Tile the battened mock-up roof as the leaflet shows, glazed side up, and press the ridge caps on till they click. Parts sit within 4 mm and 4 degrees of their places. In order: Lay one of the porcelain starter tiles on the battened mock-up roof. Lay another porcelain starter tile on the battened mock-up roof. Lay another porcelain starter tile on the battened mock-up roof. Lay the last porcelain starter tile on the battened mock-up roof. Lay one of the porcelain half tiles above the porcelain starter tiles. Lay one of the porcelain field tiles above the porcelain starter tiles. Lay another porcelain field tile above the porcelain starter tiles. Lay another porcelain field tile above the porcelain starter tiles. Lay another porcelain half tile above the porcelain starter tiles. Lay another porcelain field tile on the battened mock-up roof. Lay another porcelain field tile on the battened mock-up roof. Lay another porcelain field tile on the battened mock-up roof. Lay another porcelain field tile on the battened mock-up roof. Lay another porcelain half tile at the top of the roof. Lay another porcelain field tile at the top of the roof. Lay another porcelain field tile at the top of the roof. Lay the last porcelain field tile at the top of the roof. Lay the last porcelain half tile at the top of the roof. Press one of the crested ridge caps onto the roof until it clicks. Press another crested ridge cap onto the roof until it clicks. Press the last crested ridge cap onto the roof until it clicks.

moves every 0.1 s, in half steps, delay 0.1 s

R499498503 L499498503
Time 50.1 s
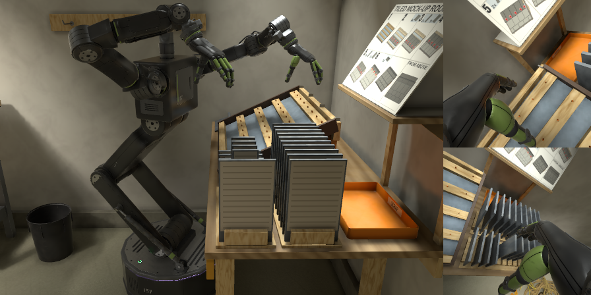C520 R494545548501600500594499465096t515488623i521606624m504606625r487607622l472604602e398516543 L578556608500600501406500535096t515512623i521394624m504394625r487393622l472396602e539530690

R499494503 L499494503
R499482503e500486500 L499484503e500486500
R497468504e499470498 L497468504e500470500
R497456504e499460498 L497456504e500458500
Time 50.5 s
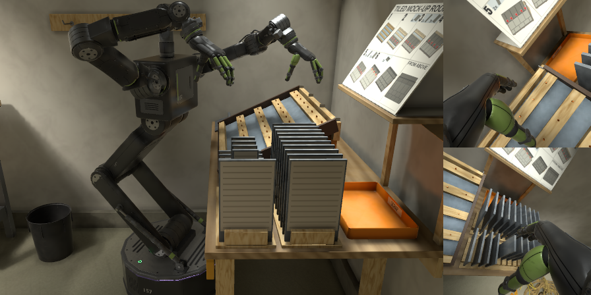C520 R494544548501600500594499465096t515488623i521606624m504606625r487607622l472604602e398515543 L578555608500600501406500535096t515512623i521394624m504394625r487393622l472396602e539528690

R499448503e501454502 L499448503e498454497
R499444503e501454502 L499446503e497454495
R497452504e500458500 L497450504e499456498
R497454504e500458500 L497454504e499456498
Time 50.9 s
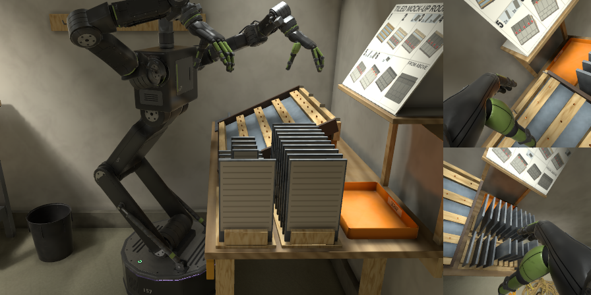C520 R494532548501600500594499465096t515488623i521606624m504606625r487607622l472604602e398505544 L578543608500600501406500535096t515512623i521394624m504394625r487393622l472396602e539519690

R499456503e500458500 L499456503e499458498
R499458503e500460500 L499458503e499460498
R497460504e501462497 L497460502e502462499
R497458504e501460497 L497460504e502460499
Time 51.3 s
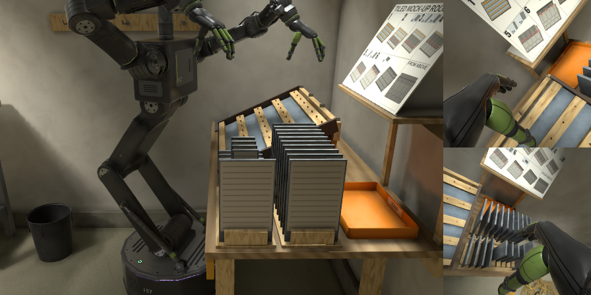C520 R494523548501600500594499465096t515488623i521606624m504606625r487607622l472604602e398496544 L578534608500600501406500535096t515512623i521394624m504394625r487393622l472396602e539509690

R499454503e500458500 L499454503e499456498
R499458503e500460500 L499458503e499460498
R497468504e500466496 L497468504e503466501
R497482504e500478496 L497482504e504478503
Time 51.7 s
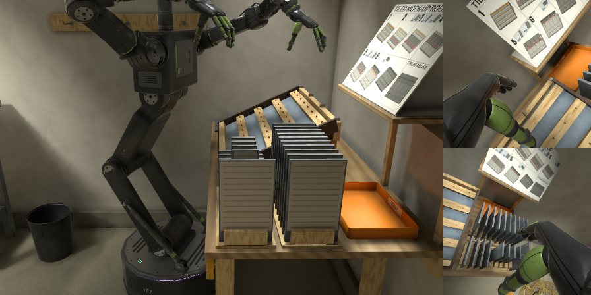C520 R494514548501600500594499465096t515488623i521606624m504606625r487607622l472604602e398487544 L578526608500600501406500535096t515512623i521394624m504394625r487393622l472396602e539500690

hold
hold
hold
hold
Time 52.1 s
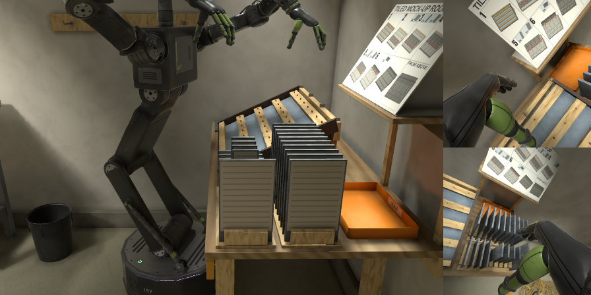C520 R494513548501600500594499465096t515488623i521606624m504606625r487607622l472604602e398484543 L578525608500600501406500535096t515512623i521394624m504394625r487393622l472396602e539498690

hold
B500498501
B500494503
B501487506
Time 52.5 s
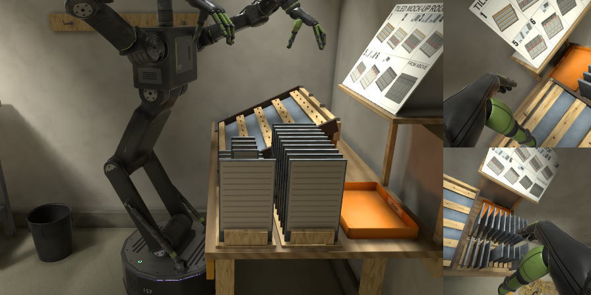C520 R494513548501600500594499465096t515488623i521606624m504606625r487607622l472604602e398484543 L578524608500600501406500535096t515512623i521394624m504394625r487393622l472396602e539497690

B501480508
B501474511
B501469514
B502463516
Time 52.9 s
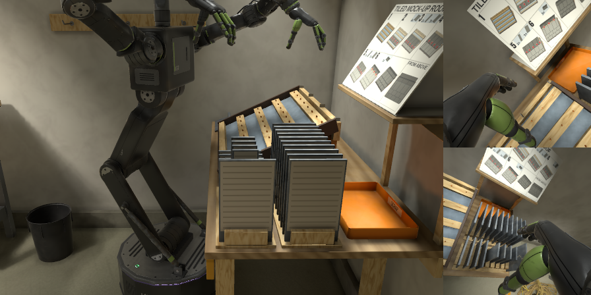C520 R494513541501600500595499468096t515488623i521606624m504606625r487607622l472604602e398484534 L577524603500600501405500532096t515512623i521394624m504394625r487393622l472396602e536497685

B502458518
B503454520
B503450522
B503446524
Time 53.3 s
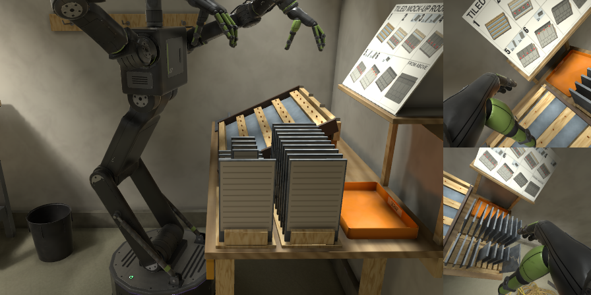C520 R495513528501600500596499472096t515488623i521606624m504606625r487607622l472604602e400484516 L574524594500600501404500528096t515512623i521394624m504394625r487393622l472396602e529497673

B503444525
B503442525
B503441525
B504440526
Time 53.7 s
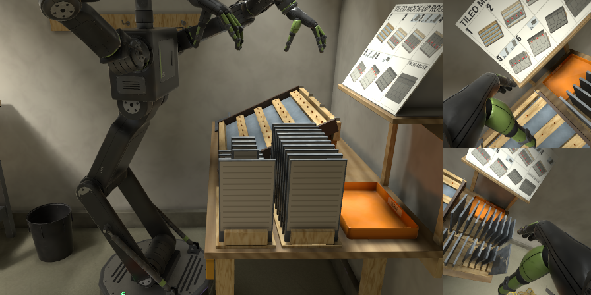C520 R498513507501600500598499480096t515488623i521606624m504606625r487607622l472604602e403484490 L571524579500600501402500520096t515512623i521394624m504394625r487393622l472396602e520497656

B504440527
B503441526
B503443525
B503445524
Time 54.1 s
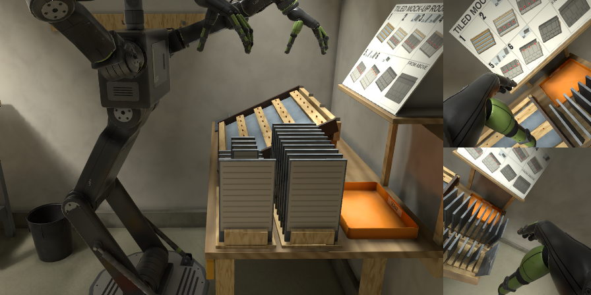C520 R502513489501600500599499487096t515488623i521606624m504606625r487607622l472604602e409484462 L570524566500600501401500513096t515512623i521394624m504394625r487393622l472396602e513497638

B503448523
B503452521
B503455520
B502460518
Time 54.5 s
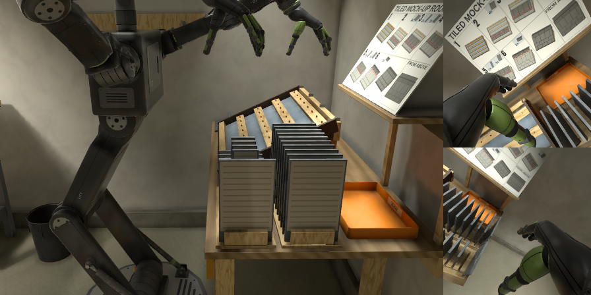C520 R507513470501600500600499495096t515488623i521606624m504606625r487607622l472604602e416484439 L569524553500600501400500505096t515512623i521394624m504394625r487393622l472396602e507497622

B501466515
B501471512
B501477510
B501483508
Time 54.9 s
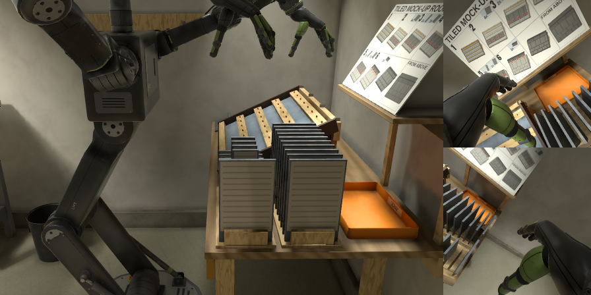C520 R511513461501600501600499499096t515488623i521606624m504606625r487607622l472604602e422484423 L569524545500600501400500501096t515512623i521394624m504394625r487393622l472396602e504497610

B501490505
B500496502
hold
hold
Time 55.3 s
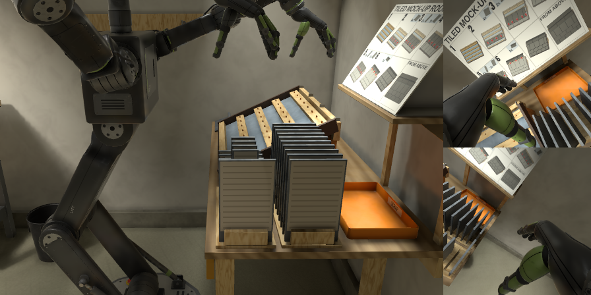C520 R513513457501600500600499501096t515488623i521606624m504606625r487607622l472604602e424484418 L570524543500600501400500499096t515512623i521394624m504394625r487393622l472396602e503497607

hold
hold
hold
hold
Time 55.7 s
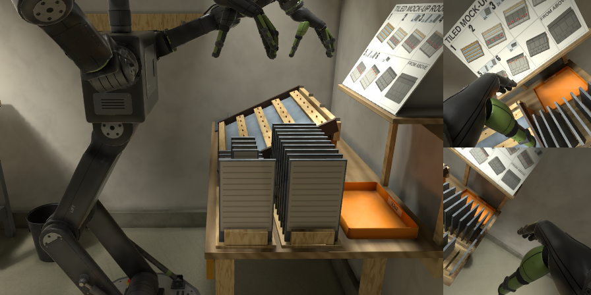C520 R512513458501600500600499501096t515488623i521606624m504606625r487607622l472604602e424484418 L569524543500600501400500499096t515512623i521394624m504394625r487393622l472396602e503497606

hold
hold
hold
hold
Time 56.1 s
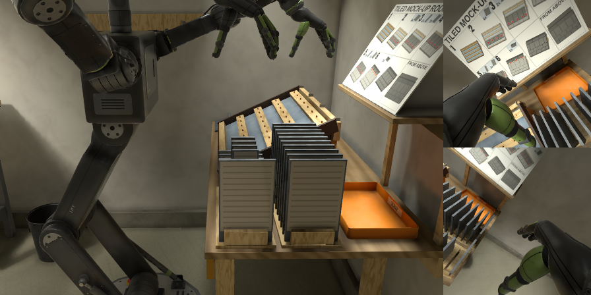C520 R512513458501600500600499501096t515488623i521606624m504606625r487607622l472604602e424484418 L569524543500600501400500499096t515512623i521394624m504394625r487393622l472396602e503497606

Lr500502500
Li501500500m501500500r500520501l501508504
Li502500500r501551487l503537506
Li502500500m502500500r502561457l507561486
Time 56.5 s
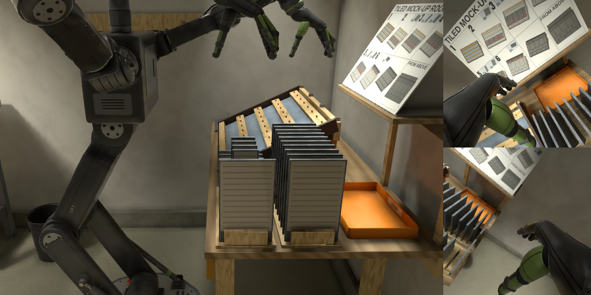C520 R512513457501600500600499501096t515488623i521606624m504606625r487607622l472604602e424484418 L569524543500600501400500499096t515512623i522395624m505394625r487408622l472402605e503497606

Lr502539448l506551460
Lr502513465l504524457
Lr501501489l500504474
Lr500500498l500499490
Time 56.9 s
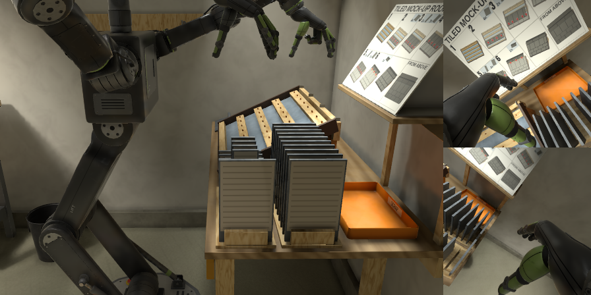C520 R512513458501600500600499501096t515488623i521606624m504606625r487607622l472604602e424484418 L569524543500600501400500499096t515512623i523394624m506394625r490460570l479462567e503497606

Lr500500498
Lr500500496l500499498
L497500502496498500500r500500498
L496502500492494502500r500500498
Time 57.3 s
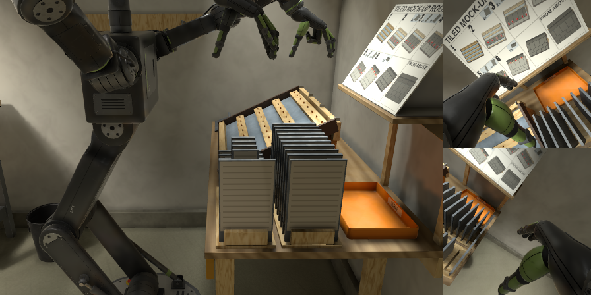C520 R512513457501600500600499501096t515488623i521606624m504606625r487607622l472604602e424484418 L569524543500600501400500499096t515512623i523394624m506394625r490460567l478461560e503497606

L495504498490492503500
L495506498486490503500
L494508497482486505500
L494510497479482507500
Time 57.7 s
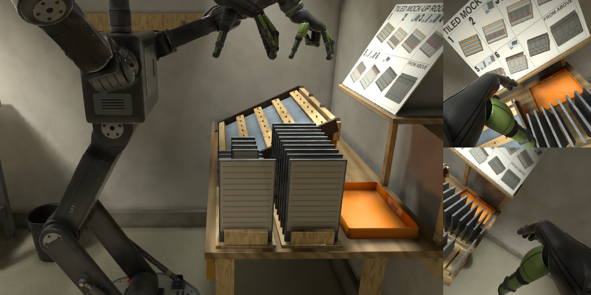C520 R512513457501600500600499501096t515488623i521606624m504606625r487607622l472604602e424484418 L569526542498600491400497492096t515512623i523394624m506394625r490460566l478461560e504499607

L494512497477480508500
L493514495473476508500
L493512495469474510500
L493514495467470514500
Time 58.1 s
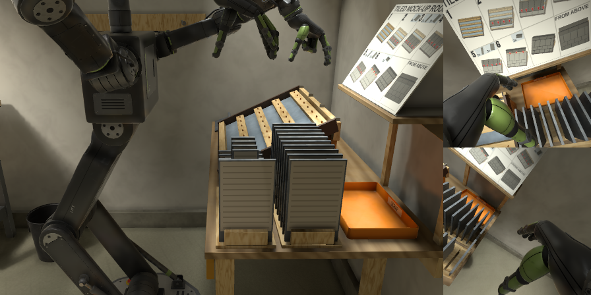C520 R512513457501600500600499501096t515488623i521606624m504606625r487607622l472604602e424484418 L568529539494596472403488477096t515512623i523394624m506394625r490460566l478461560e504502610

L491514496466468517500
L492514498464466518500
L492512498462462519500
L491514500462458522500
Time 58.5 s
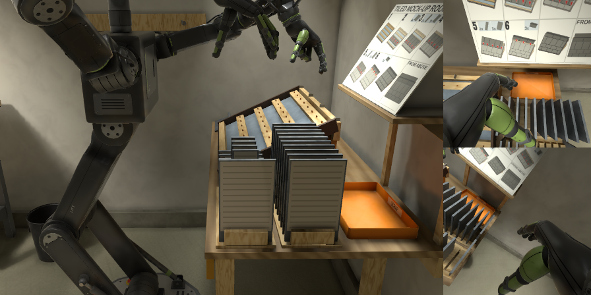C520 R512513457501600500600499501096t515488623i521606624m504606625r487607622l472604602e424484418 L566532537493584446414468460096t515512623i523394624m506394625r490460566l478461560e505507614

L489514501461456524500
L491514505460454527500
L491514508460452531500
L490514510461450533500
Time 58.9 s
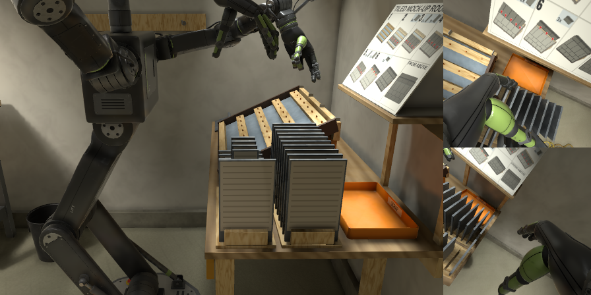C520 R512513457501600500600499501096t515488623i521606624m504606625r487607622l472604602e424484418 L565535536500567426435443449096t515512623i523394624m506394625r490460566l478461560e505514619

L491514512461448536500
L490514515462446538500
L487516519462444539500
L487518521463444544500
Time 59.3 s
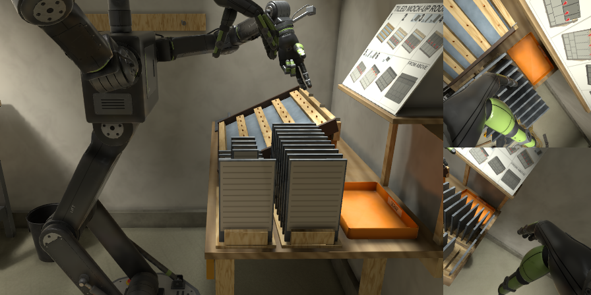C520 R512513457501600500600499501096t515488623i521606624m504606625r487607622l472604602e424484418 L564538538521543412481414454096t515512623i523394624m506394625r490460566l478461560e504520624

L483518523464444546500
L482518526465444547500
L482520529466444549500e487534526
L479520528469444552500e484540525
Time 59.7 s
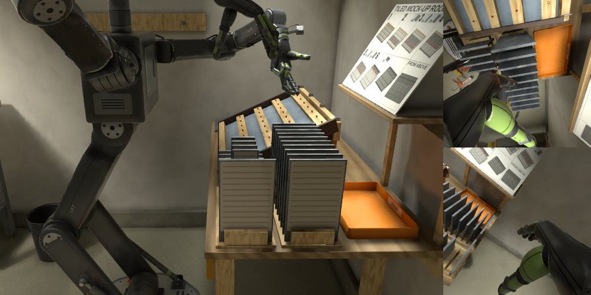C520 R512513457501600500600499501096t515488623i521606624m504606625r487607622l472604602e424484418 L562542543546531417528406481096t515512623i523394624m506394625r490460566l478461560e501527631

L474522528470446553500e485536522
L472520527473446554500e483528523
L470522528474448556500e481528524
L467520528476450555500e478530526
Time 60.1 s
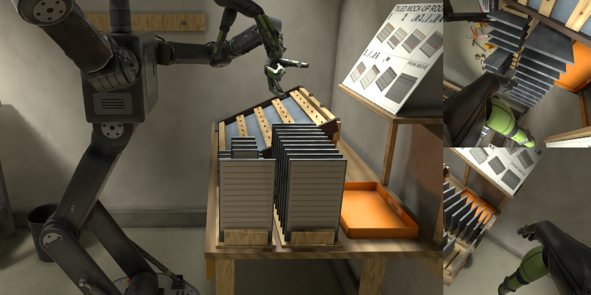C520 R512513458501600500600499501096t515488623i521606624m504606625r487607622l472604602e424484418 L558546549562536431561422514096t515512623i523394624m506394625r490460566l478461560e498535636

L465520527477450557500e479528523
L463518523479452557500e477524524
L460516523481456556500e478524522
L460514523483458555500e478520522
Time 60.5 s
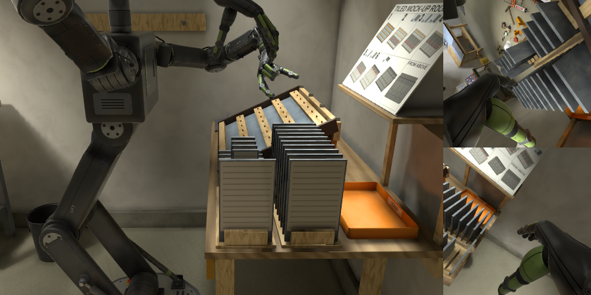C520 R512513458501600500600499501096t515488623i521606624m504606625r487607622l472604602e424484418 L551552555565557450575462555096t515512623i523394624m506394625r490460566l478461560e493540642

L461512520483458555500e479520519
L461508517484462553500e477520520
L460508515485464552500e478520517
L461504513489466550500e479516516
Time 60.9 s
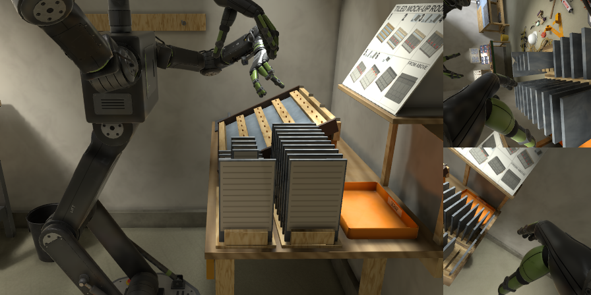C520 R512513458501600500600499501096t515488623i521606624m504606625r487607622l472604602e424484418 L542556560552576460562499578096t515512623i523394624m506394625r490460566l478461560e488545647

L463502512490468547500e479512516
L465502511490472544500e479512516
L467500511491474542500e482512513
L468498509492476539500e484510512
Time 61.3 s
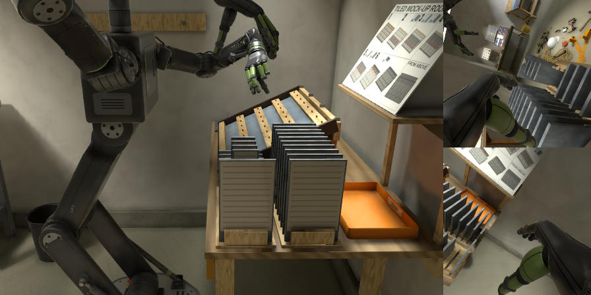C520 R512513458501600500600499501096t515488623i521606624m504606625r487607622l472604602e424484418 L534557562534587464542521589096t515512623i523394624m506394625r490460566l478461560e483548650

L472498507493478536500e484506512
L473496506493482532500e484506512
L478496506495484528500e488506507
L481498504496486525500
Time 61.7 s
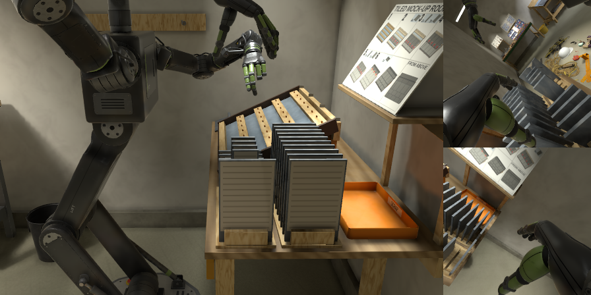C520 R512513458501600500600499501096t515488623i521606624m504606625r487607622l472604602e424484418 L528557564515592463519534592096t515512623i523394624m506394625r490460566l478461560e480549653

L483496503496488521500
L486496503498492517500
L489496504498494513500
L492498502498494508500
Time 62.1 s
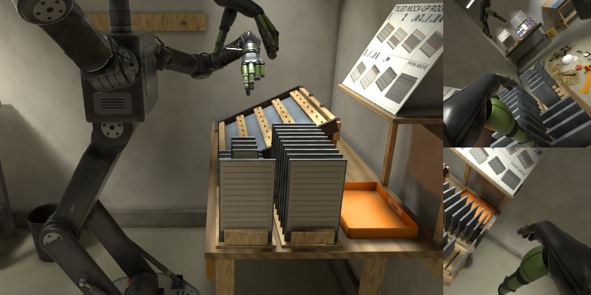C520 R512513458501600500600499501096t515488623i521606624m504606625r487607622l472604602e424484418 L524556564502592462503538592096t515512623i523394624m506394625r490460566l478461560e478550654

L494498501498496505500
hold
hold
hold
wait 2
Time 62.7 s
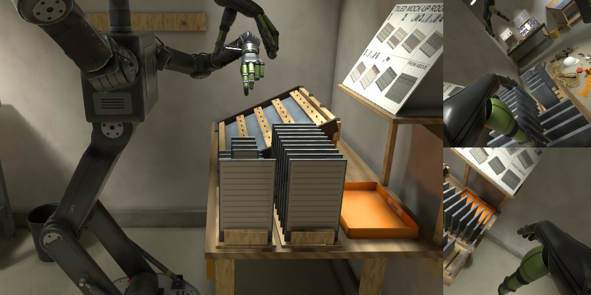C520 R512513458501600500600499501096t515488623i521606624m504606625r487607622l472604602e424484418 L523556564500592461500539592096t515512623i523394624m506394625r490460566l478461560e477549655

L496496500
hold
L497496502
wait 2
Le503510494
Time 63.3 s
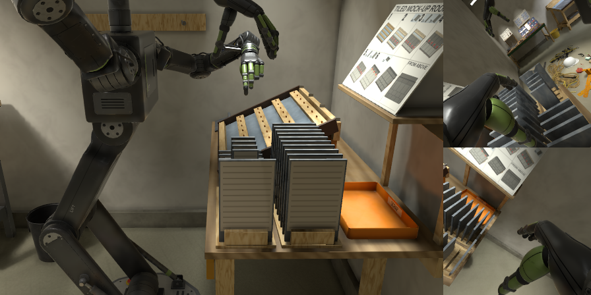C520 R512513458501600500600499501096t515488623i521606624m504606625r487607622l472604602e424484418 L523556564500592461500539592096t515512623i523394624m506394625r490460566l478461560e477549655

Le506528485
Le509544475
L498500501502500499500e511552466
Le512552461
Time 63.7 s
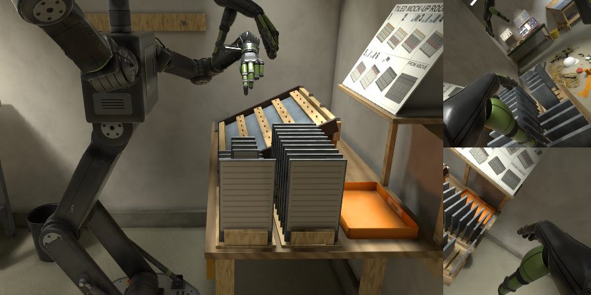C520 R512513458501600500600499501096t515488623i521606624m504606625r487607622l472604602e424484418 L523556564500592461500539592096t515512623i523394624m506394625r490460566l478461560e477555652

L498498501e512552456
Le512550452
Le512548447
L499500503e511538455
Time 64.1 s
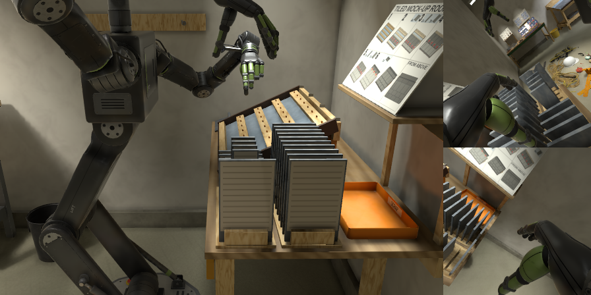C520 R512513458501600500600499501096t515488623i521606624m504606625r487607622l472604602e424484418 L523556564500592461500539592096t515512623i523394624m506394625r490460566l478461560e480566643

Le507520475
hold
L497496502
hold
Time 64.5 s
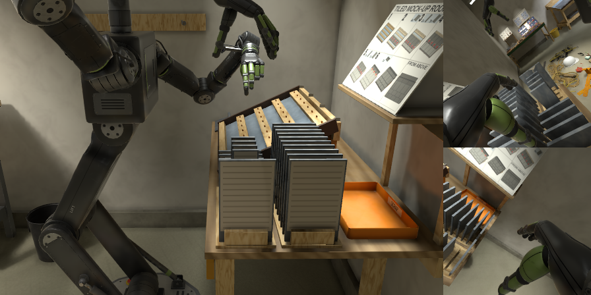C520 R512513458501600500600499501096t515488623i521606624m504606625r487607622l472604602e424484418 L523556564500592461500539592096t515512623i523394624m506394625r490460566l478461560e481571637

hold
R493498495 L495518498t500489501i500515501m500512500
R486498487 L494538497
R477498479 L491550496t500487501i500512500m500512500
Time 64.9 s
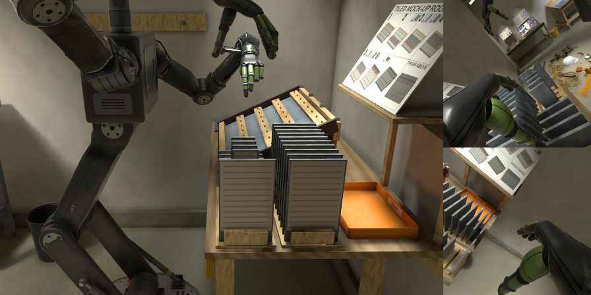C520 R512513457501600500600499501096t515488623i521606624m504606625r487607622l472604602e424485418 L522559564500592461500539592088t515506624i523404626m506401625r490460566l478461560e480572637

R469498474 L490554494t500488500i501511500m500512500
R463498466 L489558492t500488500i501512500m500512500
R459498459 L492558493t500489500i500512500m500512500
R453498453 L492558493t500489500i500512500m500512500e468530493
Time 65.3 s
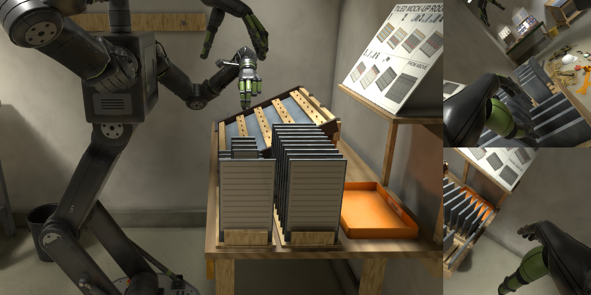C520 R505513450501600501600499501096t515488623i521606624m504606625r487607622l472604602e420493414 L521571563500592461500539592058t515491624i524420626m506416625r490460566l478461560e474578638

R448498449 L492558493t500490500i500512500m500512500
R448498449 L490556494t500490500i500508500m500512500
R448498449 L489558497t500490500i500506500m500505500
R448498449 L491558496t500492500m500505500
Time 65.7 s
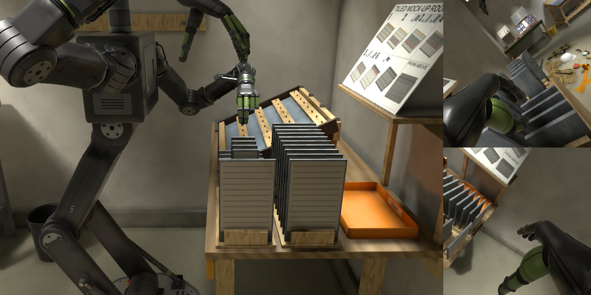C520 R495513438502600501600498501096t515488623i521606624m504606625r487607622l472604602e417509409 L519584561500592461500539592031t515478625i524433626m506432626r490460566l478461560e467584637

R447496450 L491558496t501490497i499507498m500507498r500499499l501500499
R447496450 L490558494t500497500i500501500m500503500r500499500
R449498450 L491558496t501491498i499504499m500504499r500500499l500500499
R452498451e460522511 L494558497t499502501i500497501m500498501r500500501
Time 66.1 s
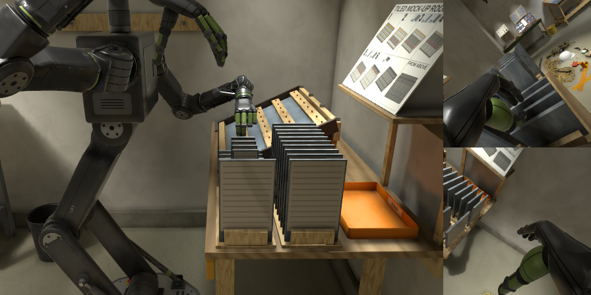C520 R483513427501600500600499500096t515488623i521606624m504606625r487607622l472604602e406514411 L517598559500592461500539592018t516469624i524437625m506437625r490460566l479461559e461588636

R457498456e505546493 L497558499
R465498462e545564477 L500550500l500500501
R474496471e562562476 L501540502e494504494
R481496483e553542484 L501530502e488510491
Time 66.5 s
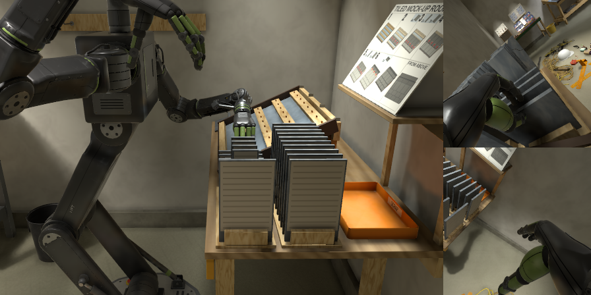C520 R474513417501600501600499500096t515488623i521606624m504606625r487607622l472604602e405523410 L516609559500592461500539592020t515470624i523435626m506435625r490460567l478461560e456591634

R486494492e541524491 L499520503
R490494499 L499508503
hold
hold
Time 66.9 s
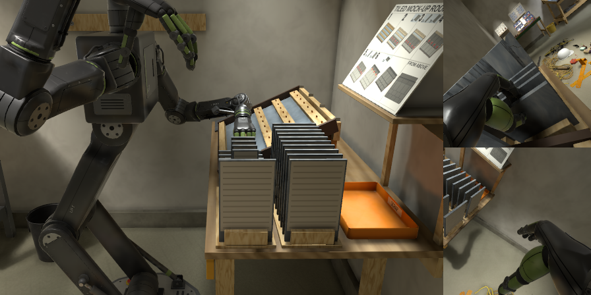C520 R472513415501600501600499500096t515488623i521606624m504606625r487607622l472604602e413530408 L516613559500592461500539592020t515471624i523435626m506436625r490460567l478461560e454592633

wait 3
L499500503
L502500503m501498500
hold
hold
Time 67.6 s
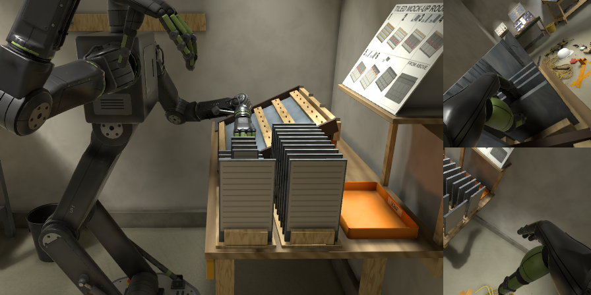C520 R472513415501600500600499500096t515488623i521606624m504606625r487607622l472604602e413530408 L517613559500592461500539592021t515471624i523435626m507435625r490460567l478461560e455592633

hold
L497500504t500495500i500506500m499504500
L497502506
L497502506i500506500m500505500
Lt500496500i500506499m500505500
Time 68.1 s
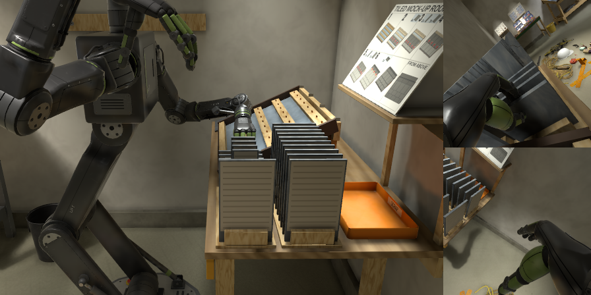C520 R472513415501600500600499500096t515488623i521606624m504606625r487607622l472604602e413530408 L516614559500592461500539592014t515467624i524439626m506438625r490460567l478461560e454592633

Lt500496500i500506499m500505500
Lt500501500i500501500m500505500
Lm500505500
Lt501493498i499504499m500502499r500500499l501500499
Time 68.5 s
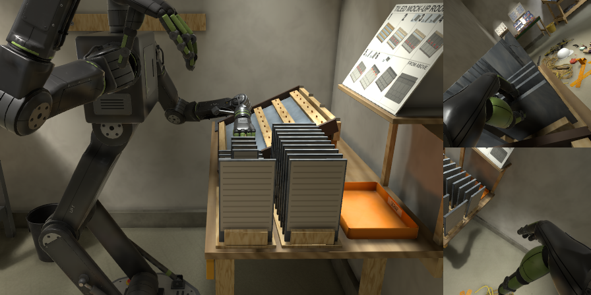C520 R472513415501600500600499500096t515488623i521606624m504606625r487607622l472604602e413530408 L516614560500592461500539592008t515466625i524443626m506443626r490460567l478461560e454592633

L499498503t501485495i499507497m500504497r500500497l501500497
L499494503t502480494i498509497m499506496
L499482503t502482494m499507496r500500497l501500497
L498468501r500500497
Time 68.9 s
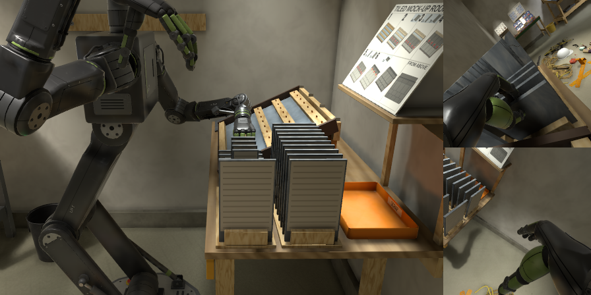C520 R472513415501600500600499500096t515488623i521606624m504606625r487607622l472604602e413530408 L516614560500592461500539592005t515464624i524444625m506444625r490460564l479461558e454592634

L498448501r500500497l500500498
R498498501 L495430503r500500497l500500498
L478416510502506499500
L458414519506514499500r500500497l500499498
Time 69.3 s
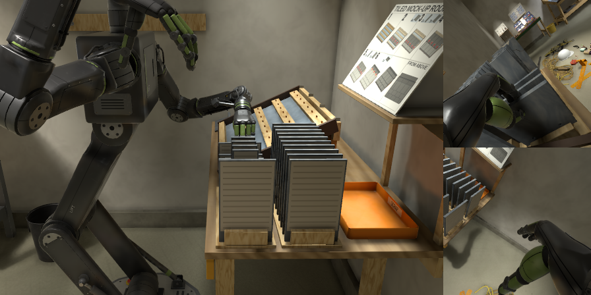C520 R472513415501600500600499500096t515488623i521606624m504606625r487607622l472604602e413530408 L516604560500592461500539592005t515464624i523444626m506444625r490460561l479460555e457590635

L437422526511524499500
L420436533515530498500e509470532
L413454542517532497500t502483494r499499498l500499498
L416470550519532496500
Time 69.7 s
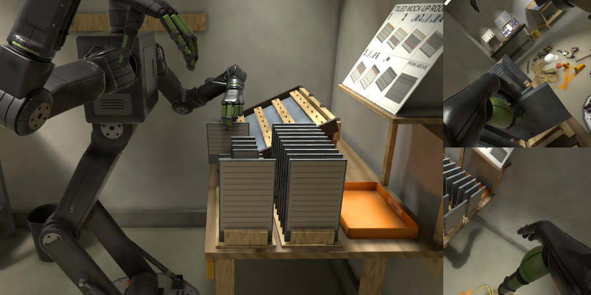C520 R472513415501600500600499500096t515488623i521606624m504606625r487607622l472604602e413530408 L506589564497594467513533594005t515464624i523444626m506444625r491460558l479460553e459583643

L423488559520532495500
L428502568520532495500r500498499
L435516576522532494500e457454554
L442526581521532493500e447438562
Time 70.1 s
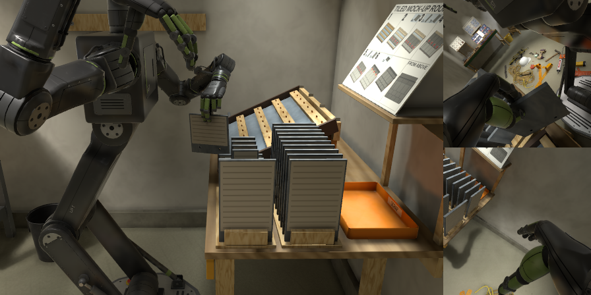C520 R472513415501600500600499500096t515488623i521606624m504606625r487607622l472604602e413530408 L487585578495599484538517591005t515464624i523444626m506444625r490459556l478459551e455576652

L449534586522530490500
L458538588521530488500
L466542590521530488500
L473544591520530487500
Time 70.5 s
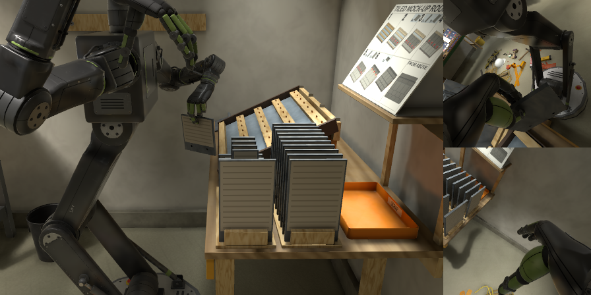C520 R472513415501600500600499500096t515488623i521606624m504606625r487607622l472604602e412530408 L476593597502600500558499581004t515464624i523444626m506444625r490457556l478459551e441563665

L481540589519528485500e440442524
L486534586520528482500e437484506
L491528586519526480500e429510492
L493522586518526479500e422508488
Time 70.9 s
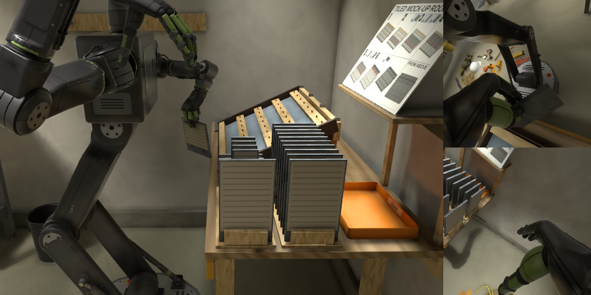C520 R472513415501600500600499500096t515488623i521606624m504606625r487607622l472604602e412530408 L472602615513599511571483568004t515464624i523444626m506444625r490457556l478459551e428552670

L494512588517526477500e419510482
L495502590516526475500e415520472
L495490590518524474500e414522466
L495480590518522474500e418518461
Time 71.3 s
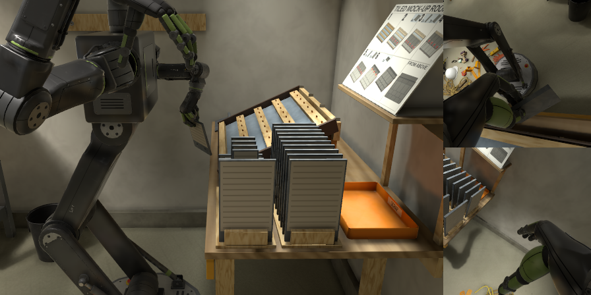C520 R472513415501600500600499500096t515488623i521606624m504606625r487607622l472604602e412530408 L471606637535592518579461548005t515464624i523444626m506444625r490457556l478459551e410555666

L497472589515522473500e426514459
L502466589514522472500e435512461
L508462587513520470500e447512463
L513460584512518468500e461512467
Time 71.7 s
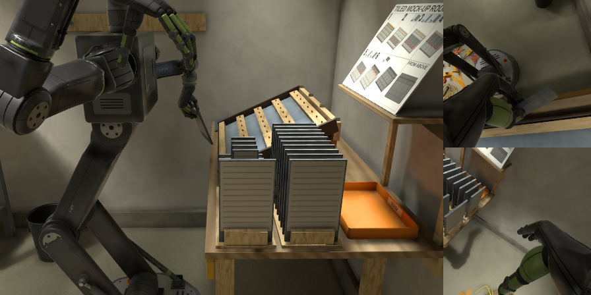C520 R472513415501600500600499500096t515488623i521606624m504606625r487607622l472604602e412530408 L471601657556581519576441529005t515464624i523444626m506444625r490457556l478459551e394558658

L519462583511516466500e477528467
L525464582511516466500t501483494m500506498e494546469
L531468579510514465500
L536474576510514465500
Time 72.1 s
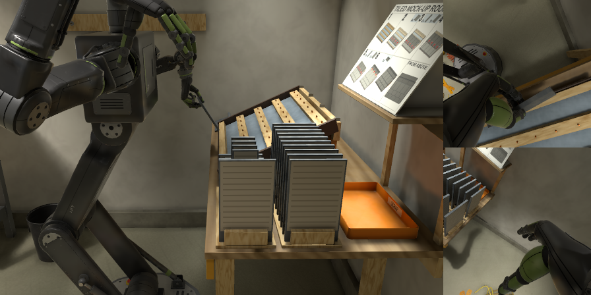C520 R471513415501600500600499500096t515488623i521606624m504606625r487607622l472604602e412530408 L475593675575564516562423515005t515464624i523444626m506444625r490457556l478459551e389564651

L538478572507514464500
L542482571505512463500
L546488566505512463500
L550492564505512463500
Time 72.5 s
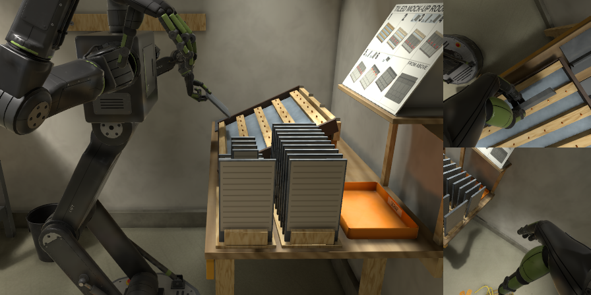C520 R472513415501600500600499500096t515488623i521606624m504606625r487607622l472604602e412530408 L484589691590541510541409505006t514464624i523444626m506443625r490457556l478459551e392568650

L548500558503510464500e529516507
L545508551502508467500
L539518540502506471500
L533526530501504477500
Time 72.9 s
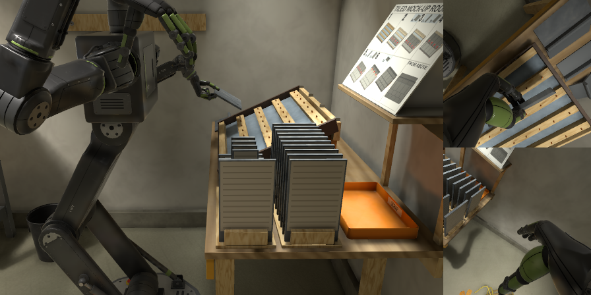C520 R472513415501600500600499500096t515488623i521606624m504606625r487607622l472604602e412530408 L494589704598518503518402501006t514464624i523444626m506443625r490457556l478459551e399572652

L520530516499502487500
L509524504
L503512498
L501502497501500497500
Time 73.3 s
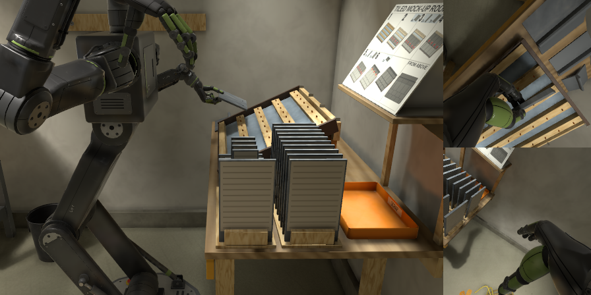C520 R472512416501600500600499500096t515488623i521606624m504606625r487607622l472604602e412530408 L498594708600508501508400500006t514464624i523444626m507443625r490457556l478459551e404576651

hold
hold
hold
hold
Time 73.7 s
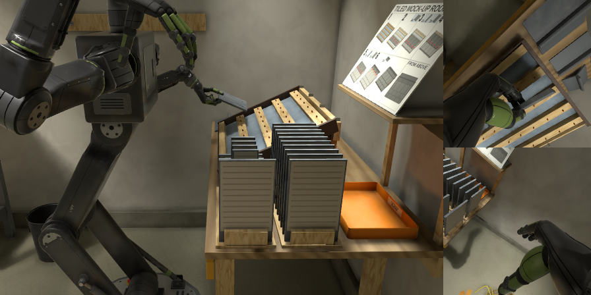C520 R472513415501600500600499500096t515488623i521606624m504606625r487607622l472604602e412530408 L498596708600507501507400500006t514464624i523444626m507443625r490457556l478459551e404576651

L503496496
L503494496
hold
L502496499
L502496499500500496500
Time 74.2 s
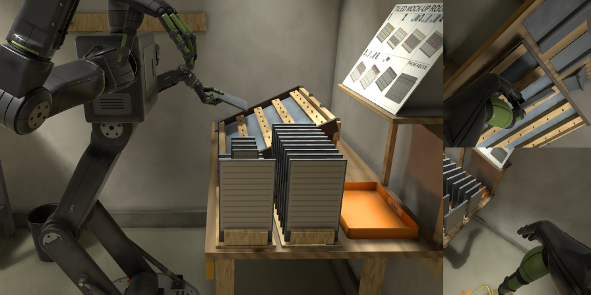C520 R472513415501600500600499500096t515488623i521606624m504606625r487607622l472604602e412530408 L499596708600507501507400500006t514464624i523444626m507443625r490457556l478459551e404576651

hold
L499502498499500498500
L493512499496498500500
L486520499493498499500
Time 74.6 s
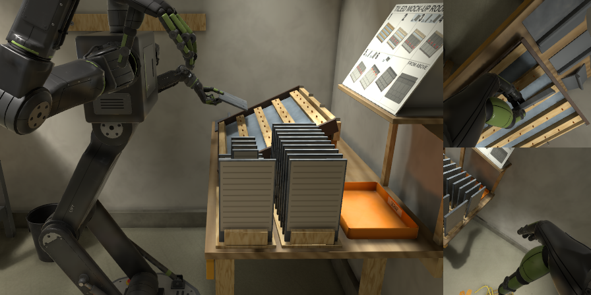C520 R472513415501600500600499500096t515488623i521606624m504606625r487607622l472604602e412530408 L499596708600506501506400500006t514464624i523444626m507443625r490457556l478459551e404576651

L484522500492496498500
L487524501
L496530500
L500534500499500498500
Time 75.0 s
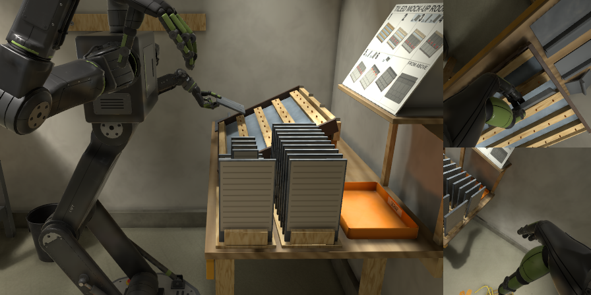C520 R472513415501600500600499500096t515488623i521606624m504606625r487607622l472604602e412530408 L496601708600507503507400505006t514464624i523444626m507443625r490457556l478459551e403578649

L503534501
L498534501
L491532500
L490526499
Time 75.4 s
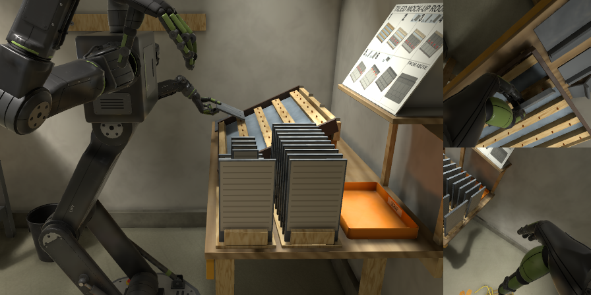C520 R472513415501600500600499500096t515488623i521606624m504606625r487607622l472604602e412530408 L495610708600507502506400506006t514464624i523444626m507443625r490457556l478459551e404580647

L495510498
hold
hold
hold
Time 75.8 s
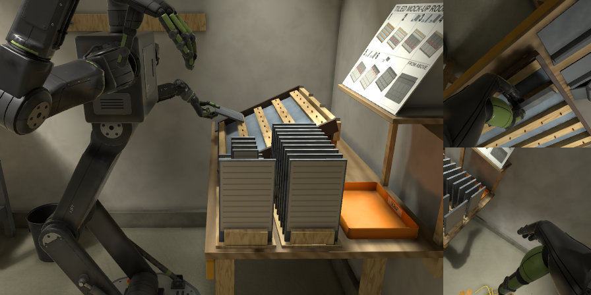C520 R472513415501600500600499500096t515488623i521606624m504606625r487607622l472604602e412530408 L494613708600506502506400506005t514464624i523444626m507443625r490457556l478459551e404581646

hold
hold
L500500500t502484494m499508496
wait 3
L499514498500500504500
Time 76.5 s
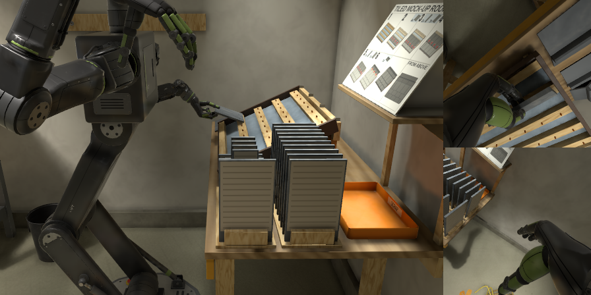C520 R472513415501600500600499500096t515488623i521606624m504606625r487607622l472604602e412530408 L493613708600506502506400506005t514464624i523444626m506443625r490457556l478459551e404581646

L497530499500498509500
L500542500501496513500
L504546500500496516500
L506540499500496516500e514502504
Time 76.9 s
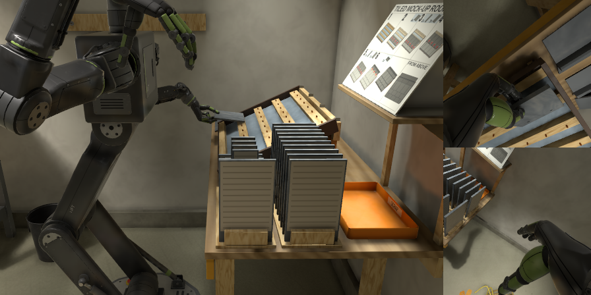C520 R471513415501600500600499500096t515488623i521606624m504606625r487607622l472604602e413530408 L493621708599514504514401506004t515462624i523443626m506443625r490457556l478459551e404581646

L506530499498494513500t502487496i499510496
L502518499499496507500
L496510500t502490497i498512495m499511495
L493510499499502503500
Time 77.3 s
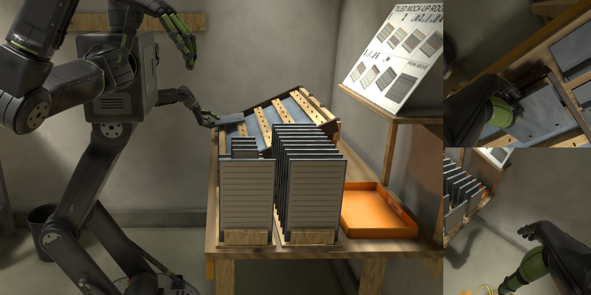C520 R472513415501600500600499500096t515488623i521606624m504606625r487607622l472604602e412530408 L493627708598521507520402507004t515460623i525442626m506441626r490457556l478459551e406582647

L494510501
L497506502499502503500
L500500500
hold
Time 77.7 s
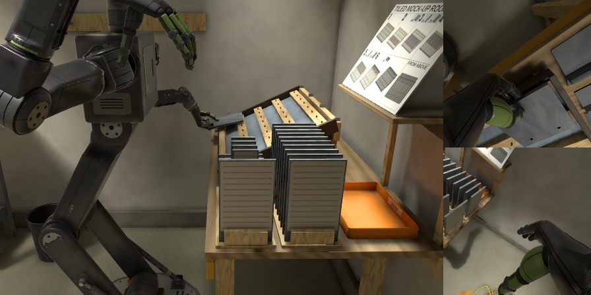C520 R471513415501600500600499500096t515488623i521606624m504606625r487607622l472604602e412530408 L492629708598522505521402507004t515461623i525442626m505441626r490457556l478459551e407582647

L502498499501500502500
hold
L506498499501498502500
L511498499501494502500
L515496498500494500500
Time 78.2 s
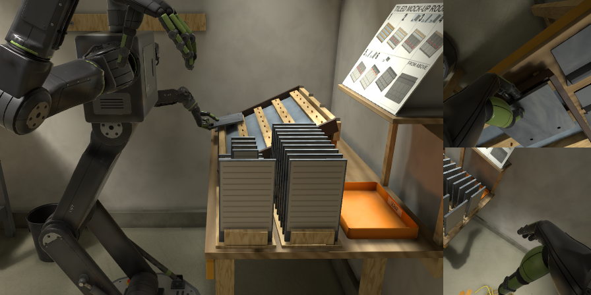C520 R471513415501600500600499500096t515488623i521606624m504606625r487607622l472604602e412530408 L492629708597522506522403507004t515461623i525442626m505441626r490457556l478459551e406582647

L515496498500494500500
L507498501
L498500501t502490497i497513495m500512494
L492500502499502503500
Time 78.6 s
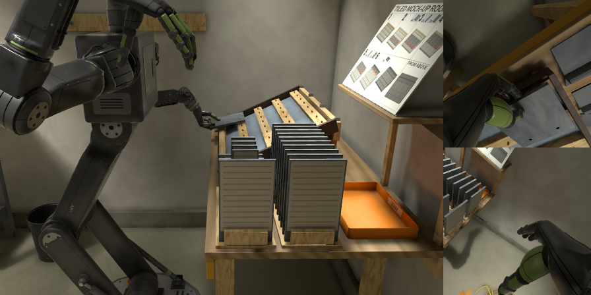C520 R471513415501600500600499500096t515488623i521606624m504606625r487607622l472604602e412530408 L494629708597522509521402507004t515461623i525442626m505442626r490457556l478459551e407582646

L491502500499504503500
L493500499
hold
hold
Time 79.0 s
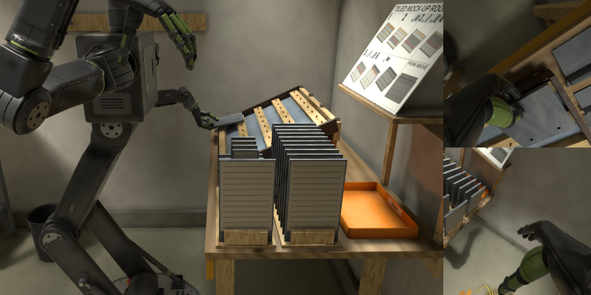C520 R471513415501600500600499500096t515488623i521606624m504606625r487607622l472604602e412530408 L492629708597522508522403507004t515461623i524442626m506442626r490457556l478459551e406582646

hold
L504490500
L506482499500502500500
L507478501503504498500
L505476502506506494500
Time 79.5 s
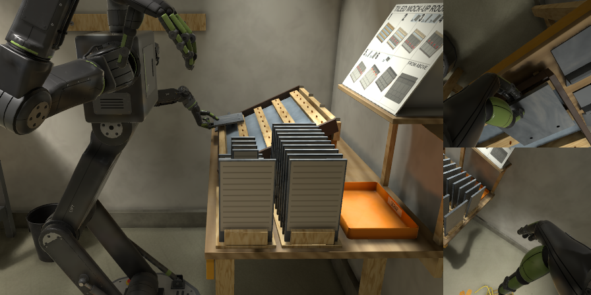C520 R472513415501600500600499500096t515488623i521606624m504606625r487607622l472604602e412530408 L492628708597522508522403507004t515461623i524442626m506442626r490457556l478459551e405581647

L508460502504506491500
L512444500505506488500
L518434499506508490500
L518434499506508490500
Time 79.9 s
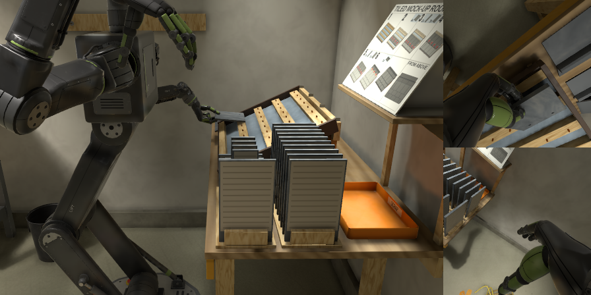C520 R472513415501600500600499500096t515488623i521606624m504606625r487607622l472604602e412530408 L494619708599515504515401503004t515463624i524444625m506444625r490457556l478459551e404580647

L512436500503504489500t502485495i498509497m500508495e499498503
L501438502501502490500
L499438498501500493500
L501442497500500496500
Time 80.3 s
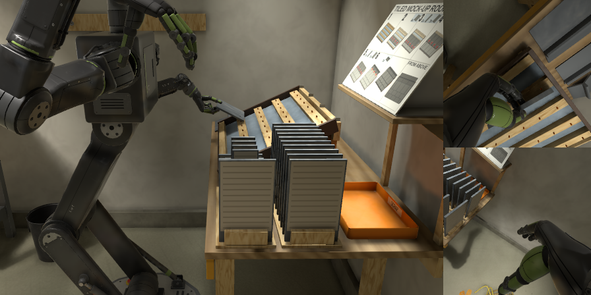C520 R472513416501600500600499500096t515488623i521606624m504606625r487607622l472604602e413530408 L496607708600509501509400500006t515466625i524446625m506444624r490457556l478459551e404579649

L501464497
L502484499
hold
hold
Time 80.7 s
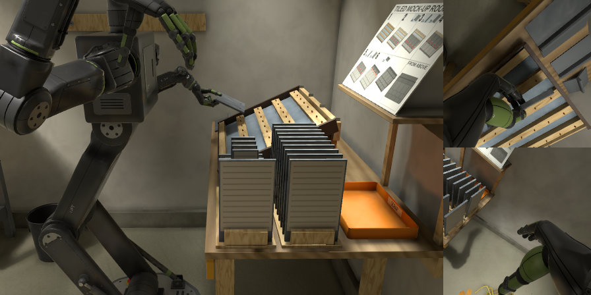C520 R472513415501600500600499500096t515488623i521606624m504606625r487607622l472604602e413530408 L496598709600508501508400500006t515466625i524445625m506444624r490457556l478459551e402576650

L502508503498496497500
L502518508495494496500
L501524511495492498500t502483494i498507497m499507497
L503522510496492497500
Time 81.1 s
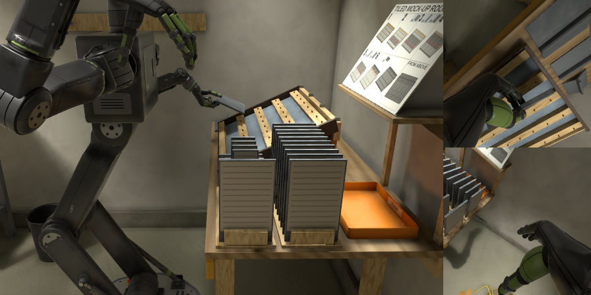C520 R472513415501600500600499500096t515488623i521606624m504606625r487607622l472604602e413530408 L496600710600507503507400502006t515466625i524445625m506444624r490457556l478459551e403577649

L501528506496494497500
L501534502499498498500
L500534500
L500532500
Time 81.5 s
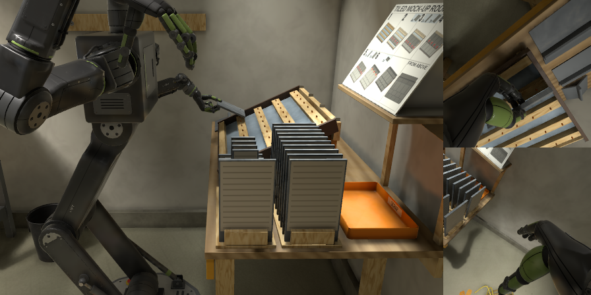C520 R472513416501600500600499500096t515488623i521606624m504606625r487607622l472604602e413530408 L496606711600507507506400505006t515465625i523445625m506444624r490457556l478459551e405579648

L493532499
L488530500
L495518498
hold
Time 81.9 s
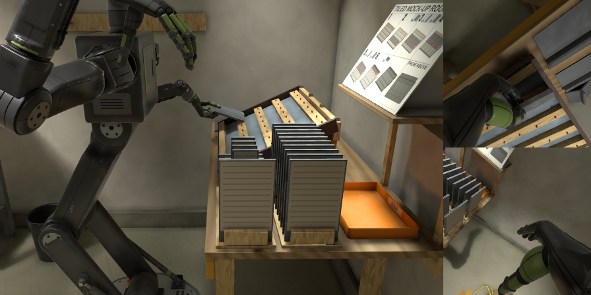C520 R471513415501600500600499500096t515488623i521606624m504606625r487607622l472604602e413530408 L495614711600506507506400504005t515464625i523445625m506444624r490457556l478459551e405581647

L502500499t501485495i499508497
hold
L502502499
L501512497500500504500
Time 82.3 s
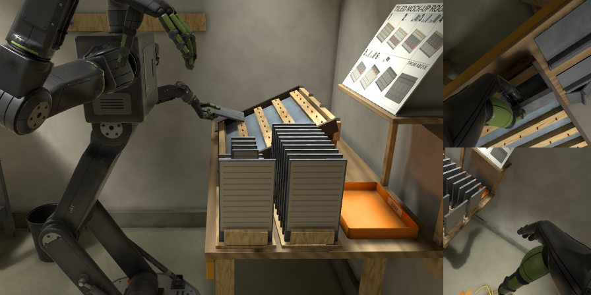C520 R471513415501600500600499500096t515488623i521606624m504606625r487607622l472604602e413530408 L494616711600506507506400504005t515464624i523445625m506444624r490457556l478459551e405582646

L499528494499500510500
L501538493499500514500
L502542492500500516500e508502502
L504536495502500515500e511502503
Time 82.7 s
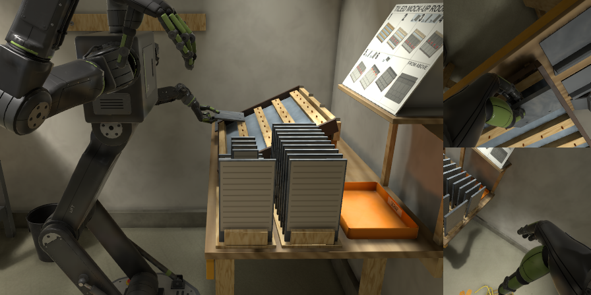C520 R471513415501600500600499500096t515488623i521606624m504606625r487607622l472604602e413530408 L493622710599512507512401505004t515463624i524444625m506443625r490457556l478459551e405582647

L503530498501498513500
L498516501t500489496i498511496m500510495
L493510499500500504500
L490508499
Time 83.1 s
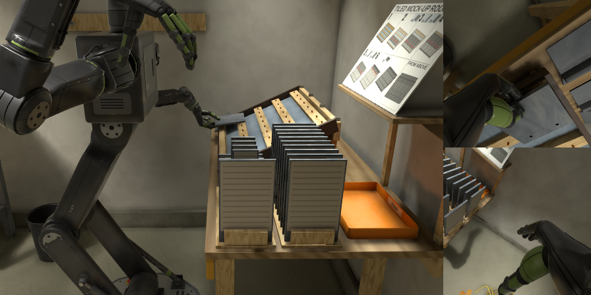C520 R472513415501600500600499500096t515488623i521606624m504606625r487607622l472604602e412530408 L493628709598520507520402505004t515461624i524442626m506442626r490457556l478459551e407582647

L488510500
L490508499499500503500
hold
L491502500
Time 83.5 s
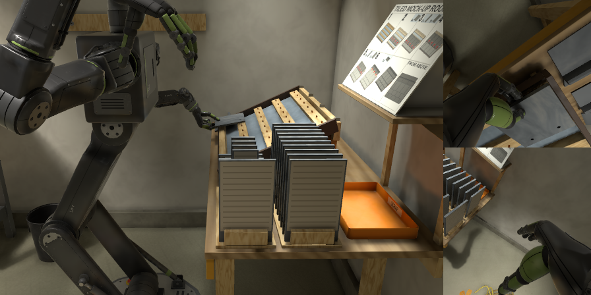C520 R472513415501600500600499500096t515488623i521606624m504606625r487607622l472604602e412530408 L493630709598521507521402504005t515463624i524443626m506443625r490457556l478459551e407582647

hold
Lt500490497i498508497m499507497
L493504499t500496499i499502499m500502499
L491506500t500501500i500499500m500499500
L490506499t500503500i500497500m500497500
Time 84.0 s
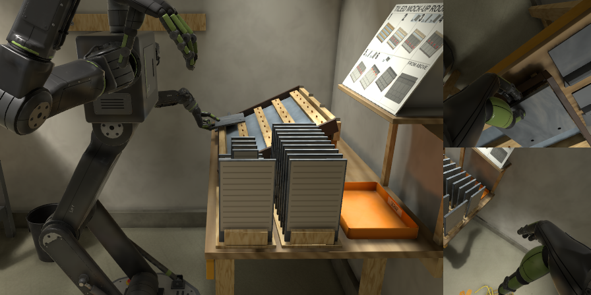C520 R472513415501600500600499500096t515488623i521606624m504606625r487607622l472604602e412530408 L493630709597522507521402505007t515464624i524443626m506442626r490457556l478459551e407582647

L488504500t500505500i500496500m500495500
L484504500t500506500i500493499m500494499r500500503l500500503
L479506500i499494499m500495499r500501504l500501503
L474508499i499496499m500497498r500502507l501502506
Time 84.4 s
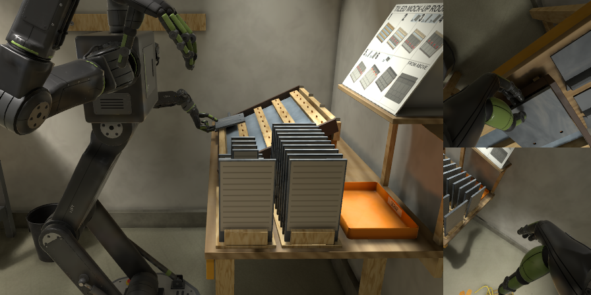C520 R472513415501600500600499500096t515488623i521606624m504606625r487607622l472604602e413530408 L489632709597522507522403505020t515470624i524435626m506434626r490458558l478459553e406582646

L469510497i499500500m500500499r500501504
L465500495498500501500i500502500m500501500r500500503l500500503
L462486489496498505500m500502501r500500502l500500502
L463476470489496509500r500500502
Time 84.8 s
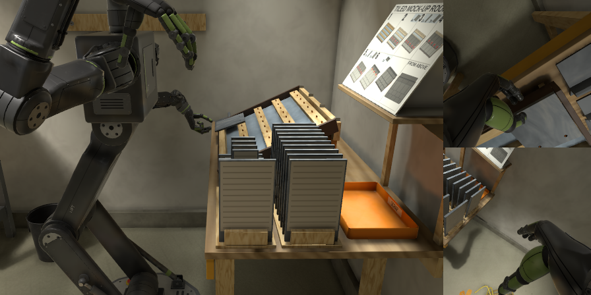C520 R471513415501600500600499500096t515488623i521606624m504606625r487607622l472604602e412530408 L482632709597523507522403506022t515471624i523434625m506434625r490459563l478460558e402582644

L466468452483494514500r500500502
L477464435479490519500l500500501e453480485
L492464424475488521500r500501501
L504466417473486522500
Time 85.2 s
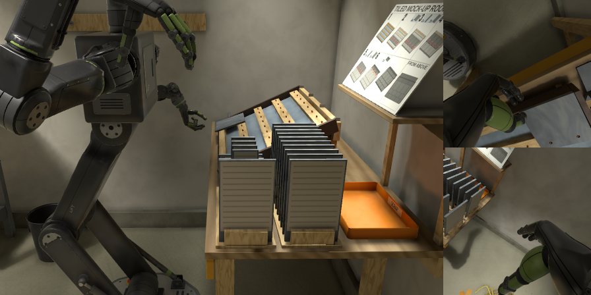C520 R471513415501600500600499500096t515488623i521606624m504606625r487607622l472604602e412530408 L475626698593535510532408520021t515471624i523435625m506435626r490459565l478461559e392578642

L513466417473486522500
L518466414473486522500
L522468412473486522500
L524470411473486522500
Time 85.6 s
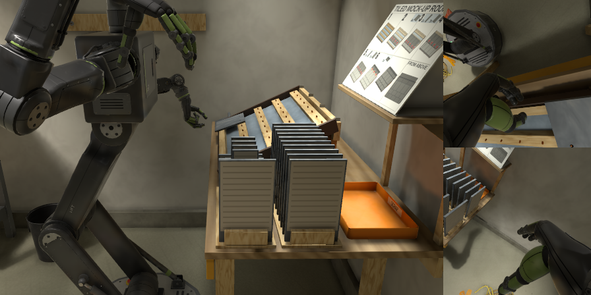C520 R472513415501600500600499500096t515488623i521606624m504606625r487607622l472604602e413530408 L477618680585552512543420541021t515471624i523435625m506435626r490460566l478461560e387573642

L527468409473486522500
L530470407473486522500e532502524
L532470406473486522500
L532470406474486524500
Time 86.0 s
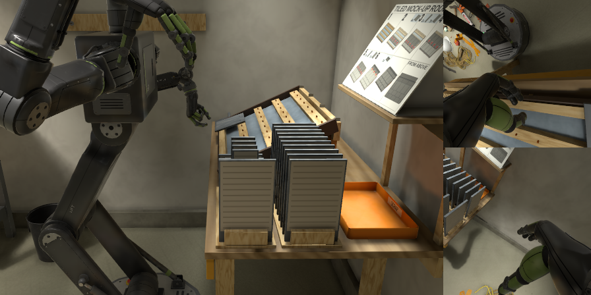C520 R471513415501600500600499500096t515488623i521606624m504606625r487607622l472604602e412530408 L482612660574567509549437561021t515471624i523435625m506435626r490460566l478461560e391572647

L533470404474484524500
L534472405475484521500
L532472406475484521500
L533470404473482522500
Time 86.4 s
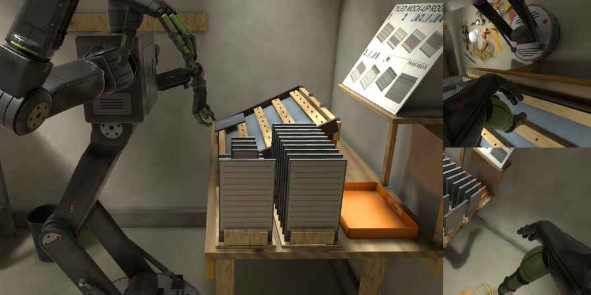C520 R472513415501600500600499500096t515488623i521606624m504606625r487607622l472604602e412530408 L489606638561579504550458576021t515471624i523435625m506435626r490460566l478461560e402572654

L534472405473482522500e574504522
L536472404475484521500e579506518
L536474404475484521500e579506511
L536474404474482524500e582510502
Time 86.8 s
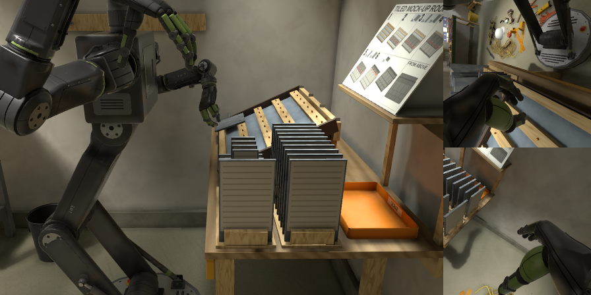C520 R472513415501600500600499500096t515488623i521606624m504606625r487607622l472604602e413530408 L495600617546589496544481588021t515471624i523435625m506435626r490460566l478461560e418572659

L536476404474482524500e582520491
L536478404475482521500e580532476
L536478404475480521500e577538461
L538480405476480523500e577540452
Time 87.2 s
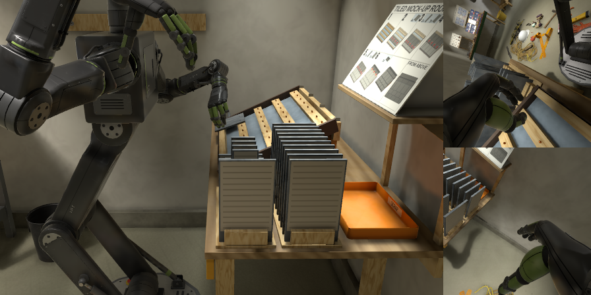C520 R472513415501600500600499500096t515488623i521606624m504606625r487607622l472604602e413530408 L502596595531594486534503594021t515471624i523435625m506435626r490460566l478461560e436576657

L539484402477482524500
L540490404477482524500
L540496404477482524500
L538504405477482524500
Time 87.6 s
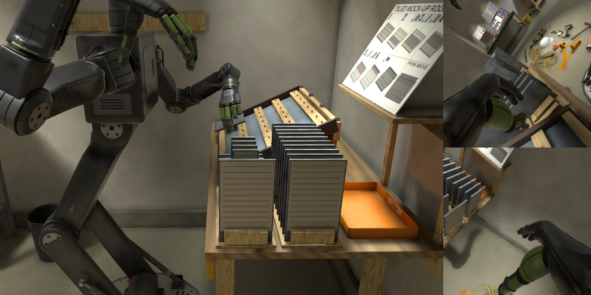C520 R472513415501600500600499500096t515488623i521606624m504606625r487607622l472604602e413530408 L509593573515595474518523595021t515471624i523435625m506435626r490460566l478461560e452584646

L537514410479482523500e535536428
L531534425484484520500
L525552442488488516500
L515560469492492507500
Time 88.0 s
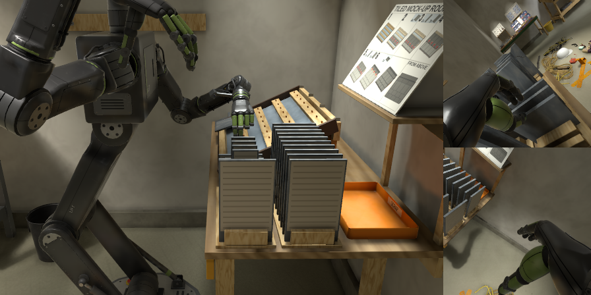C520 R472513415501600500600499500096t515488623i521606624m504606625r487607622l472604602e413530408 L515598554502593463502537593021t515471624i523435625m506435626r490460566l478461560e460591631

L506562490
L500556500
L499544503500500500500
L501530502
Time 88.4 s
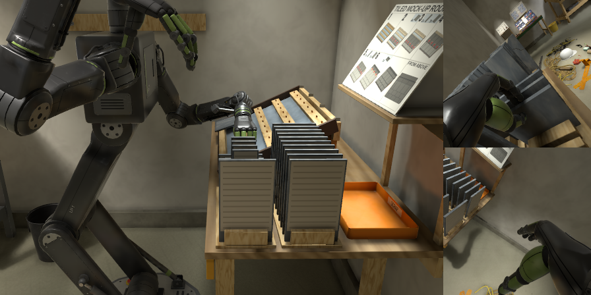C520 R472513415501600500600499500096t515488623i521606624m504606625r487607622l472604602e413530408 L516611551501592461499539592021t515471624i523435625m506435626r490460566l478461560e456595627

L500520500
L498510501
L499502503
hold
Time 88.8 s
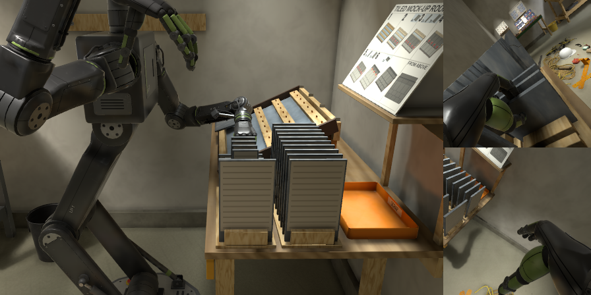C520 R472513415501600500600499500096t515488623i521606624m504606625r487607622l472604602e413530408 L517615551500592461499539592021t515471624i523435625m506435626r490460566l478461560e455596626

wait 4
L497498504
hold
hold
hold
L499498498t500495500i500504500m500506500
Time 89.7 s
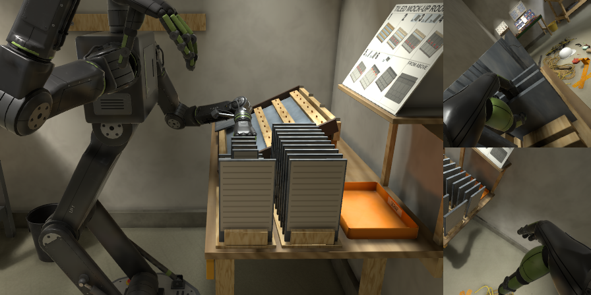C520 R472513415501600500600499500096t515488623i521606624m504606625r487607622l472604602e413530408 L516614551501592461499539592021t515471624i523435625m506435626r490460566l478461560e455596627

L500496496
Li500504500m500506500
Lt500496500i500505500m500506499
L499498503t500496500m500506499
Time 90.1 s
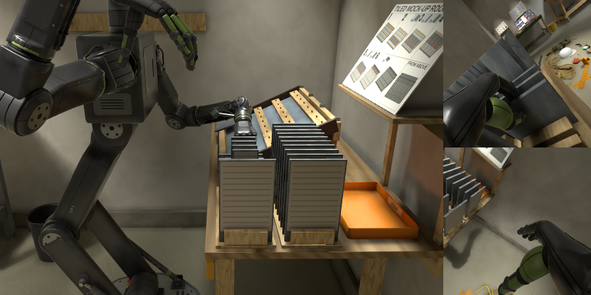C520 R472513415501600500600499500096t515488623i521606624m504606625r487607622l472604602e413530408 L517614550501592461499539592011t515466624i524439625m506442626r490460566l478461560e455596626

Lt500501500i500505500m500501500
Li500505500
Lt501495498i500501499m500503498
L499498503t501488497i499504498m499507497r500499498l501500498
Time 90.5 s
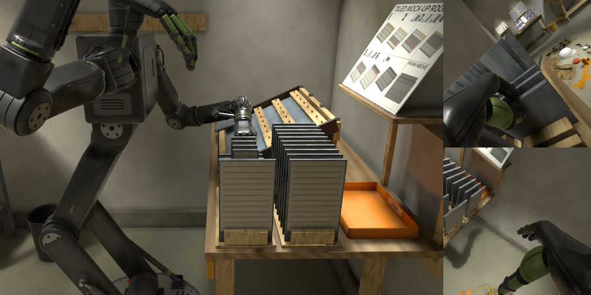C520 R472513415501600500600499500096t515488623i521606624m504606625r487607622l472604602e413530408 L517614550501592461499539592009t515467625i524443626m506443626r490460566l478461560e455596626

L499494503t502482495i498506497m499509496r500500497
L499484503t502482494i498508497m499509496r500500497l501500497
L498470501r500500497
L498450501m500509496r500500497l500500498
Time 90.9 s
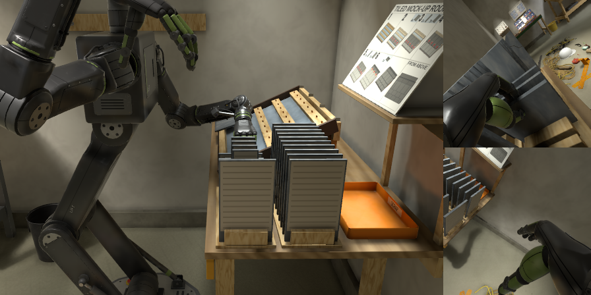C520 R472513415501600500600499500096t515488623i521606624m504606625r487607622l472604602e413530408 L517613551500592462499538592005t515464624i523444625m506444626r490460563l479461557e456595626

L495430503t502483494r500500497l500500498e520490503
L479420512502506499500r500500497l500499498
L455420523506514499500
L434434534511522499500r500499497l500499498
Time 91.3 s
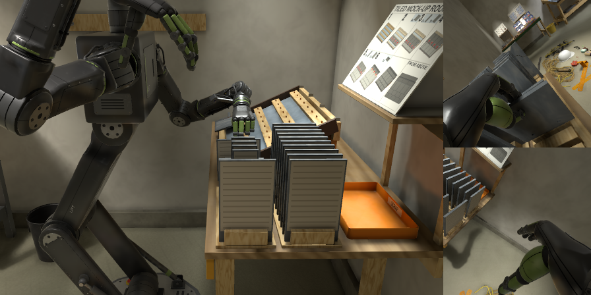C520 R472513415501600500600499500096t515488623i521606624m504606625r487607622l472604602e413530408 L514598552500593463502537593005t515464624i523444625m507445626r490460559l479460554e459593628

L420452545515528498500
L415466552518532499500
L412476556518532499500t501483494r499499499l500499498e485476543
L416490563517532497500
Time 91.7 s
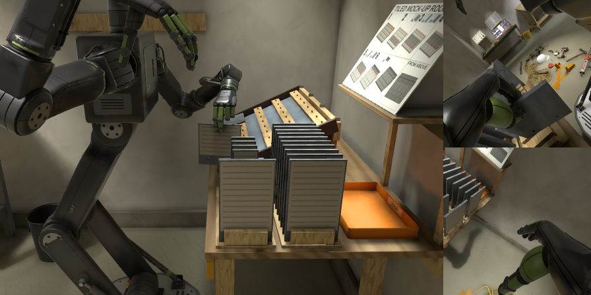C520 R472513415501600500600499500096t515488623i521606624m504606625r487607622l472604602e413530408 L497589562495596474522526594005t515464624i523444625m507445625r490459557l478459552e460587638

L420500570519534496500
L427510575518534495500r500498499e461448570
L436518582518532495500e450440574
L445528586518530495500e444430573
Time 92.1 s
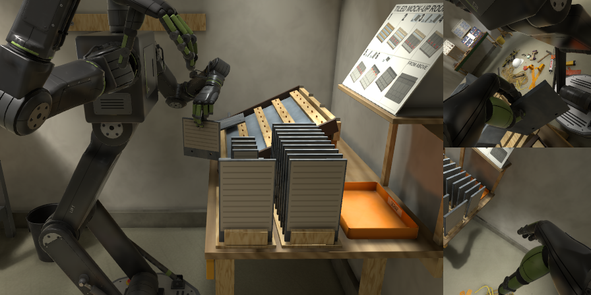C520 R472513415501600500600499500096t515488623i521606624m504606625r487607622l472604602e412530408 L481590578495599488545513588005t515464624i523444625m507445625r490457556l478458551e452580650

L455534587517530493500e444422568
L466538590517530490500e444420559
L473538591516530488500e445424545
L480536591517530486500e447424537
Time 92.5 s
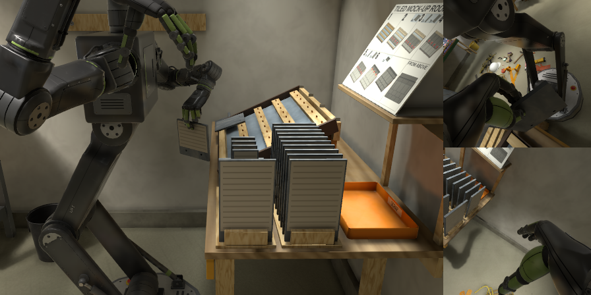C520 R472513415501600500600499500096t515488623i521606624m504606625r487607622l472604602e412530408 L472599598502600501564498577004t515464624i523444625m507445625r490457556l478458551e439564664

L486534590517528486500t500483494i499506498e453424531
L491526583516528484500e457444517
L495520576514526483500e449480503
L498512574513526481500e440500495
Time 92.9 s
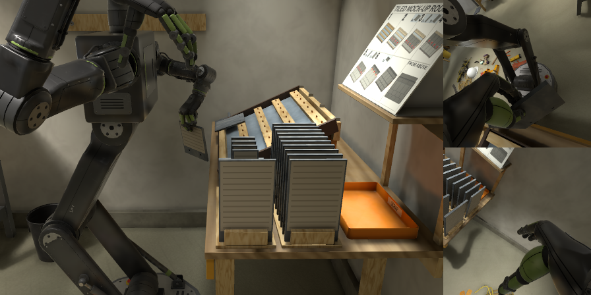C520 R472513415501600500600499500096t515488623i521606624m504606625r487607622l472604602e412530408 L470606616513599510576484563004t515464624i523444625m507445625r490457556l478458551e429549671

L500508578513526479500e429512487
L501498580515526478500e428522478
L501492580516524475500e424526471
L503482574515524473500
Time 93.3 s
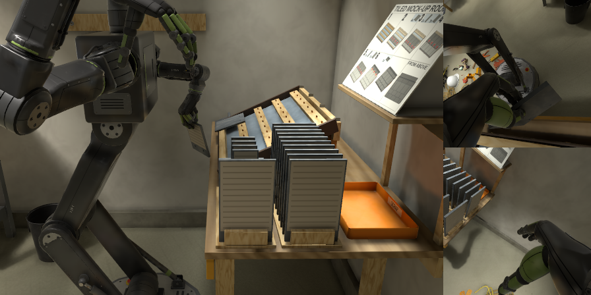C520 R472513415501600500600499500096t515488623i521606624m504606625r487607622l472604602e412530408 L470608633530594514583467546005t515464624i523444625m507445625r490457556l478458551e414551668

L503474571513522474500
L505468566512520473500
L507464562511520471500
L511462556510518469500
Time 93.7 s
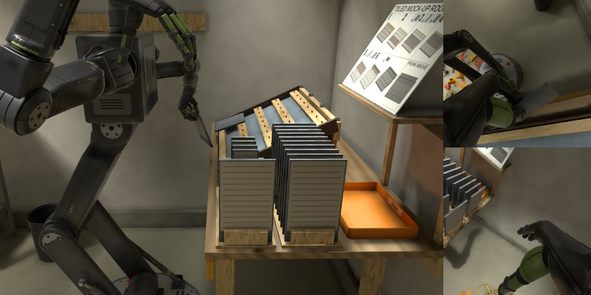C520 R472513415501600500600499500096t515488623i521606624m504606625r487607622l472604602e413530408 L471604649551585515580447528005t515464624i523444625m507445625r490457556l478458551e398556661

L513462552510516469500
L518466545509516467500
L524470539508514466500e472536458
L528476533507512464500t499482493i499506498e480542456
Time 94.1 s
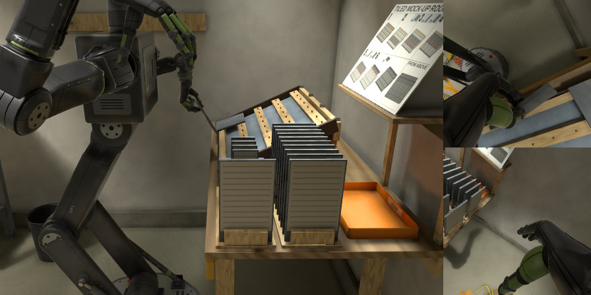C520 R471513415501600500600499500096t515488623i521606624m504606625r487607622l472604602e413530408 L474596661571570512569429514005t515464625i523444625m507445625r490457556l478458551e388560653

L530482529507512464500e489548456
L534488524505510465500e495548459
L538492522505508463500
L539500520505508463500
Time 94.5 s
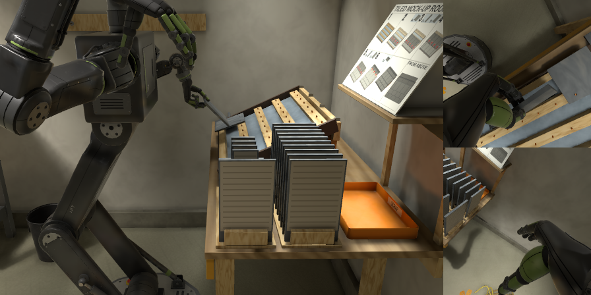C520 R471513415501600500600499500096t515488623i521606624m504606625r487607622l472604602e412530408 L482592668589546507545411505005t514464624i523444625m507444626r490457556l478458551e386570644

L540504519505508463500
L540510514503506464500
L540516510500506468500
L533524506500504472500
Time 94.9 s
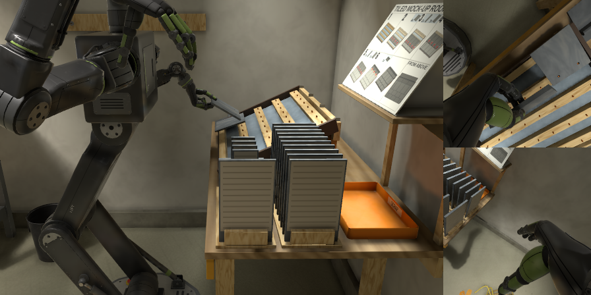C520 R471513415501600500600499500096t515488623i521606624m504606625r487607622l472604602e412530408 L491593671598521503521402500006t514464624i524444625m507444626r490457556l478458551e387578637

L529530507500502475500
L520532503500502484500t501482493i499505498m498510495
L509526500
L502516499499500498500
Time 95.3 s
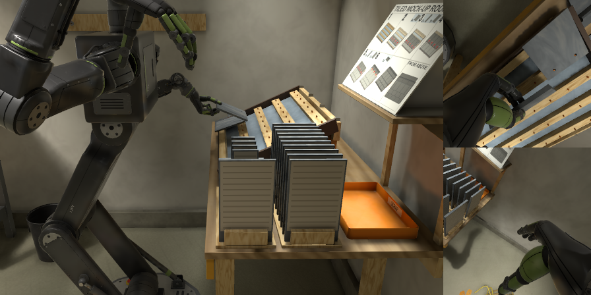C520 R472513415501600500600499500096t515488623i521606624m504606625r487607622l472604602e412530408 L496599672600507501507400500006t514464624i523443625m506443626r490457556l478458551e390584631

L502504499
L502500499
hold
hold
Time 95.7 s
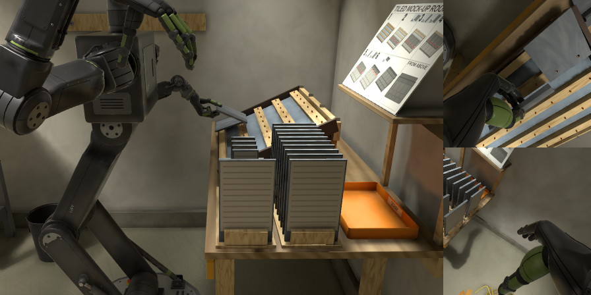C520 R472513415501600500600499500096t515488623i521606624m504606625r487607622l472604602e412530408 L496601672600507501507400500006t514464624i523443625m505443625r490457556l478458551e390585630

L502498499501500497500
L502502499
L502518499503498496500
L503536501503496498500
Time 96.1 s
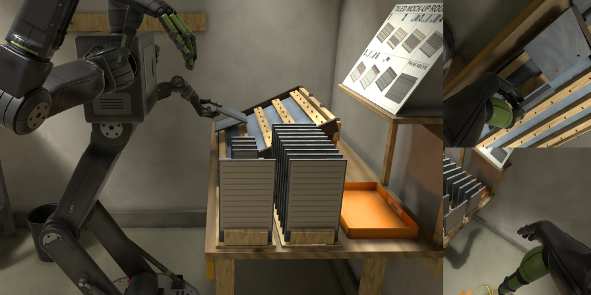C520 R472513415501600500600499500096t515488623i521606624m504606625r487607622l472604602e412530408 L497602672600507501507400499006t514464624i523443625m505443625r490457556l478458551e390585630

L503544501
L500542500
L494540501
L489530501
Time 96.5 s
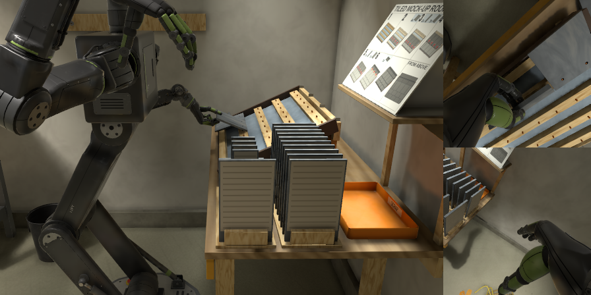C520 R472513415501600500600499500096t515488623i521606624m504606625r487607622l472604602e412530408 L496612671600507503507400498005t514463624i523443625m505443625r490457556l478458551e390588626

L493516499
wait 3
Lt500484494i499507498
L504500500
hold
hold
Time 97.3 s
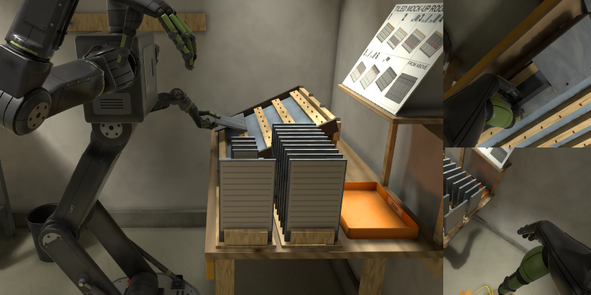C520 R471513415501600500600499500096t515488623i521606624m504606625r487607622l472604602e412530408 L495615671600506503506400498005t514463624i524443625m505444625r490457556l478458551e389588624

L504512503500500504500
L504528503501500511500
L505538502501502513500
L507540501500502516500
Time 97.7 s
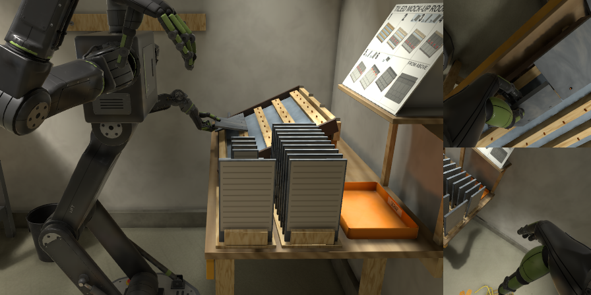C520 R471513415501600500600499500096t515488623i521606624m504606625r487607622l472604602e412530408 L495619671599511502511401497004t514462624i524442626m505443626r490457556l478458551e390588624

L507534501500504516500
L507526501501504513500t500487495i499509496
L501516502m500512494
L497510502499500503500
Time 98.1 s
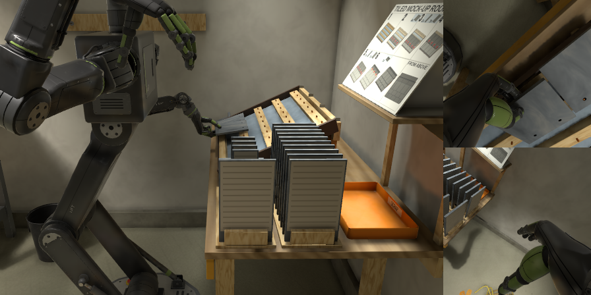C520 R471513415501600500600499500096t515488623i521606624m504606625r487607622l472604602e412530408 L496626671598521500521402497004t514460623i524441626m505442627r490457556l478458551e393588628

L492510502499498503500
L494510501
L498506501
hold
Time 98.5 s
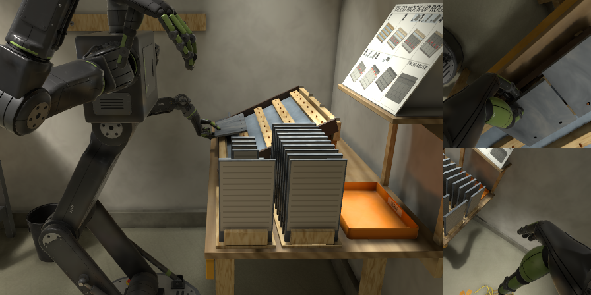C520 R471513415501600500600499500096t515488623i521606624m504606625r487607622l472604602e412530408 L495628671598521500521402497004t513460623i525441626m505442627r490457556l478458551e392588627

hold
L498502501t501492497i498508497m500510495
L498504501t500497499i499503499m500504498
L497506502t500501500i500499500m500499500
L492506502t500503500i500497500m500497500
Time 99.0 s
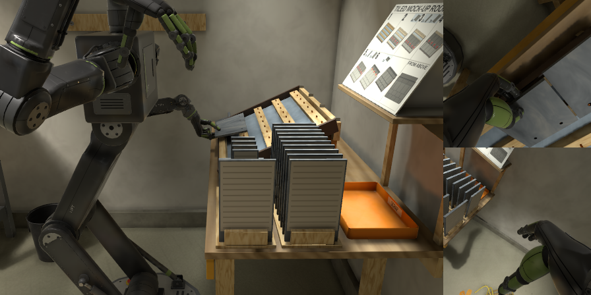C520 R472513415501600500600499500096t515488623i521606624m504606625r487607622l472604602e412530408 L495629671598521500521402497005t513460623i524440626m505442627r490457556l478458551e392589627

L485506502t500505500i500496499m500495499
L478506501t501507501i499496499m500494498r500502504l500502504
L472508500t501507501m501496498r500501503l500501503
L469508499t501505501m501498498r500502506l501502506
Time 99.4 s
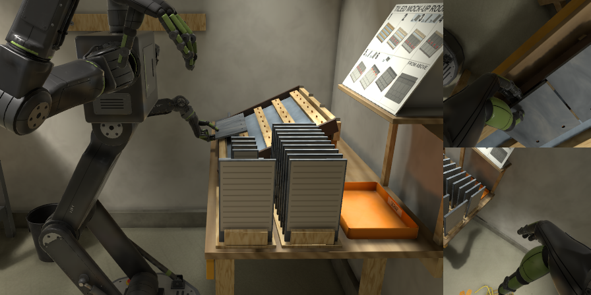C520 R472513415501600500600499500096t515488623i521606624m504606625r487607622l472604602e412530408 L492631671598522500522402497017t514466623i525434626m505434626r490457557l478459552e390588626

L465498499498498501500i500501500m501501499r500501504l501500503e477492483
L463486495494496506500i500502500m500502500r500500504l500500503e474488487
L467472491487494510500r500500502l500500502
L476464486482490513500r500500502
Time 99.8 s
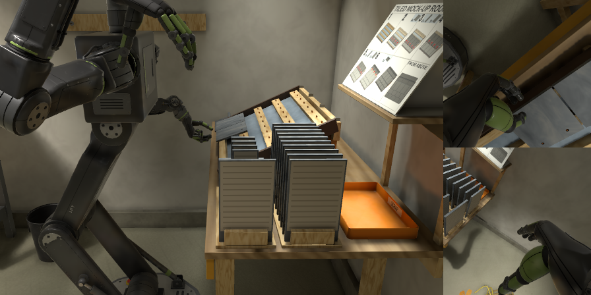C520 R471513415501600500600499500096t515488623i521606624m504606625r487607622l472604602e412530408 L485631671597523501523403499022t514470624i524434625m506433625r490459562l479460557e385586623

L490460483477486515500r500500502
L503458480473486517500r500500502l501500501
L512458480471484518500r500501501
L516458480472484520500r500501501
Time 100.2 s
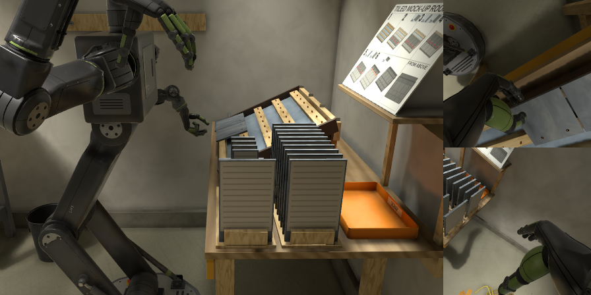C520 R471513415501600500600499500096t515488623i521606624m504606625r487607622l472604602e413530408 L480622667594535506533407518021t514470624i524435625m506435625r490459565l479460559e383582627

L520458478474484519500
L522458478474482519500
L526458476474482519500
L528460477474482519500
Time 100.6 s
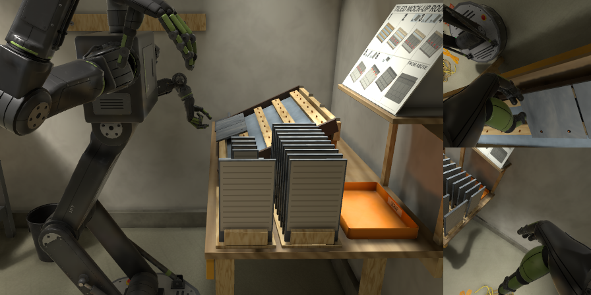C520 R472513415501600500600499500096t515488623i521606624m504606625r487607622l472604602e413530408 L484613663586550510542419541021t514470624i524435625m506435625r490460566l479460559e389580637

L530460476475482521500
L530460476475482521500
L530460476475480521500
L532460475475480521500e549464555
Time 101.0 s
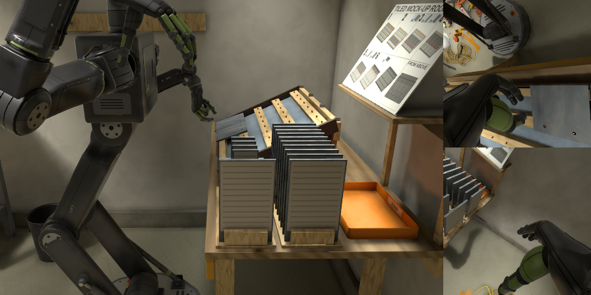C520 R471513415501600500600499500096t515488623i521606624m504606625r487607622l472604602e412530408 L489604657576564510546435560021t514470624i524435625m506435625r490460566l479460559e400577648

L532458475477482520500e549458555
L532460475477482520500e551462547
L532460475475482521500e547450547
L531458478475482521500e546440545
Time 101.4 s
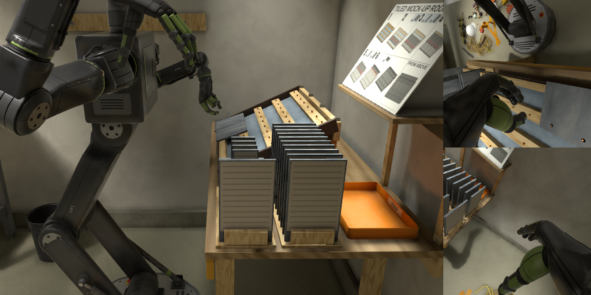C520 R472513415501600500600499500096t515488623i521606624m504606625r487607622l472604602e413530408 L496596652563577508545455577021t514470624i524435625m506435625r490460566l479460559e411570659

L529460479478482522500
L528460477478482522500
L527460478475482521500
L526460481476482523500
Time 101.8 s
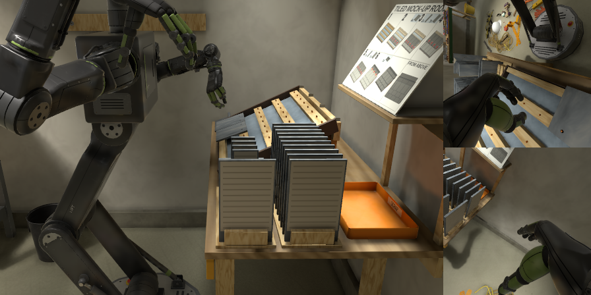C520 R472513415501600500600499500096t515488623i521606624m504606625r487607622l472604602e413530408 L502587646549587501539477589021t514470624i524435625m506435625r490460566l479460559e422558667

L524460482476482523500
L522460483478482522500
L520462482478484522500e530450513
L520464482476484523500e526448510
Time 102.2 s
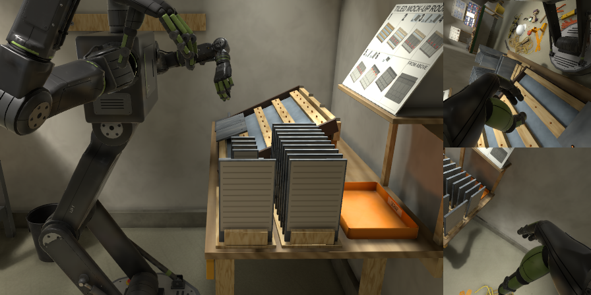C520 R472513415501600500600499500096t515488623i521606624m504606625r487607622l472604602e413530408 L507579642533594491529499596021t514470624i524435625m506435625r490460566l479460559e430546671

L519468485476482523500e525454507
L516470488476482523500e523470503
L516474491476484523500e527500499
L516478491479484523500
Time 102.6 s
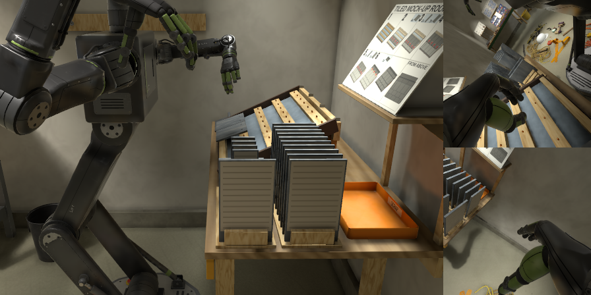C520 R472513415501600500600499500096t515488623i521606624m504606625r487607622l472604602e412530408 L510572638518596478515520597021t514470624i524435625m506435625r490460566l479460559e436536673

L515488489480486522500
L514500492483488519500
L511514496487492514500
L507522496491496509500
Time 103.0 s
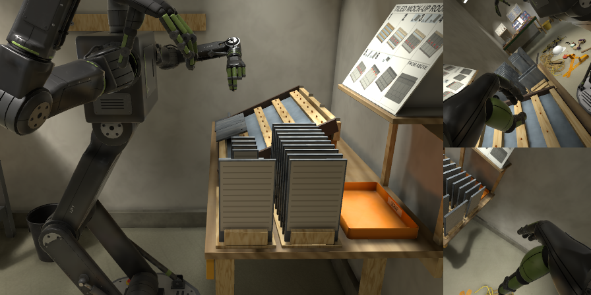C520 R472513415501600500600499500096t515488623i521606624m504606625r487607622l472604602e413530408 L513569635505593464500536593021t514470624i524435625m506435625r490460566l479460559e442543671

L503516498
hold
hold
hold
hold
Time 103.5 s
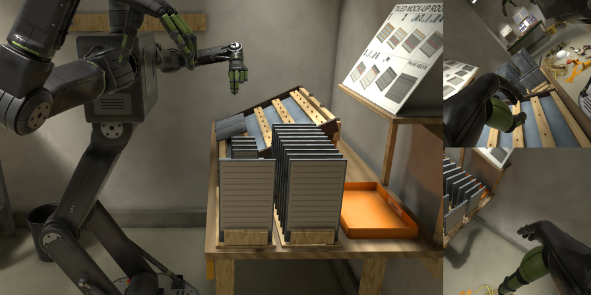C520 R472513415501600500600499500096t515488623i521606624m504606625r487607622l472604602e413530408 L514572634502592461497539592021t514470624i524435625m506435625r490460566l479460559e443546670

hold
L497498499
hold
hold
L498498501
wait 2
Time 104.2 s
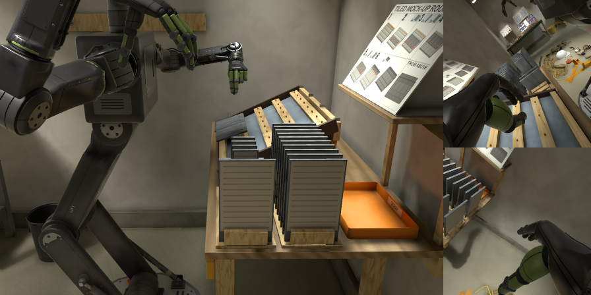C520 R472513415501600500600499500096t515488623i521606624m504606625r487607622l472604602e413530408 L514572634502592461497539592021t514470624i524435625m506435625r490460566l479460559e443546671

B500495500
B500487499
B500478499
B500469498
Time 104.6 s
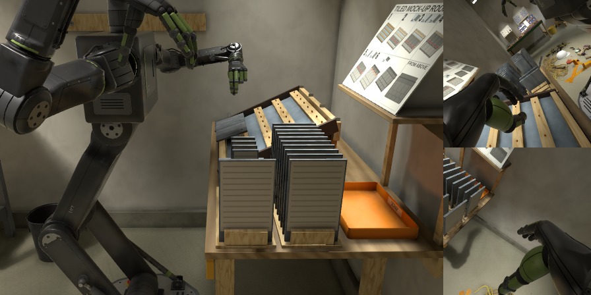C520 R472512414501600500600499500096t515488623i521606624m504606625r487607622l472604602e412530405 L514573633502592461497539592021t514470624i524435625m506435625r490460566l479460559e443545668

B501460498
B501453498
B500448498
B500444497
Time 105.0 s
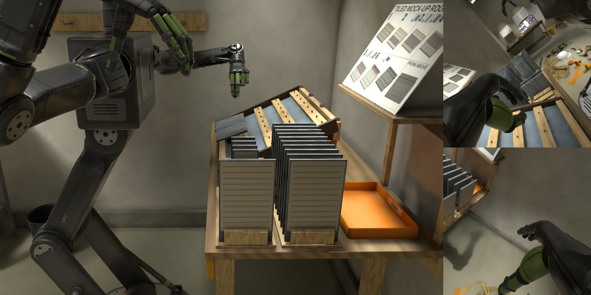C520 R471513396501600500600499499096t515488623i521606624m504606625r487607622l472604602e412530389 L515572615502592461498539592021t514470624i524435625m506435625r490460566l479460559e444545652

B501440497
B501439497
B500438497
B500439496
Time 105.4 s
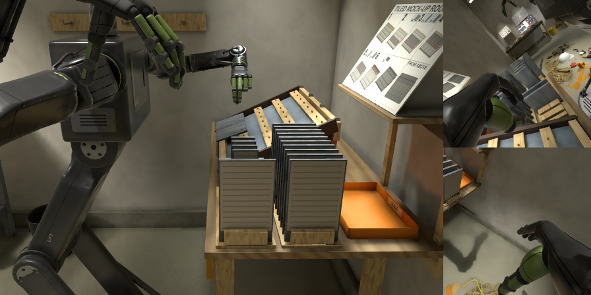C520 R470513370501600500600499499096t515488623i521606624m504606625r487607622l472604602e411530363 L515572589501592461498539592021t514470624i524435625m506435625r490460566l479460559e445545626

B501440497
B501444497
B500450498
B500456498
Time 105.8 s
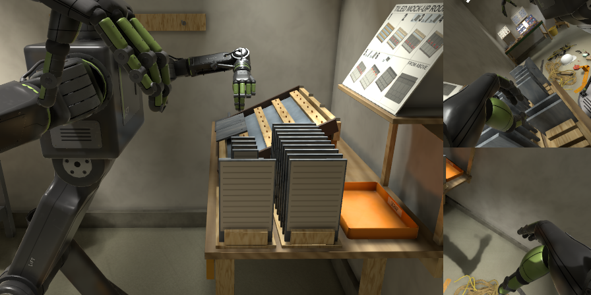C520 R469513343501600500600499498096t515488623i521606624m504606625r487607622l472604602e410530337 L516572561501592461499539592021t514470624i524435625m506435625r490460566l479460559e446545600

B500464498
B500472498
B500481499
B501489500
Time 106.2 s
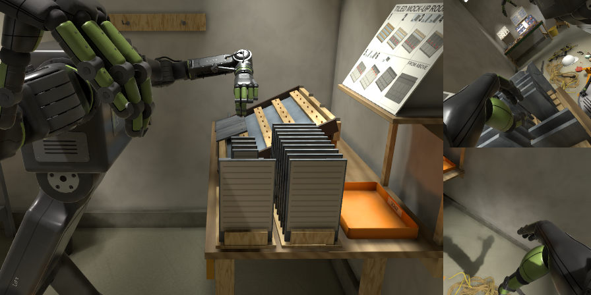C520 R468513327501600501600499497096t515488623i521606624m504606625r487607622l472604602e409530321 L517572545501592461500539592021t514470624i524435625m506435625r490460566l479460559e447546583

hold
hold
hold
hold
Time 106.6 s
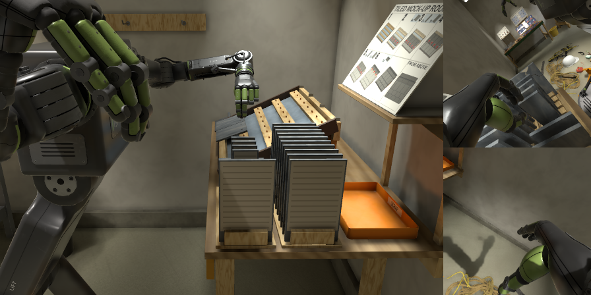C520 R468513324501600500600499497096t515488623i521606624m504606625r487607622l472604602e409530318 L517572542501592461500539592021t514470624i524435625m506435625r490460566l479460559e447546580

hold
hold
hold
hold
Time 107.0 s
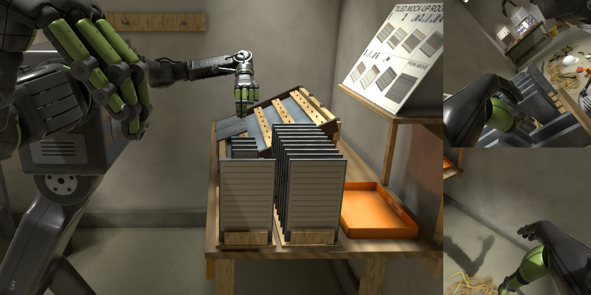C520 R468513324501600500600499497096t515488623i521606624m504606625r487607622l472604602e409530318 L517572542501592461500539592021t514470624i524435625m506435625r490460566l479460559e447545581

hold
L500516500
L500536500
L500554500
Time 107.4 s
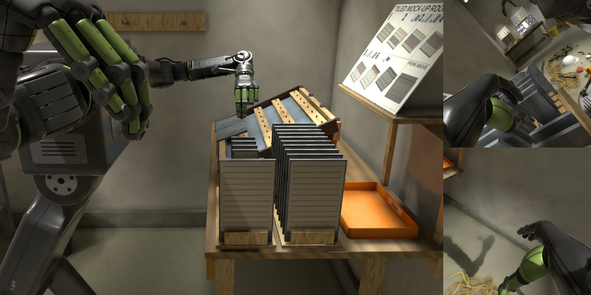C520 R468513324501600500600499497096t515488623i521606624m504606625r487607622l472604602e409530318 L517572542501592461500539592021t514470624i524435625m506435625r490460566l479460559e447546580

L501564502
L503576501
L503586501500498500500
L501584502
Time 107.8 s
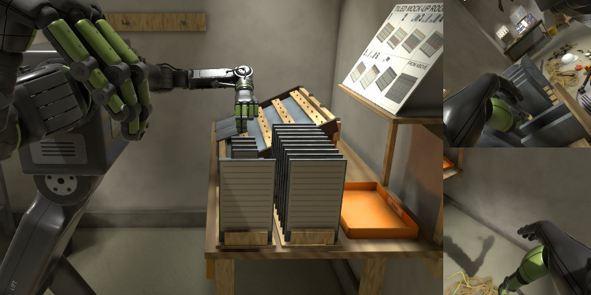C520 R468513324501600500600499497096t515488623i521606624m504606625r487607622l472604602e409530318 L517585542501592461500539592021t514470624i524435625m506435625r490460566l479460559e447551579

L501576502
L501564502500500500500
L500556500
L500546500
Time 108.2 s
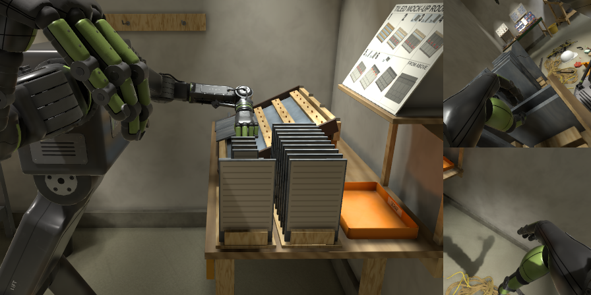C520 R468513324501600500600499497096t515488623i521606624m504606625r487607622l472604602e409530318 L517605542501592461499539592021t514470624i524435625m506435625r490460566l479460559e448558576

L500536500
L501524502
L500516500
L500508500
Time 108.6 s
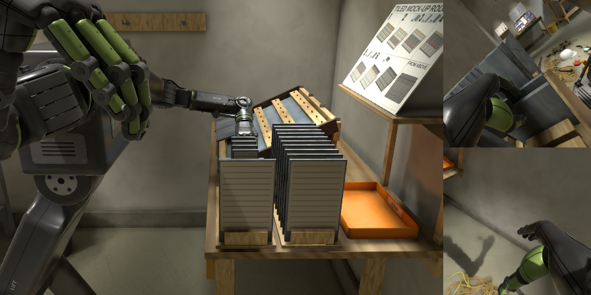C520 R468513324501600500600499497096t515488623i521606624m504606625r487607622l472604602e409530318 L517613542500592461499539592021t514470624i524435625m506435625r490460566l479460559e449562574

L500502500
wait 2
Lt501496500i500504500m500504500
hold
Li500505500m500505500
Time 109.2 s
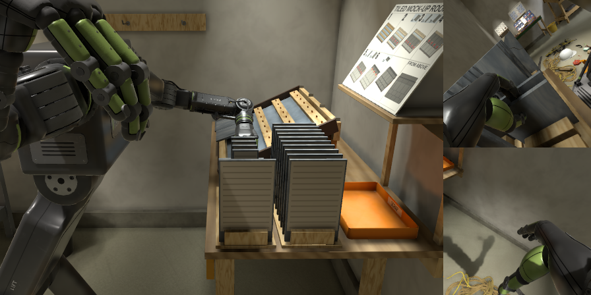C520 R468513324501600500600499497096t515488623i521606624m504606625r487607622l472604602e409530318 L517615542500592461499539592019t515470624i524436625m506436625r490460566l479460559e449563574

Lt500497500i500505500m500504500
Lt500497500i500505500m500505500
Li500505500m500505500
Lt500502500i500501500m500505500
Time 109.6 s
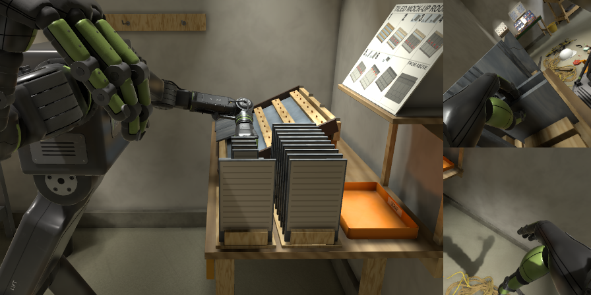C520 R468513324501600500600499497096t515488623i521606624m504606625r487607622l472604602e409530318 L517614542500592461499539592009t515466624i524442626m506442625r490460566l479460559e449563574

Lt500495499i499503499m500502499r500500499
Lt501487496i498505498m500503497r500500497l500500498
Lt502482494i498508497m500505496
Lm500506496r500500497l500500497
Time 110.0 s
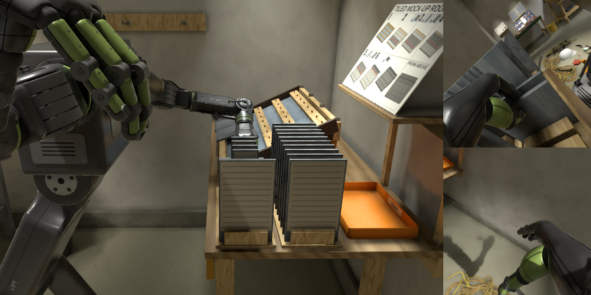C520 R468513324501600500600499497096t515488623i521606624m504606625r487607622l472604602e409530318 L517615542500592461499539592006t515464624i523444626m506443625r490460564l479460558e449563574

Li499509497m499508497r500500497
Lr500500497l501499498
L500496500r500500497l501499498
L500488500
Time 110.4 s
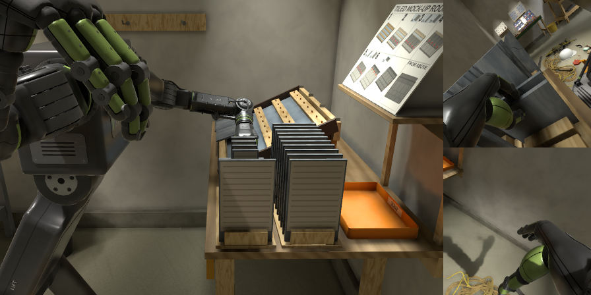C520 R468513324501600500600499497096t515488623i521606624m504606625r487607622l472604602e409530318 L517615542500592461499539592005t515464624i524444626m506444625r490460561l479460555e449563574

L499478498r500499497l500500498
L499460498
L497442499r500499498l500500498
L494426506503504501500e492470514
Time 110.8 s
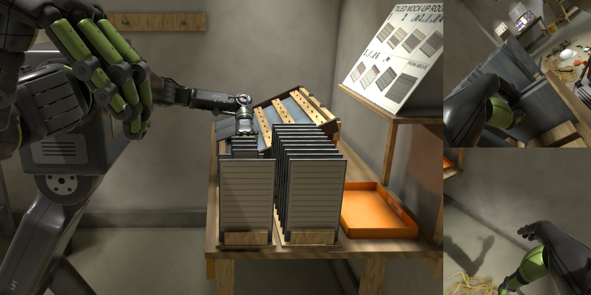C520 R468513324501600500600499497096t515488623i521606624m504606625r487607622l472604602e409530318 L517611542500592461499539592005t515464624i524444626m506444625r490459558l479459553e448561575

L488416516512510500500
L481422527520514498500r499499499l500499499
L476438534524518498500
L472454536527522499500
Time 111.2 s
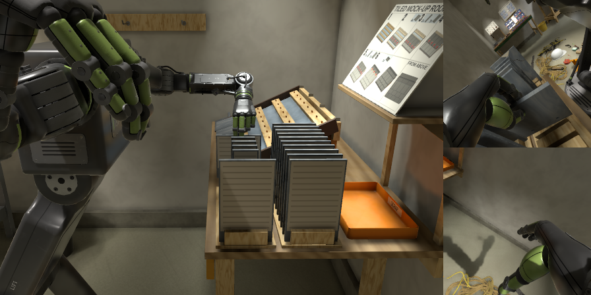C520 R468513324501600500600499497096t515488623i521606624m504606625r487607622l472604602e409530318 L514593547499596471507529596005t515464624i524445625m506445625r490458557l478459551e447552579

L473462538529522498500r500498499
L473466538529522495500
L473470538528522493500
L474474540527522494500
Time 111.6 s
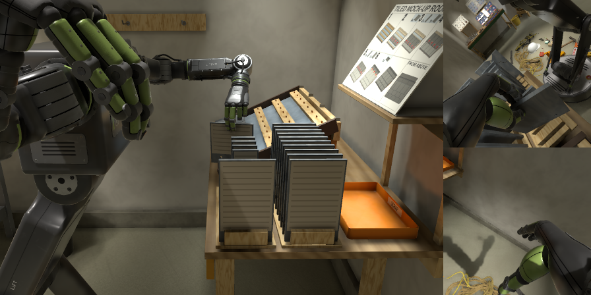C520 R468513324501600500600499497096t515488623i521606624m504606625r487607622l472604602e408530318 L509586556499600492524508597005t515464624i524445625m506445625r490457556l478458551e446542581

L475476541526522493500
L476478543527524492500
L479478544526524490500
L481482543524524489500
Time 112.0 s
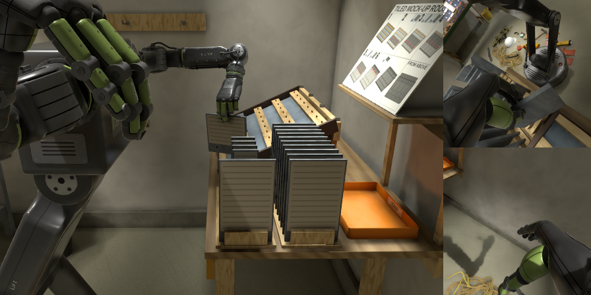C520 R468513324501600500600499497096t515488623i521606624m504606625r487607622l472604602e408530318 L504582566506599512540487591005t515464624i524445625m506445625r490457556l478458551e442533583

L483484544525524488500
L484486546524524486500
L485486547522524486500
L486488549522524486500e474430487
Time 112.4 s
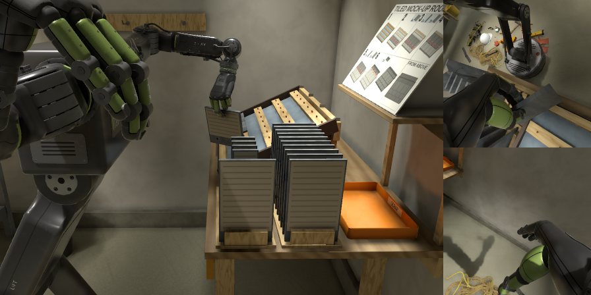C520 R468513324501600500600499497096t515488623i521606624m504606625r487607622l472604602e408530318 L501580576517595526552469580005t515464624i524445625m506445625r490457556l478458551e436517583

L486492549521524484500e473438485
L487494551521524484500e471448484
L487494551520524482500
L487498551519524480500
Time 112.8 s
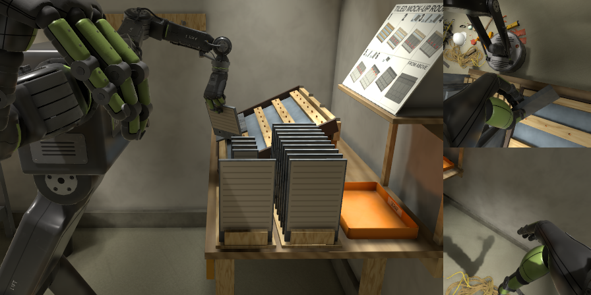C520 R468513324501600500600499497096t515488623i521606624m504606625r487607622l472604602e408530318 L499579588534587535560451563005t515465624i524445625m506445625r490457556l478458551e430503580

L488498553518524479500
L489500550516524480500t501483494m500506497
L489502550515524478500
L490504552514524476500
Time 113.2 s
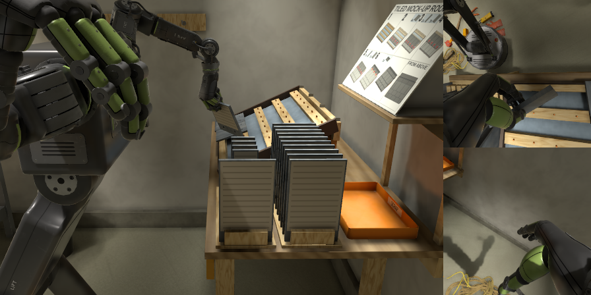C520 R468513324501600500600499497096t515488623i521606624m504606625r487607622l472604602e409530318 L498579601556574537561433542005t515465624i524445625m506445625r490457556l478458551e422497577

L490506552514524476500
L491506549513524474500
L492508548511524475500
L495510549510522474500
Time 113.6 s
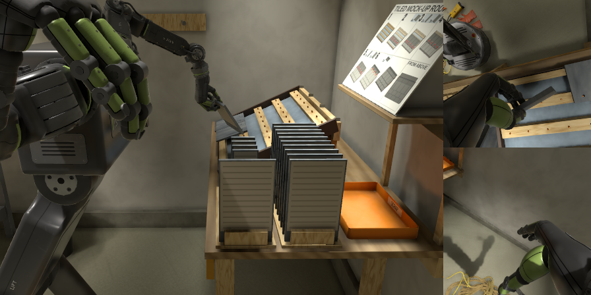C520 R468513324501600500600499497096t515488623i521606624m504606625r487607622l472604602e409530318 L496581612575558532553419524005t515465624i524445625m506444625r490457556l478458551e414497576

L496514546509522472500
L496518546509522472500
L495520544509520472500
L497524543508520470500
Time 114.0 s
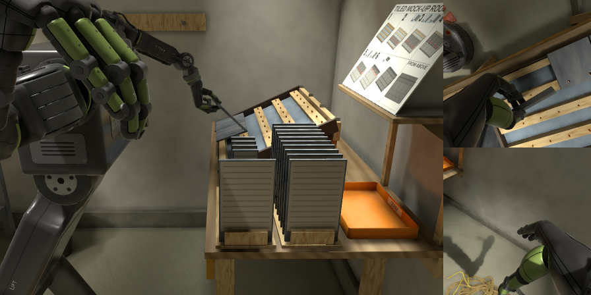C520 R468513324501600500600499497096t515488623i521606624m504606625r487607622l472604602e409530318 L496584621588543522541410512006t515465624i524445625m506444625r490457556l478458551e407505577

L499530539506520469500
L503534535506520469500
L505538529505518472500
L507542521502514476500
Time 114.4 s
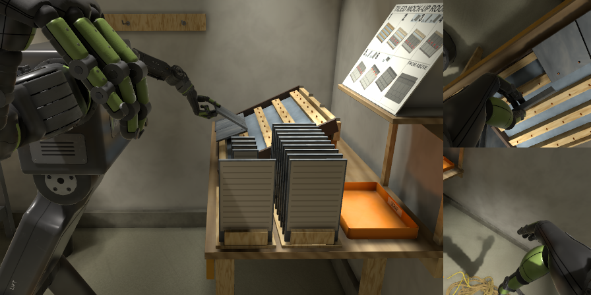C520 R468512325501600500600499497096t515488623i521606624m504606625r487607622l472604602e409530318 L496591631598519508519402503006t515465624i524445626m506444625r490457556l478458551e403523578

L505544513503512480500
L506538506502508487500
L504528500
L505516497501500497500
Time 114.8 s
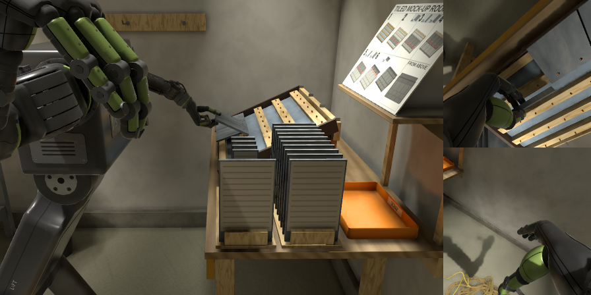C520 R468512325501600500600499497096t515488623i521606624m504606625r487607622l472604602e409530318 L497599634600508501508400500006t515465624i524445626m506444625r490457556l478458551e406538579

hold
hold
hold
hold
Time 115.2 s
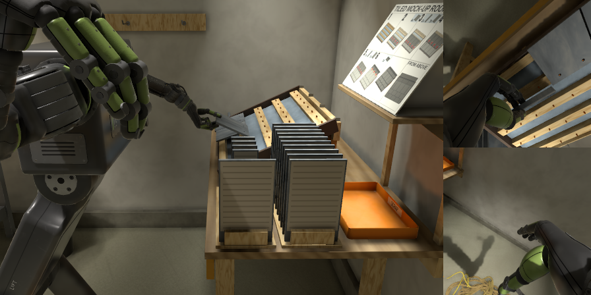C520 R468512325501600500600499497096t515488623i521606624m504606625r487607622l472604602e409530318 L497602634600508501508400500006t515465624i524445626m506444625r490457556l478458551e407540579

L501496497
L501496497501500497500
L502494495
L502494495
hold
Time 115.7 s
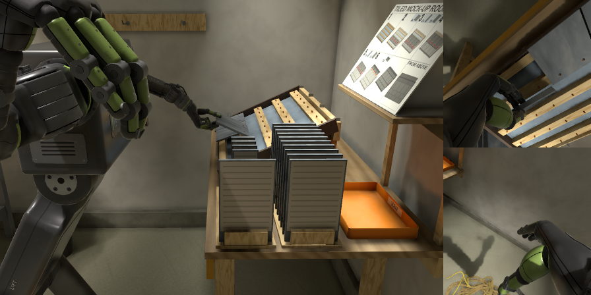C520 R468512325501600500600499497096t515488623i521606624m504606625r487607622l472604602e409530318 L497601634600507501507400500006t515465624i524445626m506444625r490457556l478458551e406540579

hold
hold
L506502499496500497500
L510512497494502497500
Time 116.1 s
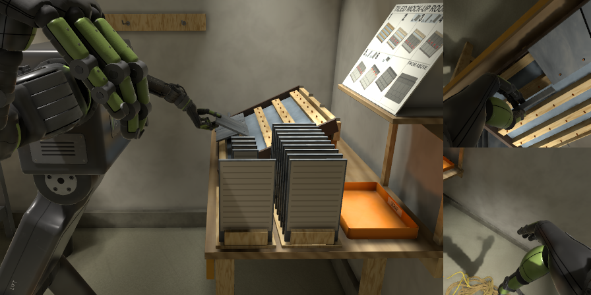C520 R468512325501600500600499497096t515488623i521606624m504606625r487607622l472604602e409530318 L497602633600507501507400500006t515465624i524445626m506444625r490457556l478458551e406540579

L510526497
L503538498
L495540496
L488532495
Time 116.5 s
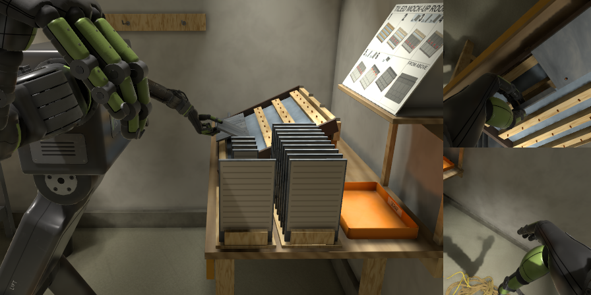C520 R468512325501600500600499497096t515488623i521606624m504606625r487607622l472604602e409530318 L498607633600507500507400503006t515465624i524445626m506444625r490457556l478458551e410544579

L489518497
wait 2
L501496497
hold
L501498497
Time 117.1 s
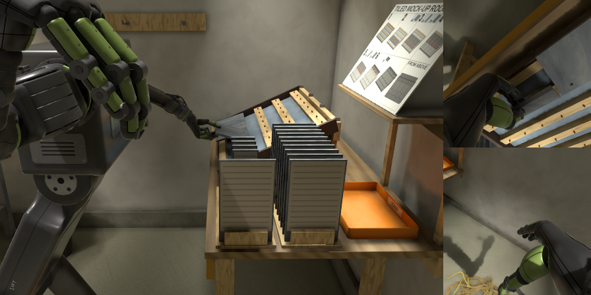C520 R468513325501600500600499497096t515488623i521606624m504606625r487607622l472604602e409530318 L497612633600506500506400503005t515464624i524444626m506443625r490457556l478458551e410547578

L499512498500500504500e499522494
L499526498500500512500e502546487
L502536499499500514500e509558483
L504540500500500516500e518556483
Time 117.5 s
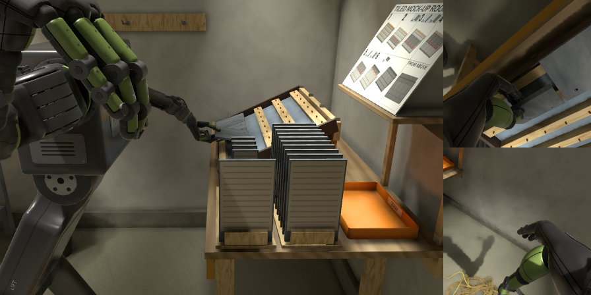C520 R468512324501600500600499497096t515488623i521606624m504606625r487607622l472604602e409530318 L496616633599512500512401503004t515463624i524444626m506443625r490457556l478458551e410552577

L506536499500500516500e520544487
L506524499501500513500t502487496i497510496m499509496e518528492
L502514499e510518494
L496508500t502489496i497512495m499511494e502512495
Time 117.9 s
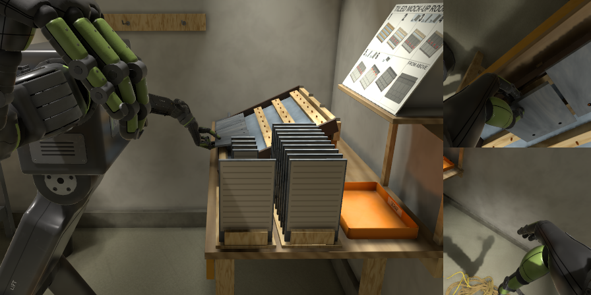C520 R468512324501600500600499497096t515488623i521606624m504606625r487607622l472604602e409530318 L496624633598521501521402503004t515460623i524442626m506441627r490457556l478458551e414562574

L493508499e499512494
L495508498e502512495
Le501506497
L499502498499500503500
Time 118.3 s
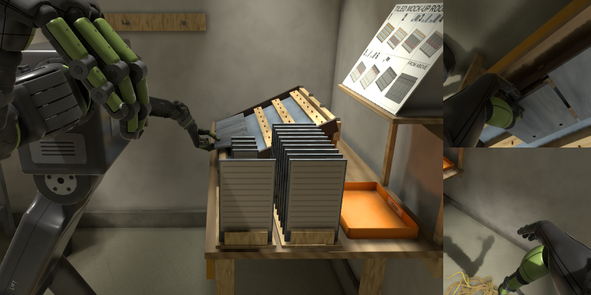C520 R468512324501600500600499497096t515488623i521606624m504606625r487607622l472604602e408530318 L495625633598521501521402503004t515461623i524442626m506442626r490457556l478458551e415565572

hold
L497498499501500502500
hold
Lt502492498i498509497m500509496
L499502498t501497499i500503499m500503499
L497504499t500501500i500499500m500499500e502510495
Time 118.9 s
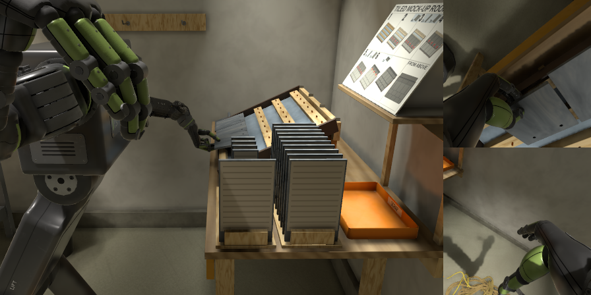C520 R468513324501600500600499497096t515488623i521606624m504606625r487607622l472604602e409530318 L495626634598522501522402503004t515461623i524442626m506442626r490457556l478458551e415565572

L495502498t500503500i500497500m500497500e501514493
L493502499t500505500i499496499m500496499e499510494
L487502498t500507501i499494499m500495498r500502504l500500503e494506494
L481504499m500496498r500501503l500501503
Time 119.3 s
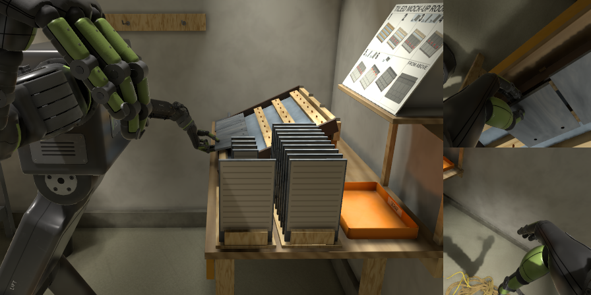C520 R468512325501600500600499497096t515488623i521606624m504606625r487607622l472604602e409530318 L494627633598522501522402503010t515463623i524438627m506438627r490457556l478458551e415567571

L472508500t500504501i500498499m500499498r500502506l501502506
L467508498r500501504l500501503
L461496496499500503500i501501500m500502500r500500504l500500503
L459482493496498505500t500501500i500502500r500500502l500500502
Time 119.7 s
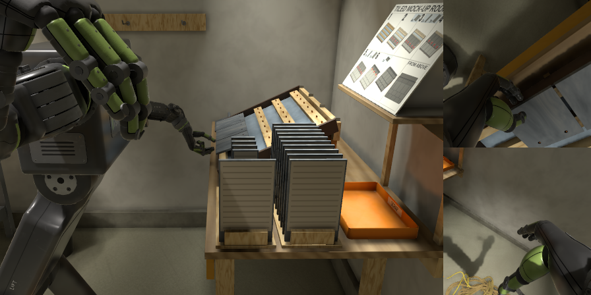C520 R468513324501600500600499497096t515488623i521606624m504606625r487607622l472604602e408530318 L490629633598522501522403503022t515470624i523433625m506433625r490459561l479460556e412568569

L461470480490494510500i500502500m500502500r500500502
L466460468483490514500r500500502
L478454457477488520500r500500502l501500501
L489452451476486523500r500501501
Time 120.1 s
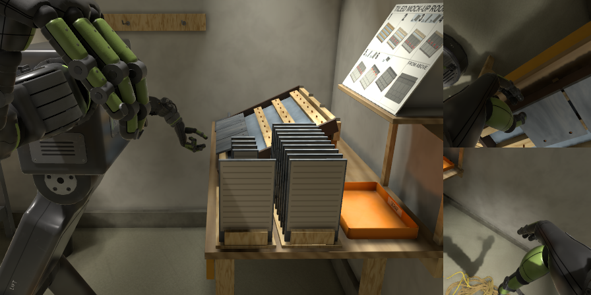C520 R468513324501600500600499497096t515488623i521606624m504606625r487607622l472604602e408530318 L480623630596529503529405511021t514471624i524435625m506435625r490459565l478460558e401561569

L500452447474486524500r500501501l500501501
L506456446474486524500
L513458445474486524500
L517460445475486525500
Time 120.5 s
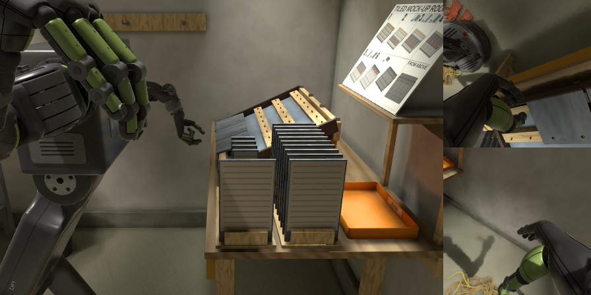C520 R468513324501600500600499497096t515488623i521606624m504606625r487607622l472604602e408530318 L479615618588546507542415532021t514471624i524435625m506435625r490460566l478461560e395548572

L521460443477484524500e513466515
L522462442477484524500e517476514
L525464442477484524500
L528466440477484524500
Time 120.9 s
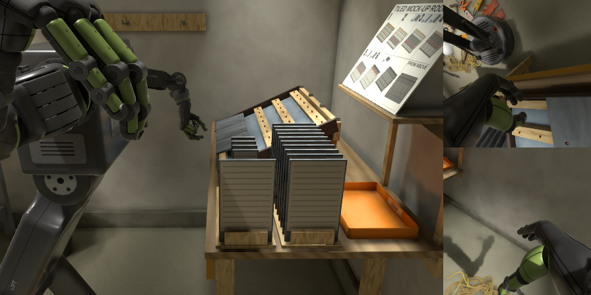C520 R468513324501600500600499497096t515488623i521606624m504606625r487607622l472604602e408530318 L482607606577563507551431552021t514471624i524435625m506435625r490460566l478461560e397539575

L530468439475484525500
L531470441475484525500
L533472440477484524500e545488518
L533472440477484524500e546494516
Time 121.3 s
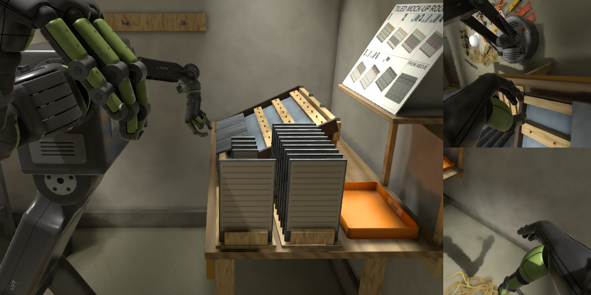C520 R468513324501600500600499497096t515488623i521606624m504606625r487607622l472604602e408530318 L487601592563578504555452569021t514471624i524435625m506435625r490460566l478461560e405534579

L533474440478484526500e550492516
L536476438477482524500e552488515
L536480438477482524500e553492512
L536480441477484524500
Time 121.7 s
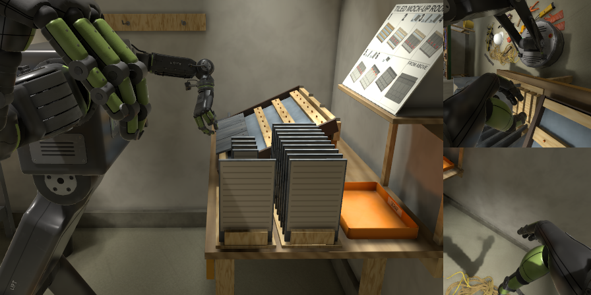C520 R468513324501600500600499497096t515488623i521606624m504606625r487607622l472604602e409530318 L493596580549587499553472580021t514471624i524435625m506435625r490460566l478461560e416532582

L537482443477484524500
L536488441477482524500
L536490441477482524500
L536490441477482524500
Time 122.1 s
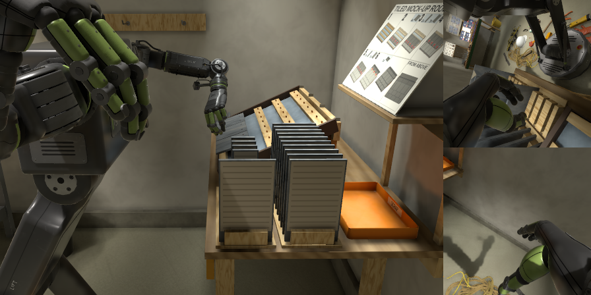C520 R468513324501600500600499497096t515488623i521606624m504606625r487607622l472604602e408530318 L501592565531594487543498590021t514471624i524435625m506435625r490460566l478461560e428530584

L537494443476482523500
L535498444476482523500
L533502445476482523500
L533506445478480522500
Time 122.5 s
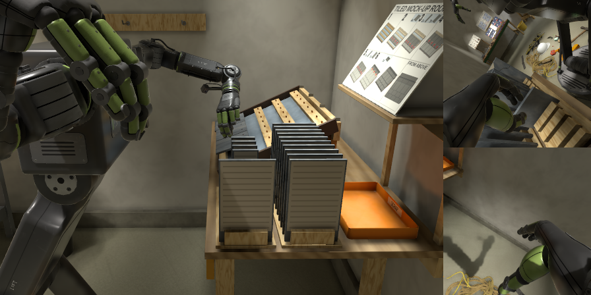C520 R468513324501600500600499497096t515488623i521606624m504606625r487607622l472604602e408530318 L508591552515595474528521594021t514471624i524435625m506435625r490460566l478461560e440528584

L531514446478480522500
L529520449478482522500
L526534453479482519500
L520550459484484516500
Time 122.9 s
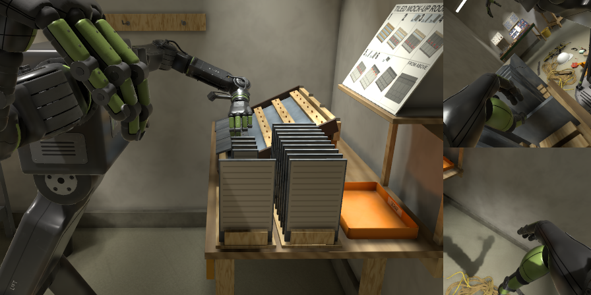C520 R468513324501600500600499497096t515488623i521606624m504606625r487607622l472604602e408530318 L514594541505592462511537592021t514471624i524435625m506435625r490460566l478461560e451529582

L511560475491490508500
L504562491497496502500
L499554498
L497544499
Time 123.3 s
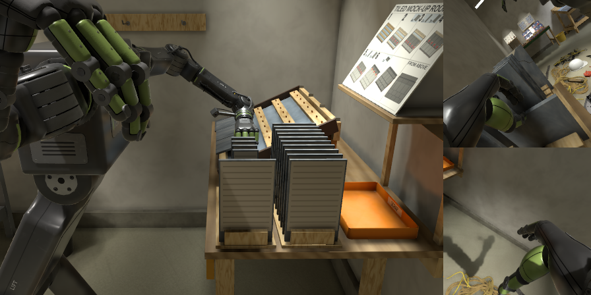C520 R468513324501600500600499497096t515488623i521606624m504606625r487607622l472604602e408530318 L517607533500588453499547588020t514471624i524435625m506435625r490460566l478461560e459533579

L500530500
L500520500e515504494
hold
hold
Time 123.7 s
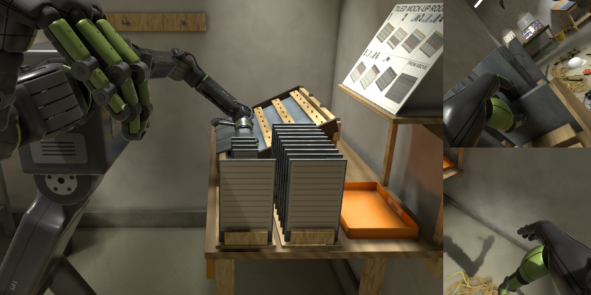C520 R468513324501600500600499497096t515488623i521606624m504606625r487607622l472604602e408530318 L517614533500588453499547588020t514471624i524435625m506436625r490460566l478461560e463536577

hold
L498500501
hold
L501498502t501496500i500504500m500504500
L503496505
L503496505t500496500i500504500m500504500
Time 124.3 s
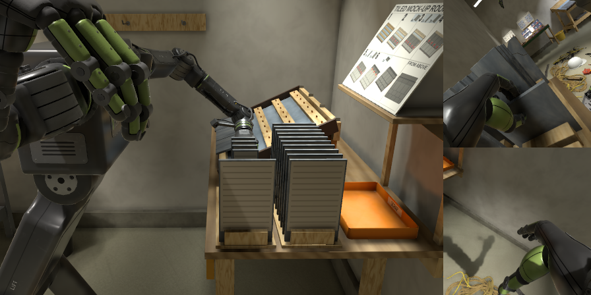C520 R468513324501600500600499497096t515488623i521606624m504606625r487607622l472604602e408530318 L517615533501588453499547588019t515470624i524436625m506437625r490460566l478461560e463536577

Lt500496500i500504500m501504500
Li500504500m501504500
L498498501t500501500i500505500m500504500
Lt500498500i500501500m500501500
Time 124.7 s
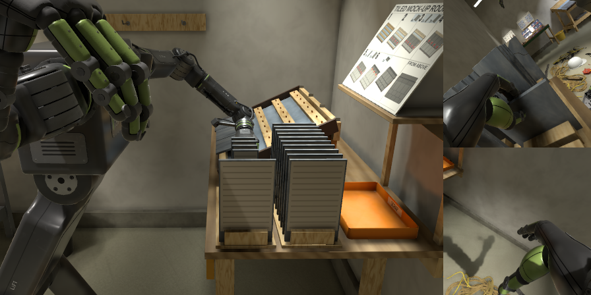C520 R468513324501600500600499497096t515488623i521606624m504606625r487607622l472604602e408530318 L517614533501588453499547588010t515466624i524441625m507441625r490460566l478461560e463536577

Lt501490497i499503498m499503498r500500498l501499499
Lt502483494i499505497m499505497r500500497l501499497
L500496500t502483494i499507498m499507497r500500497
L500488500i499507498m500507497r500500497l501500497
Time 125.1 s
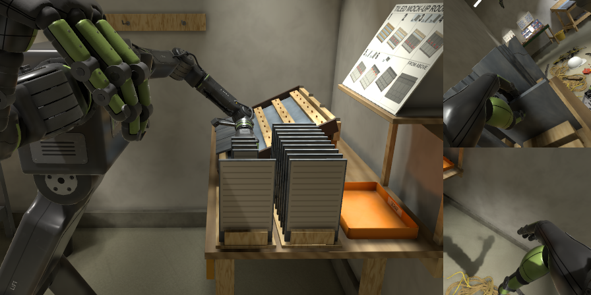C520 R468513324501600500600499497096t515488623i521606624m504606625r487607622l472604602e408530318 L517615534501588453499547588007t515464624i524442625m506442625r490460564l479460558e463536577

L499476498r500500497
L497460499r500500497l500500498
L498440501r500500497l500500498
L497424506502504499500
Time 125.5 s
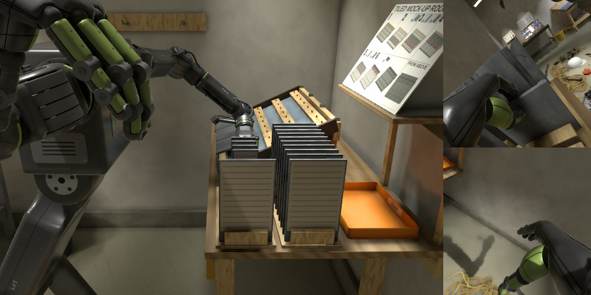C520 R468513324501600500600499497096t515488623i521606624m504606625r487607622l472604602e408530318 L517611534501589453499547589006t515464624i524443625m506443625r490460561l479460555e461534578

L491418517511512499500r500499497l500499498
L486428524520518498500
L485444527525522500500t501484495i498508498m499507497l500499498
L486460528527524499500
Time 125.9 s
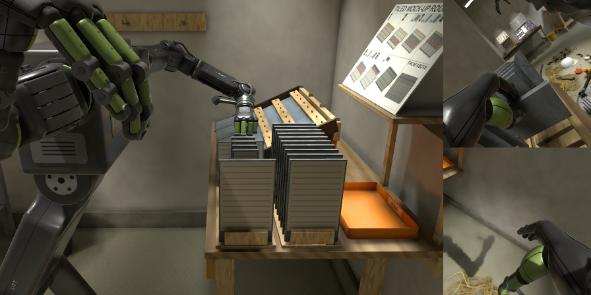C520 R468513324501600500600499497096t515488623i521606624m504606625r487607622l472604602e408530318 L516595537498592461506539592005t515463624i524443625m506443625r490459558l479459553e455529581

L486468528528524496500i499508497r499499499l500499499
L483472528528522493500
L482474526528524493500
L482476526528524493500t502484494i498506497r500498499
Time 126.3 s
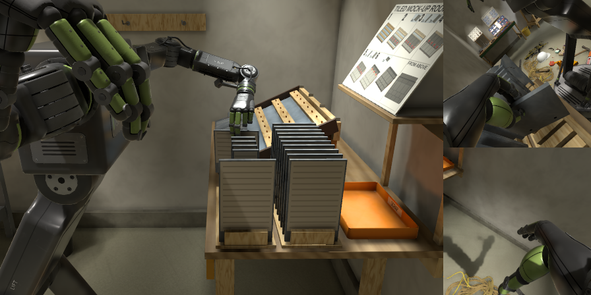C520 R468513324501600500600499497096t515488623i521606624m504606625r487607622l472604602e408530318 L513588544496598481523519595005t515463624i524444625m506444625r490459556l478458551e452526581

L485480527529522491500
L485482527528522489500
L485482527525522488500
L485484527525522488500
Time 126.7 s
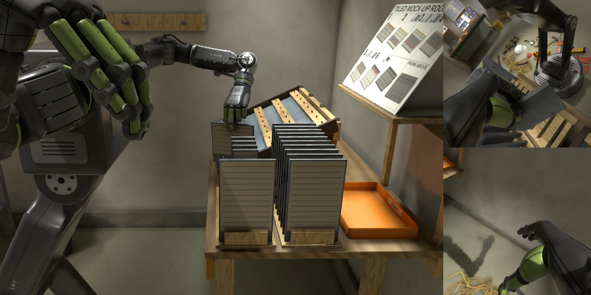C520 R468513324501600500600499497096t515488623i521606624m504606625r487607622l472604602e408530318 L510585551502600502540497592005t515463624i523444625m506444625r490457556l478458551e450525582

L485484527527524487500
L483486528526524485500
L483488528525522484500
L485490527524522482500
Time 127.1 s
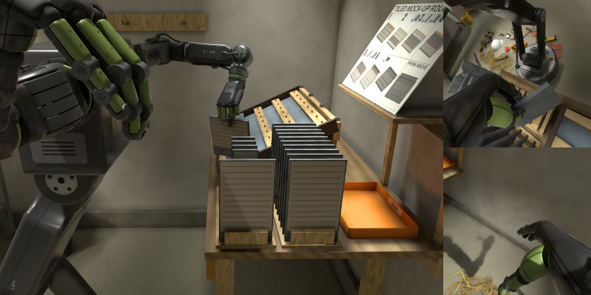C520 R468513324501600500600499497096t515488623i521606624m504606625r487607622l472604602e408530318 L508582557512598518553478582005t515463624i523443625m506444625r490457556l478458551e445526583

L485490527524522482500
L486490528521522481500
L486492528521522479500e454520500
L486494528521522479500e453526499
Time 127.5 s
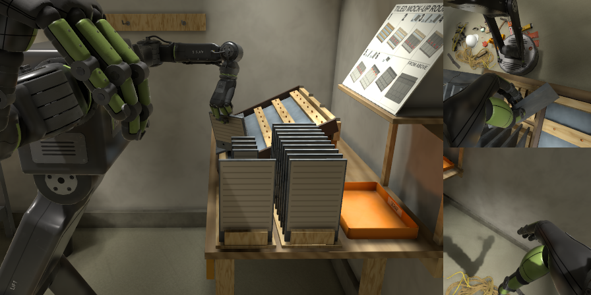C520 R468513324501600500600499497096t515488623i521606624m504606625r487607622l472604602e408530318 L505581564529590531561457567005t515463624i523443625m506444625r490457556l478458551e437528584

L487496530521522479500e450530496
L487496530520522478500t500485494
L489498529519522476500
L487502530519522476500
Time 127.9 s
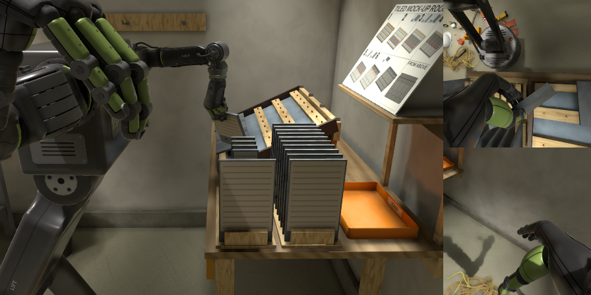C520 R468512324501600500600499497096t515488623i521606624m504606625r487607622l472604602e409530318 L503579572552577537562436546005t515463624i523443625m506444625r490457556l478458551e425534583

L490500531516522475500
L492502530515522473500
L492506530514522472500
L490508531512522473500
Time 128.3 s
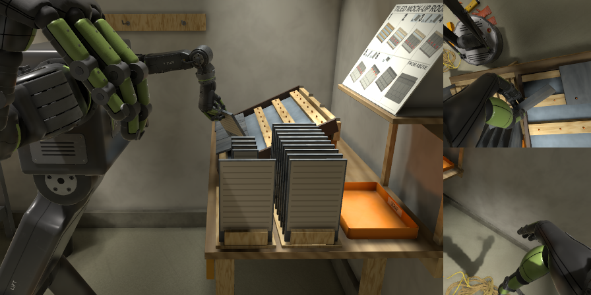C520 R468513324501600500600499497096t515488623i521606624m504606625r487607622l472604602e409530318 L502580579571561535555421528005t515464624i523443625m506443625r490457556l478458551e411540580

L493508532510522474500
L494512531511524471500e435538458
L493514529511524471500e441540455
L493516529508522470500
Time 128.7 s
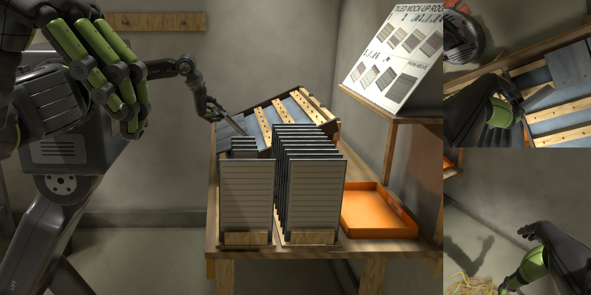C520 R468513324501600500600499497096t515488623i521606624m504606625r487607622l472604602e409530318 L501582585585546527543411514006t515464624i523443625m506443625r490457556l478458551e397547573

L495522528506522469500
L496526525504522470500
L497528523503520473500e474512474
L497532520502516476500e481496486
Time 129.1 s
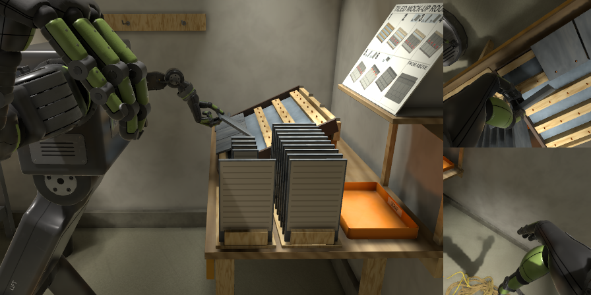C520 R468513324501600500600499497096t515488623i521606624m504606625r487607622l472604602e409530318 L500586591596525513524403504006t515464624i523443625m506443625r490457556l478458551e387554564

L497536515502512478500e489494492
L499536510501508486500e496498497
L499530503e501498502
L502518499e502496503
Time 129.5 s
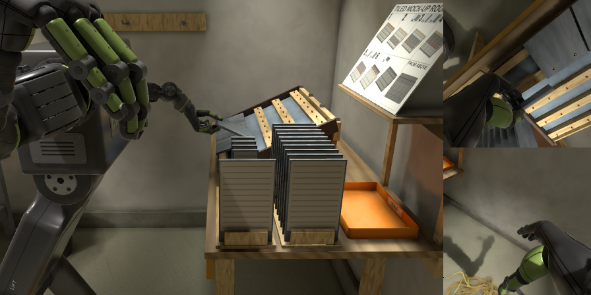C520 R468513324501600500600499497096t515488623i521606624m504606625r487607622l472604602e408530318 L499594595600509502509400501006t515464624i523443625m506443625r490457556l478458551e385553562

L502506499e501498502
hold
L502496499501500497500
hold
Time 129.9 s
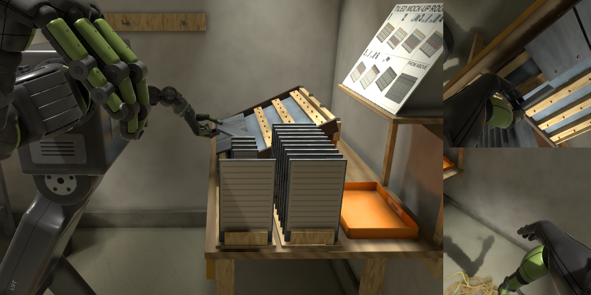C520 R468513324501600500600499497096t515488623i521606624m504606625r487607622l472604602e409530318 L498598595600508501508400500006t515464624i523443625m506443625r490457556l478458551e385553563

hold
L507510501501504497500e508492509
L513522502503506496500t499484494i499507498m500508496e514486517
L510532501e515502510
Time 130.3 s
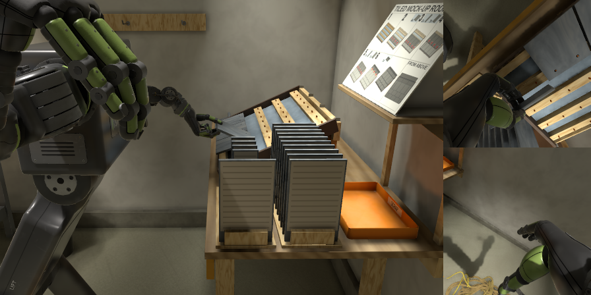C520 R468513324501600500600499497096t515488623i521606624m504606625r487607622l472604602e409530318 L499597595600507501507400500006t515464624i523443625m506443625r490457556l478458551e385552564

L504536500e510516501
L502534499500500500500e507522496
L499532498e506522494
L494530497e501522490
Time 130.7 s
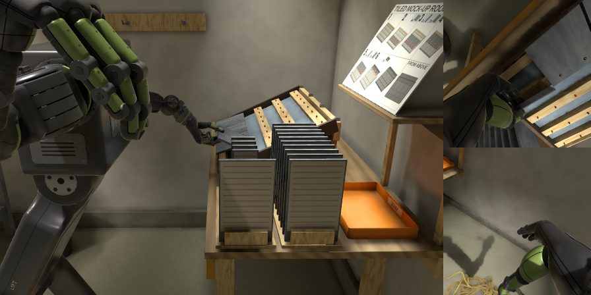C520 R468513324501600500600499497096t515488623i521606624m504606625r487607622l472604602e409530318 L500606595600507498507400499006t514464624i523443625m506442625r490457556l478458551e388553565

L487530498e498522488
L492518498e497514490
L497506499
hold
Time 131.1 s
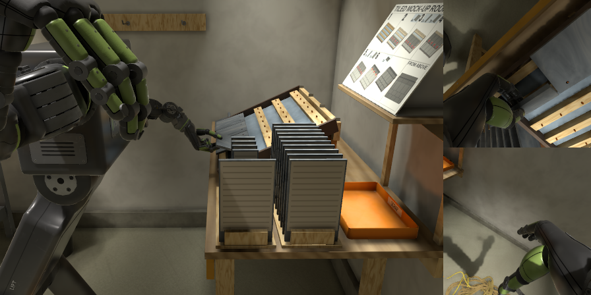C520 R468513324501600500600499497096t515488623i521606624m504606625r487607622l472604602e409530318 L498612595600507498507400499005t514462624i523443625m506443625r490457556l478458551e388557563

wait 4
L501498502
hold
Lt501486495i499508497
hold
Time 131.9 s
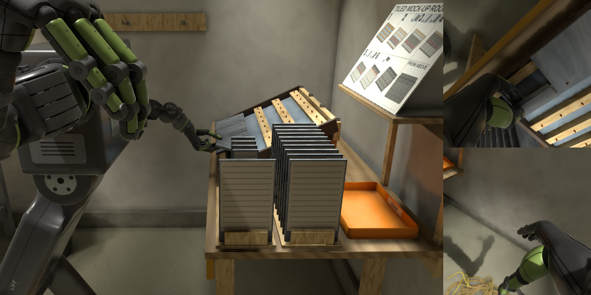C520 R468513324501600500600499497096t515488623i521606624m504606625r487607622l472604602e408530318 L498612595600507498507400499005t514462624i523443625m506443625r490457556l478458551e388557563

hold
L500514500500500504500
L497530499499500510500
L499540498499500514500
L502544499500500516500e524488523
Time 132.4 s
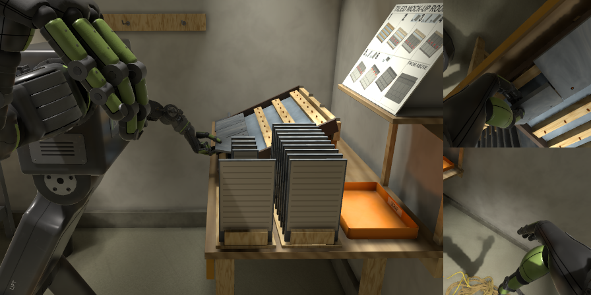C520 R468513324501600500600499497096t515488623i521606624m504606625r487607622l472604602e408530318 L497616595599510498510401499005t515462623i524443625m506442625r490457556l478458551e389557564

L503538498500500516500e523490521
L503526498499500514500
L499516498t501489496i498511496m499511495
L493510499
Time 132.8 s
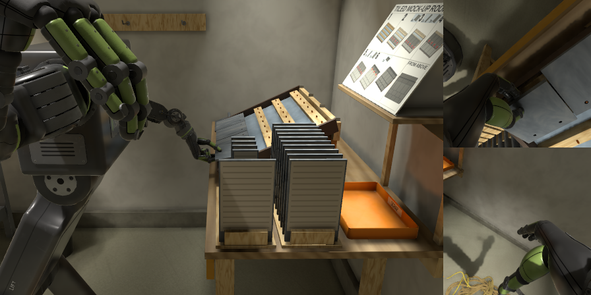C520 R468513324501600500600499497096t515488623i521606624m504606625r487607622l472604602e409530318 L497624595598521498521402499004t514460623i524441626m506441626r490457556l478458551e394555568

L493510499
L496510500501500502500t501491497
hold
hold
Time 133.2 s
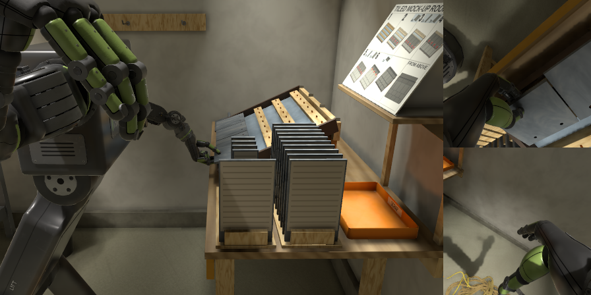C520 R468513324501600500600499497096t515488623i521606624m504606625r487607622l472604602e409530318 L496627595598522498522402499004t514460623i524441626m506441626r490457556l478458551e394555568

hold
hold
L497502499t501495498i499506498m500506497
L497504499t500499500i500499500m500499500
L496504500t500502500i500498500m500498500
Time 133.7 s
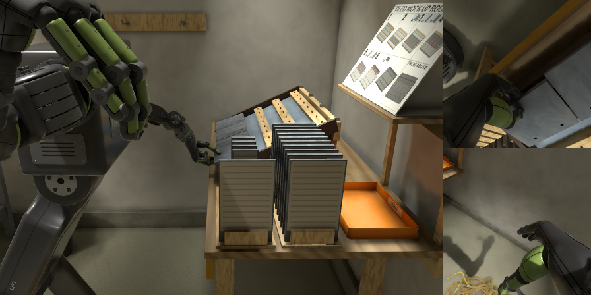C520 R468513324501600500600499497096t515488623i521606624m504606625r487607622l472604602e409530318 L496627595598522498522402499005t515461623i524441626m506441626r490457556l478458551e394556568

L491504500t500504500i500496500m500496500
L487504501t500507500i500496499m500495499r500501502l500501501
L481506499t500507501i499497499m500496498r500504503l500500503
L474508499r500501505l500501504
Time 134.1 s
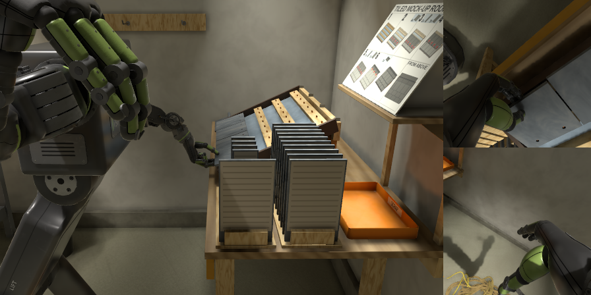C520 R468513324501600500600499497096t515488623i521606624m504606625r487607622l472604602e409530318 L494629595597522498522403499017t514466623i524434626m506434626r490458557l478459552e393556567

L468506500t501503501m500501498r500501504l501503504
L463496500497500504500i500501500m500501500l501502505
L462480498495498507500i500501500m500501500r500500502
L466464496489498513500t500501500m500501501r500500502e477458499
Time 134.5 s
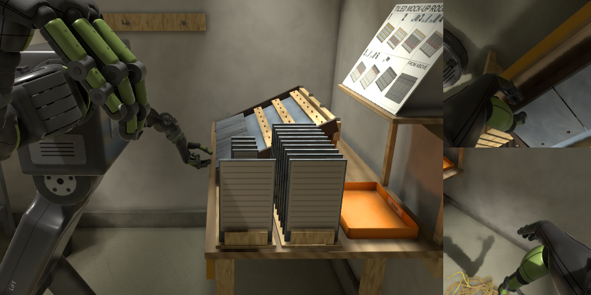C520 R468513324501600500600499497096t515488623i521606624m504606625r487607622l472604602e409530318 L486629595597524498524403500021t515470624i524434625m506434625r490460562l479461558e388556564

L473454492483496519500i500501500r500500502l500500501e487446510
L481446487479494523500r500500502l500500501e496436518
L492442482477490524500r500500502e502434520
L498440476475488525500r500500502e508442518
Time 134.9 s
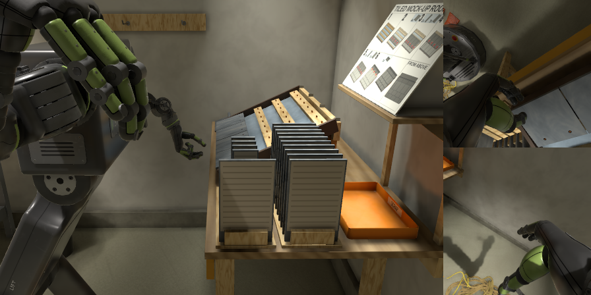C520 R468513324501600500600499497096t515488623i521606624m504606625r487607622l472604602e409530318 L480619593593538498538408514021t515471624i524435625m506435626r490460564l478461559e385544566

L502440471475488525500e512450516
L506440469477486524500e512460514
L508440466477484524500
L512442464477484524500
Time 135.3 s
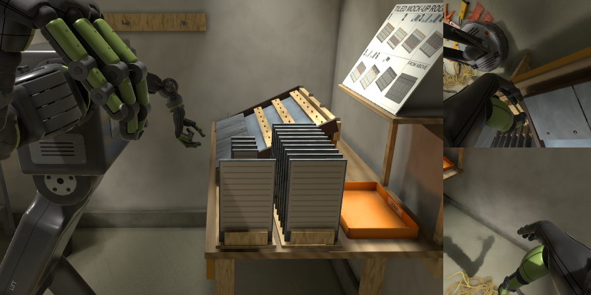C520 R468513324501600500600499497096t515488623i521606624m504606625r487607622l472604602e409530318 L480607587584555500551421534021t515471624i524435625m506435626r490460566l478461559e387532570

L515444462476482523500
L519446460476482523500
L520448459479482523500e530490517
L524448457480480525500e536496519
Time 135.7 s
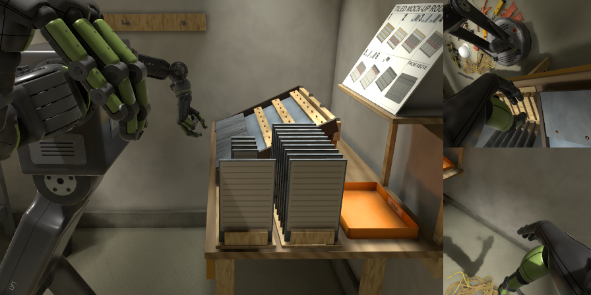C520 R468513324501600500600499497096t515488623i521606624m504606625r487607622l472604602e409530318 L482596579574567500557436552021t515471624i524435625m506435626r490460566l478461559e392526573

L527450455479480523500
L530454456479480523500
L530454456480480525500
L532456455480480525500
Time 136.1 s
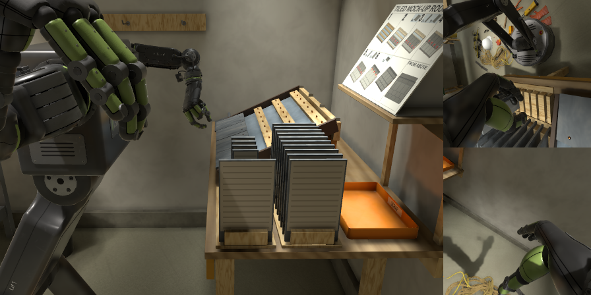C520 R468513324501600500600499497096t515488623i521606624m504606625r487607622l472604602e409530318 L488585568559581499557459571021t515471624i524435625m506435626r490460566l478461559e401525578

L534460454480480522500
L535462453480480522500
L538464453480480525500
L538468453480480525500
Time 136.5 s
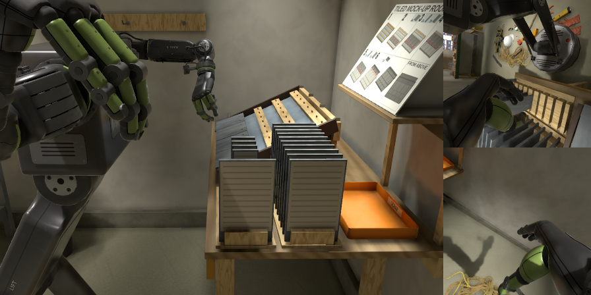C520 R468513324501600500600499497096t515488623i521606624m504606625r487607622l472604602e409530318 L494576557543590494551481584021t515471624i524435625m506435626r490460566l478461559e413524582

L538472453480478522500
L538474453480478522500
L539476455479480523500
L541480454479480523500
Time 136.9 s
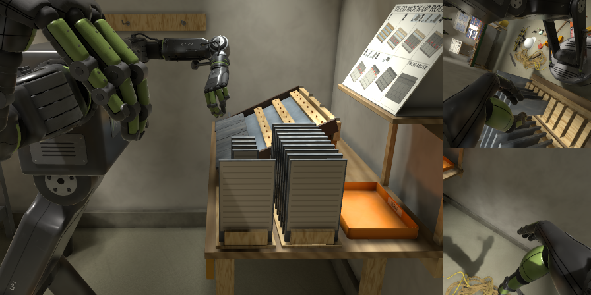C520 R468513324501600500600499497096t515488623i521606624m504606625r487607622l472604602e409530318 L502570546527595486539502592021t515471624i524435625m506435626r490460566l478461559e426525584

L541484454479478523500
L539490455480478522500
L537494456480480522500
L537502456479480523500
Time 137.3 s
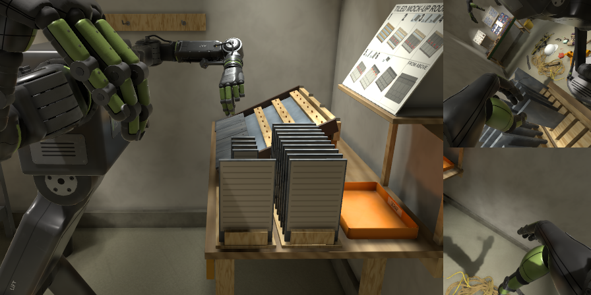C520 R468513324501600500600499497096t515488623i521606624m504606625r487607622l472604602e409530318 L510568535513596475521522595021t515471624i524435625m506435626r490460566l478461559e438527584

L537514459479480523500
L532534464481482520500
L526550469485484515500
L514560481491490509500
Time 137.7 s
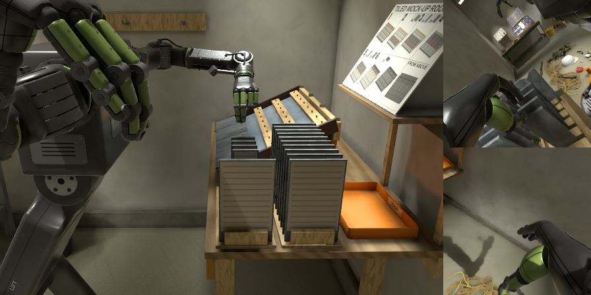C520 R468513324501600500600499497096t515488623i521606624m504606625r487607622l472604602e409530318 L516571527502593464505536593021t515471624i524435625m506435626r490460566l478461559e447529583

L505562493
L500554500e509502500
L500542500
L500530500
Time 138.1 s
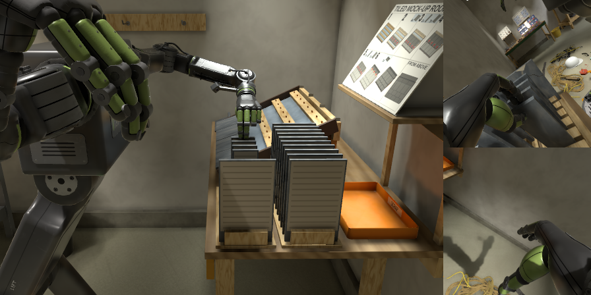C520 R468513324501600500600499497096t515488623i521606624m504606625r487607622l472604602e409530318 L518584524500592461499539592021t515471624i524435625m506435626r490460566l478461560e450532582

L498522501
L500508500
hold
hold
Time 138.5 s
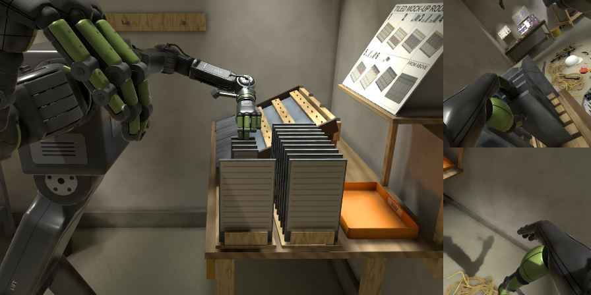C520 R468513324501600500600499497096t515488623i521606624m504606625r487607622l472604602e408530318 L518589524500592461499539592021t515471624i524435625m506435626r490460566l478461559e451532582

L498498501
hold
hold
hold
L498500501
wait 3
L501498497t500496500i500505500m500505500
L500496496
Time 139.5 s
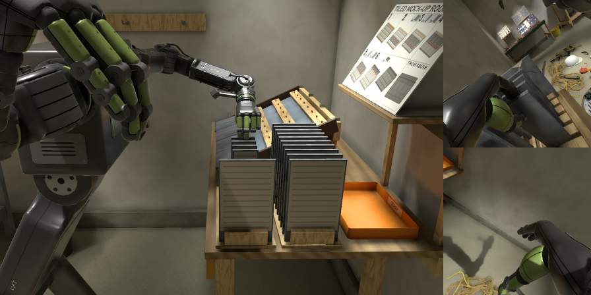C520 R468513324501600500600499497096t515488623i521606624m504606625r487607622l472604602e408530318 L518590524500592461499539592021t515471624i524435625m506435626r490460566l478461560e451532582

L500496496t500496500i500505500m500506500
Lt500497500i500505500m500506500
Lt500497500i500505500m500506500
Lt500496500i500505500m500506499
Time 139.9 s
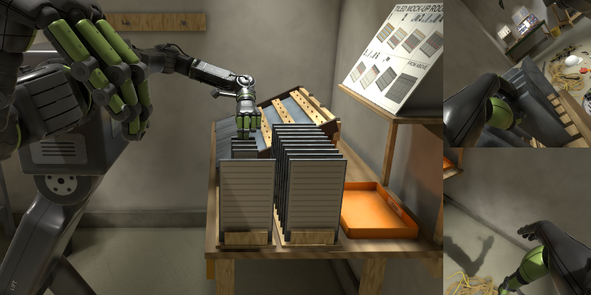C520 R468513324501600500600499497096t515488623i521606624m504606625r487607622l472604602e408530318 L518589524500592461499539592009t515466624i524442626m506443626r490460566l478461559e451532582

Lt500499500i500501500m500502499
Lt501493498i499503499m500504498r500500499l501500499
L500498500t501486495i498506497m499506496r500500497l501500497
L500494500t502483494i498508497m499508496
L500484500i499508497m499508496r500500497l501500497
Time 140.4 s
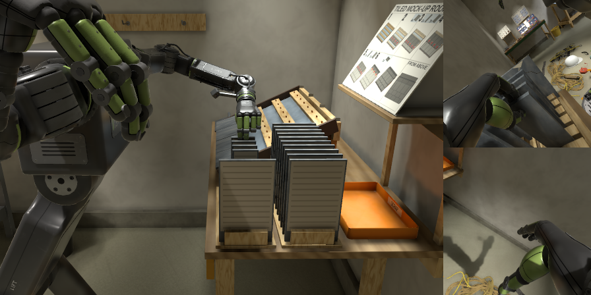C520 R468513324501600500600499497096t515488623i521606624m504606625r487607622l472604602e408530318 L518589524500592461499539592006t515465624i523444625m506445625r490460564l479461558e451532582

L498470501t502483494i499509497m500509496r500500497
L498450501l500500498
L497434502502500499500i498508497r500500497l500500498
L492428507509506500500
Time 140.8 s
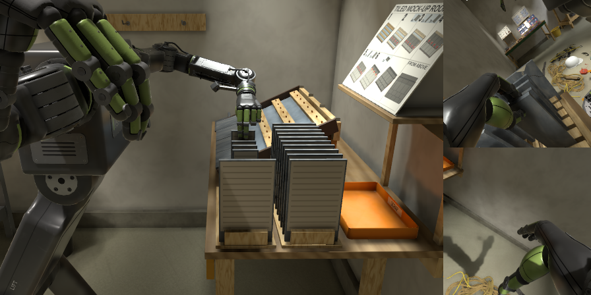C520 R468513324501600500600499497096t515488623i521606624m504606625r487607622l472604602e409530318 L518584524500592461499539592005t515465624i524445625m507445626r490460561l479461555e450531582

L487434510518514499500t501483494r500499497l500499498
L484450512524520498500
L482468513529522498500
L482480513529522498500r499499499l500499499
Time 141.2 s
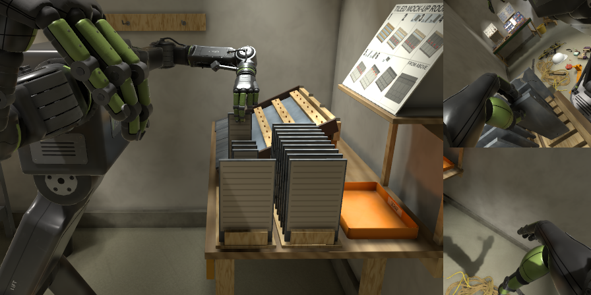C520 R468513324501600500600499497096t515488623i521606624m504606625r487607622l472604602e408530318 L515570527498597475510525596005t515465624i523446625m507446625r490459558l479460553e450529582

L479484512529524495500
L479488512528524493500
L479490512528522493500r500499499l500499499
L478492514528522493500
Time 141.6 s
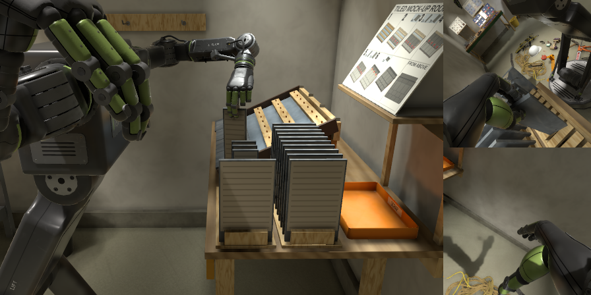C520 R468513324501600500600499497096t515488623i521606624m504606625r487607622l472604602e409530318 L511567530500600496528504596004t515465624i523446625m507446625r490458557l478459552e452527582

L479492516529524491500
L479492516528524489500
L479492516525522488500
L479492519524522486500
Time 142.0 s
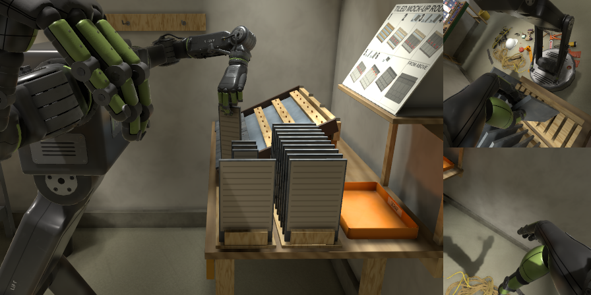C520 R468513324501600500600499497096t515488623i521606624m504606625r487607622l472604602e409530318 L507566534509598517543481588004t515465624i523446625m507446625r490458556l478458551e452526581

L478492522526524485500
L479492523526524485500
L479492523523524485500t501482493m499506497r500499500
L481490524522524483500
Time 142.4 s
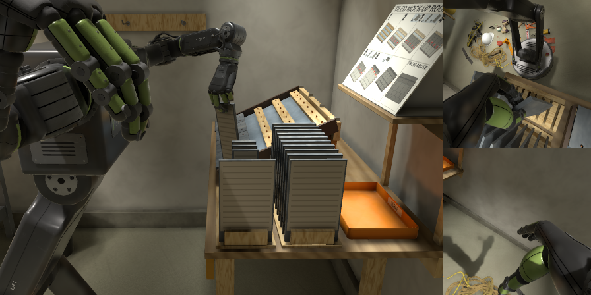C520 R468513324501600500600499497096t515488623i521606624m504606625r487607622l472604602e408530318 L503565540524592531555460574005t515466624i523446625m507446625r490458556l478458551e449526582

L482488529521524481500
L484484532521524479500
L485482534519524480500
L485482538519526480500
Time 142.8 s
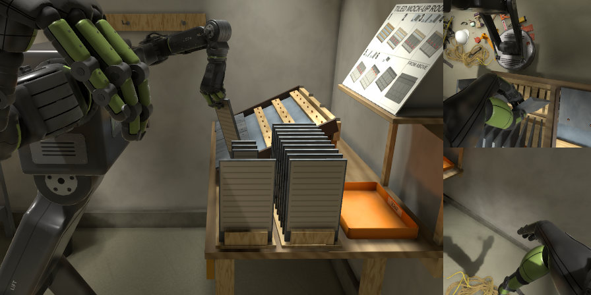C520 R468513324501600500600499497096t515488623i521606624m504606625r487607622l472604602e409530318 L500562547543582538560442556005t515466624i523446625m507446625r490457556l478458551e441526583

L487482542518526479500
L490480544518526479500e436510501
L494480547515526478500e433516494
Re497500502 L495484549515526478500e427518488
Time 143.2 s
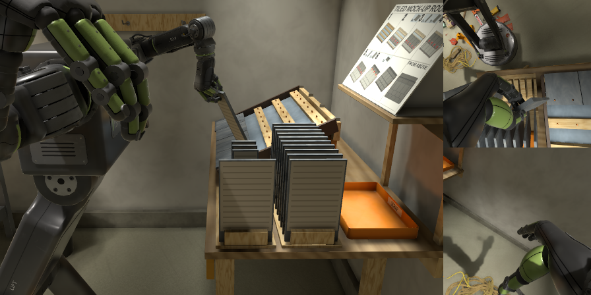C520 R468513324501600500600499497096t515488623i521606624m504606625r487607622l472604602e409530318 L499558556563568537558427536005t515466624i523446625m507445625r490457556l478458551e428527584

L499486551514524476500e423518486
L502492552511524475500
L502498552510526474500
L502502549509526472500
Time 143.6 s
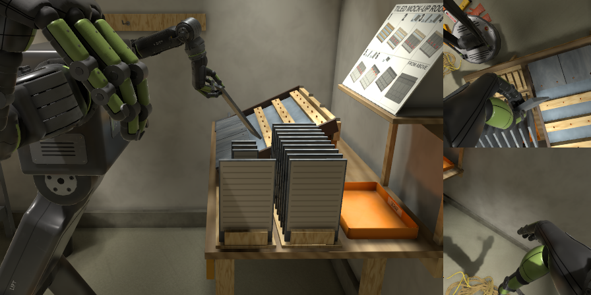C520 R468513324501600500600499497096t515488623i521606624m504606625r487607622l472604602e408530318 L500556567580553529550415519006t515466624i523446625m507445625r490457556l478458551e412531581

L504506548509524472500
L506512547508524470500
L508518546506524469500i499506497e442538462
L507526542505522472500e453540465
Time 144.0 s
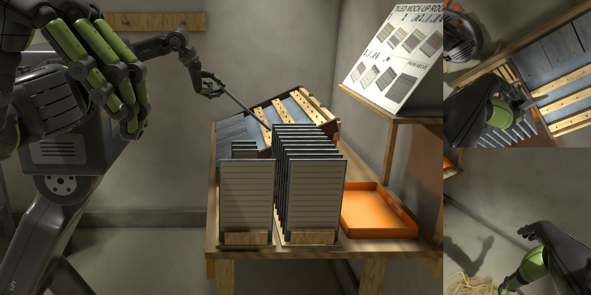C520 R468513324501600500600499497096t515488623i521606624m504606625r487607622l472604602e409530318 L501558578593534515533406506006t515466624i523445625m507445625r490457556l478458551e395536574

L509532536503518473500e462534469
L507538528501514477500e474532474
L506538519501512481500e481530479
L506534510e490520487
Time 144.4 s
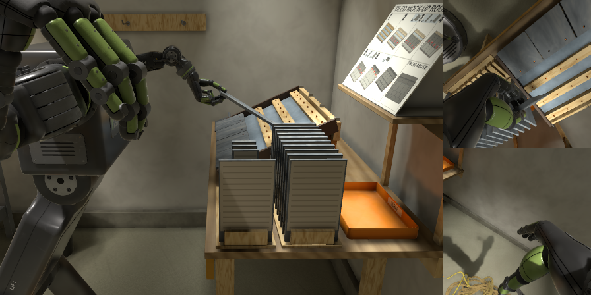C520 R468513324501600500600499497096t515488623i521606624m504606625r487607622l472604602e409530318 L502565585598517503517401501007t515466624i524445625m507444625r490457556l478458551e387543568

L504526503500502496500
L502512499
hold
L502498499
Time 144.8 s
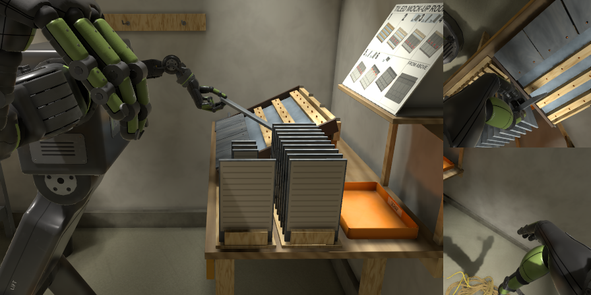C520 R468513324501600500600499497096t515488623i521606624m504606625r487607622l472604602e408530318 L502570586599515501515401500007t515466624i524445625m507444625r490457556l478458551e386546566

hold
L502500499
L504514500500504496500
L506530499498506497500
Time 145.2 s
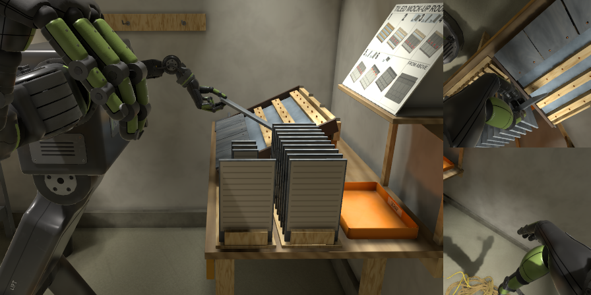C520 R468513324501600500600499497096t515488623i521606624m504606625r487607622l472604602e408530318 L502571586599515501515401500007t515466624i524445625m507444625r490457556l478458551e386546566

L506538499
L504538500t502481493i499507498e503514496
L502534499501500497500
L499532498
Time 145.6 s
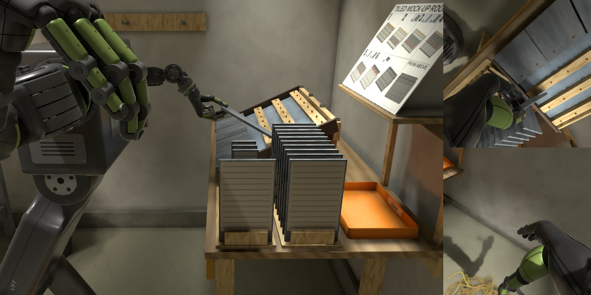C520 R468513324501600500600499497096t515488623i521606624m504606625r487607622l472604602e408530318 L503578586599514498514401501007t515466624i524445625m507444625r490457556l478458551e386547566

L492530498
L486528499
L488516500
L496504500
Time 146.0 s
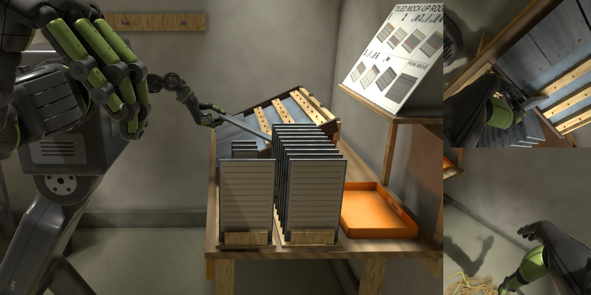C520 R468513324501600500600499497096t515488623i521606624m504606625r487607622l472604602e408530318 L501586585599514498514401500006t516465624i525444625m507444625r490457556l478458551e385549564

hold
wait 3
L503498498
hold
hold
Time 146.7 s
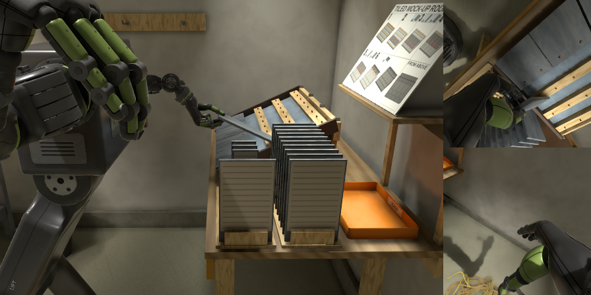C520 R468513324501600500600499497096t515488623i521606624m504606625r487607622l472604602e408530318 L501586585599514498514401500006t516465624i525444625m507444625r490457556l478458551e384549564

hold
L496516500498500501500e498492501
L488532500499500503500e496474505
L486546499e498464508
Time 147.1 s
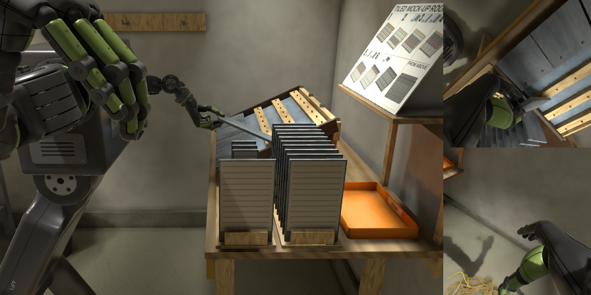C520 R468513324501600500600499497096t515488623i521606624m504606625r487607622l472604602e408530318 L500588585599514498514401501005t516464624i525444625m507444625r490457556l478458551e384548564

L486554499499500503500e502476508
L487564501500500504500e505498504
L489570501500500504500t503484494i497509497m499509496e509512504
L496572500498500505500e516518507
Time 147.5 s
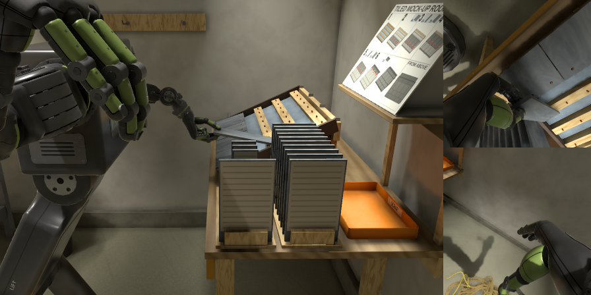C520 R468513324501600500600499497096t515488623i521606624m504606625r487607622l472604602e408530318 L497600585599516498516401501004t516463623i525444626m507444626r490457556l478458551e384544566

L502570499498500505500e522520511
L506564499500498504500t502486495m498511495e525520511
L506558499500498504500e524520510
L509548500498498505500t502488496i498512496e523520508
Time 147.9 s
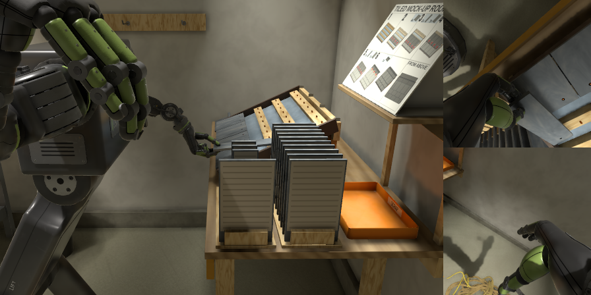C520 R468513324501600500600499497096t515488623i521606624m504606625r487607622l472604602e409530318 L496615585598519499519402501004t516461623i524442626m507443627r490457556l478458551e389548567

L507536501498498505500
L500522500500498504500
L493514499
L491510500
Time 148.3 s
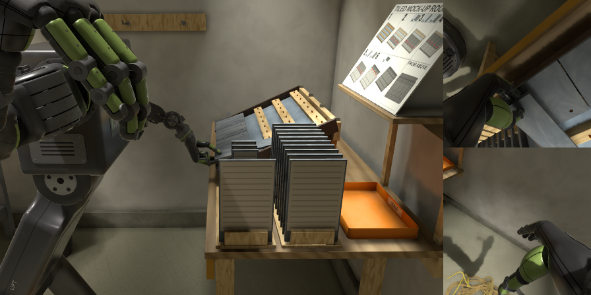C520 R468513324501600500600499497096t515488623i521606624m504606625r487607622l472604602e408530318 L497624585598521500521402501004t515461623i524442626m505442627r490457556l478458551e392552568

L494510501
L500506500499502503500
hold
hold
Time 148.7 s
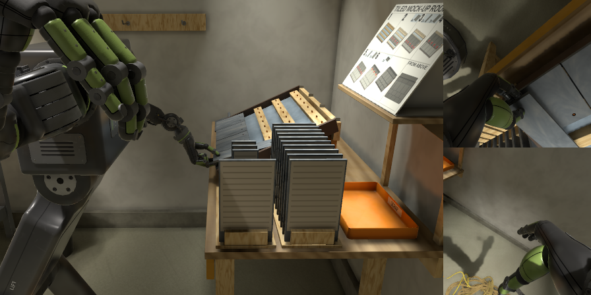C520 R468513324501600500600499497096t515488623i521606624m504606625r487607622l472604602e408530318 L496625585598521499521402501004t515462623i524442626m505443627r490457556l478458551e392552568

L505500502499498503500e501508497
L510498501499496503500e502516495
L514498501501496502500e501520493
L516498500501496502500e502522492
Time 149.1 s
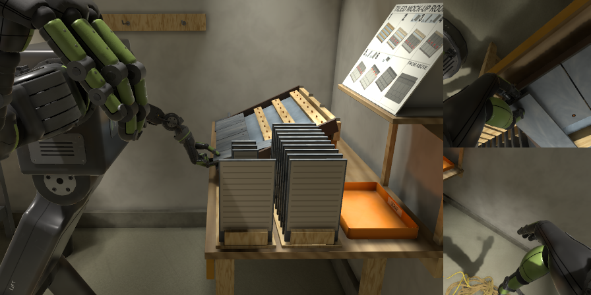C520 R467513324501600500600499497096t515488623i521606624m504606625r487607622l472604602e408530318 L496625585597522501522403502004t515462623i524442626m505443627r490457556l478458551e391553568

L509498500t503488496i497513495m500510494
L504500500
L501502502500502500500
L497502502
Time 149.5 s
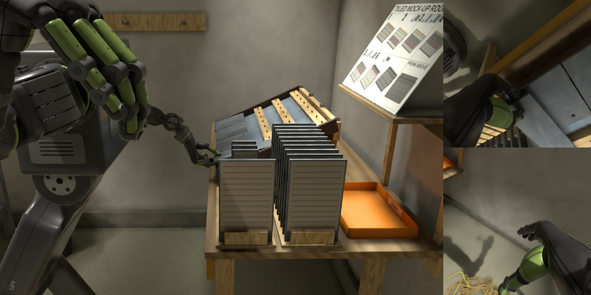C520 R468513324501600500600499497096t515488623i521606624m504606625r487607622l472604602e409529318 L496625585597522502522403501004t515462623i523443626m506443627r490457556l478458551e391555566

L497502502
Li498512495m500511494
hold
hold
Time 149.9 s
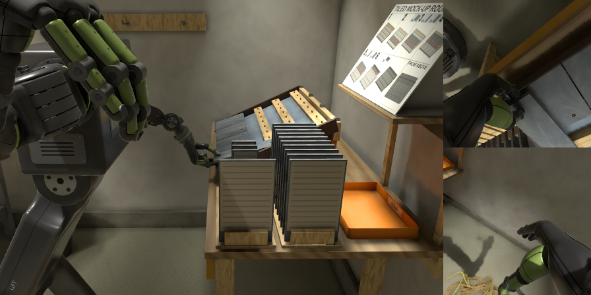C520 R468513324501600500600499497096t515488623i521606624m504606625r487607622l472604602e408530318 L496625585598522501522402501004t515462623i523443626m506443627r490457556l478458551e391555566

L498502501
L497502502
hold
hold
hold
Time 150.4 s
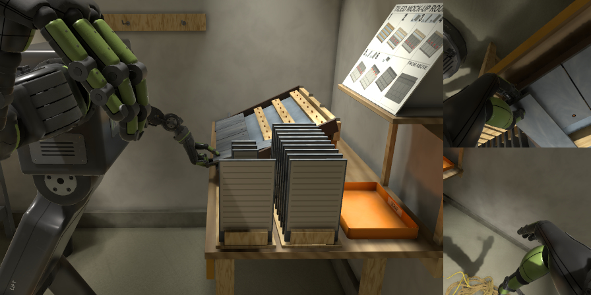C520 R468513324501600500600499497096t515488623i521606624m504606625r487607622l472604602e408530318 L495626585598522501522402501004t516463623i524443626m507444627r490457556l478458551e390554566

L498504501t501494498i499506498m499506497
L498506501t500499500i500501500m500500499
L496508500500502500500t500502500i500498500m500497500
L491508500t500503500i500496500m500495500e494504494
L487510501499500503500t500506500i500491499m500488499r500501502l500501501e490506490
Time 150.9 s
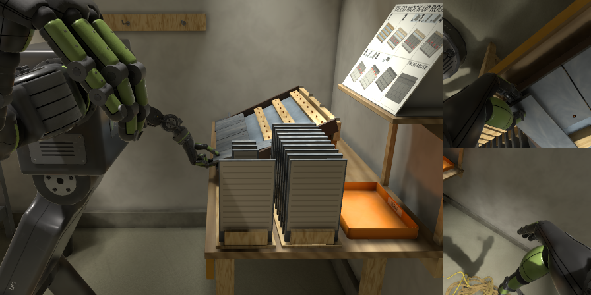C520 R468513324501600500600499497096t515488623i521606624m504606625r487607622l472604602e408530318 L494626585598522500522402501009t515466624i524442626m506443626r490457556l478458551e390554566

L484508500t500507501i500493500r500500504l501502505
L477510499t500503501i500496500m500491499r500501504l500501503
L470508501l501502503
L466494501498500501500m500501500r500503504l501502503
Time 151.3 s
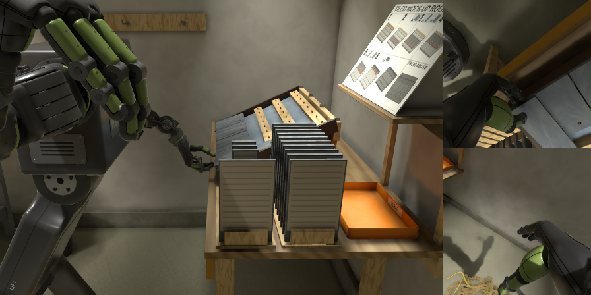C520 R468513324501600500600499497096t515488623i521606624m504606625r487607622l472604602e408530318 L490628585597523501523403501023t515471624i524435626m506432625r490458560l478460554e388555564

L463476503496500505500i500501500m500504500r500502504e479458500
L464456506491500512500r500501504e484432512
L469438510483500519500t500501500m500502500l500500501e490424515
L479422507479498523500r500500502l500500501e495430512
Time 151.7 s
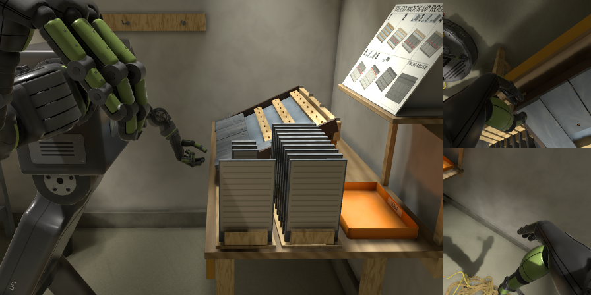C520 R468513324501600500600499497096t515488623i521606624m504606625r487607622l472604602e408530318 L481622586596529500529405507021t515470624i524435626m506435625r490460565l479462558e383546564

L489412504475494525500e499434510
L496408497475490525500l500499501e503440510
L501406493477486524500e508448509
L508406489477482524500e511454508
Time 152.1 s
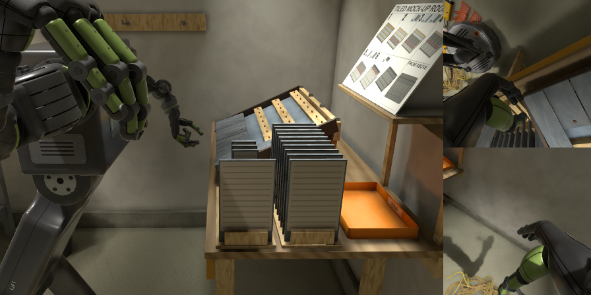C520 R468513324501600500600499497096t515488623i521606624m504606625r487607622l472604602e408529318 L478604586589546499545414526021t515471624i524436626m506435625r490460566l479461559e383530567

L513406486477480524500e516460512
L517410481480480525500e522468515
L524412477481478524500e529470518
L531418473483476523500e538476522
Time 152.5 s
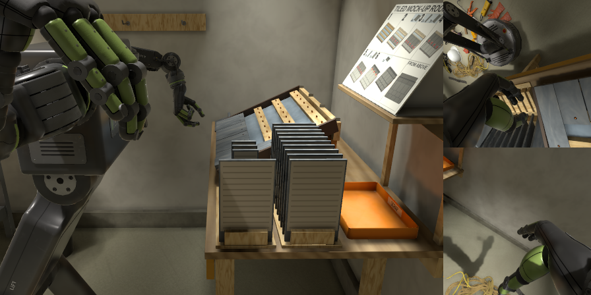C520 R468513324501600500600499497096t515488623i521606624m504606625r487607622l472604602e408529318 L480585583578562503554429546021t515471624i524436626m506435625r490460566l478461559e387521569

L537424472483476523500e548484528
L544432473483474523500e560492533
L551436472483474523500
L559444469483474523500
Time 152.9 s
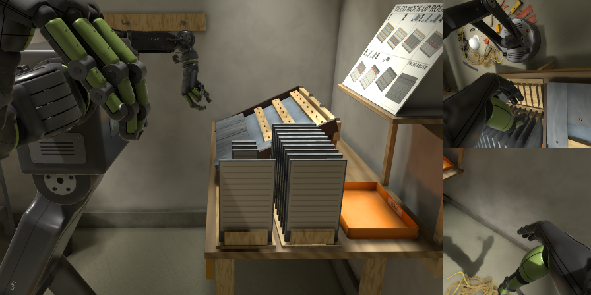C520 R468513324501600500600499497096t515488623i521606624m504606625r487607622l472604602e408529318 L487571577567574507555444562021t515471624i524436626m506435625r490460566l478461559e397517575

L562448467485474522500
L566456467485474522500
L571460467482474521500
L574468465482474521500
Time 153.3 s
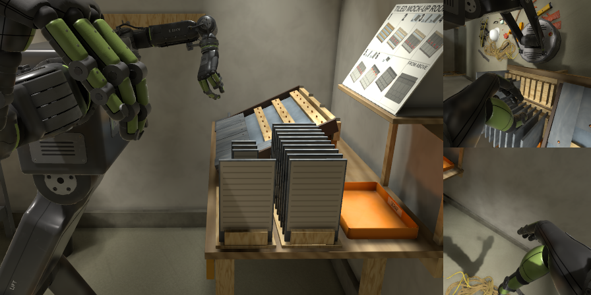C520 R468513324501600500600499497096t515488623i521606624m504606625r487607622l472604602e408529319 L501559569549587509549464580021t515471624i524436626m506435625r490460566l478461559e416518582

L577474466482476521500
L580480467479476521500
L582484466479476521500
Re499500498 L581490464481476520500e600522483
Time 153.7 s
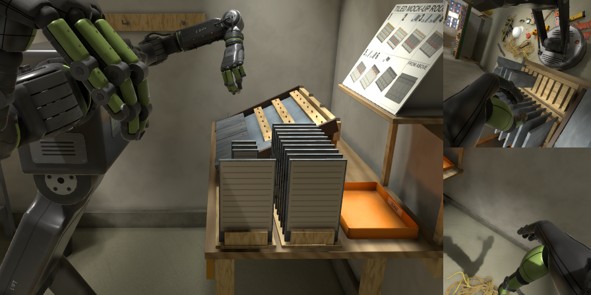C520 R468513324501600500600499497096t515488623i521606624m504606625r487607622l472604602e408529319 L517554561532595502538485591021t515471624i524436626m506435625r490460566l478461559e441526584

L581496464479478519500
L578500468478478517500
L577508466476478518500
L575514467476480518500
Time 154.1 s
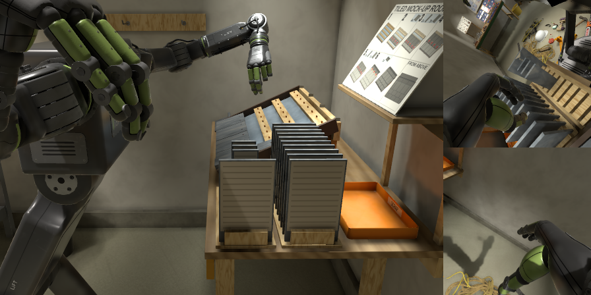C520 R468513324501600500600499497096t515488623i521606624m504606625r487607622l472604602e408529319 L534554552517598491522505597021t515471624i524436626m506435625r490460566l478461559e462530578

L572520469475480516500
L568530471474478515500
L565538473474480515500
L555546476476482511500
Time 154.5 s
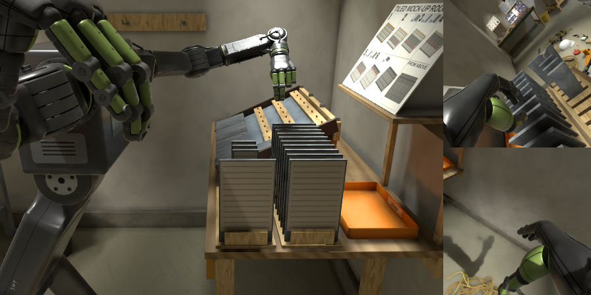C520 R468513324501600500600499497096t515488623i521606624m504606625r487607622l472604602e408529319 L549560544506596474505526596021t515471624i524436626m506435625r490460566l478461559e478534569

L541550479480484509500
L524548486487490505500
L514540492492494502500
L503522498
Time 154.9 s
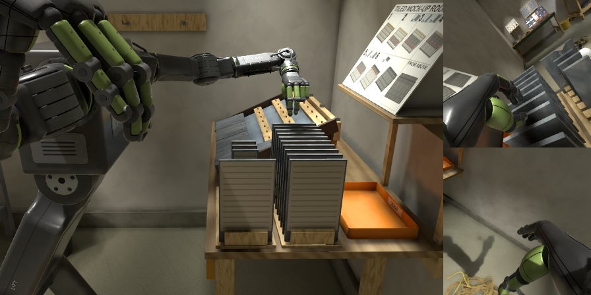C520 R468513324501600500600499497096t515488623i521606624m504606625r487607622l472604602e408529319 L557571539503592462494538592021t515471624i524436626m506435625r490460566l478461559e486539562

hold
L498498501
hold
L498498501
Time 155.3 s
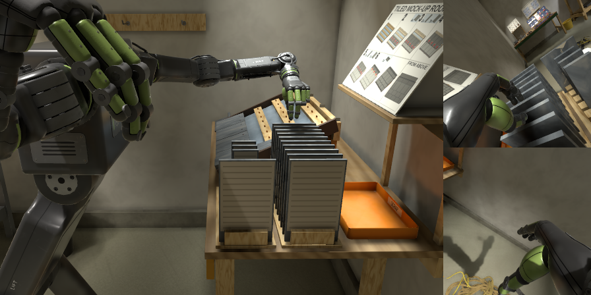C520 R468513324501600500600499497096t515488623i521606624m504606625r487607622l472604602e408529319 L557573539503592461493539592021t515471624i524436626m506435625r490460566l478461559e487540561

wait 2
L497496502
L495494503
hold
L496498500
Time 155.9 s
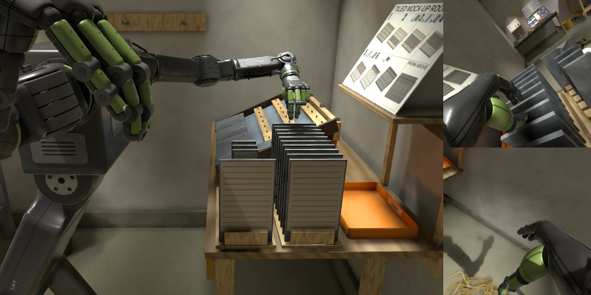C520 R468513324501600500600499497096t515488623i521606624m504606625r487607622l472604602e408529319 L557572539503592461493539592021t515471624i524436626m506435625r490460566l478461559e487540561

hold
hold
B500502499
B499512496
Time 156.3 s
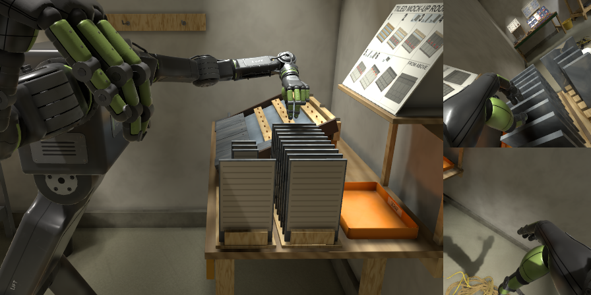C520 R468513324501600500600499497096t515488623i521606624m504606625r487607622l472604602e408529319 L557572539503592461493539592021t515471624i524436626m506435625r490460566l478461559e486540561

B499526492
B499540488
B498548485
B498550484
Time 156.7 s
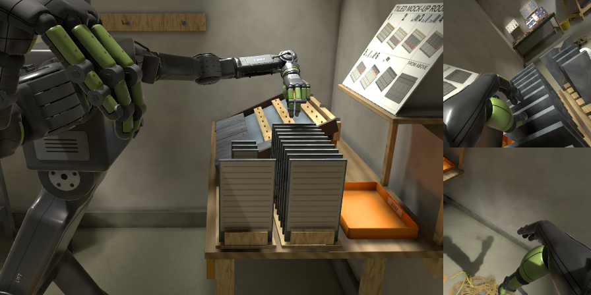C520 R465513331501600501600499495096t515488623i521606624m504606625r487607622l472604602e405529329 L559572545502592462495538592021t515471624i524436626m506435625r490460566l478461559e489540570

B499546486
B499536489
B499522492
hold
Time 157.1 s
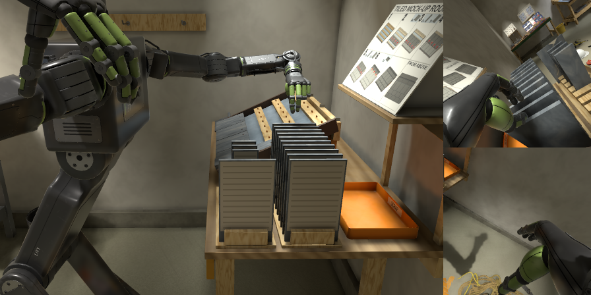C520 R461512353501600499600499491096t515488623i521606624m504606625r487607622l472604602e400529349 L563573562500592460499540592021t515471624i524436626m506435625r490460566l478461559e494540587

hold
hold
hold
hold
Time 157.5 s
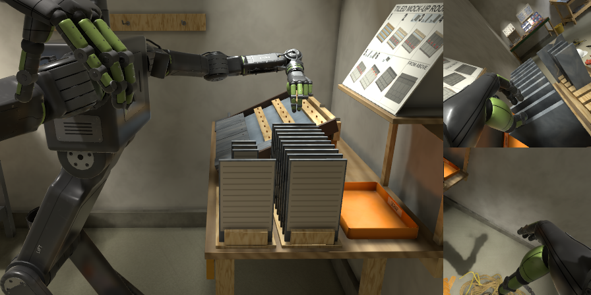C520 R460513351501600501599499490096t515488623i521606624m504606625r487607622l472604602e399530351 L563572560500592461500539592021t515471624i524436626m506435625r490460566l478461559e494540588

hold
hold
hold
hold
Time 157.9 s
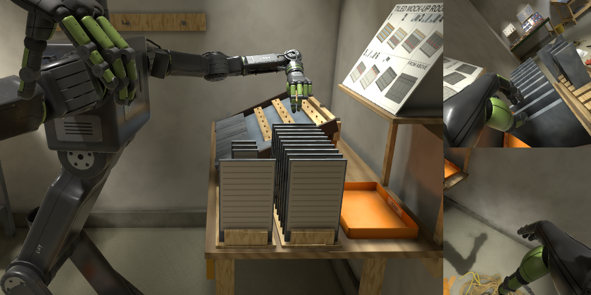C520 R460513353501600500599499490096t515488623i521606624m504606625r487607622l472604602e399529351 L563573562500592461499539592021t515471624i524436626m506435625r490460566l478461559e494540588

hold
L496516497
L496536497
L496550497
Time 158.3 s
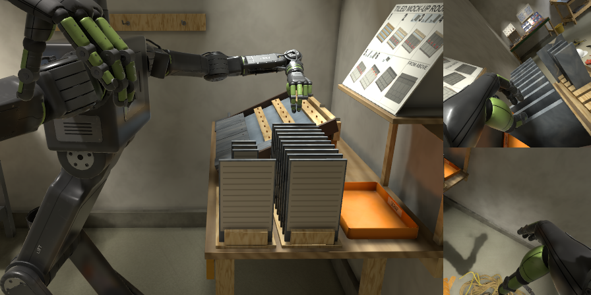C520 R460513352501600500599499490096t515488623i521606624m504606625r487607622l472604602e399529351 L563574561500592461500539592021t515471624i524436626m506435625r490460566l478461559e494541588

L496552497
L497548499
L498538501
L497528499
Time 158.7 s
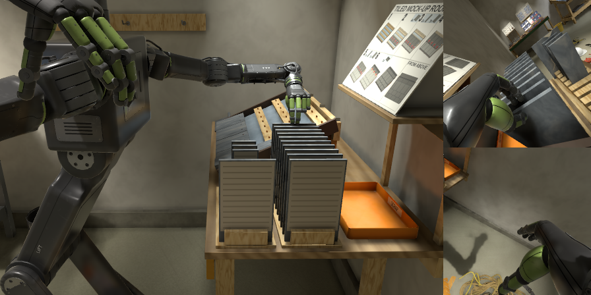C520 R460513353501600500599499490096t515488623i521606624m504606625r487607622l472604602e399529351 L563585560500592461499539592021t515471624i524436626m506435625r490460566l478461559e494545587

L497518499
L498508501
hold
hold
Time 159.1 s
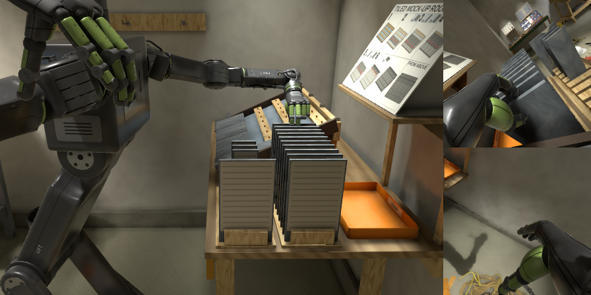C520 R460513353501600500599499490096t515488623i521606624m504606625r487607622l472604602e399529351 L563590560500592461499539592021t515471624i524436626m506435625r490460566l478461559e495547586

hold
Lt500495500i500506500m500505500
hold
Lt500495500i500506500m500505500
Lt500495500i500506500m500505500
Lt500496500i500506500m500505500
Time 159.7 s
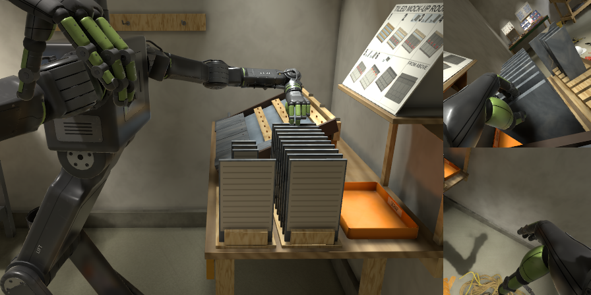C520 R460513353501600500599499490096t515488623i521606624m504606625r487607622l472604602e399529351 L563590560500592461499539592012t515467624i524441626m506440625r490460566l478461559e495547586

Lt499500500i500502499m500505500
Lt500494498i499505498m500502499
Lt501484494i498508497m499504497r500500497l500500498
Lt503476491i497511496m499508495l501500497
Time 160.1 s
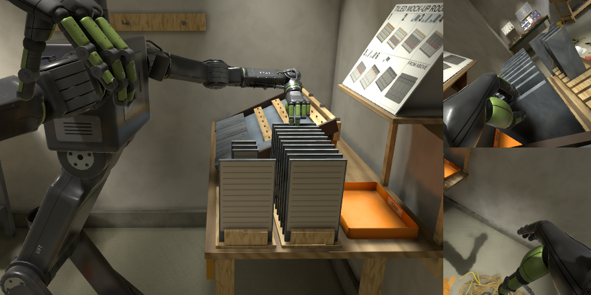C520 R460513353501600500599499490096t515488623i521606624m504606625r487607622l472604602e399529351 L563589560500592461499539592008t515467625i524444626m507444626r490460566l478461559e495547586

Lt503476491i497512495m499509495r500500497
Li497513495m500510495r500500497l501499498
Lr500500497l501499498
L498496501r500500497l500500498
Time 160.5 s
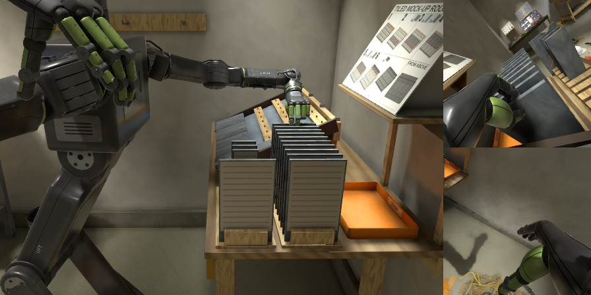C520 R460513353501600500599499490096t515488623i521606624m504606625r487607622l472604602e399529351 L563590560500592461499539592005t515464624i523444626m506444625r490460562l479461556e495547586

L498494501r500500497l500500498
L498488501
L497476499r500499498l500499498
L497456499
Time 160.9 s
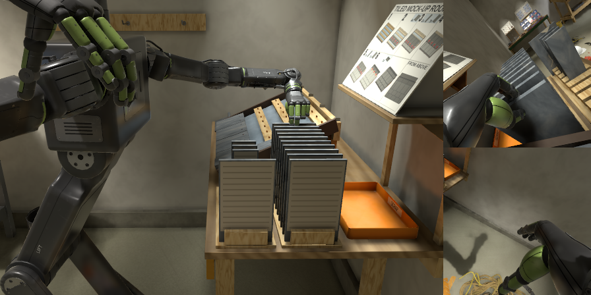C520 R460513353501600500599499490096t515488623i521606624m504606625r487607622l472604602e399529351 L563590560500592462499538592005t515464624i523445626m507444625r490460559l479460553e495547586

L496434500
L482416501502500499500i498512495m498509495r499499498l500499499
L460410502509498500500
L433416499514498501500
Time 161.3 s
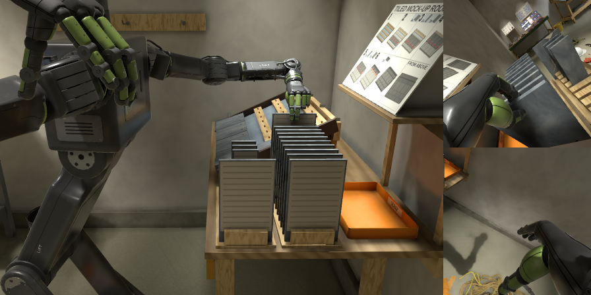C520 R460513353501600500599499490096t515488623i521606624m504606625r487607622l472604602e399529351 L562578560500593462499538593005t515464624i523445626m507444625r490459557l478459552e492543590

L412432490519500501500r500498499
L399446483521504500500
L395456481522506502500
L394464484523508501500
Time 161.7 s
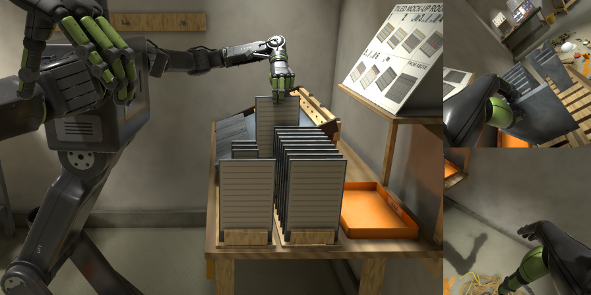C520 R460513353501600500599499490096t515488623i521606624m504606625r487607622l472604602e399529351 L545564560500597476500524597004t515464624i524446625m506445624r490457556l478458551e475537604

L395470488525512500500
L396476499527518499500
L399480508527522499500
L408486515527524499500
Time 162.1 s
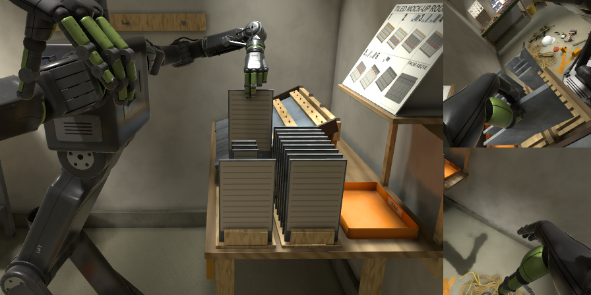C520 R460513353501600500599499490096t515488623i521606624m504606625r487607622l472604602e399529351 L523559559500600495509505599004t515464624i524446625m506445624r490457556l478458551e461530611

L418490521528524496500
L428492527527526494500
L436494529526526493500
L446496530526526493500
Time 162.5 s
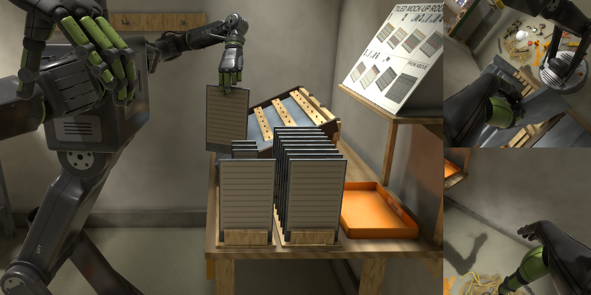C520 R460513353501600500599499490096t515488623i521606624m504606625r487607622l472604602e399529351 L504557564505599514526485595004t515464624i524446625m506445624r490457556l478458551e449525614

L452496534525528491500
L458494535525528491500
L465494536524528489500
L473494538523528487500t503476490m500507497
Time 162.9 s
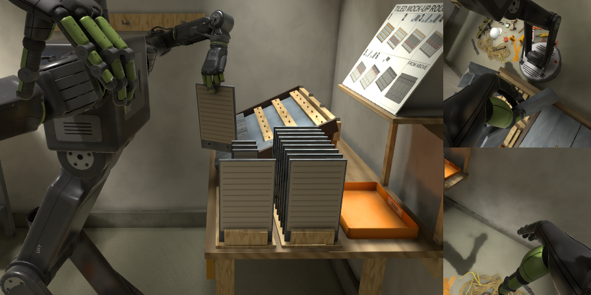C520 R460513353501600500599499490096t515488623i521606624m504606625r487607622l472604602e399529351 L494557572516594530543466584004t515464625i524446625m506445624r490457556l478458551e439521614

L479494540522526486500
L485494538522526486500e457496497
L491492537522528486500e459496496
L496490539521528484500e454490491
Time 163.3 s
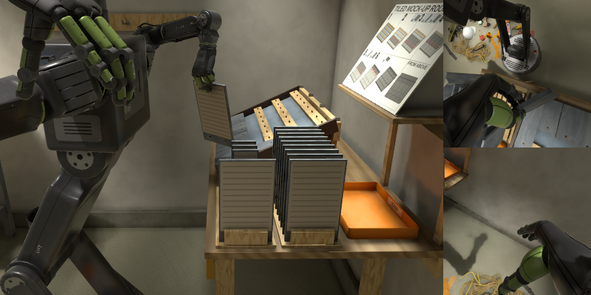C520 R459513353501600500599499490096t515488623i521606624m504606625r487607622l472604602e399529351 L490557581533586539554449567005t515464624i524445625m506444625r490457556l478458551e429519614

L500490541518528483500e450492489
L504490539517528481500
L508490539517528481500
L512490537516528480500
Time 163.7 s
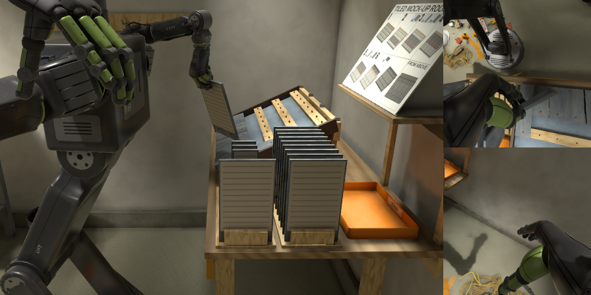C520 R459513353501600500599499490096t515488623i521606624m504606625r487607622l472604602e399529351 L491555590552575540558434547005t515464624i524445626m506443625r490457556l478458551e418517612

L514490538515528478500m499510495
L516492537514528476500
L520494535511528475500
L521496534511528475500
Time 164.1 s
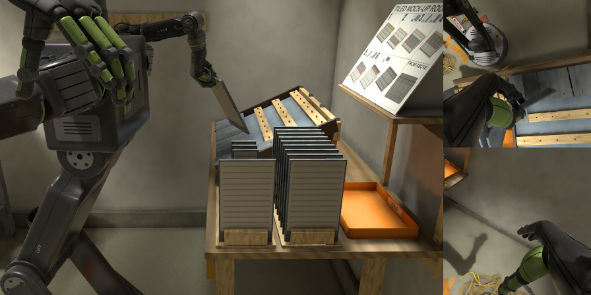C520 R459513353501600500599499490096t515488623i521606624m504606625r487607622l472604602e399529351 L495554599571562534555421528006t515464624i524444626m506443625r490457556l478458551e407518608

L523498533510526474500
L525502532509526472500
L528508530508528473500
L527512528505528472500
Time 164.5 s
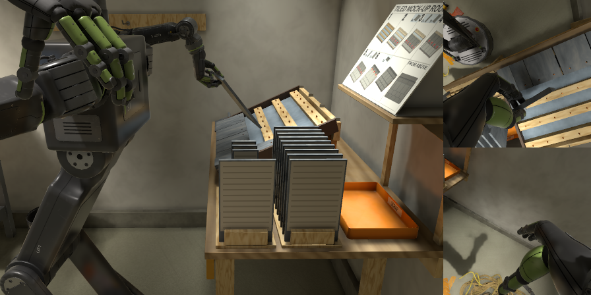C520 R459513353501600500599499490096t515488623i521606624m504606625r487607622l472604602e399529351 L499554605584548523546412514006t515464624i524444626m506443625r490457556l478458551e398522605

L526516526503524473500
L526522522502520476500
L522528515503516480500
L517528509503512485500
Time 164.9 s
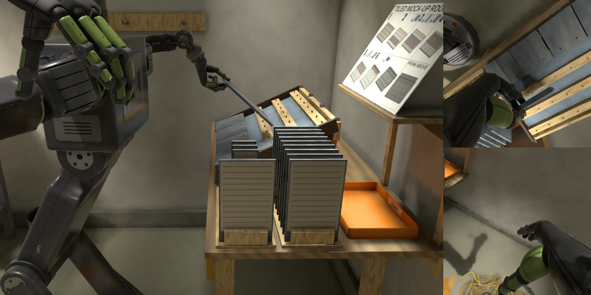C520 R459513353501600500599499490096t515488623i521606624m504606625r487607622l472604602e399529351 L506559612595531506531405503006t515464624i524444626m506442625r490457556l478458551e394527602

L508524502
L503514498499502494500
L502504495
hold
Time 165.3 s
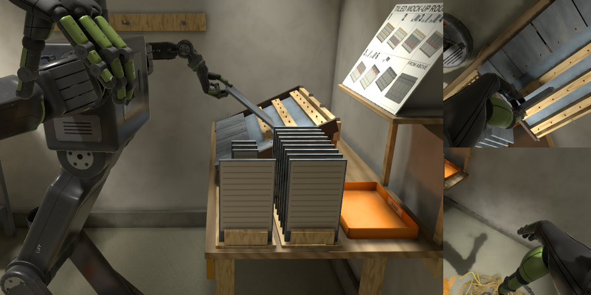C520 R459513353501600500599499490096t515488623i521606624m504606625r487607622l472604602e399529351 L508565613597526500526403500007t516465624i524444626m506442625r490457556l478458551e394529602

hold
hold
L502494499501500493500
L500498500
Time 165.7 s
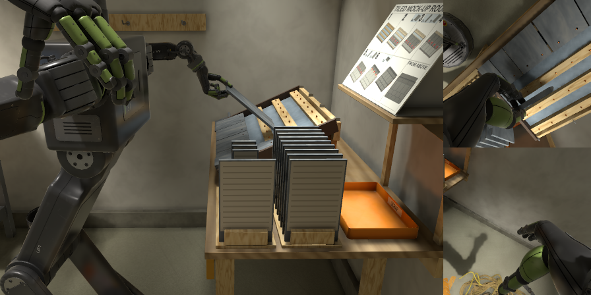C520 R459513353501600500599499490096t515488623i521606624m504606625r487607622l472604602e399529351 L508565613597526500526403500007t516465624i524444626m506442625r490457556l478458551e394529602

L502508503499500494500
L501520506497500495500e501514497
L502532503e501516497
L500538500t501477490m500510496e495510496
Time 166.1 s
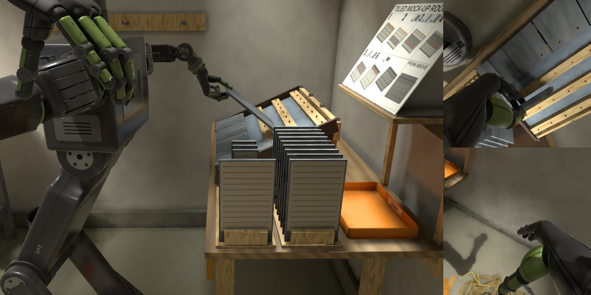C520 R459513353501600500599499490096t515488623i521606624m504606625r487607622l472604602e399529351 L508567614597525500525403501007t516465624i524444626m506442625r490457556l478458551e394531602

L489532497e490506490
L480524497e482508485
L483512498e486506487
Le492504493
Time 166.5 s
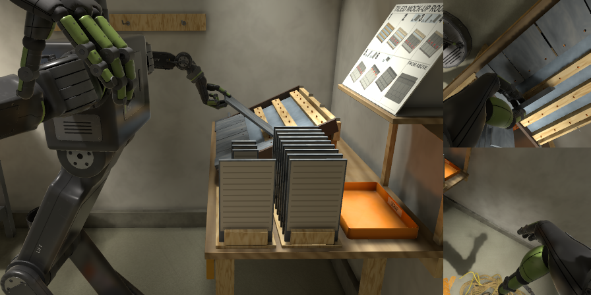C520 R459512353501600500600499490096t515488623i521606624m504606625r487607622l472604602e399529351 L506576614597524500524403501006t516464624i524443626m506442625r490457556l478458551e392532600

hold
hold
Lt501478491i497515494
hold
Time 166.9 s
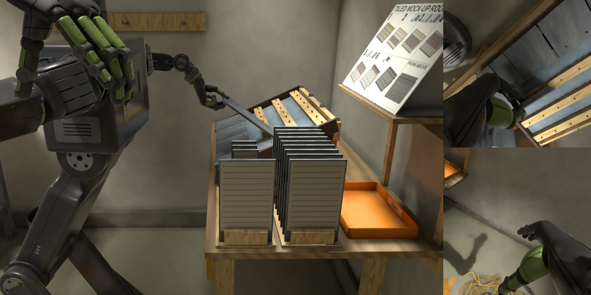C520 R459513353501600500599499490096t515488623i521606624m504606625r487607622l472604602e400530351 L505577614597524500524403502006t516464624i524443626m506442625r490457556l478458551e391532600

L506486499
L514468497
L517460497e513498507
L515464498e510500506
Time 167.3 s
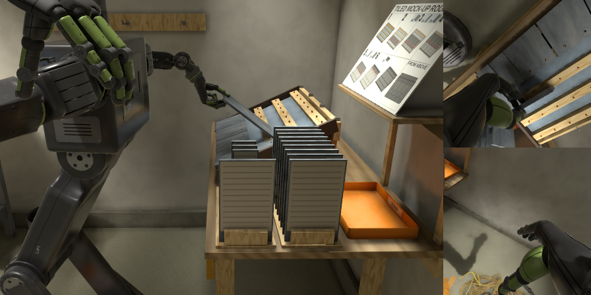C520 R459513353501600500599499490096t515488623i521606624m504606625r487607622l472604602e400530351 L506574614597524500524403502007t516465624i526444626m507442625r490457556l478458551e392531601

Re500498500 L511476499e508504502
L504492495
L500502496
L500520496
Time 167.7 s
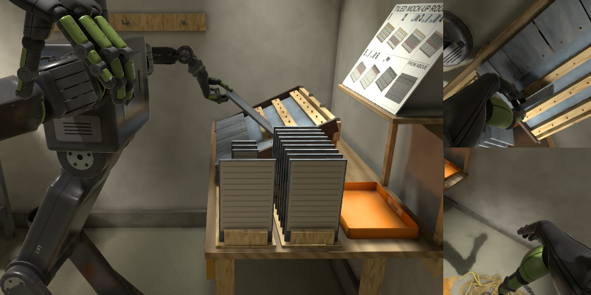C520 R459512353501600500599499490096t515488623i521606624m504606625r487607622l472604602e399529351 L508570614597525500525403502008t515465624i526444626m507441625r490457556l478458551e394531602

L494526497
L485526497
L483520498
L492508498
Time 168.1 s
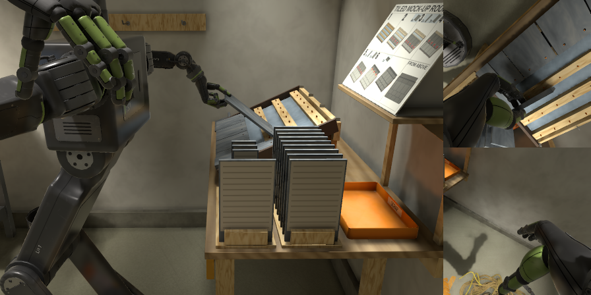C520 R459513353501600500599499490096t515488623i521606624m504606625r487607622l472604602e399529351 L506575613597524500524403502007t516464624i526444626m507442625r490457556l478458551e392532601

L499500498501500497500
hold
hold
hold
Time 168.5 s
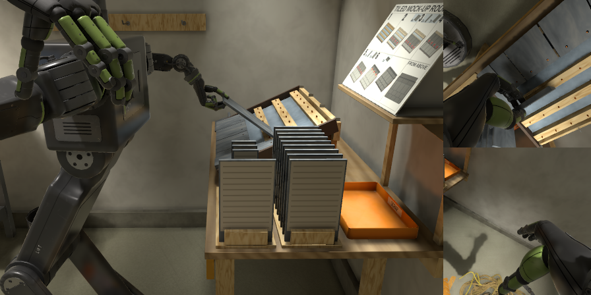C520 R459513353501600500599499490096t515488623i521606624m504606625r487607622l472604602e399529351 L505577613597523500523403502006t516464624i526444626m507443625r490457556l478458551e390532600

L503498498
L508498498
hold
L507498496
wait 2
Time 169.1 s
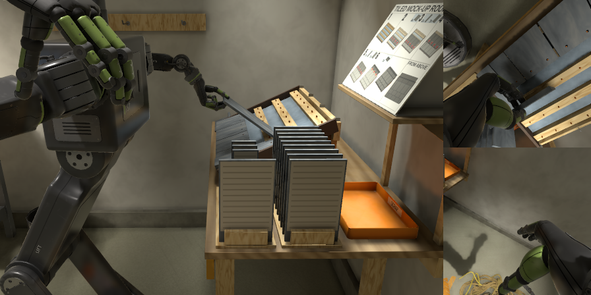C520 R459513353501600500599499490096t515488623i521606624m504606625r487607622l472604602e399529351 L505577613597523500523403502006t516464624i526444626m507443625r490457556l478458551e391532600

L502502499t502477491i495515494
L495514498
L486528499
L481544499e488514486
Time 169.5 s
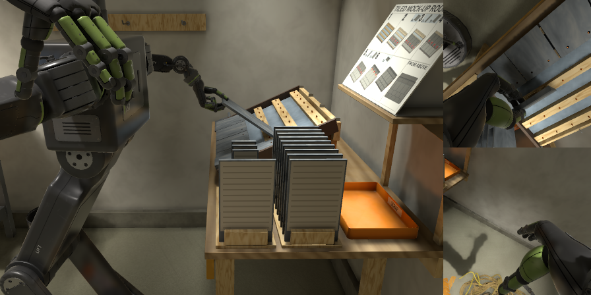C520 R459513353501600500599499490096t515488623i521606624m504606625r487607622l472604602e399529351 L504578613597523500523403502006t516464624i524444626m506443625r490457556l478458551e390532599

L478554498e485514485
L481564499e491506491
L484572500499500498500e504490503
L488576500e518474515
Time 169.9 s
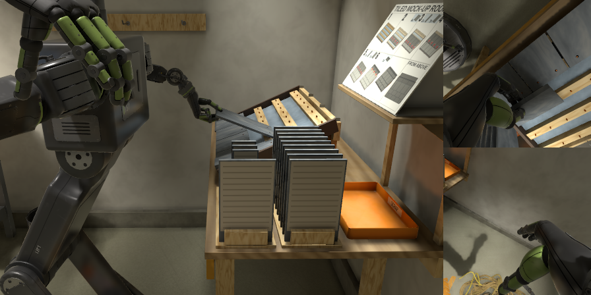C520 R459513353501600500599499490096t515488623i521606624m504606625r487607622l472604602e399529351 L498591613597522500522403501004t515462624i524444626m506443625r490457556l478458551e387534597

L496580500
L503578501
L507574501t503482493i497517493m499511495
L503568501500500500500
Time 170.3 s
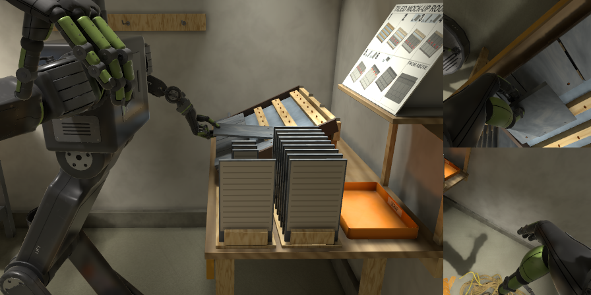C520 R459513353501600500599499490096t515488623i521606624m504606625r487607622l472604602e400529351 L496606613598521500521402501003t515461623i524443626m507442625r490457556l478458551e391533600

L504560500
L506550499500498500500
L506540499
L500524500
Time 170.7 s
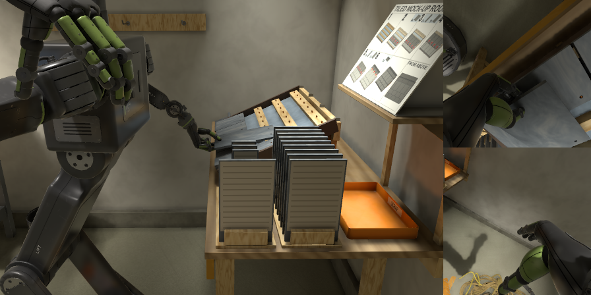C520 R459513353501600500599499490096t515488623i521606624m504606625r487607622l472604602e399530351 L497621613598520500520402501003t516460623i526442626m506442626r490457556l478458551e396540602

L491514500t502484494m499513494
L489512501500500504500
L492512502499500507500
hold
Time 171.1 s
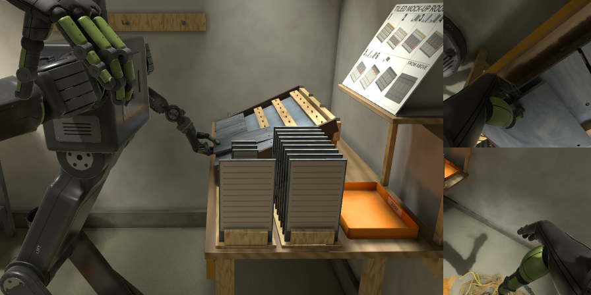C520 R459513353501600500599499490096t515488623i521606624m504606625r487607622l472604602e399529351 L496624613598520500520402501004t516461623i526442626m506442626r490457556l478458551e397541603

L498502501
hold
hold
L498502501t502487496i495514495m499510495
L498504501t501496499i498505499m500503499
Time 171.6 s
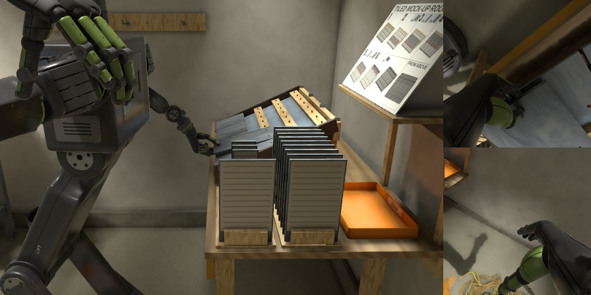C520 R459513353501600500599499490096t515488623i521606624m504606625r487607622l472604602e399530351 L496625614598521500521402502004t516461623i526442626m506442627r490457556l478458551e398541603

L496504500t500501500i500499500m500499500
L493504499t500503500i501497500m500496500
L487506501t500504500i500496499m500494499
L478510501t500508500i500492498m500491498r500502504l501502502
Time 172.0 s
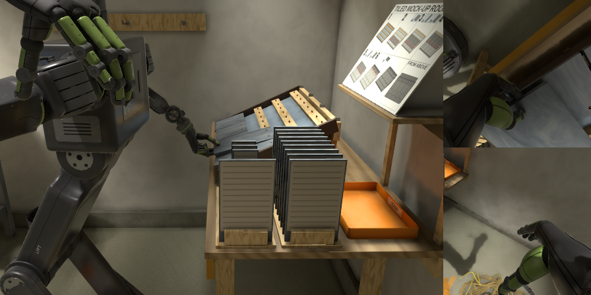C520 R459513353501600500599499490096t515488623i521606624m504606625r487607622l472604602e399530351 L495625613598522500522402501008t516464624i526440627m506442627r490457556l478458551e398541603

L474510503t500506501i498495499m500494498r500501504l501503503e495486498
L470508501i498498499r500502507l500502505e471504482
L466494496498498501500i498501500m500501500e459504472
L465478495495498503500i499502500m500502500r500500503l500500502
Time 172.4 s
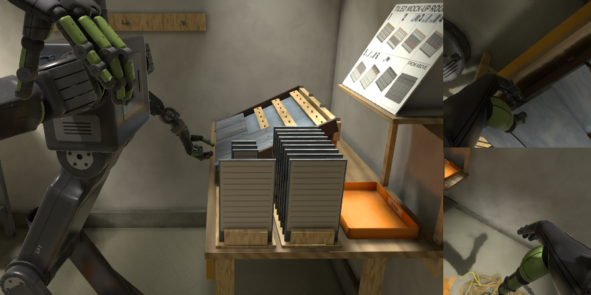C520 R459513353501600500600499490096t515488623i521606624m504606625r487607622l472604602e399529351 L488628614597523501523403502023t515471624i525433625m507432625r490459562l478461555e395540602

L467462491489494509500r500500502l501500502
L479448487482490513500m500502500r500500502
L493438483477488515500r500500502l500500502e507418508
Re502502499 L504434479474486519500
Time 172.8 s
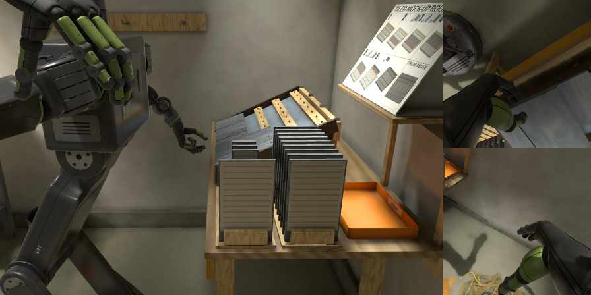C520 R459513353501600500599499490096t515488623i521606624m504606625r487607622l472604602e399529351 L481619612595530504529405513021t515471624i524435625m506435625r490460565l479461558e390531599

L515434473474484519500l500500501
L523436471474484519500
L529438470475484521500
L535440469475482521500
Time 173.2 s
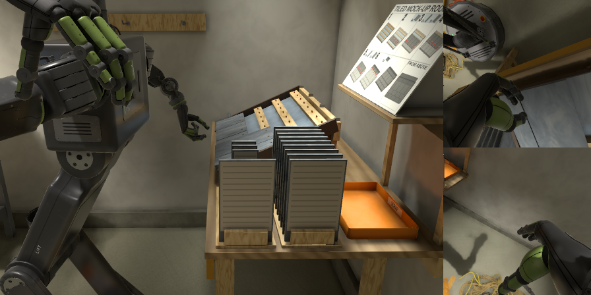C520 R459513353501600500599499490096t515488623i521606624m504606625r487607622l472604602e399529351 L483607607590543507539414533021t515471625i524435625m506435625r490459566l478461559e394515601

L541442468478482522500
L546446467478482522500
L551448464478482522500
L553450463480480522500e550506524
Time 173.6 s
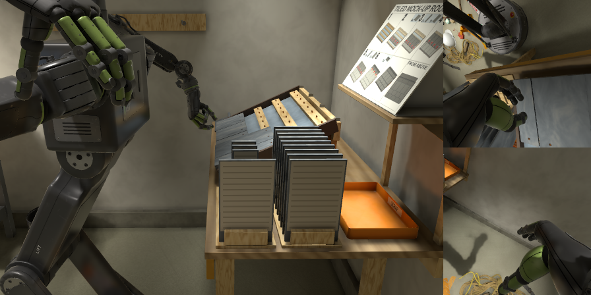C520 R459513353501600500599499490096t515488623i521606624m504606625r487607622l472604602e399529351 L492594599578561511546431555021t515471625i524435625m506435625r490459566l478461559e402508604

L556452464480480522500
L560454464480480522500
L562458463479482523500
L564460462479482523500
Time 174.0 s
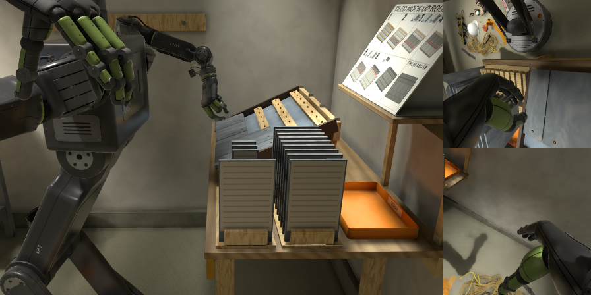C520 R459513353501600500599499490096t515488623i521606624m504606625r487607622l472604602e399529351 L503585591566574511548446570021t515471625i524435625m506435625r490459566l478461559e415510610

L568462462480480522500
L570464461480480522500
L568468462479482523500
L568470462479482523500
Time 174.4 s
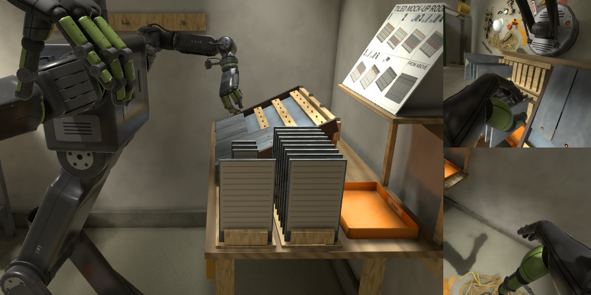C520 R459513353501600500599499490096t515488623i521606624m504606625r487607622l472604602e399529351 L518576581548587506544470585021t515471625i524435625m506435625r490459566l478461559e434518614

L571474463478482522500
L571476463478482522500
L570478461478482522500
L570482461478482522500e586530473
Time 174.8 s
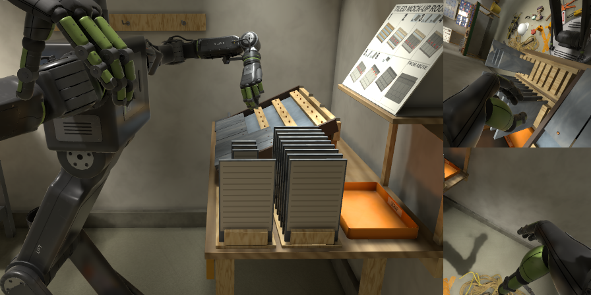C520 R460513353501600500599499490096t515488623i521606624m504606625r487607622l472604602e399529351 L533571572531595496535492593021t515471625i524435625m506435625r490459566l478461559e455529612

L569486464478482522500
L567488465478482522500
L567494465477482520500
L566500466477482520500
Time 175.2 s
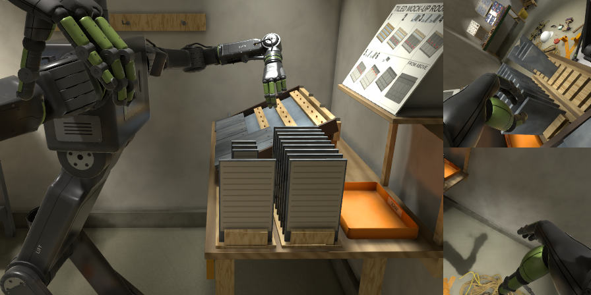C520 R460513353501600500599499490096t515488623i521606624m504606625r487607622l472604602e399529351 L547569563515597483522514597021t515471625i524435625m506435625r490459566l478461559e474535605

L564506467475482521500
L559514467477484520500
L551530472479484516500
L541546475482486513500
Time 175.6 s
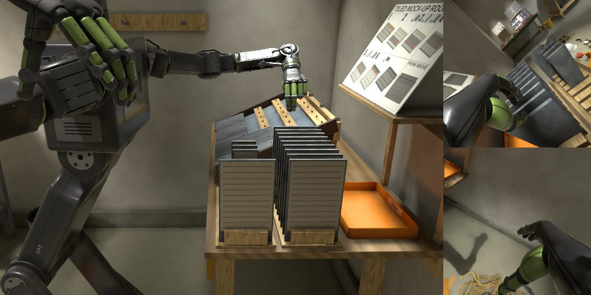C520 R460513353501600500599499490096t515488623i521606624m504606625r487607622l472604602e399529351 L559570555504595469508531595021t515471625i524435625m506435625r490459566l478461559e488539594

L522556486491492508500
L506560494
L500552500
L498544501
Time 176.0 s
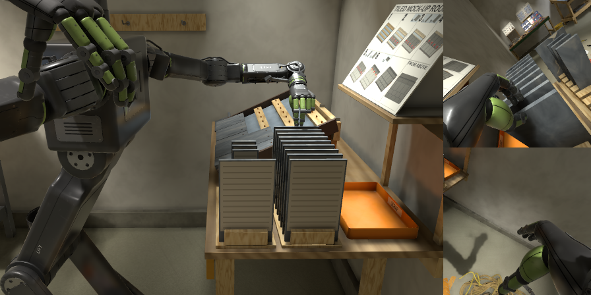C520 R460513353501600500599499490096t515488623i521606624m504606625r487607622l472604602e399529351 L564584551500592461499539592021t515471625i524435625m506435625r490459566l478461559e494545588

L498530501499500498500
L498520501
L498508501
hold
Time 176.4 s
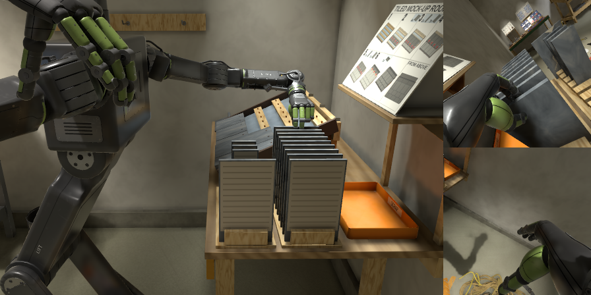C520 R460513353501600500599499490096t515488623i521606624m504606625r487607622l472604602e399529351 L564590551500592461499539592021t515471625i524435625m506436625r490459566l478461559e494548586

hold
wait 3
L494498501
hold
hold
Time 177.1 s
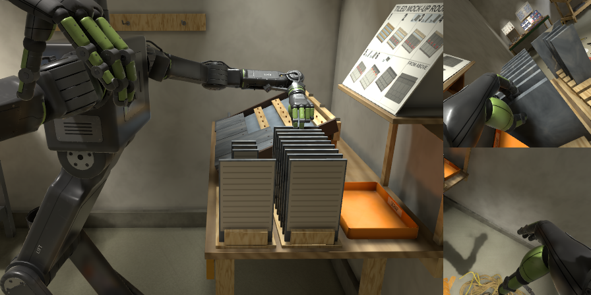C520 R460513353501600500599499490096t515488623i521606624m504606625r487607622l472604602e399529351 L564590551500592461499539592021t515471625i524435625m506436625r490459566l478461559e494548586

hold
Lt500495500i500505500m500505500
hold
Lt500495500i500505500m500505500
Lt499495500i500505500m500505500
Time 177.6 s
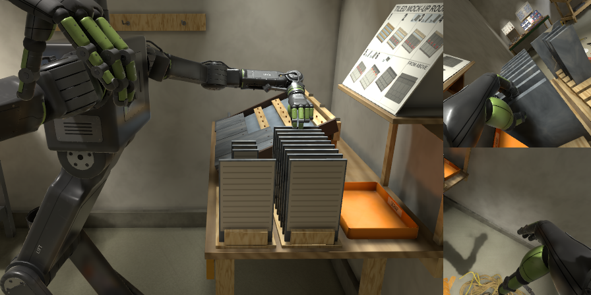C520 R460513353501600500599499490096t515488623i521606624m504606625r487607622l472604602e399529351 L564590551500592461499539592013t516467625i524439626m506439625r490459566l478461559e493548587

Lt499495500i500505500m500505500
Lt500500499i500506500m500501500
Lt501493497i499503498m500503498
Lt502484494i498506497m499507496r500500498l501499498
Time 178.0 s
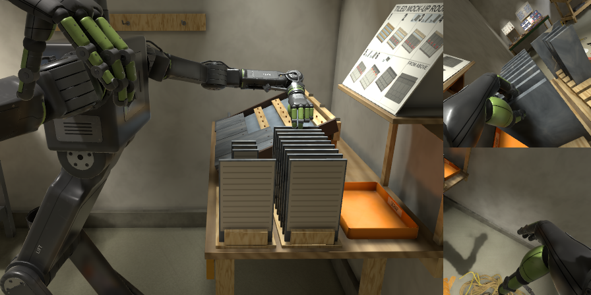C520 R460513353501600500599499490096t515488623i521606624m504606625r487607622l472604602e399529351 L564590551500592461499539592008t515466625i524443626m507443626r490459566l478461559e493548587

Lt502475491i498509496m499510495r500500497
Li498510496r500500497l501499497
Li498511496r500500497
Lm499511495r500500497l500500498
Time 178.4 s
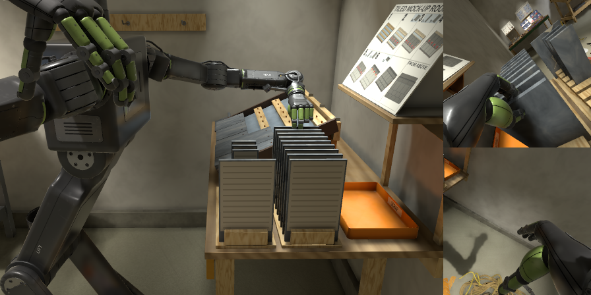C520 R460513353501600500599499490096t515488623i521606624m504606625r487607622l472604602e399529351 L564590551500592461499539592005t515463624i524443625m506443625r490459564l479460557e493548587

L498496501r500500497l500500498
L498494501r500500497l500500498
L498488501
L498478501r500499497l500499498
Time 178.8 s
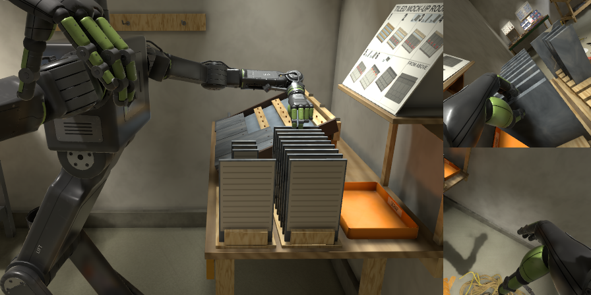C520 R460513353501600500599499490096t515488623i521606624m504606625r487607622l472604602e399529351 L564590551500592461499539592005t515463624i524443625m506443625r490459560l479460554e493548587

L496462500
L496442500
L488422502502500499500r499499499l500499499
L468412504509504500500
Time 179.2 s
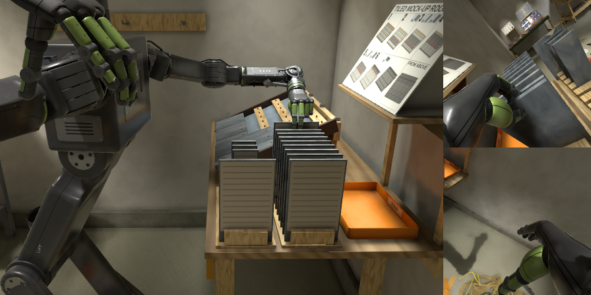C520 R460513353501600500599499490096t515488623i521606624m504606625r487607622l472604602e399530351 L564584551500592461499539592005t515464624i524444625m506444625r490459557l478459552e493546588

L444416506516508500500
L420432504521512500500
L403444504525516500500
L395458504529518498500
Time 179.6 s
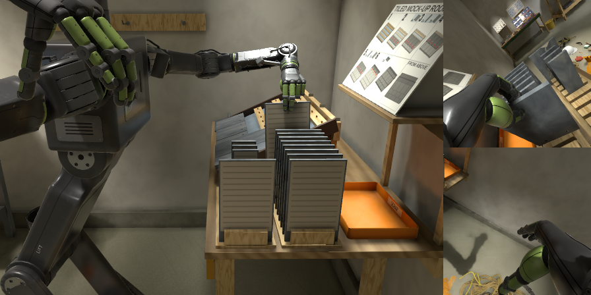C520 R460513353501600500599499490096t515488623i521606624m504606625r487607622l472604602e399530351 L553568552499596472505528596004t515463624i524444625m506444625r490458556l478458551e485539597

L394466507529518498500
L394474511529520498500
L394478516529522495500
L398482523529522495500
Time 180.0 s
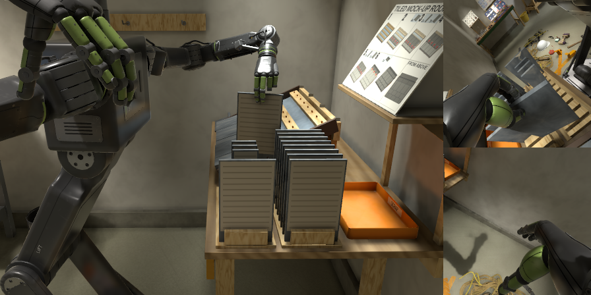C520 R460513353501600500599499490096t515488623i521606624m504606625r487607622l472604602e399529351 L531561555499600493519507598004t515463624i524444625m506444625r490458556l478458551e471533607

L399486529528522493500
L407488534527524492500
L412490540527524492500
L422492544526524490500
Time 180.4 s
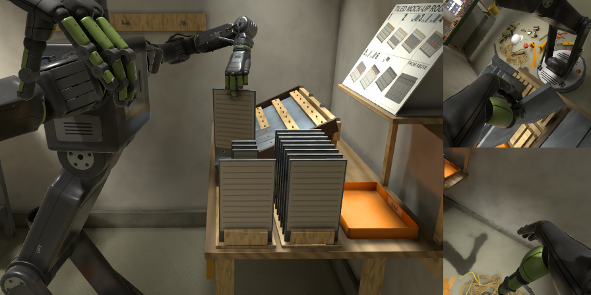C520 R460513353501600500599499490096t515488623i521606624m504606625r487607622l472604602e399529351 L512559561505599512533487594004t515463624i524444625m506444625r490458556l478458551e456528612

L431492548525526488500
L440492552525526488500
L449492556524524486500
L459492557523524485500e425488496
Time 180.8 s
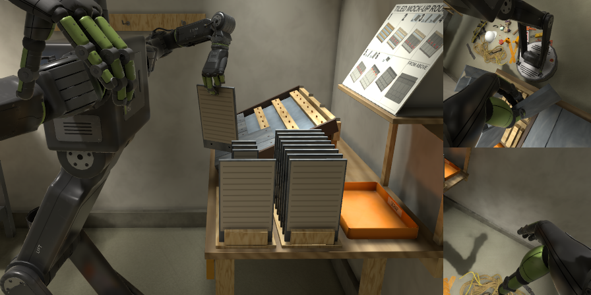C520 R460513353501600500599499490096t515488623i521606624m504606625r487607622l472604602e399529351 L495558574520593530548464580004t515464624i524444625m506444625r490458556l478458551e439522614

L468492562523524485500
L477492566523526485500
L485490568522526483500
L493490568520526482500
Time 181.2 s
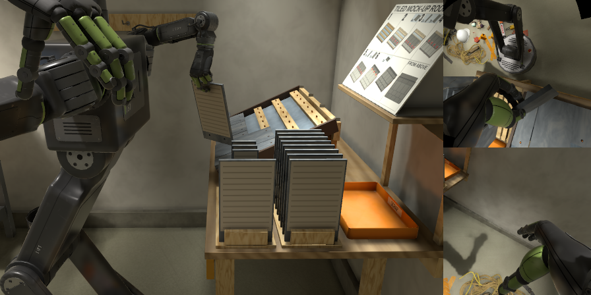C520 R459513353501600500599499490096t515488623i521606624m504606625r487607622l472604602e399529351 L488557588537584539556446562005t515464625i524444625m506444625r490458556l478458551e422520613

L499488572520526482500
L504488573519526480500
L510488575518528479500
L514488575515528478500e451520482
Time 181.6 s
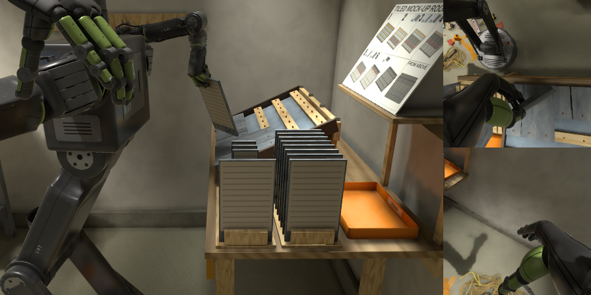C520 R459513353501600500599499490096t515488623i521606624m504606625r487607622l472604602e399529351 L489556604556572540558431543005t515464625i524444625m506443625r490458556l478458551e408519609

L520490576514528476500
L522490577513528474500
L527490577511528475500
L529492576510528474500
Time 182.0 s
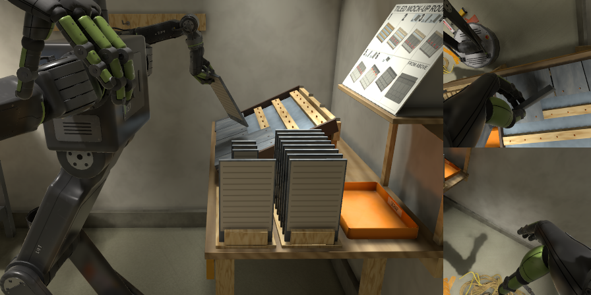C520 R459513353501600500599499490096t515488623i521606624m504606625r487607622l472604602e399529351 L493555621574558532553419524006t515464625i524443625m506443625r490458556l478458551e400523606

L532496574509528472500
L535500574509528472500e500534500
L537504571507526471500e516536507
L535510563505524472500e518532508
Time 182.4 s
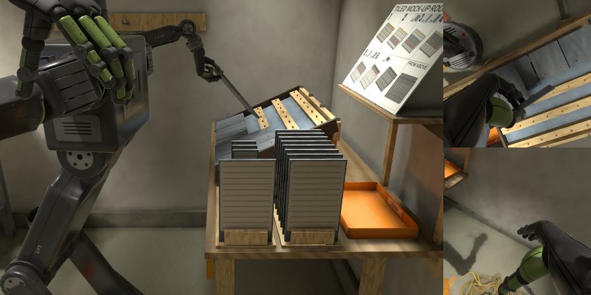C520 R459513353501600500599499490096t515488623i521606624m504606625r487607622l472604602e399529351 L500555638589543518542410509006t515464625i524443625m506442625r490458556l478458551e400528605

L533516555504522475500e521528509
L528522542503518480500e520528507
L523526528502512483500
L516524512
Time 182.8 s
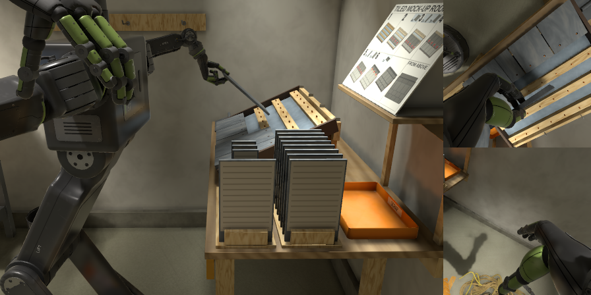C520 R459512353501600500599499490096t515488623i521606624m504606625r487607622l472604602e399529351 L506560650596529503529404501007t515464625i524443625m506442625r490458556l478458551e404534607

L507516501
L502504495
hold
hold
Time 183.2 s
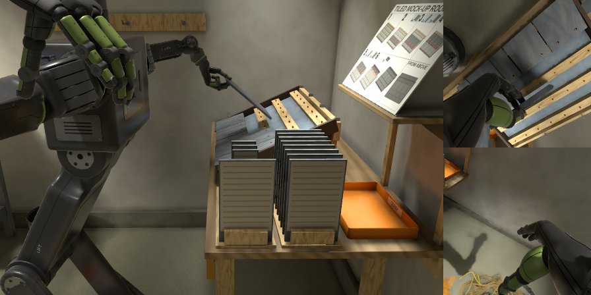C520 R459512353501600500600499490096t515488623i521606624m504606625r487607622l472604602e399529351 L508565652596526501526404500007t515464625i524443626m506442625r490458556l478458551e405536608

L501494497501500493500
hold
hold
hold
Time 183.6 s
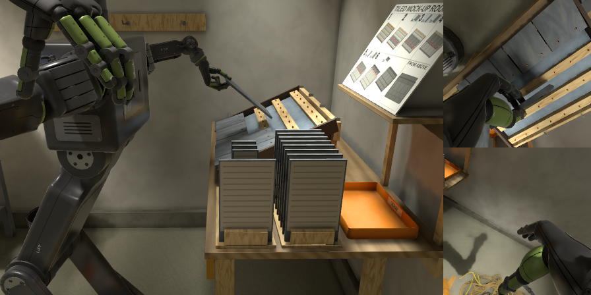C520 R459512353501600500599499490096t515488623i521606624m504606625r487607622l472604602e399529351 L508565652597525501525403500007t515464625i524443626m506442625r490458556l478458551e405536608

L501494497501500493500
L503492496
L503490494
hold
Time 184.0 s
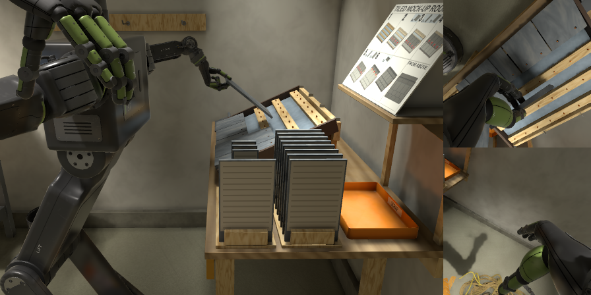C520 R459512353501600500599499490096t515488623i521606624m504606625r487607622l472604602e399529351 L508564652597524501524403500007t515464625i524443626m506442625r490458556l478458551e405536607

hold
L495518496503504496500
L491540496504506495500
L494548497
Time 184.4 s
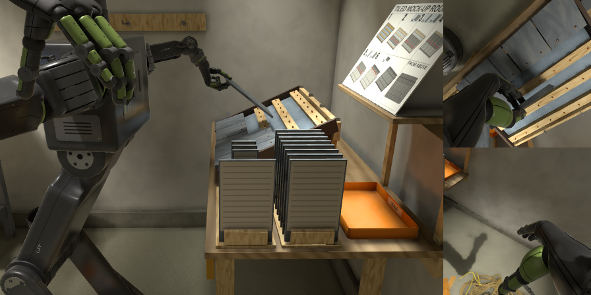C520 R459512353501600500599499490096t515488623i521606624m504606625r487607622l472604602e399529351 L508566651597524500524403499007t515464625i524443626m506442625r490458556l478458551e405536607

L496542497
L491534496
L480526497t500477491i497513495r500499499
L485512497e493512495
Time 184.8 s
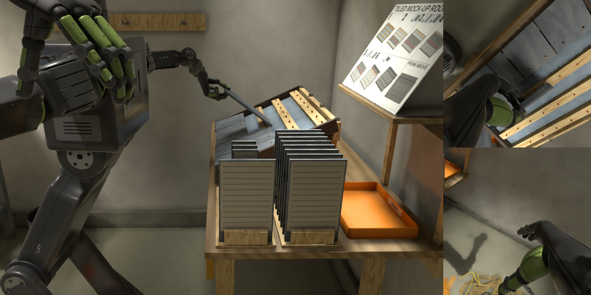C520 R459512353501600500599499490096t515488623i521606624m504606625r487607622l472604602e399529351 L506576651597523499523403498006t516463625i524442626m506442626r490458556l478458551e403539606

L494500497e500506500
Le500502500
hold
L498498497
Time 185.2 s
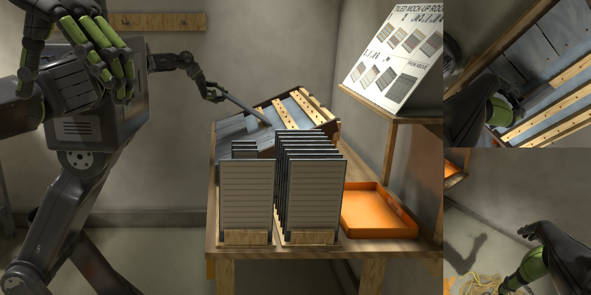C520 R459512353501600500599499490096t515488623i521606624m504606625r487607622l472604602e399529351 L504578651597523499523403498006t516463624i524442626m506442626r490457556l478458551e401540605

L491510496
L483526498
L477540499e491522491
L475550500e490524490
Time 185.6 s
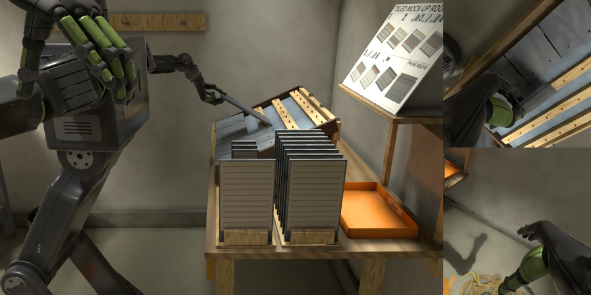C520 R459513353501600500599499490096t515488623i521606624m504606625r487607622l472604602e399529351 L502581651597523499523403498005t516462624i524442626m506443626r490457556l478458551e400541604

L477558499t500480492i497515494e492524491
L479566500499500498500e498528492
L482570501e503532494
L487574501e505532493
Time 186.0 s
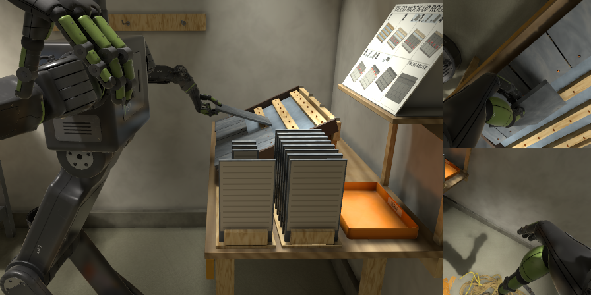C520 R459512353501600500599499490096t515488623i521606624m504606625r487607622l472604602e399529351 L497594652598522498522402498004t515461624i524441626m506442626r490457556l478458551e398547602

L494572501t500483493e510534494
L498568501502500499500e516536496
L502562499i497517493m500513493e516532496
L505556497500498500500e521530500
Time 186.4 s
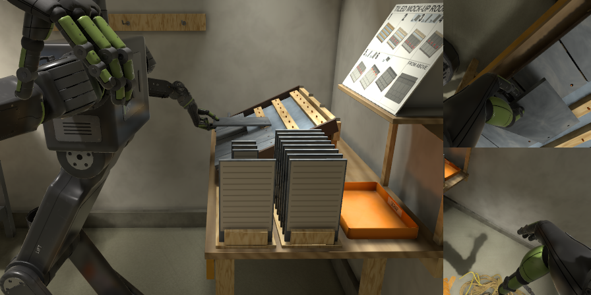C520 R459513353501600500599499490096t515488623i521606624m504606625r487607622l472604602e399529351 L495609652598521498521402498003t515459623i524441626m506442626r490457556l478458551e400555600

L508546498499496503500t500486494m499514492e518522499
L506534499499496503500e513516499
L499522498501498502500e504506500
L493512499e499504498
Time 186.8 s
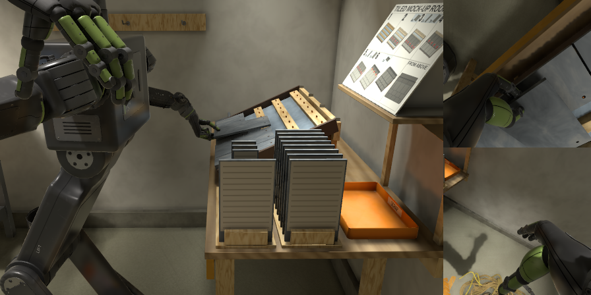C520 R459513353501600500599499490096t515488623i521606624m504606625r487607622l472604602e399529351 L496621652598520500520402499003t515459622i525440626m508441627r490457556l478458551e404561599

L491508500500500504500e499502498
L493510499501500506500e500500500
Li496516494m498515492e501500502
Lt501487496
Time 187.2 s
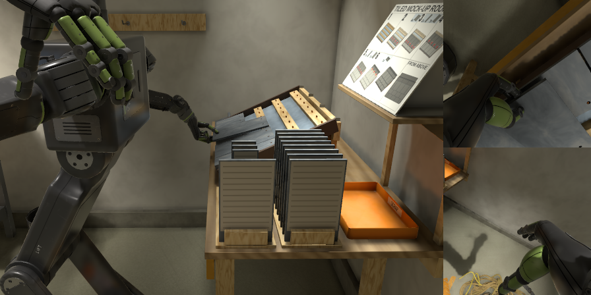C520 R459513353501600500599499490096t515488623i521606624m504606625r487607622l472604602e399529351 L494624652598521500521402498003t515459622i525440626m508441627r490457556l478458551e404562598

L502498499500500504500
hold
Li496517493
hold
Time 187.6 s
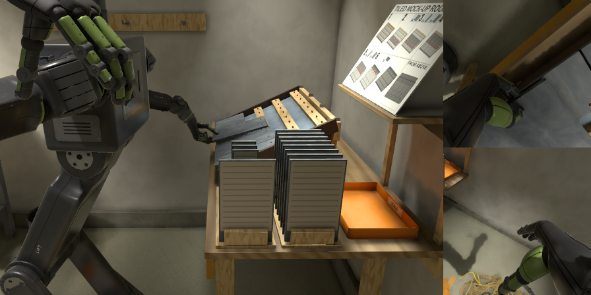C520 R459513353501600500599499490096t515488623i521606624m504606625r487607622l472604602e399529351 L494624652598522500522402499004t515459623i524440626m507441627r490457556l478458551e404562598

L503498501502500503500
L507498501
L512496500500496504500
L518492499
L521492500t502488496m498516491
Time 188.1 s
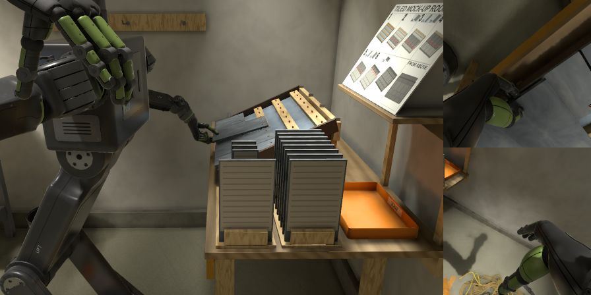C520 R459513353501600500599499490096t515488623i521606624m504606625r487607622l472604602e399529351 L494625652597522501522403499004t515459623i524440626m507441627r490457556l478458551e404562599

L515494498501498502500
L502498499t503487496i496518493
L496498500501502502500
L491500500
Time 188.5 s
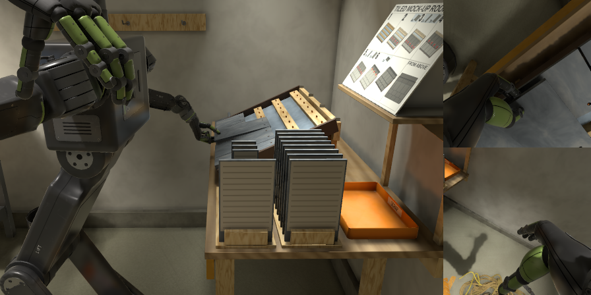C520 R459513353501600500599499490096t515488623i521606624m504606625r487607622l472604602e399529351 L496624652597522501522403499004t514460623i523441626m507441627r490457556l478458551e405561599

L491500500
hold
hold
L495502498500502500500t502492498i500508497m499508496
L495504498t500499500i500499500m500499500
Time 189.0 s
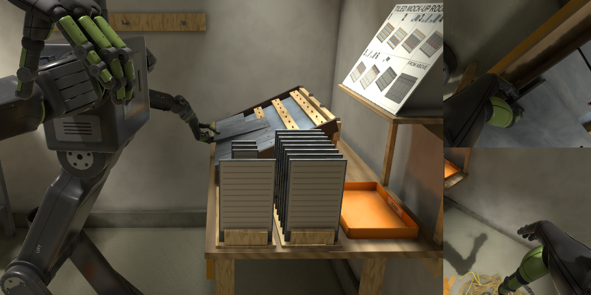C520 R459513353501600500599499490096t515488623i521606624m504606625r487607622l472604602e399529351 L495624652598522501522403498004t514461624i522441626m507442626r490457556l478458551e404562599

L495504498t500502500i500498500m500498500
L490506499t500504500i499496500m500496500
L484508500t500508500i500494500m500492499r500501502l500501501
L481508499i501495499m500494498r501503503l500500503
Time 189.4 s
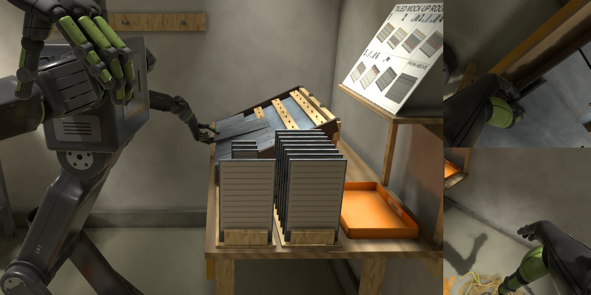C520 R459513353501600500599499490096t515488623i521606624m504606625r487607622l472604602e399529351 L494625652598522500522402498010t514463624i522438626m507439627r490457556l478458551e404563598

L474508499m500496498r500502506l500501504
L467508498i502500499m500499498r500501504
L464496497497498504500i501502500m500502500l501503504
L462480494495498507500t501501500r500500502l501502503
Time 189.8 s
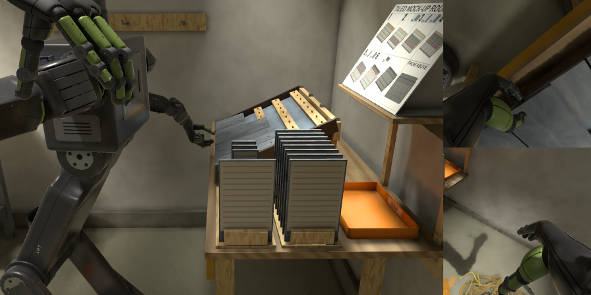C520 R459513353501600500599499490096t515488623i521606624m504606625r487607622l472604602e399529351 L488627652598522500522403498022t514470624i523433625m507433625r490460561l478459555e401563596

L467464482491498512500r500500502l501501503
L476454470486498519500i500501500m500501500r500500502e470442508
L491444452480496525500r500500502e476424514
L507440439478492526500r500500502l500500501e486416519
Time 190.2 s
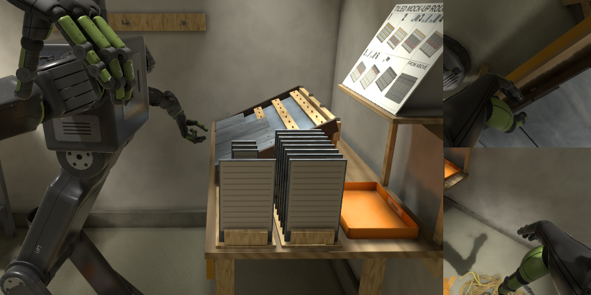C520 R459513353501600500599499490096t515488623i521606624m504606625r487607622l472604602e399529351 L480621648595531500531405506021t515471624i524435625m507435625r490460564l479461559e394554597

L521440426476490527500e497422520
L529442417475488525500r500500501
L536444413477488524500
L540448411479488523500
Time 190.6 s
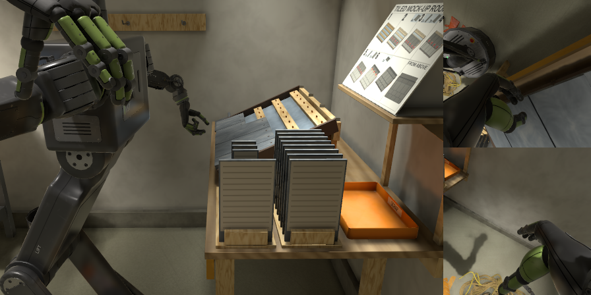C520 R459513353501600500599499490096t515488623i521606624m504606625r487607622l472604602e400529351 L483609633587550500548416524021t515471624i524435625m507435625r490460566l479461560e393537601

L543450409479486523500e533464523
L544452411480486522500e538480522
L546452410481486520500e543488524
L546454410481486520500e553490525
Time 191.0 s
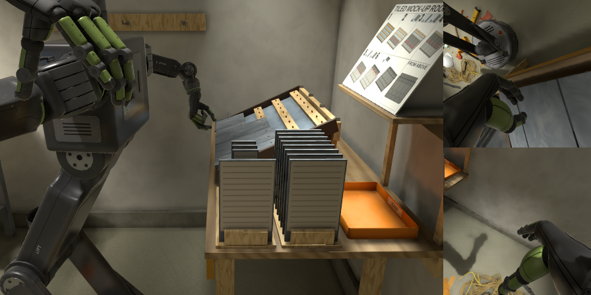C520 R459513353501600500599499490096t515488623i521606624m504606625r487607622l472604602e400530351 L490600616578563501557428540021t515471624i524435625m507435625r490460566l479461560e400528606

Re494496501 L547458412481486520500e560492526
L549458411483486519500e568498524
L549460411483486519500e574500521
L550460410483486519500e582502520
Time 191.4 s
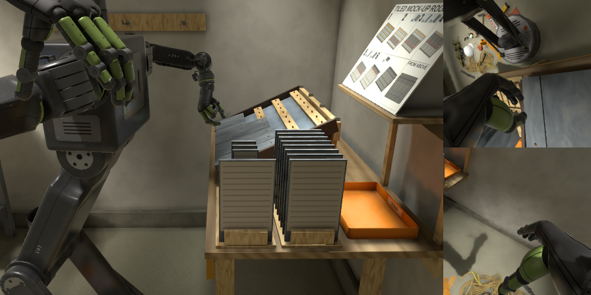C520 R459513353501600500600499490096t515488623i521606624m504606625r487607622l472604602e399529352 L499591596568574499562444555021t515471624i524435625m507435625r490460566l479461560e413526611

L550464410483486519500e587506516
L550462413485488518500
L550464413486488519500
L549464411485486518500
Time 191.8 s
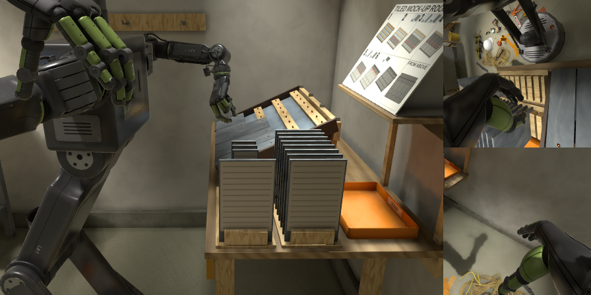C520 R459513353501600500599499490096t515488623i521606624m504606625r487607622l472604602e399529352 L510583575557582497562460567021t515471624i524435625m507435625r490460566l479461560e432527614

L550464410485484518500
L550466410485484518500
L550468410485486518500
L550468413486486517500
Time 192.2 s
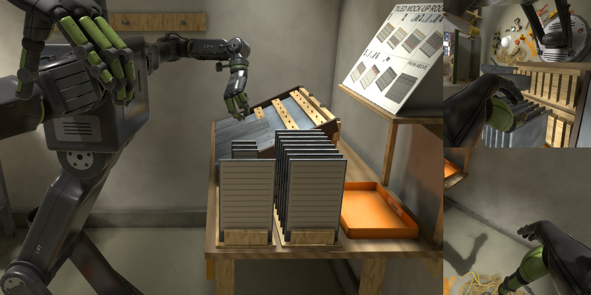C520 R459513353501600500599499490096t515488623i521606624m504606625r487607622l472604602e399529352 L521574553543590493558478578021t515471624i524435625m507435625r490460566l479461560e454527613

L550468410486486517500
Re502500499 L550470410485486518500e588490460
L550472410485486518500
L550472410485484518500
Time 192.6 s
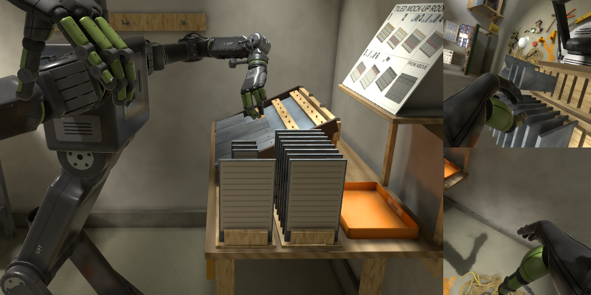C520 R460513353501600500599499490096t515488623i521606624m504606625r487607622l472604602e399529352 L531568532531594487552495586021t515471624i524435625m507435625r490460566l479461560e474526605

L550476410486484519500
L550478410486484519500
L550480410485484518500
L550482410485484518500
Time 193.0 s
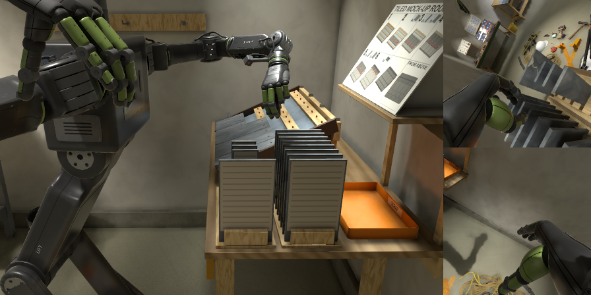C520 R460513353501600500599499490096t515488623i521606624m504606625r487607622l472604602e399529352 L542563512518596481540510591021t515471624i524435625m507435625r490460566l479461560e491525593

L550488410484484520500
L550494410484484520500
L550502410483482519500
L548512414485482518500
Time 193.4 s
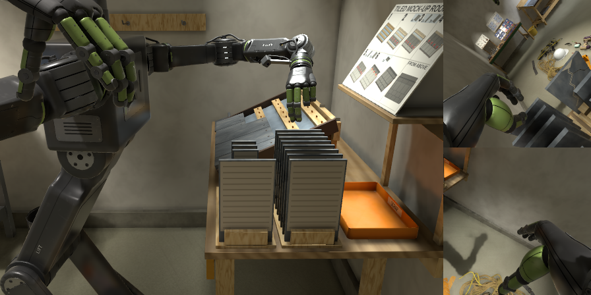C520 R460513352501600500599499490096t515488623i521606624m504606625r487607622l472604602e399529352 L553561490506596472526526593021t515471624i524435625m507435625r490460566l479461560e504527577

L539528430486486517500
L530540447489488513500
L521542468492490507500
L509536483
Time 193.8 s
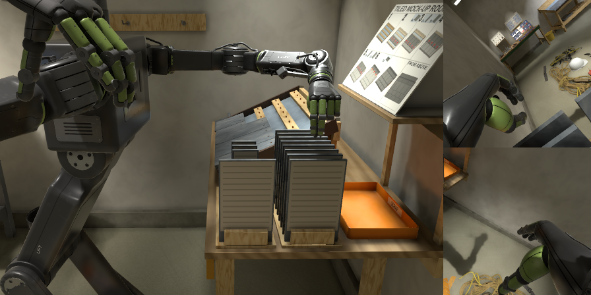C520 R460513352501600500599499490096t515488623i521606624m504606625r487607622l472604602e399529352 L561567473497593463512537592021t515471624i524435625m507435625r490460566l479461560e511532562

L502522495498498501500
hold
hold
hold
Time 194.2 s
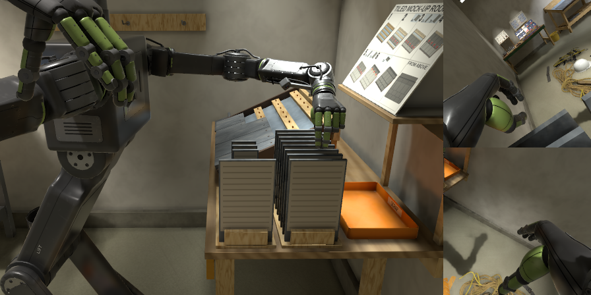C520 R460513353501600500599499490096t515488623i521606624m504606625r487607622l472604602e399529352 L562572470496592461509539592021t515471624i524435625m507435625r490460566l479461560e512536560

hold
hold
L497498506
L496500509
hold
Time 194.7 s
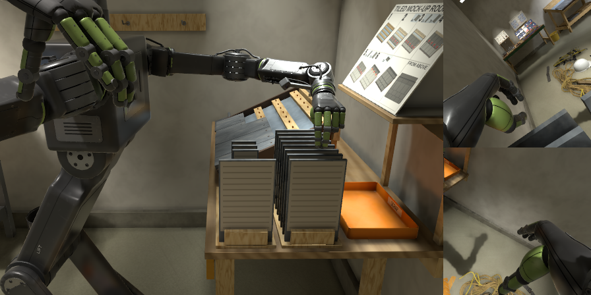C520 R460513352501600500599499490096t515488623i521606624m504606625r487607622l472604602e399529352 L562572471496592461509539592021t515471624i524435625m507435625r490460566l479461560e512536560

hold
hold
B500502501
B500510503
B499523506
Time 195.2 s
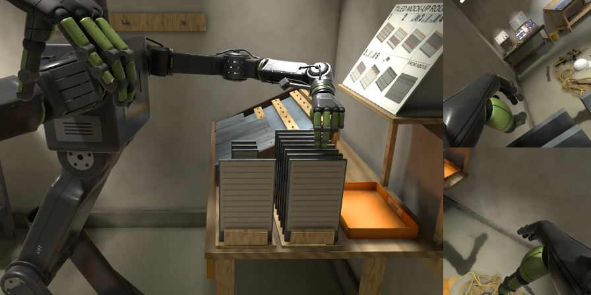C520 R460513352501600500600499490096t515488623i521606624m504606625r487607622l472604602e399529352 L562572471496592461509539592021t515471624i524435625m507435625r490460566l479461560e511536561

B498536509
B498547512
B498555515
B497560516
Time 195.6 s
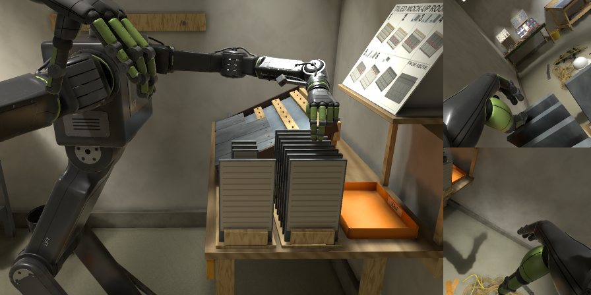C520 R464513367501600500600499493096t515488623i521606624m504606625r487607622l472604602e404529365 L563572489497592461507539592021t515471624i524435625m507435625r490460566l479461560e510536578

B497561516
B497558516
B498552514
B498545512
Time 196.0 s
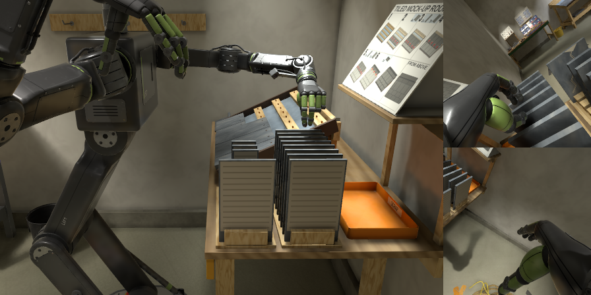C520 R471512397501600500600499498096t515488623i521606624m504606625r487607622l472604602e410529391 L564572523499592461502539592021t515471624i524435625m507435625r490460566l479461560e506536608

B499534509
B499521506
hold
hold
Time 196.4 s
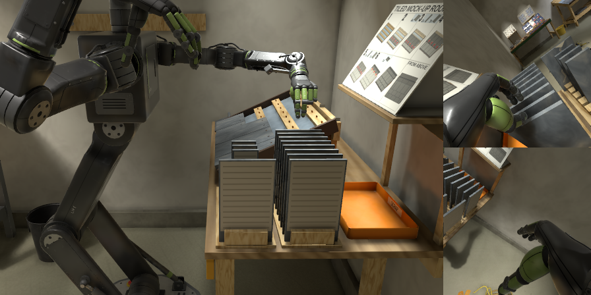C520 R474512414501600500600499500096t515488623i521606624m504606625r487607622l472604602e413529406 L563572542500592460499540592021t515471624i524435625m507435625r490460566l479461560e504536625

hold
hold
hold
hold
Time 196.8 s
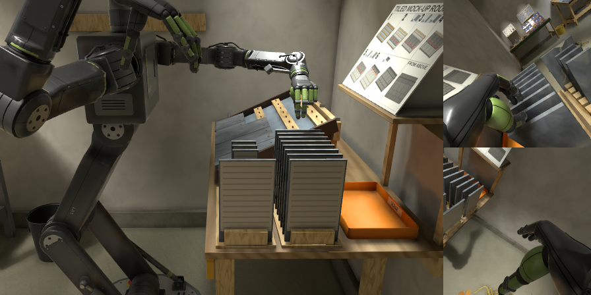C520 R474513412501600501600499500096t515488623i521606624m504606625r487607622l472604602e413529406 L563572541500592461499539592021t515471624i524435625m507435625r490460566l479461560e504536625

hold
hold
hold
R497498499 L499516498
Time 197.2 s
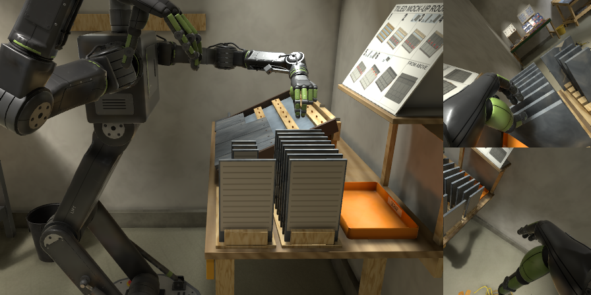C520 R474513414501600500600499501096t515488623i521606624m504606625r487607622l472604602e413529406 L563572543500592461499539592021t515471624i524435625m507435625r490460566l479461560e503536626

L500536500
L500550500
L500554500
L498550501
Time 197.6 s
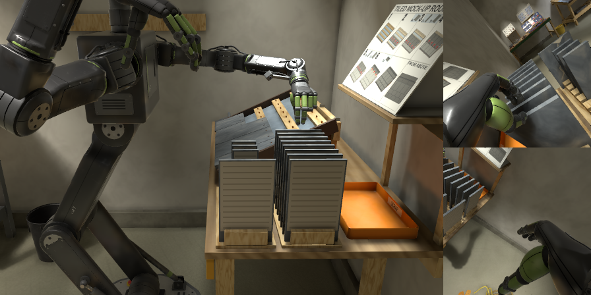C520 R474513413501600500600499500096t515488623i521606624m504606625r487607622l472604602e413529406 L563579542500592461499539592021t515471624i524435625m507435625r490460566l479461560e504539624

L498540501
R497498502 L498528501
L498516501
L497508502
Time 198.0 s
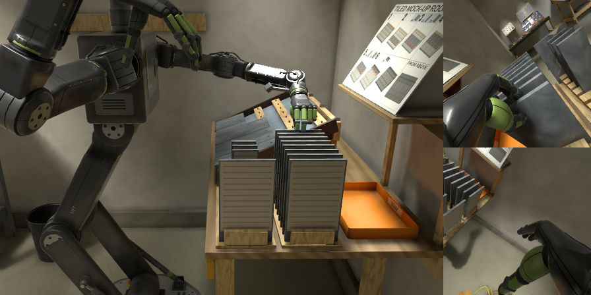C520 R474513413501600500600499500096t515488623i521606624m504606625r487607622l472604602e413529406 L564589541500592461499539592021t515471624i524435625m507435625r490460566l479461560e503544622

hold
hold
hold
L498496501t500497500i500505500m500505500
hold
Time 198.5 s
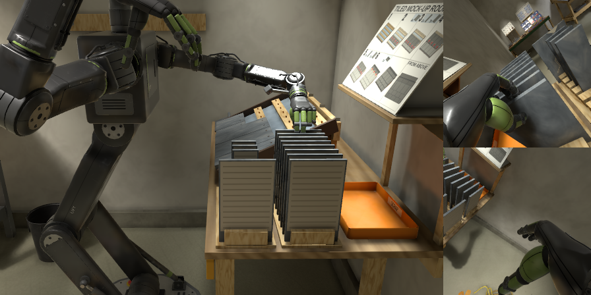C520 R474513413501600500600499500096t515488623i521606624m504606625r487607622l472604602e413529406 L563590542500592461499539592021t515471624i524435625m507435625r490460566l479461560e503545622

Lt500497500i500505500m500505500
Lt500497500i500505500m500505500
Lt500497500i500505500m500505500
Lt500497500i500505500m500505500
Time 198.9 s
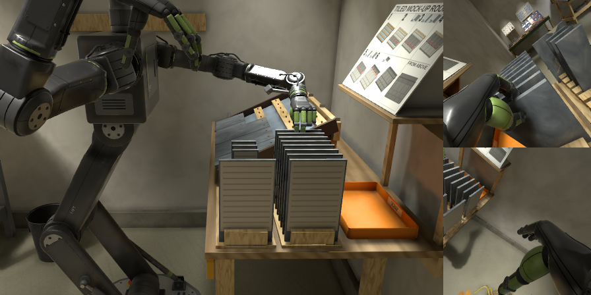C520 R474513413501600500600499500096t515488623i521606624m504606625r487607622l472604602e413529406 L564590541500592461499539592011t515467624i524442626m507441625r490460566l479461560e503545622

Lt500501500i500506500m500506500
Lt500493498i499504498m499504498r500500499l500500499
Lt501483494i498507496m499506496r500500497l501500498
Lt503475491i497508496m499507495l501500497
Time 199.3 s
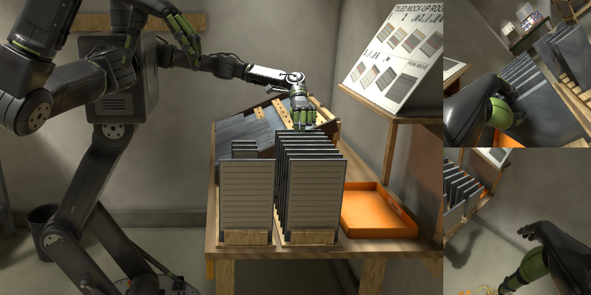C520 R474513413501600500600499500096t515488623i521606624m504606625r487607622l472604602e413529406 L563590541500592461499539592007t515468624i524446626m506446626r490460566l478461559e503545622

Lt503478492i498509496m499509495r500500497
Li498511496m499510495r500500497l501500497
Lr500500497
L498494501r500500497l500499498
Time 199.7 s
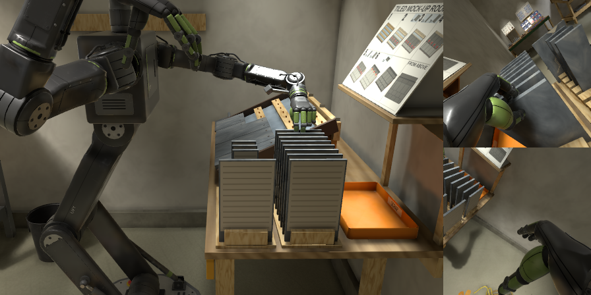C520 R474513413501600500600499500096t515488623i521606624m504606625r487607622l472604602e413529406 L563590541500592461499539592005t515465624i524445625m505445625r490460562l479461556e503545622

L498492501t502479492r500499497l500500498
L498482501
L497468504r500499498l500499498
L497444502
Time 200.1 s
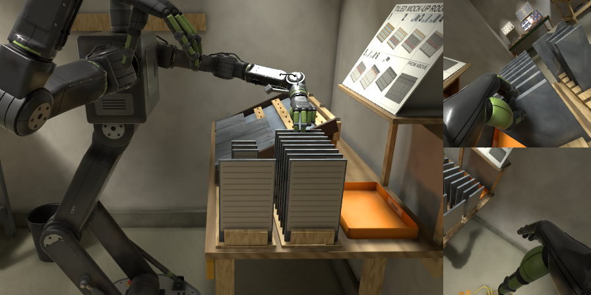C520 R474513413501600500600499500096t515488623i521606624m504606625r487607622l472604602e413529406 L564589541500592462499538592005t515465624i524446625m505445625r490459558l479461553e503544622

L495426503499500498500
L487404510506504499500r499499499l500499499
L480396518513510499500
L472400523520518498500
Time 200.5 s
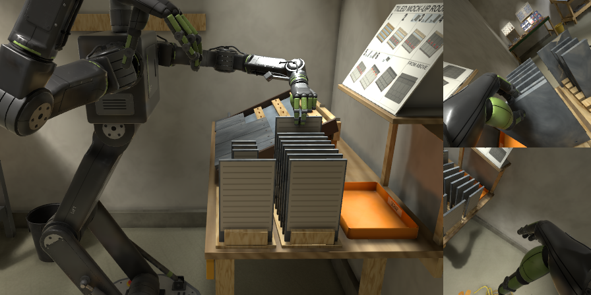C520 R474513413501600500600499500096t515488623i521606624m504606625r487607622l472604602e413529406 L563576542500593464500536593005t515465624i524446625m505446625r490459557l479459552e504537625

L465416527527522499500r500498499l500499499
L462426530529522498500
L460432534529522495500
L457442538529522495500
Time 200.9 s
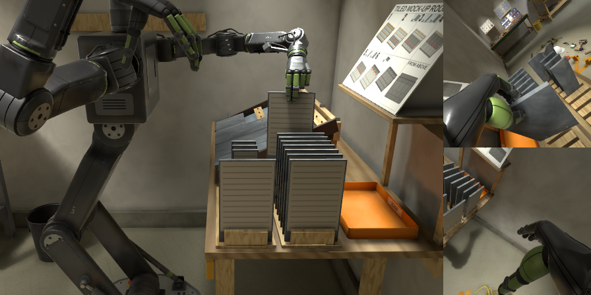C520 R474513413501600500600499500096t515488623i521606624m504606625r487607622l472604602e413529406 L557560547497598478513522597004t515465624i524446625m505446625r490457556l478458551e504522625

L458446540528522493500
L459450541527524492500
L458454544527524492500
L458460549528524489500
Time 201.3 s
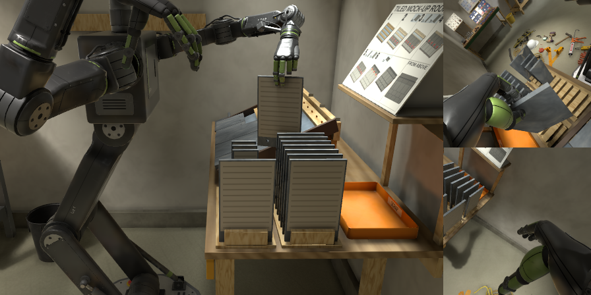C520 R474513413501600500600499500096t515488623i521606624m504606625r487607622l472604602e413529406 L548547557502600502532497595004t515465624i524446625m505446625r490457556l478458550e502511626

L458464551528524489500
L458468556527522487500
L458472560524522486500
L461478565524524486500
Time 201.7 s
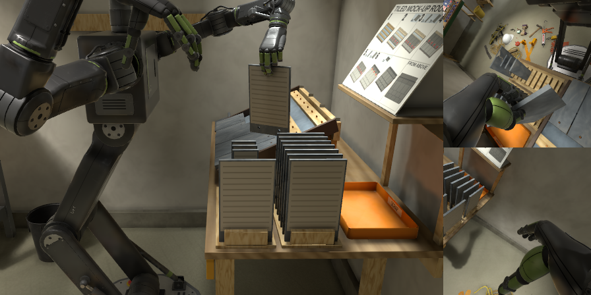C520 R474513413501600500600499500096t515488623i521606624m504606625r487607622l472604602e413529406 L540540569512597521546475585004t515465624i524446625m505446625r490457556l478458550e497503631

L462484567525524484500
L464490571524522482500
L464492575522522483500
L465498581521524481500e452496550
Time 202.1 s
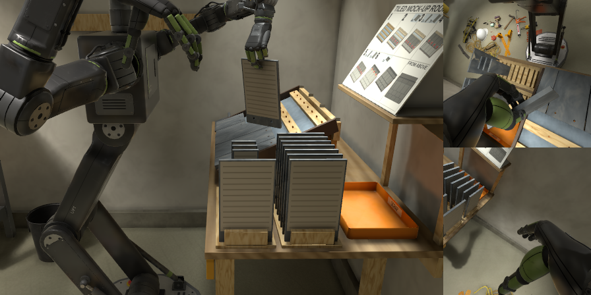C520 R474513413501600500600499500096t515488623i521606624m504606625r487607622l472604602e413529406 L533537584529589534556455570005t515466624i524446625m505446625r490457556l478458550e490500639

L467502585521524479500e445502554
L469504588521524479500e441516558
L470506593520524478500e433524561
L470508597518524479500e421530563
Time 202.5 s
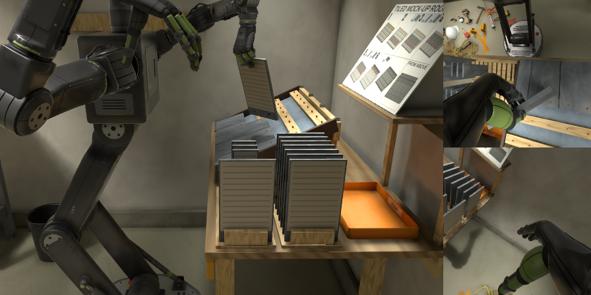C520 R474513413501600500600499500096t515488623i521606624m504606625r487607622l472604602e413529406 L528538600546580539559440554005t515466624i524446625m505445625r490457556l478458550e478502652

L469510600517524477500e411542562
L468510603515524478500e403552557
L469510604513524479500e393560551
L469510604513522479500i497512495e387564540
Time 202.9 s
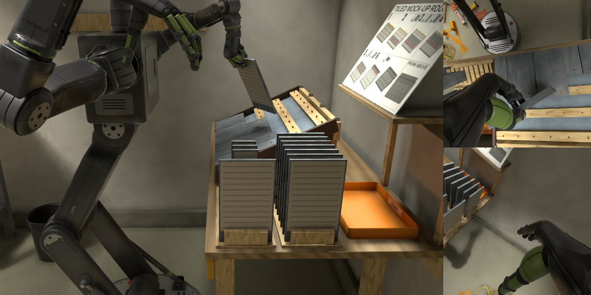C520 R474513414501600500600499500096t515488623i521606624m504606625r487607622l472604602e413529406 L523541625567565537556424532006t515466624i524445625m505445625r490457556l478458550e459511665

L470512602512522477500
L470512602511524478500
L472512601509524479500
L472516601508522477500e390568488
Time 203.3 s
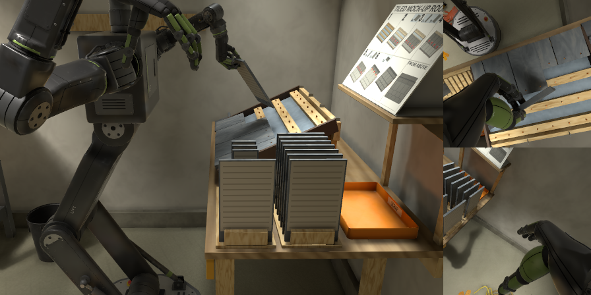C520 R474513414501600500600499500096t515488623i521606624m504606625r487607622l472604602e413529406 L518544645580553529549415519006t515466624i525445625m505445625r490457556l478458550e434526672

L472520601508522477500e399568479
L473524600508522477500
L474528597505522476500
L478534588503520477500
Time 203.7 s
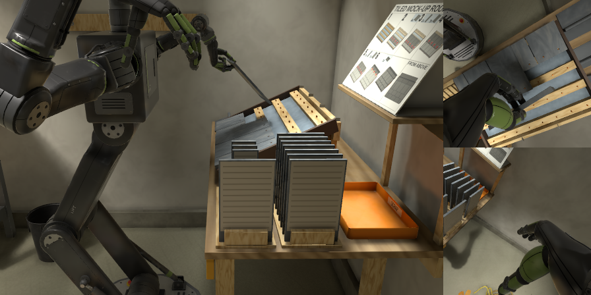C520 R473512414501600500600499500096t515488623i521606624m504606625r487607622l472604602e413529406 L512549670591538515538408506007t515466624i525445625m505444625r490457556l478458550e412539668

L482536574503518480500e456540474
L486538553503514485500
L492538534502508487500
L496530514
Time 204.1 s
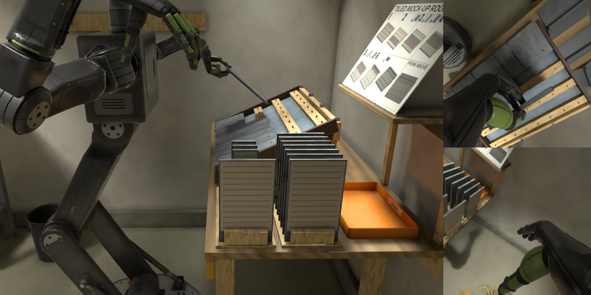C520 R473512414501600500600499500096t515488623i521606624m504606625r487607622l472604602e413529406 L508558687596527502527404501007t515466624i525445625m505444625r490457556l478458550e402547663

L500520500
L501508497
hold
L501494497500502496500
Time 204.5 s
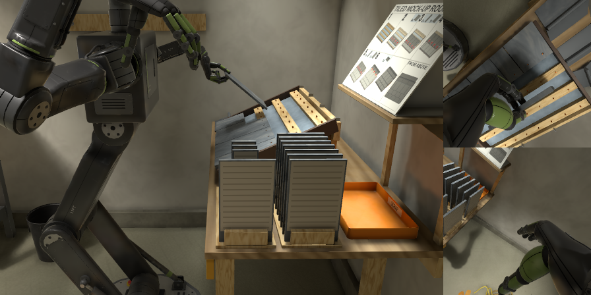C520 R473512414501600500600499500096t515488623i521606624m504606625r487607622l472604602e413529406 L508564689597526501526403500007t515466624i525445625m505444625r490457556l478458550e400548662

hold
L501494497501500493500
hold
hold
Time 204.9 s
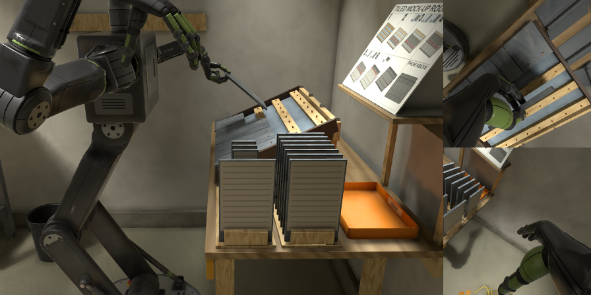C520 R473512414501600500600499500096t515488623i521606624m504606625r487607622l472604602e413529406 L508564689597525501525403500007t515466624i525445625m505444625r490457556l478458550e400548662

hold
hold
L501494497
L502494495501500493500
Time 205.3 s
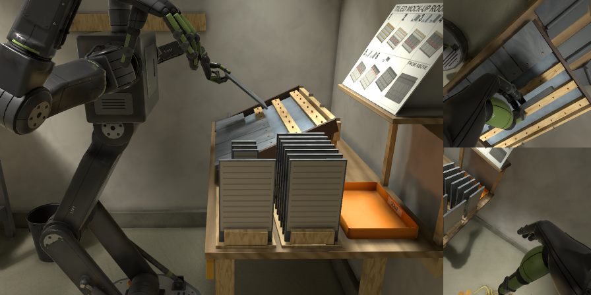C520 R473512414501600500600499500096t515488623i521606624m504606625r487607622l472604602e413529406 L508564689597525501525403500007t515466624i525445625m505444625r490457556l478458550e400548662

L503494494
hold
hold
L499496498
L497508502
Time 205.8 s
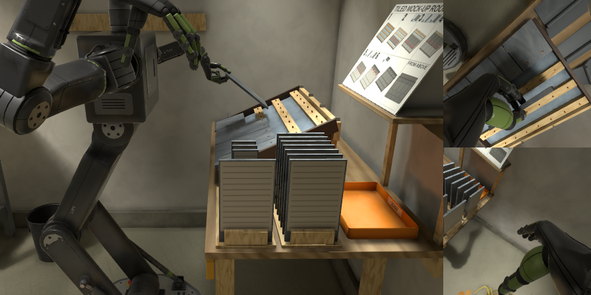C520 R473512414501600500600499500096t515488623i521606624m504606625r487607622l472604602e413529406 L508564689597524501524403500007t515466624i525445625m505444625r490457556l478458550e399548662

L495520507498502497500i496513494m500511495e497510495
L494526510e500512496
L494526510497502495500e499514494
L497532504e496512493
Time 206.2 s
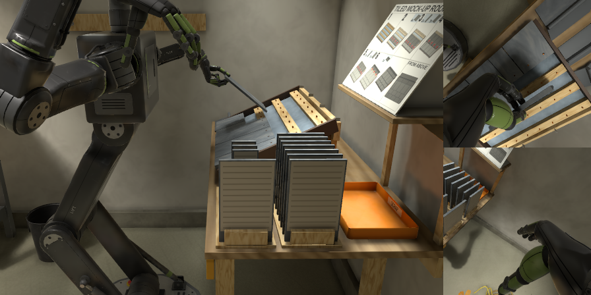C520 R473512414501600500600499500096t515488623i521606624m504606625r487607622l472604602e413529406 L507568690597524500524403501007t515466624i523445625m505444625r490457556l478458550e399549661

L497536499e493510492
L488534495e489514488
L479526496e484518484
L485514497e490510490
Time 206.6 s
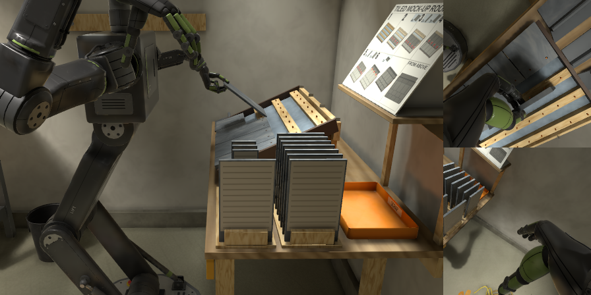C520 R473512414501600500600499500096t515488623i521606624m504606625r487607622l472604602e413529406 L506576691597524499524403502007t515466624i523445625m506444625r490457556l478458550e397551660

Le498504497
hold
hold
L492512498
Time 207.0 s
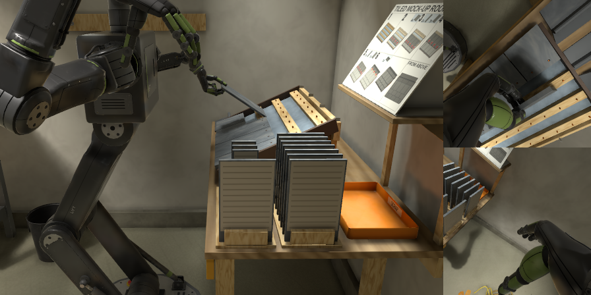C520 R473512414501600500600499500096t515488623i521606624m504606625r487607622l472604602e413529406 L504579691597523499523403502006t514465624i523445625m506444625r490457556l478458550e395553658

L485528497e489512488
L480542497e486518483
L478552498e485520481
L480562497e487522480
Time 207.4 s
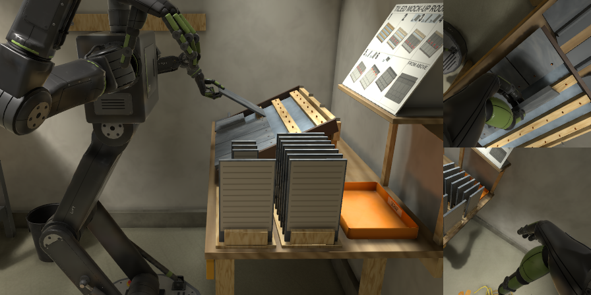C520 R473513414501600500600499500096t515488623i521606624m504606625r487607622l472604602e413529406 L501583691597522499522403502005t514465624i523445625m506444625r490457556l478458550e392555656

L485568497501500497500e490522483
L490574499e496522484
L495576498e502524487
L501572497500500500500e509524492
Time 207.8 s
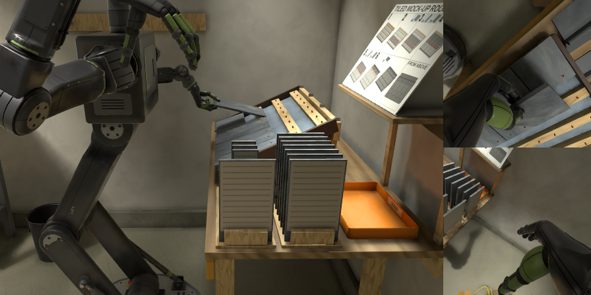C520 R473512414501600500600499500096t515488623i521606624m504606625r487607622l472604602e413529406 L495599691598521499521402501004t514463623i523444625m506444626r490457556l478458550e389560651

L507570496e515528494
L512564498t502483494i497515494m500513494e520528495
L511556499500500500500e520524498
L513544499e522520502
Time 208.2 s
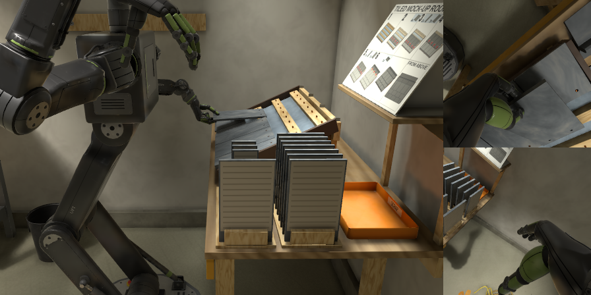C520 R473512414501600500600499500096t515488623i521606624m504606625r487607622l472604602e413529406 L495615691598521499521402501003t515461622i523443626m506443626r490457556l478458550e391566649

L513534499500502500500t502486495i497518493e520516503
L506520499e512510500
L499510498e502504499
L495508498
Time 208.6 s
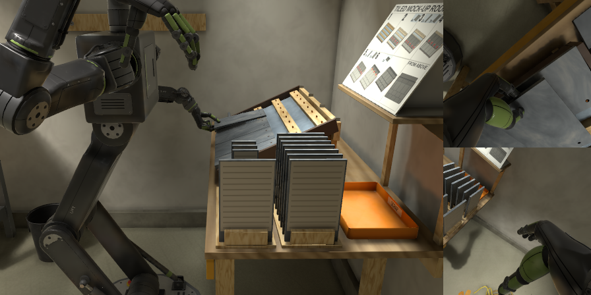C520 R473512414501600500600499500096t515488623i521606624m504606625r487607622l472604602e413529406 L496623691598520498520402501003t515460622i523442626m508442627r490457556l478458550e394570648

L495510498
L495508498500498504500
hold
hold
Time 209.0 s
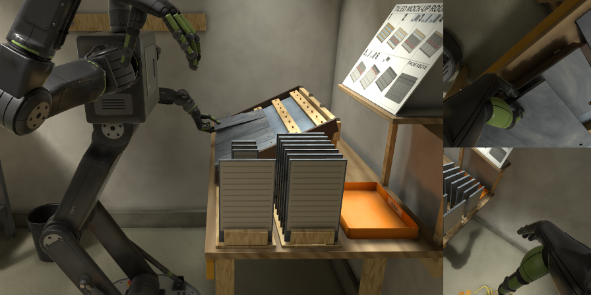C520 R473513414501600500600499500096t515488623i521606624m504606625r487607622l472604602e413529406 L496625691598519498519402501004t515461623i522443626m508443627r490457556l478458550e394570647

L497504499499500507500t502488496i499512495m498510494
L496506500t500496499i500504499m499503499
L493508499t500501500i500499500m500499500e500504496
L490508499499500503500t500503500i499497500m501496500e496506493
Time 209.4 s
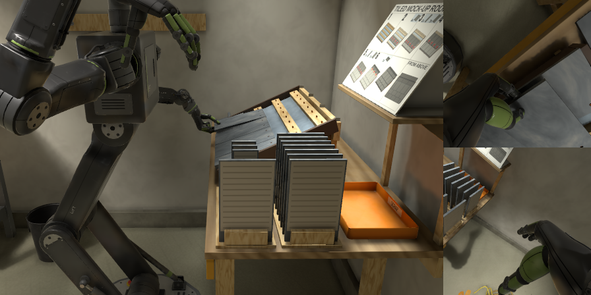C520 R473513414501600500600499500096t515488623i521606624m504606625r487607622l472604602e413529406 L495625691598521498521402501005t515462623i523442626m507443627r490457556l478458550e394570648

L484510500t500504500i499495500m501494499
L477514499t500508500i500492499m500488498r500502504l500502504
L468516500t500509500i501495499m500488498r500501503l500501503e483490494
L468510500t500503501m499492499r500502506l501502505e478480498
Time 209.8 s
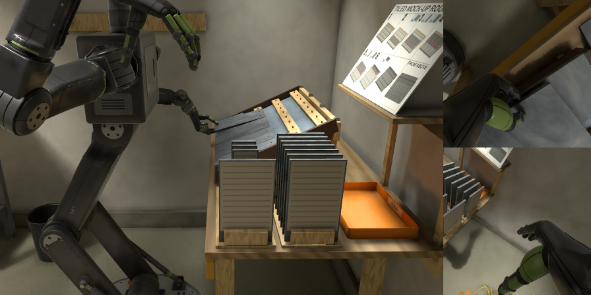C520 R473513413501600500600499500096t515488623i521606624m504606625r487607622l472604602e413529406 L493626691598522498522402501013t515466623i522438626m508440627r490457556l478458551e393571646

L464496497499500503500i501500500m498498499r500501504l501501502e473472501
L462482494497500506500m499503500r500500504l500500502e470456508
L465466487490500515500r500500502l500500502e472434520
L473456476485498522500m500503501r500500502e481426527
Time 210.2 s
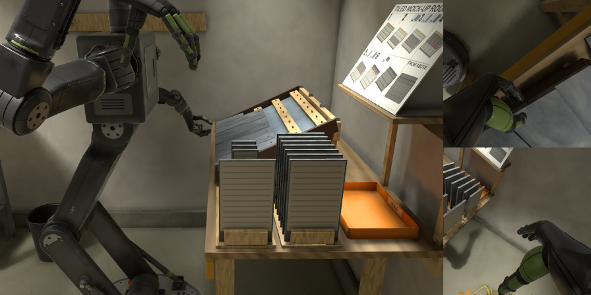C520 R473513414501600500600499500096t515488623i521606624m504606625r487607622l472604602e413529406 L484627690597524498524403503023t515471624i523435625m506432624r490459563l478460556e387564647

L486450462481496527500r500500502
L496446452479494528500m500501500r500500502l501500502
L505444440477492529500r500501501
L511446430476490527500r500501501e510452522
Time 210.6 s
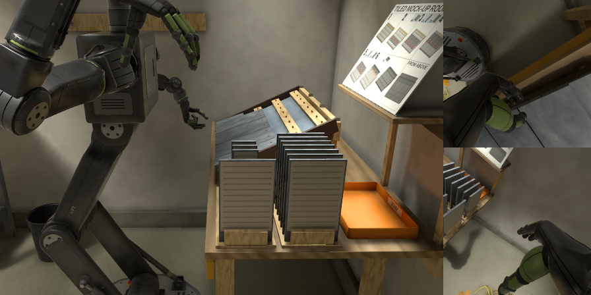C520 R473513414501600500600499500096t515488623i521606624m504606625r487607622l472604602e413529406 L480617682591542497542411516021t515471624i523435625m506435625r490459565l478461558e384548653

L517446420476488527500e513464520
L519446416478486526500e521474521
L523446409478486526500e530478525
L525448406477486524500e541482528
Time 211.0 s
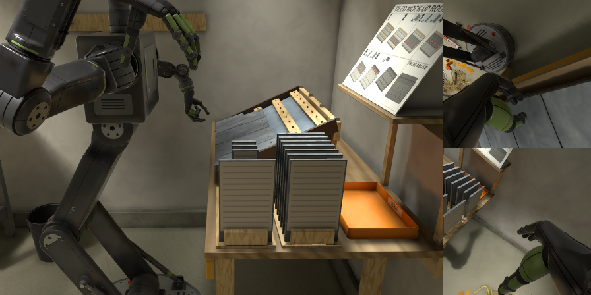C520 R473513414501600500600499500096t515488623i521606624m504606625r487607622l472604602e413529406 L481607668582557497555423533021t515471624i523435625m506435625r490460566l479460559e388539657

L527452405479484523500e546486529
L527452405480484522500e553488530
L527454405482484521500e561490530
L527456405482482521500e569490530
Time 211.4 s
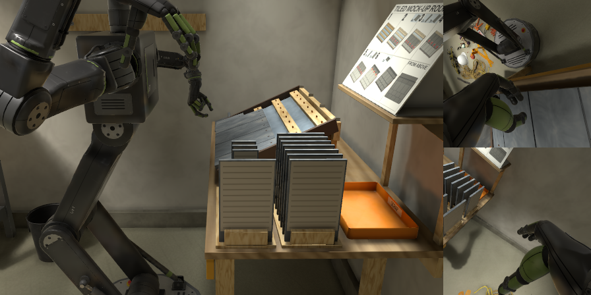C520 R473513414501600500600499500096t515488623i521606624m504606625r487607622l472604602e413529406 L486595644569572496563443552021t515471624i523435625m506435625r490460566l479460559e397535664

L527458405482482521500e574490530
L529458404481482520500
L528460402481482520500
L528462402481484520500
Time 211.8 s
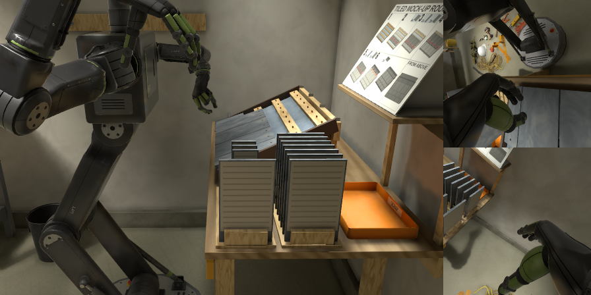C520 R473513414501600500600499500096t515488623i521606624m504606625r487607622l472604602e413529406 L492586623557582495562460567021t515471624i523435625m506435625r490460566l479460559e414532670

L528464402483484519500
L528464402483482519500
L526464403484482520500
L528466402483482519500
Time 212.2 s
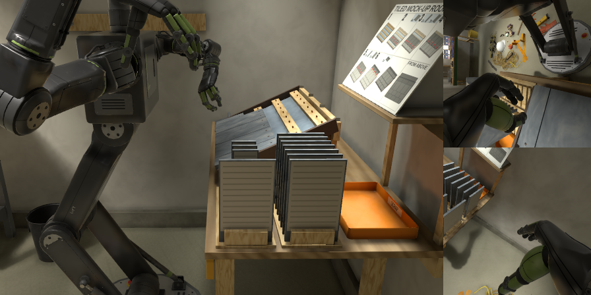C520 R473513414501600500600499500096t515488623i521606624m504606625r487607622l472604602e413529406 L497578600545589492557478579021t515471624i523435625m506435625r490460566l479460559e436527672

L528468402483480519500e601468475
L528470402483480519500e594466472
L529470404483480519500
L528472402483482519500
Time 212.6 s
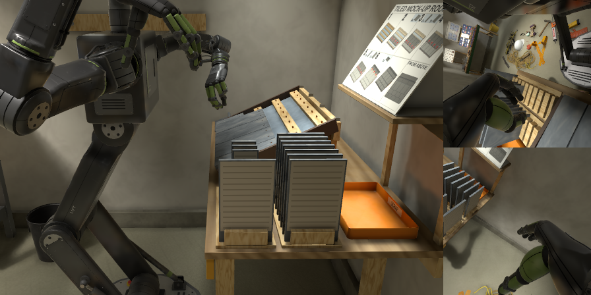C520 R474513414501600500600499500096t515488623i521606624m504606625r487607622l472604602e413529406 L501572581534593488549493587021t515471624i523435625m506435625r490460566l479460559e459520667

L529474401483480519500
L531478400483480519500
L531482400481480520500
L529484401481480520500e570488438
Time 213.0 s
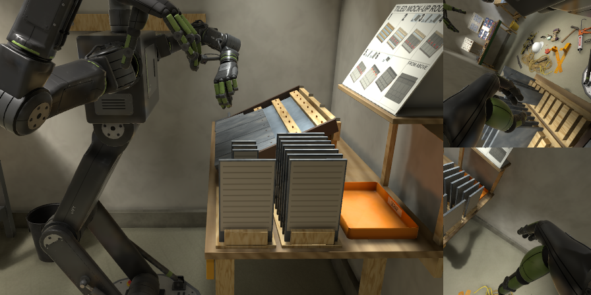C520 R474513413501600500600499500096t515488623i521606624m504606625r487607622l472604602e413529406 L507567555521596481534512593021t515471624i523435625m506435625r490460566l479460559e478515656

L529490401481480520500e564480434
L531496400481478520500
L531510404481478520500
L530524410481480520500
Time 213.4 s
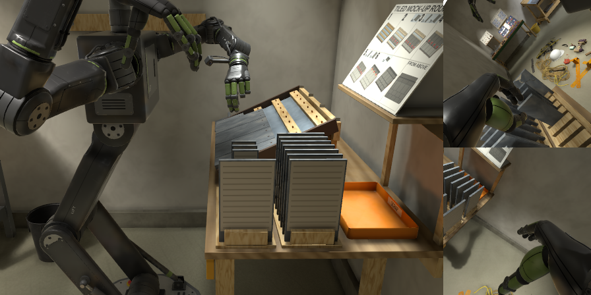C520 R474513413501600500600499500096t515488623i521606624m504606625r487607622l472604602e413529406 L513565532509595471516527595021t515471624i523435625m506435625r490460566l479460559e493512641

L525544426485484518500
L518560446491486512500
L512566473493492504500
L507564492
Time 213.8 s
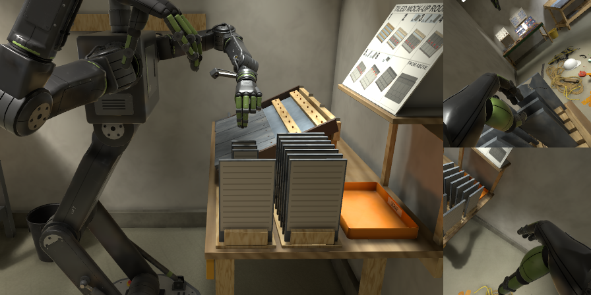C520 R474513413501600500600499500096t515488623i521606624m504606625r487607622l472604602e413529406 L517574514499593462501538593021t515471624i523435625m506435625r490460566l479460559e503518627

L502556503499498498500
L500544504
L499532503
L499522503
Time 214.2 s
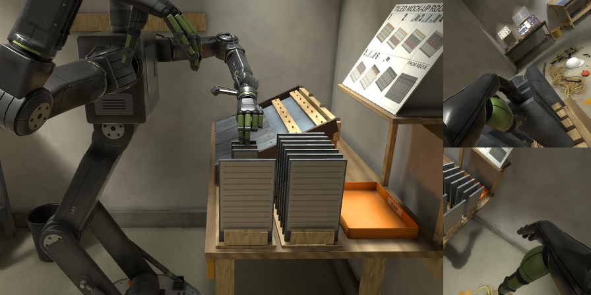C520 R474513414501600500600499500096t515488623i521606624m504606625r487607622l472604602e413529406 L517586513500592461499539592021t515471624i523435625m506435625r490460566l479460559e504526625

L499510503
hold
hold
hold
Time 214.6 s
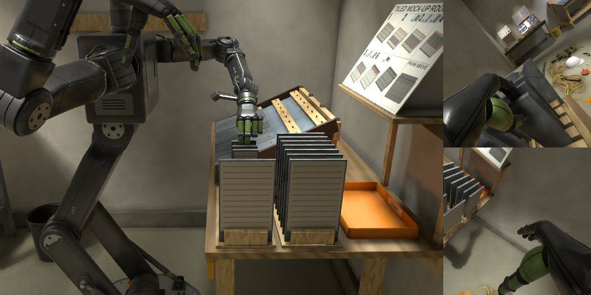C520 R474513413501600500600499500096t515488623i521606624m504606625r487607622l472604602e413529406 L517589513500592461499539592021t515471624i523435625m506435625r490460566l479460559e504528625

hold
hold
L497498504
L496498505
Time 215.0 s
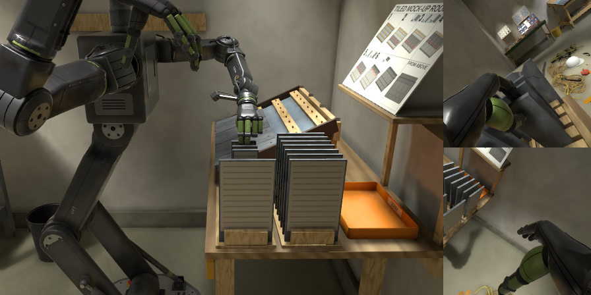C520 R474513413501600500600499500096t515488623i521606624m504606625r487607622l472604602e413529406 L517589513500592461499539592021t515471624i523435625m506435625r490460566l479460559e504528625

hold
hold
L499498503t500497500i500503500m500503500
Lt500495500i500505500m500504500
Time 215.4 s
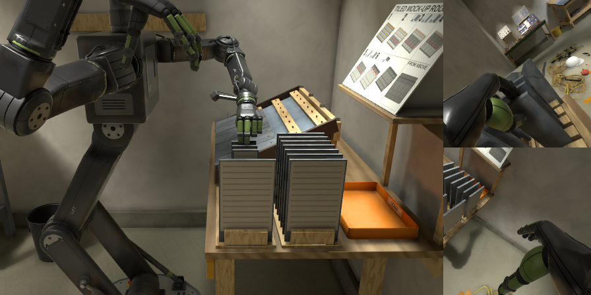C520 R474513413501600500600499500096t515488623i521606624m504606625r487607622l472604602e413529406 L517589513500592461500539592021t515471624i523435625m506435625r490460566l479460559e504528625

Li500505500m500504500
Lt500496500i500505500m500504500
Lt500496500i500505500m500504500
Lt500496500i500505500m500505500
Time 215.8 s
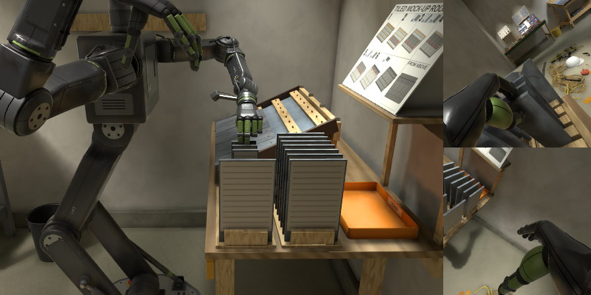C520 R474513413501600500600499500096t515488623i521606624m504606625r487607622l472604602e413529406 L517589514500592461500539592011t515466624i523440625m506440625r490460566l479460559e504528625

Lt500501500i500501500m500505500
Lt501494498i499503499m500502499
Lt501487496i499506498m499503498r500500497l500500498
Lt502481493i499508497m499506496
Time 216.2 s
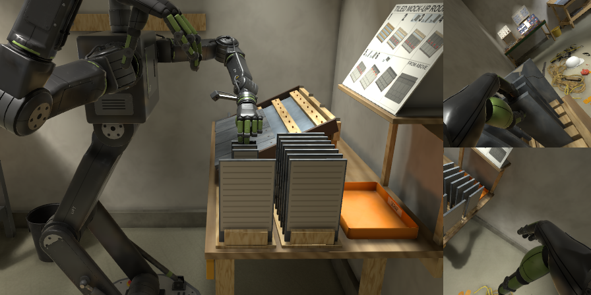C520 R474513413501600500600499500096t515488623i521606624m504606625r487607622l472604602e413529406 L517589514500592461499539592008t515466625i523443626m507443626r490460566l479460559e504528625

Lr500500497l501500497
Lt502483494i498510496m500508496r500500497
Lr500500497l501499498
Lr500500497l500500498
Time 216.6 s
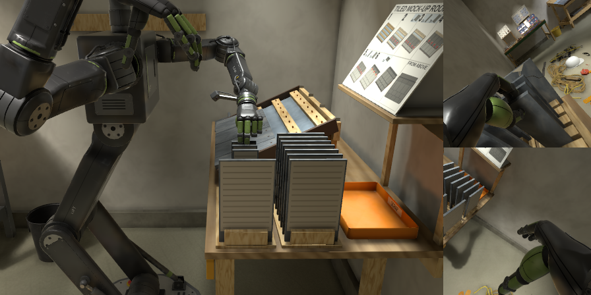C520 R474513413501600500600499500096t515488623i521606624m504606625r487607622l472604602e413529406 L517589514500592461499539592005t515463624i524443625m507443625r490460562l479460556e504528625

L498494501
L497484502r500499497l500500498
L497472502
L498454501
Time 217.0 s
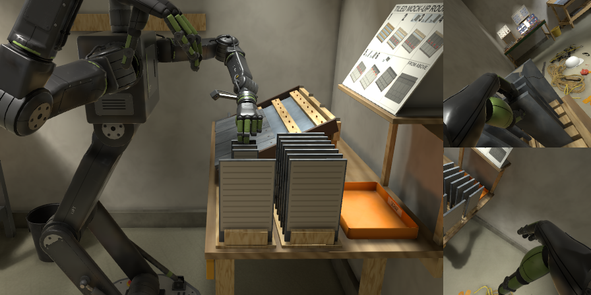C520 R474513413501600500600499500096t515488623i521606624m504606625r487607622l472604602e413529406 L517588514500592461499539592005t515463624i524443625m507443625r490459558l479460553e504527625

L497436504i498509497r499499498l500499498
L495418516504504500500
L495408532511508499500e481448524
L495414553520514498500r500498499l500499499
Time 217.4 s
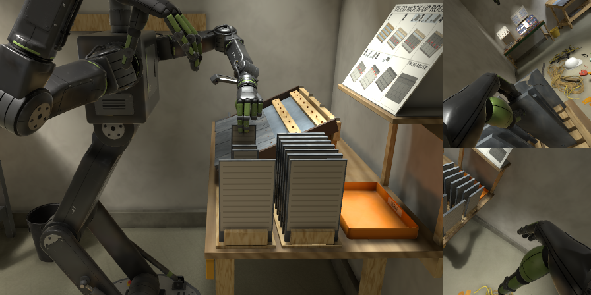C520 R474513413501600500600499500096t515488623i521606624m504606625r487607622l472604602e413529406 L517574516500593464501536593005t515463624i524444625m507443625r490459556l478459551e503518627

L496430571527518499500
L497442580530520497500
L495452585530522497500
L495460590530522497500
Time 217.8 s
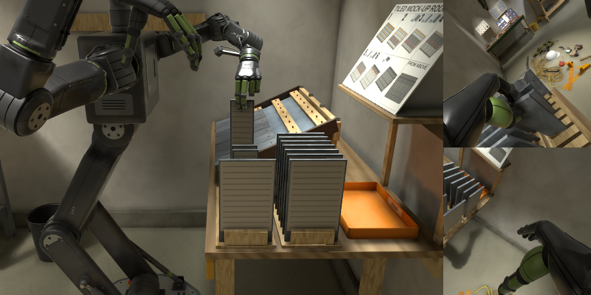C520 R474513413501600500600499500096t515488623i521606624m504606625r487607622l472604602e414529406 L517560531499599483514517597005t515464624i523445625m507444625r490457556l478458550e498509633

L495466590531522494500
L496470592530522492500
L497474596530522492500
L496476599529522491500
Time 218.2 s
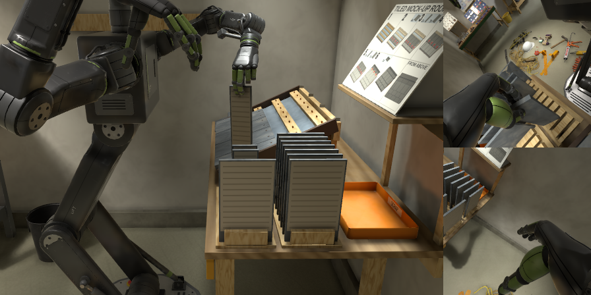C520 R474513413501600500600499500096t515488623i521606624m504606625r487607622l472604602e413529406 L517554549502600502528498596004t515463624i523445625m507444624r490457556l478458550e492502638

L495480601528522489500
L494482604528522489500
L495484606530522488500
L495488606529524486500
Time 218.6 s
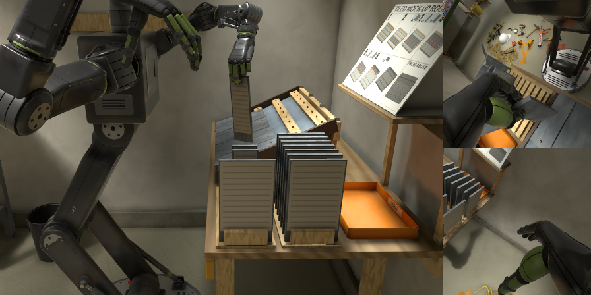C520 R474513413501600500600499500096t515488623i521606624m504606625r487607622l472604602e413529406 L516550571511597521542476587004t515464624i523445625m507444624r490457556l478458550e485499645

L495490606526524485500e456496536
L496492608523522485500e451502539
L493494607523522485500e447510541
L492496608522522483500i499507497m499506497e445518540
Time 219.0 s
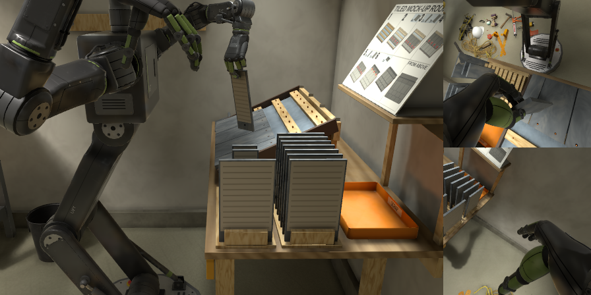C520 R474513413501600500600499500096t515488623i521606624m504606625r487607622l472604602e413529406 L517547594527590535552456573005t515464624i523445625m507444624r490457556l478458550e475499653

L493496610522522483500e439526543
L494498609521522481500e437536542
L493500607520522482500e431540541
L492502608519522480500e423548539
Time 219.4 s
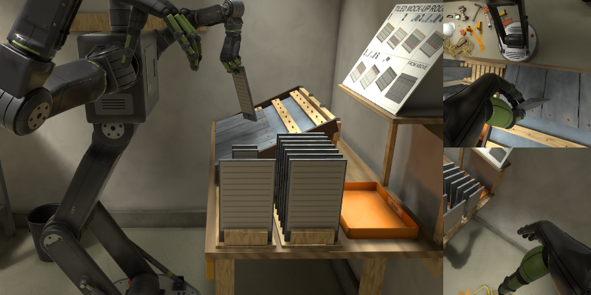C520 R474513414501600500600499500096t515488623i521606624m504606625r487607622l472604602e413529406 L516546621546578542556437554005t515464624i524445625m506444624r490457556l478458550e462505663

L490502609519524480500e420556533
L488504610517524481500m500505498e419564527
L487504608516522480500
L487506608515522478500
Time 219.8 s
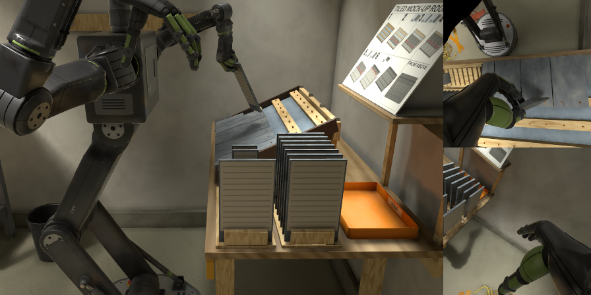C520 R474513414501600500600499500096t515488623i521606624m504606625r487607622l472604602e413529406 L515546641562567541555426539005t515464624i524445625m506444624r490457556l478458550e445517670

L486506609513522479500
L484508610513522479500e421574494
L483508608513522479500e427574488
L482510607512522477500e430570482
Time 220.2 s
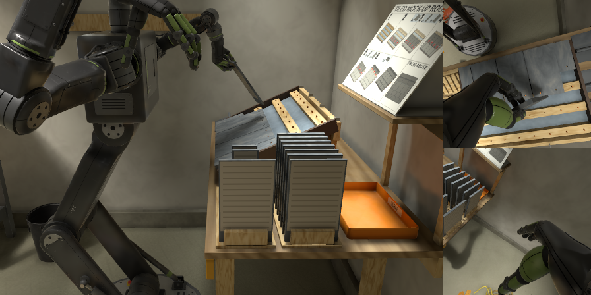C520 R473513414501600500600499500096t515488623i521606624m504606625r487607622l472604602e413529406 L513548668579552533547414522006t515464624i524444625m507443624r490457556l478458550e426533672

L478512608511522478500e437562478
L478516608510522476500e445554476
L478520608510524476500e454548475
L477524607507524475500e467542477
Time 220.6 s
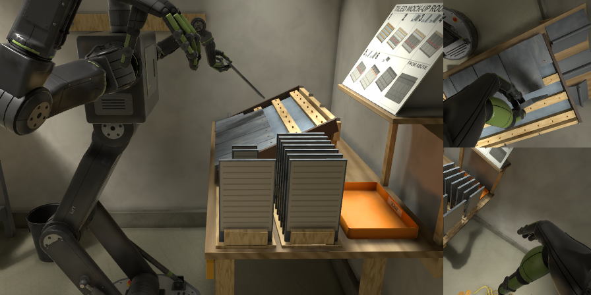C520 R473513414501600500600499500096t515488623i521606624m504606625r487607622l472604602e413529406 L509551691591537521535407510006t515464624i524444625m507443624r490457556l478458550e413546667

L477530602507522475500e479534482
L478538592505520476500e488530486
L481544580504518479500e499526489
L486546561504514482500
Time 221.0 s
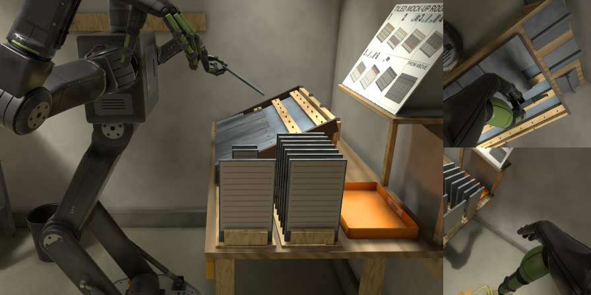C520 R473512414501600500600499500096t515488623i521606624m504606625r487607622l472604602e413529406 L505557709597523508523403503006t515464624i524444625m507442624r490457556l478458550e409553664

L490546540504508486500
L495538519502504492500
L500528504
L502514499
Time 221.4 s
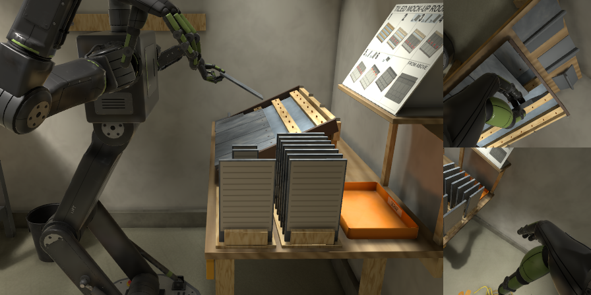C520 R473512414501600500600499500096t515488623i521606624m504606625r487607622l472604602e413529406 L502568719599514500514401500007t515464624i524444625m507442624r490457556l478458550e409556663

hold
L501496497t503481493m499507498
hold
hold
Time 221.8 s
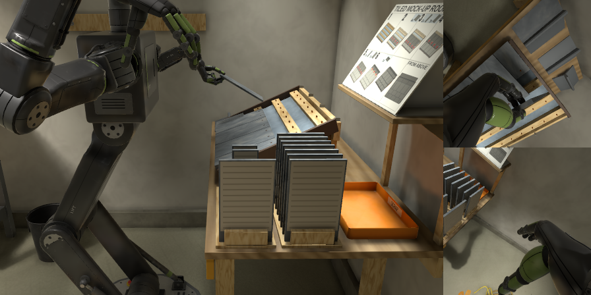C520 R473512414501600500600499500096t515488623i521606624m504606625r487607622l472604602e413529406 L502569719599515501515401500007t515464624i524444625m507442625r490457556l478458550e409557662

hold
hold
L504496495500500496500
hold
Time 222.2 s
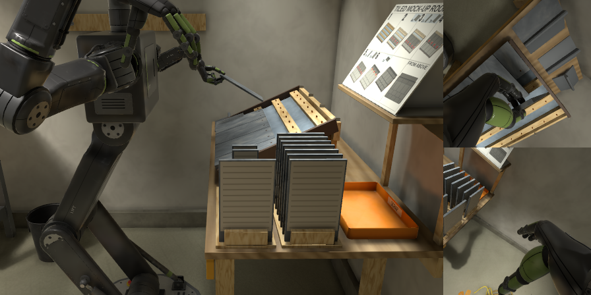C520 R473512414501600500600499500096t515488623i521606624m504606625r487607622l472604602e413529406 L502569719599514501514401500007t515464624i524444625m507442625r490457556l478458550e409557662

hold
hold
L497504504496500497500
L495512507495500498500
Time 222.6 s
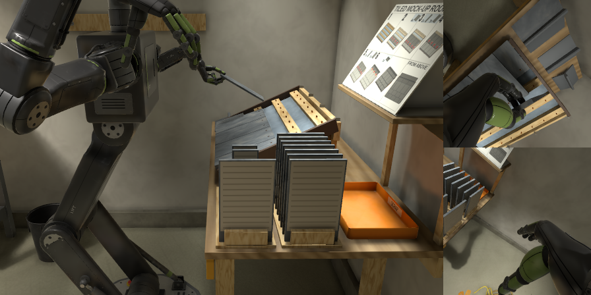C520 R473512414501600500600499500096t515488623i521606624m504606625r487607622l472604602e413529406 L503569719599514501514401500007t515464624i524444625m507442625r490457556l478458550e409557662

L496516509495498498500
L498518508494498497500e507508501
L500526504e508514498
L500532500e503514496
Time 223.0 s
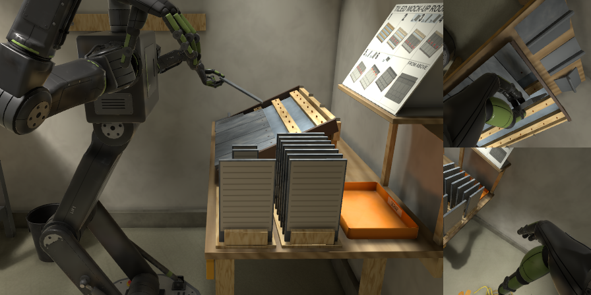C520 R473512414501600500600499500096t515488623i521606624m504606625r487607622l472604602e413529406 L501574721599514501513401505007t515464624i524444625m507442625r490457556l478458550e410557663

L501534497e502516495
L499532498e499514494
L492530498e496514493
L485528497e492516491
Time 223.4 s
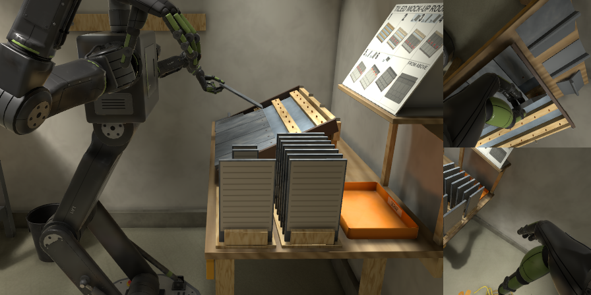C520 R473512414501600500600499500096t515488623i521606624m504606625r487607622l472604602e413529406 L501582721599513501513401505006t515464624i524444625m507442625r490457556l478458550e410560661

L487516498499500498500e496512493
Le499504498
hold
hold
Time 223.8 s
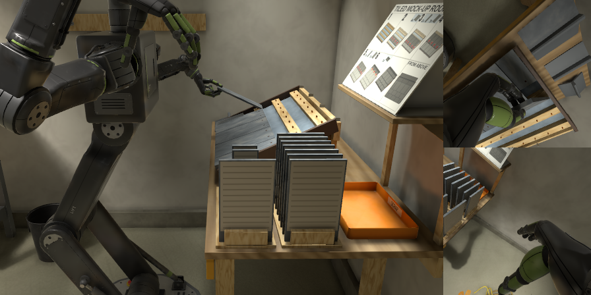C520 R473512414501600500600499500096t515488623i521606624m504606625r487607622l472604602e413529406 L499585721599513501513401506005t515463624i524444625m507442625r490457556l478458550e409562660

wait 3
L503498498
hold
hold
L496514497500500500500
L490532499499500503500
L487548498
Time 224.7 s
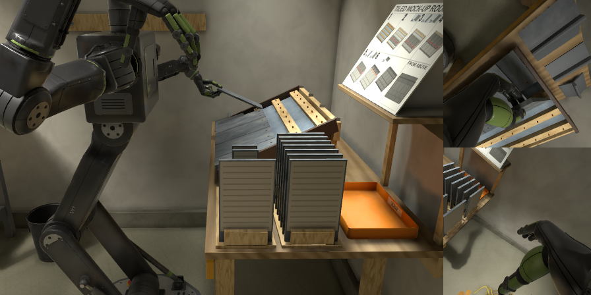C520 R473512414501600500600499500096t515488623i521606624m504606625r487607622l472604602e413529406 L498588721599514501514401506005t515463624i524444625m507442625r490457556l478458550e409562660

L488556495500500504500e500522488
L491564496500500504500
L497568495500500504500
L503570496500500504500t502485494i498509496m499509496
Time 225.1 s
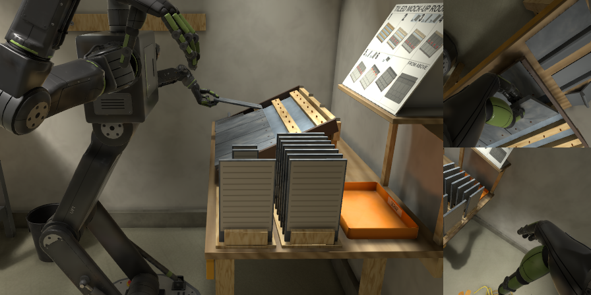C520 R473512414501600500600499500096t515488623i521606624m504606625r487607622l472604602e413529406 L494599721599516501516401506004t515462624i524443625m507442625r490457556l478458550e408566657

L509570495500500504500
L508566498500500504500t502486495i497511496e522520494
L508558498500500504500e526518497
L511546499500500504500e525512500
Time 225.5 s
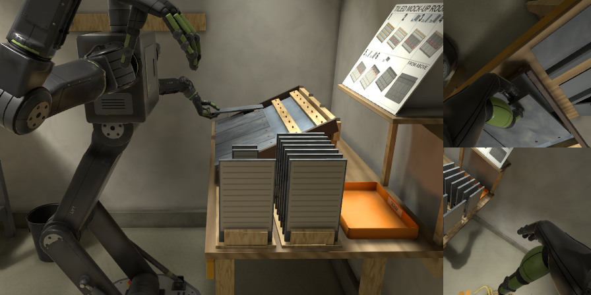C520 R473513414501600500600499500096t515488623i521606624m504606625r487607622l472604602e413529406 L495615720598519500519402506004t515460623i524441626m506441626r490457556l478458550e412570656

L510534497500500504500t502489496i498513495m499511494e519508501
L503522496e509504500
L495512498e502502499
L491510500e499502498
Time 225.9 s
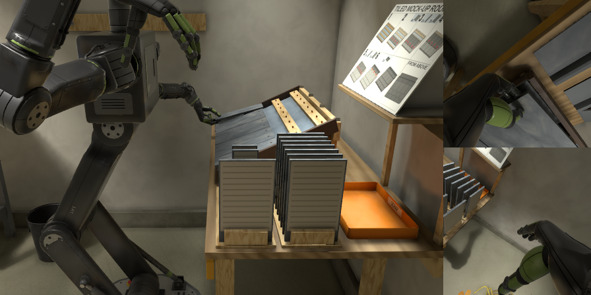C520 R473512414501600500600499500096t515488623i521606624m504606625r487607622l472604602e413529406 L496622720598521500521402505004t515460623i525441626m506440627r490457556l478458550e416572656

L493510499500500504500e500502500
L497506499
hold
hold
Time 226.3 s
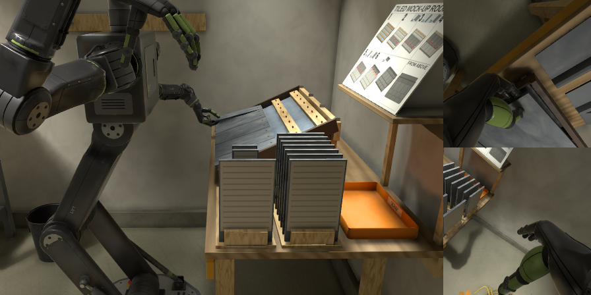C520 R473513414501600500600499500096t515488623i521606624m504606625r487607622l472604602e413529406 L495624720598521500521402505004t515460623i525442626m506441626r490457556l478458550e416573655

L499504498t501494498i498507498m500506497
L497506499t500499500i500500501m500499500
L496506500t500502500i500498500m500497500
L493508499t500504500i500496499m500495500
L486512499t500506500i500494499m500492499r500501502l500501501
L479512500t501508501i500495500r500504503l501502505
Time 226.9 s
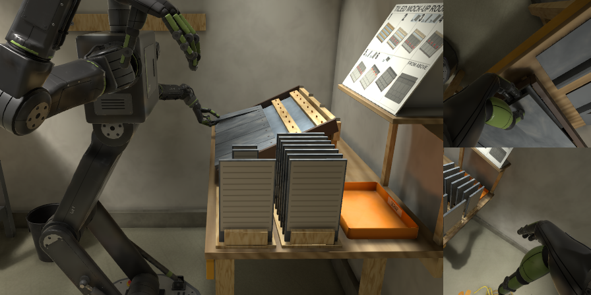C520 R473513413501600500600499500096t515488623i521606624m504606625r487607622l472604602e413529406 L494624720598522501522403505009t514464623i524440626m506441626r490457556l478458550e416573655

L475510500t501505501m500494500r500501505l500501504
L469510499i499499500r500501504l501502504
L461496496498498501500m500501500r500499505l501501504
L457480492497498502500m500502500l501501504
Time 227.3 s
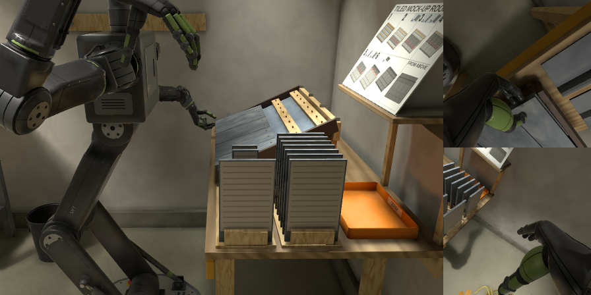C520 R473512414501600500600499500096t515488623i521606624m504606625r487607622l472604602e413529406 L488627720597522500522403505022t515471624i524435626m506432626r490459561l478460555e413574654

L452462484492498507500m500502500r500500503
L451446470487496514500e437472490
L465430451481494520500m500501500r500500501l500500501e435464491
L483422434478492522500r500500501e440456495
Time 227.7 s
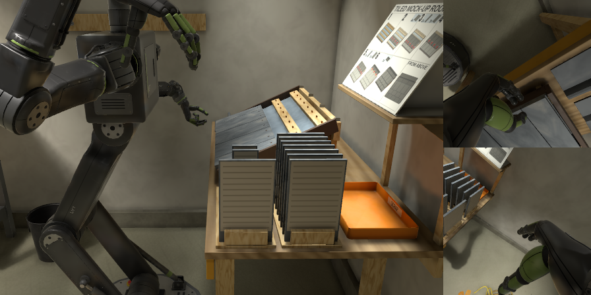C520 R473512414501600500600499500096t515488623i521606624m504606625r487607622l472604602e413529406 L478620716596528501528405512021t515471624i523435625m506434626r490459565l479461559e401569652

L502422421477490524500e454454500
L517424415477488524500e471458505
L526430412477486524500e485462511
L532436411478486522500e497468515
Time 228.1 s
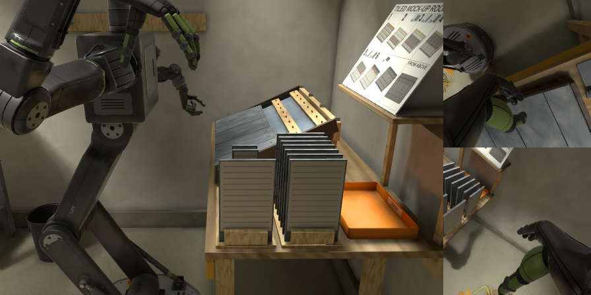C520 R473512414501600500600499500096t515488623i521606624m504606625r487607622l472604602e413529406 L476607703590543503540413527021t515471624i523435625m506435626r490459566l479461560e391560652

L539440410479488521500e509472520
L541444410479488521500e522474527
L544446411481486520500e533474530
L548448409481486520500e542474534
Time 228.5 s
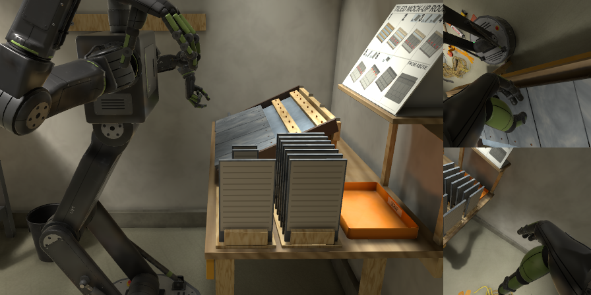C520 R473513414501600500600499500096t515488623i521606624m504606625r487607622l472604602e413529406 L483592681580559505551428547021t515471624i523435625m506435626r490459566l479461560e392553656

L550450410481486520500e550474536
L550454410483486519500e560468537
L550456410483486519500e569464537
L550458410483486519500e572460535
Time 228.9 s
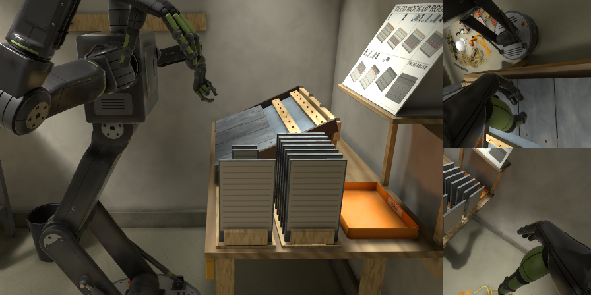C520 R473513414501600500600499500096t515488623i521606624m504606625r487607622l472604602e413529406 L493582661570571505554442561021t515471624i523435625m506435626r490459566l479461560e402547664

L552460409485486518500e578454532
L552462409485486518500e582448527
L554464408483486519500
L555466410484486516500
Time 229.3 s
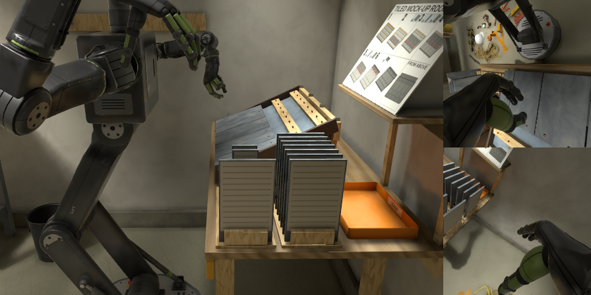C520 R473513414501600500600499500096t515488623i521606624m504606625r487607622l472604602e413529406 L502575643560580505554455571021t515471624i523435625m506435626r490459566l479461560e420537670

L554468408484486516500
L554468408484486516500
L555470410484484516500
L557474409484484516500e596446478
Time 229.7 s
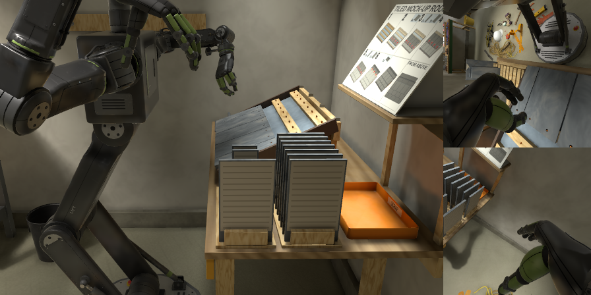C520 R473513414501600500600499500096t515488623i521606624m504606625r487607622l472604602e413529406 L514567620547588501550473582021t515471624i523435625m506435626r490459566l479461560e440524671

L558474410484486516500e592448471
L558476410484486516500e588454464
L558480410484484516500e585464459
L558480410484484516500e582470454
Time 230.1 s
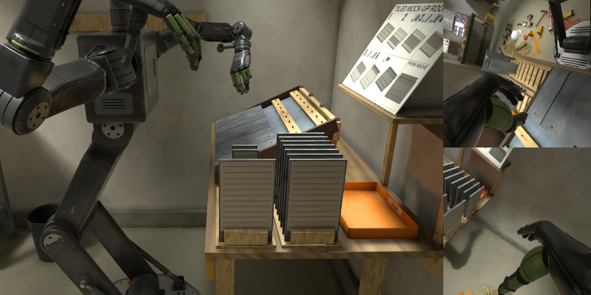C520 R474513414501600500600499500096t515488623i521606624m504606625r487607622l472604602e413529406 L524563602536593497544486589021t515471624i523435625m506435626r490459566l479461560e461512665

L558482410483484514500
L558486410483484514500
L559488409482484517500
L560492411482484517500
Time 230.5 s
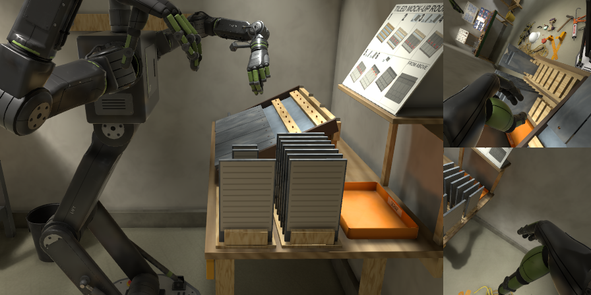C520 R474513413501600500600499500096t515488623i521606624m504606625r487607622l472604602e413529406 L535560581525596489534502594021t515471624i523435625m506435626r490459566l479461560e478507654

L561498413481484515500
L559502414481484515500
L558510415479484516500
L558518415479484516500
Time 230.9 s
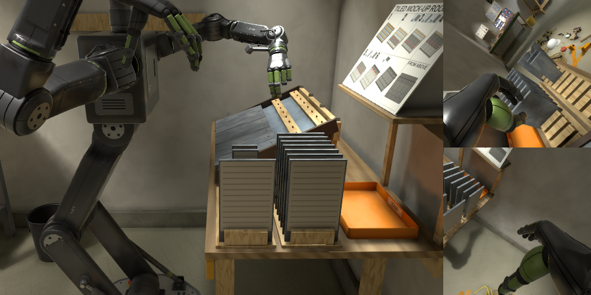C520 R474513413501600500600499500096t515488623i521606624m504606625r487607622l472604602e413529406 L549560558511597478519520596021t515471624i523435625m506435626r490459566l479461560e494510639

L555532419481484515500
L552546425483484514500
L543560442485486511500
L530568460490490506500
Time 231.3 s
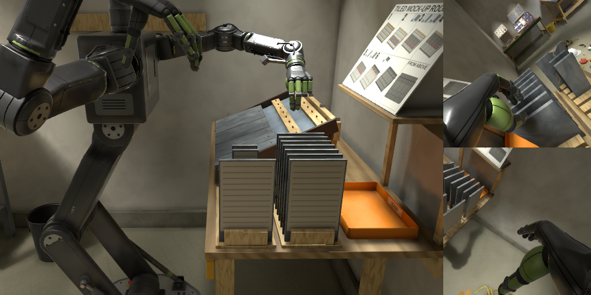C520 R474513413501600500600499500096t515488623i521606624m504606625r487607622l472604602e413529406 L560567538501594466505534594021t515471624i523435625m506435626r490459566l479461560e504519624

L517568481494494501500
L504566495
L499556503
L499544503
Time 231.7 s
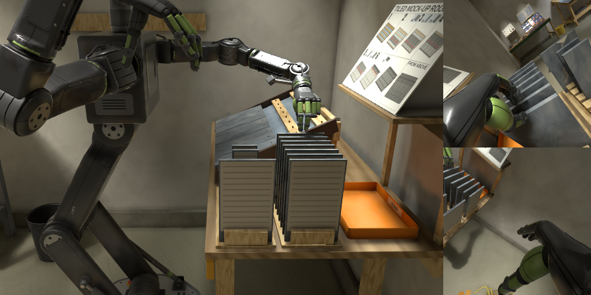C520 R474513413501600500600499500096t515488623i521606624m504606625r487607622l472604602e413529406 L564580532500592461500539592021t515471624i523435625m506435626r490459566l479461560e507531617

L498532501
L498520501
L498508501
L498500501
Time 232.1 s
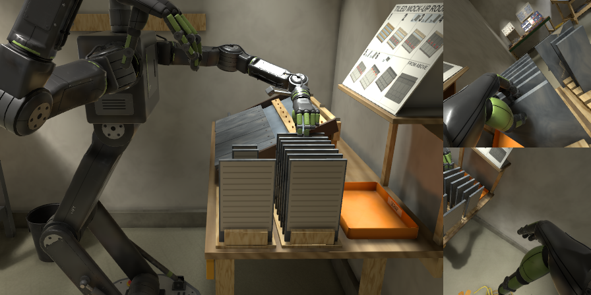C520 R474513413501600500600499500096t515488623i521606624m504606625r487607622l472604602e413529406 L564589532500592461500539592021t515471624i523435625m506435625r490459566l479461560e507536615

hold
Lm501499500
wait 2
L497498504m500499500
L494496506
hold
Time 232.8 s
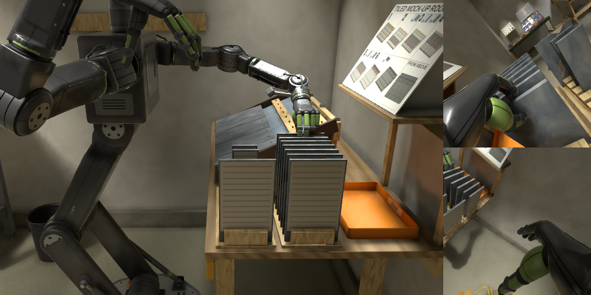C520 R474513413501600500600499500096t515488623i521606624m504606625r487607622l472604602e413529406 L564590532500592461500539592021t515471624i523435625m507436625r490459566l479461560e507536615

hold
hold
L498498505t500496500i500505500m500505500
L499498507
Lt500496500i500506500m500505500
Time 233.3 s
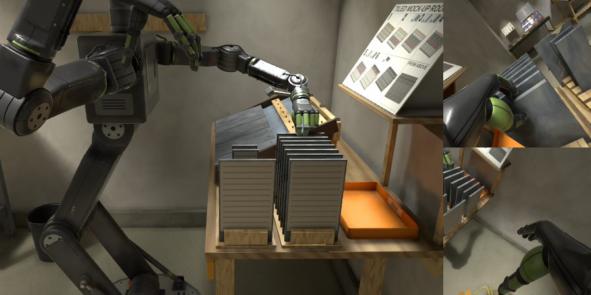C520 R474513413501600500600499500096t515488623i521606624m504606625r487607622l472604602e413529406 L564590532500592461500539592019t515470624i523436626m507436625r490459566l479461560e507536616

L497498504t500496500i500506500m500505500
Li500506500m500505500
Lt500499500i500506500m500505500
Lt500496499i500503499m500502499
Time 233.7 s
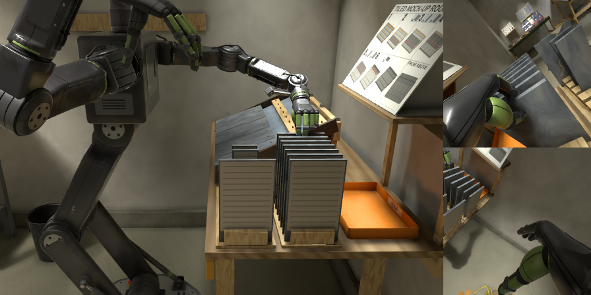C520 R474513413501600500600499500096t515488623i521606624m504606625r487607622l472604602e413529406 L564590533500592461500539592009t515466624i524442626m507442626r490459566l479461560e507536616

Lt501486496i499506497m499504497r500500498l500499498
L498498501t502478491i498509495m499507495r500500497l501500497
L498492501t502477491i497511495m499509495r500500497l501500497
L497482502i497512495m499511495r500500497l501500497
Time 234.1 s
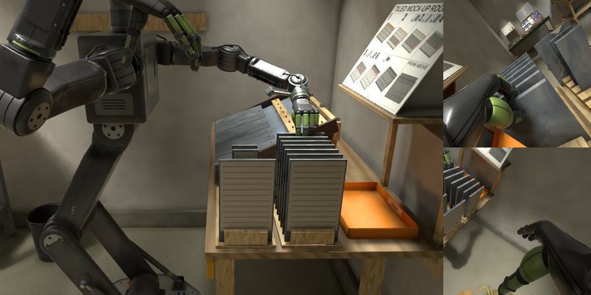C520 R474513413501600500600499500096t515488623i521606624m504606625r487607622l472604602e413529406 L564590533500592461500539592005t515464624i524444625m506444625r490459564l479461558e507536616

L497468502r500500497
L498444501r500500497l500500498
L496426505t503478491m500510495r500500497l500500498
L491404512504504500500
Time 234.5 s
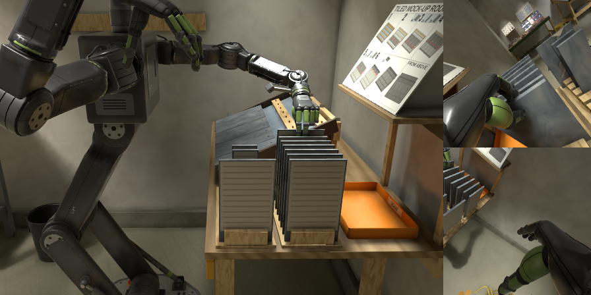C520 R474513413501600500600499500096t515488623i521606624m504606625r487607622l472604602e413529406 L564585533500592462500538592005t515464624i524445625m506444625r490459560l479461555e507532617

L485396522509510500500i498511496r500499498l500499498
L479398537516516500500
L475408549524520498500e492422498
L471414555526522497500m499509495r499499499l500499499e487426498
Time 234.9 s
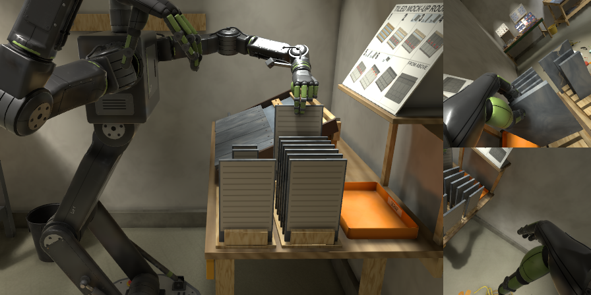C520 R474513413501600500600499500096t515488623i521606624m504606625r487607622l472604602e413529406 L562568536499594466504534594004t515464624i524445625m507445625r490459558l479460553e506519620

L468420562528524496500e485432497
L466430567529524495500e484442500
L467436569528524493500r500499499l500499499e483450503
L468442573527524492500e479450507
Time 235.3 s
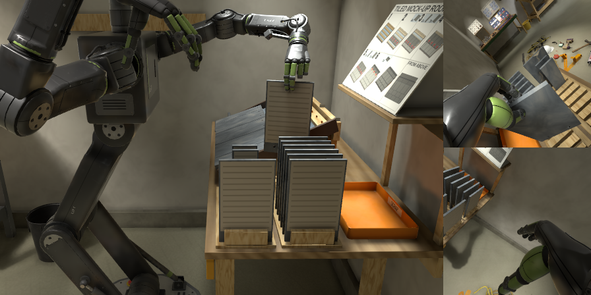C520 R474513413501600500600499500096t515488623i521606624m504606625r487607622l472604602e413529406 L555549551498599489523511597004t515464624i524445625m507445625r490458557l478459552e502504621

L468446578527524492500e476454511
L468450582526524490500e474458515
L470456586526524490500e471464518
L472462589525524488500e470470524
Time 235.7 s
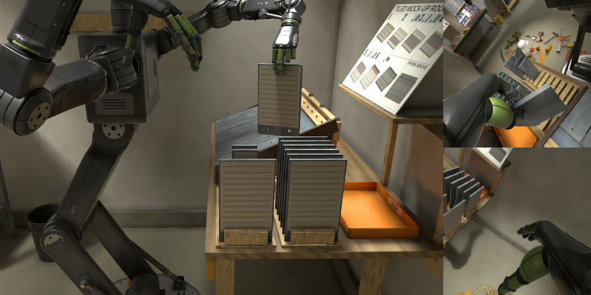C520 R474513413501600500600499500096t515488623i521606624m504606625r487607622l472604602e413529406 L549538568505600509540490591004t515464624i524445625m507445624r490457556l478458551e497494625

L472466594524524486500e467472530
L474472597526524485500e462478535
L476476601525524484500e461484540
L477482602522524483500e456488545
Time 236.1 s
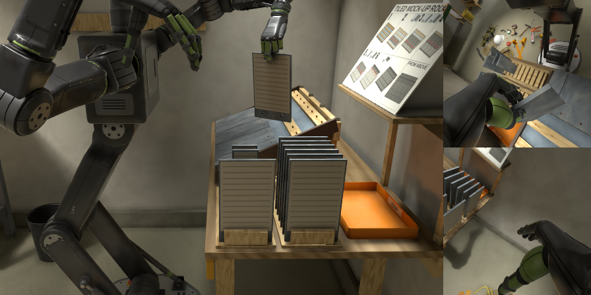C520 R474513413501600500600499500096t515488623i521606624m504606625r487607622l472604602e413529406 L545532586516596523552472581004t515464624i524445625m507445625r490457556l478458551e489489632

L478486604522524483500e453494547
L478488604522524483500e452502550
L481490605520522482500e449508552
L483492604517522481500e444514552
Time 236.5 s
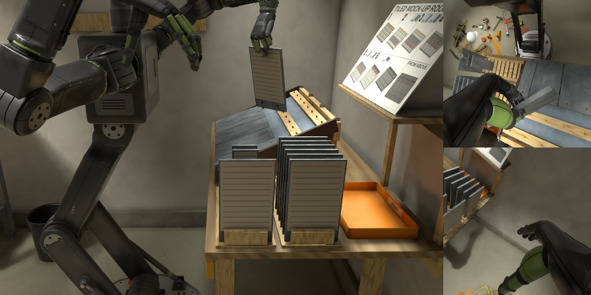C520 R474513413501600500600499500096t515488623i521606624m504606625r487607622l472604602e413529406 L541529611535587535561451562005t515464624i524445625m507445624r490457556l478458551e478488644

L483494604516524480500e443520553
L483496604516524480500e440528552
L483496604516522480500e439534550
L483500604515522478500e438544549
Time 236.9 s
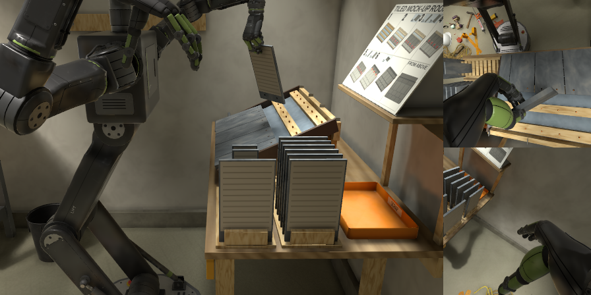C520 R474513414501600500600499500096t515488623i521606624m504606625r487607622l472604602e413529406 L539528632550578536563438547005t515464624i524445625m507444625r490457556l478458551e466493656

L485500605514522476500e436550545
L484504606512522477500e436556541
L483504604512524477500e437560535
L484506603511524475500e439566530
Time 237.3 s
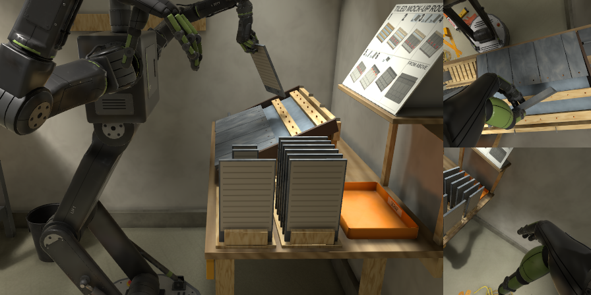C520 R474513414501600500600499500096t515488623i521606624m504606625r487607622l472604602e413529406 L537529658569565532558424528006t515464624i524444625m507443625r490457556l478458551e452504666

L484510603510522474500e440570524
L484512603509522472500
L484516603509524472500
L483522601507524471500
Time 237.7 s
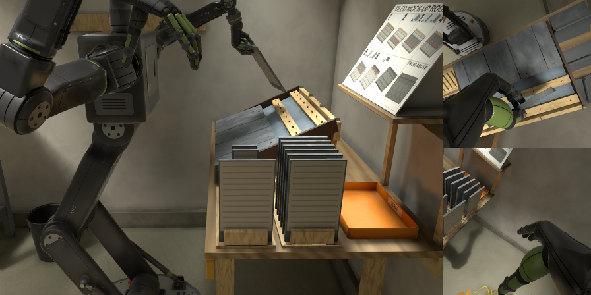C520 R474512414501600500600499500096t515488623i521606624m504606625r487607622l472604602e413529406 L534532681584550522548414514006t515464624i524444626m507443625r490457556l478458551e440518671

L484530598507522471500
L484536587505520472500t504477491i497512495m498511496
L487538571504518475500
L492540551503514480500
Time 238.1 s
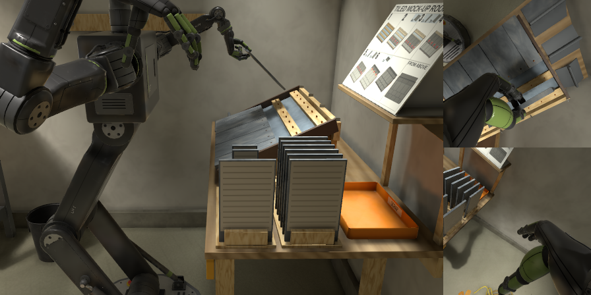C520 R474512414501600500600499500096t515488623i521606624m504606625r487607622l472604602e413529406 L532539700593536509536407504007t515465624i524444626m507442625r490457556l478458551e432530672

L494538531502508483500
L497528511500504488500
L498518501
L500506496
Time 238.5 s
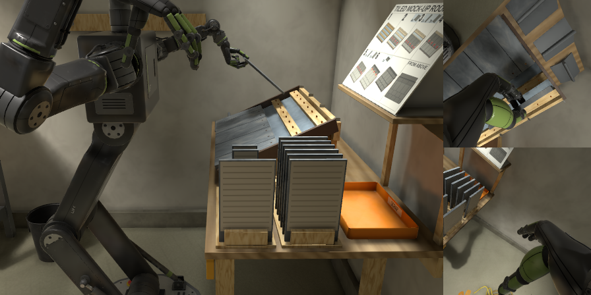C520 R474512414501600500600499500096t515488623i521606624m504606625r487607622l472604602e413529406 L530550711597526501526403500007t516465624i524443626m506442625r490457556l478458551e428534672

L500498496
L500492496502500495500
L499492498501500493500
hold
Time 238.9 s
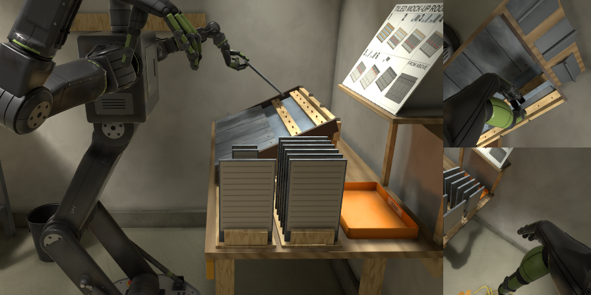C520 R474512414501600500600499500096t515488623i521606624m504606625r487607622l472604602e413529406 L530551711597526500526403500008t516465624i524443626m506442625r490457556l478458551e428535671

hold
L498492497502500495500t502477490
hold
L497502495501498493500
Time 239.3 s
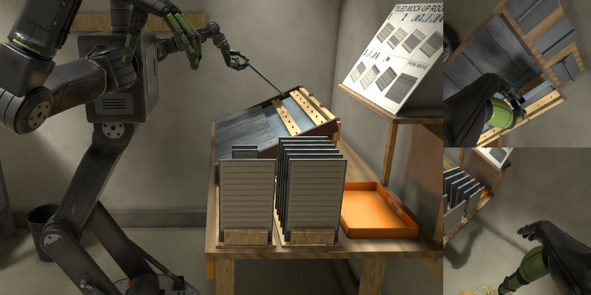C520 R474512414501600500600499500096t515488623i521606624m504606625r487607622l472604602e413529406 L530551711597525501525403500007t516465624i524443626m506442625r490457556l478458551e428535671

L493520492502496495500
L492534493500496496500
L494536497500498496500
L498532497
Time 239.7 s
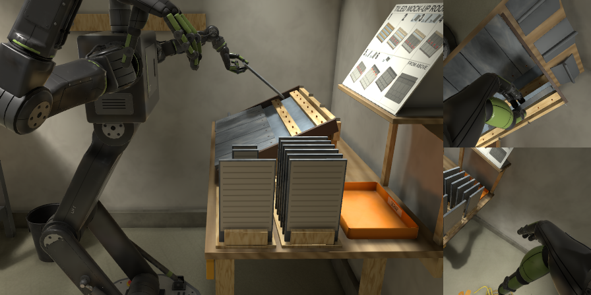C520 R474512414501600500600499500096t515488623i521606624m504606625r487607622l472604602e413529406 L530555710597524502524403500007t516465624i524443626m505442625r490457556l478458551e425538671

L498528497
L494528497e495518498
L485530497e485526494
L483522498e486520496
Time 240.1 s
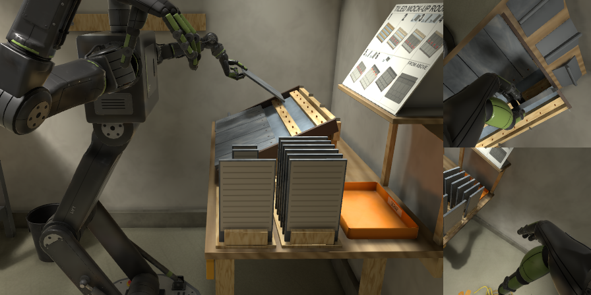C520 R473512414501600500600499500096t515488623i521606624m504606625r487607622l472604602e413529406 L528563710597523503523403500006t514464624i524444625m506442626r490457556l478458551e423540670

L490510499t504478492m500513494e493508499
Le502502499
hold
L502496499
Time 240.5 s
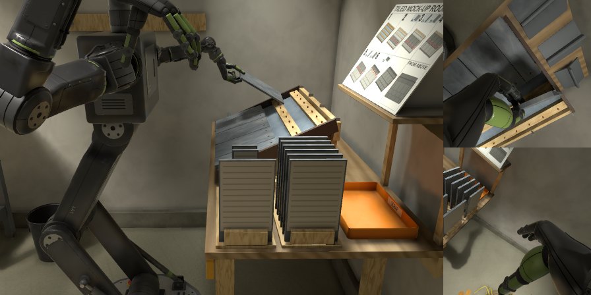C520 R473512414501600500600499500096t515488623i521606624m504606625r487607622l472604602e413529406 L526567710597523503523403500006t514463624i524444625m507441626r490457556l478458551e421543670

L503488498
L506474499
L509458500
L509448500t505478491m498514493
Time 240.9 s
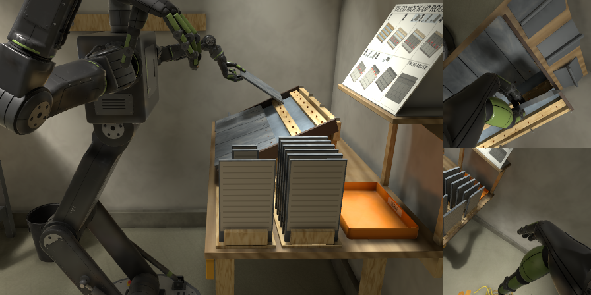C520 R473512414501600500600499500096t515488623i521606624m504606625r487607622l472604602e413529406 L527565710597523503523403500006t514463624i524444625m507441626r490457556l478458551e421542670

L510446497
L510448497501500497500
L507460496
L501478497e508502502
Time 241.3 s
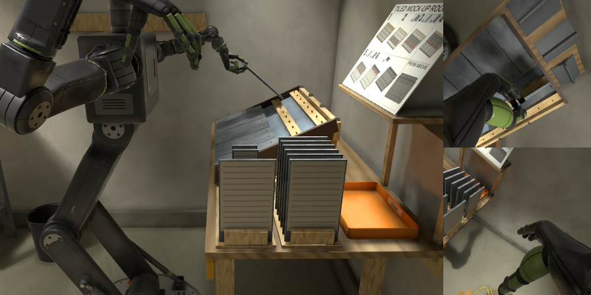C520 R474512414501600500600499500096t515488623i521606624m504606625r487607622l472604602e413529406 L529555710597524503524403500008t517465624i524443626m505441626r490457556l478458551e425537671

L499490498e502510499
Lt501477491i497514495
hold
hold
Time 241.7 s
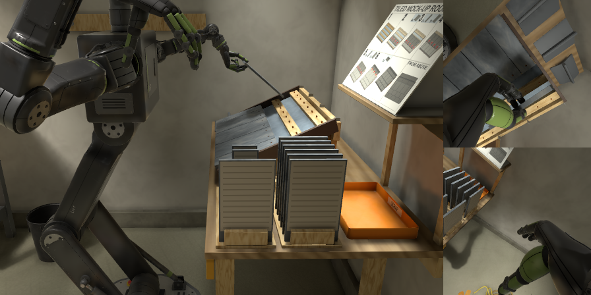C520 R474512414501600500600499500096t515488623i521606624m504606625r487607622l472604602e413529406 L529553711597524503524403500008t517464624i524443626m505441626r490457556l478458551e426537671

hold
hold
L499492494
L498492492
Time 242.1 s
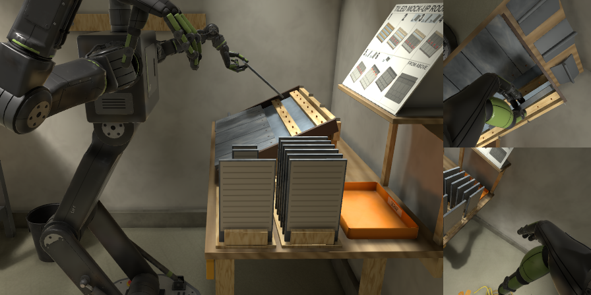C520 R474512414501600500600499500096t515488623i521606624m504606625r487607622l472604602e413529406 L529553710597524503524403500008t517465624i524442626m505441626r490457556l478458551e426537671

hold
Lt500477491
hold
hold
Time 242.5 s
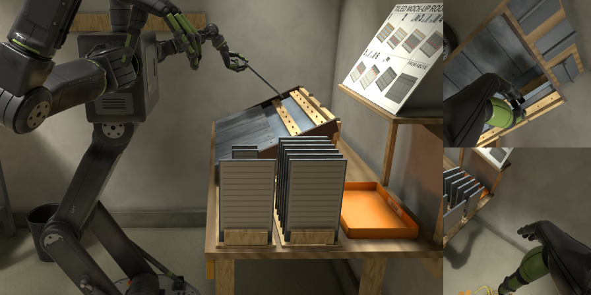C520 R474512414501600500600499500096t515488623i521606624m504606625r487607622l472604602e413529406 L529553710597524503524403500008t516465624i524443626m505441626r490457556l478458551e426537671

L505500497502502495500
L508506498
L506518499502502495500
L503528496
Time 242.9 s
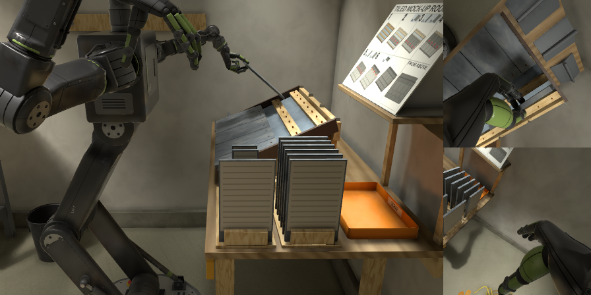C520 R474512414501600500600499500096t515488623i521606624m504606625r487607622l472604602e413529406 L531555710597524502524403500008t516465624i524443626m505441626r490457556l478458551e426537671

L498530497
L496528497
L488532500
L482530501
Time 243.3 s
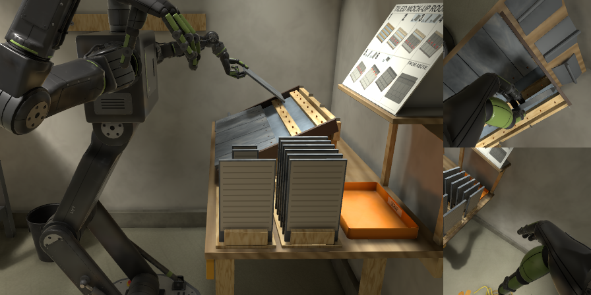C520 R473513414501600500600499501096t515488623i521606624m504606625r487607622l472604602e413529406 L530561710597523502523403499007t514465624i524444626m505442626r490457556l478458551e424538671

L488518500
hold
hold
hold
L503482498
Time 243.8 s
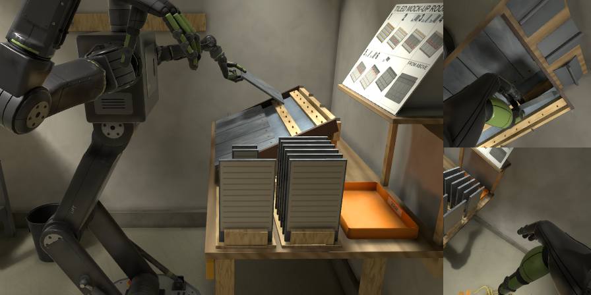C520 R473512414501600500600499500096t515488623i521606624m504606625r487607622l472604602e413529406 L527565710597522502522403499006t513464624i524445625m505441626r490457556l478458551e421541670

L509466500
L511452499e520486507
L510446497e523484508
L510446497e519486505
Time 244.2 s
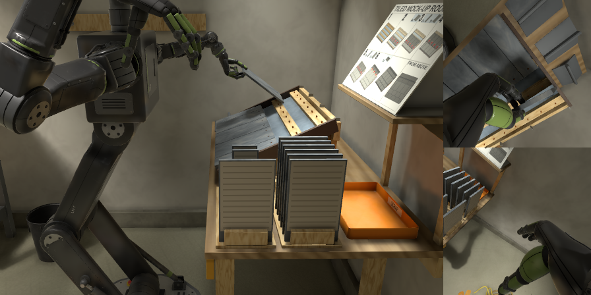C520 R474512414501600500600499500096t515488623i521606624m504606625r487607622l472604602e413529406 L529560710597523502523403499007t515464624i524443626m505441626r490457556l478458551e424539671

L508452498e516488505
L503470498e509492504
Le501500502
L498494497
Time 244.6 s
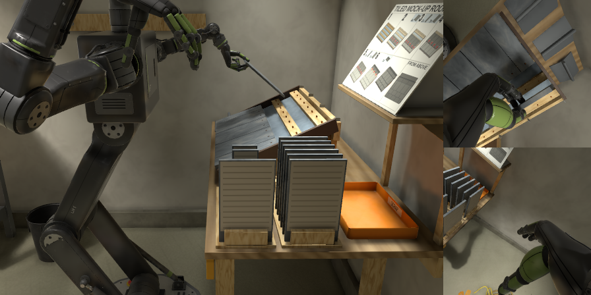C520 R474512414501600500600499500096t515488623i521606624m504606625r487607622l472604602e413529406 L531552710597524502524403500008t515465624i524443626m505441626r490457556l478458551e427535671

hold
hold
L496502497500500496500
L496514497498500497500
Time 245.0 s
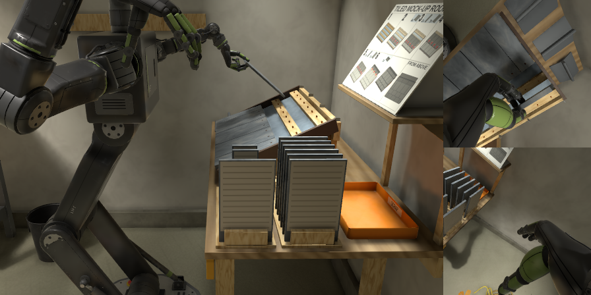C520 R474512414501600500600499500096t515488623i521606624m504606625r487607622l472604602e413529406 L531552710597524502524403500008t516465624i524443626m505441626r490457556l478458551e427536671

L497526499
L497530499
L498530497
L498528497
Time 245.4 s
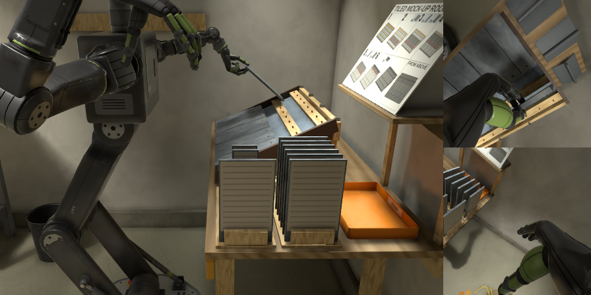C520 R474512414501600500600499500096t515488623i521606624m504606625r487607622l472604602e413529406 L530558710597524501524403501008t515465624i524443626m505441626r490457556l478458551e426536671

L489528497e489520497
L478528498e484528495
L486516499e489520497
L495504498t504479491m500516492
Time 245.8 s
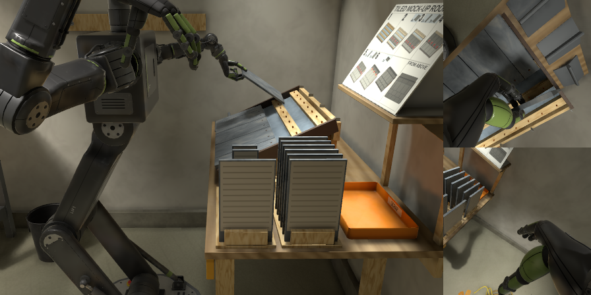C520 R473512414501600500600499500096t515488623i521606624m504606625r487607622l472604602e413529406 L528564710597523502523403500006t513464624i524444626m505441626r490457556l478458551e422540670

hold
hold
hold
hold
L503480498
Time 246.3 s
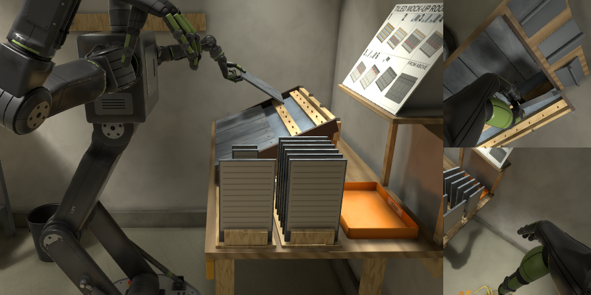C520 R473512414501600500600499500096t515488623i521606624m504606625r487607622l472604602e413529406 L527565710597523501523403500006t514464624i524444626m506441626r490457556l478458551e422541670

L508462498
L511450499
L511446499
L510448497i497514494m500514493
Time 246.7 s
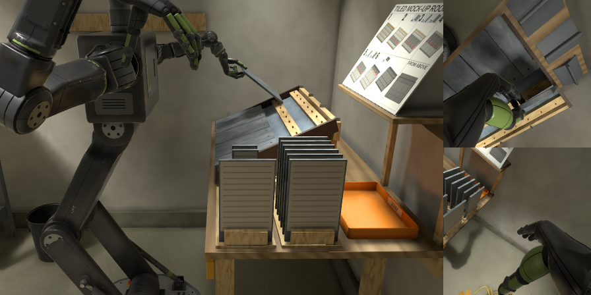C520 R474512414501600500600499500096t515488623i521606624m504606625r487607622l472604602e413529406 L528560710597524501524403500008t515465624i524443626m506441626r490457556l478458551e424539671

L509452495
L504470495
Lm498513494
hold
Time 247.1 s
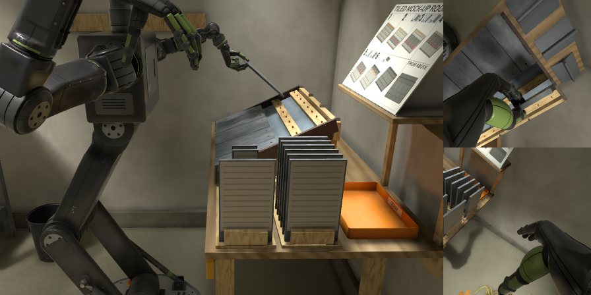C520 R474512414501600500600499500096t515488623i521606624m504606625r487607622l472604602e413529406 L530552710597524501524403501008t516465624i524443626m508441626r490457556l478458551e427535671

hold
L499492498
L499494498500502496500
L500500496497504495500
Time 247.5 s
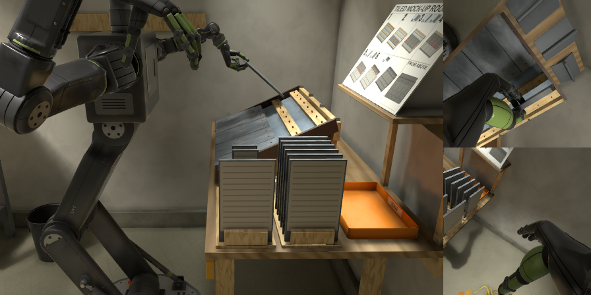C520 R474512414501600500600499500096t515488623i521606624m504606625r487607622l472604602e413529406 L530552710597524501524403501008t516465624i524443626m506441626r490457556l478458551e427535671

L500510496497504495500
L500522496497502495500
L498530497
L498532497e496514500
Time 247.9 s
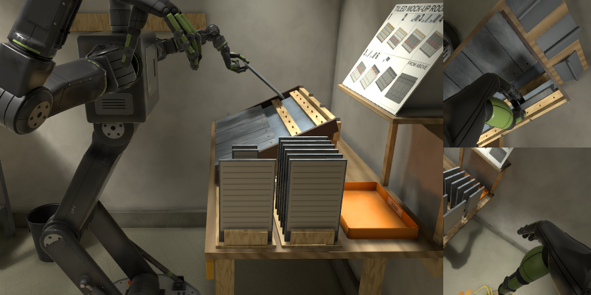C520 R474512414501600500600499500096t515488623i521606624m504606625r487607622l472604602e413529406 L531555710597524499524403502008t515465624i524443626m506441626r490457556l478458551e427535671

L496528497e496514500
L486522496e485520497
L476522495e479528496
L484512495e487520498
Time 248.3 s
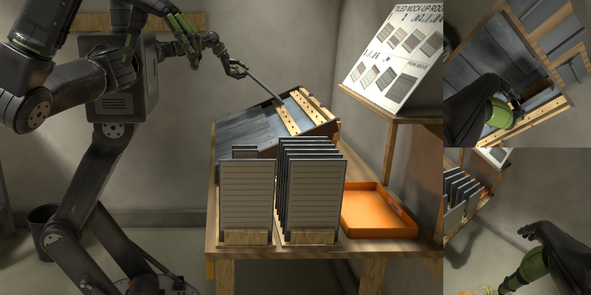C520 R474512414501600500600499500096t515488623i521606624m504606625r487607622l472604602e413529406 L530562710597524499524403503008t515465624i524443626m506442625r490457556l478458551e425537671

L494502497e498508501
Le501502502
hold
hold
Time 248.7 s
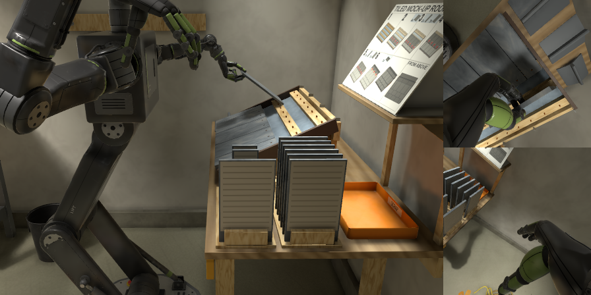C520 R473512414501600500600499500096t515488623i521606624m504606625r487607622l472604602e413529406 L527565710597523498523403503007t515464624i524443626m506442625r490457556l478458551e423540670

L489510497
L480526497
L473542497e480528493
L471552498501500497500e476530490
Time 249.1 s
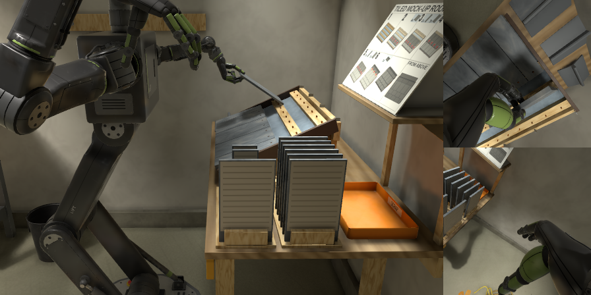C520 R474512414501600500600499500096t515488623i521606624m504606625r487607622l472604602e413529406 L525568710597523499523403503006t515464624i524443626m506443625r490457556l478458551e420542670

L474564499e479528491
L478572498e481526490
L484574500t502481493i497515494m499513493e491526491
L490576499499500498500e496524493
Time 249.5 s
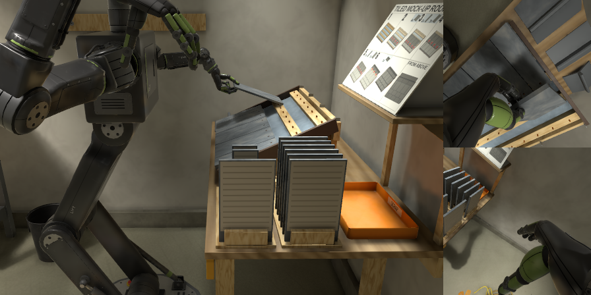C520 R473512414501600500600499501096t515488623i521606624m504606625r487607622l472604602e413529406 L519582710598522499522402502004t515462623i524443626m506443625r490457556l478458551e415548667

L498576497e504520495
L503574496e512522498
L508556498e515516498
L506542499500500500500t502484494e516516500
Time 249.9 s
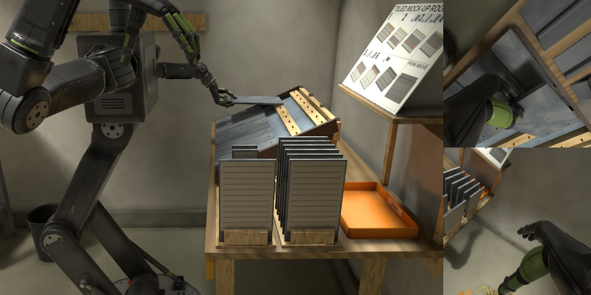C520 R473512414501600500600499500096t515488623i521606624m504606625r487607622l472604602e413529406 L517599710598521498521402503003t515461623i524443626m506442626r490457556l478458551e415553665

L506530499502500499500e518554483
L510532497e526580469
L512534498500500500500e534570471
L507524496t503486495i496517493m499516492e524542482
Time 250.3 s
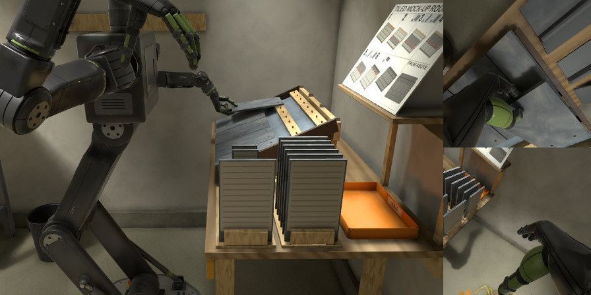C520 R473512414501600500600499500096t515488623i521606624m504606625r487607622l472604602e413529406 L517608711598520499520402502003t515460622i524442626m506441626r490457556l478458551e418564661

L500512496e507518492
L495508498e499504498
L493508499e500502500
L493506499500500504500i499516494m498515492e502502499
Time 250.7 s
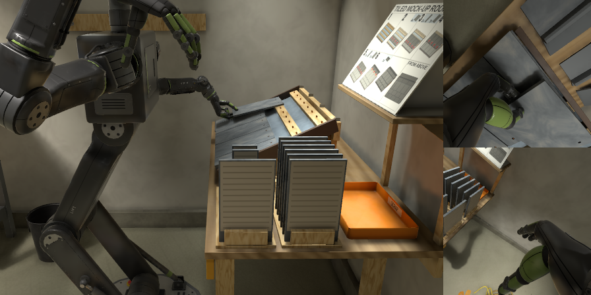C520 R473512414501600500600499500096t515488623i521606624m504606625r487607622l472604602e413529406 L518612710598519498519402502003t515460622i521442626m508442626r490457556l478458551e421570658

L495504498e503500501
Le499498503
hold
L495500498498500505500t502487495i498515494m498514492
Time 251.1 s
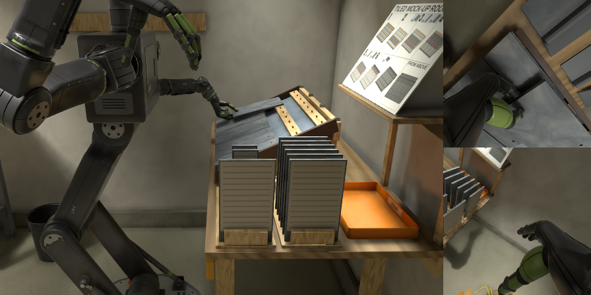C520 R474513414501600500600499500096t515488623i521606624m504606625r487607622l472604602e413529406 L518613710598520498520402502004t515461623i522442626m508442626r490457556l478458551e421571658

Lt501494498i499507498m499506497
L495502498500500504500t500501500i500499500m500499500
L492504498t500502500i500497500m500497500
L490506499t500504500i500496500m500495500
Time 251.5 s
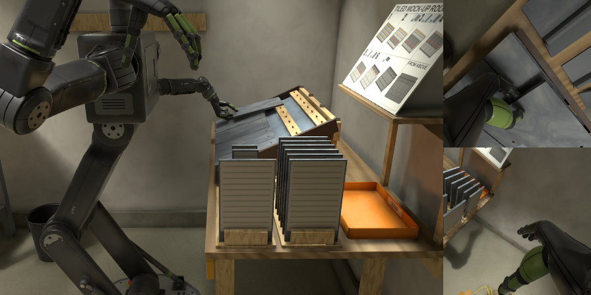C520 R474513414501600500600499500096t515488623i521606624m504606625r487607622l472604602e413529406 L517613710598521498521402502006t515462623i522441627m508441627r490457556l478458551e421570658

L485508497t500508501i500493499m500492499r500502502l500501501
L477510499i501495499m499492498r500502506l501502505
L469516499t500504501i501498499m499492498r500500505l500501504
L462518498t500502501m499492500r500500503l501502504
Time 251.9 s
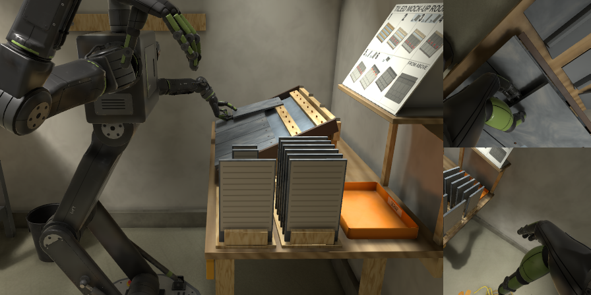C520 R473513414501600500600499500096t515488623i521606624m504606625r487607622l472604602e413529406 L515614710598522498522402502018t515469624i523434626m507438625r490459558l478459553e419570658

L455512498r500500502l501502503e469508485
L454498496r500500502l501501504e463504487
L450476489496498505500r500500502l500500502e453494490
L441458480491496508500m500502501r500500502l500500501
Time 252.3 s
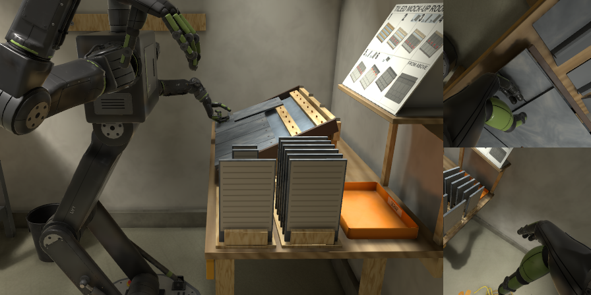C520 R473513414501600500600499500096t515488623i521606624m504606625r487607622l472604602e413529406 L507615710597522498522403503023t515471625i523435625m506432625r490459563l479461558e413571656

L441440469487494510500i500501500m500504500r500500502l500500501
L445426455485492513500m500504500e440470490
L454418443481490515500r500501501e447470491
L466418434479488516500r500501501e457472492
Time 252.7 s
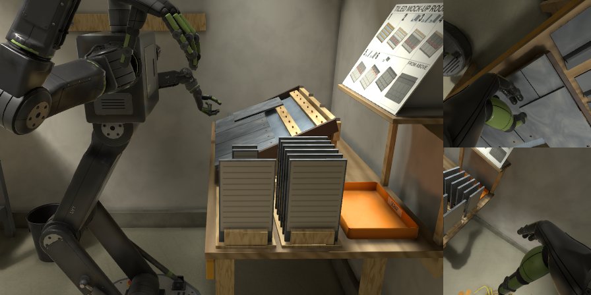C520 R473512414501600500600499500096t515488623i521606624m504606625r487607622l472604602e413529406 L496605705596528500528405511022t515471625i523435625m506434625r490459565l478461559e400566654

L477422426480486518500e469472497
L486424423482484517500e478474501
L495426418482484517500e490476506
L500430415482484517500e500476512
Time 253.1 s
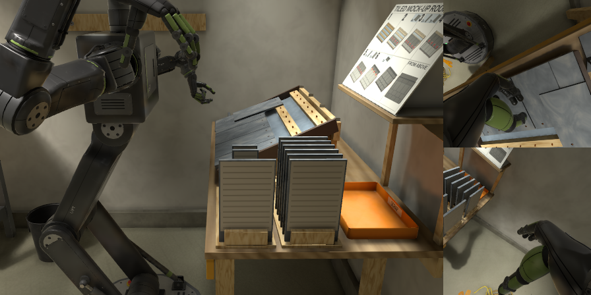C520 R473513414501600500600499500096t515488623i521606624m504606625r487607622l472604602e413529406 L488587688591541506538412529021t515471625i523436625m506435625r490460566l478461560e392560653

L507434411482482517500e511476519
L511440409482480517500e521476525
L519442407484480516500e534472532
L523448407484480516500e546466536
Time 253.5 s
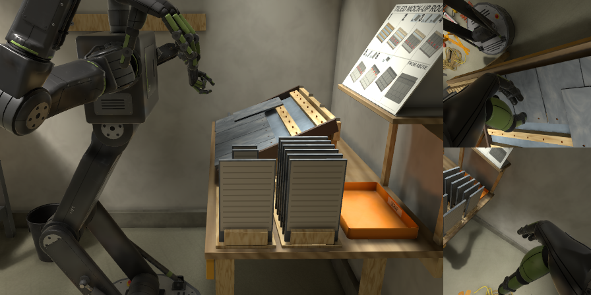C520 R473513414501600500600499500096t515488623i521606624m504606625r487607622l472604602e413529406 L489573669584553512543422545021t515471625i523436625m506435625r490460566l478461560e394555657

L527452405484480516500e555460540
L530456403485480515500e565454542
L536460404485482515500e576448542
L538462405485482513500e585440537
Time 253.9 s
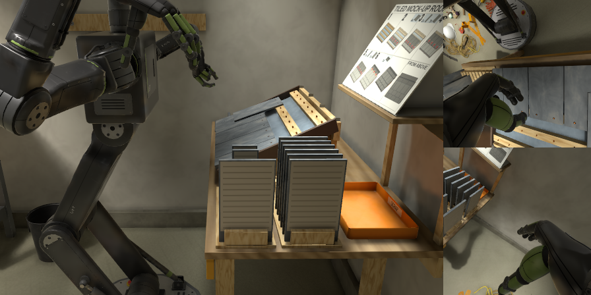C520 R473513414501600500600499500096t515488623i521606624m504606625r487607622l472604602e413529406 L493562649575564519543432560021t515471625i523436625m506435625r490460566l478461560e405546665

L540466404485480513500e593434530
L542472403485480513500e600430522
L545474404485482513500
L546476403485482513500
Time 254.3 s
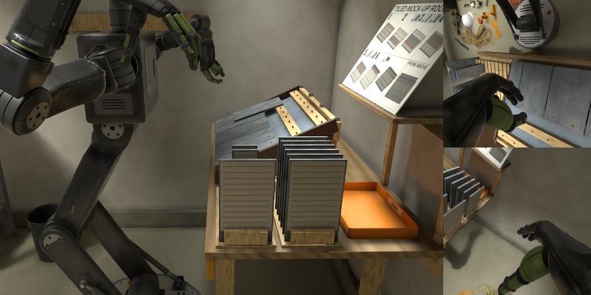C520 R473513414501600500600499500096t515488623i521606624m504606625r487607622l472604602e413529406 L501555628564573522539443572021t515471625i523436625m506435625r490460566l478461560e425532672

L549480404483482514500
L550484405482482513500e598432479
L553486406482482513500
L554488408482482513500
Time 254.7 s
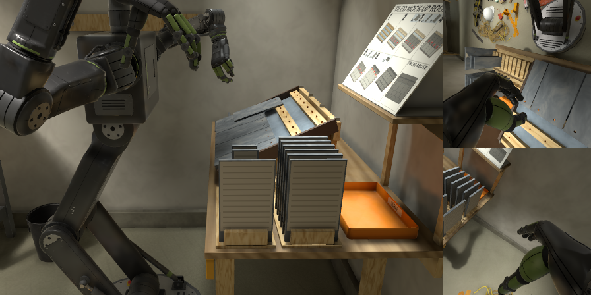C520 R473513414501600500600499500096t515488623i521606624m504606625r487607622l472604602e413529406 L511552606553582522534456583021t515471625i523436625m506435625r490460566l478461560e449517669

L555492410482484513500
L557494409481486511500
L558496410479486512500
L558498412478486514500e574478447
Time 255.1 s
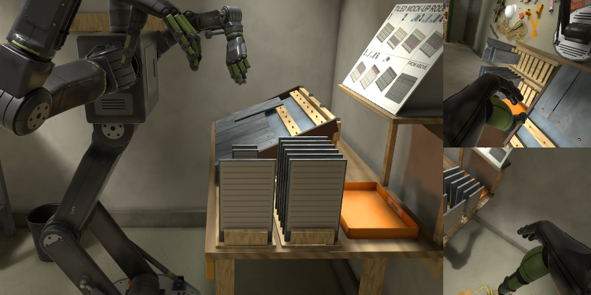C520 R474513413501600500600499500096t515488623i521606624m504606625r487607622l472604602e413529406 L522551585542589517526470592021t515471625i523436625m506435625r490460566l478461560e469507660

L559500414478486514500
L560504416477486513500
L563508416476488514500
L562510419474488515500
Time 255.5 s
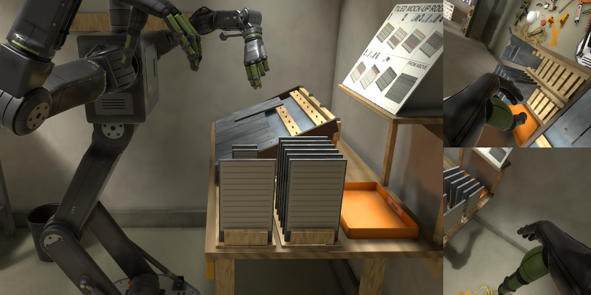C520 R474513413501600500600499500096t515488623i521606624m504606625r487607622l472604602e413529406 L534551565529595507519487597021t515471625i523436625m506435625r490460566l478461560e484504647

L562514419472490516500
L563518421472490516500
L565524424470490517500
L565532427470492517500
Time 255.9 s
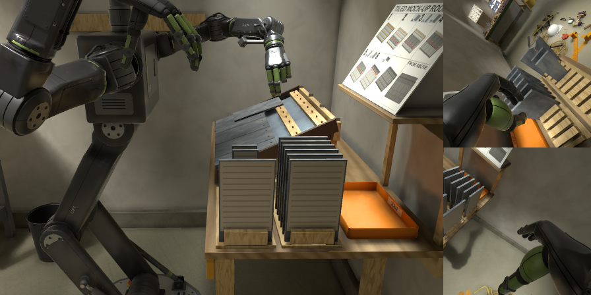C520 R474513413501600500600499500096t515488623i521606624m504606625r487607622l472604602e413529406 L545555548518598492512505599021t515471625i523436625m506435625r490460566l478461560e497510634

L562544431469492515500
L559554437469492515500
L548566450475494512500
L533574465482496508500
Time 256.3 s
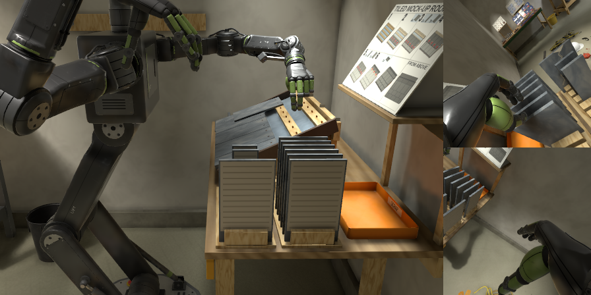C520 R474513413501600500600499500096t515488623i521606624m504606625r487607622l472604602e413529406 L559564529504595470503530595021t515471625i523436625m506435625r490460566l478461560e506525620

L519574480489498504500
L508568493
L500556500
L498546501
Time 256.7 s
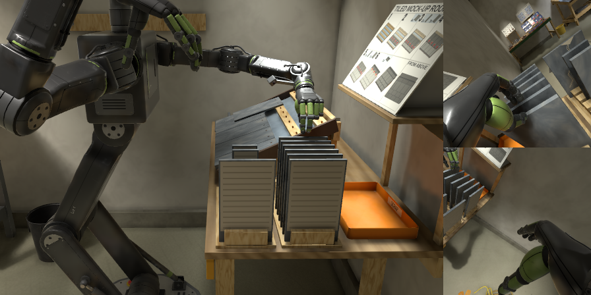C520 R474513413501600500600499500096t515488623i521606624m504606625r487607622l472604602e413529406 L564580522500592461500539592021t515471625i523436625m506435625r490460566l478461560e508538611

L498534501
L498524501
L497512504
hold
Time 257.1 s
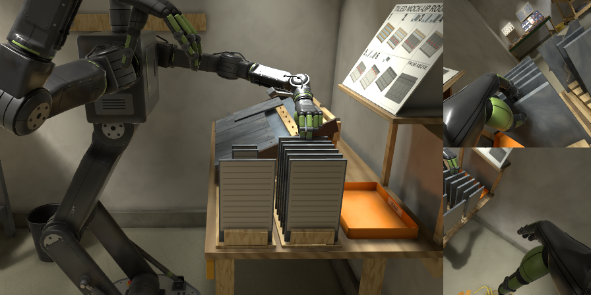C520 R474513413501600500600499500096t515488623i521606624m504606625r487607622l472604602e413529406 L564589522500592461500539592021t515471625i523436625m506435625r490460566l478461560e508543609

hold
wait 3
L497498504
L497500506
hold
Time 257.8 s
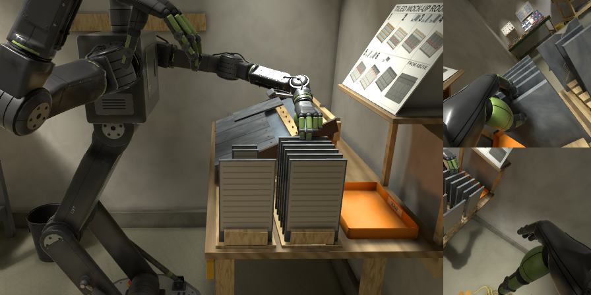C520 R474513413501600500600499500096t515488623i521606624m504606625r487607622l472604602e413529406 L564589523500592461500539592021t515471625i523436625m506435625r490460566l478461560e508543610

L497498504
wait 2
Lt500494500i500504500m500505500
hold
Lt500494500i500504500m500505500
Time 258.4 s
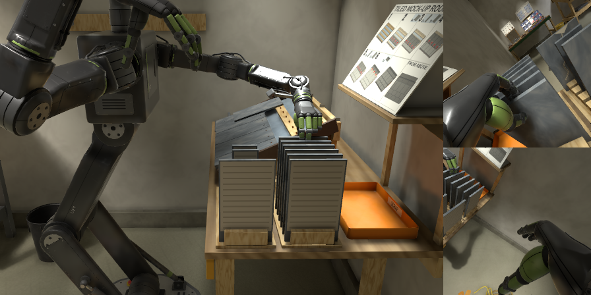C520 R474513413501600500600499500096t515488623i521606624m504606625r487607622l472604602e413529406 L563590523500592461500539592020t515471625i523436625m506436625r490460566l478461560e507543610

Lt500494500i500504500m500505500
Lt500495500i500504500m500505500
Lt500500499i500505500m500500499
Lt501492497i500502499m500503498
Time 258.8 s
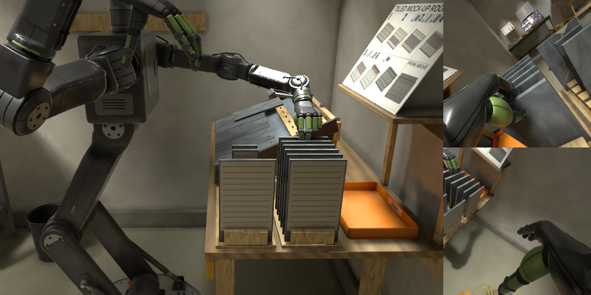C520 R474513413501600500600499500096t515488623i521606624m504606625r487607622l472604602e413529406 L563590523501592461500539592008t515464625i523441626m506442626r490460566l478461560e507543610

Lt502483494i499505498m500507497r500500498l501499498
Lt503475490i498508496m499510495r500500497
Li498510496m499511495r500500497l501500497
Lr500500497l500500497
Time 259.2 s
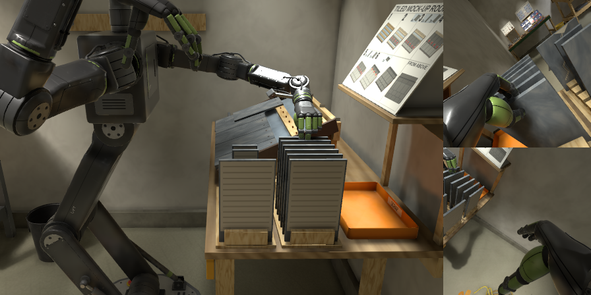C520 R474513413501600500600499500096t515488623i521606624m504606625r487607622l472604602e413529406 L563590523500592462500538592006t515462624i523442625m506442625r490460564l479460558e507543610

Lm500512495r500500497
Lr500500497l500500498
L498494501r500500497l501499498
L498490501
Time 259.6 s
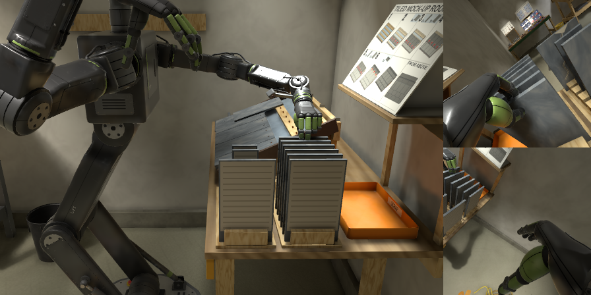C520 R474513413501600500600499500096t515488623i521606624m504606625r487607622l472604602e413529406 L563590523501592462500538592005t515462624i523442625m507442625r490460560l479460555e507543610

L497480502t502478491r500499498l500499498
L497464504
L497442504
L494420506m498511494r499499498l500499499
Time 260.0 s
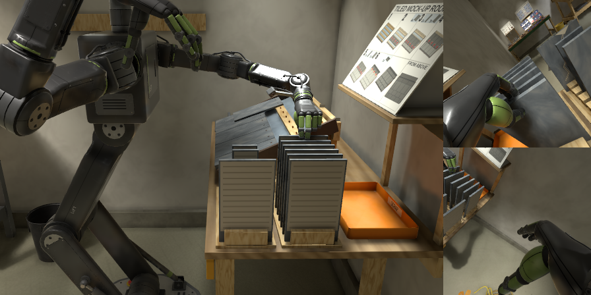C520 R474513413501600500600499500096t515488623i521606624m504606625r487607622l472604602e413529406 L564588523500592462500538592005t515462624i523442625m507443626r490459558l479459553e508542611

L490406515504506500500
L484400525512512500500
L475406537521518500500r500498499l500500499
L470416549526522497500
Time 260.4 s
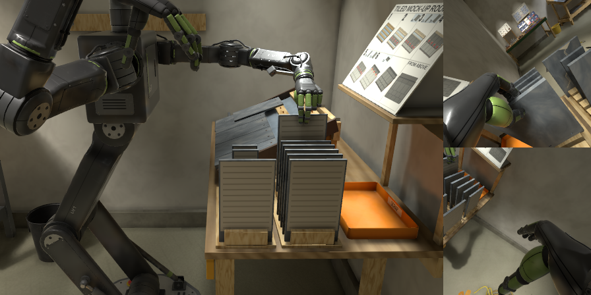C520 R474513413501600500600499500096t515488623i521606624m504606625r487607622l472604602e413529406 L562570526499594466504534594004t515462624i523442625m506444625r490458556l478458551e508530614

L469426554528524496500
L468436557528524496500
L467442560527524494500
L468446562527524492500
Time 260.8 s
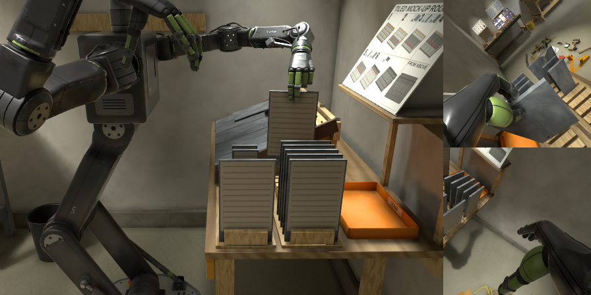C520 R474513413501600500600499500096t515488623i521606624m504606625r487607622l472604602e413529406 L556555537497599486521514597004t516462624i523442625m506444625r490457556l478458551e507516615

L466450563527524492500
L466454565527524492500
L467456569526524490500
L468460570525524488500
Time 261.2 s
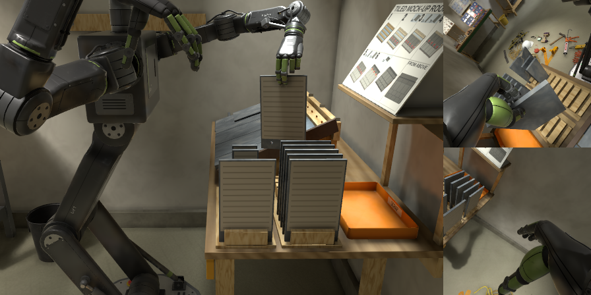C520 R474513413501600500600499500096t515488623i521606624m504606625r487607622l472604602e413529406 L550545552503600506538493592004t516462624i523442625m506444625r490457556l478458551e504506618

L468464573525524488500
L469468575524524486500
L470472577523524485500
L471476578525524484500
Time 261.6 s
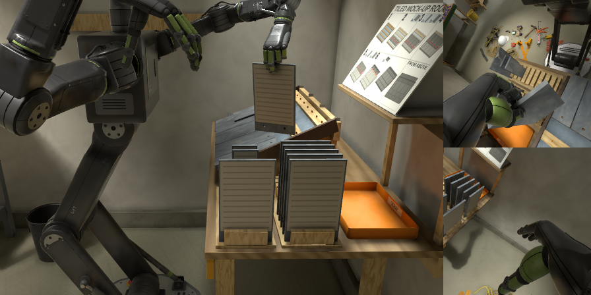C520 R474513413501600500600499500096t515488623i521606624m504606625r487607622l472604602e413529406 L544538568515596522552473581004t516462624i523442625m506444625r490457556l478458551e499499625

L473480582524524482500t501478491i499510496m500509496e462476542
L475484583521524481500
L477486586521524481500
L478490588521524479500
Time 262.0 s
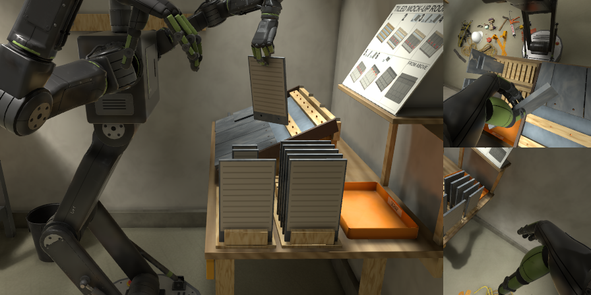C520 R474513413501600500600499500096t515488623i521606624m504606625r487607622l472604602e413529406 L540534586533588533561453564005t515463624i524443625m507443625r490457556l478458551e490495636

L478496592518524479500
L479498594518524479500
L480498596517524477500
L480500596517524477500e429524561
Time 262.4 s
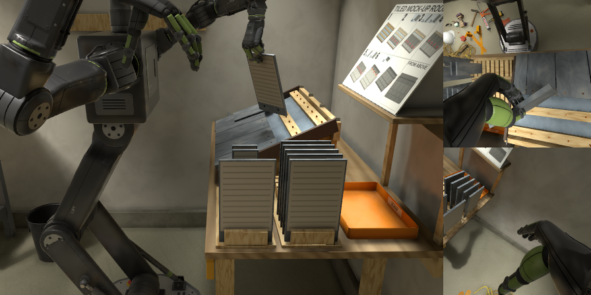C520 R474513413501600500600499500096t515488623i521606624m504606625r487607622l472604602e413529406 L537534606552577537562436545005t515463624i524443625m507442625r490457556l478458551e479498649

L481502598514524476500
L483504597513524474500
L482506599513526474500
L484508598513526474500
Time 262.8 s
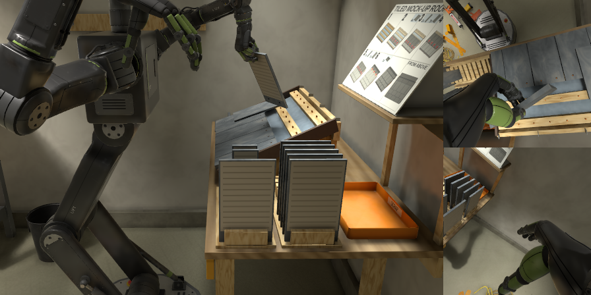C520 R474513414501600500600499500096t515488623i521606624m504606625r487607622l472604602e413529406 L535535628571563532557422527006t515463625i524442625m507442625r490457556l478458551e463506663

L484512598510524474500
L484514598509524472500
L485518596508526470500m498512494
L485524591507526471500
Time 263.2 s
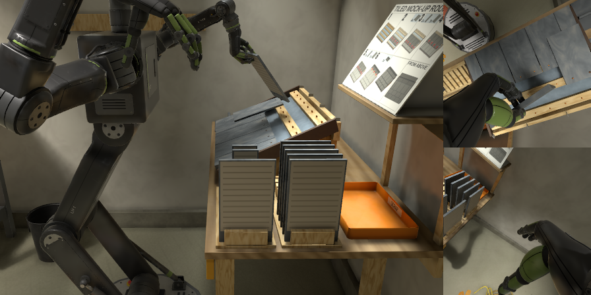C520 R474513414501600500600499500096t515488623i521606624m504606625r487607622l472604602e413529406 L533538649586547520546412512007t515463625i524442625m507441625r490457556l478458551e442520671

L487532583505524472500
L489536570504520475500e424554492
L493538552503514480500
L497538531501510486500
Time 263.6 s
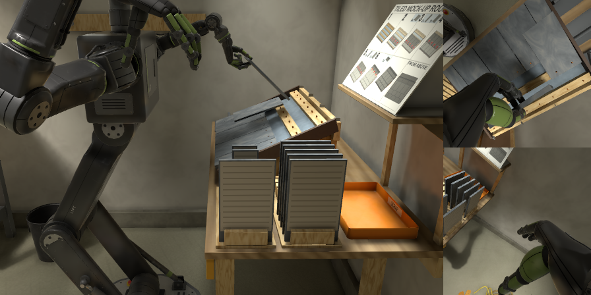C520 R474512414501600500600499500096t515488623i521606624m504606625r487607622l472604602e413529406 L531545668595531505530405502007t515463625i524442625m505441625r490457556l478458551e424533671

L498532513500506491500
L498520501
L500506496
L500498496
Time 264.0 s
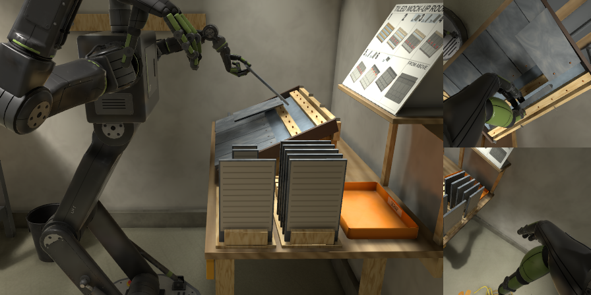C520 R474512414501600500600499500096t515488623i521606624m504606625r487607622l472604602e413529406 L530553673597526500526403501007t515463625i524441625m505440625r490457556l478458551e418536670

hold
L499494498502500495500
L499494498501500493500
L499494498501500493500
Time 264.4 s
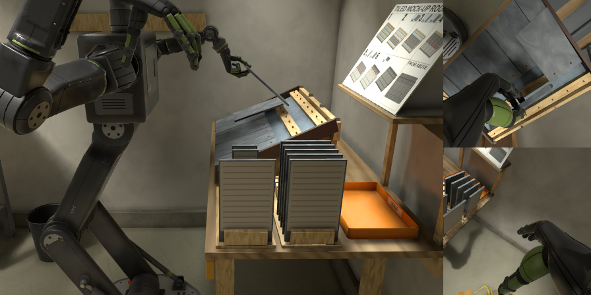C520 R474513414501600500600499500096t515488623i521606624m504606625r487607622l472604602e413529406 L530554672597526500526403500007t515463625i524441625m505440625r490457556l478458551e418536670

hold
L498498497
L501510493502500495500
L501524490503502494500
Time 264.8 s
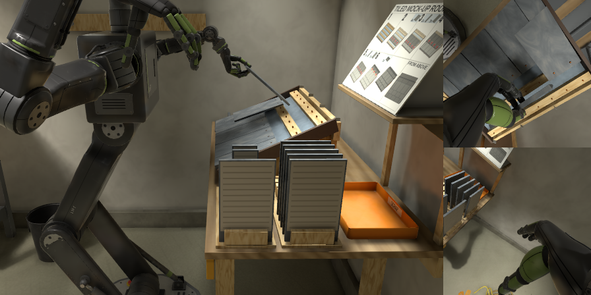C520 R474512414501600500600499500096t515488623i521606624m504606625r487607622l472604602e413529406 L530554672597525500525403500007t515463624i524442625m505440625r490457556l478458551e418536670

L501534493
L496538497
L485532497e484514493
L477522497e476520490
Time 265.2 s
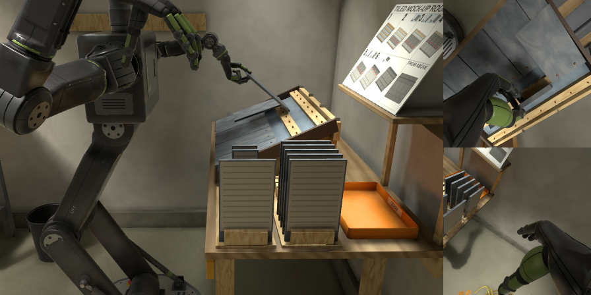C520 R474513414501600500600499500096t515488623i521606624m504606625r487607622l472604602e413529406 L531561671597524500524403499007t515463625i524441625m505440625r490457556l478458551e416537670

L485510497e487510493
Li497512495e494504497
L499498498
hold
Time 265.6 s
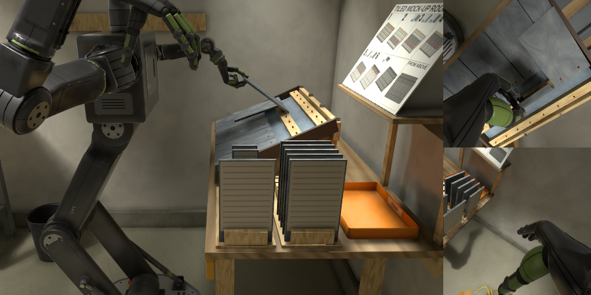C520 R473512414501600500600499500096t515488623i521606624m504606625r487607622l472604602e413529406 L528565671597523500523403499006t515462624i524441625m505441625r490457556l478458551e413539669

L497500499
L490514499
L481528499
L476542498
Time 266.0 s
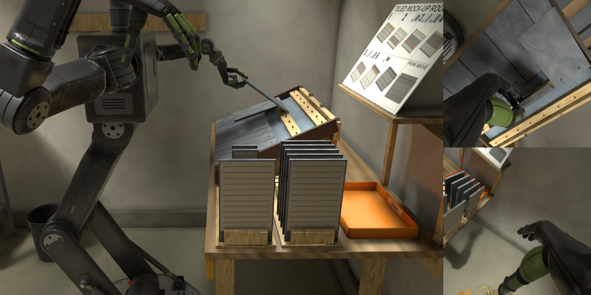C520 R473513414501600500600499500096t515488623i521606624m504606625r487607622l472604602e413529406 L527566671597523500523403499006t515462624i523442625m505441625r490457556l478458551e411539668

L474554499e474516487
L476564498499500498500e474516487
L481570499e482512489
L487576498t502481493e492508493
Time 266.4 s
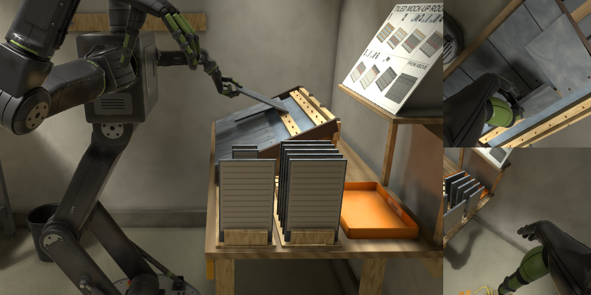C520 R473513414501600500600499500096t515488623i521606624m504606625r487607622l472604602e413529406 L520578671598522500522402499004t514461624i523442625m505442625r490457556l478458551e405542666

L493578499e499502498
L497578499500500500500
L504574500499500498500i498514495m500513494e528480514
L512566500e542462522
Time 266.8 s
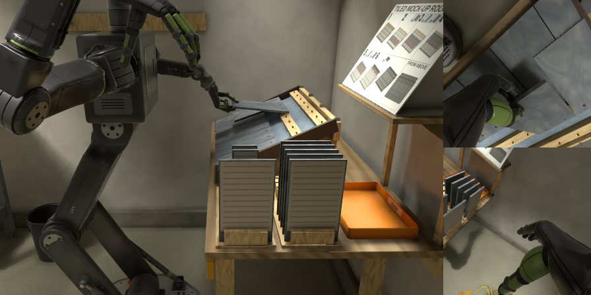C520 R473512414501600500600499500096t515488623i521606624m504606625r487607622l472604602e413529406 L517593671598522500522402499003t514459623i523441625m505441625r490457556l478458551e403543665

L509560500e551464522
L511546499500502500500t502485494i497516494m500516493e549470518
L511536499e547476515
L504520500500502500500e527486508
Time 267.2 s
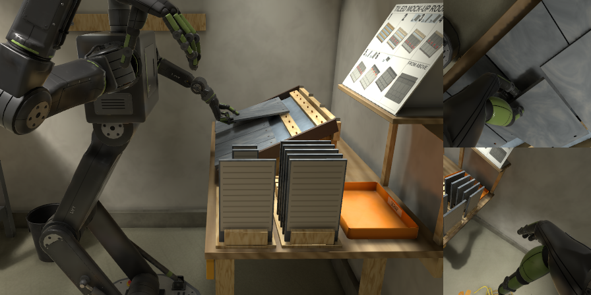C520 R473513414501600500600499500096t515488623i521606624m504606625r487607622l472604602e413529406 L518609671598520499520402499003t515457623i524439626m505440627r490457556l478458551e412536669

L497510499e511492503
L495508498t502487495i497517493m500517491e505496502
L493510499500498504500e503500501
hold
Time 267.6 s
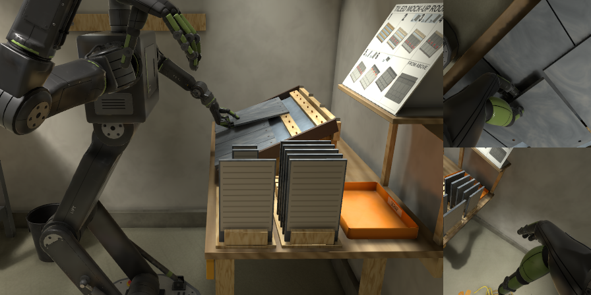C520 R473513414501600500600499500096t515488623i521606624m504606625r487607622l472604602e413529406 L518612671598519497519402498004t514458623i523439626m506440627r490457556l478458551e416534670

L495502498
hold
hold
L496504500500498504500t501490496i499511496m498511494
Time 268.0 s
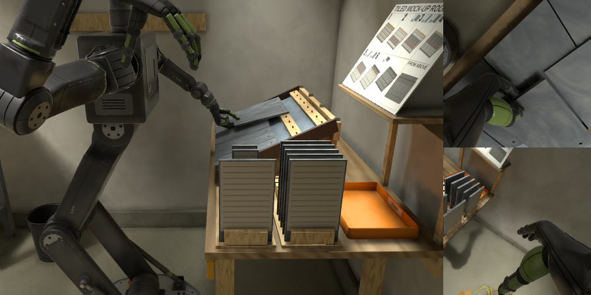C520 R474513414501600500600499500096t515488623i521606624m504606625r487607622l472604602e413529406 L518613671598520498520402498004t515459623i522440626m508440627r490457556l478458551e416534670

L496506500t500497499i500503499m499503499
L491506500t500501500i500499500m500499500e505492502
L488504500t500503500i499497500m501497500
L481508499t500506500i499496500m501494499
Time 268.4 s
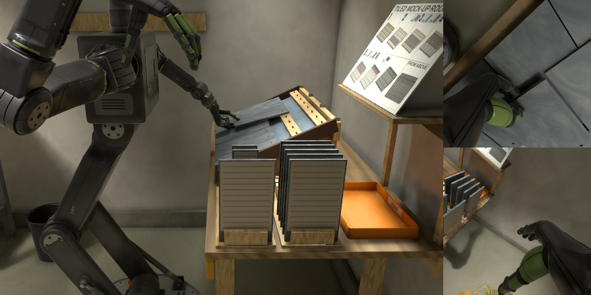C520 R474513414501600500600499500096t515488623i521606624m504606625r487607622l472604602e413529406 L518614671598521499521402498006t515460623i523438626m508439628r490457556l478458551e417533670

L475510500t500510500i500494499m499493498r500501502l500501501
L466514501t500508501i501496500m499493498r500502506l501502505e485494497
L460514502i501501500m499494499r500502504l501501504e479492496
L454504500i501503500m499494500r500501506l501501506
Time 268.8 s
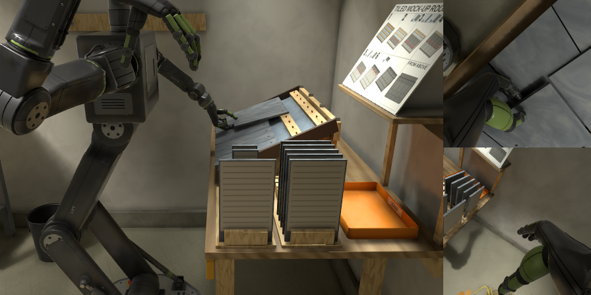C520 R473513413501600500600499500096t515488623i521606624m504606625r487607622l472604602e413529406 L514615671598521499521402498019t515469624i522432625m507438625r490458558l478460552e415533670

L452488497497498502500t500501500m499494501r500501505
L449468487491494505500m499499501l500501504
L449450478486490508500m500502501r500500502
L460436465479488512500m501503500
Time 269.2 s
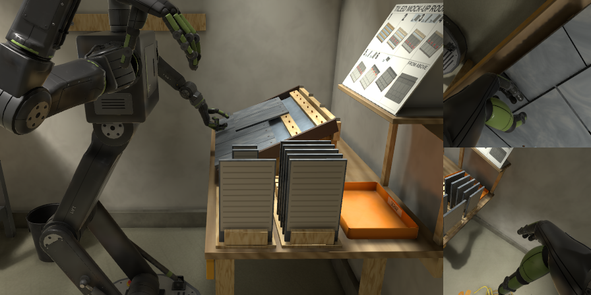C520 R473512414501600500600499500096t515488623i521606624m504606625r487607622l472604602e413529406 L504613670597523500523403502023t515471624i523435625m506432625r490460565l479461559e406528668

L474430457475484516500r500500501
L491434452474484519500
L505438451474484519500m500501500
L514442451473484522500
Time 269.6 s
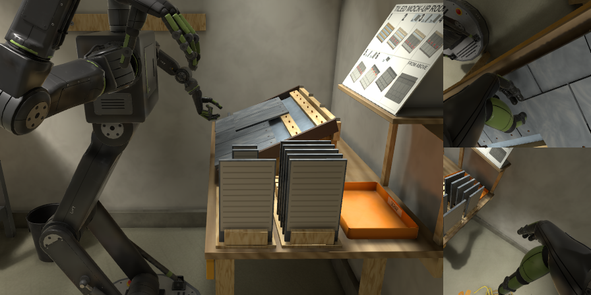C520 R473513414501600500600499500096t515488623i521606624m504606625r487607622l472604602e413529406 L497599661594535506533408522021t515471624i523435625m507435625r490460566l478461560e400515664

L520442450474482524500e513510507
L528446448476482523500
L532450447478482522500
L536452445479482523500
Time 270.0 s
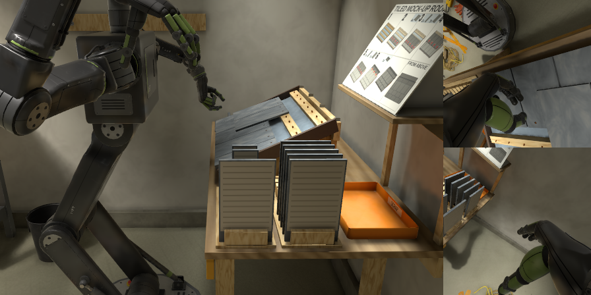C520 R473513414501600500600499500096t515488623i521606624m504606625r487607622l472604602e413529406 L500587650585551510543421544021t515471624i523435625m507435625r490460566l478461560e402516665

L540454445479480523500
L547458444479480523500
L550460442479480523500
L550462442479480523500
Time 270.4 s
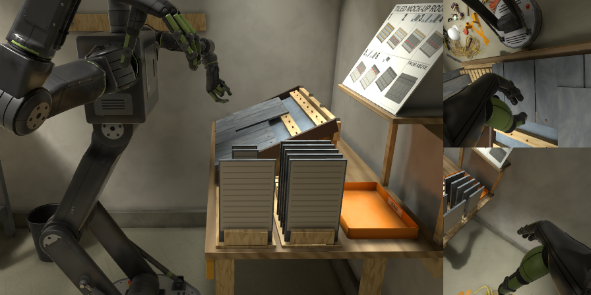C520 R473513414501600500600499500096t515488623i521606624m504606625r487607622l472604602e413529406 L508578638573568512548438562021t515471624i523435625m507435625r490460566l478461560e418521670

L552464441479480523500
L555468439478480522500
L558470440478480522500
L558472440479480523500e600514483
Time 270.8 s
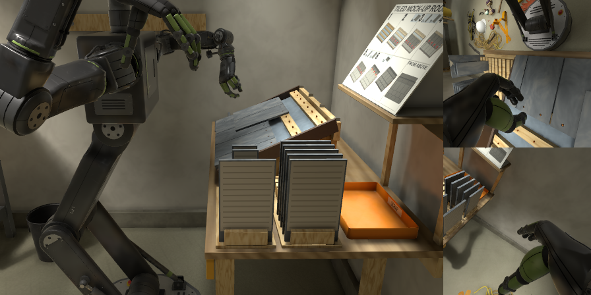C520 R473513414501600500600499500096t515488623i521606624m504606625r487607622l472604602e413529406 L519571624557581510547458578021t515471624i523435625m507435625r490460566l478461560e440528671

L558474440479480523500e595504477
L559476442478480522500e587504472
L557478443478482522500e582512466
Re498498501 L557482443478482522500e576512464
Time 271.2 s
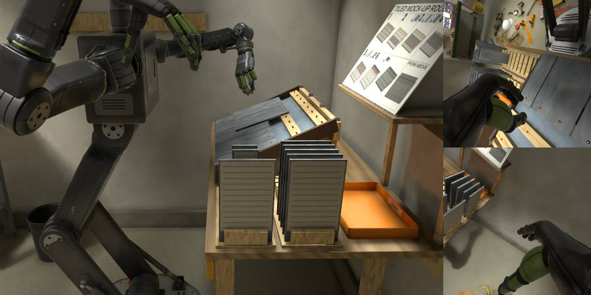C520 R474513414501600500600499500096t515488623i521606624m504606625r487607622l472604602e413529406 L531565610540592503540479589021t515471624i523435625m507435625r490460566l478461560e461530666

L558486444478482522500
L556490445476482523500
L556488445475482521500
L554496449475482521500
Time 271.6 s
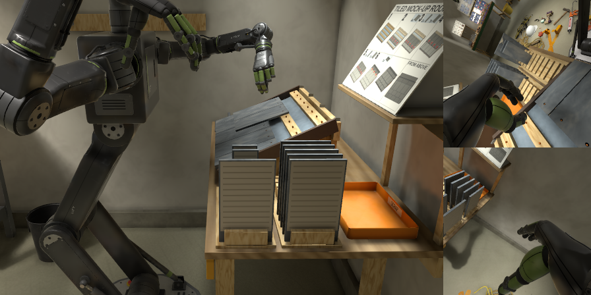C520 R474513413501600500600499500096t515488623i521606624m504606625r487607622l472604602e413529406 L543562597523597491529502596021t515471624i523435625m507435625r490460566l478461560e478532657

L553500452474482519500
L551508453474482519500
L548514455476484518500
L542520460478486517500
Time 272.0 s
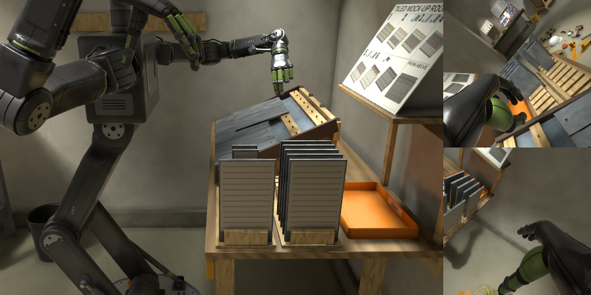C520 R474513413501600500600499500096t515488623i521606624m504606625r487607622l472604602e413529406 L555563584509597476514523596021t515471624i523435625m507435625r490460566l478461560e489535647

L533526470481486515500
L523534480485490511500
L514534488491494505500
L504520495
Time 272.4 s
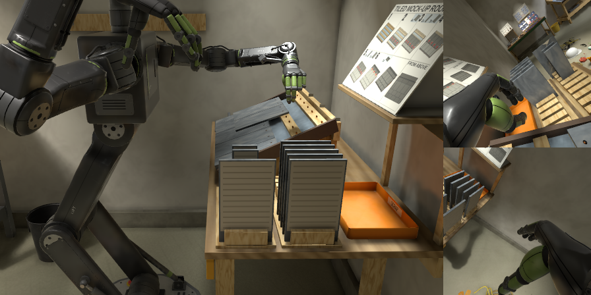C520 R474513413501600500600499500096t515488623i521606624m504606625r487607622l472604602e413529406 L562569576501593463501537593021t515471624i523435625m507435625r490460566l478461560e494541640

L498506501
hold
L497498502498500501500
hold
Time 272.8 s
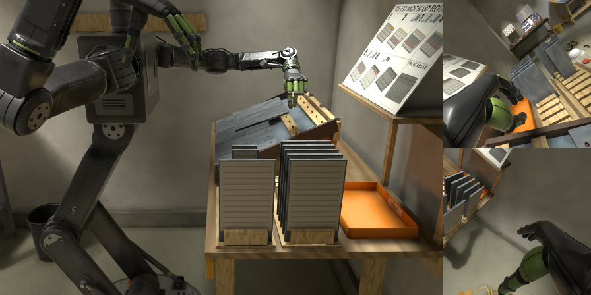C520 R474513413501600500600499500096t515488623i521606624m504606625r487607622l472604602e413529406 L563572575501592462500538592021t515471624i523435625m507435625r490460566l478461560e495542639

hold
hold
B500494500
B500485500
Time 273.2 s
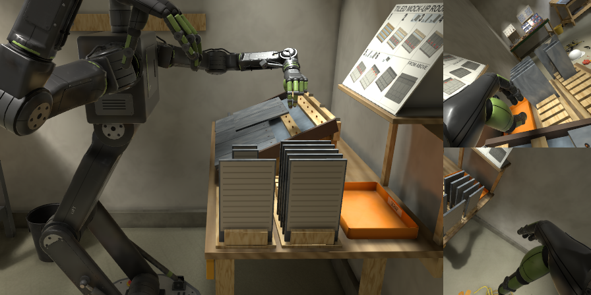C520 R474513413501600500600499500096t515488623i521606624m504606625r487607622l472604602e413529406 L563572575500592461499539592021t515471624i523435625m507435625r490460566l478461560e495542639

B500474500
L499496489502500499500 B500464500
B499456499
B499450499
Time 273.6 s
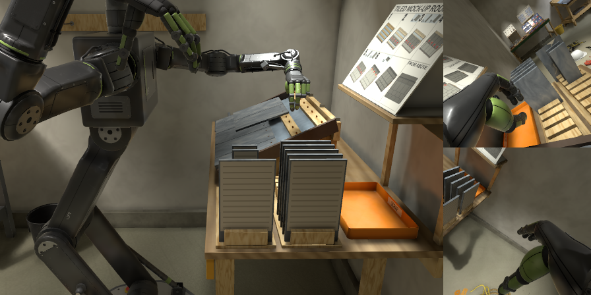C520 R474512405501600500600499501096t515488623i521606624m504606625r487607622l472604602e413529396 L563572566500592461499539592021t515471624i523435625m507435625r490460566l478461560e495542628

B500446499
B500443500
B499444500
B499447500
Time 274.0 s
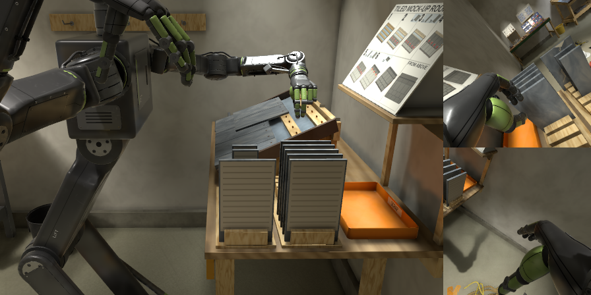C520 R473513380501600500600499500096t515488623i521606624m504606625r487607622l472604602e413529373 L563572541500592461500539592021t515471624i523435625m507435625r490460566l478461560e495542605

B500452499
B500459499
B500467499
B500477500
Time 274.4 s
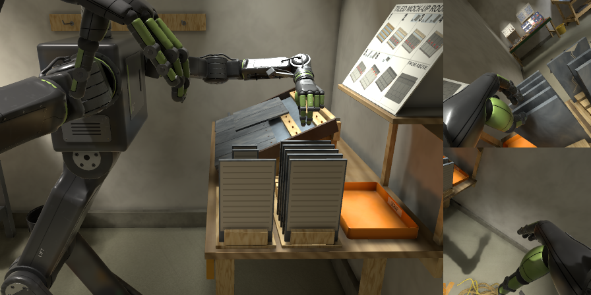C520 R473513356501600501600499500096t515488623i521606624m504606625r487607622l472604602e413529351 L563572517500592461500539592021t515471624i523435625m507435625r490460566l478461560e495542584

B500488500
hold
hold
hold
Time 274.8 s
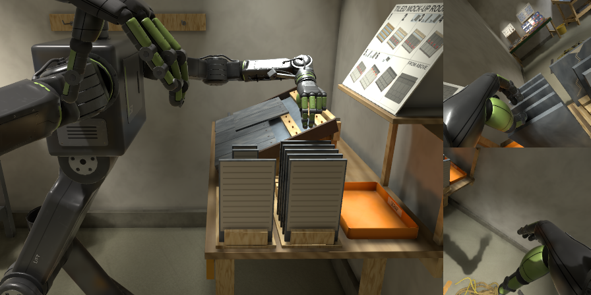C520 R473513352501600500600499500096t515488623i521606624m504606625r487607622l472604602e413529345 L563572513500592461500539592021t515471624i523435625m507435625r490460566l478461560e495542577

hold
hold
hold
hold
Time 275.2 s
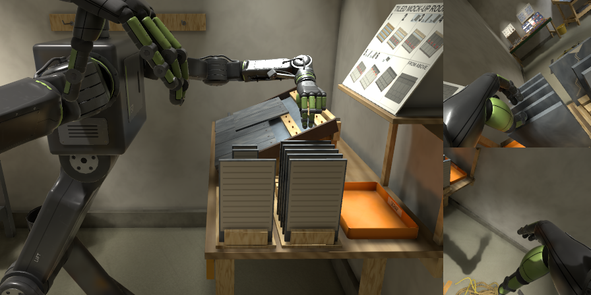C520 R473513352501600500600499500096t515488623i521606624m504606625r487607622l472604602e412529345 L563572514500592461500539592021t515471624i523435625m507435625r490460566l478461560e495542577

hold
hold
L500518504
L503538505
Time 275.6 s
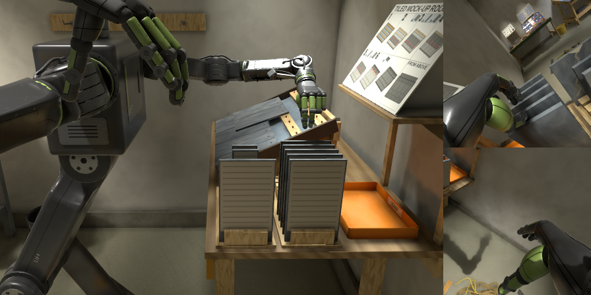C520 R473513352501600500600499500096t515488623i521606624m504606625r487607622l472604602e412529345 L563572514500592461500539592021t515471624i523435625m507435625r490460566l478461560e495542577

L503550505
L500554504
L499550503
L499540503
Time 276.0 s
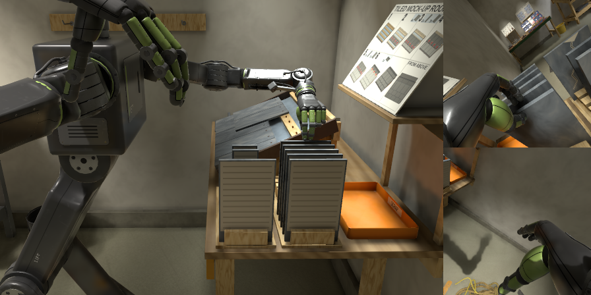C520 R473513352501600500600499500096t515488623i521606624m504606625r487607622l472604602e412529345 L564582514500592461500539592021t515471624i523435625m507435625r490460566l478461560e495547576

L497528502
L497518502
L498510501
L498502501
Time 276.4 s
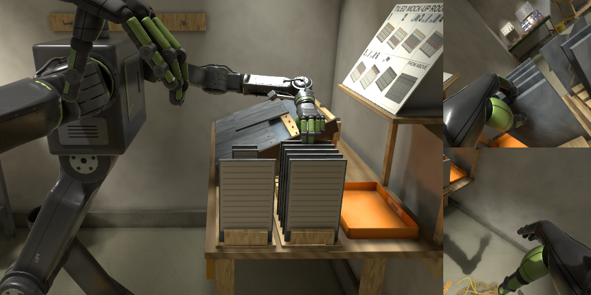C520 R473513352501600500600499500096t515488623i521606624m504606625r487607622l472604602e412529345 L564589514500592461500539592021t515471624i523435625m507435625r490460566l478461560e495550574

hold
hold
Lt500496500i500505500m500505500
hold
Lt500496500i500505500m500505500
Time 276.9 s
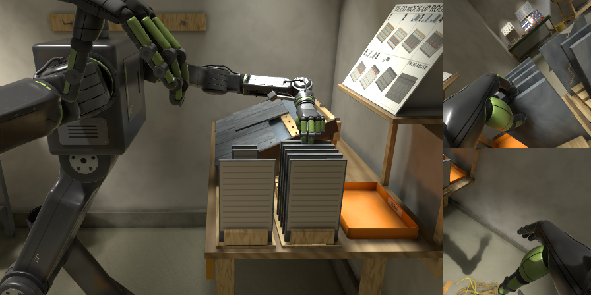C520 R473513352501600500600499500096t515488623i521606624m504606625r487607622l472604602e412529345 L564590514500592461500539592019t515470624i523436625m507437625r490460566l478461560e495550574

Lt500496500i500505500m500505500
Li500505500m500505500
Lt500496500i500505500m500505500
Lt500497499i500502499m499502499
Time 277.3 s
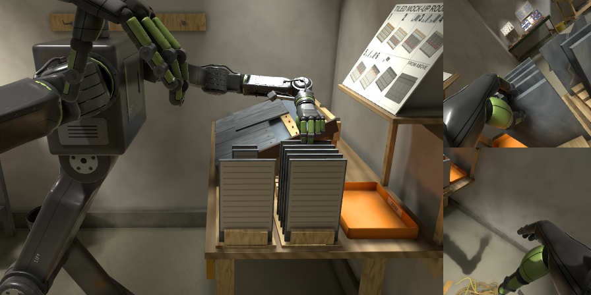C520 R473513352501600500600499500096t515488623i521606624m504606625r487607622l472604602e412529345 L564590514500592461500539592008t515466625i524443626m507443626r490460566l478461560e495550574

Lt501488496i499505498m499505497r500500498l501499498
Lt502480492i498509496m499509495r500500497
Lt503478491i498510495m499510494r500500497l501500497
Li498511496m499511495r500500497l501500497
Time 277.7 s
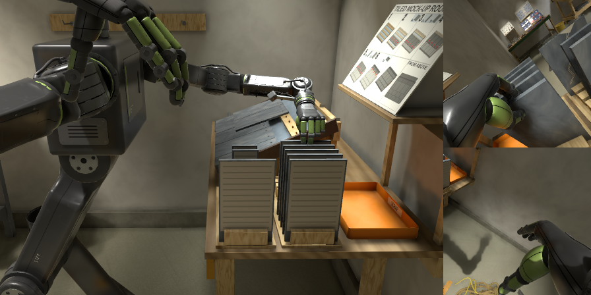C520 R473513352501600500600499500096t515488623i521606624m504606625r487607622l472604602e412529345 L564590514500592461500539592006t515464624i524444625m506444625r490460564l479460558e495550574

Lt502479492i498511496r500500497
Lm500511495r500500497l500500498
L498496501r500500497l500500498
L498492501
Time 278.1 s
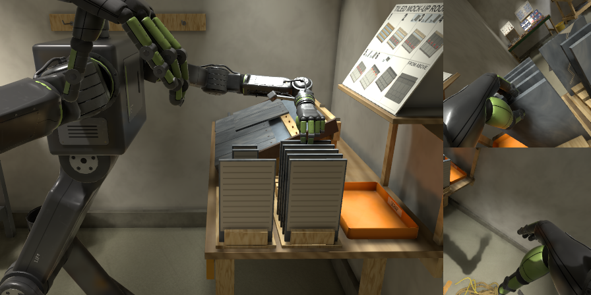C520 R473513352501600500600499500096t515488623i521606624m504606625r487607622l472604602e412529345 L564590514500592461500539592005t515464624i524444625m506444625r490460560l479461555e495550574

L498482501r500499497l500499498
L497468504
L497446502497500499500
L497428502500500500500r500499499l500499499
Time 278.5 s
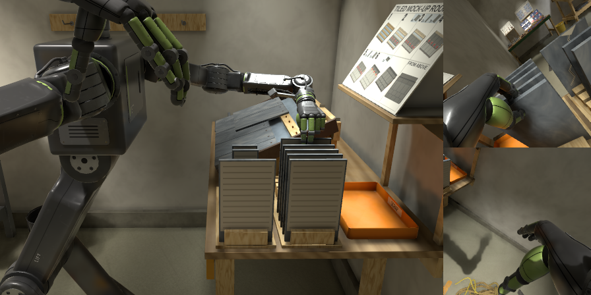C520 R473513352501600500600499500096t515488623i521606624m504606625r487607622l472604602e412529345 L564587514500592462500538592005t515464624i524445625m507445625r490459557l479460552e495549575

L498412508509504500500
L498412513520508498500
L498428513527512499500r499499499l500499499
L496448514531514499500
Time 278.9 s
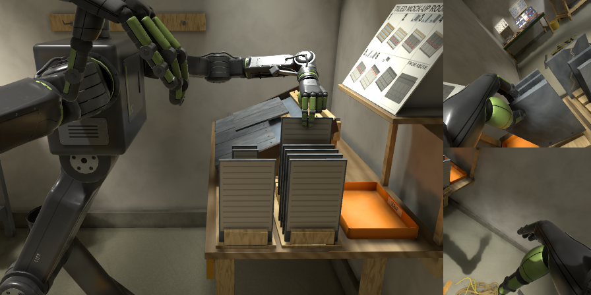C520 R473513352501600500600499500096t515488623i521606624m504606625r487607622l472604602e412529345 L564570516499596471504529596004t515464624i524445625m507445625r490458557l478459551e497540576

L495458516533514498500
L492460518535512497500
L489462518534514495500
L489464518534516495500
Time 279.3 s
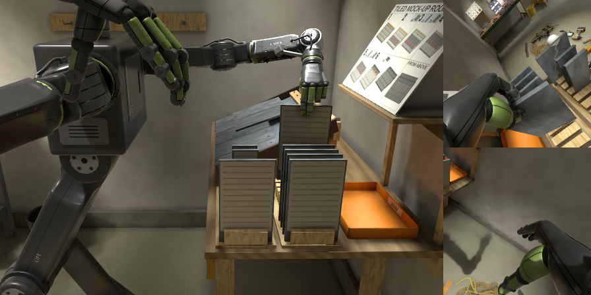C520 R473513352501600500600499500096t515488623i521606624m504606625r487607622l472604602e412529345 L563563520500600496514504599004t515464624i524445625m507445625r490458556l478458551e500529572

L488468516533516493500
L485468515533516493500
L485470518532516491500
L483470519531518490500
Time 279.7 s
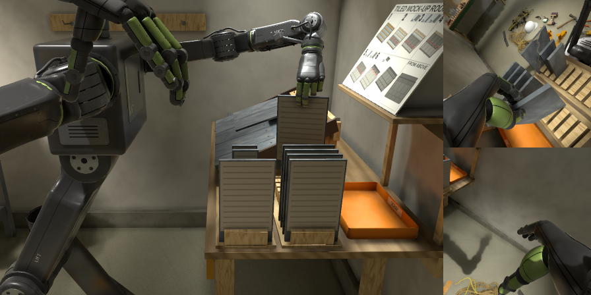C520 R473513352501600500600499500096t515488623i521606624m504606625r487607622l472604602e412529345 L561557525506598520526479594004t515464624i524445625m507445625r490458556l478458551e502521569

L480472518529520491500
L479470519528520489500
L476470523527520487500
L475470525527520487500
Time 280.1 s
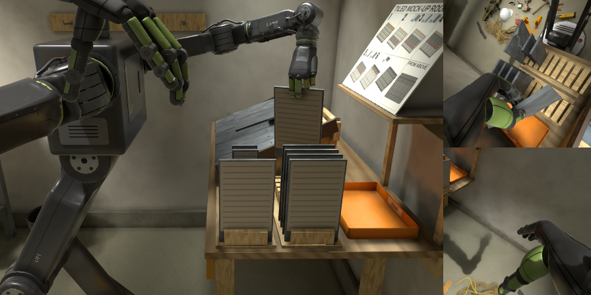C520 R473513352501600500600499500096t515488623i521606624m504606625r487607622l472604602e412529345 L558551530519590539537457583005t515465624i524445625m507445625r490458556l478458551e501515569

L473472529526522485500
L472470532526524485500
L470468537523524485500
L469468543522526483500e464474538
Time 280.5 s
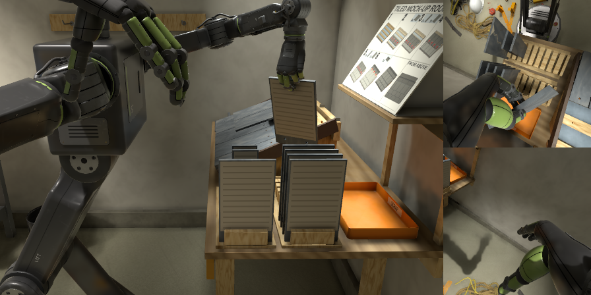C520 R473513352501600500600499500096t515488623i521606624m504606625r487607622l472604602e412529345 L555546535533581549543441568005t515465624i524445625m507445625r490458556l478458551e497510574

L468470550521526484500e456468543
L467470555520526482500e454476544
L466472563519526480500e447494553
L467474571517526481500e440504557
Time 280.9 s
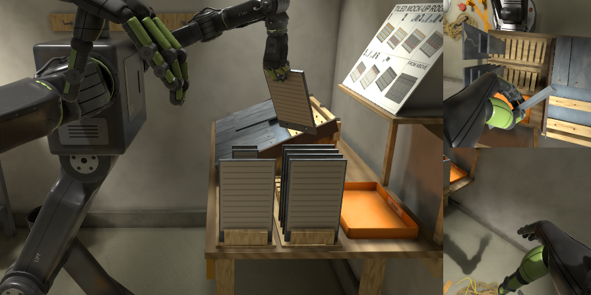C520 R473513352501600500600499500096t515488623i521606624m504606625r487607622l472604602e412529345 L549539548555566551546425547006t515465624i524445625m507444625r490458556l478458551e488506584

L468474582517528481500e430512560
L469478591517528481500e420518561
L468482598515528482500
L468486603513528481500
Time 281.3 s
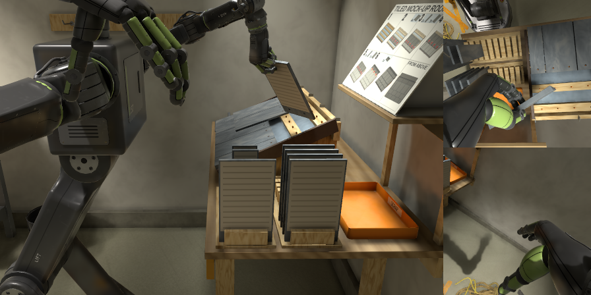C520 R473513352501600500600499500096t515488623i521606624m504606625r487607622l472604602e412529345 L543535566573553544544415528006t515465624i524444625m507444625r490458556l478458551e472508597

L471492603511526482500
L474496604511526482500
L475500606509526483500
L475504603507524484500
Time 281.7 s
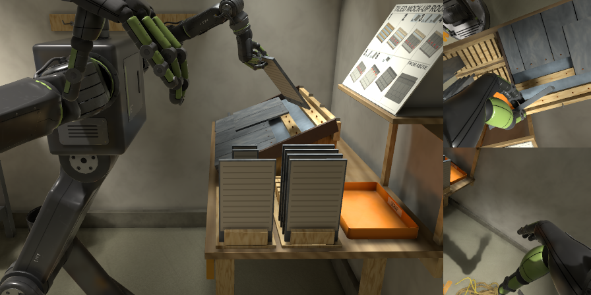C520 R473513353501600500600499500096t515488623i521606624m504606625r487607622l472604602e413529345 L539534586585543532540410516007t515465624i524444625m507443625r490458556l478458551e451518608

L478510604506522485500
L479516601505522484500
L479522601505522484500
L480526599504522486500
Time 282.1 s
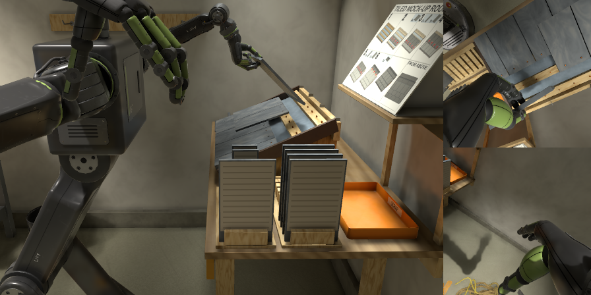C520 R473513353501600500600499500096t515488623i521606624m504606625r487607622l472604602e413529345 L535537609592534517533406507007t515465624i524444625m507443625r490458556l478458551e433526611

L484532589504520486500
L487536574502516487500
L490538556501512490500
L493536536502508492500
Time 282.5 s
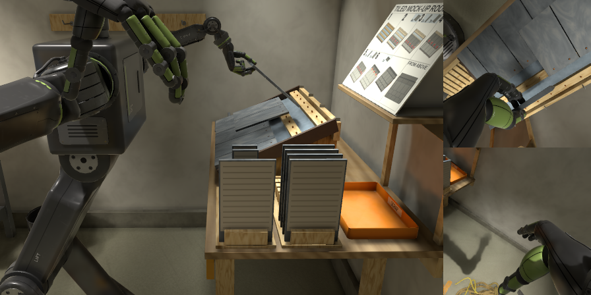C520 R473512353501600500600499500096t515488623i521606624m504606625r487607622l472604602e413529345 L532545629596527504527404502007t515465624i524444625m507443625r490458556l478458551e423530610

L497528515501504493500e486514496
L498520501
L500508496
hold
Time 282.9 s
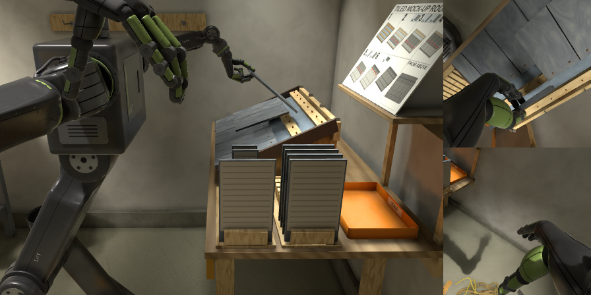C520 R473512353501600500600499500096t515488623i521606624m504606625r487607622l472604602e413529345 L531553634597525500525403500007t515465624i524444625m507443625r490458556l478458551e421532610

hold
L498492497502500495500
hold
L497496495501500493500
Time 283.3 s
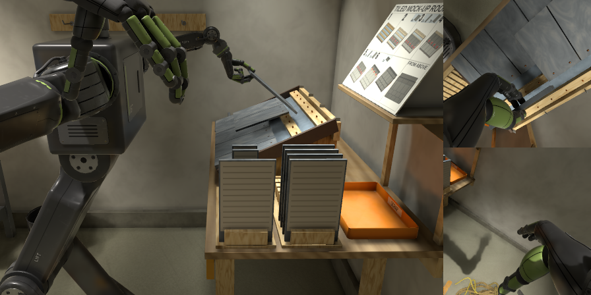C520 R473512353501600500600499500096t515488623i521606624m504606625r487607622l472604602e412529345 L531554634597525500525403500007t515465624i524444625m507443625r490458556l478458551e421532610

L496512489
L493530483500502496500t503476491r500499500
L495540487
L494538494
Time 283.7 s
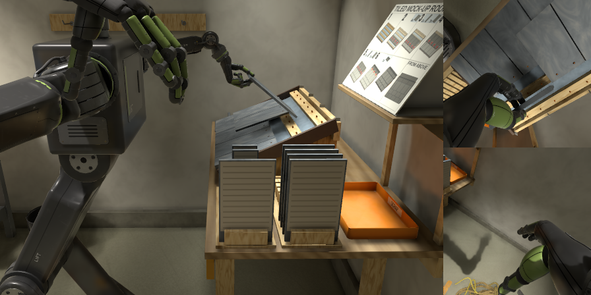C520 R473512353501600500600499500096t515488623i521606624m504606625r487607622l472604602e412529345 L531558633597525500525403500007t515465625i524444625m507443625r490457556l478458551e419532610

L487532498
L478524498502500495500
L483514498
hold
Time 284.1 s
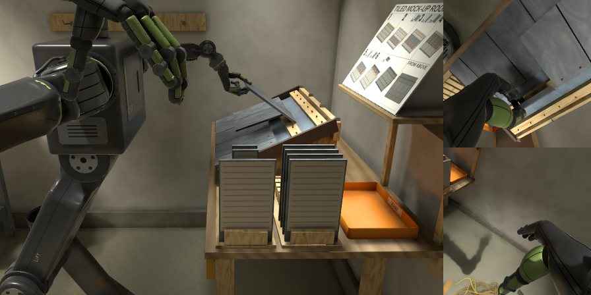C520 R473512353501600500600499500096t515488623i521606624m504606625r487607622l472604602e412529345 L528566632597524500524403500006t516464624i524444625m507442626r490457556l478458551e415533609

hold
L501496497
hold
Lt502478491i497512495
L503496496
L503496494
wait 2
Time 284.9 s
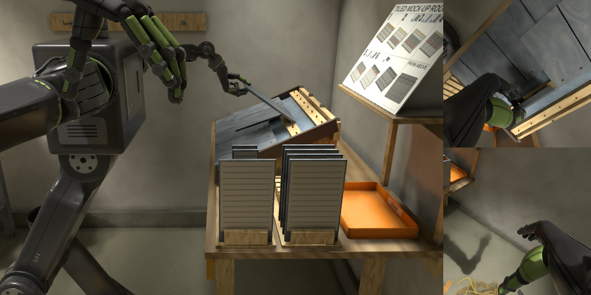C520 R473512353501600500600499500096t515488623i521606624m504606625r487607622l472604602e412529345 L527567632597523500523403500006t516464624i524443625m507442626r490457556l478458551e414533609

hold
L511478496
L519460496
L518458499
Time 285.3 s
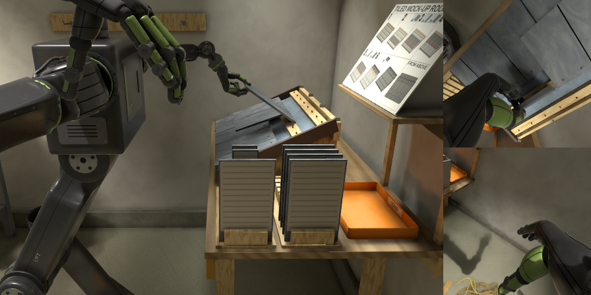C520 R473512353501600500600499500096t515488623i521606624m504606625r487607622l472604602e412529345 L527566632597524500524403500006t516464624i524443625m507442626r490457556l478458551e415533609

L510468501
L504480503500500496500
L499492503
R498500497 L498508501
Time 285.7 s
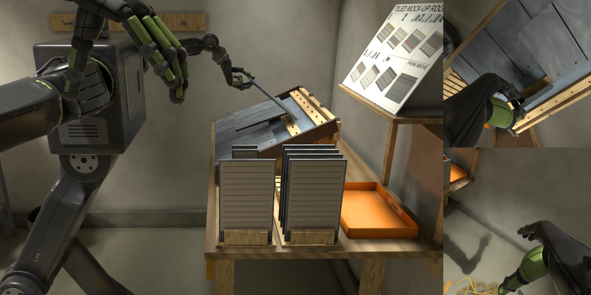C520 R473512353501600500600499500096t515488623i521606624m504606625r487607622l472604602e412529345 L531560632597525499525403500007t516465624i524443626m507442626r490457556l478458551e418532610

L497522499
L487526498
L477524497e476510495
L485514497t501478491m499513494e486512496
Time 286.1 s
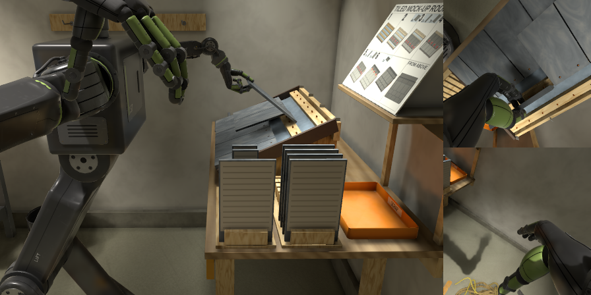C520 R473513353501600500600499500096t515488623i521606624m504606625r487607622l472604602e412529345 L530564632597524500524403500007t516464624i524443625m507442626r490457556l478458551e417532609

hold
L501496497
hold
L501500497
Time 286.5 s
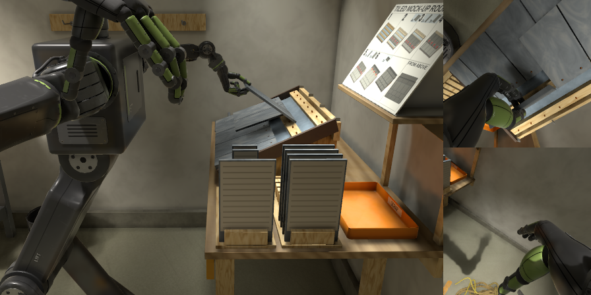C520 R473513353501600500600499500096t515488623i521606624m504606625r487607622l472604602e412529345 L528567632597523499523403500006t516464624i524443625m507442626r490457556l478458551e415533609

L492512498
L483528498
L478542498
L477552497
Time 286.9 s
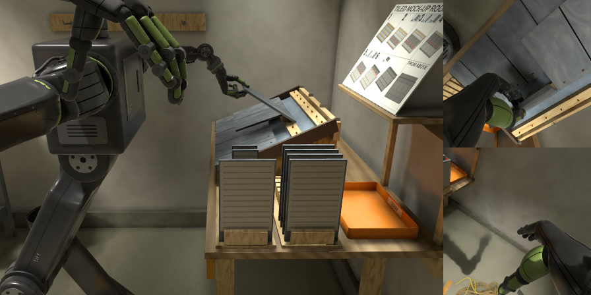C520 R473513353501600500600499500096t515488623i521606624m504606625r487607622l472604602e412529345 L525570632597523499523403500005t515463624i524443625m507443626r490457556l478458551e412534608

L478562498
L483570498499500498500e488510495
L486574499e496512497
L492576498e505506502
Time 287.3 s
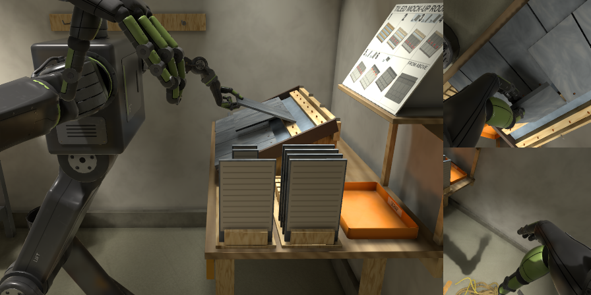C520 R472512353501600500600499500096t515488623i521606624m504606625r487607622l472604602e412529345 L520583632598522500522402500004t515462623i524443625m508443626r490457556l478458551e408535607

L498576497t501483493i497513495m498513493e516504505
L504572495
L511564496e539490512
L511560499500500500500t502485494i498515494m498515492e545482514
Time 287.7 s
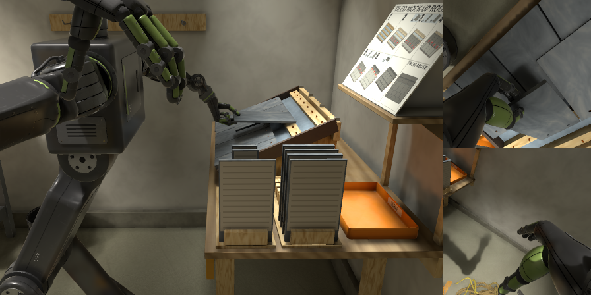C520 R472512353501600500600499500096t515488623i521606624m504606625r487607622l472604602e412529345 L517598632598522499522402500003t515460622i523442626m507442626r490457556l478458551e410536607

L512548498e543486510
L511536499500500500500e540488510
L503520498t501487495i496517493m498516491e524492505
L496512497
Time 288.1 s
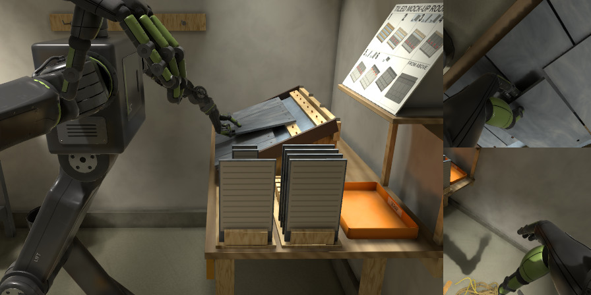C520 R473512353501600500600499500096t515488623i521606624m504606625r487607622l472604602e412529345 L519611632598520500520402500003t515459622i525441626m507441626r490457556l478458551e419533610

L493508499
L491512500
L491510500
hold
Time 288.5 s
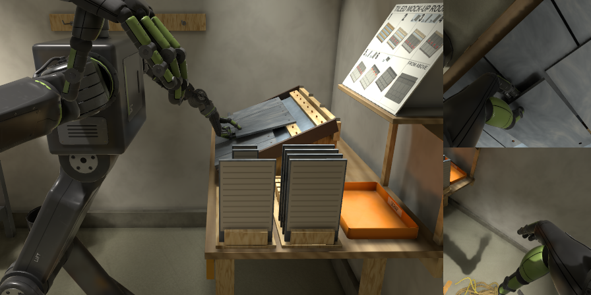C520 R473513353501600500600499500096t515488623i521606624m504606625r487607622l472604602e412529345 L519613632598520499520402499003t515459622i523441626m507441626r490457556l478458551e419534610

hold
Lt502487496m498517491
L492504498499500507500t502490497i498512496m498513493
L492506498t501496499i500504499m499504498
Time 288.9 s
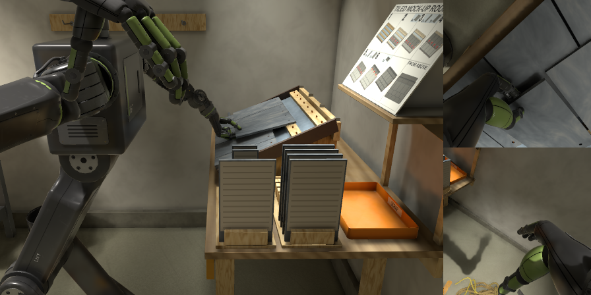C520 R473513353501600500600499500096t515488623i521606624m504606625r487607622l472604602e412529345 L519613632598520499520402499004t515461622i523442626m507442626r490457556l478458551e419534610

L492506498t500500499i500498500m500498500e508492502
L490506499t500502500i500497500m501496500e505492502
L487508498499500503500t500504500i499495500m501494500e500496500
L481512499t500508501i500494499m500491499r500502503l500502503e493500499
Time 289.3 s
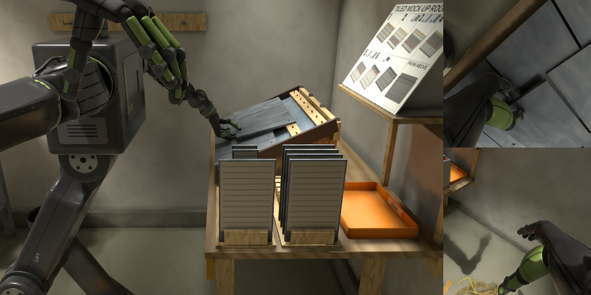C520 R473513352501600500600499500096t515488623i521606624m504606625r487607622l472604602e412529345 L518614632598521500521402499008t515463623i523439626m507441627r490457556l478458551e421533610

L474514499t500509501i500497499m500491499r500503504l501503505e487500498
L465518499t500504501m499490499r500500505l500501503e483500498
L460520497t500501501m500490500r500500503l501501505
L454510496497500502500m500489501r500500502
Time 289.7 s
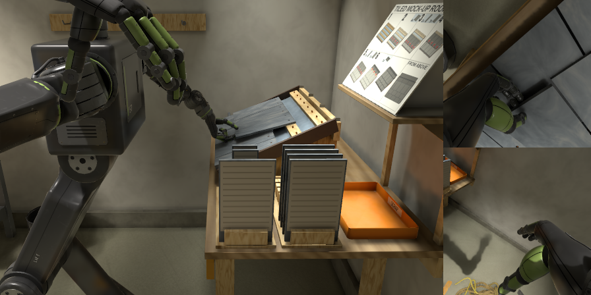C520 R473513352501600500600499500096t515488623i521606624m504606625r487607622l472604602e413529345 L515615632598522500522402499019t515471624i523435625m506440624r490459560l478460555e419532610

L453492490495500503500r500500502l501501504
L460474479488496507500t500501500m500492502r500500502
L469462465481492511500i501501500m500501501r500500502
L483456450477490515500m500505500r500500502
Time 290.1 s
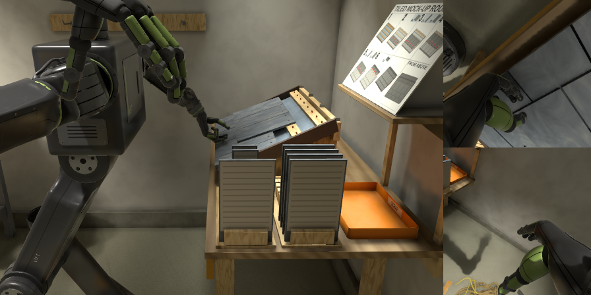C520 R473512353501600500600499500096t515488623i521606624m504606625r487607622l472604602e413529345 L504613629597526500526404507024t515471624i523435625m506429625r490459564l479461559e411529608

L499454441473488517500m500506500e498454497
L512458436472488520500r500501501e506464499
L521458435472486520500r500501501e514476501
L526460432472486523500e518486504
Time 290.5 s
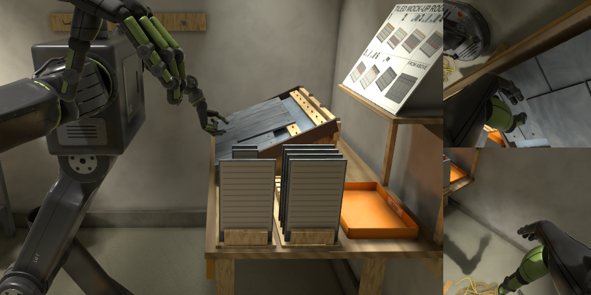C520 R473513352501600500600499500096t515488623i521606624m504606625r487607622l472604602e413529345 L504605616592539503537412529021t515471624i524436625m506435625r490459565l479461560e410518607

L530460431473484522500e524494505
L533460429476484523500e527502508
L536462425476484523500e535516510
L540462425476482523500
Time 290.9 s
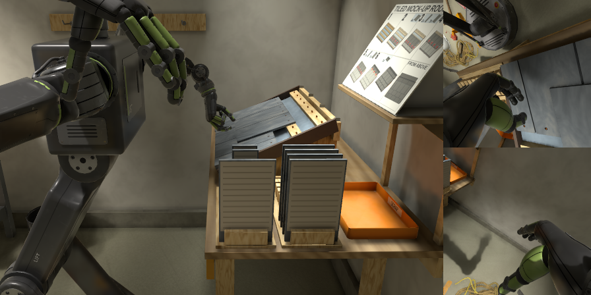C520 R473513352501600500600499500096t515488623i521606624m504606625r487607622l472604602e412529345 L510596601583555504546426549021t515471624i524436625m506435625r490460566l479461560e414517608

L542462424476482523500
L544464423477482524500
L546462422477482524500
L548464422476482523500
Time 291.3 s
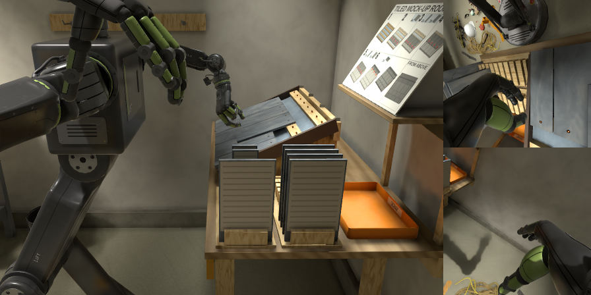C520 R473513352501600500600499500096t515488623i521606624m504606625r487607622l472604602e412529345 L518589583571570504550445567021t515471624i524436625m506435625r490460566l479461560e426522611

L550464421476482523500
L550466421477482524500
L549466420478482526500
L550466421478482526500
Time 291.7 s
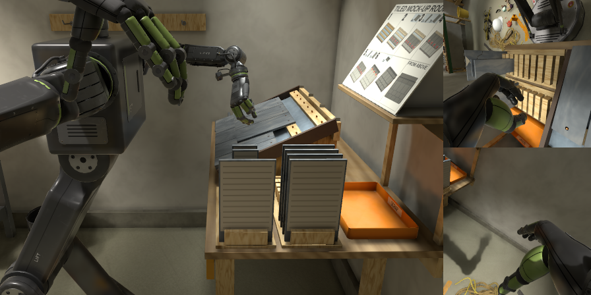C520 R473513352501600500600499500096t515488623i521606624m504606625r487607622l472604602e412529345 L528582566557582499548468582021t515471624i524436625m506435625r490460566l479461560e443530610

L552468421477482524500
L551470423479482523500
L551470423479482523500
L549472424479482523500
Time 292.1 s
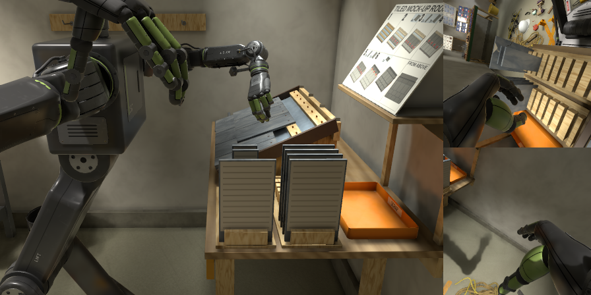C520 R473513352501600500600499500096t515488623i521606624m504606625r487607622l472604602e412529345 L538576550542590493541488590021t515471624i524436625m506435625r490460566l479461560e463536604

L549476424478482526500e572506457
L550480426478484526500e570500454
L548482427479484523500e564508450
L548486430479482523500e558512449
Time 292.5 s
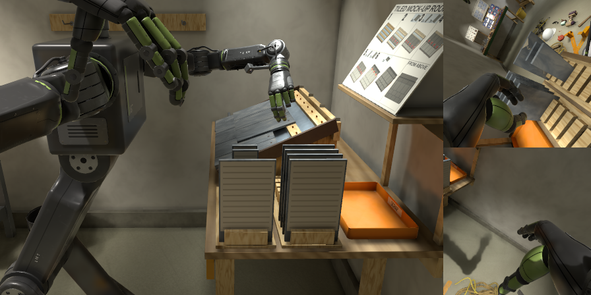C520 R473513352501600500600499500096t515488623i521606624m504606625r487607622l472604602e412529345 L548571532525595483530510595021t515471624i524436625m506435625r490460566l479461560e480537594

L546490431479482523500
L545498433480482525500
L543506434479482523500
L537526443481484520500
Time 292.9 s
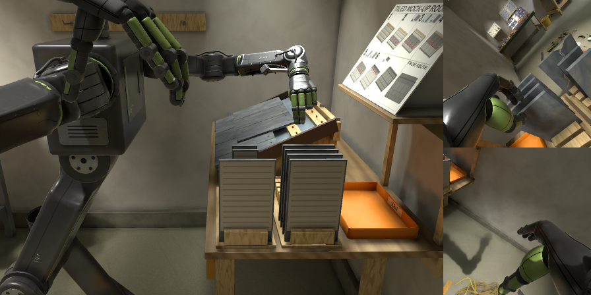C520 R473513352501600500600499500096t515488623i521606624m504606625r487607622l472604602e412529345 L558569516509595471513528595021t515471624i524436625m506435625r490460566l479461560e492540582

L529546454485488518500
L516558475491494509500
L504560491497498502500
L498554501
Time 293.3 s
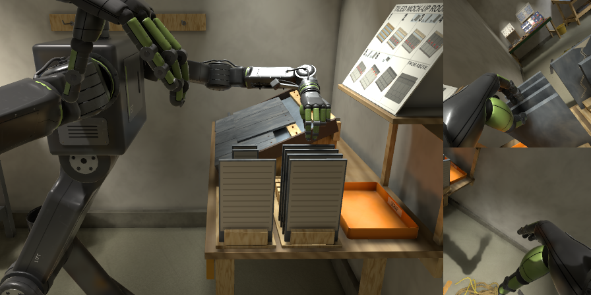C520 R473513352501600500600499500096t515488623i521606624m504606625r487607622l472604602e412529345 L564580505499592461500539592021t515471624i524436625m506435625r490460566l479461560e497546572

L497542502
L498530501
L498520501
L498510501
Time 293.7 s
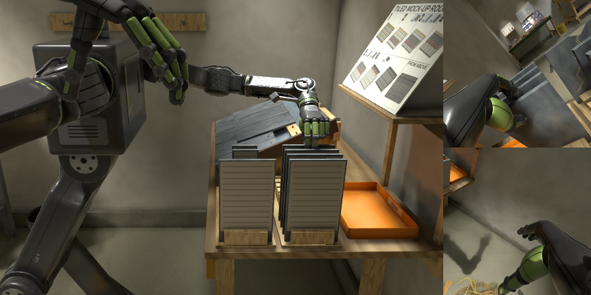C520 R473513352501600500600499500096t515488623i521606624m504606625r487607622l472604602e412529345 L564589504500592461500539592021t515471624i524436625m506435625r490460566l479461560e497550571

hold
hold
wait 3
L496498505
L495498507
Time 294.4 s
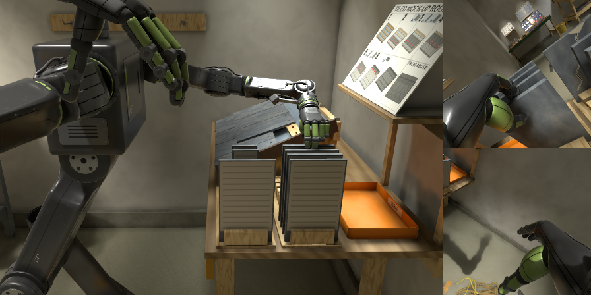C520 R473513352501600500600499500096t515488623i521606624m504606625r487607622l472604602e412529345 L564590504500592461500539592021t515471624i524436625m506435625r490460566l479461560e497551570

hold
hold
hold
Lt500495500i500504500m500505500
hold
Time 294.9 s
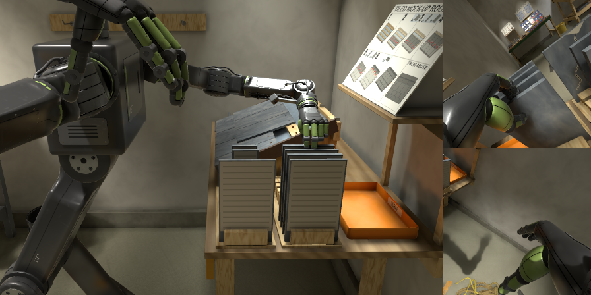C520 R473513352501600500600499500096t515488623i521606624m504606625r487607622l472604602e412529345 L564590505500592461500539592021t515471624i524436625m506435625r490460566l479461560e496551571

Li500505500m500505500
Lt500496500i500505500m500505500
Lt500496500i500505500m500506500
Lt500496500i499505500m500506500
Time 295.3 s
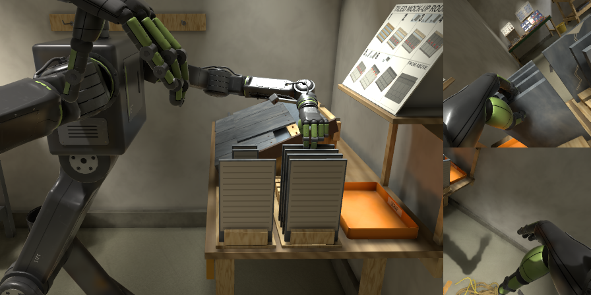C520 R473513352501600500600499500096t515488623i521606624m504606625r487607622l472604602e412529345 L564590505500592461500539592011t515467624i524440625m506441626r490460566l479461560e497551571

Lt501495498i499502499m500503498
Lt502486495i498506497m499506496r500500498l500499498
Lt503478491i498509496m499509494r500500497l501500497
Lt502478491i498510496m499510494r500500497l501500497
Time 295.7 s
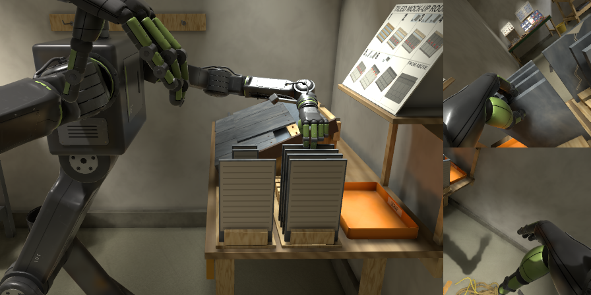C520 R473513352501600500600499500096t515488623i521606624m504606625r487607622l472604602e412529345 L564590505500592461500539592006t515464624i523443625m506444625r490460565l479461558e497551571

L498496501m499511495r500500497l501500497
Lr500500497
Lr500500497l500500498
L498494501m500511494r500500497l500500498
L498488501
L499478503r500499498l500499498
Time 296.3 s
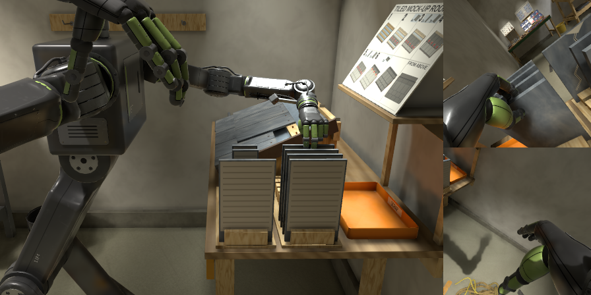C520 R473513352501600500600499500096t515488623i521606624m504606625r487607622l472604602e412529345 L564590505500592461500539592005t515463624i523444625m505444626r490460559l479461554e497551571

L497462504
L497442502
L494422506502500499500t502479492i498510496r500499499l500499499
L494412510511506499500
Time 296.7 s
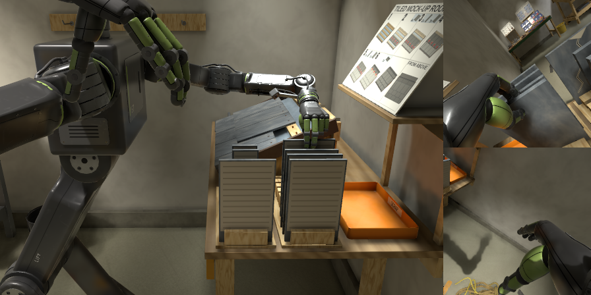C520 R473513352501600500600499500096t515488623i521606624m504606625r487607622l472604602e412529345 L564584505500592461500539592005t515464624i523444625m506444625r490459558l479460552e497548572

L492416514521510500500
L490434515530514499500r499499499l500499499
L487450519533516498500
L486460519532516496500
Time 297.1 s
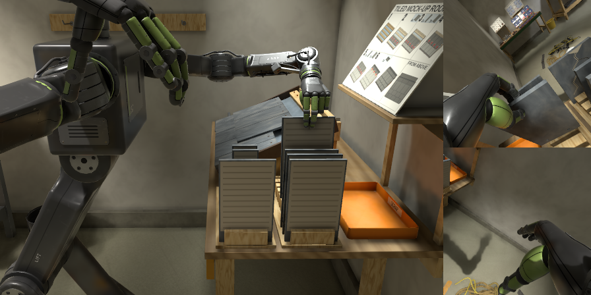C520 R473513352501600500600499500096t515488623i521606624m504606625r487607622l472604602e412529345 L563570507499596472505529596004t515464624i523444625m506445625r490458557l478459551e500537572

L484466520532516496500
L483468519532518496500
L481470520531518494500
L480472518532518491500
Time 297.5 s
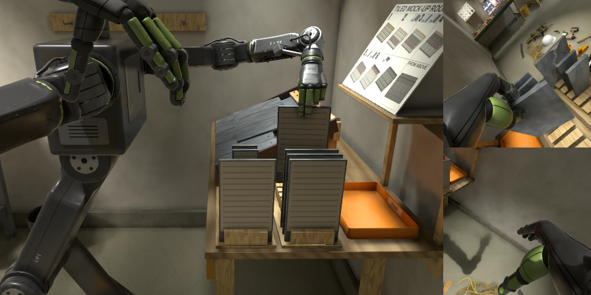C520 R473513352501600500600499500096t515488623i521606624m504606625r487607622l472604602e412529345 L560562513500600499520501598004t515464624i523444625m506445625r490458556l478458551e502527569

L479474519532518491500
L477472520529520491500
L477474520529520491500
L475476521528520489500m500509496r500499500
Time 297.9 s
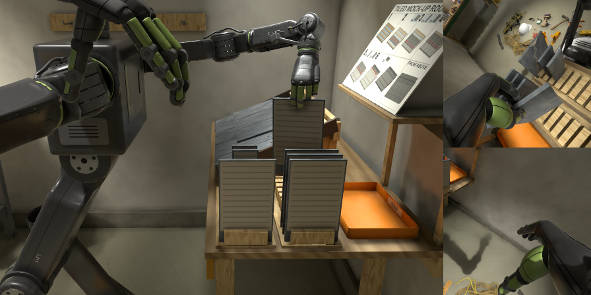C520 R473513352501600500600499500096t515488623i521606624m504606625r487607622l472604602e412529345 L557557518508597521533477592004t515464624i523444625m506445625r490458556l478458551e502520568

L473476522527522487500
L471476526526522485500
L470476528526522485500
L471476530523524485500
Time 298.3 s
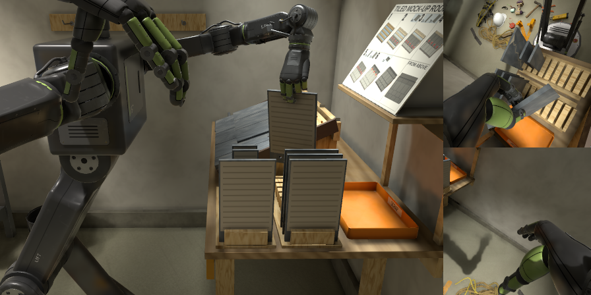C520 R473513352501600500600499500096t515488623i521606624m504606625r487607622l472604602e412529345 L553554522520591537542458580005t515464624i523444625m507445625r490457556l478458551e500515571

L470476533523524485500
L468476536522526483500
L467474539521526481500
L467474544520526482500t501478491i499509497m499511495
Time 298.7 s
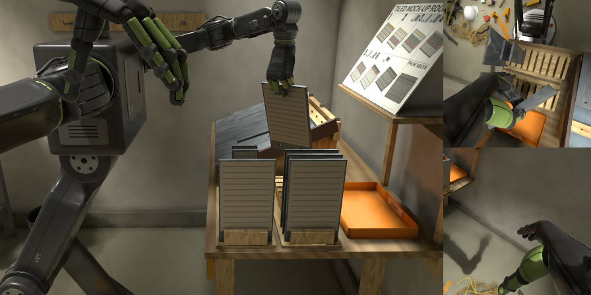C520 R473513352501600500600499500096t515488623i521606624m504606625r487607622l472604602e412529345 L547549530540579547550438561005t515464624i523444625m507444625r490457556l478458551e495512577

L469474547518526483500e457478542
L469476554517528481500e447476548
L470478561516528480500e442488551
L471480567514528481500
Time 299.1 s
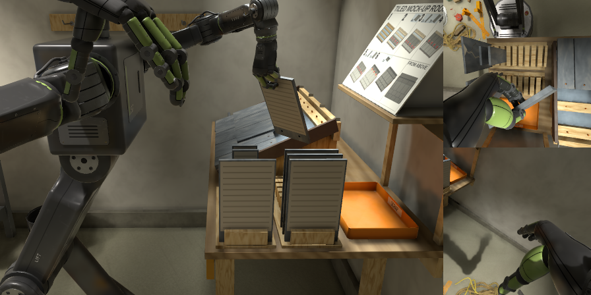C520 R473513352501600500600499500096t515488623i521606624m504606625r487607622l472604602e412529345 L543544539557568546552426544006t515464624i524444625m507443626r490457556l478458551e486508587

L471482571514528481500
L472484577513528479500
L475488583511528478500
L476492589511530478500m498513493
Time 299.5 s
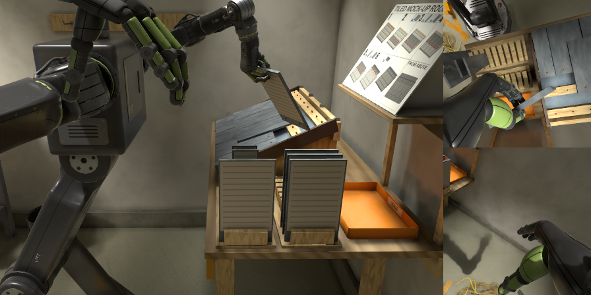C520 R473513352501600500600499500096t515488623i521606624m504606625r487607622l472604602e412529345 L537540556577553536547415523006t515464624i524443625m508442626r490457556l478458551e470511599

L478496592510530476500
L479502594509530475500
L480508591508530477500
L484516587506528478500
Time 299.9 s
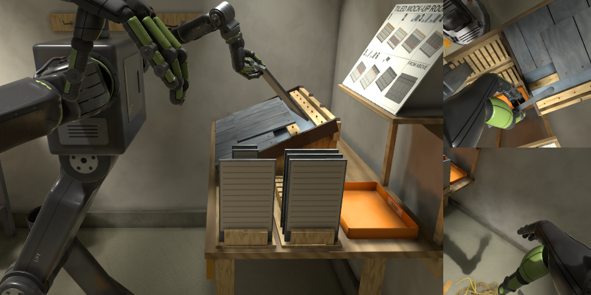C520 R473513352501600500600499500096t515488623i521606624m504606625r487607622l472604602e412529345 L534540576591538519537408509007t515464624i524443625m507442625r490457556l478458551e446522610

L488522576503524480500
L490530556503518485500
L493532536502512487500
L498528517
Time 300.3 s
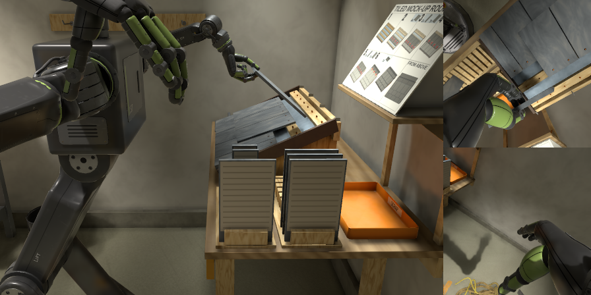C520 R473513353501600500600499500096t515488623i521606624m504606625r487607622l472604602e412529345 L532546592596527503527404501007t514464624i524443625m507442625r490457556l478458551e425529611

L499518503
L498506497
L498498497
hold
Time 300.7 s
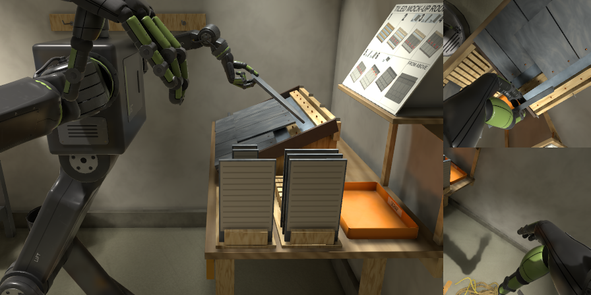C520 R473513353501600500600499500096t515488623i521606624m504606625r487607622l472604602e412529345 L532551595597525500525403500007t514464624i524443625m507441625r490457556l478458551e421530610

hold
hold
L499494498501500493500t503478491i498509496m498513495
L501494497
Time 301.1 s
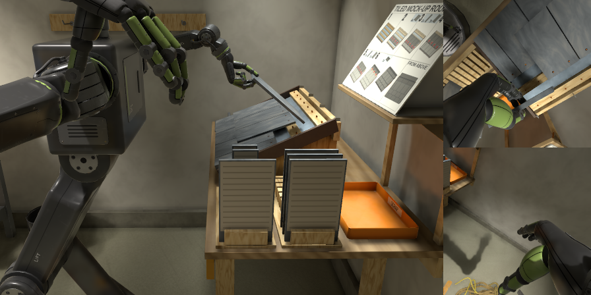C520 R473513353501600500600499500096t515488623i521606624m504606625r487607622l472604602e412529345 L531551595597525500525403500007t514464624i524443625m507441625r490457556l478458551e421529610

L500494496
hold
hold
L500506500
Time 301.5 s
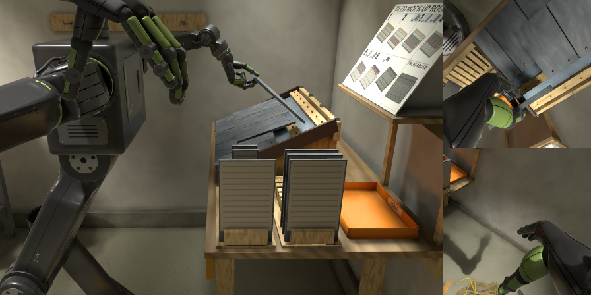C520 R473513353501600500600499500096t515488623i521606624m504606625r487607622l472604602e412529345 L532551594597524500524403500008t515464624i524442625m505441626r490457556l478458551e421530610

L500522500
L498532501
L497532499
L499530498
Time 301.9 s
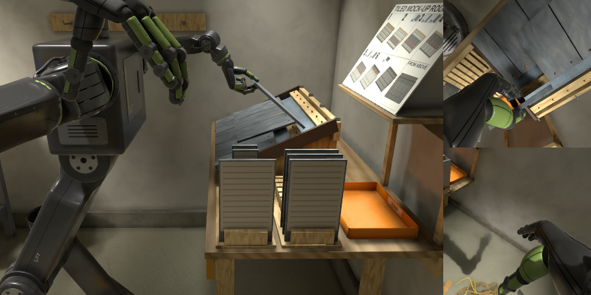C520 R473513353501600500600499500096t515488623i521606624m504606625r487607622l472604602e412529345 L532557594597524501524403500008t515464624i524442625m505441626r490457556l478458551e420529610

L496528497e495508496
L487526498
L478520498
L481514499
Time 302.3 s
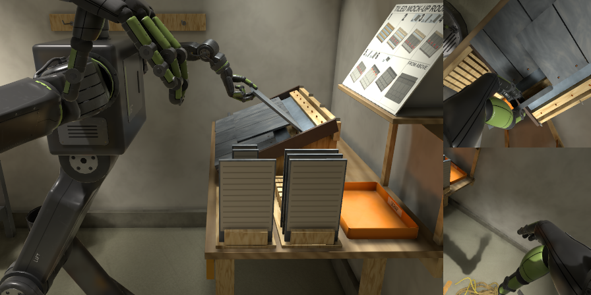C520 R473513353501600500600499500096t515488623i521606624m504606625r487607622l472604602e413529345 L530564594597524501524403500007t515464624i524442625m505441626r490457556l478458551e418530610

Lt501480492i497511497m500514494
hold
hold
L490512499
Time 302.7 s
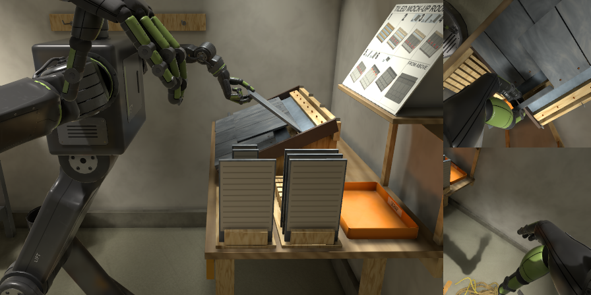C520 R473513353501600500600499500096t515488623i521606624m504606625r487607622l472604602e413529345 L528566594597523501523403500007t515464624i523443626m506442626r490457556l478458551e415531609

L481528499
L476542498
L476552498
L476564498
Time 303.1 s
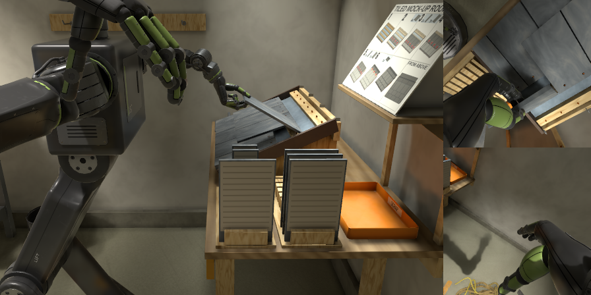C520 R473513352501600500600499500096t515488623i521606624m504606625r487607622l472604602e413529345 L525571594597523501523403500005t515463624i523443626m506443626r490457556l478458551e411531608

L481570499e489506497
L487576498499500498500i498511495m500513493
L493578499
L497578499t501483494i498512495
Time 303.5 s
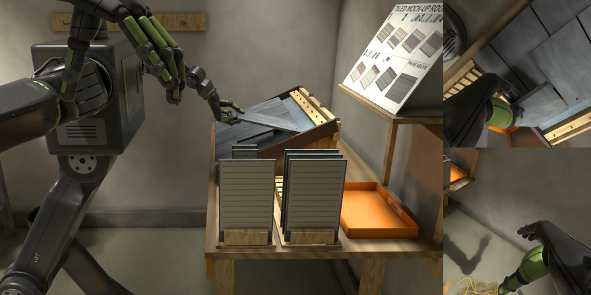C520 R472513352501600500600499500096t515488623i521606624m504606625r487607622l472604602e413529345 L519586594598522501522402500004t515461623i523442626m506442626r490457556l478458551e408531607

L503574498
L507568501500500500500
L509562500t501486495i498514495m498515492
L513550499500500500500e552496510
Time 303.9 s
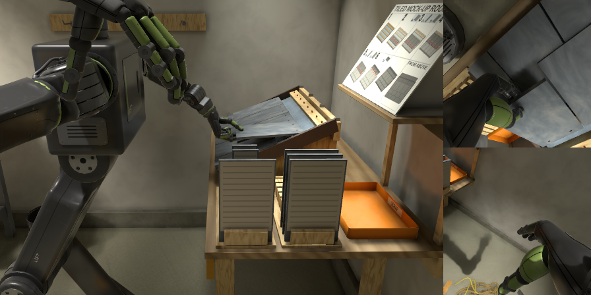C520 R473513352501600500600499500096t515488623i521606624m504606625r487607622l472604602e413529345 L519604594598521500521402499003t515459622i524441626m508441626r490457556l478458551e413532609

L513538499
L506524499t501488495i497515494m498517491
L499512498
L495510498
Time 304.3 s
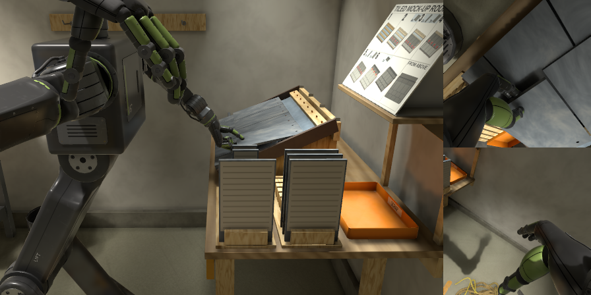C520 R473513353501600500600499500096t515488623i521606624m504606625r487607622l472604602e412529345 L520612594598520500520402499003t515459622i524441626m509441626r490457556l478458551e421532610

L493512499
L496506500500498504500
hold
L496502500
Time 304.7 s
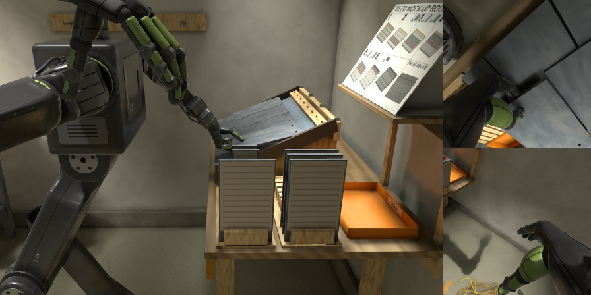C520 R473513352501600500600499500096t515488623i521606624m504606625r487607622l472604602e412529345 L519613594598521500521402499004t515460622i524442626m510442626r490457556l478458551e421533610

hold
L496502500t501489497i498510497m496513493
L496504500t500496499i499503499m498504498
L496506500t500501500i500499500m501499500e508494502
L493506499t500503500i500497500m501497500
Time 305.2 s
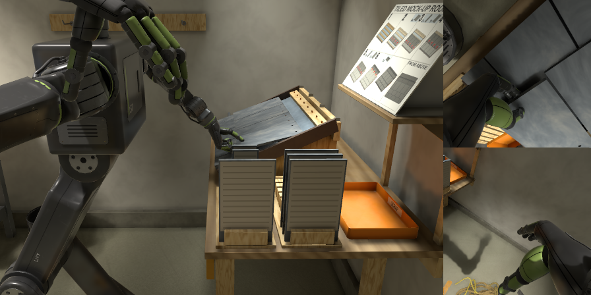C520 R473513352501600500600499500096t515488623i521606624m504606625r487607622l472604602e412529345 L519614594598521500521402499005t515461623i525441626m508442627r490457556l478458551e422533610

L488506500t500505500i500496499m501496499
L482508501t500509501i499495499m500491498r500502503l500502504
L475510500t500507501i499497499m499491498r500503504l500501503
L469514501499500503500t500504501m498491499r500502506l501502505
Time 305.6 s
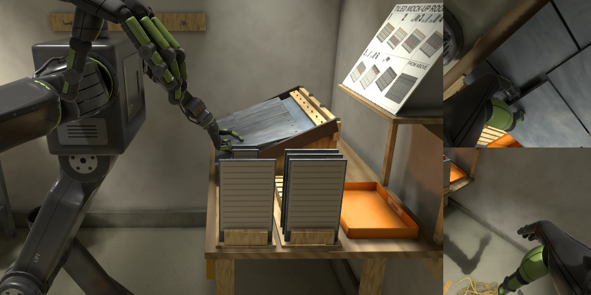C520 R473513352501600500600499500096t515488623i521606624m504606625r487607622l472604602e412529345 L518614594598521500521402499014t515466623i524436625m509440625r490458557l478459552e422532610

L462516501m498491500l501500503e458514491
L454508500497500502500m498491501l500500503e447514486
L452494500494498501500m498491502r500500502l500500502e439496486
L450478496488496502500t500501500m498494502r500500502
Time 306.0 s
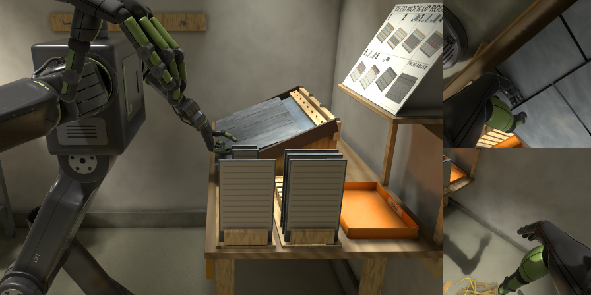C520 R473513352501600500600499500096t515488623i521606624m504606625r487607622l472604602e412529345 L512616593597523500523403500020t515471624i524435625m507437623r490460563l478460556e414534609

L453466490478494506500m500502501r500500502l501500501
L461460483473492508500m501505500r500500502l501500501
L470458475470490512500
L483460466470488517500m501503500l500501501
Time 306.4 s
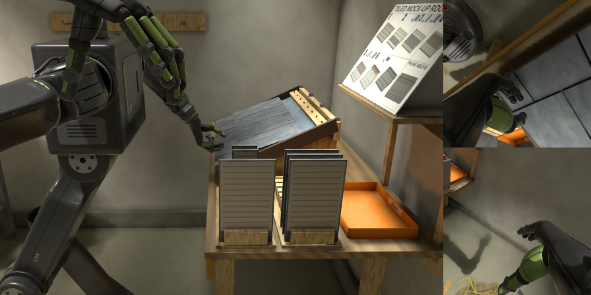C520 R472513352501600500600499500096t515488623i521606624m504606625r487607622l472604602e412529345 L500610591596527500526405516023t515471624i524435625m506432625r490460565l479460558e405524606

L493462463471486518500
L500464459471484518500
L503464457472484520500
L506464458473484522500
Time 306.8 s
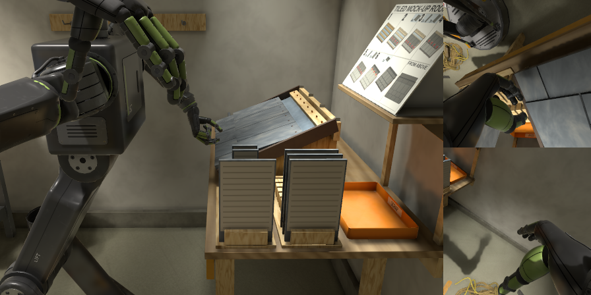C520 R473513352501600500600499500096t515488623i521606624m504606625r487607622l472604602e412529345 L497602583592540504535415540021t515471624i524435625m506435625r490460566l478461559e408511606

L510466456474484524500
L512466452474486524500
L515464453474486524500
L516464452477486524500
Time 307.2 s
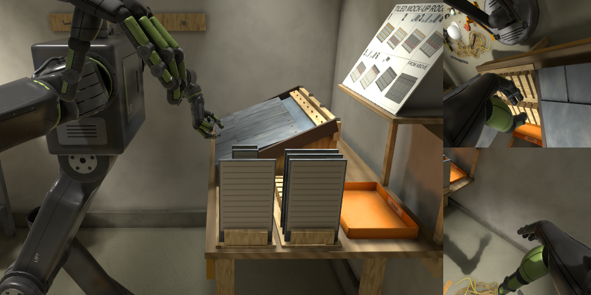C520 R473513352501600500600499500096t515488623i521606624m504606625r487607622l472604602e412529345 L498595573583556505543432559021t515471624i524435625m506435625r490460566l478461559e411510606

L516466450477484524500
L517468449477484524500
L518466446478484526500
L520466445478484526500
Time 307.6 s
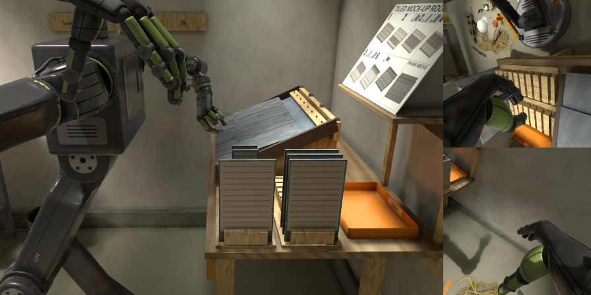C520 R473513352501600500600499500096t515488623i521606624m504606625r487607622l472604602e412529345 L501588562570571503546452575021t515471624i524435625m506435625r490460566l478461559e418515609

L522468444478484526500
L522468442480484525500
L522470442480482525500
L522470442478482526500
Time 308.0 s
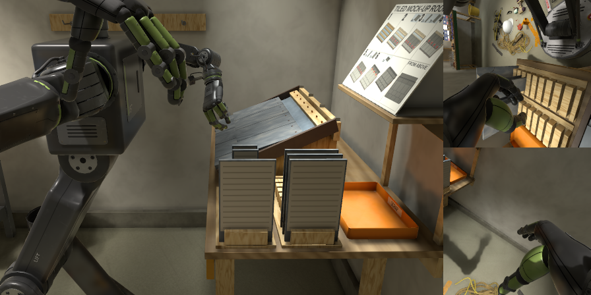C520 R473513352501600500600499500096t515488623i521606624m504606625r487607622l472604602e412529345 L504581549554584498543475587021t515471624i524435625m506435625r490460566l478461559e430523611

L521472440478484526500
L521474440478484526500
L524476441480484525500
L524478441478484526500
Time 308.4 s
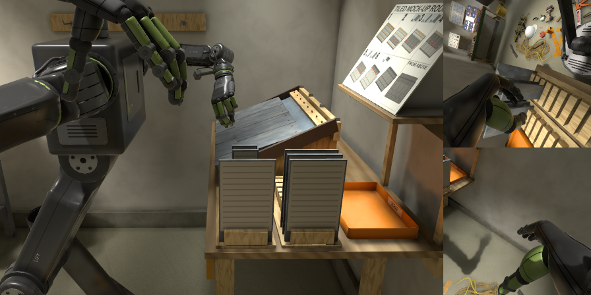C520 R473513352501600500600499500096t515488623i521606624m504606625r487607622l472604602e412529345 L508575535537592489534497594021t515471624i524435625m506435625r490460566l478461559e445531610

L522480442478482526500e554516486
L522484442478484526500e552516482
L521488443478484526500
L522494444478484526500
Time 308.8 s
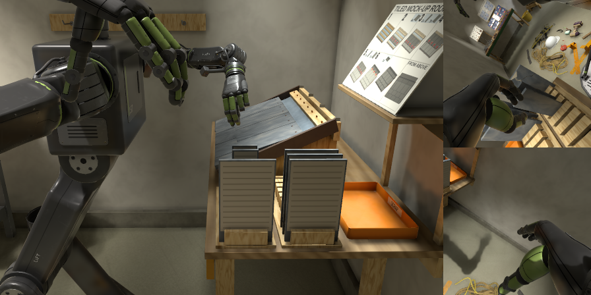C520 R473513352501600500600499500096t515488623i521606624m504606625r487607622l472604602e412529345 L513571521519596478521518596021t515471624i524435625m506435625r490460566l478461559e458537606

L521500447479484523500
L519516453480486522500
L514534460481488520500
L509548475488492511500
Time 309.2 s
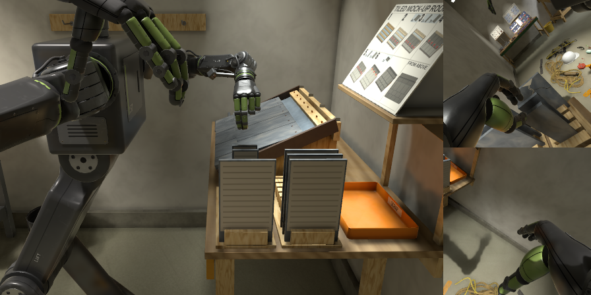C520 R473513352501600500600499500096t515488623i521606624m504606625r487607622l472604602e412529345 L517572509504594465505535594021t515471624i524435625m506435625r490460566l478461559e466542601

L502558492
L500554500
L498544501
L498530501
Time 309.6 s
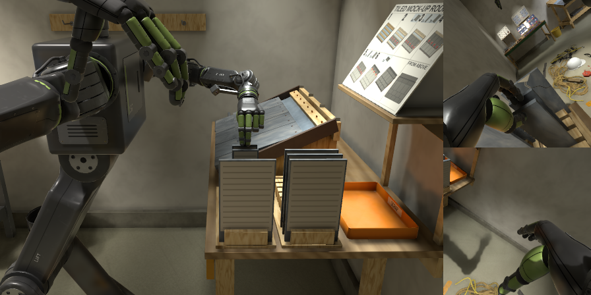C520 R473513352501600500600499500096t515488623i521606624m504606625r487607622l472604602e412529345 L518584505500592461500539592021t515471624i524435625m506435625r490460566l478461559e467548599

L499520503
L499510503
L498502501
hold
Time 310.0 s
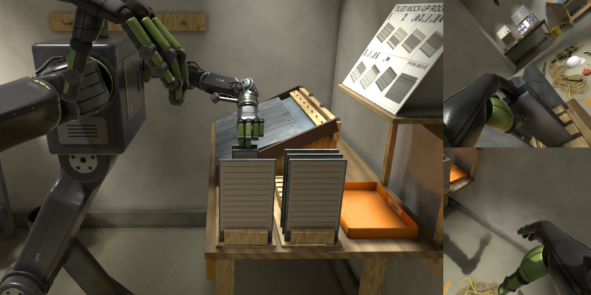C520 R473513352501600500600499500096t515488623i521606624m504606625r487607622l472604602e412529345 L518589505500592461500539592021t515471624i524435625m506435625r490460566l478461559e467550599

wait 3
L499498503
L498500505
hold
hold
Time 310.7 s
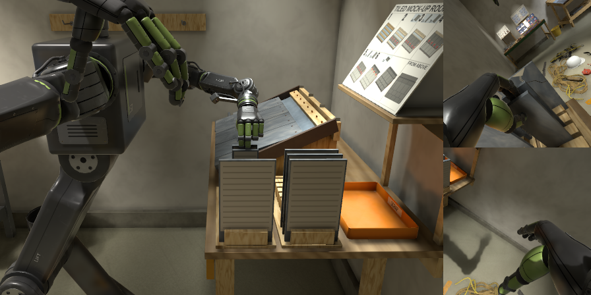C520 R473513352501600500600499500096t515488623i521606624m504606625r487607622l472604602e412529345 L517589505500592461500539592021t515471624i524435625m506435625r490460566l478461559e467550599

hold
Lt500497500i500503500m500505500
hold
Lt500497500i500503500m500505500
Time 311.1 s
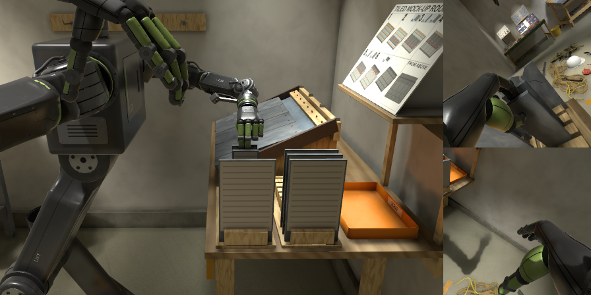C520 R473513352501600500600499500096t515488623i521606624m504606625r487607622l472604602e412529345 L517589505500592461500539592018t515470624i524436625m507438625r490460566l478461559e466550599

Lt500497500i500504500m500505500
Lt500497500m500505500
Lt500497501i500504501m500505500
Lt500497500i500504500m500500499
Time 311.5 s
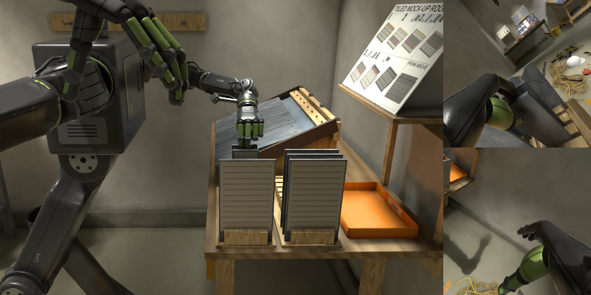C520 R473513352501600500600499500096t515488623i521606624m504606625r487607622l472604602e412529345 L517589505500592461500539592010t515467624i524441625m507443626r490460566l478461559e466550599

Lt500501500i500505500m500499499
Li500506500
Lt500494499i499502499m499504499
Lt501486496i499504498m499507498r500499498l501499498
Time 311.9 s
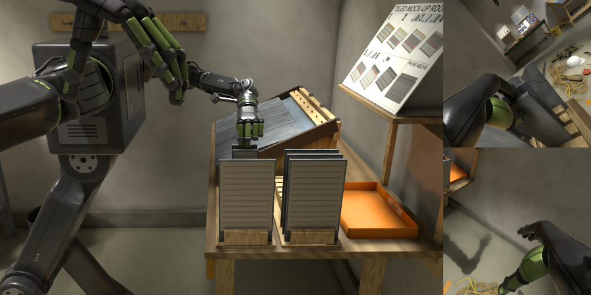C520 R473513352501600500600499500096t515488623i521606624m504606625r487607622l472604602e412529345 L517589505500592461500539592009t515468625i524445626m507443625r490460566l478461559e466550599

Lt502480494i498506497m499509497r500500497
Li498508497m500509496r500500497l501500497
Lr500500497l500500498
L500496500i499509496r500500497l500500498
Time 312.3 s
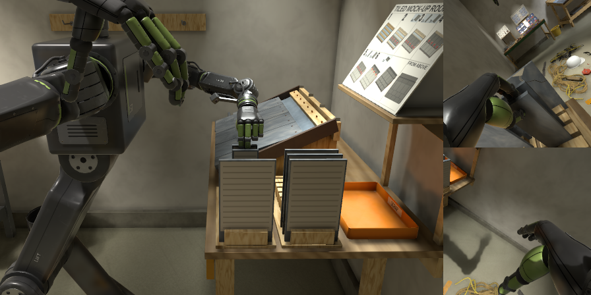C520 R473513352501600500600499500096t515488623i521606624m504606625r487607622l472604602e412529345 L517589505500592461500539592005t515464624i523444626m507444625r490460563l479460557e466550599

Lr500500497l500500498
L498488501r500500497l500499498
L498476501
L498458501i498508497m498509495r500499497l500499498
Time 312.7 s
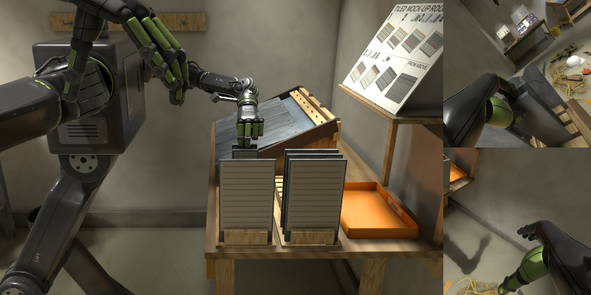C520 R473513352501600500600499500096t515488623i521606624m504606625r487607622l472604602e412529345 L517589505500592461500539592005t516464624i524444625m507444625r490460560l479460554e467550599

L497442502
L501430506504504500500
L508428507514512501500r500499499l500499498
L516440507522516499500
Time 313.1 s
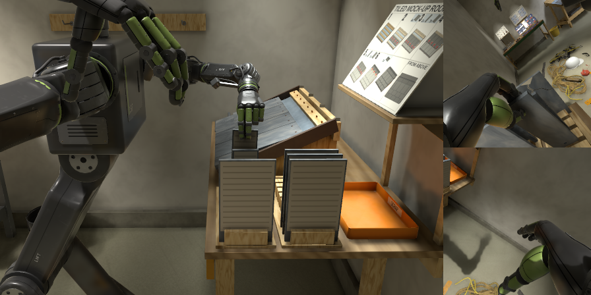C520 R473513352501600500600499500096t515488623i521606624m504606625r487607622l472604602e412529345 L518576506500593464502536593005t516464624i524444625m505445625r490459557l478459552e468546600

L520458507527520499500
L518474508530522497500m500508497r499499499
L517480506529522495500
L516484507530522492500
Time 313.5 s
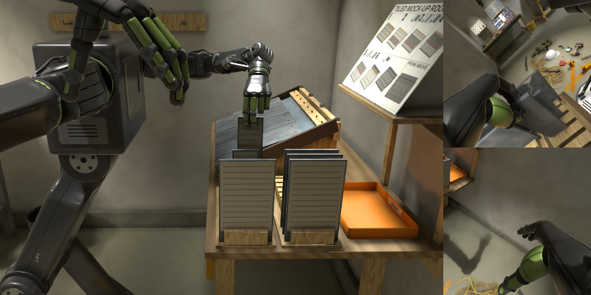C520 R473513352501600500600499500096t515488623i521606624m504606625r487607622l472604602e412529345 L522568508497599484518516597005t516465625i524445625m505446625r490458556l478458551e479540594

L516486507530524492500
L514488508530524492500
L515488510529522491500
L513488511527522487500
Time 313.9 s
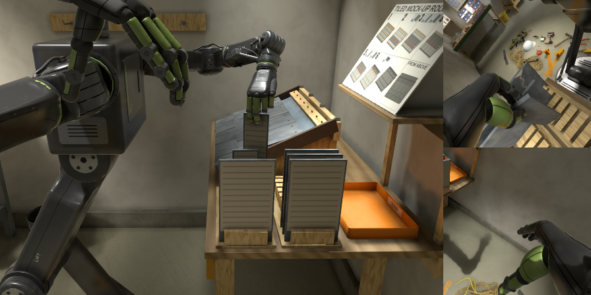C520 R473513352501600500600499500096t515488623i521606624m504606625r487607622l472604602e412529345 L526567509501600504533496594004t516465625i524445625m505446625r490458556l478458551e489535586

L511488512527522487500t500482493r500499500
L511488515527524487500
L512488516526524485500
L511488519525524484500
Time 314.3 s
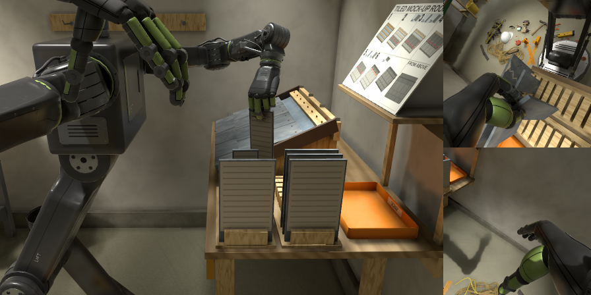C520 R473513352501600500600499500096t515488623i521606624m504606625r487607622l472604602e412529345 L530564513515596525549471582004t516465625i524445625m505446625r490457556l478458551e495529580

L510486522524524482500
L509484525523524480500
L506484527521524481500e501476497
L505482529521526481500e494472506
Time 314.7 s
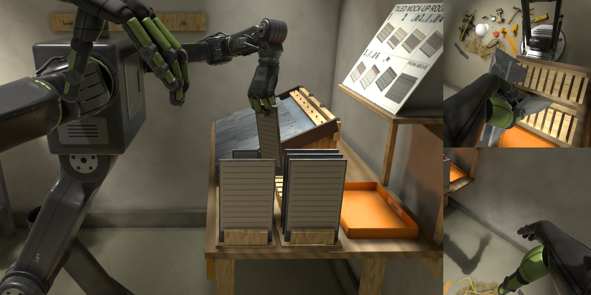C520 R473513352501600500600499500096t515488623i521606624m504606625r487607622l472604602e412529345 L533562517531588536556453568004t516465625i524445625m505446625r490457556l478458551e497525577

L507478533521526479500e491476509
L506474536520524478500e483468519
L504472539517524477500e478464522
L504472544517526477500e471474530
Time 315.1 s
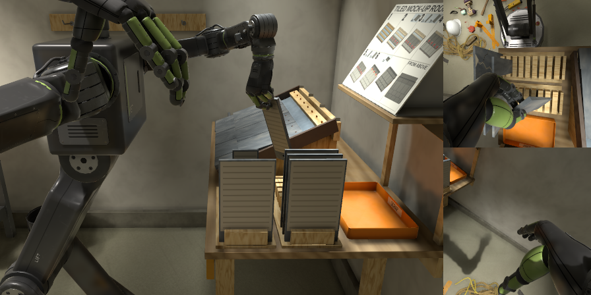C520 R473513352501600500600499500096t515488623i521606624m504606625r487607622l472604602e412529345 L536557525553575540559433546005t516465625i524445625m505446625r490457556l478458551e495519580

L503468546515526478500
L503464554514526476500
L503460558515526473500
L504458564515526473500
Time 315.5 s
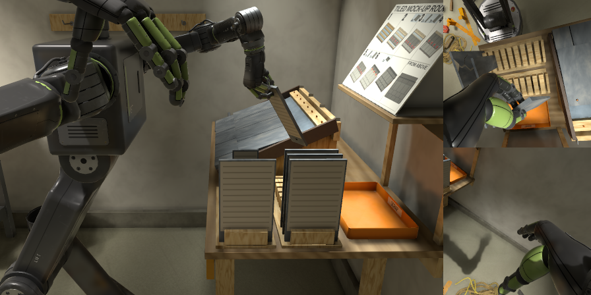C520 R473513352501600500600499500096t515488623i521606624m504606625r487607622l472604602e412529345 L538551534570562535554421529005t516465625i524445625m505446625r490457556l478458551e487515587

L506458572512524473500
L507462581509524472500
L510468591509526472500
L513476601509526472500
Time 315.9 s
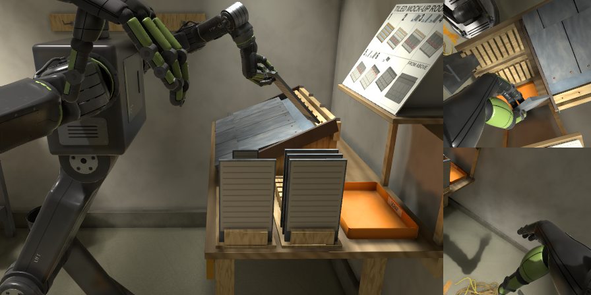C520 R473513352501600500600499500096t515488623i521606624m504606625r487607622l472604602e412529345 L541542549586544525542410513005t516466625i524445625m505446625r490457556l478458551e473517599

L519486607507524471500t499481493i498506498
L518496602505522472500
L519508595504518475500
L516520578503516480500
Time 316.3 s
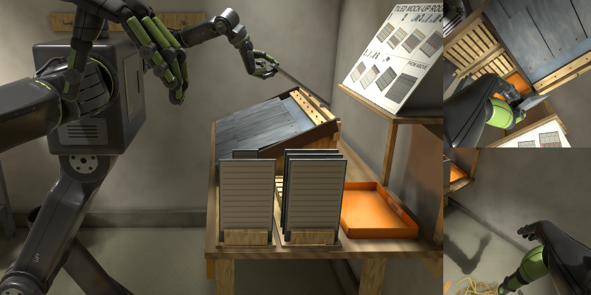C520 R473513352501600500600499500096t515488623i521606624m504606625r487607622l472604602e412529345 L546539574597523508523403502006t515465625i523444625m505445625r490457556l478458551e451523609

L512528558501512486500
L508530535501508490500
L503528514
L501518502
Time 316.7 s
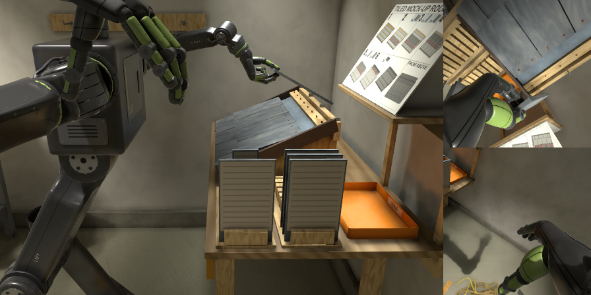C520 R473513353501600500600499500096t515488623i521606624m504606625r487607622l472604602e412529345 L549546585599515500515401499006t515465625i523444625m505445625r490457556l478458551e438526611

L499506498
L499500498498500497500
hold
hold
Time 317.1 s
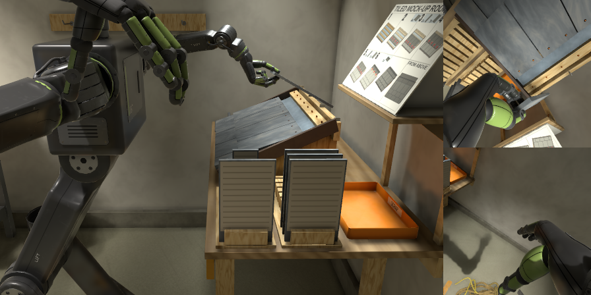C520 R473513352501600500600499500096t515488623i521606624m504606625r487607622l472604602e412529345 L549548585599514500514401500006t515465625i523444625m505445625r490457556l478458551e438526611

L496508500501502497500
L495520498503506496500
L492528498505508497500
L492528498503506498500
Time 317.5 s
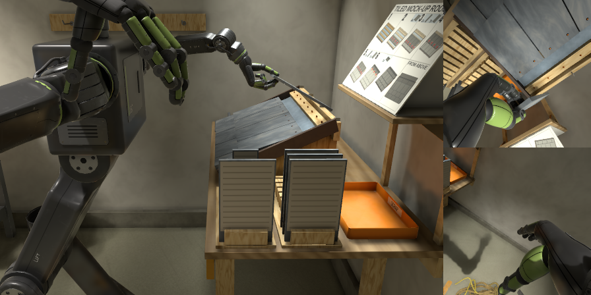C520 R473513352501600500600499500096t515488623i521606624m504606625r487607622l472604602e412529345 L549551584599514497514401499006t515465625i523444625m505445625r490457556l478458551e436526611

L496530500501504497500
L498534501501502497500
L500534500
L499532498
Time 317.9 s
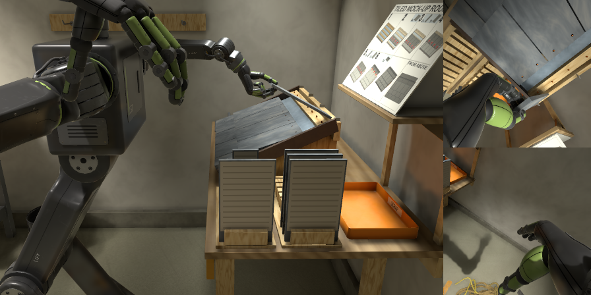C520 R473513352501600500600499500096t515488623i521606624m504606625r487607622l472604602e412529345 L548559584599514495514401497006t515465625i523444625m505445625r490457556l478458551e434527611

L490532499
L486530499
L488518500
hold
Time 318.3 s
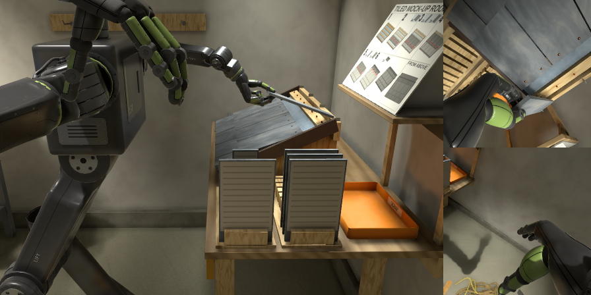C520 R473513352501600500600499500096t515488623i521606624m504606625r487607622l472604602e412529345 L546566584599513495513401497005t515464624i523444625m505445625r490457556l478458551e433527611

L500498500500500500500t499483494i499509497m500508495
hold
L500494500
L503480501
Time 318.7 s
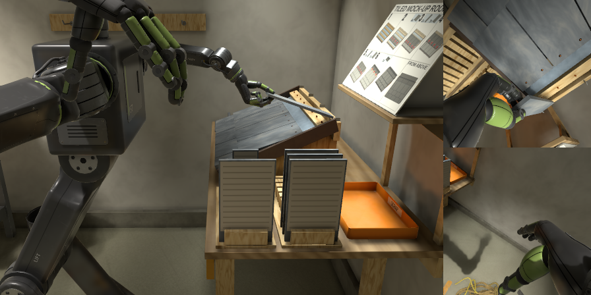C520 R473513352501600500600499500096t515488623i521606624m504606625r487607622l472604602e412529345 L546566584599513495513401497005t515464624i524444626m506445625r490457556l478458551e432527611

L504466500
L506454499
L507448501
L507450501
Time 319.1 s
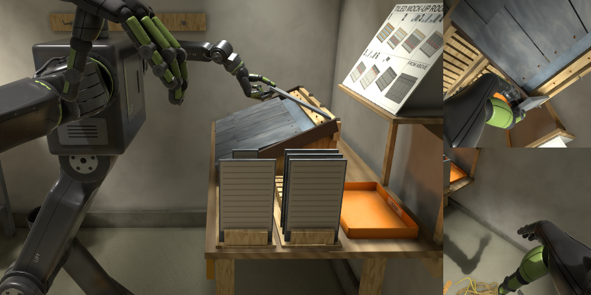C520 R473513352501600500600499500096t515488623i521606624m504606625r487607622l472604602e412529345 L547558584599514495514401497006t515465625i524444625m506445624r490457556l478458551e433527611

L507456501
L504472500
hold
hold
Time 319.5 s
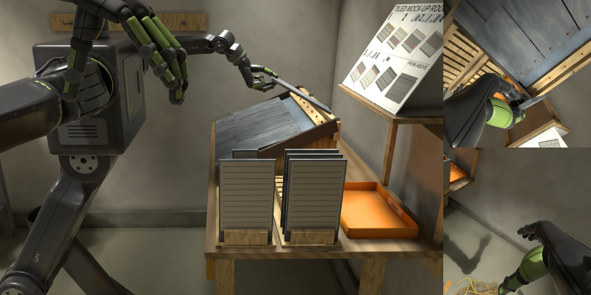C520 R473513352501600500600499500096t515488623i521606624m504606625r487607622l472604602e412529345 L548552584599514495514401497006t514465625i524444625m506444624r490457556l478458551e435526611

L499500503498498497500
L499506507495496496500
L499508510494494497500
L499510507494494497500
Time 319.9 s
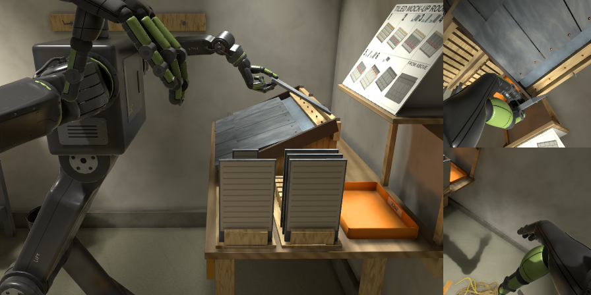C520 R473513352501600500600499500096t515488623i521606624m504606625r487607622l472604602e412529345 L548553585599514497514401499006t514465625i524444625m506444625r490457556l478458551e435526611

L499520503t501482493i498507497
L498532501
L499534498499500498500
L497530499
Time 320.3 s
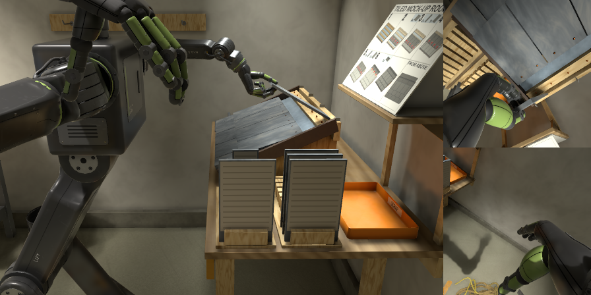C520 R473513352501600500600499500096t515488623i521606624m504606625r487607622l472604602e412529345 L548559586599514498514401502007t514465624i523444625m506444624r490457556l478458551e434527611

L490530499
L484528500
L488516500
L496506500
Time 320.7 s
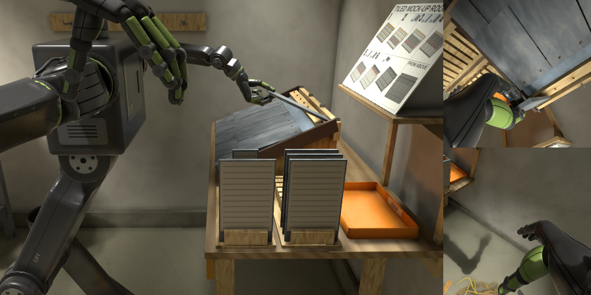C520 R473513352501600500600499500096t515488623i521606624m504606625r487607622l472604602e413529345 L546565586599513499513401502005t514464624i523444625m506444624r490457556l478458551e432527611

Lt502483494
L500498500
L500494500
L503482501
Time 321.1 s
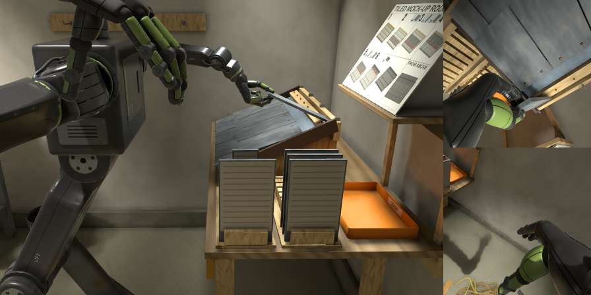C520 R473513352501600500600499500096t515488623i521606624m504606625r487607622l472604602e412529345 L546566586599513498513401502005t514464624i523444625m506444624r490457556l478458551e432527611

L504466500
L506452499
L509446500
L509448500
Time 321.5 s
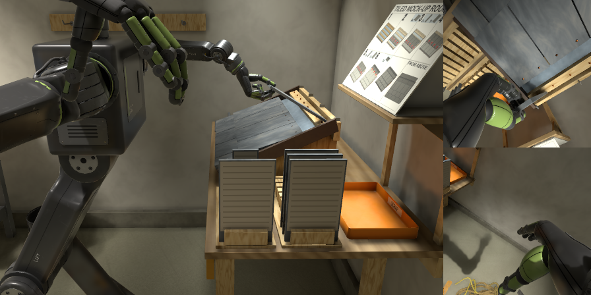C520 R473513352501600500600499500096t515488623i521606624m504606625r487607622l472604602e412529345 L547558586599514498514401502007t514465624i523444625m506444624r490457556l478458551e432527611

L505458502
L503474501
hold
hold
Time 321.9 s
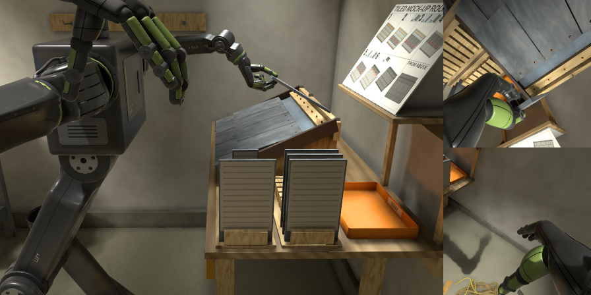C520 R473513352501600500600499500096t515488623i521606624m504606625r487607622l472604602e412529345 L548551586599514498514401502007t514465624i523444625m506444624r490457556l478458551e434526611

hold
L501506497503502498500
L502516495505504497500
L502526495
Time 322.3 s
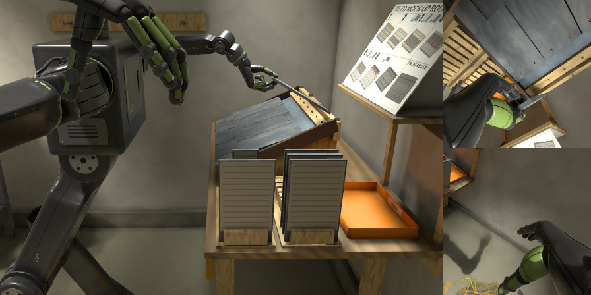C520 R473513352501600500600499500096t515488623i521606624m504606625r487607622l472604602e412529345 L548553586599514498514401501007t515465624i523444625m506444624r490457556l478458551e435526611

L500530500501502497500
L498532501
L497532502t502481493m500510496
L490530499
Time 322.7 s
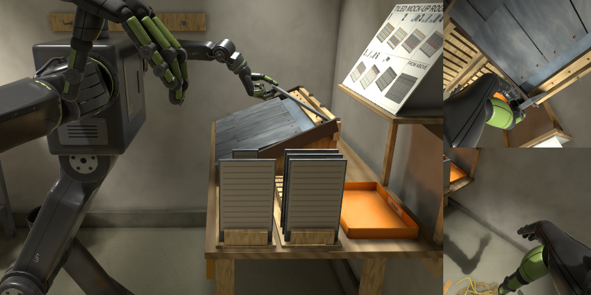C520 R473513352501600500600499500096t515488623i521606624m504606625r487607622l472604602e412529345 L548560585599514496514401500007t515465624i523444625m506444624r490457556l478458551e435527611

L483528498
L486516499
hold
hold
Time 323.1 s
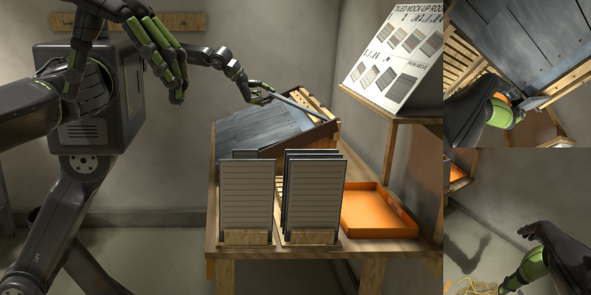C520 R473513352501600500600499500096t515488623i521606624m504606625r487607622l472604602e412529345 L546565585599513496513401500005t515464624i524444625m507444625r490457556l478458551e432527611

hold
Re511506499 L493514499500500500500
L488532500499500503500
L484546500500500504500
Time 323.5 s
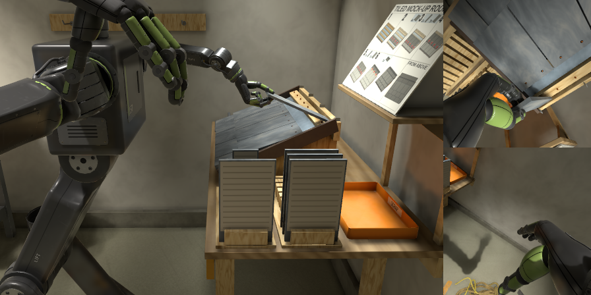C520 R473513352501600500600499500096t515488623i521606624m504606625r487607622l472604602e413530345 L545568585599514496514401500005t515464624i524444625m507444625r490457556l478458551e432527611

L486554499
L488566500500500504500t502483494i498508497
L493568499498500505500
L500572500498500505500
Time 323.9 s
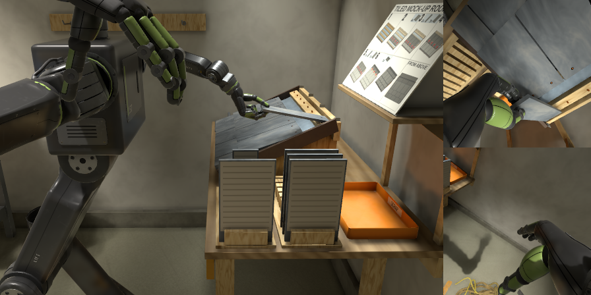C520 R473513352501600500600499500096t515488623i521606624m504606625r487607622l472604602e414530345 L542578585599516496516401499004t515463624i523444625m507444625r490457556l478458551e431527611

L504570500500500504500t503485495m498511495
L509564500500500504500
L512558500498502505500
L512546500500502504500t503487496i498511496m499513493
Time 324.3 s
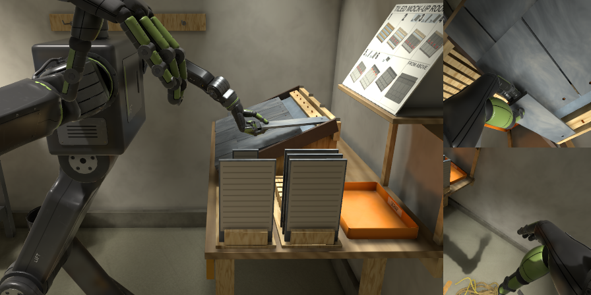C520 R473513352501600500600499500096t515488623i521606624m504606625r487607622l472604602e414530345 L541596585598520496520402500004t515461623i523442626m506443626r490457556l478458551e436529611

L510534501500502504500
L502522499
L496512500
L493510499
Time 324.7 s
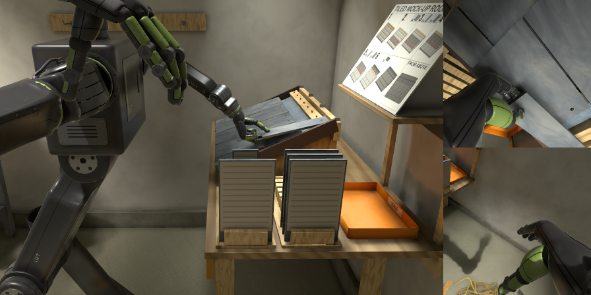C520 R473513352501600500600499500096t515488623i521606624m504606625r487607622l472604602e414530345 L542602585598521494521402500004t515462623i523442626m505442626r490457556l478458551e440531610

L493510499
L493508499501498502500t503487496i499511496m500514492
hold
hold
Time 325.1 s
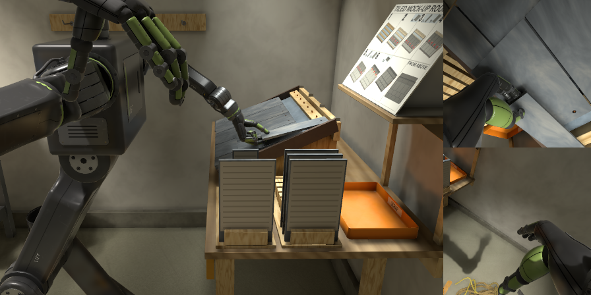C520 R473513352501600500600499500096t515488623i521606624m504606625r487607622l472604602e414530345 L542604585598521495521402499005t515463624i523443626m506443626r490457556l478458551e440532610

L494502501499500503500
hold
hold
Lt502489496i498508497m499511494
L493504499t501496499i499503499m500504498
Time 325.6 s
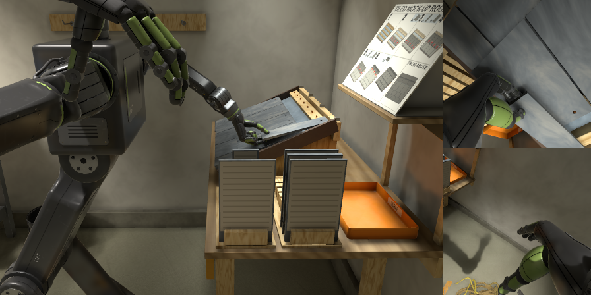C520 R473513352501600500600499500096t515488623i521606624m504606625r487607622l472604602e414530345 L542604585598521495521402500005t515463624i524443626m506443626r490457556l478458551e440532610

L491506500t500501500i500499500m500499500
L488506500t500503500i500497500m500497500
L482508501t500504500i500495500m500494500
L475510500t500506500i500493500m500490499r500502503l500502504
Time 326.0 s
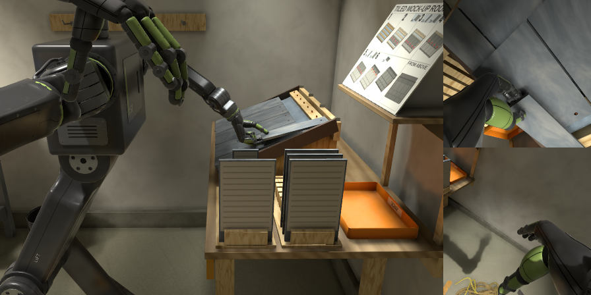C520 R473513352501600500600499500096t515488623i521606624m504606625r487607622l472604602e414530345 L540605584598521495521402500010t515467624i524441626m506443626r490457556l478458551e440532610

L469514501t500506500i500495500m500489500r500501503l500501503
L464514502t500502500i500498500m500488500r500502507l501502505
L461506499499498503500m500488501r500500504l501501503
L459494493496496505500m500489502r500500502
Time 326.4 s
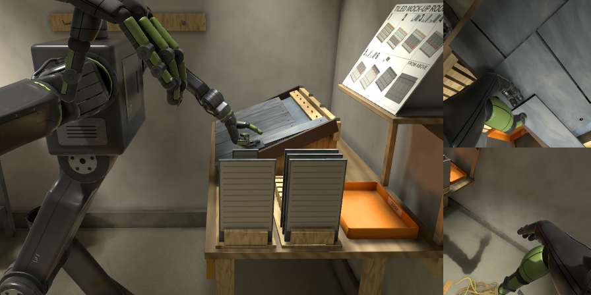C520 R473513352501600500600499500096t515488623i521606624m504606625r487607622l472604602e414530345 L534606584597522495522403500020t515472624i524435626m506438623r490459562l478460555e436530611

L464480481489490509500m501492502r500500502l500500502
L472470470485486513500m500500501
L483468457482482517500m500505500r500500502
L495468450479480521500m500506500r500500502l501500502
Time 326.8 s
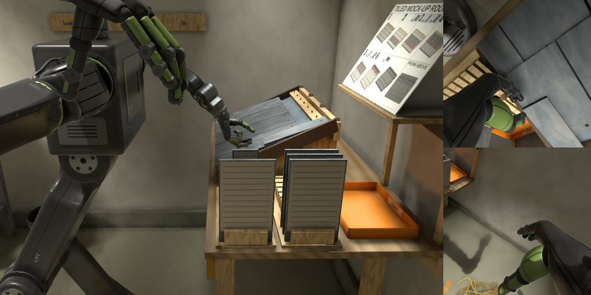C520 R473513352501600500600499500096t515488623i521606624m504606625r487607622l472604602e414530345 L527603581596528500528404508024t515471624i524435626m506429626r490459564l478461557e431527611

L505468447476480523500
L510468448475482521500r500501501
L516470450475482521500
L520470450476482523500
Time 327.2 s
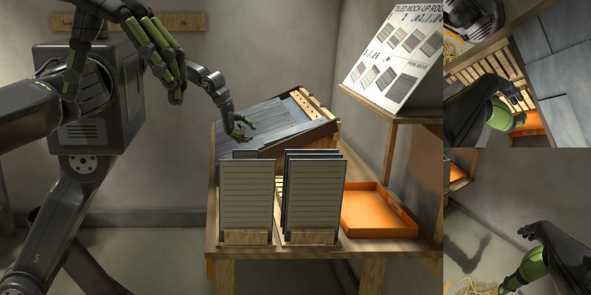C520 R473513352501600500600499500096t515488623i521606624m504606625r487607622l472604602e414530345 L527596568589546508541415532021t515471624i523435626m506435626r490460566l479461559e436529611

L522470449478482522500
L523470448478482522500e563506490
L524470450476482523500
L527468450476482523500
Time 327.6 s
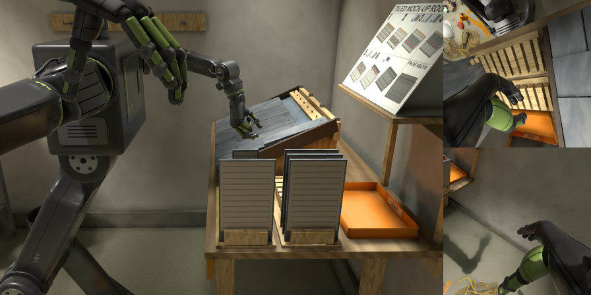C520 R473513352501600500600499500096t515488623i521606624m504606625r487607622l472604602e414530345 L532590557578562511549430551021t515471624i523435626m506435626r490460566l479461559e449532609

L528470448476480523500
L528470448478480522500
L529470449478482522500
L531470448476482523500
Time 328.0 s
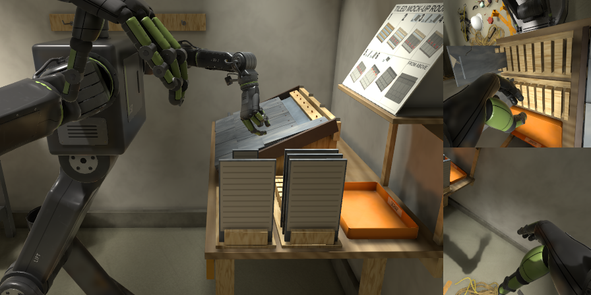C520 R473513352501600500600499500096t515488623i521606624m504606625r487607622l472604602e414530345 L537584545564576509551449569021t515471624i523435626m506435626r490460566l479461559e462532605

L531472448476482523500
L532472450478482522500
L532472450478482522500
L532474450476482523500
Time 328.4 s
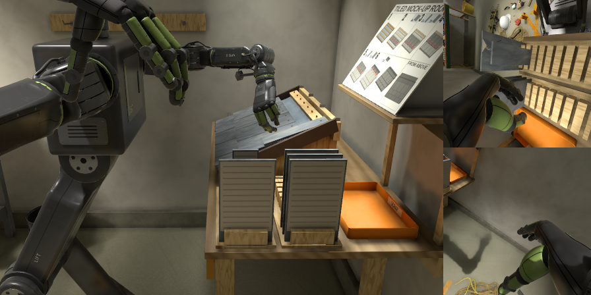C520 R473513352501600500600499500096t515488623i521606624m504606625r487607622l472604602e414530345 L543578533549587503547471583021t515471624i523435626m506435626r490460566l479461559e474533598

L530476451476482523500
L531476453478482522500
L533476452478482522500
L531480453478482522500
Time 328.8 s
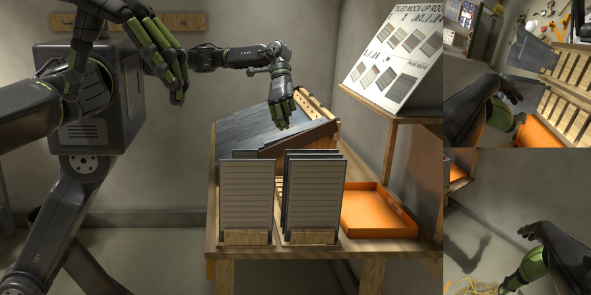C520 R473513352501600500600499500096t515488623i521606624m504606625r487607622l472604602e414530345 L549574523535594495539491591021t515471624i523435626m506435626r490460566l479461559e485534591

L531484453476482523500
L530486456476482523500
L530488456478482522500
L530490456478482522500
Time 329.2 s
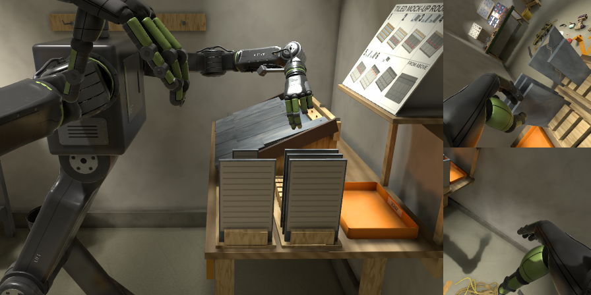C520 R473513352501600500600499500096t515488623i521606624m504606625r487607622l472604602e414530345 L556571510517597480524515596021t515471624i523435626m506435626r490460566l479461559e492536582

L528498457476482523500
L528506459478482522500
L525524463479484521500
L520540470482486517500
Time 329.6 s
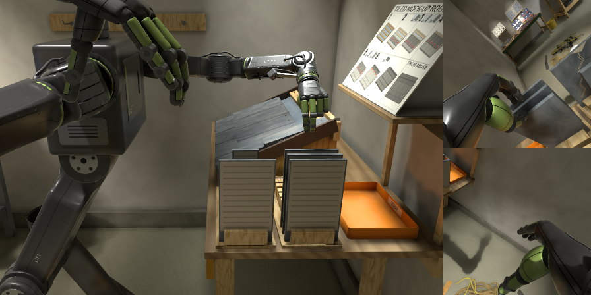C520 R473513352501600500600499500096t515488623i521606624m504606625r487607622l472604602e414530345 L562571501505595468509532594021t515471624i523435626m506435626r490460566l479461559e498539574

L511556482490492510500
L503560494
L497554499
L497542502
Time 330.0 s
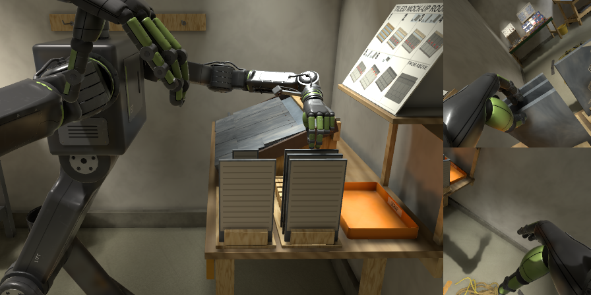C520 R473513352501600500600499500096t515488623i521606624m504606625r487607622l472604602e414530345 L564583496499592460500540592021t515471624i523435626m506435626r490460566l479461559e500547568

L498530501
L498520501
L498508501
hold
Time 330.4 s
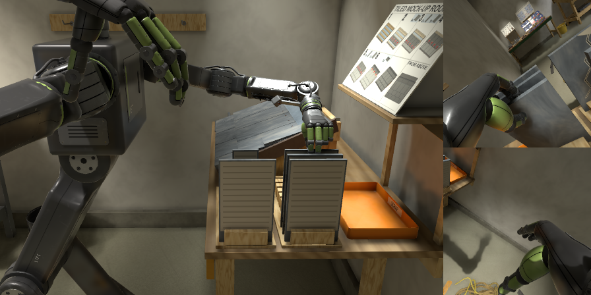C520 R473513352501600500600499500096t515488623i521606624m504606625r487607622l472604602e414530345 L564590495499592460500540592021t515471624i523435626m506435626r490460566l479461559e499550567

hold
L497498504
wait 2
L497498504
hold
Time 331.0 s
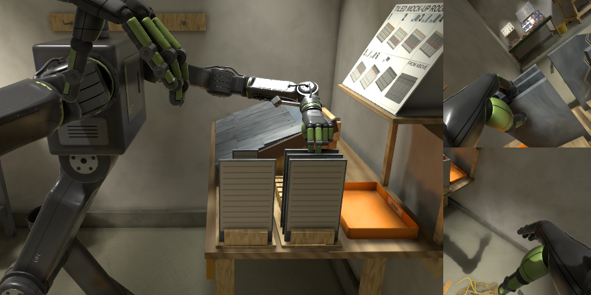C520 R473513352501600500600499500096t515488623i521606624m504606625r487607622l472604602e414530345 L564590496500592461500539592021t515471624i523435626m506435626r490460566l479461559e499550567

hold
hold
L496498500t500496500i500506500m500506500
L493498499
L494498501t500496500i500507499m500506499
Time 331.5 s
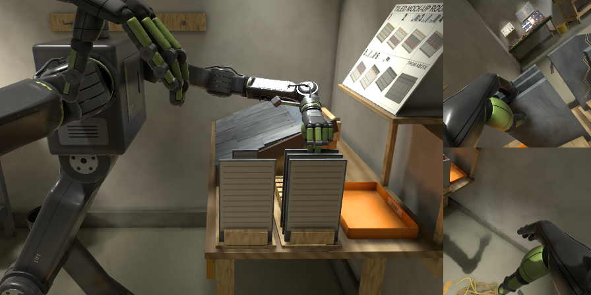C520 R473513352501600500600499500096t515488623i521606624m504606625r487607622l472604602e414530345 L564590496500592461500539592019t515470624i524437626m506436626r490460566l479461559e499550567

Lt500496500i500506499m500506499
Lt500496500i500506500m500505500
Lt500501500i500499500m500505500
Lt501492497i499503498m500503498
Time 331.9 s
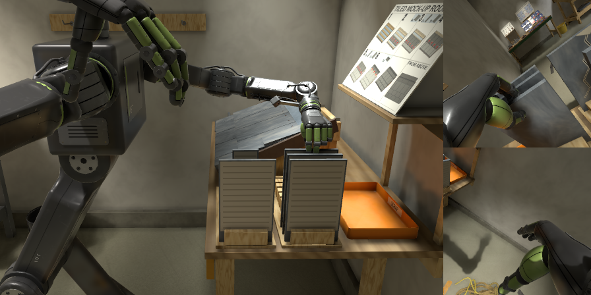C520 R473513352501600500600499500096t515488623i521606624m504606625r487607622l472604602e414530345 L563590496500592461500539592008t515466625i524444626m507444626r490460566l479461559e499550568

Lt502483494i498507497m499505496r500500497l500500497
L498496501t503476491i498510496m499508495
L498492501t502478492m499509495r500500497
L497480502i498511496m499510495r500500497l501499498
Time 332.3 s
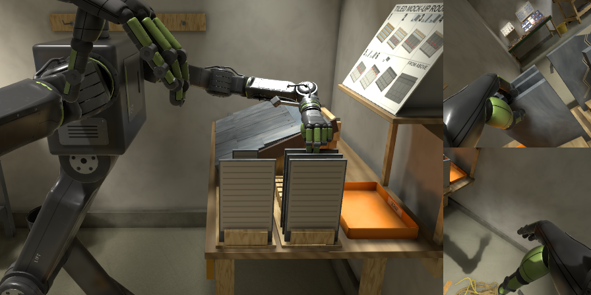C520 R473513352501600500600499500096t515488623i521606624m504606625r487607622l472604602e414530345 L563590496499592461500539592005t515464624i523444625m506444625r490460563l479461557e499550568

L497466502l501499498
L498444501r500500497l501499498
L497422504501500497500r500499497l500500498
L497410511509504500500
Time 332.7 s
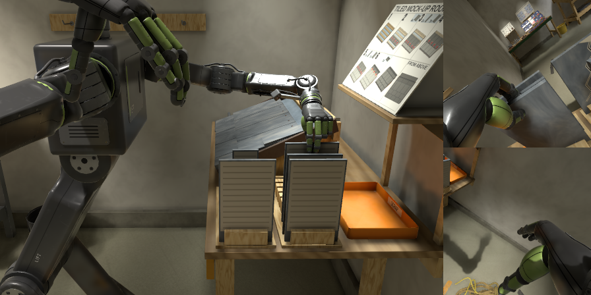C520 R473513352501600500600499500096t515488623i521606624m504606625r487607622l472604602e414530345 L564585496499592461500539592005t515464624i523445625m506444625r490460560l479460555e499548569

L495412516519510501500i498510496r500499497l500500498
L495426519527514499500
L494442522532516496500
L492454523533516498500r500499499l500499499
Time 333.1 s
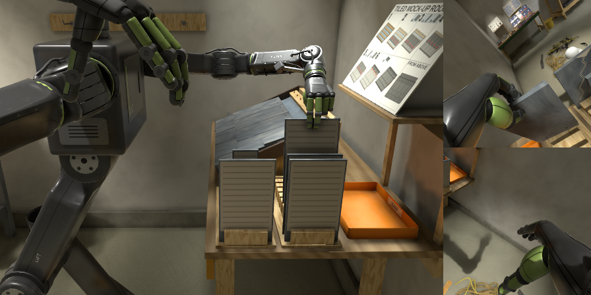C520 R473513352501600500600499500096t515488623i521606624m504606625r487607622l472604602e414530345 L563567499498597476508524597004t515464624i523445625m506445625r490459557l479460552e502536568

L491458525532518496500
L492460527533518493500
L491464528533518493500
L489466529533518493500
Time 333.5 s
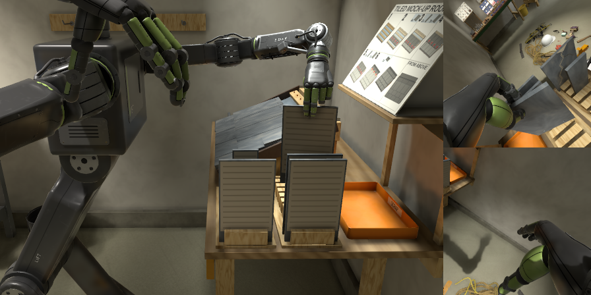C520 R473513352501600500600499500096t515488623i521606624m504606625r487607622l472604602e414530345 L563560505500600498520502598004t515464624i523445625m506445625r490458556l478459551e505525563

L488466532532518491500
L487466535531518490500
L487468537531518490500
L487468542530520488500
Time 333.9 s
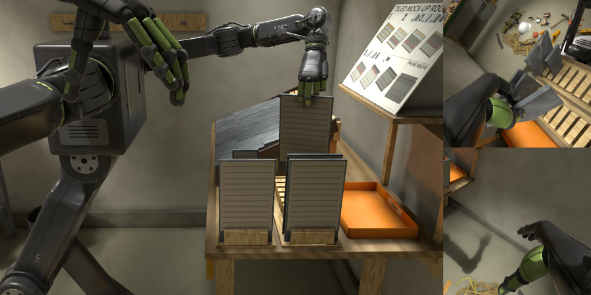C520 R473513352501600500600499500096t515488623i521606624m504606625r487607622l472604602e414530345 L561553513509597524533475591004t515464624i523445625m506445625r490458556l478459551e505516561

L487468542529520486500
L486468545529520486500e486466512
L485468547528520484500e483468519
L484468553527522483500e479474528
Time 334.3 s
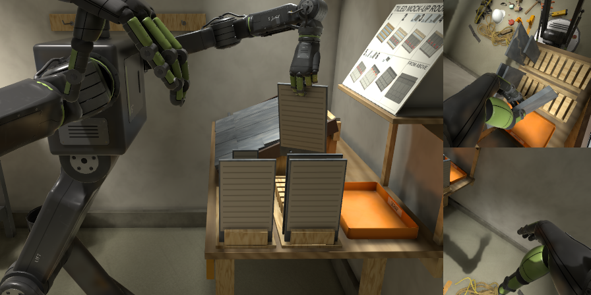C520 R473513352501600500600499500096t515488623i521606624m504606625r487607622l472604602e414530345 L560548522522589539542455579005t515464624i523445625m506445625r490458556l478459551e503510563

L484466557525522484500e475478533
L483464560524524482500e472478536
L482466563522524483500e468480541
L482464570521524481500
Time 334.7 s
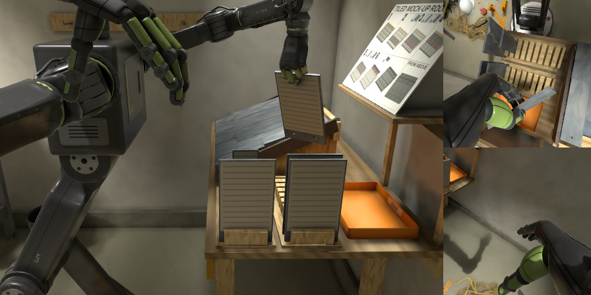C520 R473513352501600500600499500096t515488623i521606624m504606625r487607622l472604602e414530345 L558542535540577549547436561005t515465624i523445625m506444625r490458556l478459551e497505571

L484464573521526481500
L482466579519528480500
L483468585517528481500
L485470591516528480500
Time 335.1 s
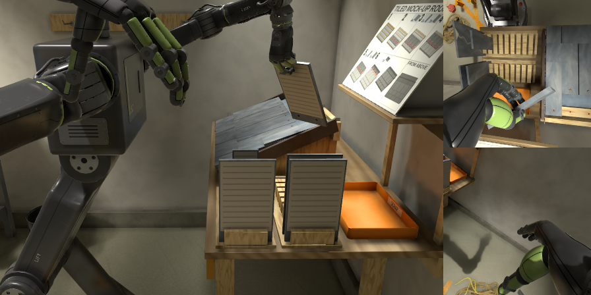C520 R473513352501600500600499500096t515488623i521606624m504606625r487607622l472604602e413530345 L556535551560563549548423542006t515465624i523444625m506443625r490458556l478459551e488503583

L487474595516528480500
L489480598513530479500
L490486600511532478500
L491492602509532479500
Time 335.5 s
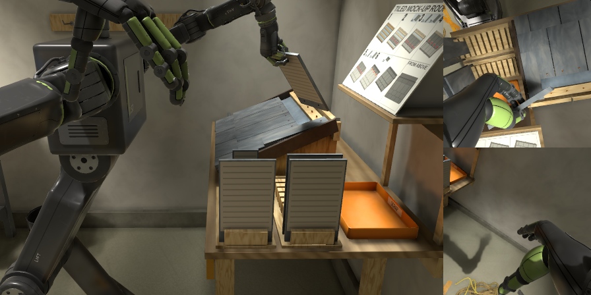C520 R473513352501600500600499500096t515488623i521606624m504606625r487607622l472604602e413530345 L555530571577550539544413523006t515465624i523444625m506443625r490458556l478459551e473507596

L492498605509532479500
L495506606507532480500t501478492m500512495r499499499
L496514603506532478500
L495524592504530479500
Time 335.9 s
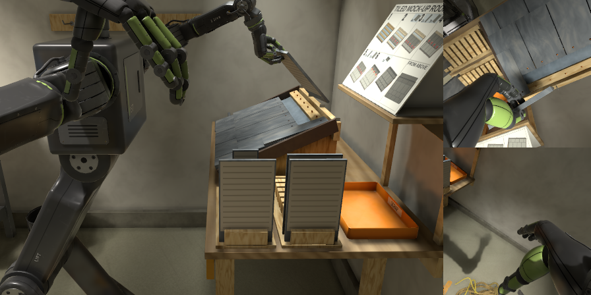C520 R473513353501600500600499500096t515488623i521606624m504606625r487607622l472604602e413530345 L555531596592536518535407508007t515465625i524444625m506443625r490458556l478459551e456516606

L495530581504526482500
L497534559503520485500
L498534538502514487500
L497528515
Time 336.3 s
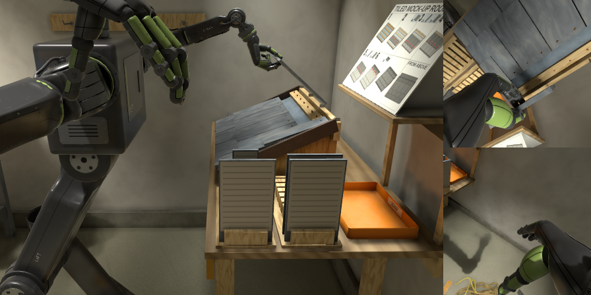C520 R473513353501600500600499500096t515488623i521606624m504606625r487607622l472604602e414530345 L555539612596527502527404501007t515465625i524444625m507442625r490457556l478458551e445523610

L497520502
L497508495
hold
hold
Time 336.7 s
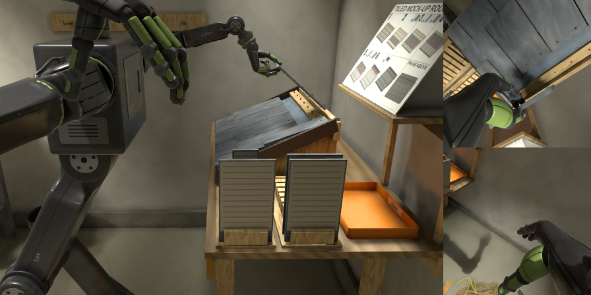C520 R473513353501600500600499500096t515488623i521606624m504606625r487607622l472604602e414530345 L555544614597526500526403501008t515465625i524444625m507442625r490457556l478458551e442524610

L497494499501500493500
hold
hold
hold
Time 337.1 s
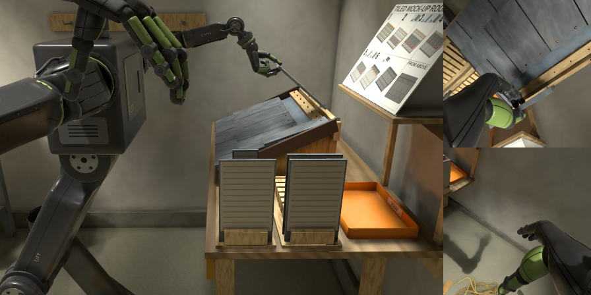C520 R473513353501600500600499500096t515488623i521606624m504606625r487607622l472604602e414530345 L555544614597525500525403501008t515465625i524444625m507442625r490457556l478458551e442524610

L498492497501500493500
L495500496
L490516499499502494500
L488530500
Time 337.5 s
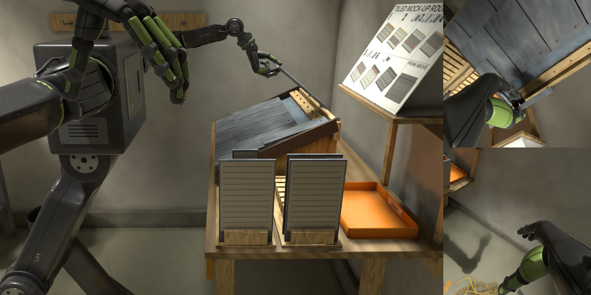C520 R473513353501600500600499500096t515488623i521606624m504606625r487607622l472604602e414530345 L555545613597524500524403501007t515465625i524444625m507442625r490457556l478458551e441525610

L493536499498502497500
L490536499
L480530497
L479518496
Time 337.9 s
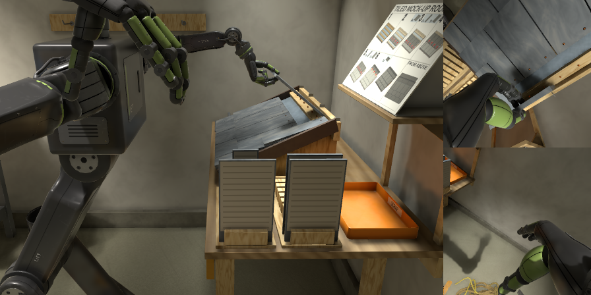C520 R473513353501600500600499500096t515488623i521606624m504606625r487607622l472604602e414530345 L553554614597524499524403502007t515465625i524444625m507442625r490457556l478458551e438526611

L487506498
L495498498
Lt502479491i498511496m498513493
hold
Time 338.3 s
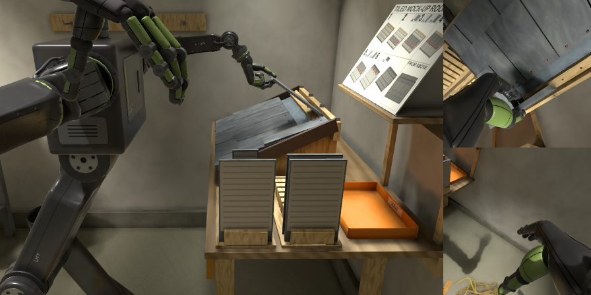C520 R473513353501600500600499500096t515488623i521606624m504606625r487607622l472604602e414530345 L550556614597523498523403502006t515464624i524443625m507443626r490457556l478458551e435527611

L501488497
L505476497
L508464498
L509456500
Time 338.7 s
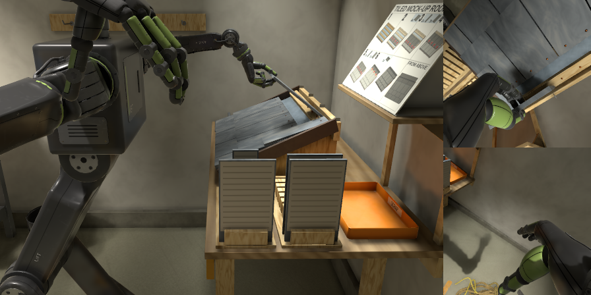C520 R473513353501600500600499500096t515488623i521606624m504606625r487607622l472604602e414530345 L551553614597524499524403502007t514465624i524443625m505442625r490457556l478458551e436526611

L508454498
L508456498
L505466497
hold
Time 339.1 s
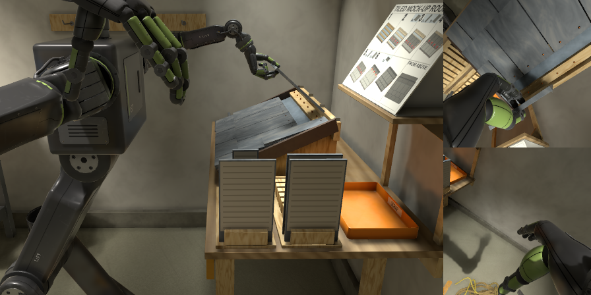C520 R473513353501600500600499500096t515488623i521606624m504606625r487607622l472604602e414530345 L554546613597525498525403502008t515465624i524443626m505442625r490457556l478458551e439525611

L497492499
hold
hold
hold
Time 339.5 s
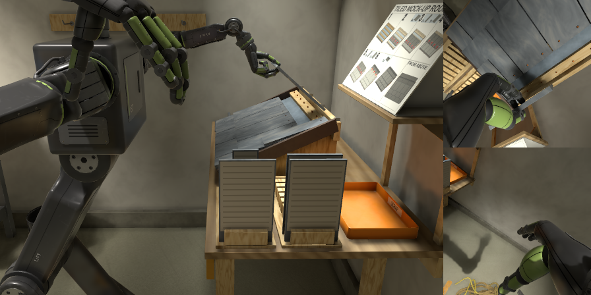C520 R473513353501600500600499500096t515488623i521606624m504606625r487607622l472604602e414530345 L554545614597525498525403502008t515465624i524443626m505442625r490457556l478458551e440525610

hold
L497490495
L496490493
hold
hold
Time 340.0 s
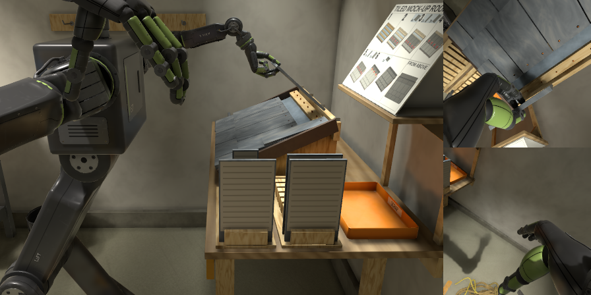C520 R473513353501600500600499500096t515488623i521606624m504606625r487607622l472604602e414530345 L554544613597525498525403502008t515465624i524443626m505442625r490457556l478458551e440525610

hold
L499506503503498494500
L503520505504498495500
L499532503503498496500
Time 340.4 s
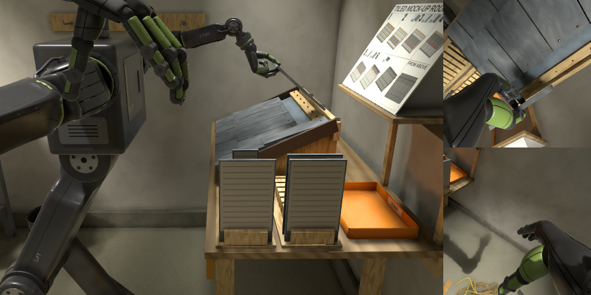C520 R473513353501600500600499500096t515488623i521606624m504606625r487607622l472604602e414530345 L554545613597524499524403501008t515465624i524443626m505442625r490457556l478458551e440525610

L497536499
L485532497
L476524498
L482514496
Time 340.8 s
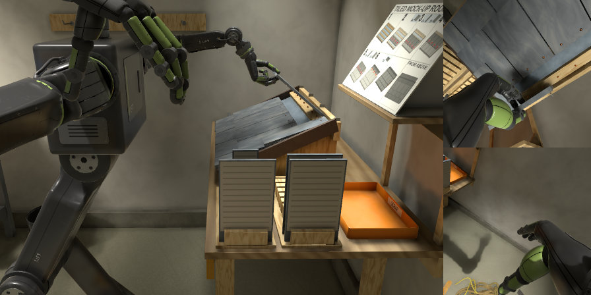C520 R473513353501600500600499500096t515488623i521606624m504606625r487607622l472604602e414530345 L553553614597524500524403500007t515465624i524444625m505443625r490457556l478458551e438526611

hold
Lt501479492i497512495
L499496498502500499500
hold
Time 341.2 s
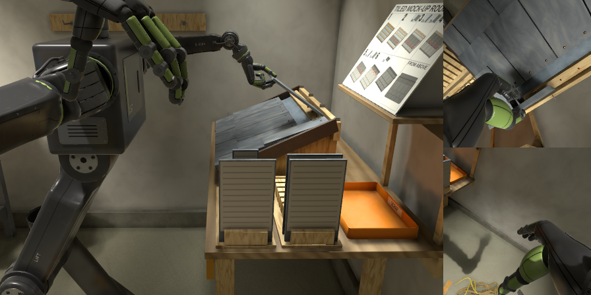C520 R473513353501600500600499500096t515488623i521606624m504606625r487607622l472604602e414530345 L551556614597523500523403500006t515464624i524443626m505443625r490457556l478458551e435527611

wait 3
L502498499
hold
L502500499
Lt500480492
hold
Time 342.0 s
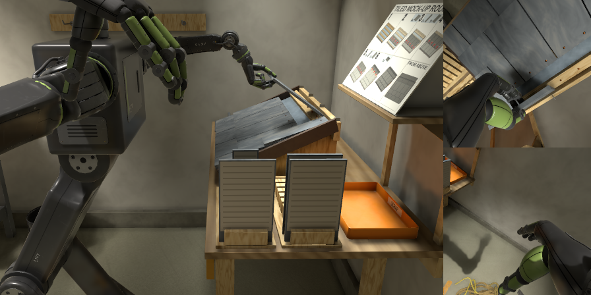C520 R473513352501600500600499500096t515488623i521606624m504606625r487607622l472604602e414530345 L551556614597523500523403500006t515464624i523444625m505443625r490457556l478458551e435527611

hold
L511478499
L520460498
L518458499
L511468499
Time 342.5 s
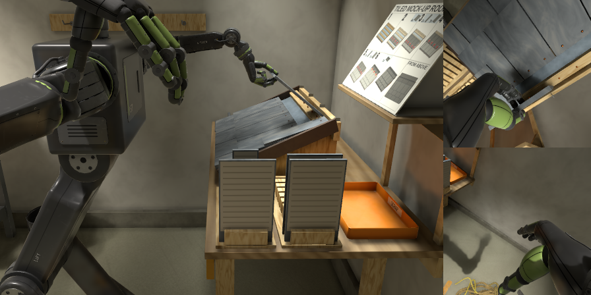C520 R473513353501600500600499500096t515488623i521606624m504606625r487607622l472604602e413530345 L552554614597524500524403500007t514465624i523443625m505443625r490457556l478458551e438526611

L503478496
L497492495
L495510496
L494522497
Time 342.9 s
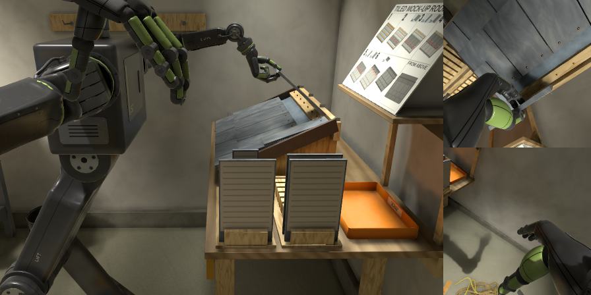C520 R473513353501600500600499500096t515488623i521606624m504606625r487607622l472604602e414530345 L555549613597525500525403500008t514465624i523443625m505442625r490457556l478458551e440525610

L485526497
L478524498
L485516497
hold
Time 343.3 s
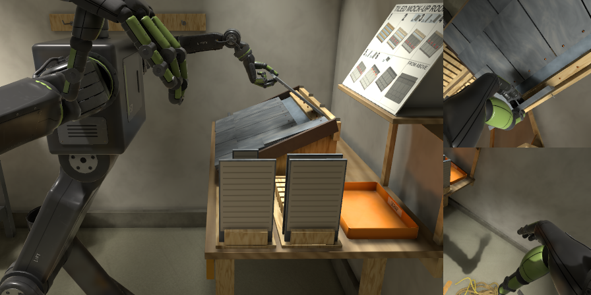C520 R473513353501600500600499500096t515488623i521606624m504606625r487607622l472604602e414530345 L552555613597524501524403500007t514465624i523444625m505443625r490457556l478458551e437526611

hold
hold
L504484500
L509470500
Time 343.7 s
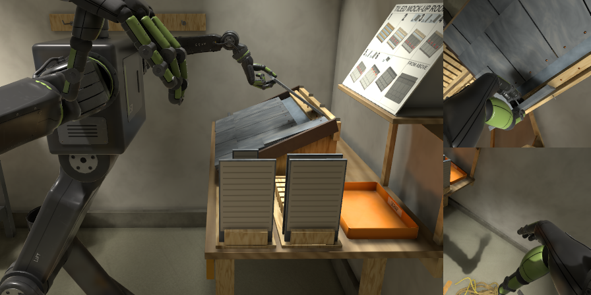C520 R473513353501600500600499500096t515488623i521606624m504606625r487607622l472604602e414530345 L551556613597524501524403500006t514465624i523444625m505443625r490457556l478458551e436526611

L511458499
L511454499
L508456498
L505460497
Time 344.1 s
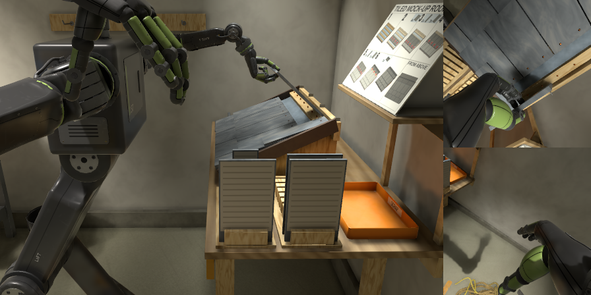C520 R473513353501600500600499500096t515488623i521606624m504606625r487607622l472604602e414530345 L554549613597525500525403500008t514466624i523443625m505442625r490457556l478458551e439526611

L502474499
hold
hold
hold
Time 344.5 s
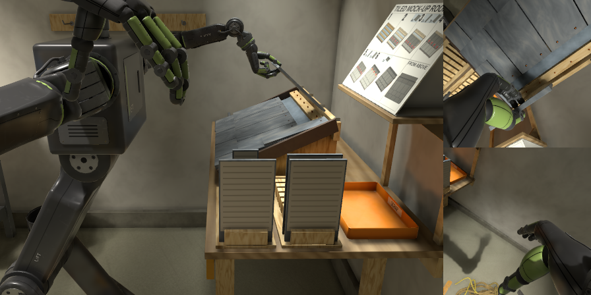C520 R473513353501600500600499500096t515488623i521606624m504606625r487607622l472604602e414530345 L555545613597525500525403500008t514466624i523443625m505442625r490457556l478458551e441525610

hold
hold
L496490497
hold
hold
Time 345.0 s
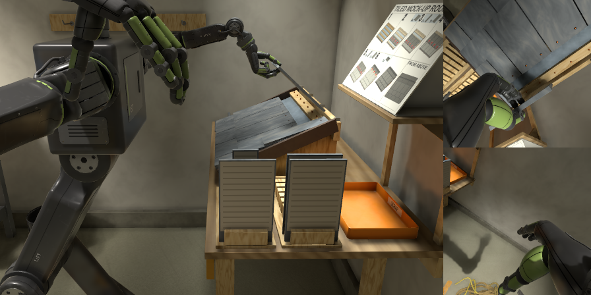C520 R473513353501600500600499500096t515488623i521606624m504606625r487607622l472604602e414530345 L555545613597525500525403500008t514466624i523443625m505442625r490457556l478458551e441525610

L496494497
hold
L497496499
L498504501502502495500
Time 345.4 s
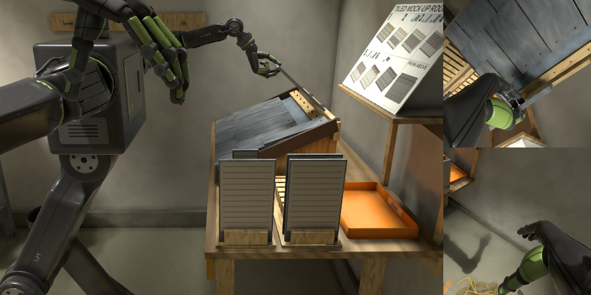C520 R473513353501600500600499500096t515488623i521606624m504606625r487607622l472604602e414530345 L554545613597525500525403500008t514466624i523443625m505442625r490457556l478458551e441525610

L501514502
L501526502
L497534499
L485532497
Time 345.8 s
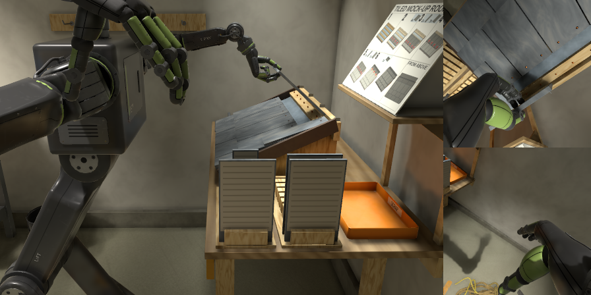C520 R473513353501600500600499500096t515488623i521606624m504606625r487607622l472604602e414530345 L555550614597524500524403499008t514466624i523443625m505442625r490457556l478458551e441526610

L473524497
L483514498
hold
L501498497499502498500
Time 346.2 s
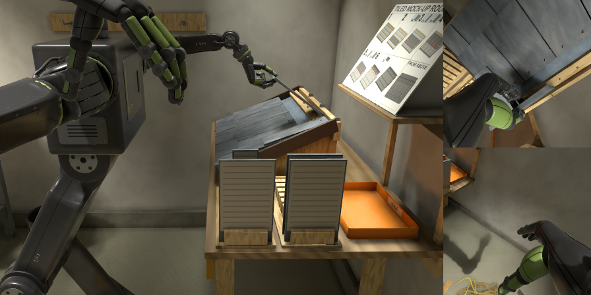C520 R473513353501600500600499500096t515488623i521606624m504606625r487607622l472604602e414530345 L551555614597523500523403499007t514465624i523443625m505443625r490457556l478458551e436526611

hold
hold
L504484500
L509470500
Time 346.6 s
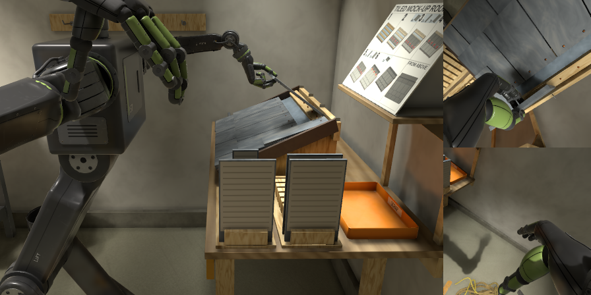C520 R473513353501600500600499500096t515488623i521606624m504606625r487607622l472604602e414530345 L551555614597523499523403500007t514465624i523443625m505443625r490457556l478458551e436526611

L511460499
L510454497
L508454498
L506458499
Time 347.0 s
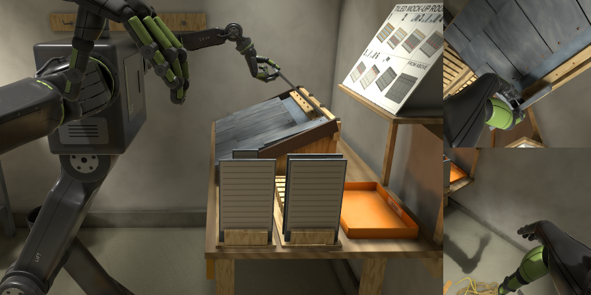C520 R473513353501600500600499500096t515488623i521606624m504606625r487607622l472604602e414530345 L554549614597525499525403500008t514466624i523443625m505442625r490457556l478458551e439526611

L502474499
hold
hold
L495504498502500495500
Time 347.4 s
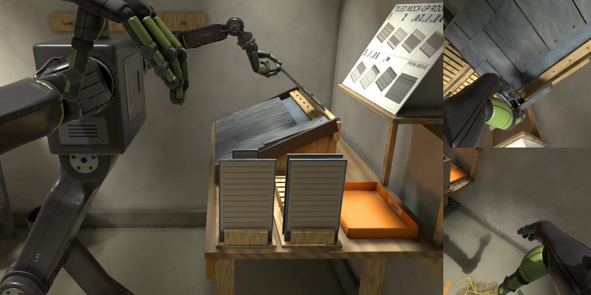C520 R473513353501600500600499500096t515488623i521606624m504606625r487607622l472604602e414530345 L555544614597525499525403499008t514466624i523443625m505442625r490457556l478458551e442525610

L490516499
L491530500
L493534499
L485530497
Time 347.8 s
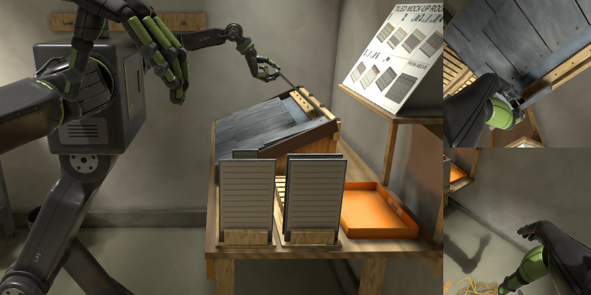C520 R473513353501600500600499500096t515488623i521606624m504606625r487607622l472604602e414530345 L554549614597524499524403499008t514466624i523443625m505442625r490457556l478458551e440526611

L477524497
L482514496
L492502498
hold
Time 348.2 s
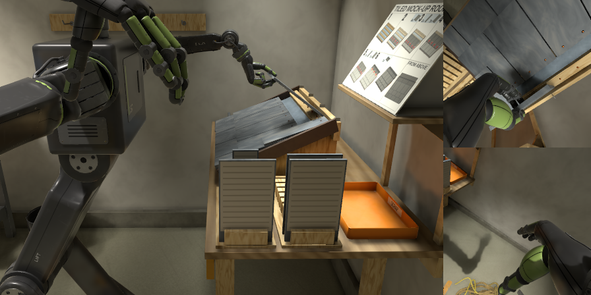C520 R473513353501600500600499500096t515488623i521606624m504606625r487607622l472604602e414530345 L551555614597523499523403499007t514465624i523443625m505443625r490457556l478458551e435526611

hold
L507472501
L513448499
L515446498
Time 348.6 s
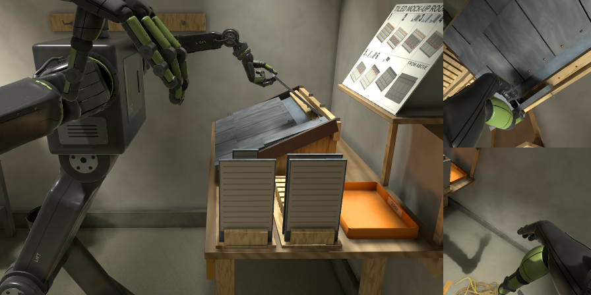C520 R473513353501600500600499500096t515488623i521606624m504606625r487607622l472604602e414530345 L552552614597523499523403499008t514465624i523443625m505442625r490457556l478458551e436526611

L512458498
L504480495
L499500494502502495500
L495520496
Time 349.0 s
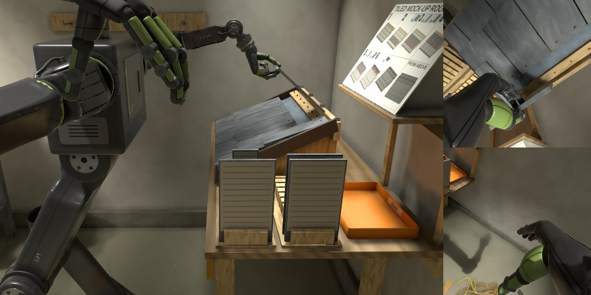C520 R473513353501600500600499500096t515488623i521606624m504606625r487607622l472604602e414530345 L554546614597524499524403499008t513466624i523443625m505442625r490457556l478458551e440526610

L494532497
L485532497
L477524497
L483514498
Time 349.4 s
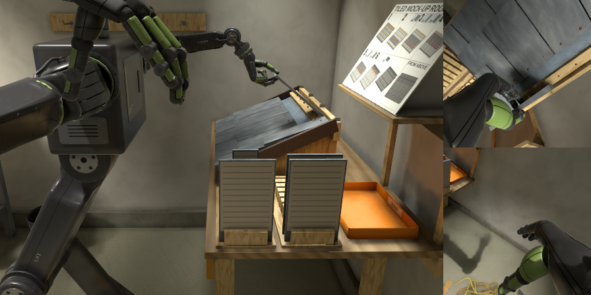C520 R473513353501600500600499500096t515488623i521606624m504606625r487607622l472604602e414530345 L552554613597523498523403498007t514465624i523443625m505443625r490457556l478458551e437526611

hold
L499498498500500500500
L499496498
hold
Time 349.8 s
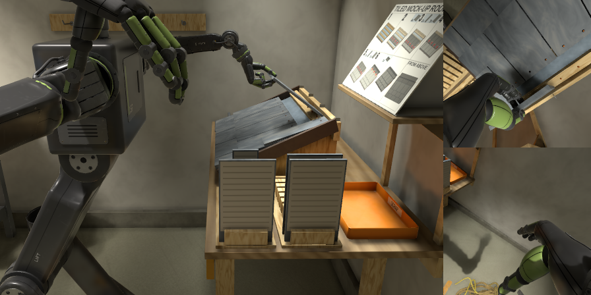C520 R473513353501600500600499500096t515488623i521606624m504606625r487607622l472604602e414530345 L551555613597524498524403499007t514464624i523443625m505443625r490457556l478458551e435526611

hold
L499496498
hold
L502498499
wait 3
L490512499
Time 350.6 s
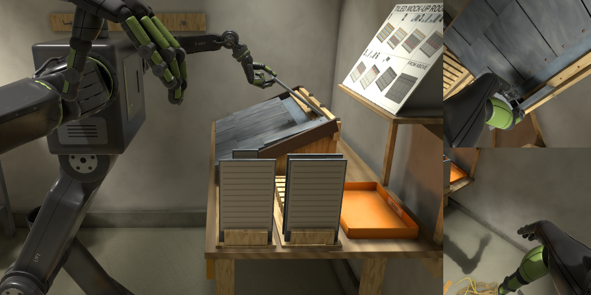C520 R473513352501600500600499500096t515488623i521606624m504606625r487607622l472604602e414530345 L551555613597524498524403499007t514464624i523443625m505443625r490457556l478458551e435526611

L480528497
L476544498
L474554499501500497500t501481494i498513495
L475564500
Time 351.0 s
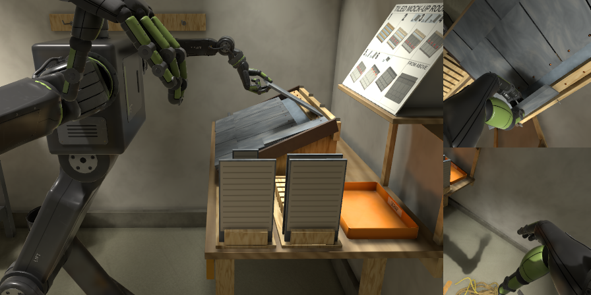C520 R473513352501600500600499500096t515488623i521606624m504606625r487607622l472604602e414530345 L546562613597523498523403498005t513463623i523443625m505444625r490457556l478458551e431526611

L478572498
L486576499
L490580499
L496580500t501484493i498514494
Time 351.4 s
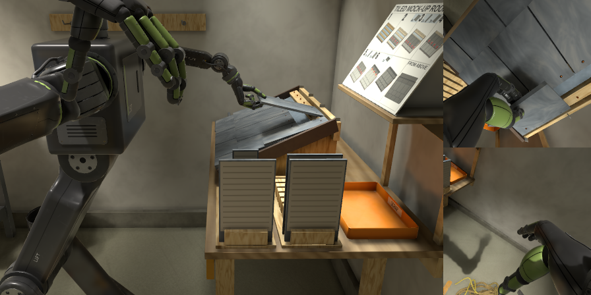C520 R473513353501600500600499500096t515488623i521606624m504606625r487607622l472604602e414530345 L541578614598522499522402498004t513462624i523443625m505444625r490457556l478458551e427526611

L502576499499500498500
L508568498
L510560497t502485495m500514493
L510548497
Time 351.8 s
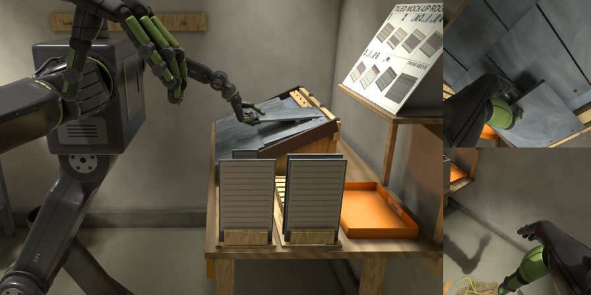C520 R473513353501600500600499500096t515488623i521606624m504606625r487607622l472604602e414530345 L541595613598521498521402498003t513461622i523443626m505443625r490457556l478458551e431527611

L511538499
L504522500
L495510498t502487495i497516493m500515491
L492508498
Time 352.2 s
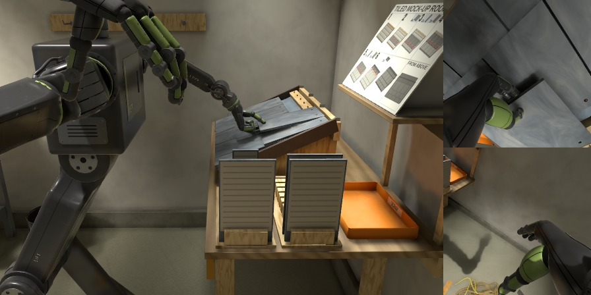C520 R473513353501600500600499500096t515488623i521606624m504606625r487607622l472604602e414530345 L542602613598520498520402498004t513461623i523442626m505442626r490457556l478458551e435529611

L491510500
hold
L491502500
hold
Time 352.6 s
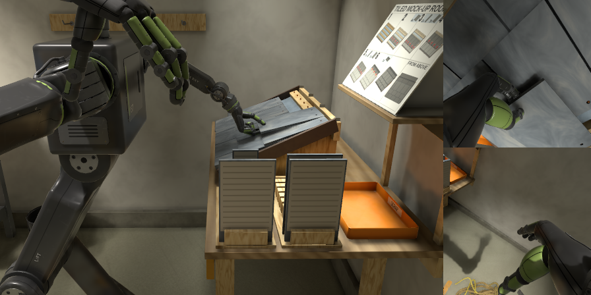C520 R473513353501600500600499500096t515488623i521606624m504606625r487607622l472604602e413530345 L542603613598520498520402498004t513462623i522443625m507443626r490457556l478458551e435529611

hold
L491504500500498504500t501493498i499508497m499507496
L491506500t500499500i500500501m500500501
L488506500500500504500t500502500i500498500m500498500
L486506499t500504500i500497499m500496499
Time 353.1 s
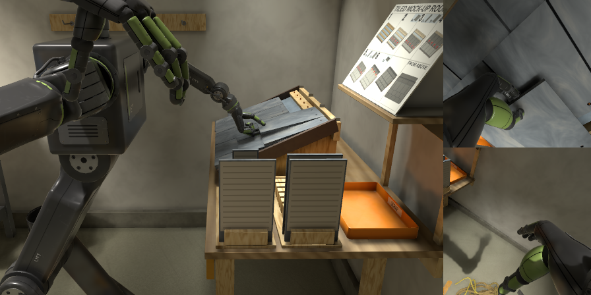C520 R473513352501600500600499500096t515488623i521606624m504606625r487607622l472604602e414530345 L542604613598521498521402499007t513463623i523440627m507442627r490457556l478458551e435529611

L481508499t500506500i500495499m500492499r500501502l500501502
L475510500t501507501i500494499m499492499r500502506l500501504
L466514501t501504501i501497500m499491499r500501504l500501503
L461516499t501502501l501501505
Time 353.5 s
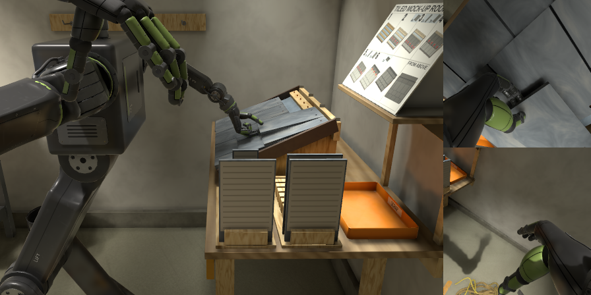C520 R473513352501600500600499500096t515488623i521606624m504606625r487607622l472604602e414530345 L539604613598521498521402498016t514469623i523436625m507439625r490459558l478459553e434529611

L457508497497498504500m500492501r501502503
L456494490497496506500m500492502r501502504l501501504
L459480475491494509500m500495502
L467468457485490513500m500502501r500500502e462492498
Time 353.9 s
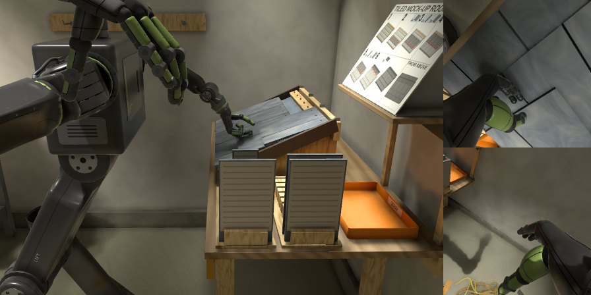C520 R473513353501600500600499500096t515488623i521606624m504606625r487607622l472604602e414530345 L529605612597525500525403501023t514471624i524435625m506431625r491461564l479461559e428526611

L479464443479484519500m500504500
L493462435476482523500m500504500
L503466432476482523500r499499501
L511468430476482523500m500501500
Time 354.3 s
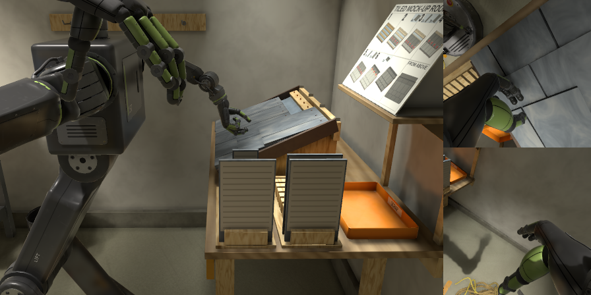C520 R472513352501600500600499500096t515488623i521606624m504606625r487607622l472604602e414530345 L525598601593537506535408517021t514471624i524435625m506434625r491461565l479461559e423525610

L517468428476482523500r500499501
L521468426476484523500
L522468426475482521500
L522468426475482521500
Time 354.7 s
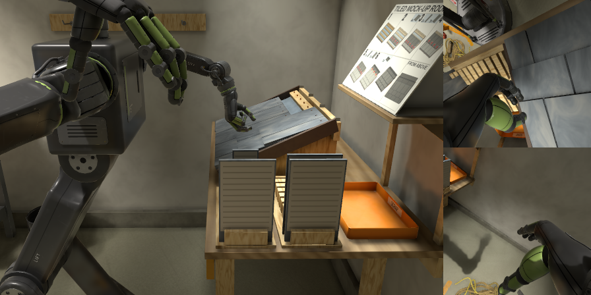C520 R473513352501600500600499500096t515488623i521606624m504606625r487607622l472604602e414530345 L528591584583555510547422541021t514471624i524435625m506435625r490460566l479461559e431527611

L524468425476482523500
L527470425476482523500
L530470423476482523500
L530470423476482523500e580498483
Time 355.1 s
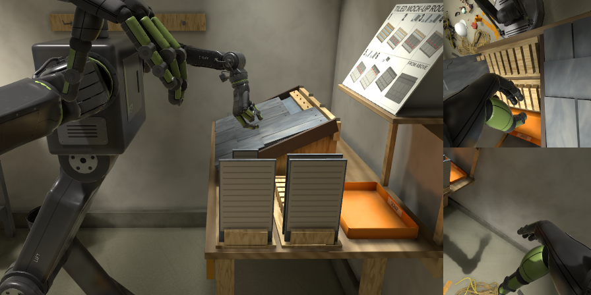C520 R473513352501600500600499500096t515488623i521606624m504606625r487607622l472604602e414530345 L533585567571570510552439560021t514471624i524435625m506435625r490460566l479461559e446529610

L530468423476482523500e577494478
L531470425478482522500e573494475
L533472424478482522500
L533472424476482523500
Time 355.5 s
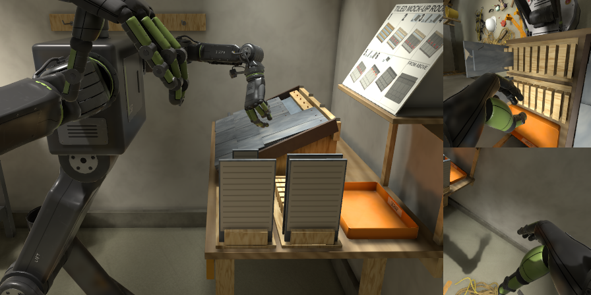C520 R473513352501600500600499500096t515488623i521606624m504606625r487607622l472604602e414530345 L538580551558581506551458575021t514471624i524435625m506435625r490460566l479461559e462528605

L531472425476482523500
L531474425476482523500
L532476427478482522500
L532476427478482522500
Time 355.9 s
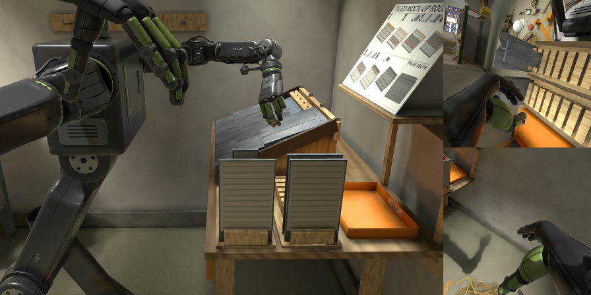C520 R473513352501600500600499500096t515488623i521606624m504606625r487607622l472604602e414530345 L546574532540592497544483588021t514471624i524435625m506435625r490460566l479461559e477528597

L532478427478482522500
L532480427476482523500
L532484430476480523500
L533486431478480522500
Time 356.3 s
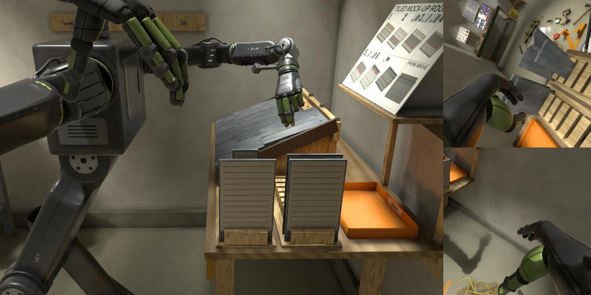C520 R473513352501600500600499500096t515488623i521606624m504606625r487607622l472604602e414530345 L553570515524596486532506594021t514471624i524435625m506435625r490460566l479461559e489529587

L531490432478482522500
L529494433476482523500
L530502435476482523500
L529510438478482522500
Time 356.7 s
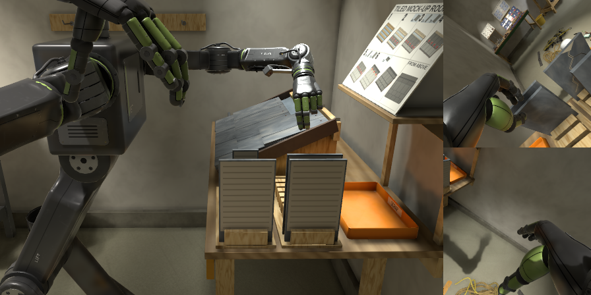C520 R473513352501600500600499500096t515488623i521606624m504606625r487607622l472604602e414530345 L559569499510596472516526595021t514471624i524435625m506435625r490460566l479461559e497533577

L524528445481484520500
L518544455484486516500
L510556474489490509500
L502560492497496502500
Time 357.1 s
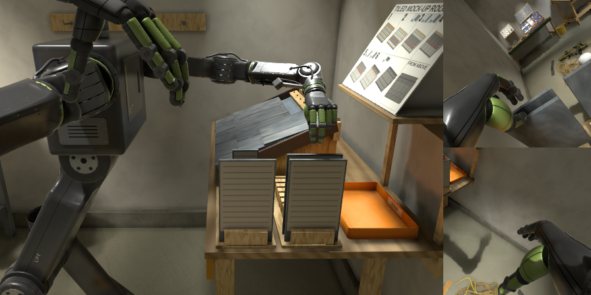C520 R473513352501600500600499500096t515488623i521606624m504606625r487607622l472604602e414530345 L564576486500592461501539592021t514471624i524435625m506435625r490460566l479461559e502539567

L498556501
L498544501
L498530501
L498518501
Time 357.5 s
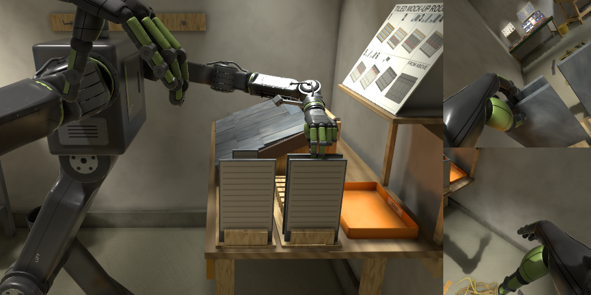C520 R473513352501600500600499500096t515488623i521606624m504606625r487607622l472604602e414530345 L564588486500592460500540592021t514471624i524435625m506435625r490460566l479461559e502546564

L498508501
hold
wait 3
L496498505
hold
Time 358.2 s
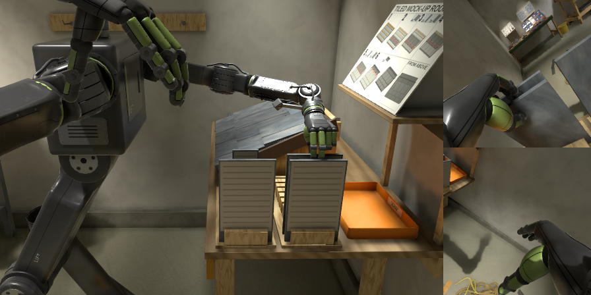C520 R473513352501600500600499500096t515488623i521606624m504606625r487607622l472604602e414530345 L564590486500592460500540592021t514471624i524435625m506435625r490460566l479461559e502547564

hold
L497498504
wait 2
Lt501499500i500501500m500501500
Lt501495500i500505500m500505500
hold
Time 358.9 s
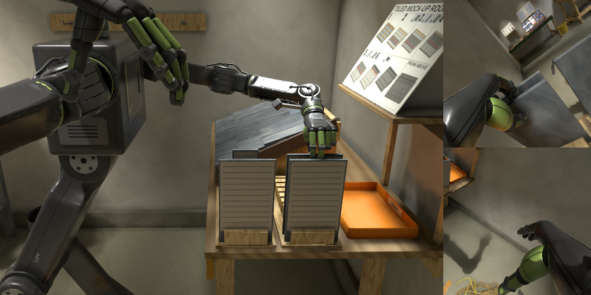C520 R473513352501600500600499500096t515488623i521606624m504606625r487607622l472604602e414530345 L564590486500592460500540592021t515471624i524435625m506435625r490460566l479461559e501547564

Lt500496500i500505500m500505500
Lt500496500i500505500m500505500
Lt500496500i500505500m500505500
L498498501t500501500i500506500m500501500
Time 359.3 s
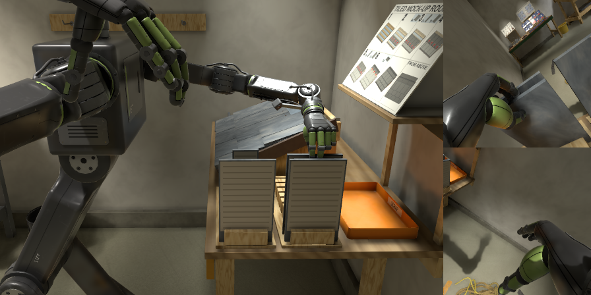C520 R473513352501600500600499500096t515488623i521606624m504606625r487607622l472604602e414530345 L564590486500592460500540592010t515466624i524441625m506441626r490460566l479461559e501547564

Lt500494498i499503499m500503498
Lt501484494i498506497m500506496r500500497l500500498
Lt502476491i498509496m499510495l501500497
Li498510496r500500497
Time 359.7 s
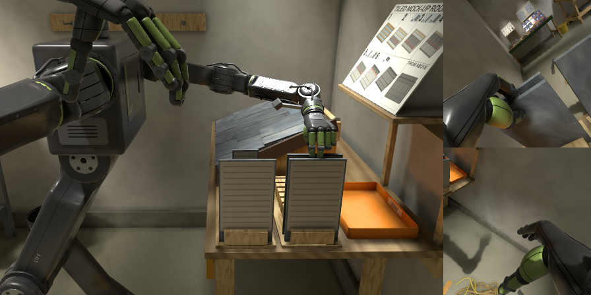C520 R473513352501600500600499500096t515488623i521606624m504606625r487607622l472604602e414530345 L564590486500592461500539592007t515465624i524443626m506443625r490460565l479461559e501547564

Lm499511495r500500497l501499497
Lr500500497
Li498511496r500500497l500500498
L498494501r500500497l500500498
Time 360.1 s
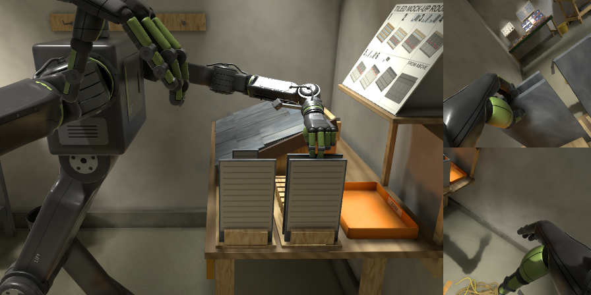C520 R473513352501600500600499500096t515488623i521606624m504606625r487607622l472604602e414530345 L564590486500592461500539592005t515463624i523443625m505443625r490460561l479460555e501547564

L498486501
L497474504m500510495r499499498l500499498
L497454502
L497432502
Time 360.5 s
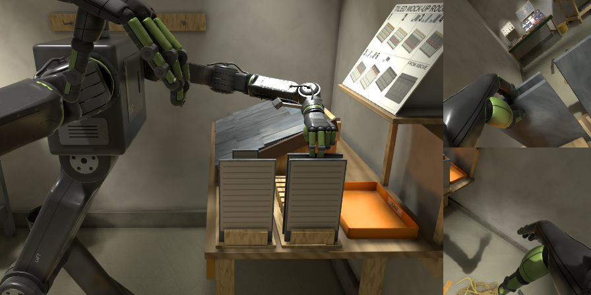C520 R473513352501600500600499500096t515488623i521606624m504606625r487607622l472604602e414530345 L564589486500592461500539592005t515464624i524444625m506444625r490460558l479460553e501546565

L496414509504504500500r500499499l500499499
L494404517513510499500
L491410525520514498500
L490428531527516499500r500499499
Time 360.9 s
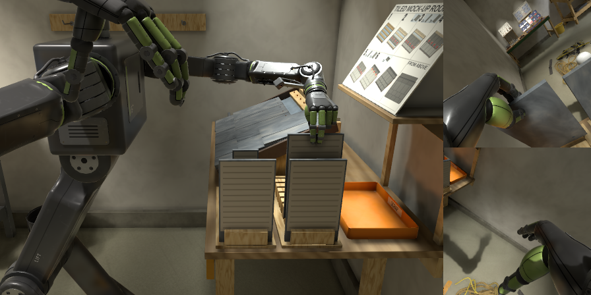C520 R473513352501600500600499500096t515488623i521606624m504606625r487607622l472604602e413530345 L563573488499594465503535594005t515464624i524444625m506444625r490459557l478459552e503537566

L491444537530518497500
L489450538532518496500
L489456541534518495500
L487458542531518494500
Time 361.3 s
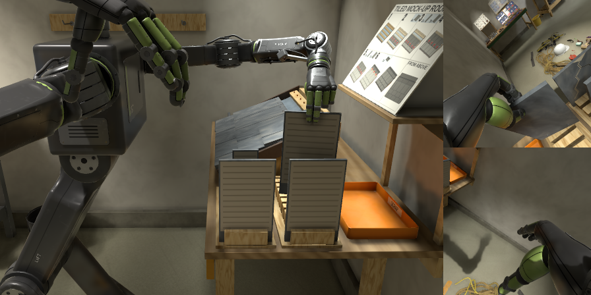C520 R473513352501600500600499500096t515488623i521606624m504606625r487607622l472604602e413530345 L562561496498599487516513598004t515463624i524445625m506444625r490458556l478458551e505524563

L486460545530520492500
L487462546531520490500
L487464551531520490500
L486466553529520491500
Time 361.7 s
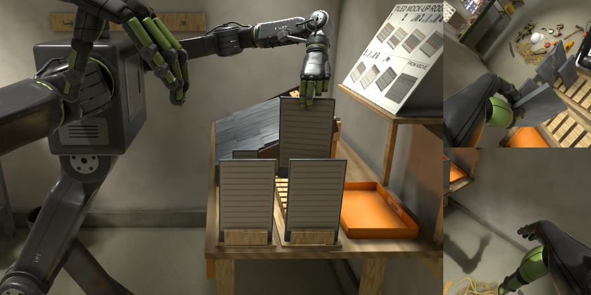C520 R473513352501600500600499500096t515488623i521606624m504606625r487607622l472604602e413530345 L560553506504599510530489595004t515463624i524444625m506445625r490458556l478458551e505515561

L486466556528520489500
L485466559529522486500
L484466562528522484500
L485466563526522485500
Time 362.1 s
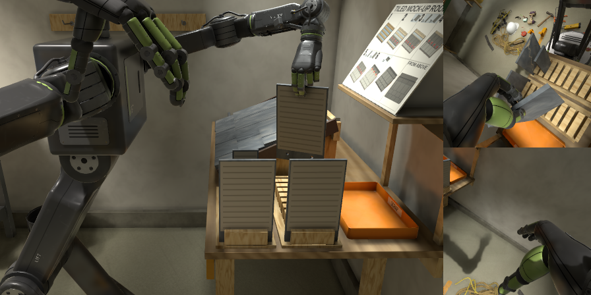C520 R473513352501600500600499500096t515488623i521606624m504606625r487607622l472604602e413530345 L559548517514595527541470586004t515464624i524444625m506445625r490458556l478458551e502508563

L485466568523522485500
L484468573523524485500t502477491m500508497r500499500e469476538
L484468578524524482500e464476543
L484466582521524481500e460484548
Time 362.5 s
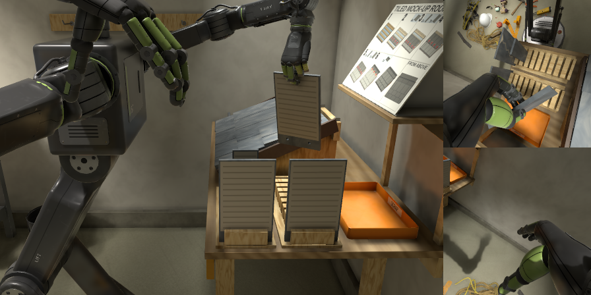C520 R473513352501600500600499500096t515488623i521606624m504606625r487607622l472604602e413530345 L557541532530587540550450571005t515464624i524444625m506444625r490458556l478458551e496503571

L484466587520526482500t502478491m499510495e455490551
L484466594519526480500e450492553
L486466597519526480500
L487468604517526481500
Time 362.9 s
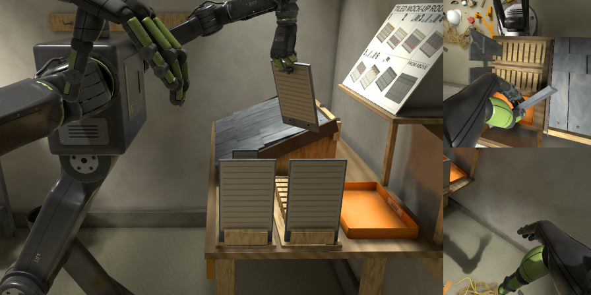C520 R473513352501600500600499500096t515488623i521606624m504606625r487607622l472604602e413530345 L555534553552573544554432550006t515464624i524443626m507443625r490457556l478458551e486500583

L488472605514526481500
L491476606513524481500
L492482605511522482500
L493484607511522482500
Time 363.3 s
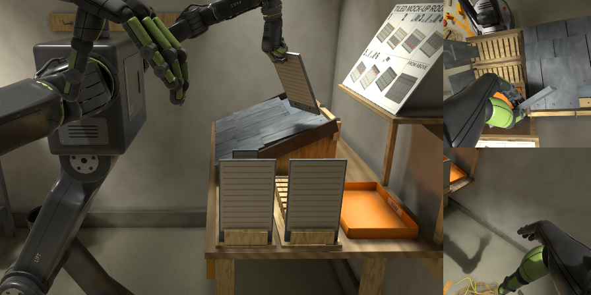C520 R473513352501600500600499500096t515488623i521606624m504606625r487607622l472604602e414530345 L554528576569561539552421532006t515464624i524443626m507442625r490457556l478458551e474504595

L493488607510522481500
L492490605508522482500e441526533
L493494607508522482500e447524528
L495498606507522480500e449530524
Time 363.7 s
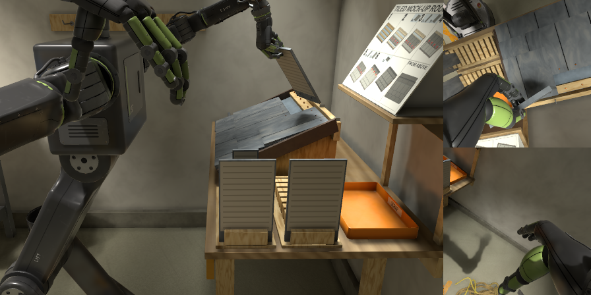C520 R473513353501600500600499500096t515488623i521606624m504606625r487607622l472604602e414530345 L554527600581551529547414519006t515464624i524443626m507442625r490457556l478458551e462510603

L495504606507522480500e461528520
L495508606505520481500e462524514
L495512606505520481500
L496518603504520479500
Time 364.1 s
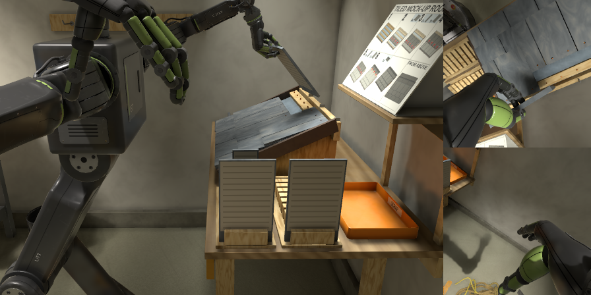C520 R473513353501600500600499500096t515488623i521606624m504606625r487607622l472604602e413530345 L555528624590540516539409509007t515464624i524443626m507442625r490457556l478458551e454515607

L497524593503518480500
L497530584503516480500
L498532565502514483500
L498534545502510487500
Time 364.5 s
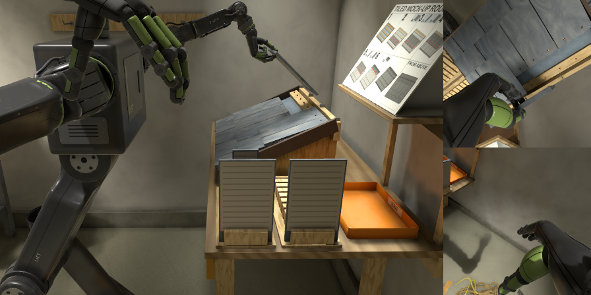C520 R473512353501600500600499500096t515488623i521606624m504606625r487607622l472604602e414530345 L555535645595530504530405503007t515464624i524443626m507441625r490457556l478458551e453518608

L500530521501504490500
L499524503
L498512497t503478491
L495500496
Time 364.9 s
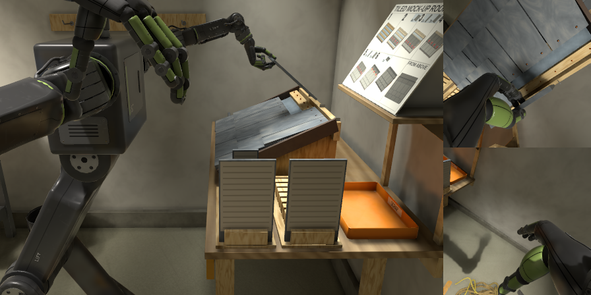C520 R473513353501600500600499500096t515488623i521606624m504606625r487607622l472604602e414530345 L555543652597526500526403501007t515464624i524443626m507441625r490457556l478458551e454520608

hold
hold
L498492497501500493500
hold
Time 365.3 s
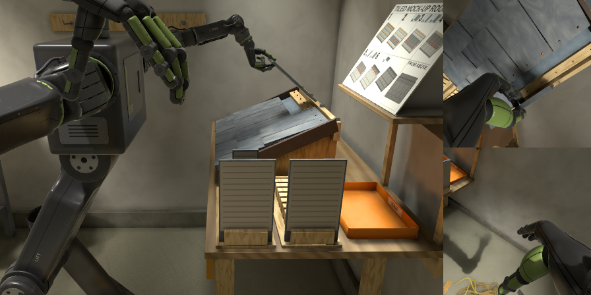C520 R473513353501600500600499500096t515488623i521606624m504606625r487607622l472604602e414530345 L554544652597526500526403501008t516464625i524443626m507441625r490457556l478458551e453521608

L498494497
L495504496503502494500
L493514495
L494526497
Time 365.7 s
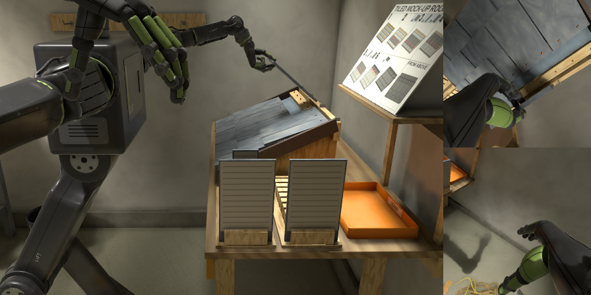C520 R473513353501600500600499500096t515488623i521606624m504606625r487607622l472604602e414530345 L555545651597525500525403500007t516464624i524443626m507441625r490457556l478458551e452521608

L492532498502500495500
L485530497
L475520496
L479508496
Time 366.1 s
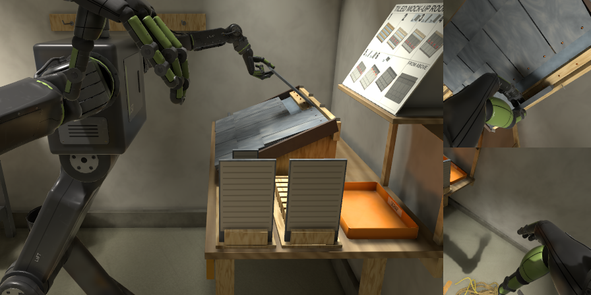C520 R473513353501600500600499500096t515488623i521606624m504606625r487607622l472604602e414530345 L553553651597524500524403499007t516464624i524443626m507441625r490457556l478458551e448524609

hold
hold
hold
hold
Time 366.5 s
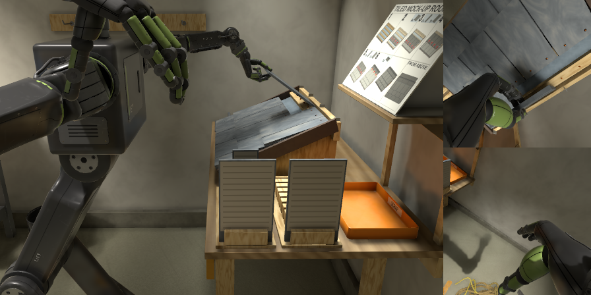C520 R473513353501600500600499500096t515488623i521606624m504606625r487607622l472604602e414530345 L551555651597523500523403499007t516463624i524442626m507442626r490457556l478458551e445525610

hold
L495492496
L496492493
hold
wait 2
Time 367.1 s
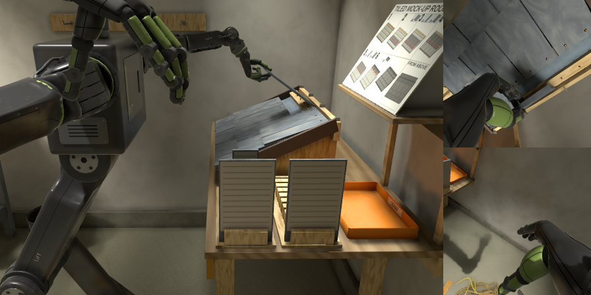C520 R473513353501600500600499500096t515488623i521606624m504606625r487607622l472604602e414530345 L551555651597523500523403499007t516463624i524442626m507442626r490457556l478458551e445525610

hold
L489508497
L480526497
L473542497
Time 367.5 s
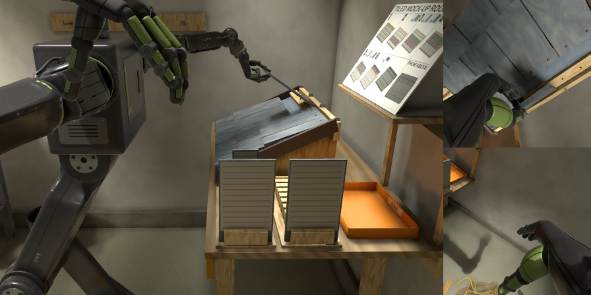C520 R473513353501600500600499500096t515488623i521606624m504606625r487607622l472604602e414530345 L549557651597523500523403499006t516463624i524442626m507442626r490457556l478458551e444525610

L471552498
L472560500
L478568501
L482574501t502482493i497513495
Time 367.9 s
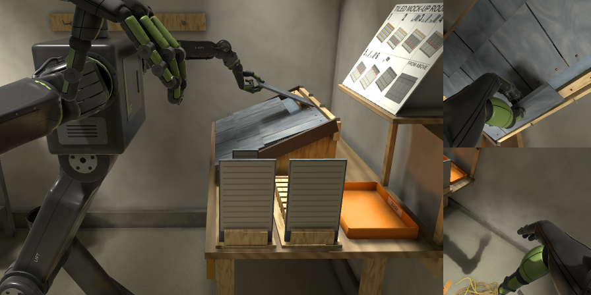C520 R473513353501600500600499500096t515488623i521606624m504606625r487607622l472604602e414530345 L544567651597522500522403499004t516461623i524442626m507442626r490457556l478458551e437527611

L488578500501500497500
L496576497i498514494m498513494
L503572498
L510566497
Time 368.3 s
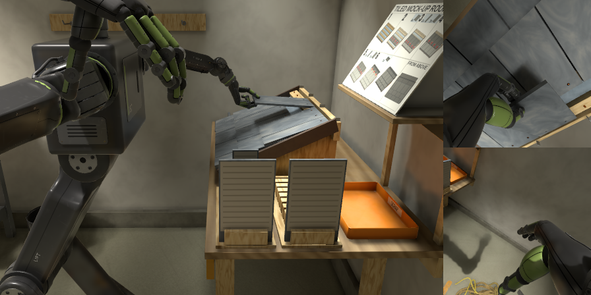C520 R473512353501600500600499500096t515488623i521606624m504606625r487607622l472604602e414530345 L540584652598521500521402499003t516460623i524442626m507442626r490457556l478458551e436529611

L508560498t501485494
L510548497
L510536497500500500500
L503522498t501487495m499515492
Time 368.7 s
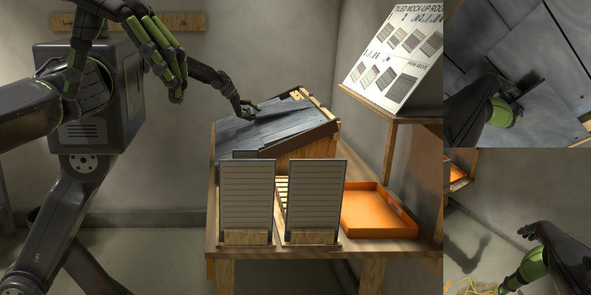C520 R473513353501600500600499500096t515488623i521606624m504606625r487607622l472604602e414530345 L541599651598520500520402499003t516459622i526441626m506441627r490457556l478458551e442531610

L495510498
L490506499
L490508499500500504500
hold
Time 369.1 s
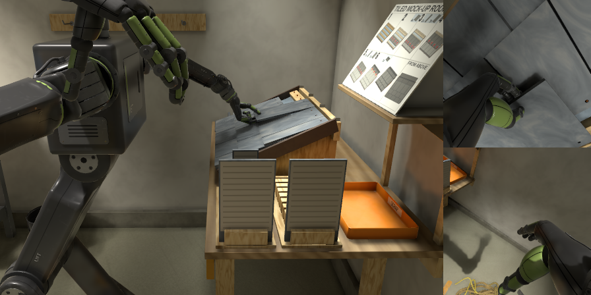C520 R473513353501600500600499500096t515488623i521606624m504606625r487607622l472604602e414530345 L541602651598519500519402499003t516459622i526441626m506441627r490457556l478458551e444532610

hold
hold
L491502500500500504500t502490497i496512496m500511495
L491504500t501496499i499504499m500504498
L488506500t500501500i500499500m500499500
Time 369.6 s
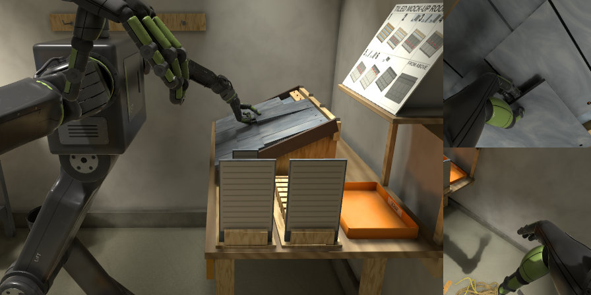C520 R473513353501600500600499500096t515488623i521606624m504606625r487607622l472604602e414530345 L541603651598521500521402499004t515460623i525441626m506441627r490457556l478458551e445533610

L486504499t500503500i501497500m499497500
L478504498t500504499i500496499m499495499
L471508498t500508500i499495499m500492498r500501502l500501501
L467510498t499506501i498496499m501493498r500502506l500502505
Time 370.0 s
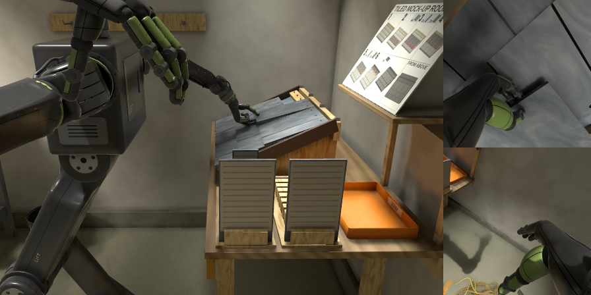C520 R473513352501600500600499500096t515488623i521606624m504606625r487607622l472604602e414530345 L539604651598522500522402499012t516464623i526436626m505439626r490457556l478458551e444532610

L464512497t499505502i499499500r500501504l500501504
L460502495497500502500i499501500m501494500
L456490488495500503500r500500502l500500502
L455474468488498507500m501498501
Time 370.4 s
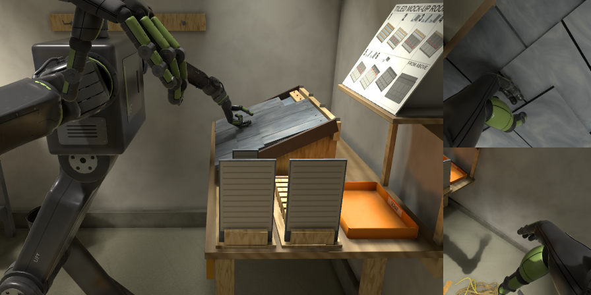C520 R473513353501600500600499500096t515488623i521606624m504606625r487607622l472604602e414530345 L530605651597523500523403501022t515471624i524435625m506433624r490458561l478460556e438531611

L457464444481496511500m500502501
L469460421476492514500m500503501r500500502l501500502e439480498
L486458405471488518500m500503500e454486496
L502458398471488521500r500500502e472488495
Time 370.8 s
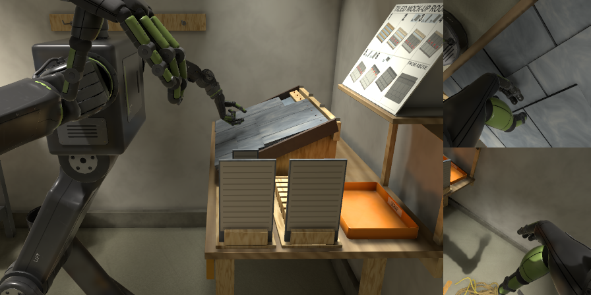C520 R473513353501600500600499500096t515488623i521606624m504606625r487607622l472604602e414530345 L523599638595531501530406517021t515471625i524435625m507434626r490459564l478460558e425526611

L510462396472488520500l500501501e492488498
L516468394475486521500r500501501e503498501
L519468395475486521500r500501501e514502501
L521466394474486519500
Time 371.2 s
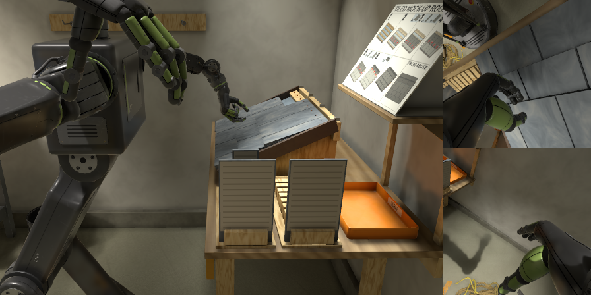C520 R473513352501600500600499500096t515488623i521606624m504606625r487607622l472604602e413530345 L524591615589545503541417538021t515471625i524435625m507435625r490459565l478461559e421524610

L522468396477486520500
L525470397479486519500
L526472396479486519500
L527472398479486519500
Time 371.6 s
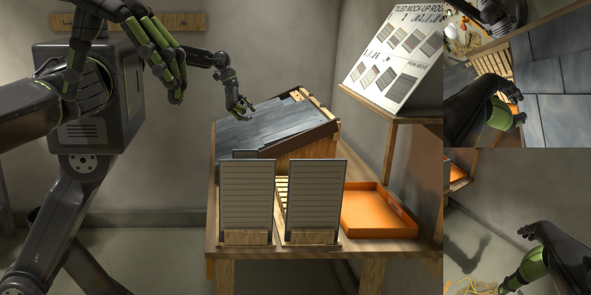C520 R473513352501600500600499500096t515488623i521606624m504606625r487607622l472604602e413530345 L528585595582557504546430554021t515471625i524435625m507435625r490460566l478461559e428525611

L528472399479486519500
L530472398480486518500
L530472398480486518500
L530472398480484518500
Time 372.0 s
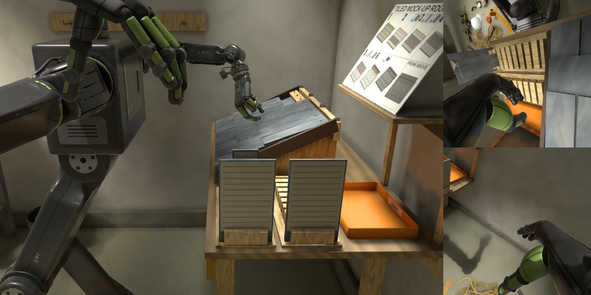C520 R473513352501600500600499500096t515488623i521606624m504606625r487607622l472604602e413530345 L534580572573568503549446569021t515471625i524435625m507435625r490460566l478461559e442529610

L530472398480484518500e577504482
L528474399480486518500e579498477
L531474400480486518500
L531474400482486517500
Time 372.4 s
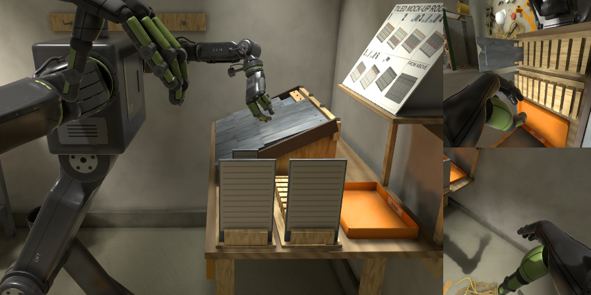C520 R473513352501600500600499500096t515488623i521606624m504606625r487607622l472604602e413530345 L540574549562578500546463581021t515471625i524435625m507435625r490460566l478461559e460530606

L530474398482486517500
L530476398480486518500
L531476400480484518500
L531476400483484519500
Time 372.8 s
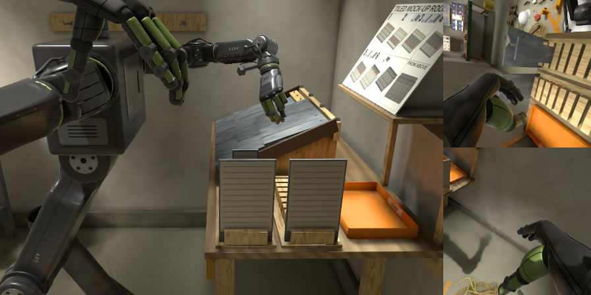C520 R473513352501600500600499500096t515488623i521606624m504606625r487607622l472604602e414530345 L546570526551586495541481589021t515471625i524435625m507435625r490460566l478461559e477531597

L529476401483486519500
L531478400480486518500
L532480402480484518500
L531482400483484519500
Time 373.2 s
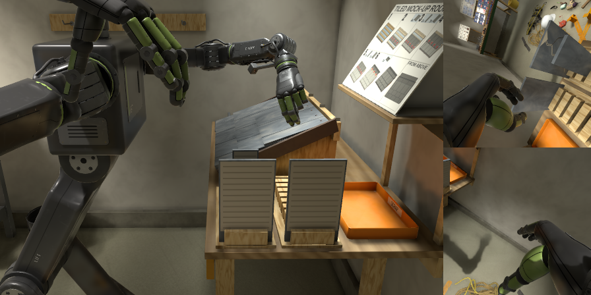C520 R473513352501600500600499500096t515488623i521606624m504606625r487607622l472604602e414530345 L553565504538592489532498595021t515471625i524435625m507435625r490460566l478461559e492531584

L529482401481484520500
L529484401480484518500
L531488400481482520500
L531492400481482520500
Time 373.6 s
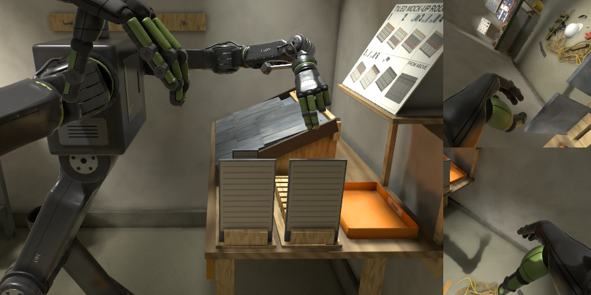C520 R473513352501600500600499500096t515488623i521606624m504606625r487607622l472604602e414530345 L560562478524595479517517597021t515471625i524435625m507435625r490460566l478461559e503531567

L531496400479482521500
L532504402479482521500
L530512405481482520500
L525524417482484517500
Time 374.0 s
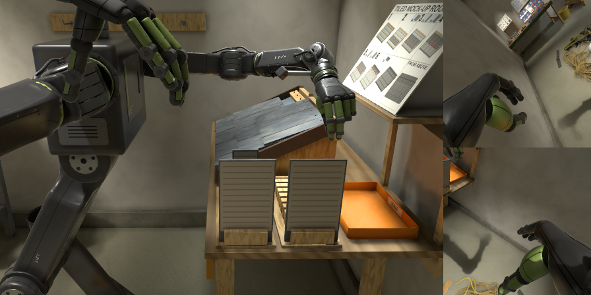C520 R473513352501600500600499500096t515488623i521606624m504606625r487607622l472604602e414530345 L566562455511594468500532595021t515471625i524435625m507435625r490460566l478461559e509533548

L518534435485486513500
L511538459491490508500
L506534478496494505500
L502520492
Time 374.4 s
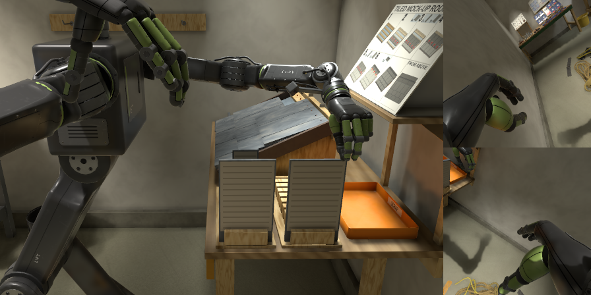C520 R473513352501600500600499500096t515488623i521606624m504606625r487607622l472604602e414530345 L569570441505592461488539591021t515471625i524435625m507435625r490460566l478461559e510538534

hold
L497498504499500498500
hold
B500501500
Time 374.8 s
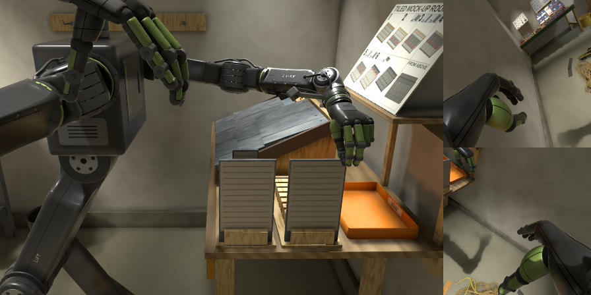C520 R473513352501600500600499500096t515488623i521606624m504606625r487607622l472604602e414530345 L570571441505592461487540591021t515471625i524435625m507435625r490460566l478461559e510540532

B500507497
B499519493
B498532488
B498544484
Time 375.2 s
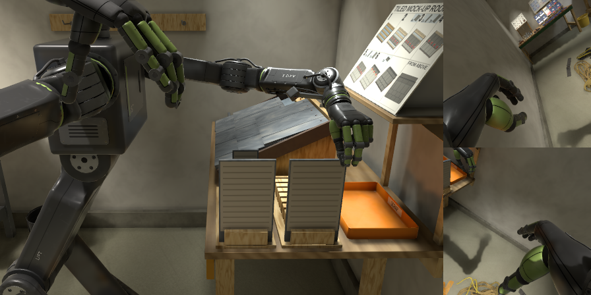C520 R471514355501600501600499499096t515488623i521606624m504606625r487607622l472604602e412530348 L569572442505592461489539591021t515471625i524435625m507435625r490460566l478461559e511540535

B498554481
B497560479
B497561478
B497560478
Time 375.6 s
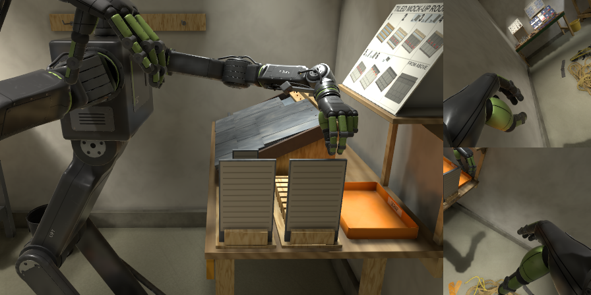C520 R463512379501600500600499493096t515488623i521606624m504606625r487607622l472604602e405529371 L566571460502592460494540591021t515471625i524435625m507435625r490460566l478461559e513540553

B498556480
B498549482
B498539486
B499526491
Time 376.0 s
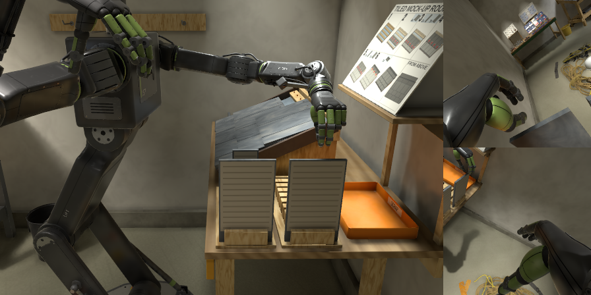C520 R456513399501600500599499487096t515488623i521606624m504606625r487607622l472604602e397530397 L564571474500592460499540592021t515471625i524435625m507435625r490460566l478461559e516540570

B500513495
hold
hold
hold
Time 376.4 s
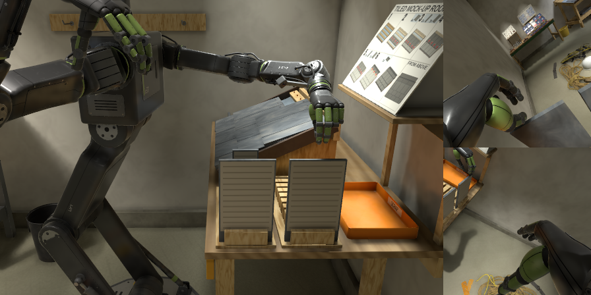C520 R455513404501600500599499485096t515488623i521606624m504606625r487607622l472604602e395530405 L564571477500592460501540592021t515471625i524435625m507435625r490460566l478461559e518540576

hold
hold
hold
hold
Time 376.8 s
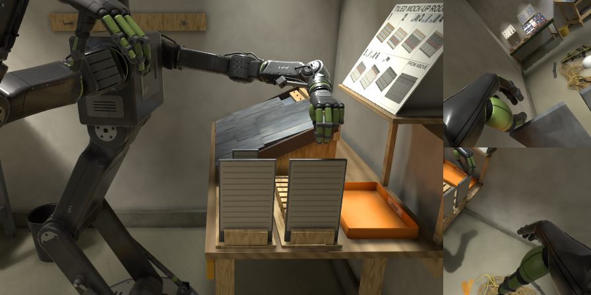C520 R455513403501600500599499486096t515488623i521606624m504606625r487607622l472604602e395530404 L564571477500592460501540592021t515471625i524435625m507435625r490460566l478461559e518540576

hold
L496498497
L497498502
L497512504
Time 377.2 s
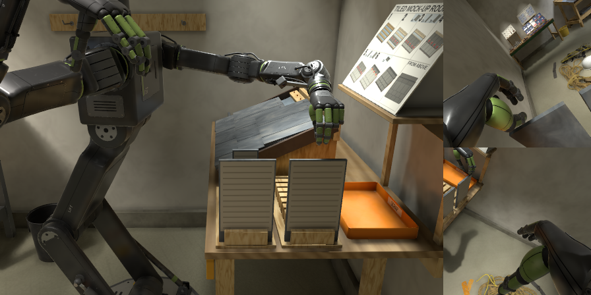C520 R455513403501600500599499485096t515488623i521606624m504606625r487607622l472604602e395530405 L564572477500592460501540592021t515471625i524435625m507435625r490460566l478461559e518540576

L497532504500498500500
L497548502
L496554500
L496554500
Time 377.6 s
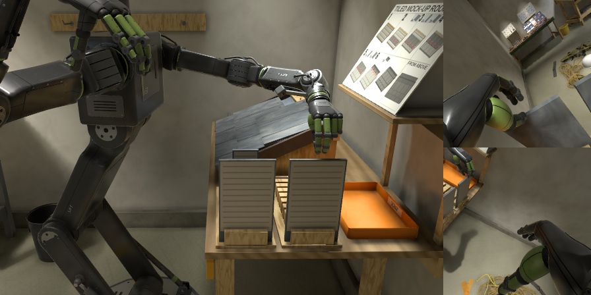C520 R455513403501600500599499486096t515488623i521606624m504606625r487607622l472604602e395530405 L563580477500592461500539592021t515471625i524435625m507435625r490460566l478461559e517543576

L498546501
L499532503
L499520503
L499510503
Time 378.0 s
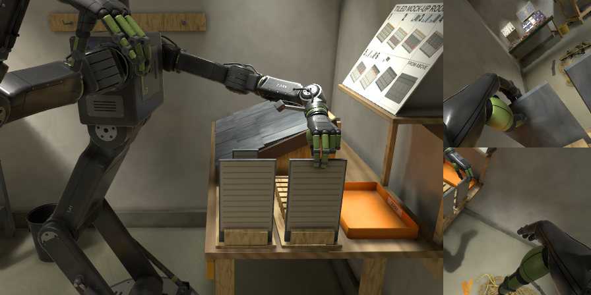C520 R455513403501600500599499486096t515488623i521606624m504606625r487607622l472604602e395530405 L563589477500592461500539592021t515471625i524435625m507435625r490460566l478461559e516549574

hold
L497498502
hold
Lt500497500i500502500m500502500
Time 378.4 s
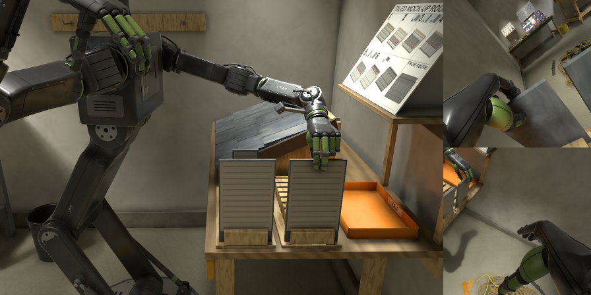C520 R455513403501600500599499486096t515488623i521606624m504606625r487607622l472604602e395530405 L563590477500592460500540592021t515471625i524435625m507435625r490460566l478461559e515550574

Lt500494500i500505500m500505500
Lm500505500
Lt500495500i500505500m500505500
Lt500495500i500505500m500505500
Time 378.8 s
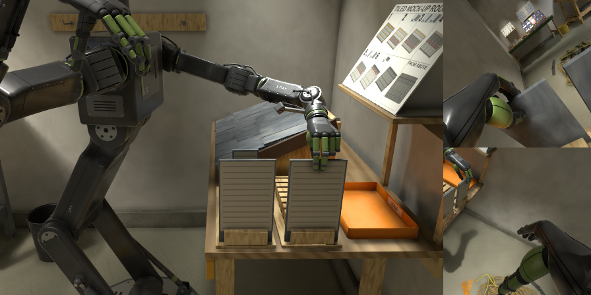C520 R455513403501600500599499486096t515488623i521606624m504606625r487607622l472604602e395530405 L563590477500592461500539592012t515466625i524439625m507439625r490460566l478461559e515550574

Lt500499500i500505500m500505500
Lt500496498i500502499m499502499
Lt501487495i499505498m499504497r500500498l501499499
Lt503478492i498507497m499507496r500500497l501500497
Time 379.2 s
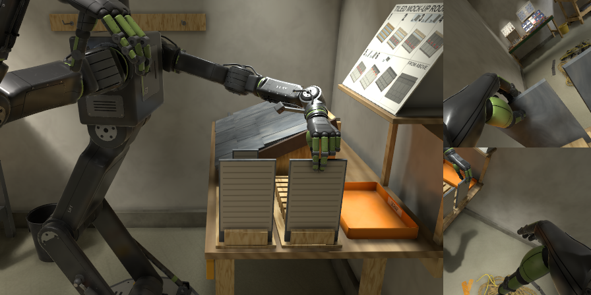C520 R455513403501600500599499486096t515488623i521606624m504606625r487607622l472604602e395530405 L563590477500592461500539592008t515465625i524442625m506443626r490460566l478461559e515550574

Lt503476491i498510496m499510495l501500497
Lr500500497
Li498511496m500511495r500500497l501500498
Ll500500498
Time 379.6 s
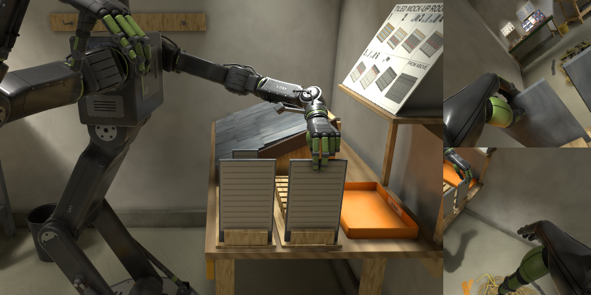C520 R455513403501600500599499486096t515488623i521606624m504606625r487607622l472604602e395530405 L563590477500592461500539592005t515462624i524442625m506442625r490460562l479461556e515550574

L499494503500500500500r500500497l500500498
L498492501l500500498
L497484502r500499497l500499498
L497472504
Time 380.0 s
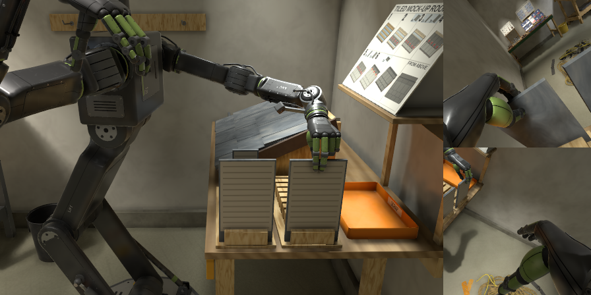C520 R455513403501600500599499486096t515488623i521606624m504606625r487607622l472604602e395530405 L563590477500592461500539592005t515463624i524443625m507443625r491460559l479461553e515549573

L497450504
L497430502r499499499l500499499
L495410512504504500500
L493400525513508499500
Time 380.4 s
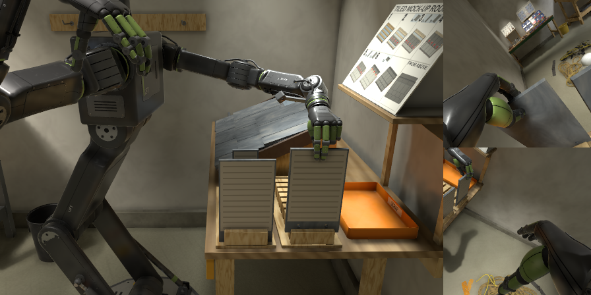C520 R455513403501600500599499486096t515488623i521606624m504606625r487607622l472604602e395530405 L563582477500592461500539592005t515463624i524443625m507443625r490459557l479460552e517545576

L491404533521514497500r500499499l500499499
L487422542529518498500
L485438547533518498500
L484446550532518496500
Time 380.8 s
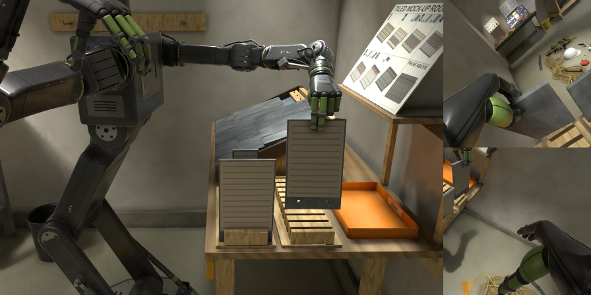C520 R455513403501600500599499486096t515488623i521606624m504606625r487607622l472604602e395530405 L562564483498597476509524597004t515462624i524443625m507444625r490458556l478458551e519530576

L483450551531520494500
L482454554531520494500
L483458555530520492500
L482462558530520492500
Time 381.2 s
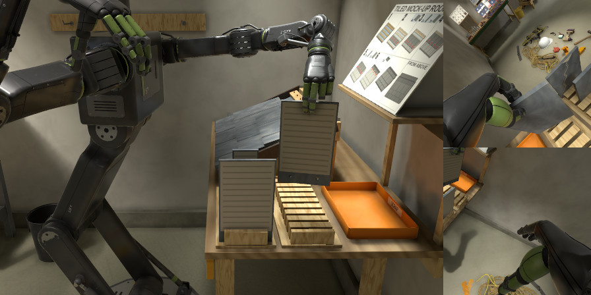C520 R455513403501600500599499486096t515488623i521606624m504606625r487607622l472604602e395530405 L559554496501600502525497597004t515462624i524443625m507444625r490458556l478458551e518518574

L483462560531522490500
L485464563530522488500
L485464568530522488500
L484466569528522489500
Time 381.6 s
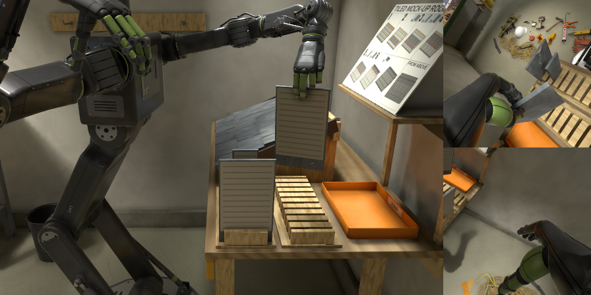C520 R455513403501600500599499486096t515488623i521606624m504606625r487607622l472604602e395530405 L557547510512597523539474588004t515462624i524443625m507444625r490458556l478458551e517510575

L485466571527522487500
L487466574526522485500
L488468580525524484500
L488470585524524482500t501478490r500499500
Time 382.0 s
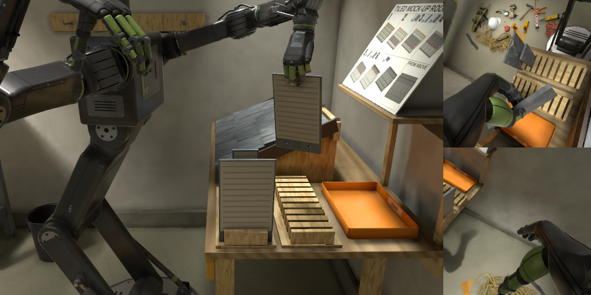C520 R455513403501600500599499486096t515488623i521606624m504606625r487607622l472604602e395530405 L555540526527588538549453574005t515463625i524443625m507443625r490458556l478458551e516503583

L488468589523524480500
L487468592521524481500
L489470598520526482500
L489472603519526480500e468470582
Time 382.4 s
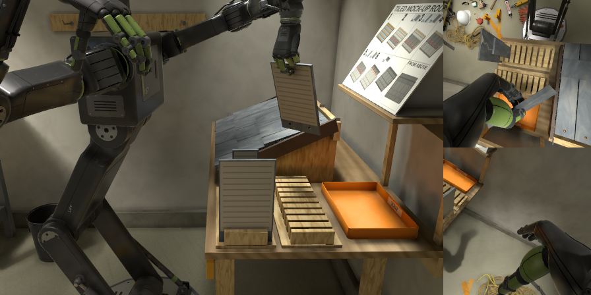C520 R455513403501600500599499486096t515488623i521606624m504606625r487607622l472604602e395530405 L555535543544578544553438557005t515463624i524443625m507443625r490457556l478458551e513498598

L490474604516524480500e461472586
L491476606514522481500e459488587
L493480610515522482500e458502588
L494480609514520483500e454508585
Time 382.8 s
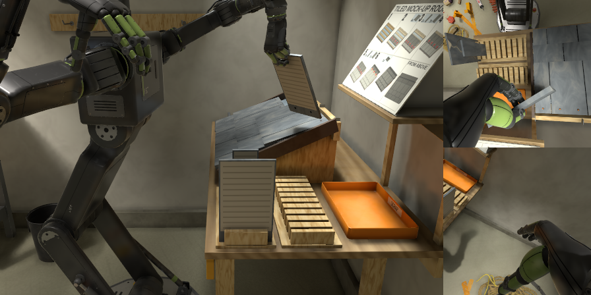C520 R455513403501600500599499486096t515488623i521606624m504606625r487607622l472604602e395530405 L554530566562566543553425539006t515463624i524443625m507442625r490457556l478458551e506494618

L494482609511518482500e449516586
L494486609509518483500e444524584
L494488609510518485500e439530580
L494488611508518486500e435534576
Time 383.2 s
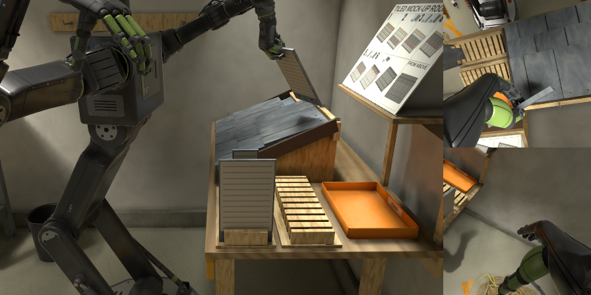C520 R455513403501600500599499486096t515488623i521606624m504606625r487607622l472604602e395530405 L555527592577554535548416524006t515463624i524443625m507442625r490457556l478458551e495498637

L494490609507516484500e432536568
L494492609507514484500
L494494609507514487500
L494492609504514486500
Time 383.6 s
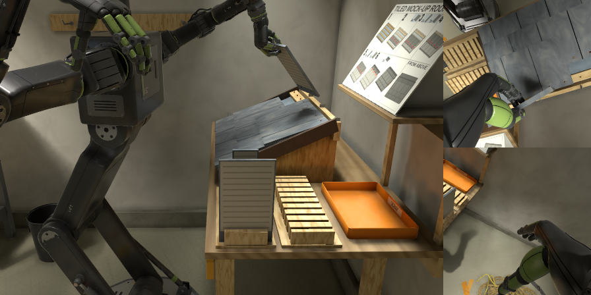C520 R455513404501600500599499486096t515488623i521606624m504606625r487607622l472604602e395530405 L555526616585546528543411515007t515463624i524443625m507441625r490457556l478458551e480506652

L493494610504514486500
L492496608506514485500
L493500607506514485500
L493502607504514486500
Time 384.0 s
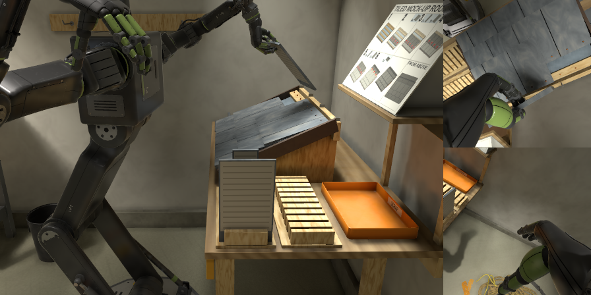C520 R455513404501600500599499486096t515488623i521606624m504606625r487607622l472604602e395530405 L555526641590539519538408508007t515463624i524443625m507441625r490457556l478458551e466517661

L492506605502512487500
L492508605502512487500
L492512605504512486500
L492518605504512486500
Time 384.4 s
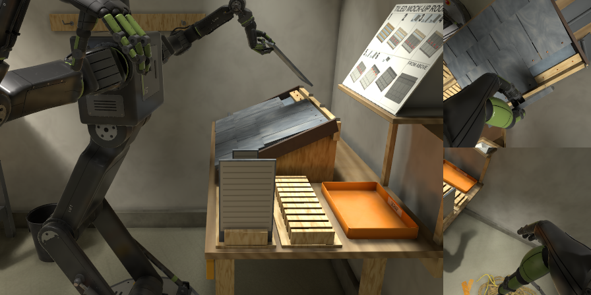C520 R455513404501600500599499486096t515488623i521606624m504606625r487607622l472604602e395530405 L554528664594533510532405504007t515463624i524443625m507441625r490457556l478458551e455525665

L492522596502512487500
L493528582500510488500
L496532562501508490500
L497534543502506492500t503478491i498510496m498513494e483518498
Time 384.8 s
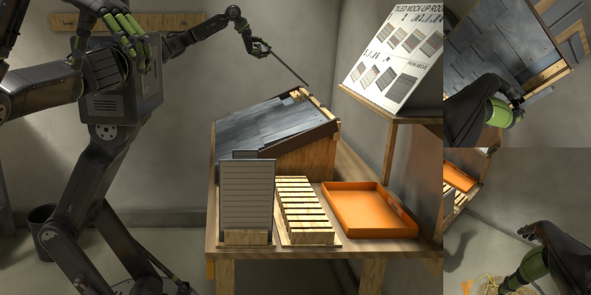C520 R455512404501600500599499486096t515488623i521606624m504606625r487607622l472604602e395530405 L553536685596527502527404502007t515464624i524442625m507441625r490457556l478458551e448529666

L497532523
L497524504
L497512495
R498500497 L497500495
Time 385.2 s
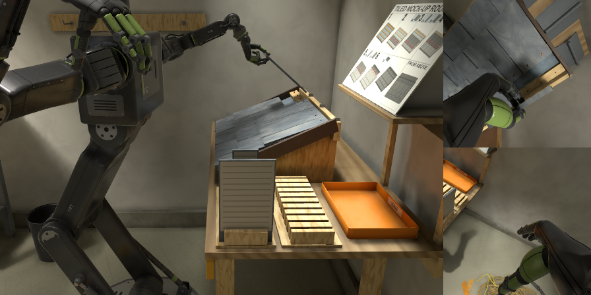C520 R455513404501600500599499486096t515488623i521606624m504606625r487607622l472604602e395530405 L553543690596526500526404500007t515464624i524442625m506441625r490457556l478458551e446531666

hold
L499492498499500494500
L499494498501500493500
L498494497501500493500
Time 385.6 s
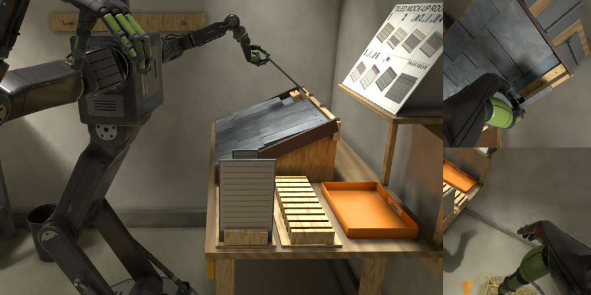C520 R455513404501600500599499485096t515488623i521606624m504606625r487607622l472604602e395530405 L553543690597526500526403501008t515464624i524442625m506441625r490457556l478458551e446532666

hold
hold
hold
L500492496
hold
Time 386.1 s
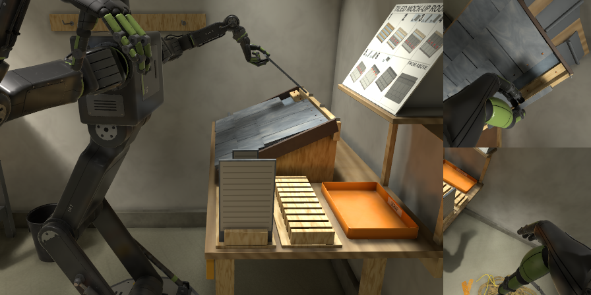C520 R455512404501600500599499486096t515488623i521606624m504606625r487607622l472604602e395530405 L553543689597525500525403500008t515464624i524442625m506441625r490457556l478458551e445532666

L501492497
hold
hold
L502510499503498494500
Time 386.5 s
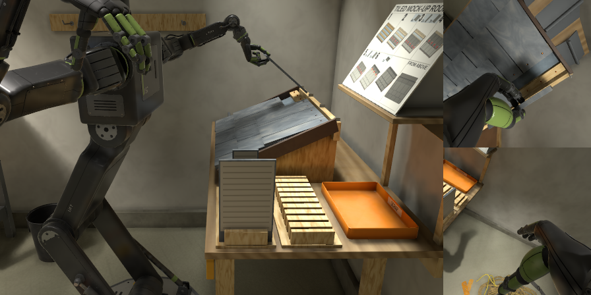C520 R455512404501600500599499486096t515488623i521606624m504606625r487607622l472604602e395530405 L553543690597525500525403501007t515464624i524442625m506441625r490457556l478458551e445532666

L504528503503496494500
L502538503
L496538500
L485532497
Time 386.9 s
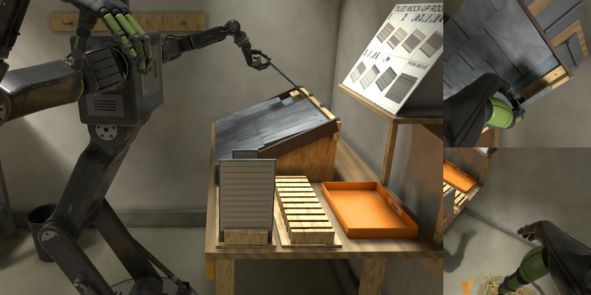C520 R455513404501600500599499486096t515488623i521606624m504606625r487607622l472604602e395530405 L554549690597524503524403500008t515464624i524442625m506440625r490457556l478458551e444532666

L476522495
L481510495t501479492i498512496
L489500497501500497500
hold
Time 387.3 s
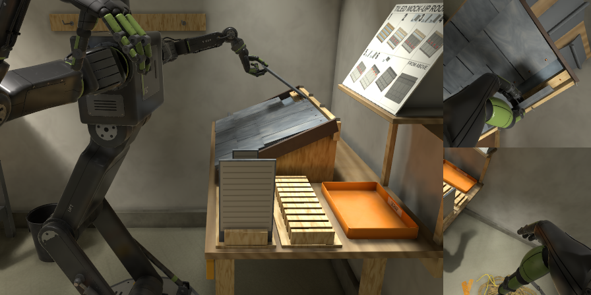C520 R455512404501600500599499486096t515488623i521606624m504606625r487607622l472604602e395530405 L551555690597523502523403500006t515462624i524442625m506441625r490457556l478458551e440534666

hold
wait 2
L497496499
L497498499
hold
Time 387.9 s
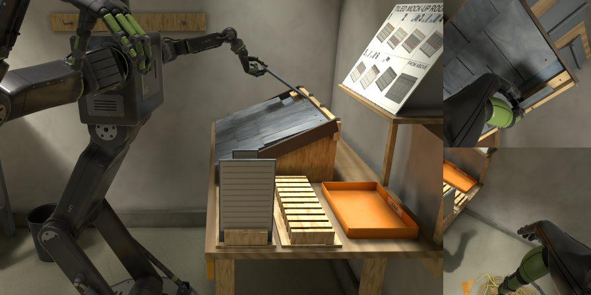C520 R455513404501600500599499486096t515488623i521606624m504606625r487607622l472604602e395530405 L551556690597523503523403500006t515462624i524442626m506441625r490457556l478458551e439535666

hold
L499494498502500499500
hold
L494502497
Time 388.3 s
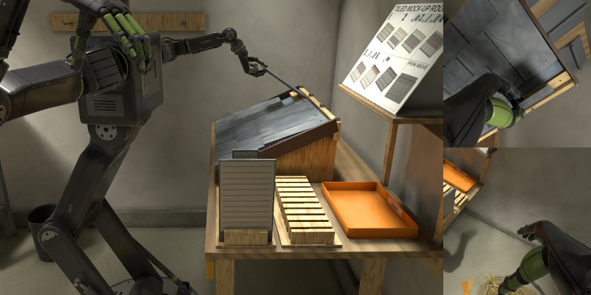C520 R455512404501600500599499486096t515488623i521606624m504606625r487607622l472604602e395530405 L551556691597523503523403499006t515462624i524442626m506441625r490457556l478458551e439535666

L484518495
L476532498e476518498
L471542498i498513495e470520496
L471554498e472522495
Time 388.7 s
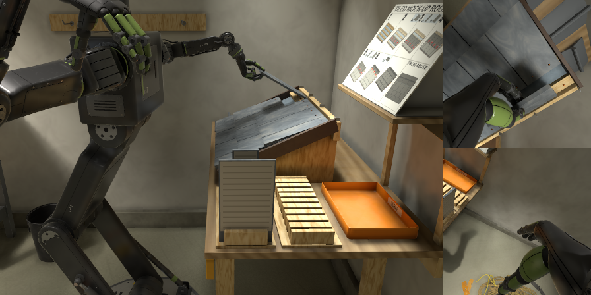C520 R455513404501600500599499486096t515488623i521606624m504606625r487607622l472604602e395530405 L548562691597523503523403499005t515461624i524442626m506442625r490457556l478458551e436536666

L473564497e472516495
L477570497499500498500t501483493i497514494e476516495
L482574496e485510497
L489574497e492508498
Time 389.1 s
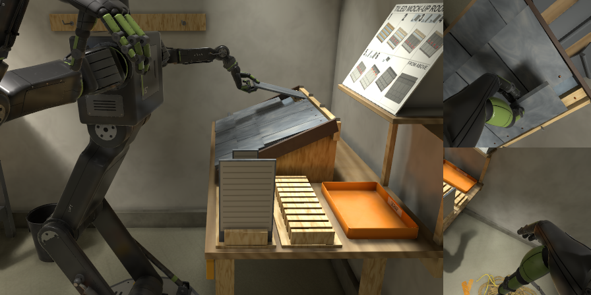C520 R455513404501600500599499486096t515488623i521606624m504606625r487607622l472604602e395530405 L542577691598522503522402499004t515460623i524441626m506441626r490457556l478458551e430540664

L494572497500500500500e502508499
L501566497t501486495m499514493e509508500
L505562497500500500500
L508552498
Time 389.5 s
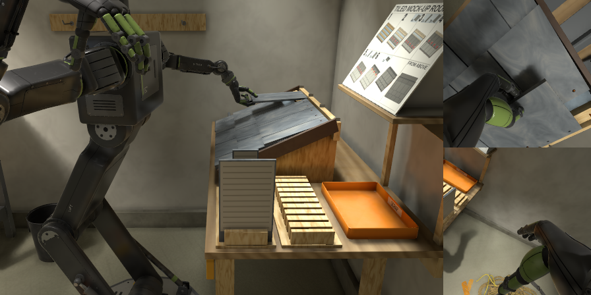C520 R455513404501600500599499486096t515488623i521606624m504606625r487607622l472604602e395529405 L541592691598521503521402499003t515458623i524441626m505440626r490457556l478458551e429542664

L508542498
L503528498t501487496i497516493m500515492e516488505
L496516497e506486503
L489510497e502488503
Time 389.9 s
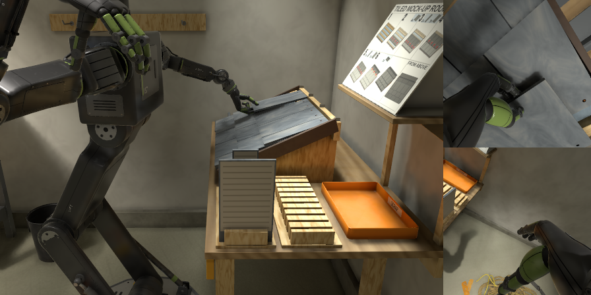C520 R455513404501600500599499486096t515488623i521606624m504606625r487607622l472604602e395530405 L542601691598520503520402499004t514459623i525440626m505440626r490457556l478458551e433541665

L490510499500500504500e501490502
L493510499e503494501
Le500496500
hold
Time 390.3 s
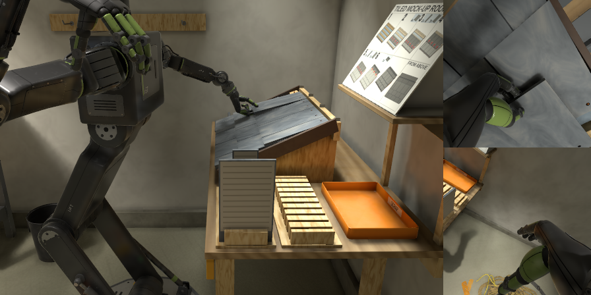C520 R455512404501600500599499485096t515488623i521606624m504606625r487607622l472604602e395530405 L542603691598521502521402499004t514460624i525441626m505441626r490457556l478458551e433540665

hold
L492504498t501489496i497512495m500511494
L492506498t500496499i499504499m500504498e504488503
L490506499t500501500i500499500m500499500e504488503
L486508499t500503500i500497500m500496500e498492501
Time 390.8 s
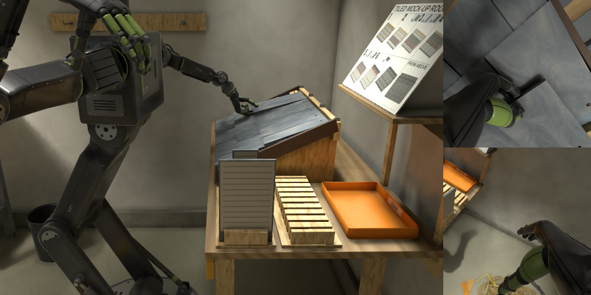C520 R455513404501600500599499486096t515488623i521606624m504606625r487607622l472604602e395530405 L541603690598521503521402499006t514461624i525440626m506441626r490457556l478458551e434539665

L479510500t500504500i500495500m500494500
L475512500t500508500i500494500m500492499r500502503l500502504
L468514500i499498500m500491499r500502506l500501503
L461516499r500502506l501502505
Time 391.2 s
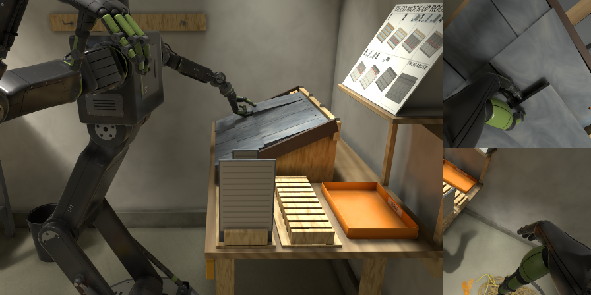C520 R455513404501600500599499486096t515488623i521606624m504606625r487607622l472604602e395529405 L539604690598521503521402499014t514466624i525435626m506440625r490458557l478459552e432538665

L455508498499500503500m501491500r500500502l500500503
L454492496497498502500r500500502l500500503
L447472491495498503500m501494501r500501503l500500502
L437456482493498504500m500502501e426498479
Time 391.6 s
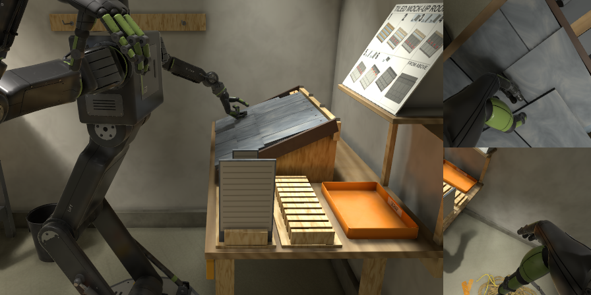C520 R455513404501600500599499486096t515488623i521606624m504606625r487607622l472604602e395529405 L528604690597523503523403501023t514471624i524435626m506431625r490459563l478460557e424538664

L431440472491496505500m500504501r500500502l501500501
L431430463489494509500m500505500l501500501
L438424455486492512500r500500501e437468473
L447422450485490513500l500501501e447464475
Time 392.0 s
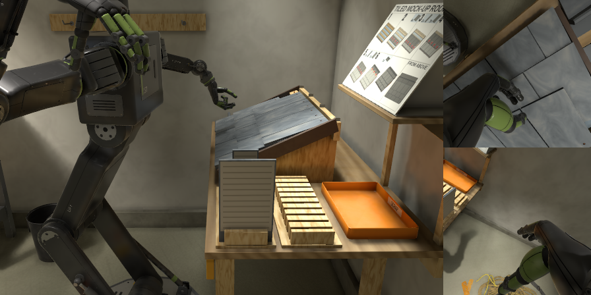C520 R454512404501600500599499485096t515488623i521606624m504606625r487607622l472604602e395530405 L513591683596529505528404510021t514471624i524435626m507435625r490460565l479460559e407535659

L454422446484488516500e455462477
Re502500499 L460422440484488520500e469462481
L466422434484486520500e478462485
L472426429486486519500e488476491
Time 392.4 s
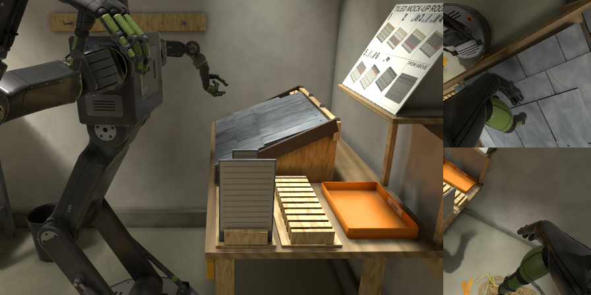C520 R455513404501600500599499485096t515488623i521606624m504606625r487607622l472604602e395530405 L503574671590541510538411524021t514471624i524435626m507435625r490460566l479461560e398526654

Re498502501 L476428424487484521500e498476497
L479430422487482521500e511472503
L485436417485482522500e522470511
L492440413485482522500e535464517
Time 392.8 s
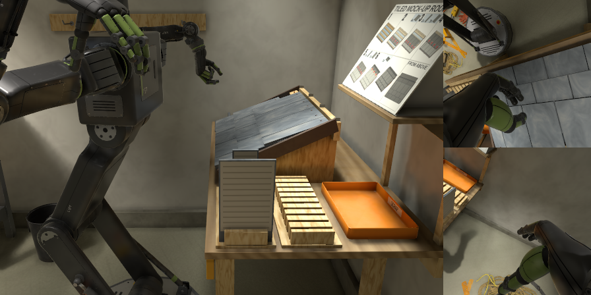C520 R454513404501600500599499485096t515488623i521606624m504606625r487607622l472604602e395530405 L496559655581556516547420538021t514471624i524435626m507435625r490460566l479461560e397520653

L498448407486482524500e551468526
L503454404486480524500e569474533
L510462403485480522500e586478534
L513470401484480520500e599486534
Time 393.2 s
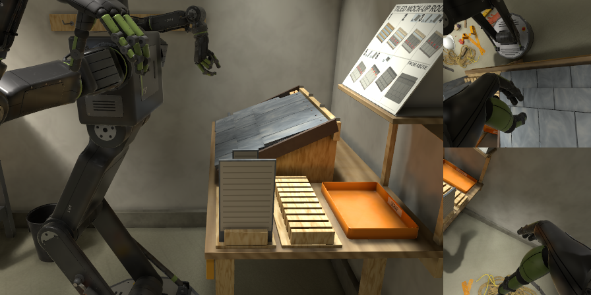C520 R455513404501600500599499485096t515488623i521606624m504606625r487607622l472604602e395529405 L495548635568571521553434553021t514471624i524435626m507435625r490460566l479461560e408513658

L517476399482480521500e617498533
L519486400481482520500e635518528
L522494405482484517500e644540520
L522500412483486514500e651570507
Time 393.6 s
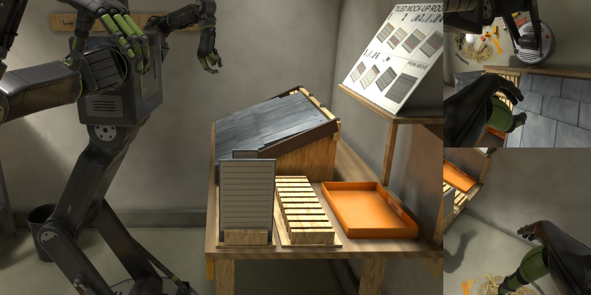C520 R454513404501600500599499485096t515488623i521606624m504606625r487607622l472604602e395530405 L497544615555581520554447566021t514471624i524435626m507435625r490460566l479461560e432513664

L523504414482486513500e665598488
L525506410479486512500e658594466
L527508405480486513500e634566452
L527512400480488513500
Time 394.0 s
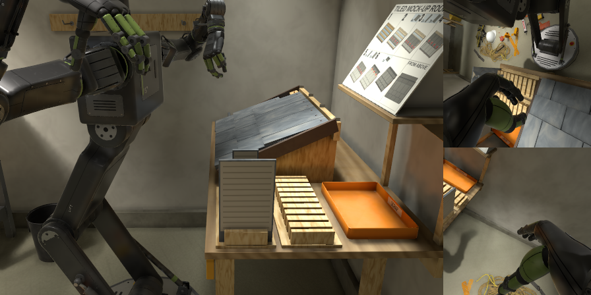C520 R455513404501600500599499486096t515488623i521606624m504606625r487607622l472604602e395529405 L502546593542590513551465579021t514471624i524435626m507435625r490460566l479461560e466530662

L527512400480488513500
L525516401480488513500
L526518403477488513500
L526518403477488513500
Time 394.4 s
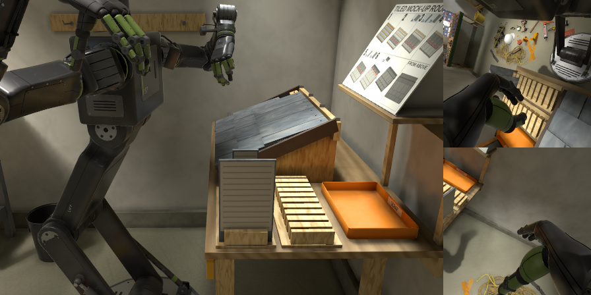C520 R455513403501600500599499486096t515488623i521606624m504606625r487607622l472604602e395529405 L507549570531595504546482587021t514471624i524435626m507435625r490460566l479461560e489539649

L524518404478488514500
L522518405477488513500
L523520407477488513500
L524522404476488514500
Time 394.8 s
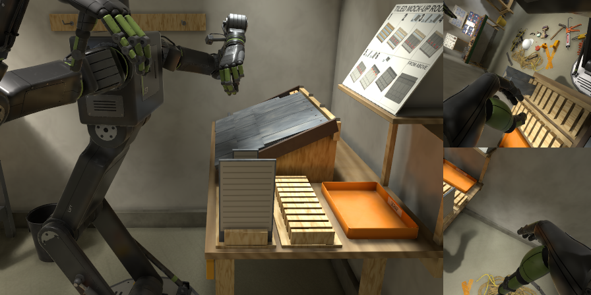C520 R455513403501600500599499486096t515488623i521606624m504606625r487607622l472604602e395529405 L510553550522597493540497592021t514471624i524435626m507435625r490460566l479461560e500546636

L522526405477486515500
L522528408477486515500
L520528409477486515500
L519530407475484516500
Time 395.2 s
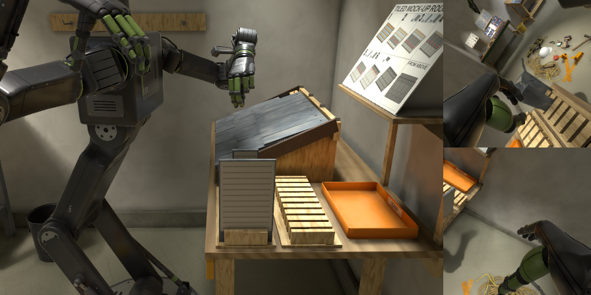C520 R455513403501600500599499485096t515488623i521606624m504606625r487607622l472604602e395529405 L515559528511597480530516594021t514471624i524435626m507435625r490460566l479461560e505554623

L515536409477480515500
L512542411479478516500
L505548419484476516500
L500556436487476514500
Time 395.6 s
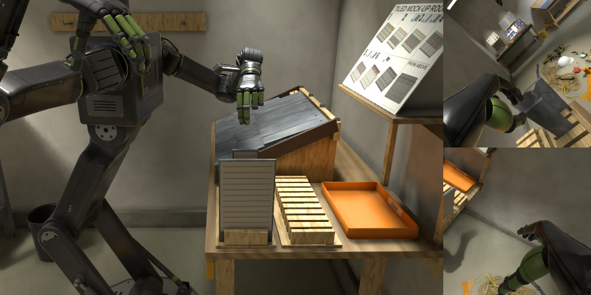C520 R455513403501600500599499486096t515488623i521606624m504606625r487607622l472604602e395529405 L517568504501594465511535593021t514471624i524435626m507435625r490460566l479461560e506565610

L497560458491482508500
L499564482497492502500
L502560499
L500550504
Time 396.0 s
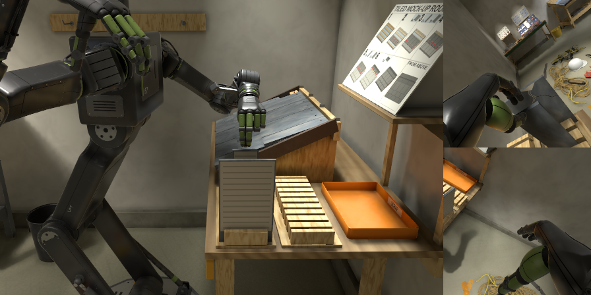C520 R455513403501600500599499486096t515488623i521606624m504606625r487607622l472604602e395529405 L517581495500592461500539592021t514471624i524435626m507435625r490460566l479461560e502574605

L500538504
L499526503
L498514501
hold
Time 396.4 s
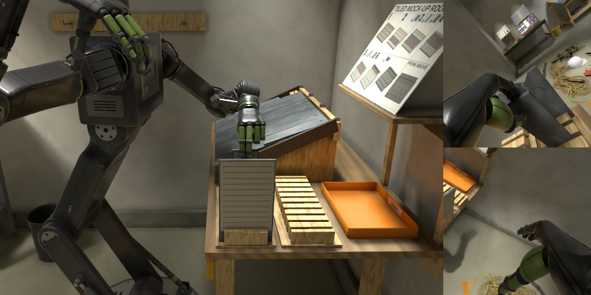C520 R455513403501600500599499486096t515488623i521606624m504606625r487607622l472604602e395529405 L517589495500592461500539592021t514471624i524435626m507435625r490460566l479461560e498578606

L499500503
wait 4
L500498504
L499498507
hold
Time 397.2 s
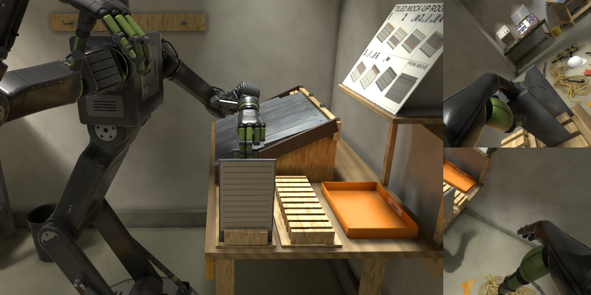C520 R455513403501600500599499486096t515488623i521606624m504606625r487607622l472604602e395529405 L517589496500592461500539592021t514471624i524435626m507435625r490460566l479461560e498578606

L499498503
hold
Lt501496500i500505500m500505500
L498498497
L498496492t500496500i500506500m500505500
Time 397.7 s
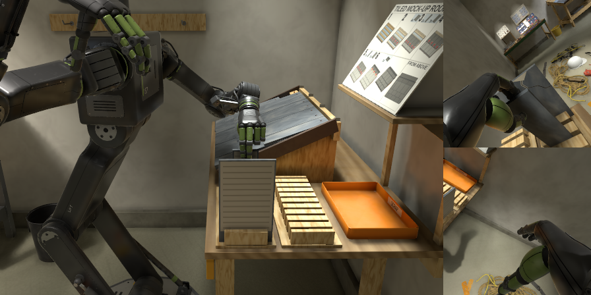C520 R455513403501600500599499486096t515488623i521606624m504606625r487607622l472604602e395529405 L517589496500592461500539592021t514471624i524435626m507436625r490460566l479461560e498578606

Lt500496500i500506500m500505500
Lt500496500i500506500m500505500
Lt500496500i500507500m500505500
Lt500497499i499503499m500501499
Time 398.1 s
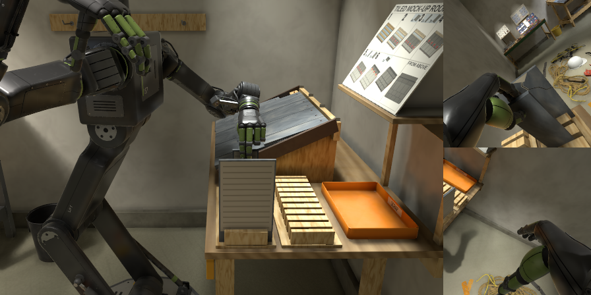C520 R455513403501600500599499486096t515488623i521606624m504606625r487607622l472604602e395529405 L517589495500592461500539592008t515466624i524443626m507443626r490460566l479461560e498578605

Lt501490497i498505497m499503498r500499498l500499499
Lt502483494i498508496m499505497r500500497l501500497
L498496501t502482493m499507496r500500497l501500497
L498492501t502483494i498510496m500508496r500500497l501499497
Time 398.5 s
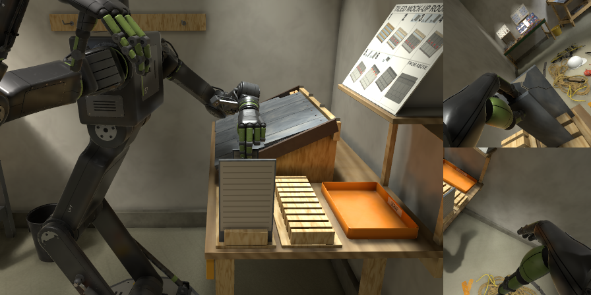C520 R455513403501600500599499486096t515488623i521606624m504606625r487607622l472604602e395529405 L517589495500592461500539592006t515465624i524444626m506444625r490460564l479461558e498578605

L498482501r500500497l501500498
L499468503r500500497l500500498
L499450503r500500497l500500498
L497432506
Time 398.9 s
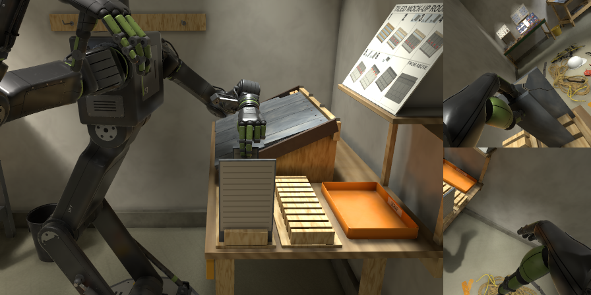C520 R455513403501600500599499486096t515488623i521606624m504606625r487607622l472604602e395529405 L517586495500592461500539592005t515465624i524445625m507444625r491460560l479461555e499577605

L493420525500506500500i498509497r499499498l500499498
L488420548504512500500
L482434574509516500500
L476452592513520499500r500499499l500499499
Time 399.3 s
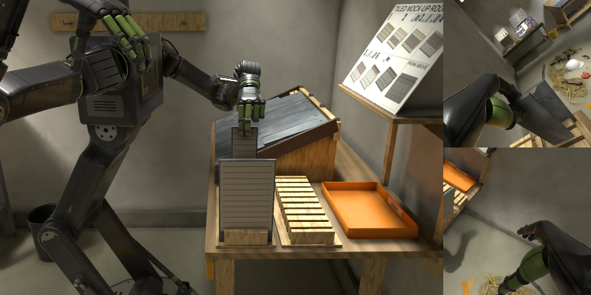C520 R455513403501600500599499486096t515488623i521606624m504606625r487607622l472604602e395529405 L516573498499592462503538592005t515465624i523445626m507444625r490460558l479460553e504570606

L472466601517520497500
L469474604517518497500
L469480604519518496500m499507497r500499499
L471484603519516496500
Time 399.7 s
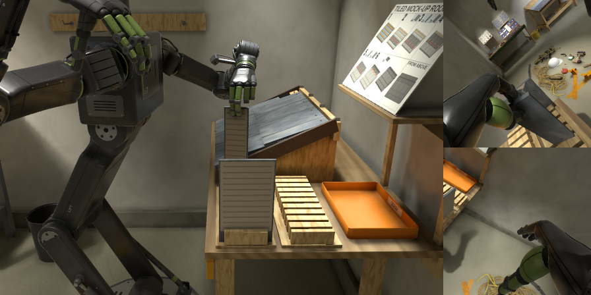C520 R455513403501600500599499486096t515488623i521606624m504606625r487607622l472604602e395529405 L512564518496596472516529594005t515465624i523446626m507445625r490459557l478459552e504562620

L471486603520516498500
L472488605521516497500
L472490605520516495500
L473492607520514495500
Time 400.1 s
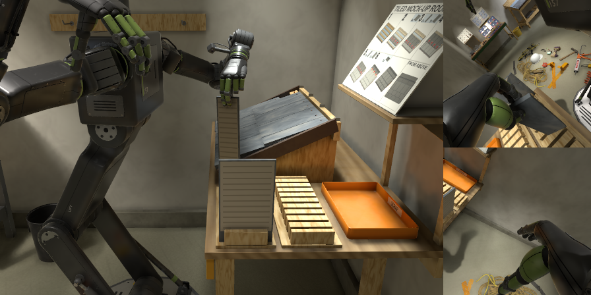C520 R455513403501600500599499486096t515488623i521606624m504606625r487607622l472604602e395529405 L505561543497599487530514595004t515465624i523446626m507445625r490458556l478458551e498555634

L476492608519514494500
L477492607521514493500
L479494606521514493500
L482494607521516493500
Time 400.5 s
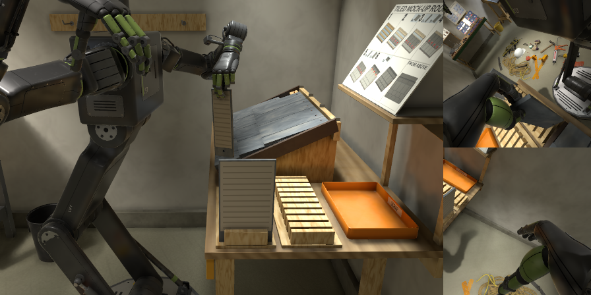C520 R455513403501600500599499486096t515488623i521606624m504606625r487607622l472604602e395529405 L501560564501600499539501592004t515465624i523446626m507445625r490458556l478458551e487547648

L486492609521516493500
L490492609520516491500
L494492609522516490500
L496490608524516489500
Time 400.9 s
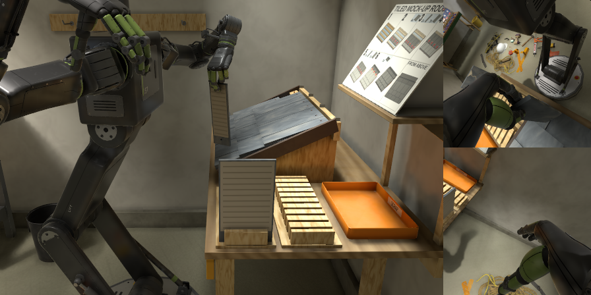C520 R455513404501600500599499486096t515488623i521606624m504606625r487607622l472604602e395529405 L498558590510599514549483585004t515465624i523446625m507445625r490458556l478458551e471537659

L502488606523516487500
L507486606522518486500
L510484604522520486500
L514482602522520486500
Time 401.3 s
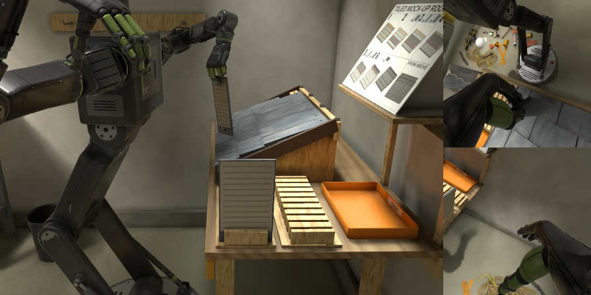C520 R455513404501600500599499486096t515488623i521606624m504606625r487607622l472604602e395529405 L500557614522594526557465575005t515465624i523446625m507445625r490458556l478458551e452522665

L520478601521520484500
L525476601520520482500
L530476598520520482500t502482494i499507497m499505498r500499499l500500499
L532476599519522480500
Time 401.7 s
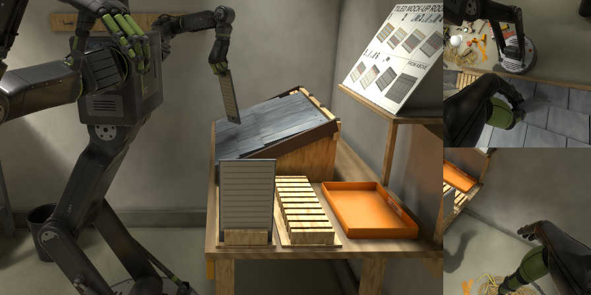C520 R455513404501600500599499486096t515488623i521606624m504606625r487607622l472604602e395529405 L504553637538586535561448560005t515465624i523446625m507446624r490458556l478458551e439510664

L536476597518522479500
L538474596518522479500
L540474597517524477500
L543474597516524475500
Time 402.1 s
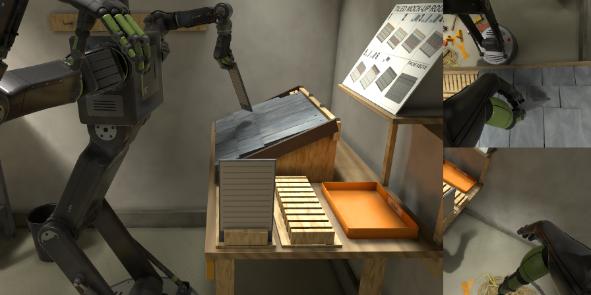C520 R455513404501600500599499486096t515488623i521606624m504606625r487607622l472604602e395529405 L512548659556574537561433542005t515465624i524445625m506445625r490457555l478458551e432507663

L547474595514524476500
L548474594513524474500
L550478593512524473500
L552478592513524470500
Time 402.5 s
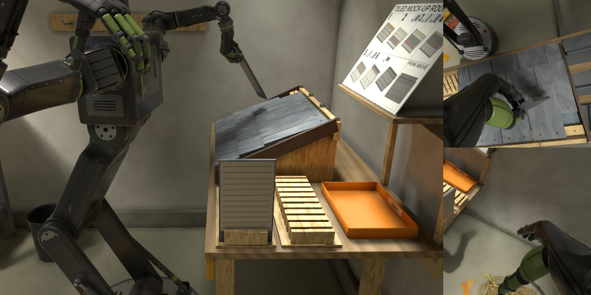C520 R455513404501600500599499486096t515488623i521606624m504606625r487607622l472604602e395529405 L521543677572562532556421527005t515465624i524445625m506445625r490457555l478458551e430508663

L552482588510524469500
L553484587510524469500
L553490583507524468500
L553496578507524468500
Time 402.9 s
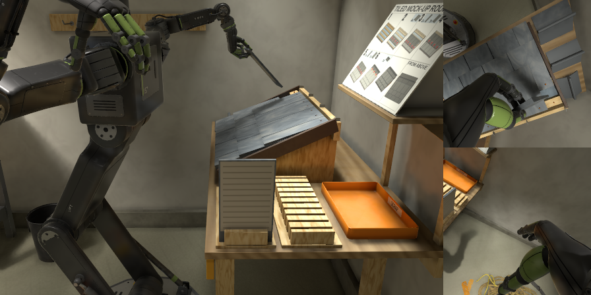C520 R455513404501600500599499486096t515488623i521606624m504606625r487607622l472604602e395529405 L534539700589541520540409510006t515465625i524445625m506444625r490457555l478458551e434513665

L552504572506522469500
L546514561505518472500
L538524547502514476500
L530530533501510481500
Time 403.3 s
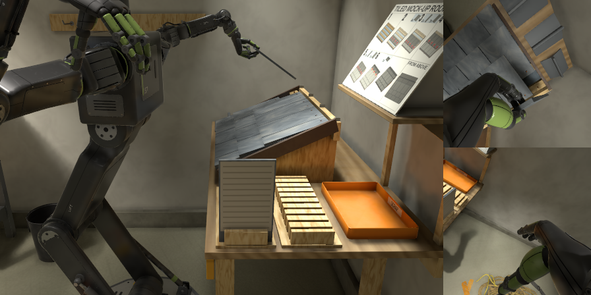C520 R455512404501600500599499486096t515488623i521606624m504606625r487607622l472604602e395529405 L544541715597522505522403502006t515465625i524445626m506444625r490457555l478458551e444520666

L520530516500506488500
L511524503
L503512498
hold
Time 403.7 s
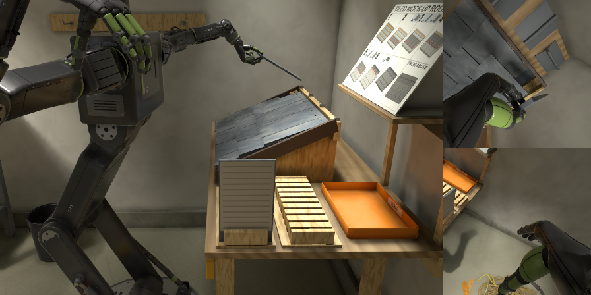C520 R455512404501600500599499486096t515488623i521606624m504606625r487607622l472604602e395529405 L549548720599515500515401500006t515465625i524445626m506444625r490457555l478458551e450523665

hold
hold
L501496497500500496500
hold
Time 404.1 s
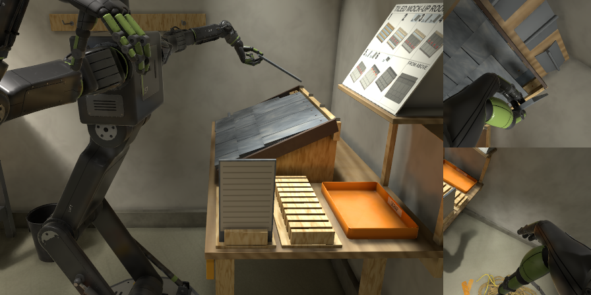C520 R455512404501600500599499485096t515488623i521606624m504606625r487607622l472604602e395529405 L549548720599515500515401500006t515465625i524445626m506444625r490457555l478458551e450523665

L497506495
L492528493498500497500
L489544492
L493544495499500498500t501481493
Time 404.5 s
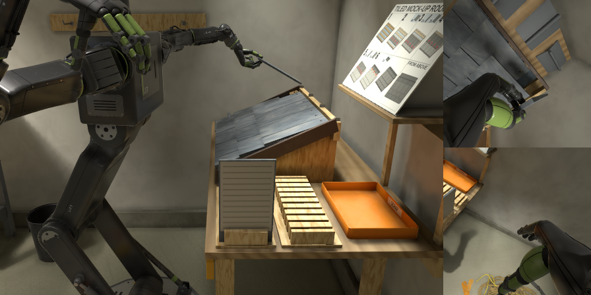C520 R455512404501600500599499486096t515488623i521606624m504606625r487607622l472604602e395529405 L548553719599514500514401501006t515465625i524445626m506444625r490457555l478458551e448523666

L498536497
L501530497
L496530497
L487528498499500498500
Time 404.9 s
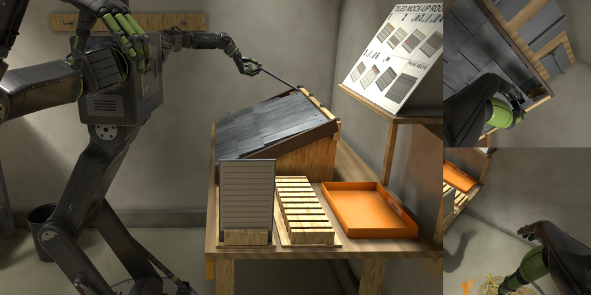C520 R455512404501600500599499486096t515488623i521606624m504606625r487607622l472604602e395529405 L547562719599514500514401501006t515465624i524445626m506444625r490457555l478458551e447523666

L485522497
L489510497
hold
hold
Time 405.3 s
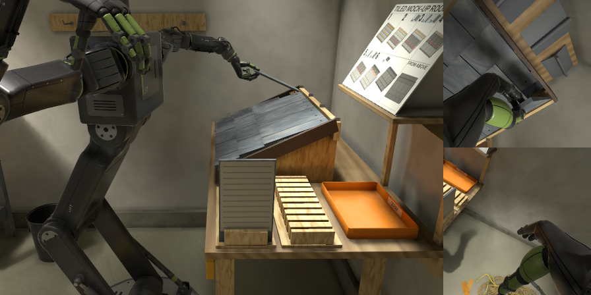C520 R455512404501600500599499486096t515488623i521606624m504606625r487607622l472604602e395529405 L544566719599513500513401502005t515464624i524444626m506444625r490457555l478458551e445522666

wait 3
L502494495
L501494493
hold
hold
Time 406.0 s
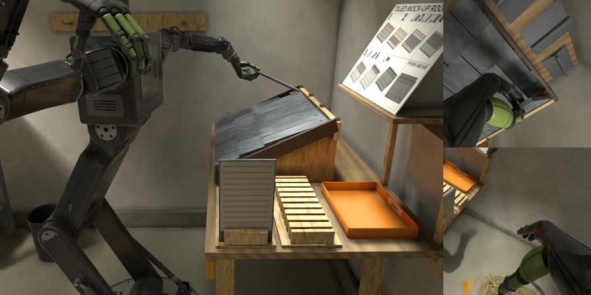C520 R455512404501600500599499486096t515488623i521606624m504606625r487607622l472604602e395529405 L545566718599513500513401502005t515464624i524444626m506444625r490457555l478458551e445522666

L501496497
hold
L498504497500500500500
L492520498501500502500
L487536498
L486548499499500503500
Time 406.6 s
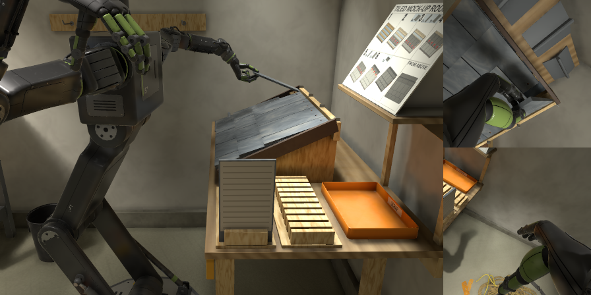C520 R455513404501600500599499486096t515488623i521606624m504606625r487607622l472604602e395529405 L543569718599514500514401501005t515464624i524444626m506444625r490457555l478458551e445522666

L486558499500500504500
L490566499500500504500
L494568497498500505500t501485494i498510497m499508497
L497566499498500505500
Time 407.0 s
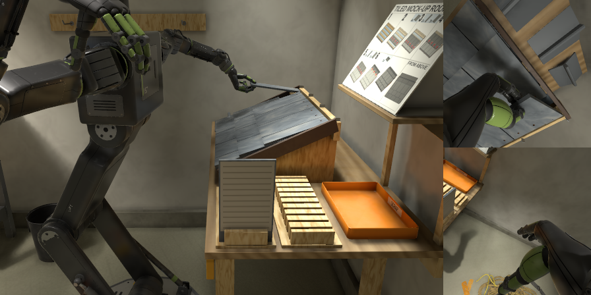C520 R455512404501600500599499486096t515488623i521606624m504606625r487607622l472604602e395529405 L541581718599517500517401502004t515462624i524444626m506443626r490457555l478458551e446524666

L502564499501500506500i497512496m499509496
L503560498
L508550498500500504500m500511494
L509540500
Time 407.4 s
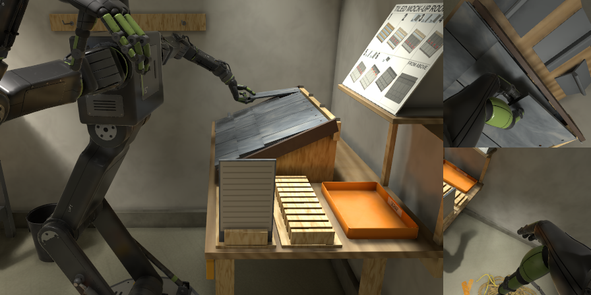C520 R455512404501600500599499486096t515488623i521606624m504606625r487607622l472604602e395529405 L541597718598520500520402501004t513461623i524444626m506442627r490457555l478458551e453528665

L503528498t503488496m499512494
L495516498499498503500
L490510499500498504500
L490508499
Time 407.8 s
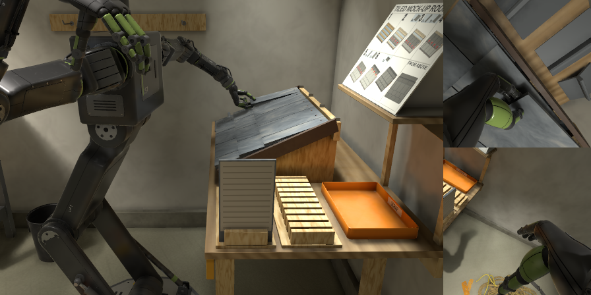C520 R455513404501600500599499486096t515488623i521606624m504606625r487607622l472604602e395529405 L541602718598521500521402502004t513461623i524443626m506442627r490457555l478458551e457532664

L493508499
hold
hold
hold
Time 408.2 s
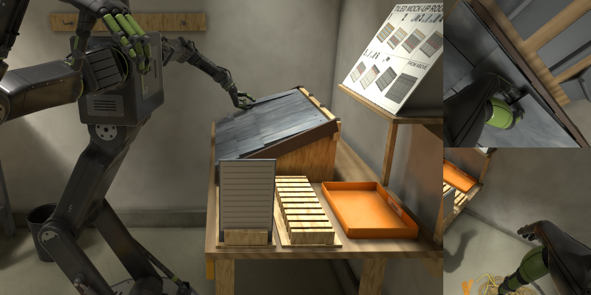C520 R455513404501600500599499485096t515488623i521606624m504606625r487607622l472604602e395529405 L541604718598522500522402502005t514463623i524443627m506443627r490457555l478458551e457532664

L495500498t502490497i498510496m500508496
L495502498t501496499i499503499m500503499
L493504499t500501500i500499500m500499500
L489504501t500503500i500496500m499496500
L484506500t500504500i500495500m500494500
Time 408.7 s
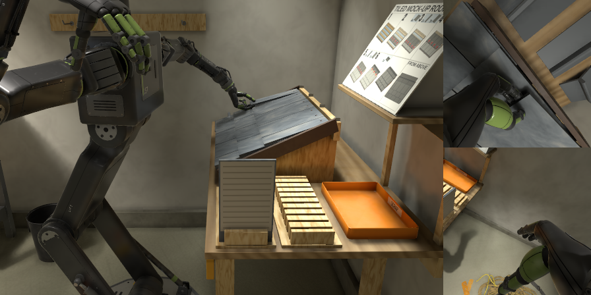C520 R455513404501600500599499486096t515488623i521606624m504606625r487607622l472604602e395529405 L540605718598522500522402502008t514465624i524442626m506443627r490457555l478458551e457533664

L477508499t500507500i500491499m500489499r500502504l501501504
L471510498t501507500i500495499m500488499r500501503l500501503
L466512496t501502500m501488499r500502506l501502505
L460508497m501489501r500501504l500501503
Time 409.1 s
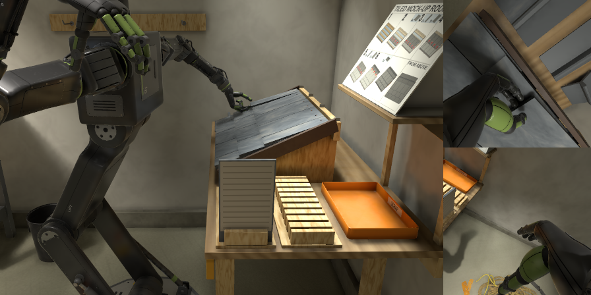C520 R455513404501600500599499486096t515488623i521606624m504606625r487607622l472604602e395529405 L534606718597522500522403502021t515473624i524434625m506439623r490458559l478460554e455531665

L452498497i500501500m501490502
L445478496500496500500m500492502r500500502l500500502
L438454496500490500500t500500501m500499501r500500502
L435432495500486500500m500505500r500500502l501500502
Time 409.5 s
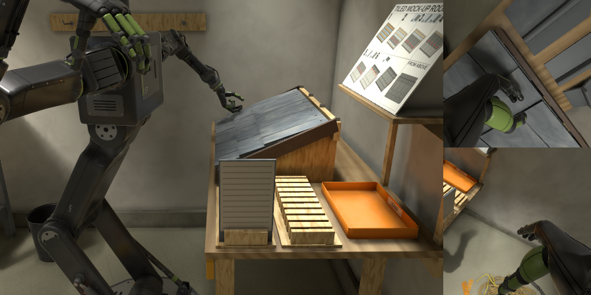C520 R455512404501600500599499486096t515488623i521606624m504606625r487607622l472604602e395529405 L525605718597523502523403502024t515471624i524435625m507429625r490460563l478461557e447525666

L438422491500484500500m500506500r500500502
L447428491500484500500r500500502l500500502
L458438494500486500500m500502500l500500501
L466450496500488500500
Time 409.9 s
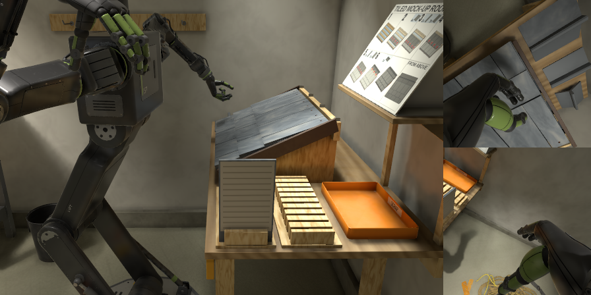C520 R454513404501600500599499485096t515488623i521606624m504606625r487607622l472604602e395529405 L511590718596523513522403505022t515471625i524435625m506434625r490460565l479461559e432509664

L476466498500492500500
L488480500
hold
L502498499500500500500
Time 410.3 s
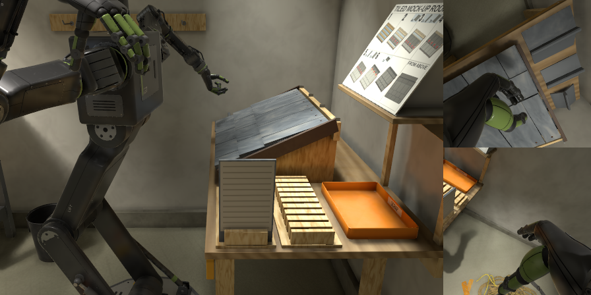C520 R455513404501600500599499486096t515488623i521606624m504606625r487607622l472604602e395529405 L505582718595523520522403506021t515471625i524435625m507435625r490460566l479461559e427501661

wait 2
L504498500499498498500
L507494505496490493500
L512486509491480484500
L515480515485470477500
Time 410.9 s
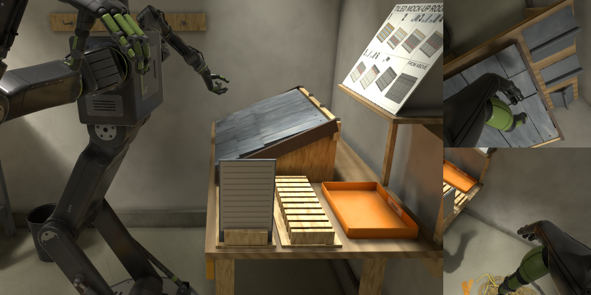C520 R455513404501600500599499486096t515488623i521606624m504606625r487607622l472604602e395529405 L506582719595521523519402508021t515471625i524435625m507435625r490460566l479461559e427501661

L516476521479462471500
L513476527471454466500
L510476531465446462500
L504480532459440459500e483524503
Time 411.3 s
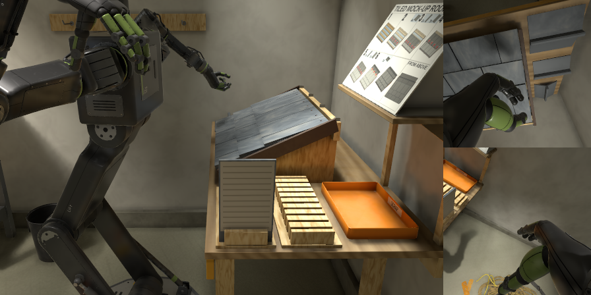C520 R455513404501600500599499486096t515488623i521606624m504606625r487607622l472604602e395529405 L509577724588506547493404526021t515471625i524435625m507435625r490460566l479461559e423505661

L498490529449436455500e481532504
L493500525441432453500e475536500
L488510516431428451500
L482520508419422449500
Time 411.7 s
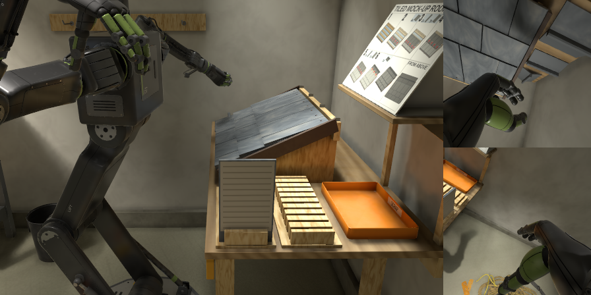C520 R455513404501600500599499486096t515488623i521606624m504606625r487607622l472604602e395530405 L507574732558506581447427543021t515471625i524435625m507435625r490460566l479461559e418512662

L479526496406418447500
L484532475400418448500e475548496
L492536454399424451500e474554494
L503534436402434456500e480554493
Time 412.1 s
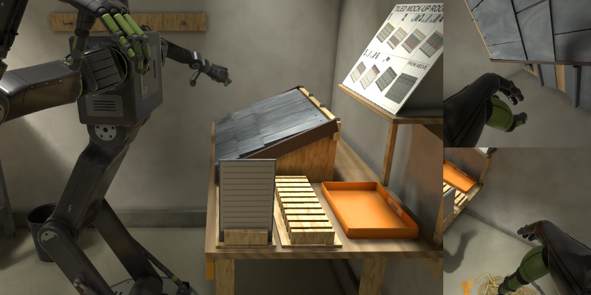C520 R455512404501600500599499486096t515488623i521606624m504606625r487607622l472604602e395529405 L501582731514553584405484526021t515471625i524435625m507435625r490460566l479461559e413521661

L513526426403442463500e484550493
L521518419412452469500e493544495
L524510420422462475500e495536496
L523500430432472481500e497536495
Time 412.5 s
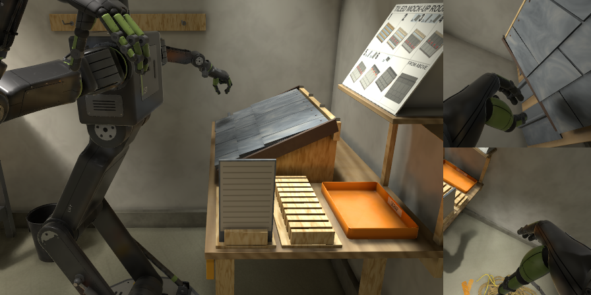C520 R454512404501600500599499486096t515488623i521606624m504606625r487607622l472604602e395529405 L503590714507594533403515479021t515471625i524435625m507435625r490460566l479461559e410532660

L520494441447480486500e497530495
L515494457460486490500e501520497
L510496474475492496500e502512499
L505496488490496499500
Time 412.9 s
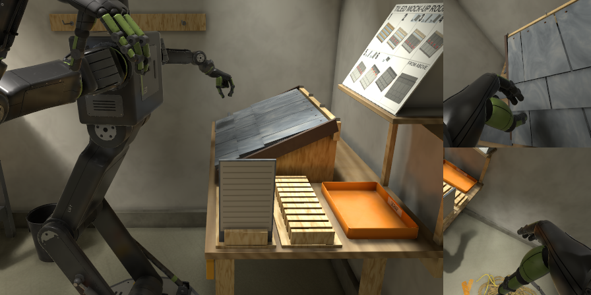C520 R455513404501600500599499486096t515488623i521606624m504606625r487607622l472604602e395529405 L507590699516598493410512457021t515471625i524435625m507435625r490460566l479461559e409538659

hold
L502498499500500500500
hold
hold
B499503499
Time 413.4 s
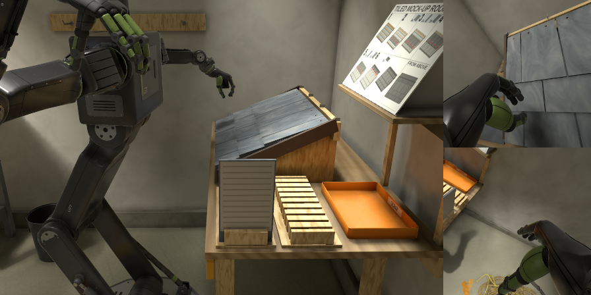C520 R455513404501600500599499486096t515488623i521606624m504606625r487607622l472604602e395530405 L507589697517598489411510455021t515471625i524435625m507435625r490460566l479461559e409539659

B497509495
B494516491
L501504506 B490524486
B488531482
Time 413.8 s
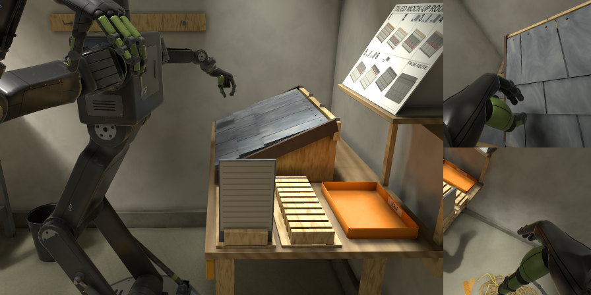C520 R452513406501600501599499484096t515488623i521606624m504606625r487607622l472604602e392530409 L509588699517598489411511456021t515471625i524435625m507435625r490460566l479461559e410539663

B485538479
B483545476
B482550472
B481554469
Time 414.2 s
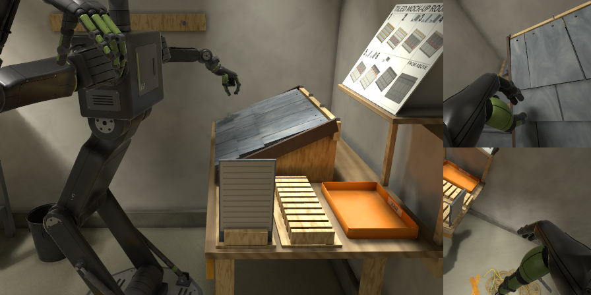C520 R440513422501600500598499478096t515488623i521606624m504606625r487607622l472604602e381529428 L515589711516598488408511462021t515471625i524435625m507435625r490460566l479461559e415539680

B479558467
B477562465
B477563464
B477564464
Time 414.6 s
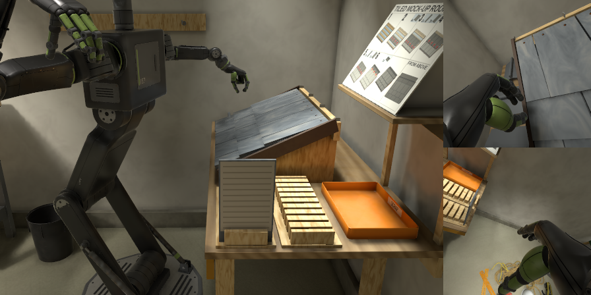C520 R426513443501600500595499470096t515488623i521606624m504606625r487607622l472604602e366530459 L526589725515598487405511470021t515471625i524435625m507435625r490460566l479461559e424539706

B477565464
B477564465
B477561466
B478559467
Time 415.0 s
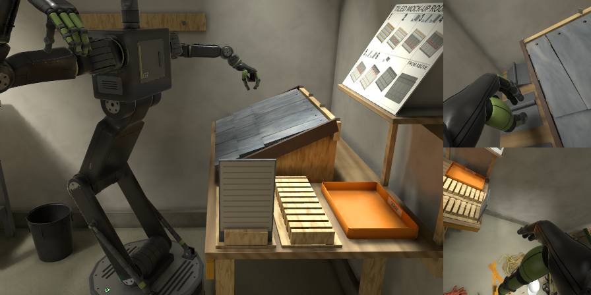C520 R409512477501600500591499458096t515488623i521606624m504606625r487607622l472604602e352529495 L543589744513598485402510482021t515471625i524435625m507435625r490460566l479461559e438539735

B480555469
B482551471
B483545474
B485539478
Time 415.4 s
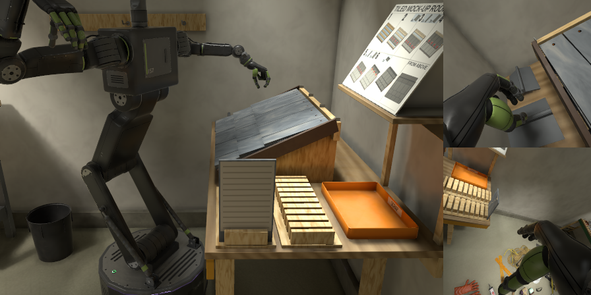C520 R399512505501600499586499450096t515488623i521606624m504606625r487607622l472604602e344529527 L557589757512598483401510491021t515471625i524435625m507435625r490460566l479461559e452539758

B488532482
B490526485
B493518490
B496510495
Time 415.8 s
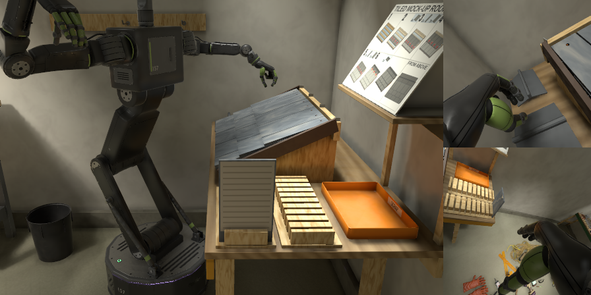C520 R394512521501600499583499445096t515488623i521606624m504606625r487607622l472604602e340530547 L567589765511598483401510497021t515471625i524435625m507435625r490460566l479461559e461539771

hold
hold
hold
hold
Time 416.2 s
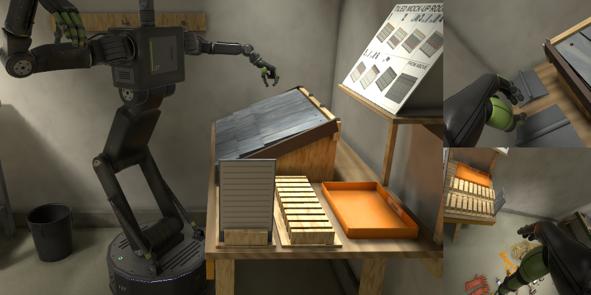C520 R393512524501600499583499444096t515488623i521606624m504606625r487607622l472604602e340530551 L568589766511598483401510498021t515471625i524435625m507435625r490460566l479461559e463539774

hold
hold
hold
hold
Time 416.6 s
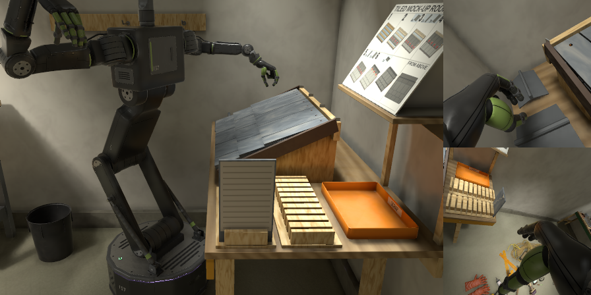C520 R393512524501600500583499444096t515488623i521606624m504606625r487607622l472604602e340530551 L568589766511598483401510498021t515471625i524435625m507435625r490460566l479461559e463539773

hold
R503502496 L501500497
R502510499e500510500 L502510499e500510500
R502524499e500524500 L502524499e500526500
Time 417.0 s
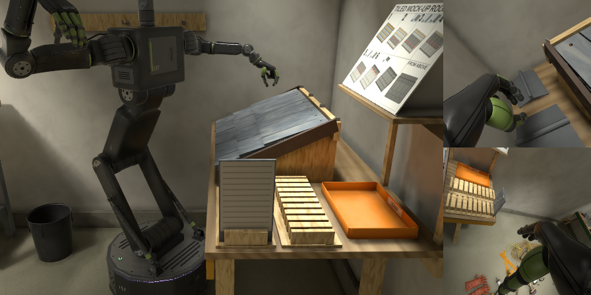C520 R393513524501600500583499444096t515488623i521606624m504606625r487607622l472604602e340530551 L568589765511598483401510498021t515471625i524435625m507435625r490460566l479461559e463539773

R501536497e500538500 L502536499e500538500
R501546497e496544505 L501546497e500542500
R501554497e491548509 L501552497e500544500
R502550499e496548505 L502550499e500546500
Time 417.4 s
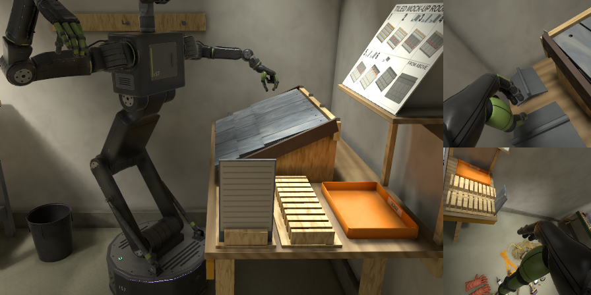C520 R393519524501600500583499444096t515488623i521606624m504606625r487607622l472604602e339537551 L568596766511598483401510498021t515471625i524435625m507435625r490460566l479461559e463546773

R503544498e502546499 L502544499e500546500
R503542498e502544499 L503540498e500544500
R503540496e502542499 L502538499e500542500
R501540497e500540500 L502540499e498540501
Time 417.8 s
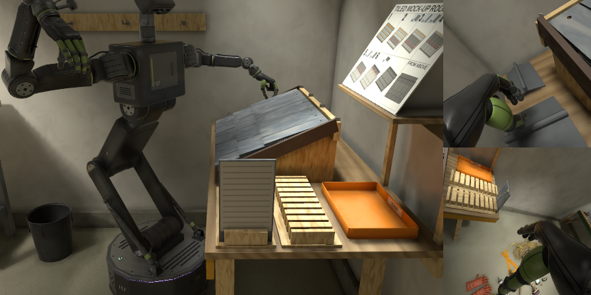C520 R393531524501600500583499444096t515488623i521606624m504606625r487607622l472604602e339547552 L568608766511598483401510498021t515471625i524435625m507435625r490460566l479461559e463556773

R501540497e500542500 L501542497e498542501
R502544499e500544500 L501542497e498546501
R502538499e504542495 L502536499e497544499
R501526497e509534491 L502526499e498536501
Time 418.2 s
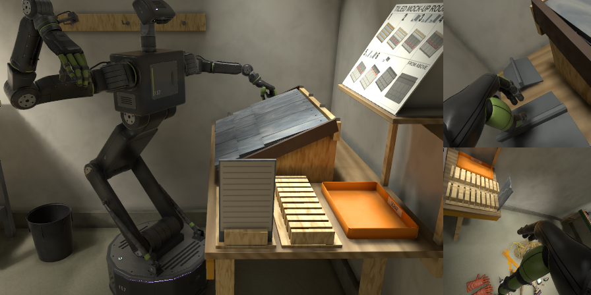C520 R393539524501600500583499444096t515488623i521606624m504606625r487607622l472604602e339556552 L568616765511598483401510498021t515471625i524435625m507435625r490460566l479461559e463566773

R503512496e507518492 L502512499e496520500
hold
hold
hold
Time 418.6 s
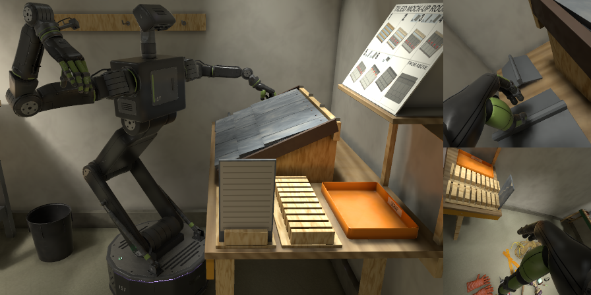C520 R393544524501600500583499444096t515488623i521606624m504606625r487607622l472604602e340561550 L568620766511598483401511498021t515471625i524435625m507435625r490460566l479461559e463570773

hold
L497516506t500503500i500497500m500497500
L492534511501500502500t500506500i500494500m500494500
L492548511
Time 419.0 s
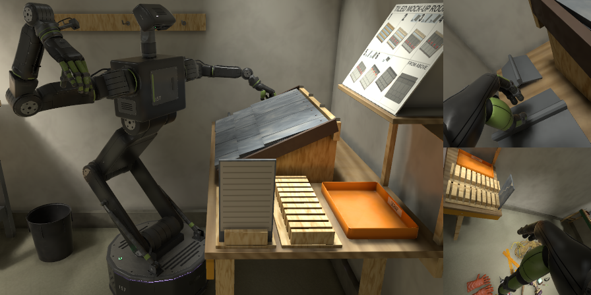C520 R393544524501600500583499444096t515488623i521606624m504606625r487607622l472604602e340561550 L568622766511598483401510498023t515472625i524435625m507434625r490460566l479461559e463571773

L497554506501498502500
L500552504
L500542500
L501530497
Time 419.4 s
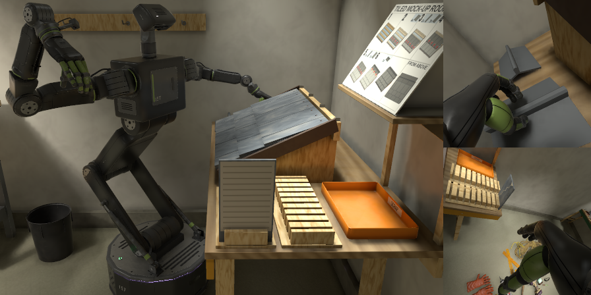C520 R393544524501600500583499444096t515488623i521606624m504606625r487607622l472604602e340561550 L567633768510598483400509497033t515477625i524430625m507429625r490460566l479461559e464573773

L502520499
L502510499
hold
hold
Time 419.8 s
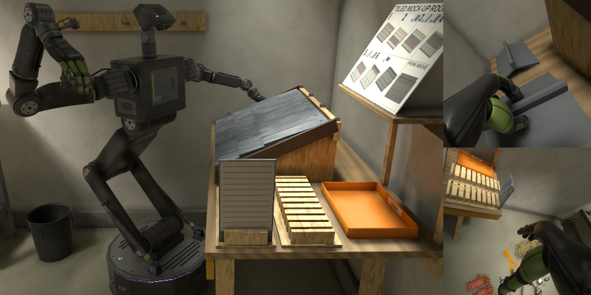C520 R393544524501600500583499444096t515488623i521606624m504606625r487607622l472604602e340561550 L567638768510598484400509497033t515477625i524429625m507429625r490460566l479461559e464574773

hold
hold
L502502499
hold
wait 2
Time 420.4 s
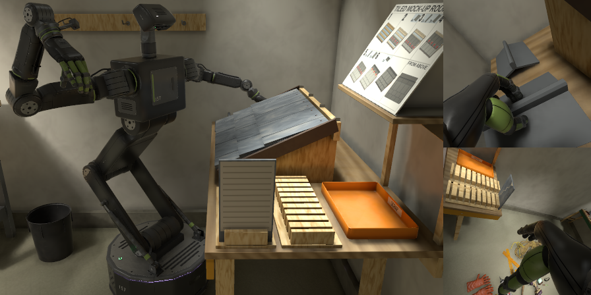C520 R393544524501600500583499444096t515488623i521606624m504606625r487607622l472604602e340561550 L567638768510598484400509497033t515477625i524429625m507429625r490460566l479461559e465575773

Lt500493500i500505500m500505500
hold
Lt500493500i500505500m500505500
Lt500494500i500505500m500505500
Lt500495500i500505500m500505500
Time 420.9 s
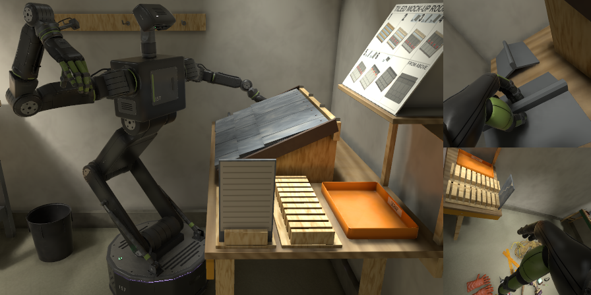C520 R393544524501600500583499444096t515488623i521606624m504606625r487607622l472604602e340561550 L567638768510598484400509497020t515470625i524435625m507435625r490460566l479461559e465575773

Lt500494500i500505500m500505500
Lt500500499i500505500m500505500
Lt500497499i499501500m500501500
Lt501488496i499504498m499504498r500500499l500500499
Lt502479493i498508497m499507496r500500497l500500497
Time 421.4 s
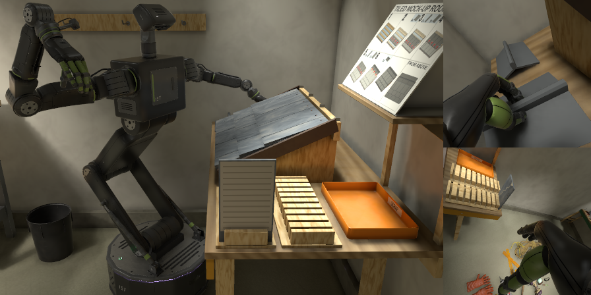C520 R393544524501600500583499444096t515488623i521606624m504606625r487607622l472604602e340561550 L567638768510598484400509497014t515468625i524440626m507439626r490460566l479461559e465575773

Lt503474490i498511496m499510495l501500497
Lr500500497
Lt503476491r500500497l501499498
Ll500500498
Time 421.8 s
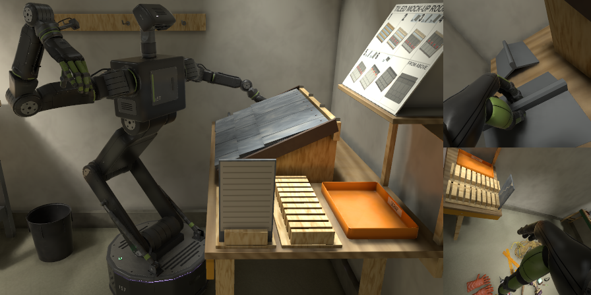C520 R393544524501600500583499444096t515488623i521606624m504606625r487607622l472604602e340561550 L567638768509598484400509497011t515466624i523440625m506440625r490460562l479461556e465575773

Lr500500497l500500498
L502496499t502477491l500500498
L503488501r500499497l500499498
L503478501
L502456499
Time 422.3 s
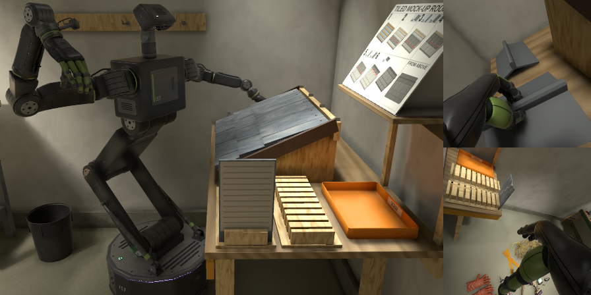C520 R393544524501600500583499444096t515488623i521606624m504606625r487607622l472604602e340561550 L567638769509598484400509497011t515466624i523440625m506440625r491459559l479460553e465574773

L501434497r499499498l500499498e488488502
L500410496506500499500e489480504
L501392490517502497500
L504386486522500494500
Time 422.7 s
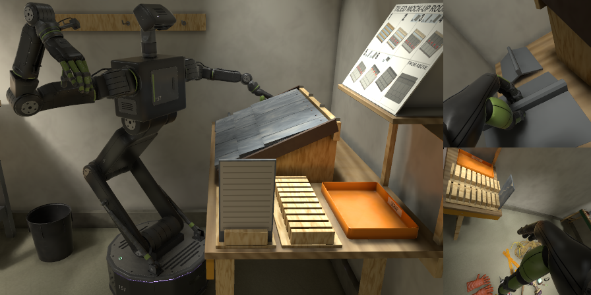C520 R394544524501600499583499444096t515488623i521606624m504606625r487607622l472604602e340561550 L567629769509598484400509497011t514466624i523440625m506440625r490458557l478459551e462571773

L504384486521496493500
L502384487516494491500e494482501
L502384487509494491500
L506384485503492489500
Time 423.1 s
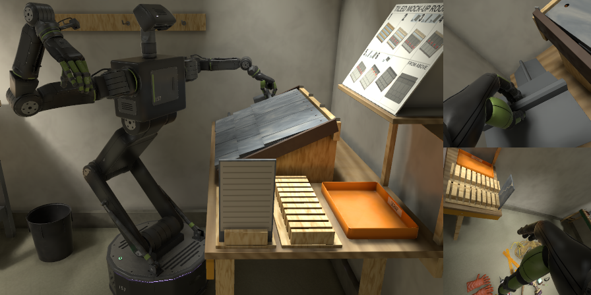C520 R394544524501600500583499444096t515488623i521606624m504606625r487607622l472604602e340561550 L568603767515599500401514497011t514466624i523440625m506440625r490458556l478459551e461564774

L507386480503490489500
L512388468501492490500
L514394455500492491500e538488499
L520404441501494493500e550492499
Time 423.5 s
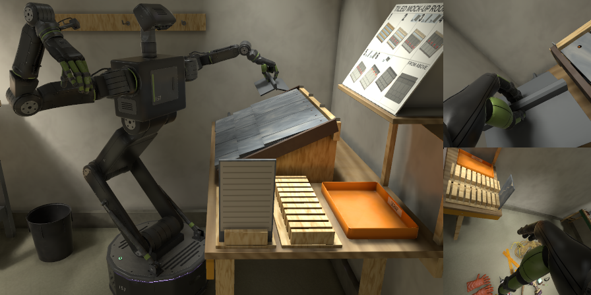C520 R393544524501600499583499444096t515488623i521606624m504606625r487607622l472604602e340561551 L570580763522598502403522491011t514466624i523440625m506440625r490458556l478459551e463560774

L523416427502496495500
L525432415503498496500
L527446405
L528458399
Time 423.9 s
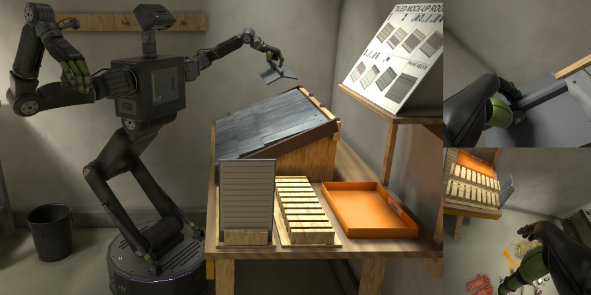C520 R394544524501600499583499444096t515488623i521606624m504606625r487607622l472604602e340561550 L574563748526597503404526487011t514466624i523440625m506440625r490458556l478459551e476557773

L530468398500502500500
L531476396498502501500
L531482396499502503500
L530488394499502503500
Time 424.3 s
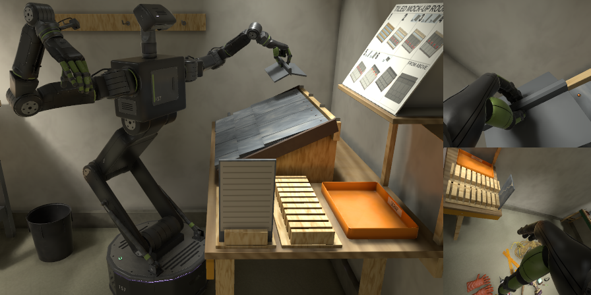C520 R394544524501600500583499444096t515488623i521606624m504606625r487607622l472604602e340561550 L581557726525597503404525488011t514466624i523440625m506440625r490458556l478459551e495555766

L530490394499504503500
L528492395499504503500
L528496395499504503500e574502428
L527498393499502503500e568496425
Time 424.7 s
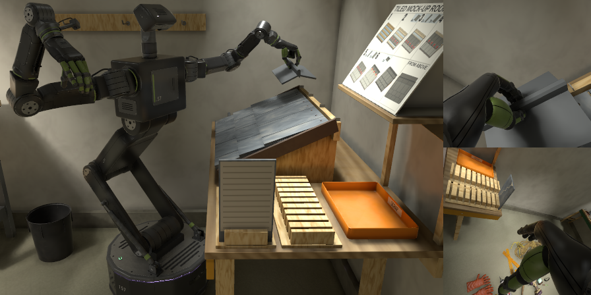C520 R394544524501600500583499444096t515488623i521606624m504606625r487607622l472604602e340561550 L587556703522597502403522490011t514466624i523440625m506440625r490458556l478459551e514556753

L527498393500502504500e563494421
L525500394500504504500
L525504394500504504500
L524506395500504504500
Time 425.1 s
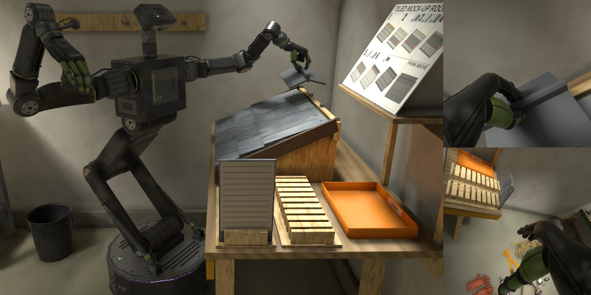C520 R394544524501600500583499444096t515488623i521606624m504606625r487607622l472604602e340561551 L593558680519598501402519492011t514466624i523440625m506440625r490458556l478459551e528555735

L524506395499504503500
L522506396499502503500
L522508396499502503500
Re499500498 L520508397499504503500m500511495r500499500e517488412
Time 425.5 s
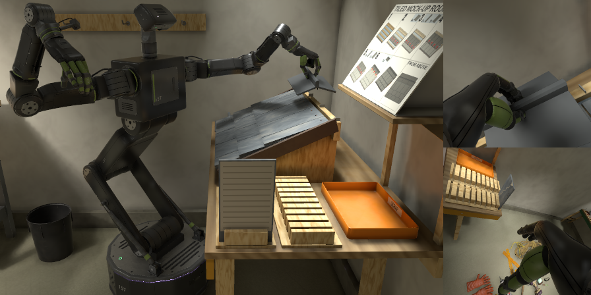C520 R394544523501600500583499444096t515488623i521606624m504606625r487607622l472604602e340561551 L598561656515599501401515494011t514466624i523440625m506440625r490458556l478459551e536555715

L520510397497504504500e511484409
L518510398495502503500
L517512399490502503500
L515510404485504502500
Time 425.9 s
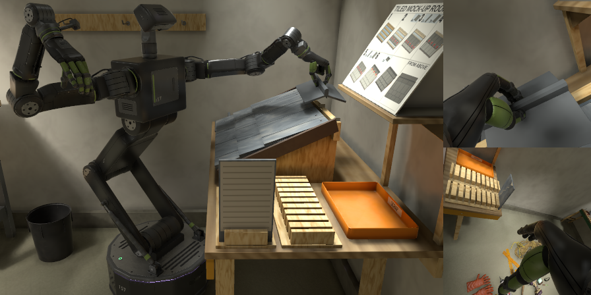C520 R394544523501600500583499444096t515488623i521606624m504606625r487607622l472604602e340561550 L603565633512599500401512496011t514466624i523440625m506440625r490457556l478459551e539553695

L512510415479504500500
L508510429478502498500
L504508442481500499500
L503506457488500500500
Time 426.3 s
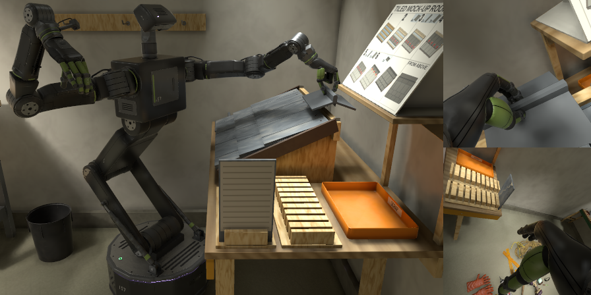C520 R394544523501600500583499444096t515488623i521606624m504606625r487607622l472604602e340561550 L605569613510599487401510497011t514466624i523440625m506440625r490457556l478459551e538554680

L501500469
L499498482
hold
hold
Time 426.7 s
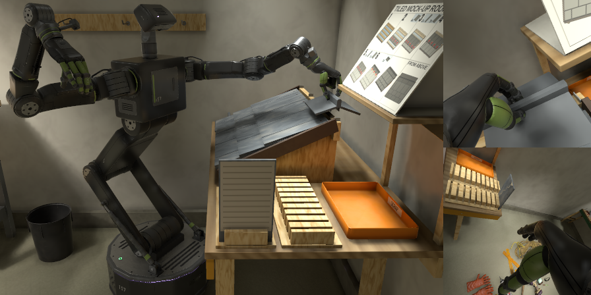C520 R394544523501600500583499444096t515488623i521606624m504606625r487607622l472604602e340561550 L606572604510598483401509497011t514466624i523440625m506440625r490457556l478459551e536554674

hold
hold
hold
L496490505
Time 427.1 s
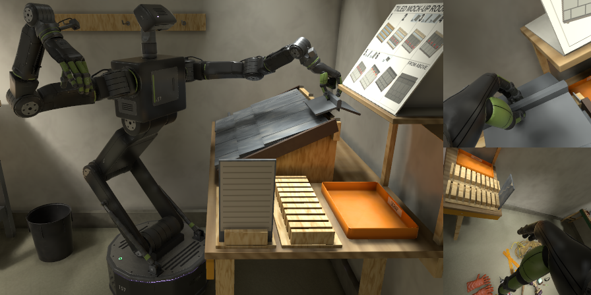C520 R394544523501600500583499444096t515488623i521606624m504606625r487607622l472604602e340561550 L606572605510598483401510497011t514466624i523440625m506440625r490457556l478459551e536554674

L497488506
Lt503478492m499512494
hold
hold
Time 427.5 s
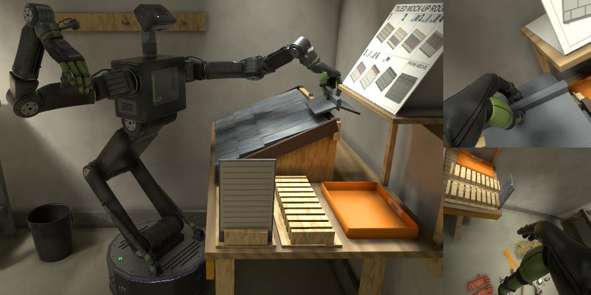C520 R394544523501600500583499444096t515488623i521606624m504606625r487607622l472604602e340561550 L605572605510598483401510497011t514466624i523440625m506440625r490457556l478459551e536554674

L492506493498498505500
L487518485498498508500
L489522488498498505500
L496518500
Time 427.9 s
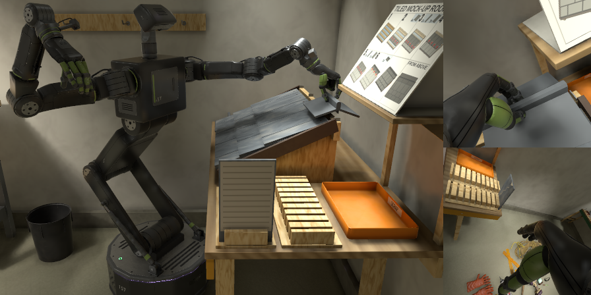C520 R394544523501600500583499444096t515488623i521606624m504606625r487607622l472604602e340561550 L604574603507598482400506496011t514466625i523440625m506440625r490457556l478459551e536555672

L498516505
L498512505
L499508503
L499506498
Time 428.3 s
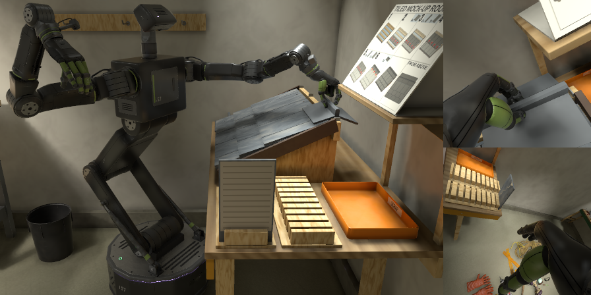C520 R394544523501600500583499444096t515488623i521606624m504606625r487607622l472604602e340561550 L604579602507598482400506495011t514466625i523441625m506440625r490457556l478459551e536558673

L499508494
L499508487
L499510482
L500510479
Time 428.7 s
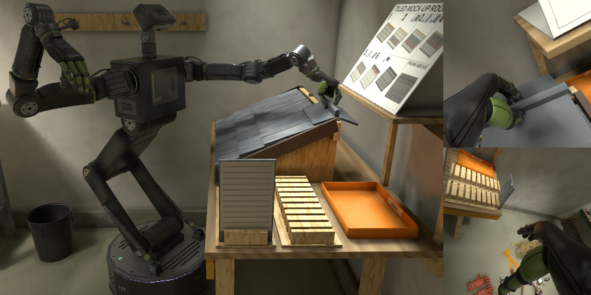C520 R393544524501600500583499444096t515488623i521606624m504606625r487607622l472604602e340561550 L604580602507598482400506495011t513466625i523441625m506441624r490457556l478459551e536558671

hold
L499506489t505477492m500510496
hold
hold
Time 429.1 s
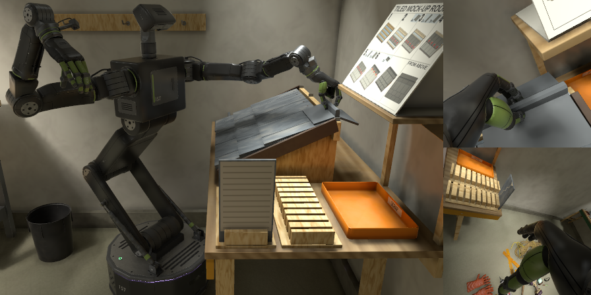C520 R393544524501600500583499444096t515488623i521606624m504606625r487607622l472604602e340561550 L604580600507598482400506494011t513466625i523441625m506441624r490457556l478459551e535558670

L499506487
L499504482
L500506479t507476491m499510495
L499508478
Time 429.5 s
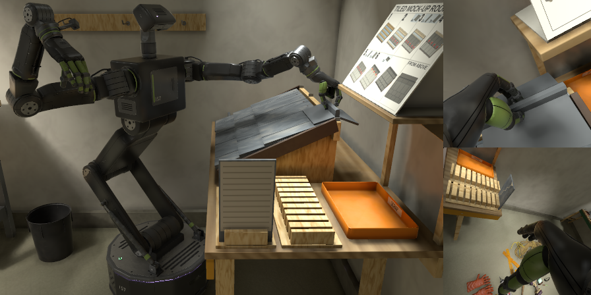C520 R393544524501600500583499444096t515488623i521606624m504606625r487607622l472604602e340561550 L604580600507598482400506494011t511466624i523441625m506441625r490457556l478459551e535557669

hold
Lt511476492
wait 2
L500514491t512476491e503502505
L499522498
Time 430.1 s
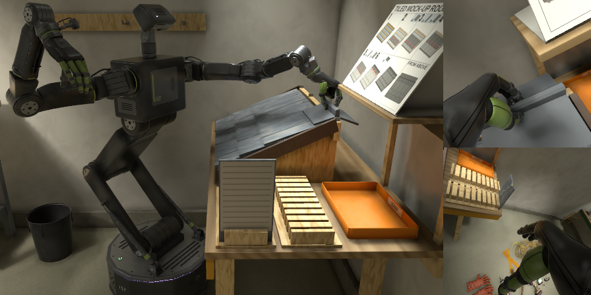C520 R393544524501600499583499444096t515488623i521606624m504606625r487607622l472604602e340561550 L604580599507598482400506494011t510467624i523442625m505441624r490457556l478459551e534557668

L499530498
L500540496
L502546495t506476491m500509496
L502552495
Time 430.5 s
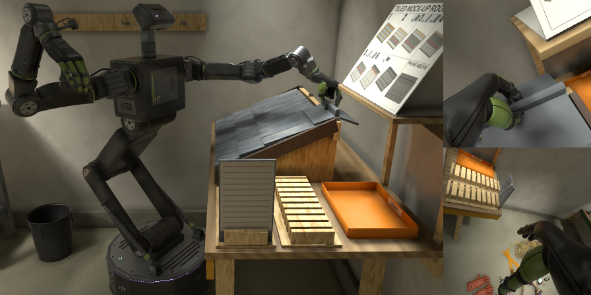C520 R393544524501600500583499444096t515488623i521606624m504606625r487607622l472604602e340561551 L603580600508598481400508495011t511465624i523440625m506440624r490457556l478459551e535558671

L502552492
L505550493
L505538493
L505524493
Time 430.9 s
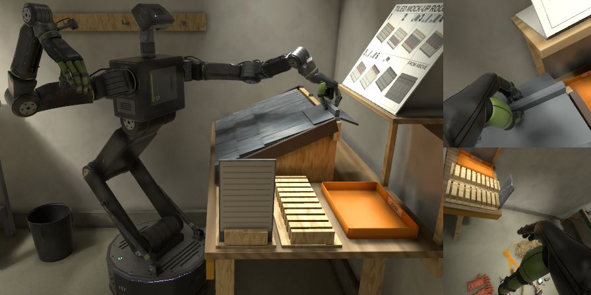C520 R392544524501600500583499444096t515488623i521606624m504606625r487607622l472604602e340561550 L603581600509598481400508495011t511465624i523440625m506439624r490457556l478459551e535558670

L503510494
L502496495
L502490495
L502486495
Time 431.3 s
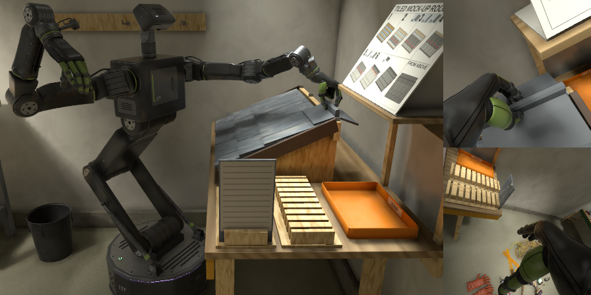C520 R393544523501600500583499444096t515488623i521606624m504606625r487607622l472604602e340561550 L603580600507598482400506494011t511465624i523440625m506440624r490457556l478459551e535557670

L500486496
hold
hold
L499496494t504487496i499504498m500504498
L499500494t500499500i500499500m500501500
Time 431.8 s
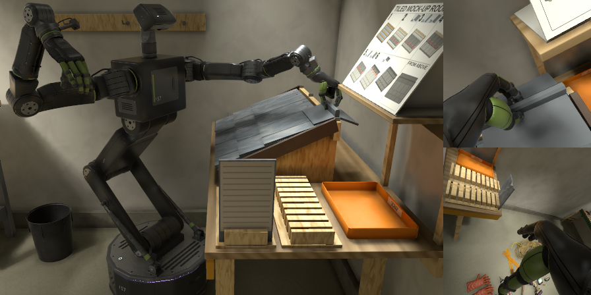C520 R394544523501600500583499444096t515488623i521606624m504606625r487607622l472604602e340561550 L604580600506598482400505494011t510466624i523441625m506440624r490457556l478459551e535557669

L500498496t500502500i500498500m500498500
L501494497t501504500i500496500m500496500
L498484501t503511499i500490500m500489500r500501502l500501501
L499470507t504510500r500503503l500502505
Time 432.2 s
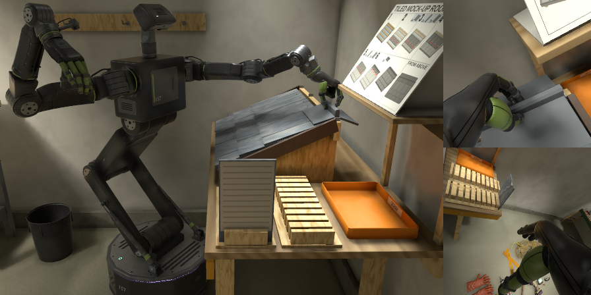C520 R393544523501600500583499444096t515488623i521606624m504606625r487607622l472604602e340561551 L604579598507598482400506495018t510470624i523438625m506437624r490457556l478459551e535557669

L500456516t504506500i501494500m500495500r500502506l501502505
L498446529t503501500r500501504l501502504
L499444556500498500500m500500501l501500504
L501450580500494500500r500500502e515484563
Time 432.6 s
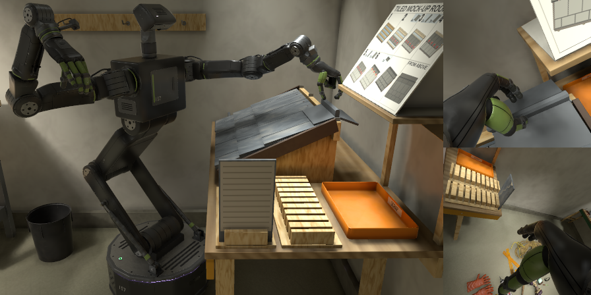C520 R394544523501600500583499444096t515488623i521606624m504606625r487607622l472604602e340561550 L603569603507598482400506495034t514478624i524430625m506429625r490460562l479461556e535552670

L505464598500490500500r500500502l500500502
L506478609501488502500r500500502l500500501
L505490612501488502500r500500502l500500501
L503494611500490500500r500500502
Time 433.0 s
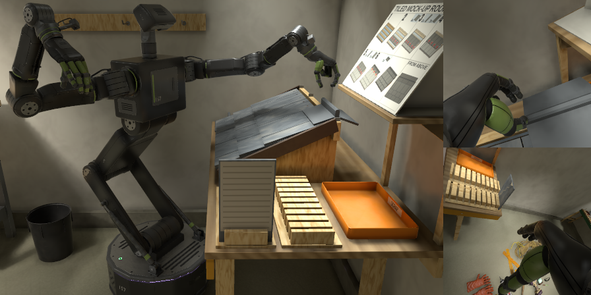C520 R394544523501600500583499444096t515488623i521606624m504606625r487607622l472604602e340561550 L605563624508598482401506487034t515478624i524430625m506429626r490460564l479461559e538551686

L503494611500490500500
L503496611501490502500e492508585
L504496610501490502500e489502579
L505494612500490500500
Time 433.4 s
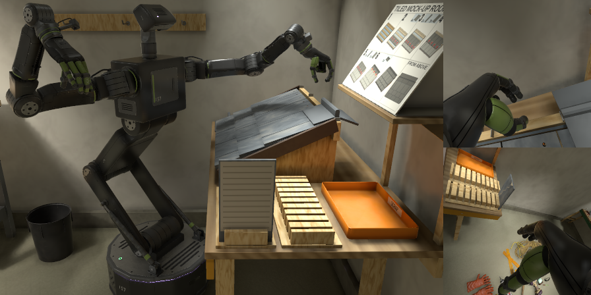C520 R394544523501600500583499444096t515488623i521606624m504606625r487607622l472604602e340561550 L606562645509598483402506480034t515478624i524430625m506429626r490460566l479461560e539554704

L503496608500492500500
L503496604500492500500
L504496589500492500500
L503496574501492502500
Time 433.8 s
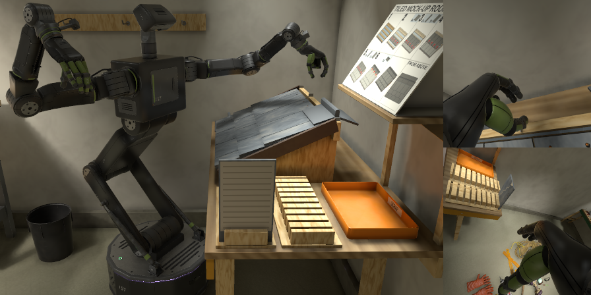C520 R394544524501600500583499444096t515488623i521606624m504606625r487607622l472604602e340561550 L608561671511598483404506473034t515478624i524430625m506429626r490460566l479461560e535556720

L503498554501494502500
L502498536500496500500
L501498518
L499498507
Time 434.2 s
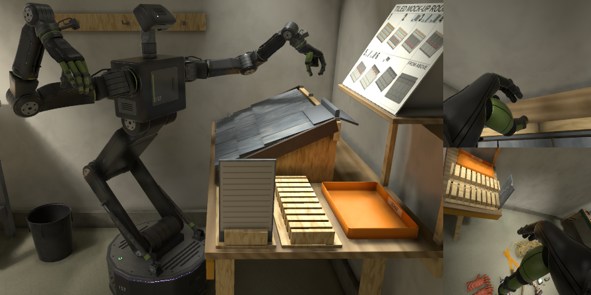C520 R394544524501600500583499444096t515488623i521606624m504606625r487607622l472604602e340561550 L608561681511598484405506469034t515478624i524430625m506429626r490460566l479461560e532556727

hold
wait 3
L502500499
L503502496
hold
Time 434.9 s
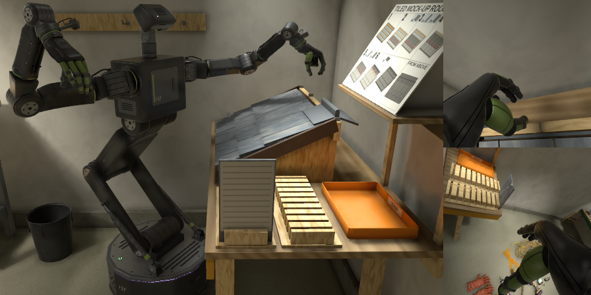C520 R394544524501600500583499444096t515488623i521606624m504606625r487607622l472604602e340561550 L608561681511598484405506469034t515478624i524430625m506429626r490460566l479461560e532556727

L500500500
hold
hold
B498503495
B491512482
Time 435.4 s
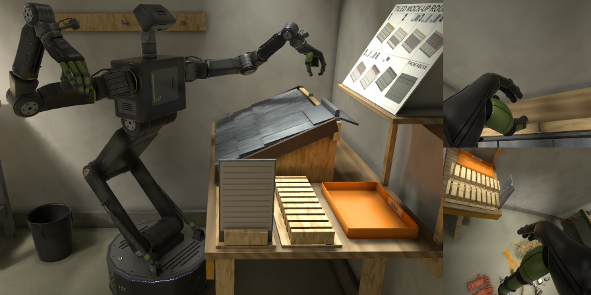C520 R394544524501600500583499444096t515488623i521606624m504606625r487607622l472604602e340561550 L608561681511598484405506469034t515478624i524430625m506429626r490460566l479461560e532556727

B482523464
B476533449
B473537444
B474536446
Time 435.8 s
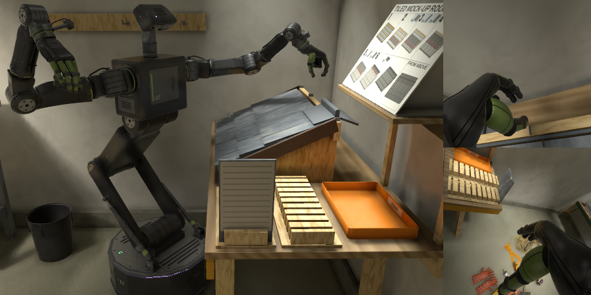C520 R380545537501600500577500436096t515488623i521606624m504606625r487607622l472604602e330561569 L610561673509598483402506479034t515478624i524430625m506429626r490460566l479461560e538556728

B479529456
B487518472
hold
hold
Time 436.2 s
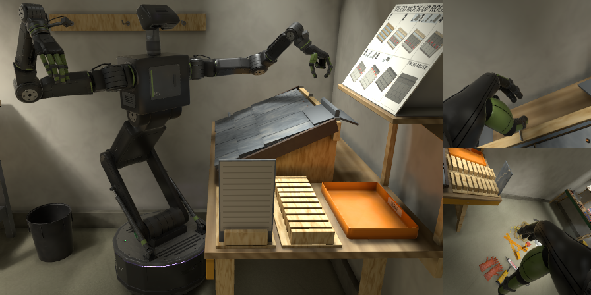C520 R365543562501600499568498427096t515488623i521606624m504606625r487607622l472604602e319561598 L610561666507598481400505492034t515478624i524430625m506429626r490460566l479461560e547556726

hold
hold
hold
hold
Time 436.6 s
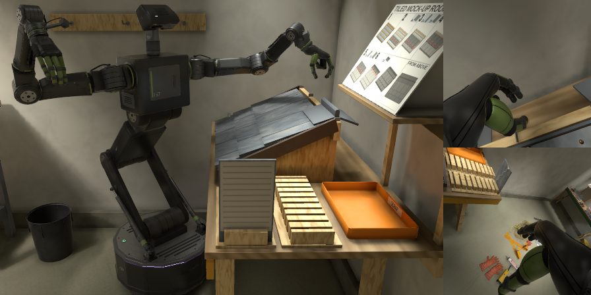C520 R365545559501600500568499427096t515488623i521606624m504606625r487607622l472604602e319561598 L610561663507598482400506492034t515478624i524430625m506429626r490460566l479461560e547556726

hold
hold
hold
L501498513
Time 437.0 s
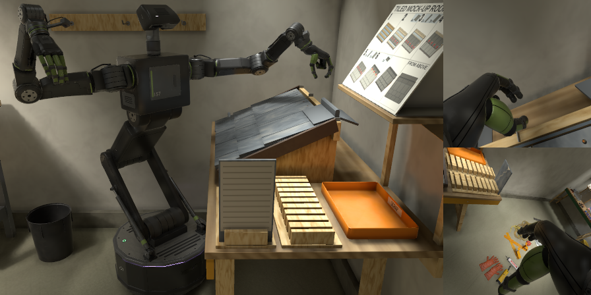C520 R365544560501600499568499427096t515488623i521606624m504606625r487607622l472604602e319561598 L610561664507598482401506492034t515478624i524430625m506429626r490460566l479461560e547556726

L504500532500498500500
L510502550498494501500
L513506564497490502500
L516512582497482502500
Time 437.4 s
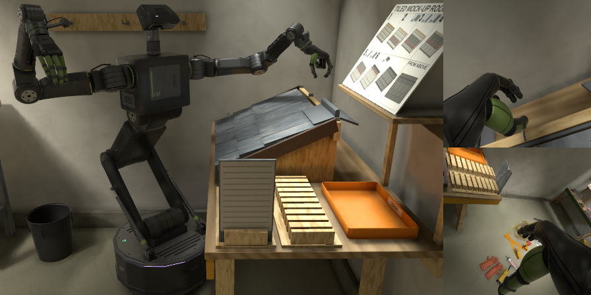C520 R365544560501600500568499427096t515488623i521606624m504606625r487607622l472604602e319561598 L611561668507598482401506491034t515478624i524430625m506429626r490460566l479461560e546557731

L520516597496474505500
L523520602494470506500
L523524602494466506500
L523528597494464506500
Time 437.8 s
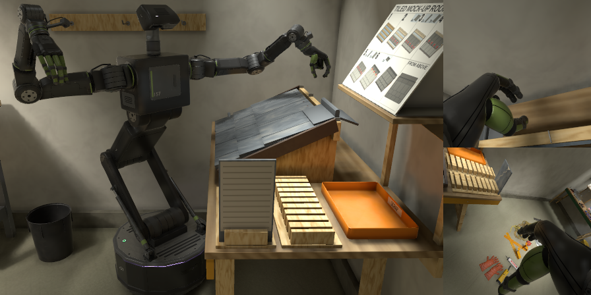C520 R365544560501600500568499427096t515488623i521606624m504606625r487607622l472604602e319561598 L616565690508598479404502472034t515478624i524430625m506429626r490460566l479461560e542558741

L521528591493464504500
L518528586493464504500
L517530584492462507500
L517532580492462507500
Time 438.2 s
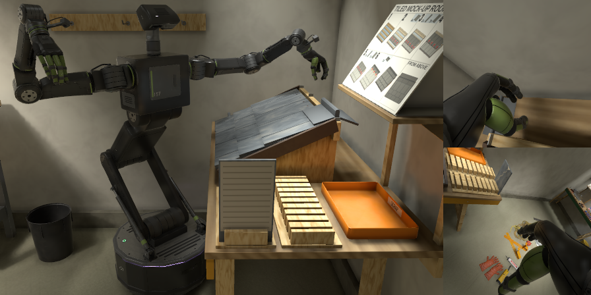C520 R365544560501600499568499427096t515488623i521606624m504606625r487607622l472604602e319561598 L621572710510597477415496448034t515478624i524430625m506429626r490460566l479461560e539559749

L516534578493464504500
L514536575493464504500
L512538574493464504500
L509542573493462504500
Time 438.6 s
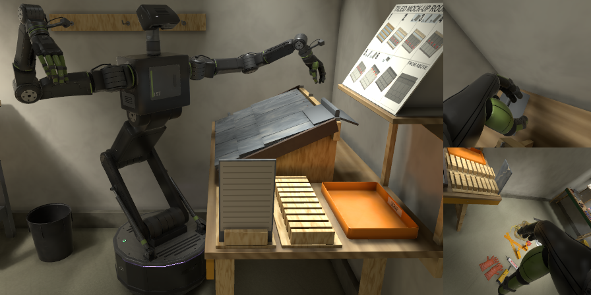C520 R365544560501600499568499427096t515488623i521606624m504606625r487607622l472604602e319561598 L624579728513596474433489426034t515478624i524430625m506429626r490460566l479461560e536559753

L508544571493462504500
L506550568493464504500
L503554567493464504500
L500560569493464504500
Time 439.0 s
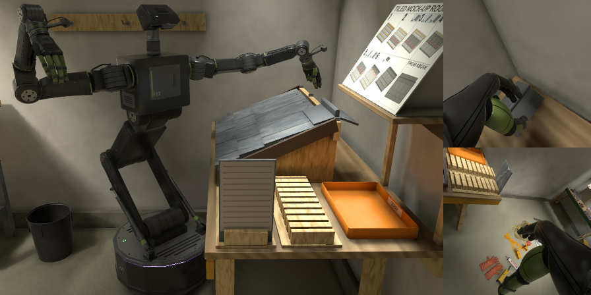C520 R365544560501600499568499427096t515488623i521606624m504606625r487607622l472604602e319561598 L626590744518595473457483411034t515478624i524430625m506429626r490460566l479461560e535560756

L499566567492464502500
L498574561492466502500
L498580554495470503500
L498578538497476502500
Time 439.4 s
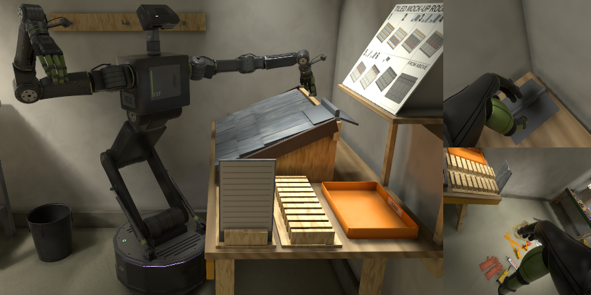C520 R365544560501600499568499427096t515488623i521606624m504606625r487607622l472604602e319561598 L626603757522594473479477405034t515478624i524430625m506429626r490460566l479461560e534561757

L498566522498486501500
L499548510500494500500
L500532500500498500500
L501518497
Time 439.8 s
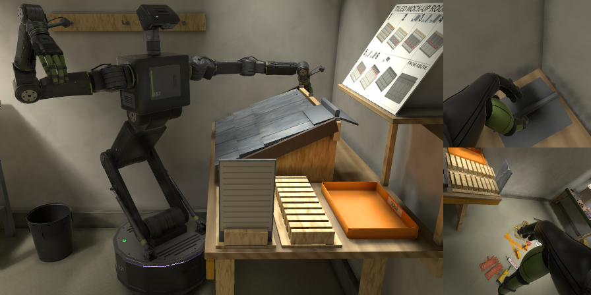C520 R365544560501600499568499427096t515488623i521606624m504606625r487607622l472604602e319561598 L626620765525593474494475403034t515478624i524430625m506429626r490460566l479461560e535564755

hold
L499498498
hold
L499500498
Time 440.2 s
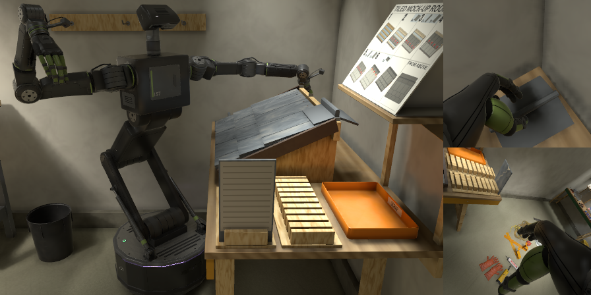C520 R365544560501600499568499427096t515488623i521606624m504606625r487607622l472604602e319561598 L626622765525593474495475403034t515478624i524430625m506429626r490460566l479461560e535565755

L497512495501500502500
L493528492504500503500
L496544493
L498552497
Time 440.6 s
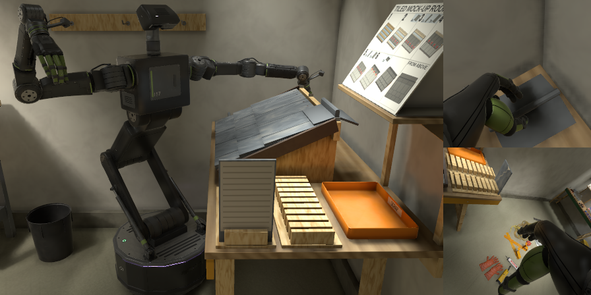C520 R365544560501600499568499427096t515488623i521606624m504606625r487607622l472604602e319561598 L625625765524594475495476403034t515478624i524430625m506429626r490460566l479461560e535566755

L499548498e504510491
L501538497
L501526497
L499518498
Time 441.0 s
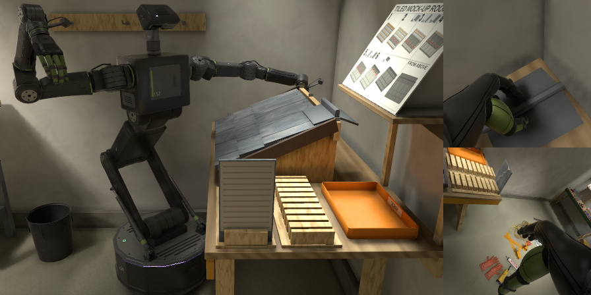C520 R365544560501600499568499427096t515488623i521606624m504606625r487607622l472604602e319561598 L625635764525594476495476403034t515478624i524430625m506429626r490460566l479461560e536568753

hold
L499500498
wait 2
Lt500496500i500504500m500505500
hold
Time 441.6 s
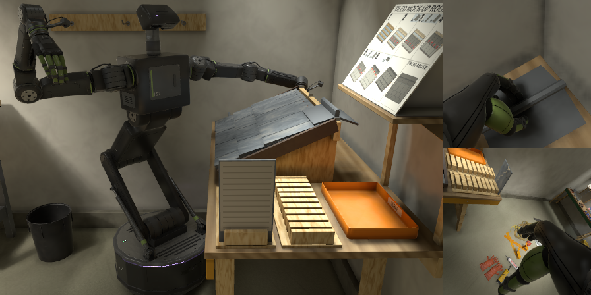C520 R365544560501600499568499427096t515488623i521606624m504606625r487607622l472604602e319561598 L625638764525594476495477403034t515478624i524430625m506429625r490460566l479461560e536569752

Lt500496500i500504500m500506499
Lt500497500i500504500m500506499
Lt500497500m500505500
Lt500497500i500504500m500504500
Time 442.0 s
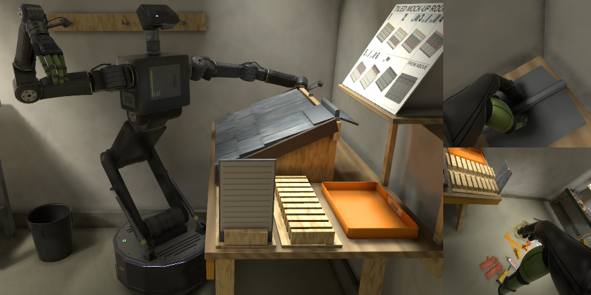C520 R365544560501600499568499427096t515488623i521606624m504606625r487607622l472604602e319561598 L625638764525594476495477403025t515474624i524434625m507434625r490460566l479461560e536569752

Lt500496500i500504500m500505500
Lt500496500i500504500m500506500
Lt500496500i500504500m500505500
Lt500501500i500504500m499506499
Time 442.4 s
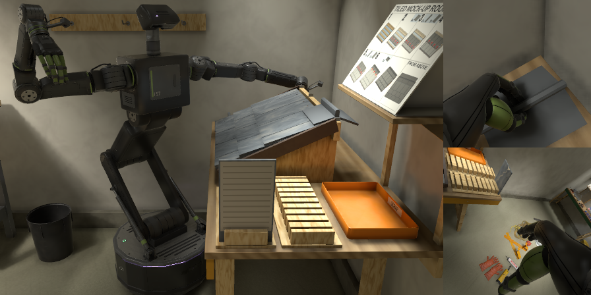C520 R365544560501600499568499427096t515488623i521606624m504606625r487607622l472604602e319561598 L625638765525594476495477403017t515470624i524439625m507438625r490460566l479461560e536569752

Li500499500m499507499
Lt500498499i499501499m499502499
Lt501486496i499505498m500505497r500500499l500500499
Lt502476492i498511496m499510495r500500497l501500497
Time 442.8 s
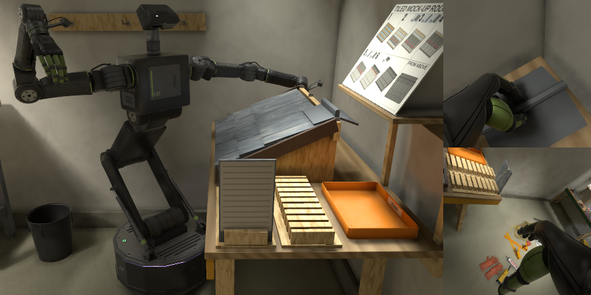C520 R365544560501600499568499427096t515488623i521606624m504606625r487607622l472604602e319561598 L625638765525594476495477403015t515470624i524441625m506440626r490460566l479461560e536569752

Lt503471489i498514495m499514493
Lr500500497l501499497
Li497514495r500500497
Ll500500498
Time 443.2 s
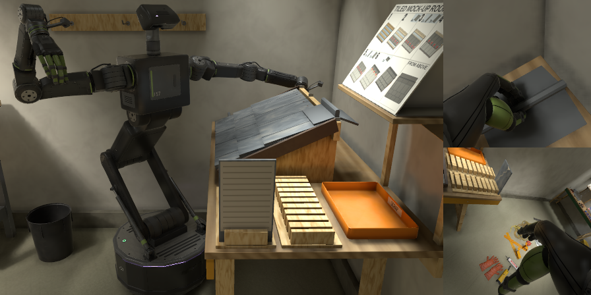C520 R365544560501600499568499427096t515488623i521606624m504606625r487607622l472604602e319561598 L625638765525594476495477403012t515467624i524441625m506441625r490460562l479460556e536569752

L503496496r500500497l500500498
L500486496
L498474497r500499497l500499498
L497458502
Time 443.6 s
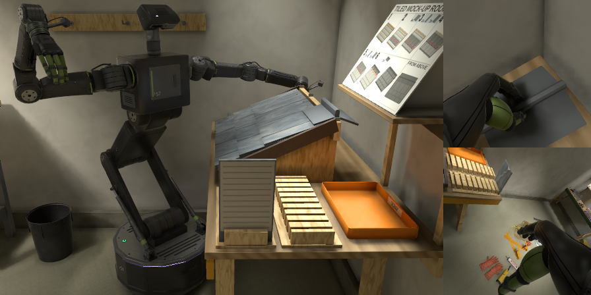C520 R365544560501600499568499427096t515488623i521606624m504606625r487607622l472604602e319561598 L625638764524594476495477403012t514467624i523441625m506441625r490460559l479460554e536569752

L493448504
L492448502t504475490i498516494r500499499l500499498
L494460501
L497476499
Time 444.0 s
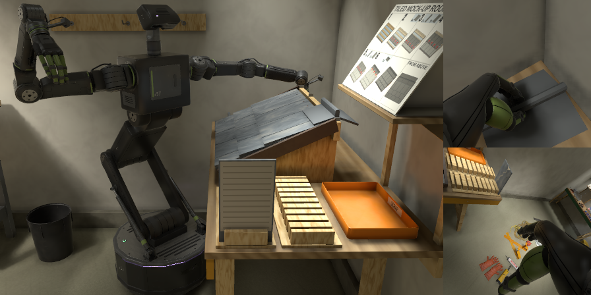C520 R365544560501600499568499427096t515488623i521606624m504606625r487607622l472604602e319561598 L624629764524594476495477403011t514467624i524441626m506440625r490459557l478459552e534565756

L499488498r499499499
hold
hold
hold
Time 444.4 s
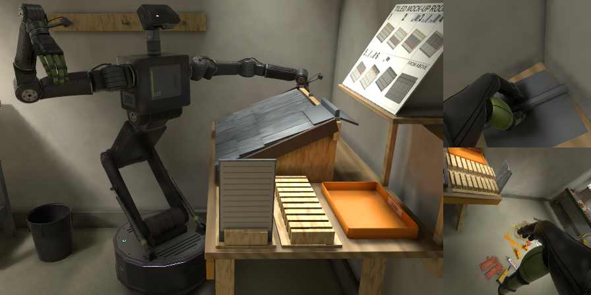C520 R365544560501600499568499427096t515488623i521606624m504606625r487607622l472604602e319561598 L624628764524594476495477403011t514467624i525441626m506440626r490458556l478458551e534565756

hold
L497490499
L496490497
L496490497
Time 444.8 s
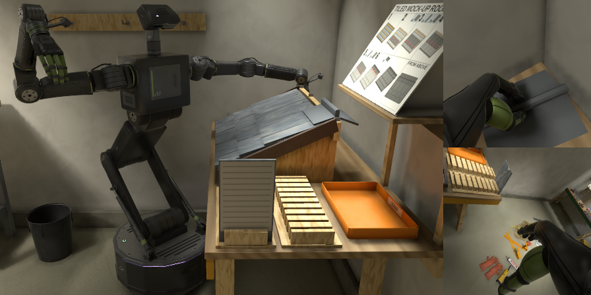C520 R365544560501600499568499427096t515488623i521606624m504606625r487607622l472604602e319561598 L624628764524594476495477403011t514467624i525441626m506440626r490458556l478458551e534565756

hold
hold
L497478499
L496462500
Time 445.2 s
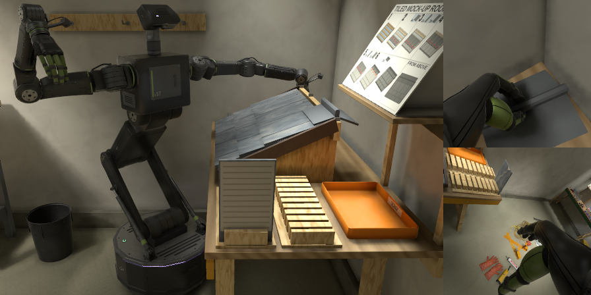C520 R365544560501600499568499427096t515488623i521606624m504606625r487607622l472604602e319561598 L624627764524594476495477403011t514467624i525441626m506440626r490458556l478458551e534564757

L492442502
L491428500
L494412501498504501500t505475490i496516493r500499500
L496404500498510501500
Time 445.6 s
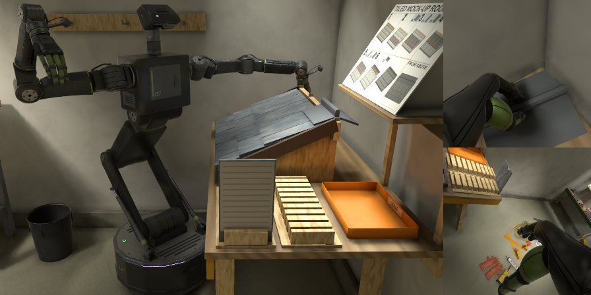C520 R365544560501600499568499427096t515488623i521606624m504606625r487607622l472604602e319561598 L623616765524594476495476403011t514467624i525441626m506440626r490458556l478458551e532561759

L498398497498514501500
L499394494497516502500
L500394488495520503500
L500396484497524502500
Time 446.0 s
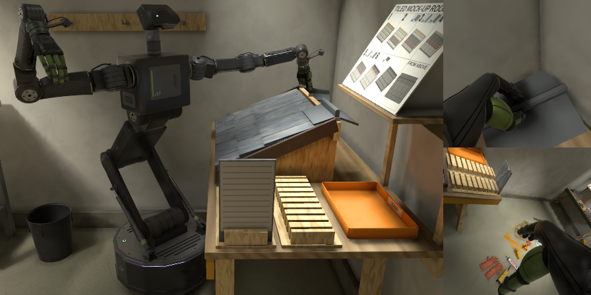C520 R365544560501600499568499427096t515488623i521606624m504606625r487607622l472604602e319561598 L623594764519594471485474405011t514467624i523441625m506440626r490457556l478458551e533559758

L501398477496526500500
L499400470496526500500e527460455
L499406462496528500500
L497412454497532499500
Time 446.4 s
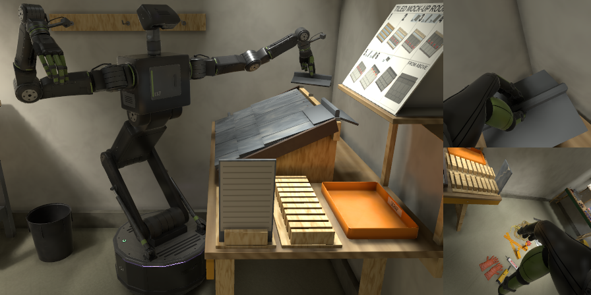C520 R365544560501600499568499427096t515488623i521606624m504606625r487607622l472604602e319561598 L623573759511593464467470411011t514467624i523441625m506440626r490457556l478458551e538554750

L495426446499532498500
L492438440498530497500
L488450433498532497500
L486460430500532496500
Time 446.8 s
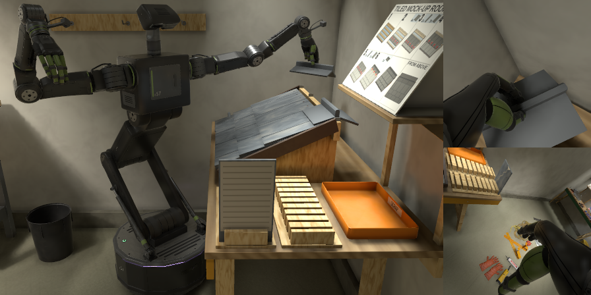C520 R365544560501600499568499427096t515488623i521606624m504606625r487607622l472604602e319561598 L622559747504592461446469422011t514467624i523441625m506440626r490457556l478458551e541547743

L484470426500532496500
L482478423500532496500
L480486419500530496500
L479492418500530496500
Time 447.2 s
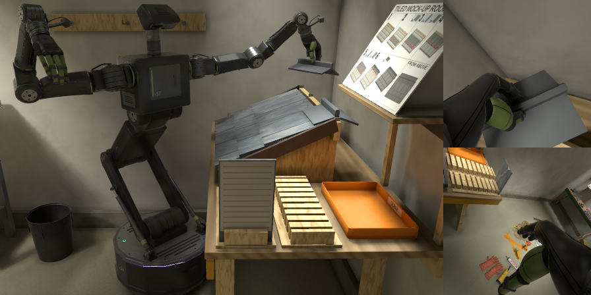C520 R365544560501600499568499427096t515488623i521606624m504606625r487607622l472604602e319561598 L618555730497592461428471437011t514467624i523441625m506440626r490457556l478458551e542550742

L478496416499532494500e498514505
L479500413499532494500e498510505
L478504412500530496500e503514494
L479506409499530494500e506514490
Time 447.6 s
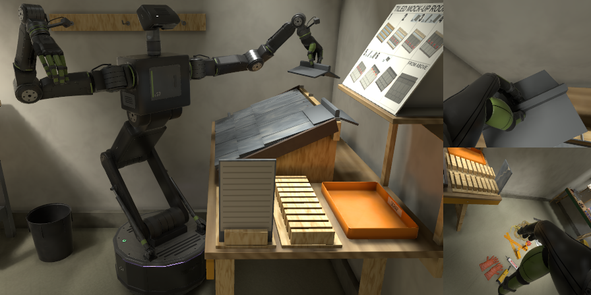C520 R365544560501600499568499427096t515488623i521606624m504606625r487607622l472604602e319561598 L614556714492592463416474453011t514467624i523441625m506440626r490457556l478458551e541553743

L479510409501528493500
L478510412502526495500
L480508411500526496500
L481508412499526494500
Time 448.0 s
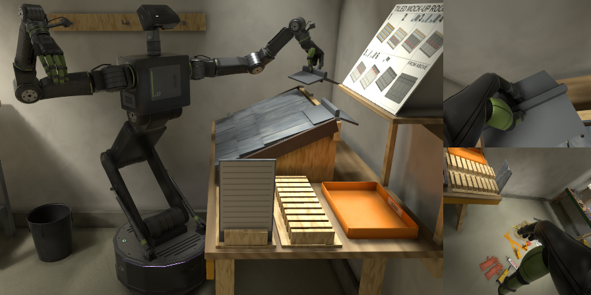C520 R365544560501600499568499427096t515488623i521606624m504606625r487607622l472604602e319561598 L609560692488593466406478474011t514467624i523441625m506440626r490457556l478458551e543557740

L480510411499524494500
L481510412500520496500i497517492
L483510413500518496500
L488512417500516496500
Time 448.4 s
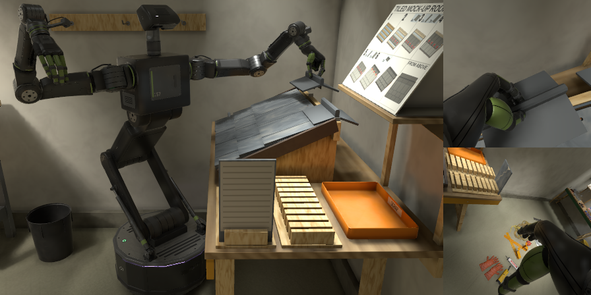C520 R365544560501600499568499427096t515488623i521606624m504606625r487607622l472604602e319561598 L605564673486594468402482491011t514467624i523441625m506441626r490457556l478458551e545559734

L492510429499510498500
L496508445500504500500
L498504460
L499500473
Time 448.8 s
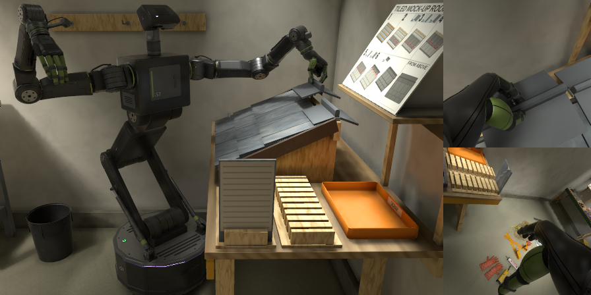C520 R365544560501600500568499427096t515488623i521606624m504606625r487607622l472604602e319561598 L604568659485594470401483497011t514467624i523441625m506441626r490457556l478458551e547561725

L498496488
hold
hold
hold
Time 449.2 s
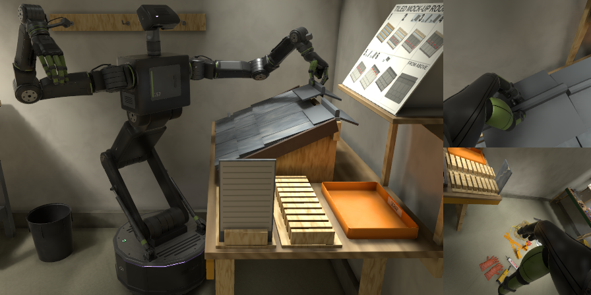C520 R365544560501600500568499427096t515488623i521606624m504606625r487607622l472604602e319561598 L604569655485594470401483497011t514467624i523441625m506441626r490457556l478458551e547562722

hold
hold
L497492506
hold
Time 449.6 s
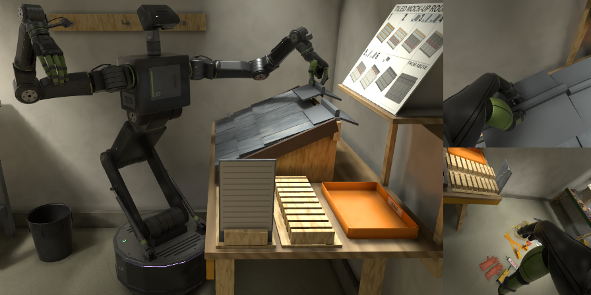C520 R365544560501600500568499427096t515488623i521606624m504606625r487607622l472604602e319561598 L604569656485594470401483497011t514467624i523441625m506441626r490457556l478458551e547562722

hold
hold
hold
L500510491498506501500e499502503
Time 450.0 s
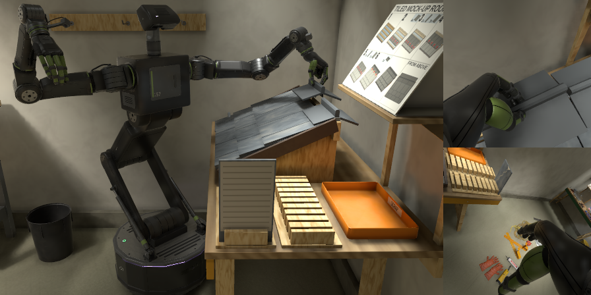C520 R365544560501600500568499427096t515488623i521606624m504606625r487607622l472604602e319561598 L603569656485594470401483497011t514467624i523441625m506441626r490457556l478458551e547562722

L501526481497510502500e497510504
L501530486
L500522496
L497516502
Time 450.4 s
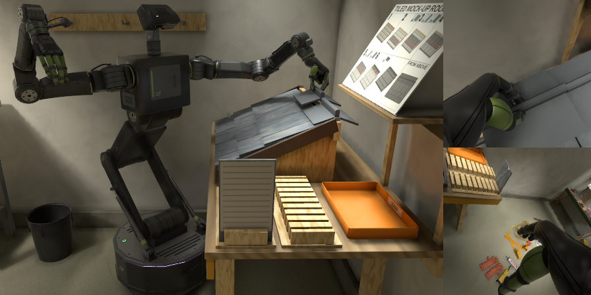C520 R366544560501600500568499427096t515488623i521606624m504606625r487607622l472604602e319561598 L604575653482593469402482502011t514467624i523441625m506441625r490457556l478458551e547563723

L497510502
L498508501
L499506498
L498502492m499513494
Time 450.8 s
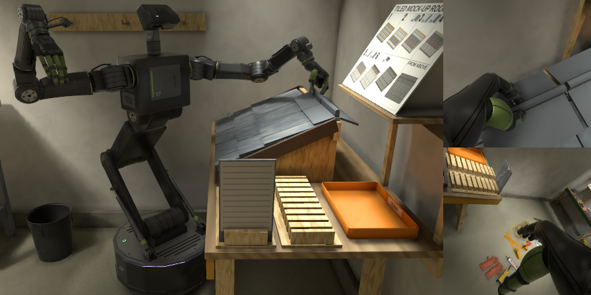C520 R365544560501600500568499427096t515488623i521606624m504606625r487607622l472604602e319561598 L604579653483593469402482502011t515467624i523442625m506441625r490457556l478458551e547566724

L498504485
L498504480
L498506480
L496502481
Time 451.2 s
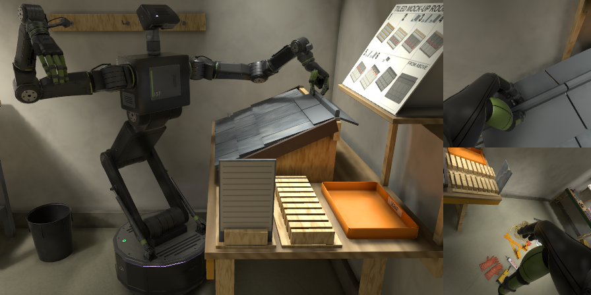C520 R365544560501600499568499427096t515488623i521606624m504606625r487607622l472604602e319561598 L604579652483594469402483501011t513467624i522442625m505441625r490457556l478458551e547566723

L497502483
hold
hold
L496510493
L496518500
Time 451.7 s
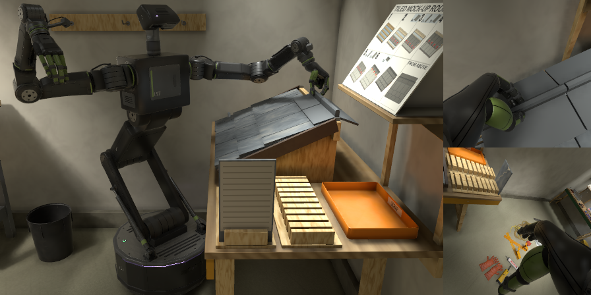C520 R365544561501600499568499427096t515488623i521606624m504606625r487607622l472604602e319561598 L604579652483594469402483501011t513467624i522442625m505441625r490457556l478458551e547566722

L496528497
L497538495
L496546493t504473489i499512495m500513494
L496550493
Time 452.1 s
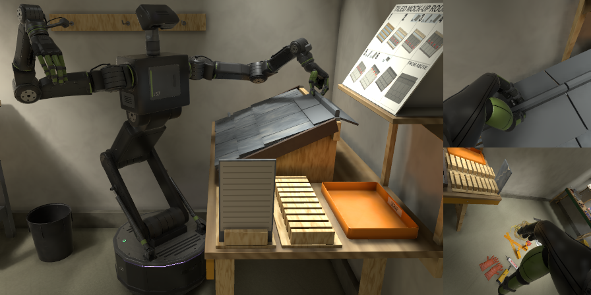C520 R364544560501600499568499427096t515488623i521606624m504606625r487607622l472604602e319561598 L604580652485593467401484502011t514468624i523443624m505442624r490457556l478458551e547567724

L496550493
L496546493
L496532493
L496516493
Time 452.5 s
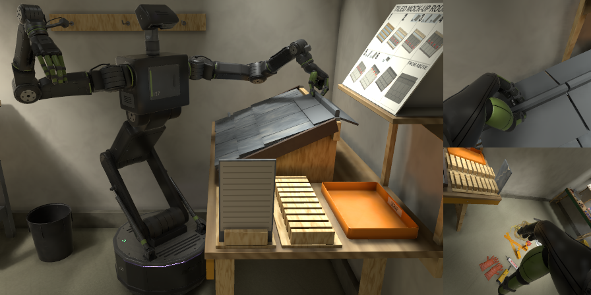C520 R364544560501600499568499427096t515488623i521606624m504606625r487607622l472604602e319561598 L604581652486593466401485502010t515468624i524443624m506443623r490457556l478458551e547567725

L496504493
L494494494
L494488494
L494484494
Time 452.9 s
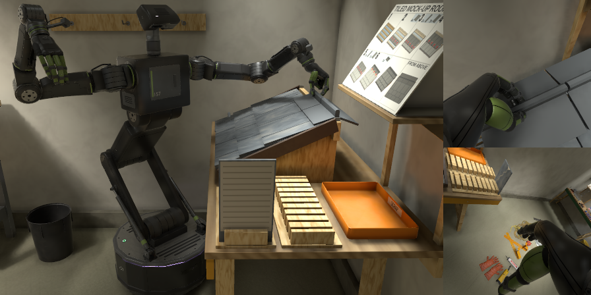C520 R365544560501600499568499427096t515488623i521606624m504606625r487607622l472604602e319561598 L604580652483593469401483501011t514468624i524443624m506442624r490457556l478458551e547566723

L495484496
L495484496
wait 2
L494494494t502486496i499506498m500507497
L494498494t500499500i500500501m500501500
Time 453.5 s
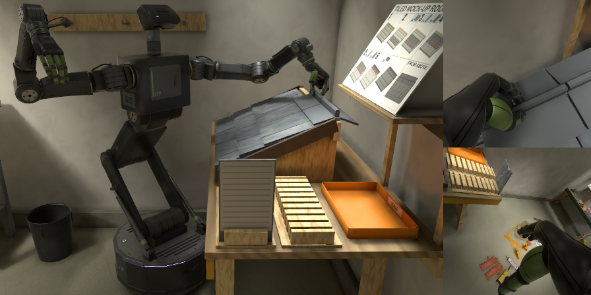C520 R366544560501600499568499427096t515488623i521606624m504606625r487607622l472604602e319561598 L604580652483594469402482501011t514468624i524443624m506442625r490457556l478458551e547566723

L495494496t500502500i500498500m500498500
L495492496t500504500i500496500m500496500
L495486496t501510499i500490499m500489499r500501502l500501501
L497480499t501508500i500488500m500488500r500501504l501503503
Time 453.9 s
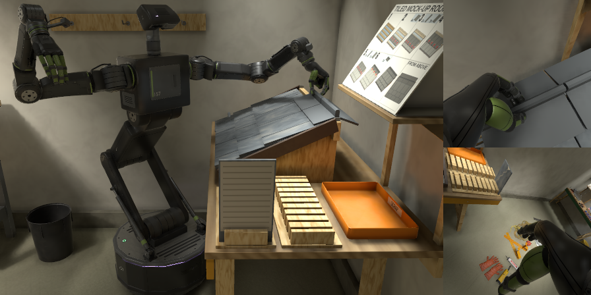C520 R365544560501600499568499427096t515488623i521606624m504606625r487607622l472604602e319561598 L604579652483593469402483502017t514470624i524439625m506439625r490457556l478458551e547566723

L499468503t501504500i500492500m500492500l501502505
L500456504i500497501m500498501r500501506
L501452502m500501500l500500502
L500454500r500501504l500500502
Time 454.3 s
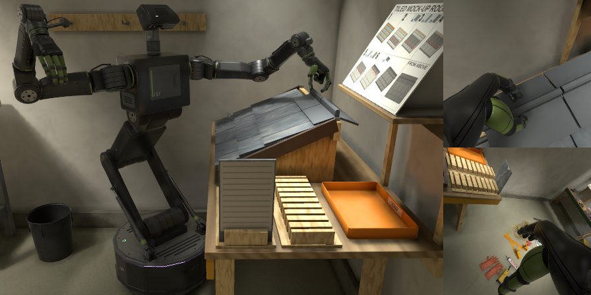C520 R365544560501600500568499427096t515488623i521606624m504606625r487607622l472604602e319561598 L603572652483593469402482502035t515478624i524429625m507428625r490459561l479461555e548563720

L500462500r500500502e503476489
L500474500r500500502l500500502e501480493
L498486501
Ll501500502
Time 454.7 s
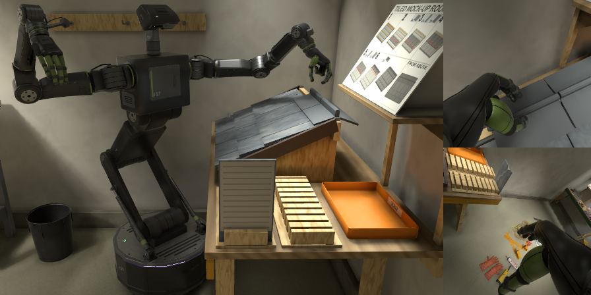C520 R365544560501600500568499427096t515488623i521606624m504606625r487607622l472604602e319561598 L604564651483593469402483502034t515478624i524429626m506429625r490459565l478461557e548558717

hold
L501500502
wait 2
L503500501
L503502501
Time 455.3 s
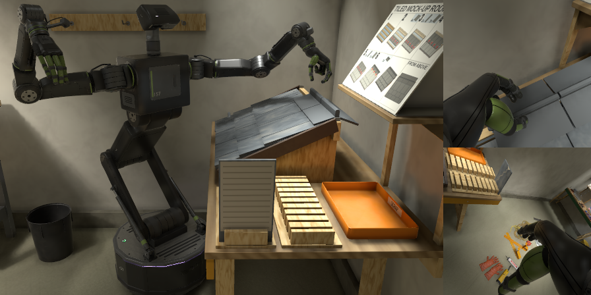C520 R365544560501600500568499427096t515488623i521606624m504606625r487607622l472604602e319561598 L603563652483593469402482502034t515478624i524429626m506429625r490459566l479461559e548558717

hold
hold
hold
B501499503
B502495512
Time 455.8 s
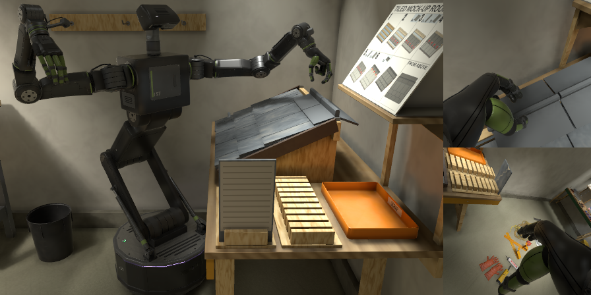C520 R365544560501600500568499427096t515488623i521606624m504606625r487607622l472604602e319561598 L604564651483593469402482502034t515478624i524429626m506429625r490459566l479461559e548558717

B505490524
B507485537
B510481548
L500498496 B512477557
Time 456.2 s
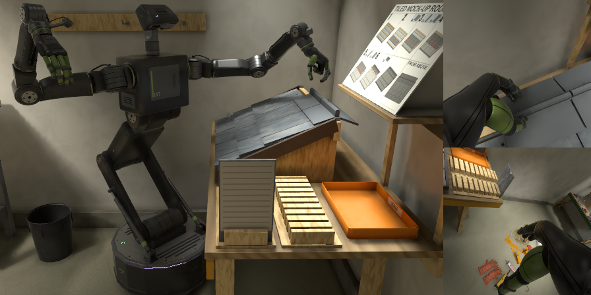C520 R372544553501600499573499431096t515488623i521606624m504606625r487607622l472604602e324561587 L604564660485593468402482495034t515478624i524429626m506429625r490459566l479461559e544558722

B514474565
B516472572
B516471574
B516471576
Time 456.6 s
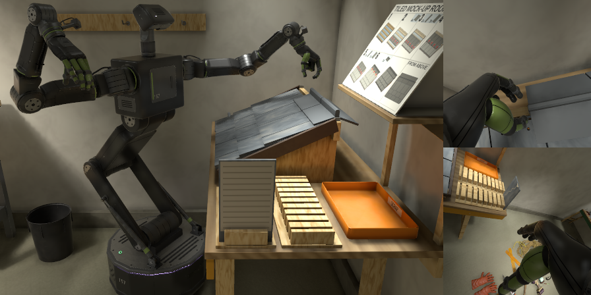C520 R394544533501600500585499447096t515488623i521606624m504606625r487607622l472604602e340561558 L601564683491593465404483476034t515478624i524429626m506429625r490459566l479461559e530558732

B516471574
B516472572
B514474566
B513477559
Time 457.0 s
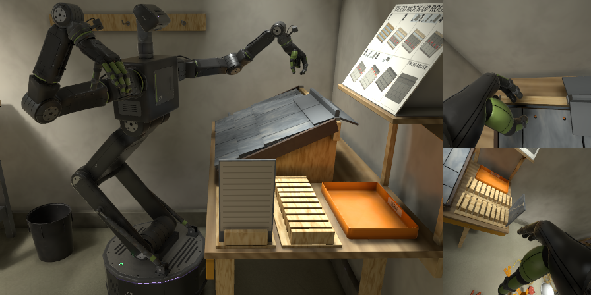C520 R424544517501600500594499467096t515488623i521606624m504606625r487607622l472604602e366561529 L592564709499593464412483456034t515478624i524429626m506429625r490459566l479461559e512558741

B510481548
B508485538
B505490526
B503495513
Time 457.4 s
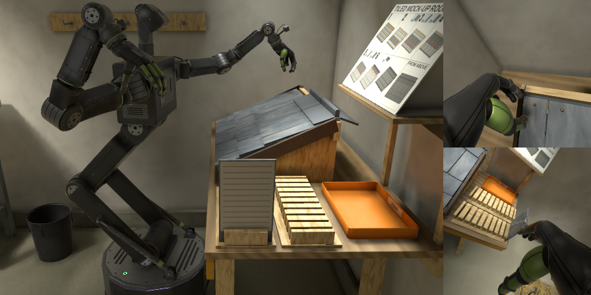C520 R447544509501600500598499482096t515488623i521606624m504606625r487607622l472604602e387561513 L583564725505593465420483443034t515478624i524429626m506429625r490459566l479461559e499558745

hold
hold
hold
hold
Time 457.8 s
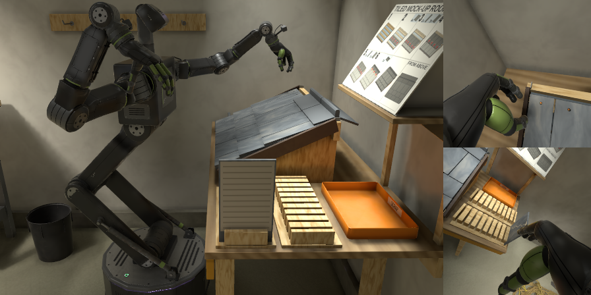C520 R450544509501600500599499484096t515488623i521606624m504606625r487607622l472604602e391561511 L582564728506593465421482441034t515478624i524429626m506429625r490459566l479461559e497558746

hold
L487500505
L473502513502502499500
L455508523504504500500
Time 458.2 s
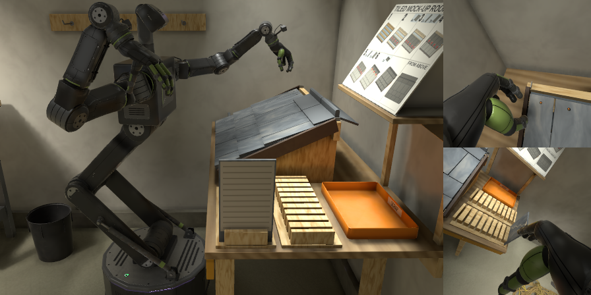C520 R450544509501600500599499484096t515488623i521606624m504606625r487607622l472604602e390561511 L582564728506593465421483441034t515478624i524429626m506429625r490459566l479461559e497558746

L442514528506506499500
L428524531511512499500
L418534534515518498500
L413544537517520497500
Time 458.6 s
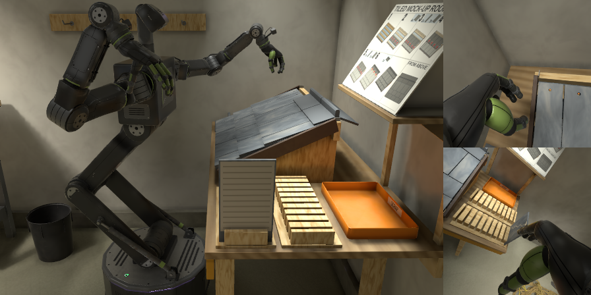C520 R450544509501600500599499484096t515488623i521606624m504606625r487607622l472604602e390561511 L569568734505595470418487444034t515478624i524429626m506429625r490459566l479461559e486562756

L415548536517522497500
L417552535520524498500
L419556532521526500500
L420560529521526500500
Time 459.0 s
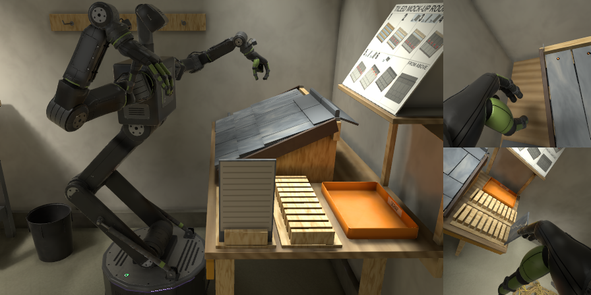C520 R450544509501600500599499484096t515488623i521606624m504606625r487607622l472604602e390561511 L551578744504598482410496457034t515478624i524429626m506429625r490459566l479461559e460559769

L421562531521526497500e376430503
L424566531520526495500
L426568532519524496500
L430572530520524498500
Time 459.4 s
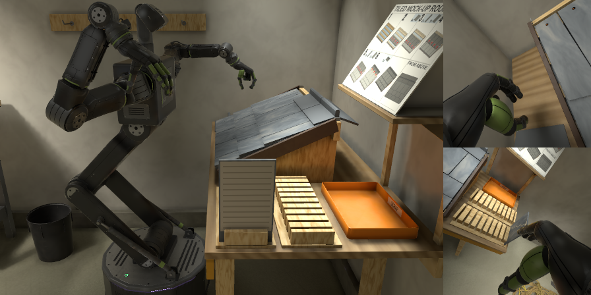C520 R450544509501600500599499484096t515488623i521606624m504606625r487607622l472604602e390561511 L535590750504600496404503473034t515478624i524429626m506429625r490459566l479461559e433544770

L433574528519524496500
L440578527519522496500
L447580525517520497500
L463574516511514499500
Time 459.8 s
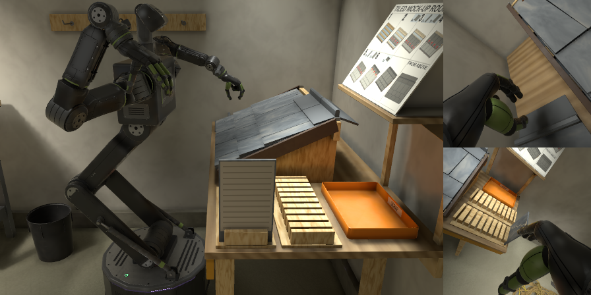C520 R450544509501600500599499484096t515488623i521606624m504606625r487607622l472604602e390561511 L518608759508599512401509494034t515478624i524429626m506429625r490459566l479461559e419537766

L476564511506508499500
L490550506
L497536502502502499500
L500518500
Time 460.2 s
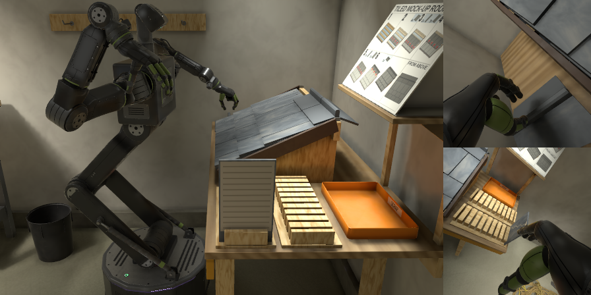C520 R450544509501600500599499484096t515488623i521606624m504606625r487607622l472604602e390561511 L511622762510598517401510502034t515478624i524429626m506429625r490459566l479461559e416541767

hold
hold
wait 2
L503500501
L504500500
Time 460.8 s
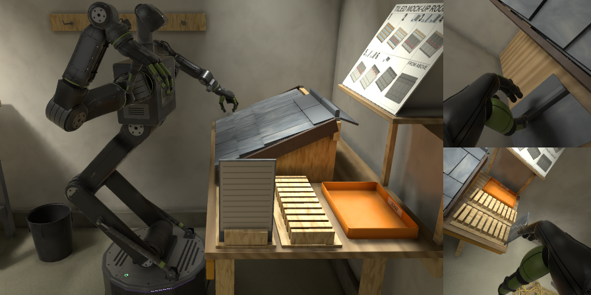C520 R450544509501600500599499484096t515488623i521606624m504606625r487607622l472604602e390561511 L511625762511598517401511503034t515478624i524429626m506429625r490459566l479461559e416542767

hold
hold
hold
L502510508
L503522517501498502500
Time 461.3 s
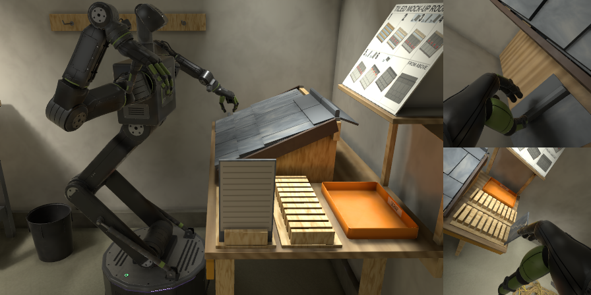C520 R450544509501600500599499484096t515488623i521606624m504606625r487607622l472604602e390561511 L511625762511598517401511503034t515478624i524429626m506429625r490459566l479461559e416543767

L503534514
L503542510500498500500
L503542505
L503534501
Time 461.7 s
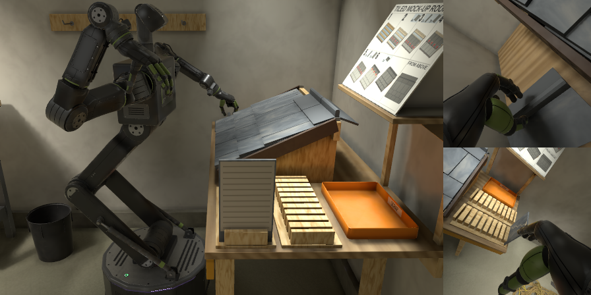C520 R450544509501600500599499484096t515488623i521606624m504606625r487607622l472604602e390561511 L512632765510598518401510502034t515478624i524429626m506429625r490459566l479461559e418547768

L502524499
L502516499
hold
L500502500
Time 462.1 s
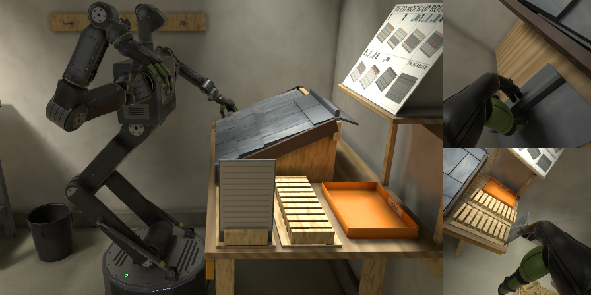C520 R450544509501600500599499484096t515488623i521606624m504606625r487607622l472604602e390561511 L512638765510598518401510502034t515478624i524429626m506429625r490459566l479461559e420551769

hold
hold
Lt500496500i500506500m500504500
hold
Lt500496500i500506500m500504500
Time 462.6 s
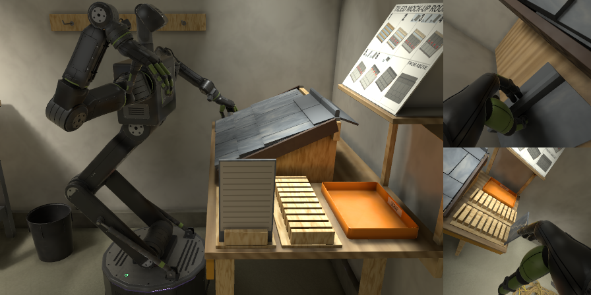C520 R450544509501600500599499484096t515488623i521606624m504606625r487607622l472604602e390561511 L512638765510598518401510502032t515477624i524430626m506430625r490459566l479461559e420551769

Lt500496500i500506500m500504500
Lt500496500i500506500m500504500
Lt500496500i500506499m500504500
Lt500496500i500506499m500504500
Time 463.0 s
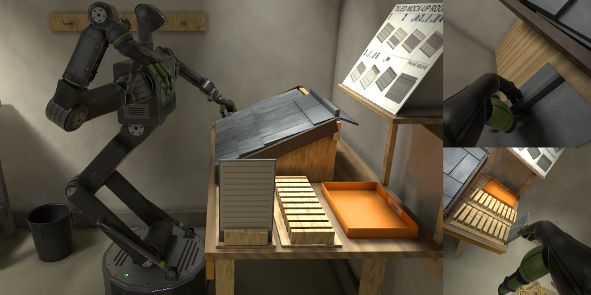C520 R450544509501600500599499484096t515488623i521606624m504606625r487607622l472604602e390561511 L512638765510598518401510502019t515471624i524438626m506435625r490459566l479461559e420551769

Lt500496500i499501499m500504500
Lt500496500i499501500m500505500
Lt500501500m500502500
Lt501492497i499506498m500503498r500500499l500500499
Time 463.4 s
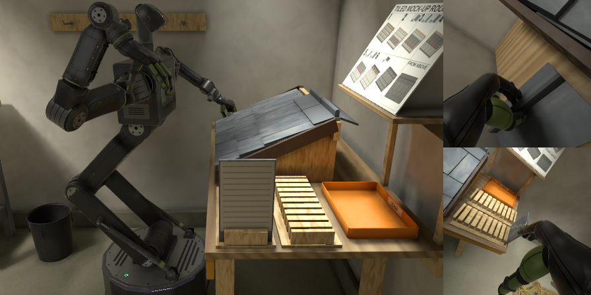C520 R450544509501600500599499484096t515488623i521606624m504606625r487607622l472604602e390561511 L512638765510598518401510502014t515468624i524440626m506439625r490459566l479461559e420551769

Lt502484494i498510496m499507496r500500497l500500498
Lt502478492i498513495m499510495l501500497
Lr500500497
Lr500500497l501499497
L502496499r500500497
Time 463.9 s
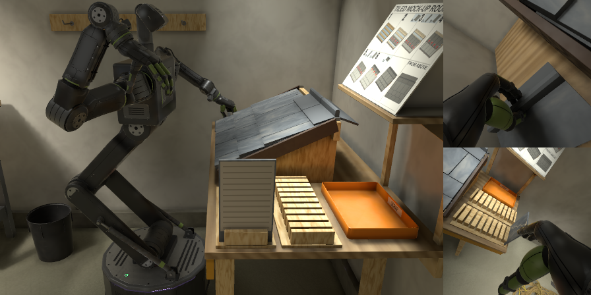C520 R450544509501600500599499484096t515488623i521606624m504606625r487607622l472604602e390561511 L512638765510598518401510502011t515466624i524441625m506440625r490460563l479461557e420551769

L502492499r500500497l500500498
L502484499r500500497l500500498
L502470499
L502448499r500499497l500499498
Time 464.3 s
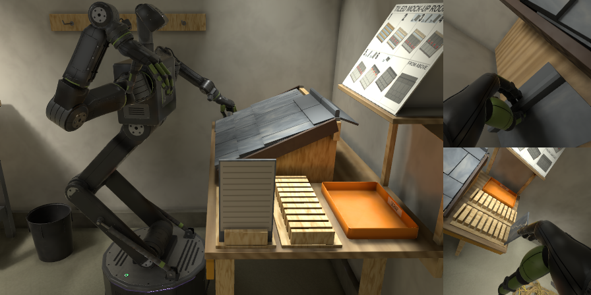C520 R450544509501600500599499484096t515488623i521606624m504606625r487607622l472604602e390561511 L511638765510598518400510501011t515466624i524441625m506440625r490460560l479460554e420550769

L503426498e489458488
L512410500
L522402499499500498500r499499499l500499499
L537400500
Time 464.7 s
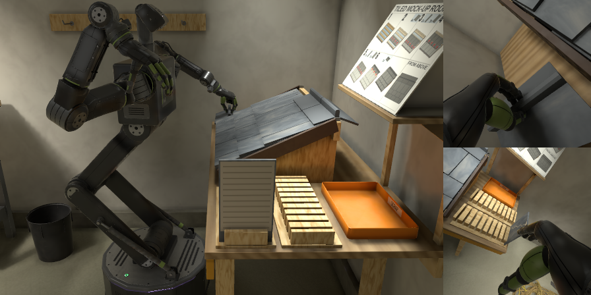C520 R450544509501600500599499484096t515488623i521606624m504606625r487607622l472604602e390561511 L512624766510598518401510501011t515467624i524441625m506440625r490459557l479459552e417541767

L547400499500498496500e512470493
L557404495499496494500
L562406493
L567414488498498497500
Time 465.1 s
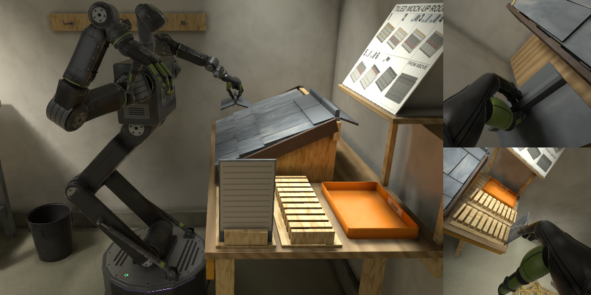C520 R450544509501600500599499484096t515488623i521606624m504606625r487607622l472604602e390561511 L522604766512598517401513499011t515467624i524441625m506440625r490458556l478459551e420534766

L572416485
L577424478500500496500
L580428471500500496500e575550520
L583434465500500496500e592568517
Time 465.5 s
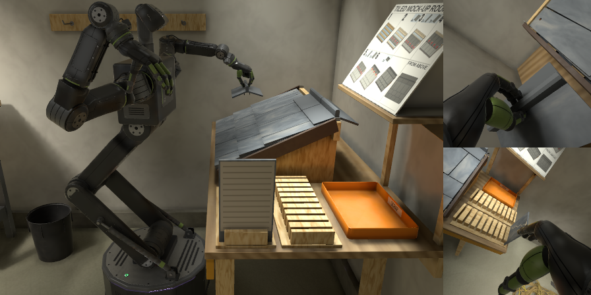C520 R450544509501600500599499484096t515488623i521606624m504606625r487607622l472604602e390561511 L535590763513598515401514498011t515467624i524441625m506440625r490458556l478459551e431538769

L584438462e608584508
L583446460
L584450457e643606473
L585456455e637582450
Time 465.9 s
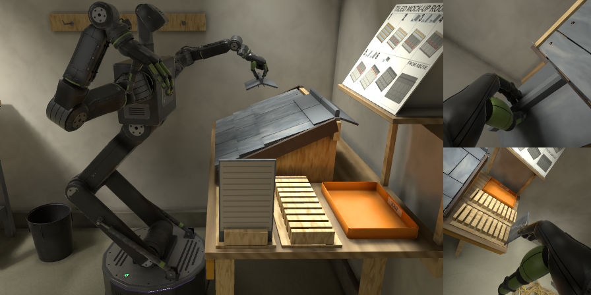C520 R450544509501600500599499484096t515488623i521606624m504606625r487607622l472604602e390561511 L555577754514598514401515498011t515467624i524441625m506440625r490458556l478459551e455557770

L586456449e630544438
L584464446
L584466441503500498500
L582470438503500501500
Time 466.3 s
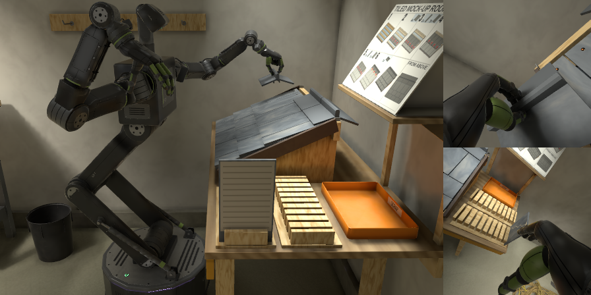C520 R450544509501600500599499484096t515488623i521606624m504606625r487607622l472604602e390561511 L574571743513598514401514499011t515467624i524441625m506440625r490458556l478459551e483568757

L581476436
L578484431503502501500
L574490428
L564494430502502499500
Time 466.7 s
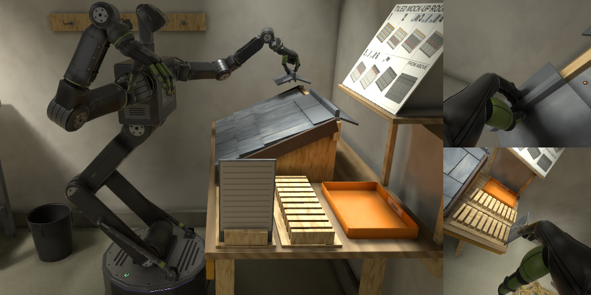C520 R450544509501600500599499484096t515488623i521606624m504606625r487607622l472604602e390561511 L589568731511598516401512499011t515467624i524441625m506440625r490458556l478459551e501565740

L550498430502502499500
L530500439
L515502448
L504502461501500497500
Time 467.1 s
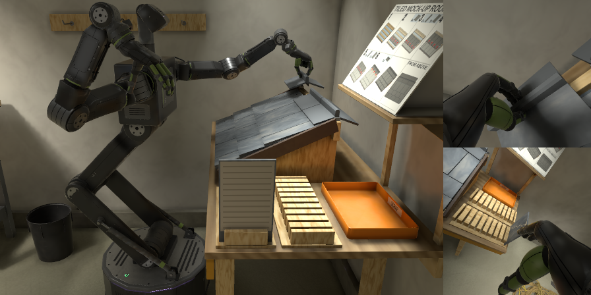C520 R451544509501600500599499484096t515488623i521606624m504606625r487607622l472604602e390561511 L603570714509598517400509501011t515467624i524441625m506440625r490458556l478459551e510561726

L500500472
L499496487
hold
hold
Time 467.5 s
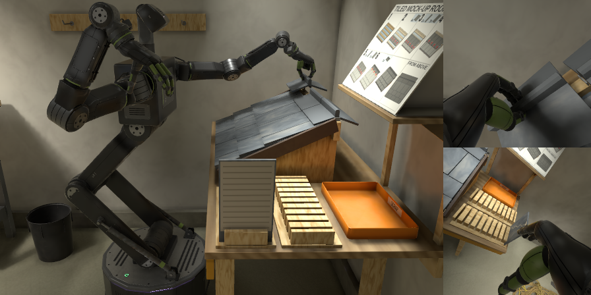C520 R450544509501600500599499484096t515488623i521606624m504606625r487607622l472604602e390561511 L604571707510598517401510501011t515467624i524441625m506440625r490458556l478459551e511562723

hold
hold
L494490501
L492488502
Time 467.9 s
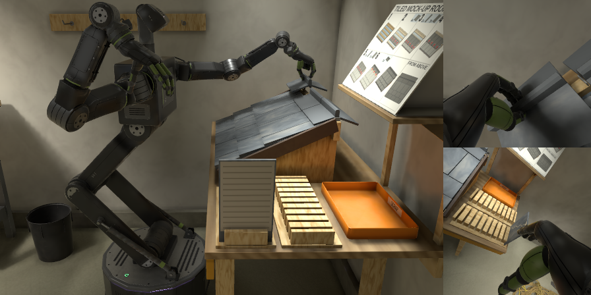C520 R450544509501600500599499484096t515488623i521606624m504606625r487607622l472604602e390561511 L604571707510598517401510501011t515467624i524441625m506440625r490458556l478459551e511563724

hold
hold
L496494497
L501506486499496507500
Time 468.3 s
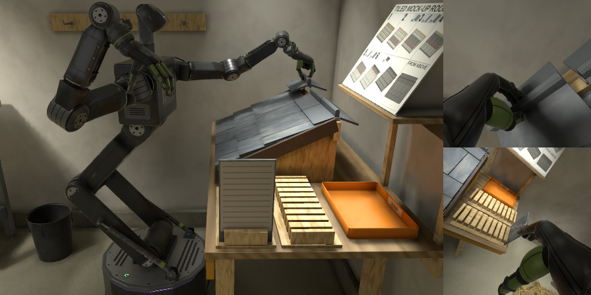C520 R450544509501600500599499484096t515488623i521606624m504606625r487607622l472604602e390561511 L603571708510598517401510501011t515467624i524441625m506440625r490458556l478459551e511563724

L506520474500494512500
L505522476
L500518491
L497516502500500500500
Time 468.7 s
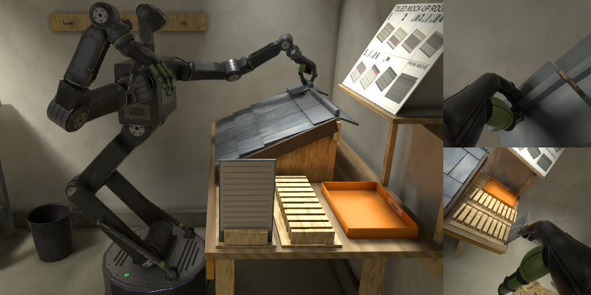C520 R451544509501600500599499484096t515488623i521606624m504606625r487607622l472604602e390561511 L604576703505598518400505498011t515467624i524441625m506440625r490458556l478459551e513562720

L496512505
L497508502
L498506497
L500506491
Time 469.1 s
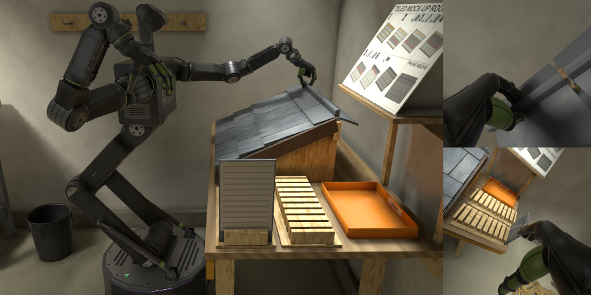C520 R450544509501600500599499484096t515488623i521606624m504606625r487607622l472604602e390561511 L604580704505598518400505498011t515467624i524441625m506441625r490458556l478459551e512565720

L498508485
L500508479
L500510479
L500506484
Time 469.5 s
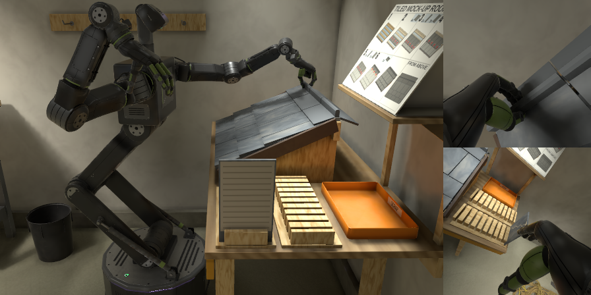C520 R450544509501600500599499484096t515488623i521606624m504606625r487607622l472604602e390561511 L604580702505598518400506497011t513467624i524442625m506441624r490458556l478459551e513566719

Li498510497r500499499
hold
hold
L499512494
L498520501t506479492
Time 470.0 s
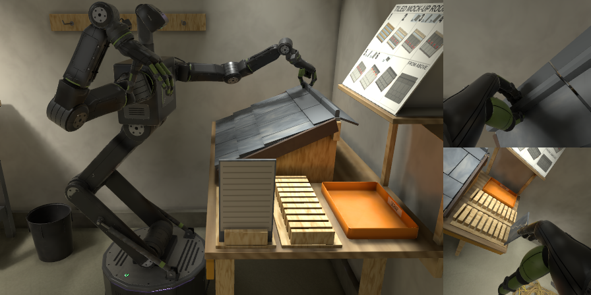C520 R450544509501600500599499484096t515488623i521606624m504606625r487607622l472604602e390561511 L604580702505598518400506497011t512467624i524442625m506441624r490457556l478458551e513566719

L501528502
L500538500e496512509
L502544499
L502548499
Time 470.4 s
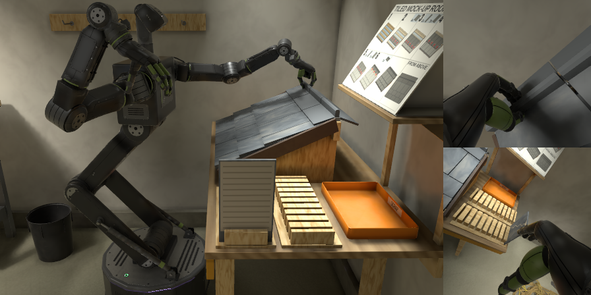C520 R449544509501600500599499484096t515488623i521606624m504606625r487607622l472604602e390561511 L603581702507598518400508498010t513466623i524441625m506440624r490457556l478458551e512566721

L502548499
L503546498
L503534498
L502520499
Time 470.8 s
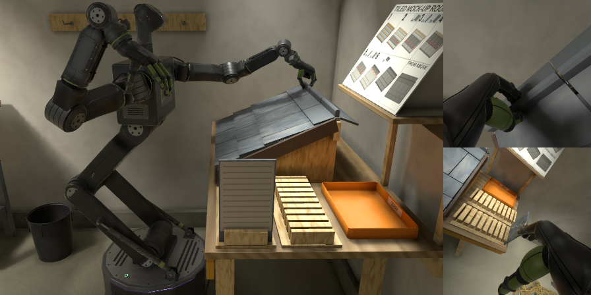C520 R449544509501600500599499484096t515488623i521606624m504606625r487607622l472604602e390561511 L603581702508598517400508498010t512466623i523441625m506440624r490457556l478458551e512567721

L502506499
L502494499t504480493i498511496
L501488497
L499484498
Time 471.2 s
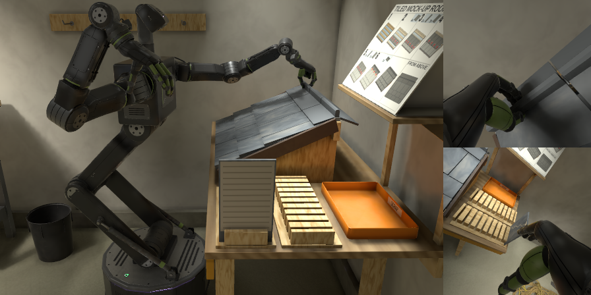C520 R450544509501600500599499484096t515488623i521606624m504606625r487607622l472604602e390561511 L604580702504598518400505498011t513467624i524442625m506441624r490457556l478458551e512565720

hold
Lt504478492
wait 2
L499494498t502488497i499505498m500504498
L499498498t499500500i500501500m500501500
Lt500502500i500498500m500498500
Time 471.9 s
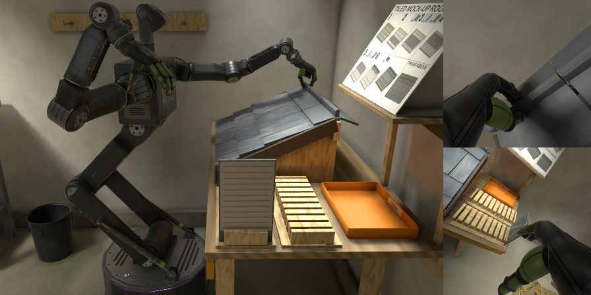C520 R450544509501600500599499484096t515488623i521606624m504606625r487607622l472604602e390561511 L604580702504598518400505498011t513468624i523442625m506441625r490457556l478458551e513565720

L497492499t500504500i500496500m500496500
L498484501t501509500i500487500m500489500r500501502l500501501
L497474504t502521500i500477500m500478501r500502506l500502505
L495460503t502519500i500479500m500479500r500501504l500501504
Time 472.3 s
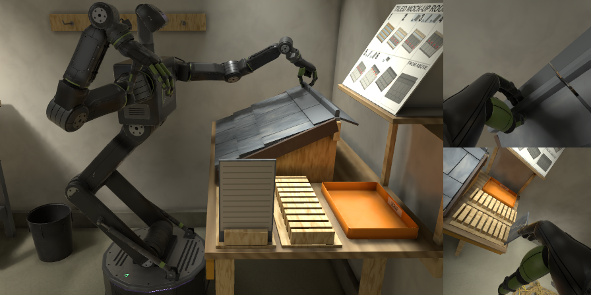C520 R450544509501600500599499484096t515488623i521606624m504606625r487607622l472604602e390561511 L604579701505598518400505498023t513473624i524436626m506435625r490458556l478459551e513564719

L489448501m500487500r500500503l501502504
L476436502r500501505l501501504
L460430502r500501505l501500504
L441436501r500501503
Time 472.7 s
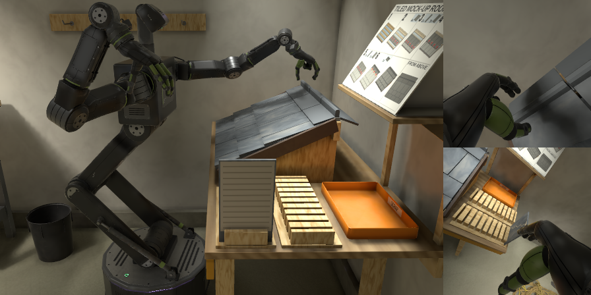C520 R450544509501600500599499484096t515488623i521606624m504606625r487607622l472604602e390561511 L601568701505598518400505498062t515491624i524415626m506415625r490459562l479461557e513558719

L425446501r500500502
L416464501
L416478501e479510544
L425486501
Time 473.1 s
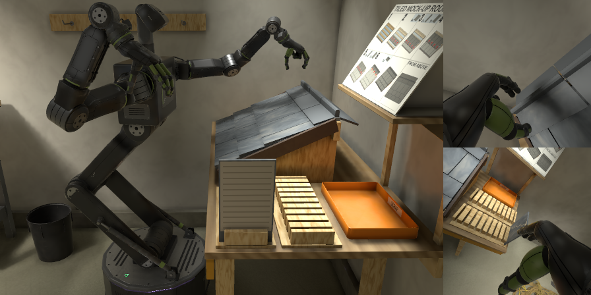C520 R450544509501600500599499484096t515488623i521606624m504606625r487607622l472604602e390561511 L587556701505598518400506498062t515492624i524415626m506415625r490460566l479461559e510558726

L436490501
L453494501
L468496500e490496519
L484498500
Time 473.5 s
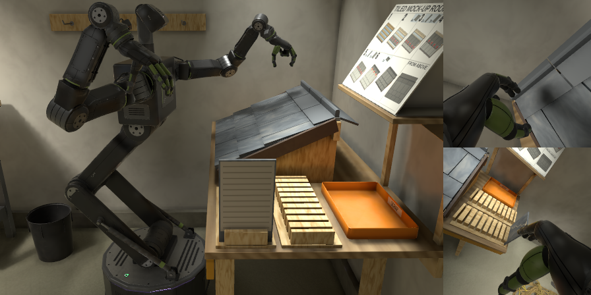C520 R450544509501600500599499484096t515488623i521606624m504606625r487607622l472604602e390561511 L573554701505598518400506498062t515492624i524415626m506415625r490460566l479461559e507560732

hold
L499500503
hold
hold
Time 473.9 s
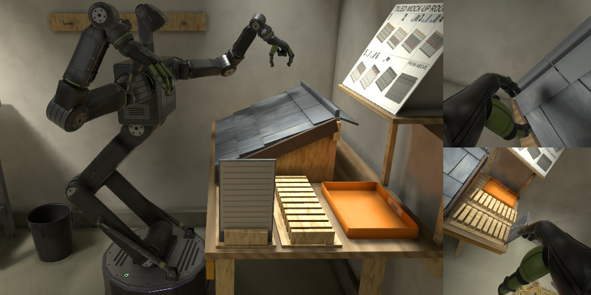C520 R450544509501600500599499484096t515488623i521606624m504606625r487607622l472604602e390561511 L571553701505598517400505498062t515492624i524415626m506415625r490460566l479461559e506559734

hold
L501500502
hold
hold
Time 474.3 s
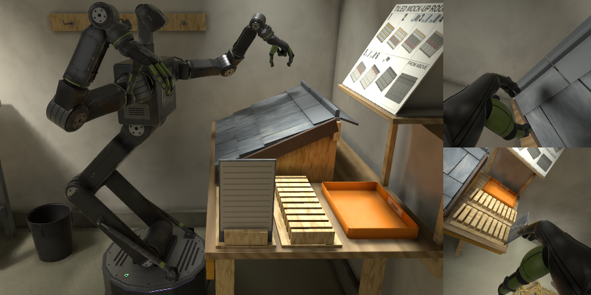C520 R450544509501600500599499484096t515488623i521606624m504606625r487607622l472604602e390561511 L571553701505598517400505498062t515492624i524415626m506415625r490460566l479461559e506559734

L501500502
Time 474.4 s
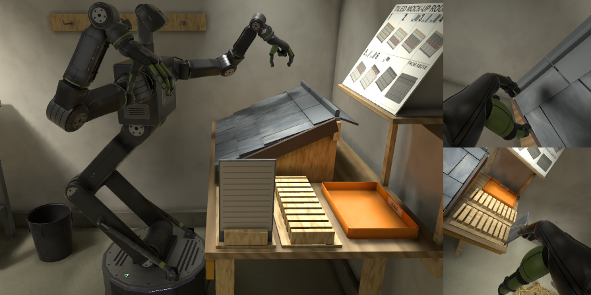C520 R450544509501600500599499484096t515488623i521606624m504606625r487607622l472604602e390561511 L571553701505598517400505498062t515492624i524415626m506415625r490460566l479461559e506559734

hold
hold
hold
hold
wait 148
done
